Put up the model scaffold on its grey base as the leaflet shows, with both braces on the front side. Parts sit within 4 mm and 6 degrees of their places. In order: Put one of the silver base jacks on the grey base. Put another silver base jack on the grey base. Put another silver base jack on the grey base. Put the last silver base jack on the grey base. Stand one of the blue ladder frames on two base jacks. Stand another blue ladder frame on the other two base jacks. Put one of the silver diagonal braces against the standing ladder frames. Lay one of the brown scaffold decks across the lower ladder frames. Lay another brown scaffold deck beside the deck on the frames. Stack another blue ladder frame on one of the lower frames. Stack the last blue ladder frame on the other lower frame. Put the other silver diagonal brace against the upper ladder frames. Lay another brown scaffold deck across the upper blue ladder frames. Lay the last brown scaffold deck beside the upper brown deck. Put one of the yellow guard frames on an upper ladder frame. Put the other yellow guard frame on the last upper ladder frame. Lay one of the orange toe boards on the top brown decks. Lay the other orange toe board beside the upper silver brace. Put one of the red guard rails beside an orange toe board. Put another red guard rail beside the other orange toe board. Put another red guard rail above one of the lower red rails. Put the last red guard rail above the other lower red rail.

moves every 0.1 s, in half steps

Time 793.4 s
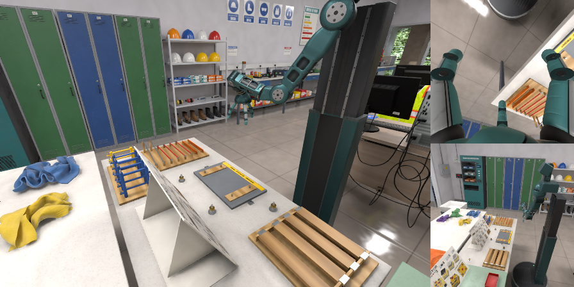C524 R540589535500600500420500439148t500416653i573542653m427542653e577545486

hold
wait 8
R501502496500498500500
R501510476500490500500t500506500i495497500m505497500
R501522450501482498500t500512500i490494500m510494500
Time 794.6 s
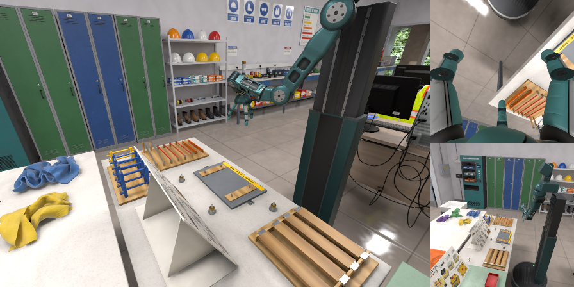C524 R540591532500600500423500436145t500419653i570540653m430540653e578546485

R504532422501472498500t500511500i490494500m510494500
R508536405501466498500t500509500i491495500m509495500
R509536396501464498500t500506500i491495500m509495500
R509534396501466498500t500505500i491495500m509495500
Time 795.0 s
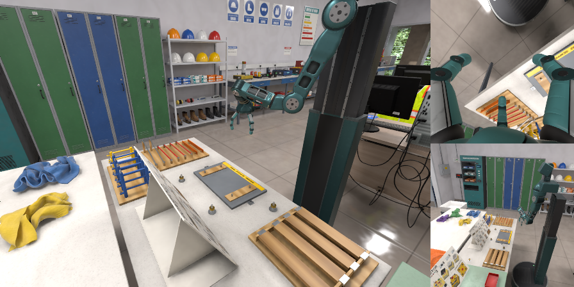C524 R541598512502600502441503419118t500431653i558533653m442533653e588552472

R508534398501468498500t500505500i491495500m509495500
R509534396500470497500t500507500i491495500m509495500
R509530396497470498500t500508500i491495500m510495500
R511530395497470498500t500508500i490494500m510494500
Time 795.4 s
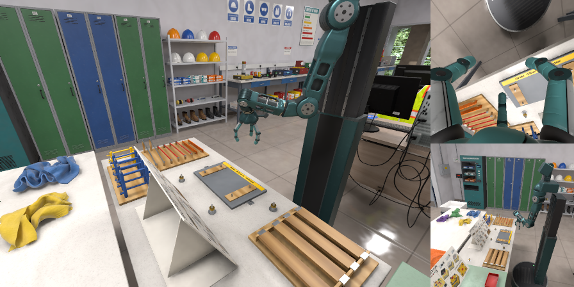C524 R543605490503600503461504408096t500440653i547527653m453527653e598555463

R511530395497470498500t500508500i490494500m510494500
R511528395497468498500t500508499i490494495m510494494
R511528395497466498500t500508500i490494490m510494490
R513530394497466498500t500508500i490494486m510494486
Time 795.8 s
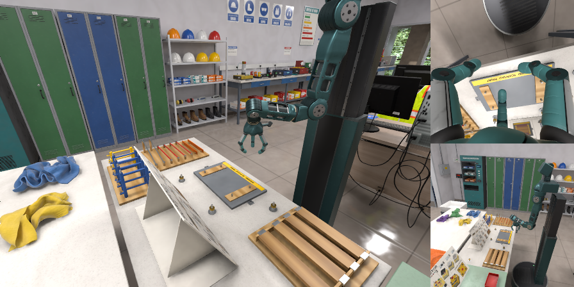C524 R546611468504600503484504401069t500450653i534519646m467519646e605556460

R514530394497466500500t500512495i490494488m510494489
R512530396496464499500t500512491i492495493m508495493
R512530396496462499500t500511487i497498497m503498497
R513528394494462501500t500511488i497498499m503499499
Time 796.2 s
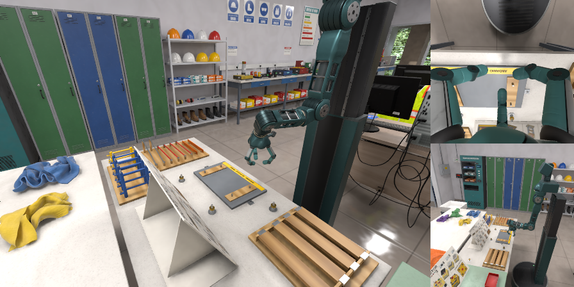C524 R549617446503600503511503401046t500464642i525514637m475514637e606556458

R515528395494464501500t500510493i499500499m501500499
R516528394494464501500t500506501i492496496m508496496
R515528393496464502500t500494505i499500500m501500500
R515528393496464502500t500497499
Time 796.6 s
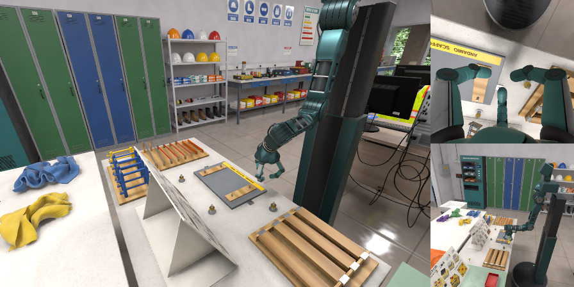C524 R552623424502600502537502407038t500468641i521512635m479512635e604555453

R513526394496464502500t500501496
R515524398496464502500t500505496
R516520414496470502500
R513514434497478500500t500503499i499500500m501500500
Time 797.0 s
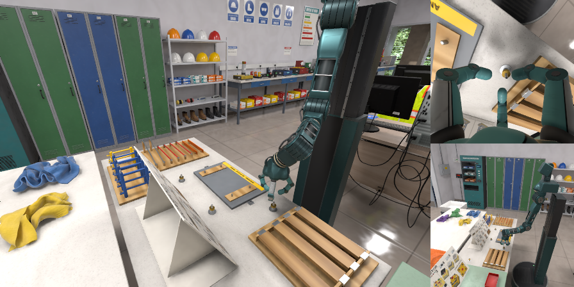C524 R555628404500600501558501419038t500472637i523513636m477513636e601554444

R507508465497488500500t500501500i501500500m499500500
R501502488
hold
hold
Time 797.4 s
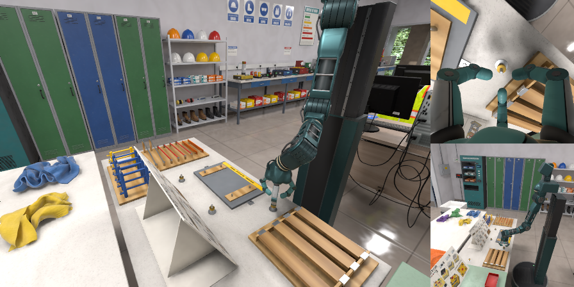C524 R556629401500600500561500421039t500472637i524514636m476514636e600553441

hold
hold
hold
R499522502
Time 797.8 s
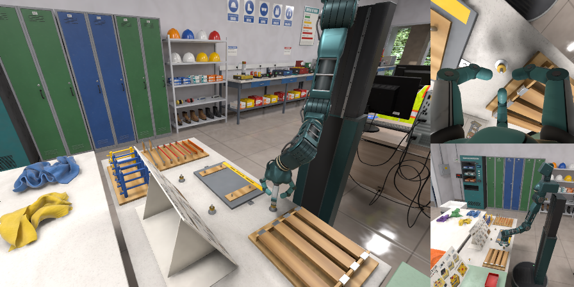C524 R556629401500600500561500420039t500472637i524514636m476514636e600553441

R499544502t500503500i498499500m502499500
R499552502t500501499i499499499m501499499
R497544500t500503498i495497498m505497498
R500526500t500503500i497498500m503498500
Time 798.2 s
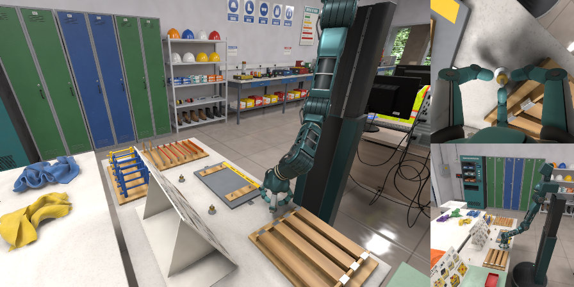C524 R555639401500600500561500420033t500475635i521512635m479512635e598552438

R500508500t500502499i497498499m503498499
Rt500500501i500500501m500500501
Ri499499500m501499500
Rt500502499i496498498m504498498
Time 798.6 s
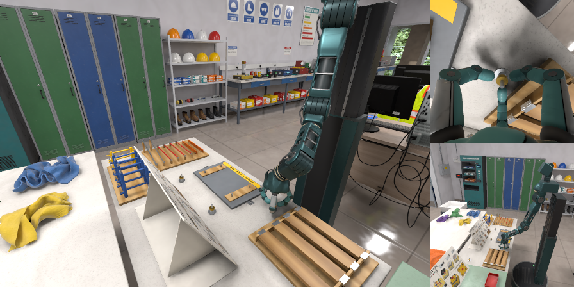C524 R556639401500600500561500420030t500476636i520511636m480511636e597552437

Rt500504501i497498501m503498501
Rt500505500i497498501m503498501
Rt500504501i497499502m503499502
Rt500504500i496498500m504498500
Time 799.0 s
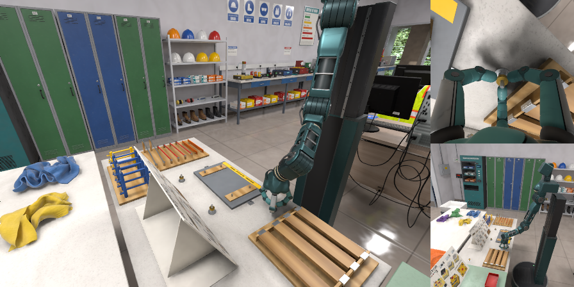C524 R556639401500600500561500420021t500481636i516509637m484509637e597552437

Rt500504500i496498500m504498500
Rt500499500i499500500m501500500
Rt500502498i496498497m504498497
R500502500t500505496i492495494m508495494
R500500500t500507495i490494492m510494492
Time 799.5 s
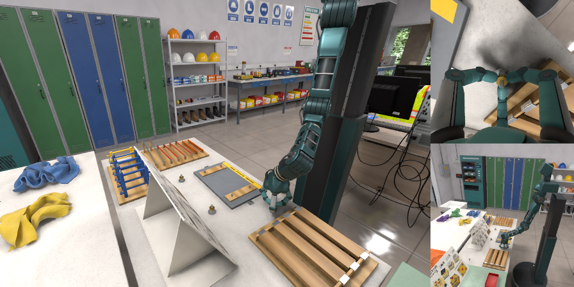C524 R556640401500600500561500420017t500482636i514508636m486508636e597552437

R500488500
R500478500i491495494m509495494
R500476500
R500476500
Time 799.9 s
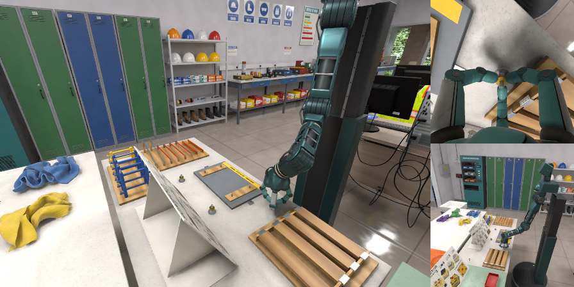C524 R556636401500600500561500420016t500483635i513508635m486508635e598552439

R500484500
hold
hold
R486490522501514498500
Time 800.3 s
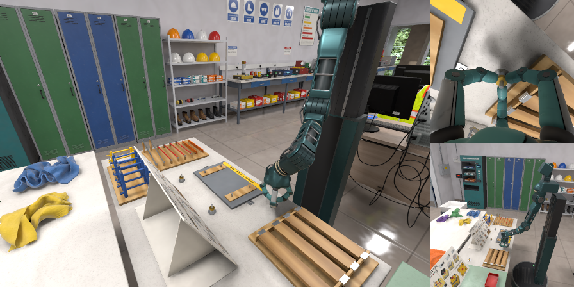C524 R556634401500600500561500420016t500483635i513508635m486508635e599552440

R467478546501528498500
R453472570503542500500
R445472584503550500500
R439478592503554500500
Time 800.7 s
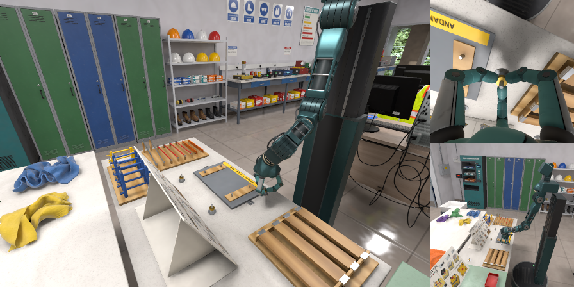C524 R547629415501600501536501407016t500483635i513508635m486508635e596553444

R442490589504550501500
R457506568504540501500
R474518543502526501500
R487516520502512501500
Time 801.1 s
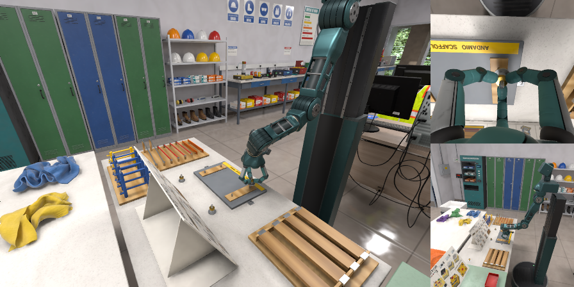C524 R538629429501600502508502400016t500483635i513508635m486508635e590552446

hold
hold
hold
hold
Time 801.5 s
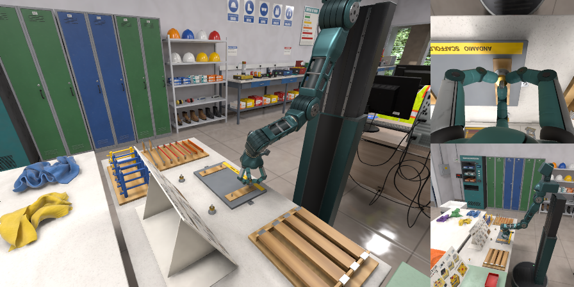C524 R537630430501600503506503400016t500483635i513508635m486508635e589552446

hold
hold
R500502500
R501506498501500498500
R501508498
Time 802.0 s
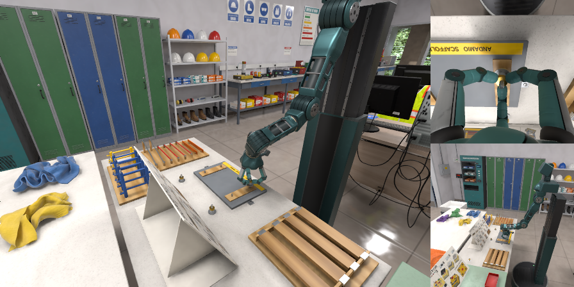C524 R537631430502600503506503400016t500483635i513508635m486508635e589552445

R500510500503500500500i492494495m508494495
R498510499
R498510499
R500510500
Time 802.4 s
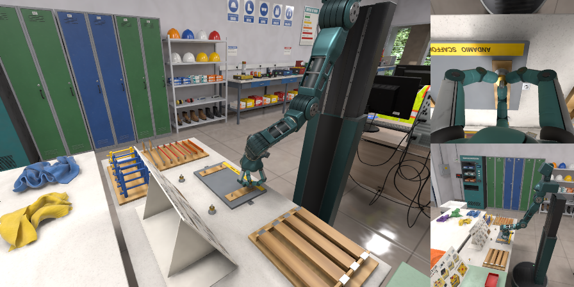C524 R537633430501600504506504400016t500483635i514508635m486508635e588551444

R500510500
R500510500t500506496i492494494m508494494
R500510500i492494494m508494494
R500508500i492494494m508494494
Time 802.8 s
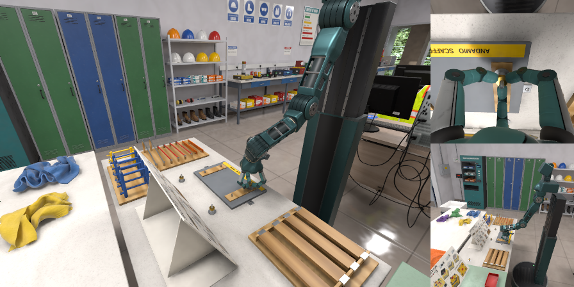C524 R537635430502600504506504400016t500483635i514508635m487508635e587551443

Ri492494494m508494494
Ri492494495m507494495
Ri492494495m507494495
Ri492494495m507494495
Ri492494494m507494495
Ri492494494m507494495
Ri492494494m507494495
Ri493494494m507494495
Ri493494495m507494495
Ri493494495m507494495
Rt500503498i496497498m504497498
Rt500500501i499500500m501500500
Rt500499500i501500500m499500500
R500502500t500498500i501501500m499501500
Rt500498499i502501499m498501499
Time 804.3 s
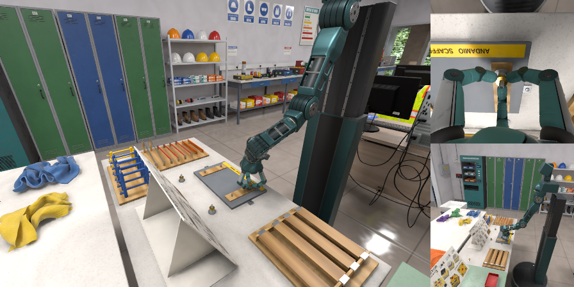C524 R537635430501600504506504400019t500481636i515509636m485508635e587550443

Rt500497500i502501500m498501500
Rt500495500i506503500m494503500
Rt500496501i505503501m495503501
Rt500498501
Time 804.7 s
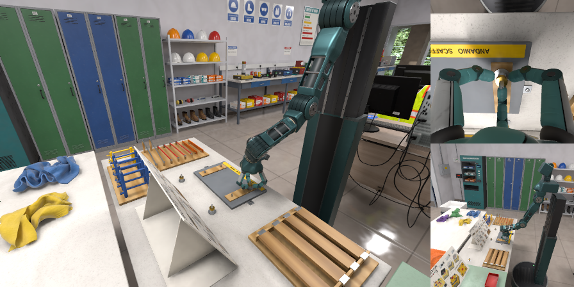C524 R537636430501600504506504400029t500476636i519511636m481511635e587550443

Rm498501501
hold
hold
R500478500
R497454498500496500500t500498500i502501500m498501500
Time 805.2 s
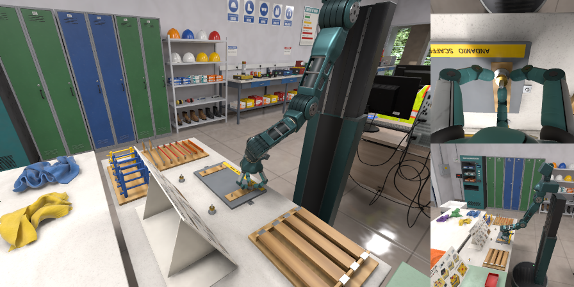C524 R537634430501600504506504400032t500476636i521512636m479512636e587551444

R484440488503486502500t500497500i503502500m497502500
R468438476505474506500
R451432462505462509500
R440428454507454511500
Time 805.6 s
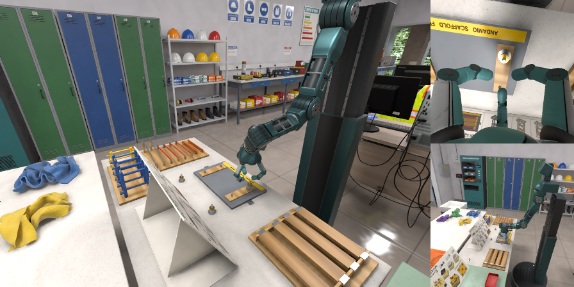C524 R531621425496600507523507403038t500473636i523514636m477514636e588551443

R437424451510450513500
R438426452512450514500
R438424452513452513500
R440424454513452513500
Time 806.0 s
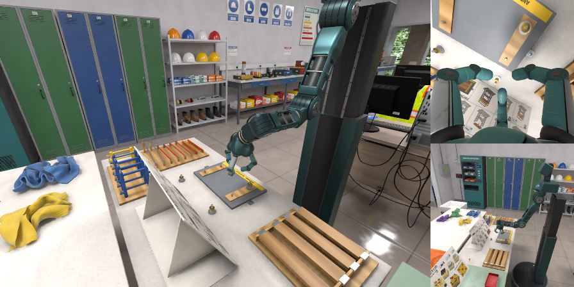C524 R517604415484598512555518418038t500473636i524514636m476514636e585548437

R440424454513452513500
R440424454516454512500
R440424454516454512500
R444426454516454512500
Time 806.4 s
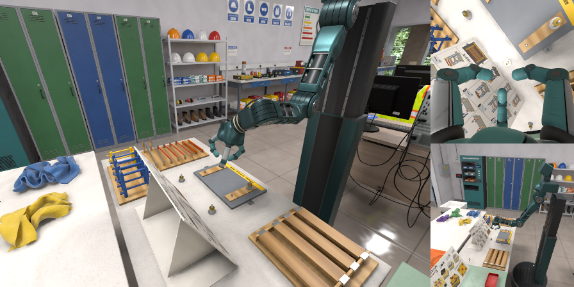C524 R504588405472595515577532445038t500473636i524514636m476514636e581545432

R453436463514462511500
R464452472511472509500
R479474484506486505500
hold
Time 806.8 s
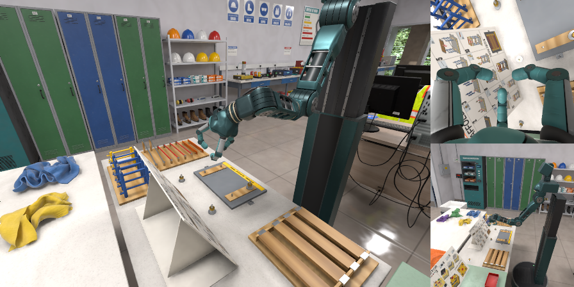C524 R495578399463592516585540465038t500473636i524514636m476514636e579543429

hold
hold
hold
hold
R500506500e502508501
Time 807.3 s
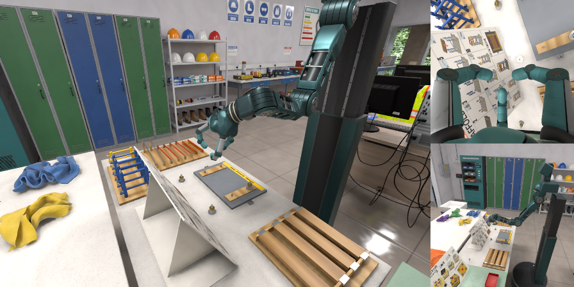C524 R495578399463591516584540465038t500473636i524514636m476514636e579543429

R500516500e502518501
R500530500e502530501
R500540500e502540501
R500550500e502546501
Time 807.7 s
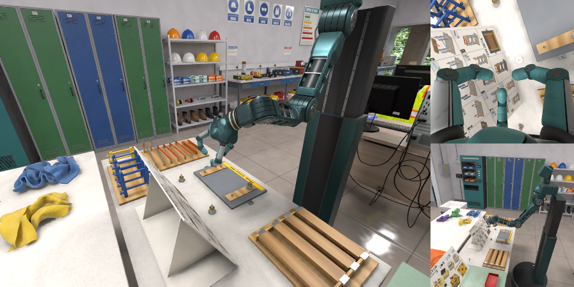C524 R495585399463591516584540465038t500473636i524514636m476514636e579548429

R500556500e503546502
R500552500e502544501
R500544500e502544501
R500540500e500544500
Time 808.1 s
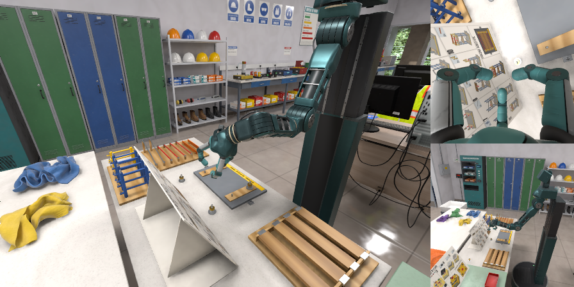C524 R495596399463591516584540465038t500473636i524514636m476514636e579558429

R500542500e502544501
R500542500e502544501
R500544500e502544501
R500542500e500544500
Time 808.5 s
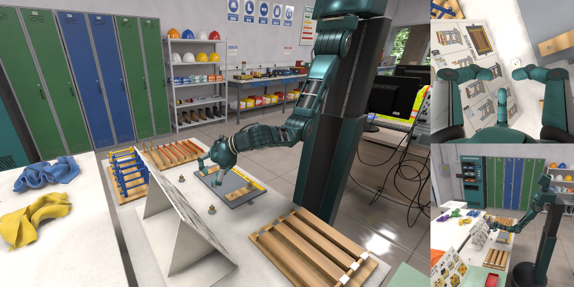C524 R495605399463591516584540465038t500473636i524514636m476514636e579567429

R500544500e500544500
R500542500e500544500
R500542500e500544500
R500544500e502544501
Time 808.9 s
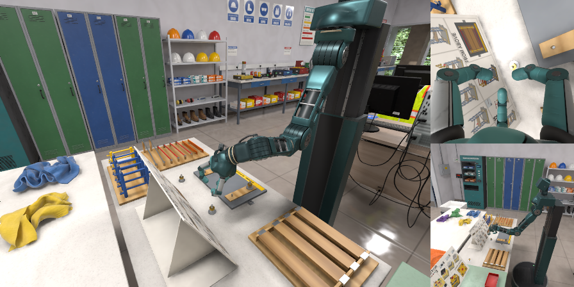C524 R495614399463591516584540465038t500473636i524514636m476514636e579577429

R500542500e500544500
R500538500e500544500
R500532500e500544500
R498522499e500530500
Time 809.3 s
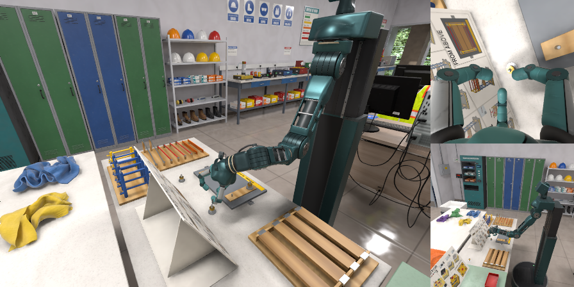C524 R495622399463591516584540465038t500473636i524514636m476514636e579586429

hold
R500500500
hold
hold
hold
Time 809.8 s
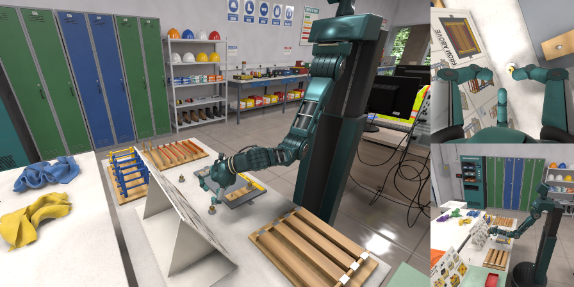C524 R495622399463591516584540465038t500473636i524514636m476514636e579587429

R500514500
R500528500
R500534500499498502500
R499528502
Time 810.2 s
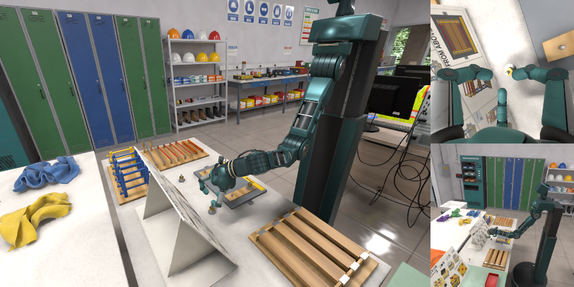C524 R495627399463591516584541465038t500473636i524514636m476514636e579588429

R499518502
hold
hold
hold
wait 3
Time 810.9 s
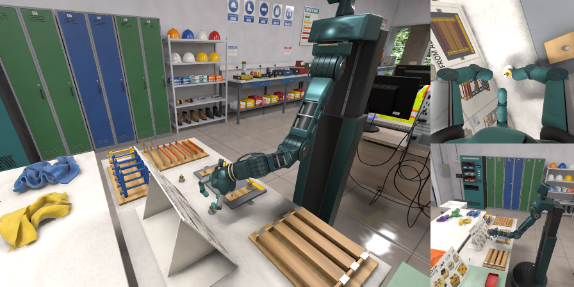C524 R495629399462591515584541465038t500473636i524514636m476514636e580588430

R498524499502502501500
R497546498t500504500i498499500m502499500
R497552498t500503500i499499500m501499500
R498544499t500505498i496497498m505497498
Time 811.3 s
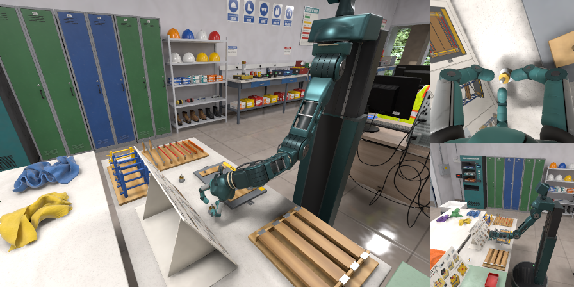C524 R495637399462591516584541465034t500476636i523513636m477513636e579588429

R500528500t500502500i497498500m503498500
Rt500501499i497498499m503498499
Rt500499501i500500501m500500501
R500498500501500498500t500500499i499499500m502499500
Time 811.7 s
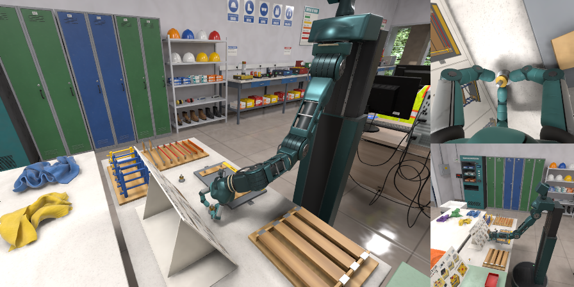C524 R495640399462591516584541465029t500477636i520511636m480511636e579588429

Rt500503499i495497498m505497498
R500500500t500504501i497498501m503498501
Ri497498501m503498501
Rt500503501i497499501m503498501
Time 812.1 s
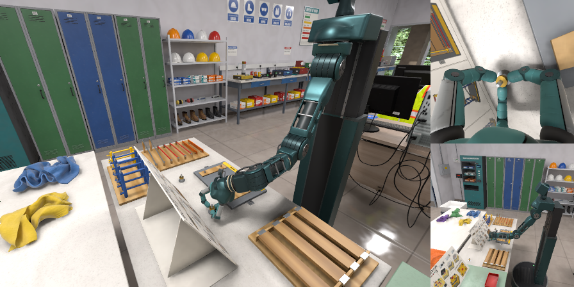C524 R495640399462591517584541465021t500481637i516509636m484509636e579587429

Rt500504500i496498500m504498500
Rt500504500i496498500m504497500
Rt500500499i499499499m502499499
Rt500503497i495497496m505497496
Rt500506495i491495493m509495492
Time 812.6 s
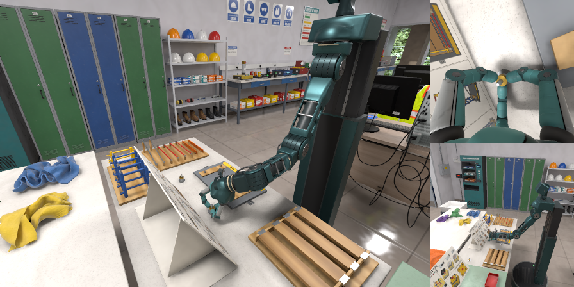C524 R495640399462591517584541465017t500482636i514508636m486508637e579587429

R500498500t500507495i490494493m510494492
R500490500t500505498i493496495m507496495
R500480500i494497496m506497496
R500474500t500504498i495497497m505497497
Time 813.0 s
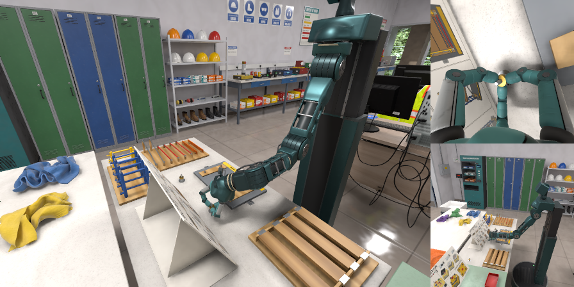C524 R495637399462591517584541465015t500483636i513508635m487507635e579588429

R500476500
R500484500
hold
hold
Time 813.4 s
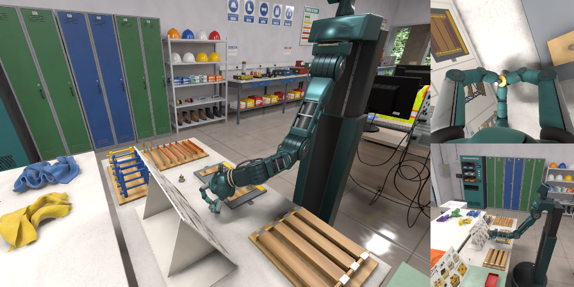C524 R495634399462591517584541465015t500483636i513508635m487507635e579588429

hold
R514490511502514501500
R529480525504528501500
R549476541508542503500t500504497
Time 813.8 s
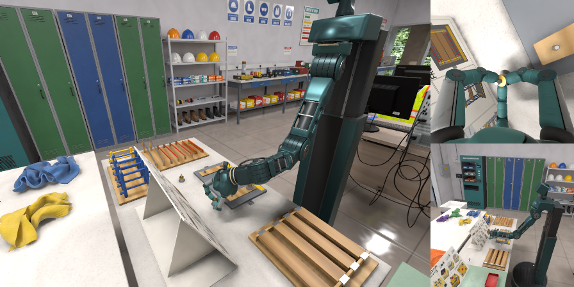C524 R499631403464591523579542455015t500483636i513508635m487507635e580588428

R562474553508552506500t500505496i494496495m506496496
R569478558508556506500t500506496i493495495m507495495
R567484554509554505500i492495495m508495495
R551500542509540502500
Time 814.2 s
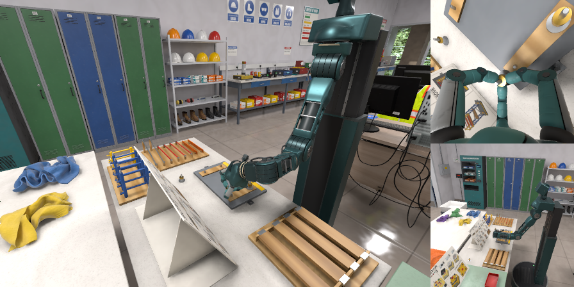C524 R513627414472587540554549432014t500484636i513508635m487507635e583589428

R535514527506524502500
R517516513504512501500t500505497i494496496m506496496
Rt500504497i495497497m505497497
hold
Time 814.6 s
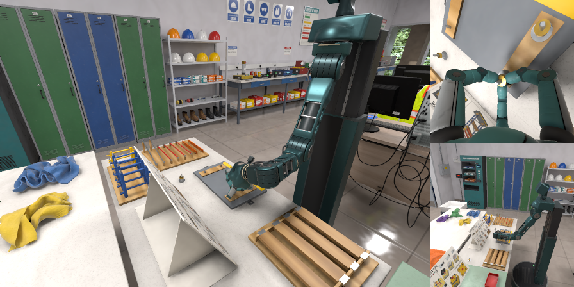C524 R516630417475586544549551429015t500484636i513508635m487507635e583589428

hold
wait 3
R500502500
R500504500
R498508499500498503500
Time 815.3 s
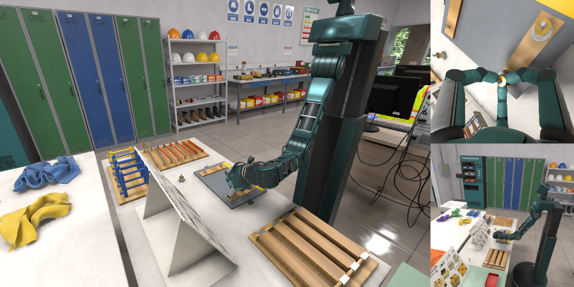C524 R516630417475586544549551429015t500483636i513508635m487507635e583589428

R498510499
R500512500502500501500
R500510500
R498510499
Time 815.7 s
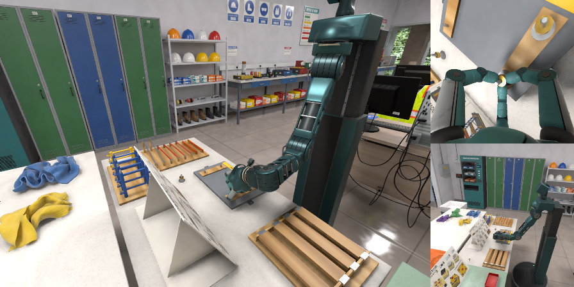C524 R516632417474585545549552430015t500483636i513508635m487507635e583589428

R500510500
R500512500
R500512500
R500508500
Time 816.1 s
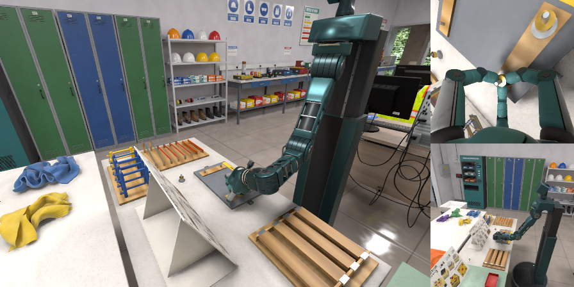C524 R516635417474586545549552430015t500483636i513508635m487507635e583589428

hold
hold
hold
Ri496496497m504496498
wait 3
Rt500502498i498498498m502498498
Rt500500501i499500500m501500500
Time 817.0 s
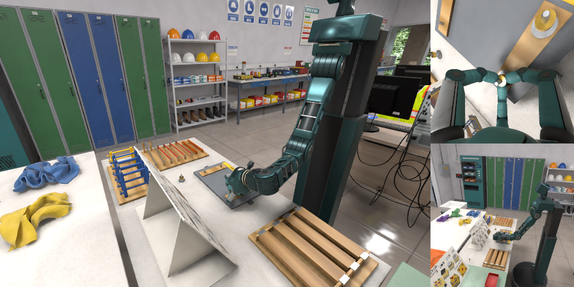C524 R516635417474586545549552430015t500483636i514508635m487507635e583589428

Rt500499500i501500500m499500500
Rt500498500i501501500m498501500
Rt500497500i502501500m498501500
Rt500497500i503501500m497502500
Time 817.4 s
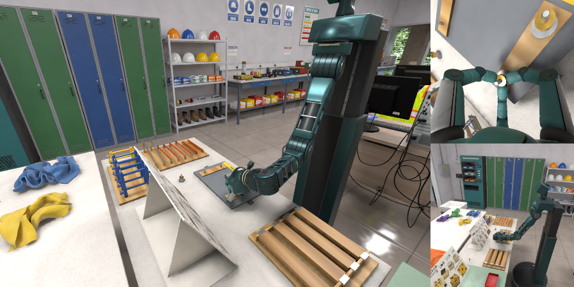C524 R516635417474586545549552430020t500481636i515509636m485509636e583589428

Rt500494500i506503500m494504500
hold
Rt500497500i504502501m496502501
Rm498501501
hold
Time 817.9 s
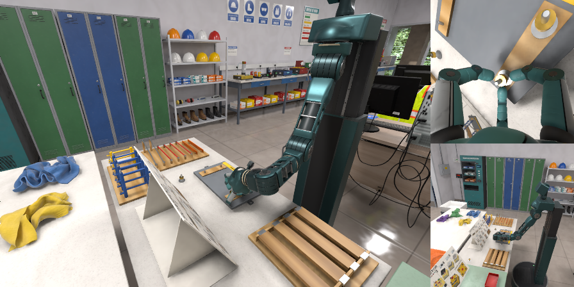C524 R516635417474586545549552430031t500476636i521512636m480512636e583589428

hold
R500478500
R504458495500498500500t500498500i502501500m498501500
R514458473499494494500t500497500i503502500m497502500
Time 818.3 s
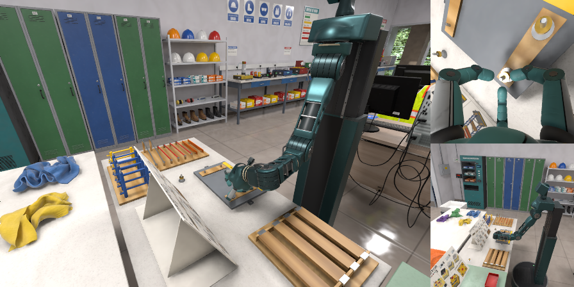C524 R516630416473586544550551430033t500475636i521512637m479512636e583589428

R528470448500488487500
R539480424499480482500
R547488413497474480500
R554492408496472479500
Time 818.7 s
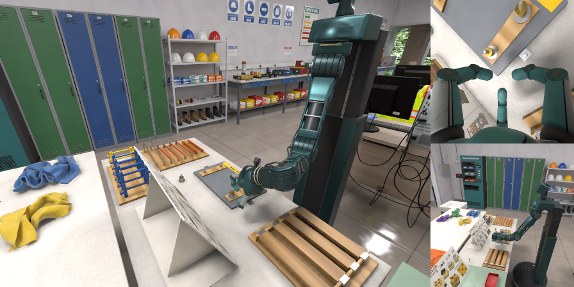C524 R525626400478589539566543438038t500473636i524514637m476514637e585587422

R557494410496470479500
R556494412496464479500
R557496413496462479500
R558496411495460481500
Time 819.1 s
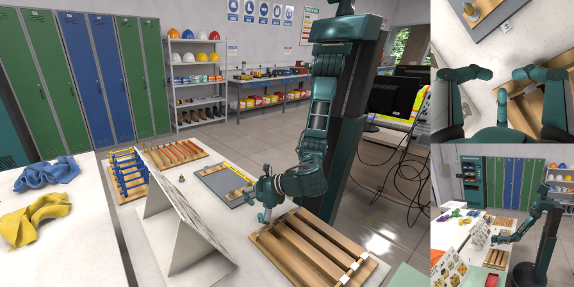C524 R537625380483593532585531457038t500473636i524514637m476514637e590584415

R558496411493460480500
R560498412494460478500
R560500415496462479500
R562502416496462479500
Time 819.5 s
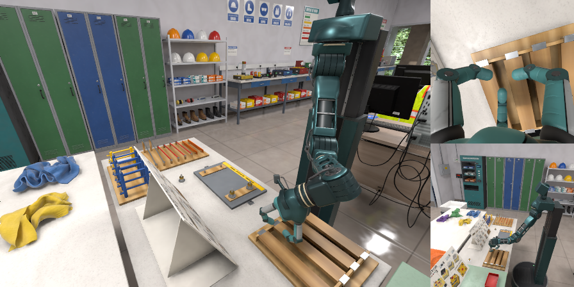C524 R550625362489596526597516483038t500473636i524514637m476514637e594580408

R568502419495460481500
R574502423493458482500
R579502430492456484500
R582498437489452484500
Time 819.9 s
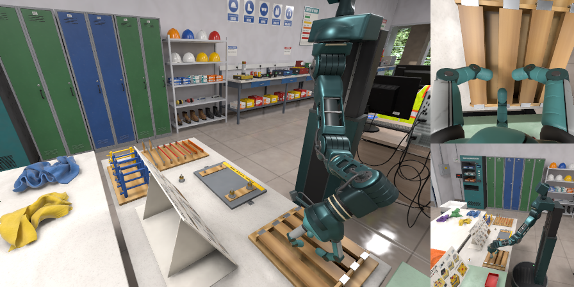C524 R567625346494598519599503514038t500473636i524514637m476514637e599576402

R585494442487450487500
R590492446484448488500
R592492447484448488500
R589490447485450491500
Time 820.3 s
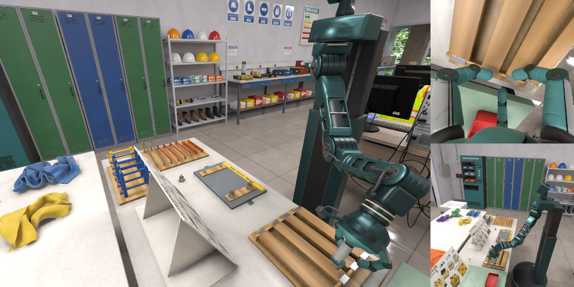C524 R586624334497600507586499550038t500473636i524514637m476514637e607578403

R584490446488452493500
R571492454489460494500
R554494463492470494500
R527496481495484496500
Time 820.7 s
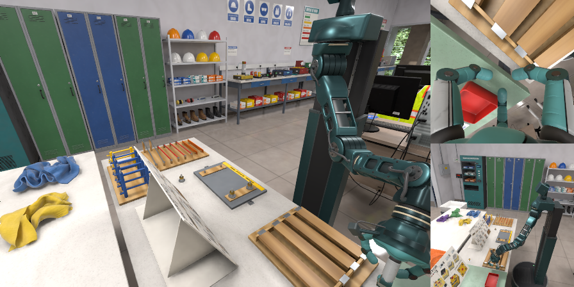C524 R600622324500600500570500572038t500473636i524514637m476514637e612577402

hold
hold
R499500502
B501500500
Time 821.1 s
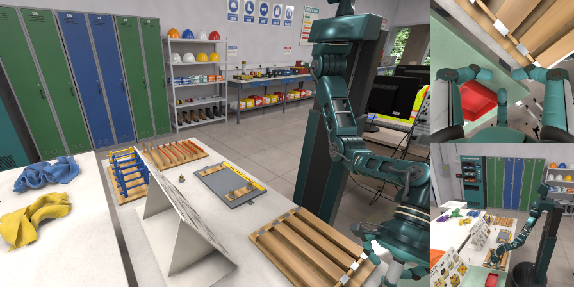C524 R600622324500600500569500572038t500473636i524514637m476514637e612577402

R500500500 B507500498
B518500494
B531500489
B543499484
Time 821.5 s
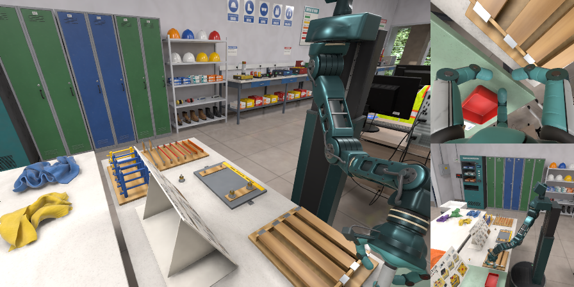C524 R590622320500600500571500571038t500473636i524514637m476514637e605577398

B553499481
B560499479
R497500500 B564499479
B565499477
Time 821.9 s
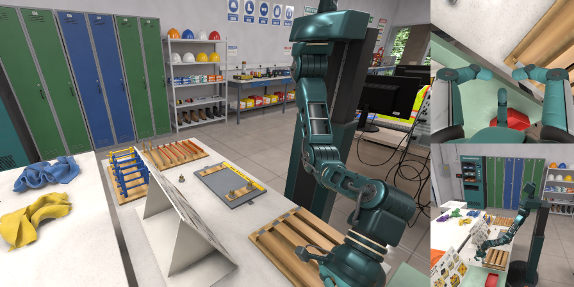C524 R559622307500600500575500566038t500473636i524514637m476514637e581577385

B563499478
B558499479
B550499482
R504498500 B540499486
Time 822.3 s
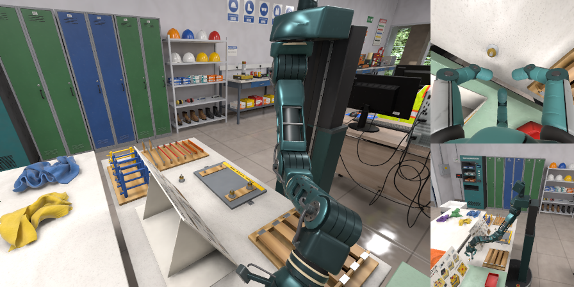C524 R530622298501600500579499561038t500473636i524514637m476514637e556577374

B527500491
B514500497
hold
hold
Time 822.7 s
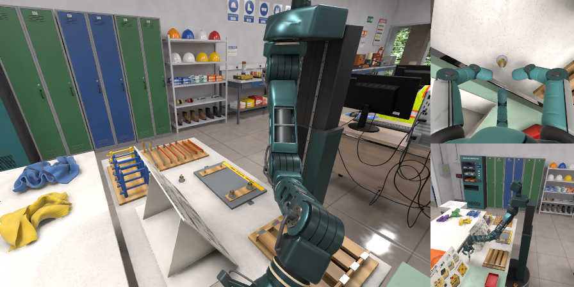C524 R524622295501600500580500561038t500473636i524514637m476514637e548577370

hold
R499500502
hold
hold
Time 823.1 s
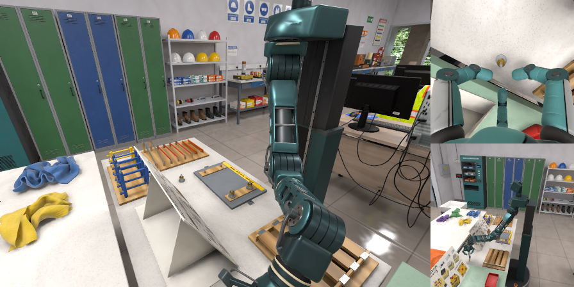C524 R524622296500600500580500561038t500473636i524514637m476514637e548577371

hold
hold
hold
hold
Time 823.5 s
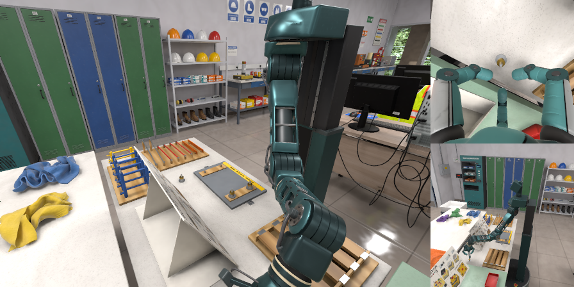C524 R525622296500600500580500561038t500473636i524514637m476514637e548577371

hold
hold
hold
R498522499
R496546500
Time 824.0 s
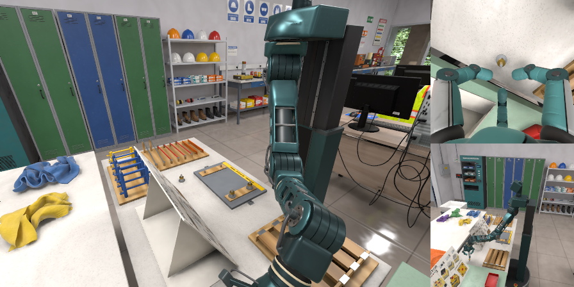C524 R524623296500600500580500561038t500473636i524514637m476514637e548577371

R495562502
R496562500t500504500i498499500m502499500
R498556499t500503499i498499499m502499499
R498544499t500505498i495497497m505497497
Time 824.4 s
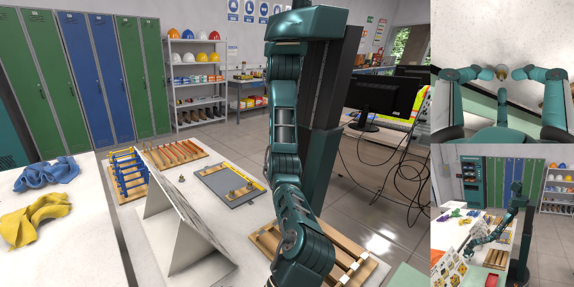C524 R524636296501600500580499561035t500475636i523513636m477513636e548578371

R500524500t500499500i499500500m501500500
Rt500501500i497498499m503498499
R500500500t500500502i500500502m500500502
Rt500501500i498499500m502499500
Rt500504498i495497498m505497498
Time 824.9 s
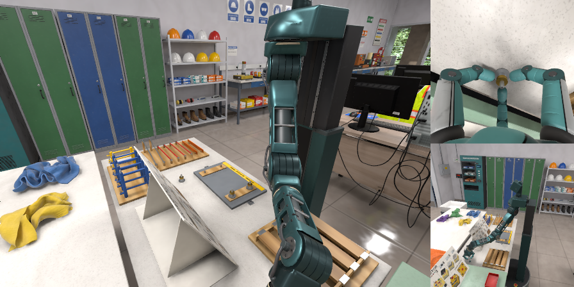C524 R523639296500600500580500561030t500477636i520511636m480511636e548578371

Rt500504500i497498500m503498500
Rt500504501i497498501m503498501
Rt500503502i498499502m502499502
Rt500503501i497498501m503498501
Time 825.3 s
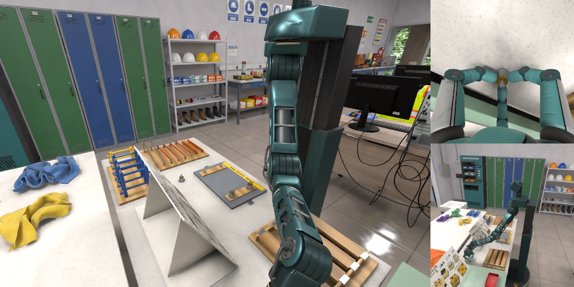C524 R523639296500600500580500561021t500481637i516509636m484509636e548578371

Rt500504500i496498500m504498500
Rt500500499i499500500m501500500
Rt500502498i496498497m504498497
Rt500505496i492495494m508495494
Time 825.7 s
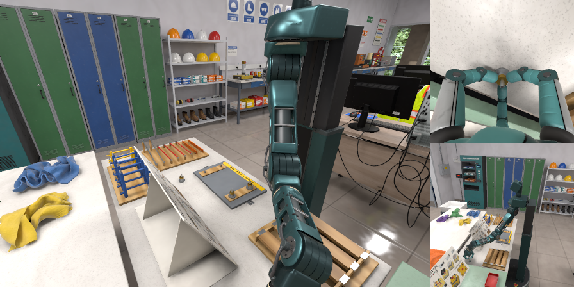C524 R523639296500600500580500561018t500482637i515508637m485509637e548578371

R500498500t500508495i490494492m510494492
R500488500
R500478500i491495494m509495494
R500474500t500506496
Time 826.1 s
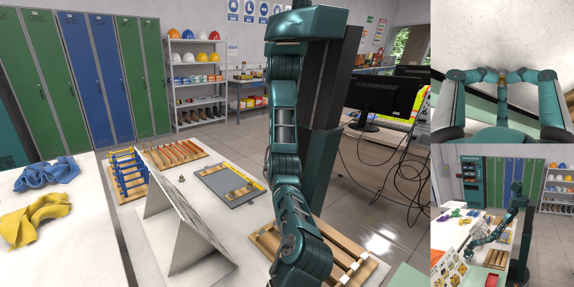C524 R523637296500600500580500561015t500484636i513508635m486508635e548578372

R500476500502500501500
R500486500
hold
hold
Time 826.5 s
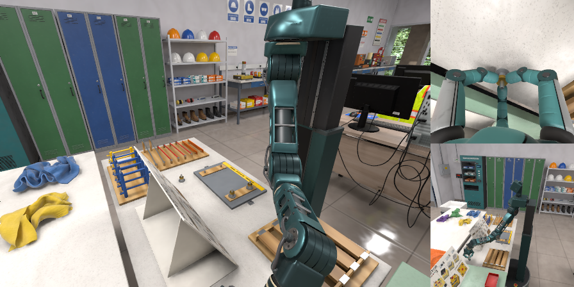C524 R523634296500600500580500561015t500484635i513508635m486508636e548578371

R504490525502506501500
R509478553503512504500
R515470581506518506500
R517464597506520506500
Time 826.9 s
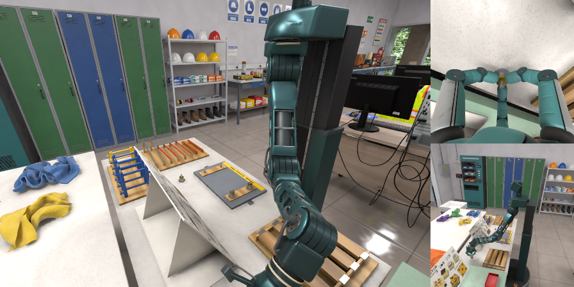C524 R525630305498600502584501554015t500484635i513508635m486508635e550584378

R518462604505520507500
R516464607505522507500
R511468609506522506500
R504472608504522505500
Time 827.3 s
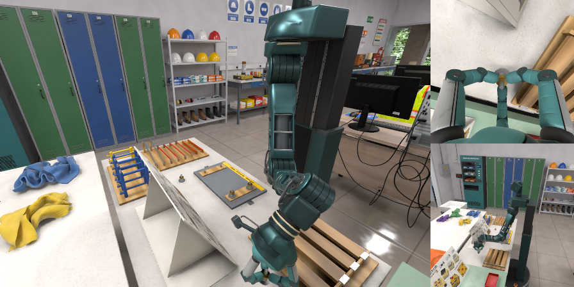C524 R528622327493600505591504541015t500484635i513508635m486508635e554592392

R495478609503524504500
R486484611501526503500
R475492612500528500500
R467498610501530498500
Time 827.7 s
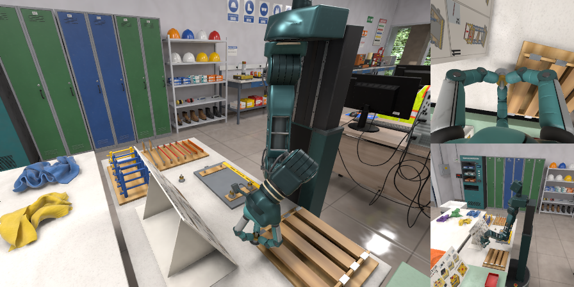C524 R525619350492600505597506523015t500484635i513508635m486508635e554598407

R460502606501530498500
R458504605499530497500
R455508606499530497500
R455508606499532497500
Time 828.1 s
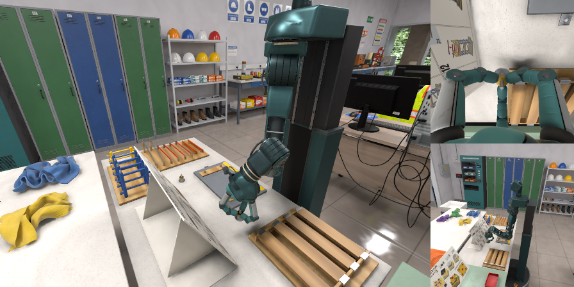C524 R517619373496600505600504502015t500484635i513508635m486508636e555600421

R455508606501534498500
R456508604501534498500
R459508603500534500500
R460508606500536500500
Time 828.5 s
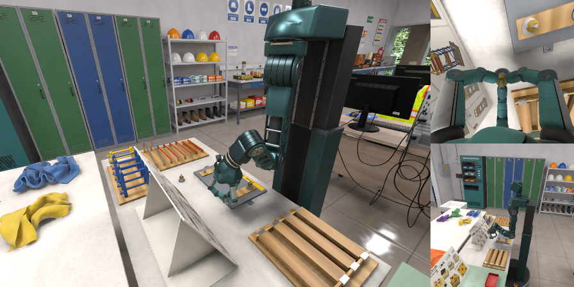C524 R508621395499600504597502477015t500484635i513508635m486508636e559601431

R462508607500538500500
R462508607500538500500
R462510607502536501500
R462510607501536503500
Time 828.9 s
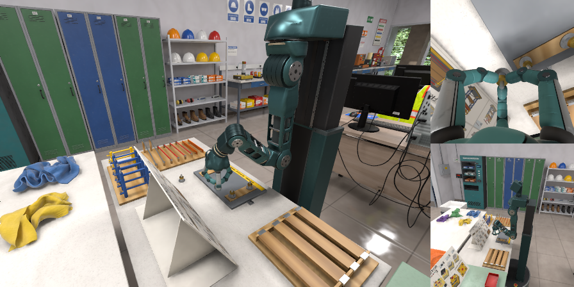C524 R500623417501600503588500452015t500484635i513508635m486508636e564600432

R463510608501536503500
R462510609501536503500
R462510609501534503500i492495495m509494494
R462510607499532502500
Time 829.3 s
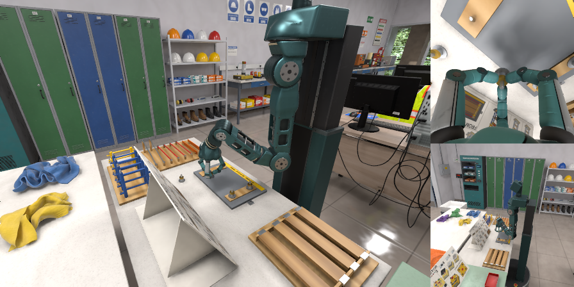C524 R493625439501600501572500431015t500484635i513508635m486508635e562601429

R464512606499530502500
R467512601499528502500
R475518578501522503500
R485524551501514503500
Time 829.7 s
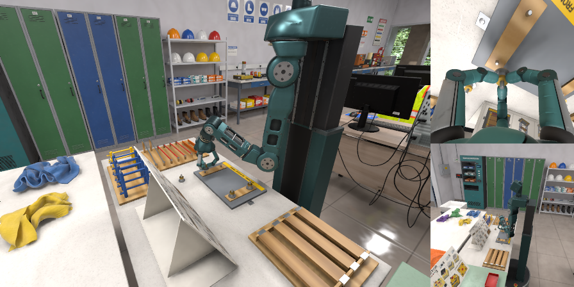C524 R486628459500600499557499418015t500484635i513508635m486508636e553601430

R494518524
hold
hold
hold
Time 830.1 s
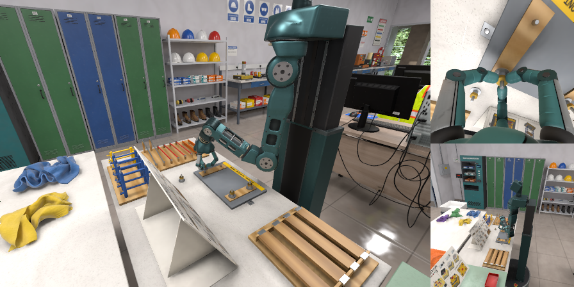C524 R486630462499600499555500417015t500484635i513508635m486508636e553601430

hold
Rt500506497i492495495m509494493
hold
hold
R500502500
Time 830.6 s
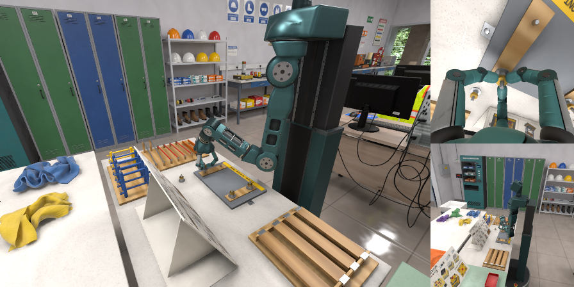C524 R486630462499600499555500417015t500484636i514508635m486508635e553601430

R500506500
R500510500497500501500
R500510500
R500510500
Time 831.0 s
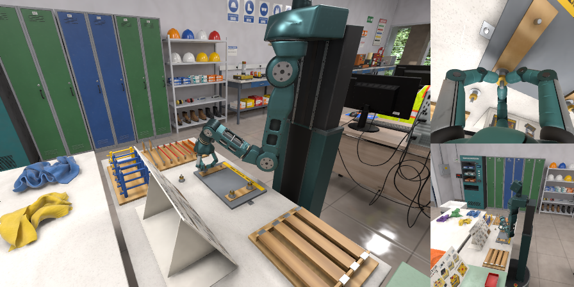C524 R485632462499600498555499417015t500484636i514508635m486508635e553601430

R500510500
R500510500
R500510500
R500510500
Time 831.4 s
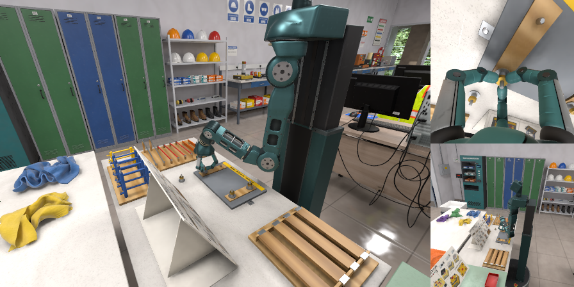C524 R485634462499600498555499417015t500484636i514508635m486508635e554601430

R500510500
R500508500t500506496i492495495m509493493
Ri492495495m509493493
R500502500i492494495m509493493
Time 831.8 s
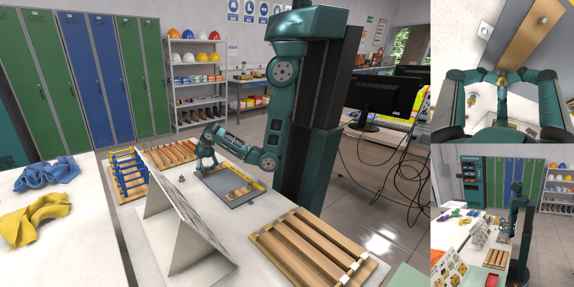C524 R486635462499600498555499417015t500484636i514508635m486508635e555601429

Rm509493494
Ri492494495m509493494
Ri492494495m509493494
Ri492494495m509493494
Ri492494495m509493494
Ri492494495m509493494
Ri492494495m509493494
Ri492494494m509493493
Rt500503499i496497498m505496497
Rt500501500i499500500m501500500
Rt500499500i501500500m499500500
Rt500498500i501501500m499501500
Rt500498500i502501500m498501500
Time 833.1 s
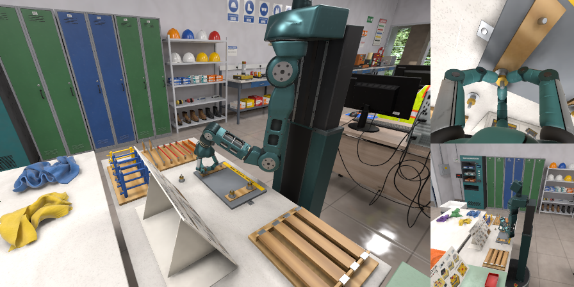C524 R486635462499600498555499417019t500482636i515509636m485509636e555601429

Rt500497500i502501500m498501500
Rt500494500i506503500m494503500
Rm495503500
hold
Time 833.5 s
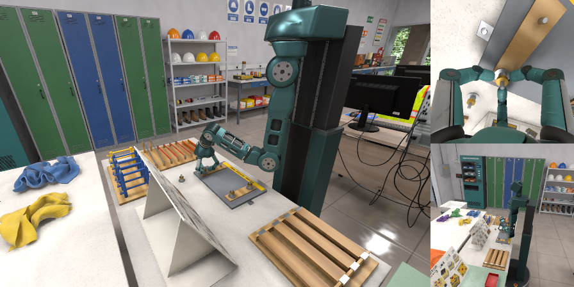C524 R486635462499600498555499417030t500476636i520512636m480512636e555601429

hold
hold
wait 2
R500480500
R498462499t500497500i502501500m497501500
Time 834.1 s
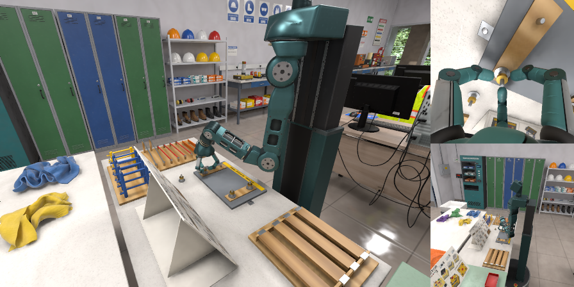C524 R485633462499600498555499417032t500476636i521512636m479512636e554601430

R484452496499500497500
R465454490500498496500
R438470480500494496500i501501500
R420490472502494497500
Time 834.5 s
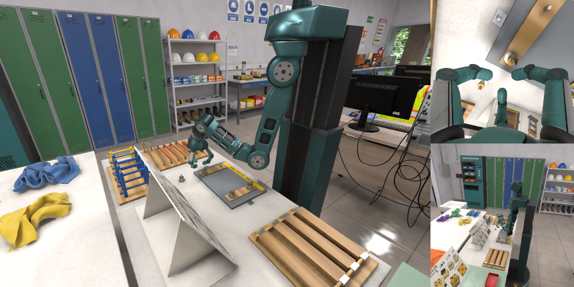C524 R476625459501600499557498418038t500473636i523513636m476514636e544600432

R411504467503494499500
R415514464501494503500
R431516471
R450514479500498504500
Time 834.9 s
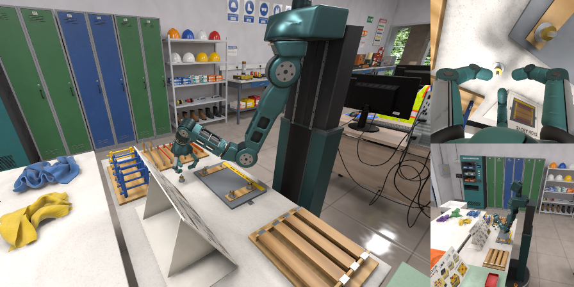C524 R460628453501600500560499420038t500473636i523514636m476514636e531597432

R474508490
R491502495
hold
hold
hold
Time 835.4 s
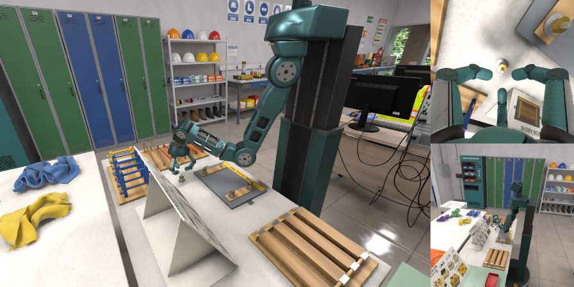C524 R458628452500600500560500420038t500473636i523514636m476514636e529596432

hold
hold
R502524501
R502548501501500498500t500503500i498499500m502499500
R503556502t500502500i499499500m501499500
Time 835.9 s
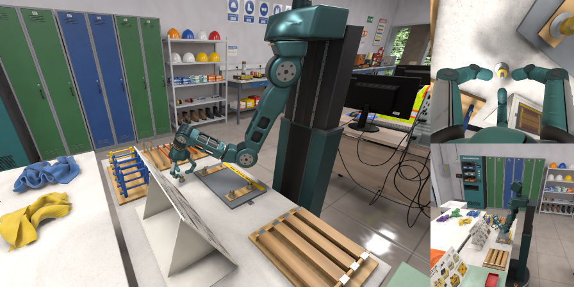C524 R458635452501600500560500420036t500474636i523513636m477513636e531596431

R502548501t500504499i495497498m504497498
R500528500t500503500i497498500m503498500
Rt500502499i497498498m503498498
Rt500500501i500500501m500500501
Rt500499500i499499500m501499500
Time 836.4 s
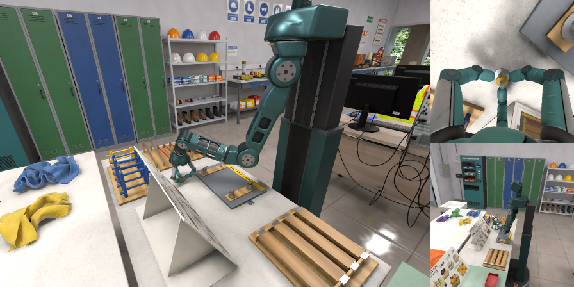C524 R458640452500600500560500420029t500477636i519511635m480511635e532597431

Rt500502499i496498499m504498499
Rt500504501i497498501m503498501
Rt500504501i497498501m503498501
Rt500504501i497498501m503498501
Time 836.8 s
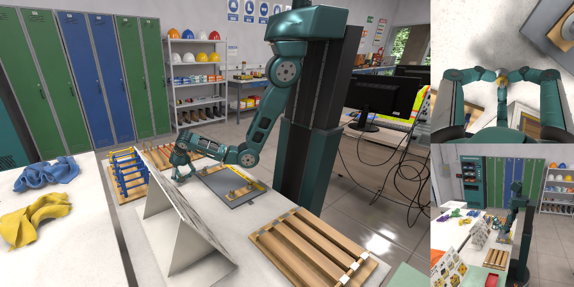C524 R458640452500600500560500420022t500480636i516509636m483510636e532597431

Rt500504500i496498500m504498500
Rt500504500i496498500m504498500
Rt500500499i499499499m501500499
Rt500502498i495497497m504497497
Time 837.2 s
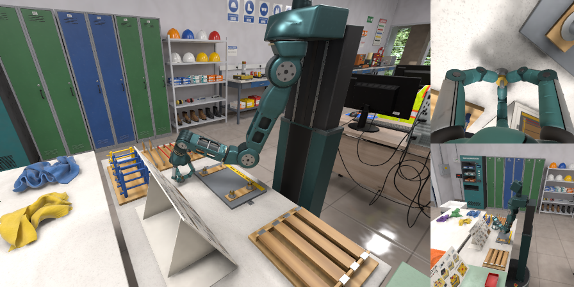C524 R458640452500600500560500420018t500482637i514508637m485509637e532597431

R500502500t500505496i492495494m508495494
R500500500t500507495i490494493m510494493
R500490500
R500478500t500506496
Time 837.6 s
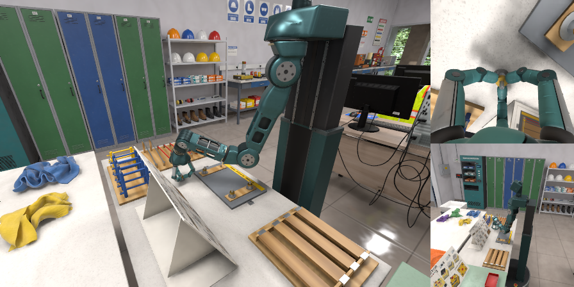C524 R458638452500600500560500420015t500483635i513508636m486508635e532597431

R500472500m508495494
R500474500
hold
R500494500
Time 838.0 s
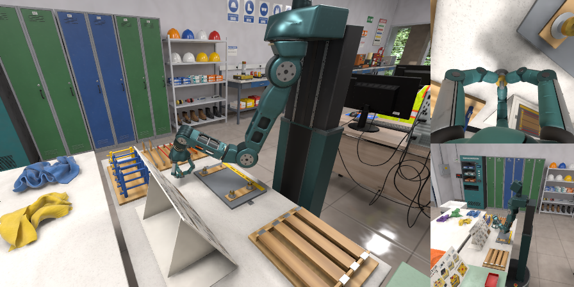C524 R458634452500600500560500420015t500483635i513508636m486508635e531597431

hold
hold
hold
R511490517498498499500
R523478538495496497500
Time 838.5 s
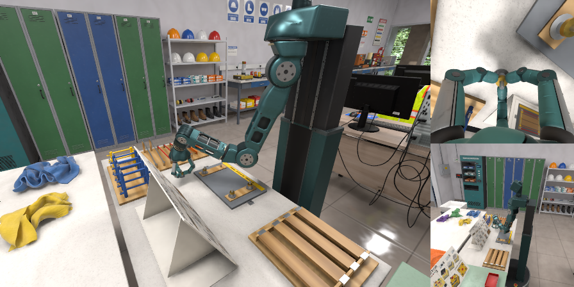C524 R459633453501600500561499421015t500483635i513508636m486508635e531597432

R537468557496496495500
R549462568496498495500
R562468569497498496500
R573478566
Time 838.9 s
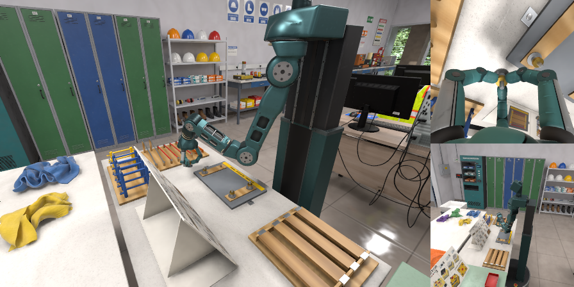C524 R469626466503600497562495422015t500483635i513508636m486508635e534597436

R581488556503498504500
R586492547502496508500
R593498531502500505500
R597504515503506499500
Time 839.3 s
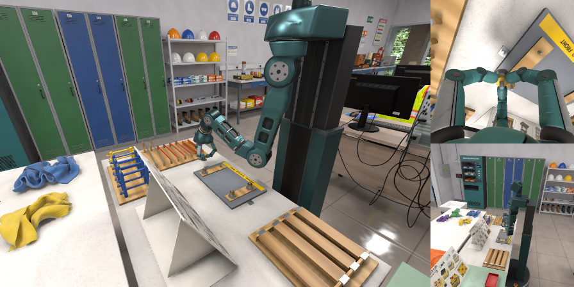C524 R487625476499600497563498423015t500483635i513508636m486508635e547600435

R595512502506512494500
R589516497508514490500
R565522495508512490500
R537526495506508494500
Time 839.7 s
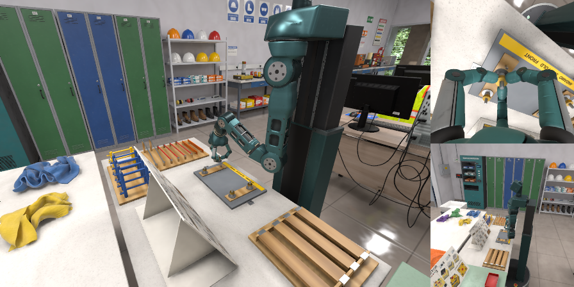C524 R505628476504600502556499417015t500483635i513508636m486508635e560601427

R514520499
R504508500501500498500
hold
hold
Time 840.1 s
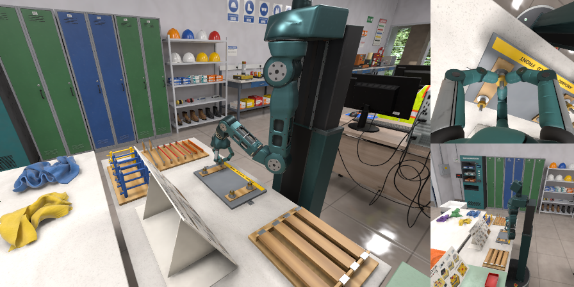C524 R507630476505600503555499417015t500483635i513508636m486508635e562601425

Rt500505498i491494493m508495495
hold
hold
R500502500
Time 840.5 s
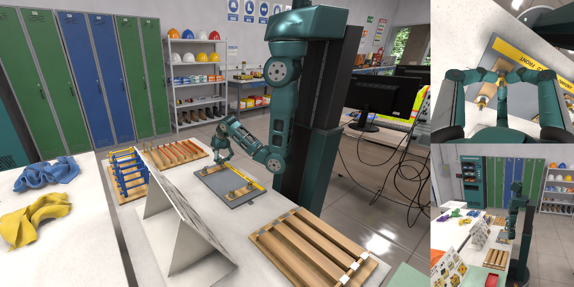C524 R507630476505600503555499417015t500483636i513507635m486508635e562601425

R498506499
R498510499499500502500
R500512500
R500510500
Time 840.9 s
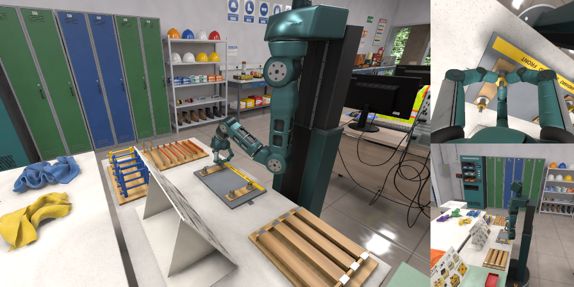C524 R507632476505600502555500417015t500483636i513507635m486508635e563600424

R500510500
R500510500
R500510500
R500510500
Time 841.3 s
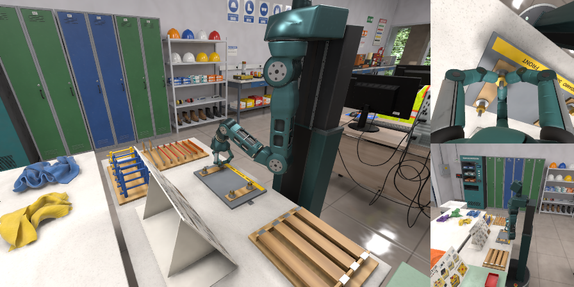C524 R507634476505600502555499417015t500483636i513507635m486508635e564600424

R500510500
R500508500
hold
hold
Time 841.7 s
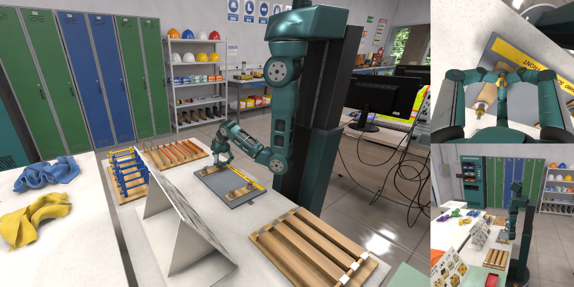C524 R507636476504600503555500417015t500483636i513508635m486508635e564600424

hold
hold
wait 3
Rt500503498i496497497m504497498
Rt500499500i499500500m501500500
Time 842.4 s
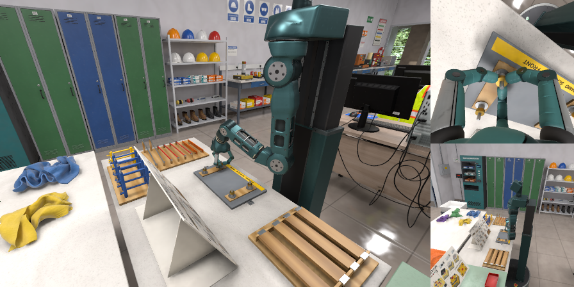C524 R507636476504600503555500417016t500483636i513508635m486508635e564600424

Ri501500500m499500500
Rt500498500i501501500m499501500
Rt500498500i501501500m498501500
Rt500497500i502501500m498501500
Rt500495500i506504500m494503500
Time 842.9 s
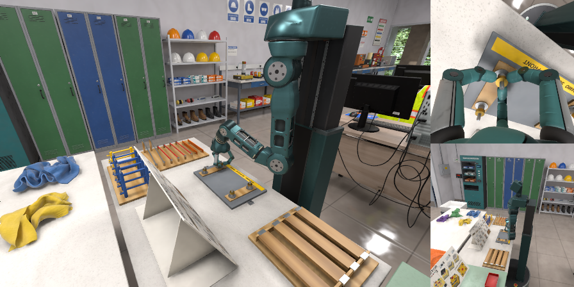C524 R507636476505600502555500417021t500480636i515509636m484509635e564600424

hold
Rm496502501
Rt500499501i502501501
hold
hold
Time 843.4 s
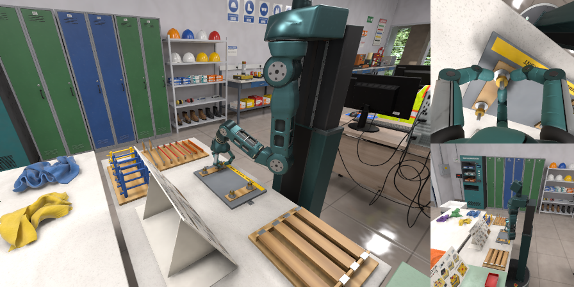C524 R507636476505600502555500417032t500476637i521512636m479512636e564600424

R500476500
R496454500498500499500t500503500i498499500m502499500
R470444500494500499500t500503499i497498499m502499499
R442446498489498499500t500502500i498499500m502499500
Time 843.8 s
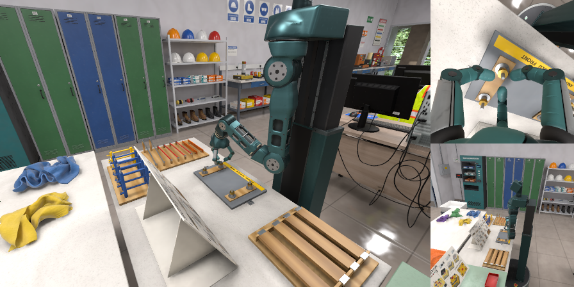C524 R504628476505600501555498417029t500478637i520512636m480511636e559601427

R417450488489496499500t500502498i497498498m503498498
R404456479493498501500t500499500i500500501m500500501
R397464468499500502500t500500501
R396472461504502505500t500499501i501500501
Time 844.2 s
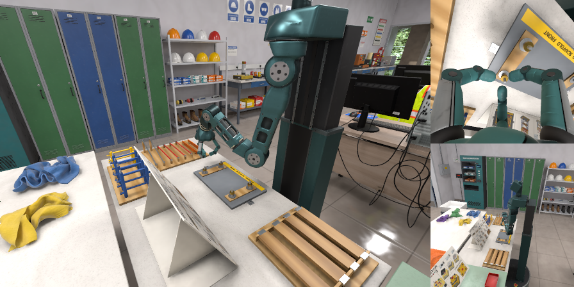C524 R485619472505600496556494418027t500478636i519511637m482511636e541599436

R397474459504502505500
R398472462
R397468463500500504500
R397466463500502504500
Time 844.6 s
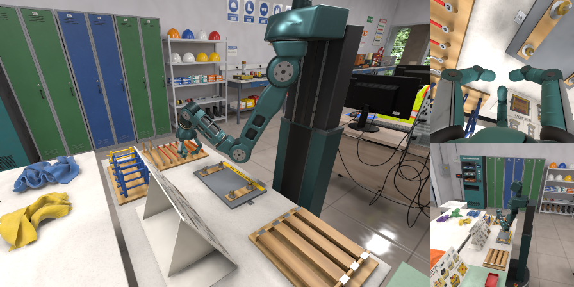C524 R463613463502600499556498417027t500478636i519511637m481511637e524593437

R398468462
R399470460501502503500
R399470460502502505500
R399470460
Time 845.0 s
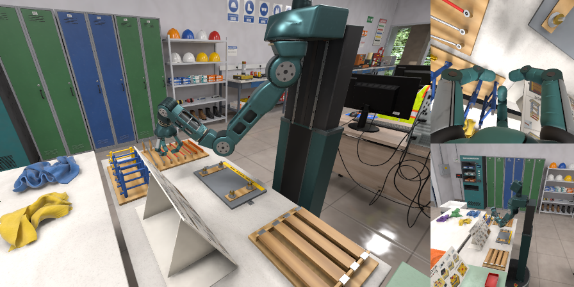C524 R441606455500600499554499416027t500478636i519511637m481511637e506584434

R398476457502500505500
R401486452
R401498448
R404506447500500500500
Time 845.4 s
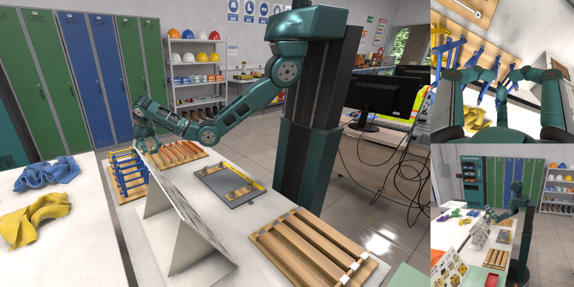C524 R420603445499600500554500416027t500478636i519511637m481511637e491570430

R420508454
R441508463500500500500
R469506478
R490502494
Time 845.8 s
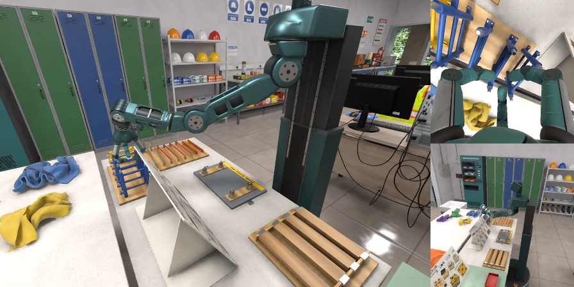C524 R407605437501600500554500416027t500478636i519511637m481511637e482556425

hold
hold
hold
hold
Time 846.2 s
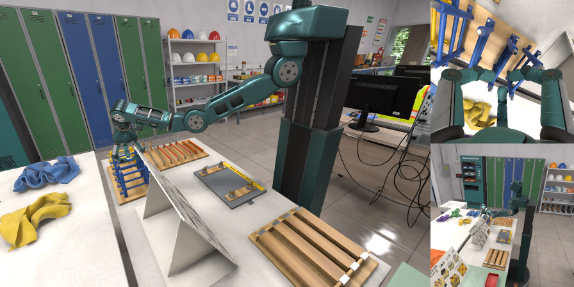C524 R407605437500600500554500416027t500478636i519511637m481511637e482556425

hold
hold
R501518498500498500500
R502536497t500503500i497498500m503498500
R502544497500498500500t500501499i498499499m502499499
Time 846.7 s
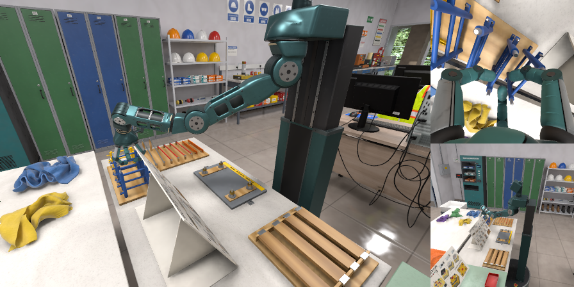C524 R407609437500600500555500417027t500478636i518511637m481511637e482557425

R499536497t500503498i496497497m504497497
R501522498t500504500i497499500m503498500
Rt500502500i497498499m503498499
R500500500t500503499i495497498m505497498
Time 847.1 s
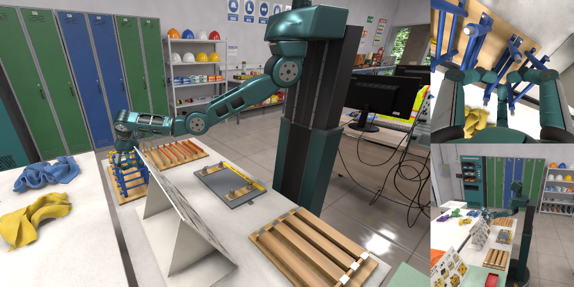C524 R407614437500600500556500417018t500482636i515508636m485508636e483558425

Rt500502501i497499501m502499501
Rt500503501i497498501m503498501
Rt500503501i498499502m502499502
Rt500504501i496498501m504498501
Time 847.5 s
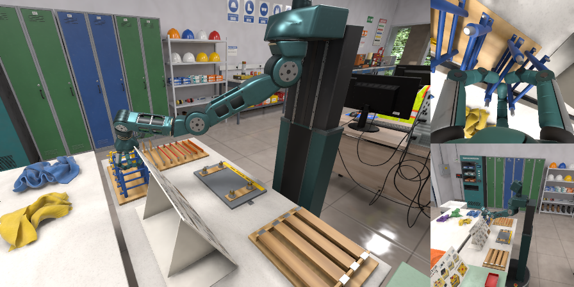C524 R407614437500600500556500417011t500485636i511506636m489507636e483558425

Rt500499500i496498500m504498500
Rt500499500i495497500m504497500
Ri495497499m505497499
Ri495497499m505497499
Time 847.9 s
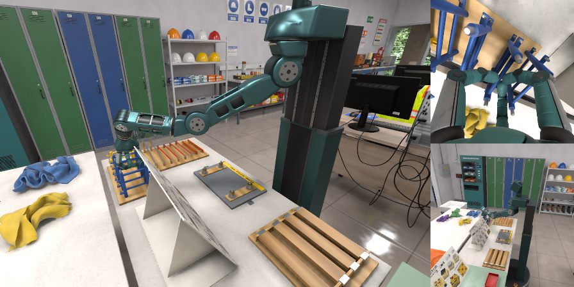C524 R407614437500600500556500417006t500484637i507504637m492504637e483558425

Rt500504498i497498497m503499497
Rt500505497i496498495m504498495
R500500500
R500484500t500505497i495497496m505497496
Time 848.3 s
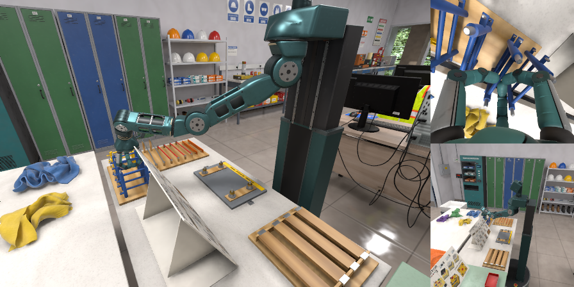C524 R407614437500600500556500417005t500485636i507504636m492504636e483558425

R500468500t500505498
R500460500
R500464500
R500476500
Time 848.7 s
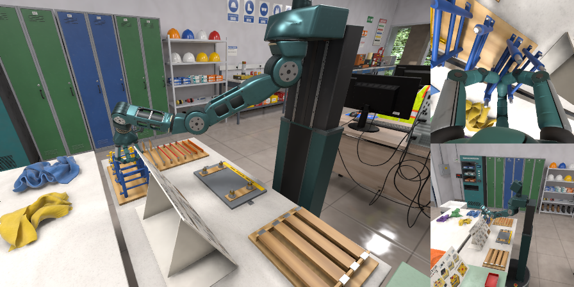C524 R407606437500600500556500417005t500485637i507504637m492504637e483557425

hold
hold
hold
R522496514
R545494530500500504500
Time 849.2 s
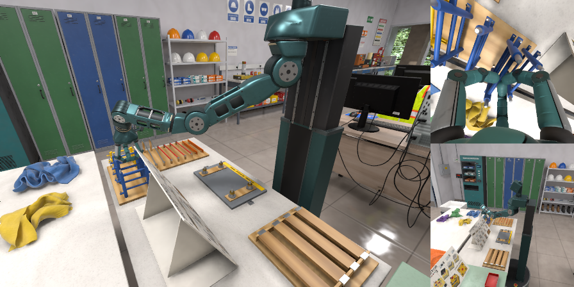C524 R408605438500600500556500417005t500485637i507504637m492504637e484559426

R570496543501502510500
R583494548502504513500
R594496550503504515500
R599496548502504517500
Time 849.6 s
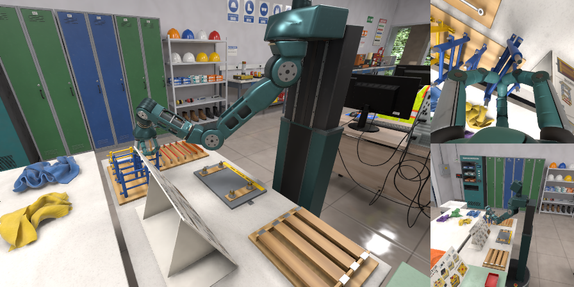C524 R425604447490599501553507416005t500485637i507504637m492504637e499578430

R603500541503502515500
R603502532504500514500
R605502529504500514500
R603500525503500511500
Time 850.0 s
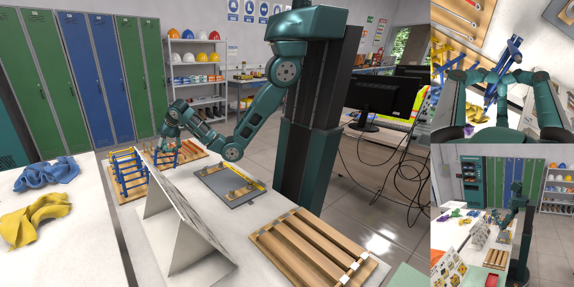C524 R446604455478597504551515416005t500485637i507504637m492504637e519592433

R587498521502500508500
R566498516503500506500
R536498509
R512500502
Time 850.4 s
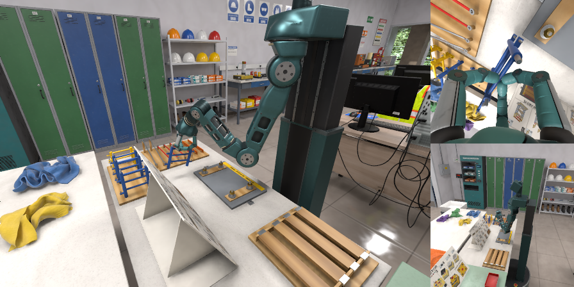C524 R461603458472596506551519416005t500485637i507504637m492504637e532597433

hold
hold
hold
R500490500e500492500
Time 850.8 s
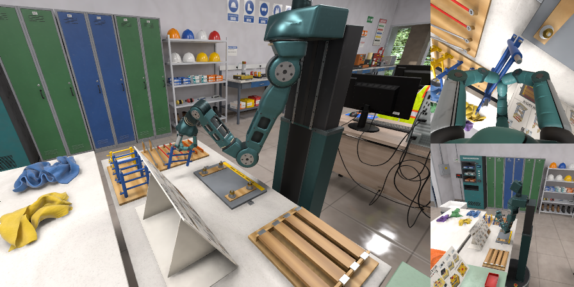C524 R461604458473596506551519416005t500485637i507504637m492504637e532597433

R500474500e500476500
R500458500e497460501
R500450500e495454502
R500448500e495454502
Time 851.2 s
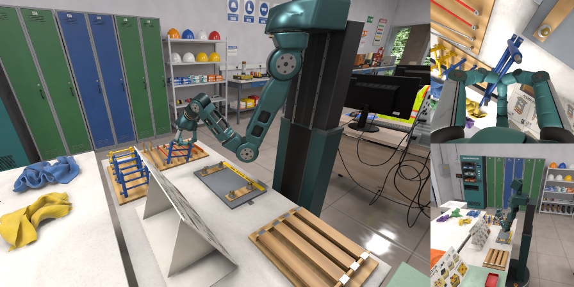C524 R461596458473596506551519416005t500485637i507504637m492504637e532590433

R500452500e497456501
R500460500e502458501
R500472500e510462499
hold
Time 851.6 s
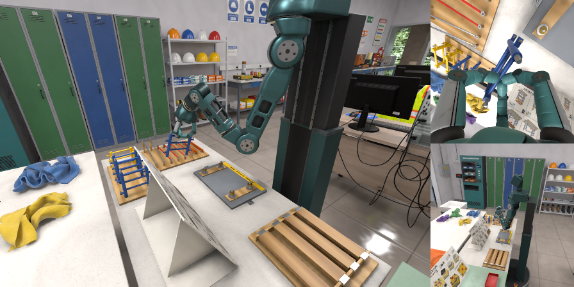C524 R461587458473596506551519416005t500485637i507504637m492504637e532581433

hold
hold
hold
hold
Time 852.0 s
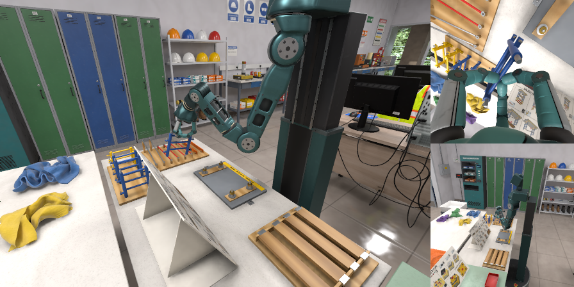C524 R461587458473596506551519416005t500485637i507504637m492504637e532580433

R522504505497500496500
R545512514498500492500
R567520519497498485500
R581522522496498482500
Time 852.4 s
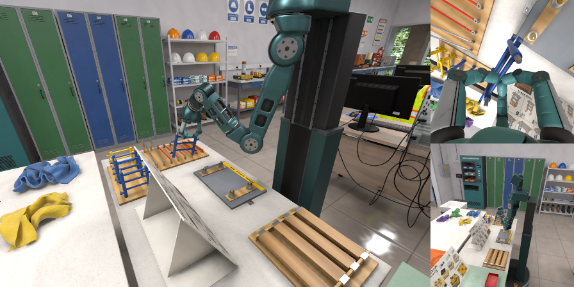C524 R469590461479598504552515416005t500485637i507504637m492504637e537582433

R589524524495498479500
R588526526494498478500
R585526524494498478500
R580524521495500479500
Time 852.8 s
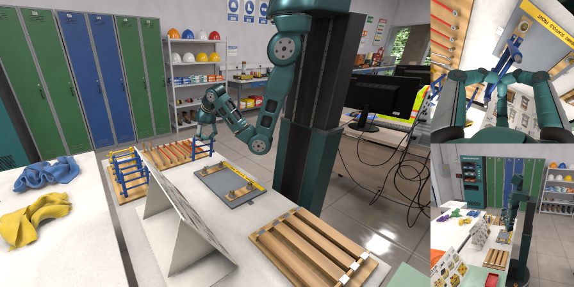C524 R488595466493600499555503416005t500485637i507504637m492504637e546583433

R558528516497500485500
R532530508
R514520503
R504506500501500498500
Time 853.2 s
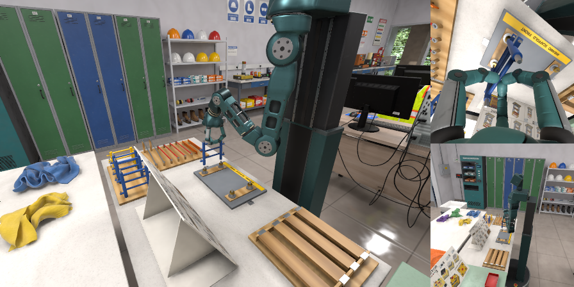C524 R497601468500600498555498416005t500485637i507504637m492504637e552584431

hold
hold
hold
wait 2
R500502500
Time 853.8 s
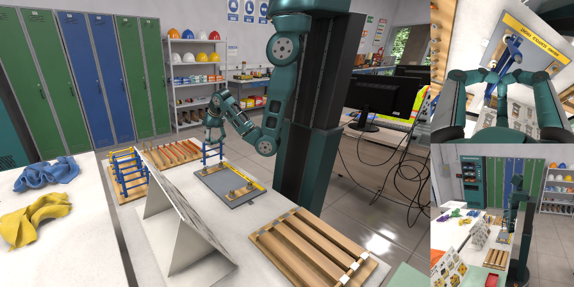C524 R497601468501600498555498416005t500485637i507504637m492504637e552584431

R500506500
R500510500
R500510500
R500510500
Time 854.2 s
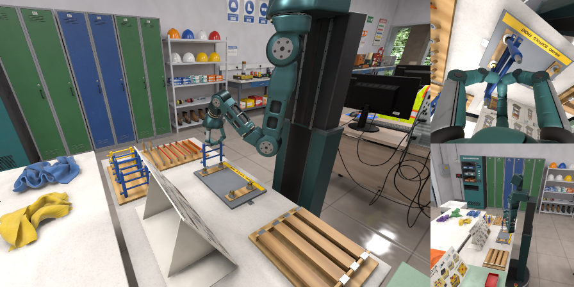C524 R497603468501600498555498416005t500485637i507504637m492504637e553584431

R500510500
R500510500
R500512500
R500512500
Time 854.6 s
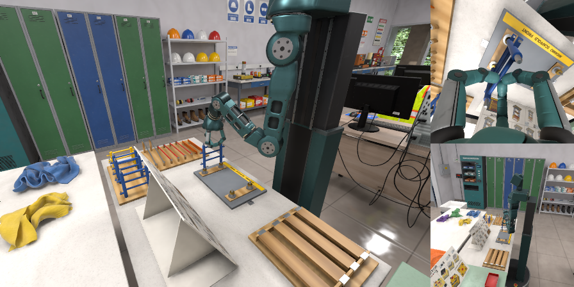C524 R497605468501600498555498416005t500485637i507504637m492504637e555584430

R500510500
R500508500
hold
hold
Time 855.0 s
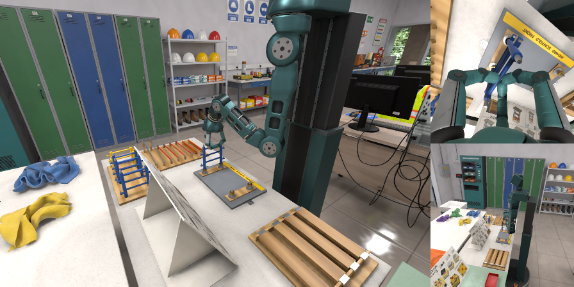C524 R497607468501600498555498416005t500485637i507504637m492504637e556584429

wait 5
Rt500504498i496498497m504498497
Rt500500499i502501498m498501498
Rt500496499i508505499m493504499
Rt500495500i510506500m491505500
Ri509505501m491505501
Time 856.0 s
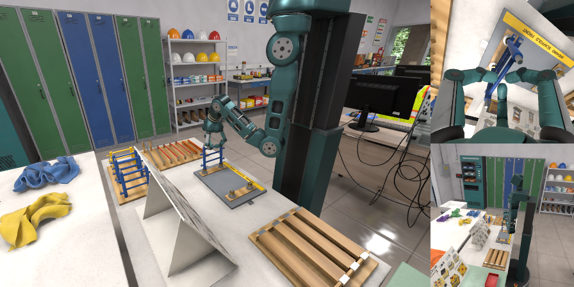C524 R497607468501600498555498416018t500481636i514508636m486508636e556584429

Ri505503501m495503501
Ri502501500
hold
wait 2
R496478500
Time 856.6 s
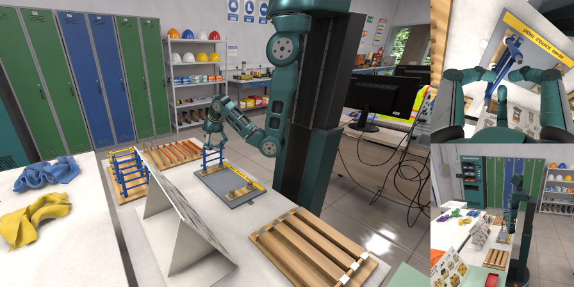C524 R497606468501600498555498416024t500480637i518510636m483510637e556584429

R487458499496498498500t500498500i501501500m499501500
R455454498493490492500
R423464499491482488500
R401480498493482487500
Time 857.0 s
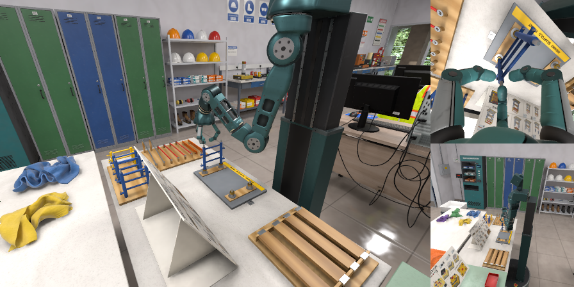C524 R485598467507600494561491421027t500478636i519511636m482511637e541582436

R393496496499488493500
R394506485504496500500
R398510473506502506500
R401508459502506508500
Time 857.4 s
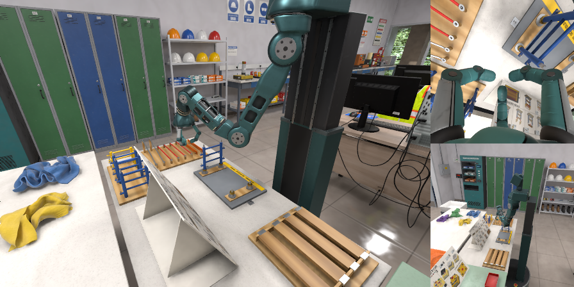C524 R463599464508600496563492423027t500478636i519511636m481511637e524577438

R405504449501510507500
R402502450502510505500
R401500452500510504500
R403500449500510504500
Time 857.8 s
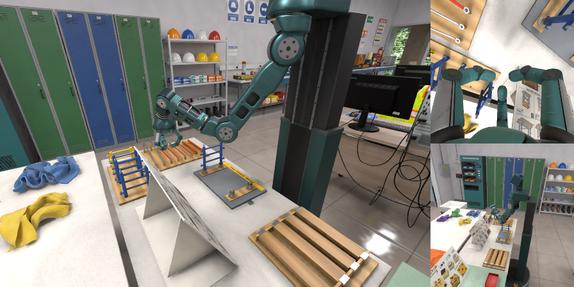C524 R442599453505600496557494418027t500478636i519511636m481511637e511570435

R407500442500510504500
R413502434
R419506428
R426516423501500503500
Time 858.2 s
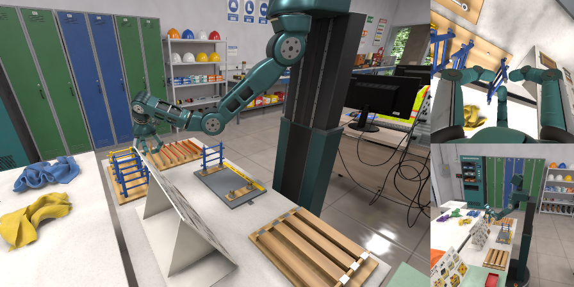C524 R424600439504600496555494416027t500478636i519511636m481511637e497560429

R435520419503498504500
R454520426506498506500
R472518443507500508500
R488512468
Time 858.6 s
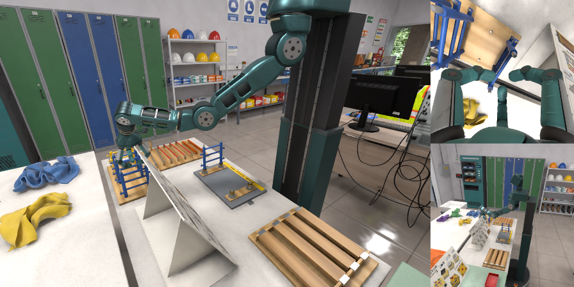C524 R415605425501600500555499417027t500478636i519511636m481511637e490551420

hold
hold
hold
R500500500
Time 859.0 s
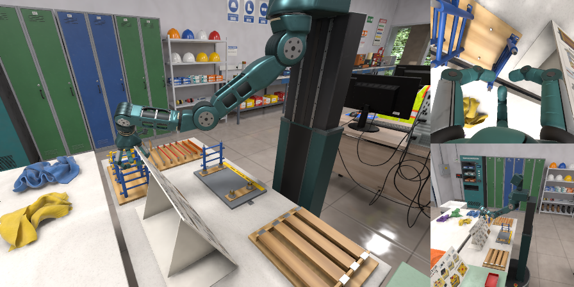C524 R415605425500600500555500417027t500478636i519511636m481511637e490551419

hold
hold
R500518500502502501500
R501536498t500503500i498499500m503498500
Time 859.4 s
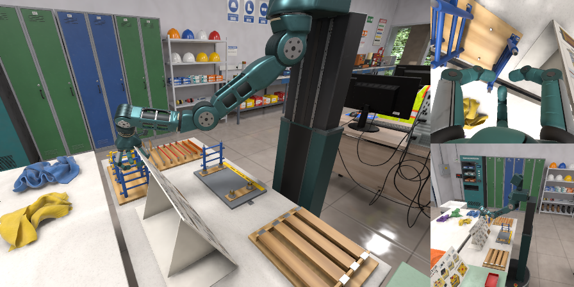C524 R415607425500600500555500416027t500478636i519511636m481511637e490551419

R501544498t500502499i498499499m502499499
R499538497t500504498i495497497m505497497
R498522499t500503500i497498500m502499500
R500506500t500501500i498499499m503498499
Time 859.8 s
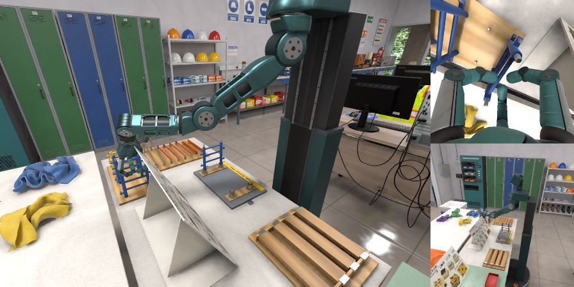C524 R415614424500600500555500416018t500482636i515509635m485509635e490551419

Rt500500501i500500501m500500501
Ri499500500m501500500
Rt500503499i497498499m503498499
Rt500504500i497498501m503498501
Rt500505500i497498501m503498501
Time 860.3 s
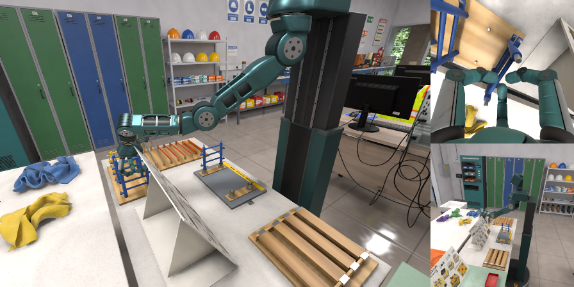C524 R415614424500600500555501416013t500484635i513507635m488507635e490551419

Rt500504501i497498501m503498501
Rt500501500i496498500m504498500
Rt500498500i496498500m505497500
Ri495497500m505497499
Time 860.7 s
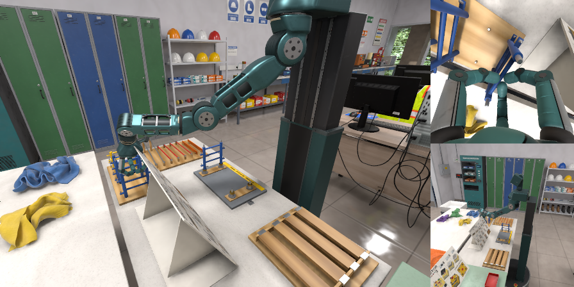C524 R415613424499600500555501416008t500485637i510506637m490506637e490551419

Ri495497500m505497499
Ri495497500m504497499
Rt500503499i497498497m504498497
Rt500504498i496498495m505497495
R500500500t500505498i495497495m506497495
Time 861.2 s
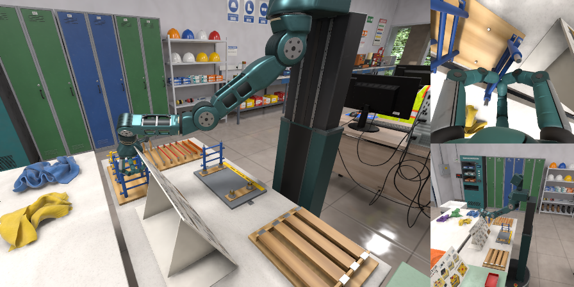C524 R415614424500600500555501416005t500485636i507504637m493504637e490551419

R500486500t500505498
R500470500t500506498i494497495m507496495
R500460500t500506497i493496494
R500462500m508495494
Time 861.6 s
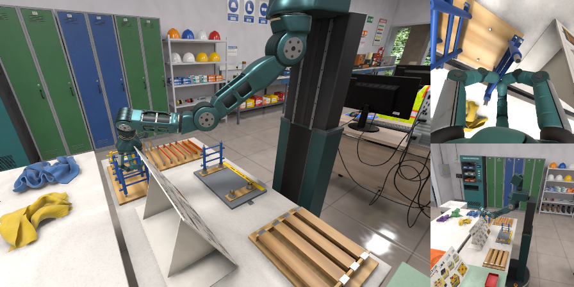C524 R415608424499600500554501416005t500485637i507504637m493504637e491552419

R500476500t500507496i492495493m509495493
hold
Rt500508495i491495492m510494492
hold
hold
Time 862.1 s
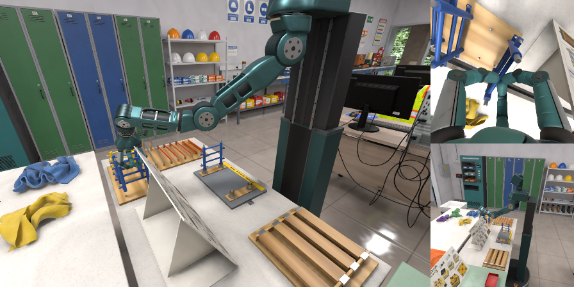C524 R415606424500600500555501416005t500485637i507504637m493504637e490551419

R498472499501500507500
R498442499501500514500
R500414500499502522500
R503400499499502527500
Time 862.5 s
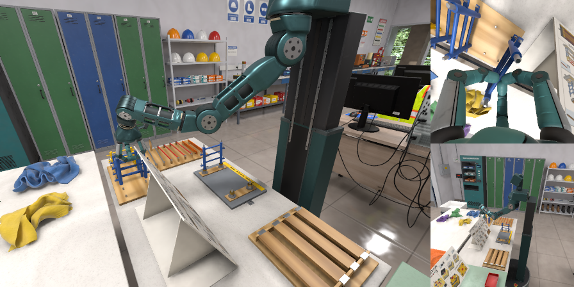C524 R415595424490599500554506416004t500485637i507504637m493504637e493555419

R503392499500500530500
R503392499500500530500
R502392501500500530500
R504390502499500531500
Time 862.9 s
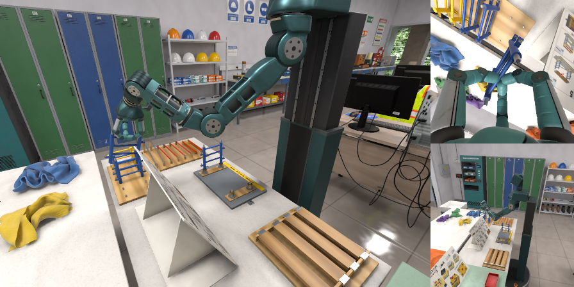C524 R414572424468595500551517416004t500485637i507504637m493504637e496557418

R506392501499498531500
R507396499500498532500
R504412500501500528500
R504434500500500521500
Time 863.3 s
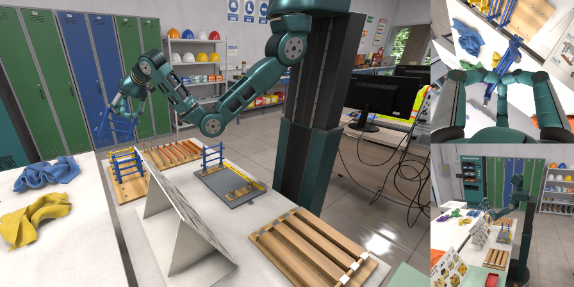C524 R415550424447585500546528416004t500485637i507504637m493504637e495557417

R503464499499498511500
R500488500
R499500502500500500500
hold
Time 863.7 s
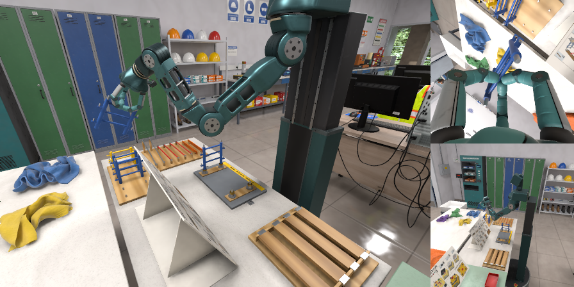C524 R415546424443582499546530416004t500485637i507504637m493504637e495556417

hold
B495500503
B486500509
B475500517
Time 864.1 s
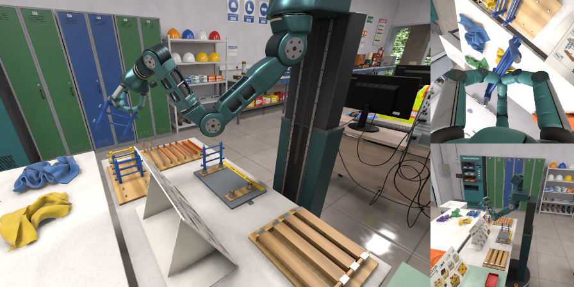C524 R416546424444583499546530417004t500485637i507504637m493504637e497556418

B465499524
R509494501 B456499531
B449498535
B442498539
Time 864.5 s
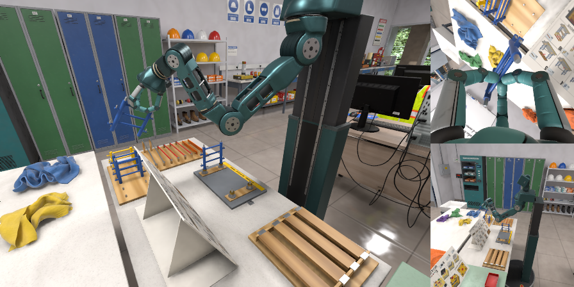C524 R434546420444582494553530421004t500485637i507504637m493504637e514556420

B437497541
B433497543
B430497545
B429497545
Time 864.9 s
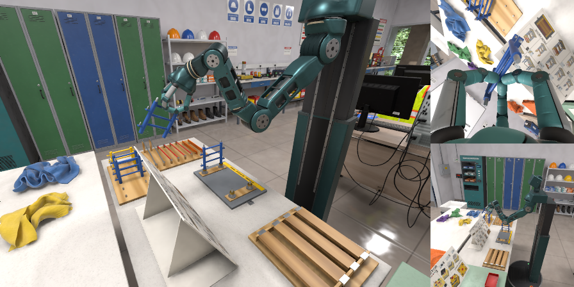C524 R461546417445582487563530428004t500485637i507504637m493504637e540556427

R501498501 B430497546
B433497544
B436497541
B442498536
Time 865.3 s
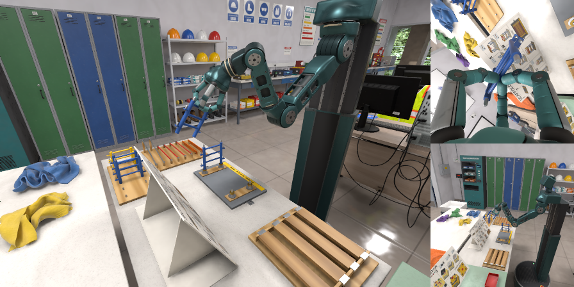C524 R490545417447582479572530437004t500485637i507504637m493504637e567556438

B449498532
B458499527
B466499522
B476499515
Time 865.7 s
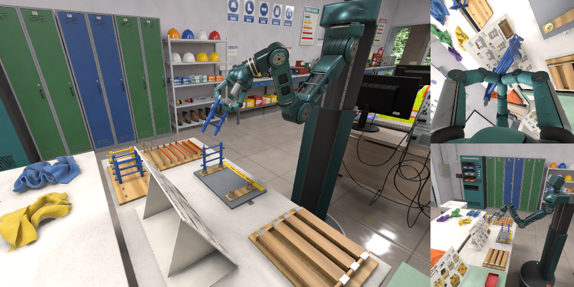C524 R508545420449582475576530443004t500485637i507504637m493504637e583556447

R494502499 B486499509
hold
hold
hold
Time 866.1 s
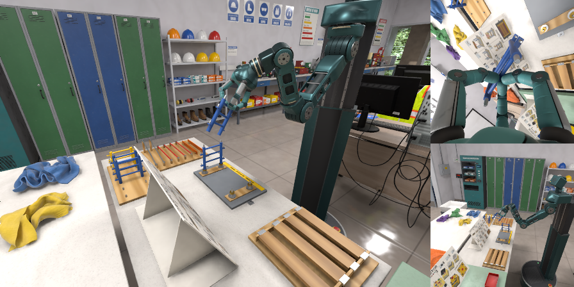C524 R511545421449582474577530444004t500485637i507504637m493504637e585556449

hold
R503498500
hold
hold
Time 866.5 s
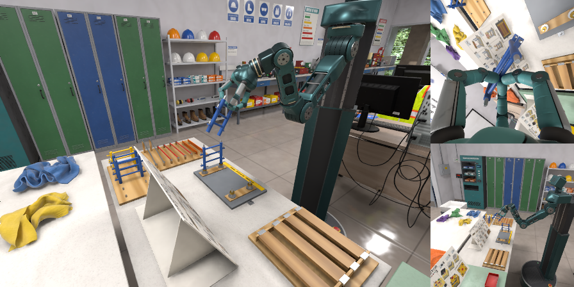C524 R511545421449582474577530444004t500485637i507504637m493504637e585556449

hold
R506526498501506492500 B500500500
R514552500503512483500
R522578499504518475500
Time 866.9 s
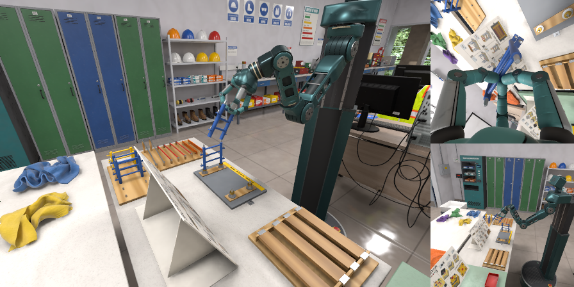C524 R512551421453586477577526441004t500485637i507504637m493504637e586557449

R527592500507522468500
R530602501507526465500
R529602499509526467500
R530602501511526468500
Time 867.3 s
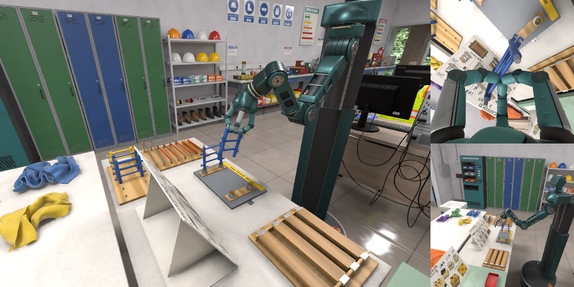C524 R519572421472595488570512429004t500485637i507504637m493504637e589558449

R531600503512526469500
R533600501511524470500
R530592501510522473500
R521574502508516480500
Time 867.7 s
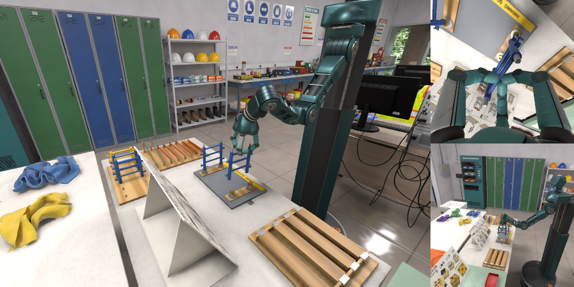C524 R526593422492600500558505419004t500485637i507504637m493504637e589558447

R511554502505508489500
R506528501
R503508500
R500498500500500500500
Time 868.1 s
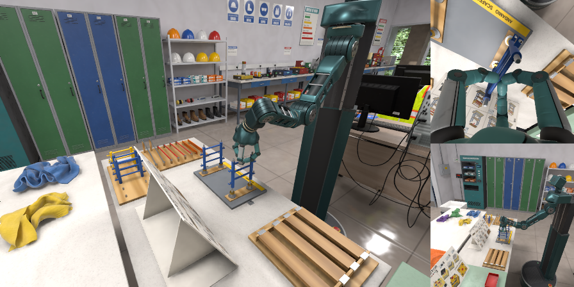C524 R527601422497600502555504417004t500485637i507504637m493504637e589558447

hold
hold
R500500500
hold
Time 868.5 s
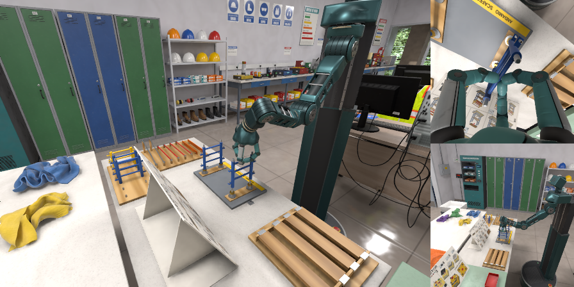C524 R527601422497600503555504416004t500485637i507504637m493504637e589557447

hold
R500500500
R498506497498502501500
R498510497
R499510498
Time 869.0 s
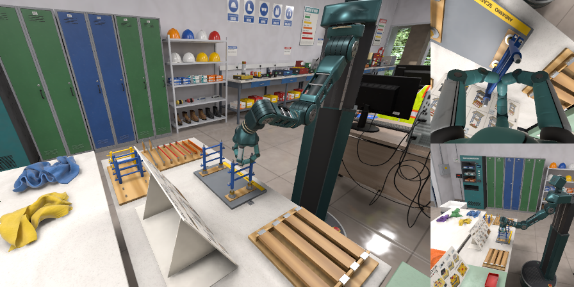C524 R527602422497600502554503416004t500485637i507504637m493504637e589557447

R500510500
R500510500
R500510500
R500512500
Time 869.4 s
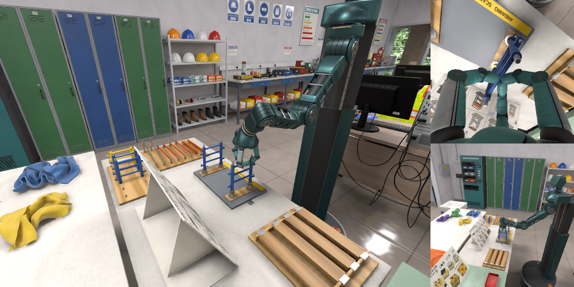C524 R527605422497600502554503416004t500485637i507504637m493504637e589558447

R500512500
R500510500
R500508500
hold
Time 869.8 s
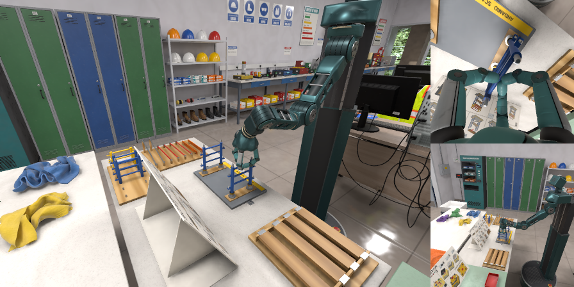C524 R527607422497600502554503416004t500485637i507504637m493504637e589558448

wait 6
Rt500507496i493496493m508496493
Rt500502498i500500496m500500496
Rt500497500i508504499m492504499
Rt500495500i510506500m490506499
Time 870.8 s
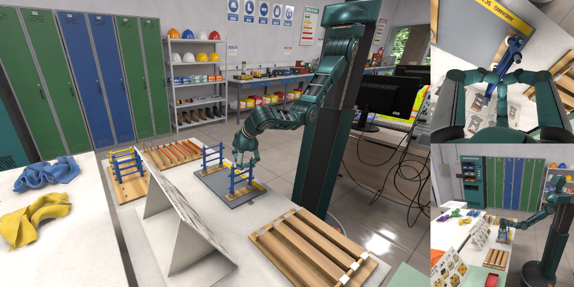C524 R527607422497600502554503416010t500484636i510506635m490506636e589558448

Rt500495501i510506501m489506500
Ri506503501m494504501
Rt500499500i502501500
Rm500500501
hold
Rt500501500
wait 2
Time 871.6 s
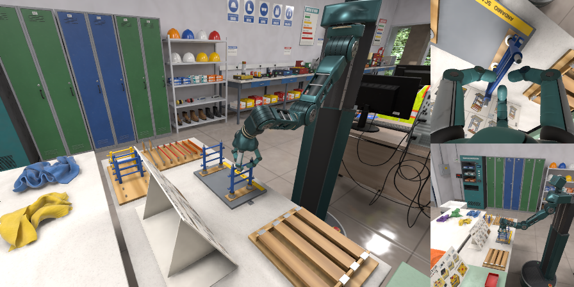C524 R527607422497600502554503416024t500480636i517510636m483510637e589558448

R500480500
R500456500498500501500t500499500i501500500
R500438500493500510500
R501428502488498521500
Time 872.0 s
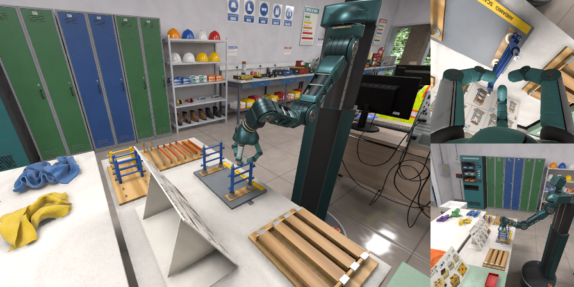C524 R527599422494600499554503416024t500480636i518510636m483510637e589558448

R504422502485498528500
R504418502485498528500
R504430502486500522500
R504448502489502515500
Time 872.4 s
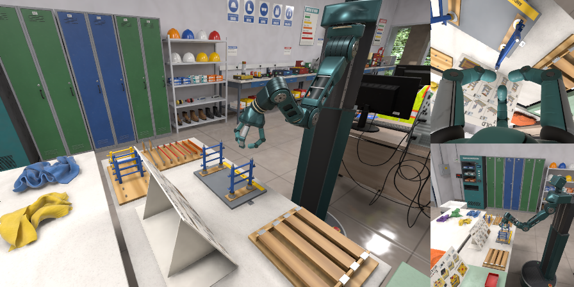C524 R527582422475596488554504416025t500479636i518510636m483510637e593563450

R503472500
R500490500498502501500
hold
hold
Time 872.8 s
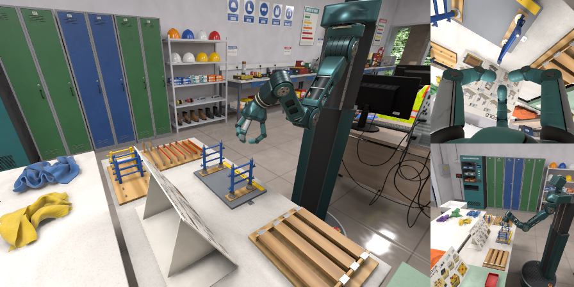C524 R527579422472595486553504415025t500479636i518510636m483510637e594563450

B501500498
B505500491
B511500481
B517500471
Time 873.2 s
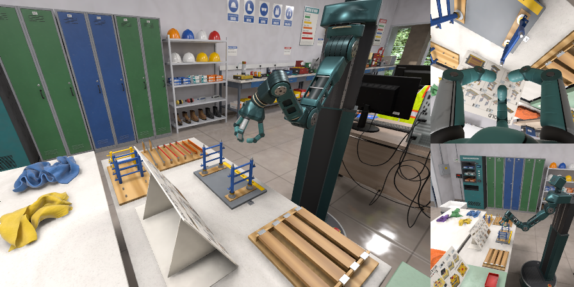C524 R524578424471595487551504414025t500479636i518510636m483510637e591563450

R496504498 B523499463
B528499454
R496502501 B533498446
B537498439
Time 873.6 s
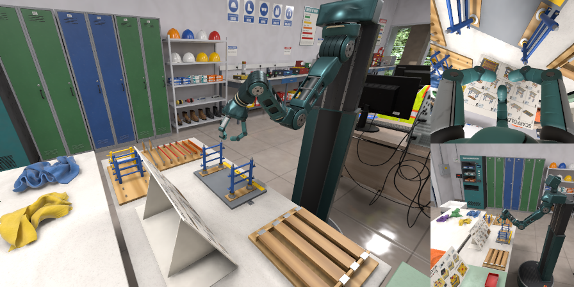C524 R507579432470595491539504408025t500479636i518510636m483510637e577563449

R499500501 B541498432
B544497428
R499500502 B546497421
B548496419
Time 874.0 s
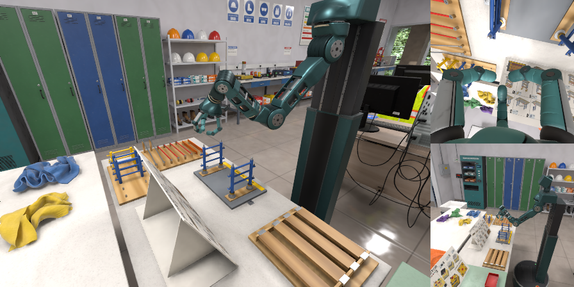C524 R483579450469595498518504402025t500479636i518510636m483510637e555563452

B549496418
B550496417
B549496419
B548496420
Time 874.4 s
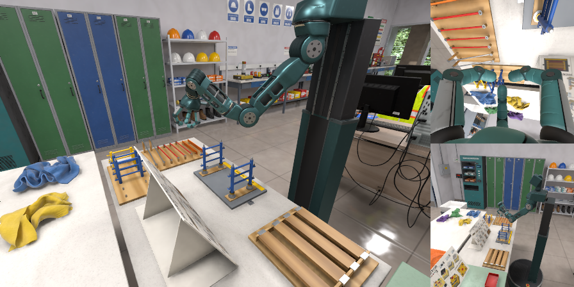C524 R461579477469595505494504400025t500479636i518510636m483510637e531563461

B546496424
B544497428
B541497434
B537497438
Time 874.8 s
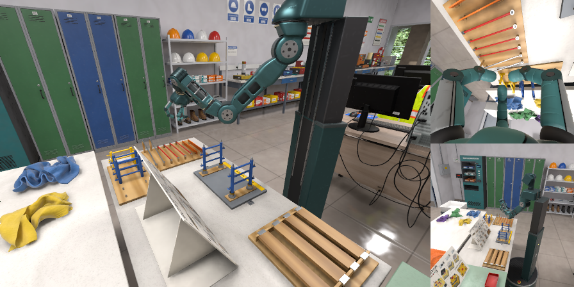C524 R447579504471595512472503404025t500479636i518510636m483510637e512563473

B533498445
R502500500 B528498455
R502498498 B523499463
B517499472
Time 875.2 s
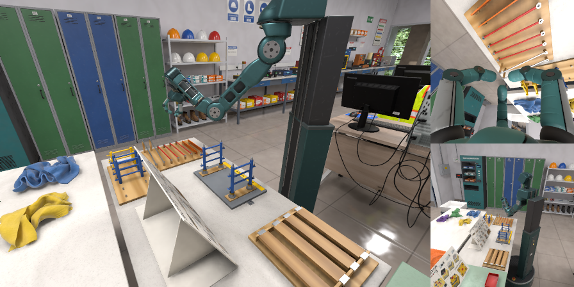C524 R441579523473595516459503409025t500479636i518510636m483510637e501563483

R502498498 B511499480
R502498498 B505499489
R502498496
hold
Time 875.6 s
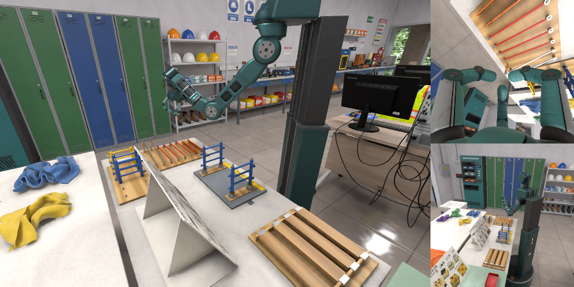C524 R440579527474595517456503410025t500479636i518510636m483510637e499563486

hold
hold
hold
hold
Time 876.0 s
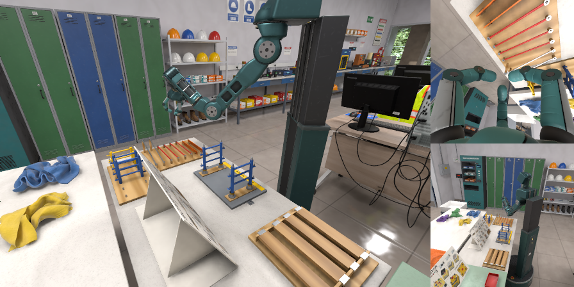C524 R440579527474595517456504410025t500479636i518510636m483510637e499563486

hold
hold
hold
hold
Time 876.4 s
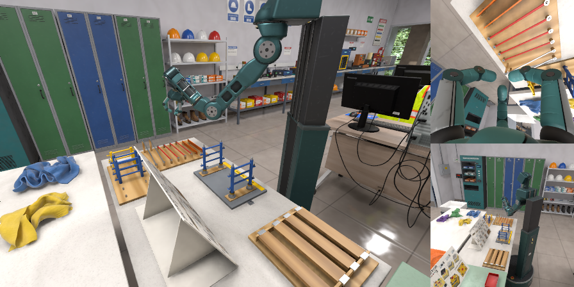C524 R440579528474595517456504410025t500479636i518510636m483510637e499563486

R484520499497512508500 B500500500
R470540498493524518500
R458558495490536527500
R451564491486544531500
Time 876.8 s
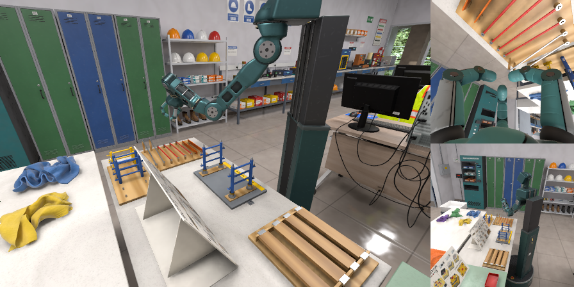C524 R433588527464591518439491421025t500479636i518510636m483510637e499563485

R453562489480552533500
R457556489476556532500
R461550488474558530500
R465544486472558526500
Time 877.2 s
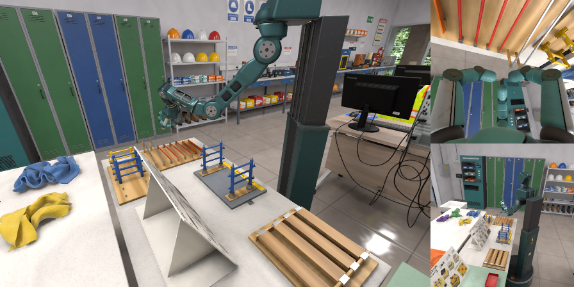C524 R424600524452585520418464455025t500479636i518510636m483510637e498562486

R471538484469560524500
R475532484467562522500
R479526483467562518500
R483520481465562516500
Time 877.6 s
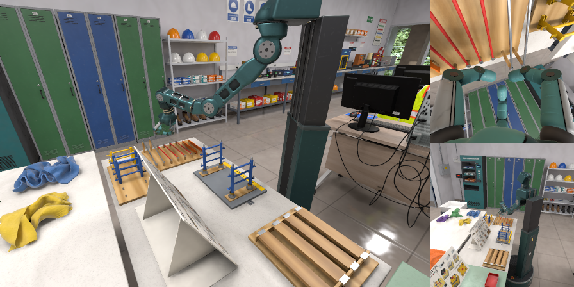C524 R418606520449583523415447504025t500479636i518510636m483510637e495559487

R485516481465564514500
R487514481463562512500
R487512481463562512500
R487512481465562512500
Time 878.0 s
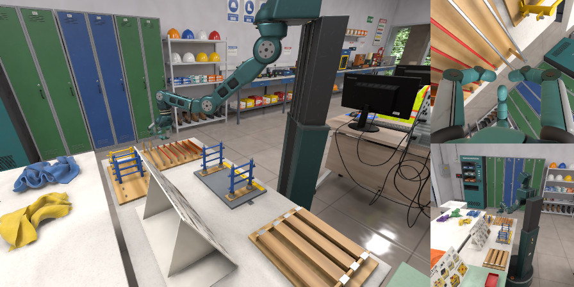C524 R415609516452584524435447554025t500479636i518510636m483510637e493557490

R489514481467562510500
R489514481467564510500
R487514481467564510500
R487514481467564512500
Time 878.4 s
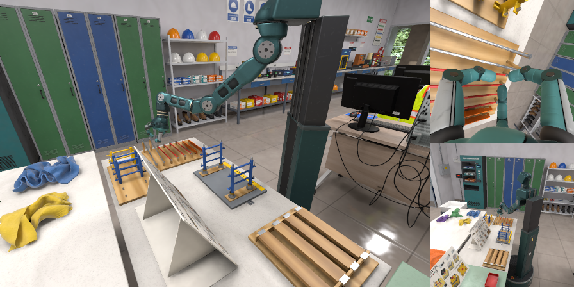C524 R413612512458587525473461588025t500479636i518510636m483510637e494557490

R487514481467562512500
R485512479467562512500
R485512479467564510500
R487512479466564508500
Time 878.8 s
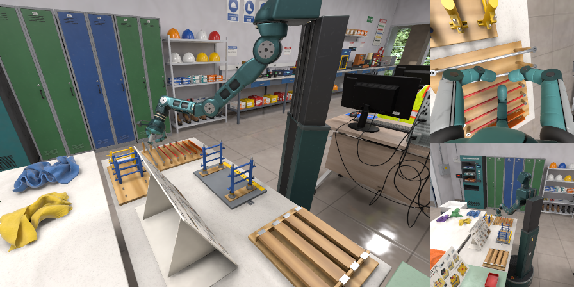C524 R410615508462590522519484597025t500479636i518510636m483510637e497560489

R487510481468562508500
R487512481468562508500
R487514481468564508500
R487514481470562508500
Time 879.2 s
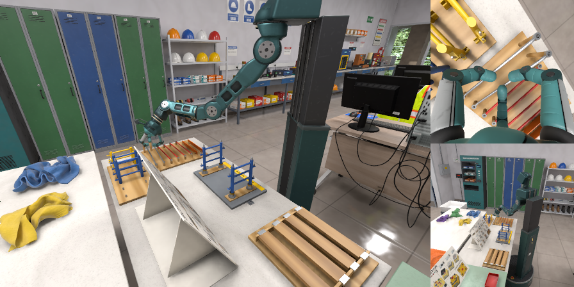C524 R407618503467593518562507578025t500479636i518510636m483510637e499563487

R489514483474552508500
R489510487480538507500
R494506494488522505500
R498502498
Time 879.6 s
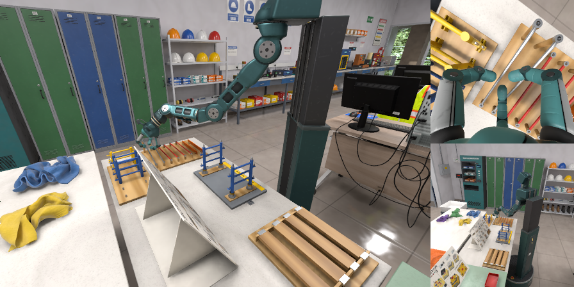C524 R405620501467594514578518560025t500479636i518510636m483510637e500564485

hold
hold
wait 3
R506518500
R510534501t500503500i498499500m503498499
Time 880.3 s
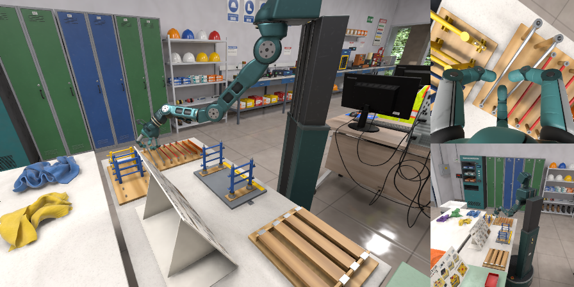C524 R405621501467593514578518560025t500479636i518510636m483510637e501565484

R508542502t500501500m502499499
R502536500t500503498i496498498m504497497
R500522500t500503500i497498500m502499500
R500508500t500501499i498499499m502499499
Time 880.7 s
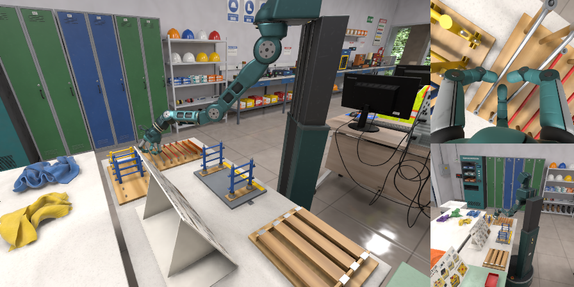C524 R406628501467594514578518560018t500482635i515509635m486508635e501565485

Rt500500501i499500501m500500501
Ri499500500m501500500
R500500500498500500500t500502499i497498498m503498498
Rt500504501i497498501m503498501
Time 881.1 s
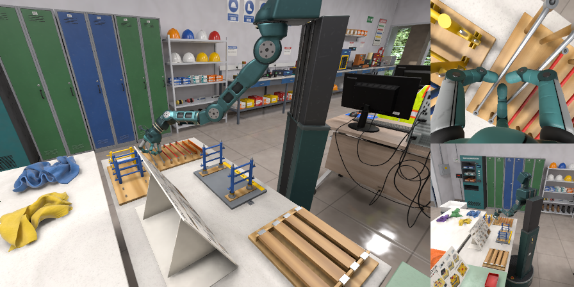C524 R406629501467594513578519560014t500484636i513507635m488507635e501565485

Rt500505500i497498501m503498501
Rt500504501i497498502m503499502
Rt500498500i496498500m504498500
Ri495497500m504497500
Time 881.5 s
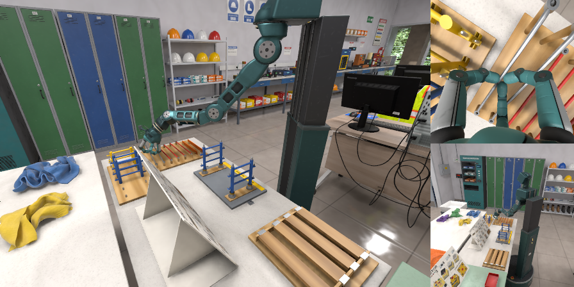C524 R406628501467594513578519560008t500485637i509505637m491505637e501565485

Ri495497500m505497500
Ri495497500m504497500
Rt500503499i498499498m502499498
Rt500505498i496498495m504498495
Rt500507497i494496493m506496494
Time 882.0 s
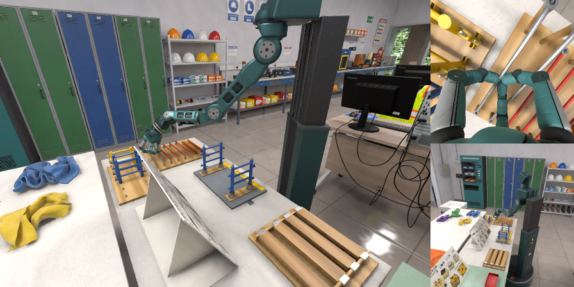C524 R406628501467594513578519560004t500485636i507504636m494504636e501565485

R500498500
R500484500t500504498i495497497m505497497
R500470500i496498497m504498497
R500464500
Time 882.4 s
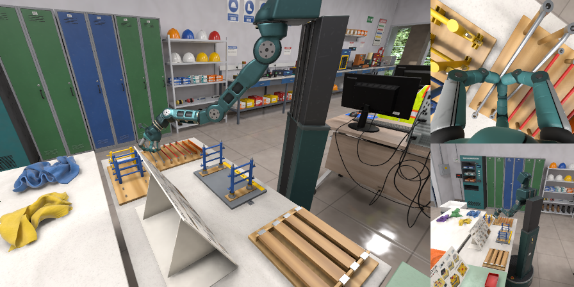C524 R407625501467594513578519560003t500486636i506504636m494504636e502565485

R498466502
R498478502
hold
hold
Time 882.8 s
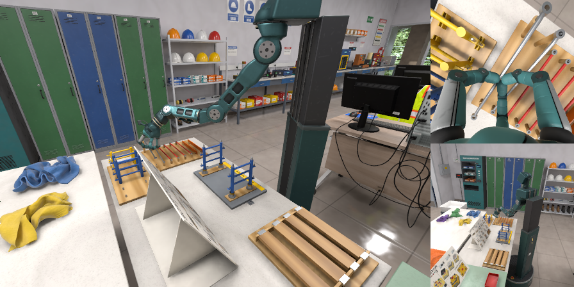C524 R406621501467594513578519560003t500486636i507504637m494504636e502566485

hold
hold
R506490504506500506500
R514478507513504511500
R533468512513512517500
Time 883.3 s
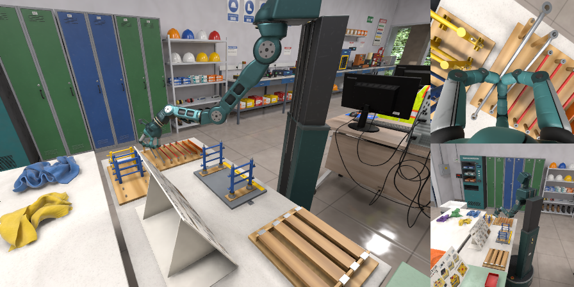C524 R408619502464592518578519560003t500486636i507504637m494504636e506568483

R547458519511522521500
R566452528509528521500
R572450532507530520500
R564458526503526516500
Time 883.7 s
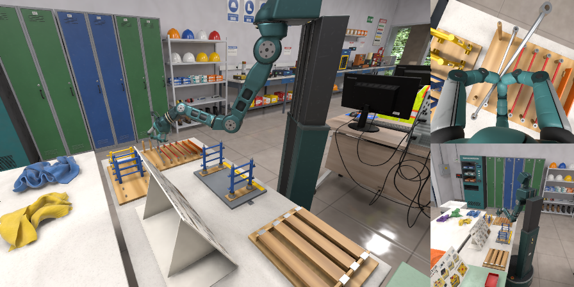C524 R420609507455584531584528547003t500486636i507504637m494504636e522578478

R545470519503520512500
R525484510
R508496503
hold
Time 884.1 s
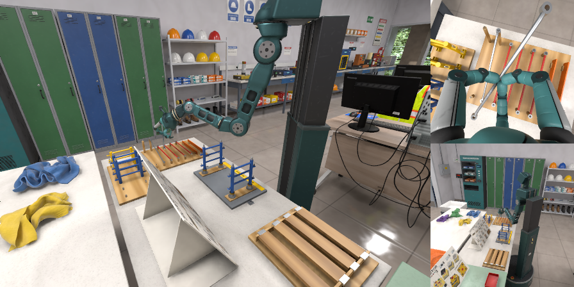C524 R426605510453581536586532540003t500486636i507504637m494504636e529580477

hold
B500500501
B496500507
B488500519
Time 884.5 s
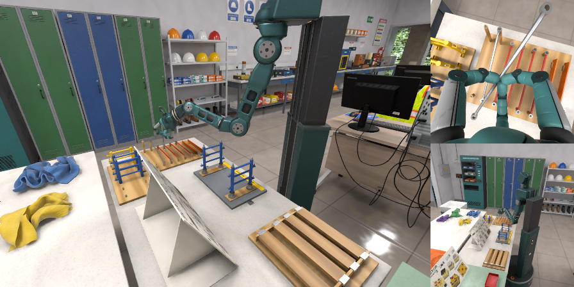C524 R426605508453581535586531541003t500486636i507504637m494504636e529580476

R502498498 B479499532
B471499545
R506494496 B464498555
R502498498500500502500 B458498564
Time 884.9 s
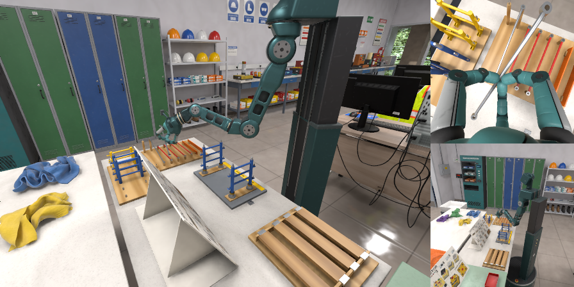C524 R435605486449581528579532553003t500486636i507504637m494504636e540580471

B454497571
R502500500 B452497575
B451497577
B451497576
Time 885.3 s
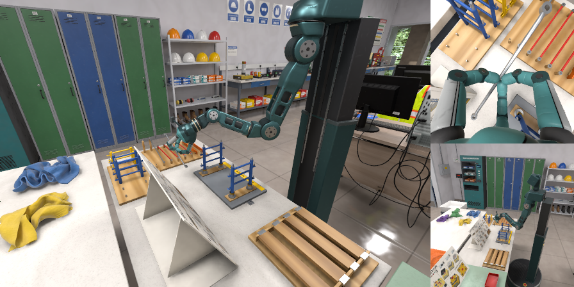C524 R455605456443581516565532569003t500486636i507504637m494504636e560580464

B454497573
B458497567
B463498557
B470498545
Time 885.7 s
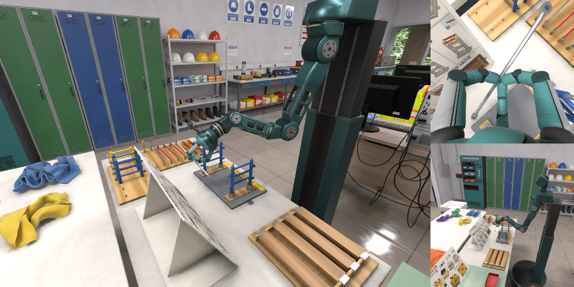C524 R477605435441581505551532580003t500486636i507504637m494504636e579580462

R495502502 B478499534
B486499521
R495502501
hold
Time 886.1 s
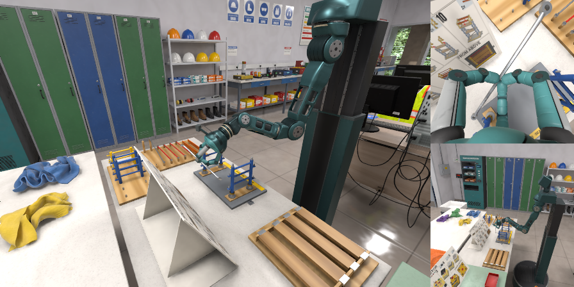C524 R483604431441581502547532582003t500486636i507504637m494504636e586580463

R497502501
hold
hold
R504498505 B500500500
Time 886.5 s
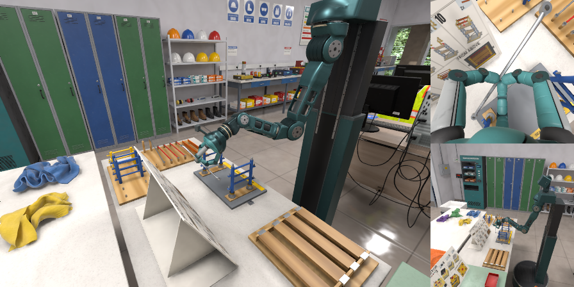C524 R483605431441581502547532582003t500486636i507504637m494504636e586580463

R508496521504506505500
R517494541509512508500
R540492553516512505500
R565490559521510504500
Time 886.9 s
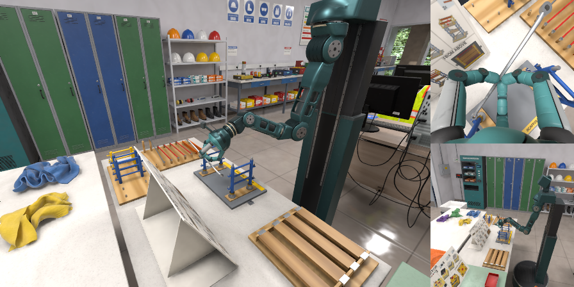C524 R488603440439578513551527581003t500486636i507504637m494504636e592582465

R582492558521508501500
R588496552518510497500
R586502551515512495500
R585506553513512494500
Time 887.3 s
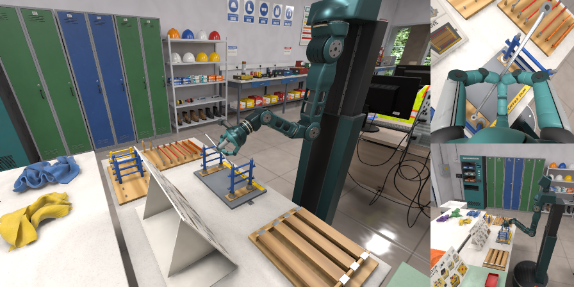C524 R507603452441576526557517580003t500486636i507504637m494504636e608584469

R588506548511512493500
R591506540510512492500
R588508529496518491500
R579514521486526489500
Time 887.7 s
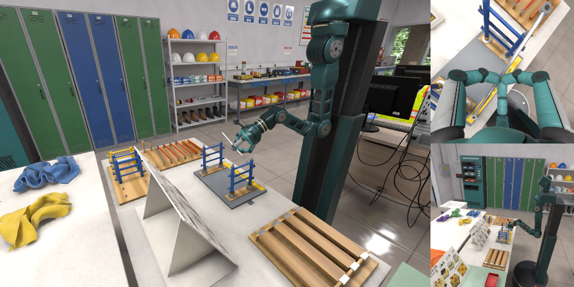C524 R526604460449579533567512573003t500486636i507504637m494504636e623583475

R555528510479528485500
R528540504477524481500
R507544500479516480500
R496540500485508486500
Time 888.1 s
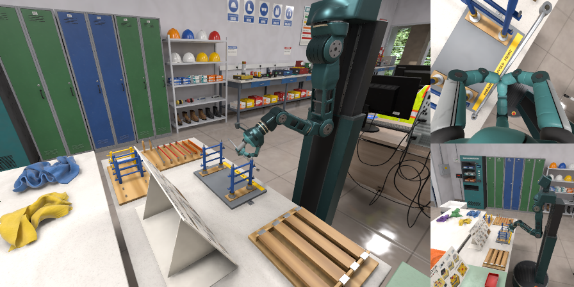C524 R531613460464589527579513560003t500486636i507504637m494504636e626582476

R496524500493502493500
hold
hold
hold
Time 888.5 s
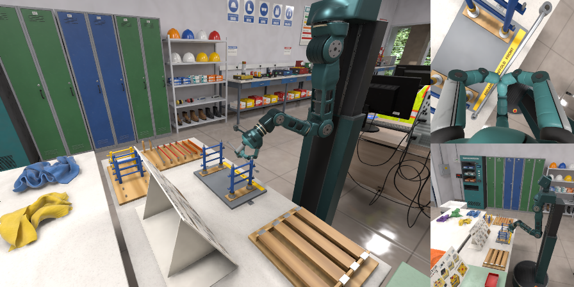C524 R531615460466591525579513560003t500486636i507504637m494504636e625583475

hold
hold
hold
R490500494498500499500
R480502487
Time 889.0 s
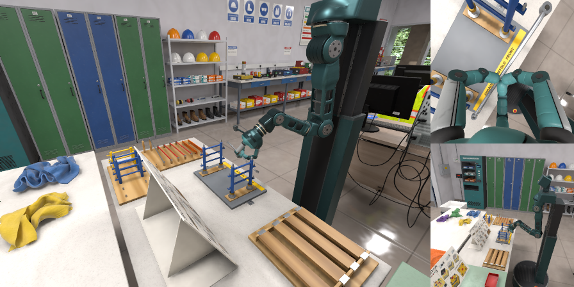C524 R531615460466591525579513560003t500486636i507504637m494504636e625583475

R473504483
R473504483
R483500489
hold
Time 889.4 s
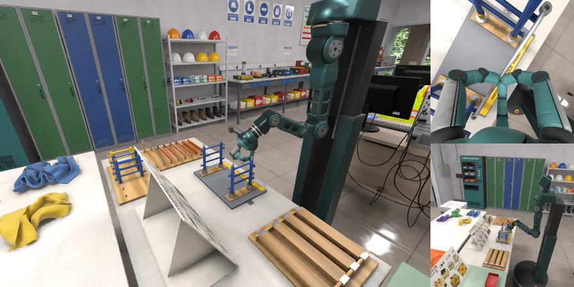C524 R525615457466591525579513560003t500486636i507504637m494504636e619584473

hold
hold
hold
hold
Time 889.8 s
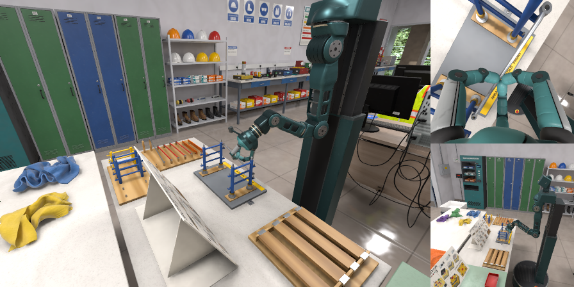C524 R526615457466591524579513560003t500486636i507504637m494504636e619584473

hold
R500502500
R503506499502500501500
R503508499
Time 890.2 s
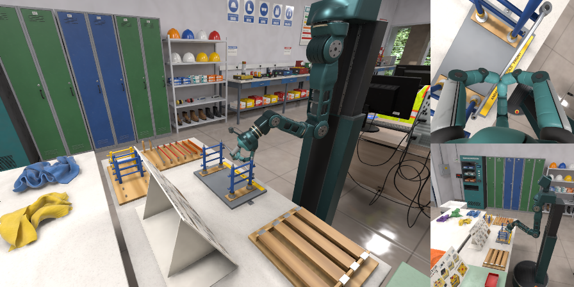C524 R526616457466591525579513560003t500486636i507504637m494504636e619584473

R500510500
R500510500
R500510500
R500510500
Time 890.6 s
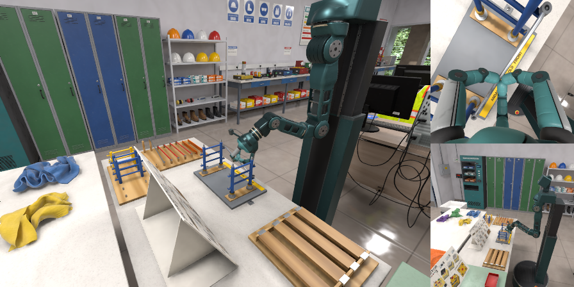C524 R526618456466591525579513560003t500486636i507504637m494504636e620584474

R500510500
R500508500
hold
hold
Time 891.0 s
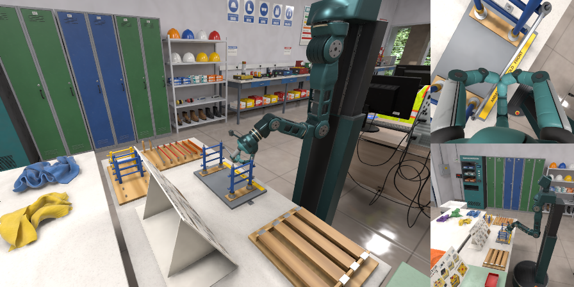C524 R526619456466591525579513560003t500486636i507504636m494504636e620583474

hold
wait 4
Rt500503498i497498497m503499498
Rt500500499i502501498m498501499
Rt500497500i508504500m492505500
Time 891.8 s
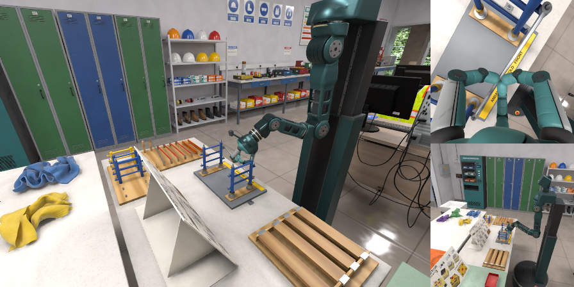C524 R526619456466591525579513560005t500485636i508505636m493504635e620583474

Rt500496501i509505501m490506501
Rt500496501i509505501
Ri504503501
hold
hold
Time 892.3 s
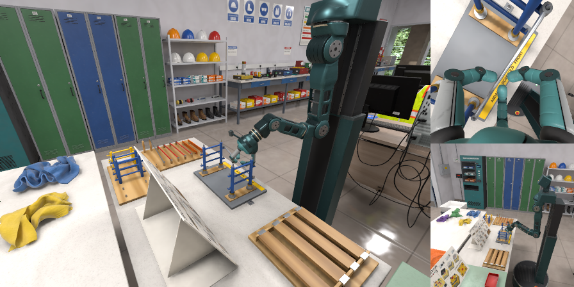C524 R526619456466591525579513560022t500481637i517510637m483510637e620583474

hold
hold
R505480503
R515458507502498501500t500498500i502501500m498501500
R534446507511486497500t500492500i507504500m493504500
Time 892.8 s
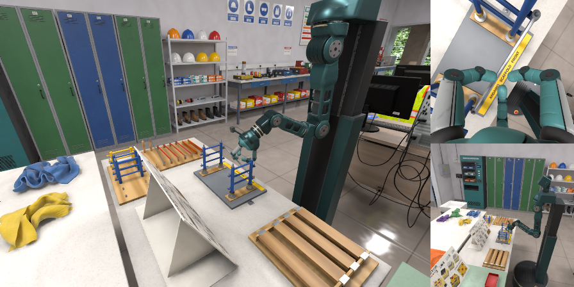C524 R528614457465590526578513561024t500480637i517510637m483510637e621583474

R552448504522472490500t500487501i511507500m489507500
R569466510529462483500t500485506i515508508m485508508
R580488515531458477500t500485511i513508511m487508511
R576506507531456472500
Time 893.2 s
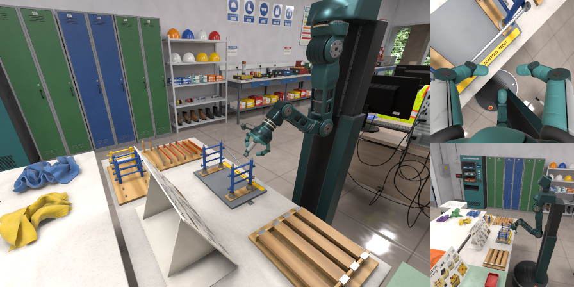C524 R543608460468588535558489581060t500462645i533519646m467519645e626582477

R564516492531452472500t500495505
R556520474527448472500t500497502
R552520462524444473500t500500501
R551512459519442474500t500500499
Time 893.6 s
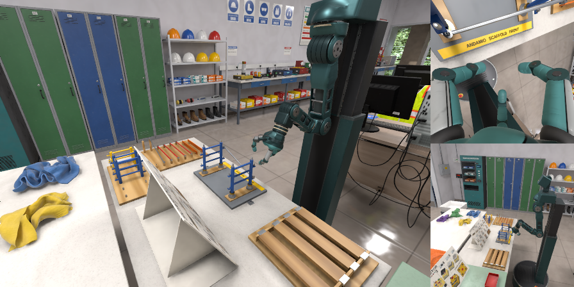C524 R555611454470586540519464591066t500458649i535520648m465520648e626582480

R552506462515440476500t500501499
R552500469514442478500
R554498474514442481500
R543496480509452485500
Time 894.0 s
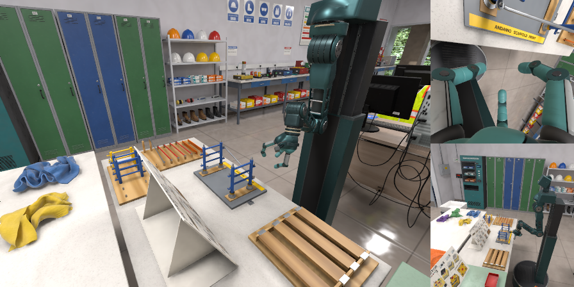C524 R566611448466587535475455586065t500459648i535520648m465520648e624582483

R532498487506464487500
R516498493503482492500
R506500499
R500500500500500500500
hold
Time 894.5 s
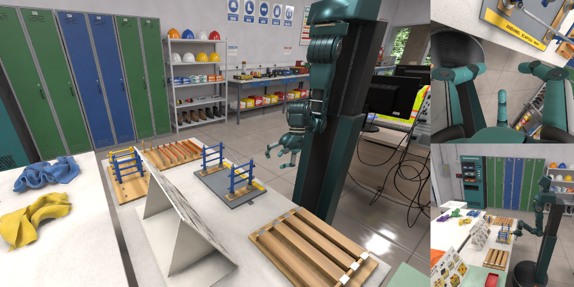C524 R569611447465588533463455581065t500459648i535520648m465520648e624582484

hold
R500492500e500492500
R500480500e500480500
R500466500e500466500
R500454500e497460498
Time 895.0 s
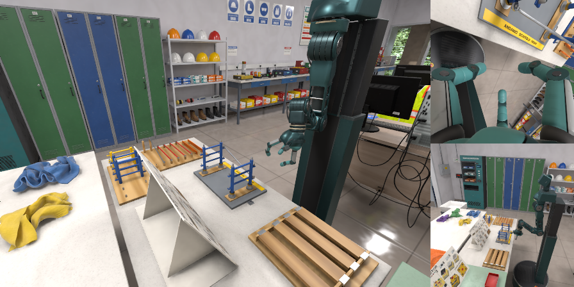C524 R569607447465588533463455581065t500459648i535520648m465520648e623578484

R500448500e496458495
R500450500e496458495
R500454500e498458499
R500458500e500458500
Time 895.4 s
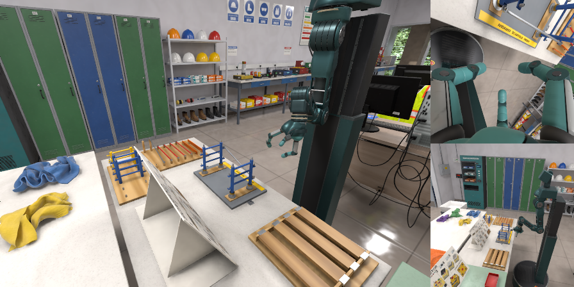C524 R569596447465588533463455581065t500459648i535520648m465520648e623569483

R500460500e500458500
R500460500e500458500
R500458500e500458500
R500458500e500458500
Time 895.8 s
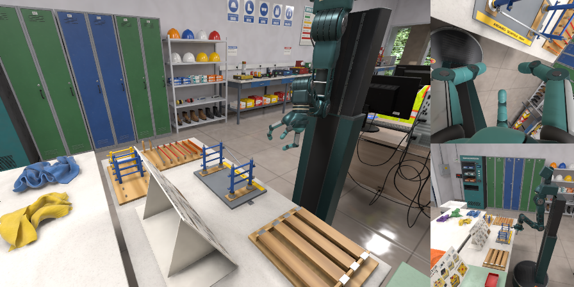C524 R569587447465588533463455581065t500459648i535520648m465520648e623560483

R500460500e500458500
R500462500e502458501
R500468500e504458505
R500478500e506464506
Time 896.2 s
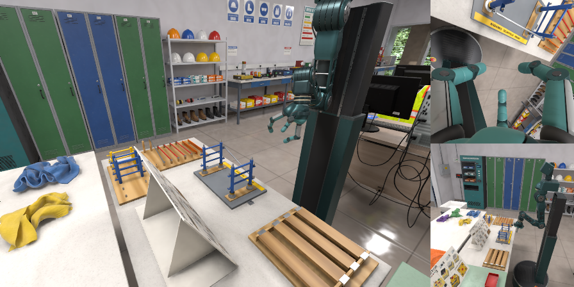C524 R568579447465588533463455581065t500459648i535520648m465520648e623552483

hold
hold
hold
hold
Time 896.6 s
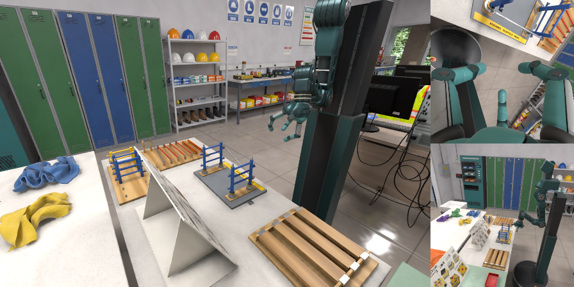C524 R569578447465588533463455581065t500459648i535520648m465520648e624549484

hold
B502500501
B509500505
B521500513
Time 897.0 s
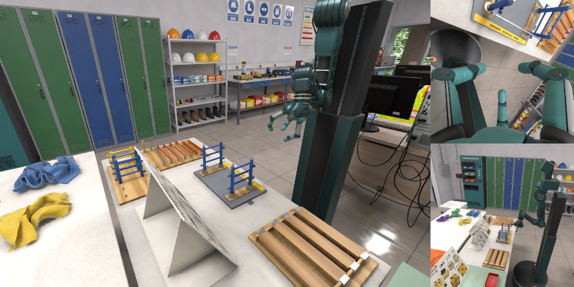C524 R567578445465588533463455581065t500459648i535520648m465520648e622549483

B534501521
B545501527
B554502531
R496502495 B560502535
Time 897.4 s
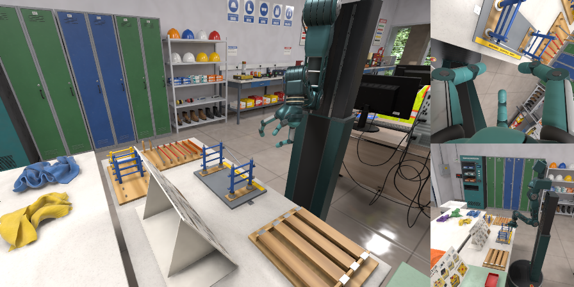C524 R553578429462588529456455578065t500459648i535520648m465520648e607549473

B565502538
B566502538
B565502539
B561502536
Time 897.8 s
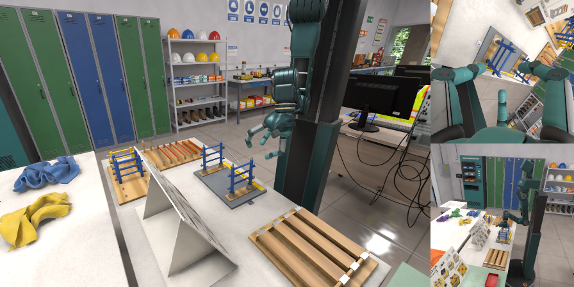C524 R537578405459588525447455572065t500459648i535520648m465520648e586549455

B555502532
B546502527
B535501520
B524501512
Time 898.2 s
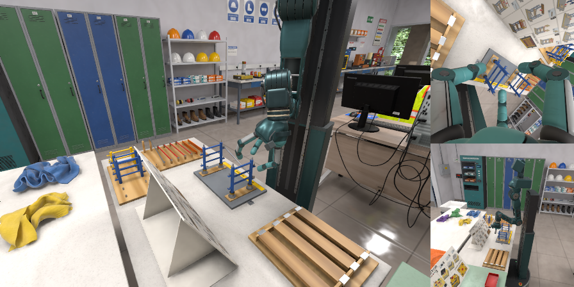C524 R527579388458588523442455568065t500459648i535520648m465520648e571549441

B512500505
hold
hold
hold
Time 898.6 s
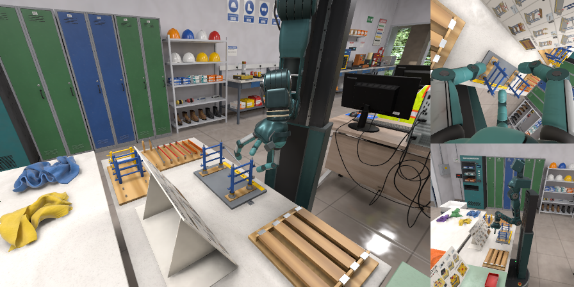C524 R527578388457588522442455568065t500459648i535520648m465520648e569549438

hold
hold
R504518483503490495500
R512536468503476489500
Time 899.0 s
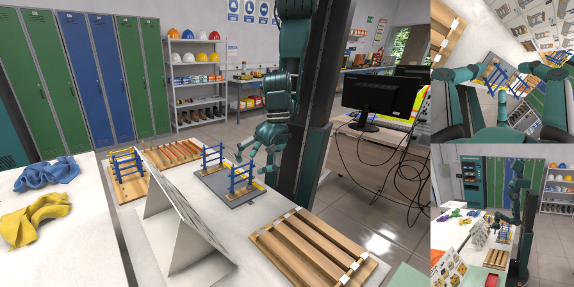C524 R528581385458589521437455564065t500459648i535520648m465520648e569549438

R520554453507462483500
R526566445508454479500
R529570436508450476500
R526570433506448476500
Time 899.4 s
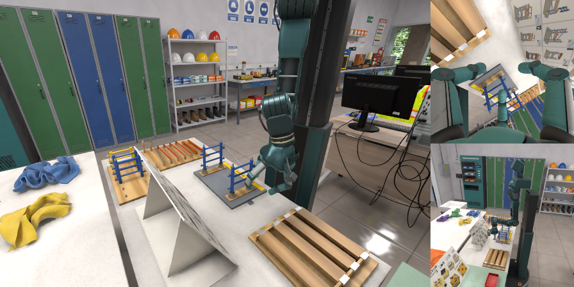C524 R533595373466593514414463536065t500459648i535520648m465520648e564551431

R528568435506446476500
R527568438504448478500
R529564439503448476500
R529562439503448476500
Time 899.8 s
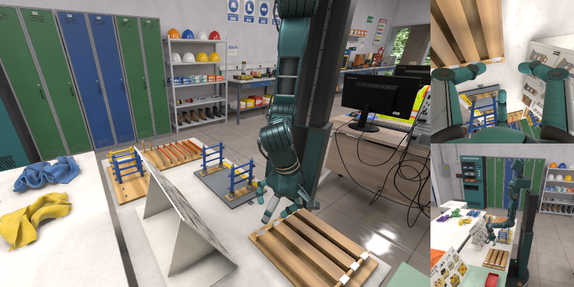C524 R539609359478597506402478499065t500459648i535520648m465520648e559551419

R527558441501448477500
R526554442501448477500
R527552443501448477500
R527548446500450479500
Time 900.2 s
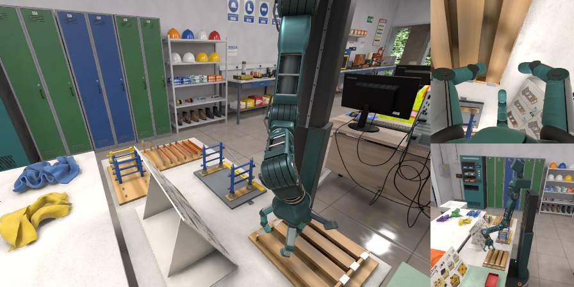C524 R546621347492600502408494462065t500459648i535520648m465520648e554549403

R524538457498458483500
R517526468498470486500
R511514485498484491500
hold
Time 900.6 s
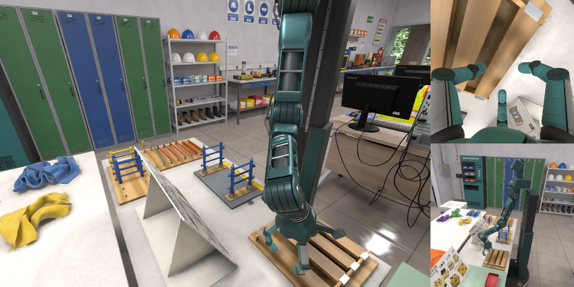C524 R549626341501600500416501445065t500459648i535520648m465520648e551545391

hold
R499500501
hold
hold
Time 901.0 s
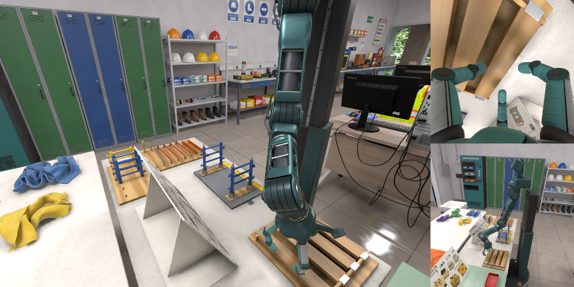C524 R549626341501600500416500445065t500459648i535520648m465520648e551545391

hold
R499518499
R496536498
R497542500501500501500
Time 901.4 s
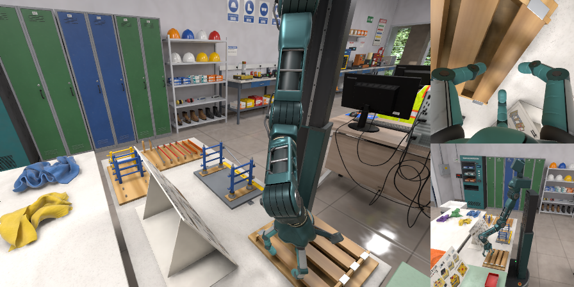C524 R549631341501600500416500445065t500459648i535520648m465520648e550545389

R497536500
R500522500
hold
hold
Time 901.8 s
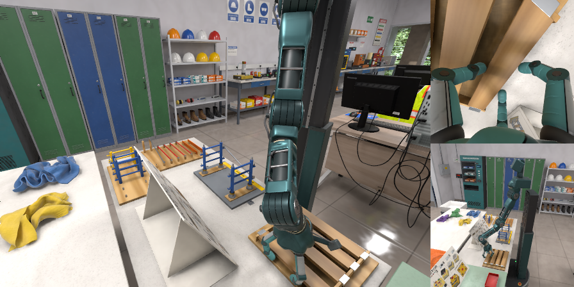C524 R548635341500600500416500445065t500459648i535520648m465520648e549543385

Rt500502497i498499496m503499496
Rt500506493i493496489m507496489
Rt500512489i490494489m510494489
Rt500508497i498499501m502499501
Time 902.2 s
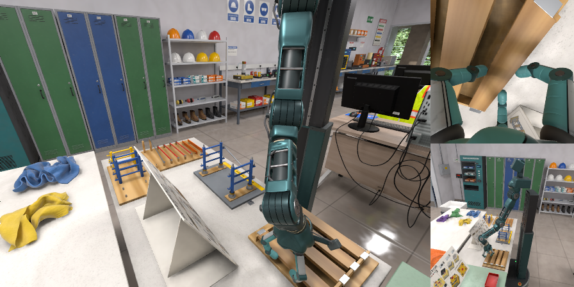C524 R548635341500600500416500445053t500463641i529517639m471517638e549543386

Rt500505501i498499504m502499504
Rt500507501i494497503m506497503
R500496500i492495499m508495499
R500486500t500509495i492495496m508495496
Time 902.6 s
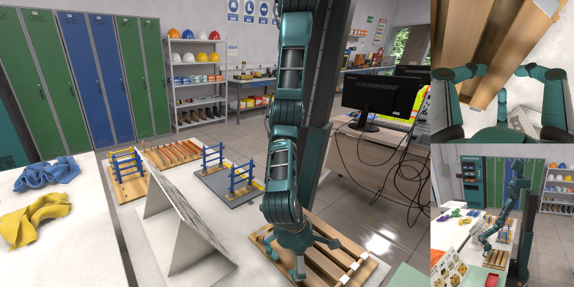C524 R548634341500600500416500445050t500463645i527516643m473516643e550543386

R500474500i495497496m505497496
R500468500
R500470500t500509496i497498498m502498498
R500480500
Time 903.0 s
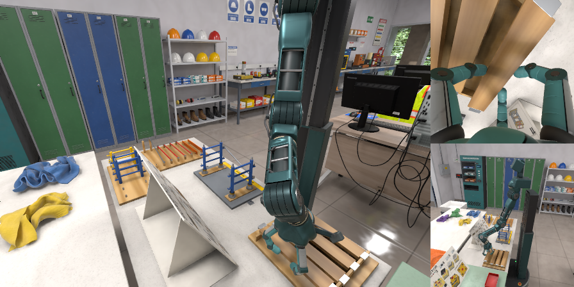C524 R549628341500600500416500445049t500462643i526515641m474515641e551545390

R500492500i498497499m502497499
Ri498497499m502497499
Ri498497499m502497499
Ri498496499m502496499
Ri498496499m502496499
R498498504500504500500i498496499m502496499
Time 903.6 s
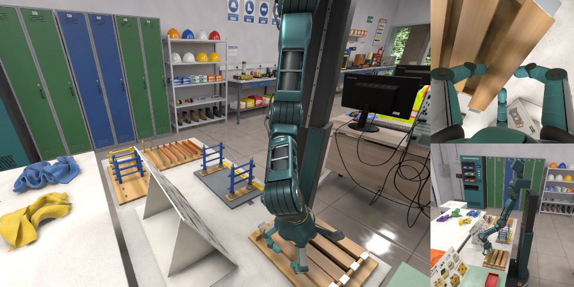C524 R549628341500600500416500445049t500462643i527515641m474515641e551545390

R488492519501518499500i498496499m502496499
R477484540501536499500i498495499m501496499
R468472561503554497500i498495499m501495499
R463462576503566497500i499495499m501495499
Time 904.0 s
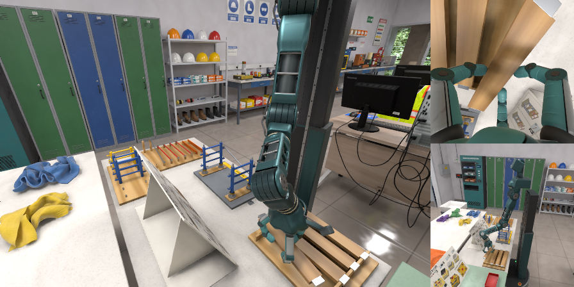C524 R544624348501600501406502467049t500462643i527515642m474515641e551548401

R459456580503570500500i499495499m501495499
R460458579503572500500i499495499m501495499
R462460577503572500500i499495499m501495499
R463460579504572502500i499495499m501495499
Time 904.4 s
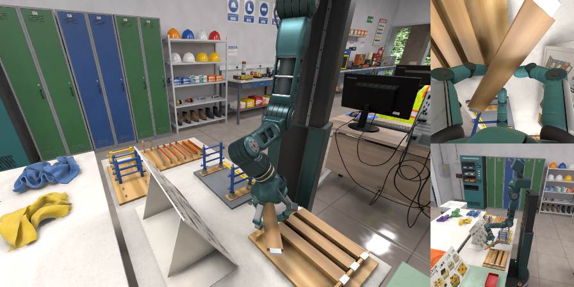C524 R536615365503600502402503518049t500462643i527515642m474515641e558551419

R462458580504572502500i499495499m500495499
R462458580504572502500i499495499m500495499
R462458580506574500500i499495499m500495499
R462456580506574500500i500494499m500495499
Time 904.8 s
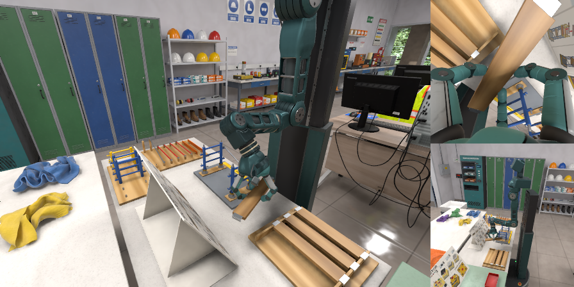C524 R528606382504600502425502566050t500462643i527515642m474515641e568551427

R463456579505572503500i500494499m500495499
R463456579505572503500i500494499m500494499
R463460579505572503500i500494499m500494499
R466462582504572504500i500494499m500494499
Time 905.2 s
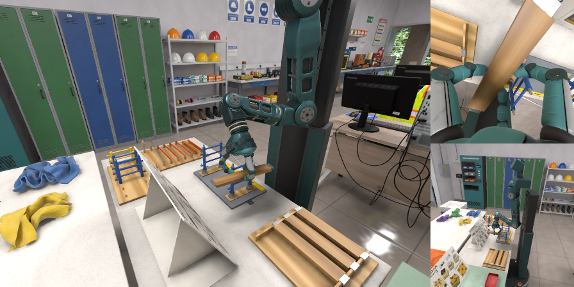C524 R521597399505600502469500595050t500462643i527515642m474515641e577550424

R466468585504572504500i500494499m500494499
R468474588505572503500i500494499m500494499
R468480590504572502500i500494499m500494499
R470488592503570500500i500494499m500494499
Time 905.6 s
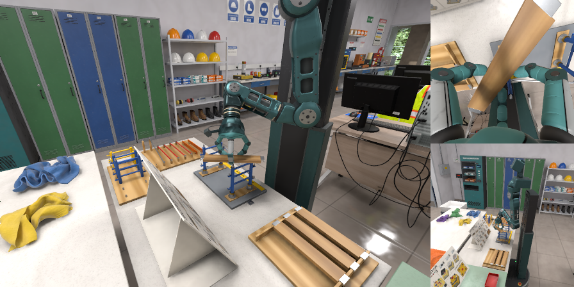C524 R514591417504600501521498598050t500462643i527515642m474515641e577550417

R472498592501570501500i500494499m500494499
R477510594501572501500i500494499m500494499
R482522591503572503500i500494499m500494499
R490532584504566504500i500494499m500494499
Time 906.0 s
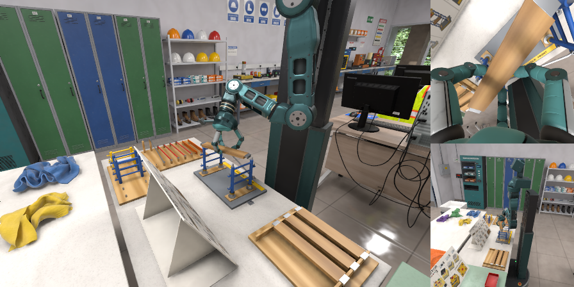C524 R509592436503600498567499574050t500462643i527515642m474515641e572550413

R495540561505548503500i500494499m500494499
R500540535505528503500i500494499m500494499
R498526515i500494499m500494499
Ri500494499m500494499
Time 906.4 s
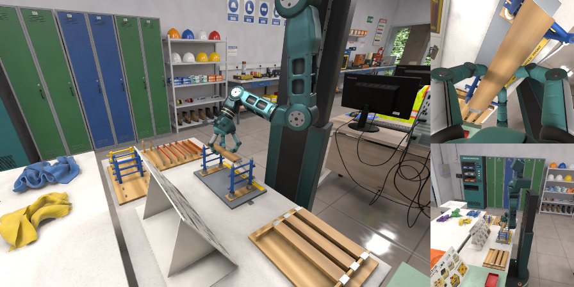C524 R509599444501600500583500555050t500462643i527515642m474515641e572550411

Ri500494499m500494499
Ri500494499m500494499
R501500501i500494499m500494499
Ri500494499m500494499
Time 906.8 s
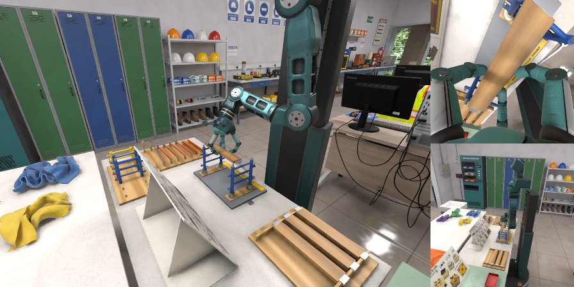C524 R509600445501600500583499556050t500462643i527515642m474515641e572550411

Ri500494499m500494499
Ri500494499m500494499
Ri500494499m500494499
Ri500494499m500494499
Ri500494499m500494499
R500504500i500494499m500494499
R500508500501502499500i500494499m500494499
R501510499i500494499m500494499
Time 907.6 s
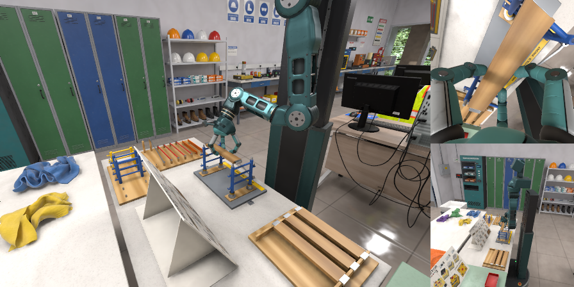C524 R509601445501600501583499555050t500462643i527515642m474515641e572550411

R501510499i500494499m500494499
R500508500i500494499m500494499
R500508500i500494499m500494499
R500510500i500494499m500494499
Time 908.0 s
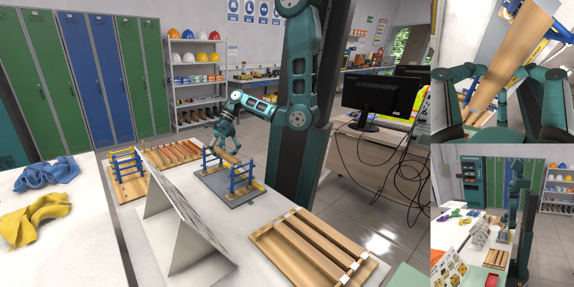C524 R509602445501600501583498555050t500462643i527515642m474515641e573550410

R500510500i500494499m500494499
R500510500i500494499m500494499
R500510500i500494499m500494500
R500510500i500494499m500494500
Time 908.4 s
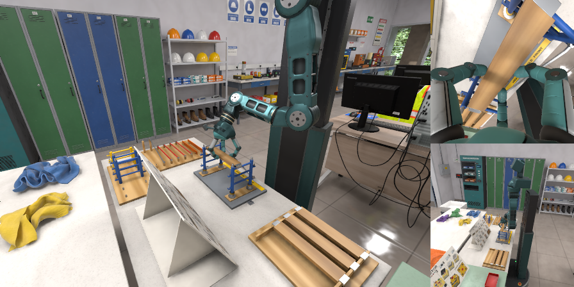C524 R509605445501600501583498555050t500462643i527515642m474515641e573550410

R500508500i500494499m500494499
Ri500494499m500494499
R500502500i500494499m500494499
Ri500494499m500495499
Ri500494499m500494499
Ri500494499m500494499
Ri500494499m500494499
Ri500494499m500494499
Ri500494499m500495499
Ri500494499m500495499
Ri500494499m500495499
Rt500507498i500496499m500496499
Rt500502500i500499500m500499500
Rt500499501i500500501m500500501
Rt500498502i501501503m499501503
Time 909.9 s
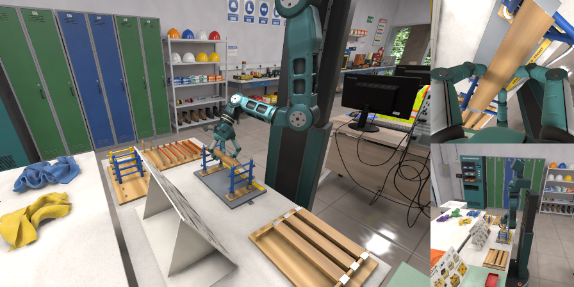C524 R509606445501600501583499555051t500461644i527516642m473516641e573550410

Rt500499502i502501504m498501504
Rt500498503i502501504m498501504
Rt500499502i502501503m498501503
hold
Rt500499502
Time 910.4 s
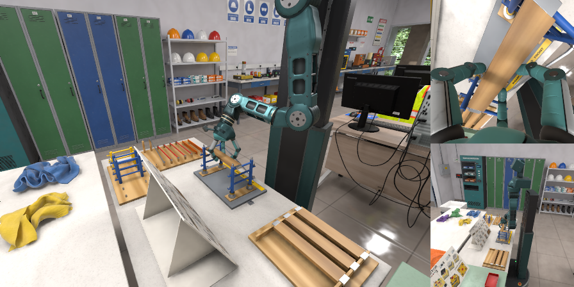C524 R509606445501600501583498555057t500459647i530517647m470517646e573550410

Rt500501500i502501500m498501500
Ri503502500m497502500
hold
Rm497502500
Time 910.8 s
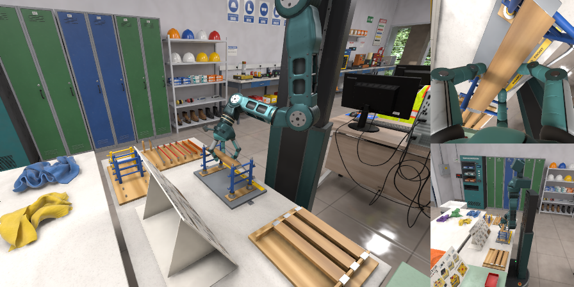C524 R509606445501600501583498555060t500460647i533519647m468519646e573550410

R500496500i501501500
R500478500
R500458494500496500500t500499501i502501501m499501501
R500452476500482500500
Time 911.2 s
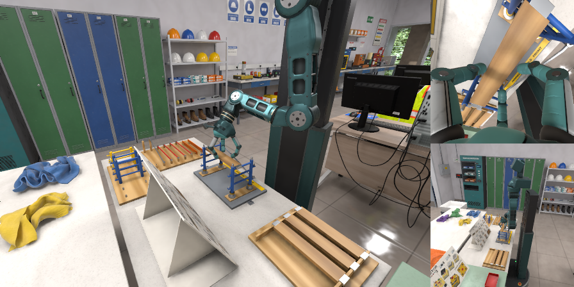C524 R509602444501600501583498556063t500460647i534519647m466520647e573550410

R503458452499464499500
R505466431499446499500
R509470420499436499500
R512474414499432499500
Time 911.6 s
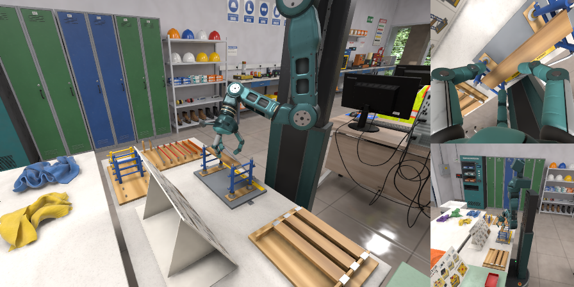C524 R510594431501600502558498581065t500459648i535520648m465520647e576550413

R515480412499430499500
R519490413500428500500
R524500416500430500500
R530514419500430497500
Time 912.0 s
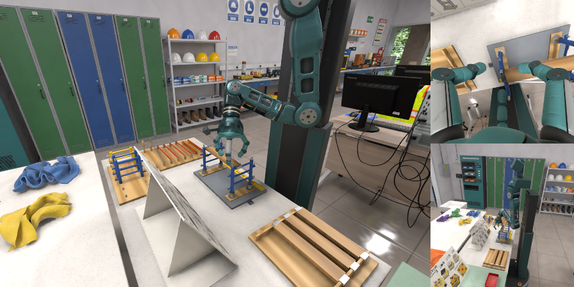C524 R514591413500600503511497599065t500459648i535520648m465520647e579549418

R535524423499430496500
R541532426497430497500
R546536429497430497500
R549540432497430494500
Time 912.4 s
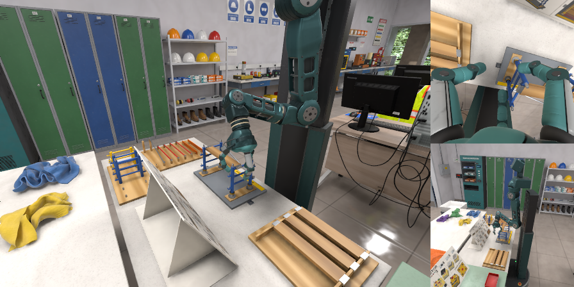C524 R522597398500600504461496592065t500459648i535520648m465520647e579549426

R549540435497430494500
R552540435496430496500
R553540436496430496500
R553540436496430496500
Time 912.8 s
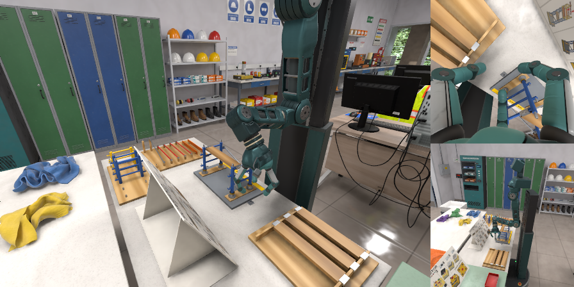C524 R533605384501600504420498561065t500459648i535520648m465520647e572550430

R553540436495430497500
R555540435495430497500
R557542435496430496500
R560542432497430497500
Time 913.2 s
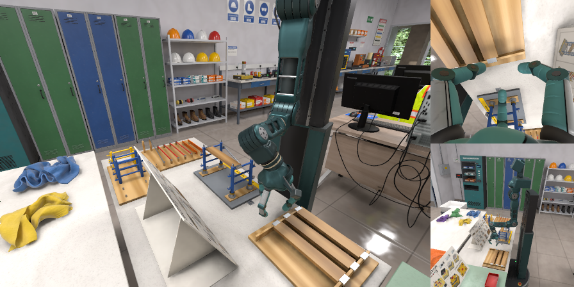C524 R545614371501600503401501514065t500459648i535520648m465520647e563551426

R562542431496432498500
R560542430496432498500
R559542431496432498500
R553534442496442498500
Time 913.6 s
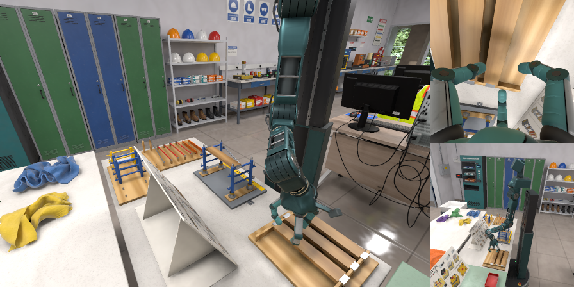C524 R557623356500600501407501464065t500459648i535520648m465520647e557551411

R540524458497458500500
R522512477497478500500
R507504493499492499500
hold
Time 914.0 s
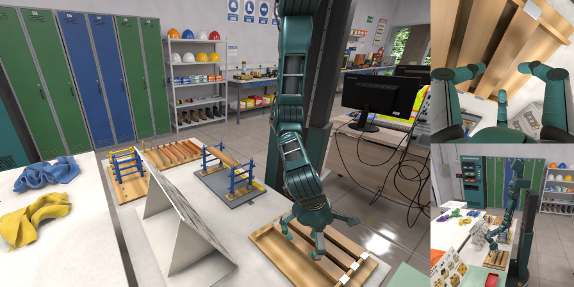C524 R563626350500600500416500446065t500459648i535520648m465520647e557550404

hold
hold
hold
hold
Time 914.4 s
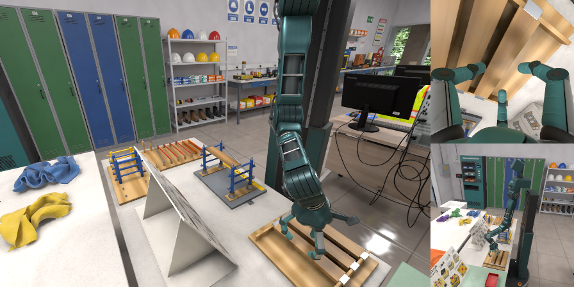C524 R563626351501600500416500446065t500459648i535520648m465520647e557550404

R499518499
R497536497
R497542497
R499536499
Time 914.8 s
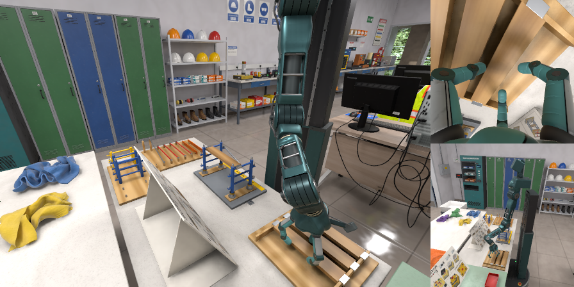C524 R563632350501600500416501446065t500459648i535520648m465520647e557549401

R499522499
hold
hold
Rt500503497i498499496m502499496
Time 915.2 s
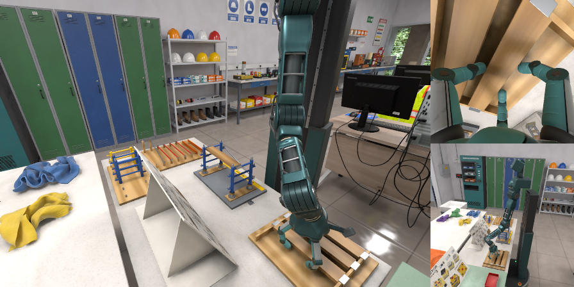C524 R562635350501600500416500446065t500459648i535520648m465520647e556548399

Rt500508492i493496489m507496489
Rt500512489i490494489m510494490
Rt500507497i498499501m502499501
Rt500504502i498499505m502499505
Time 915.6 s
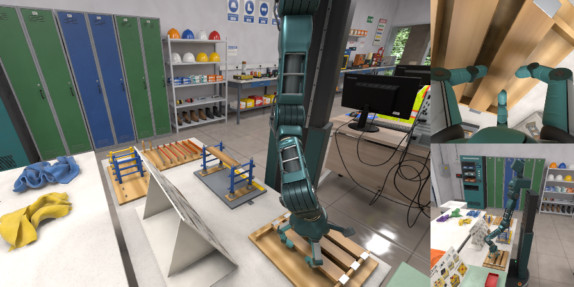C524 R562635350501600500416500446053t500463641i529517640m471517640e556548399

Rt500507501i495497504m505497503
R500498500i493496499m507496499
R501486501t500509496i493496496m508495496
R500474500
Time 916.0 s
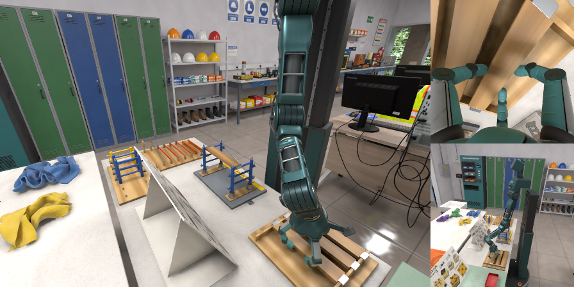C524 R563633350501600500416500446051t500463645i528516644m472516643e557549400

R500468500t500509495m505497497
R500470500i497498499
R500480500
hold
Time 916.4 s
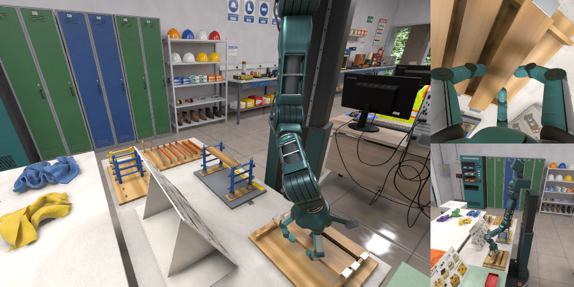C524 R562628350500600500416500446050t500463643i527515642m473515642e557549402

R500498500501500501500
R500500500
hold
hold
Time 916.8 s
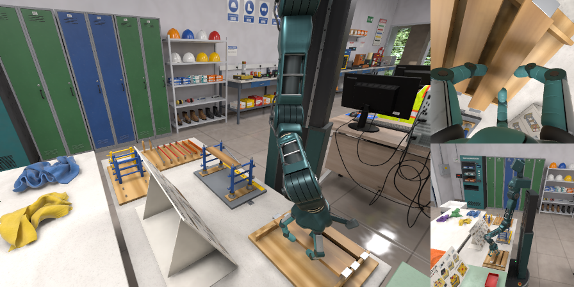C524 R562628350500600500416500446050t500462643i527515642m473515642e557549402

R480494502494498503500t500509497i497497498m503497498
R460488504487494504500i497497498m503497498
R439484507484492506500i497497499m503497499
R429480507483488508500i498497499m503497499
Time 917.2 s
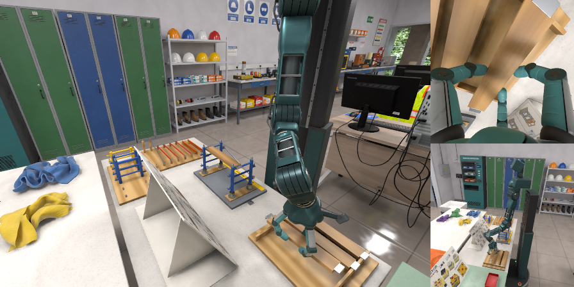C524 R555626351498600493418494443050t500462643i527515642m473515642e556550407

R436480506484490506500i498497499m503496499
R454484506488492505500i498496499m503496499
R476490503494494505500i498496499m503496499
Ri498496499m503496498
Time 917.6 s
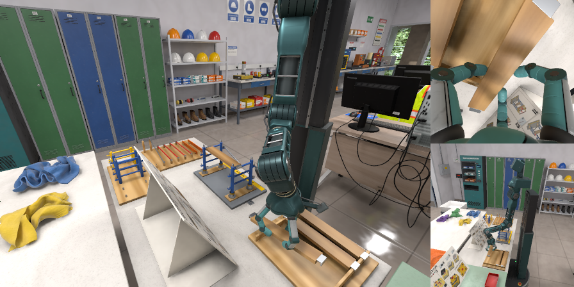C524 R545622351495599484422486439050t500462643i527515642m473515642e556551411

R500500500i498496499m503496498
Ri498496499m503496498
Ri498496499m502496499 B499500499
Rt500510497i498496499m502496499 B495500496
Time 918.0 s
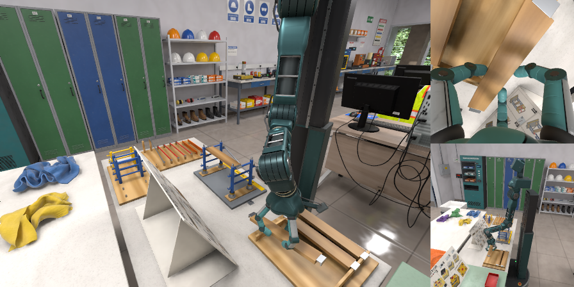C524 R545622352494599484422485439050t500462643i527515642m473515642e556551411

R500500500i498496499m502496499 B487500491
Rt500509497i498496499m502495499 B476500484
Ri498496499m502495499 B466501477
Ri498495499m502495498 B457501471
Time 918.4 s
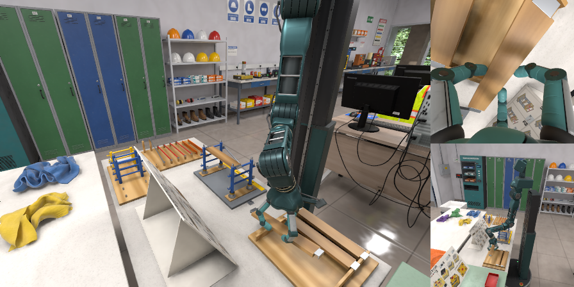C524 R547623359494599484420486442050t500463643i527515642m473515642e561551418

R503496506i498495499m502495498 B449502467
Ri499495499m502495498 B443502464
Ri499495499m502495499 B438502460
Rt500510496i499495499m502495499 B433503458
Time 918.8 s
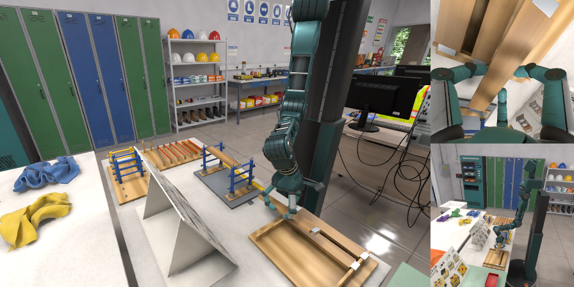C524 R556622379492599485414486451050t500462644i527515642m473515642e576551436

Ri499495499m502495499 B430503455
Ri499495499m502495499 B429503456
Ri499495499m502495498 B430503456
Ri499495499m502495498 B432503457
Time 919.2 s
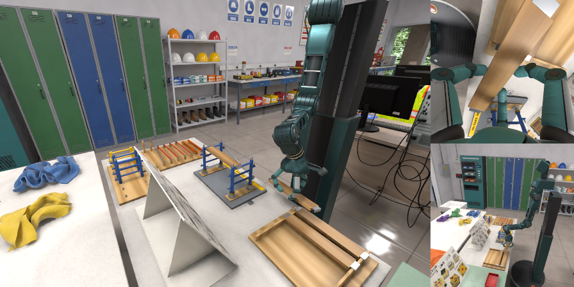C524 R570622403490598486408485463050t500463643i527515642m473516642e597551456

Ri499495499m502495498 B436503460
Ri499495499m501495499 B441502463
Ri499495499m501495499 B447502467
Ri499495499m501495499 B454502472
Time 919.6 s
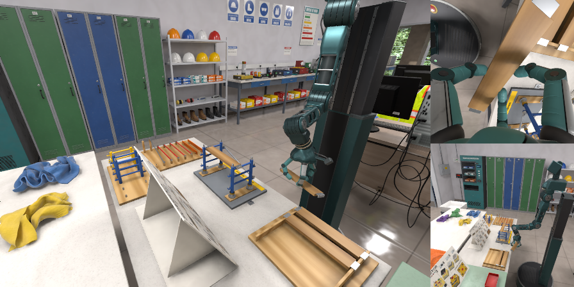C524 R584622421488598487405485473050t500463643i527515642m473516642e618551471

Ri499495499m501495499 B463501477
Ri500495499m501495499 B472501484
R497502497i500495499m501495499 B482501489
Ri500495499m501495499
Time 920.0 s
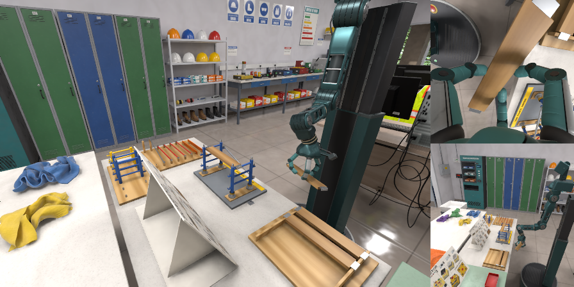C524 R593622430487598488403485479050t500463643i527516642m473516642e629551478

Ri499495499m501495499
Ri500495499m501495499
Ri500495499m501495499
Ri500495499m501495499
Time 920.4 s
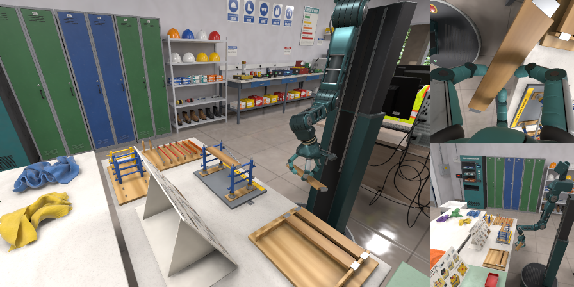C524 R592622429488599488403485479050t500463643i527516642m473516642e629551478

Ri500495499m501495499
Ri500495499m501495499
Ri500495499m501495499
Ri500495499m500494499
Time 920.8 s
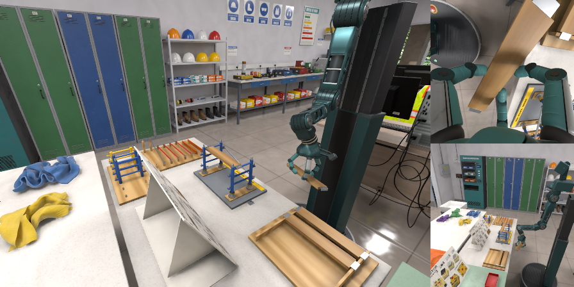C524 R593622429488598488403485479050t500463643i527516642m473516642e629551478

Ri500495499m500494499
Ri500495499m500494499
R490496503497500503500i500495499m500494499 B500500500
R468490509493498508500i500495499m500494499
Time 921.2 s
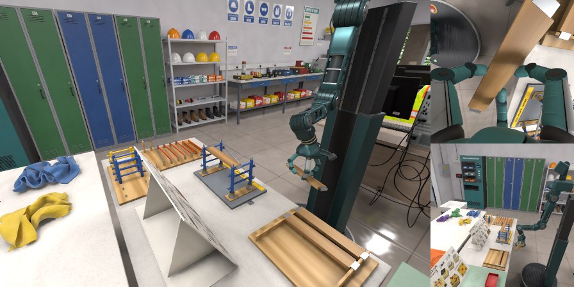C524 R592622429487598487403484479050t500463643i527516642m473516642e629551478

R442484515490494513500i500495499m500494499
R419476523488490519500i500495499m501494499
R409468527486486523500i500495500m501494499
R408462529488484525500i500495500m500494499
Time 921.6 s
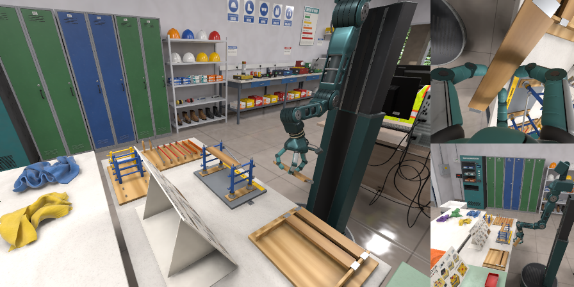C524 R576617434477594477408471474050t500463643i527516642m473516642e627551479

R410458530490482524500i500495499m500494499
R409454532492482525500t500509497i495497498m505497498
R411450533492480525500
R415448534495480524500
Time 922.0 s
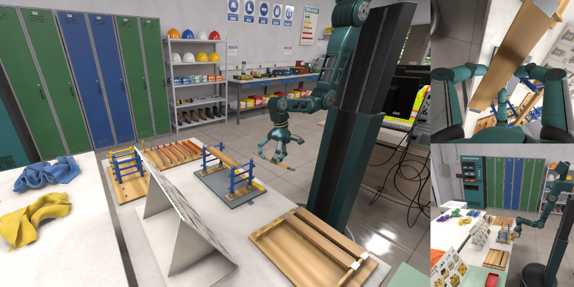C524 R557607440465587466419453465050t500463644i527515642m473515642e623550480

R417448535495480522500
R415448534494482519500
R412450529496486516500
R408454523499490508500
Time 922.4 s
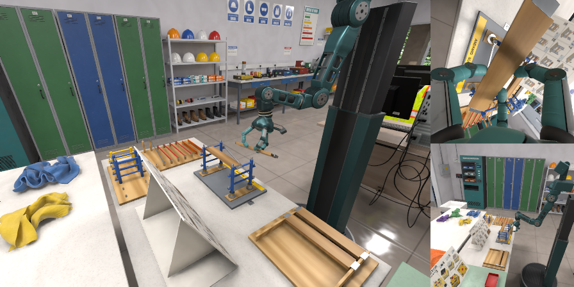C524 R538596447458580457431441457049t500462644i526515642m473515642e613548480

R404466513506496502500
R402482501516502493500
R414498495523506486500
R436508493527508483500
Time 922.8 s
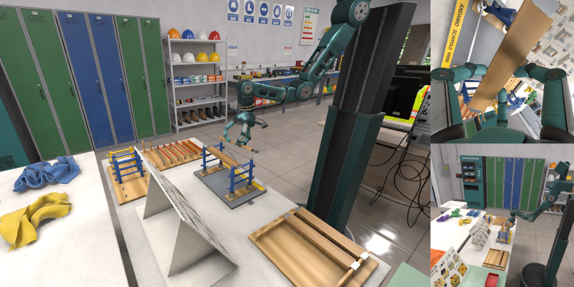C524 R519592448462585464429448452049t500462644i526515642m473515642e592538475

R461516495524508484500
R482522497517506490500
R494520500509502495500
hold
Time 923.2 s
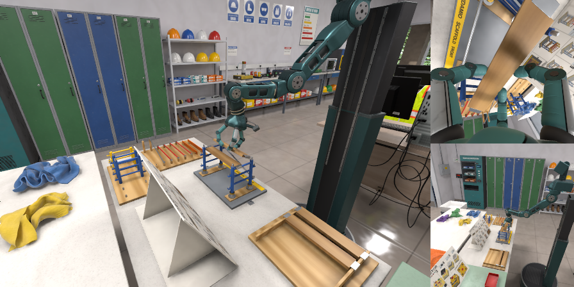C524 R513597448469592477423461449049t500462644i526515642m473515642e581529470

hold
hold
hold
hold
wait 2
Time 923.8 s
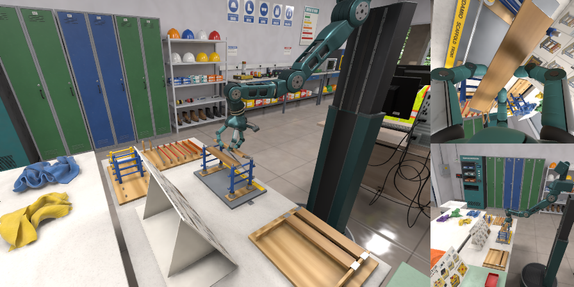C524 R513597448469592477424461449049t500462644i526515642m473515642e581529470

R500500500
R500502500503502499500
R501504498503502497500
hold
R501502498503500497500
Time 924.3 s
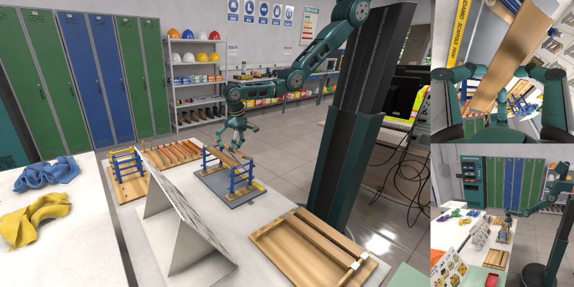C524 R513598448470593479423463449049t500462644i526515642m473515642e580527469

R501504498
R501504498503502499500i497497499m504496499
R500506500501502498500i497497499m504496499
R500506500501500498500i497497499m504496499
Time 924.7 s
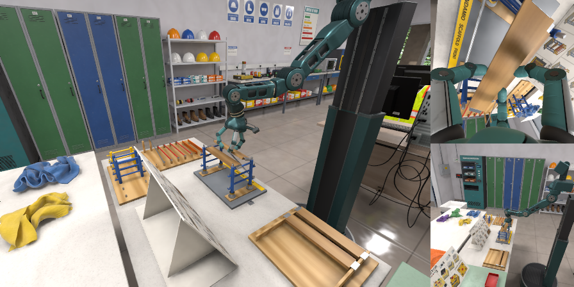C524 R513599447471594481422465449050t500462644i527515642m473515642e578526468

R502508501i497497498m504496498
R500510500i497497498m504496498
R500512500i497497499m504496498
R500510500i497497499m503496498
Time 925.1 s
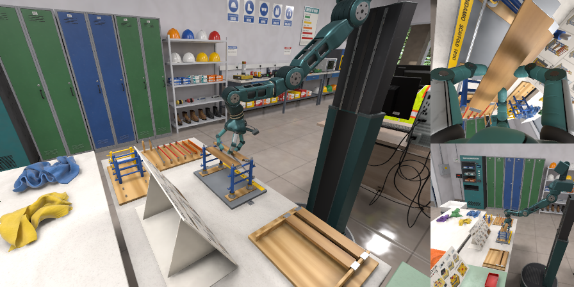C524 R513601447471594481422466448049t500462644i527515642m474515642e577525468

R500510500i497497499m503496498
R500510500i497497499m503496498
R500510500i497497499m503496498
R500508500i497496499m503496498
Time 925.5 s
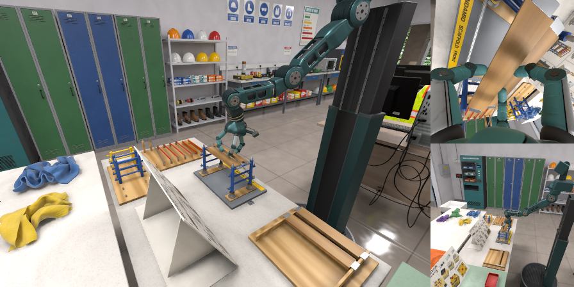C524 R513603447471594481422465448050t500462644i527515642m474515642e577524468

Ri497496498m503496498
Ri497496498m503496498
Ri497496498m503496498
Ri497497499m503496498
Ri497497499m503496498
Ri497496499m503496498
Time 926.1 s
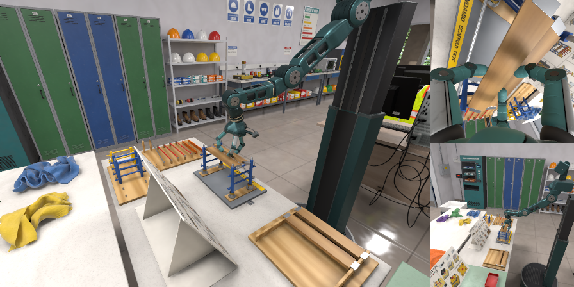C524 R513604447471594481422466448050t500463643i527515642m473515642e576524468

Ri497496499m503496499
Ri497496499m503496499
Ri497496499m503496499
Ri497496499m504496499
Rt500505498i498498499m502497499
R502500501t500501500i500499500m500499500
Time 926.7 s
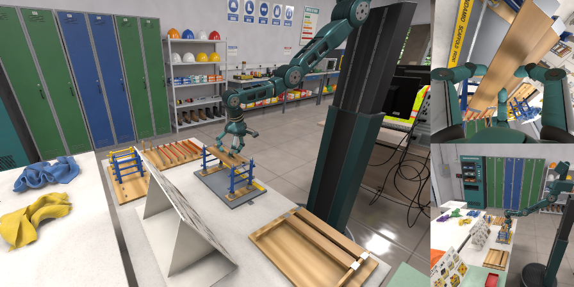C524 R513604447471594481422466448050t500462643i527515642m473515642e576524468

R502498501t500499501i501500501m499500501
R502496501t500499502i501501503m498501503
R502496501t500498503i502501504m498501504
R502496501t500499504i502501505m498501505
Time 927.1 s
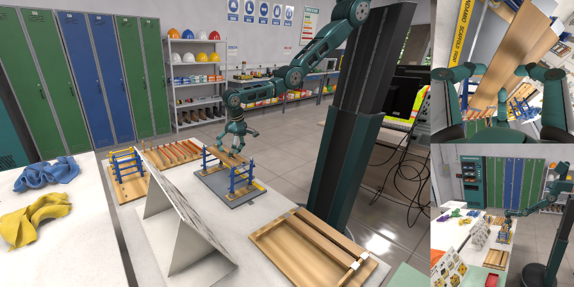C524 R514603448472594481422466448054t500460646i528516645m471517645e577525468

R501496503t500497505i503502506m497502506
Rt500498503i503502506m497502505
R500498500i503502504m497502504
Rt500499500
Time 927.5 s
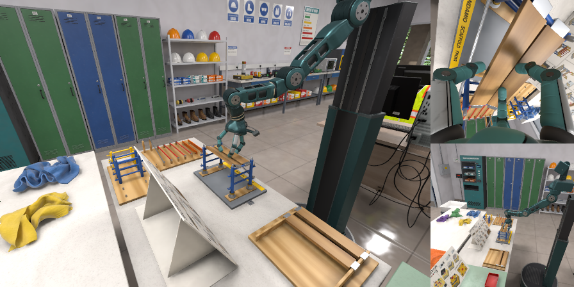C524 R514602448471594481422465448061t500457650i531518651m468519651e578526468

Rm501500499
Rm502499498
hold
R500502500
Ri501500500m500500499
Ri500500499
hold
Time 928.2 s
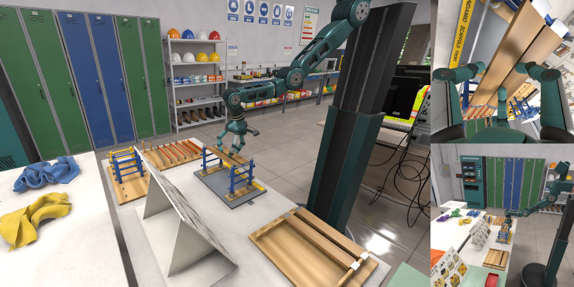C524 R514602448471594481422465448060t500456650i531518651m470518649e578526468

R500500500
R500496500
R500494500
hold
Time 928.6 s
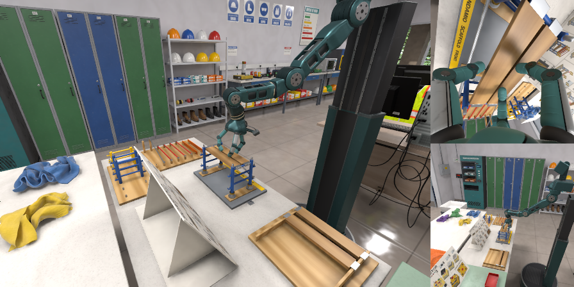C524 R514601448471594481422465448060t500456650i531518651m469518649e578526468

R500494500i501501498m498501500
R500490500t500501500i503502498m496502500
R500480500i504502499m496503501
R500468500
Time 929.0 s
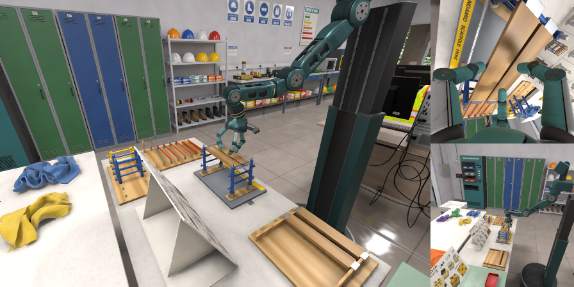C524 R514598448471594481422466448065t500457650i534520649m466520649e579527469

R500466500t500501499i502501500m498501500
R500480500m498501500
Ri501501500
R500500500
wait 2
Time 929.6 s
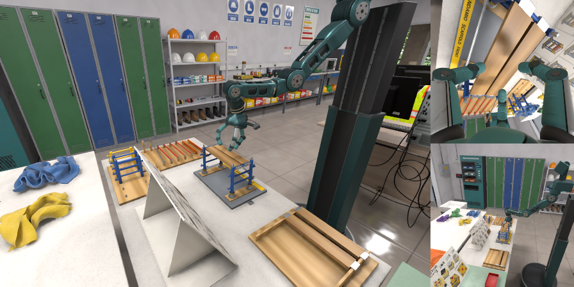C524 R514595448471594481422465448067t500458649i536521649m464521649e580527469

hold
hold
R499500497497516497500t500495503i505503503m495503503
R500502494496534494500t500489503i510506503m490505503
R500500494495550491500t500485503i514508503m487508503
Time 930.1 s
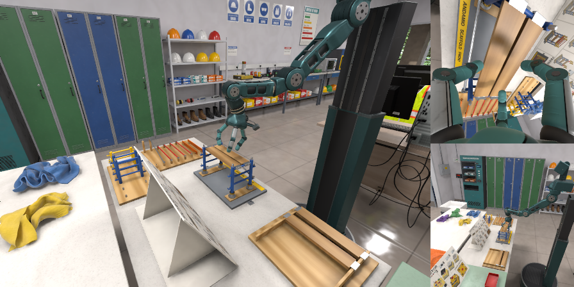C524 R514595447471594484413467462082t500451652i542524652m458524652e579526469

R502498496492560488500t500483501i515509501m485509501
R502496501490566487500t500483500i516509500m484509500
R505492504490566487500t500483500i516509500m484509500
R506488507489568489500t500485500i514508500m486508500
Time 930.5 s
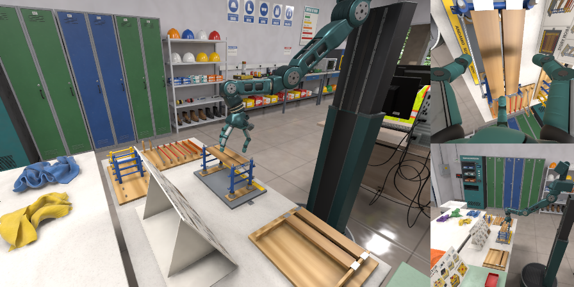C524 R515594448473596491404474509125t500429653i561535653m439535653e577525470

R507488509489568489500t500490500
R507488509489566489500t500495500
R507490509489566491500
R503492508490568492500
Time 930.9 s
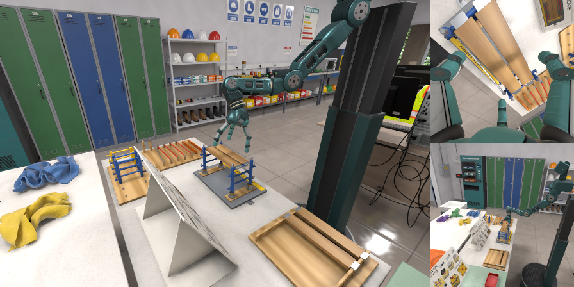C524 R516591449477597496419483556140t500422653i568539653m432539653e579528474

R502498505492568493500
R499500502494568493500
R498504499493568495500
R497504497493568495500
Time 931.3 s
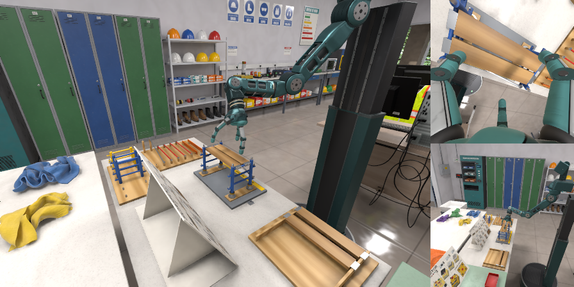C524 R516592450481598502456490589140t500421653i568539653m432539653e583532476

R499506497492566493500
R497506497492566493500
R496506498492568493500
R497506497494566493500
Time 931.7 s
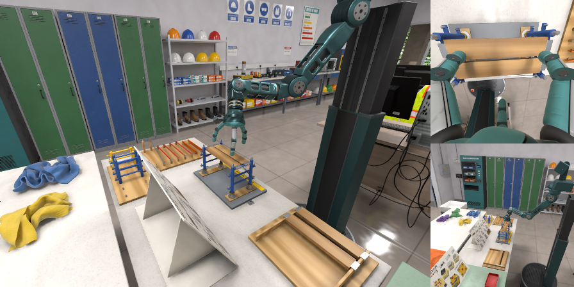C524 R516593449489599504503496600140t500421653i568539653m432539653e587535477

R499506497494566493500
R499506497494568493500
R499508497493568495500
R499510497495568496500
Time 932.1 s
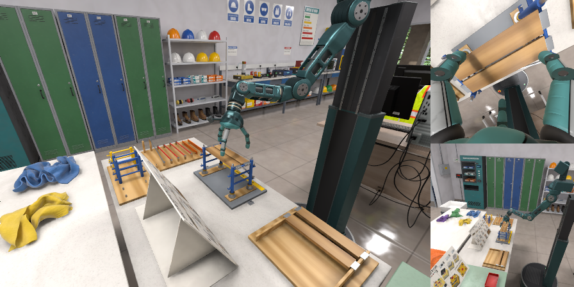C524 R515594449496600504550499587140t500421653i568539653m432539653e591537476

R498510499495566496500
R498510499493562495500
R498510499493554495500
R500512500497534497500
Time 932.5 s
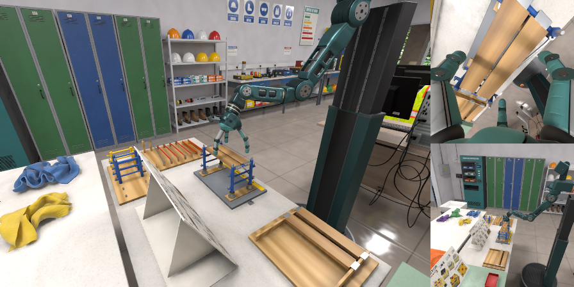C524 R515597449501600500581499558140t500421653i568539653m432539653e593539475

R500514500498516499500
R502518501
R502520501
R500526500
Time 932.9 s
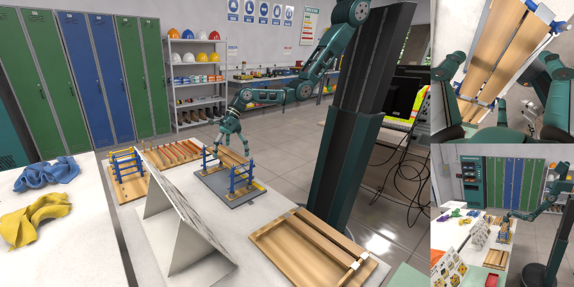C524 R515601449501600500583500555140t500421653i568539653m432539653e594539475

R500526500
R500518500
hold
hold
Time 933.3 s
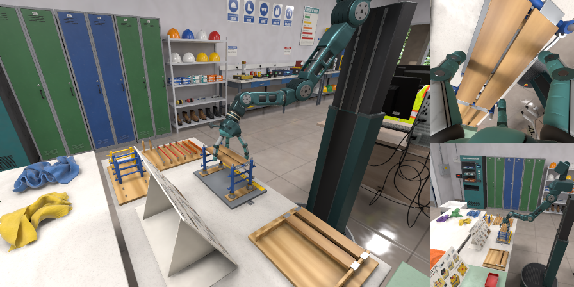C524 R515604449501600500583500555140t500421653i568539653m432539653e593539475

hold
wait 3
R504500502
R508500506
R508500506
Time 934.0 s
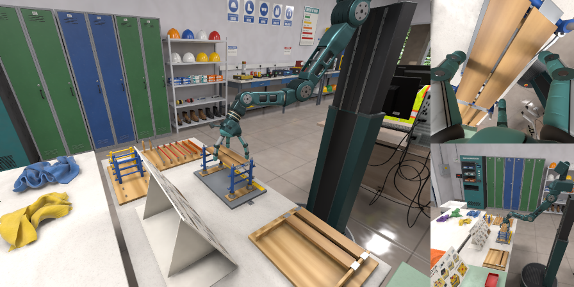C524 R516604449500600500583500555140t500421653i568539653m432539653e594539475

R507500505
R506500502
R504500502
R502500501
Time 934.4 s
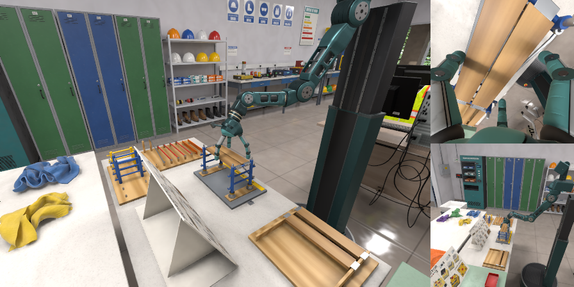C524 R517604450500600500583500555141t500421653i568539653m432539653e595540476

hold
hold
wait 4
R496492498
R494484498
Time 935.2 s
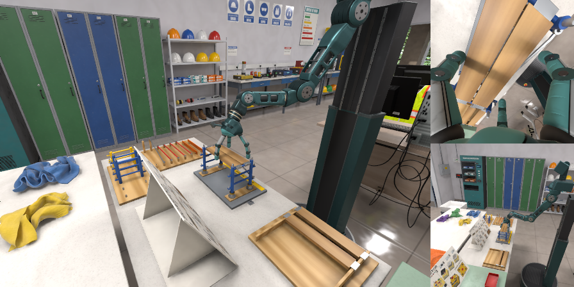C524 R517603450500600500583500555141t500421653i568539653m432539653e595540476

R494468498
R500454500t500504500i498499500m501499500
R503442503505492498500t500509500i493496500m506496500
R509438510510480496500t500512500i490494500m509495500
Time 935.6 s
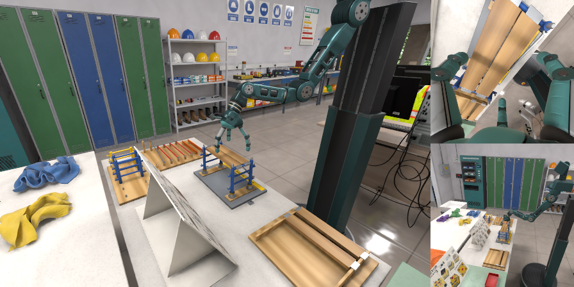C524 R517593450501600502581498559130t500428653i563537653m436537653e595540475

R511426515516468493500t500509500i491495500m509495500
R516422519518462492500t500506500i491495500m509495500
R514430519516466493500t500504500i491495500m509495500
R511448515511474494500t500504500i491495500m509495500
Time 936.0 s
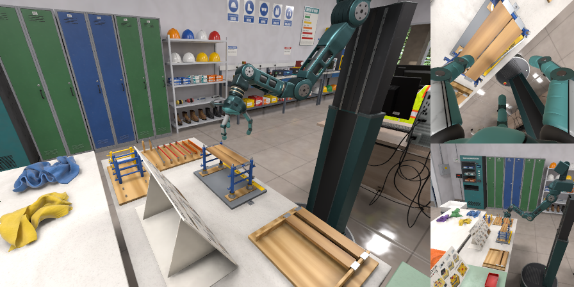C524 R520578454503599514564488576107t500436653i552530653m447531653e591538475

R505472509507486494500t500506500i491495500m509495500
Rt500507500i490494500m509495500
R500500500t500508500i490494500m510495500
Rt500508500i490494496m510494498
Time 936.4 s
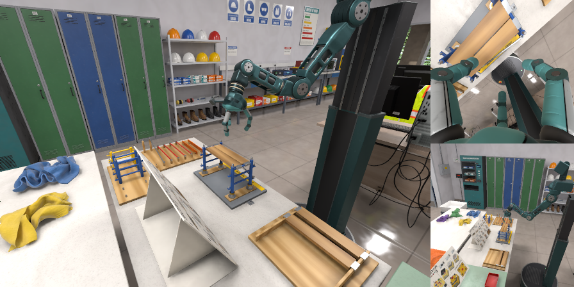C524 R520575455504599516561485578085t500445653i541524653m457525653e590536474

Rt500508500i490494490m510494492
Rt500508500i490494487m511494488 B500500497
Rt500511495i490494488m510494486 B500500490
Rt500512490i491495492m509495490 B500500480
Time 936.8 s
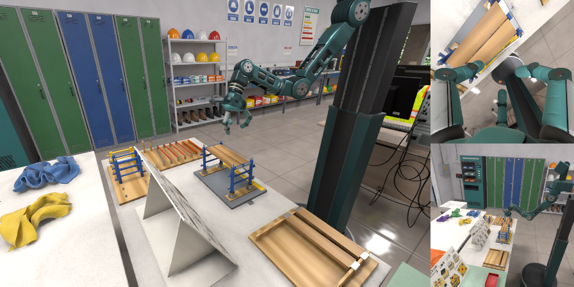C524 R520575457504599516562485577056t500457650i528516639m472516639e589536475

Rt500512487i491495496m509495495 B500500471
R499500502t500512488m508495498 B500500462
Rt500510493i495497500m505497500 B500500453
R499500502t500507497m504498500 B500500445
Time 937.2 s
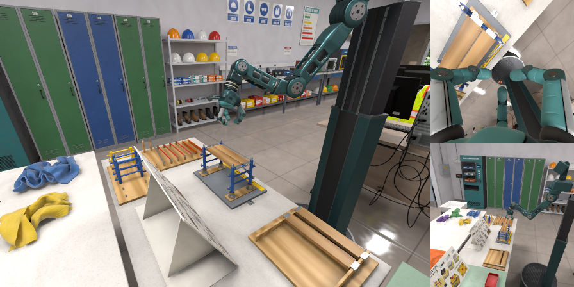C524 R516575474506599515571485569034t500471637i520512637m480512637e588536482

R499500502t500505499 B500500438
Rt500505500 B500500433
R502500502t500505500 B500500427
Rt500499499i497498498m503498498 B500500423
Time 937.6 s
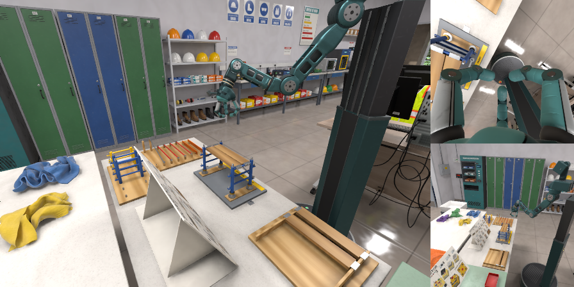C524 R515576503509599514583485553028t500477637i519511637m481511636e587536496

Rt500498500i500500499m499500500 B500500420
Rt500501500i501500500m499500500 B500500417
Ri501501501 B500500416
B500500415
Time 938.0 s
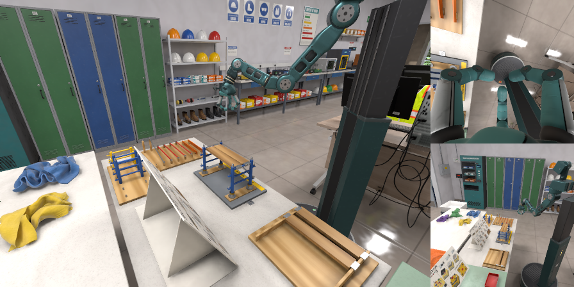C524 R522576536512599511594485531028t500477636i519511636m481511636e590536512

B500500417
B500500419
B500500422
B500500426
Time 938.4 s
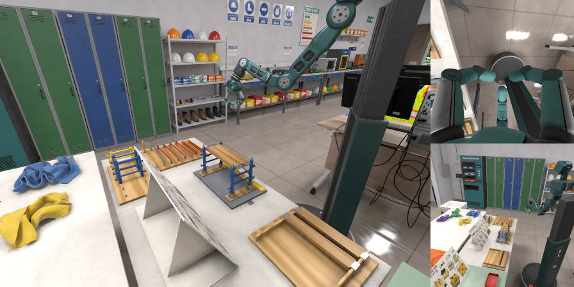C524 R536576566515599508598485508028t500478636i519511637m481511636e596536527

B500500431
B500500437
B500500445
B500500451
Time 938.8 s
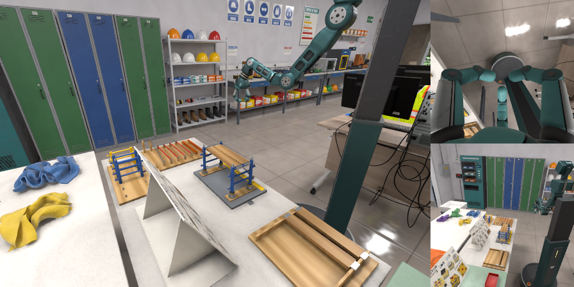C524 R551576587516599505598485491028t500478636i519511637m481511636e603536538

B500500460
R499500498 B500500468
B500500478
B500500487
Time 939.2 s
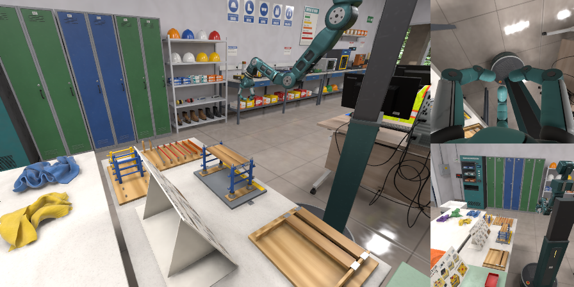C524 R559576595516599504597485482028t500478636i519511637m481511636e608536542

R496500498 B501500497
B505500506
B512500515
B519500524
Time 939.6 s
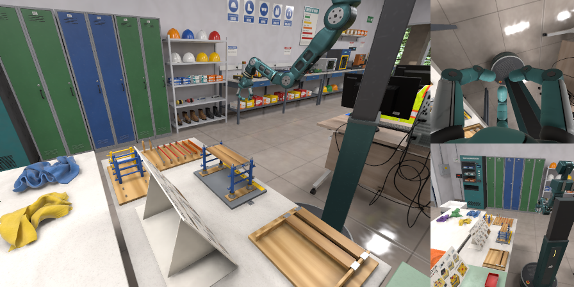C524 R554575594516599504598485484028t500478636i519511637m481511636e606536543

B526501532
R494504502 B532501540
B538502547
B544502554
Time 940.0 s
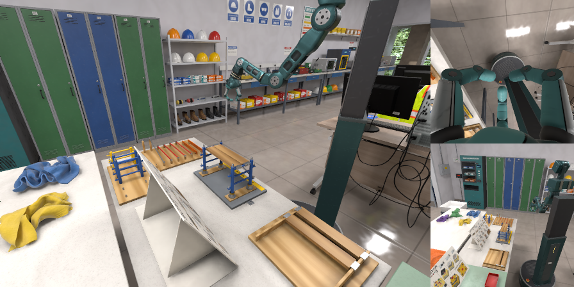C524 R531576590515599506599485497028t500478636i519511637m481511636e590536545

R498500497 B550503560
B554503566
B558504571
B562504575
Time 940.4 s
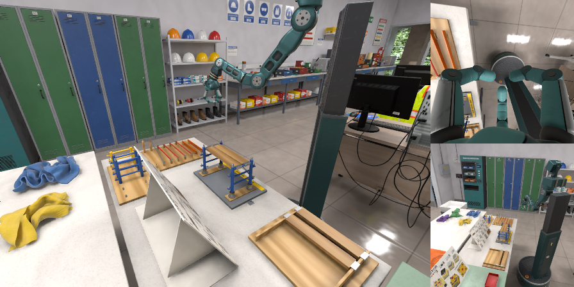C524 R495576576514599509597485517028t500478636i519511637m481511636e563536545

B565505578
B567505582
R497500497 B568506583
B570506584
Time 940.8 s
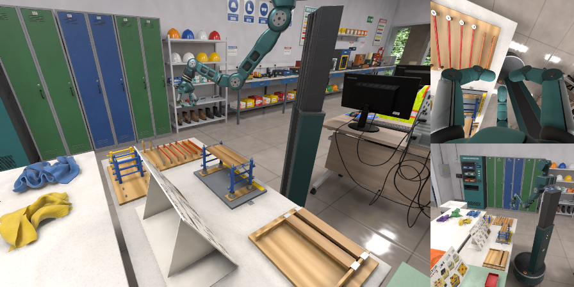C524 R455576550511599512590485540028t500478636i519511637m481511636e530536537

B569506582
B569505581
B567505580
B565505579
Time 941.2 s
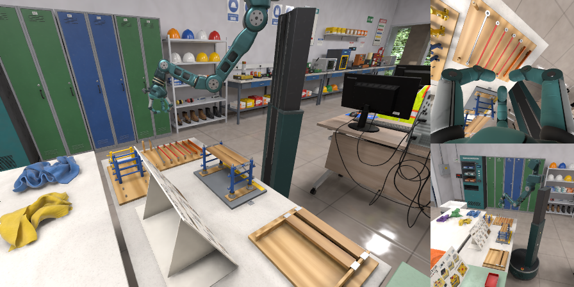C524 R423576516508599514578485560028t500478636i519511637m481511636e498536521

B562505576
B559505571
B555504565
B550504558
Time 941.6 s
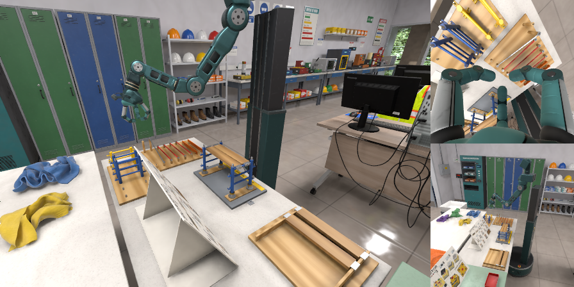C524 R403576481505599516564484575028t500478636i519511637m481511636e475536500

R504498501 B544503553
B539503547
R503498503 B533502538
B526502529
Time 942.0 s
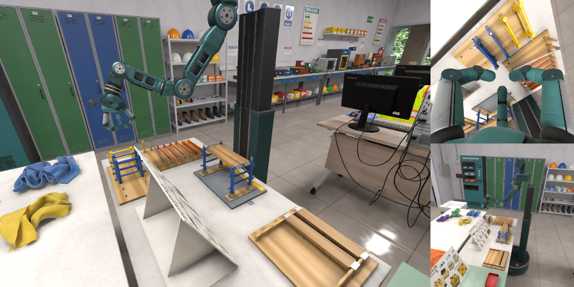C524 R394576456503599517553484583028t500478636i519511637m481511636e462536484

B520501521
B513501513
R503496506 B506501506
hold
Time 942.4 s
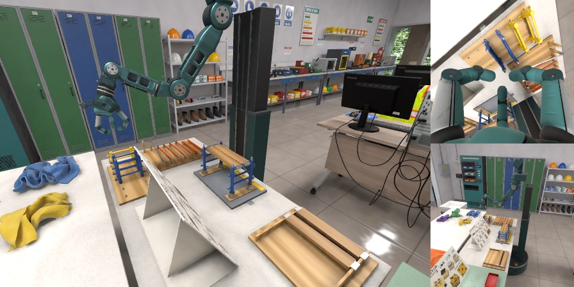C524 R392576450502599517550484585028t500478636i519511637m481511636e458536479

hold
hold
hold
R498502496
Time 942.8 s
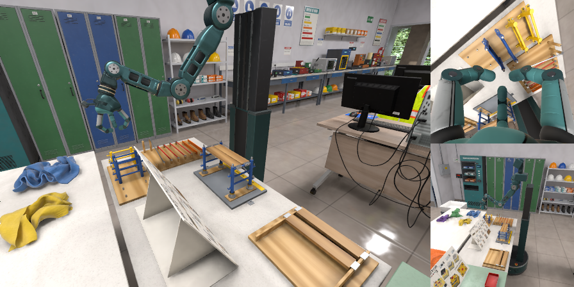C524 R392575451502599516550485585028t500478636i519511637m481511636e458536479

hold
hold
hold
R503516502501482498500 B500500500
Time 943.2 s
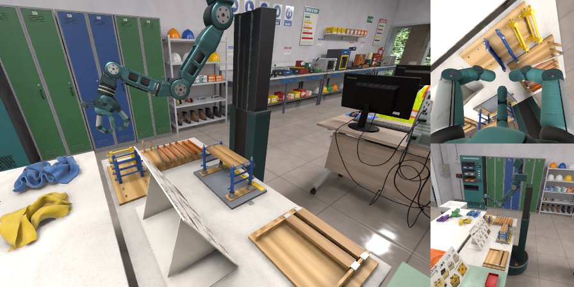C524 R392576450502599517549485586028t500478636i519511637m481511636e458536479

R504534500501462498500
R506552501502444497500
R508562502503434495500
R510564503505430496500
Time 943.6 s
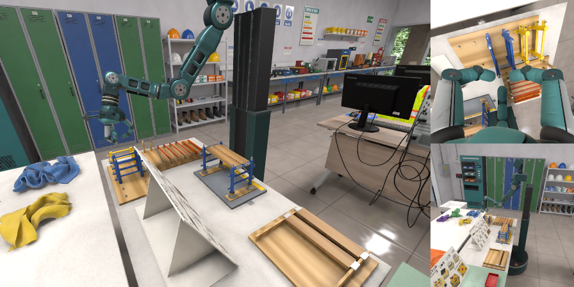C524 R394587451498598519509481598028t500478636i519511637m481511636e458537480

R510564503504428498500
R511564504502428497500
R511562504503430495500
R510554503503440495500
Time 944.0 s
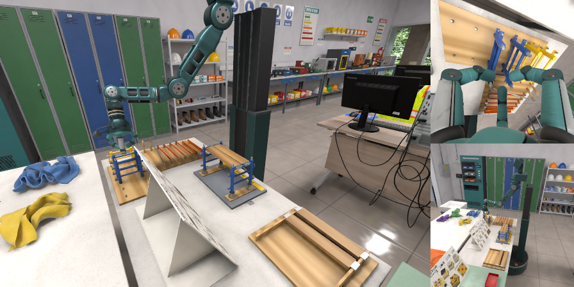C524 R396601452491598518459479589028t500478636i519511637m481511636e456535479

R506540501501454498500
R504522500500474500500
R502506501
hold
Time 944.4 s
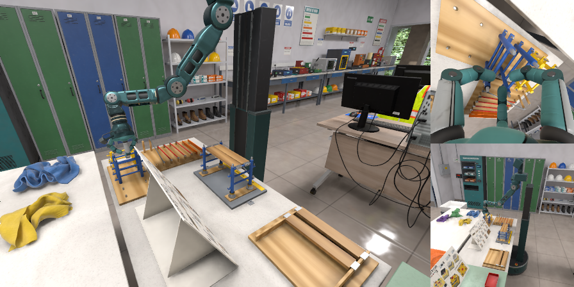C524 R397605452488598517445479581028t500478636i519511637m481511636e455534479

hold
hold
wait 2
R502516501502502501500
R501534503t500503500i497499500m502499500
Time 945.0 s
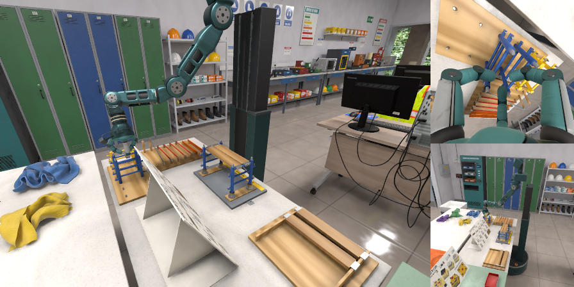C524 R397606452488598517446479581028t500478636i519511637m481511636e455534479

R501542503t500505500i496497500m504498500
R499536502
R500522500t500501499i498499498m502499499
R500508500500500500500t500501500i499499500m501499500
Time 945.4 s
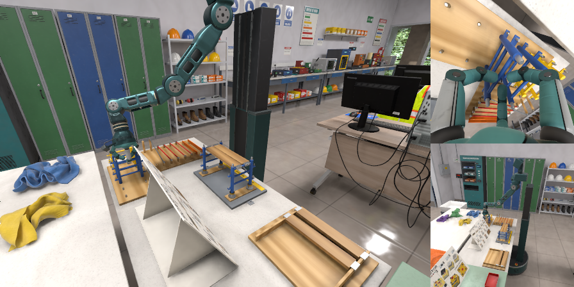C524 R397613452488598518446479582019t500482636i515509636m484509636e453533478

Rt500501499i497499499m502499499
Rt500503498i495497497m505497497
Rt500503501i497498501m503498501
Rt500503501i497498501m503498501
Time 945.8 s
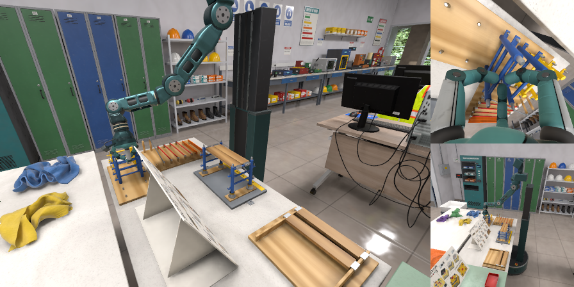C524 R397613452488598518446479582012t500485635i512507634m488507634e453532478

Rt500503501i498499502m502499502
Rt500504500i496498500m504498500
Rt500499500i501500500m504498500
Rm505497500
Rm505497499
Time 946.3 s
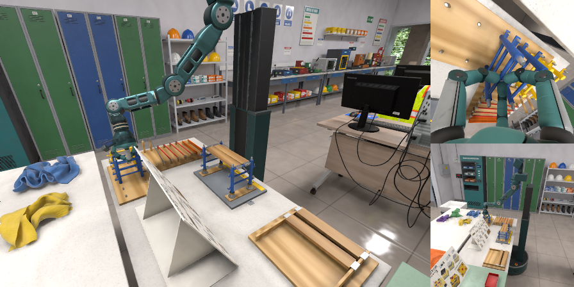C524 R397613452488598518446479582009t500485637i511506637m491505637e453532478

Rm505497499
Rt500502499i497498498m503499497
R500498500t500504498i495497497m504498496
R500484500
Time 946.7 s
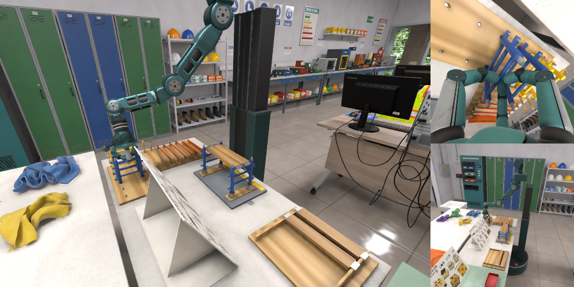C524 R397613452488598518446479582007t500485636i509505635m493504637e453532478

R500468500t500505498i496498498m505497496
R500462500i496498498m505497495
R500464500t500506497i496498497m506497494
R500478500i495497497m507496494
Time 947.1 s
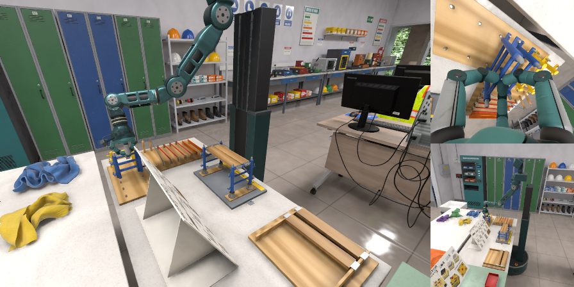C524 R397606452488598518446479582006t500485637i508505635m493504637e455534479

R500492500
Rt500507495i494497496m508495493
hold
hold
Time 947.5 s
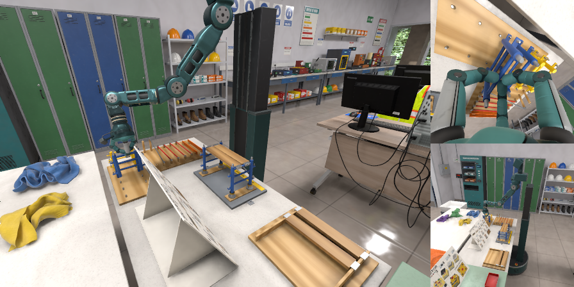C524 R397605452488598518446479582005t500484637i507504635m493504637e455534479

R526490492501502498500
R551482483501504498500
R577474478503506499500
R591466474503508499500
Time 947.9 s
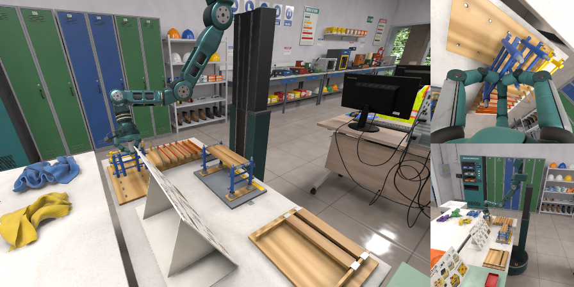C524 R406602449490598519448478583005t500484637i507504635m493504637e463540479

R600462475503508499500
R599462476503506499500
R599462476502506501500
R599462476502508501500
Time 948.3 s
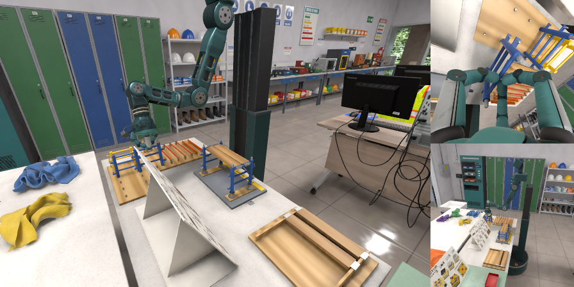C524 R427593444490597521452477585005t500484637i507504635m493504637e479547481

R600462479502508501500
R602462480502506501500
R602462480501504503500
R600462479
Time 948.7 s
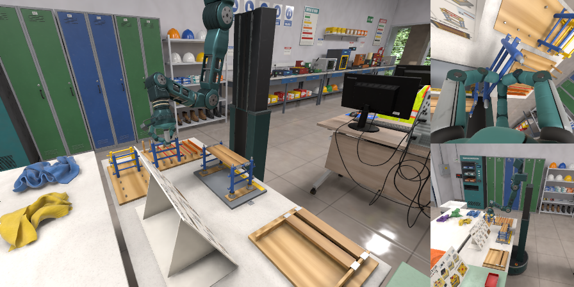C524 R448585440489597522457475587005t500484637i507504635m493504637e491550485

R598462478498502499500
R599464476
R599466476496498500500
R600468475496496500500
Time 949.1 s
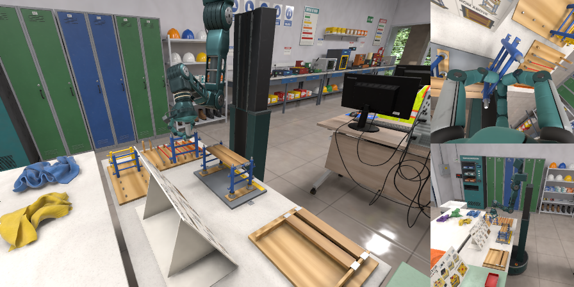C524 R469577435488597521457476587005t500484637i507504635m493504637e498551487

R602470476494494499500
R602470476495492497500
R603472478496492495500
R603474478496492495500
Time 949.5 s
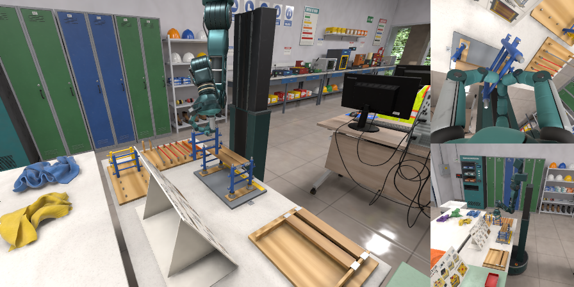C524 R491571430488598516453480586005t500484637i507504635m493504637e501551487

R604478479495490497500
R604482479495490497500
R606488480496492495500
R601494482496492495500
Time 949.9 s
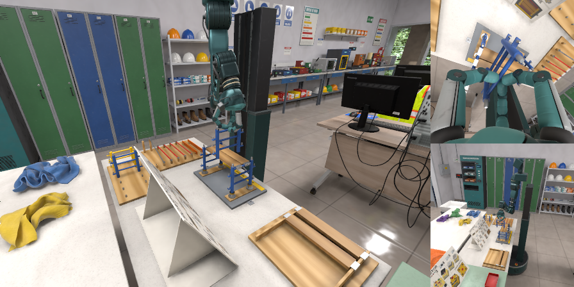C524 R514567426488598512447483583005t500484637i507504635m493504637e505550483

R575508486495494497500
R546520492497496498500
R520516498
hold
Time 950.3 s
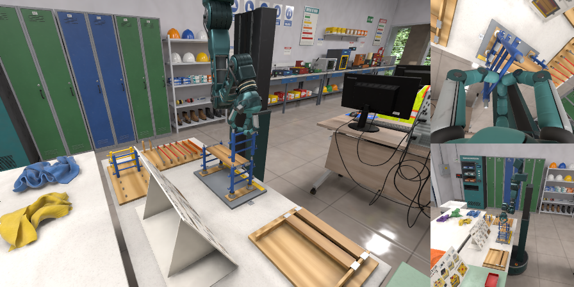C524 R525570424488599510444485581005t500484637i507504635m493504637e507550483

hold
hold
hold
R500500500
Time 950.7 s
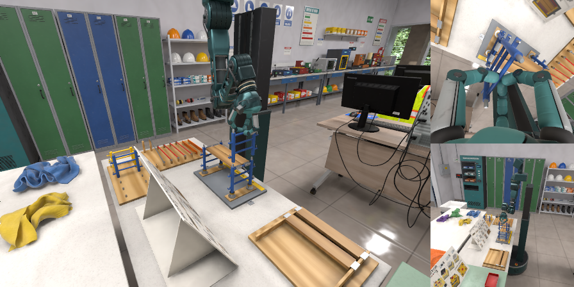C524 R525570424489599510444486582005t500484637i507504635m493504637e507550483

hold
hold
hold
R499502502497498501500
R501504503497496501500t500508494m507495493
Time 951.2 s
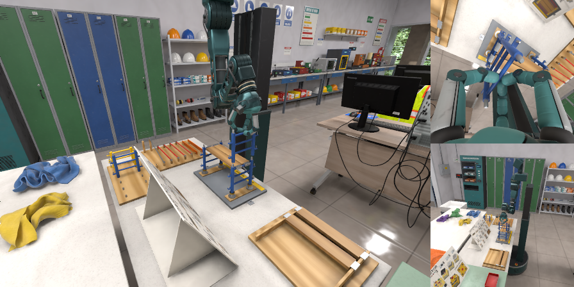C524 R525570424489599509443486581005t500484637i507504635m493504637e507550484

R501504503498496503500m507494493
R502504501m507494493
R502506501m507494493
R500508500i496496496m507494493
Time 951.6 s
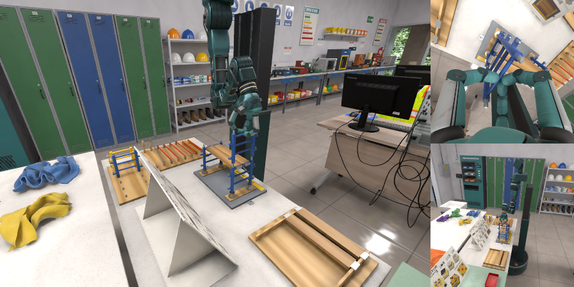C524 R525572424487599508442486581005t500484637i507504635m493504637e507551485

R500510500i496496496m507494493
R500510500i496496496m507494493
R500510500i496496497m507494494
R500510500i496496497m507494494
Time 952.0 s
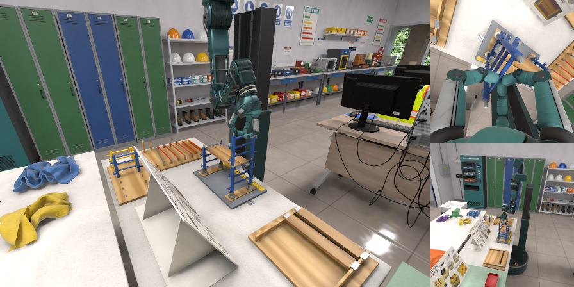C524 R525574424487599508442486580005t500484637i507504634m493504637e507551486

R499510502i496496497m507494494
R500508500i496496496m507494493
R500508500i496496496m507494493
R500508500i496496496m507494493
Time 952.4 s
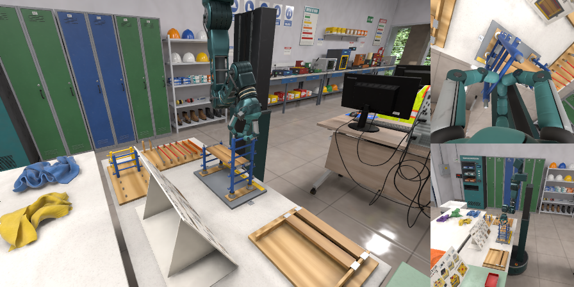C524 R525576424487599508442486581005t500484637i507504634m493504637e506551488

Ri496496497m507494494
Ri496496497m507494494
Ri496496497m506494494
Ri496496497m506494494
Ri496496497m506494494
Ri496496497m506494494
Ri496496497m506494494
Ri496496497m506494494
Ri496496497m506494494
Ri496496497m506494494
Rt500504497i498498498m503497497
Rt500500501i499500500m501500500
Rt500499500i501500500m499500500
Rt500498500i502501500m498501500
Rt500497500i503501500m497501500
Rt500497500i503502500m497502500
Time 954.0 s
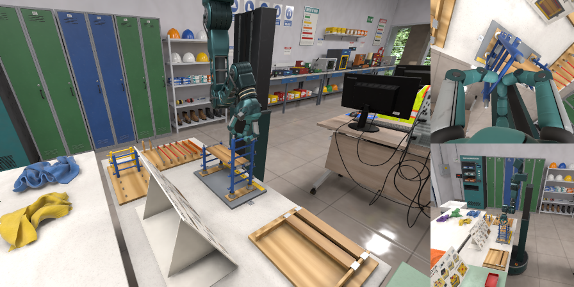C524 R525576424487599508442486581009t500482637i509505634m492505637e506551488

Rt500495500i507504501m491505500
Rt500498500
Ri506503502
Rt500501499
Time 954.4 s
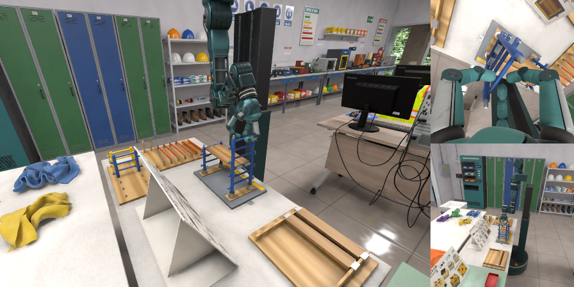C524 R525576424487599508442486581022t500479637i515509635m484509637e506551488

hold
hold
Rt500501500
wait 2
R496478500499498502500
R488456497497496501500t500498500i502501500m498501500
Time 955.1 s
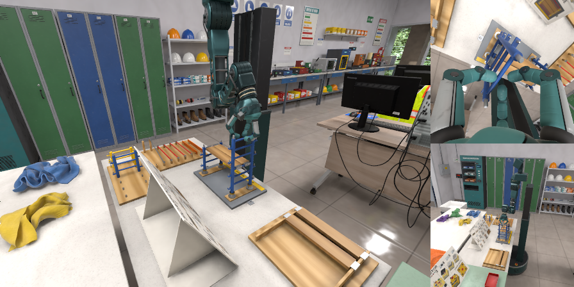C524 R525575425487599508442486580023t500480636i517510636m483510637e506551487

R462446490491488504500
R431448483486478508500
R408462488487468515500
R395478497488464521500
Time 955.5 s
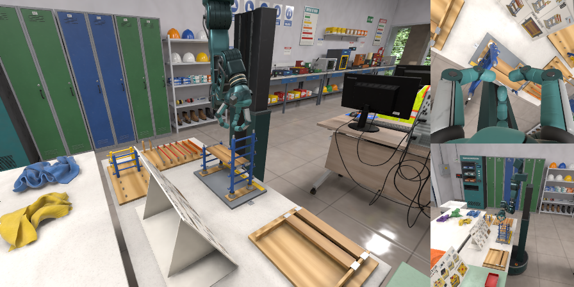C524 R512564422481598497431489572027t500478636i519511637m481511637e505551484

R392502511490460525500
R396524521496456528500
R403542527499452530500
R409552530503450532500
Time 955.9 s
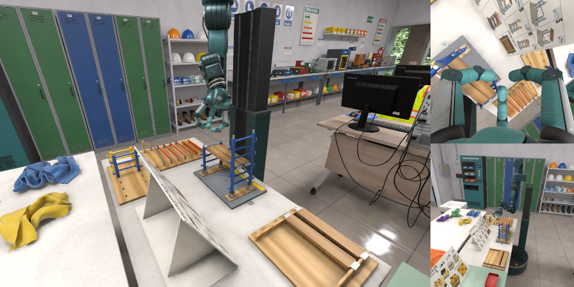C524 R489568425467593484415478548027t500478636i519511637m481511637e503551493

R412558532507448532500
R416560530507448532500
R417558528509446533500
R417554528512446535500
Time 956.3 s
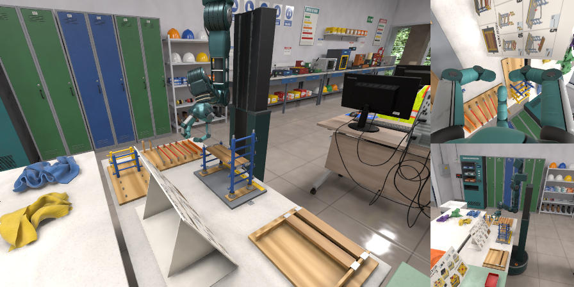C524 R471580431455585473411457513027t500478636i519511637m481511637e507551503

R414550529518444533500
R410548531520444533500
R409544533524442530500
R410540536529440526500
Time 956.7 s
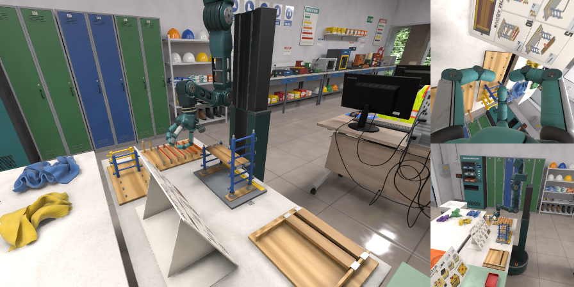C524 R452590438450579464426439470027t500478636i519511637m481511637e509551503

R411536534532440521500
R413532535535442516500
R417522533535444511500
R419514529535448507500
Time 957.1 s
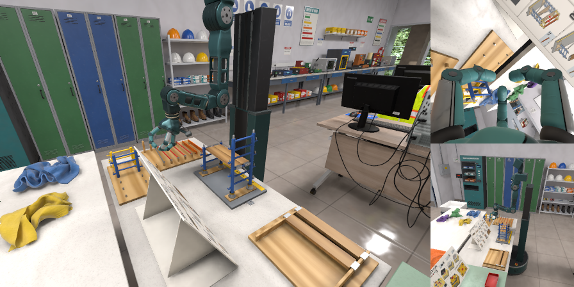C524 R435597445458582462454444431027t500478636i519511637m481511637e502551495

R421508526536450502500
R422502524538452499500
R422498524537454496500
R424496523535456492500
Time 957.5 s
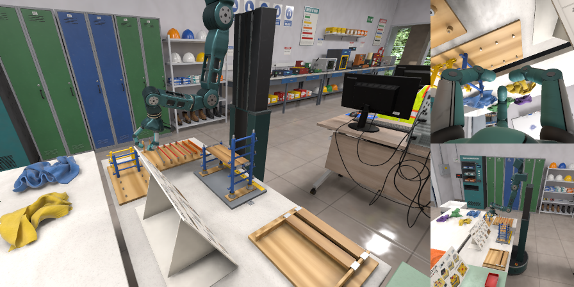C524 R419599451471591471483465408027t500478636i519511637m481511637e488549487

R428496525531456490500
R429498526531456490500
R432504526529454489500
R434508522528452488500
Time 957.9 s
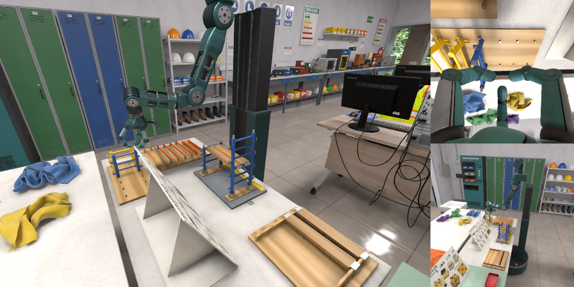C524 R405599457487598485513487402027t500478636i519511637m481511637e473544480

R435516520525448489500
R439522518521446491500
R450522515516452493500
R464518510512464495500
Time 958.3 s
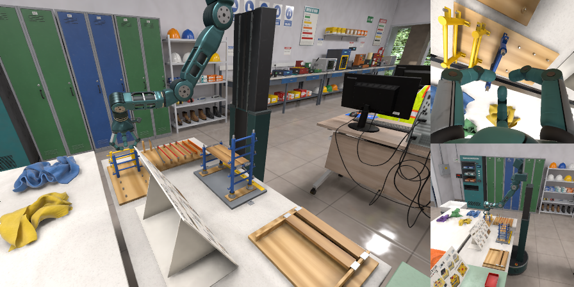C524 R393604462499600498548499412027t500478636i519511637m481511637e461537476

R482510503505480499500
hold
hold
R501500498500500500500
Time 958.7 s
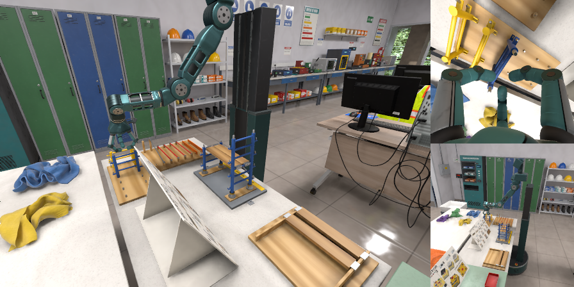C524 R390605463500600500555500417027t500478636i519511637m481511637e459536475

hold
hold
hold
R501518498
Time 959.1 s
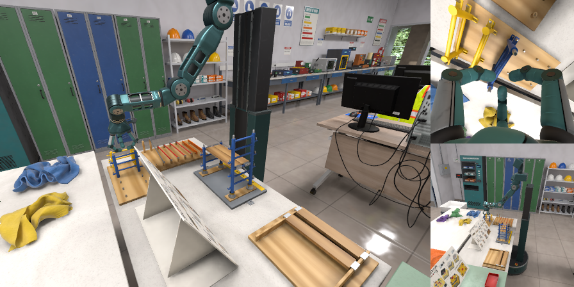C524 R390605462500600500556500417027t500478636i519511637m481511637e459536475

R500536496t500503500i498499500m503498500
R499542497t500502499i498499499m502499499
R498536499t500504498i495497497m505497497
R500522500t500503500i497498500m503498500
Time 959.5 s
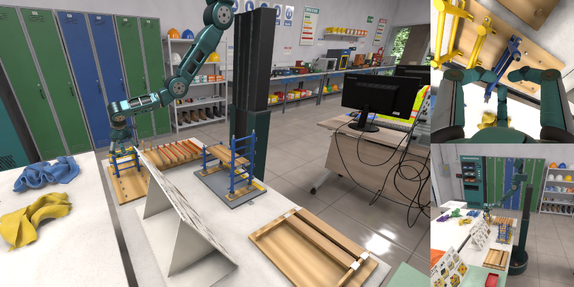C524 R390613462500600501556500417022t500481636i517510636m483510636e456534474

Rt500501500i498499499m503498499
Rt500500501i500500501m500500501
Ri499500500m501500500
Rt500502499i497498499m503498498
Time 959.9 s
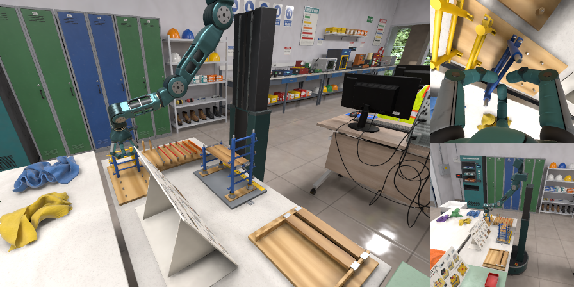C524 R390614462500600500556500417018t500482636i515508635m486508636e456533474

Rt500504501i497498501m503498501
Rt500504501i497498501m503498501
Rt500504501i497498502m503498502
Rt500499500i496498500m504498500
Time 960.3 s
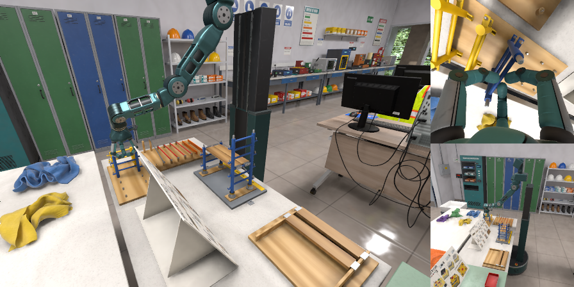C524 R390614462500600500556500417010t500486637i511507637m489506637e456533474

Rt500499500i496497500m505497500
Ri495497499m505497499
Ri495497500m505497500
Rt500502499i499499499m502499499
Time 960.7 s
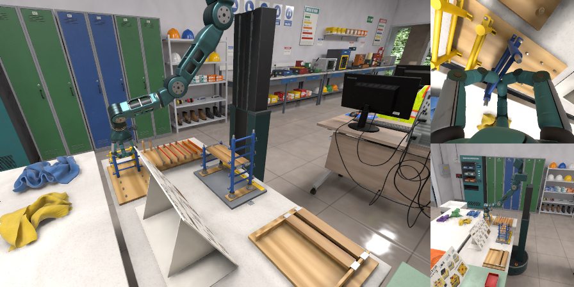C524 R390613462500600500556500417005t500484637i507504638m493504638e456533474

Rt500504497i496498496m504498496
Rt500505497m504497495
R500498500i495497496m505497496
R500484500t500505498
R500470500
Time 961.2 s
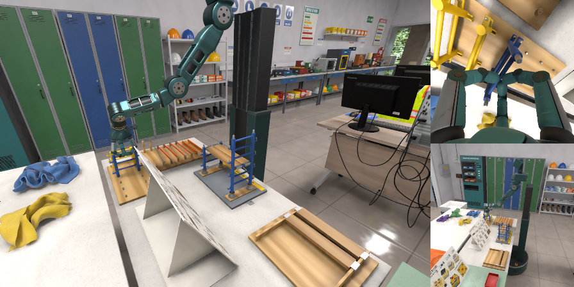C524 R390612462500600500556500417005t500485637i508504637m493504637e457534474

R500462500
R500464500
R500476500
hold
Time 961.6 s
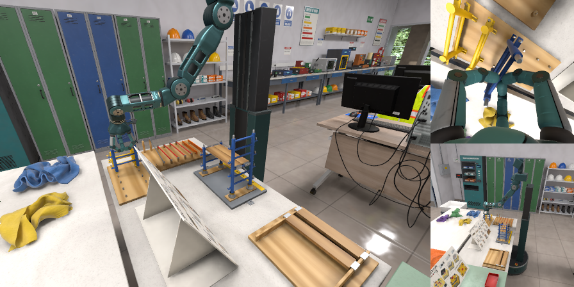C524 R390605462500600500556500417005t500485637i508504637m493504637e459536475

hold
R500500500
hold
hold
R500484479
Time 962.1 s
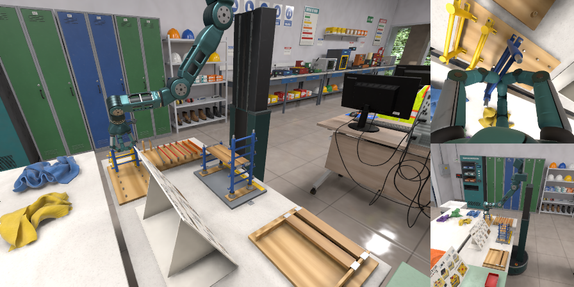C524 R391605462500600501555500417005t500485637i508504637m493504637e459536475

R503468455
R504452433
R508444422501498498500
R510436415
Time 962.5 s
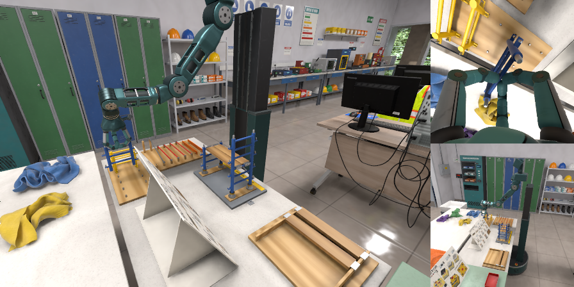C524 R392595447500600501556500417005t500485637i508504637m493504637e457532468

R513436417
R515434418
R515436421
R513446434497500501500
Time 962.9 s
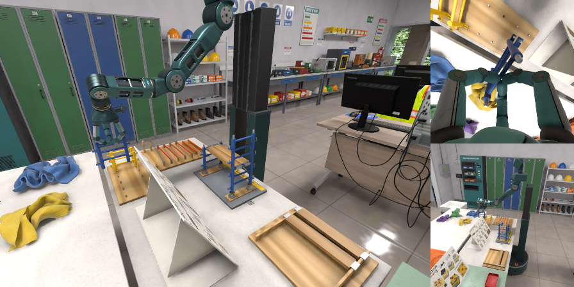C524 R395581430500600501556501417005t500485637i508504637m493504637e455526458

R509460452
R505478475
R502492492
hold
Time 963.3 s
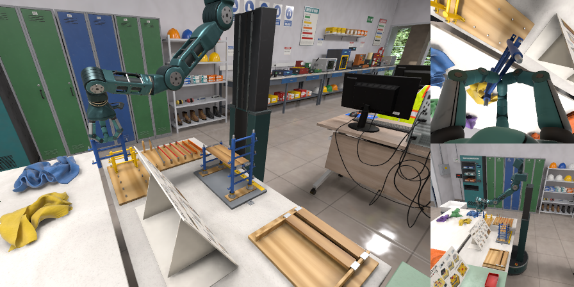C524 R396578425500600500556500417005t500485637i508504637m493504637e455523454

hold
hold
hold
B495500500
B487500500
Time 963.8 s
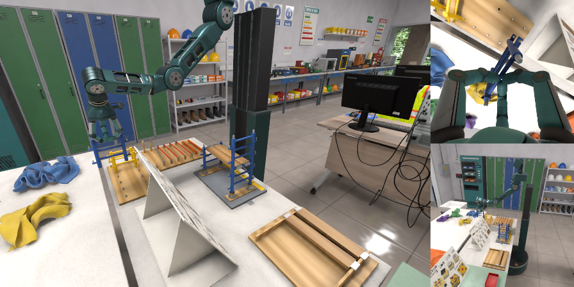C524 R396578425500600500556500417005t500485637i508504637m493504637e456523455

B477500500
B468500500
B459500500
B451500500
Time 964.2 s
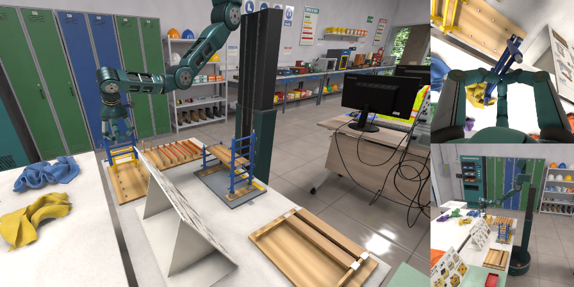C524 R407578432500600500556500417005t500485637i508504637m493504637e467523461

B445500500
B439500500
B434500500
R502498501 B431500500
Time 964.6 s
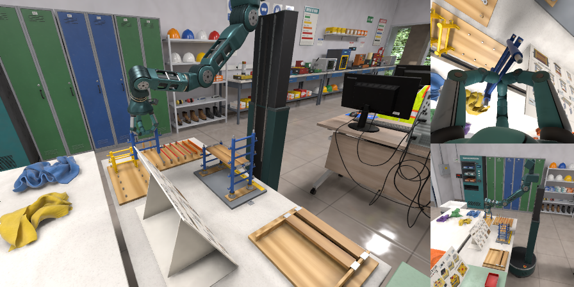C524 R429578444500600500556500417005t500485637i508504637m493504637e489523473

B429500501
B429500501
B429500500
B431500500
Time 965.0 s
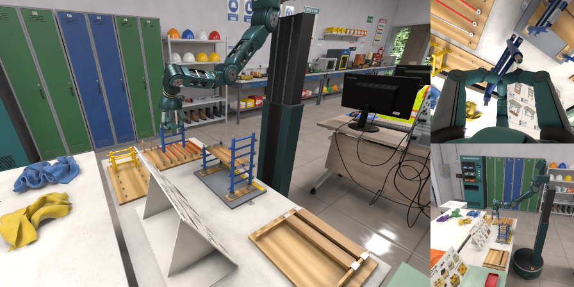C524 R455577459500600500556500417005t500485637i508504637m493504637e515522488

B435500500
B440500500
B446500500
B452500500
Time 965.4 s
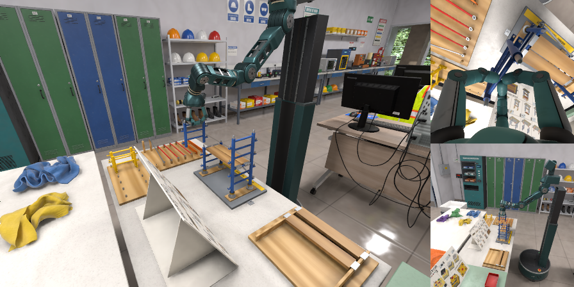C524 R478577472500600500556500417005t500485637i508504637m493504637e537523501

B461500500
B469500500
B478500500
B488500500
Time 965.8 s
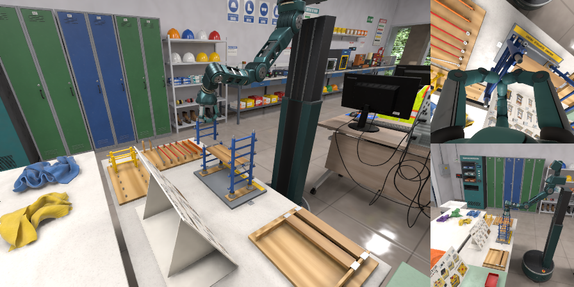C524 R490577479500600500556500417005t500485637i508504637m493504637e549523508

hold
hold
hold
hold
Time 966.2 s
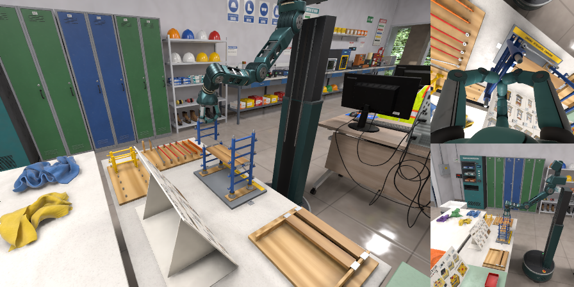C524 R490578479500600500556500417005t500485637i508504637m493504637e550523508

hold
hold
hold
hold
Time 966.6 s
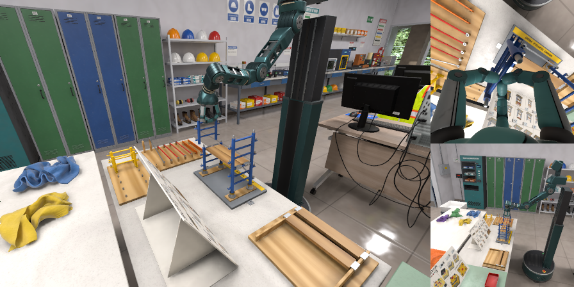C524 R491577479500600500556500417005t500485637i508504637m493504637e550522508

hold
R504482489
R512464475
R520452458
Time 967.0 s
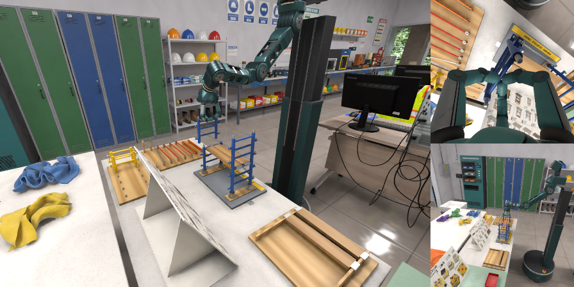C524 R491574477500600500556500417005t500485637i508504637m493504637e550521507

R526456451499500497500
R523480456
R516510472
R509516489
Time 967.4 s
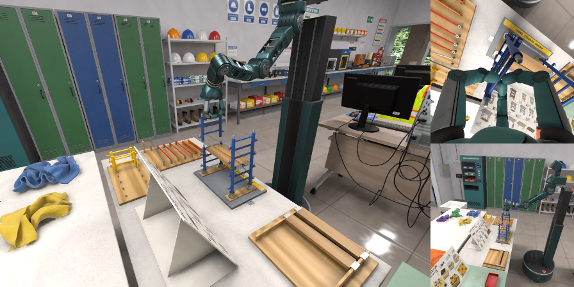C524 R496570468501600499556499417005t500485637i508504637m493504637e551518501

R504506498498500499500
hold
hold
hold
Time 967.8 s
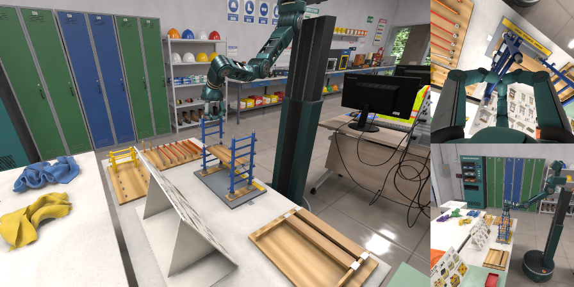C524 R496571468501600499556498417005t500485637i508504637m493504637e551518501

hold
hold
R500502500
R500506500
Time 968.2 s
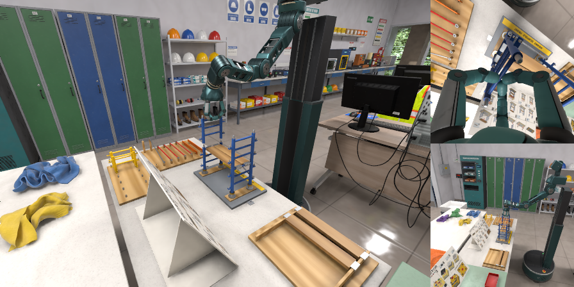C524 R496571468501600499556498417005t500485637i508504637m493504637e551518501

R502508501
R502510501
R500510500
R500510500
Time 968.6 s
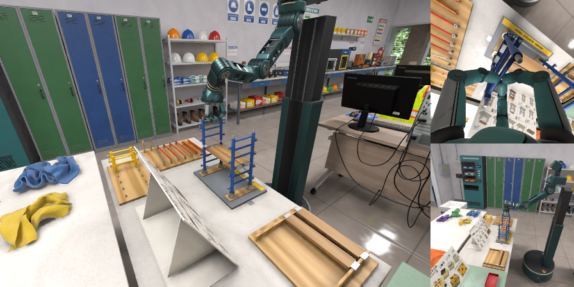C524 R497573468501600499556498417005t500485637i508504637m493504637e551518501

R500510500
R499512502
R500510500
R500510500
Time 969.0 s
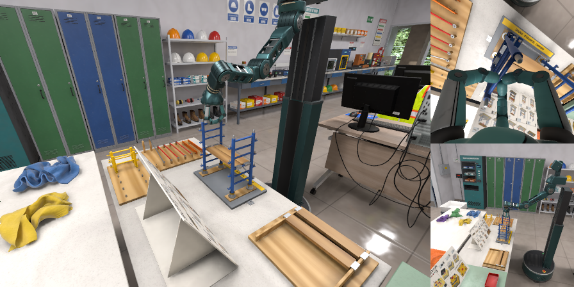C524 R497576468502600499556498417005t500485637i508504637m493504637e551518502

R500508500
hold
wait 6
Rt500504498i496498496m504498496
Rt500500499i502501498m498501498
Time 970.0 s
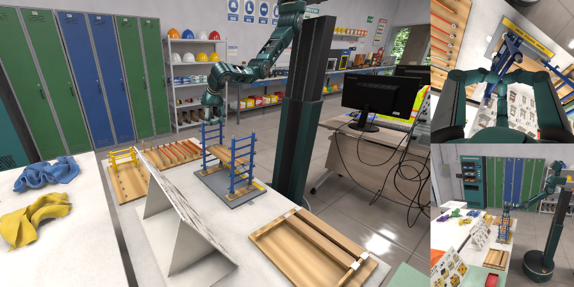C524 R497577468501600499556498417005t500485637i508504637m493504637e551518502

Rt500496499i507504499m492505499
Rt500495500i509505500m490506500
Ri509505501
Ri505503501
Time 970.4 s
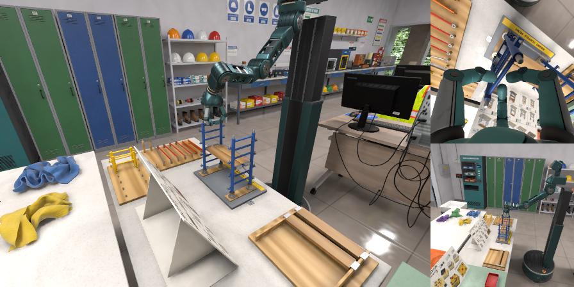C524 R497577468501600499556498417020t500481636i515509636m484509637e551518502

Ri502501500
hold
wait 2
R499480502
R496460507497502501500t500499500i501500500
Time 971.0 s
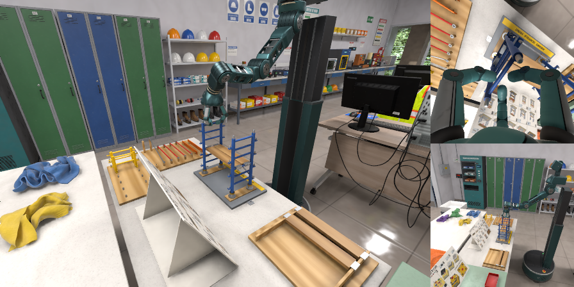C524 R496575468501600499556498417024t500480636i517510636m483510637e551518502

R484454528495510501500
R473464551494520503500
R464494570493528505500
R464528578492532507500
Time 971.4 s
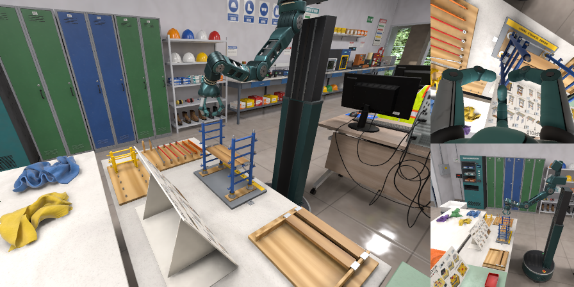C524 R491569477498600494545495411025t500479636i518510636m483510637e549521508

R469552577491536511500
R477566572492542514500
R485576565491546516500
R490580561488548516500
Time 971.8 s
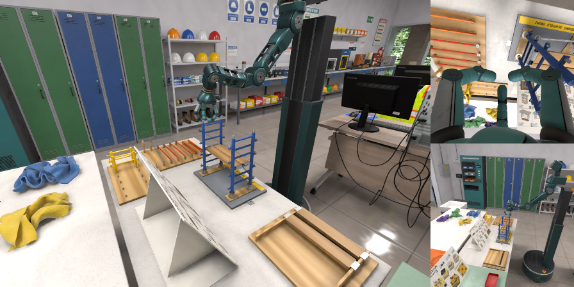C524 R486582492487599489518492402025t500479636i518510636m483510637e551529518

R491580559487548515500
R492578562485550514500
R492578562485550514500
R494576561485548514500
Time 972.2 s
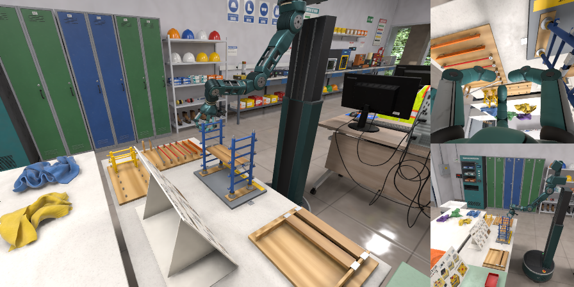C524 R484599505472595486483481403025t500479636i518510636m483510637e555536527

R496560551486540513500
R500544537488530509500
R499524518493516505500
hold
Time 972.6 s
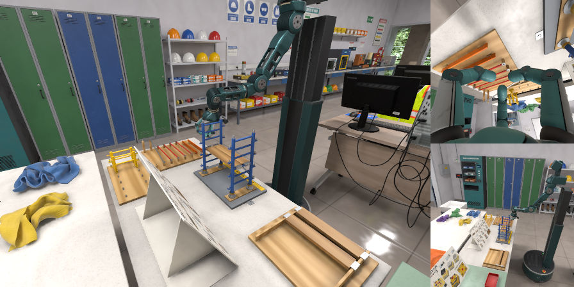C524 R483609513462592486464471411025t500479636i518510636m483510637e557539532

hold
hold
hold
hold
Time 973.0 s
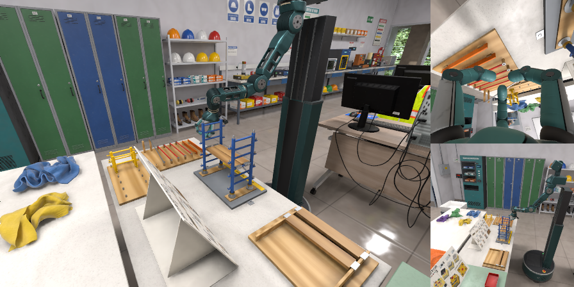C524 R483609513462591486464471411025t500479636i518510636m483510637e557539532

B506500499
B516500498
B528500496
B539500494
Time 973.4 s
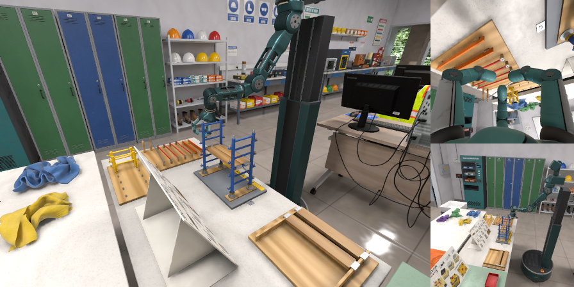C524 R476608511462591486463471412025t500479636i518510636m483510637e552539529

B549500492
B556499491
B562499490
B566499490
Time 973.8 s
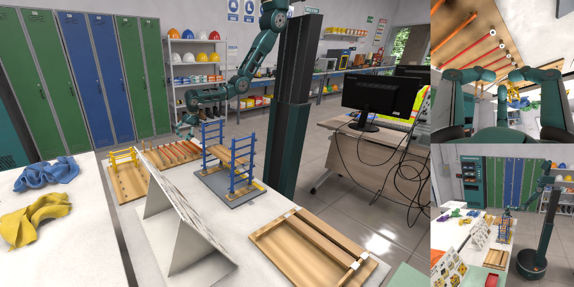C524 R453608502462591487461471413025t500479636i518510636m483510637e531539520

B568499491
B568499490
B565500491
B560500492
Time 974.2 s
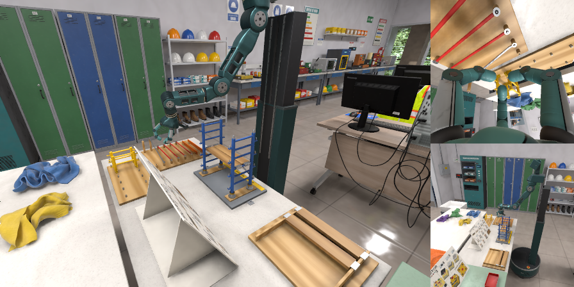C524 R426609493462592488459472414025t500479636i518510636m483510637e505539509

B554500491
B546500492
B537500494
B526500496
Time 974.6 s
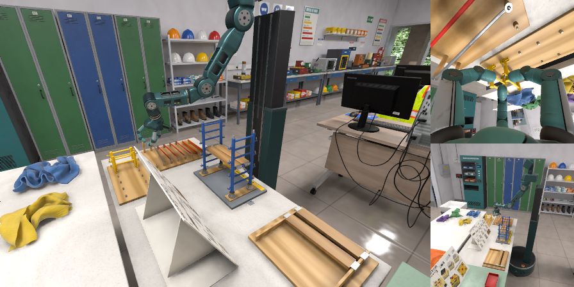C524 R409609488461592489457472414025t500479636i518510636m483510637e486539501

B514500497
hold
hold
hold
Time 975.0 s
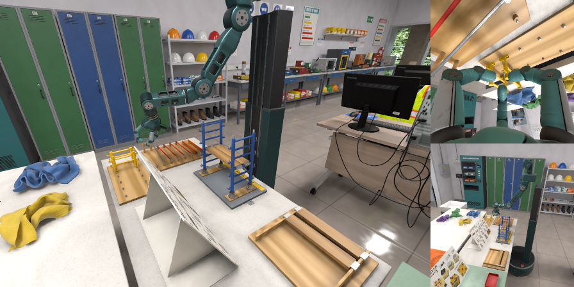C524 R407608488461591489456471415025t500479636i518510636m483510637e483539500

hold
hold
hold
hold
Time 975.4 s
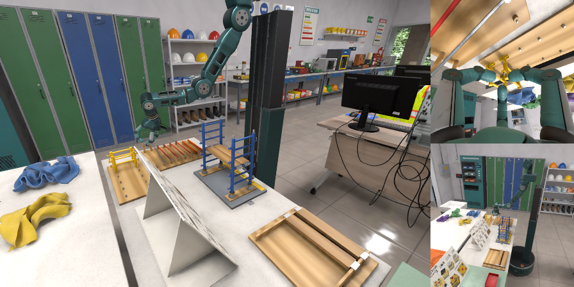C524 R407609488461592489456471415025t500479636i518510636m483510637e483539500

hold
hold
R507510519499512502500
R513522539497524505500
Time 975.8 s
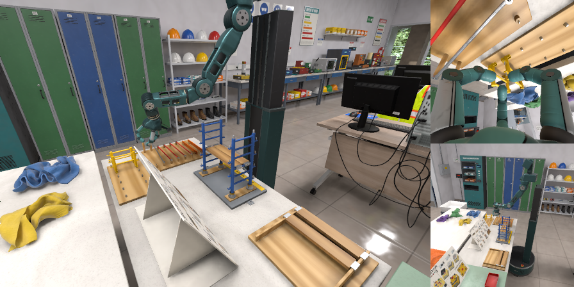C524 R408610490460591491452471417025t500479636i518510636m483510637e484539501

R518534559495538506500
R522536570494544508500
R521536563493540510500
R515528544496528509500
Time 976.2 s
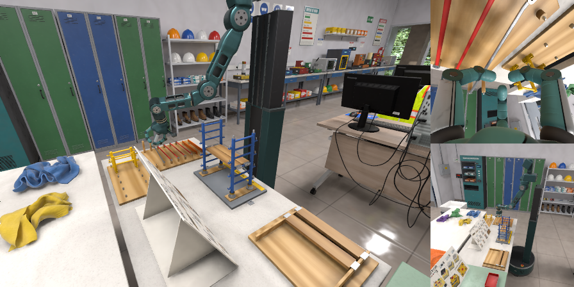C524 R412617503452588499433463435025t500479636i518510636m483510637e489543506

R507516523497516505500
hold
hold
hold
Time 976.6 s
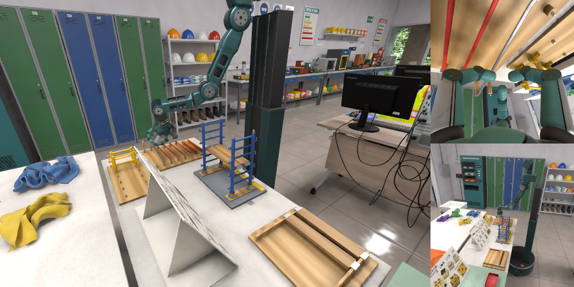C524 R412619505451587501431462438025t500479636i518510636m483510637e490544507

hold
hold
hold
R501518498
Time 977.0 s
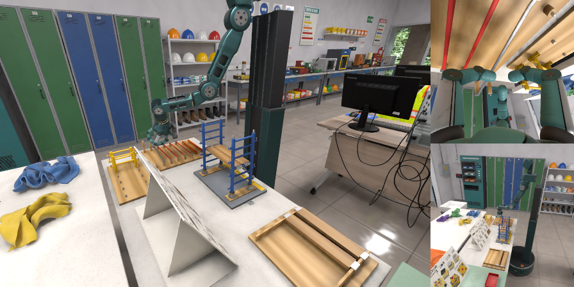C524 R412619505451587501431462438025t500479636i518510636m483510637e490544507

R501536498499500497500t500503500i498499500m503498500
R500544500t500501500m502499499
R499538502t500503498i496498497m504497497
R502522501t500503500i497498500m502499500
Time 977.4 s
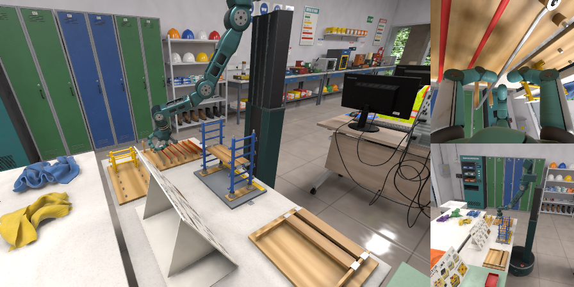C524 R412627505452588501431463438019t500481636i515509635m486508635e486541507

Rt500501499i498499499m502499499
Rt500500501i500500501m500500501
Rt500500501i499500500m501499500
Rt500503499i497498498m503498498
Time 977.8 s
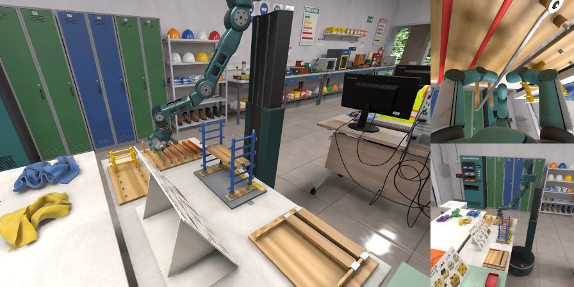C524 R413627505452588501431463439016t500482636i514508636m487508636e486541506

Rt500504501i497498501m503498501
Rt500505500i497498501m503498501
Rt500504501i497498502m503498502
Rt500499500i496498500m504498500
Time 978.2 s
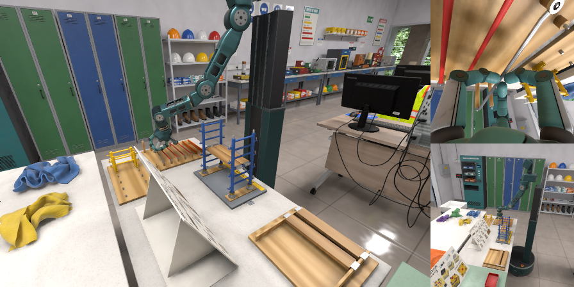C524 R413627505452588501431463439008t500487637i510506637m490506637e486541507

R498500499i496497500m505497500
Ri495497500
Ri495497500m505497500
Rt500502499i499499498m502499498
Rt500504498i496498495m504497495
hold
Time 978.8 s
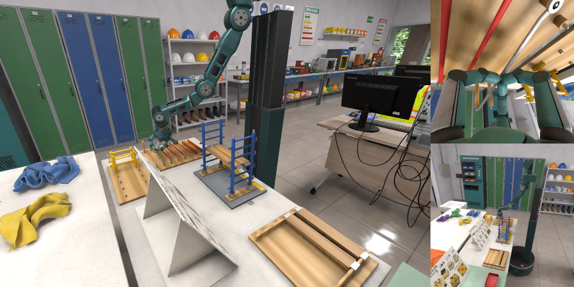C524 R413627505452588501431463438004t500486636i507504636m493504637e486541506

R500498500t500504498i495497496m505497496
R500486500
R500472500
R500464500
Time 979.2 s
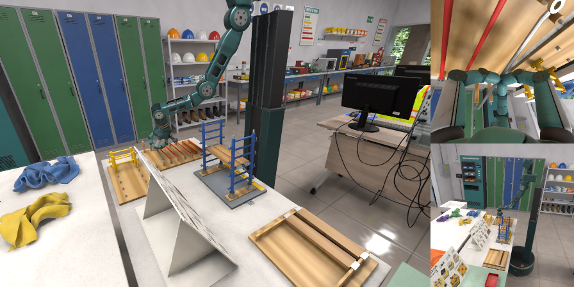C524 R413623505452588501431463439004t500486636i507504636m493504637e488542507

R500468500
R500480500
hold
R500500500
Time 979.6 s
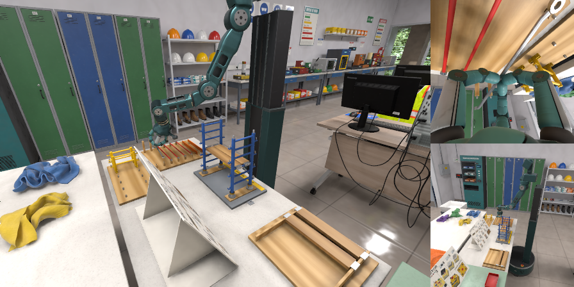C524 R413620505452588501431463439004t500486636i507504636m493504637e490543507

hold
hold
R513492477501490498500
R525486452501480494500
R539480430501470489500
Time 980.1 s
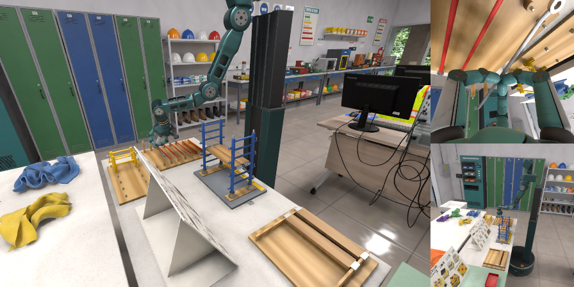C524 R415618500454589498434464434004t500486636i507504636m493504637e492544506

R548472417501464489500
R556468414501458489500
R556466414501456489500
R557466416501456489500
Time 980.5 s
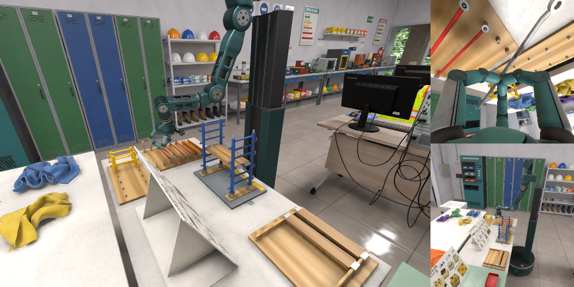C524 R426612482464592486453469417004t500486636i507504636m493504637e499546503

R557466416500456491500
R558466414498456495500
R558466414497458496500
R560466415497458496500
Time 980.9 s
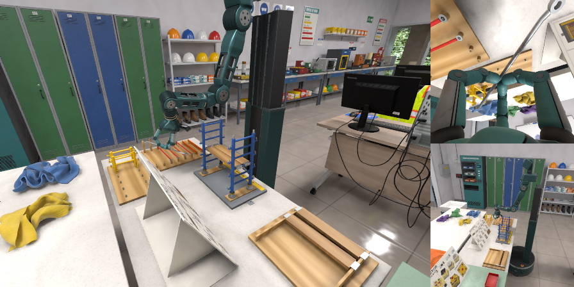C524 R439605464474594476480471406004t500486636i507504636m493504637e504547500

R557466416498456499500
R557464421498450499500
R562462425498444499500
R563462437498440499500
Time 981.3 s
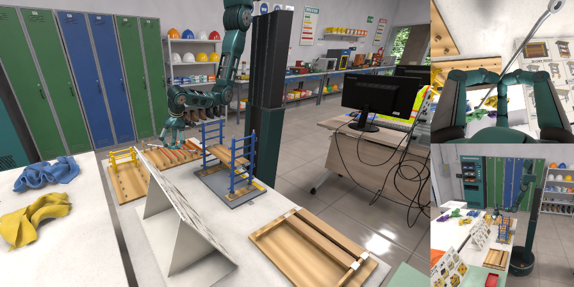C524 R452597447484594468515470406004t500486636i507504636m493504637e508548496

R566462449500438500500
R567462461504436502500
R572464470504436502500
R578466479504438502500
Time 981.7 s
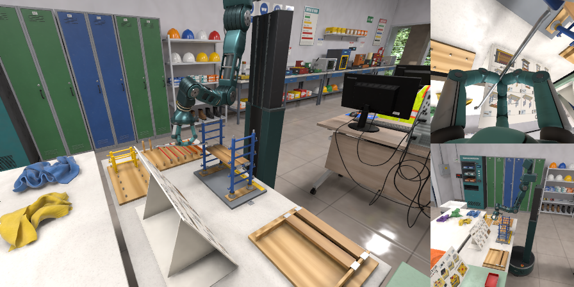C524 R467589438499594466556473422004t500486636i507504636m493504637e513548496

R586468487504438502500
R597476497502442501500
R603484506498448499500
R603494520497456496500
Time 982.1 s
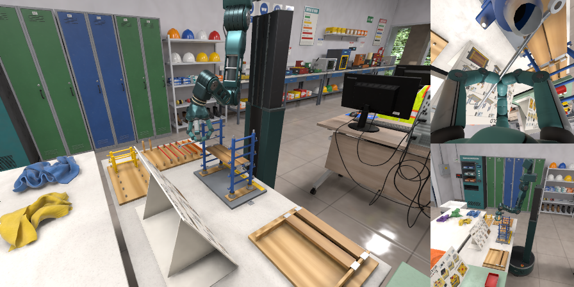C524 R487584437511595470583475451004t500486636i507504636m493504637e520550501

R602500532496462494500
R596500545498464490500
R589498555501462489500
R581496567504456491500
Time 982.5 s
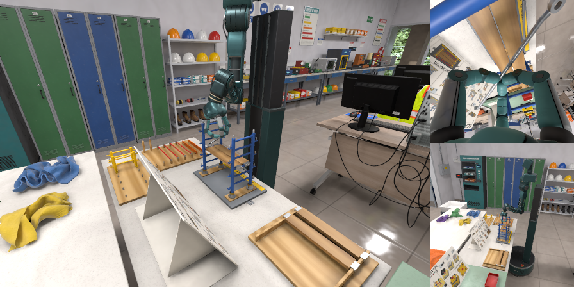C524 R508583446524594474592470476004t500486636i507504636m493504637e526551514

R572494572506448492500
R561490568506446492500
R550488563503444493500
R541490554501442494500
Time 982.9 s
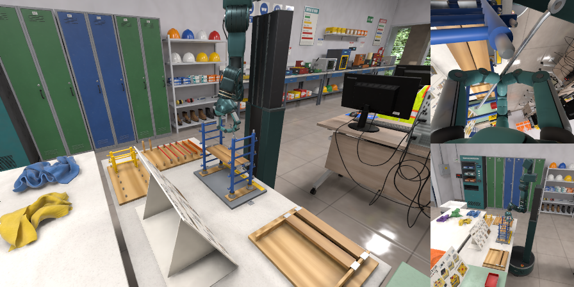C524 R522581461535593489593466511004t500486636i507504636m493504637e528551527

R536496541497440492500
R533504513490442489500
R531512490483448485500
R524516472481462484500
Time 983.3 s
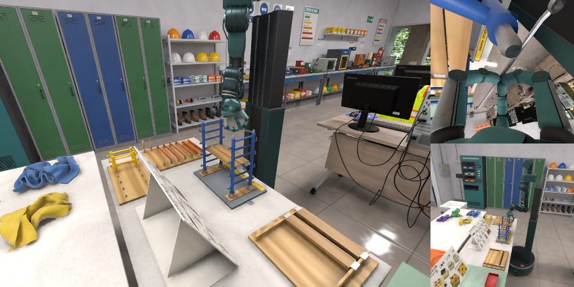C524 R529582465544590500577462551004t500486636i507504636m493504637e529549533

R518514466483478483500
R508508477490490489500
hold
R500500500
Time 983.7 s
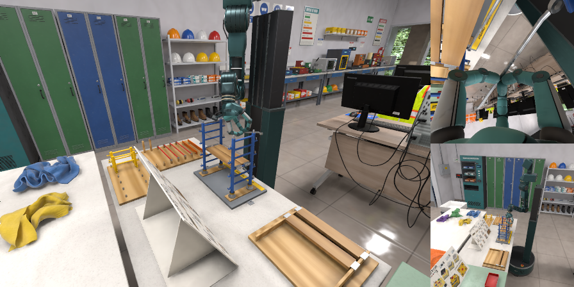C524 R532584460551586499568460562004t500486636i507504636m493504637e530550532

hold
hold
hold
hold
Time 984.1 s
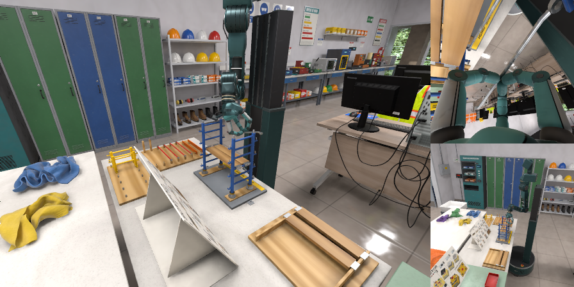C524 R532584460551586498568461561004t500486636i507504636m493504637e530550532

R491502491
R480504486501500498500
R474502481
R474502481
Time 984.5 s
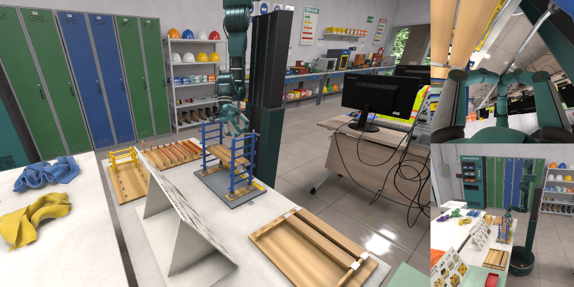C524 R528584457552585498568460561004t500486636i507504636m493504637e530550528

R482502487
hold
hold
hold
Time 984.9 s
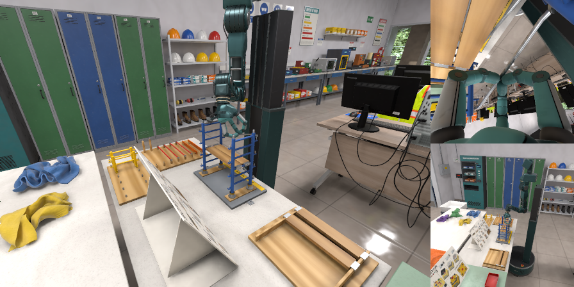C524 R526585456552585499568460561004t500486636i507504636m493504637e530551526

hold
hold
hold
hold
R500504500
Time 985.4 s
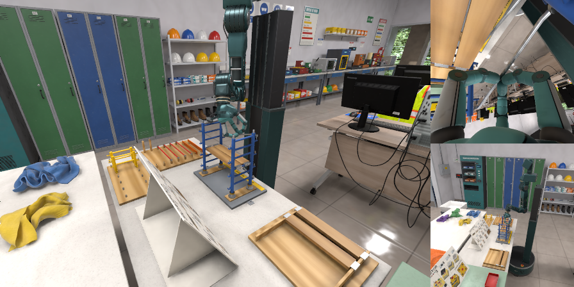C524 R526585456552586499568460561004t500486636i507504636m493504637e530551526

R500508500
R500510500
R500510500
R500510500
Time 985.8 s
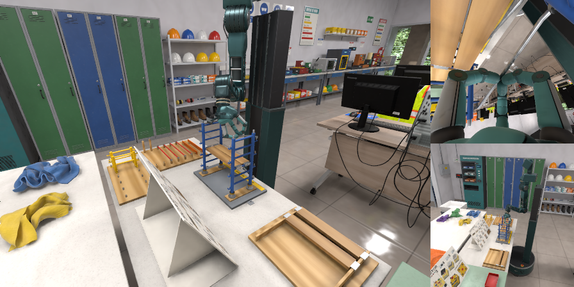C524 R526586456552586499568460561004t500486636i507504636m493504637e530551527

R500508500
R500508500
R502508501500500500500
hold
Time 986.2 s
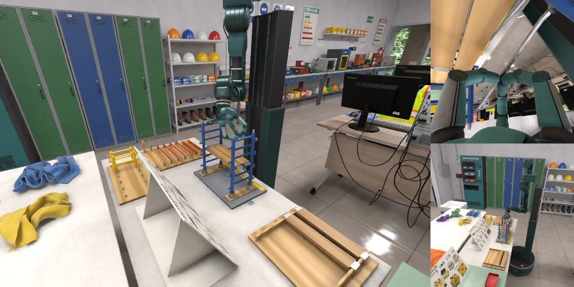C524 R526588456550586499569461561004t500486636i507504636m493504637e530550527

R498498499
R496496498500500500500
hold
R500498500498500499500
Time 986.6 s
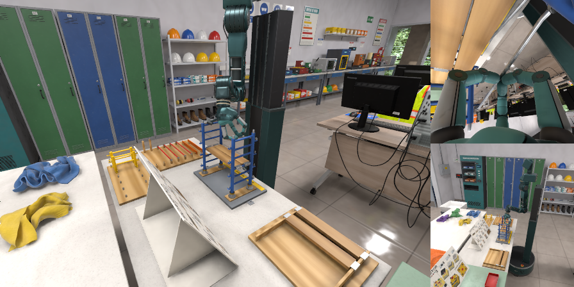C524 R526588456550586499569461561004t500486636i507504636m493504637e530551527

hold
hold
hold
hold
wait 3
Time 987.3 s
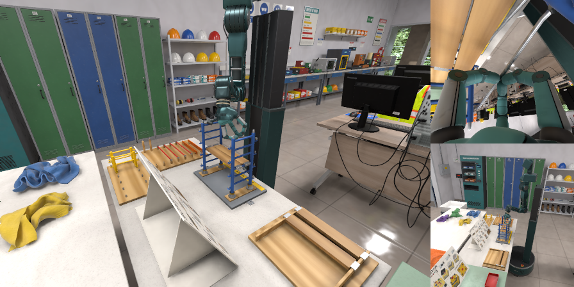C524 R526587456551586498568461561004t500486636i507504636m493504637e530550527

R500486500
R500474500
R500478500
hold
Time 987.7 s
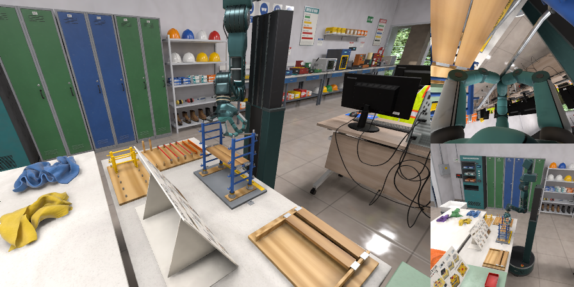C524 R526584456551586498569461561004t500486636i507504636m493504637e530551526

hold
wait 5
R500502500503500499500
R500504500504500497500
R500504500502500496500
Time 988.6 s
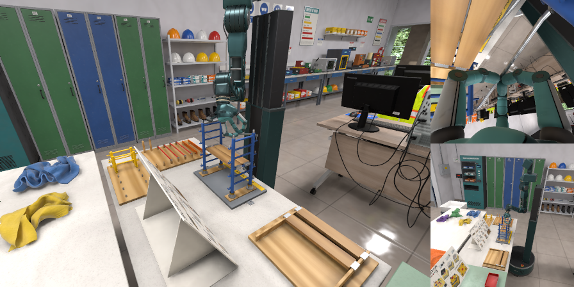C524 R526584456552586500568459561004t500486636i507504636m493504637e529551525

R500504500500498496500
R500504500
R500506500501500498500
R500508500
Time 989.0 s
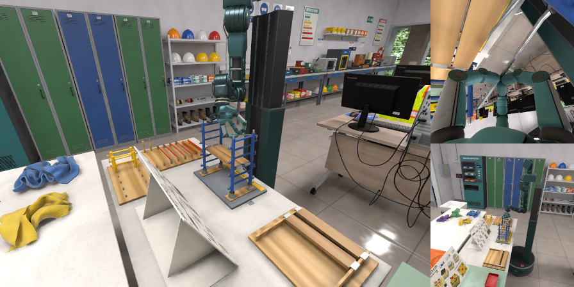C524 R526585456554584500567458561004t500486636i507504636m493504637e530551525

R500510500
R500510500
R500510500
R502512501
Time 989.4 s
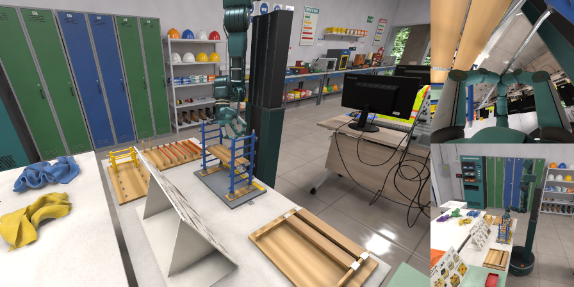C524 R526587456553585500567458561004t500486636i507504636m493504637e530551526

R502512501
R498498499500500500500
hold
hold
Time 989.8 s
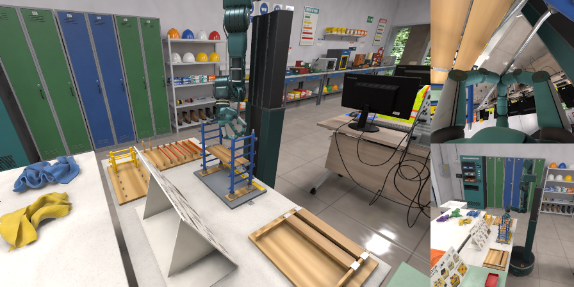C524 R526587456552586500568459561003t500486636i507504636m493504637e530551526

hold
hold
hold
hold
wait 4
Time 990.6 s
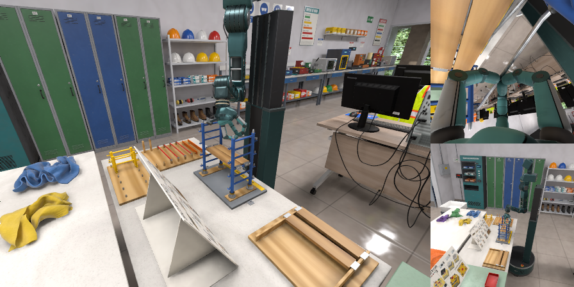C524 R526587456552585500568458561003t500486636i507504636m493504637e530551526

R500486500
R500474500
R500480500
R500494500501500498500
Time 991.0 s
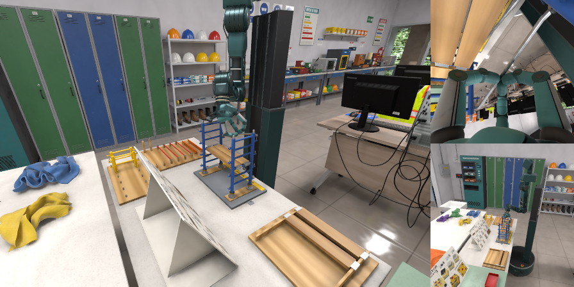C524 R526584456552585500568459561003t500486636i507504636m493504637e529551525

hold
hold
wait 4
R500500500501500498500
hold
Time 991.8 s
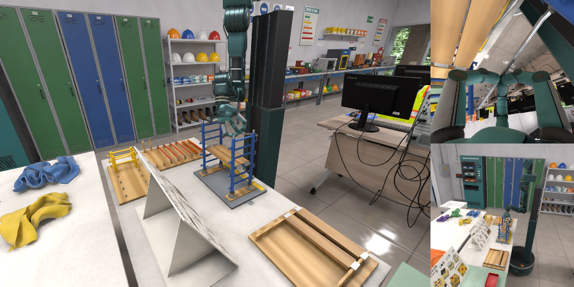C524 R526584456553585501567457561003t500486636i507504636m493504637e529551524

R502502501500498496500
hold
R500502500502500496500
R500502500502500496500
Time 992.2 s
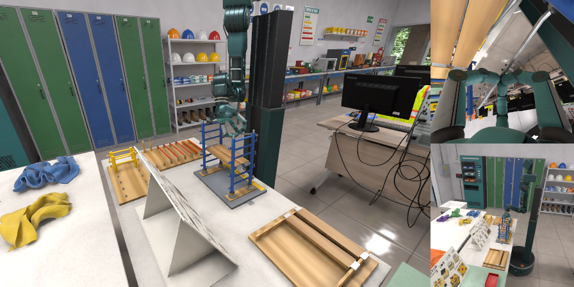C524 R526584456555583501566456561003t500486636i507504636m493504637e529551524

R500502500
R500502500501498498500
R500504500502500496500
R500506500
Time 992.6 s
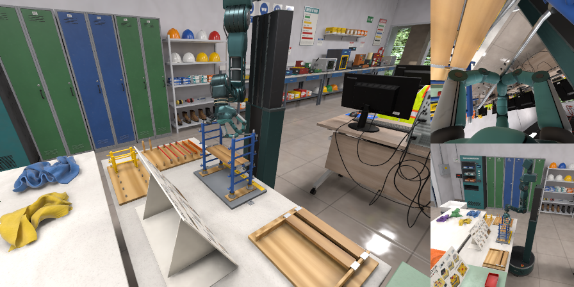C524 R527585456557582502564453561003t500486636i507504636m493504637e529551523

R500510500500500500500
R500510500
R502512501
R500512500
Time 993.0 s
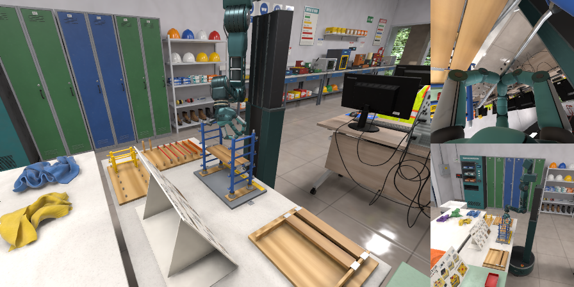C524 R527587456557582503564453561003t500486636i507504636m493504637e529551524

R500512500
R499508502
hold
hold
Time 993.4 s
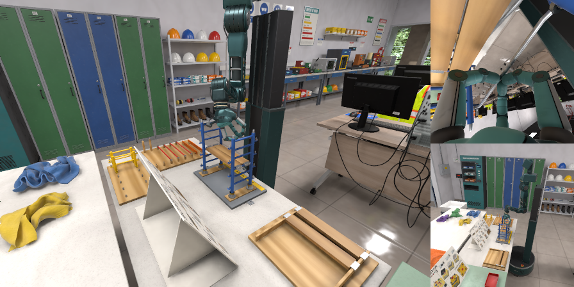C524 R526588457557582502564454561003t500486636i507504636m493504637e530551524

hold
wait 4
R500500500
hold
hold
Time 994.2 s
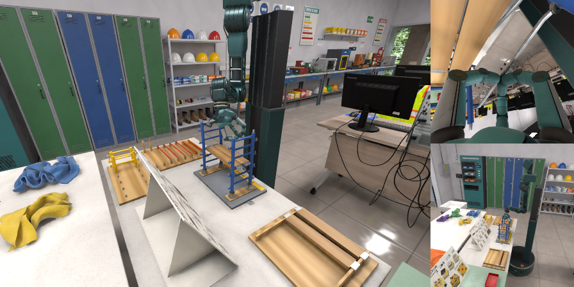C524 R526588456557582503564453561003t500486636i507504636m493504637e530551524

hold
Ri496498497m504498497
Rt500501500i501500499m499500498
Rt500497500i506504499m493504499
Rt500495501i509505500m491505500
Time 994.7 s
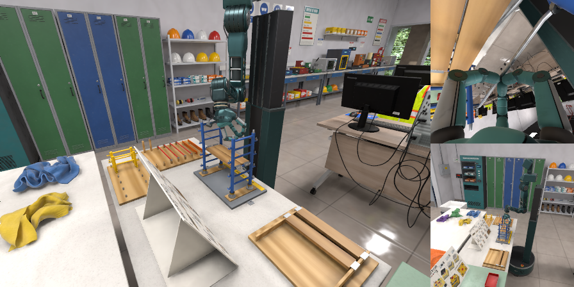C524 R526588456557582502564453561006t500486636i509505636m492505636e530551524

Rt500495501i509505501m491505501
Ri505503501m495503501
Rt500499500
hold
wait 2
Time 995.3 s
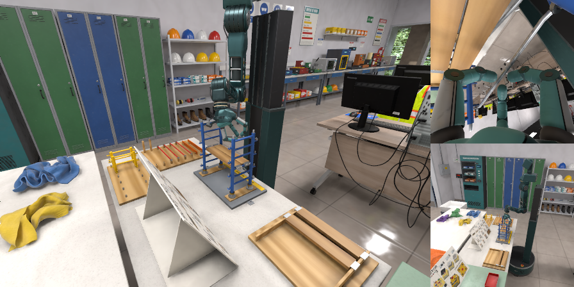C524 R526588457557582503564453561022t500481636i516509636m484509637e530551524

R503500495
R507498490
R508498488
R508496488
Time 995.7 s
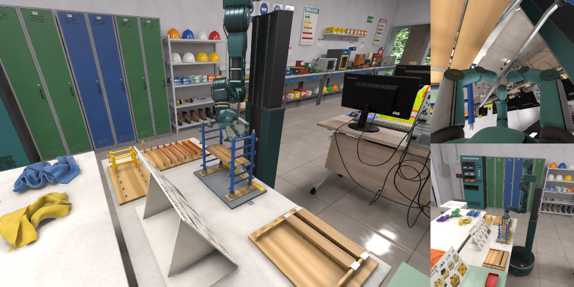C524 R528588455557582503564453561022t500481636i516509636m484509637e529551523

R510492489
R510486493
R511474501
R511468505
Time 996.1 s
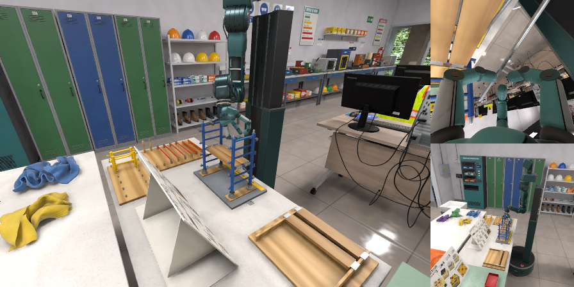C524 R530584454557582502564454561022t500481636i516509636m484509637e528551522

R506478505
R503492504
R500498500
hold
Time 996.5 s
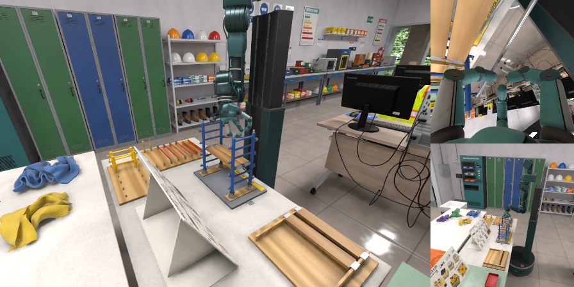C524 R530582454557582502564454561022t500481636i516509636m484509637e528551522

hold
hold
hold
R500474500
R495450497t500498500i502501500m498501500
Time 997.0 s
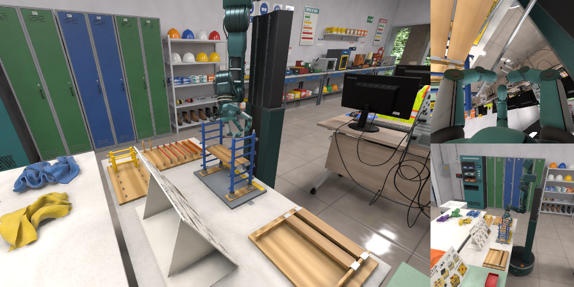C524 R530580454557582502564453561022t500481636i516509636m484509637e528551521

R472448485501506507500t500492500i507504500m493504500
R446462470503514512500t500487501i512507500m488507500
R424476460503520517500t500485506i515509508m485509508
R411488454504522520500t500487510i513508511m487508511
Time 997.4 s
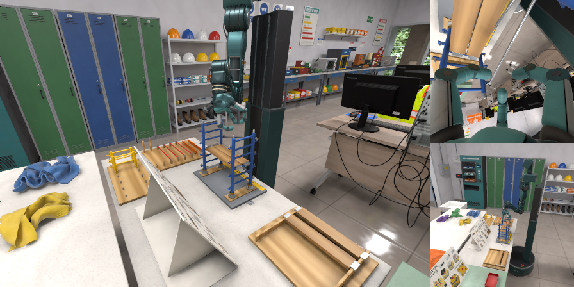C524 R520571449551586498573458554046t500469638i527515638m473515638e524551510

R405492453506524520500t500492509
R405490453506526520500
R405486453508528521500t500499502
R405484453508530521500
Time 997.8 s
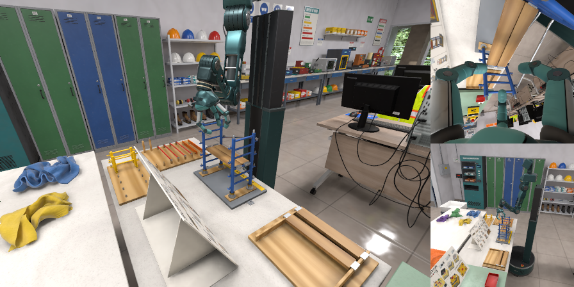C524 R500569439537593494587467537064t500461648i535520647m465520648e517549496

R407482454508532521500
R407480454509534519500t500498500
R406478456511536519500
R405474458511540519500
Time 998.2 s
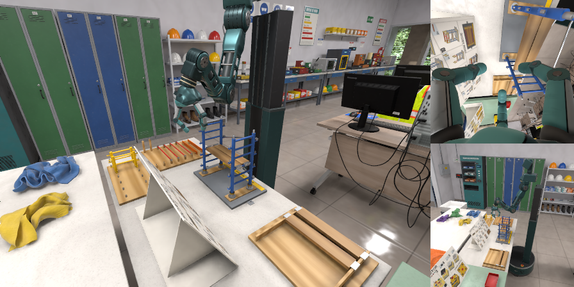C524 R479565429523597494597478513065t500459648i535520647m465520648e508543483

R407470458511542519500
R407468458511542519500
R407468458509542518500
R410468460508540517500
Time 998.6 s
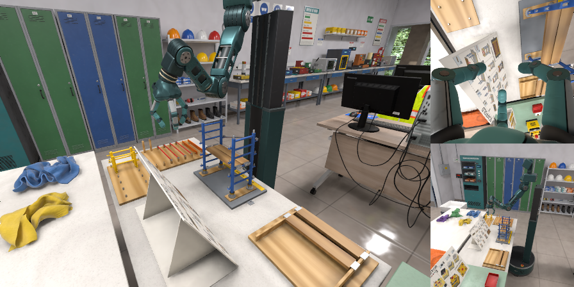C524 R459559420509600497598490481065t500459648i535520647m465520648e499533468

R424472469506534516500
R444478478505526513500
R470488488503514508500
hold
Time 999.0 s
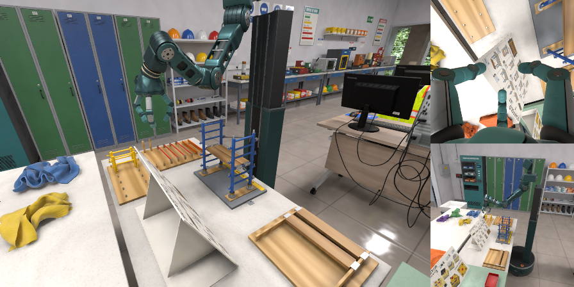C524 R446554415500600500593500462065t500459648i535520647m465520648e493523460

hold
hold
R500500500
hold
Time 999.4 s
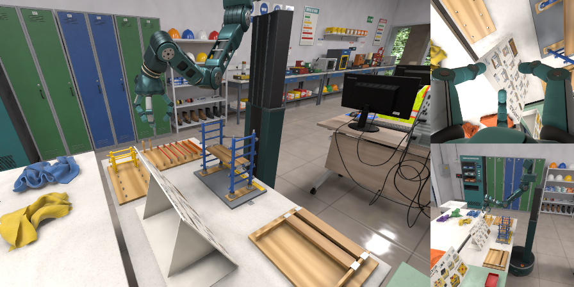C524 R446554415500600500593500462065t500459648i535520647m465520648e493523460

B500500505
B500500514
B501500525
B501500535
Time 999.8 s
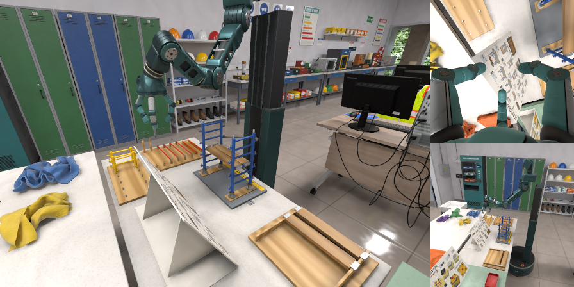C524 R450554412500600500594500466065t500459648i535520647m465520648e495523459

B501500544
R504500497 B501500553
B502500560
B502500567
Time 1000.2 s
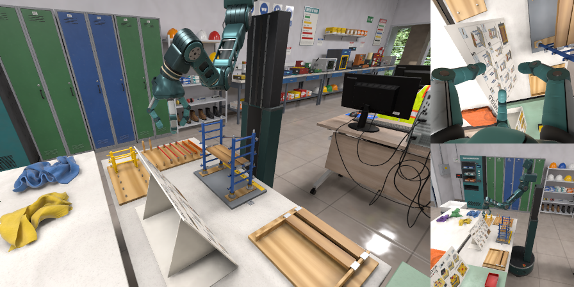C524 R467554399500600500598500480065t500459648i535520647m465520648e505523452

B502500573
B502500578
B502500580
B502500582
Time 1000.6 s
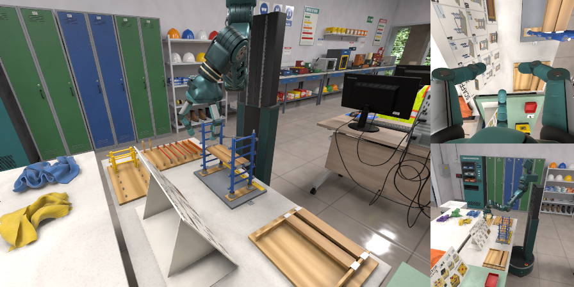C524 R496554384500600500600500502065t500459648i535520647m465520648e521523445

B502500583
B502500582
B502500580
R500500500 B502500577
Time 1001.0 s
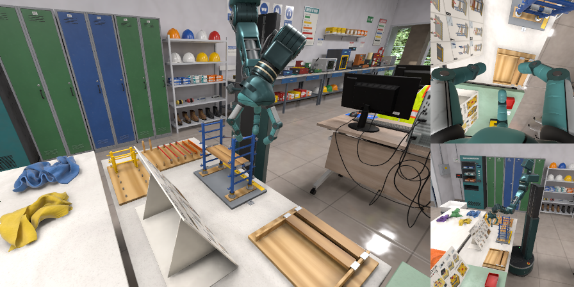C524 R530554377500600500596500526065t500459648i535520647m465520648e540523441

B502500573
B502500566
B502500560
B502500552
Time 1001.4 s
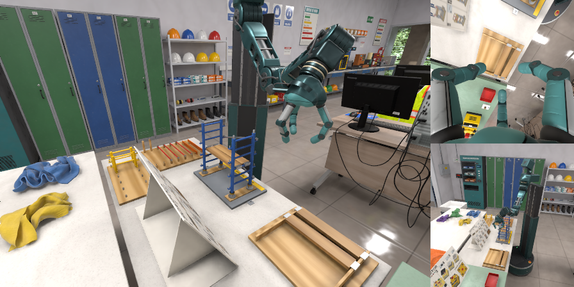C524 R559554376500600500589500545065t500459648i535520647m465520648e556523441

B501500544
R496500501 B501500534
B500500524
B500500514
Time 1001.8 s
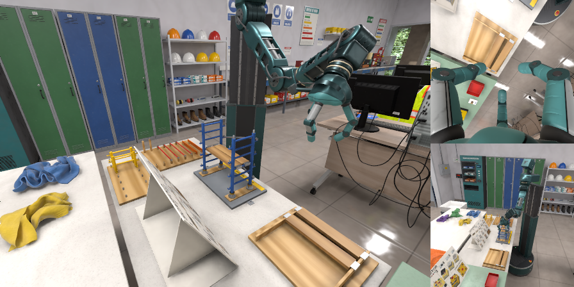C524 R574554379500600500584500554065t500459648i535520647m465520648e564524443

R496500499
hold
hold
hold
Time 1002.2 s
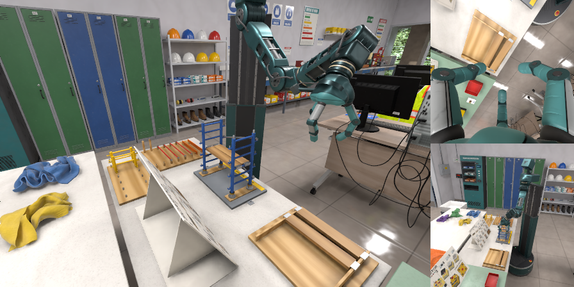C524 R575554379500600500584500555065t500459648i535520647m465520648e565524443

hold
hold
hold
R500506500e500506500
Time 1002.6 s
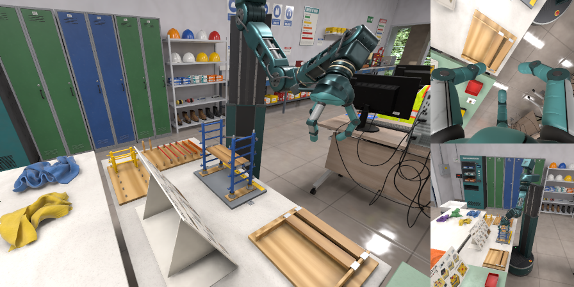C524 R575554379500600500584500555065t500459648i535520647m465520648e565524443

R500516500e500516500
R500526500e500528500
R500534500e500536500
R500542500e500542500
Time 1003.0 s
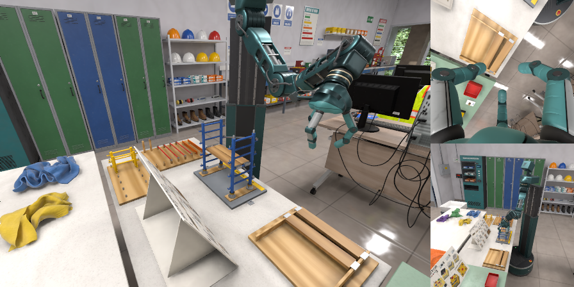C524 R575561379500600500584500555065t500459648i535520647m465520648e565529443

R500550500e498546502
R498554500e498546502
R498548500e498544502
R500542500e500542500
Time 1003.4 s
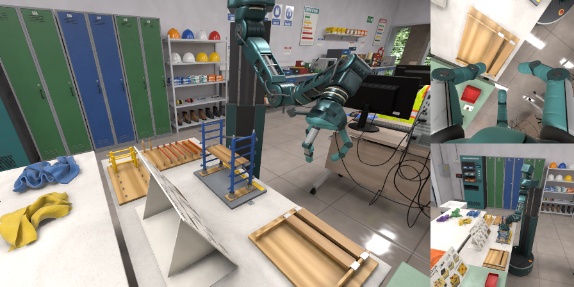C524 R575571379500600500584500555065t500459648i535520647m465520648e564538444

R500540500e500542500
R500542500e500542500
R500540500e500542500
R500542500e500542500
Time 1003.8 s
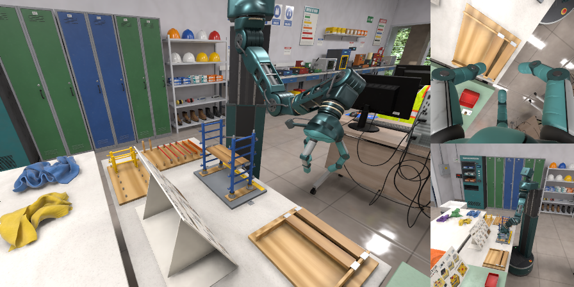C524 R575580379500600500584500555065t500459648i535520647m465520648e564547444

R500540500e500542500
R500542500e500542500
R500542500e500542500
R500544500e500542500
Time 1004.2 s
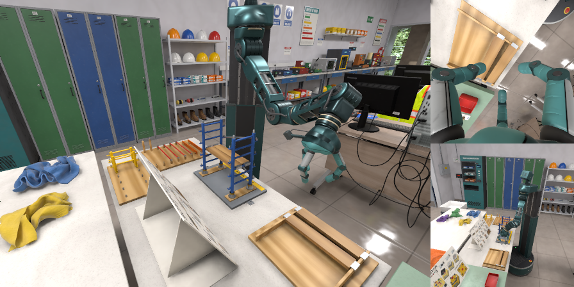C524 R575589379500600500584500555065t500459648i535520647m465520648e564556444

R500542500e500542500
R500542500e500542500
R500540500e500542500
R500540500e500542500
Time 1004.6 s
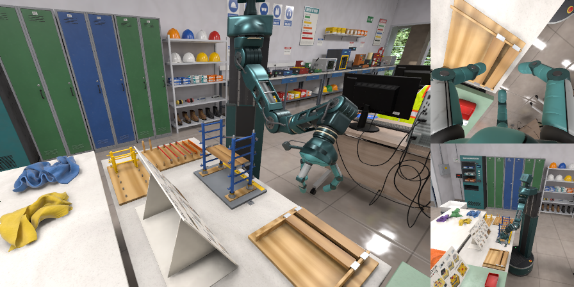C524 R575598379500600500584500555065t500459648i535520647m465520648e564565444

R500540500e500542500
R500540500e500542500
R500544500e500544500
R500546500e500544500
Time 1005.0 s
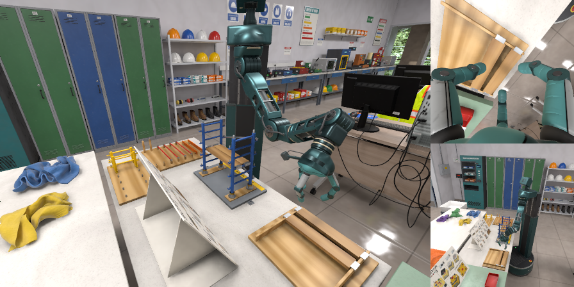C524 R575607379500600500584500555065t500459648i535520647m465520648e564574444

R500542500e500544500
R500542500e500544500
R500542500e500544500
R500538500e500542500
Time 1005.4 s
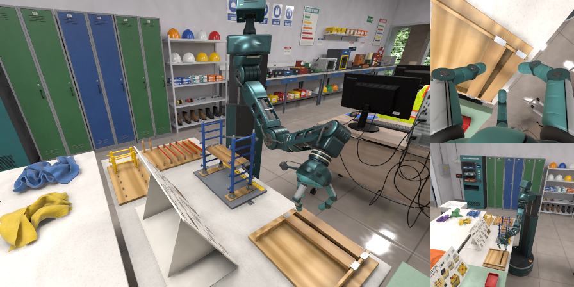C524 R575616379500600500584500555065t500459648i535520647m465520648e564583444

R500528500e502536498
R500518500e502524498
hold
hold
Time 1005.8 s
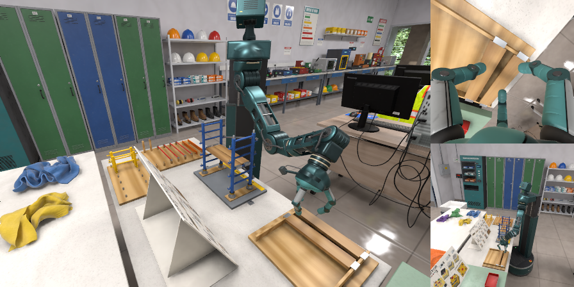C524 R575619379500600500584500555065t500459648i535520647m465520648e565589443

hold
hold
R503508483
R510516464
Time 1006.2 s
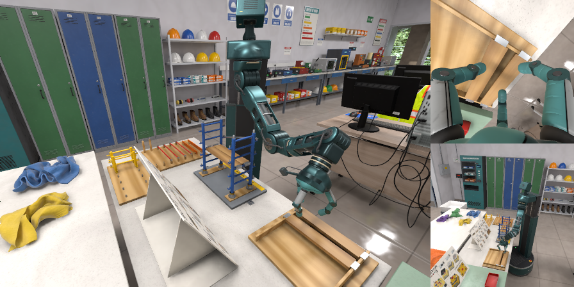C524 R575620376500600500584500555065t500459648i535520647m465520648e565588443

R517522444500502500500
R522526436
R519522442
R513516457
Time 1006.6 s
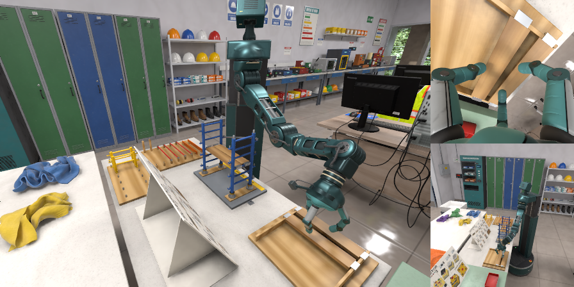C524 R579625365500600501584500554065t500459648i535520647m465520648e568577434

R506508477
R503502491
hold
hold
hold
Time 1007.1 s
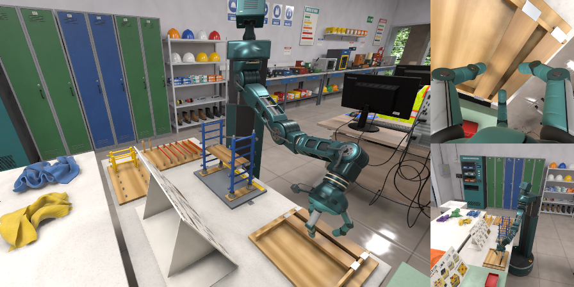C524 R580626362500600500584500554065t500459648i535520647m465520648e568573432

hold
hold
R497512496
R495522493500498500500
R495524493
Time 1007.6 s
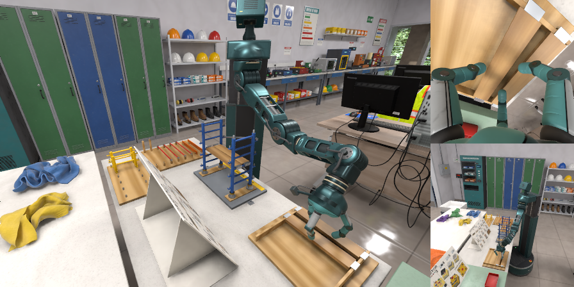C524 R579628362500600500584500555065t500459648i535520647m465520648e568572432

R497522496
R500526500
R500530502
R500522500
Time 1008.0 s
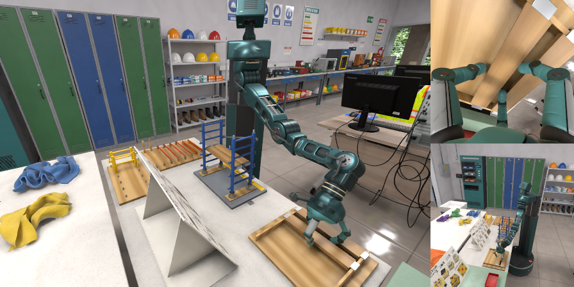C524 R579634361500600500584500555065t500459648i535520647m465520648e568572432

hold
hold
Rt500502497i497498496m502499496
Rt500506493i492496489m507496489
Rt500512489i490494490m510494490
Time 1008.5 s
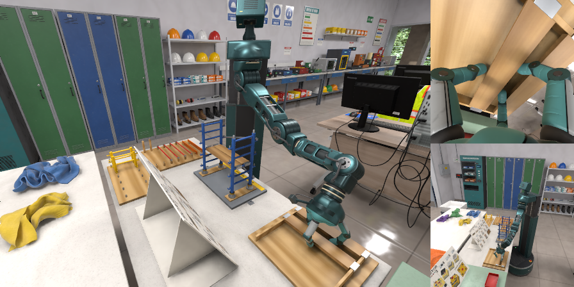C524 R579635361500600500584500555058t500462645i532518643m468519644e568572431

Rt500508497i498499501m502499501
Rt500505501i498499504m502499504
Rt500507501i495497503m505497503
R500496500i493496499m508496499
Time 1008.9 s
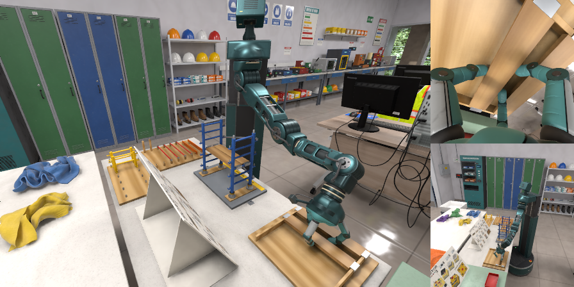C524 R579635361500600500584500555053t500463644i529517643m470517644e568572431

R500486500t500509496i492495496m508495496
R500474500t500509495i494496496m506496496
R500468500
R498468502i497498499m502498499
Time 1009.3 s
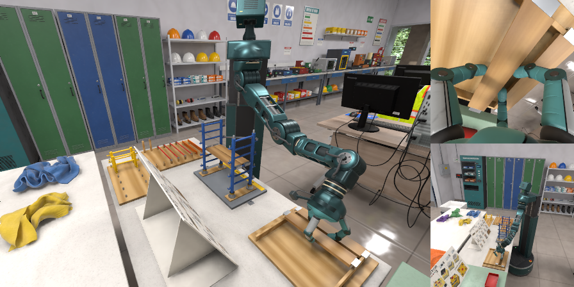C524 R579630361500600500584500555049t500462644i526515641m474515642e568572432

R500480500
R500492500i498497499m502498499
Rt500509497i498497499m502497499
Ri498497498m502497498
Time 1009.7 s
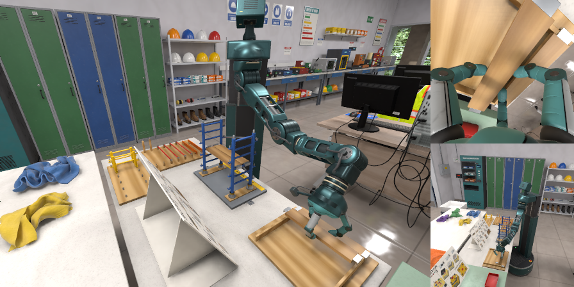C524 R579628361500600500584500555049t500462643i526515642m474515642e568572432

Ri498496498m502497498
Ri498496499m502496499
R498498502i498496499m501496499
R495494517i499496499m501496499
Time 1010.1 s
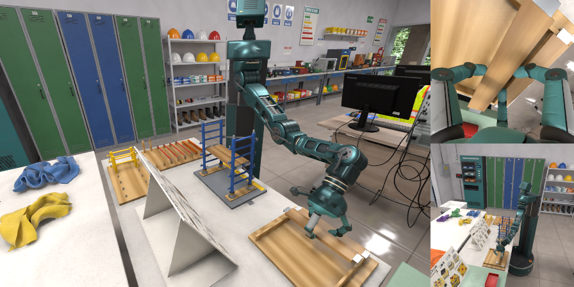C524 R579628362500600500584500555049t500462643i526515641m474515641e568572432

R490488536i499495499m501496499
R485480555t500510497i499495499m501496499
R481474566i499495499m501496499
R482478562502500500500t500509497i499495499m501495499
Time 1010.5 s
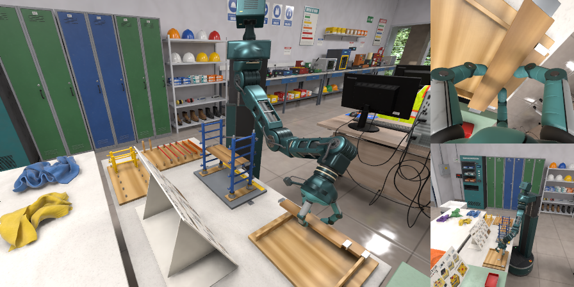C524 R576624372500600499584500555049t500462644i526515641m474515641e565585440

R486484547i499495499m501495499
R492492526i499495499m500495499
Ri499495499m500495499
Ri500495499m500495499
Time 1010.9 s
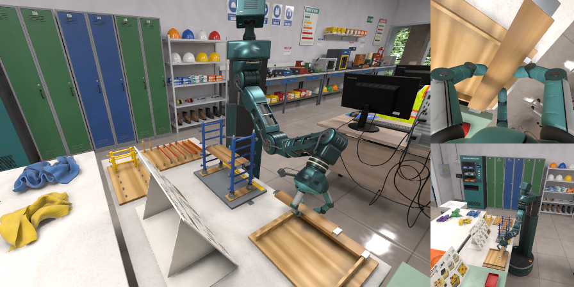C524 R574622378500600500584500555049t500462644i526515641m474515641e564589444

Ri500495499m500495499
R500498500i500494499m500495500
R500494500i500494499m500495500
R500486500i500494499m500495500e500488500
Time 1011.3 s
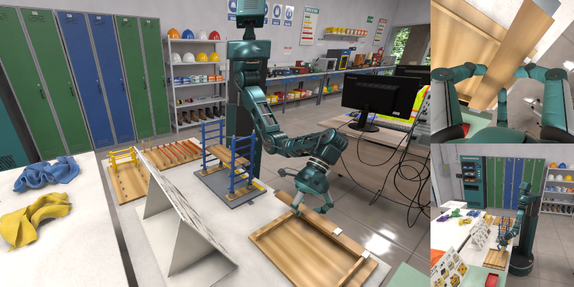C524 R574621378500600500584500555049t500462644i526515641m474515642e564589443

R500476500i500494499m500494499e500476502
R500468500i500494499m500494499e500466502
R500462500t500510497i500494499m500494499e500462500
R500452500i500494499m500494499e500458498
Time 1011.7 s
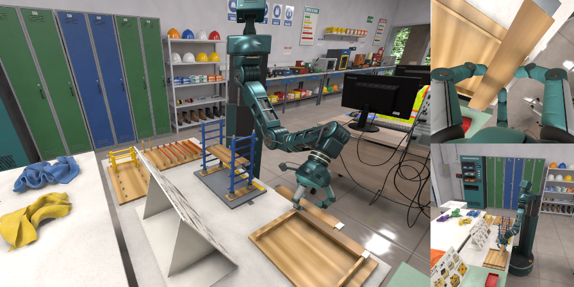C524 R574615378500600500584500555049t500462644i526515641m474515642e564583443

R500446500i500494499m500494499e502456498
R500452500i500494499m500494499e500458500
R500458500i500494499m500494499e500460500
R500462500i500494499m500494499e500462502
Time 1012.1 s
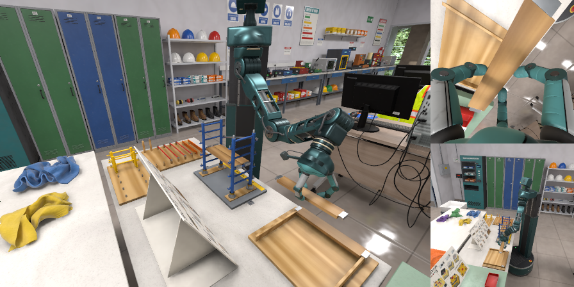C524 R574605378500600500584500555049t500462644i526515641m474515642e564573443

R500460500t500509496i500494499m500494499e500460500
R500462500i500494499m500494499e500460502
R500458500i500494499m500494499e500458500
R500460500i500494499m500494499e500460500
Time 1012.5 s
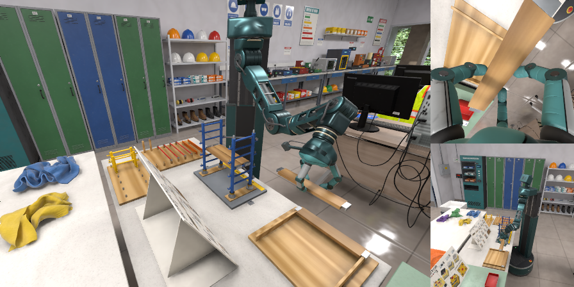C524 R574596378500600501584500555049t500462644i526515641m474515642e564565443

R500460500i500494499m500494499e500462500
R500462500i500494499m500494499e500462500
R500460500i500494499m500494499e500460500
R500460500i500494499m500494499e500460502
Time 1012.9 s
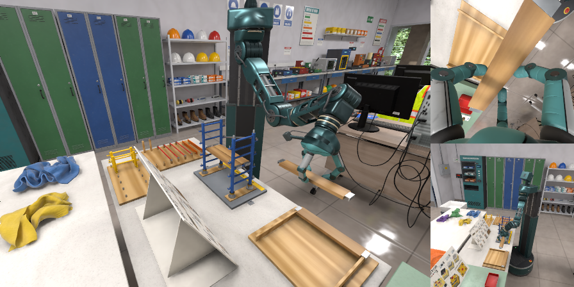C524 R574588378500600500584500555049t500462643i526515641m474515642e564557443

R500458500i500495499m500494499e500460500
R500462500i500495499m500494499e500462502
R500460500i500494499m500494499e500460500
R500460500i500494499m500494499e498460502
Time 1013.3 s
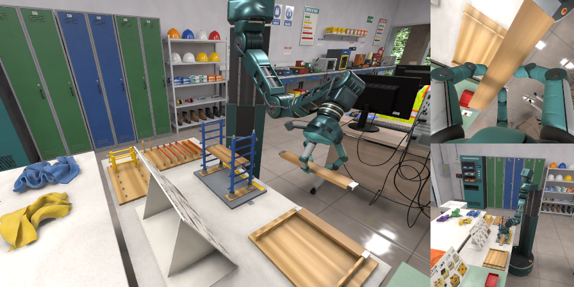C524 R574580378500600500584500555049t500462643i526515641m474515642e564548443

R500458500t500509497i500494499m500494499e500458500
R500458500i500494499m500494499e500460502
R500460500i500494499m500494499e500460502
R500458500i500494499m500494499e500460500
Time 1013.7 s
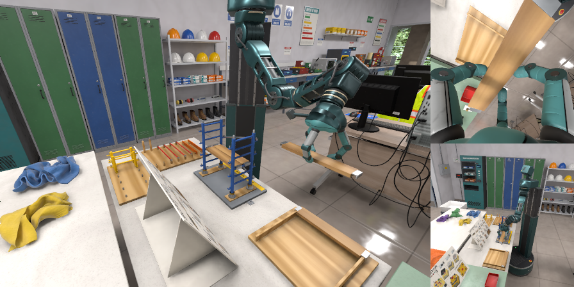C524 R574571378500600500584500555049t500462644i526515641m474515642e564539443

R498460500i500494499m500494499e500460500
R498458500i500494499m500494499e500460500
R500460500i500494499m500494499e500460502
R500462500i500494499m500494499e500460502
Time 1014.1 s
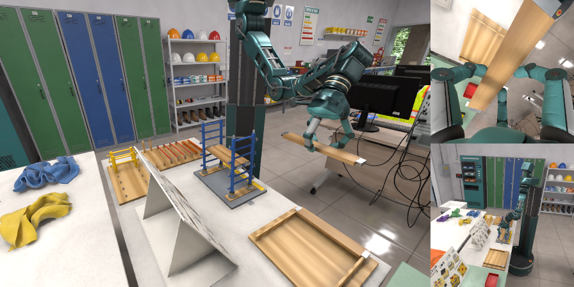C524 R574562378500600500584500555049t500462644i526515641m474515642e564531443

R500466500i500494499m500494499e499462504
R500474502i500494499m500494499e499466504
R500482502i500494499m500494499e499478504
Ri500494499m500494499
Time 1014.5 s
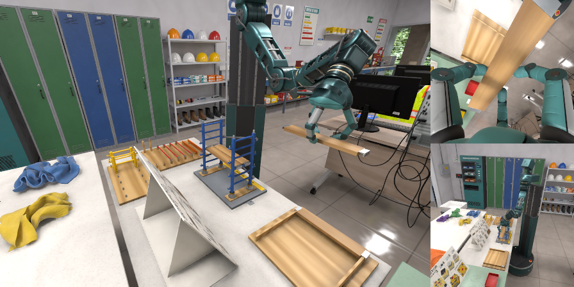C524 R574556378500600500584500555049t500462644i526515641m474515642e564524443

Ri500494499m500494499
Ri500494499m500494499
Ri500494499m500494499
Ri500494499m500494499
R496498503i500494499m500494499
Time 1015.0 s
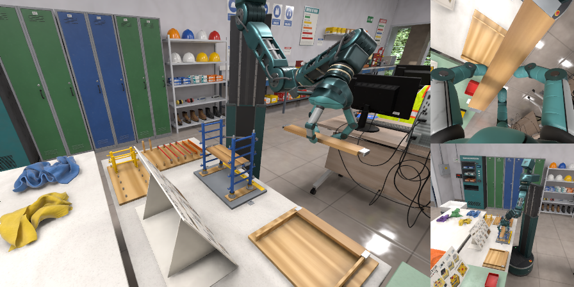C524 R574556378500600500584500555049t500462644i526515641m474515642e564524443

R479500518500498498500i500494499m500494499
R456504538498496498500i500494499m500494499
R432506556498494498500i500494499m500494499
R416506569498494498500i500494499m500494499
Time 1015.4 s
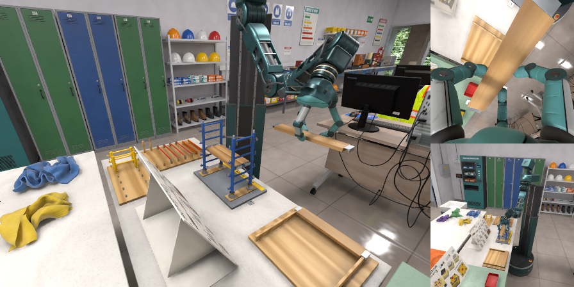C524 R566557385501600499582499557049t500462644i526515641m474515642e558531449

R413508575500494498500i500494499m500494499
R413512575500494498500i500494499m500494499
R415512575500494500500i500494499m500494499
R417510575500496500500i500494499m500494499
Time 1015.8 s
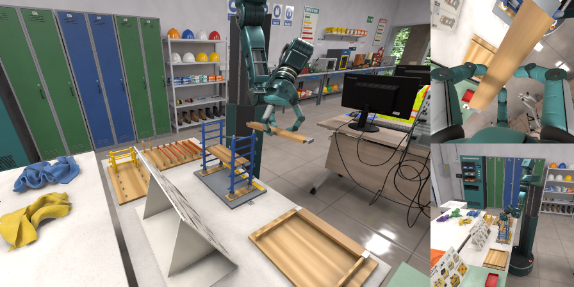C524 R548559401503600498579499561049t500462644i526515641m474515642e548542463

R419508576500498500500i500494499m500494499
R418508579500500500500i500494499m500494499
R418508581502502500500i500494499m500494499
R420506580502504500500i500494499m500494499
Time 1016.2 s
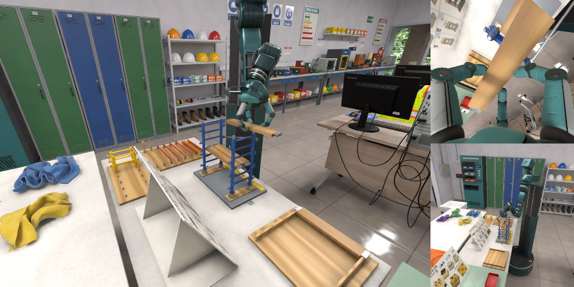C524 R530561418504600497579498561049t500462644i526515641m474515642e539548478

R422504582504508499500i500494499m500494499
R424504582504512499500i500494499m500494499
R433512582504510501500i500494499m500494499
R442524581507506503500i500494499m500494499
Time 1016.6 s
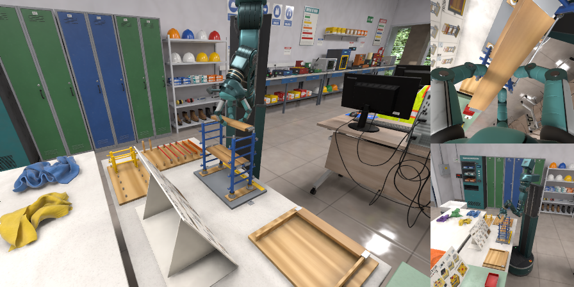C524 R515563435505600499583496556049t500462644i526515641m474515642e536551491

R462534561507502503500i500494499m500494499
R482536537505498503500i500494499m500494499
R496526515i500494499m500494499
Ri500494499m500494499
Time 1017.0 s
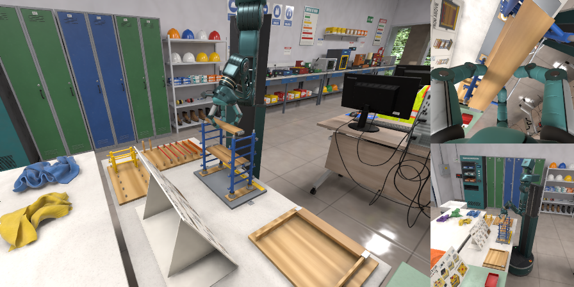C524 R509569445503600502583496556049t500462644i526515641m474515642e539551502

R500500498i500494499m500494499
Ri500494499m500494499
Ri500494499m500494499
Ri500494499m500494499
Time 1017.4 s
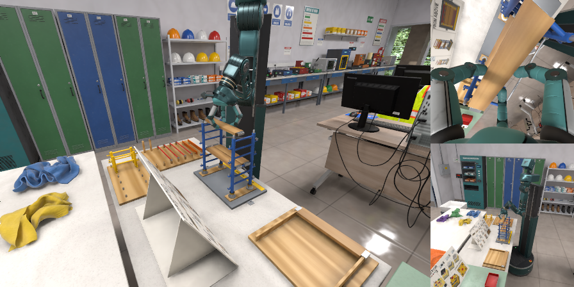C524 R509569444503600502583496556049t500462644i526515641m474515642e539551502

Ri500494499m500494499
Ri500494499m500494499
Ri500494499m500494499
Ri500494499m500494499
R500500500i500494499m500494499
R498504500i500494499m500494499
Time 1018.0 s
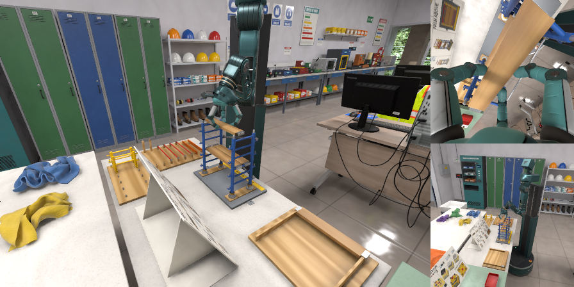C524 R509569444503600502583496556049t500462644i526515641m474515642e539551502

R498508500498502500500i500494499m500494499
R498510502i500494499m500494499
R500510502i500494499m500494499
R500510500i500494499m500494499
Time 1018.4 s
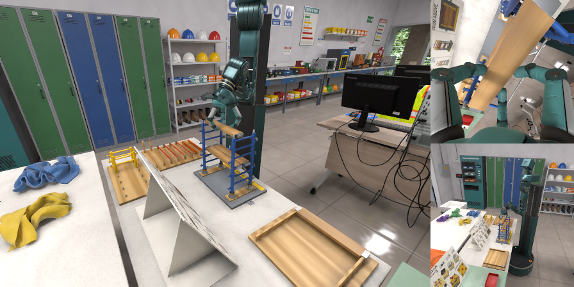C524 R509572445503600501584497555049t500462644i526515641m474515642e539551504

R500510500i500494499m500494499
R500510500i500494499m500494499
R500510500498500502500i500494499m500494499
R500510500i500494499m500494499
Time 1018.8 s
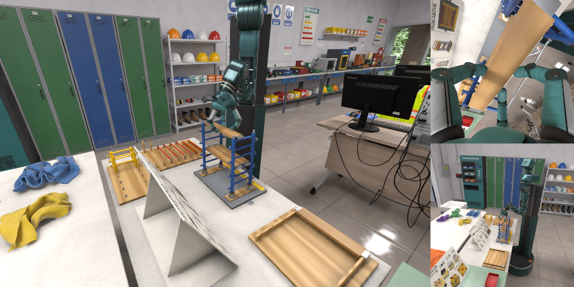C524 R509574445502600501584498555049t500462644i526515641m474515642e540551506

R500510500500500500500i500494499m500494499
R500510500i500494499m500494499
R500510500i500494499m500494499
R500506500i500494499m500494499
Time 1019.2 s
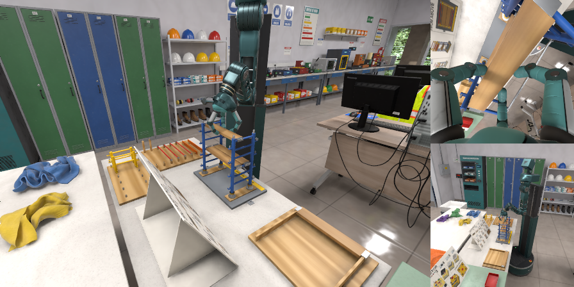C524 R509576444502600501584497555049t500462643i526515641m474515642e540551507

Ri500494499m500494498
Ri500495499m500494499
Ri500495499m500494499
Ri500495499m500494499
Ri500494499m500494499
Ri500494499m500494499
Ri500495499m500494499
Ri500495499m500494499
Ri500495499m500494499
Rt500507498i499496499m500496499
Rt500502500i500499500m500499500
Rt500499501i500500501m500500501
Rt500499502i501501503m499501503
Rt500499502i502501504m498501504
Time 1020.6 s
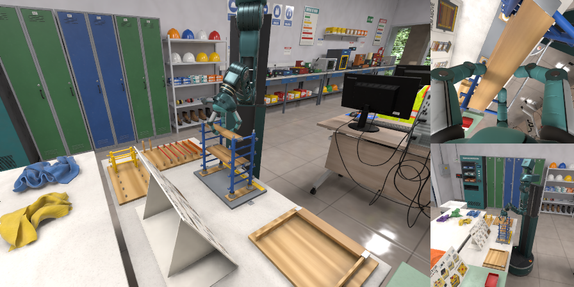C524 R509576445502600501584498555052t500460645i527516642m473516643e540551508

Rt500498503i502501504m498501504
Ri502501503m498501503
hold
Rt500499501
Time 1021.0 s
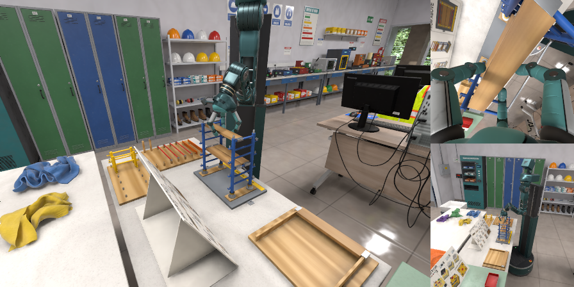C524 R509576445502600501584497555057t500458648i530517646m470517647e540551508

Rt500501500i502501500m498501499
R500500500i503502500m497502499
Rt500502499i504502500
Rm497502500
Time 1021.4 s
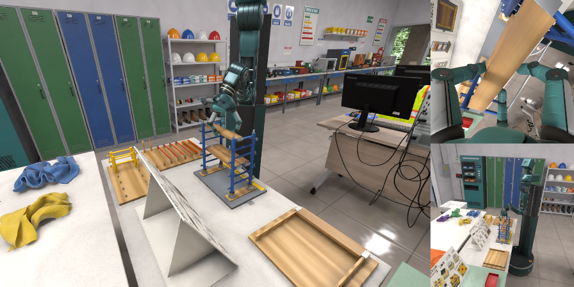C524 R509576445502600501584497555061t500460647i533519647m467519646e540551508

R500496500t500501499i502501500
R500478500
R503458495t500499501i502501502m498501502
R518454473495496493500i501501501
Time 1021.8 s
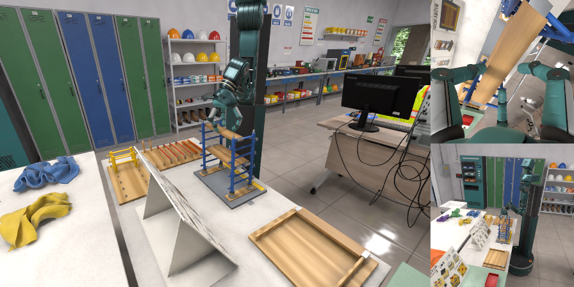C524 R510570444503600501583497555064t500459647i535520647m465520647e540551505

R536460449488494488500
R554462436484496488500
R567460430482498491500
R575464429483500495500
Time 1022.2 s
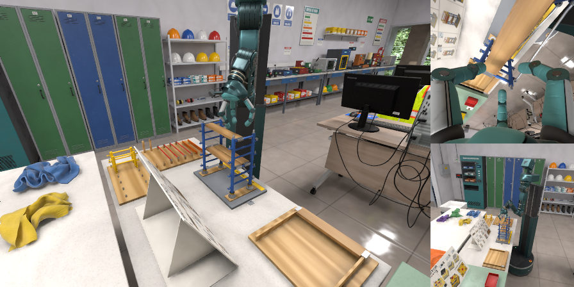C524 R522562430510599489582498558065t500459648i535520648m464520648e537551494

R579472428485502496500
R579480424489504498500
R576484420493504497500
R576490420493504497500
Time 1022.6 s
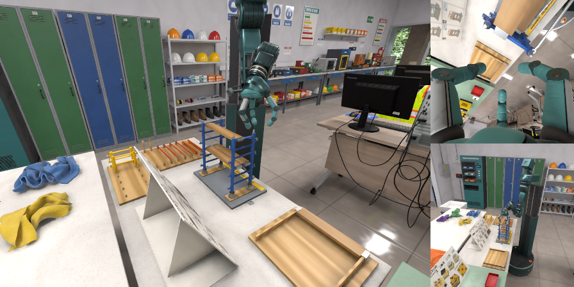C524 R538558413511598482583501555065t500459648i535520648m464520648e540549481

R578494422493506497500
R578496422492506499500
R575494425492506499500
R562494437494504499500
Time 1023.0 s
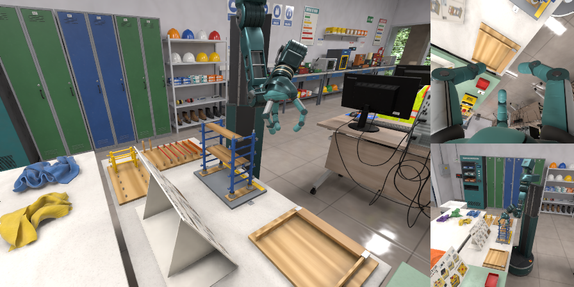C524 R554557397510597477585504552065t500459648i535520648m464520648e548545469

R549494453494504499500
R526496475
R507498493
hold
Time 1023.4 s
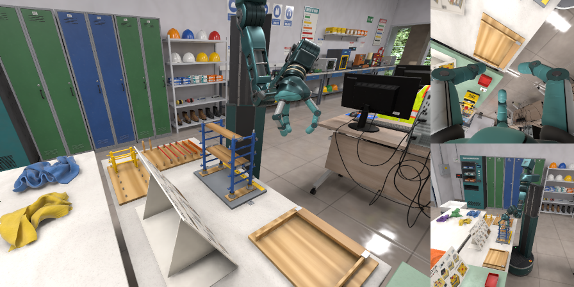C524 R559556392510596474586505551065t500459648i535520648m464520648e551542465

R498500500
hold
R500506500
R500514500e500514500
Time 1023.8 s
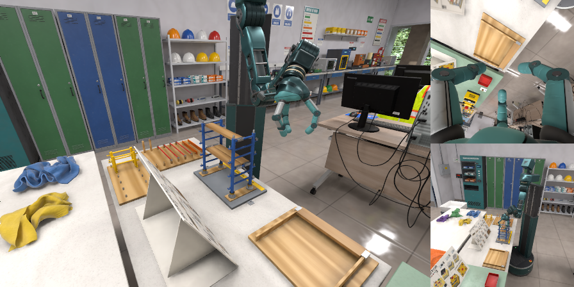C524 R559557392510596474586504551065t500459648i535520648m464520648e551542465

R500522500e500524498
R500530500e502534498
R500538500e500538500
R500548500e498544502
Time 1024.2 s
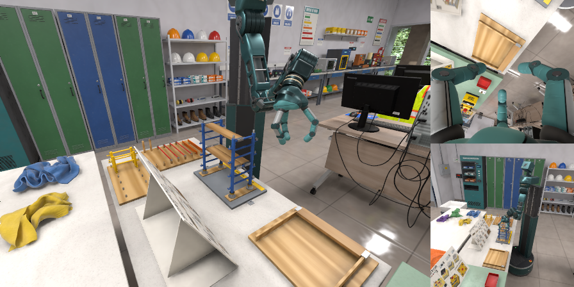C524 R559564392510596474586504551065t500459648i535520648m464520648e551549465

R500552500e499546504
R500548500e498544502
R500544500e500542500
R500542500e500542500
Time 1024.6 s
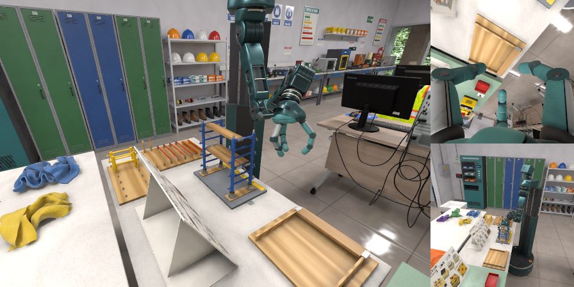C524 R559575392510596474586504551065t500459648i535520648m464520648e551558465

R500542500e500542500
R500542500e500542500
R500540500e500542500
R500542502e500542500
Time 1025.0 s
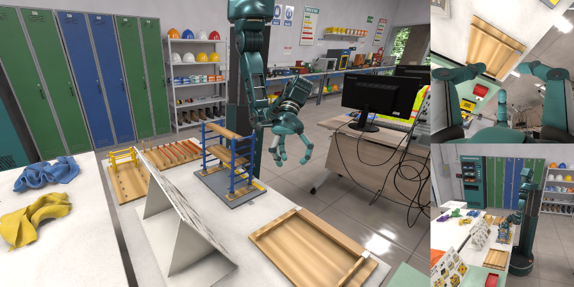C524 R559584392510596474586504551065t500459648i535520648m464520648e551567465

R500542500e500542500
R500544500e500542500
R500540500e500542500
R500538500e500542498
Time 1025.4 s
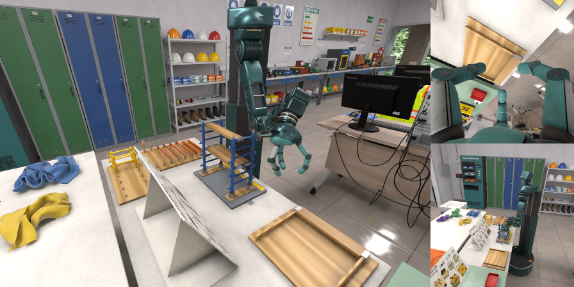C524 R559592392510596474586504551065t500459648i535520648m464520648e551576466

R500542500e500542498
R498544500e500544500
R498544500e500544500
R500542500e500544500
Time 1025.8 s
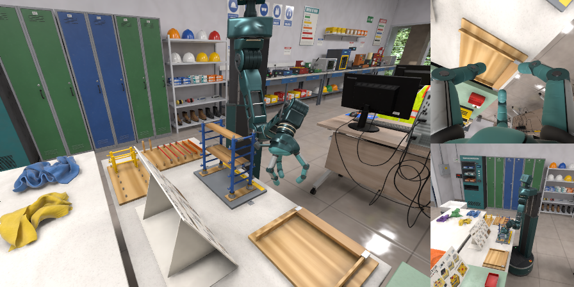C524 R559602392510596474586504551065t500459648i535520648m464520648e551586465

R500542500e500542500
R500544500e500542500
R500544500e500542500
R500540500e500542500
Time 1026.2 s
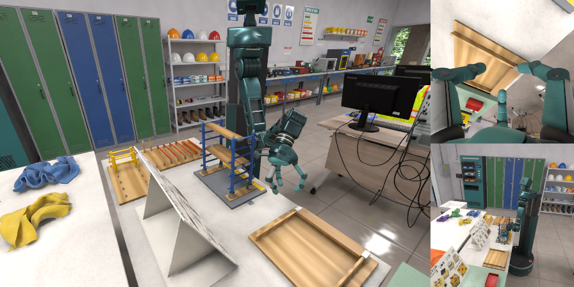C524 R559611392510596474586504551065t500459648i535520648m464520648e551595466

R500538500e500540498
R500540500e500542500
R500540500e500542498
R500534500e501540496
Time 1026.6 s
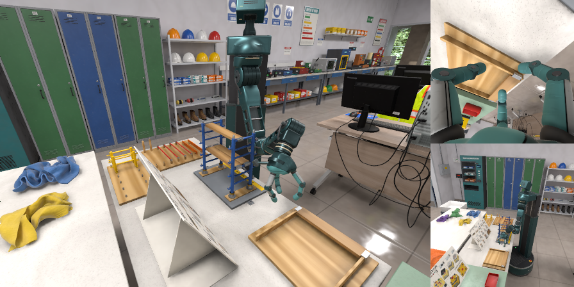C524 R559619392510596474586504551065t500459648i535520648m464520648e551603465

R500522500e503532493
R500512500e501518496
hold
hold
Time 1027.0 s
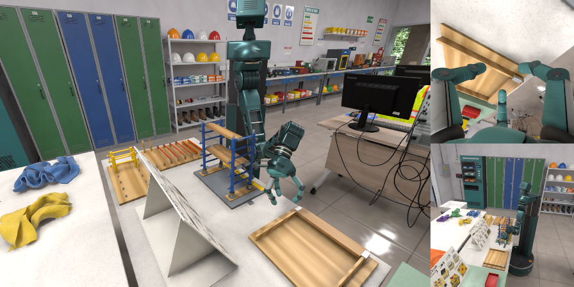C524 R559621392510596474586504551065t500459648i535520648m464520648e551608464

R516504487506500501500
R536508472512502502500
R553508455519502503500
R566510444523502504500
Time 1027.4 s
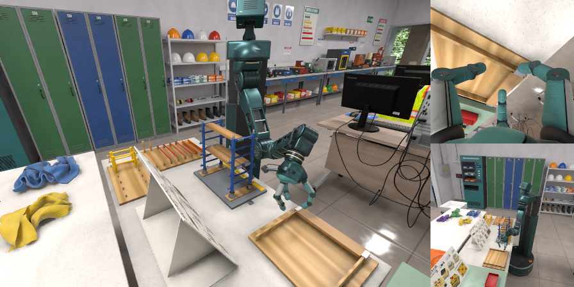C524 R567623385508598484587501550065t500459648i535520648m465520648e556603457

R571508441523502504500
R576508443521500505500
R578508446515498506500
R577508453509498507500
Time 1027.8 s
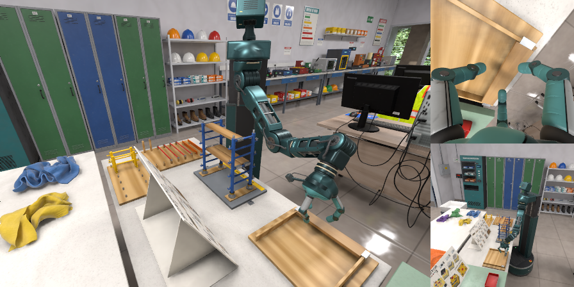C524 R583625374504600499587497550065t500459648i535520648m465520648e567586442

R563508465505496507500
R549506476501496506500
R526504488
hold
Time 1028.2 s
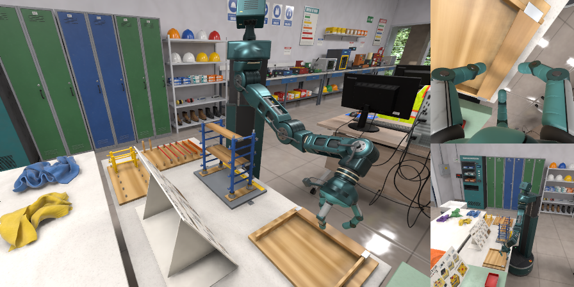C524 R592626370500600500586500552065t500459648i535520648m465520648e575574436

hold
hold
hold
hold
hold
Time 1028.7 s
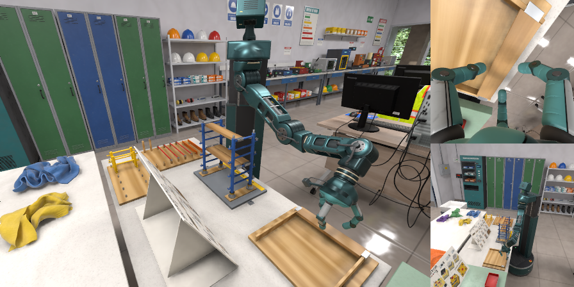C524 R592626370500600500586500552065t500459648i535520648m465520648e574574436

R507512503500496500500
R511522504500494500500
R509526505500494500500
R504522501
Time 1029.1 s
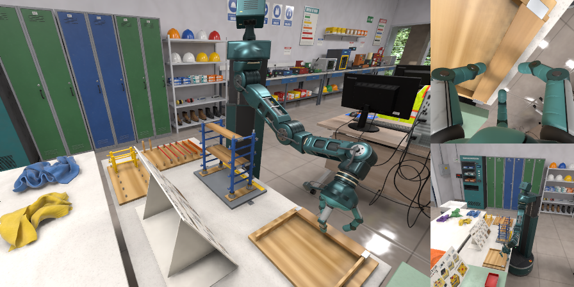C524 R593630370500600500584500555065t500459648i535520648m465520648e575575437

R500526500
R500530500
R500522500
hold
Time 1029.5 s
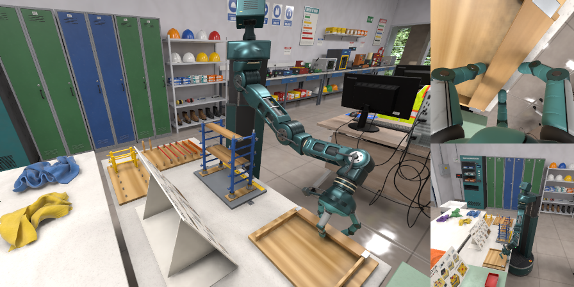C524 R593635370500600500584500555065t500459648i535520648m465520648e575575437

hold
Rt500503497i498499496m502499496
Rt500507492i493496489m507496489
Rt500512489i490494490m510494489
Rt500508496i499499501m501499501
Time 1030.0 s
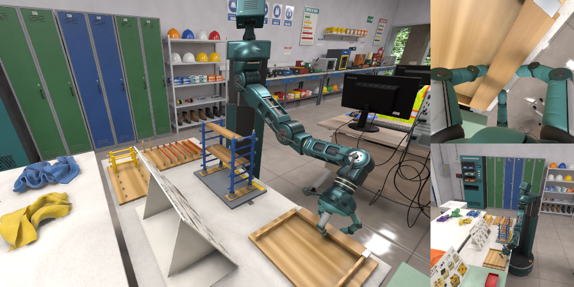C524 R593635370500600500584500555054t500463642i529517639m470517640e575575437

Rt500504502i498499505m502499505
Rt500506502i495497503m505497504
R498496500i492495499m508495499
R498486500t500508496i492495496m508495496
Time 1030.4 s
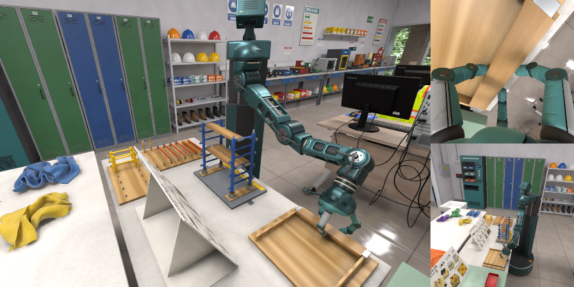C524 R593635370500600500584500555052t500463645i528516644m472516645e575575437

R500474500t500509495i494496496
R500468500t500510495i496497497m504497497
R500468500t500509496i498498498m503498498
R500480500
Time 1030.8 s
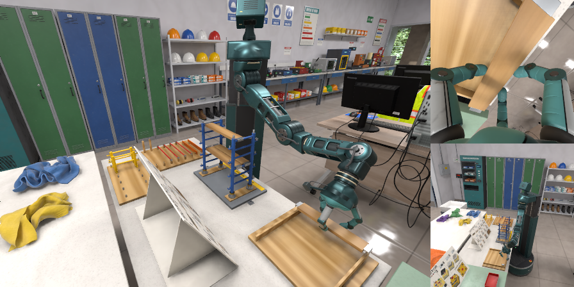C524 R593629370500600500584500555049t500462644i526515642m473515643e575575437

R500492500i498497499m502497499
Ri498497499m502497499
Ri498497499m502496499
Ri498496499m502496499
Ri498496499m502496499
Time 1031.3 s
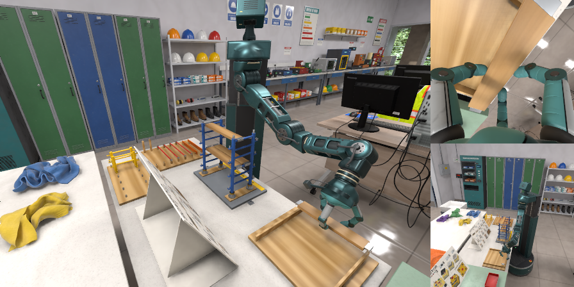C524 R593628370500600500584500555050t500462643i526515642m473515643e575575437

R498496500i498496499m502496499
R482484503494500499500i499496499m502495499
R465468508486500498500i499495499m502495498
R448454517479500497500i499495499m501495498
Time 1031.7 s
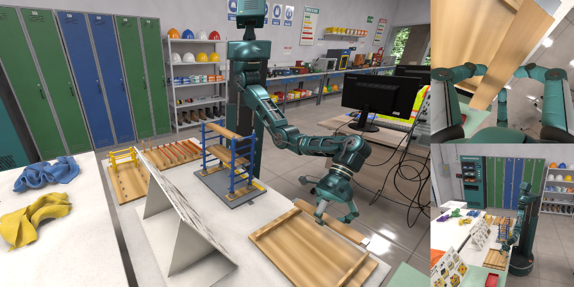C524 R589623371501600493584503555049t500462643i526515642m473515642e572581440

R439442520475500498500i499495499m501495498
R431438524473498496500i499495499m501495499
R431436526471496497500i499495499m501495499
R439446524473498498500i500495499m501495499
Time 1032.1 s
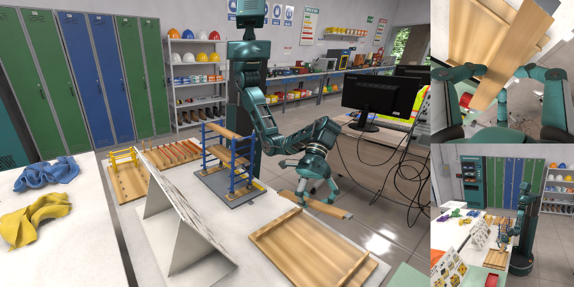C524 R575610376504596473583512554050t500462643i526515642m473515642e564594448

R454458518480498499500i500495499m501494499
R473476511488498500500i500495499m500494499
R490490504i500495499m500494499
Ri500495499m500494499
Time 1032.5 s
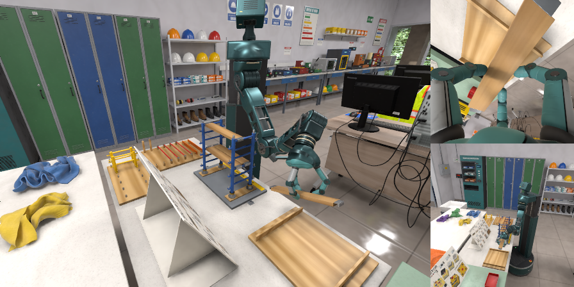C524 R570606377505594465583516554050t500462643i527515642m473515642e561598452

Ri500494499m500494499
Ri500494499m500494499
Ri500494499m500494499
Ri500494499m500494499 B498500500
Ri500494499m500494499 B492500500
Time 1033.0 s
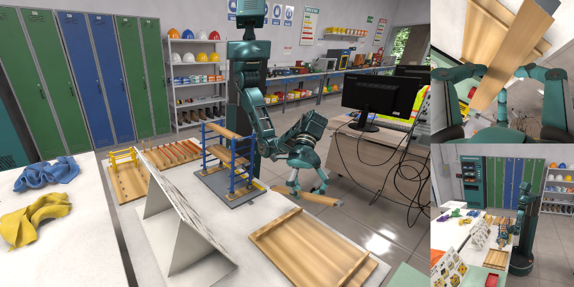C524 R570606377505594466583516554050t500462643i527515642m473515642e561598452

Ri500494499m500494499 B482500500
Ri500494499m500494499 B470500500
Ri500494499m500494499 B459500500
Ri500494499m500494499 B450500499
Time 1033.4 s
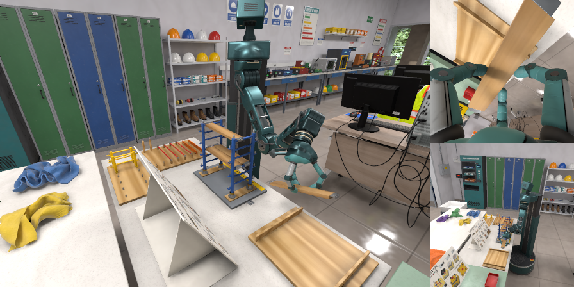C524 R572606388505594466583515554050t500462643i527515642m473515642e563598463

Ri500494499m500494499 B443500499
Ri500494499m500494499 B438500499
Ri500494499m500494499 B434500499
Ri500494499m500494499 B432500499
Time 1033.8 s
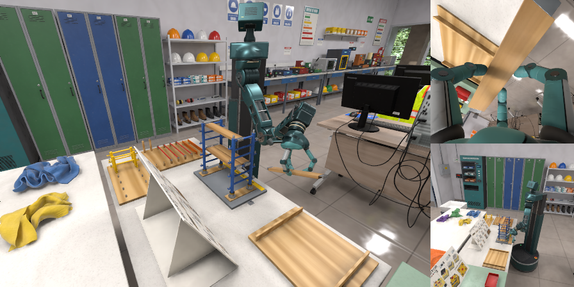C524 R576606414505594466583516554050t500462643i527515642m473515642e567598488

Ri500494499m500494499 B432500499
Ri500494499m500494499 B434500499
Ri500494499m500494499 B438500499
Ri500494499m500494499 B444500499
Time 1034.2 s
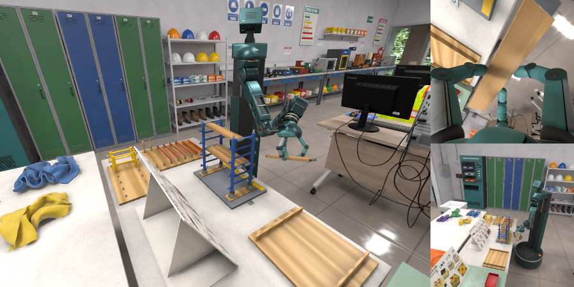C524 R581605442505594465583516554050t500462643i527515642m473515642e572598516

Ri500494499m500494499 B452500499
Ri500494499m500494499 B460500499
Ri500494499m500494499 B471500499
Ri500494499m500494499 B482500500
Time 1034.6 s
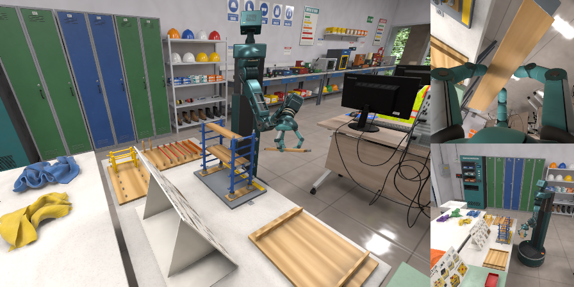C524 R583605459504594465583516553050t500462643i527515642m473515642e575598533

Ri500494499m500494499
Ri500494499m500494499
Ri500494499m500494499
Ri500494499m500494499
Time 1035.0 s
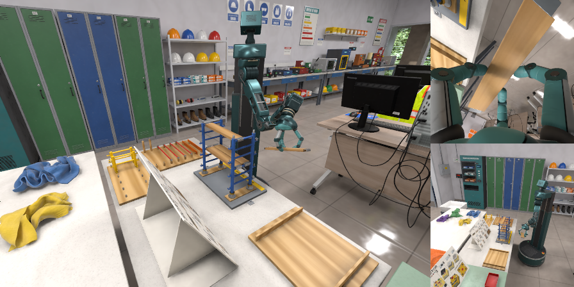C524 R584606460505594466583516553050t500462643i527515642m473515642e575598535

Ri500494499m500494499
Ri500494499m500494499
Ri500494499m500494499
Ri500494499m500494499
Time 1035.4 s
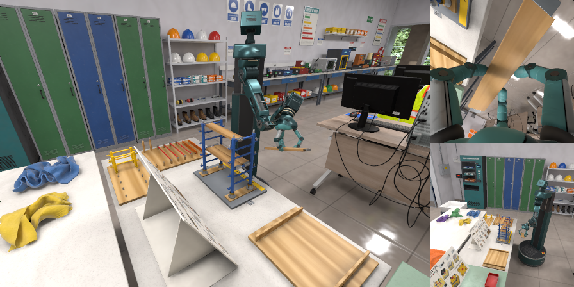C524 R584605460505594465583516553050t500462643i527515642m473515642e575598535

Ri500494499m500494499
Ri500494499m500494499
Ri500494499m500494499
R487488498500500502500i500494499m500494499
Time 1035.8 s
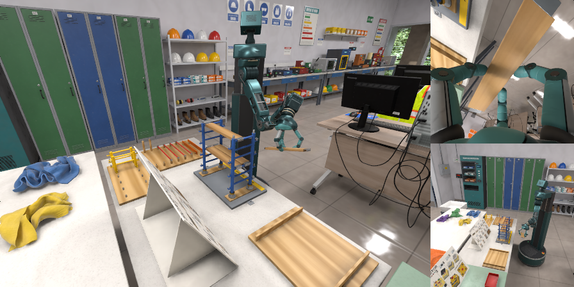C524 R584606460505594465583516553050t500462643i527515642m473515642e575598535

R466472492503498506500i500494499m500494499
R443454488503496508500i500494499m500494499
R426440484504496511500i500494499m500494499
R418432484502494514500i500494499m500494499
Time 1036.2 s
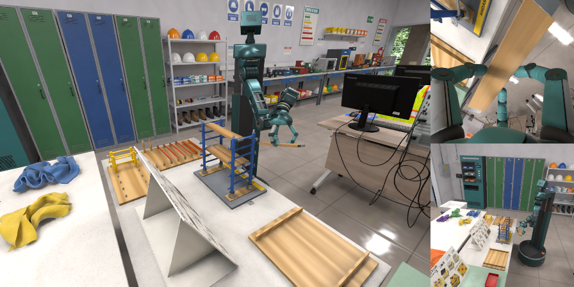C524 R573597458500595468581519556050t500462643i527515642m473515642e572594529

R414430487501492516500i500494499m500494499
R415432490499490516500i500494499m500494499
R413432493497490517500i500494499m500494499
R413430493497490517500i500494499m500494499
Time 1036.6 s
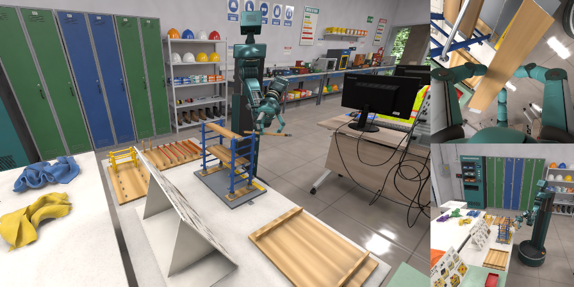C524 R554582456491594467574528561050t500462643i527515642m473515642e565588521

R415428492499492518500i500494499m500494499
R415432492501498518500i500494499m500494499
R413438489503506516500i500494499m500494499
R406456484508518511500i500494499m500494499
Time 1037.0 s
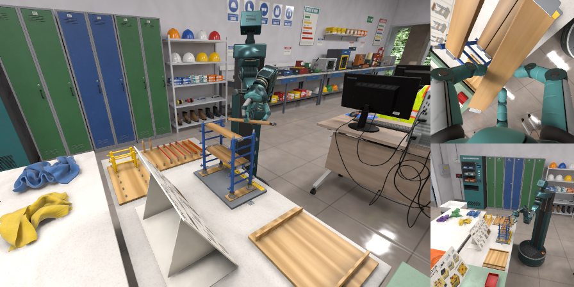C524 R536568454481593468569536562050t500462643i527515642m473515642e557580513

R401478481512528508500i500494499m500494499
R418504484511528506500i500494499m500494499
R450524491509518505500i500494499m500494499
R477524498505510503500i500494499m500494499
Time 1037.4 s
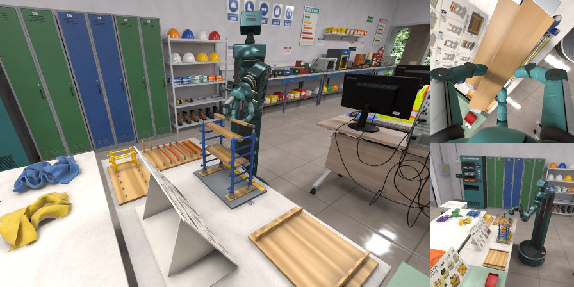C524 R519568451472594480578535553050t500462643i527515642m473515642e550574510

R496512501i500494499m500494499
Ri500494499m500494499
Ri500494499m500494499
Ri500494499m500494499
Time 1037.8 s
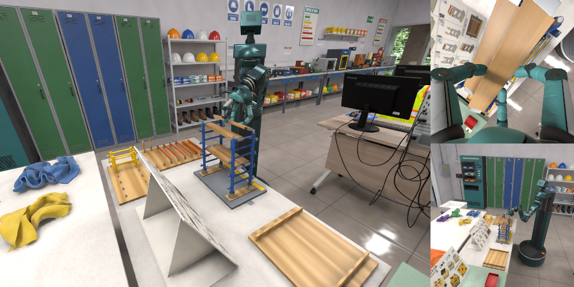C524 R518569451471594481578535551050t500462643i527515642m473515642e550574510

Ri500494499m500494499
R500500500i500494499m500494499
Ri500494499m500494499
Ri500494499m500494499
Ri500494499m500494499
Ri500494499m500494499
R500502498i500494499m500494499
R498504498500500502500i500494499m500494499
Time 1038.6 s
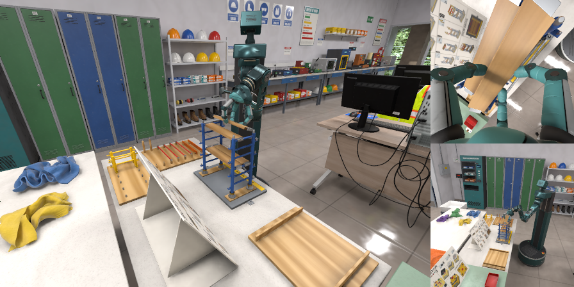C524 R518569451471594480578535551050t500462643i527515642m473515642e550575510

R498508498i500494499m500494499
R500510498i500494499m500494499
R500510498i500494499m500494499
R500510500i500494499m500494499
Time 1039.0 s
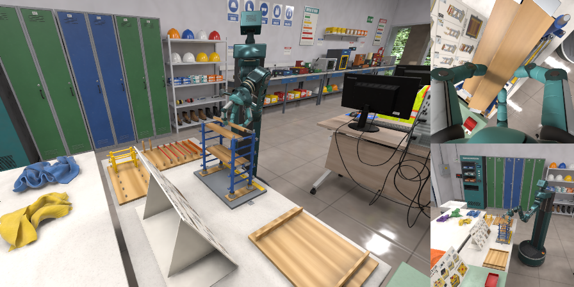C524 R518571450470593481578536552050t500462643i527515642m473515642e550576511

R500510500i500494499m500494499
R500510500i500494499m500494499
R500510500i500494499m500494499
R500510500i500494499m500494499
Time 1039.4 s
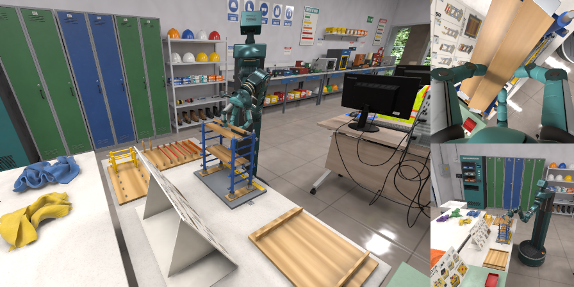C524 R518574450470593481578535552050t500462643i527515642m473515642e550577512

R500508500i500494499m500494499
R500510502i500494499m500494499
Ri500494499m500494499
Ri500494499m500494499
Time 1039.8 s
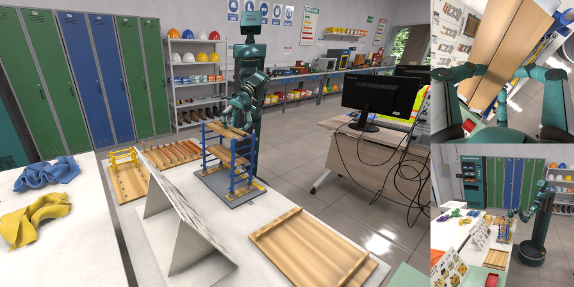C524 R518575450470593480578536551050t500462643i526515642m473516642e550579513

R500502500i500494499m500494499
Ri500494499m500494499
Ri500494499m500494499
Ri500494499m500494499
Ri500494499m500494499
Ri500494499m500494499
Ri500494499m500494499
Ri500494499m500494499
Ri500496499m501496499
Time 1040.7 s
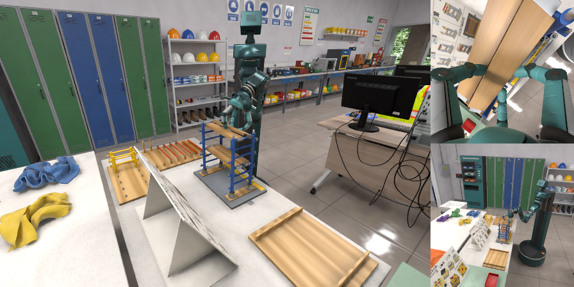C524 R518575450470593480578536551050t500462643i526515642m473515642e550579513

Rt500504499i500497500m500497500
R502500500t500500501i500500501m500500501
R502498502t500499501i501500502m499501502
R502496502t500498502i502501503m498501503
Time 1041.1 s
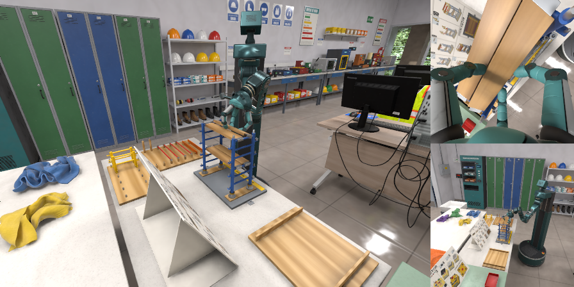C524 R518575451470593481578536551052t500460644i527516642m473516643e550579513

R502494502t500499502i502501504m498501504
R504494501t500498504i503502506m497502506
R504494501t500498504
R502494502i503502502m497502502
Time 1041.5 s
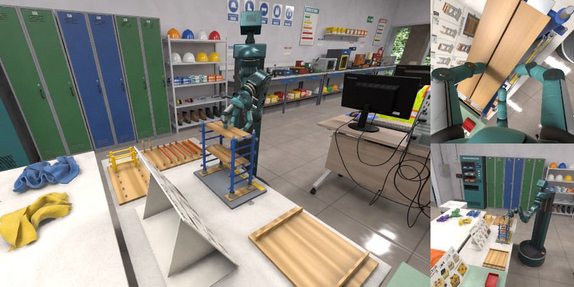C524 R519574451470593481578536551059t500458648i531518649m469518649e551578512

R502494502t500500501i504502501m497502500
Ri504502500m496502499
Ri504502500m497502500
hold
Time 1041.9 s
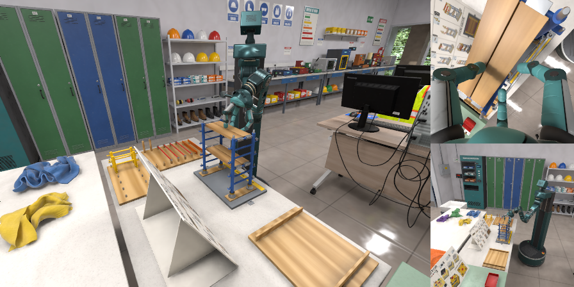C524 R519574451470593481578536551065t500458650i535520649m465520649e551578512

hold
R500478500
R494458501500502500500t500503497i498499496m501499496
R472452505500508498500t500507492i493496489m506496489
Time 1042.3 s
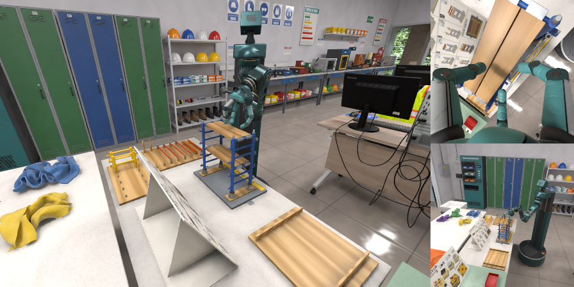C524 R518568451470593481579536551063t500460648i534520647m466520647e551575510

R445458510501514496500t500511488i490494488m509495488
R419464514501520496500t500511490i491495491m509495491
R404470519501524496500i491495496m509495496
R396476520501526496500t500504498i495497499m506497499
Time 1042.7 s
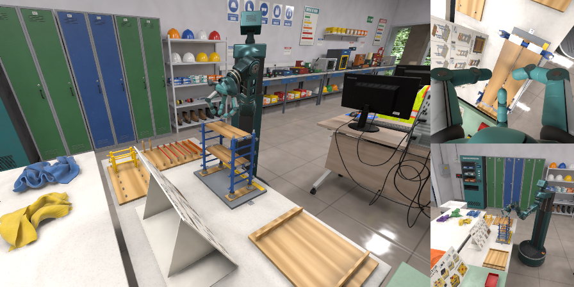C524 R501561455471595486587532538038t500472637i523513636m477513637e541567507

R396482520501528496500t500502500i496498500m505497500
R396492518501532496500t500503500i497498500m503498500
R397506516499536494500t500505500
R402528521497540494500t500500499i496497499m504498499
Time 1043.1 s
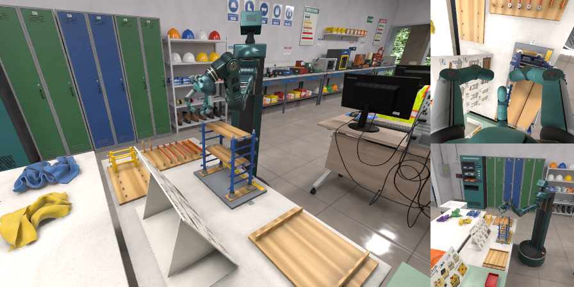C524 R479561459473596494595528516029t500476637i519511636m481511636e528559507

R412546530497542494500t500501500i499500500m501500500
R426558541499538494500t500501499i499499499m502499499
R438564551501532494500t500504499i497498498m504498498
R443566559501530496500t500501500i501500500m499500500
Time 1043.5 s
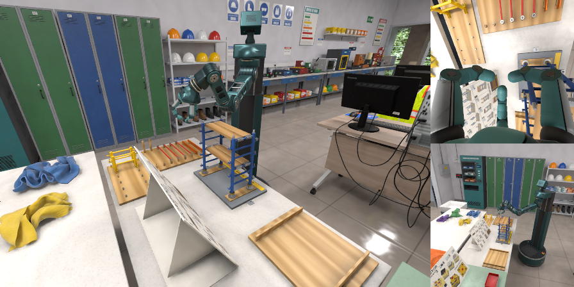C524 R464573468477597500597523490024t500478636i517510635m484509635e518561512

R444564563501528496500t500501501i502501501m498501501
R442566563501528496500
R442566563501528496500
R444566563502528498500
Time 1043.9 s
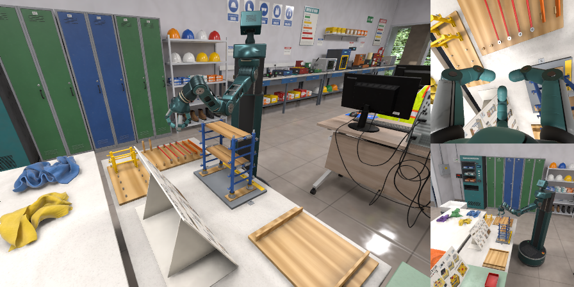C524 R451587482480598506593521470027t500478637i519511636m481511636e511568519

R448566564502528500500
R450568564502526500500
R452564563502522500500
R461554554500518502500
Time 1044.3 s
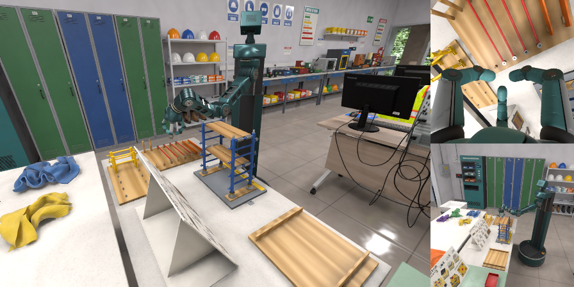C524 R441601495482598510587521454027t500478637i519511636m481511636e506574527

R470540540500514502500
R485522521
R497508507500502500500
hold
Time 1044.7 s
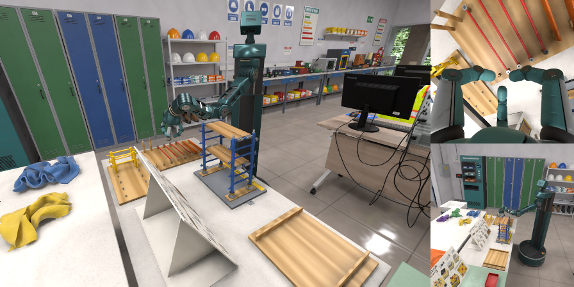C524 R438605499482598511584521450027t500478637i519511636m481511636e504577530

R500498500
hold
hold
B503500498
B510500492
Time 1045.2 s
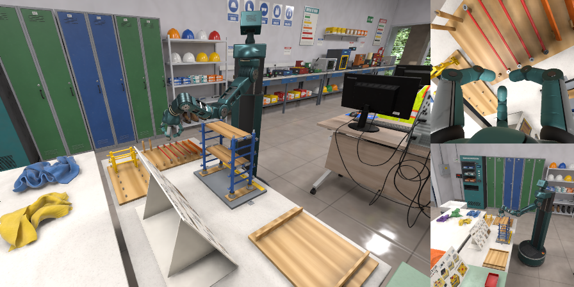C524 R438605499482598511584521450027t500478637i519511636m481511636e504577530

B522500483
B533499473
R497506495 B544499465
B552498459
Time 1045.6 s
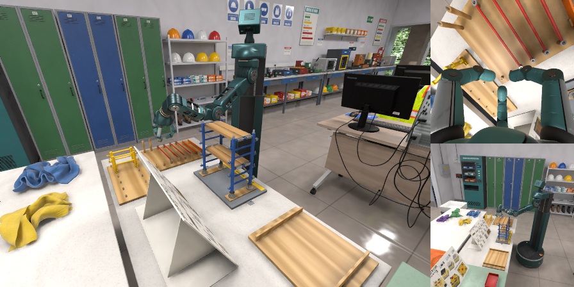C524 R426605495483598512580521443027t500478637i519511636m481511636e496577521

R498502500 B560497453
B565497448
B567497448
B567497447
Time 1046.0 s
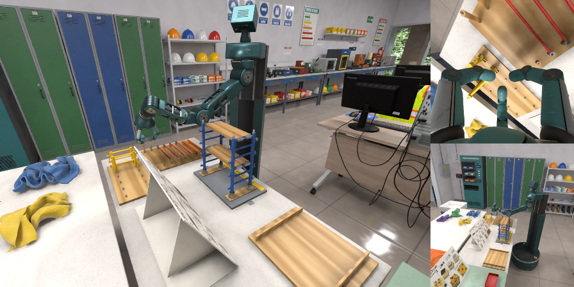C524 R404605489485598515570521432027t500478637i519511636m481511636e478577505

B566497447
B563497451
B557497455
B549498461
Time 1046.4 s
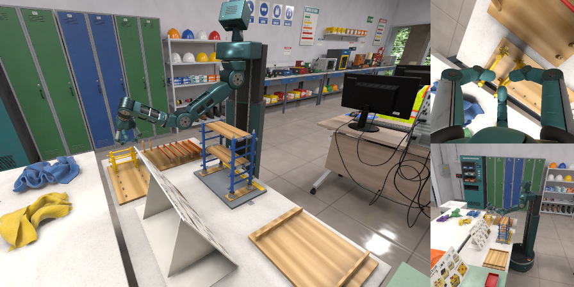C524 R382606487487598517559521422027t500478637i519511636m481511636e458577492

R501498502 B540498470
B531499477
B519499486
R503498500
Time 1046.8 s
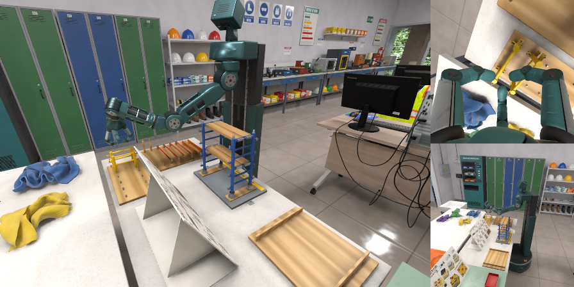C524 R373606487489598518555521419027t500478637i519511636m481511636e447577486

hold
hold
hold
hold
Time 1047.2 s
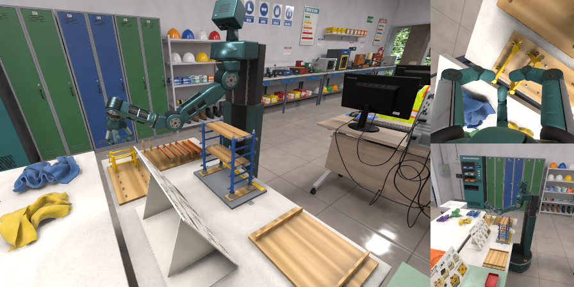C524 R374605487488598517555521419027t500478637i519511636m481511636e447577486

hold
hold
hold
R501512502
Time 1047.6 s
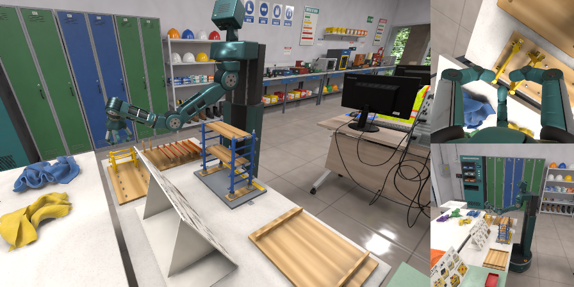C524 R374605487488598517555521419027t500478637i519511636m481511636e447577486

R498526501
R498532501
R500528503
R500518503
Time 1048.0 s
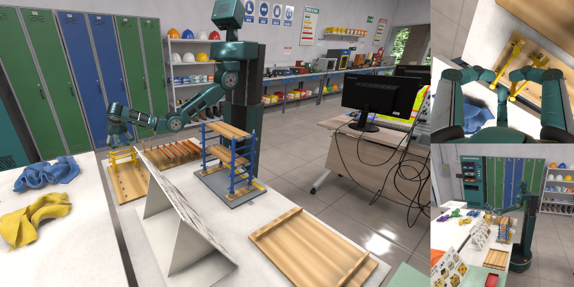C524 R374612488488598517555521419027t500478637i519511636m481511636e448579487

hold
hold
hold
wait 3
R502516499500502500500
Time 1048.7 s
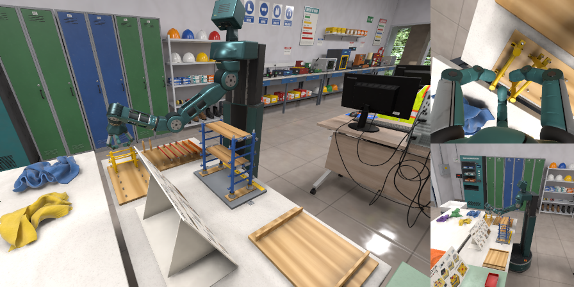C524 R373612488488598517554521419027t500478637i519511636m481511636e448579487

R500534497t500503500i498499500m502499500
R500542497t500505500i496498500m504498500
R500536497
R502522499t500501499i499499499m502499499
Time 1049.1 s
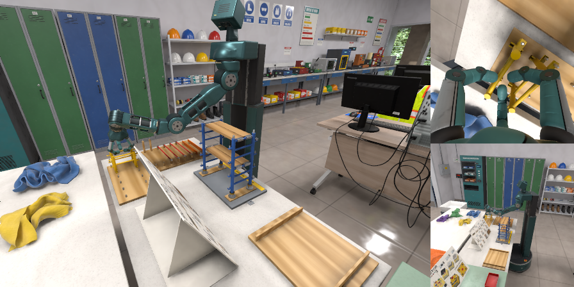C524 R374620487489598518554521418020t500482637i516509636m484509636e449581487

Rt500503498i496498498m504498497
Rt500500499i499500500m501499500
Rt500502499i496498499m504498499
Rt500503502i498499502m502499502
Rt500503501i497498501m503498501
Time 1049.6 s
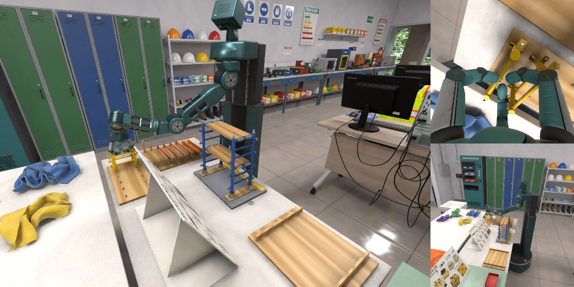C524 R374620487488598517554521418014t500484635i513508635m488507635e449581487

Rt500499501i497498501m503498501
Ri496498500m504498500
Ri496498500m504497500
Ri496498500m504498500
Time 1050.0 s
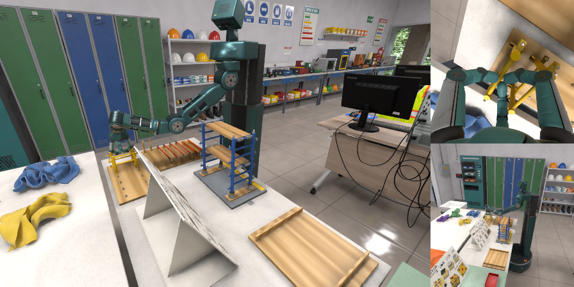C524 R374620487488598517554521418009t500484636i509505636m491505636e449581487

Ri496498500m504498500
Ri496498500m504498500
Rt500502499i498499498m502499498
Rt500505498i495497495m505497495
Rt500504498i496498495
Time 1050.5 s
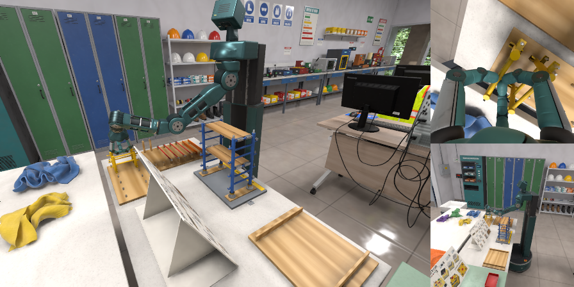C524 R374620487488598517554521418005t500484636i507504637m493504637e449581487

R500498500t500504498i495497496
R500484500t500505498m506497496
R500468500i494497496m506496495
R500462500t500506497i493496495m507496494
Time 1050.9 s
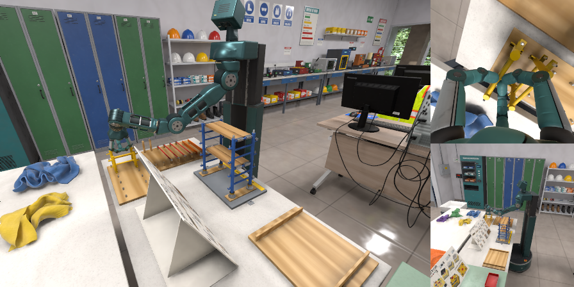C524 R374617487488598517554521418005t500484636i507504637m493504637e449580487

R501464502
R500476500t500507496i492495493m508495493
hold
hold
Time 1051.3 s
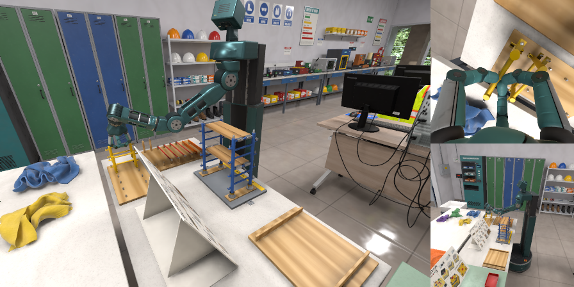C524 R374612487488598517554521418004t500484636i507504636m494504637e448579487

R500500500
hold
hold
R500486500
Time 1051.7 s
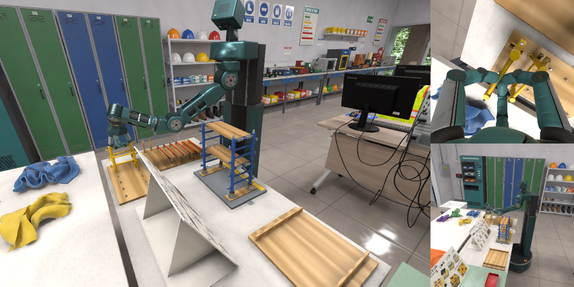C524 R374612487489598517554521418004t500484636i507504636m494504637e448579487

R500474500
R500468500
R500472500
R500482500
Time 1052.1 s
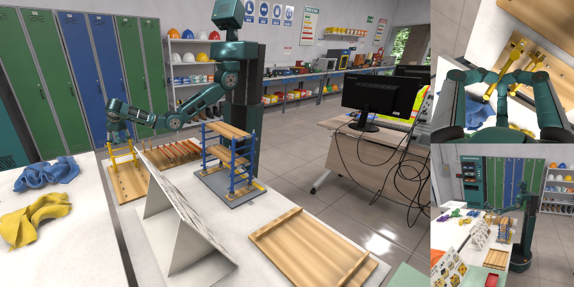C524 R373606487488598517554521418004t500484636i507504636m494504637e447577486

hold
hold
hold
R500496500
R500488500e500488500
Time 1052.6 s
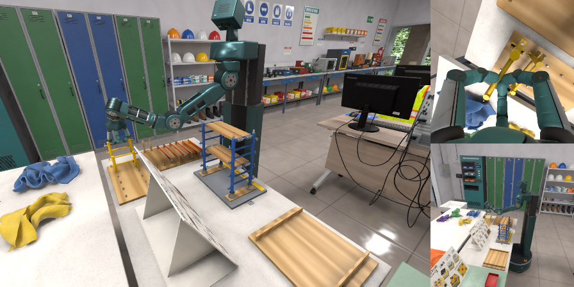C524 R374606487488598517554521418004t500484636i507504636m494504637e447577486

R500476500e500476500
R500468500e502466499
R503460500e500460500
R503452500e500456500
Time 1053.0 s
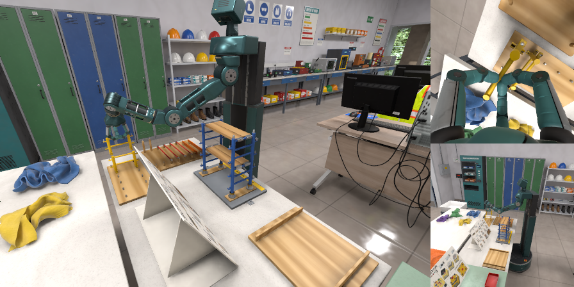C524 R374599487488598517554521418004t500485636i507504636m494504637e447570486

R500446500e499452498
R500446500e497452500
R500454500e499454498
R500454500e500456500
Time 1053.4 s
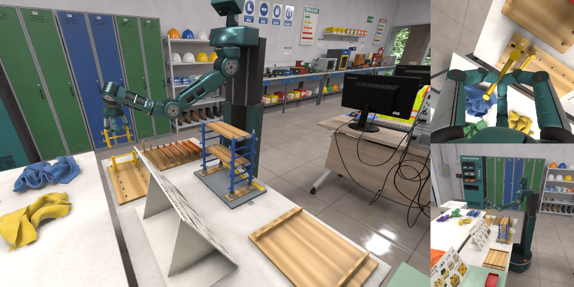C524 R374588487488598517554521418004t500484636i507504636m494504637e446560486

R500458500e500458500
R500458500e500458500
R500460500e500458500
R500456500e500458500
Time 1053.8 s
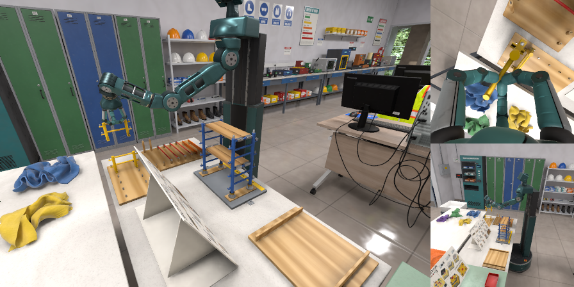C524 R374579487488598517554521418004t500484636i507504636m494504637e446551486

R500458500e500458500
R502456499e500458500
R502458499e500458500
R500460500e500458500
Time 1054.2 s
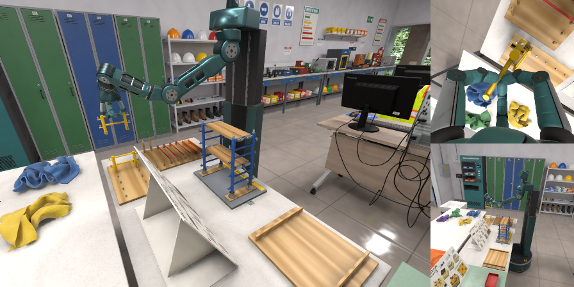C524 R374570487488598517554521418004t500484636i507504636m494504637e446542486

R500458500e500458500
R501460502e500460500
R500458500e500458500
R500458500e500458500
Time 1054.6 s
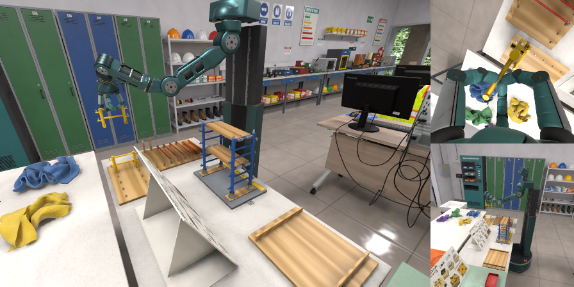C524 R374562487488598517554521418004t500484636i507504636m494504637e446533486

R500456500e500458500
R500458500e500458500
R500458500e500458500
R500458500e500458500
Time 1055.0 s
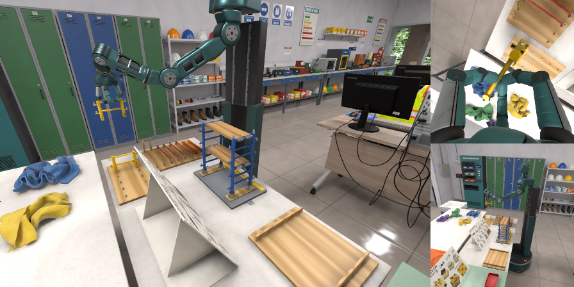C524 R373553487488598517554521418004t500484636i507504636m494504637e446524486

R502456499e500458500
R502458499e500458500
R500462500e502460499
R500468500e503462500
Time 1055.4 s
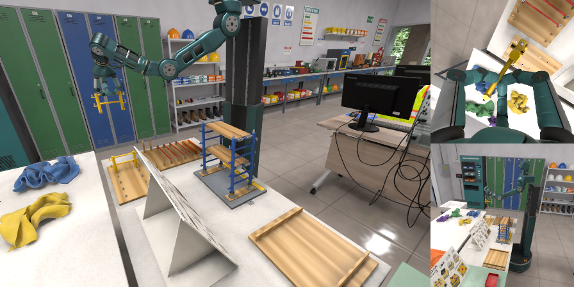C524 R374544487488598517554521418004t500484636i507504636m494504637e446515486

R501476502e503468500
R501484502
R500494500
hold
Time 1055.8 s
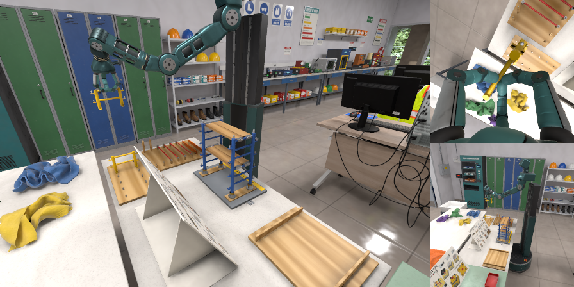C524 R374541487489598517554521418004t500484636i507504636m494504637e447511486

hold
hold
hold
R513508491493506505500
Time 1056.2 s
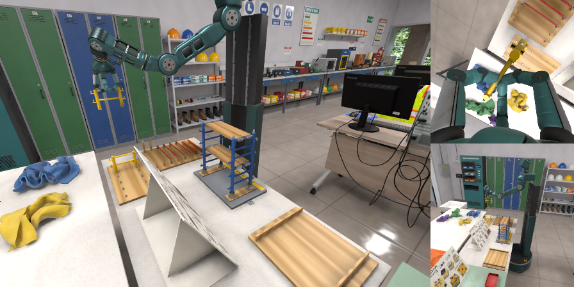C524 R374541487488598517553521418004t500484636i507504636m494504637e447511486

R528520480484514512500
R542532473476520517500
R550536467471522521500
R555538466468524520500
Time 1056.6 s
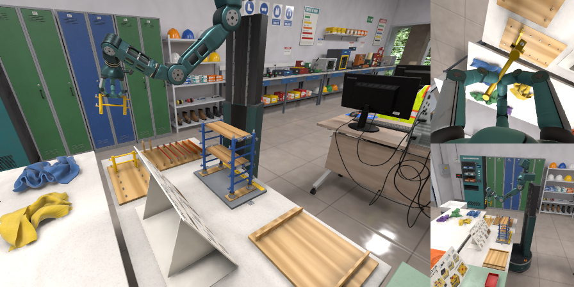C524 R382548480476597501539511408004t500484636i507504636m494504637e455522488

R556536468465524520500
R554536469464524518500
R554536469464522518500
R555534471464522515500
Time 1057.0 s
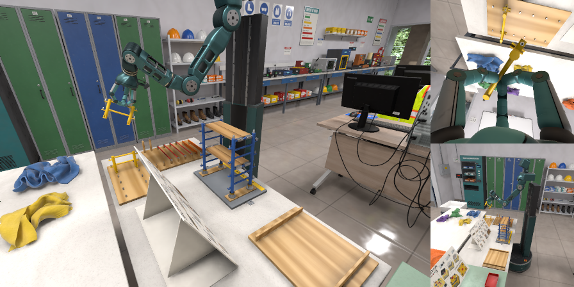C524 R393555473461590482522490403004t500484636i507504636m494504637e468535491

R558532468463522514500
R560532467459524512500
R561532469458526510500
R563530468457526506500
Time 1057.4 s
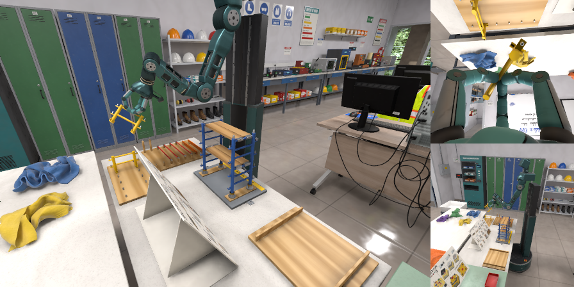C524 R406562466449579465507463407004t500484636i507504636m494504637e483544497

R566528465456528504500
R569526466453532499500
R570522467451534493500
R572516466450536489500
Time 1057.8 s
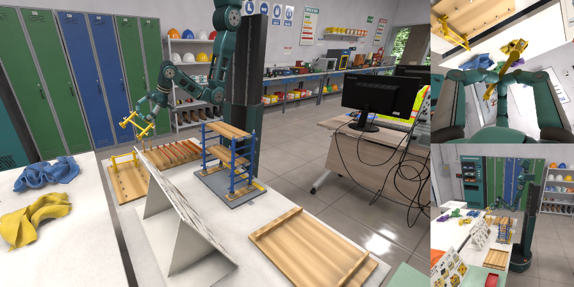C524 R420567458440565454485434426004t500484636i507504636m494504637e498549504

R572512466450538484500
R573508465449538477500
R573504465450540471500
R575496464454540466500
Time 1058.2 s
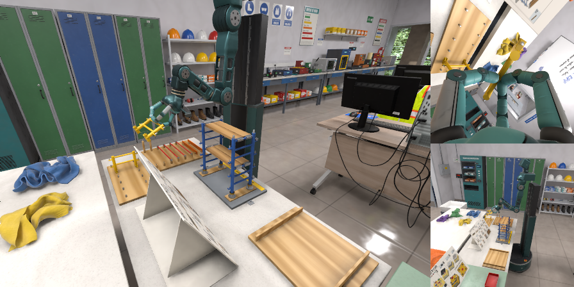C524 R436568451436559450455419462004t500484636i507504636m494504637e508551510

R577492463456540462500
R579488463458538458500
R581484465462538456500
R579480466469536456500
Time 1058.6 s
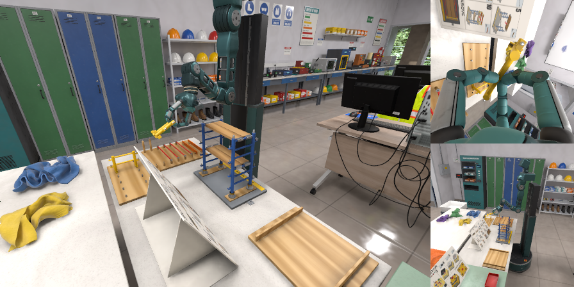C524 R453565443440563451427432501004t500484636i507504636m494504637e513551513

R579476466472536454500
R576474466478534455500
R573470465482532454500
R572466466486532453500
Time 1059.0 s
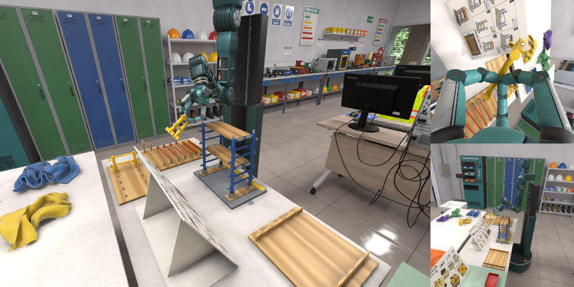C524 R470560437451575455413461530004t500484636i507504636m494504637e512551511

R571464469489530454500
R570462470495528455500
R570458470498528455500
R569458473500528456500
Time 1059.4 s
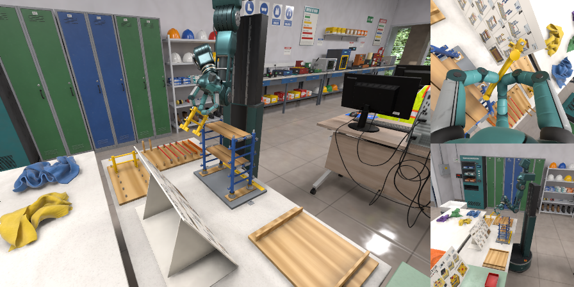C524 R486552431468587461414491550004t500484636i507504636m494504637e508550502

R571460476502526457500
R574462480504526458500
R577466480507524458500
R582474484510524459500
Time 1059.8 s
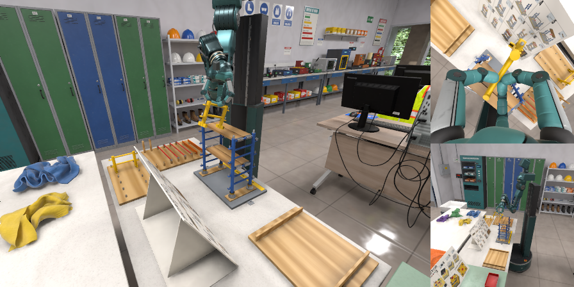C524 R502545426490595469425513565004t500484636i507504636m494504637e506548491

R586482486511524460500
R591492490515526462500
R592502491515524465500
R571516494511518475500
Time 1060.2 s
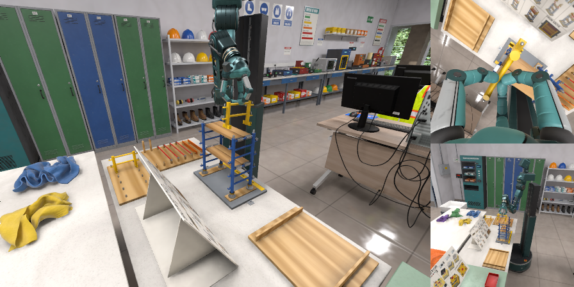C524 R522544424510597479443523579004t500484636i507504636m494504637e510547486

R542524497507510485500
R517518500503504493500
R504508502500502497500
hold
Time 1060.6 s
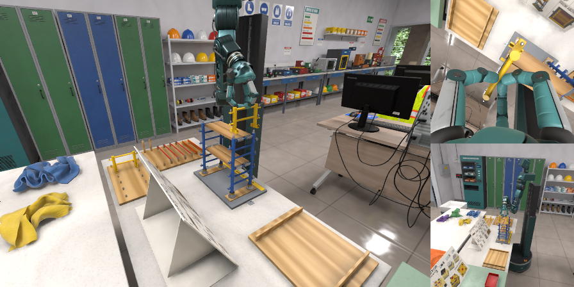C524 R526547424514597481447523581004t500484636i507504636m494504637e512548489

hold
hold
hold
hold
R500500500
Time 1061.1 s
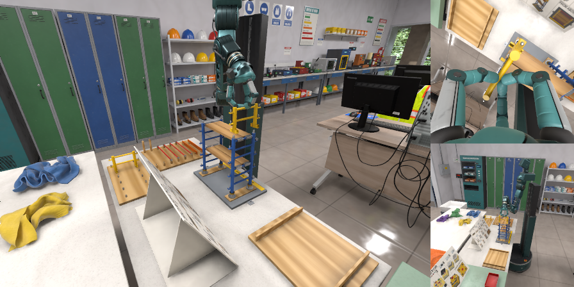C524 R526547424514597481447523581004t500484636i507504636m494504637e512548489

R499504498503500500500
R500506497
R500506497503500500500
R500508500
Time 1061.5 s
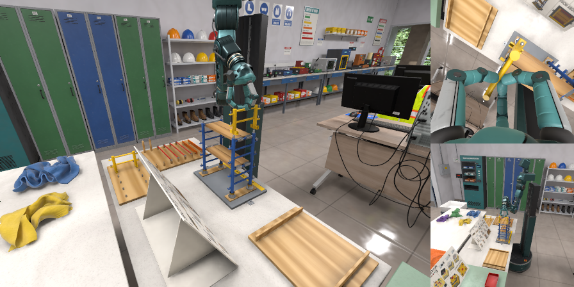C524 R526549424513598483447522582004t500484636i507504636m494504637e512548489

R500510500
R500510500
R500510500
R500510500
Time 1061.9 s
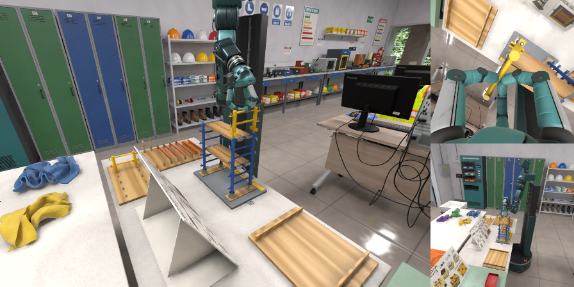C524 R526550424513598483446522582004t500485636i506504636m494504637e512548491

R498512501501500502500
R498514501
R499512498
R499508498
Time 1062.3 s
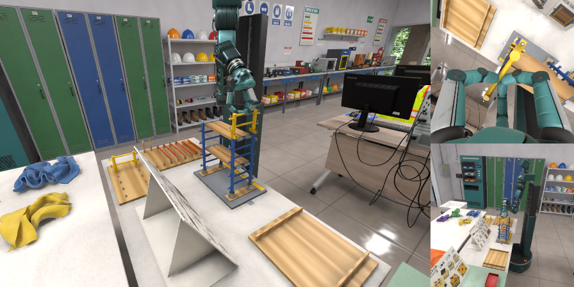C524 R526553424513598483446521582004t500485636i506504636m494504636e512549492

hold
hold
hold
hold
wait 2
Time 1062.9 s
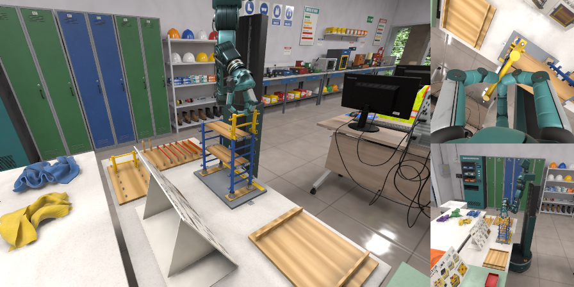C524 R526553424513598483446521582004t500485636i506504636m494504636e512549493

hold
Rt500506497i494496494m507496494
Rt500502499i500500497m500500497
R500500500t500497500i508505499m492505499
Rt500496501i510506501m489506500
Rt500495501i510506501m489506500
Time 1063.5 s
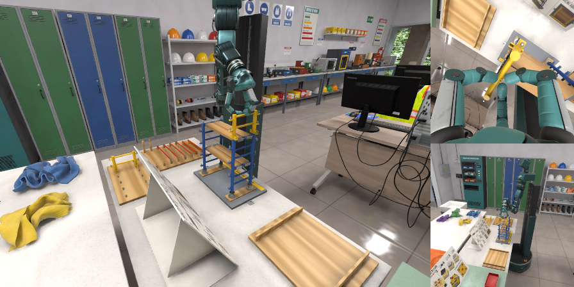C524 R526553424513598483446521582017t500482636i514508636m486508636e512549493

Rt500497501i506503501m494503501
Rt500499500i502501500
hold
hold
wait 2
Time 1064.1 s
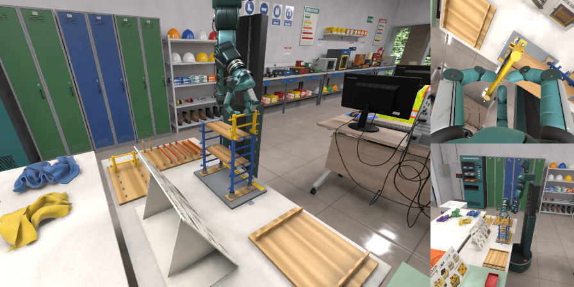C524 R526553424513598483446521582024t500480636i517510636m482510636e512549493

R496478501
R485460503498500501500t500498500i502501500m499501500
R454464511494502509500
R423484520493504517500
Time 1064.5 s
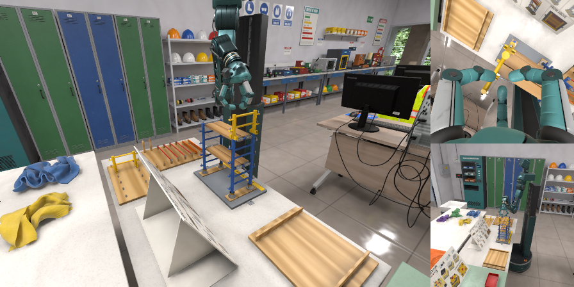C524 R519547425508598480446521582027t500478636i519511636m482511636e511548489

R404502527493506522500
R398514528495506523500
R398522528496506525500
R399524527499506526500
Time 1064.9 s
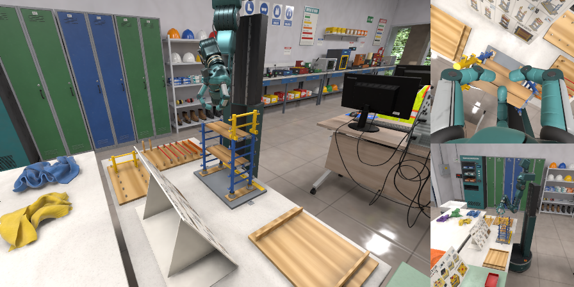C524 R497550431491597476447515583027t500478636i519511636m481511636e507549496

R400524529500506527500
R401520533500506527500
R400518539501506526500
R401514543501508526500
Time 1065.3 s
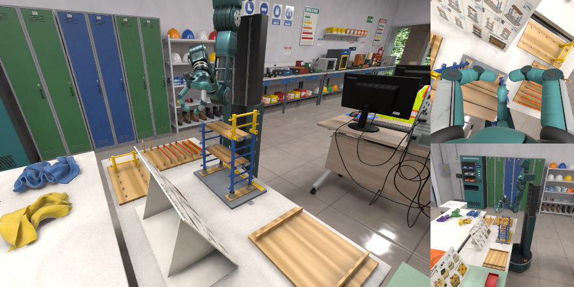C524 R475554439473593477448506585027t500478636i519511636m481511636e506550503

R403512547501508526500
R404508548502508528500
R407504551502508528500
R409502555504506527500
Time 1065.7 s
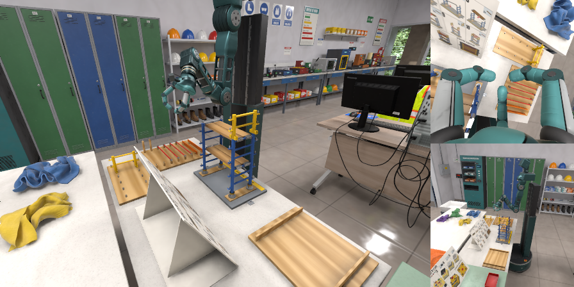C524 R454556449454587480453495588027t500478636i519511636m481511636e507551508

R410500556504506527500
R412500555504506527500
R426500548505506524500
R445498537504506517500
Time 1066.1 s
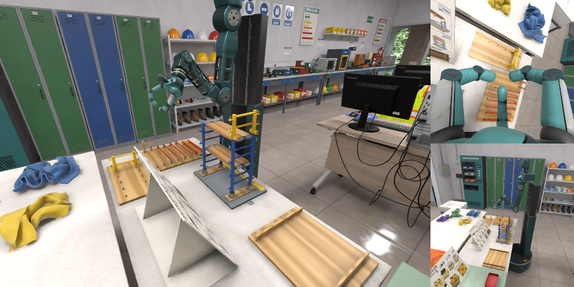C524 R437555461440578484458485590027t500478636i519511636m481511636e507551510

R472498520504504509500
R492498506
hold
hold
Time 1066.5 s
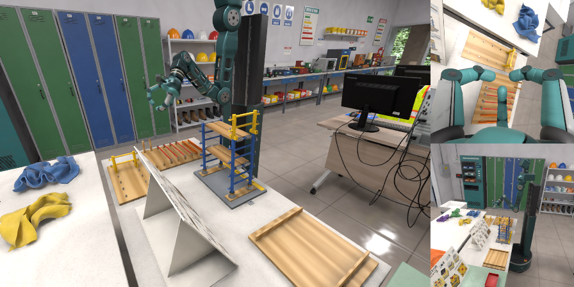C524 R435555462438577486459483590027t500478636i519511636m481511636e507551510

R500500500
hold
R500502500
R500510500e501510502
R500522500e501522502
R500534500e500534500
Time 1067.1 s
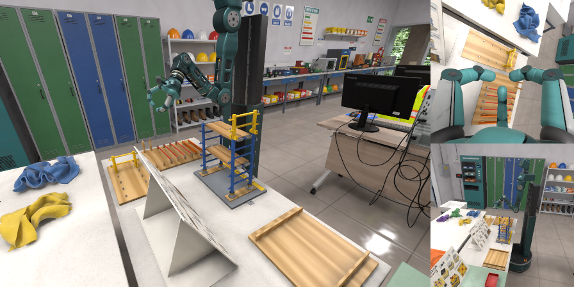C524 R435557462438577486459483590027t500478636i519511636m481511636e507553511

R500542500e501540502
R500550500e508544504
R500550500e507542503
R500544500e504542502
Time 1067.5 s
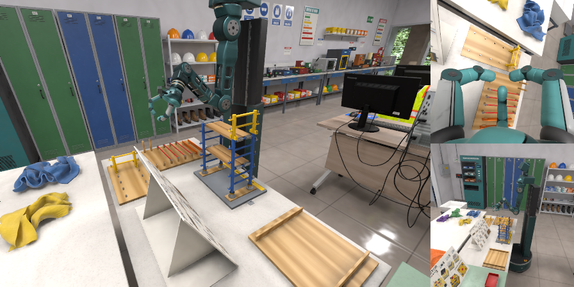C524 R435568462438577486459483590027t500478636i519511636m481511636e508562511

R500542500e501542502
R500542500e501542502
R500540500e500542500
R500540500e500542500
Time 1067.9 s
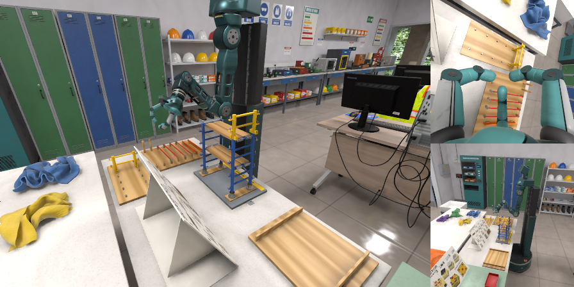C524 R435577462438577486459483590027t500478636i519511636m481511636e508571511

R500538500e499542498
R500542500e500542500
R500538500e500542500
R500540500e500542500
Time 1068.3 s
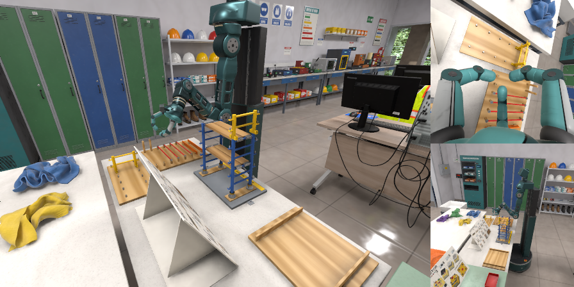C524 R435585462438577486459483590027t500478636i519511636m481511636e508579511

R500540500e500542500
R500542500e500542500
R500540500e500542500
R500540500e500542500
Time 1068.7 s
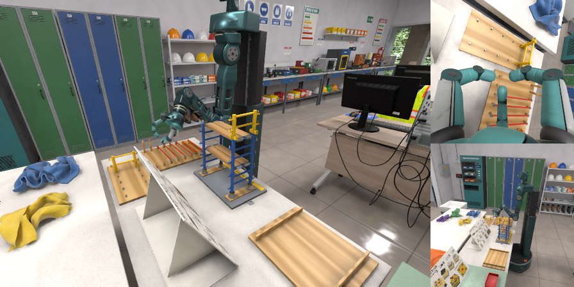C524 R435594462438577486459483590027t500478636i519511636m481511636e508588511

R500542500e500542500
R500542500e500542500
R500536500e496542498
R500526500e492538496
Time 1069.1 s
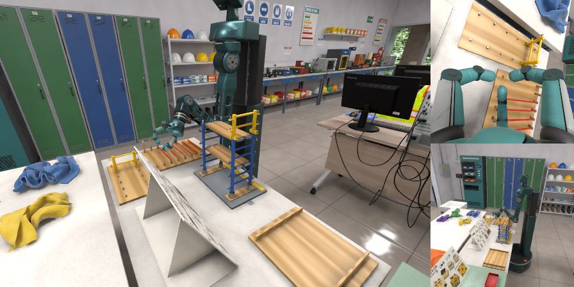C524 R435602462438577486459483590027t500478636i519511636m481511636e508597511

R500514500e493524497
hold
R500500500
hold
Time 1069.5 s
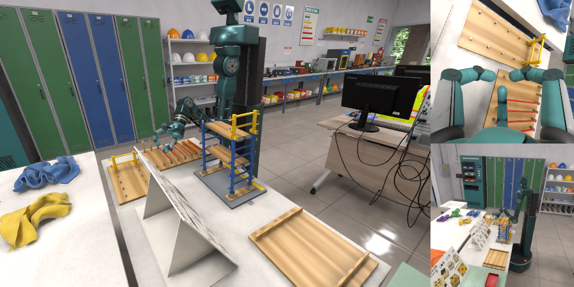C524 R435604462437577486459483590027t500478636i519511636m481511636e507600510

hold
R472506502504500495500
R441512507508502487500
R412518511512504479500
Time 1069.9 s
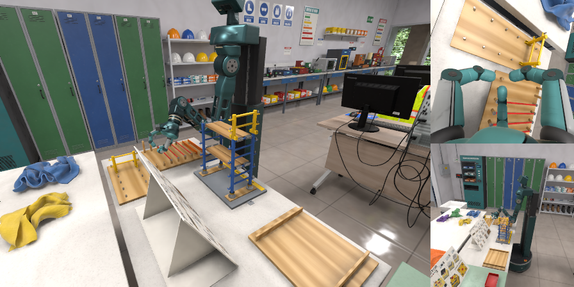C524 R427606463442581490459482589027t500478636i519511636m481511636e501599508

R396520512516506474500
R390518514518508473500
R389516517516508471500
R389514520515506470500
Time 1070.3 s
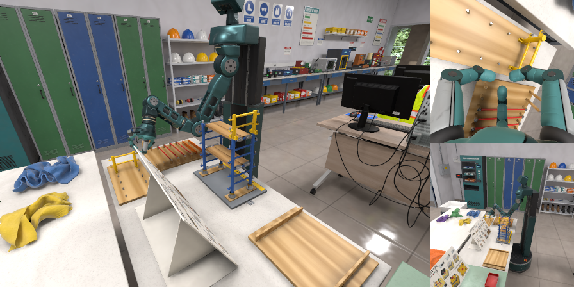C524 R404610467460592503460480589027t500478636i519511636m481511636e476590500

R393512522515504470500
R407508524515500472500
R422504525513496474500
R436500528513492476500
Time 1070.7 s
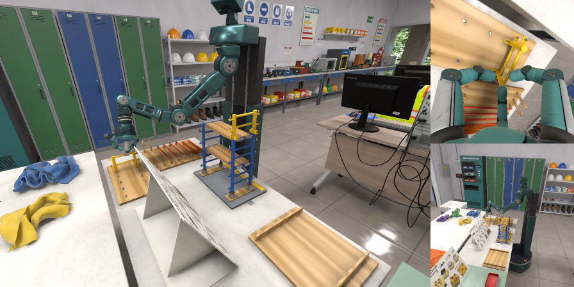C524 R386612472480597513455479587027t500478636i519511636m481511636e453572497

R453498531512486479500
R471498528508484484500
R487498516504490492500
hold
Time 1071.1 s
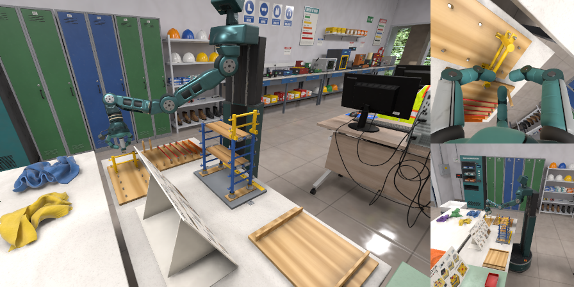C524 R380611477489598517446480581027t500478636i519511636m481511636e441557497

hold
hold
hold
hold
hold
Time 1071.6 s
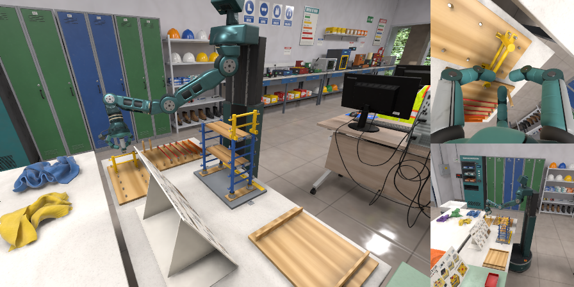C524 R381611477488598517446479582027t500478636i519511636m481511636e442558497

R500518500
R500536500502500499500t500503500i498499500m502499500
R500544500t500505500i496498500m504498500
R499536498
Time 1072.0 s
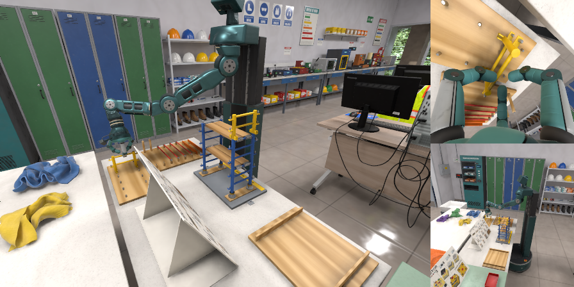C524 R381618477489598518446479581022t500482636i517510636m483510636e441557497

R500522500t500501499i498499499m502499499
Rt500503498i496498497m504498497
R500500500t500499500i499499500m501499500
Rt500502500i497498499m503498499
Rt500502502i498499502m502499502
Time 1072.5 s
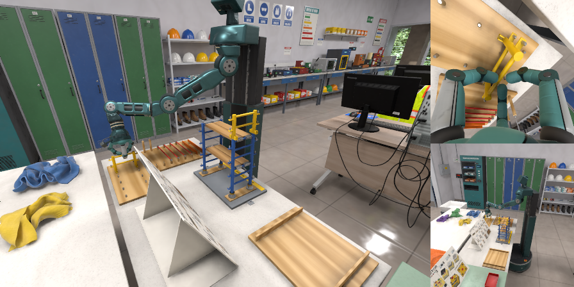C524 R381620477489598518446479581016t500483635i514508635m486508635e441557497

Rt500504501i497498501m503498501
Rt500504500i497498501m503498501
Rt500505500i496498500m504498500
Rt500499500i496498500m504497500
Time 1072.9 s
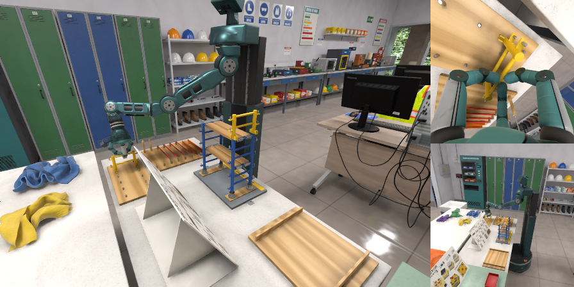C524 R381620477489598517446479581009t500487637i511506637m489506637e442557497

Ri495497500m505497500
Rm505497499
Ri495497499m505497499
R500502500t500503499i498499498m502499498
Rt500505497i496498496m504497496
hold
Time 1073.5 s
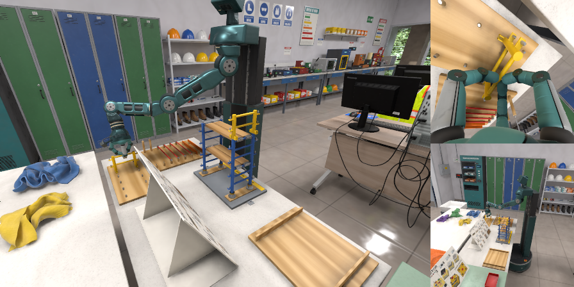C524 R380620477489598517446479581005t500485637i508504637m493504637e441557497

R500498500t500505497i495497496m505497496
R500486500t500505498
R500470500
R500462500
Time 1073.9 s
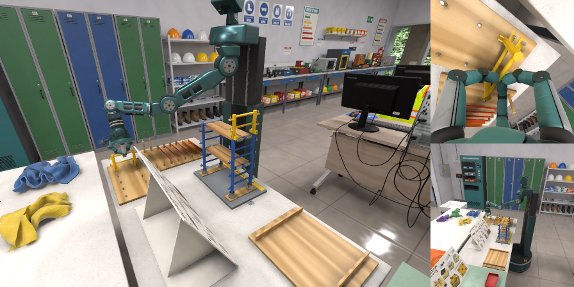C524 R380617477489598517446479581005t500485637i508504637m493504637e442557497

R500464500
R500476500
hold
hold
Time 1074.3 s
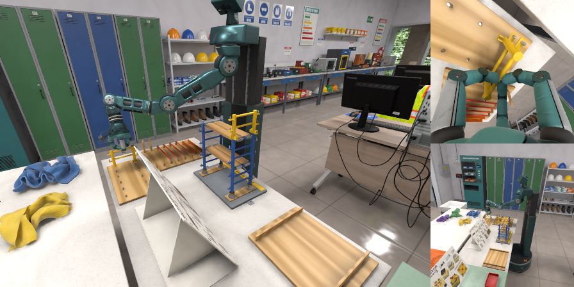C524 R380612477489598517446479581005t500485637i508504637m493504637e441557497

hold
R504484478
R508466455498504501500
R510450431498506501500
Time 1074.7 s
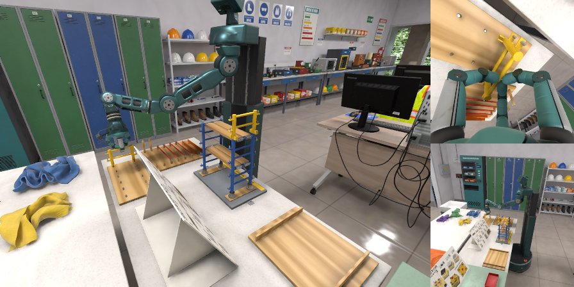C524 R381608471489598517447479582005t500485637i508504637m493504637e441556495

R515442418496506501500
R518438411495506503500
R519438413496504505500
R519436413495504506500
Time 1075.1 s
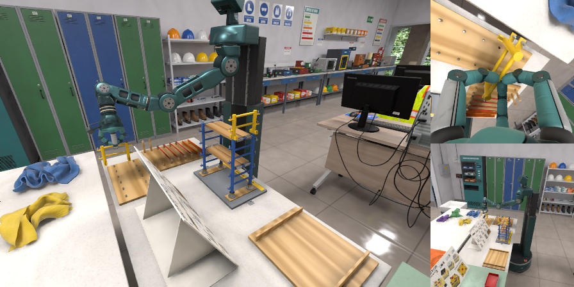C524 R385595453487598515451480585005t500485637i508504637m493504637e442552485

R523436415493502507500
R529436416493502507500
R533436418493502507500
R534434420493502510500
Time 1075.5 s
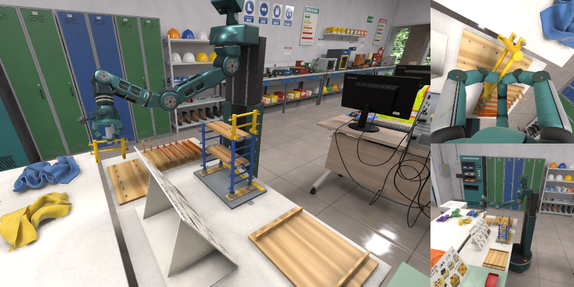C524 R391581435481598510453482587005t500485637i508504637m493504637e445549476

R537432425493502510500
R540432428491500509500
R540428428490500510500
R542430428490500510500
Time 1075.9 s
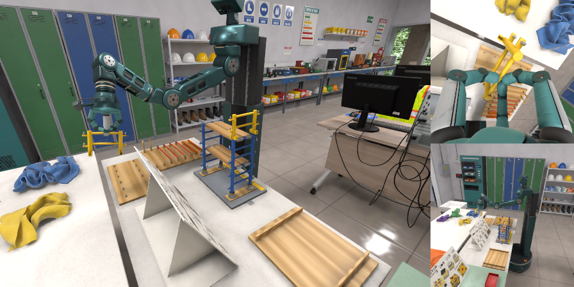C524 R399566419474596504455484588005t500485637i508504637m493504637e449545467

R545430429491498509500
R551434430490496507500
R559442431492496506500
R569452434492498503500
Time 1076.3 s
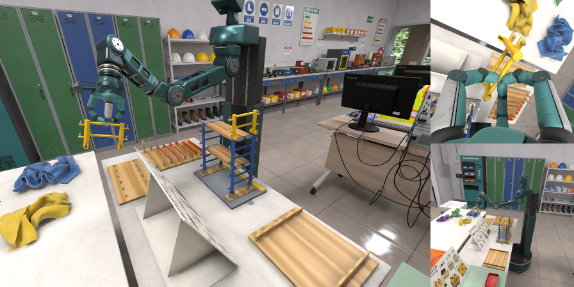C524 R410553404469595498454487588005t500485637i508504637m493504637e454539457

R578460437494498502500
R585470440494498499500
R590480444495498496500
R593490449497496495500
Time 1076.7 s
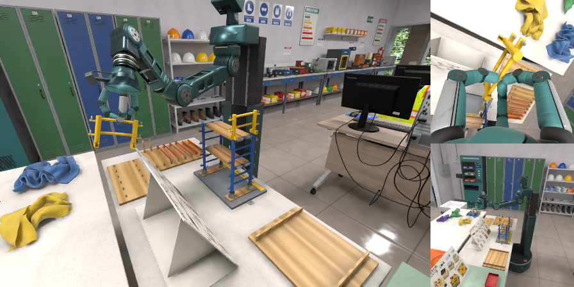C524 R428547391470595493453491588005t500485637i508504637m493504637e463538449

R597496451497494495500
R597504453499492496500
R599510457500490497500
R600516461504484499500
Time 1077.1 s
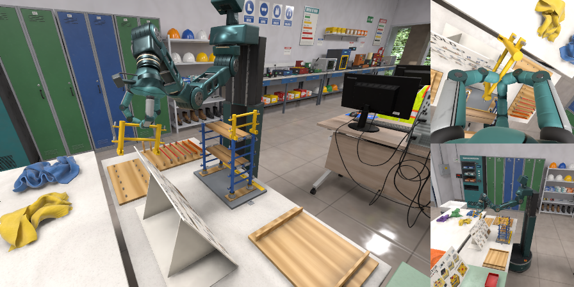C524 R449549382473596491447493584005t500485637i508504637m493504637e475540442

R599520467506480501500
R583520475505482504500
R562516483502484503500
R533508491501490502500
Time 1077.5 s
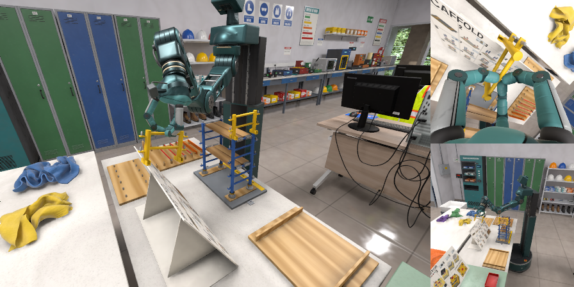C524 R465552377472595491437489576005t500485637i508504637m493504637e485543438

hold
hold
hold
R500498500
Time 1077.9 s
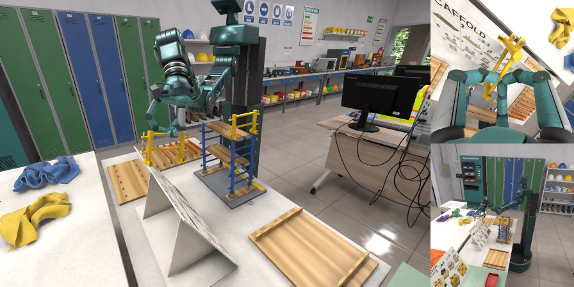C524 R465553377472596491436488576005t500485637i508504637m493504637e486543438

R501492502e500492500
R501484502e502482499
R500472500e502472499
R500462500e502462499
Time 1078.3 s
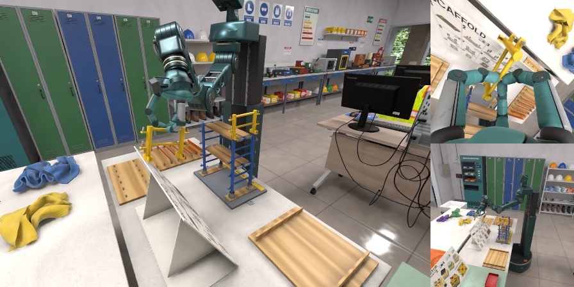C524 R466548377472596491436488576005t500485637i508504637m493504637e486540438

R500452500e500454497
R500448500e500450497
R500450500e500450497
R498450501e499452498
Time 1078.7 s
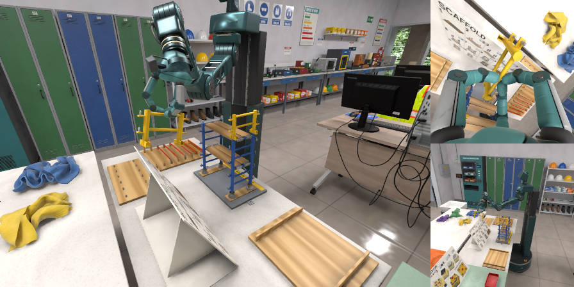C524 R466538377472596491436488576005t500485637i508504637m493504637e486529438

R500456503e500456500
R501456502e502456499
R500454500e502454499
R500458500e502456499
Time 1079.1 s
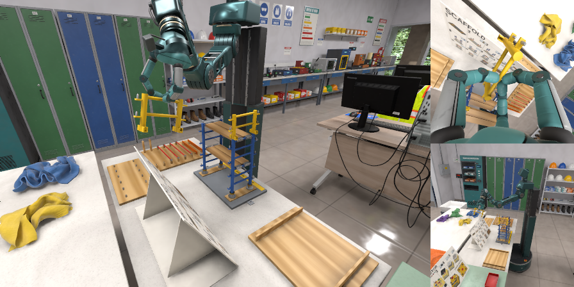C524 R466528377472596491436488576005t500485637i508504637m493504637e486520438

R500456500e500454500
R500454500e502454499
R500454500e502454499
R500456500e502454499
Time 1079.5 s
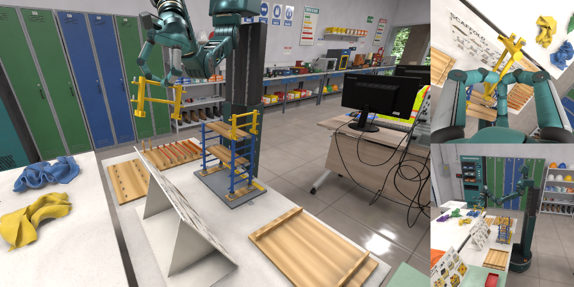C524 R466518377472596491436488576005t500485637i508504637m493504637e486510438

R500454500e500454500
R500454500e502454499
R501456502e500456500
R501456502e500456500
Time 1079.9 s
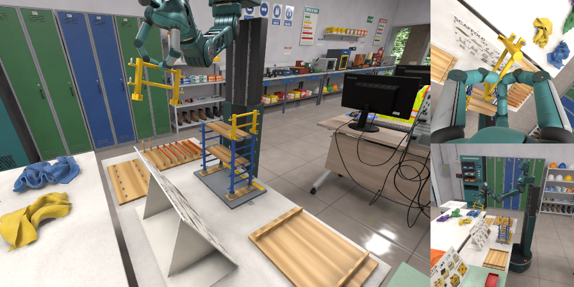C524 R466509377472596491436488576005t500485637i508504637m493504637e486501438

R500460500e501458502
R500470500e501466502
R498482501e501480502
hold
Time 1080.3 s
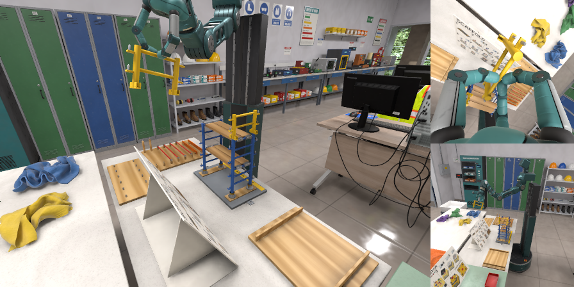C524 R465504377472596491436488576005t500485637i508504637m493504637e486494438

hold
R500498500
B499500503
B495500510
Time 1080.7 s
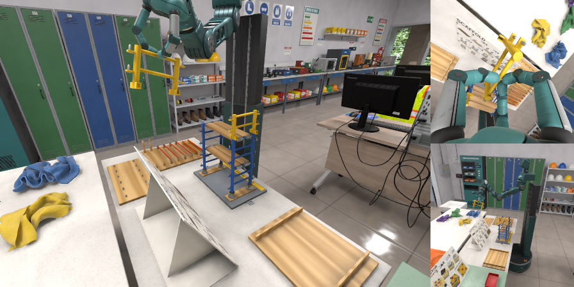C524 R466504376472596491436489576005t500485637i508504637m493504637e486494438

B489500519
R504496502501500502500 B484500527
R509494503 B480500533
B475499541
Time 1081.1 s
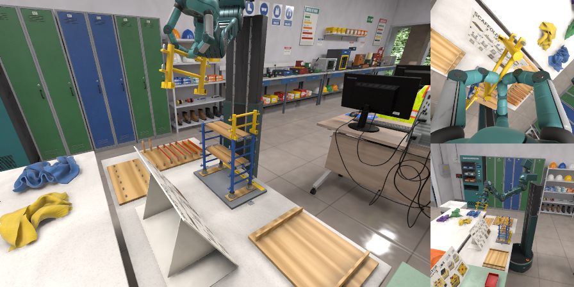C524 R487503377473596489429488569005t500485637i508504637m493504637e498494440

B471499549
R502498504 B467499556
B464499562
R502498504 B461498569
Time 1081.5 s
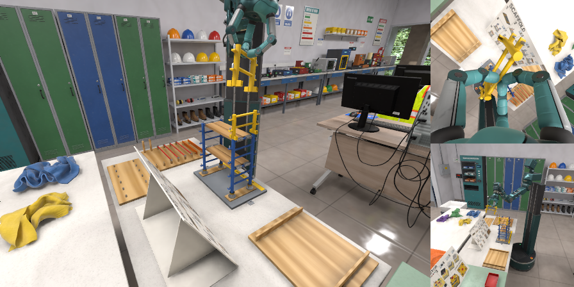C524 R523504385475596484417488555005t500485637i508504637m493504637e521494449

B459498574
R503498503 B458498578
B457497580
B456497583
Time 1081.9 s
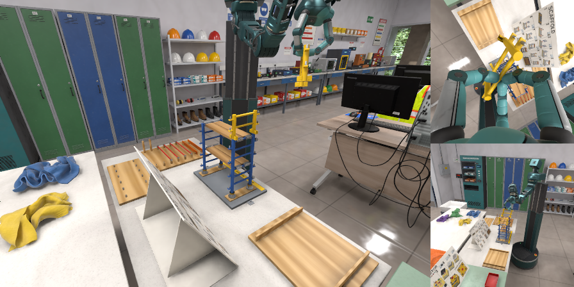C524 R566504405480595478407488534005t500485637i508504637m493504637e549494466

B456497582
B458497580
B459497577
B461497573
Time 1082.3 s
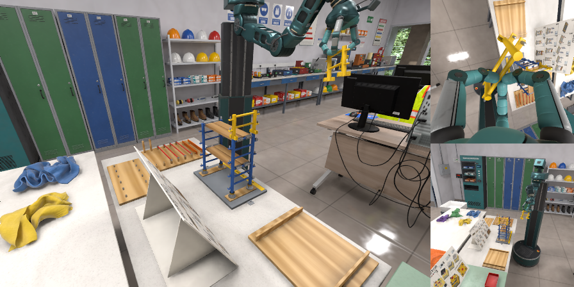C524 R603503434485595474401488511005t500485637i508504637m493504637e573494489

B464498568
B467498562
B471498555
R497500495 B474498548
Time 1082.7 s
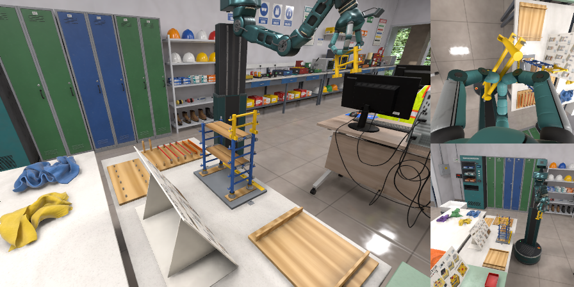C524 R627503462490595472401488493005t500485637i508504637m493504637e587494512

B479499538
B484499528
R498500495501500498500 B489499521
R498502495 B494499512
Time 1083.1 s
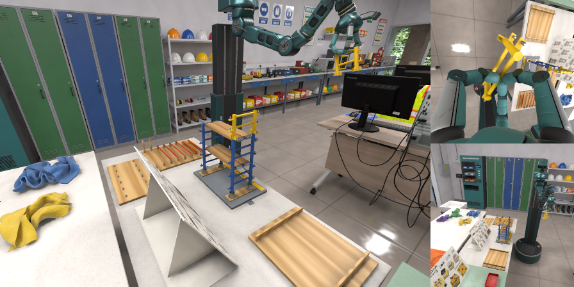C524 R634503475493595471402488485005t500485637i508504637m493504637e592494524

R496502494 B499499503
B501499495
B501499487
B500499477
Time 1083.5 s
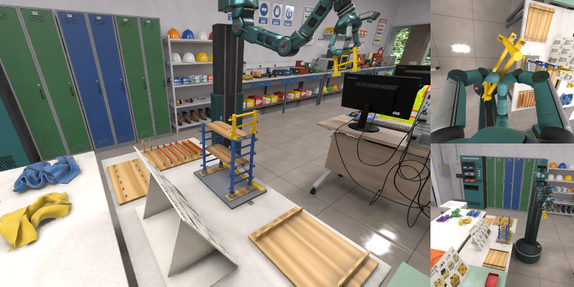C524 R631504471492596472401488488005t500485637i508504637m493504637e591494523

R497498501 B500499468
B500499460
B500499453
B500499445
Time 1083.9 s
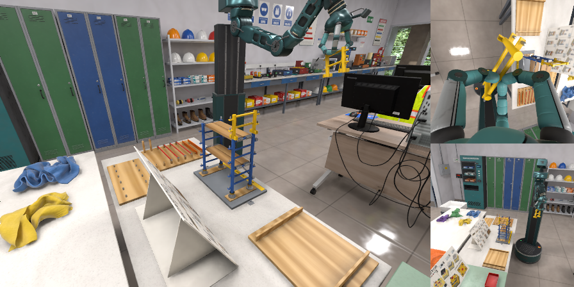C524 R613503461489596473401488500005t500485637i508504637m493504637e581494517

R499500498 B500499438
B499499433
R496498499500502500500 B499499428
B499499423
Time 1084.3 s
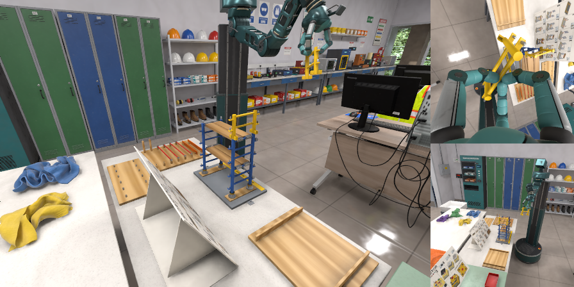C524 R582503447483596476403488521005t500485637i508504637m493504637e563494509

B499499420
B499499418
B500499415
B499499415
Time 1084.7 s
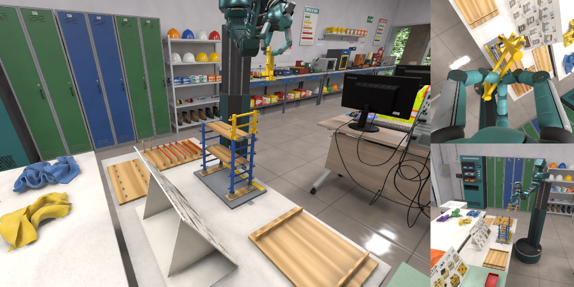C524 R542503440478596481411488544005t500485637i508504637m493504637e539494505

B499499415
B499499415
B499499418
B498499421
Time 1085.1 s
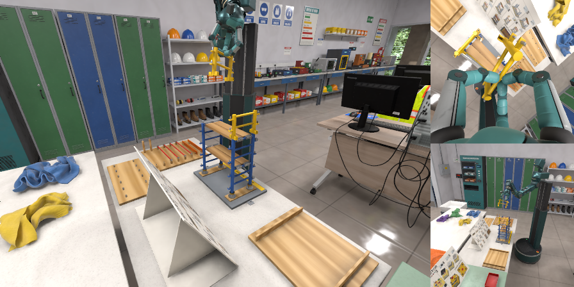C524 R501503443474596487424488564005t500485637i508504637m493504637e514494506

B499499423
B499499427
B499499433
B498499438
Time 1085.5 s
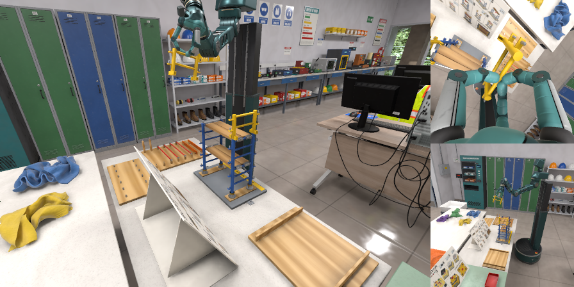C524 R468503453472596492439488579005t500485637i508504637m493504637e493494513

R503500500 B499499444
B499498451
B499498460
B498498468
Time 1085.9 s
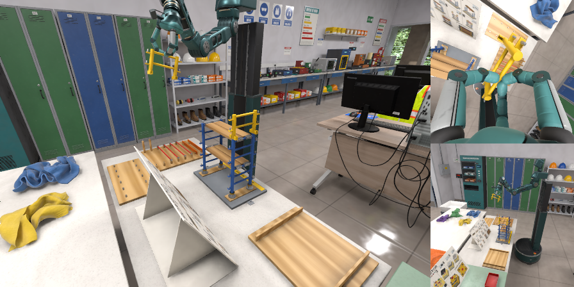C524 R448503463471596496451488586005t500485637i508504637m493504637e480494520

B499498475
R504498499 B499498482
R504498498500498500500 B499498492
hold
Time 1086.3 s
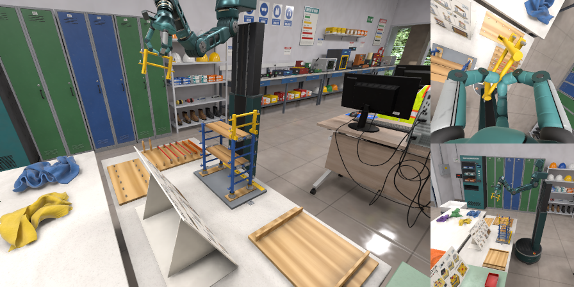C524 R443503467471596497454488588005t500485637i508504637m493504637e476494523

hold
hold
R500500500
hold
hold
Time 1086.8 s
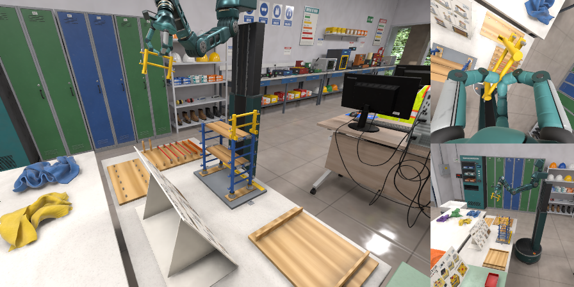C524 R443503467471596497454488588005t500485637i508504637m493504637e476494523

R518518495500504497500 B500500500
R538538491500508494500
R560556490504506493500
R573564494507502493500
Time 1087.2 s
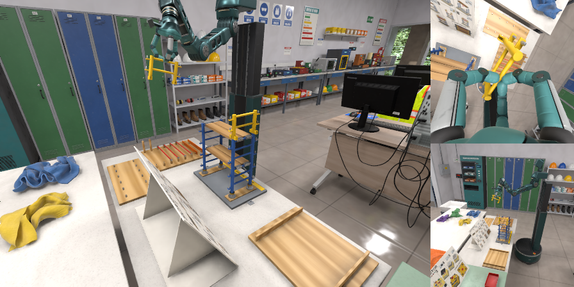C524 R450510466474597499456489589005t500485637i508504637m493504637e481499523

R583568498508500491500
R585568502509498490500
R585566505511496491500
R584564509511496491500
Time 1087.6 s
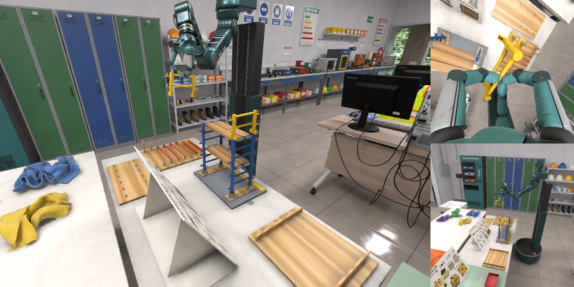C524 R468525466480598505454486588005t500485637i508504637m493504637e491510524

R585564511512494490500
R587564512512494490500
R585560514514492491500
R578556515512490492500
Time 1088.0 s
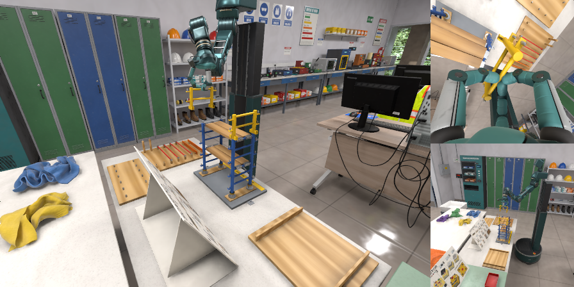C524 R487538469486598514449481584005t500485637i508504637m493504637e500518526

R557550512508492494500
R533542506504496496500
R513524504
hold
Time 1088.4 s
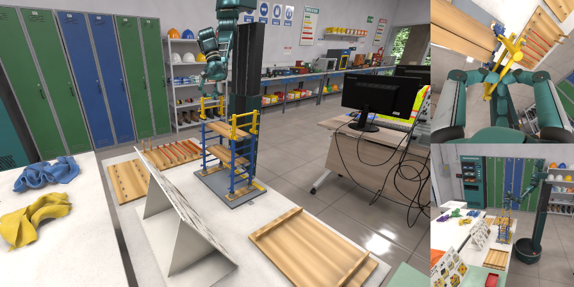C524 R495547471488598518446479581005t500485637i508504637m493504637e505522529

hold
hold
hold
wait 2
R500502500
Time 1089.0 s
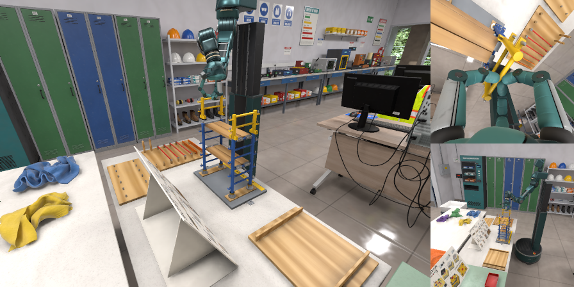C524 R495547471488598517446479581005t500485637i508504637m493504637e505523529

R499506499
R499510499
R500510500
R500512500
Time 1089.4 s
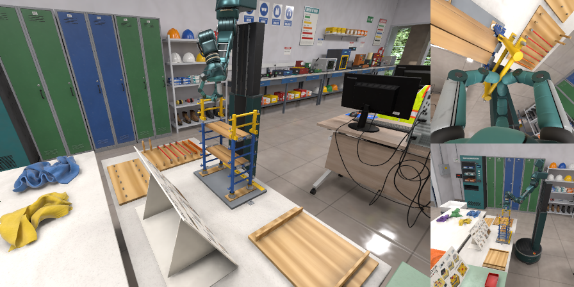C524 R495549470488598517446479581005t500485637i508504637m493504637e505523530

R500512500
R500510500
R500510500
R500510500
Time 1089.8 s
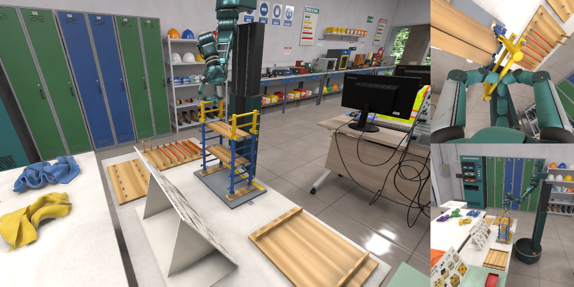C524 R495551470488598517446479581005t500485637i508504637m493504637e505524530

R500510500
R500508500
hold
hold
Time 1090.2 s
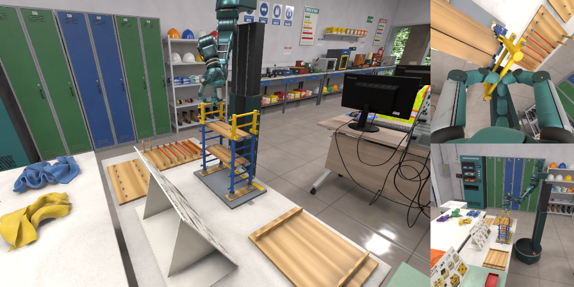C524 R495553470488598517446479581005t500485637i508504637m493504637e505525531

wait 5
Rt500504498i497498497m504498497
Rt500500499i502501498m498501498
Rt500496499i507504499m492504499
Rt500495500i509505500m490506500
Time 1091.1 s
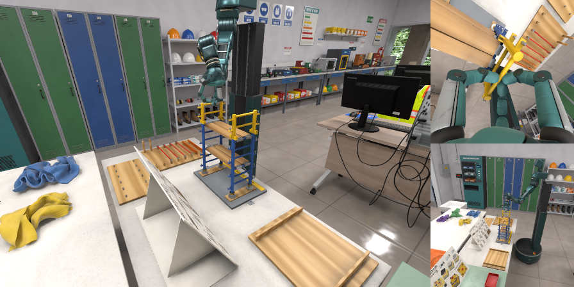C524 R495553470488598517446479581009t500484636i510505636m491505636e505525531

Rt500495500i509505501m491505501
Rt500498501i505503501m495503501
Rt500499500i502501500
hold
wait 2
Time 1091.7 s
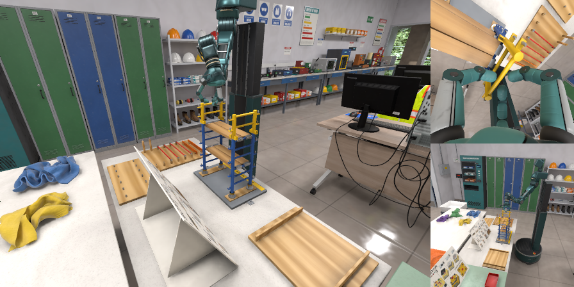C524 R495553470488598517446479581024t500480636i517510636m482510637e505525531

R497480503m501500500
R493462505497498500500
R483460512486490501500
R475472521476480500500
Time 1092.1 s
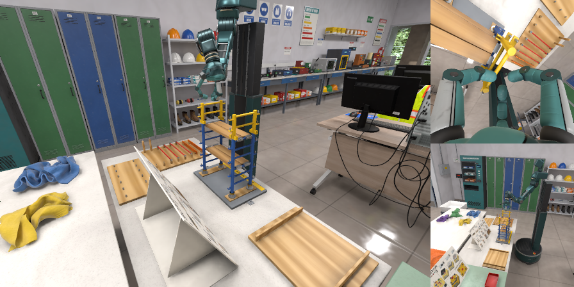C524 R493547471488598513443483580024t500480636i517510636m483510637e504524531

R469484531472474504500
R466494537471470508500m499500500
R466510540474466511500
R466526540478462515500
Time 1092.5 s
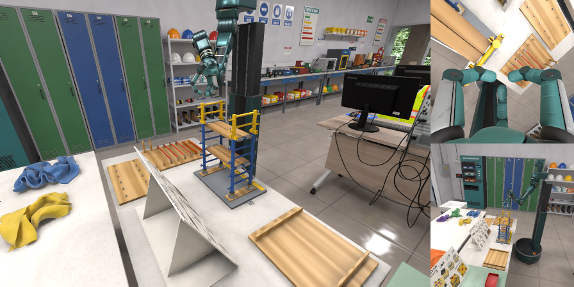C524 R486545478483598488427495568024t500480636i517510636m483510637e501533542

R469544539482456519500
R470558538485452525500
R476568535490452526500
R480574531491450527500
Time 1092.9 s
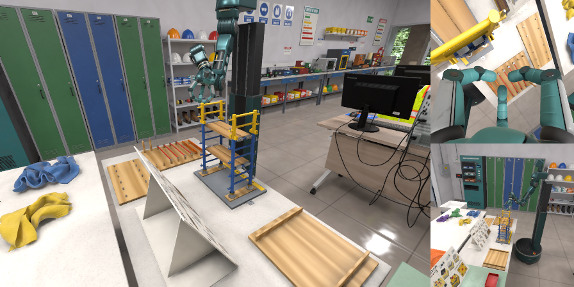C524 R480557485474592470410488541024t500480636i517510636m482510637e502542557

R484576529494446530500
R486576527497446533500
R487572526500446533500
R488568525501444534500
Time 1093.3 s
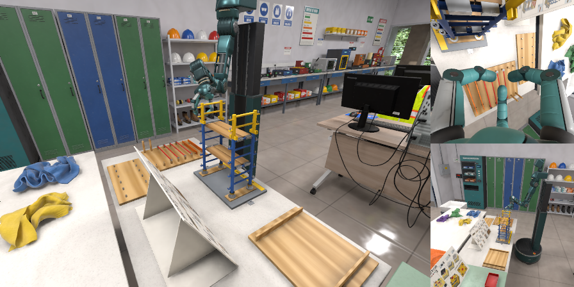C524 R477572491469584456405468505024t500480636i517510636m482510637e507547569

R485560525504444534500
R485556525507442534500
R484552526510442536500
R484548526511440535500
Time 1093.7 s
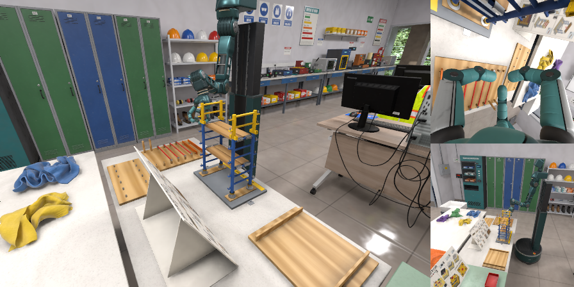C524 R474585496469579446423447466024t500480636i517510636m482510637e510549575

R486544527515440533500
R486542527517440532500
R487540529520440529500
R486538530521442527500
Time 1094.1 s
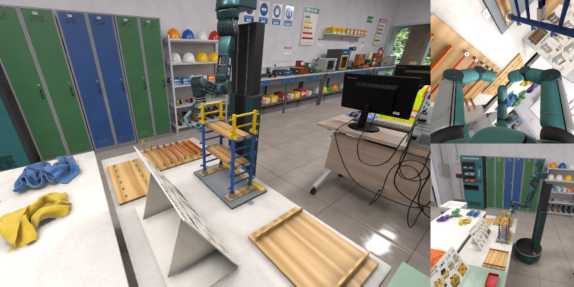C524 R471594502476579443459439432024t500480636i517510636m482510637e511550578

R487534529521442525500
R490530529521442525500
R490528529521442522500
R490528529521440522500
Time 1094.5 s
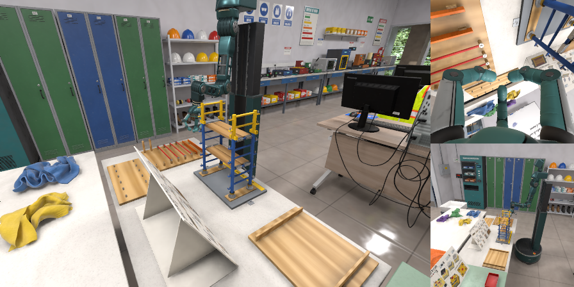C524 R468601508486584447503447415024t500480636i517510636m482510637e512550580

R488526527519440520500
R488526527519440520500
R487524526516440521500
R488522525516440521500
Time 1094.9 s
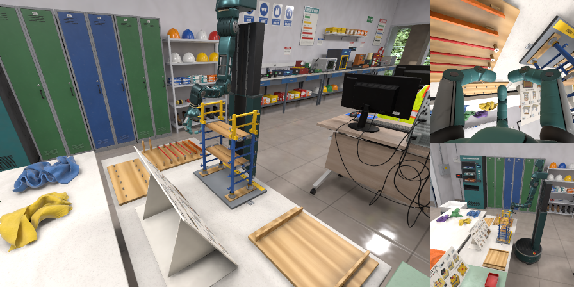C524 R466606514495589455547462420024t500480636i517510636m482510637e513550582

R488522525515440519500
R488522525515438519500
R487524526513438518500
R487524526515438516500
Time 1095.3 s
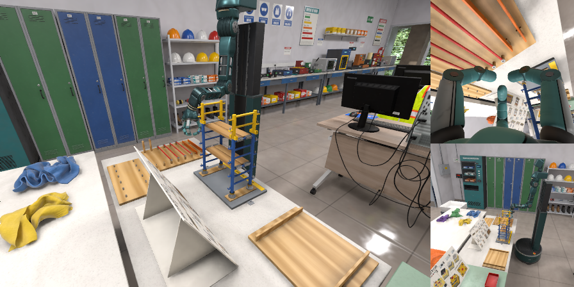C524 R463611520502593464582478447024t500480636i517510636m482510637e515551585

R490524526515438516500
R493524526515438516500
R494528530513438515500
R494528530515438514500
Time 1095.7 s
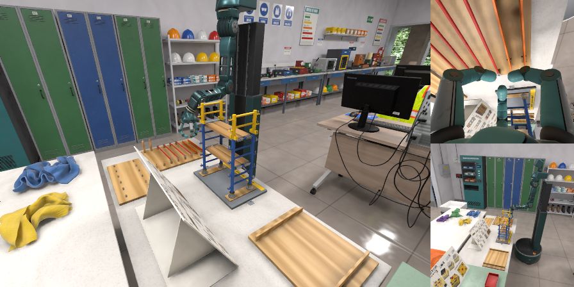C524 R462617526505597476599492488024t500480636i517510636m482510637e517551589

R494530530515440514500
R495532528516440512500
R495532528519440512500
R493530529519442512500
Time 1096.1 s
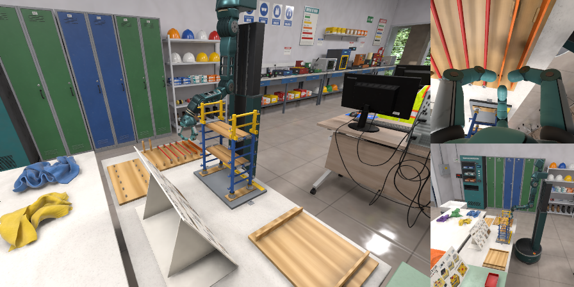C524 R460623532504599491595499531024t500480636i517510636m482510637e518551591

R492526523515452511500
R492520517510464509500
R495510509506480505500
hold
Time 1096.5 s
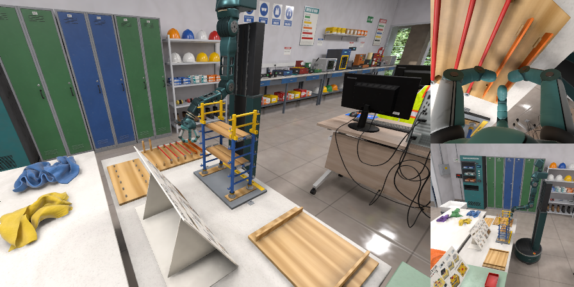C524 R459628536499600500583501556024t500480636i517510636m482510637e519551591

hold
hold
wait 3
R501518501
R503536503t500503500i498499500m503498500
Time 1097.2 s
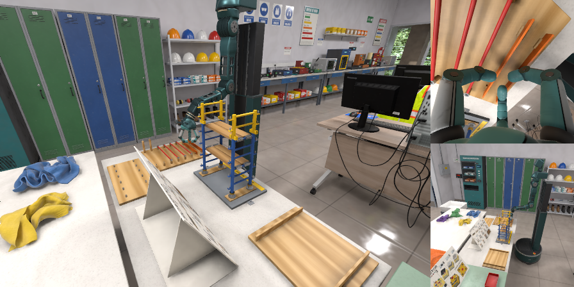C524 R459629536499600499583501556024t500480636i517510636m482510637e518551591

R501542501t500505500i496498500m505497500
R500538500t500505500
R499522501t500502499i497498499m503498498
R500508500t500501500i499499500m501499499
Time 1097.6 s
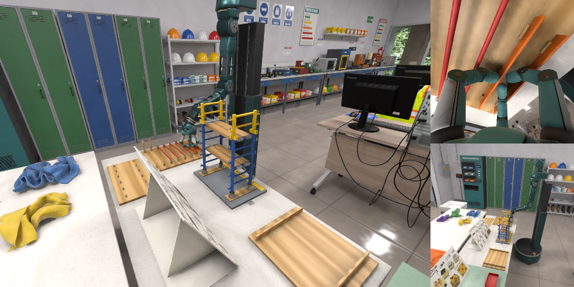C524 R459637537499600500583501556015t500485636i514508636m487508637e516551589

R500500500t500500499i498499499m502499498
Rt500502499i496498498m505497498
Rt500504497i494497496m507496496
Rt500501501i499500501m500500501
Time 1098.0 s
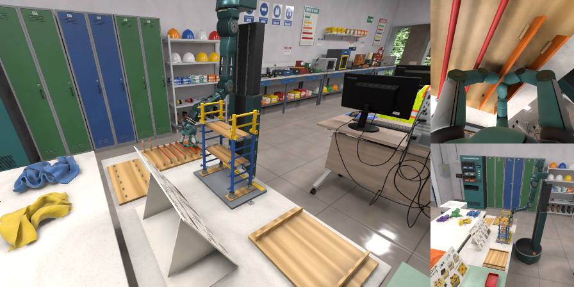C524 R459637537499600499583501556008t500486635i510506634m491505634e516551589

Ri498499502m502499502
Rt500498502m497502503
Ri497498501
Ri496498500
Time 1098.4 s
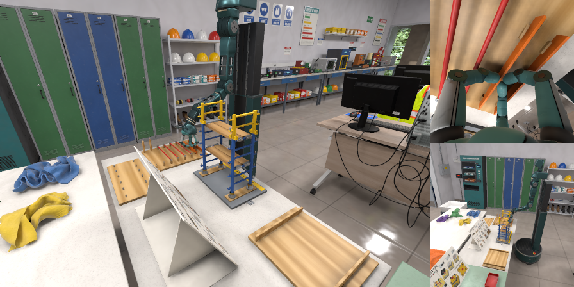C524 R459636537499600499583501556008t500485637i509505636m490506636e516551589

Ri496498500
Rt500502499i499500499m501499499
Rt500504498i498499497m504498497
Rt500506497i496497496m507496496
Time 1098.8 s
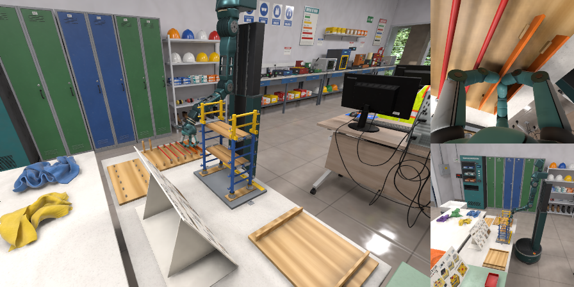C524 R459637537499600499583501556006t500486636i506504636m490506636e516551589

Rt500505497i494497495m507496496
R500498500
R500486500t500505498
R500474500
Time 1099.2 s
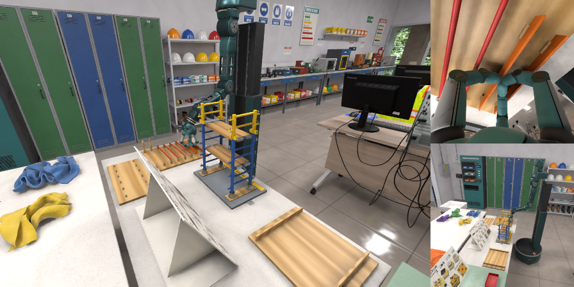C524 R459635537499600499583501556003t500487636i506504635m493504634e517551589

R500468500t500505497
R500470500
R500480500
hold
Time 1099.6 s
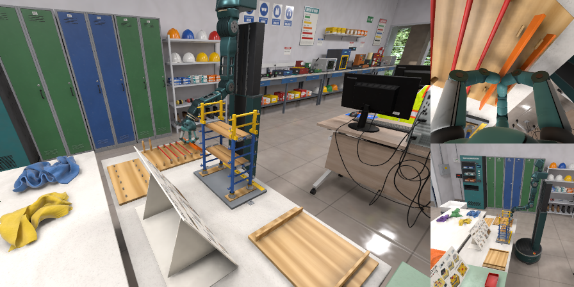C524 R459630537499600499583501556003t500487636i506504635m493504635e518551591

hold
hold
R502480477501498499500
R507458454501496499500
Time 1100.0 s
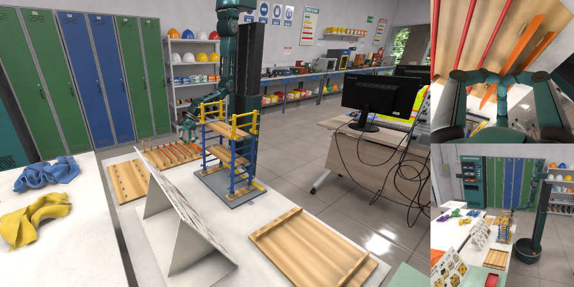C524 R459627534500600500582500557003t500487636i506504635m493504635e518551590

R510438433503494497500
R514428426
R517420420503496497500
R518418419
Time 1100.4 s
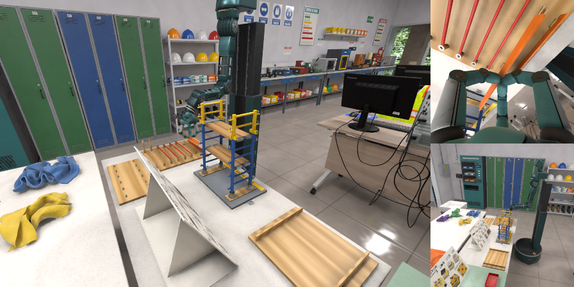C524 R462611518501600502581498559003t500487636i506504635m493504635e514551584

R518418419503498497500
R518418421504498498500
R518418421504500498500
R518420424503500497500
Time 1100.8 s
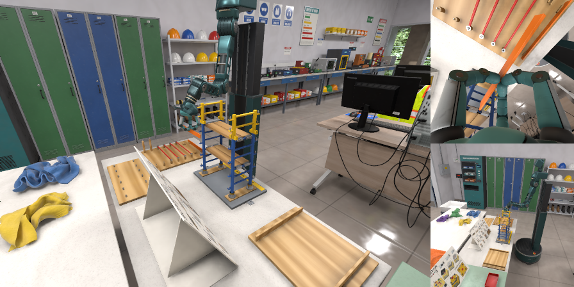C524 R466594501502600504580496559003t500487636i506504635m493504635e508548570

R516432436503500497500
R512448451
R506470473
hold
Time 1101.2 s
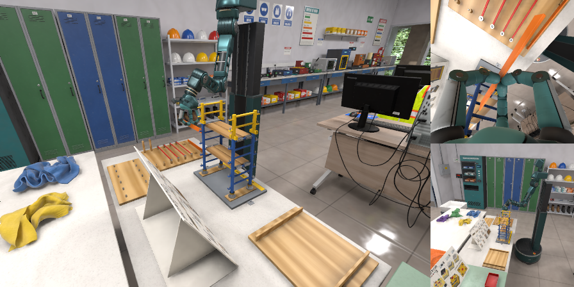C524 R469585493503600505580495560003t500487636i506504635m493504635e506544559

hold
Rt500504498i493496495
hold
R500504500
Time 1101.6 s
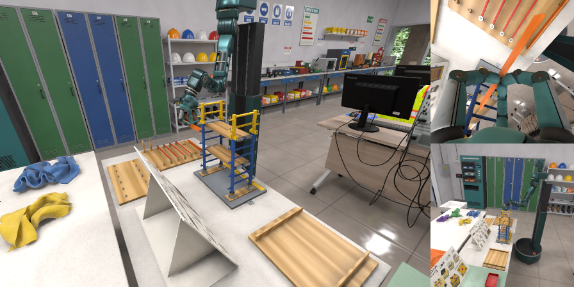C524 R468585493503600505580495560003t500487636i506504636m493504635e506544559

R500518500e500518500
R500534500e500536500
R501546501i494497496e500546500
R500552500e501544501
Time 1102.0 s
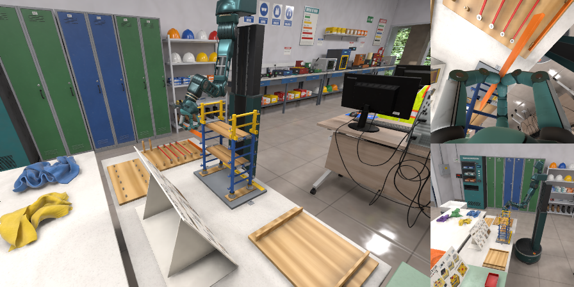C524 R469593493503600505580495560002t500487636i506503636m493504635e506550559

R500550500e501542501
R500544500e500542500
R500534500e499542499
R500518500e498530496
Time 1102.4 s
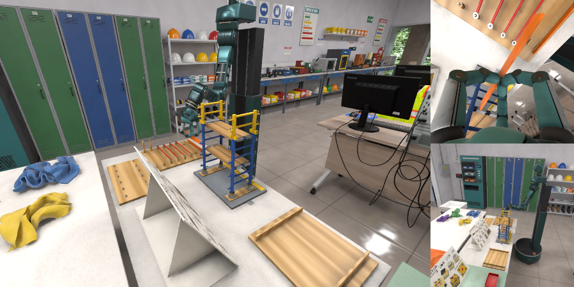C524 R469602493503600505580495560003t500487636i506503636m493504635e506559559

hold
hold
hold
hold
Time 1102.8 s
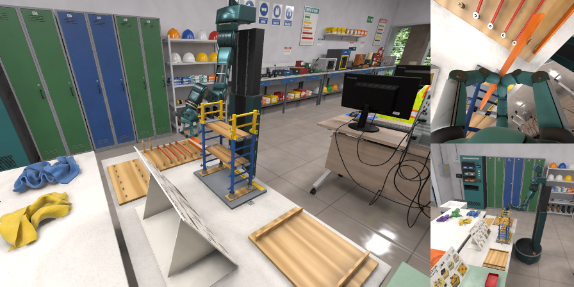C524 R469601493503600505580495560003t500487636i506503636m493504635e506560559

R483484489498504496500
R466464474497508492500
R456440456500510489500
R458430445501510487500
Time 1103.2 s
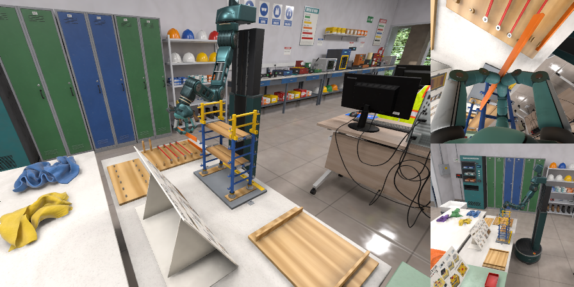C524 R462592486509599504583490555003t500487636i506503636m493504635e500556552

R470420435501506487500
R487420428501500490500
R501418425501498493500
R511420426
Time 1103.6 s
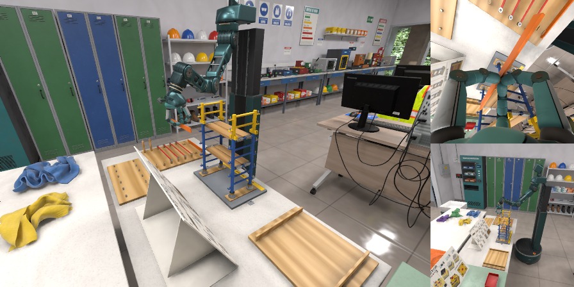C524 R460576471516599505582484554003t500487636i506503636m493504635e492541535

R520420428501500499500
R527418432
R540420439501496501500
R552422444502494504500
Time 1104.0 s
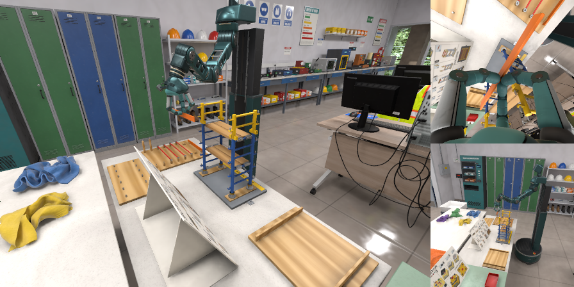C524 R467559457516599507582483555003t500487636i506503636m493504635e492525522

R565426451502494507500
R573430456500494508500
R582440458500496508500
R589450462500500508500
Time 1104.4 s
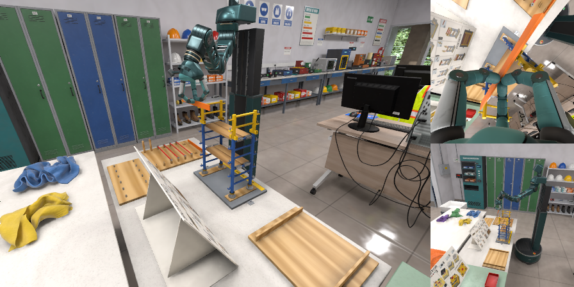C524 R482545448510599508581488558003t500487636i506503636m493504635e501513514

R598470468498506509500
R598488473495508506500
R584506480496506502500
R563512485496504499500
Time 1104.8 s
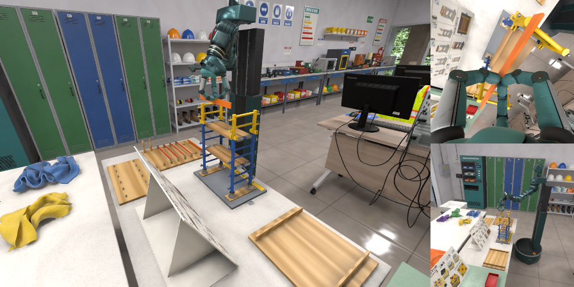C524 R501543442507600505583492554003t500487636i506503636m493504635e514509510

R532510492
hold
hold
hold
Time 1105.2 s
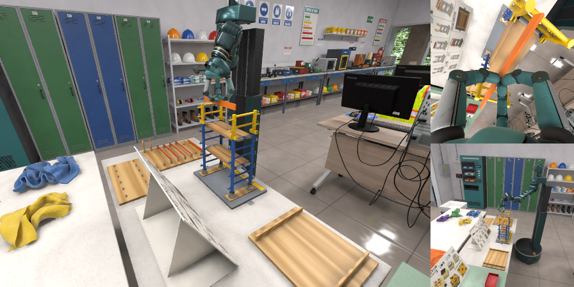C524 R504544442507600504584492554003t500487636i506503636m493504635e517509510

hold
hold
hold
R501518501500504500500
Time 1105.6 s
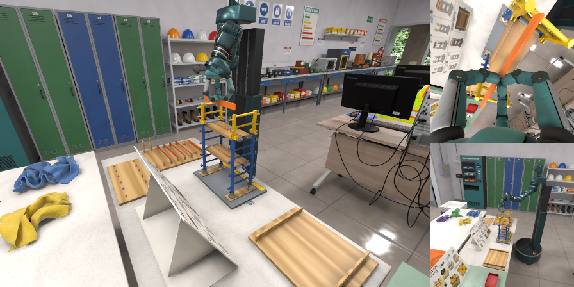C524 R504544442507600504584492554003t500487636i506503636m493504635e516509510

R501538501500506500500
R503556500
R503564500
R501566501
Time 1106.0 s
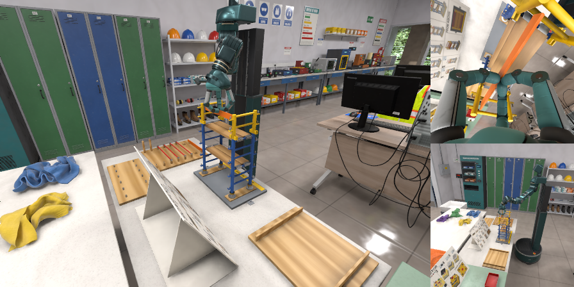C524 R504556442507600504585492552003t500487636i506503636m493504635e517514512

R497564500
R491546495
R484526491
R487510491
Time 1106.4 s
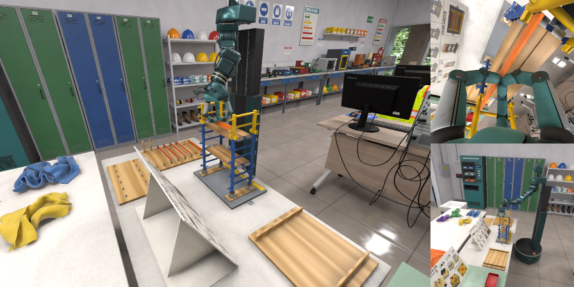C524 R502565440507600504585492552003t500487636i506503636m493504635e516516513

hold
hold
hold
hold
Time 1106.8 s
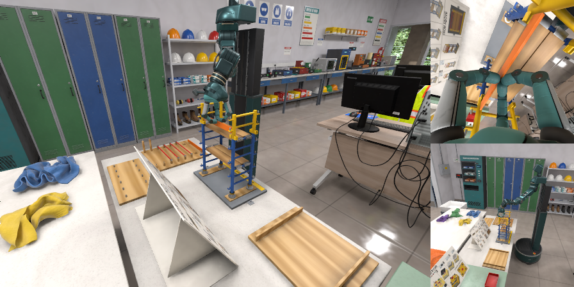C524 R502565440507600504585492552003t500487636i506503636m493504635e516515513

hold
hold
R499502501
R499504501499500499500
R500506500
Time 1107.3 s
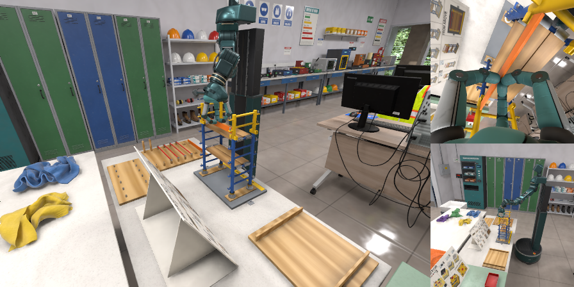C524 R502566440508600503585492552003t500487636i506503636m493504635e516516513

R500506500
R499506499
hold
R496502499
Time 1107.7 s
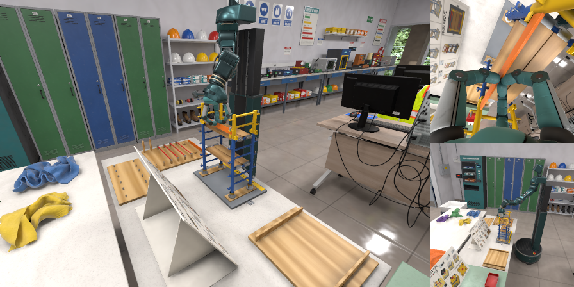C524 R502567440508600503585492552003t500487636i506503636m493504635e515516513

R496500499
hold
R500502500
R503504503
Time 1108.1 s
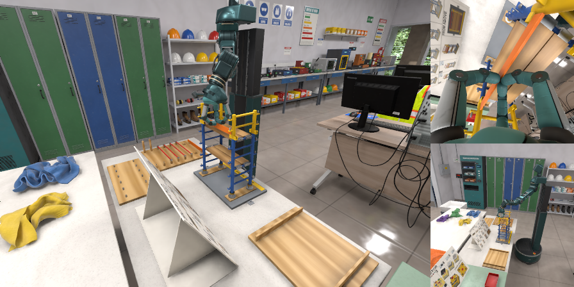C524 R501567440508600503585492552003t500487636i506503636m493504635e515516513

R506504503
hold
R499504499
R497506500
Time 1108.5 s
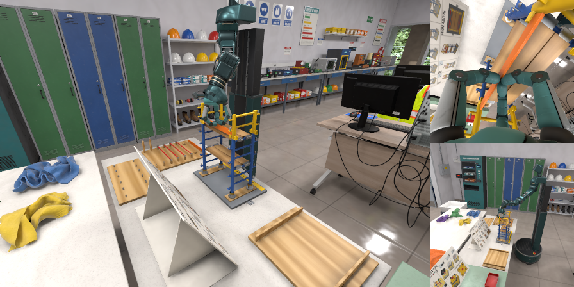C524 R502568440508600503585492552003t500487636i506503636m493504635e515517513

R497508500
R500506500
hold
hold
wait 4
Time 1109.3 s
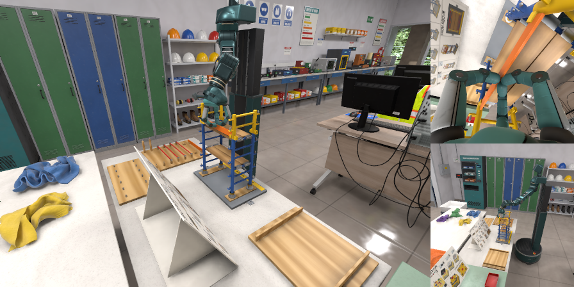C524 R502569440508600503585492552003t500487636i506503636m493504635e515517513

hold
Rt500502499i497498498m502499499
Rt500500501i499500500m501500500
Rt500499500i501500500m499500500
Rt500498500i502501500m498501500
Rt500498499i502501499
Rt500497500i503502500m497502500
Rt500495499i508504500m494503500
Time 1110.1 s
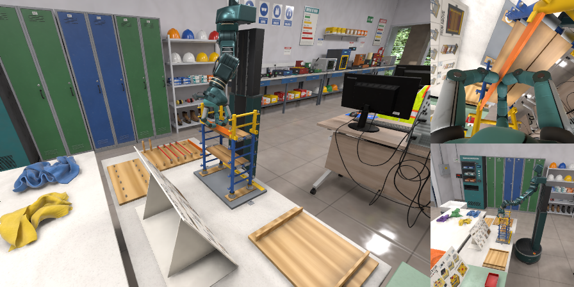C524 R502569440508600503585492552008t500484636i508505636m491505635e515517513

Rt500497500m494503501
Rt500499500
Rt500501500
hold
Rt500501500
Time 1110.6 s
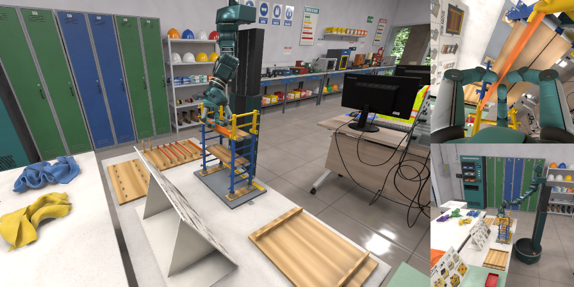C524 R502569440508600503585492552019t500482636i515509636m485509636e515517513

hold
hold
R494478497500498500500
R484458494500494500500t500498500i502501500m497502500
R453460484496484499500
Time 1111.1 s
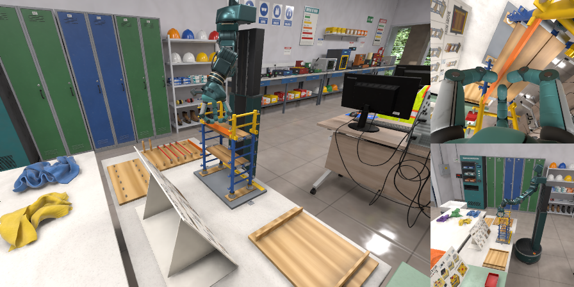C524 R500564439508600503583492555021t500481636i516509636m484509636e515515512

R421480479494476497500t500498500
R399506491494480497500
R397530511494488497500
R407550536496498496500
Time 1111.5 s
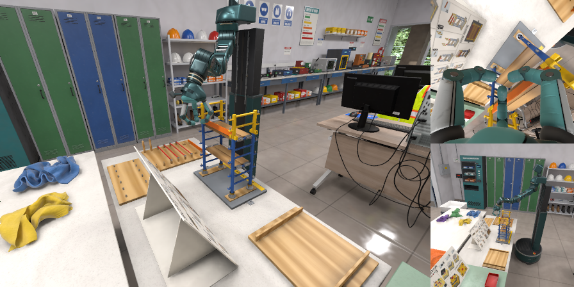C524 R479566439510600500576493565024t500480636i517510636m482510636e503513513

R421556553496506496500
R433560569500512497500
R441558579501516499500
R448554586501516499500
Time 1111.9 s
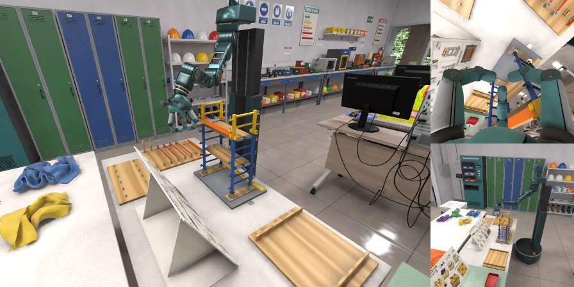C524 R465579454512599498581491558024t500480636i517510636m482510636e496529524

R458554589500512500500
R471556593
R485558595500502503500
R498560596502498504500
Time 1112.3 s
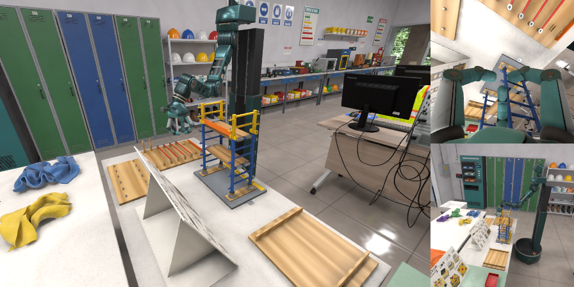C524 R460590473510599497584493554024t500480636i517510636m482510636e495546540

R507560596502496504500
R510558599502496504500
R510556599502496504500
R510554599502498504500
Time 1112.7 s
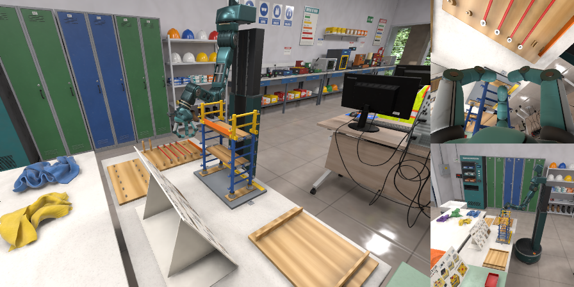C524 R462603494507600498582495557024t500480636i517510636m482510636e502560559

R508554597502500504500
R510554599502500504500
R511554600502498504500
R512554599500498503500
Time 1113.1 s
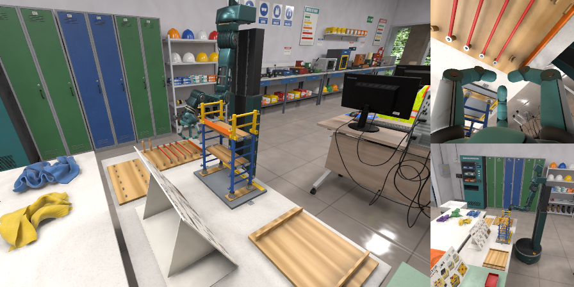C524 R464614515504600499582497557024t500480636i517510636m482510636e511566578

R514554600500498506500
R513552601500500506500
R511548597502502504500
R510542580502504504500
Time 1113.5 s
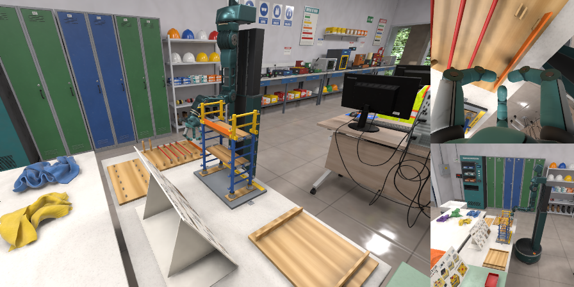C524 R467624536501600499582500557024t500480636i517510636m482510636e522568595

R510532560
R506518535503502503500
hold
hold
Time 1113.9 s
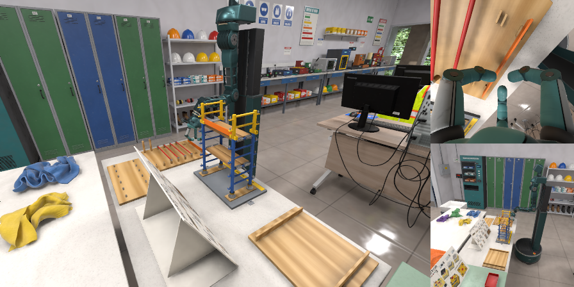C524 R468628542500600500583501556024t500480636i517510636m482510636e527567600

hold
hold
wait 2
R500518500
R499536499t500503500i498499500m502499500
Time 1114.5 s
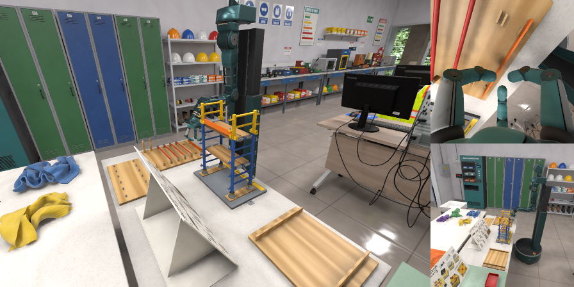C524 R468629542500600500583500556024t500480636i517510636m482510636e527567600

R499542499t500505500i496498500m504498500
R500538500t500505500
R501524501t500501500i499500500m501499500
Rt500501499i498499499m502499499
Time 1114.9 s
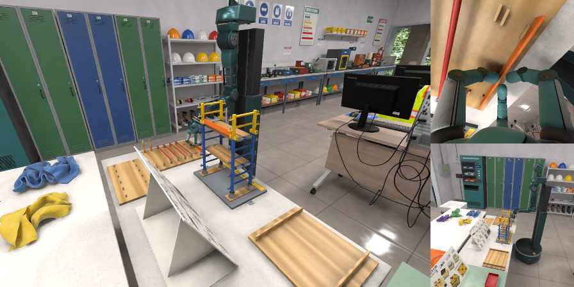C524 R467637542500600500583500556016t500485636i514508636m485508636e526567600

Rt500501500i499499500m501499500
Rt500501499i498499499m502499499
Rt500503499i496498498m504498498
Rt500504501i497498501m503498501
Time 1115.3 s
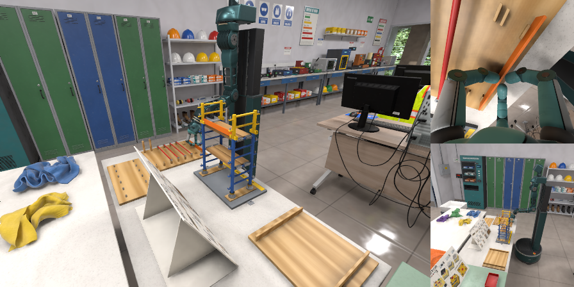C524 R467637542500600500583500556012t500486636i512507635m487507635e527567600

Rt500504501i497498501m503498501
Rt500499501i497498502m503499502
Ri501501501m504498501
Ri502501500m504497500
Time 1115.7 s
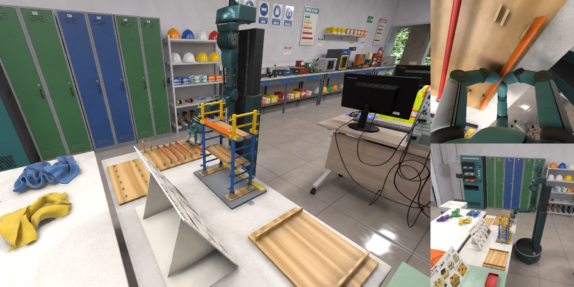C524 R467637542500600500583500556007t500486637i509505637m490506637e527567600

Rm505497500
Rt500501499i498499499m501499499
Rt500504498i495497497m503498497
Rt500506497i492495496m505497495
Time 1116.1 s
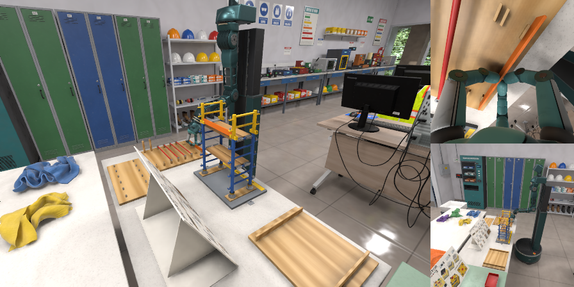C524 R468637542500600500583500556005t500486636i509505636m493504637e527567600

Ri493496495m506497494
R499498499t500505497i495497497m507496495
R499486499
R500472500i495497497
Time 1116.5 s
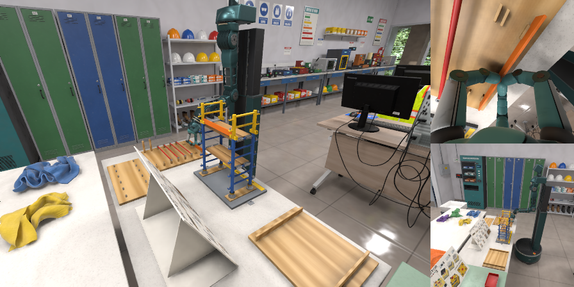C524 R467636542500600500583500556003t500487636i507504635m493504636e527567600

R500466500
R500470500
R500482500
hold
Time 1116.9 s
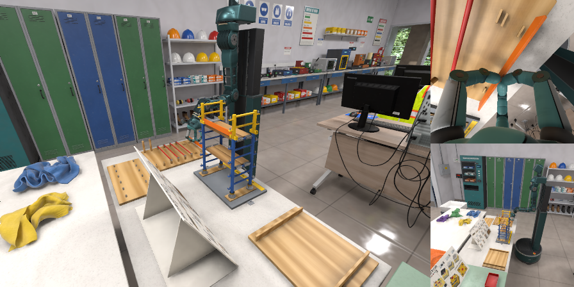C524 R467630542499600500583501556003t500487636i507504635m494504636e527567600

hold
hold
R499476486500500497500
R497450470501500493500
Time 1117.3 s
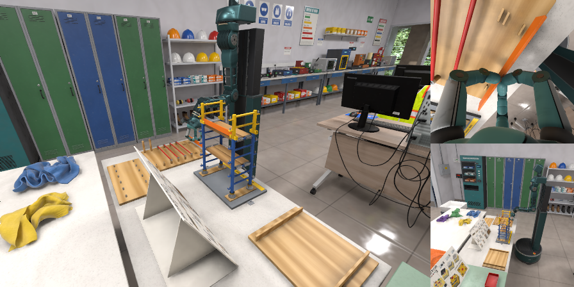C524 R467626540501600500583499556002t500487636i507504635m494504636e527567600

R500426456501502490500
R504412452501502487500
R509404449500500489500
R512402449497500492500
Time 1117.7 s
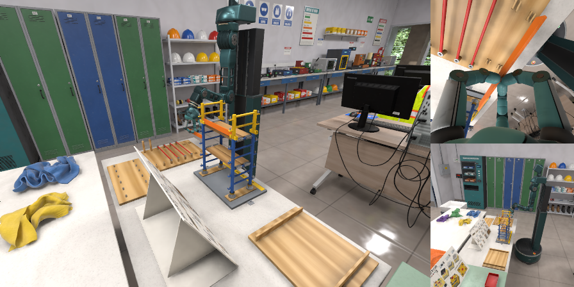C524 R469608530508600500583494555002t500487636i507504635m494504636e519568591

R515404448494498495500
R515404448491498495500
R516404447489496498500
R515406446487496499500
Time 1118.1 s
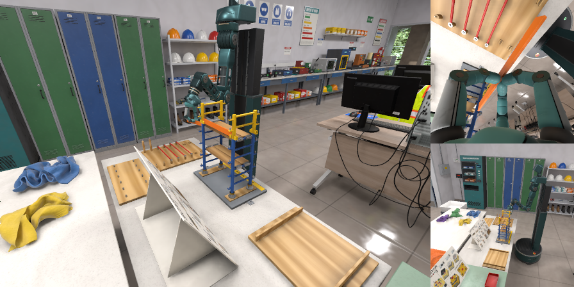C524 R472587519510599493582496557002t500487636i507504635m494504636e512567580

R516406447486496498500
R518406448484496499500
R519406450484496499500
R521406448483496501500
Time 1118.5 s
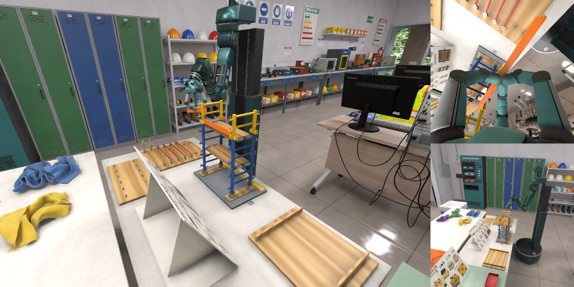C524 R476567507510598481580503559002t500487636i507504635m494504636e505563567

R523410442483494501500
R529416437485492502500
R535428429489492503500
R542438422493492505500
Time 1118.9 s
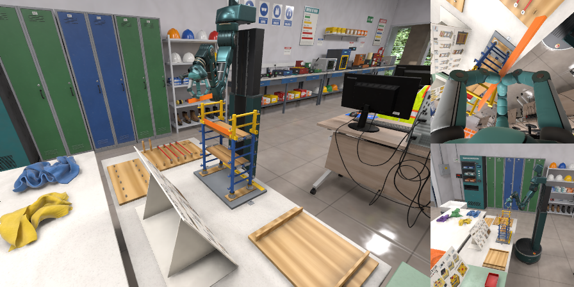C524 R482551493509596473577511563002t500487636i507504635m494504636e502556552

R552452417497494506500
R560462414505494507500
R566472414512496505500
R570476415517500505500
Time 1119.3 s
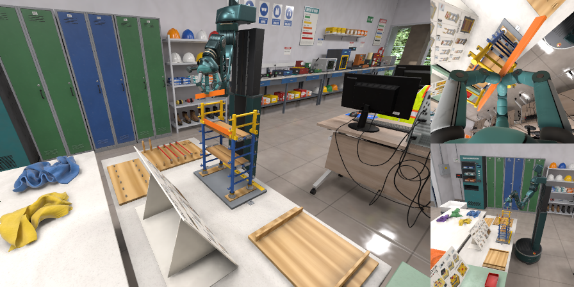C524 R495543475506597478574510566002t500487636i507504635m494504636e509546536

R572480419521506503500
R575482419523508502500
R578494422523512499500
R578508428524516498500
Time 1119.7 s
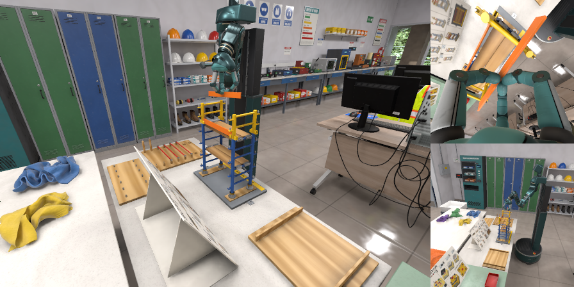C524 R511541459505600496579499562002t500487636i507504635m494504636e520531521

R566518444520516496500
R548520463513512498500
R525514482
R508506494501502499500
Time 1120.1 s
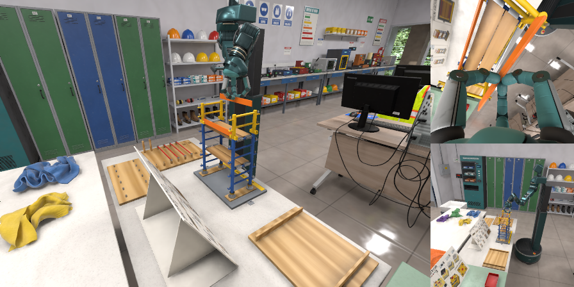C524 R520544452505600504583493556002t500487636i507504635m494504636e526520515

hold
hold
hold
hold
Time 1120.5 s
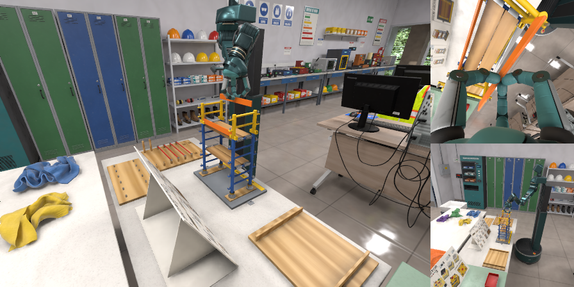C524 R520544452506600504583492555002t500487636i507504635m494504636e526520515

hold
R499518501
R497540500501500501500
R497558500
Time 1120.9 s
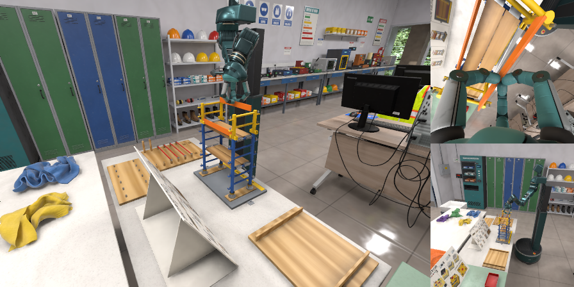C524 R520550452505600505583493555002t500487636i507504635m494504636e526522516

R501562499
R503566500
R501564501
R507548507
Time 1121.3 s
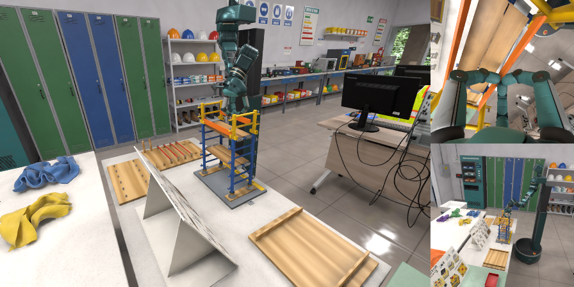C524 R520563452505600506583492555002t500487636i507504635m494504636e526528519

R515526511
R513510509
hold
hold
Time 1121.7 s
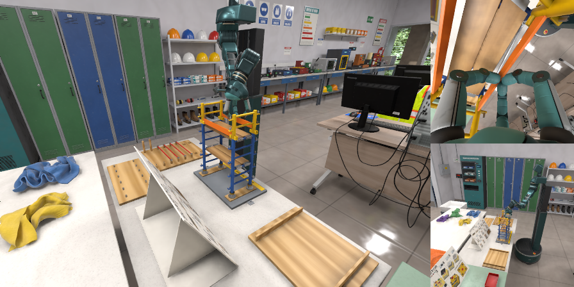C524 R522566454505600505583493555002t500487636i507504635m494504636e527531522

hold
hold
hold
R500498500
hold
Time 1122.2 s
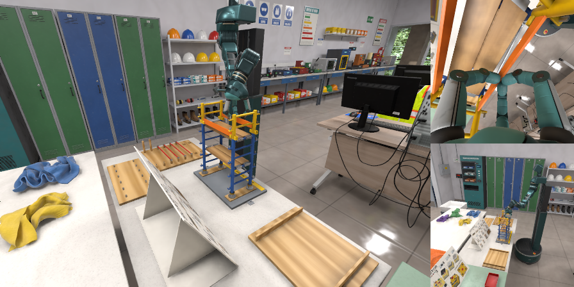C524 R522565454505600505583493555002t500487636i507504635m494504636e527531521

hold
hold
R500502500
R500504500501498499500
R501506501
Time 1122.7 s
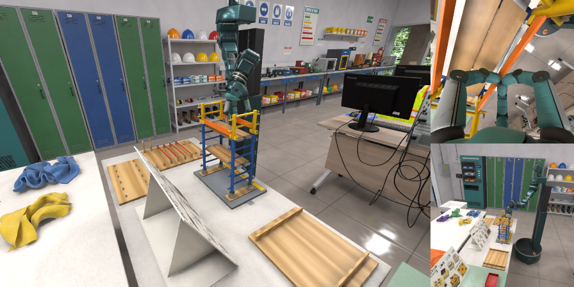C524 R522566454506600506582492556002t500487636i507504635m494504636e527531521

R500506500
R501506501
hold
R504500501
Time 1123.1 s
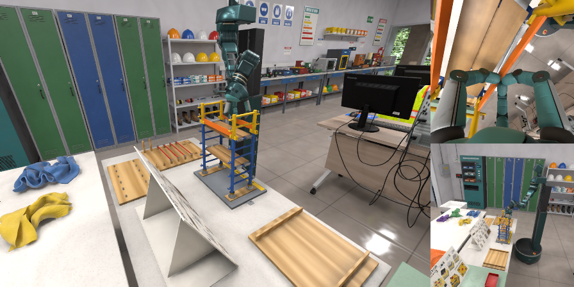C524 R523567454506600506582492556002t500487636i507504635m494504636e527531522

R504500501
R501502501
R499504501
R496504499
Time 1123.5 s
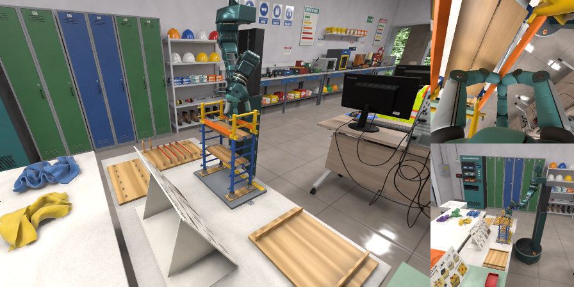C524 R523567454506600506582492556002t500487636i507504635m494504636e527531522

R494502497
R497502497i495497496m506496494
R501504501
R503506503
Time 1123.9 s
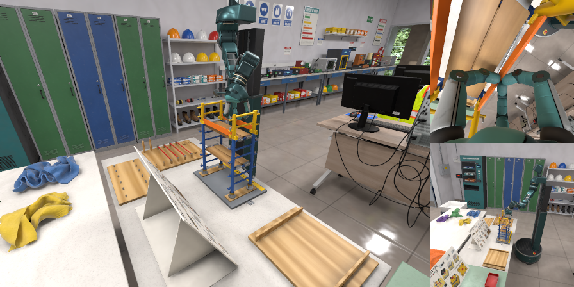C524 R523568454506600506582492556002t500487636i507504635m494504636e527531522

R501508501
R500506500
hold
hold
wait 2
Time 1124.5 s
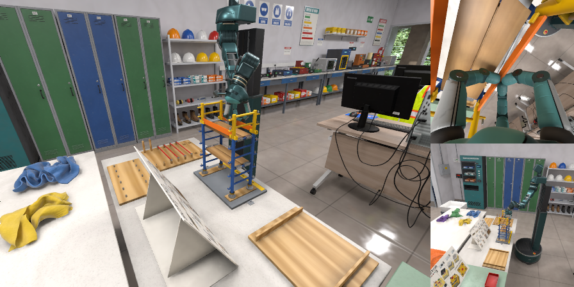C524 R523569454506600506582492556002t500487636i507504635m494504636e527532522

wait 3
Rt500503498i497499498m503498497
Rt500500501i499500500m501500500
Rt500499500i501500500m499500500
Rt500498500i502501500m498501500
Rt500498500i502501500m498501500
Rt500497500i503502500m497502500
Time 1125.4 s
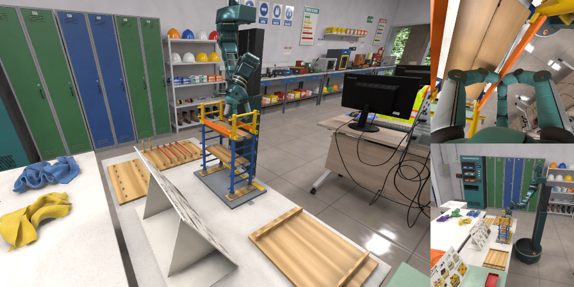C524 R523569454506600506582492556006t500485637i508505635m492505636e527532522

Rt500494500i506504501m493504500
R500500500t500496500
Rt500499500m495503500
Rt500502500
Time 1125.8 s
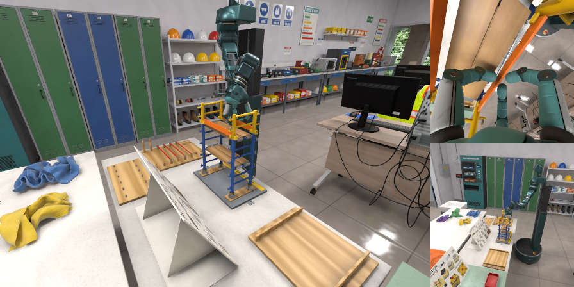C524 R523569454506600506582492556019t500480637i514508636m486508636e527532522

Ri501501500
hold
hold
R497476500
R490452502t500497500i503502500m498501500
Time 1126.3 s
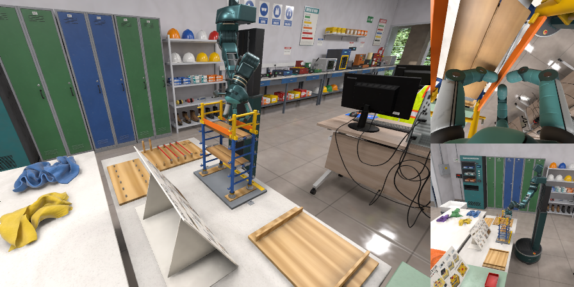C524 R523568454506600506582492556019t500482637i515509636m485509636e527531522

R468434503501502499500m497502500
R444428508504500498500
R424428514506498497500
R415432522
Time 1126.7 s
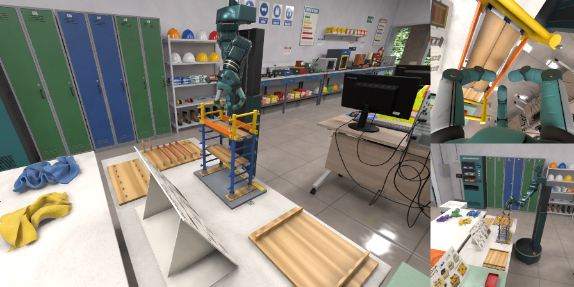C524 R512553455507599508582490556025t500479637i518510636m482510636e521526518

R408444529500496497500
R402458538497494497500
R401480548497492497500
R402496554496492499500
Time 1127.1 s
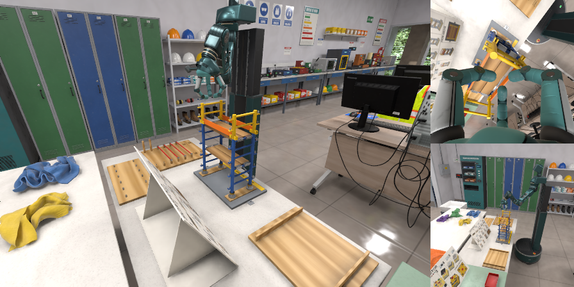C524 R492544463509599506580489559025t500479637i518510636m482511636e508527520

R406518555494494500500
R410534556494496503500
R420554554496498504500
R430568550497500506500
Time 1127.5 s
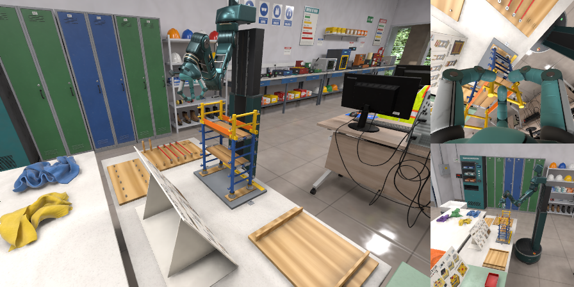C524 R473551474507600502578493562025t500479637i518510636m482511636e498537529

R437580545497504506500
R441584541498504509500
R443588538496504510500
R443590538496504510500
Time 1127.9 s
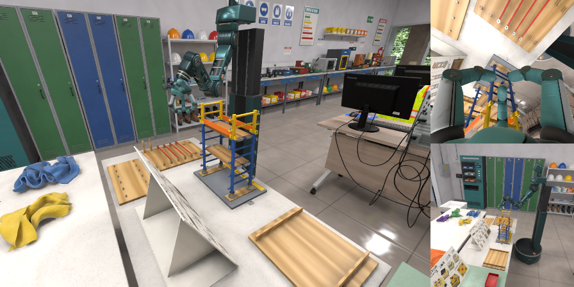C524 R460568483502600500580498561025t500479637i518510636m482511636e496548542

R445590539496502510500
R445590542495502509500
R445588542495502509500
R445588542495502509500
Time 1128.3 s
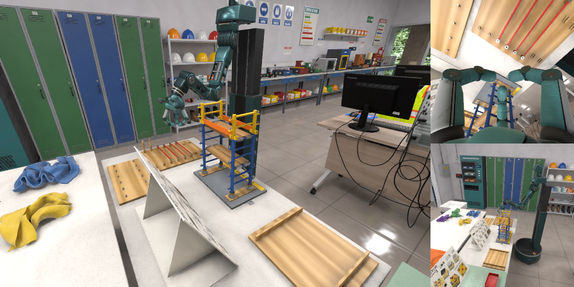C524 R448587492496600498580505559025t500479637i518510636m482511636e496556555

R447588543493502510500
R447588546493502510500
R447588546493502510500
R447588546493502510500
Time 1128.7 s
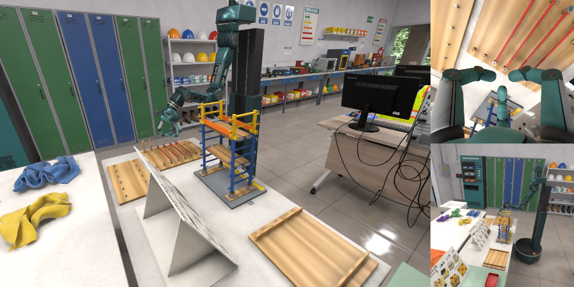C524 R436606501490599493581512558026t500479637i518510636m482511636e498561566

R449588546492502512500
R449584546492502512500
R456572541493502510500
R469552531495502506500
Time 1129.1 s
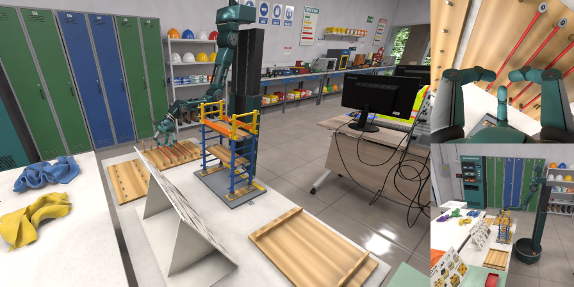C524 R426624510483598489580520556026t500479637i518510636m482511636e498563572

R484528518497502503500
hold
hold
R500500500
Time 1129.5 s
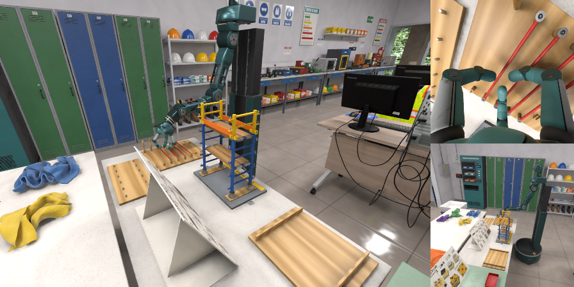C524 R424627513482598488581522555026t500479637i518510636m482511636e497563572

hold
hold
hold
R500518500499500501500
R500536500t500504500i498499500m502499500
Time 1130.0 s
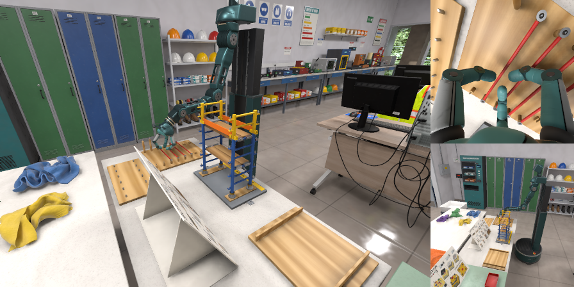C524 R424630513481597487580523555025t500479637i518510636m482511636e497563572

R500542500t500505500i496498500m504498500
R499536499
R500522500t500502499i498499499m502499499
Rt500501500i499499500m502499500
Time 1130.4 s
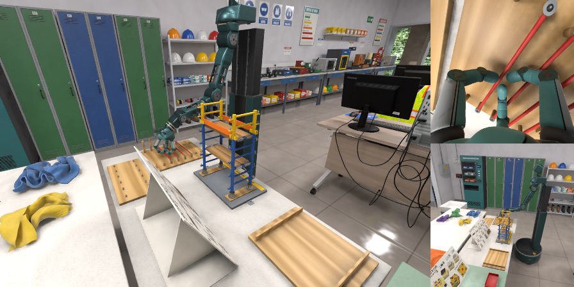C524 R424636513481597487580523555017t500484636i515508636m485509636e496562571

Rt500501499i498499499m502499499
Rt500502499i496498498m504497498
Rt500504500i497498500m503498500
Ri497498501m503498501
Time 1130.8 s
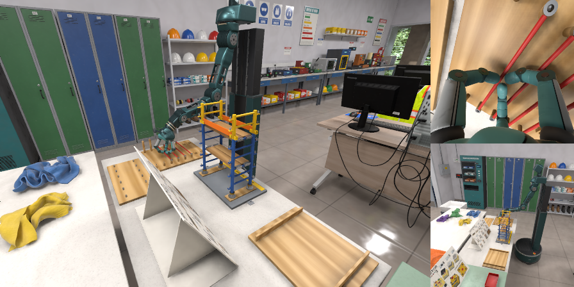C524 R424636513481597487580523555010t500487636i512507635m488507635e496562571

Rt500499501i497499502m503498502
Ri497498501m504498501
Ri496498500m504497500
R500502500i495497500m505497500
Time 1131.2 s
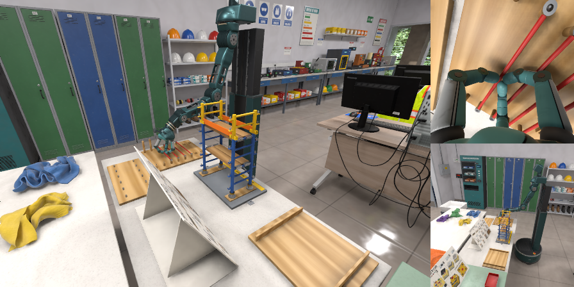C524 R424636513481597487580523555006t500485637i508505637m492505637e496562571

Ri495497500m505497500
Rt500502500i499499499m501499499
Rt500504498i497498496m504498496
Rt500506496i494497493m506496493
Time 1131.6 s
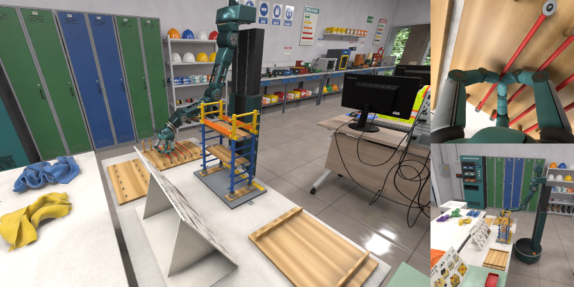C524 R424636513481597487580523555004t500486636i507504636m493504637e496562571

Rt500503498i496498496m504497496
R500498500t500503498
R500486500
R499472499
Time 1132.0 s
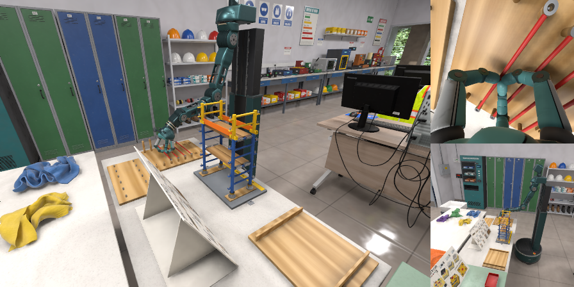C524 R424634513481597487580523555003t500486636i507504636m494504636e496562571

R500464500
R500466500
R500480500
hold
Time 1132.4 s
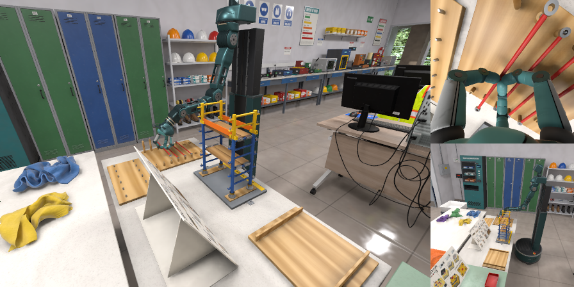C524 R424628513481597487580523555003t500486636i507504636m494504636e497563572

R500500500
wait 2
R506484479501500499500
R515468454501498496500
R524452430503496494500
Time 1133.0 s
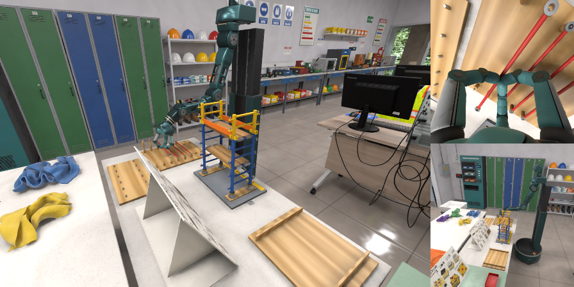C524 R425625508482598487580522555003t500486636i507504636m494504636e497562570

R532446421505496491500
R536440416505496491500
R539438416504496493500
R542438419504498496500
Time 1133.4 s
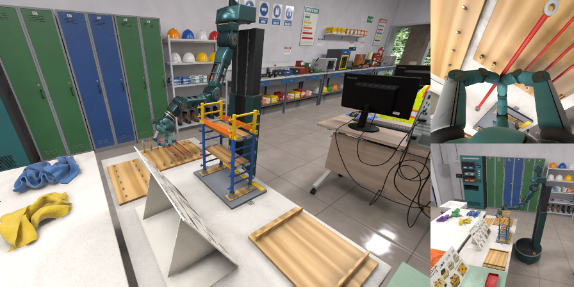C524 R433613491488599490580516558003t500486636i507504636m494504636e494557559

R545438422504500496500
R546438420504500496500
R548438422504498496500
R548438422501498496500
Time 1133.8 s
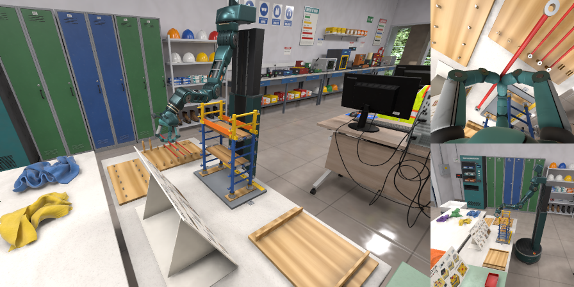C524 R442600474490599493580512559003t500486636i507504636m494504636e494550546

R548438424
R549436426500500497500
R552434426
R554434427501500499500
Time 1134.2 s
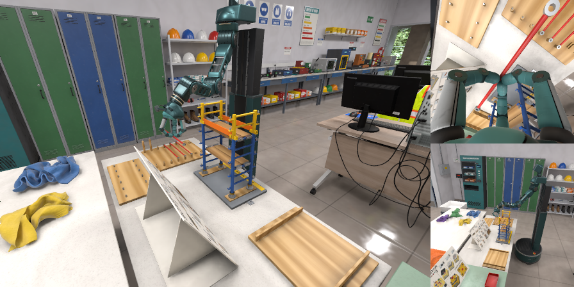C524 R453587458492599493580510559003t500486636i507504636m494504636e496540533

R557438430
R561440431500498500500
R567442434497498503500
R574448440493498507500
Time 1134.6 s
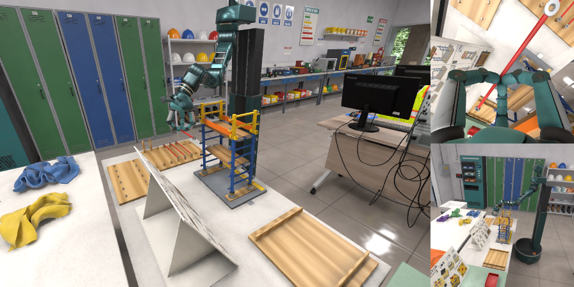C524 R466574444492599493579511560003t500486636i507504636m494504636e501528521

R581452447492498509500
R589454460492502512500
R591454472492506512500
R581462483492506509500
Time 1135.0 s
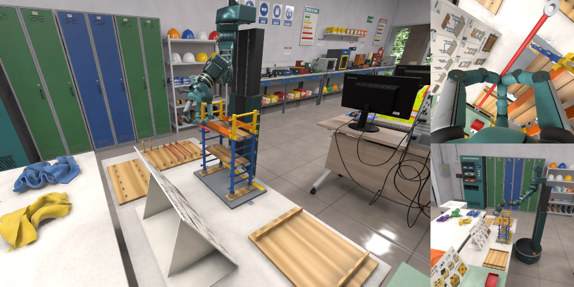C524 R484564434484598488579520558003t500486636i507504636m494504636e513523516

R561472493492506506500
R533486500
R509496502500502500500
hold
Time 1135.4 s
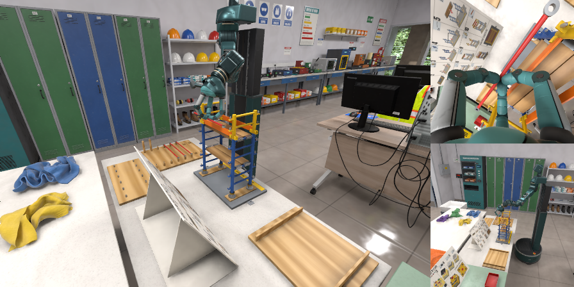C524 R492560434481597485580525555003t500486636i507504636m494504636e518523516

hold
hold
hold
hold
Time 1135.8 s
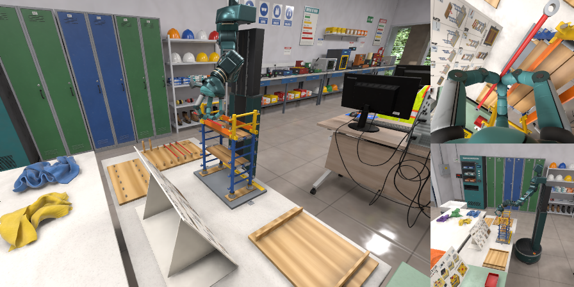C524 R492560433481597485580524555003t500486636i507504636m494504636e518523516

R510500507
R520500513497500500500
R526502519
R526502519
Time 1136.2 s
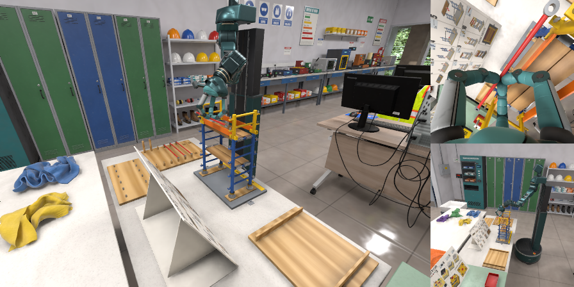C524 R495560436481597484580525555003t500486636i507504636m494504636e520527518

R519502512
hold
R500500500
hold
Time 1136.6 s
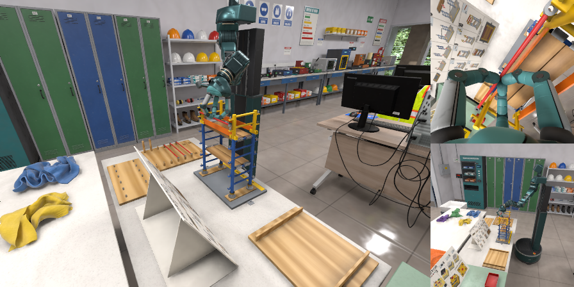C524 R498561437481597484580525555003t500486636i507504636m494504636e521528519

hold
hold
hold
hold
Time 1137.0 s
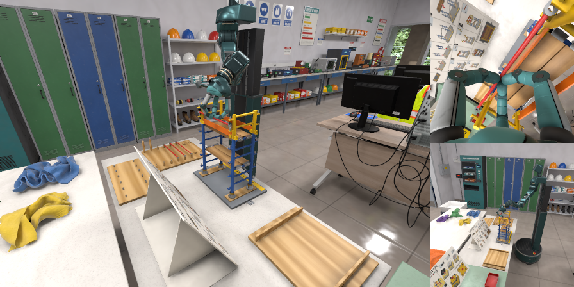C524 R498560437481597484580525555003t500486636i507504636m494504636e521528519

R499504501501498499500
R499508501
R499510501
R500508500
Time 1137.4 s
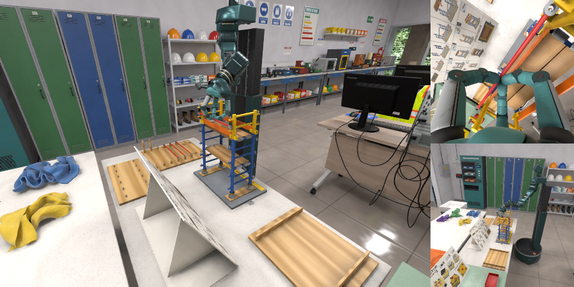C524 R498562437482597484580524555003t500486636i507504636m494504636e521529520

R500508500
R500508500
R500510500
R500508500
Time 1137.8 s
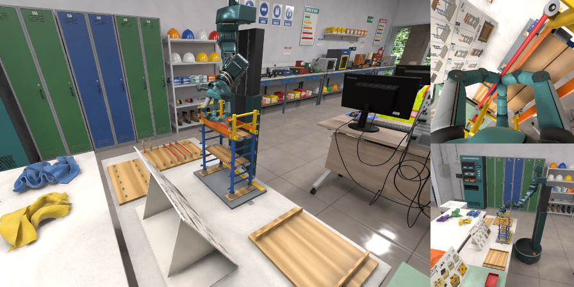C524 R498564437481597484580524555003t500486636i507504636m494504636e521529520

hold
hold
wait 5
Rt500502499i498499498m502499498
Rt500499500i502501500m497501499
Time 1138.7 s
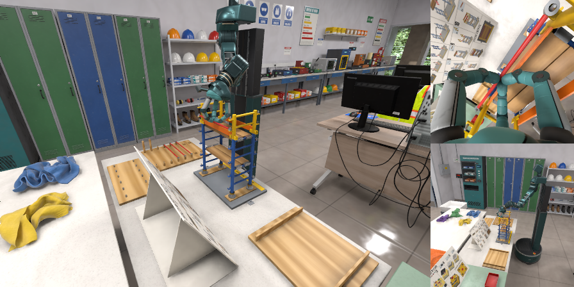C524 R498564437481597484580524555003t500486636i507504636m494504636e521529520

Rt500496500i507504500m492505500
Ri509505501m491505501
Rt500496501m492504501
hold
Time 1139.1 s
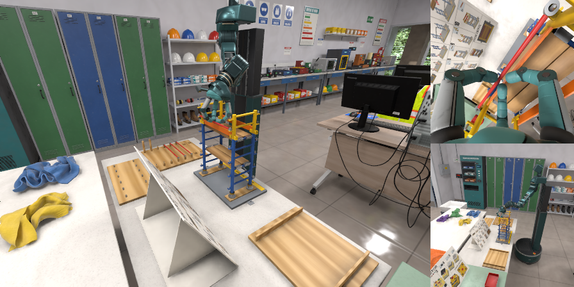C524 R498564437481597484580524555018t500482636i515508636m485508637e521529520

Rt500499500
hold
hold
hold
R491480498
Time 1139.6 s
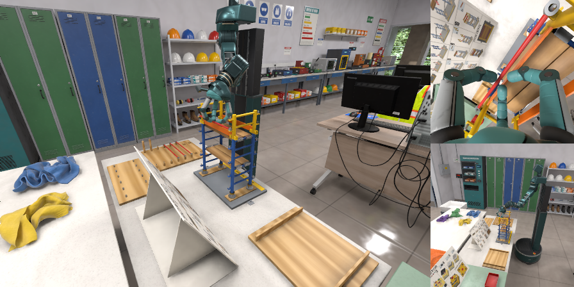C524 R498564437481597485580524556021t500481636i516509637m484510637e521529520

R478462491501498499500t500498501i502501500m498501500
R447462484503494494500
R419484485504490490500t500499500
R401512498505490488500
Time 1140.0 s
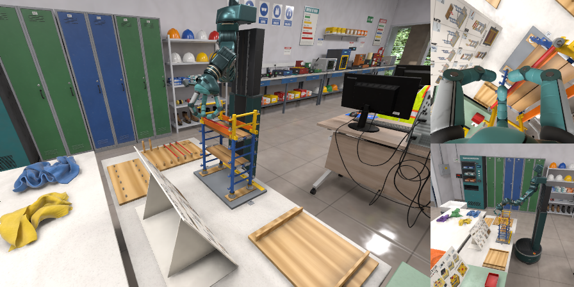C524 R485558435487598486578519560025t500479637i518510637m482510637e514524517

R400536517504492487500
R411554538502496489500
R423560551502498491500
R432562562500502494500
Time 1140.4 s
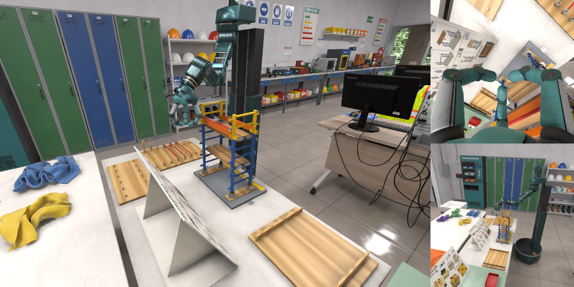C524 R467570443495599488577511562025t500480636i518510637m482511637e502529522

R438560568500504497500
R444564573
R448564574499502501500
R457566580499502504500
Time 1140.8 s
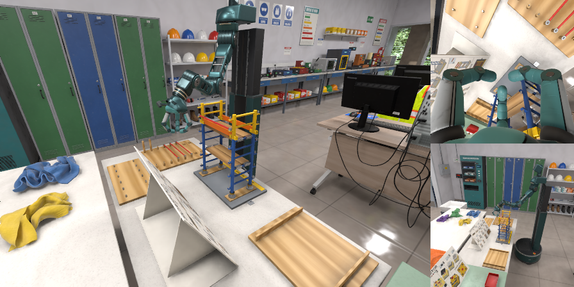C524 R455583459495599488579512561025t500480636i518510637m482511637e497542534

R462568582500502506500
R465568582500502506500
R467568583500502506500
R467566583500502506500
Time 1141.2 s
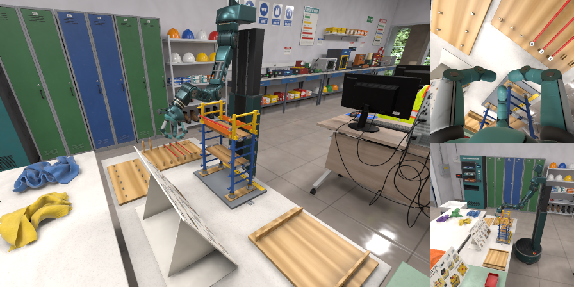C524 R448598476491599488579515560025t500480636i518510637m482511637e497554549

R465564585
R464562586500502503500
R465562588500502506500
R470562589500502506500
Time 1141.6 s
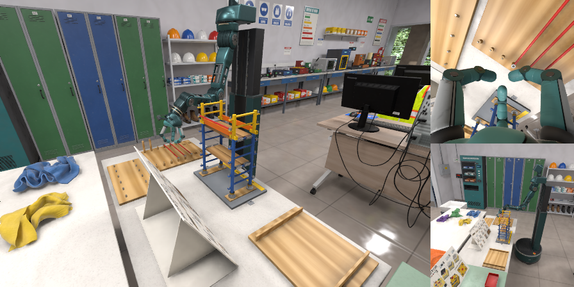C524 R441611495487598488579517559025t500480636i518510637m482511637e500561564

R472562589500502506500
R472560589500504506500
R471558588500506506500
R475548575
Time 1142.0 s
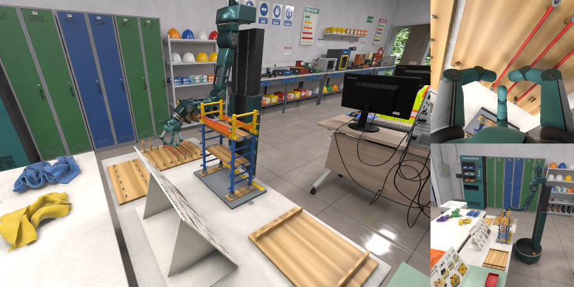C524 R435623513484598488580520556025t500480636i518510637m482511637e504565576

R481536556500504503500
R488520530
hold
hold
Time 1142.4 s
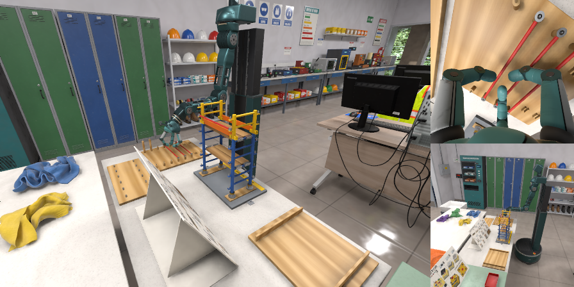C524 R433627519483598488581521555025t500480636i518510637m482511637e505566579

hold
R500500500
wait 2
R500518500500502500500
R500536500t500503500i497498500m503498500
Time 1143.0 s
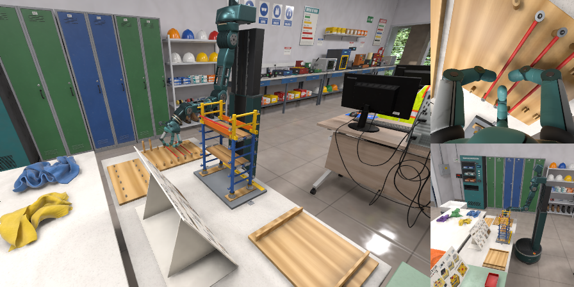C524 R433628519483598489581521555025t500480636i518510637m482511637e505566579

R500544500t500501500i498499499m502499499
R499538499t500503498i496497497m504497497
R500522500t500503500i497498500m503498500
Rt500501499i498499499m502499499
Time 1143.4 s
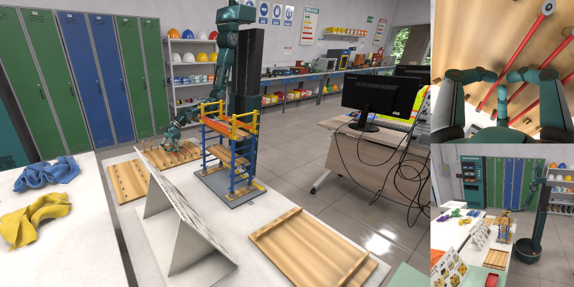C524 R432636519483598489581521554018t500483635i514508635m485508635e504565578

R500500500t500500501i500500501m500500501
R500500500t500501500i499499500m501499500
Rt500503499i496498498m504498498
Rt500504501i497498501m503498501
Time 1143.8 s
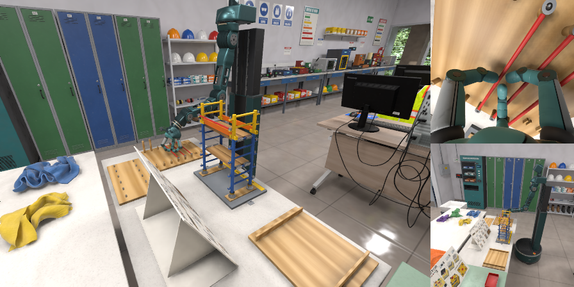C524 R433636519483598489581521554014t500484636i513507636m487508635e504565578

Rt500504501i497498501m503498501
Rt500499501i497498502m503498502
Ri496498500m504498500
Ri495497500m504497500
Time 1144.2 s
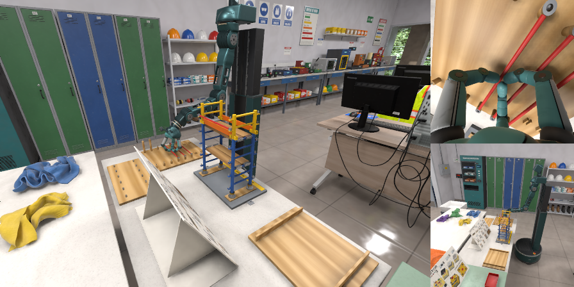C524 R433636519483598489581521554008t500485637i509505637m491505637e504565578

Rt500499500i495497500m505497500
hold
Rt500503498i498499497m502499497
Rt500505497i495497494m505497494
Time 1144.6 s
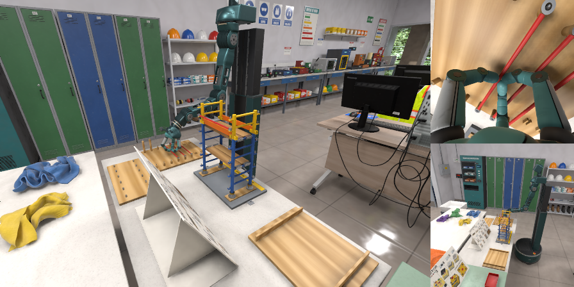C524 R433636519483598489581521554005t500485636i507504637m492504637e504565578

Rt500506497i493496493m507496493
R500498500t500503498i496498496m504498496
R500486500t500503499m505497497
R500472500i495497496
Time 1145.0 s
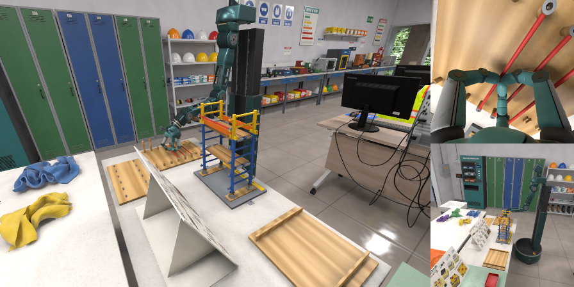C524 R432634519482598489581521554004t500486636i507504636m492504636e504565578

R500464500t500504499m506497496
R500466500
R500480500i494497496
hold
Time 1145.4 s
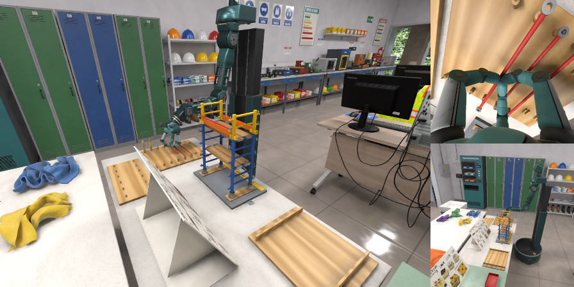C524 R432628519482598489581521554004t500486636i507504637m492504637e505566579

hold
R512478492500502497500
R525452485498506496500
R537430480498510493500
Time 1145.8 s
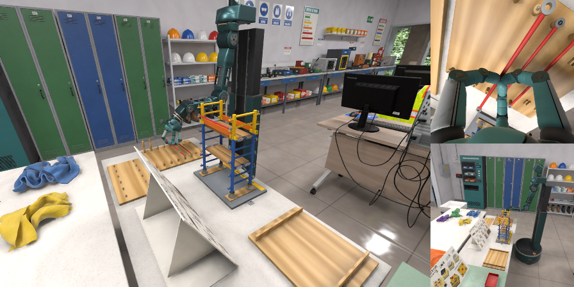C524 R436622517484598488583520552004t500486636i507504637m492504637e506566579

R547416478497510492500
R553408478495510490500
R554410479494512489500
R554410479494510489500
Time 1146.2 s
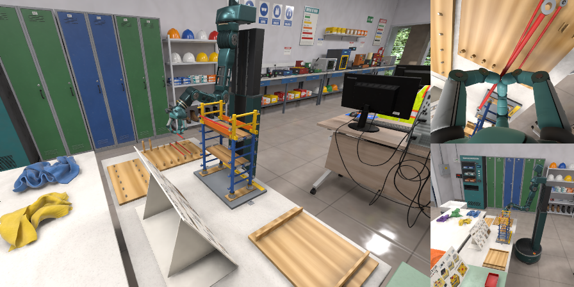C524 R447603512489598485588516544004t500486636i507504637m492504637e508566579

R556410478494508492500
R556410478493508493500
R557410476491508495500
R557410476490508496500
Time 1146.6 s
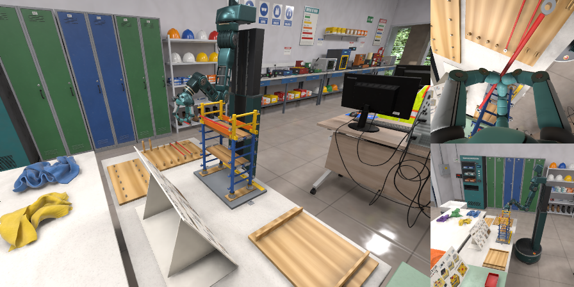C524 R459584507492598480591516538004t500486636i507504637m492504637e509566575

R559410478490508496500
R559412478487508496500
R561416478486510498500
R566420476486508498500
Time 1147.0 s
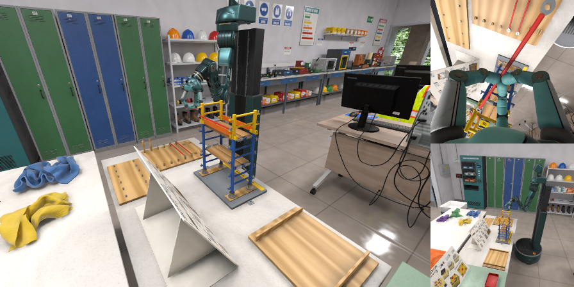C524 R472566503491595470594518530004t500486636i507504637m492504637e509564567

R571422473486504498500
R575428466489500500500
R579436461494496503500
R585444456500492506500
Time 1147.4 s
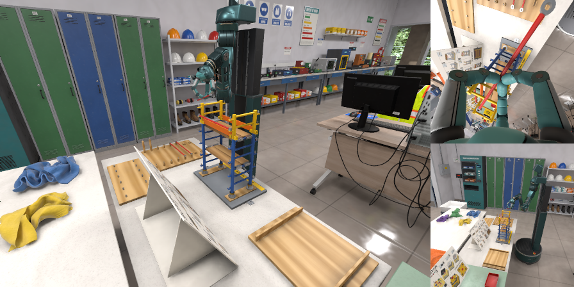C524 R488551495490593464593522529004t500486636i507504637m492504637e513560555

R587454453505488510500
R590468450509486511500
R594480451512488511500
R596492449513490509500
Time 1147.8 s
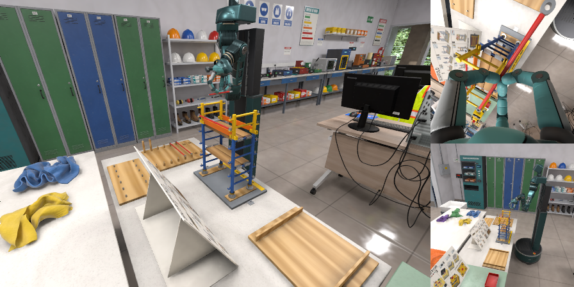C524 R507545485485594469588527539004t500486636i507504637m492504637e525553544

R594504448514490508500
R587520441514492505500
R577532435514494502500
R562544427513494501500
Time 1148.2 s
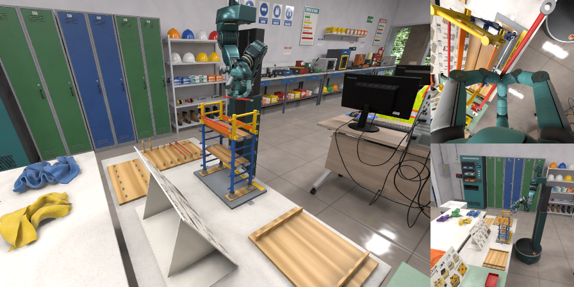C524 R525550472483596479585525546004t500487636i507504637m492504637e535547537

R548552424513492501500t500505497i493496494m507496494
R533550435513492501500
R519540453508492500500
R507524474504496498500
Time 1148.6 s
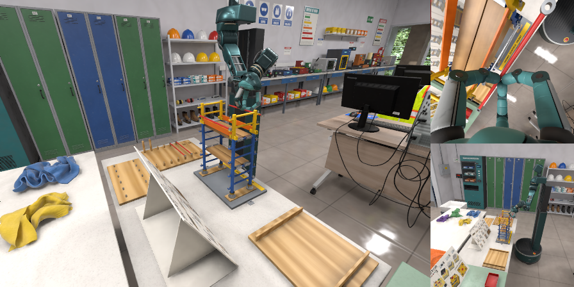C524 R532559460482598487582522553004t500487636i507504637m492504637e539540532

hold
hold
hold
R500500500
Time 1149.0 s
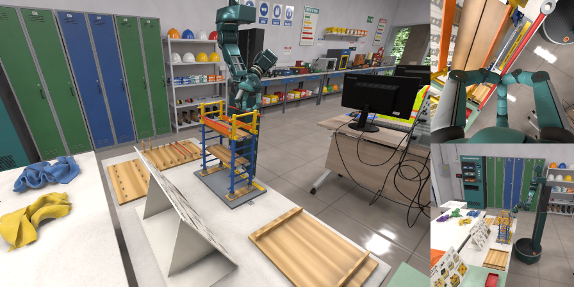C524 R532560460483598487582521553004t500487636i507504637m492504637e538540531

hold
hold
hold
hold
R494500497497500503500
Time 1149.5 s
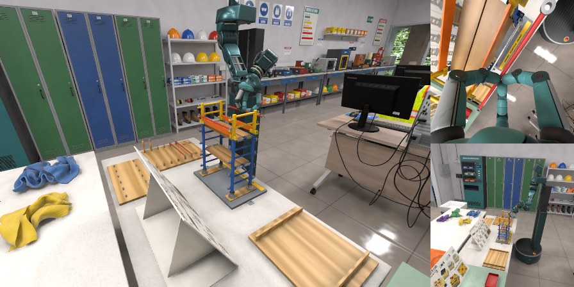C524 R532560460483598487582522553004t500487636i507504637m492504637e539540531

R490500493496500504500
R485500489
R480502487
R477502484
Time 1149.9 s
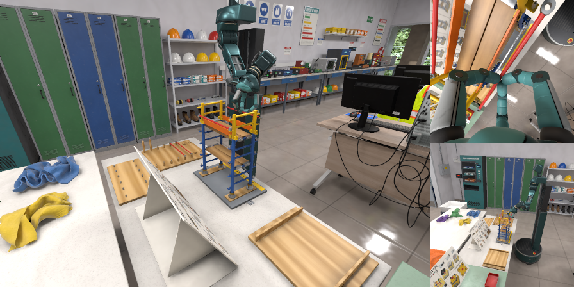C524 R528560457481597485582524552004t500487636i507504637m492504637e537540531

R478502485
R486500492
hold
hold
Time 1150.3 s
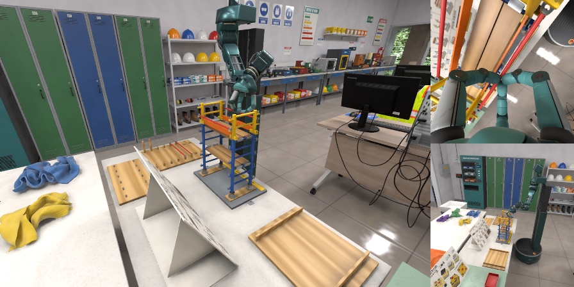C524 R526560456481597485582524552004t500487636i507504637m492504637e536539530

hold
hold
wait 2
R500502500
R501504501500500503500
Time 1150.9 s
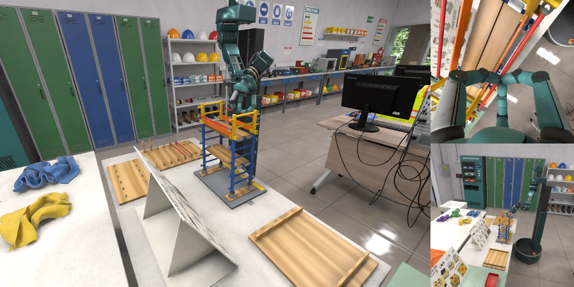C524 R526560456481597485582524552004t500487636i507504637m492504637e536539530

R501508501
R501510499
R500510500
R499510501
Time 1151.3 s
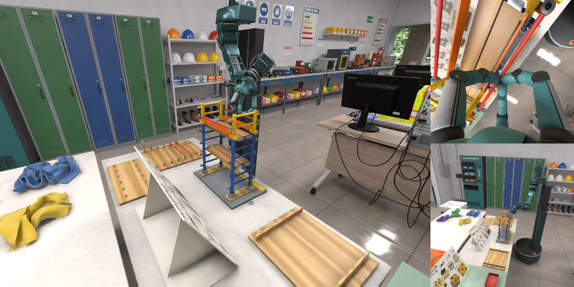C524 R526562456480597485582525552004t500487636i507504637m492504637e536540531

R499510501
R500510500
R500508500
hold
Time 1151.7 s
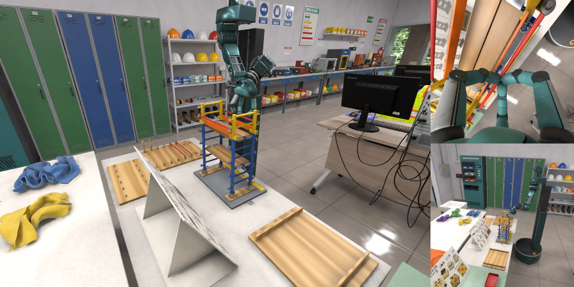C524 R526564456480597485582525552004t500487636i507504637m492504637e536541531

hold
hold
Ri492496494m508495494
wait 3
Rt500504497i494496495m507496495
Rt500500498i500500497m501500497
Rt500496500i507504499m494504499
Rt500495501i509505500m491505500
Rt500495501i509505501
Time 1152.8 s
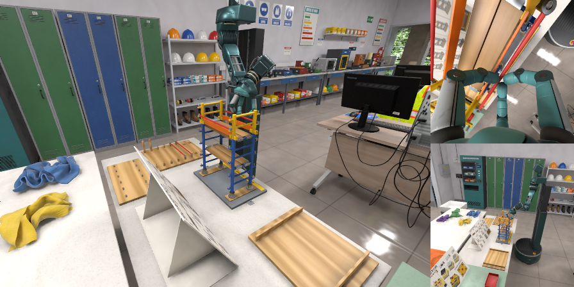C524 R526564456480597485582525552012t500484636i511507635m488507635e536541531

Rt500497501i505503501
Rt500499500
hold
hold
hold
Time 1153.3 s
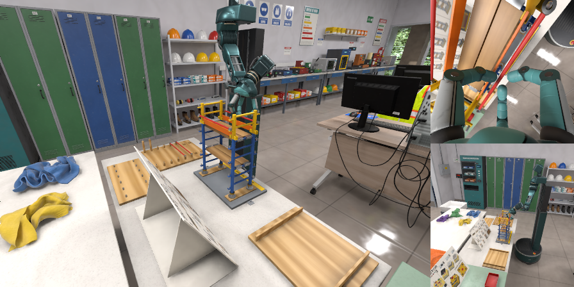C524 R526564456480597485582525552022t500481636i516509636m484510636e536541531

R502478504
R500454508t500498500i502501500m498501500
R481438515503504497500
R456434522505506494500
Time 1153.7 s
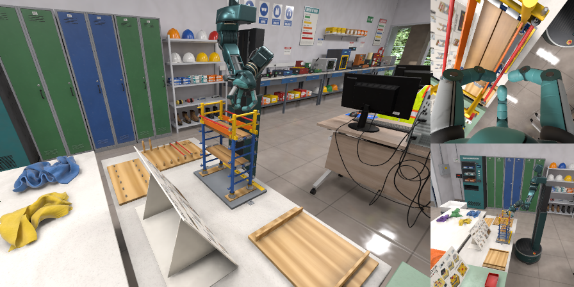C524 R523555458481597487583523551025t500479636i518510636m482510636e536539529

R433434531504504493500
R422442543504502493500
R414458554501500493500
R413476559500498494500
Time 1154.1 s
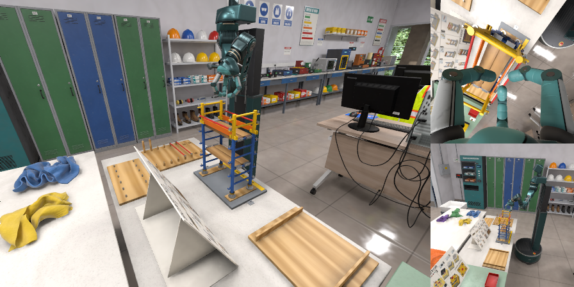C524 R507544468486598488584518551026t500479636i518510636m482511637e527539527

R413494564498496496500
R415508566500496497500
R418528563501496499500
R423544560
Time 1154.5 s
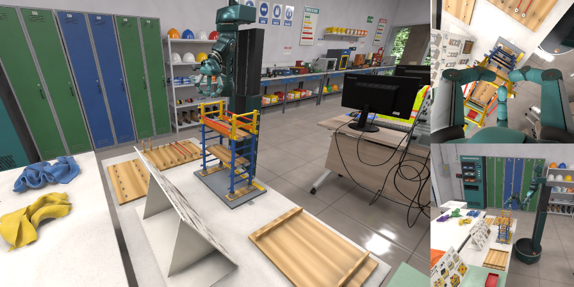C524 R490547481489599487583516553026t500479636i518510636m482511637e515546534

R430560555503500500500
R437570548504500501500
R445578542
R449584540503500503500
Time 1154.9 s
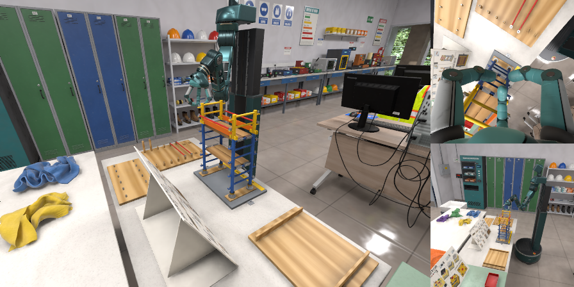C524 R477563491489599489583515554026t500479636i518510636m482511637e509556548

R451588539503500503500
R451588539503498503500
R451588542
R451586542500498503500
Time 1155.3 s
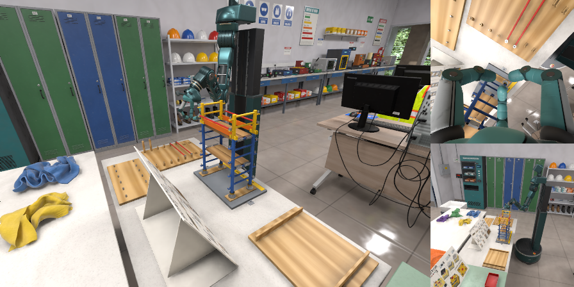C524 R466581500488599491582515555026t500479636i518510636m482511637e508563564

R449586543
R451586544500500503500
R452586546500500503500
R454586547
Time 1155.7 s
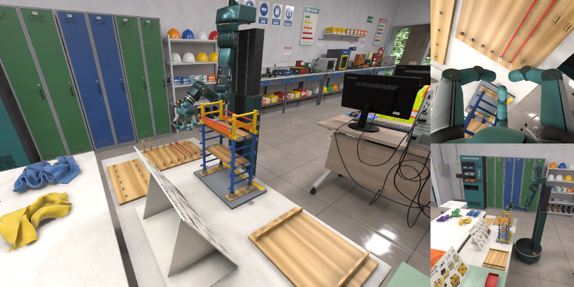C524 R456600509486599491582516556026t500479636i518510636m482511637e510566576

R455586546497498503500
R455588546
R455586546499500504500
R456582544
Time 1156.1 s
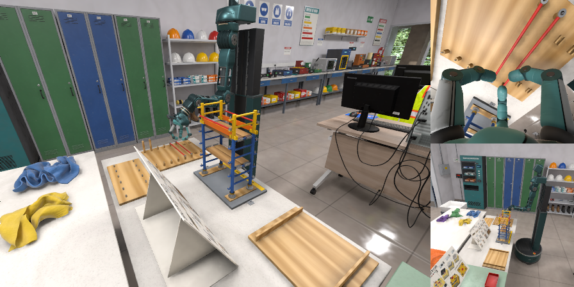C524 R446618519485598490581518556026t500479636i518510636m482511637e512567583

R463570540
R472550531497502503500
R485526516
R496510507
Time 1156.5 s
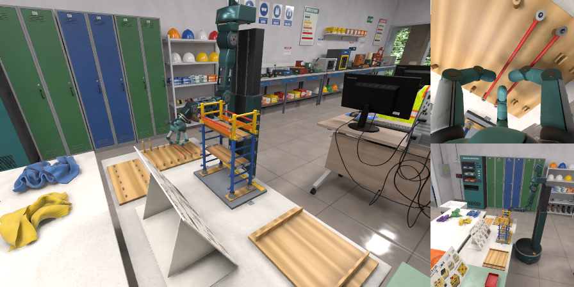C524 R441627524484598489581519555026t500479636i518510636m482511637e512567585

hold
hold
hold
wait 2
R500516500
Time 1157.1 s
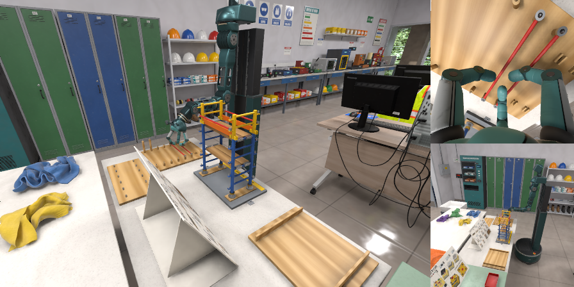C524 R441627524484598489581519555026t500479636i518510636m482511637e513567585

R500534500t500503500i498499500m503499500
R500542500501500499500t500505500i496498500m504497500
R499536499t500502500i498499500m502499500
R499522499t500502499i497498498m503498498
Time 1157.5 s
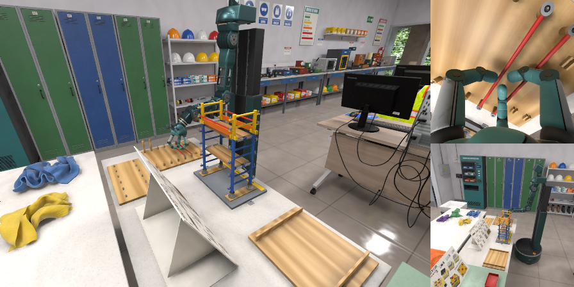C524 R441635524485598490581518555019t500483636i516509636m485509637e511567584

Rt500501500i498499500m502499500
Rt500501499i498499499m502499499
Rt500502499i496498498m504498498
Rt500504501i497498501m503498501
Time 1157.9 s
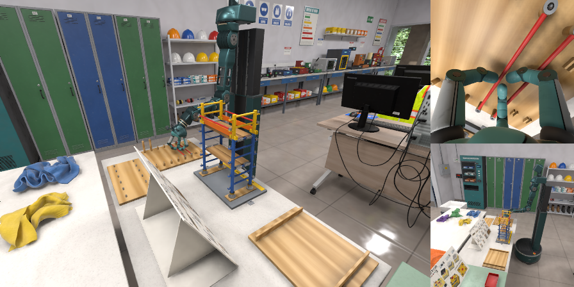C524 R441636524484598490581519555015t500484635i513508635m487508635e511567584

Ri497498501m503498501
Rt500504501i497499502m503498502
Rt500499500i496498500m504498500
Ri496497500m505497500
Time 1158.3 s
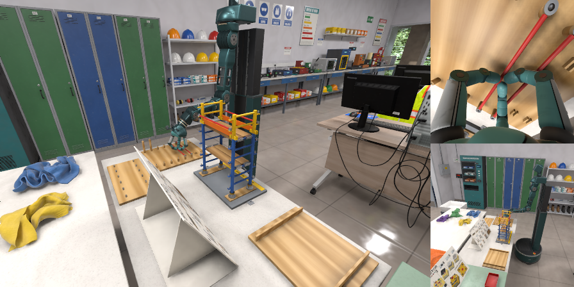C524 R441636524484598490581519555008t500487637i510506637m490506637e511567584

Ri495497500
Ri496497500m505497500
Rt500502499i499499498m502499498
Rt500504498i496498496m504498496
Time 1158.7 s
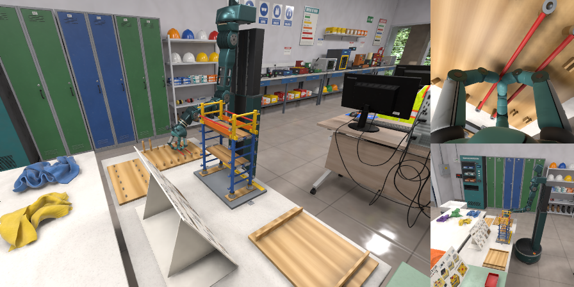C524 R441636524484598490581519555005t500485637i508504637m493504637e511567584

R500498500m504498495
R500486500t500505498m505497496
R500472500t500504498
R500464500
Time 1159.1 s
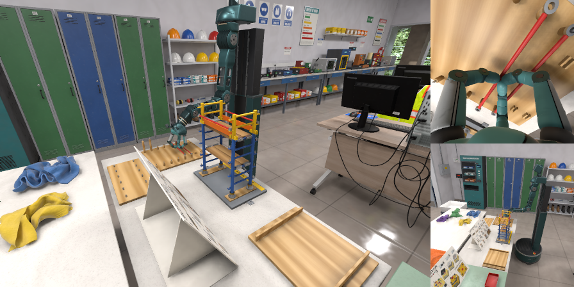C524 R441632524484598490581519555004t500486636i507504636m493504637e512567585

R500466500
R500480500
R500494500
hold
hold
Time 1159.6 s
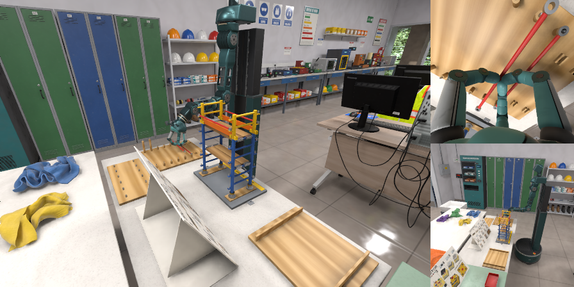C524 R441628524484598490581519555003t500486636i507504636m493504637e512567585

R503482479
R507462454501498499500
R511444432501496496500
R515434419501496496500
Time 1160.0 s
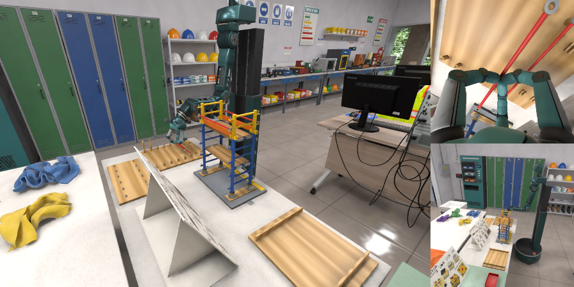C524 R443620514486599490581517557003t500486636i507504636m493504637e509567581

R518428413501498496500
R519428414501498496500
R521428416
R522426414501500499500
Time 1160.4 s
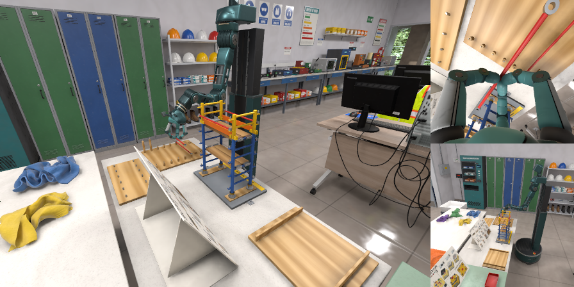C524 R447604496488599491580515557003t500486636i507504636m493504637e504563568

R523426416
R523426416501500496500
R522428417
R522426417500502497500
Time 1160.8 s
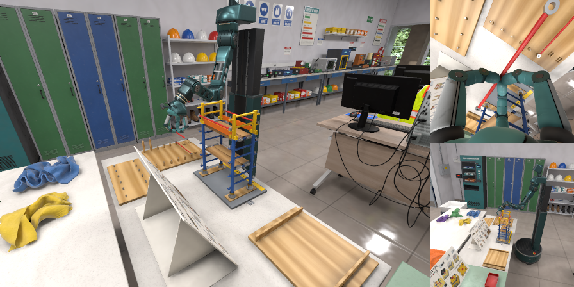C524 R452589478490599492581513557003t500486636i507504636m493504637e499555552

R526426418
R529424421500504500500
R534424422500502500500
R539424425501498501500
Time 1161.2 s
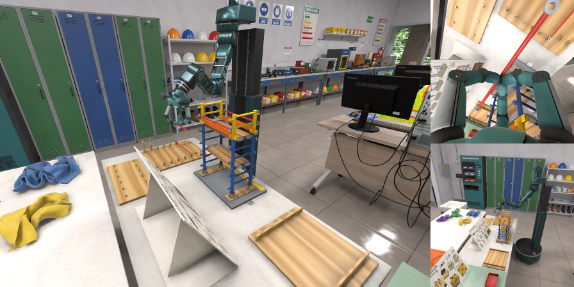C524 R459573461490599492582513556003t500486636i507504636m493504637e499544535

R547426429501494501500
R553426434500492503500
R558428440499492504500
R566428441499492504500
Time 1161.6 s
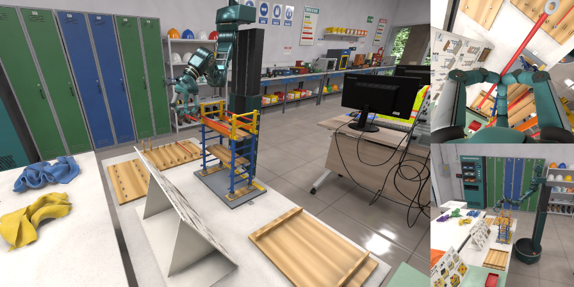C524 R470558447488599492578515560003t500486636i507504636m493504637e503531523

R576434447499496504500
R585442456497502503500
R595462468494506503500
R600478478493510502500
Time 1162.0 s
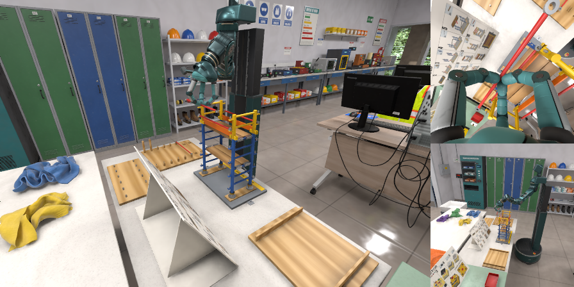C524 R489547438485598490579518558003t500486636i507504636m493504637e513521515

R579502488494510500500
R549518497496506499500
R521518501
hold
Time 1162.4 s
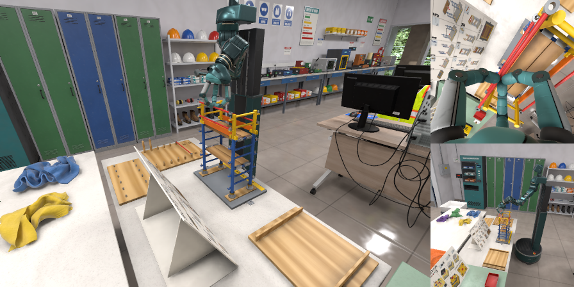C524 R498549437485598488581519555003t500486636i507504636m493504637e520521515

R499500499
hold
hold
hold
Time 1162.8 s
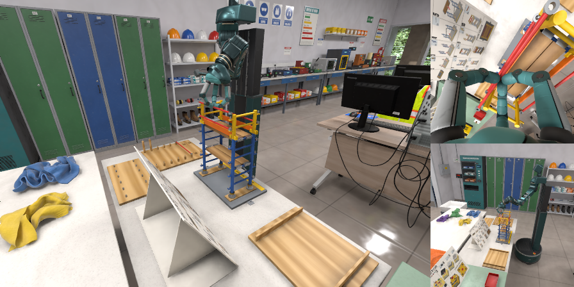C524 R498549437485598488581519555003t500486636i507504636m493504637e520521515

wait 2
R499502501
R499506501
R500510503
R501512501
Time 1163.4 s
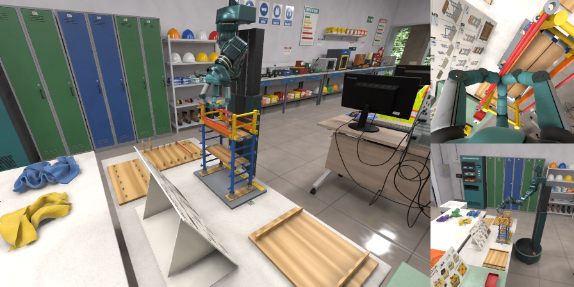C524 R498551437485598488581519555003t500486636i507504636m493504637e520522516

R500512500
R500512500
R500512500
R500510500
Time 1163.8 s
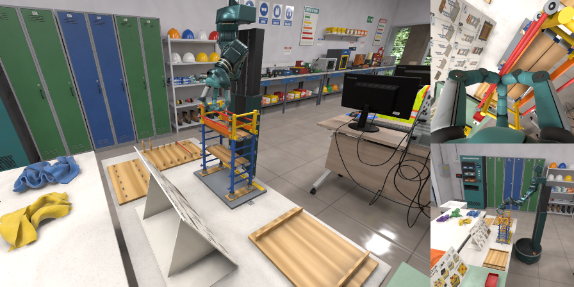C524 R498553437485598488581519555003t500486636i507504636m493504637e520523516

R500508500
hold
hold
hold
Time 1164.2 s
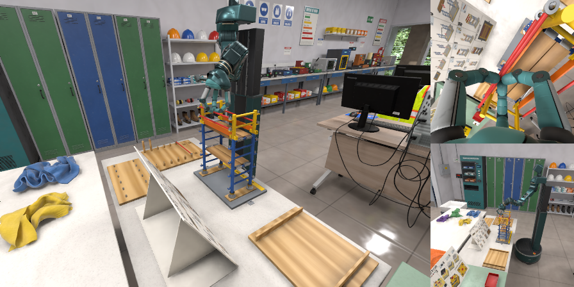C524 R498554437485598488581519555003t500486636i507504636m493504637e520523516

hold
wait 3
Rt500503498i497498497m503498497
Rt500500499i502501499m498501499
Rt500496500i507504500m492504500
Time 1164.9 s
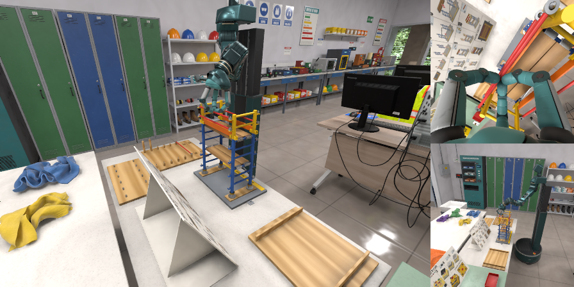C524 R498554437485598488581519555004t500486636i507504636m493504636e520523516

Rt500495500i509505500m491505500
Ri508505501m492505501
hold
hold
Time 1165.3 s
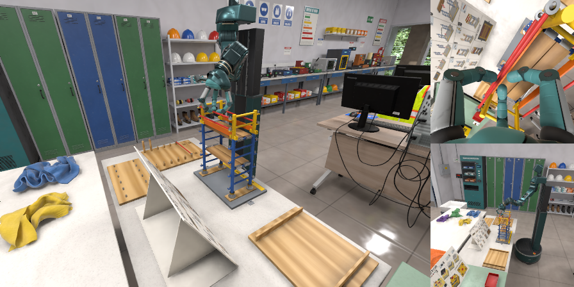C524 R498554437485598488581519555021t500481636i516509636m484509637e520523516

Ri500500501
Ri499500500
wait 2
R496478502
R485460502503502497500t500498500i502501500m499501500
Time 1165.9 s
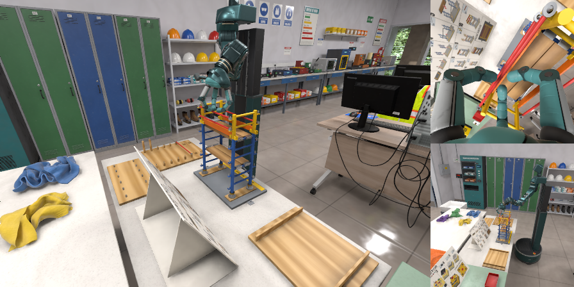C524 R498551437485598488581519555022t500481636i516509637m483510637e520523516

R452460505508502491500
R420476507512500487500t500499500
R402504515509500484500
R401532525502500486500
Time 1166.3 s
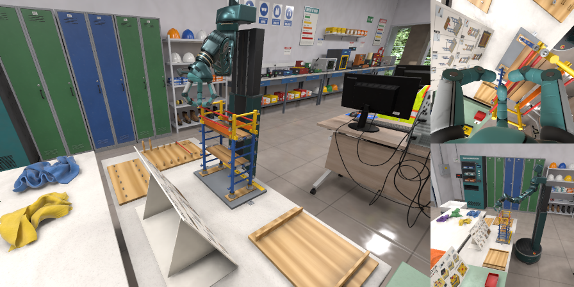C524 R481549440495600495583507555025t500479636i518510637m482510637e510516513

R415558536497502489500
R431570542493504493500
R443576550491504498500
R449576559491504498500
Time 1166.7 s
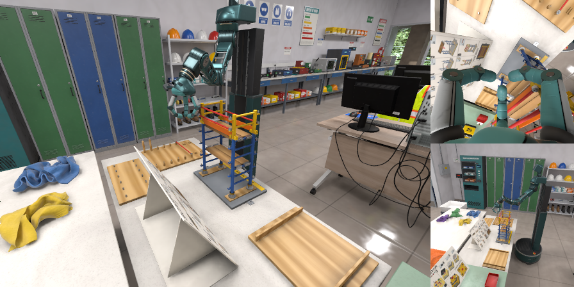C524 R467564449499599490585506553025t500479636i518510637m482510637e500529522

R455574567494504497500
R456572574499504499500
R462568577
R469568581500500503500
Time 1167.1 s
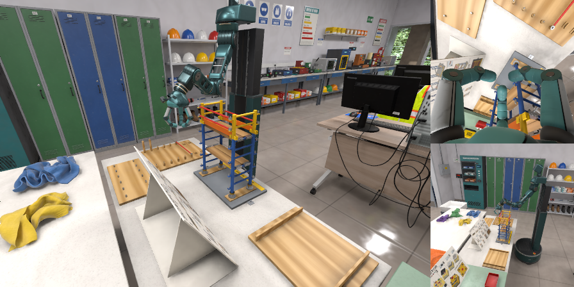C524 R458579465500599488586506551025t500479636i518510637m482510637e497544536

R479570582499498507500
R488570584496498510500
R491568587496498510500
R492568588498498509500
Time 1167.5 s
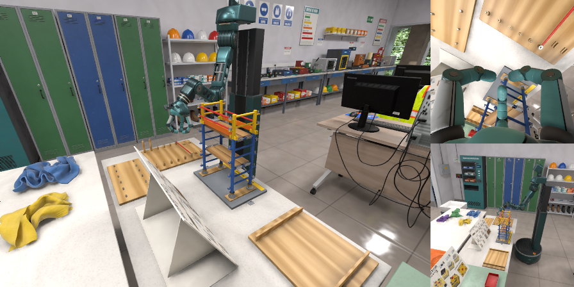C524 R455593483493599486584513552025t500479636i518510637m482510637e501557554

R491566587500498508500
R491566587503498508500
R491566587505498507500
R489566588505498507500
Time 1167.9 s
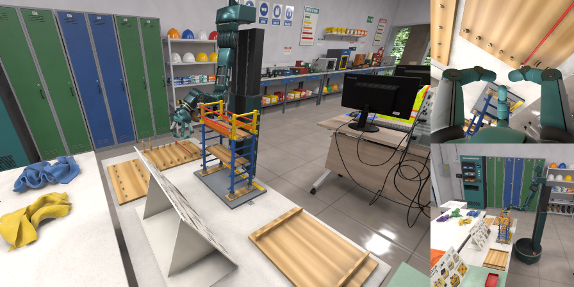C524 R453607501488598487582517554025t500479636i518510637m482510637e507565572

R491564590502498507500
R491562590500498506500
R491560590500500506500
R491558587502500504500
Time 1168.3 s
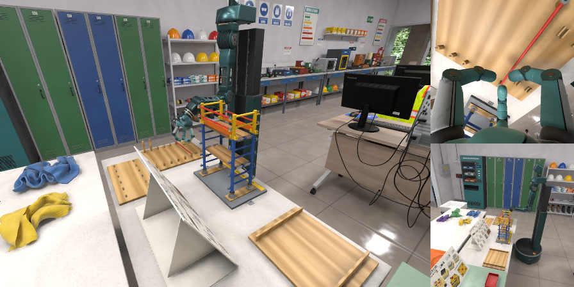C524 R451620521485598487581520555025t500479636i518510637m482510637e515568587

R492550574502502504500
R491538554502502504500
R494522530
hold
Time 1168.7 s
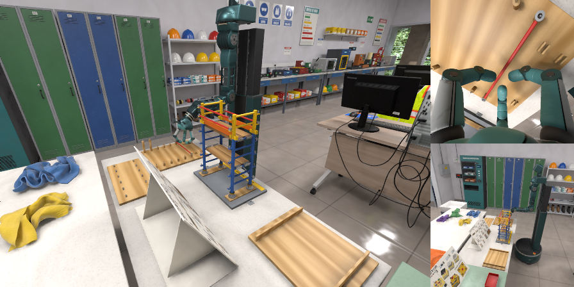C524 R450627530483598488581521554025t500479636i518510637m482510637e520568593

hold
hold
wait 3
R501518499501500499500
R501534499t500503501i497498500m503498500
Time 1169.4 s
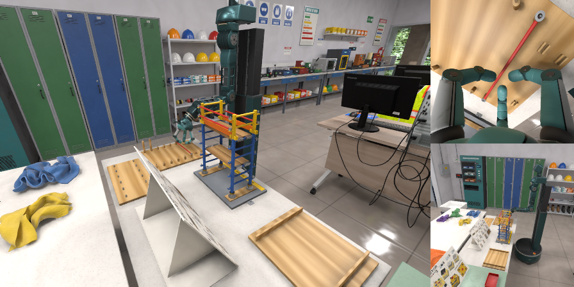C524 R450628530483598489581520554025t500479636i518510637m482510637e520568593

R501542501t500501500i498499499m502499499
R500536500t500503498i496498497m505497497
R500522500t500501500i499500500m501500500
Rt500502499i498499499m503499499
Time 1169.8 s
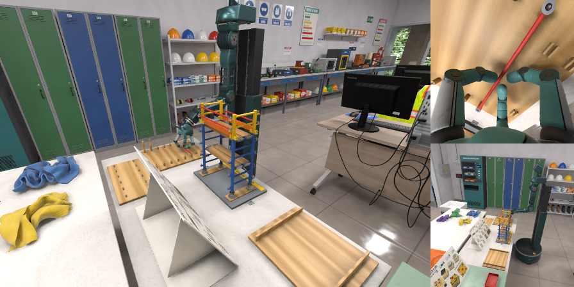C524 R450636530483598489581520555018t500482635i515509635m486508635e519568592

Rt500503499i496498498m504498498
Rt500503501i497498501m503498501
Rt500504501m503498501
Rt500503501i498499502m502499502
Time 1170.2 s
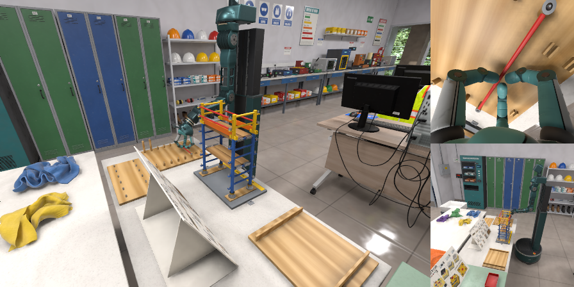C524 R450636530483598489581520555012t500485636i512507636m489507636e519568592

Rt500498500i496498500m504498500
Ri496498500m504498500
Ri496498500m505497500
Ri496498500m504498500
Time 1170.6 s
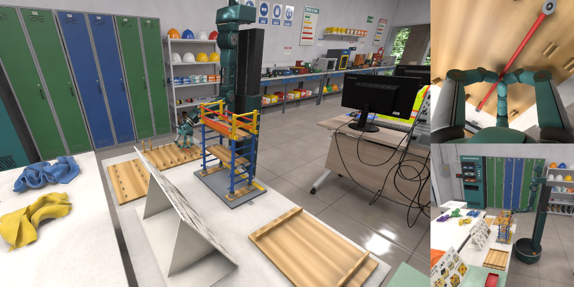C524 R450636530483598489581520555007t500484636i509505636m493504637e519568592

Ri496498500m504498500
Rt500501500i499499499m501499499
Rt500504499i496498497m504498497
Rt500503500i497498499m503499499
Rt500501499i498499498m503499498
Rt500502498i495497496m505497496
Rt500503498m506497495
R500500500i494497496
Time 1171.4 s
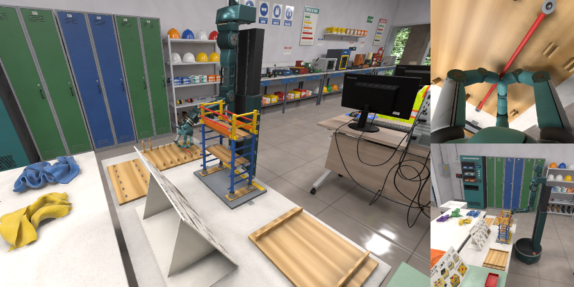C524 R450635530483598489581520555004t500485636i508505637m494504637e519568592

R500486500m506496495
R500472500t500504499i494496496m507496495
R500464500t500504498i493496495m508496494
R500468500t500505497i492496494
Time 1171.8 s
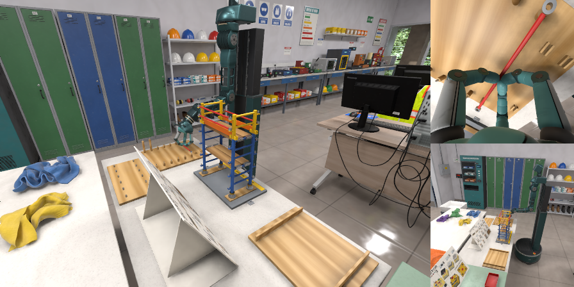C524 R450631530483598489581520555003t500485636i507504637m494503637e520568593

R500480500m509495493
R500492500
hold
hold
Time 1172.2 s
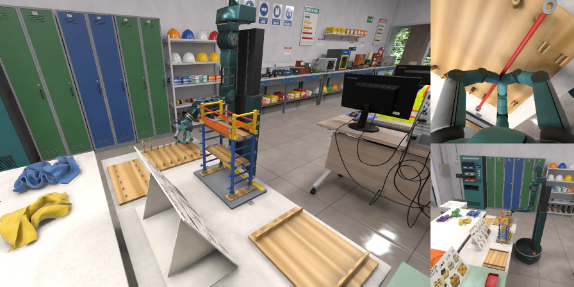C524 R450628530483598489581520555003t500486636i507504637m494503637e520568593

R507476490500500497500
R513450477498500496500
R521424465495500493500
R528410461494500492500
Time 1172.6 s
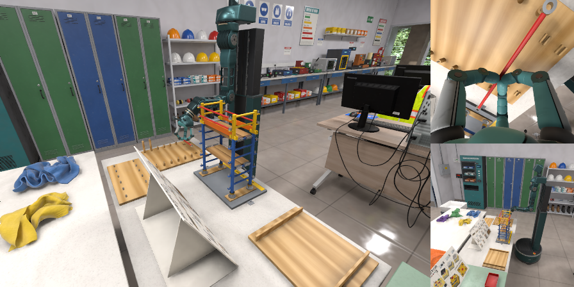C524 R453619526486598488582519554003t500486636i507504637m494503637e519568592

R532402459494502492500
R532402459493504493500
R534402458493504493500
R535402459493506493500
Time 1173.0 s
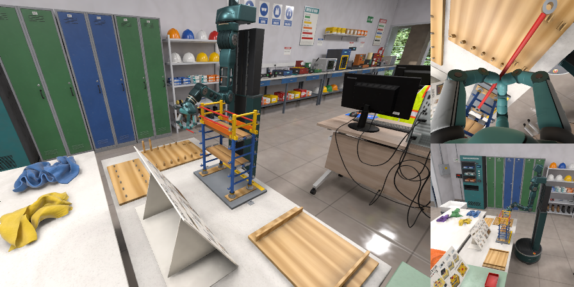C524 R460598517490598483584518551003t500486636i507504637m494503637e516568587

R538402459491508495500
R539404460491508495500
R540404463490510493500
R541404464488512495500
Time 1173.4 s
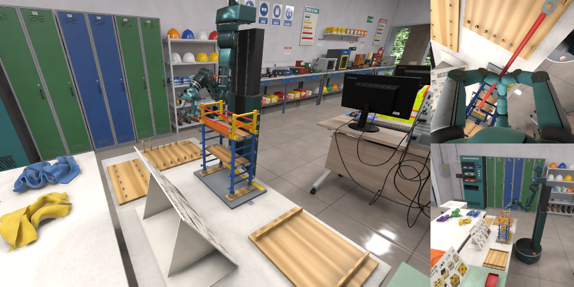C524 R468578509492597476588518545003t500486636i507504637m494503637e511566577

R542404463488512495500
R544408459488512495500
R549414453491510495500
R557422447494508497500
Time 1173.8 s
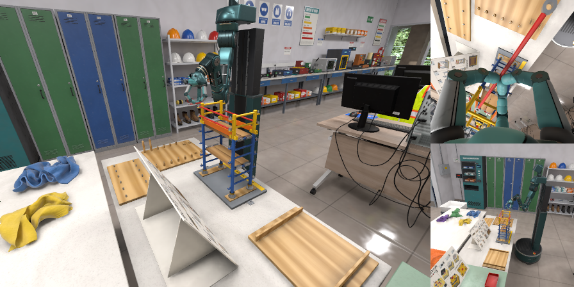C524 R477558500492595469592519535003t500486636i507504637m494503637e509561560

R565436438500502500500
R569450431506496503500
R576462426512490508500
R579472426515488511500
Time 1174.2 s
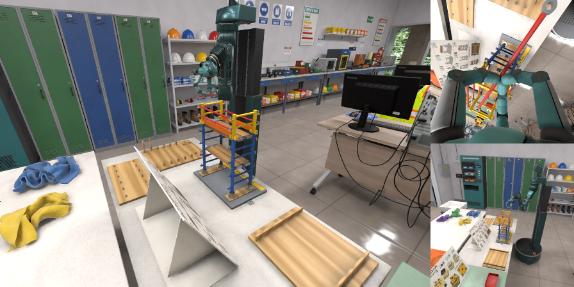C524 R492547486490595472591520537003t500486636i507504637m494503637e516552542

R580478425515488511500
R580480425515490511500
R582486426513490509500
R582494426510490509500
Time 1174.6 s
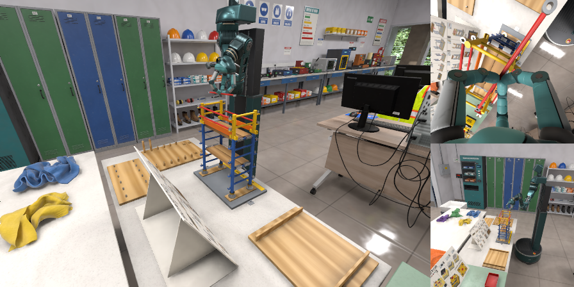C524 R509543471484597482586522547003t500486636i507504637m494503637e527542531

R582506429507490510500
R577518435505492507500
R555530453502494504500
R531534472500494503500
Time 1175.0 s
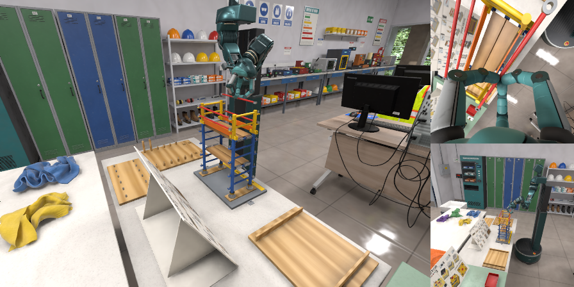C524 R524546457479597486581525553003t500486636i507504637m494503637e537534526

R512524490
R501510499
hold
R500500500
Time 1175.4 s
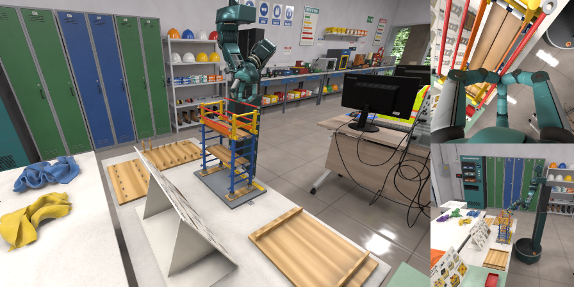C524 R526549456479597485580525554003t500486636i507504637m494503637e537535526

hold
R500500500
hold
hold
hold
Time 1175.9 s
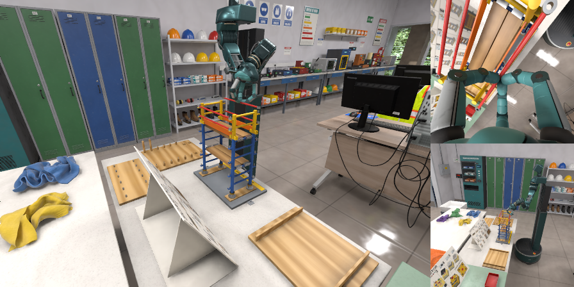C524 R526549456479597485580525554003t500486636i507504637m494503637e537535527

hold
R500504500
R500508500
R500510500
R500508500497500500500
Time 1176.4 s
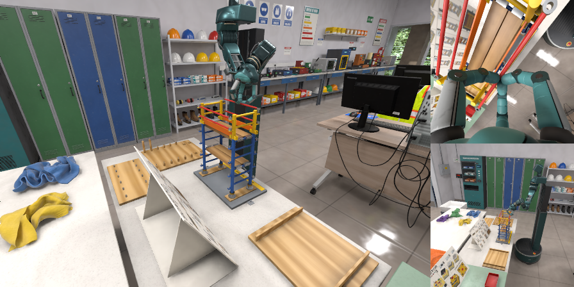C524 R526551456479597485580525554003t500486636i507504637m494503637e537536527

R500508500
R500510500
R500510500
R500510500
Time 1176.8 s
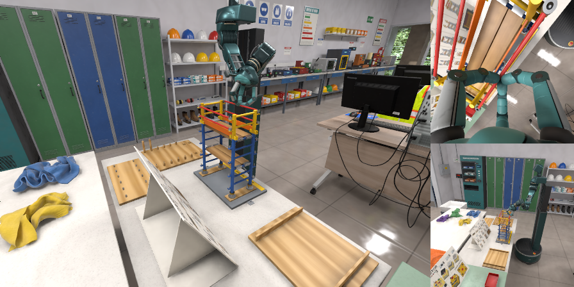C524 R526553456479597484580526553003t500486636i507504637m494503637e537537528

R500510500
R499508501
R499504501
hold
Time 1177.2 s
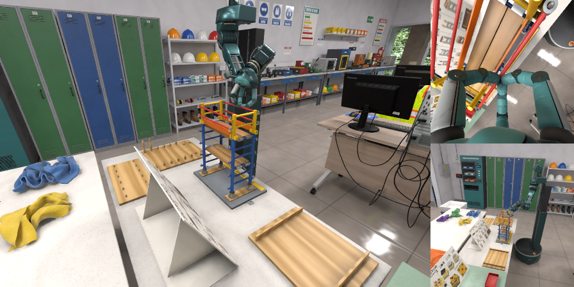C524 R526554456479597484580526553003t500486636i506504637m494503637e537538529

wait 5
Rt500504497i494497495m507496494
Rt500501499i500500498m500500497
Rt500497500i507504499m492505499
Rt500496501i510506500m490506500
Rt500495501
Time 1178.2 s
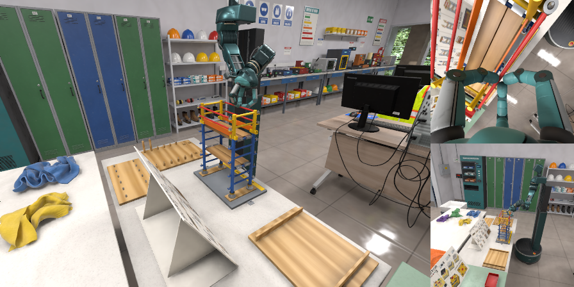C524 R526554456479597484580526553012t500483636i511507635m489506636e537538529

Rt500497501i505503501
Rt500499500
hold
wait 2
R503478503
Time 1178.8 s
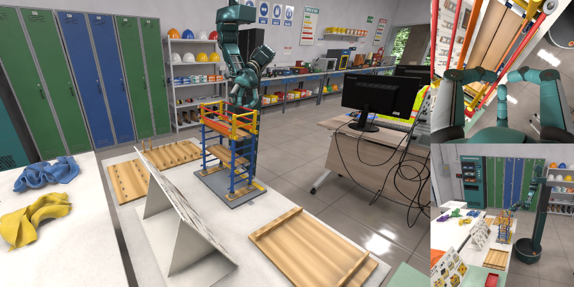C524 R526554456479597484580526553021t500481636i516509636m484509637e537538529

R510458507t500498500i502501500m497502499
R529452519t500492500i507504500m493504499
R551456533t500487501i512507500m488507500
R563458541t500485506i515509508m485509508
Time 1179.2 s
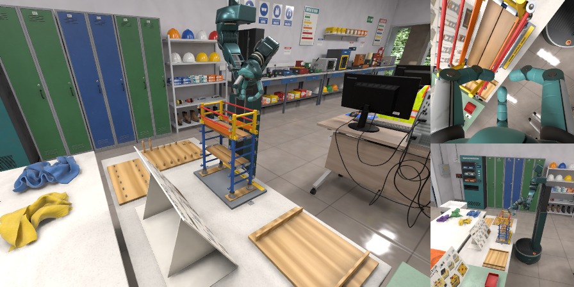C524 R532545460479596484580526553034t500474637i522513636m478513636e541535528

R564460543t500489507
R557468539
R545474531
R526484516
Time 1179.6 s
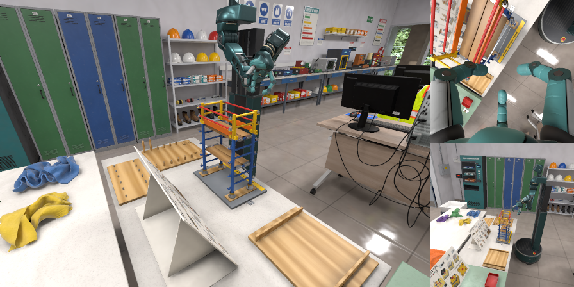C524 R544538468479596484580526553059t500463643i533519644m467519644e549533529

hold
hold
hold
Rt500499501
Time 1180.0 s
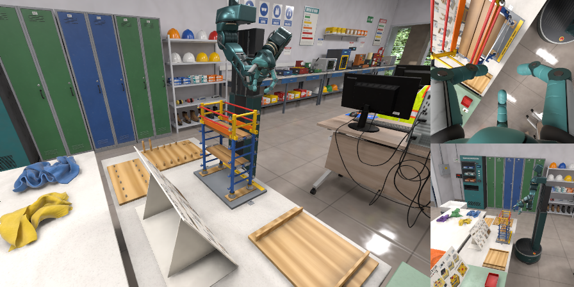C524 R545537468479596484580526553059t500463644i533519644m467519644e550532529

hold
hold
hold
hold
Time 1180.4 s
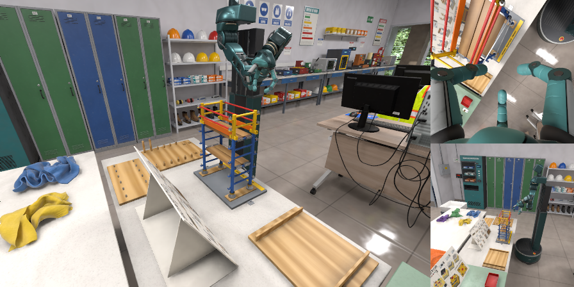C524 R545537468479597484580526553060t500462645i533519644m467519644e550532529

hold
hold
hold
hold
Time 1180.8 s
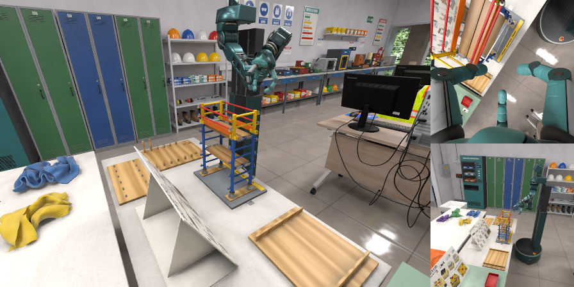C524 R545537468479597484580526553060t500462645i533519644m467519644e550532529

done
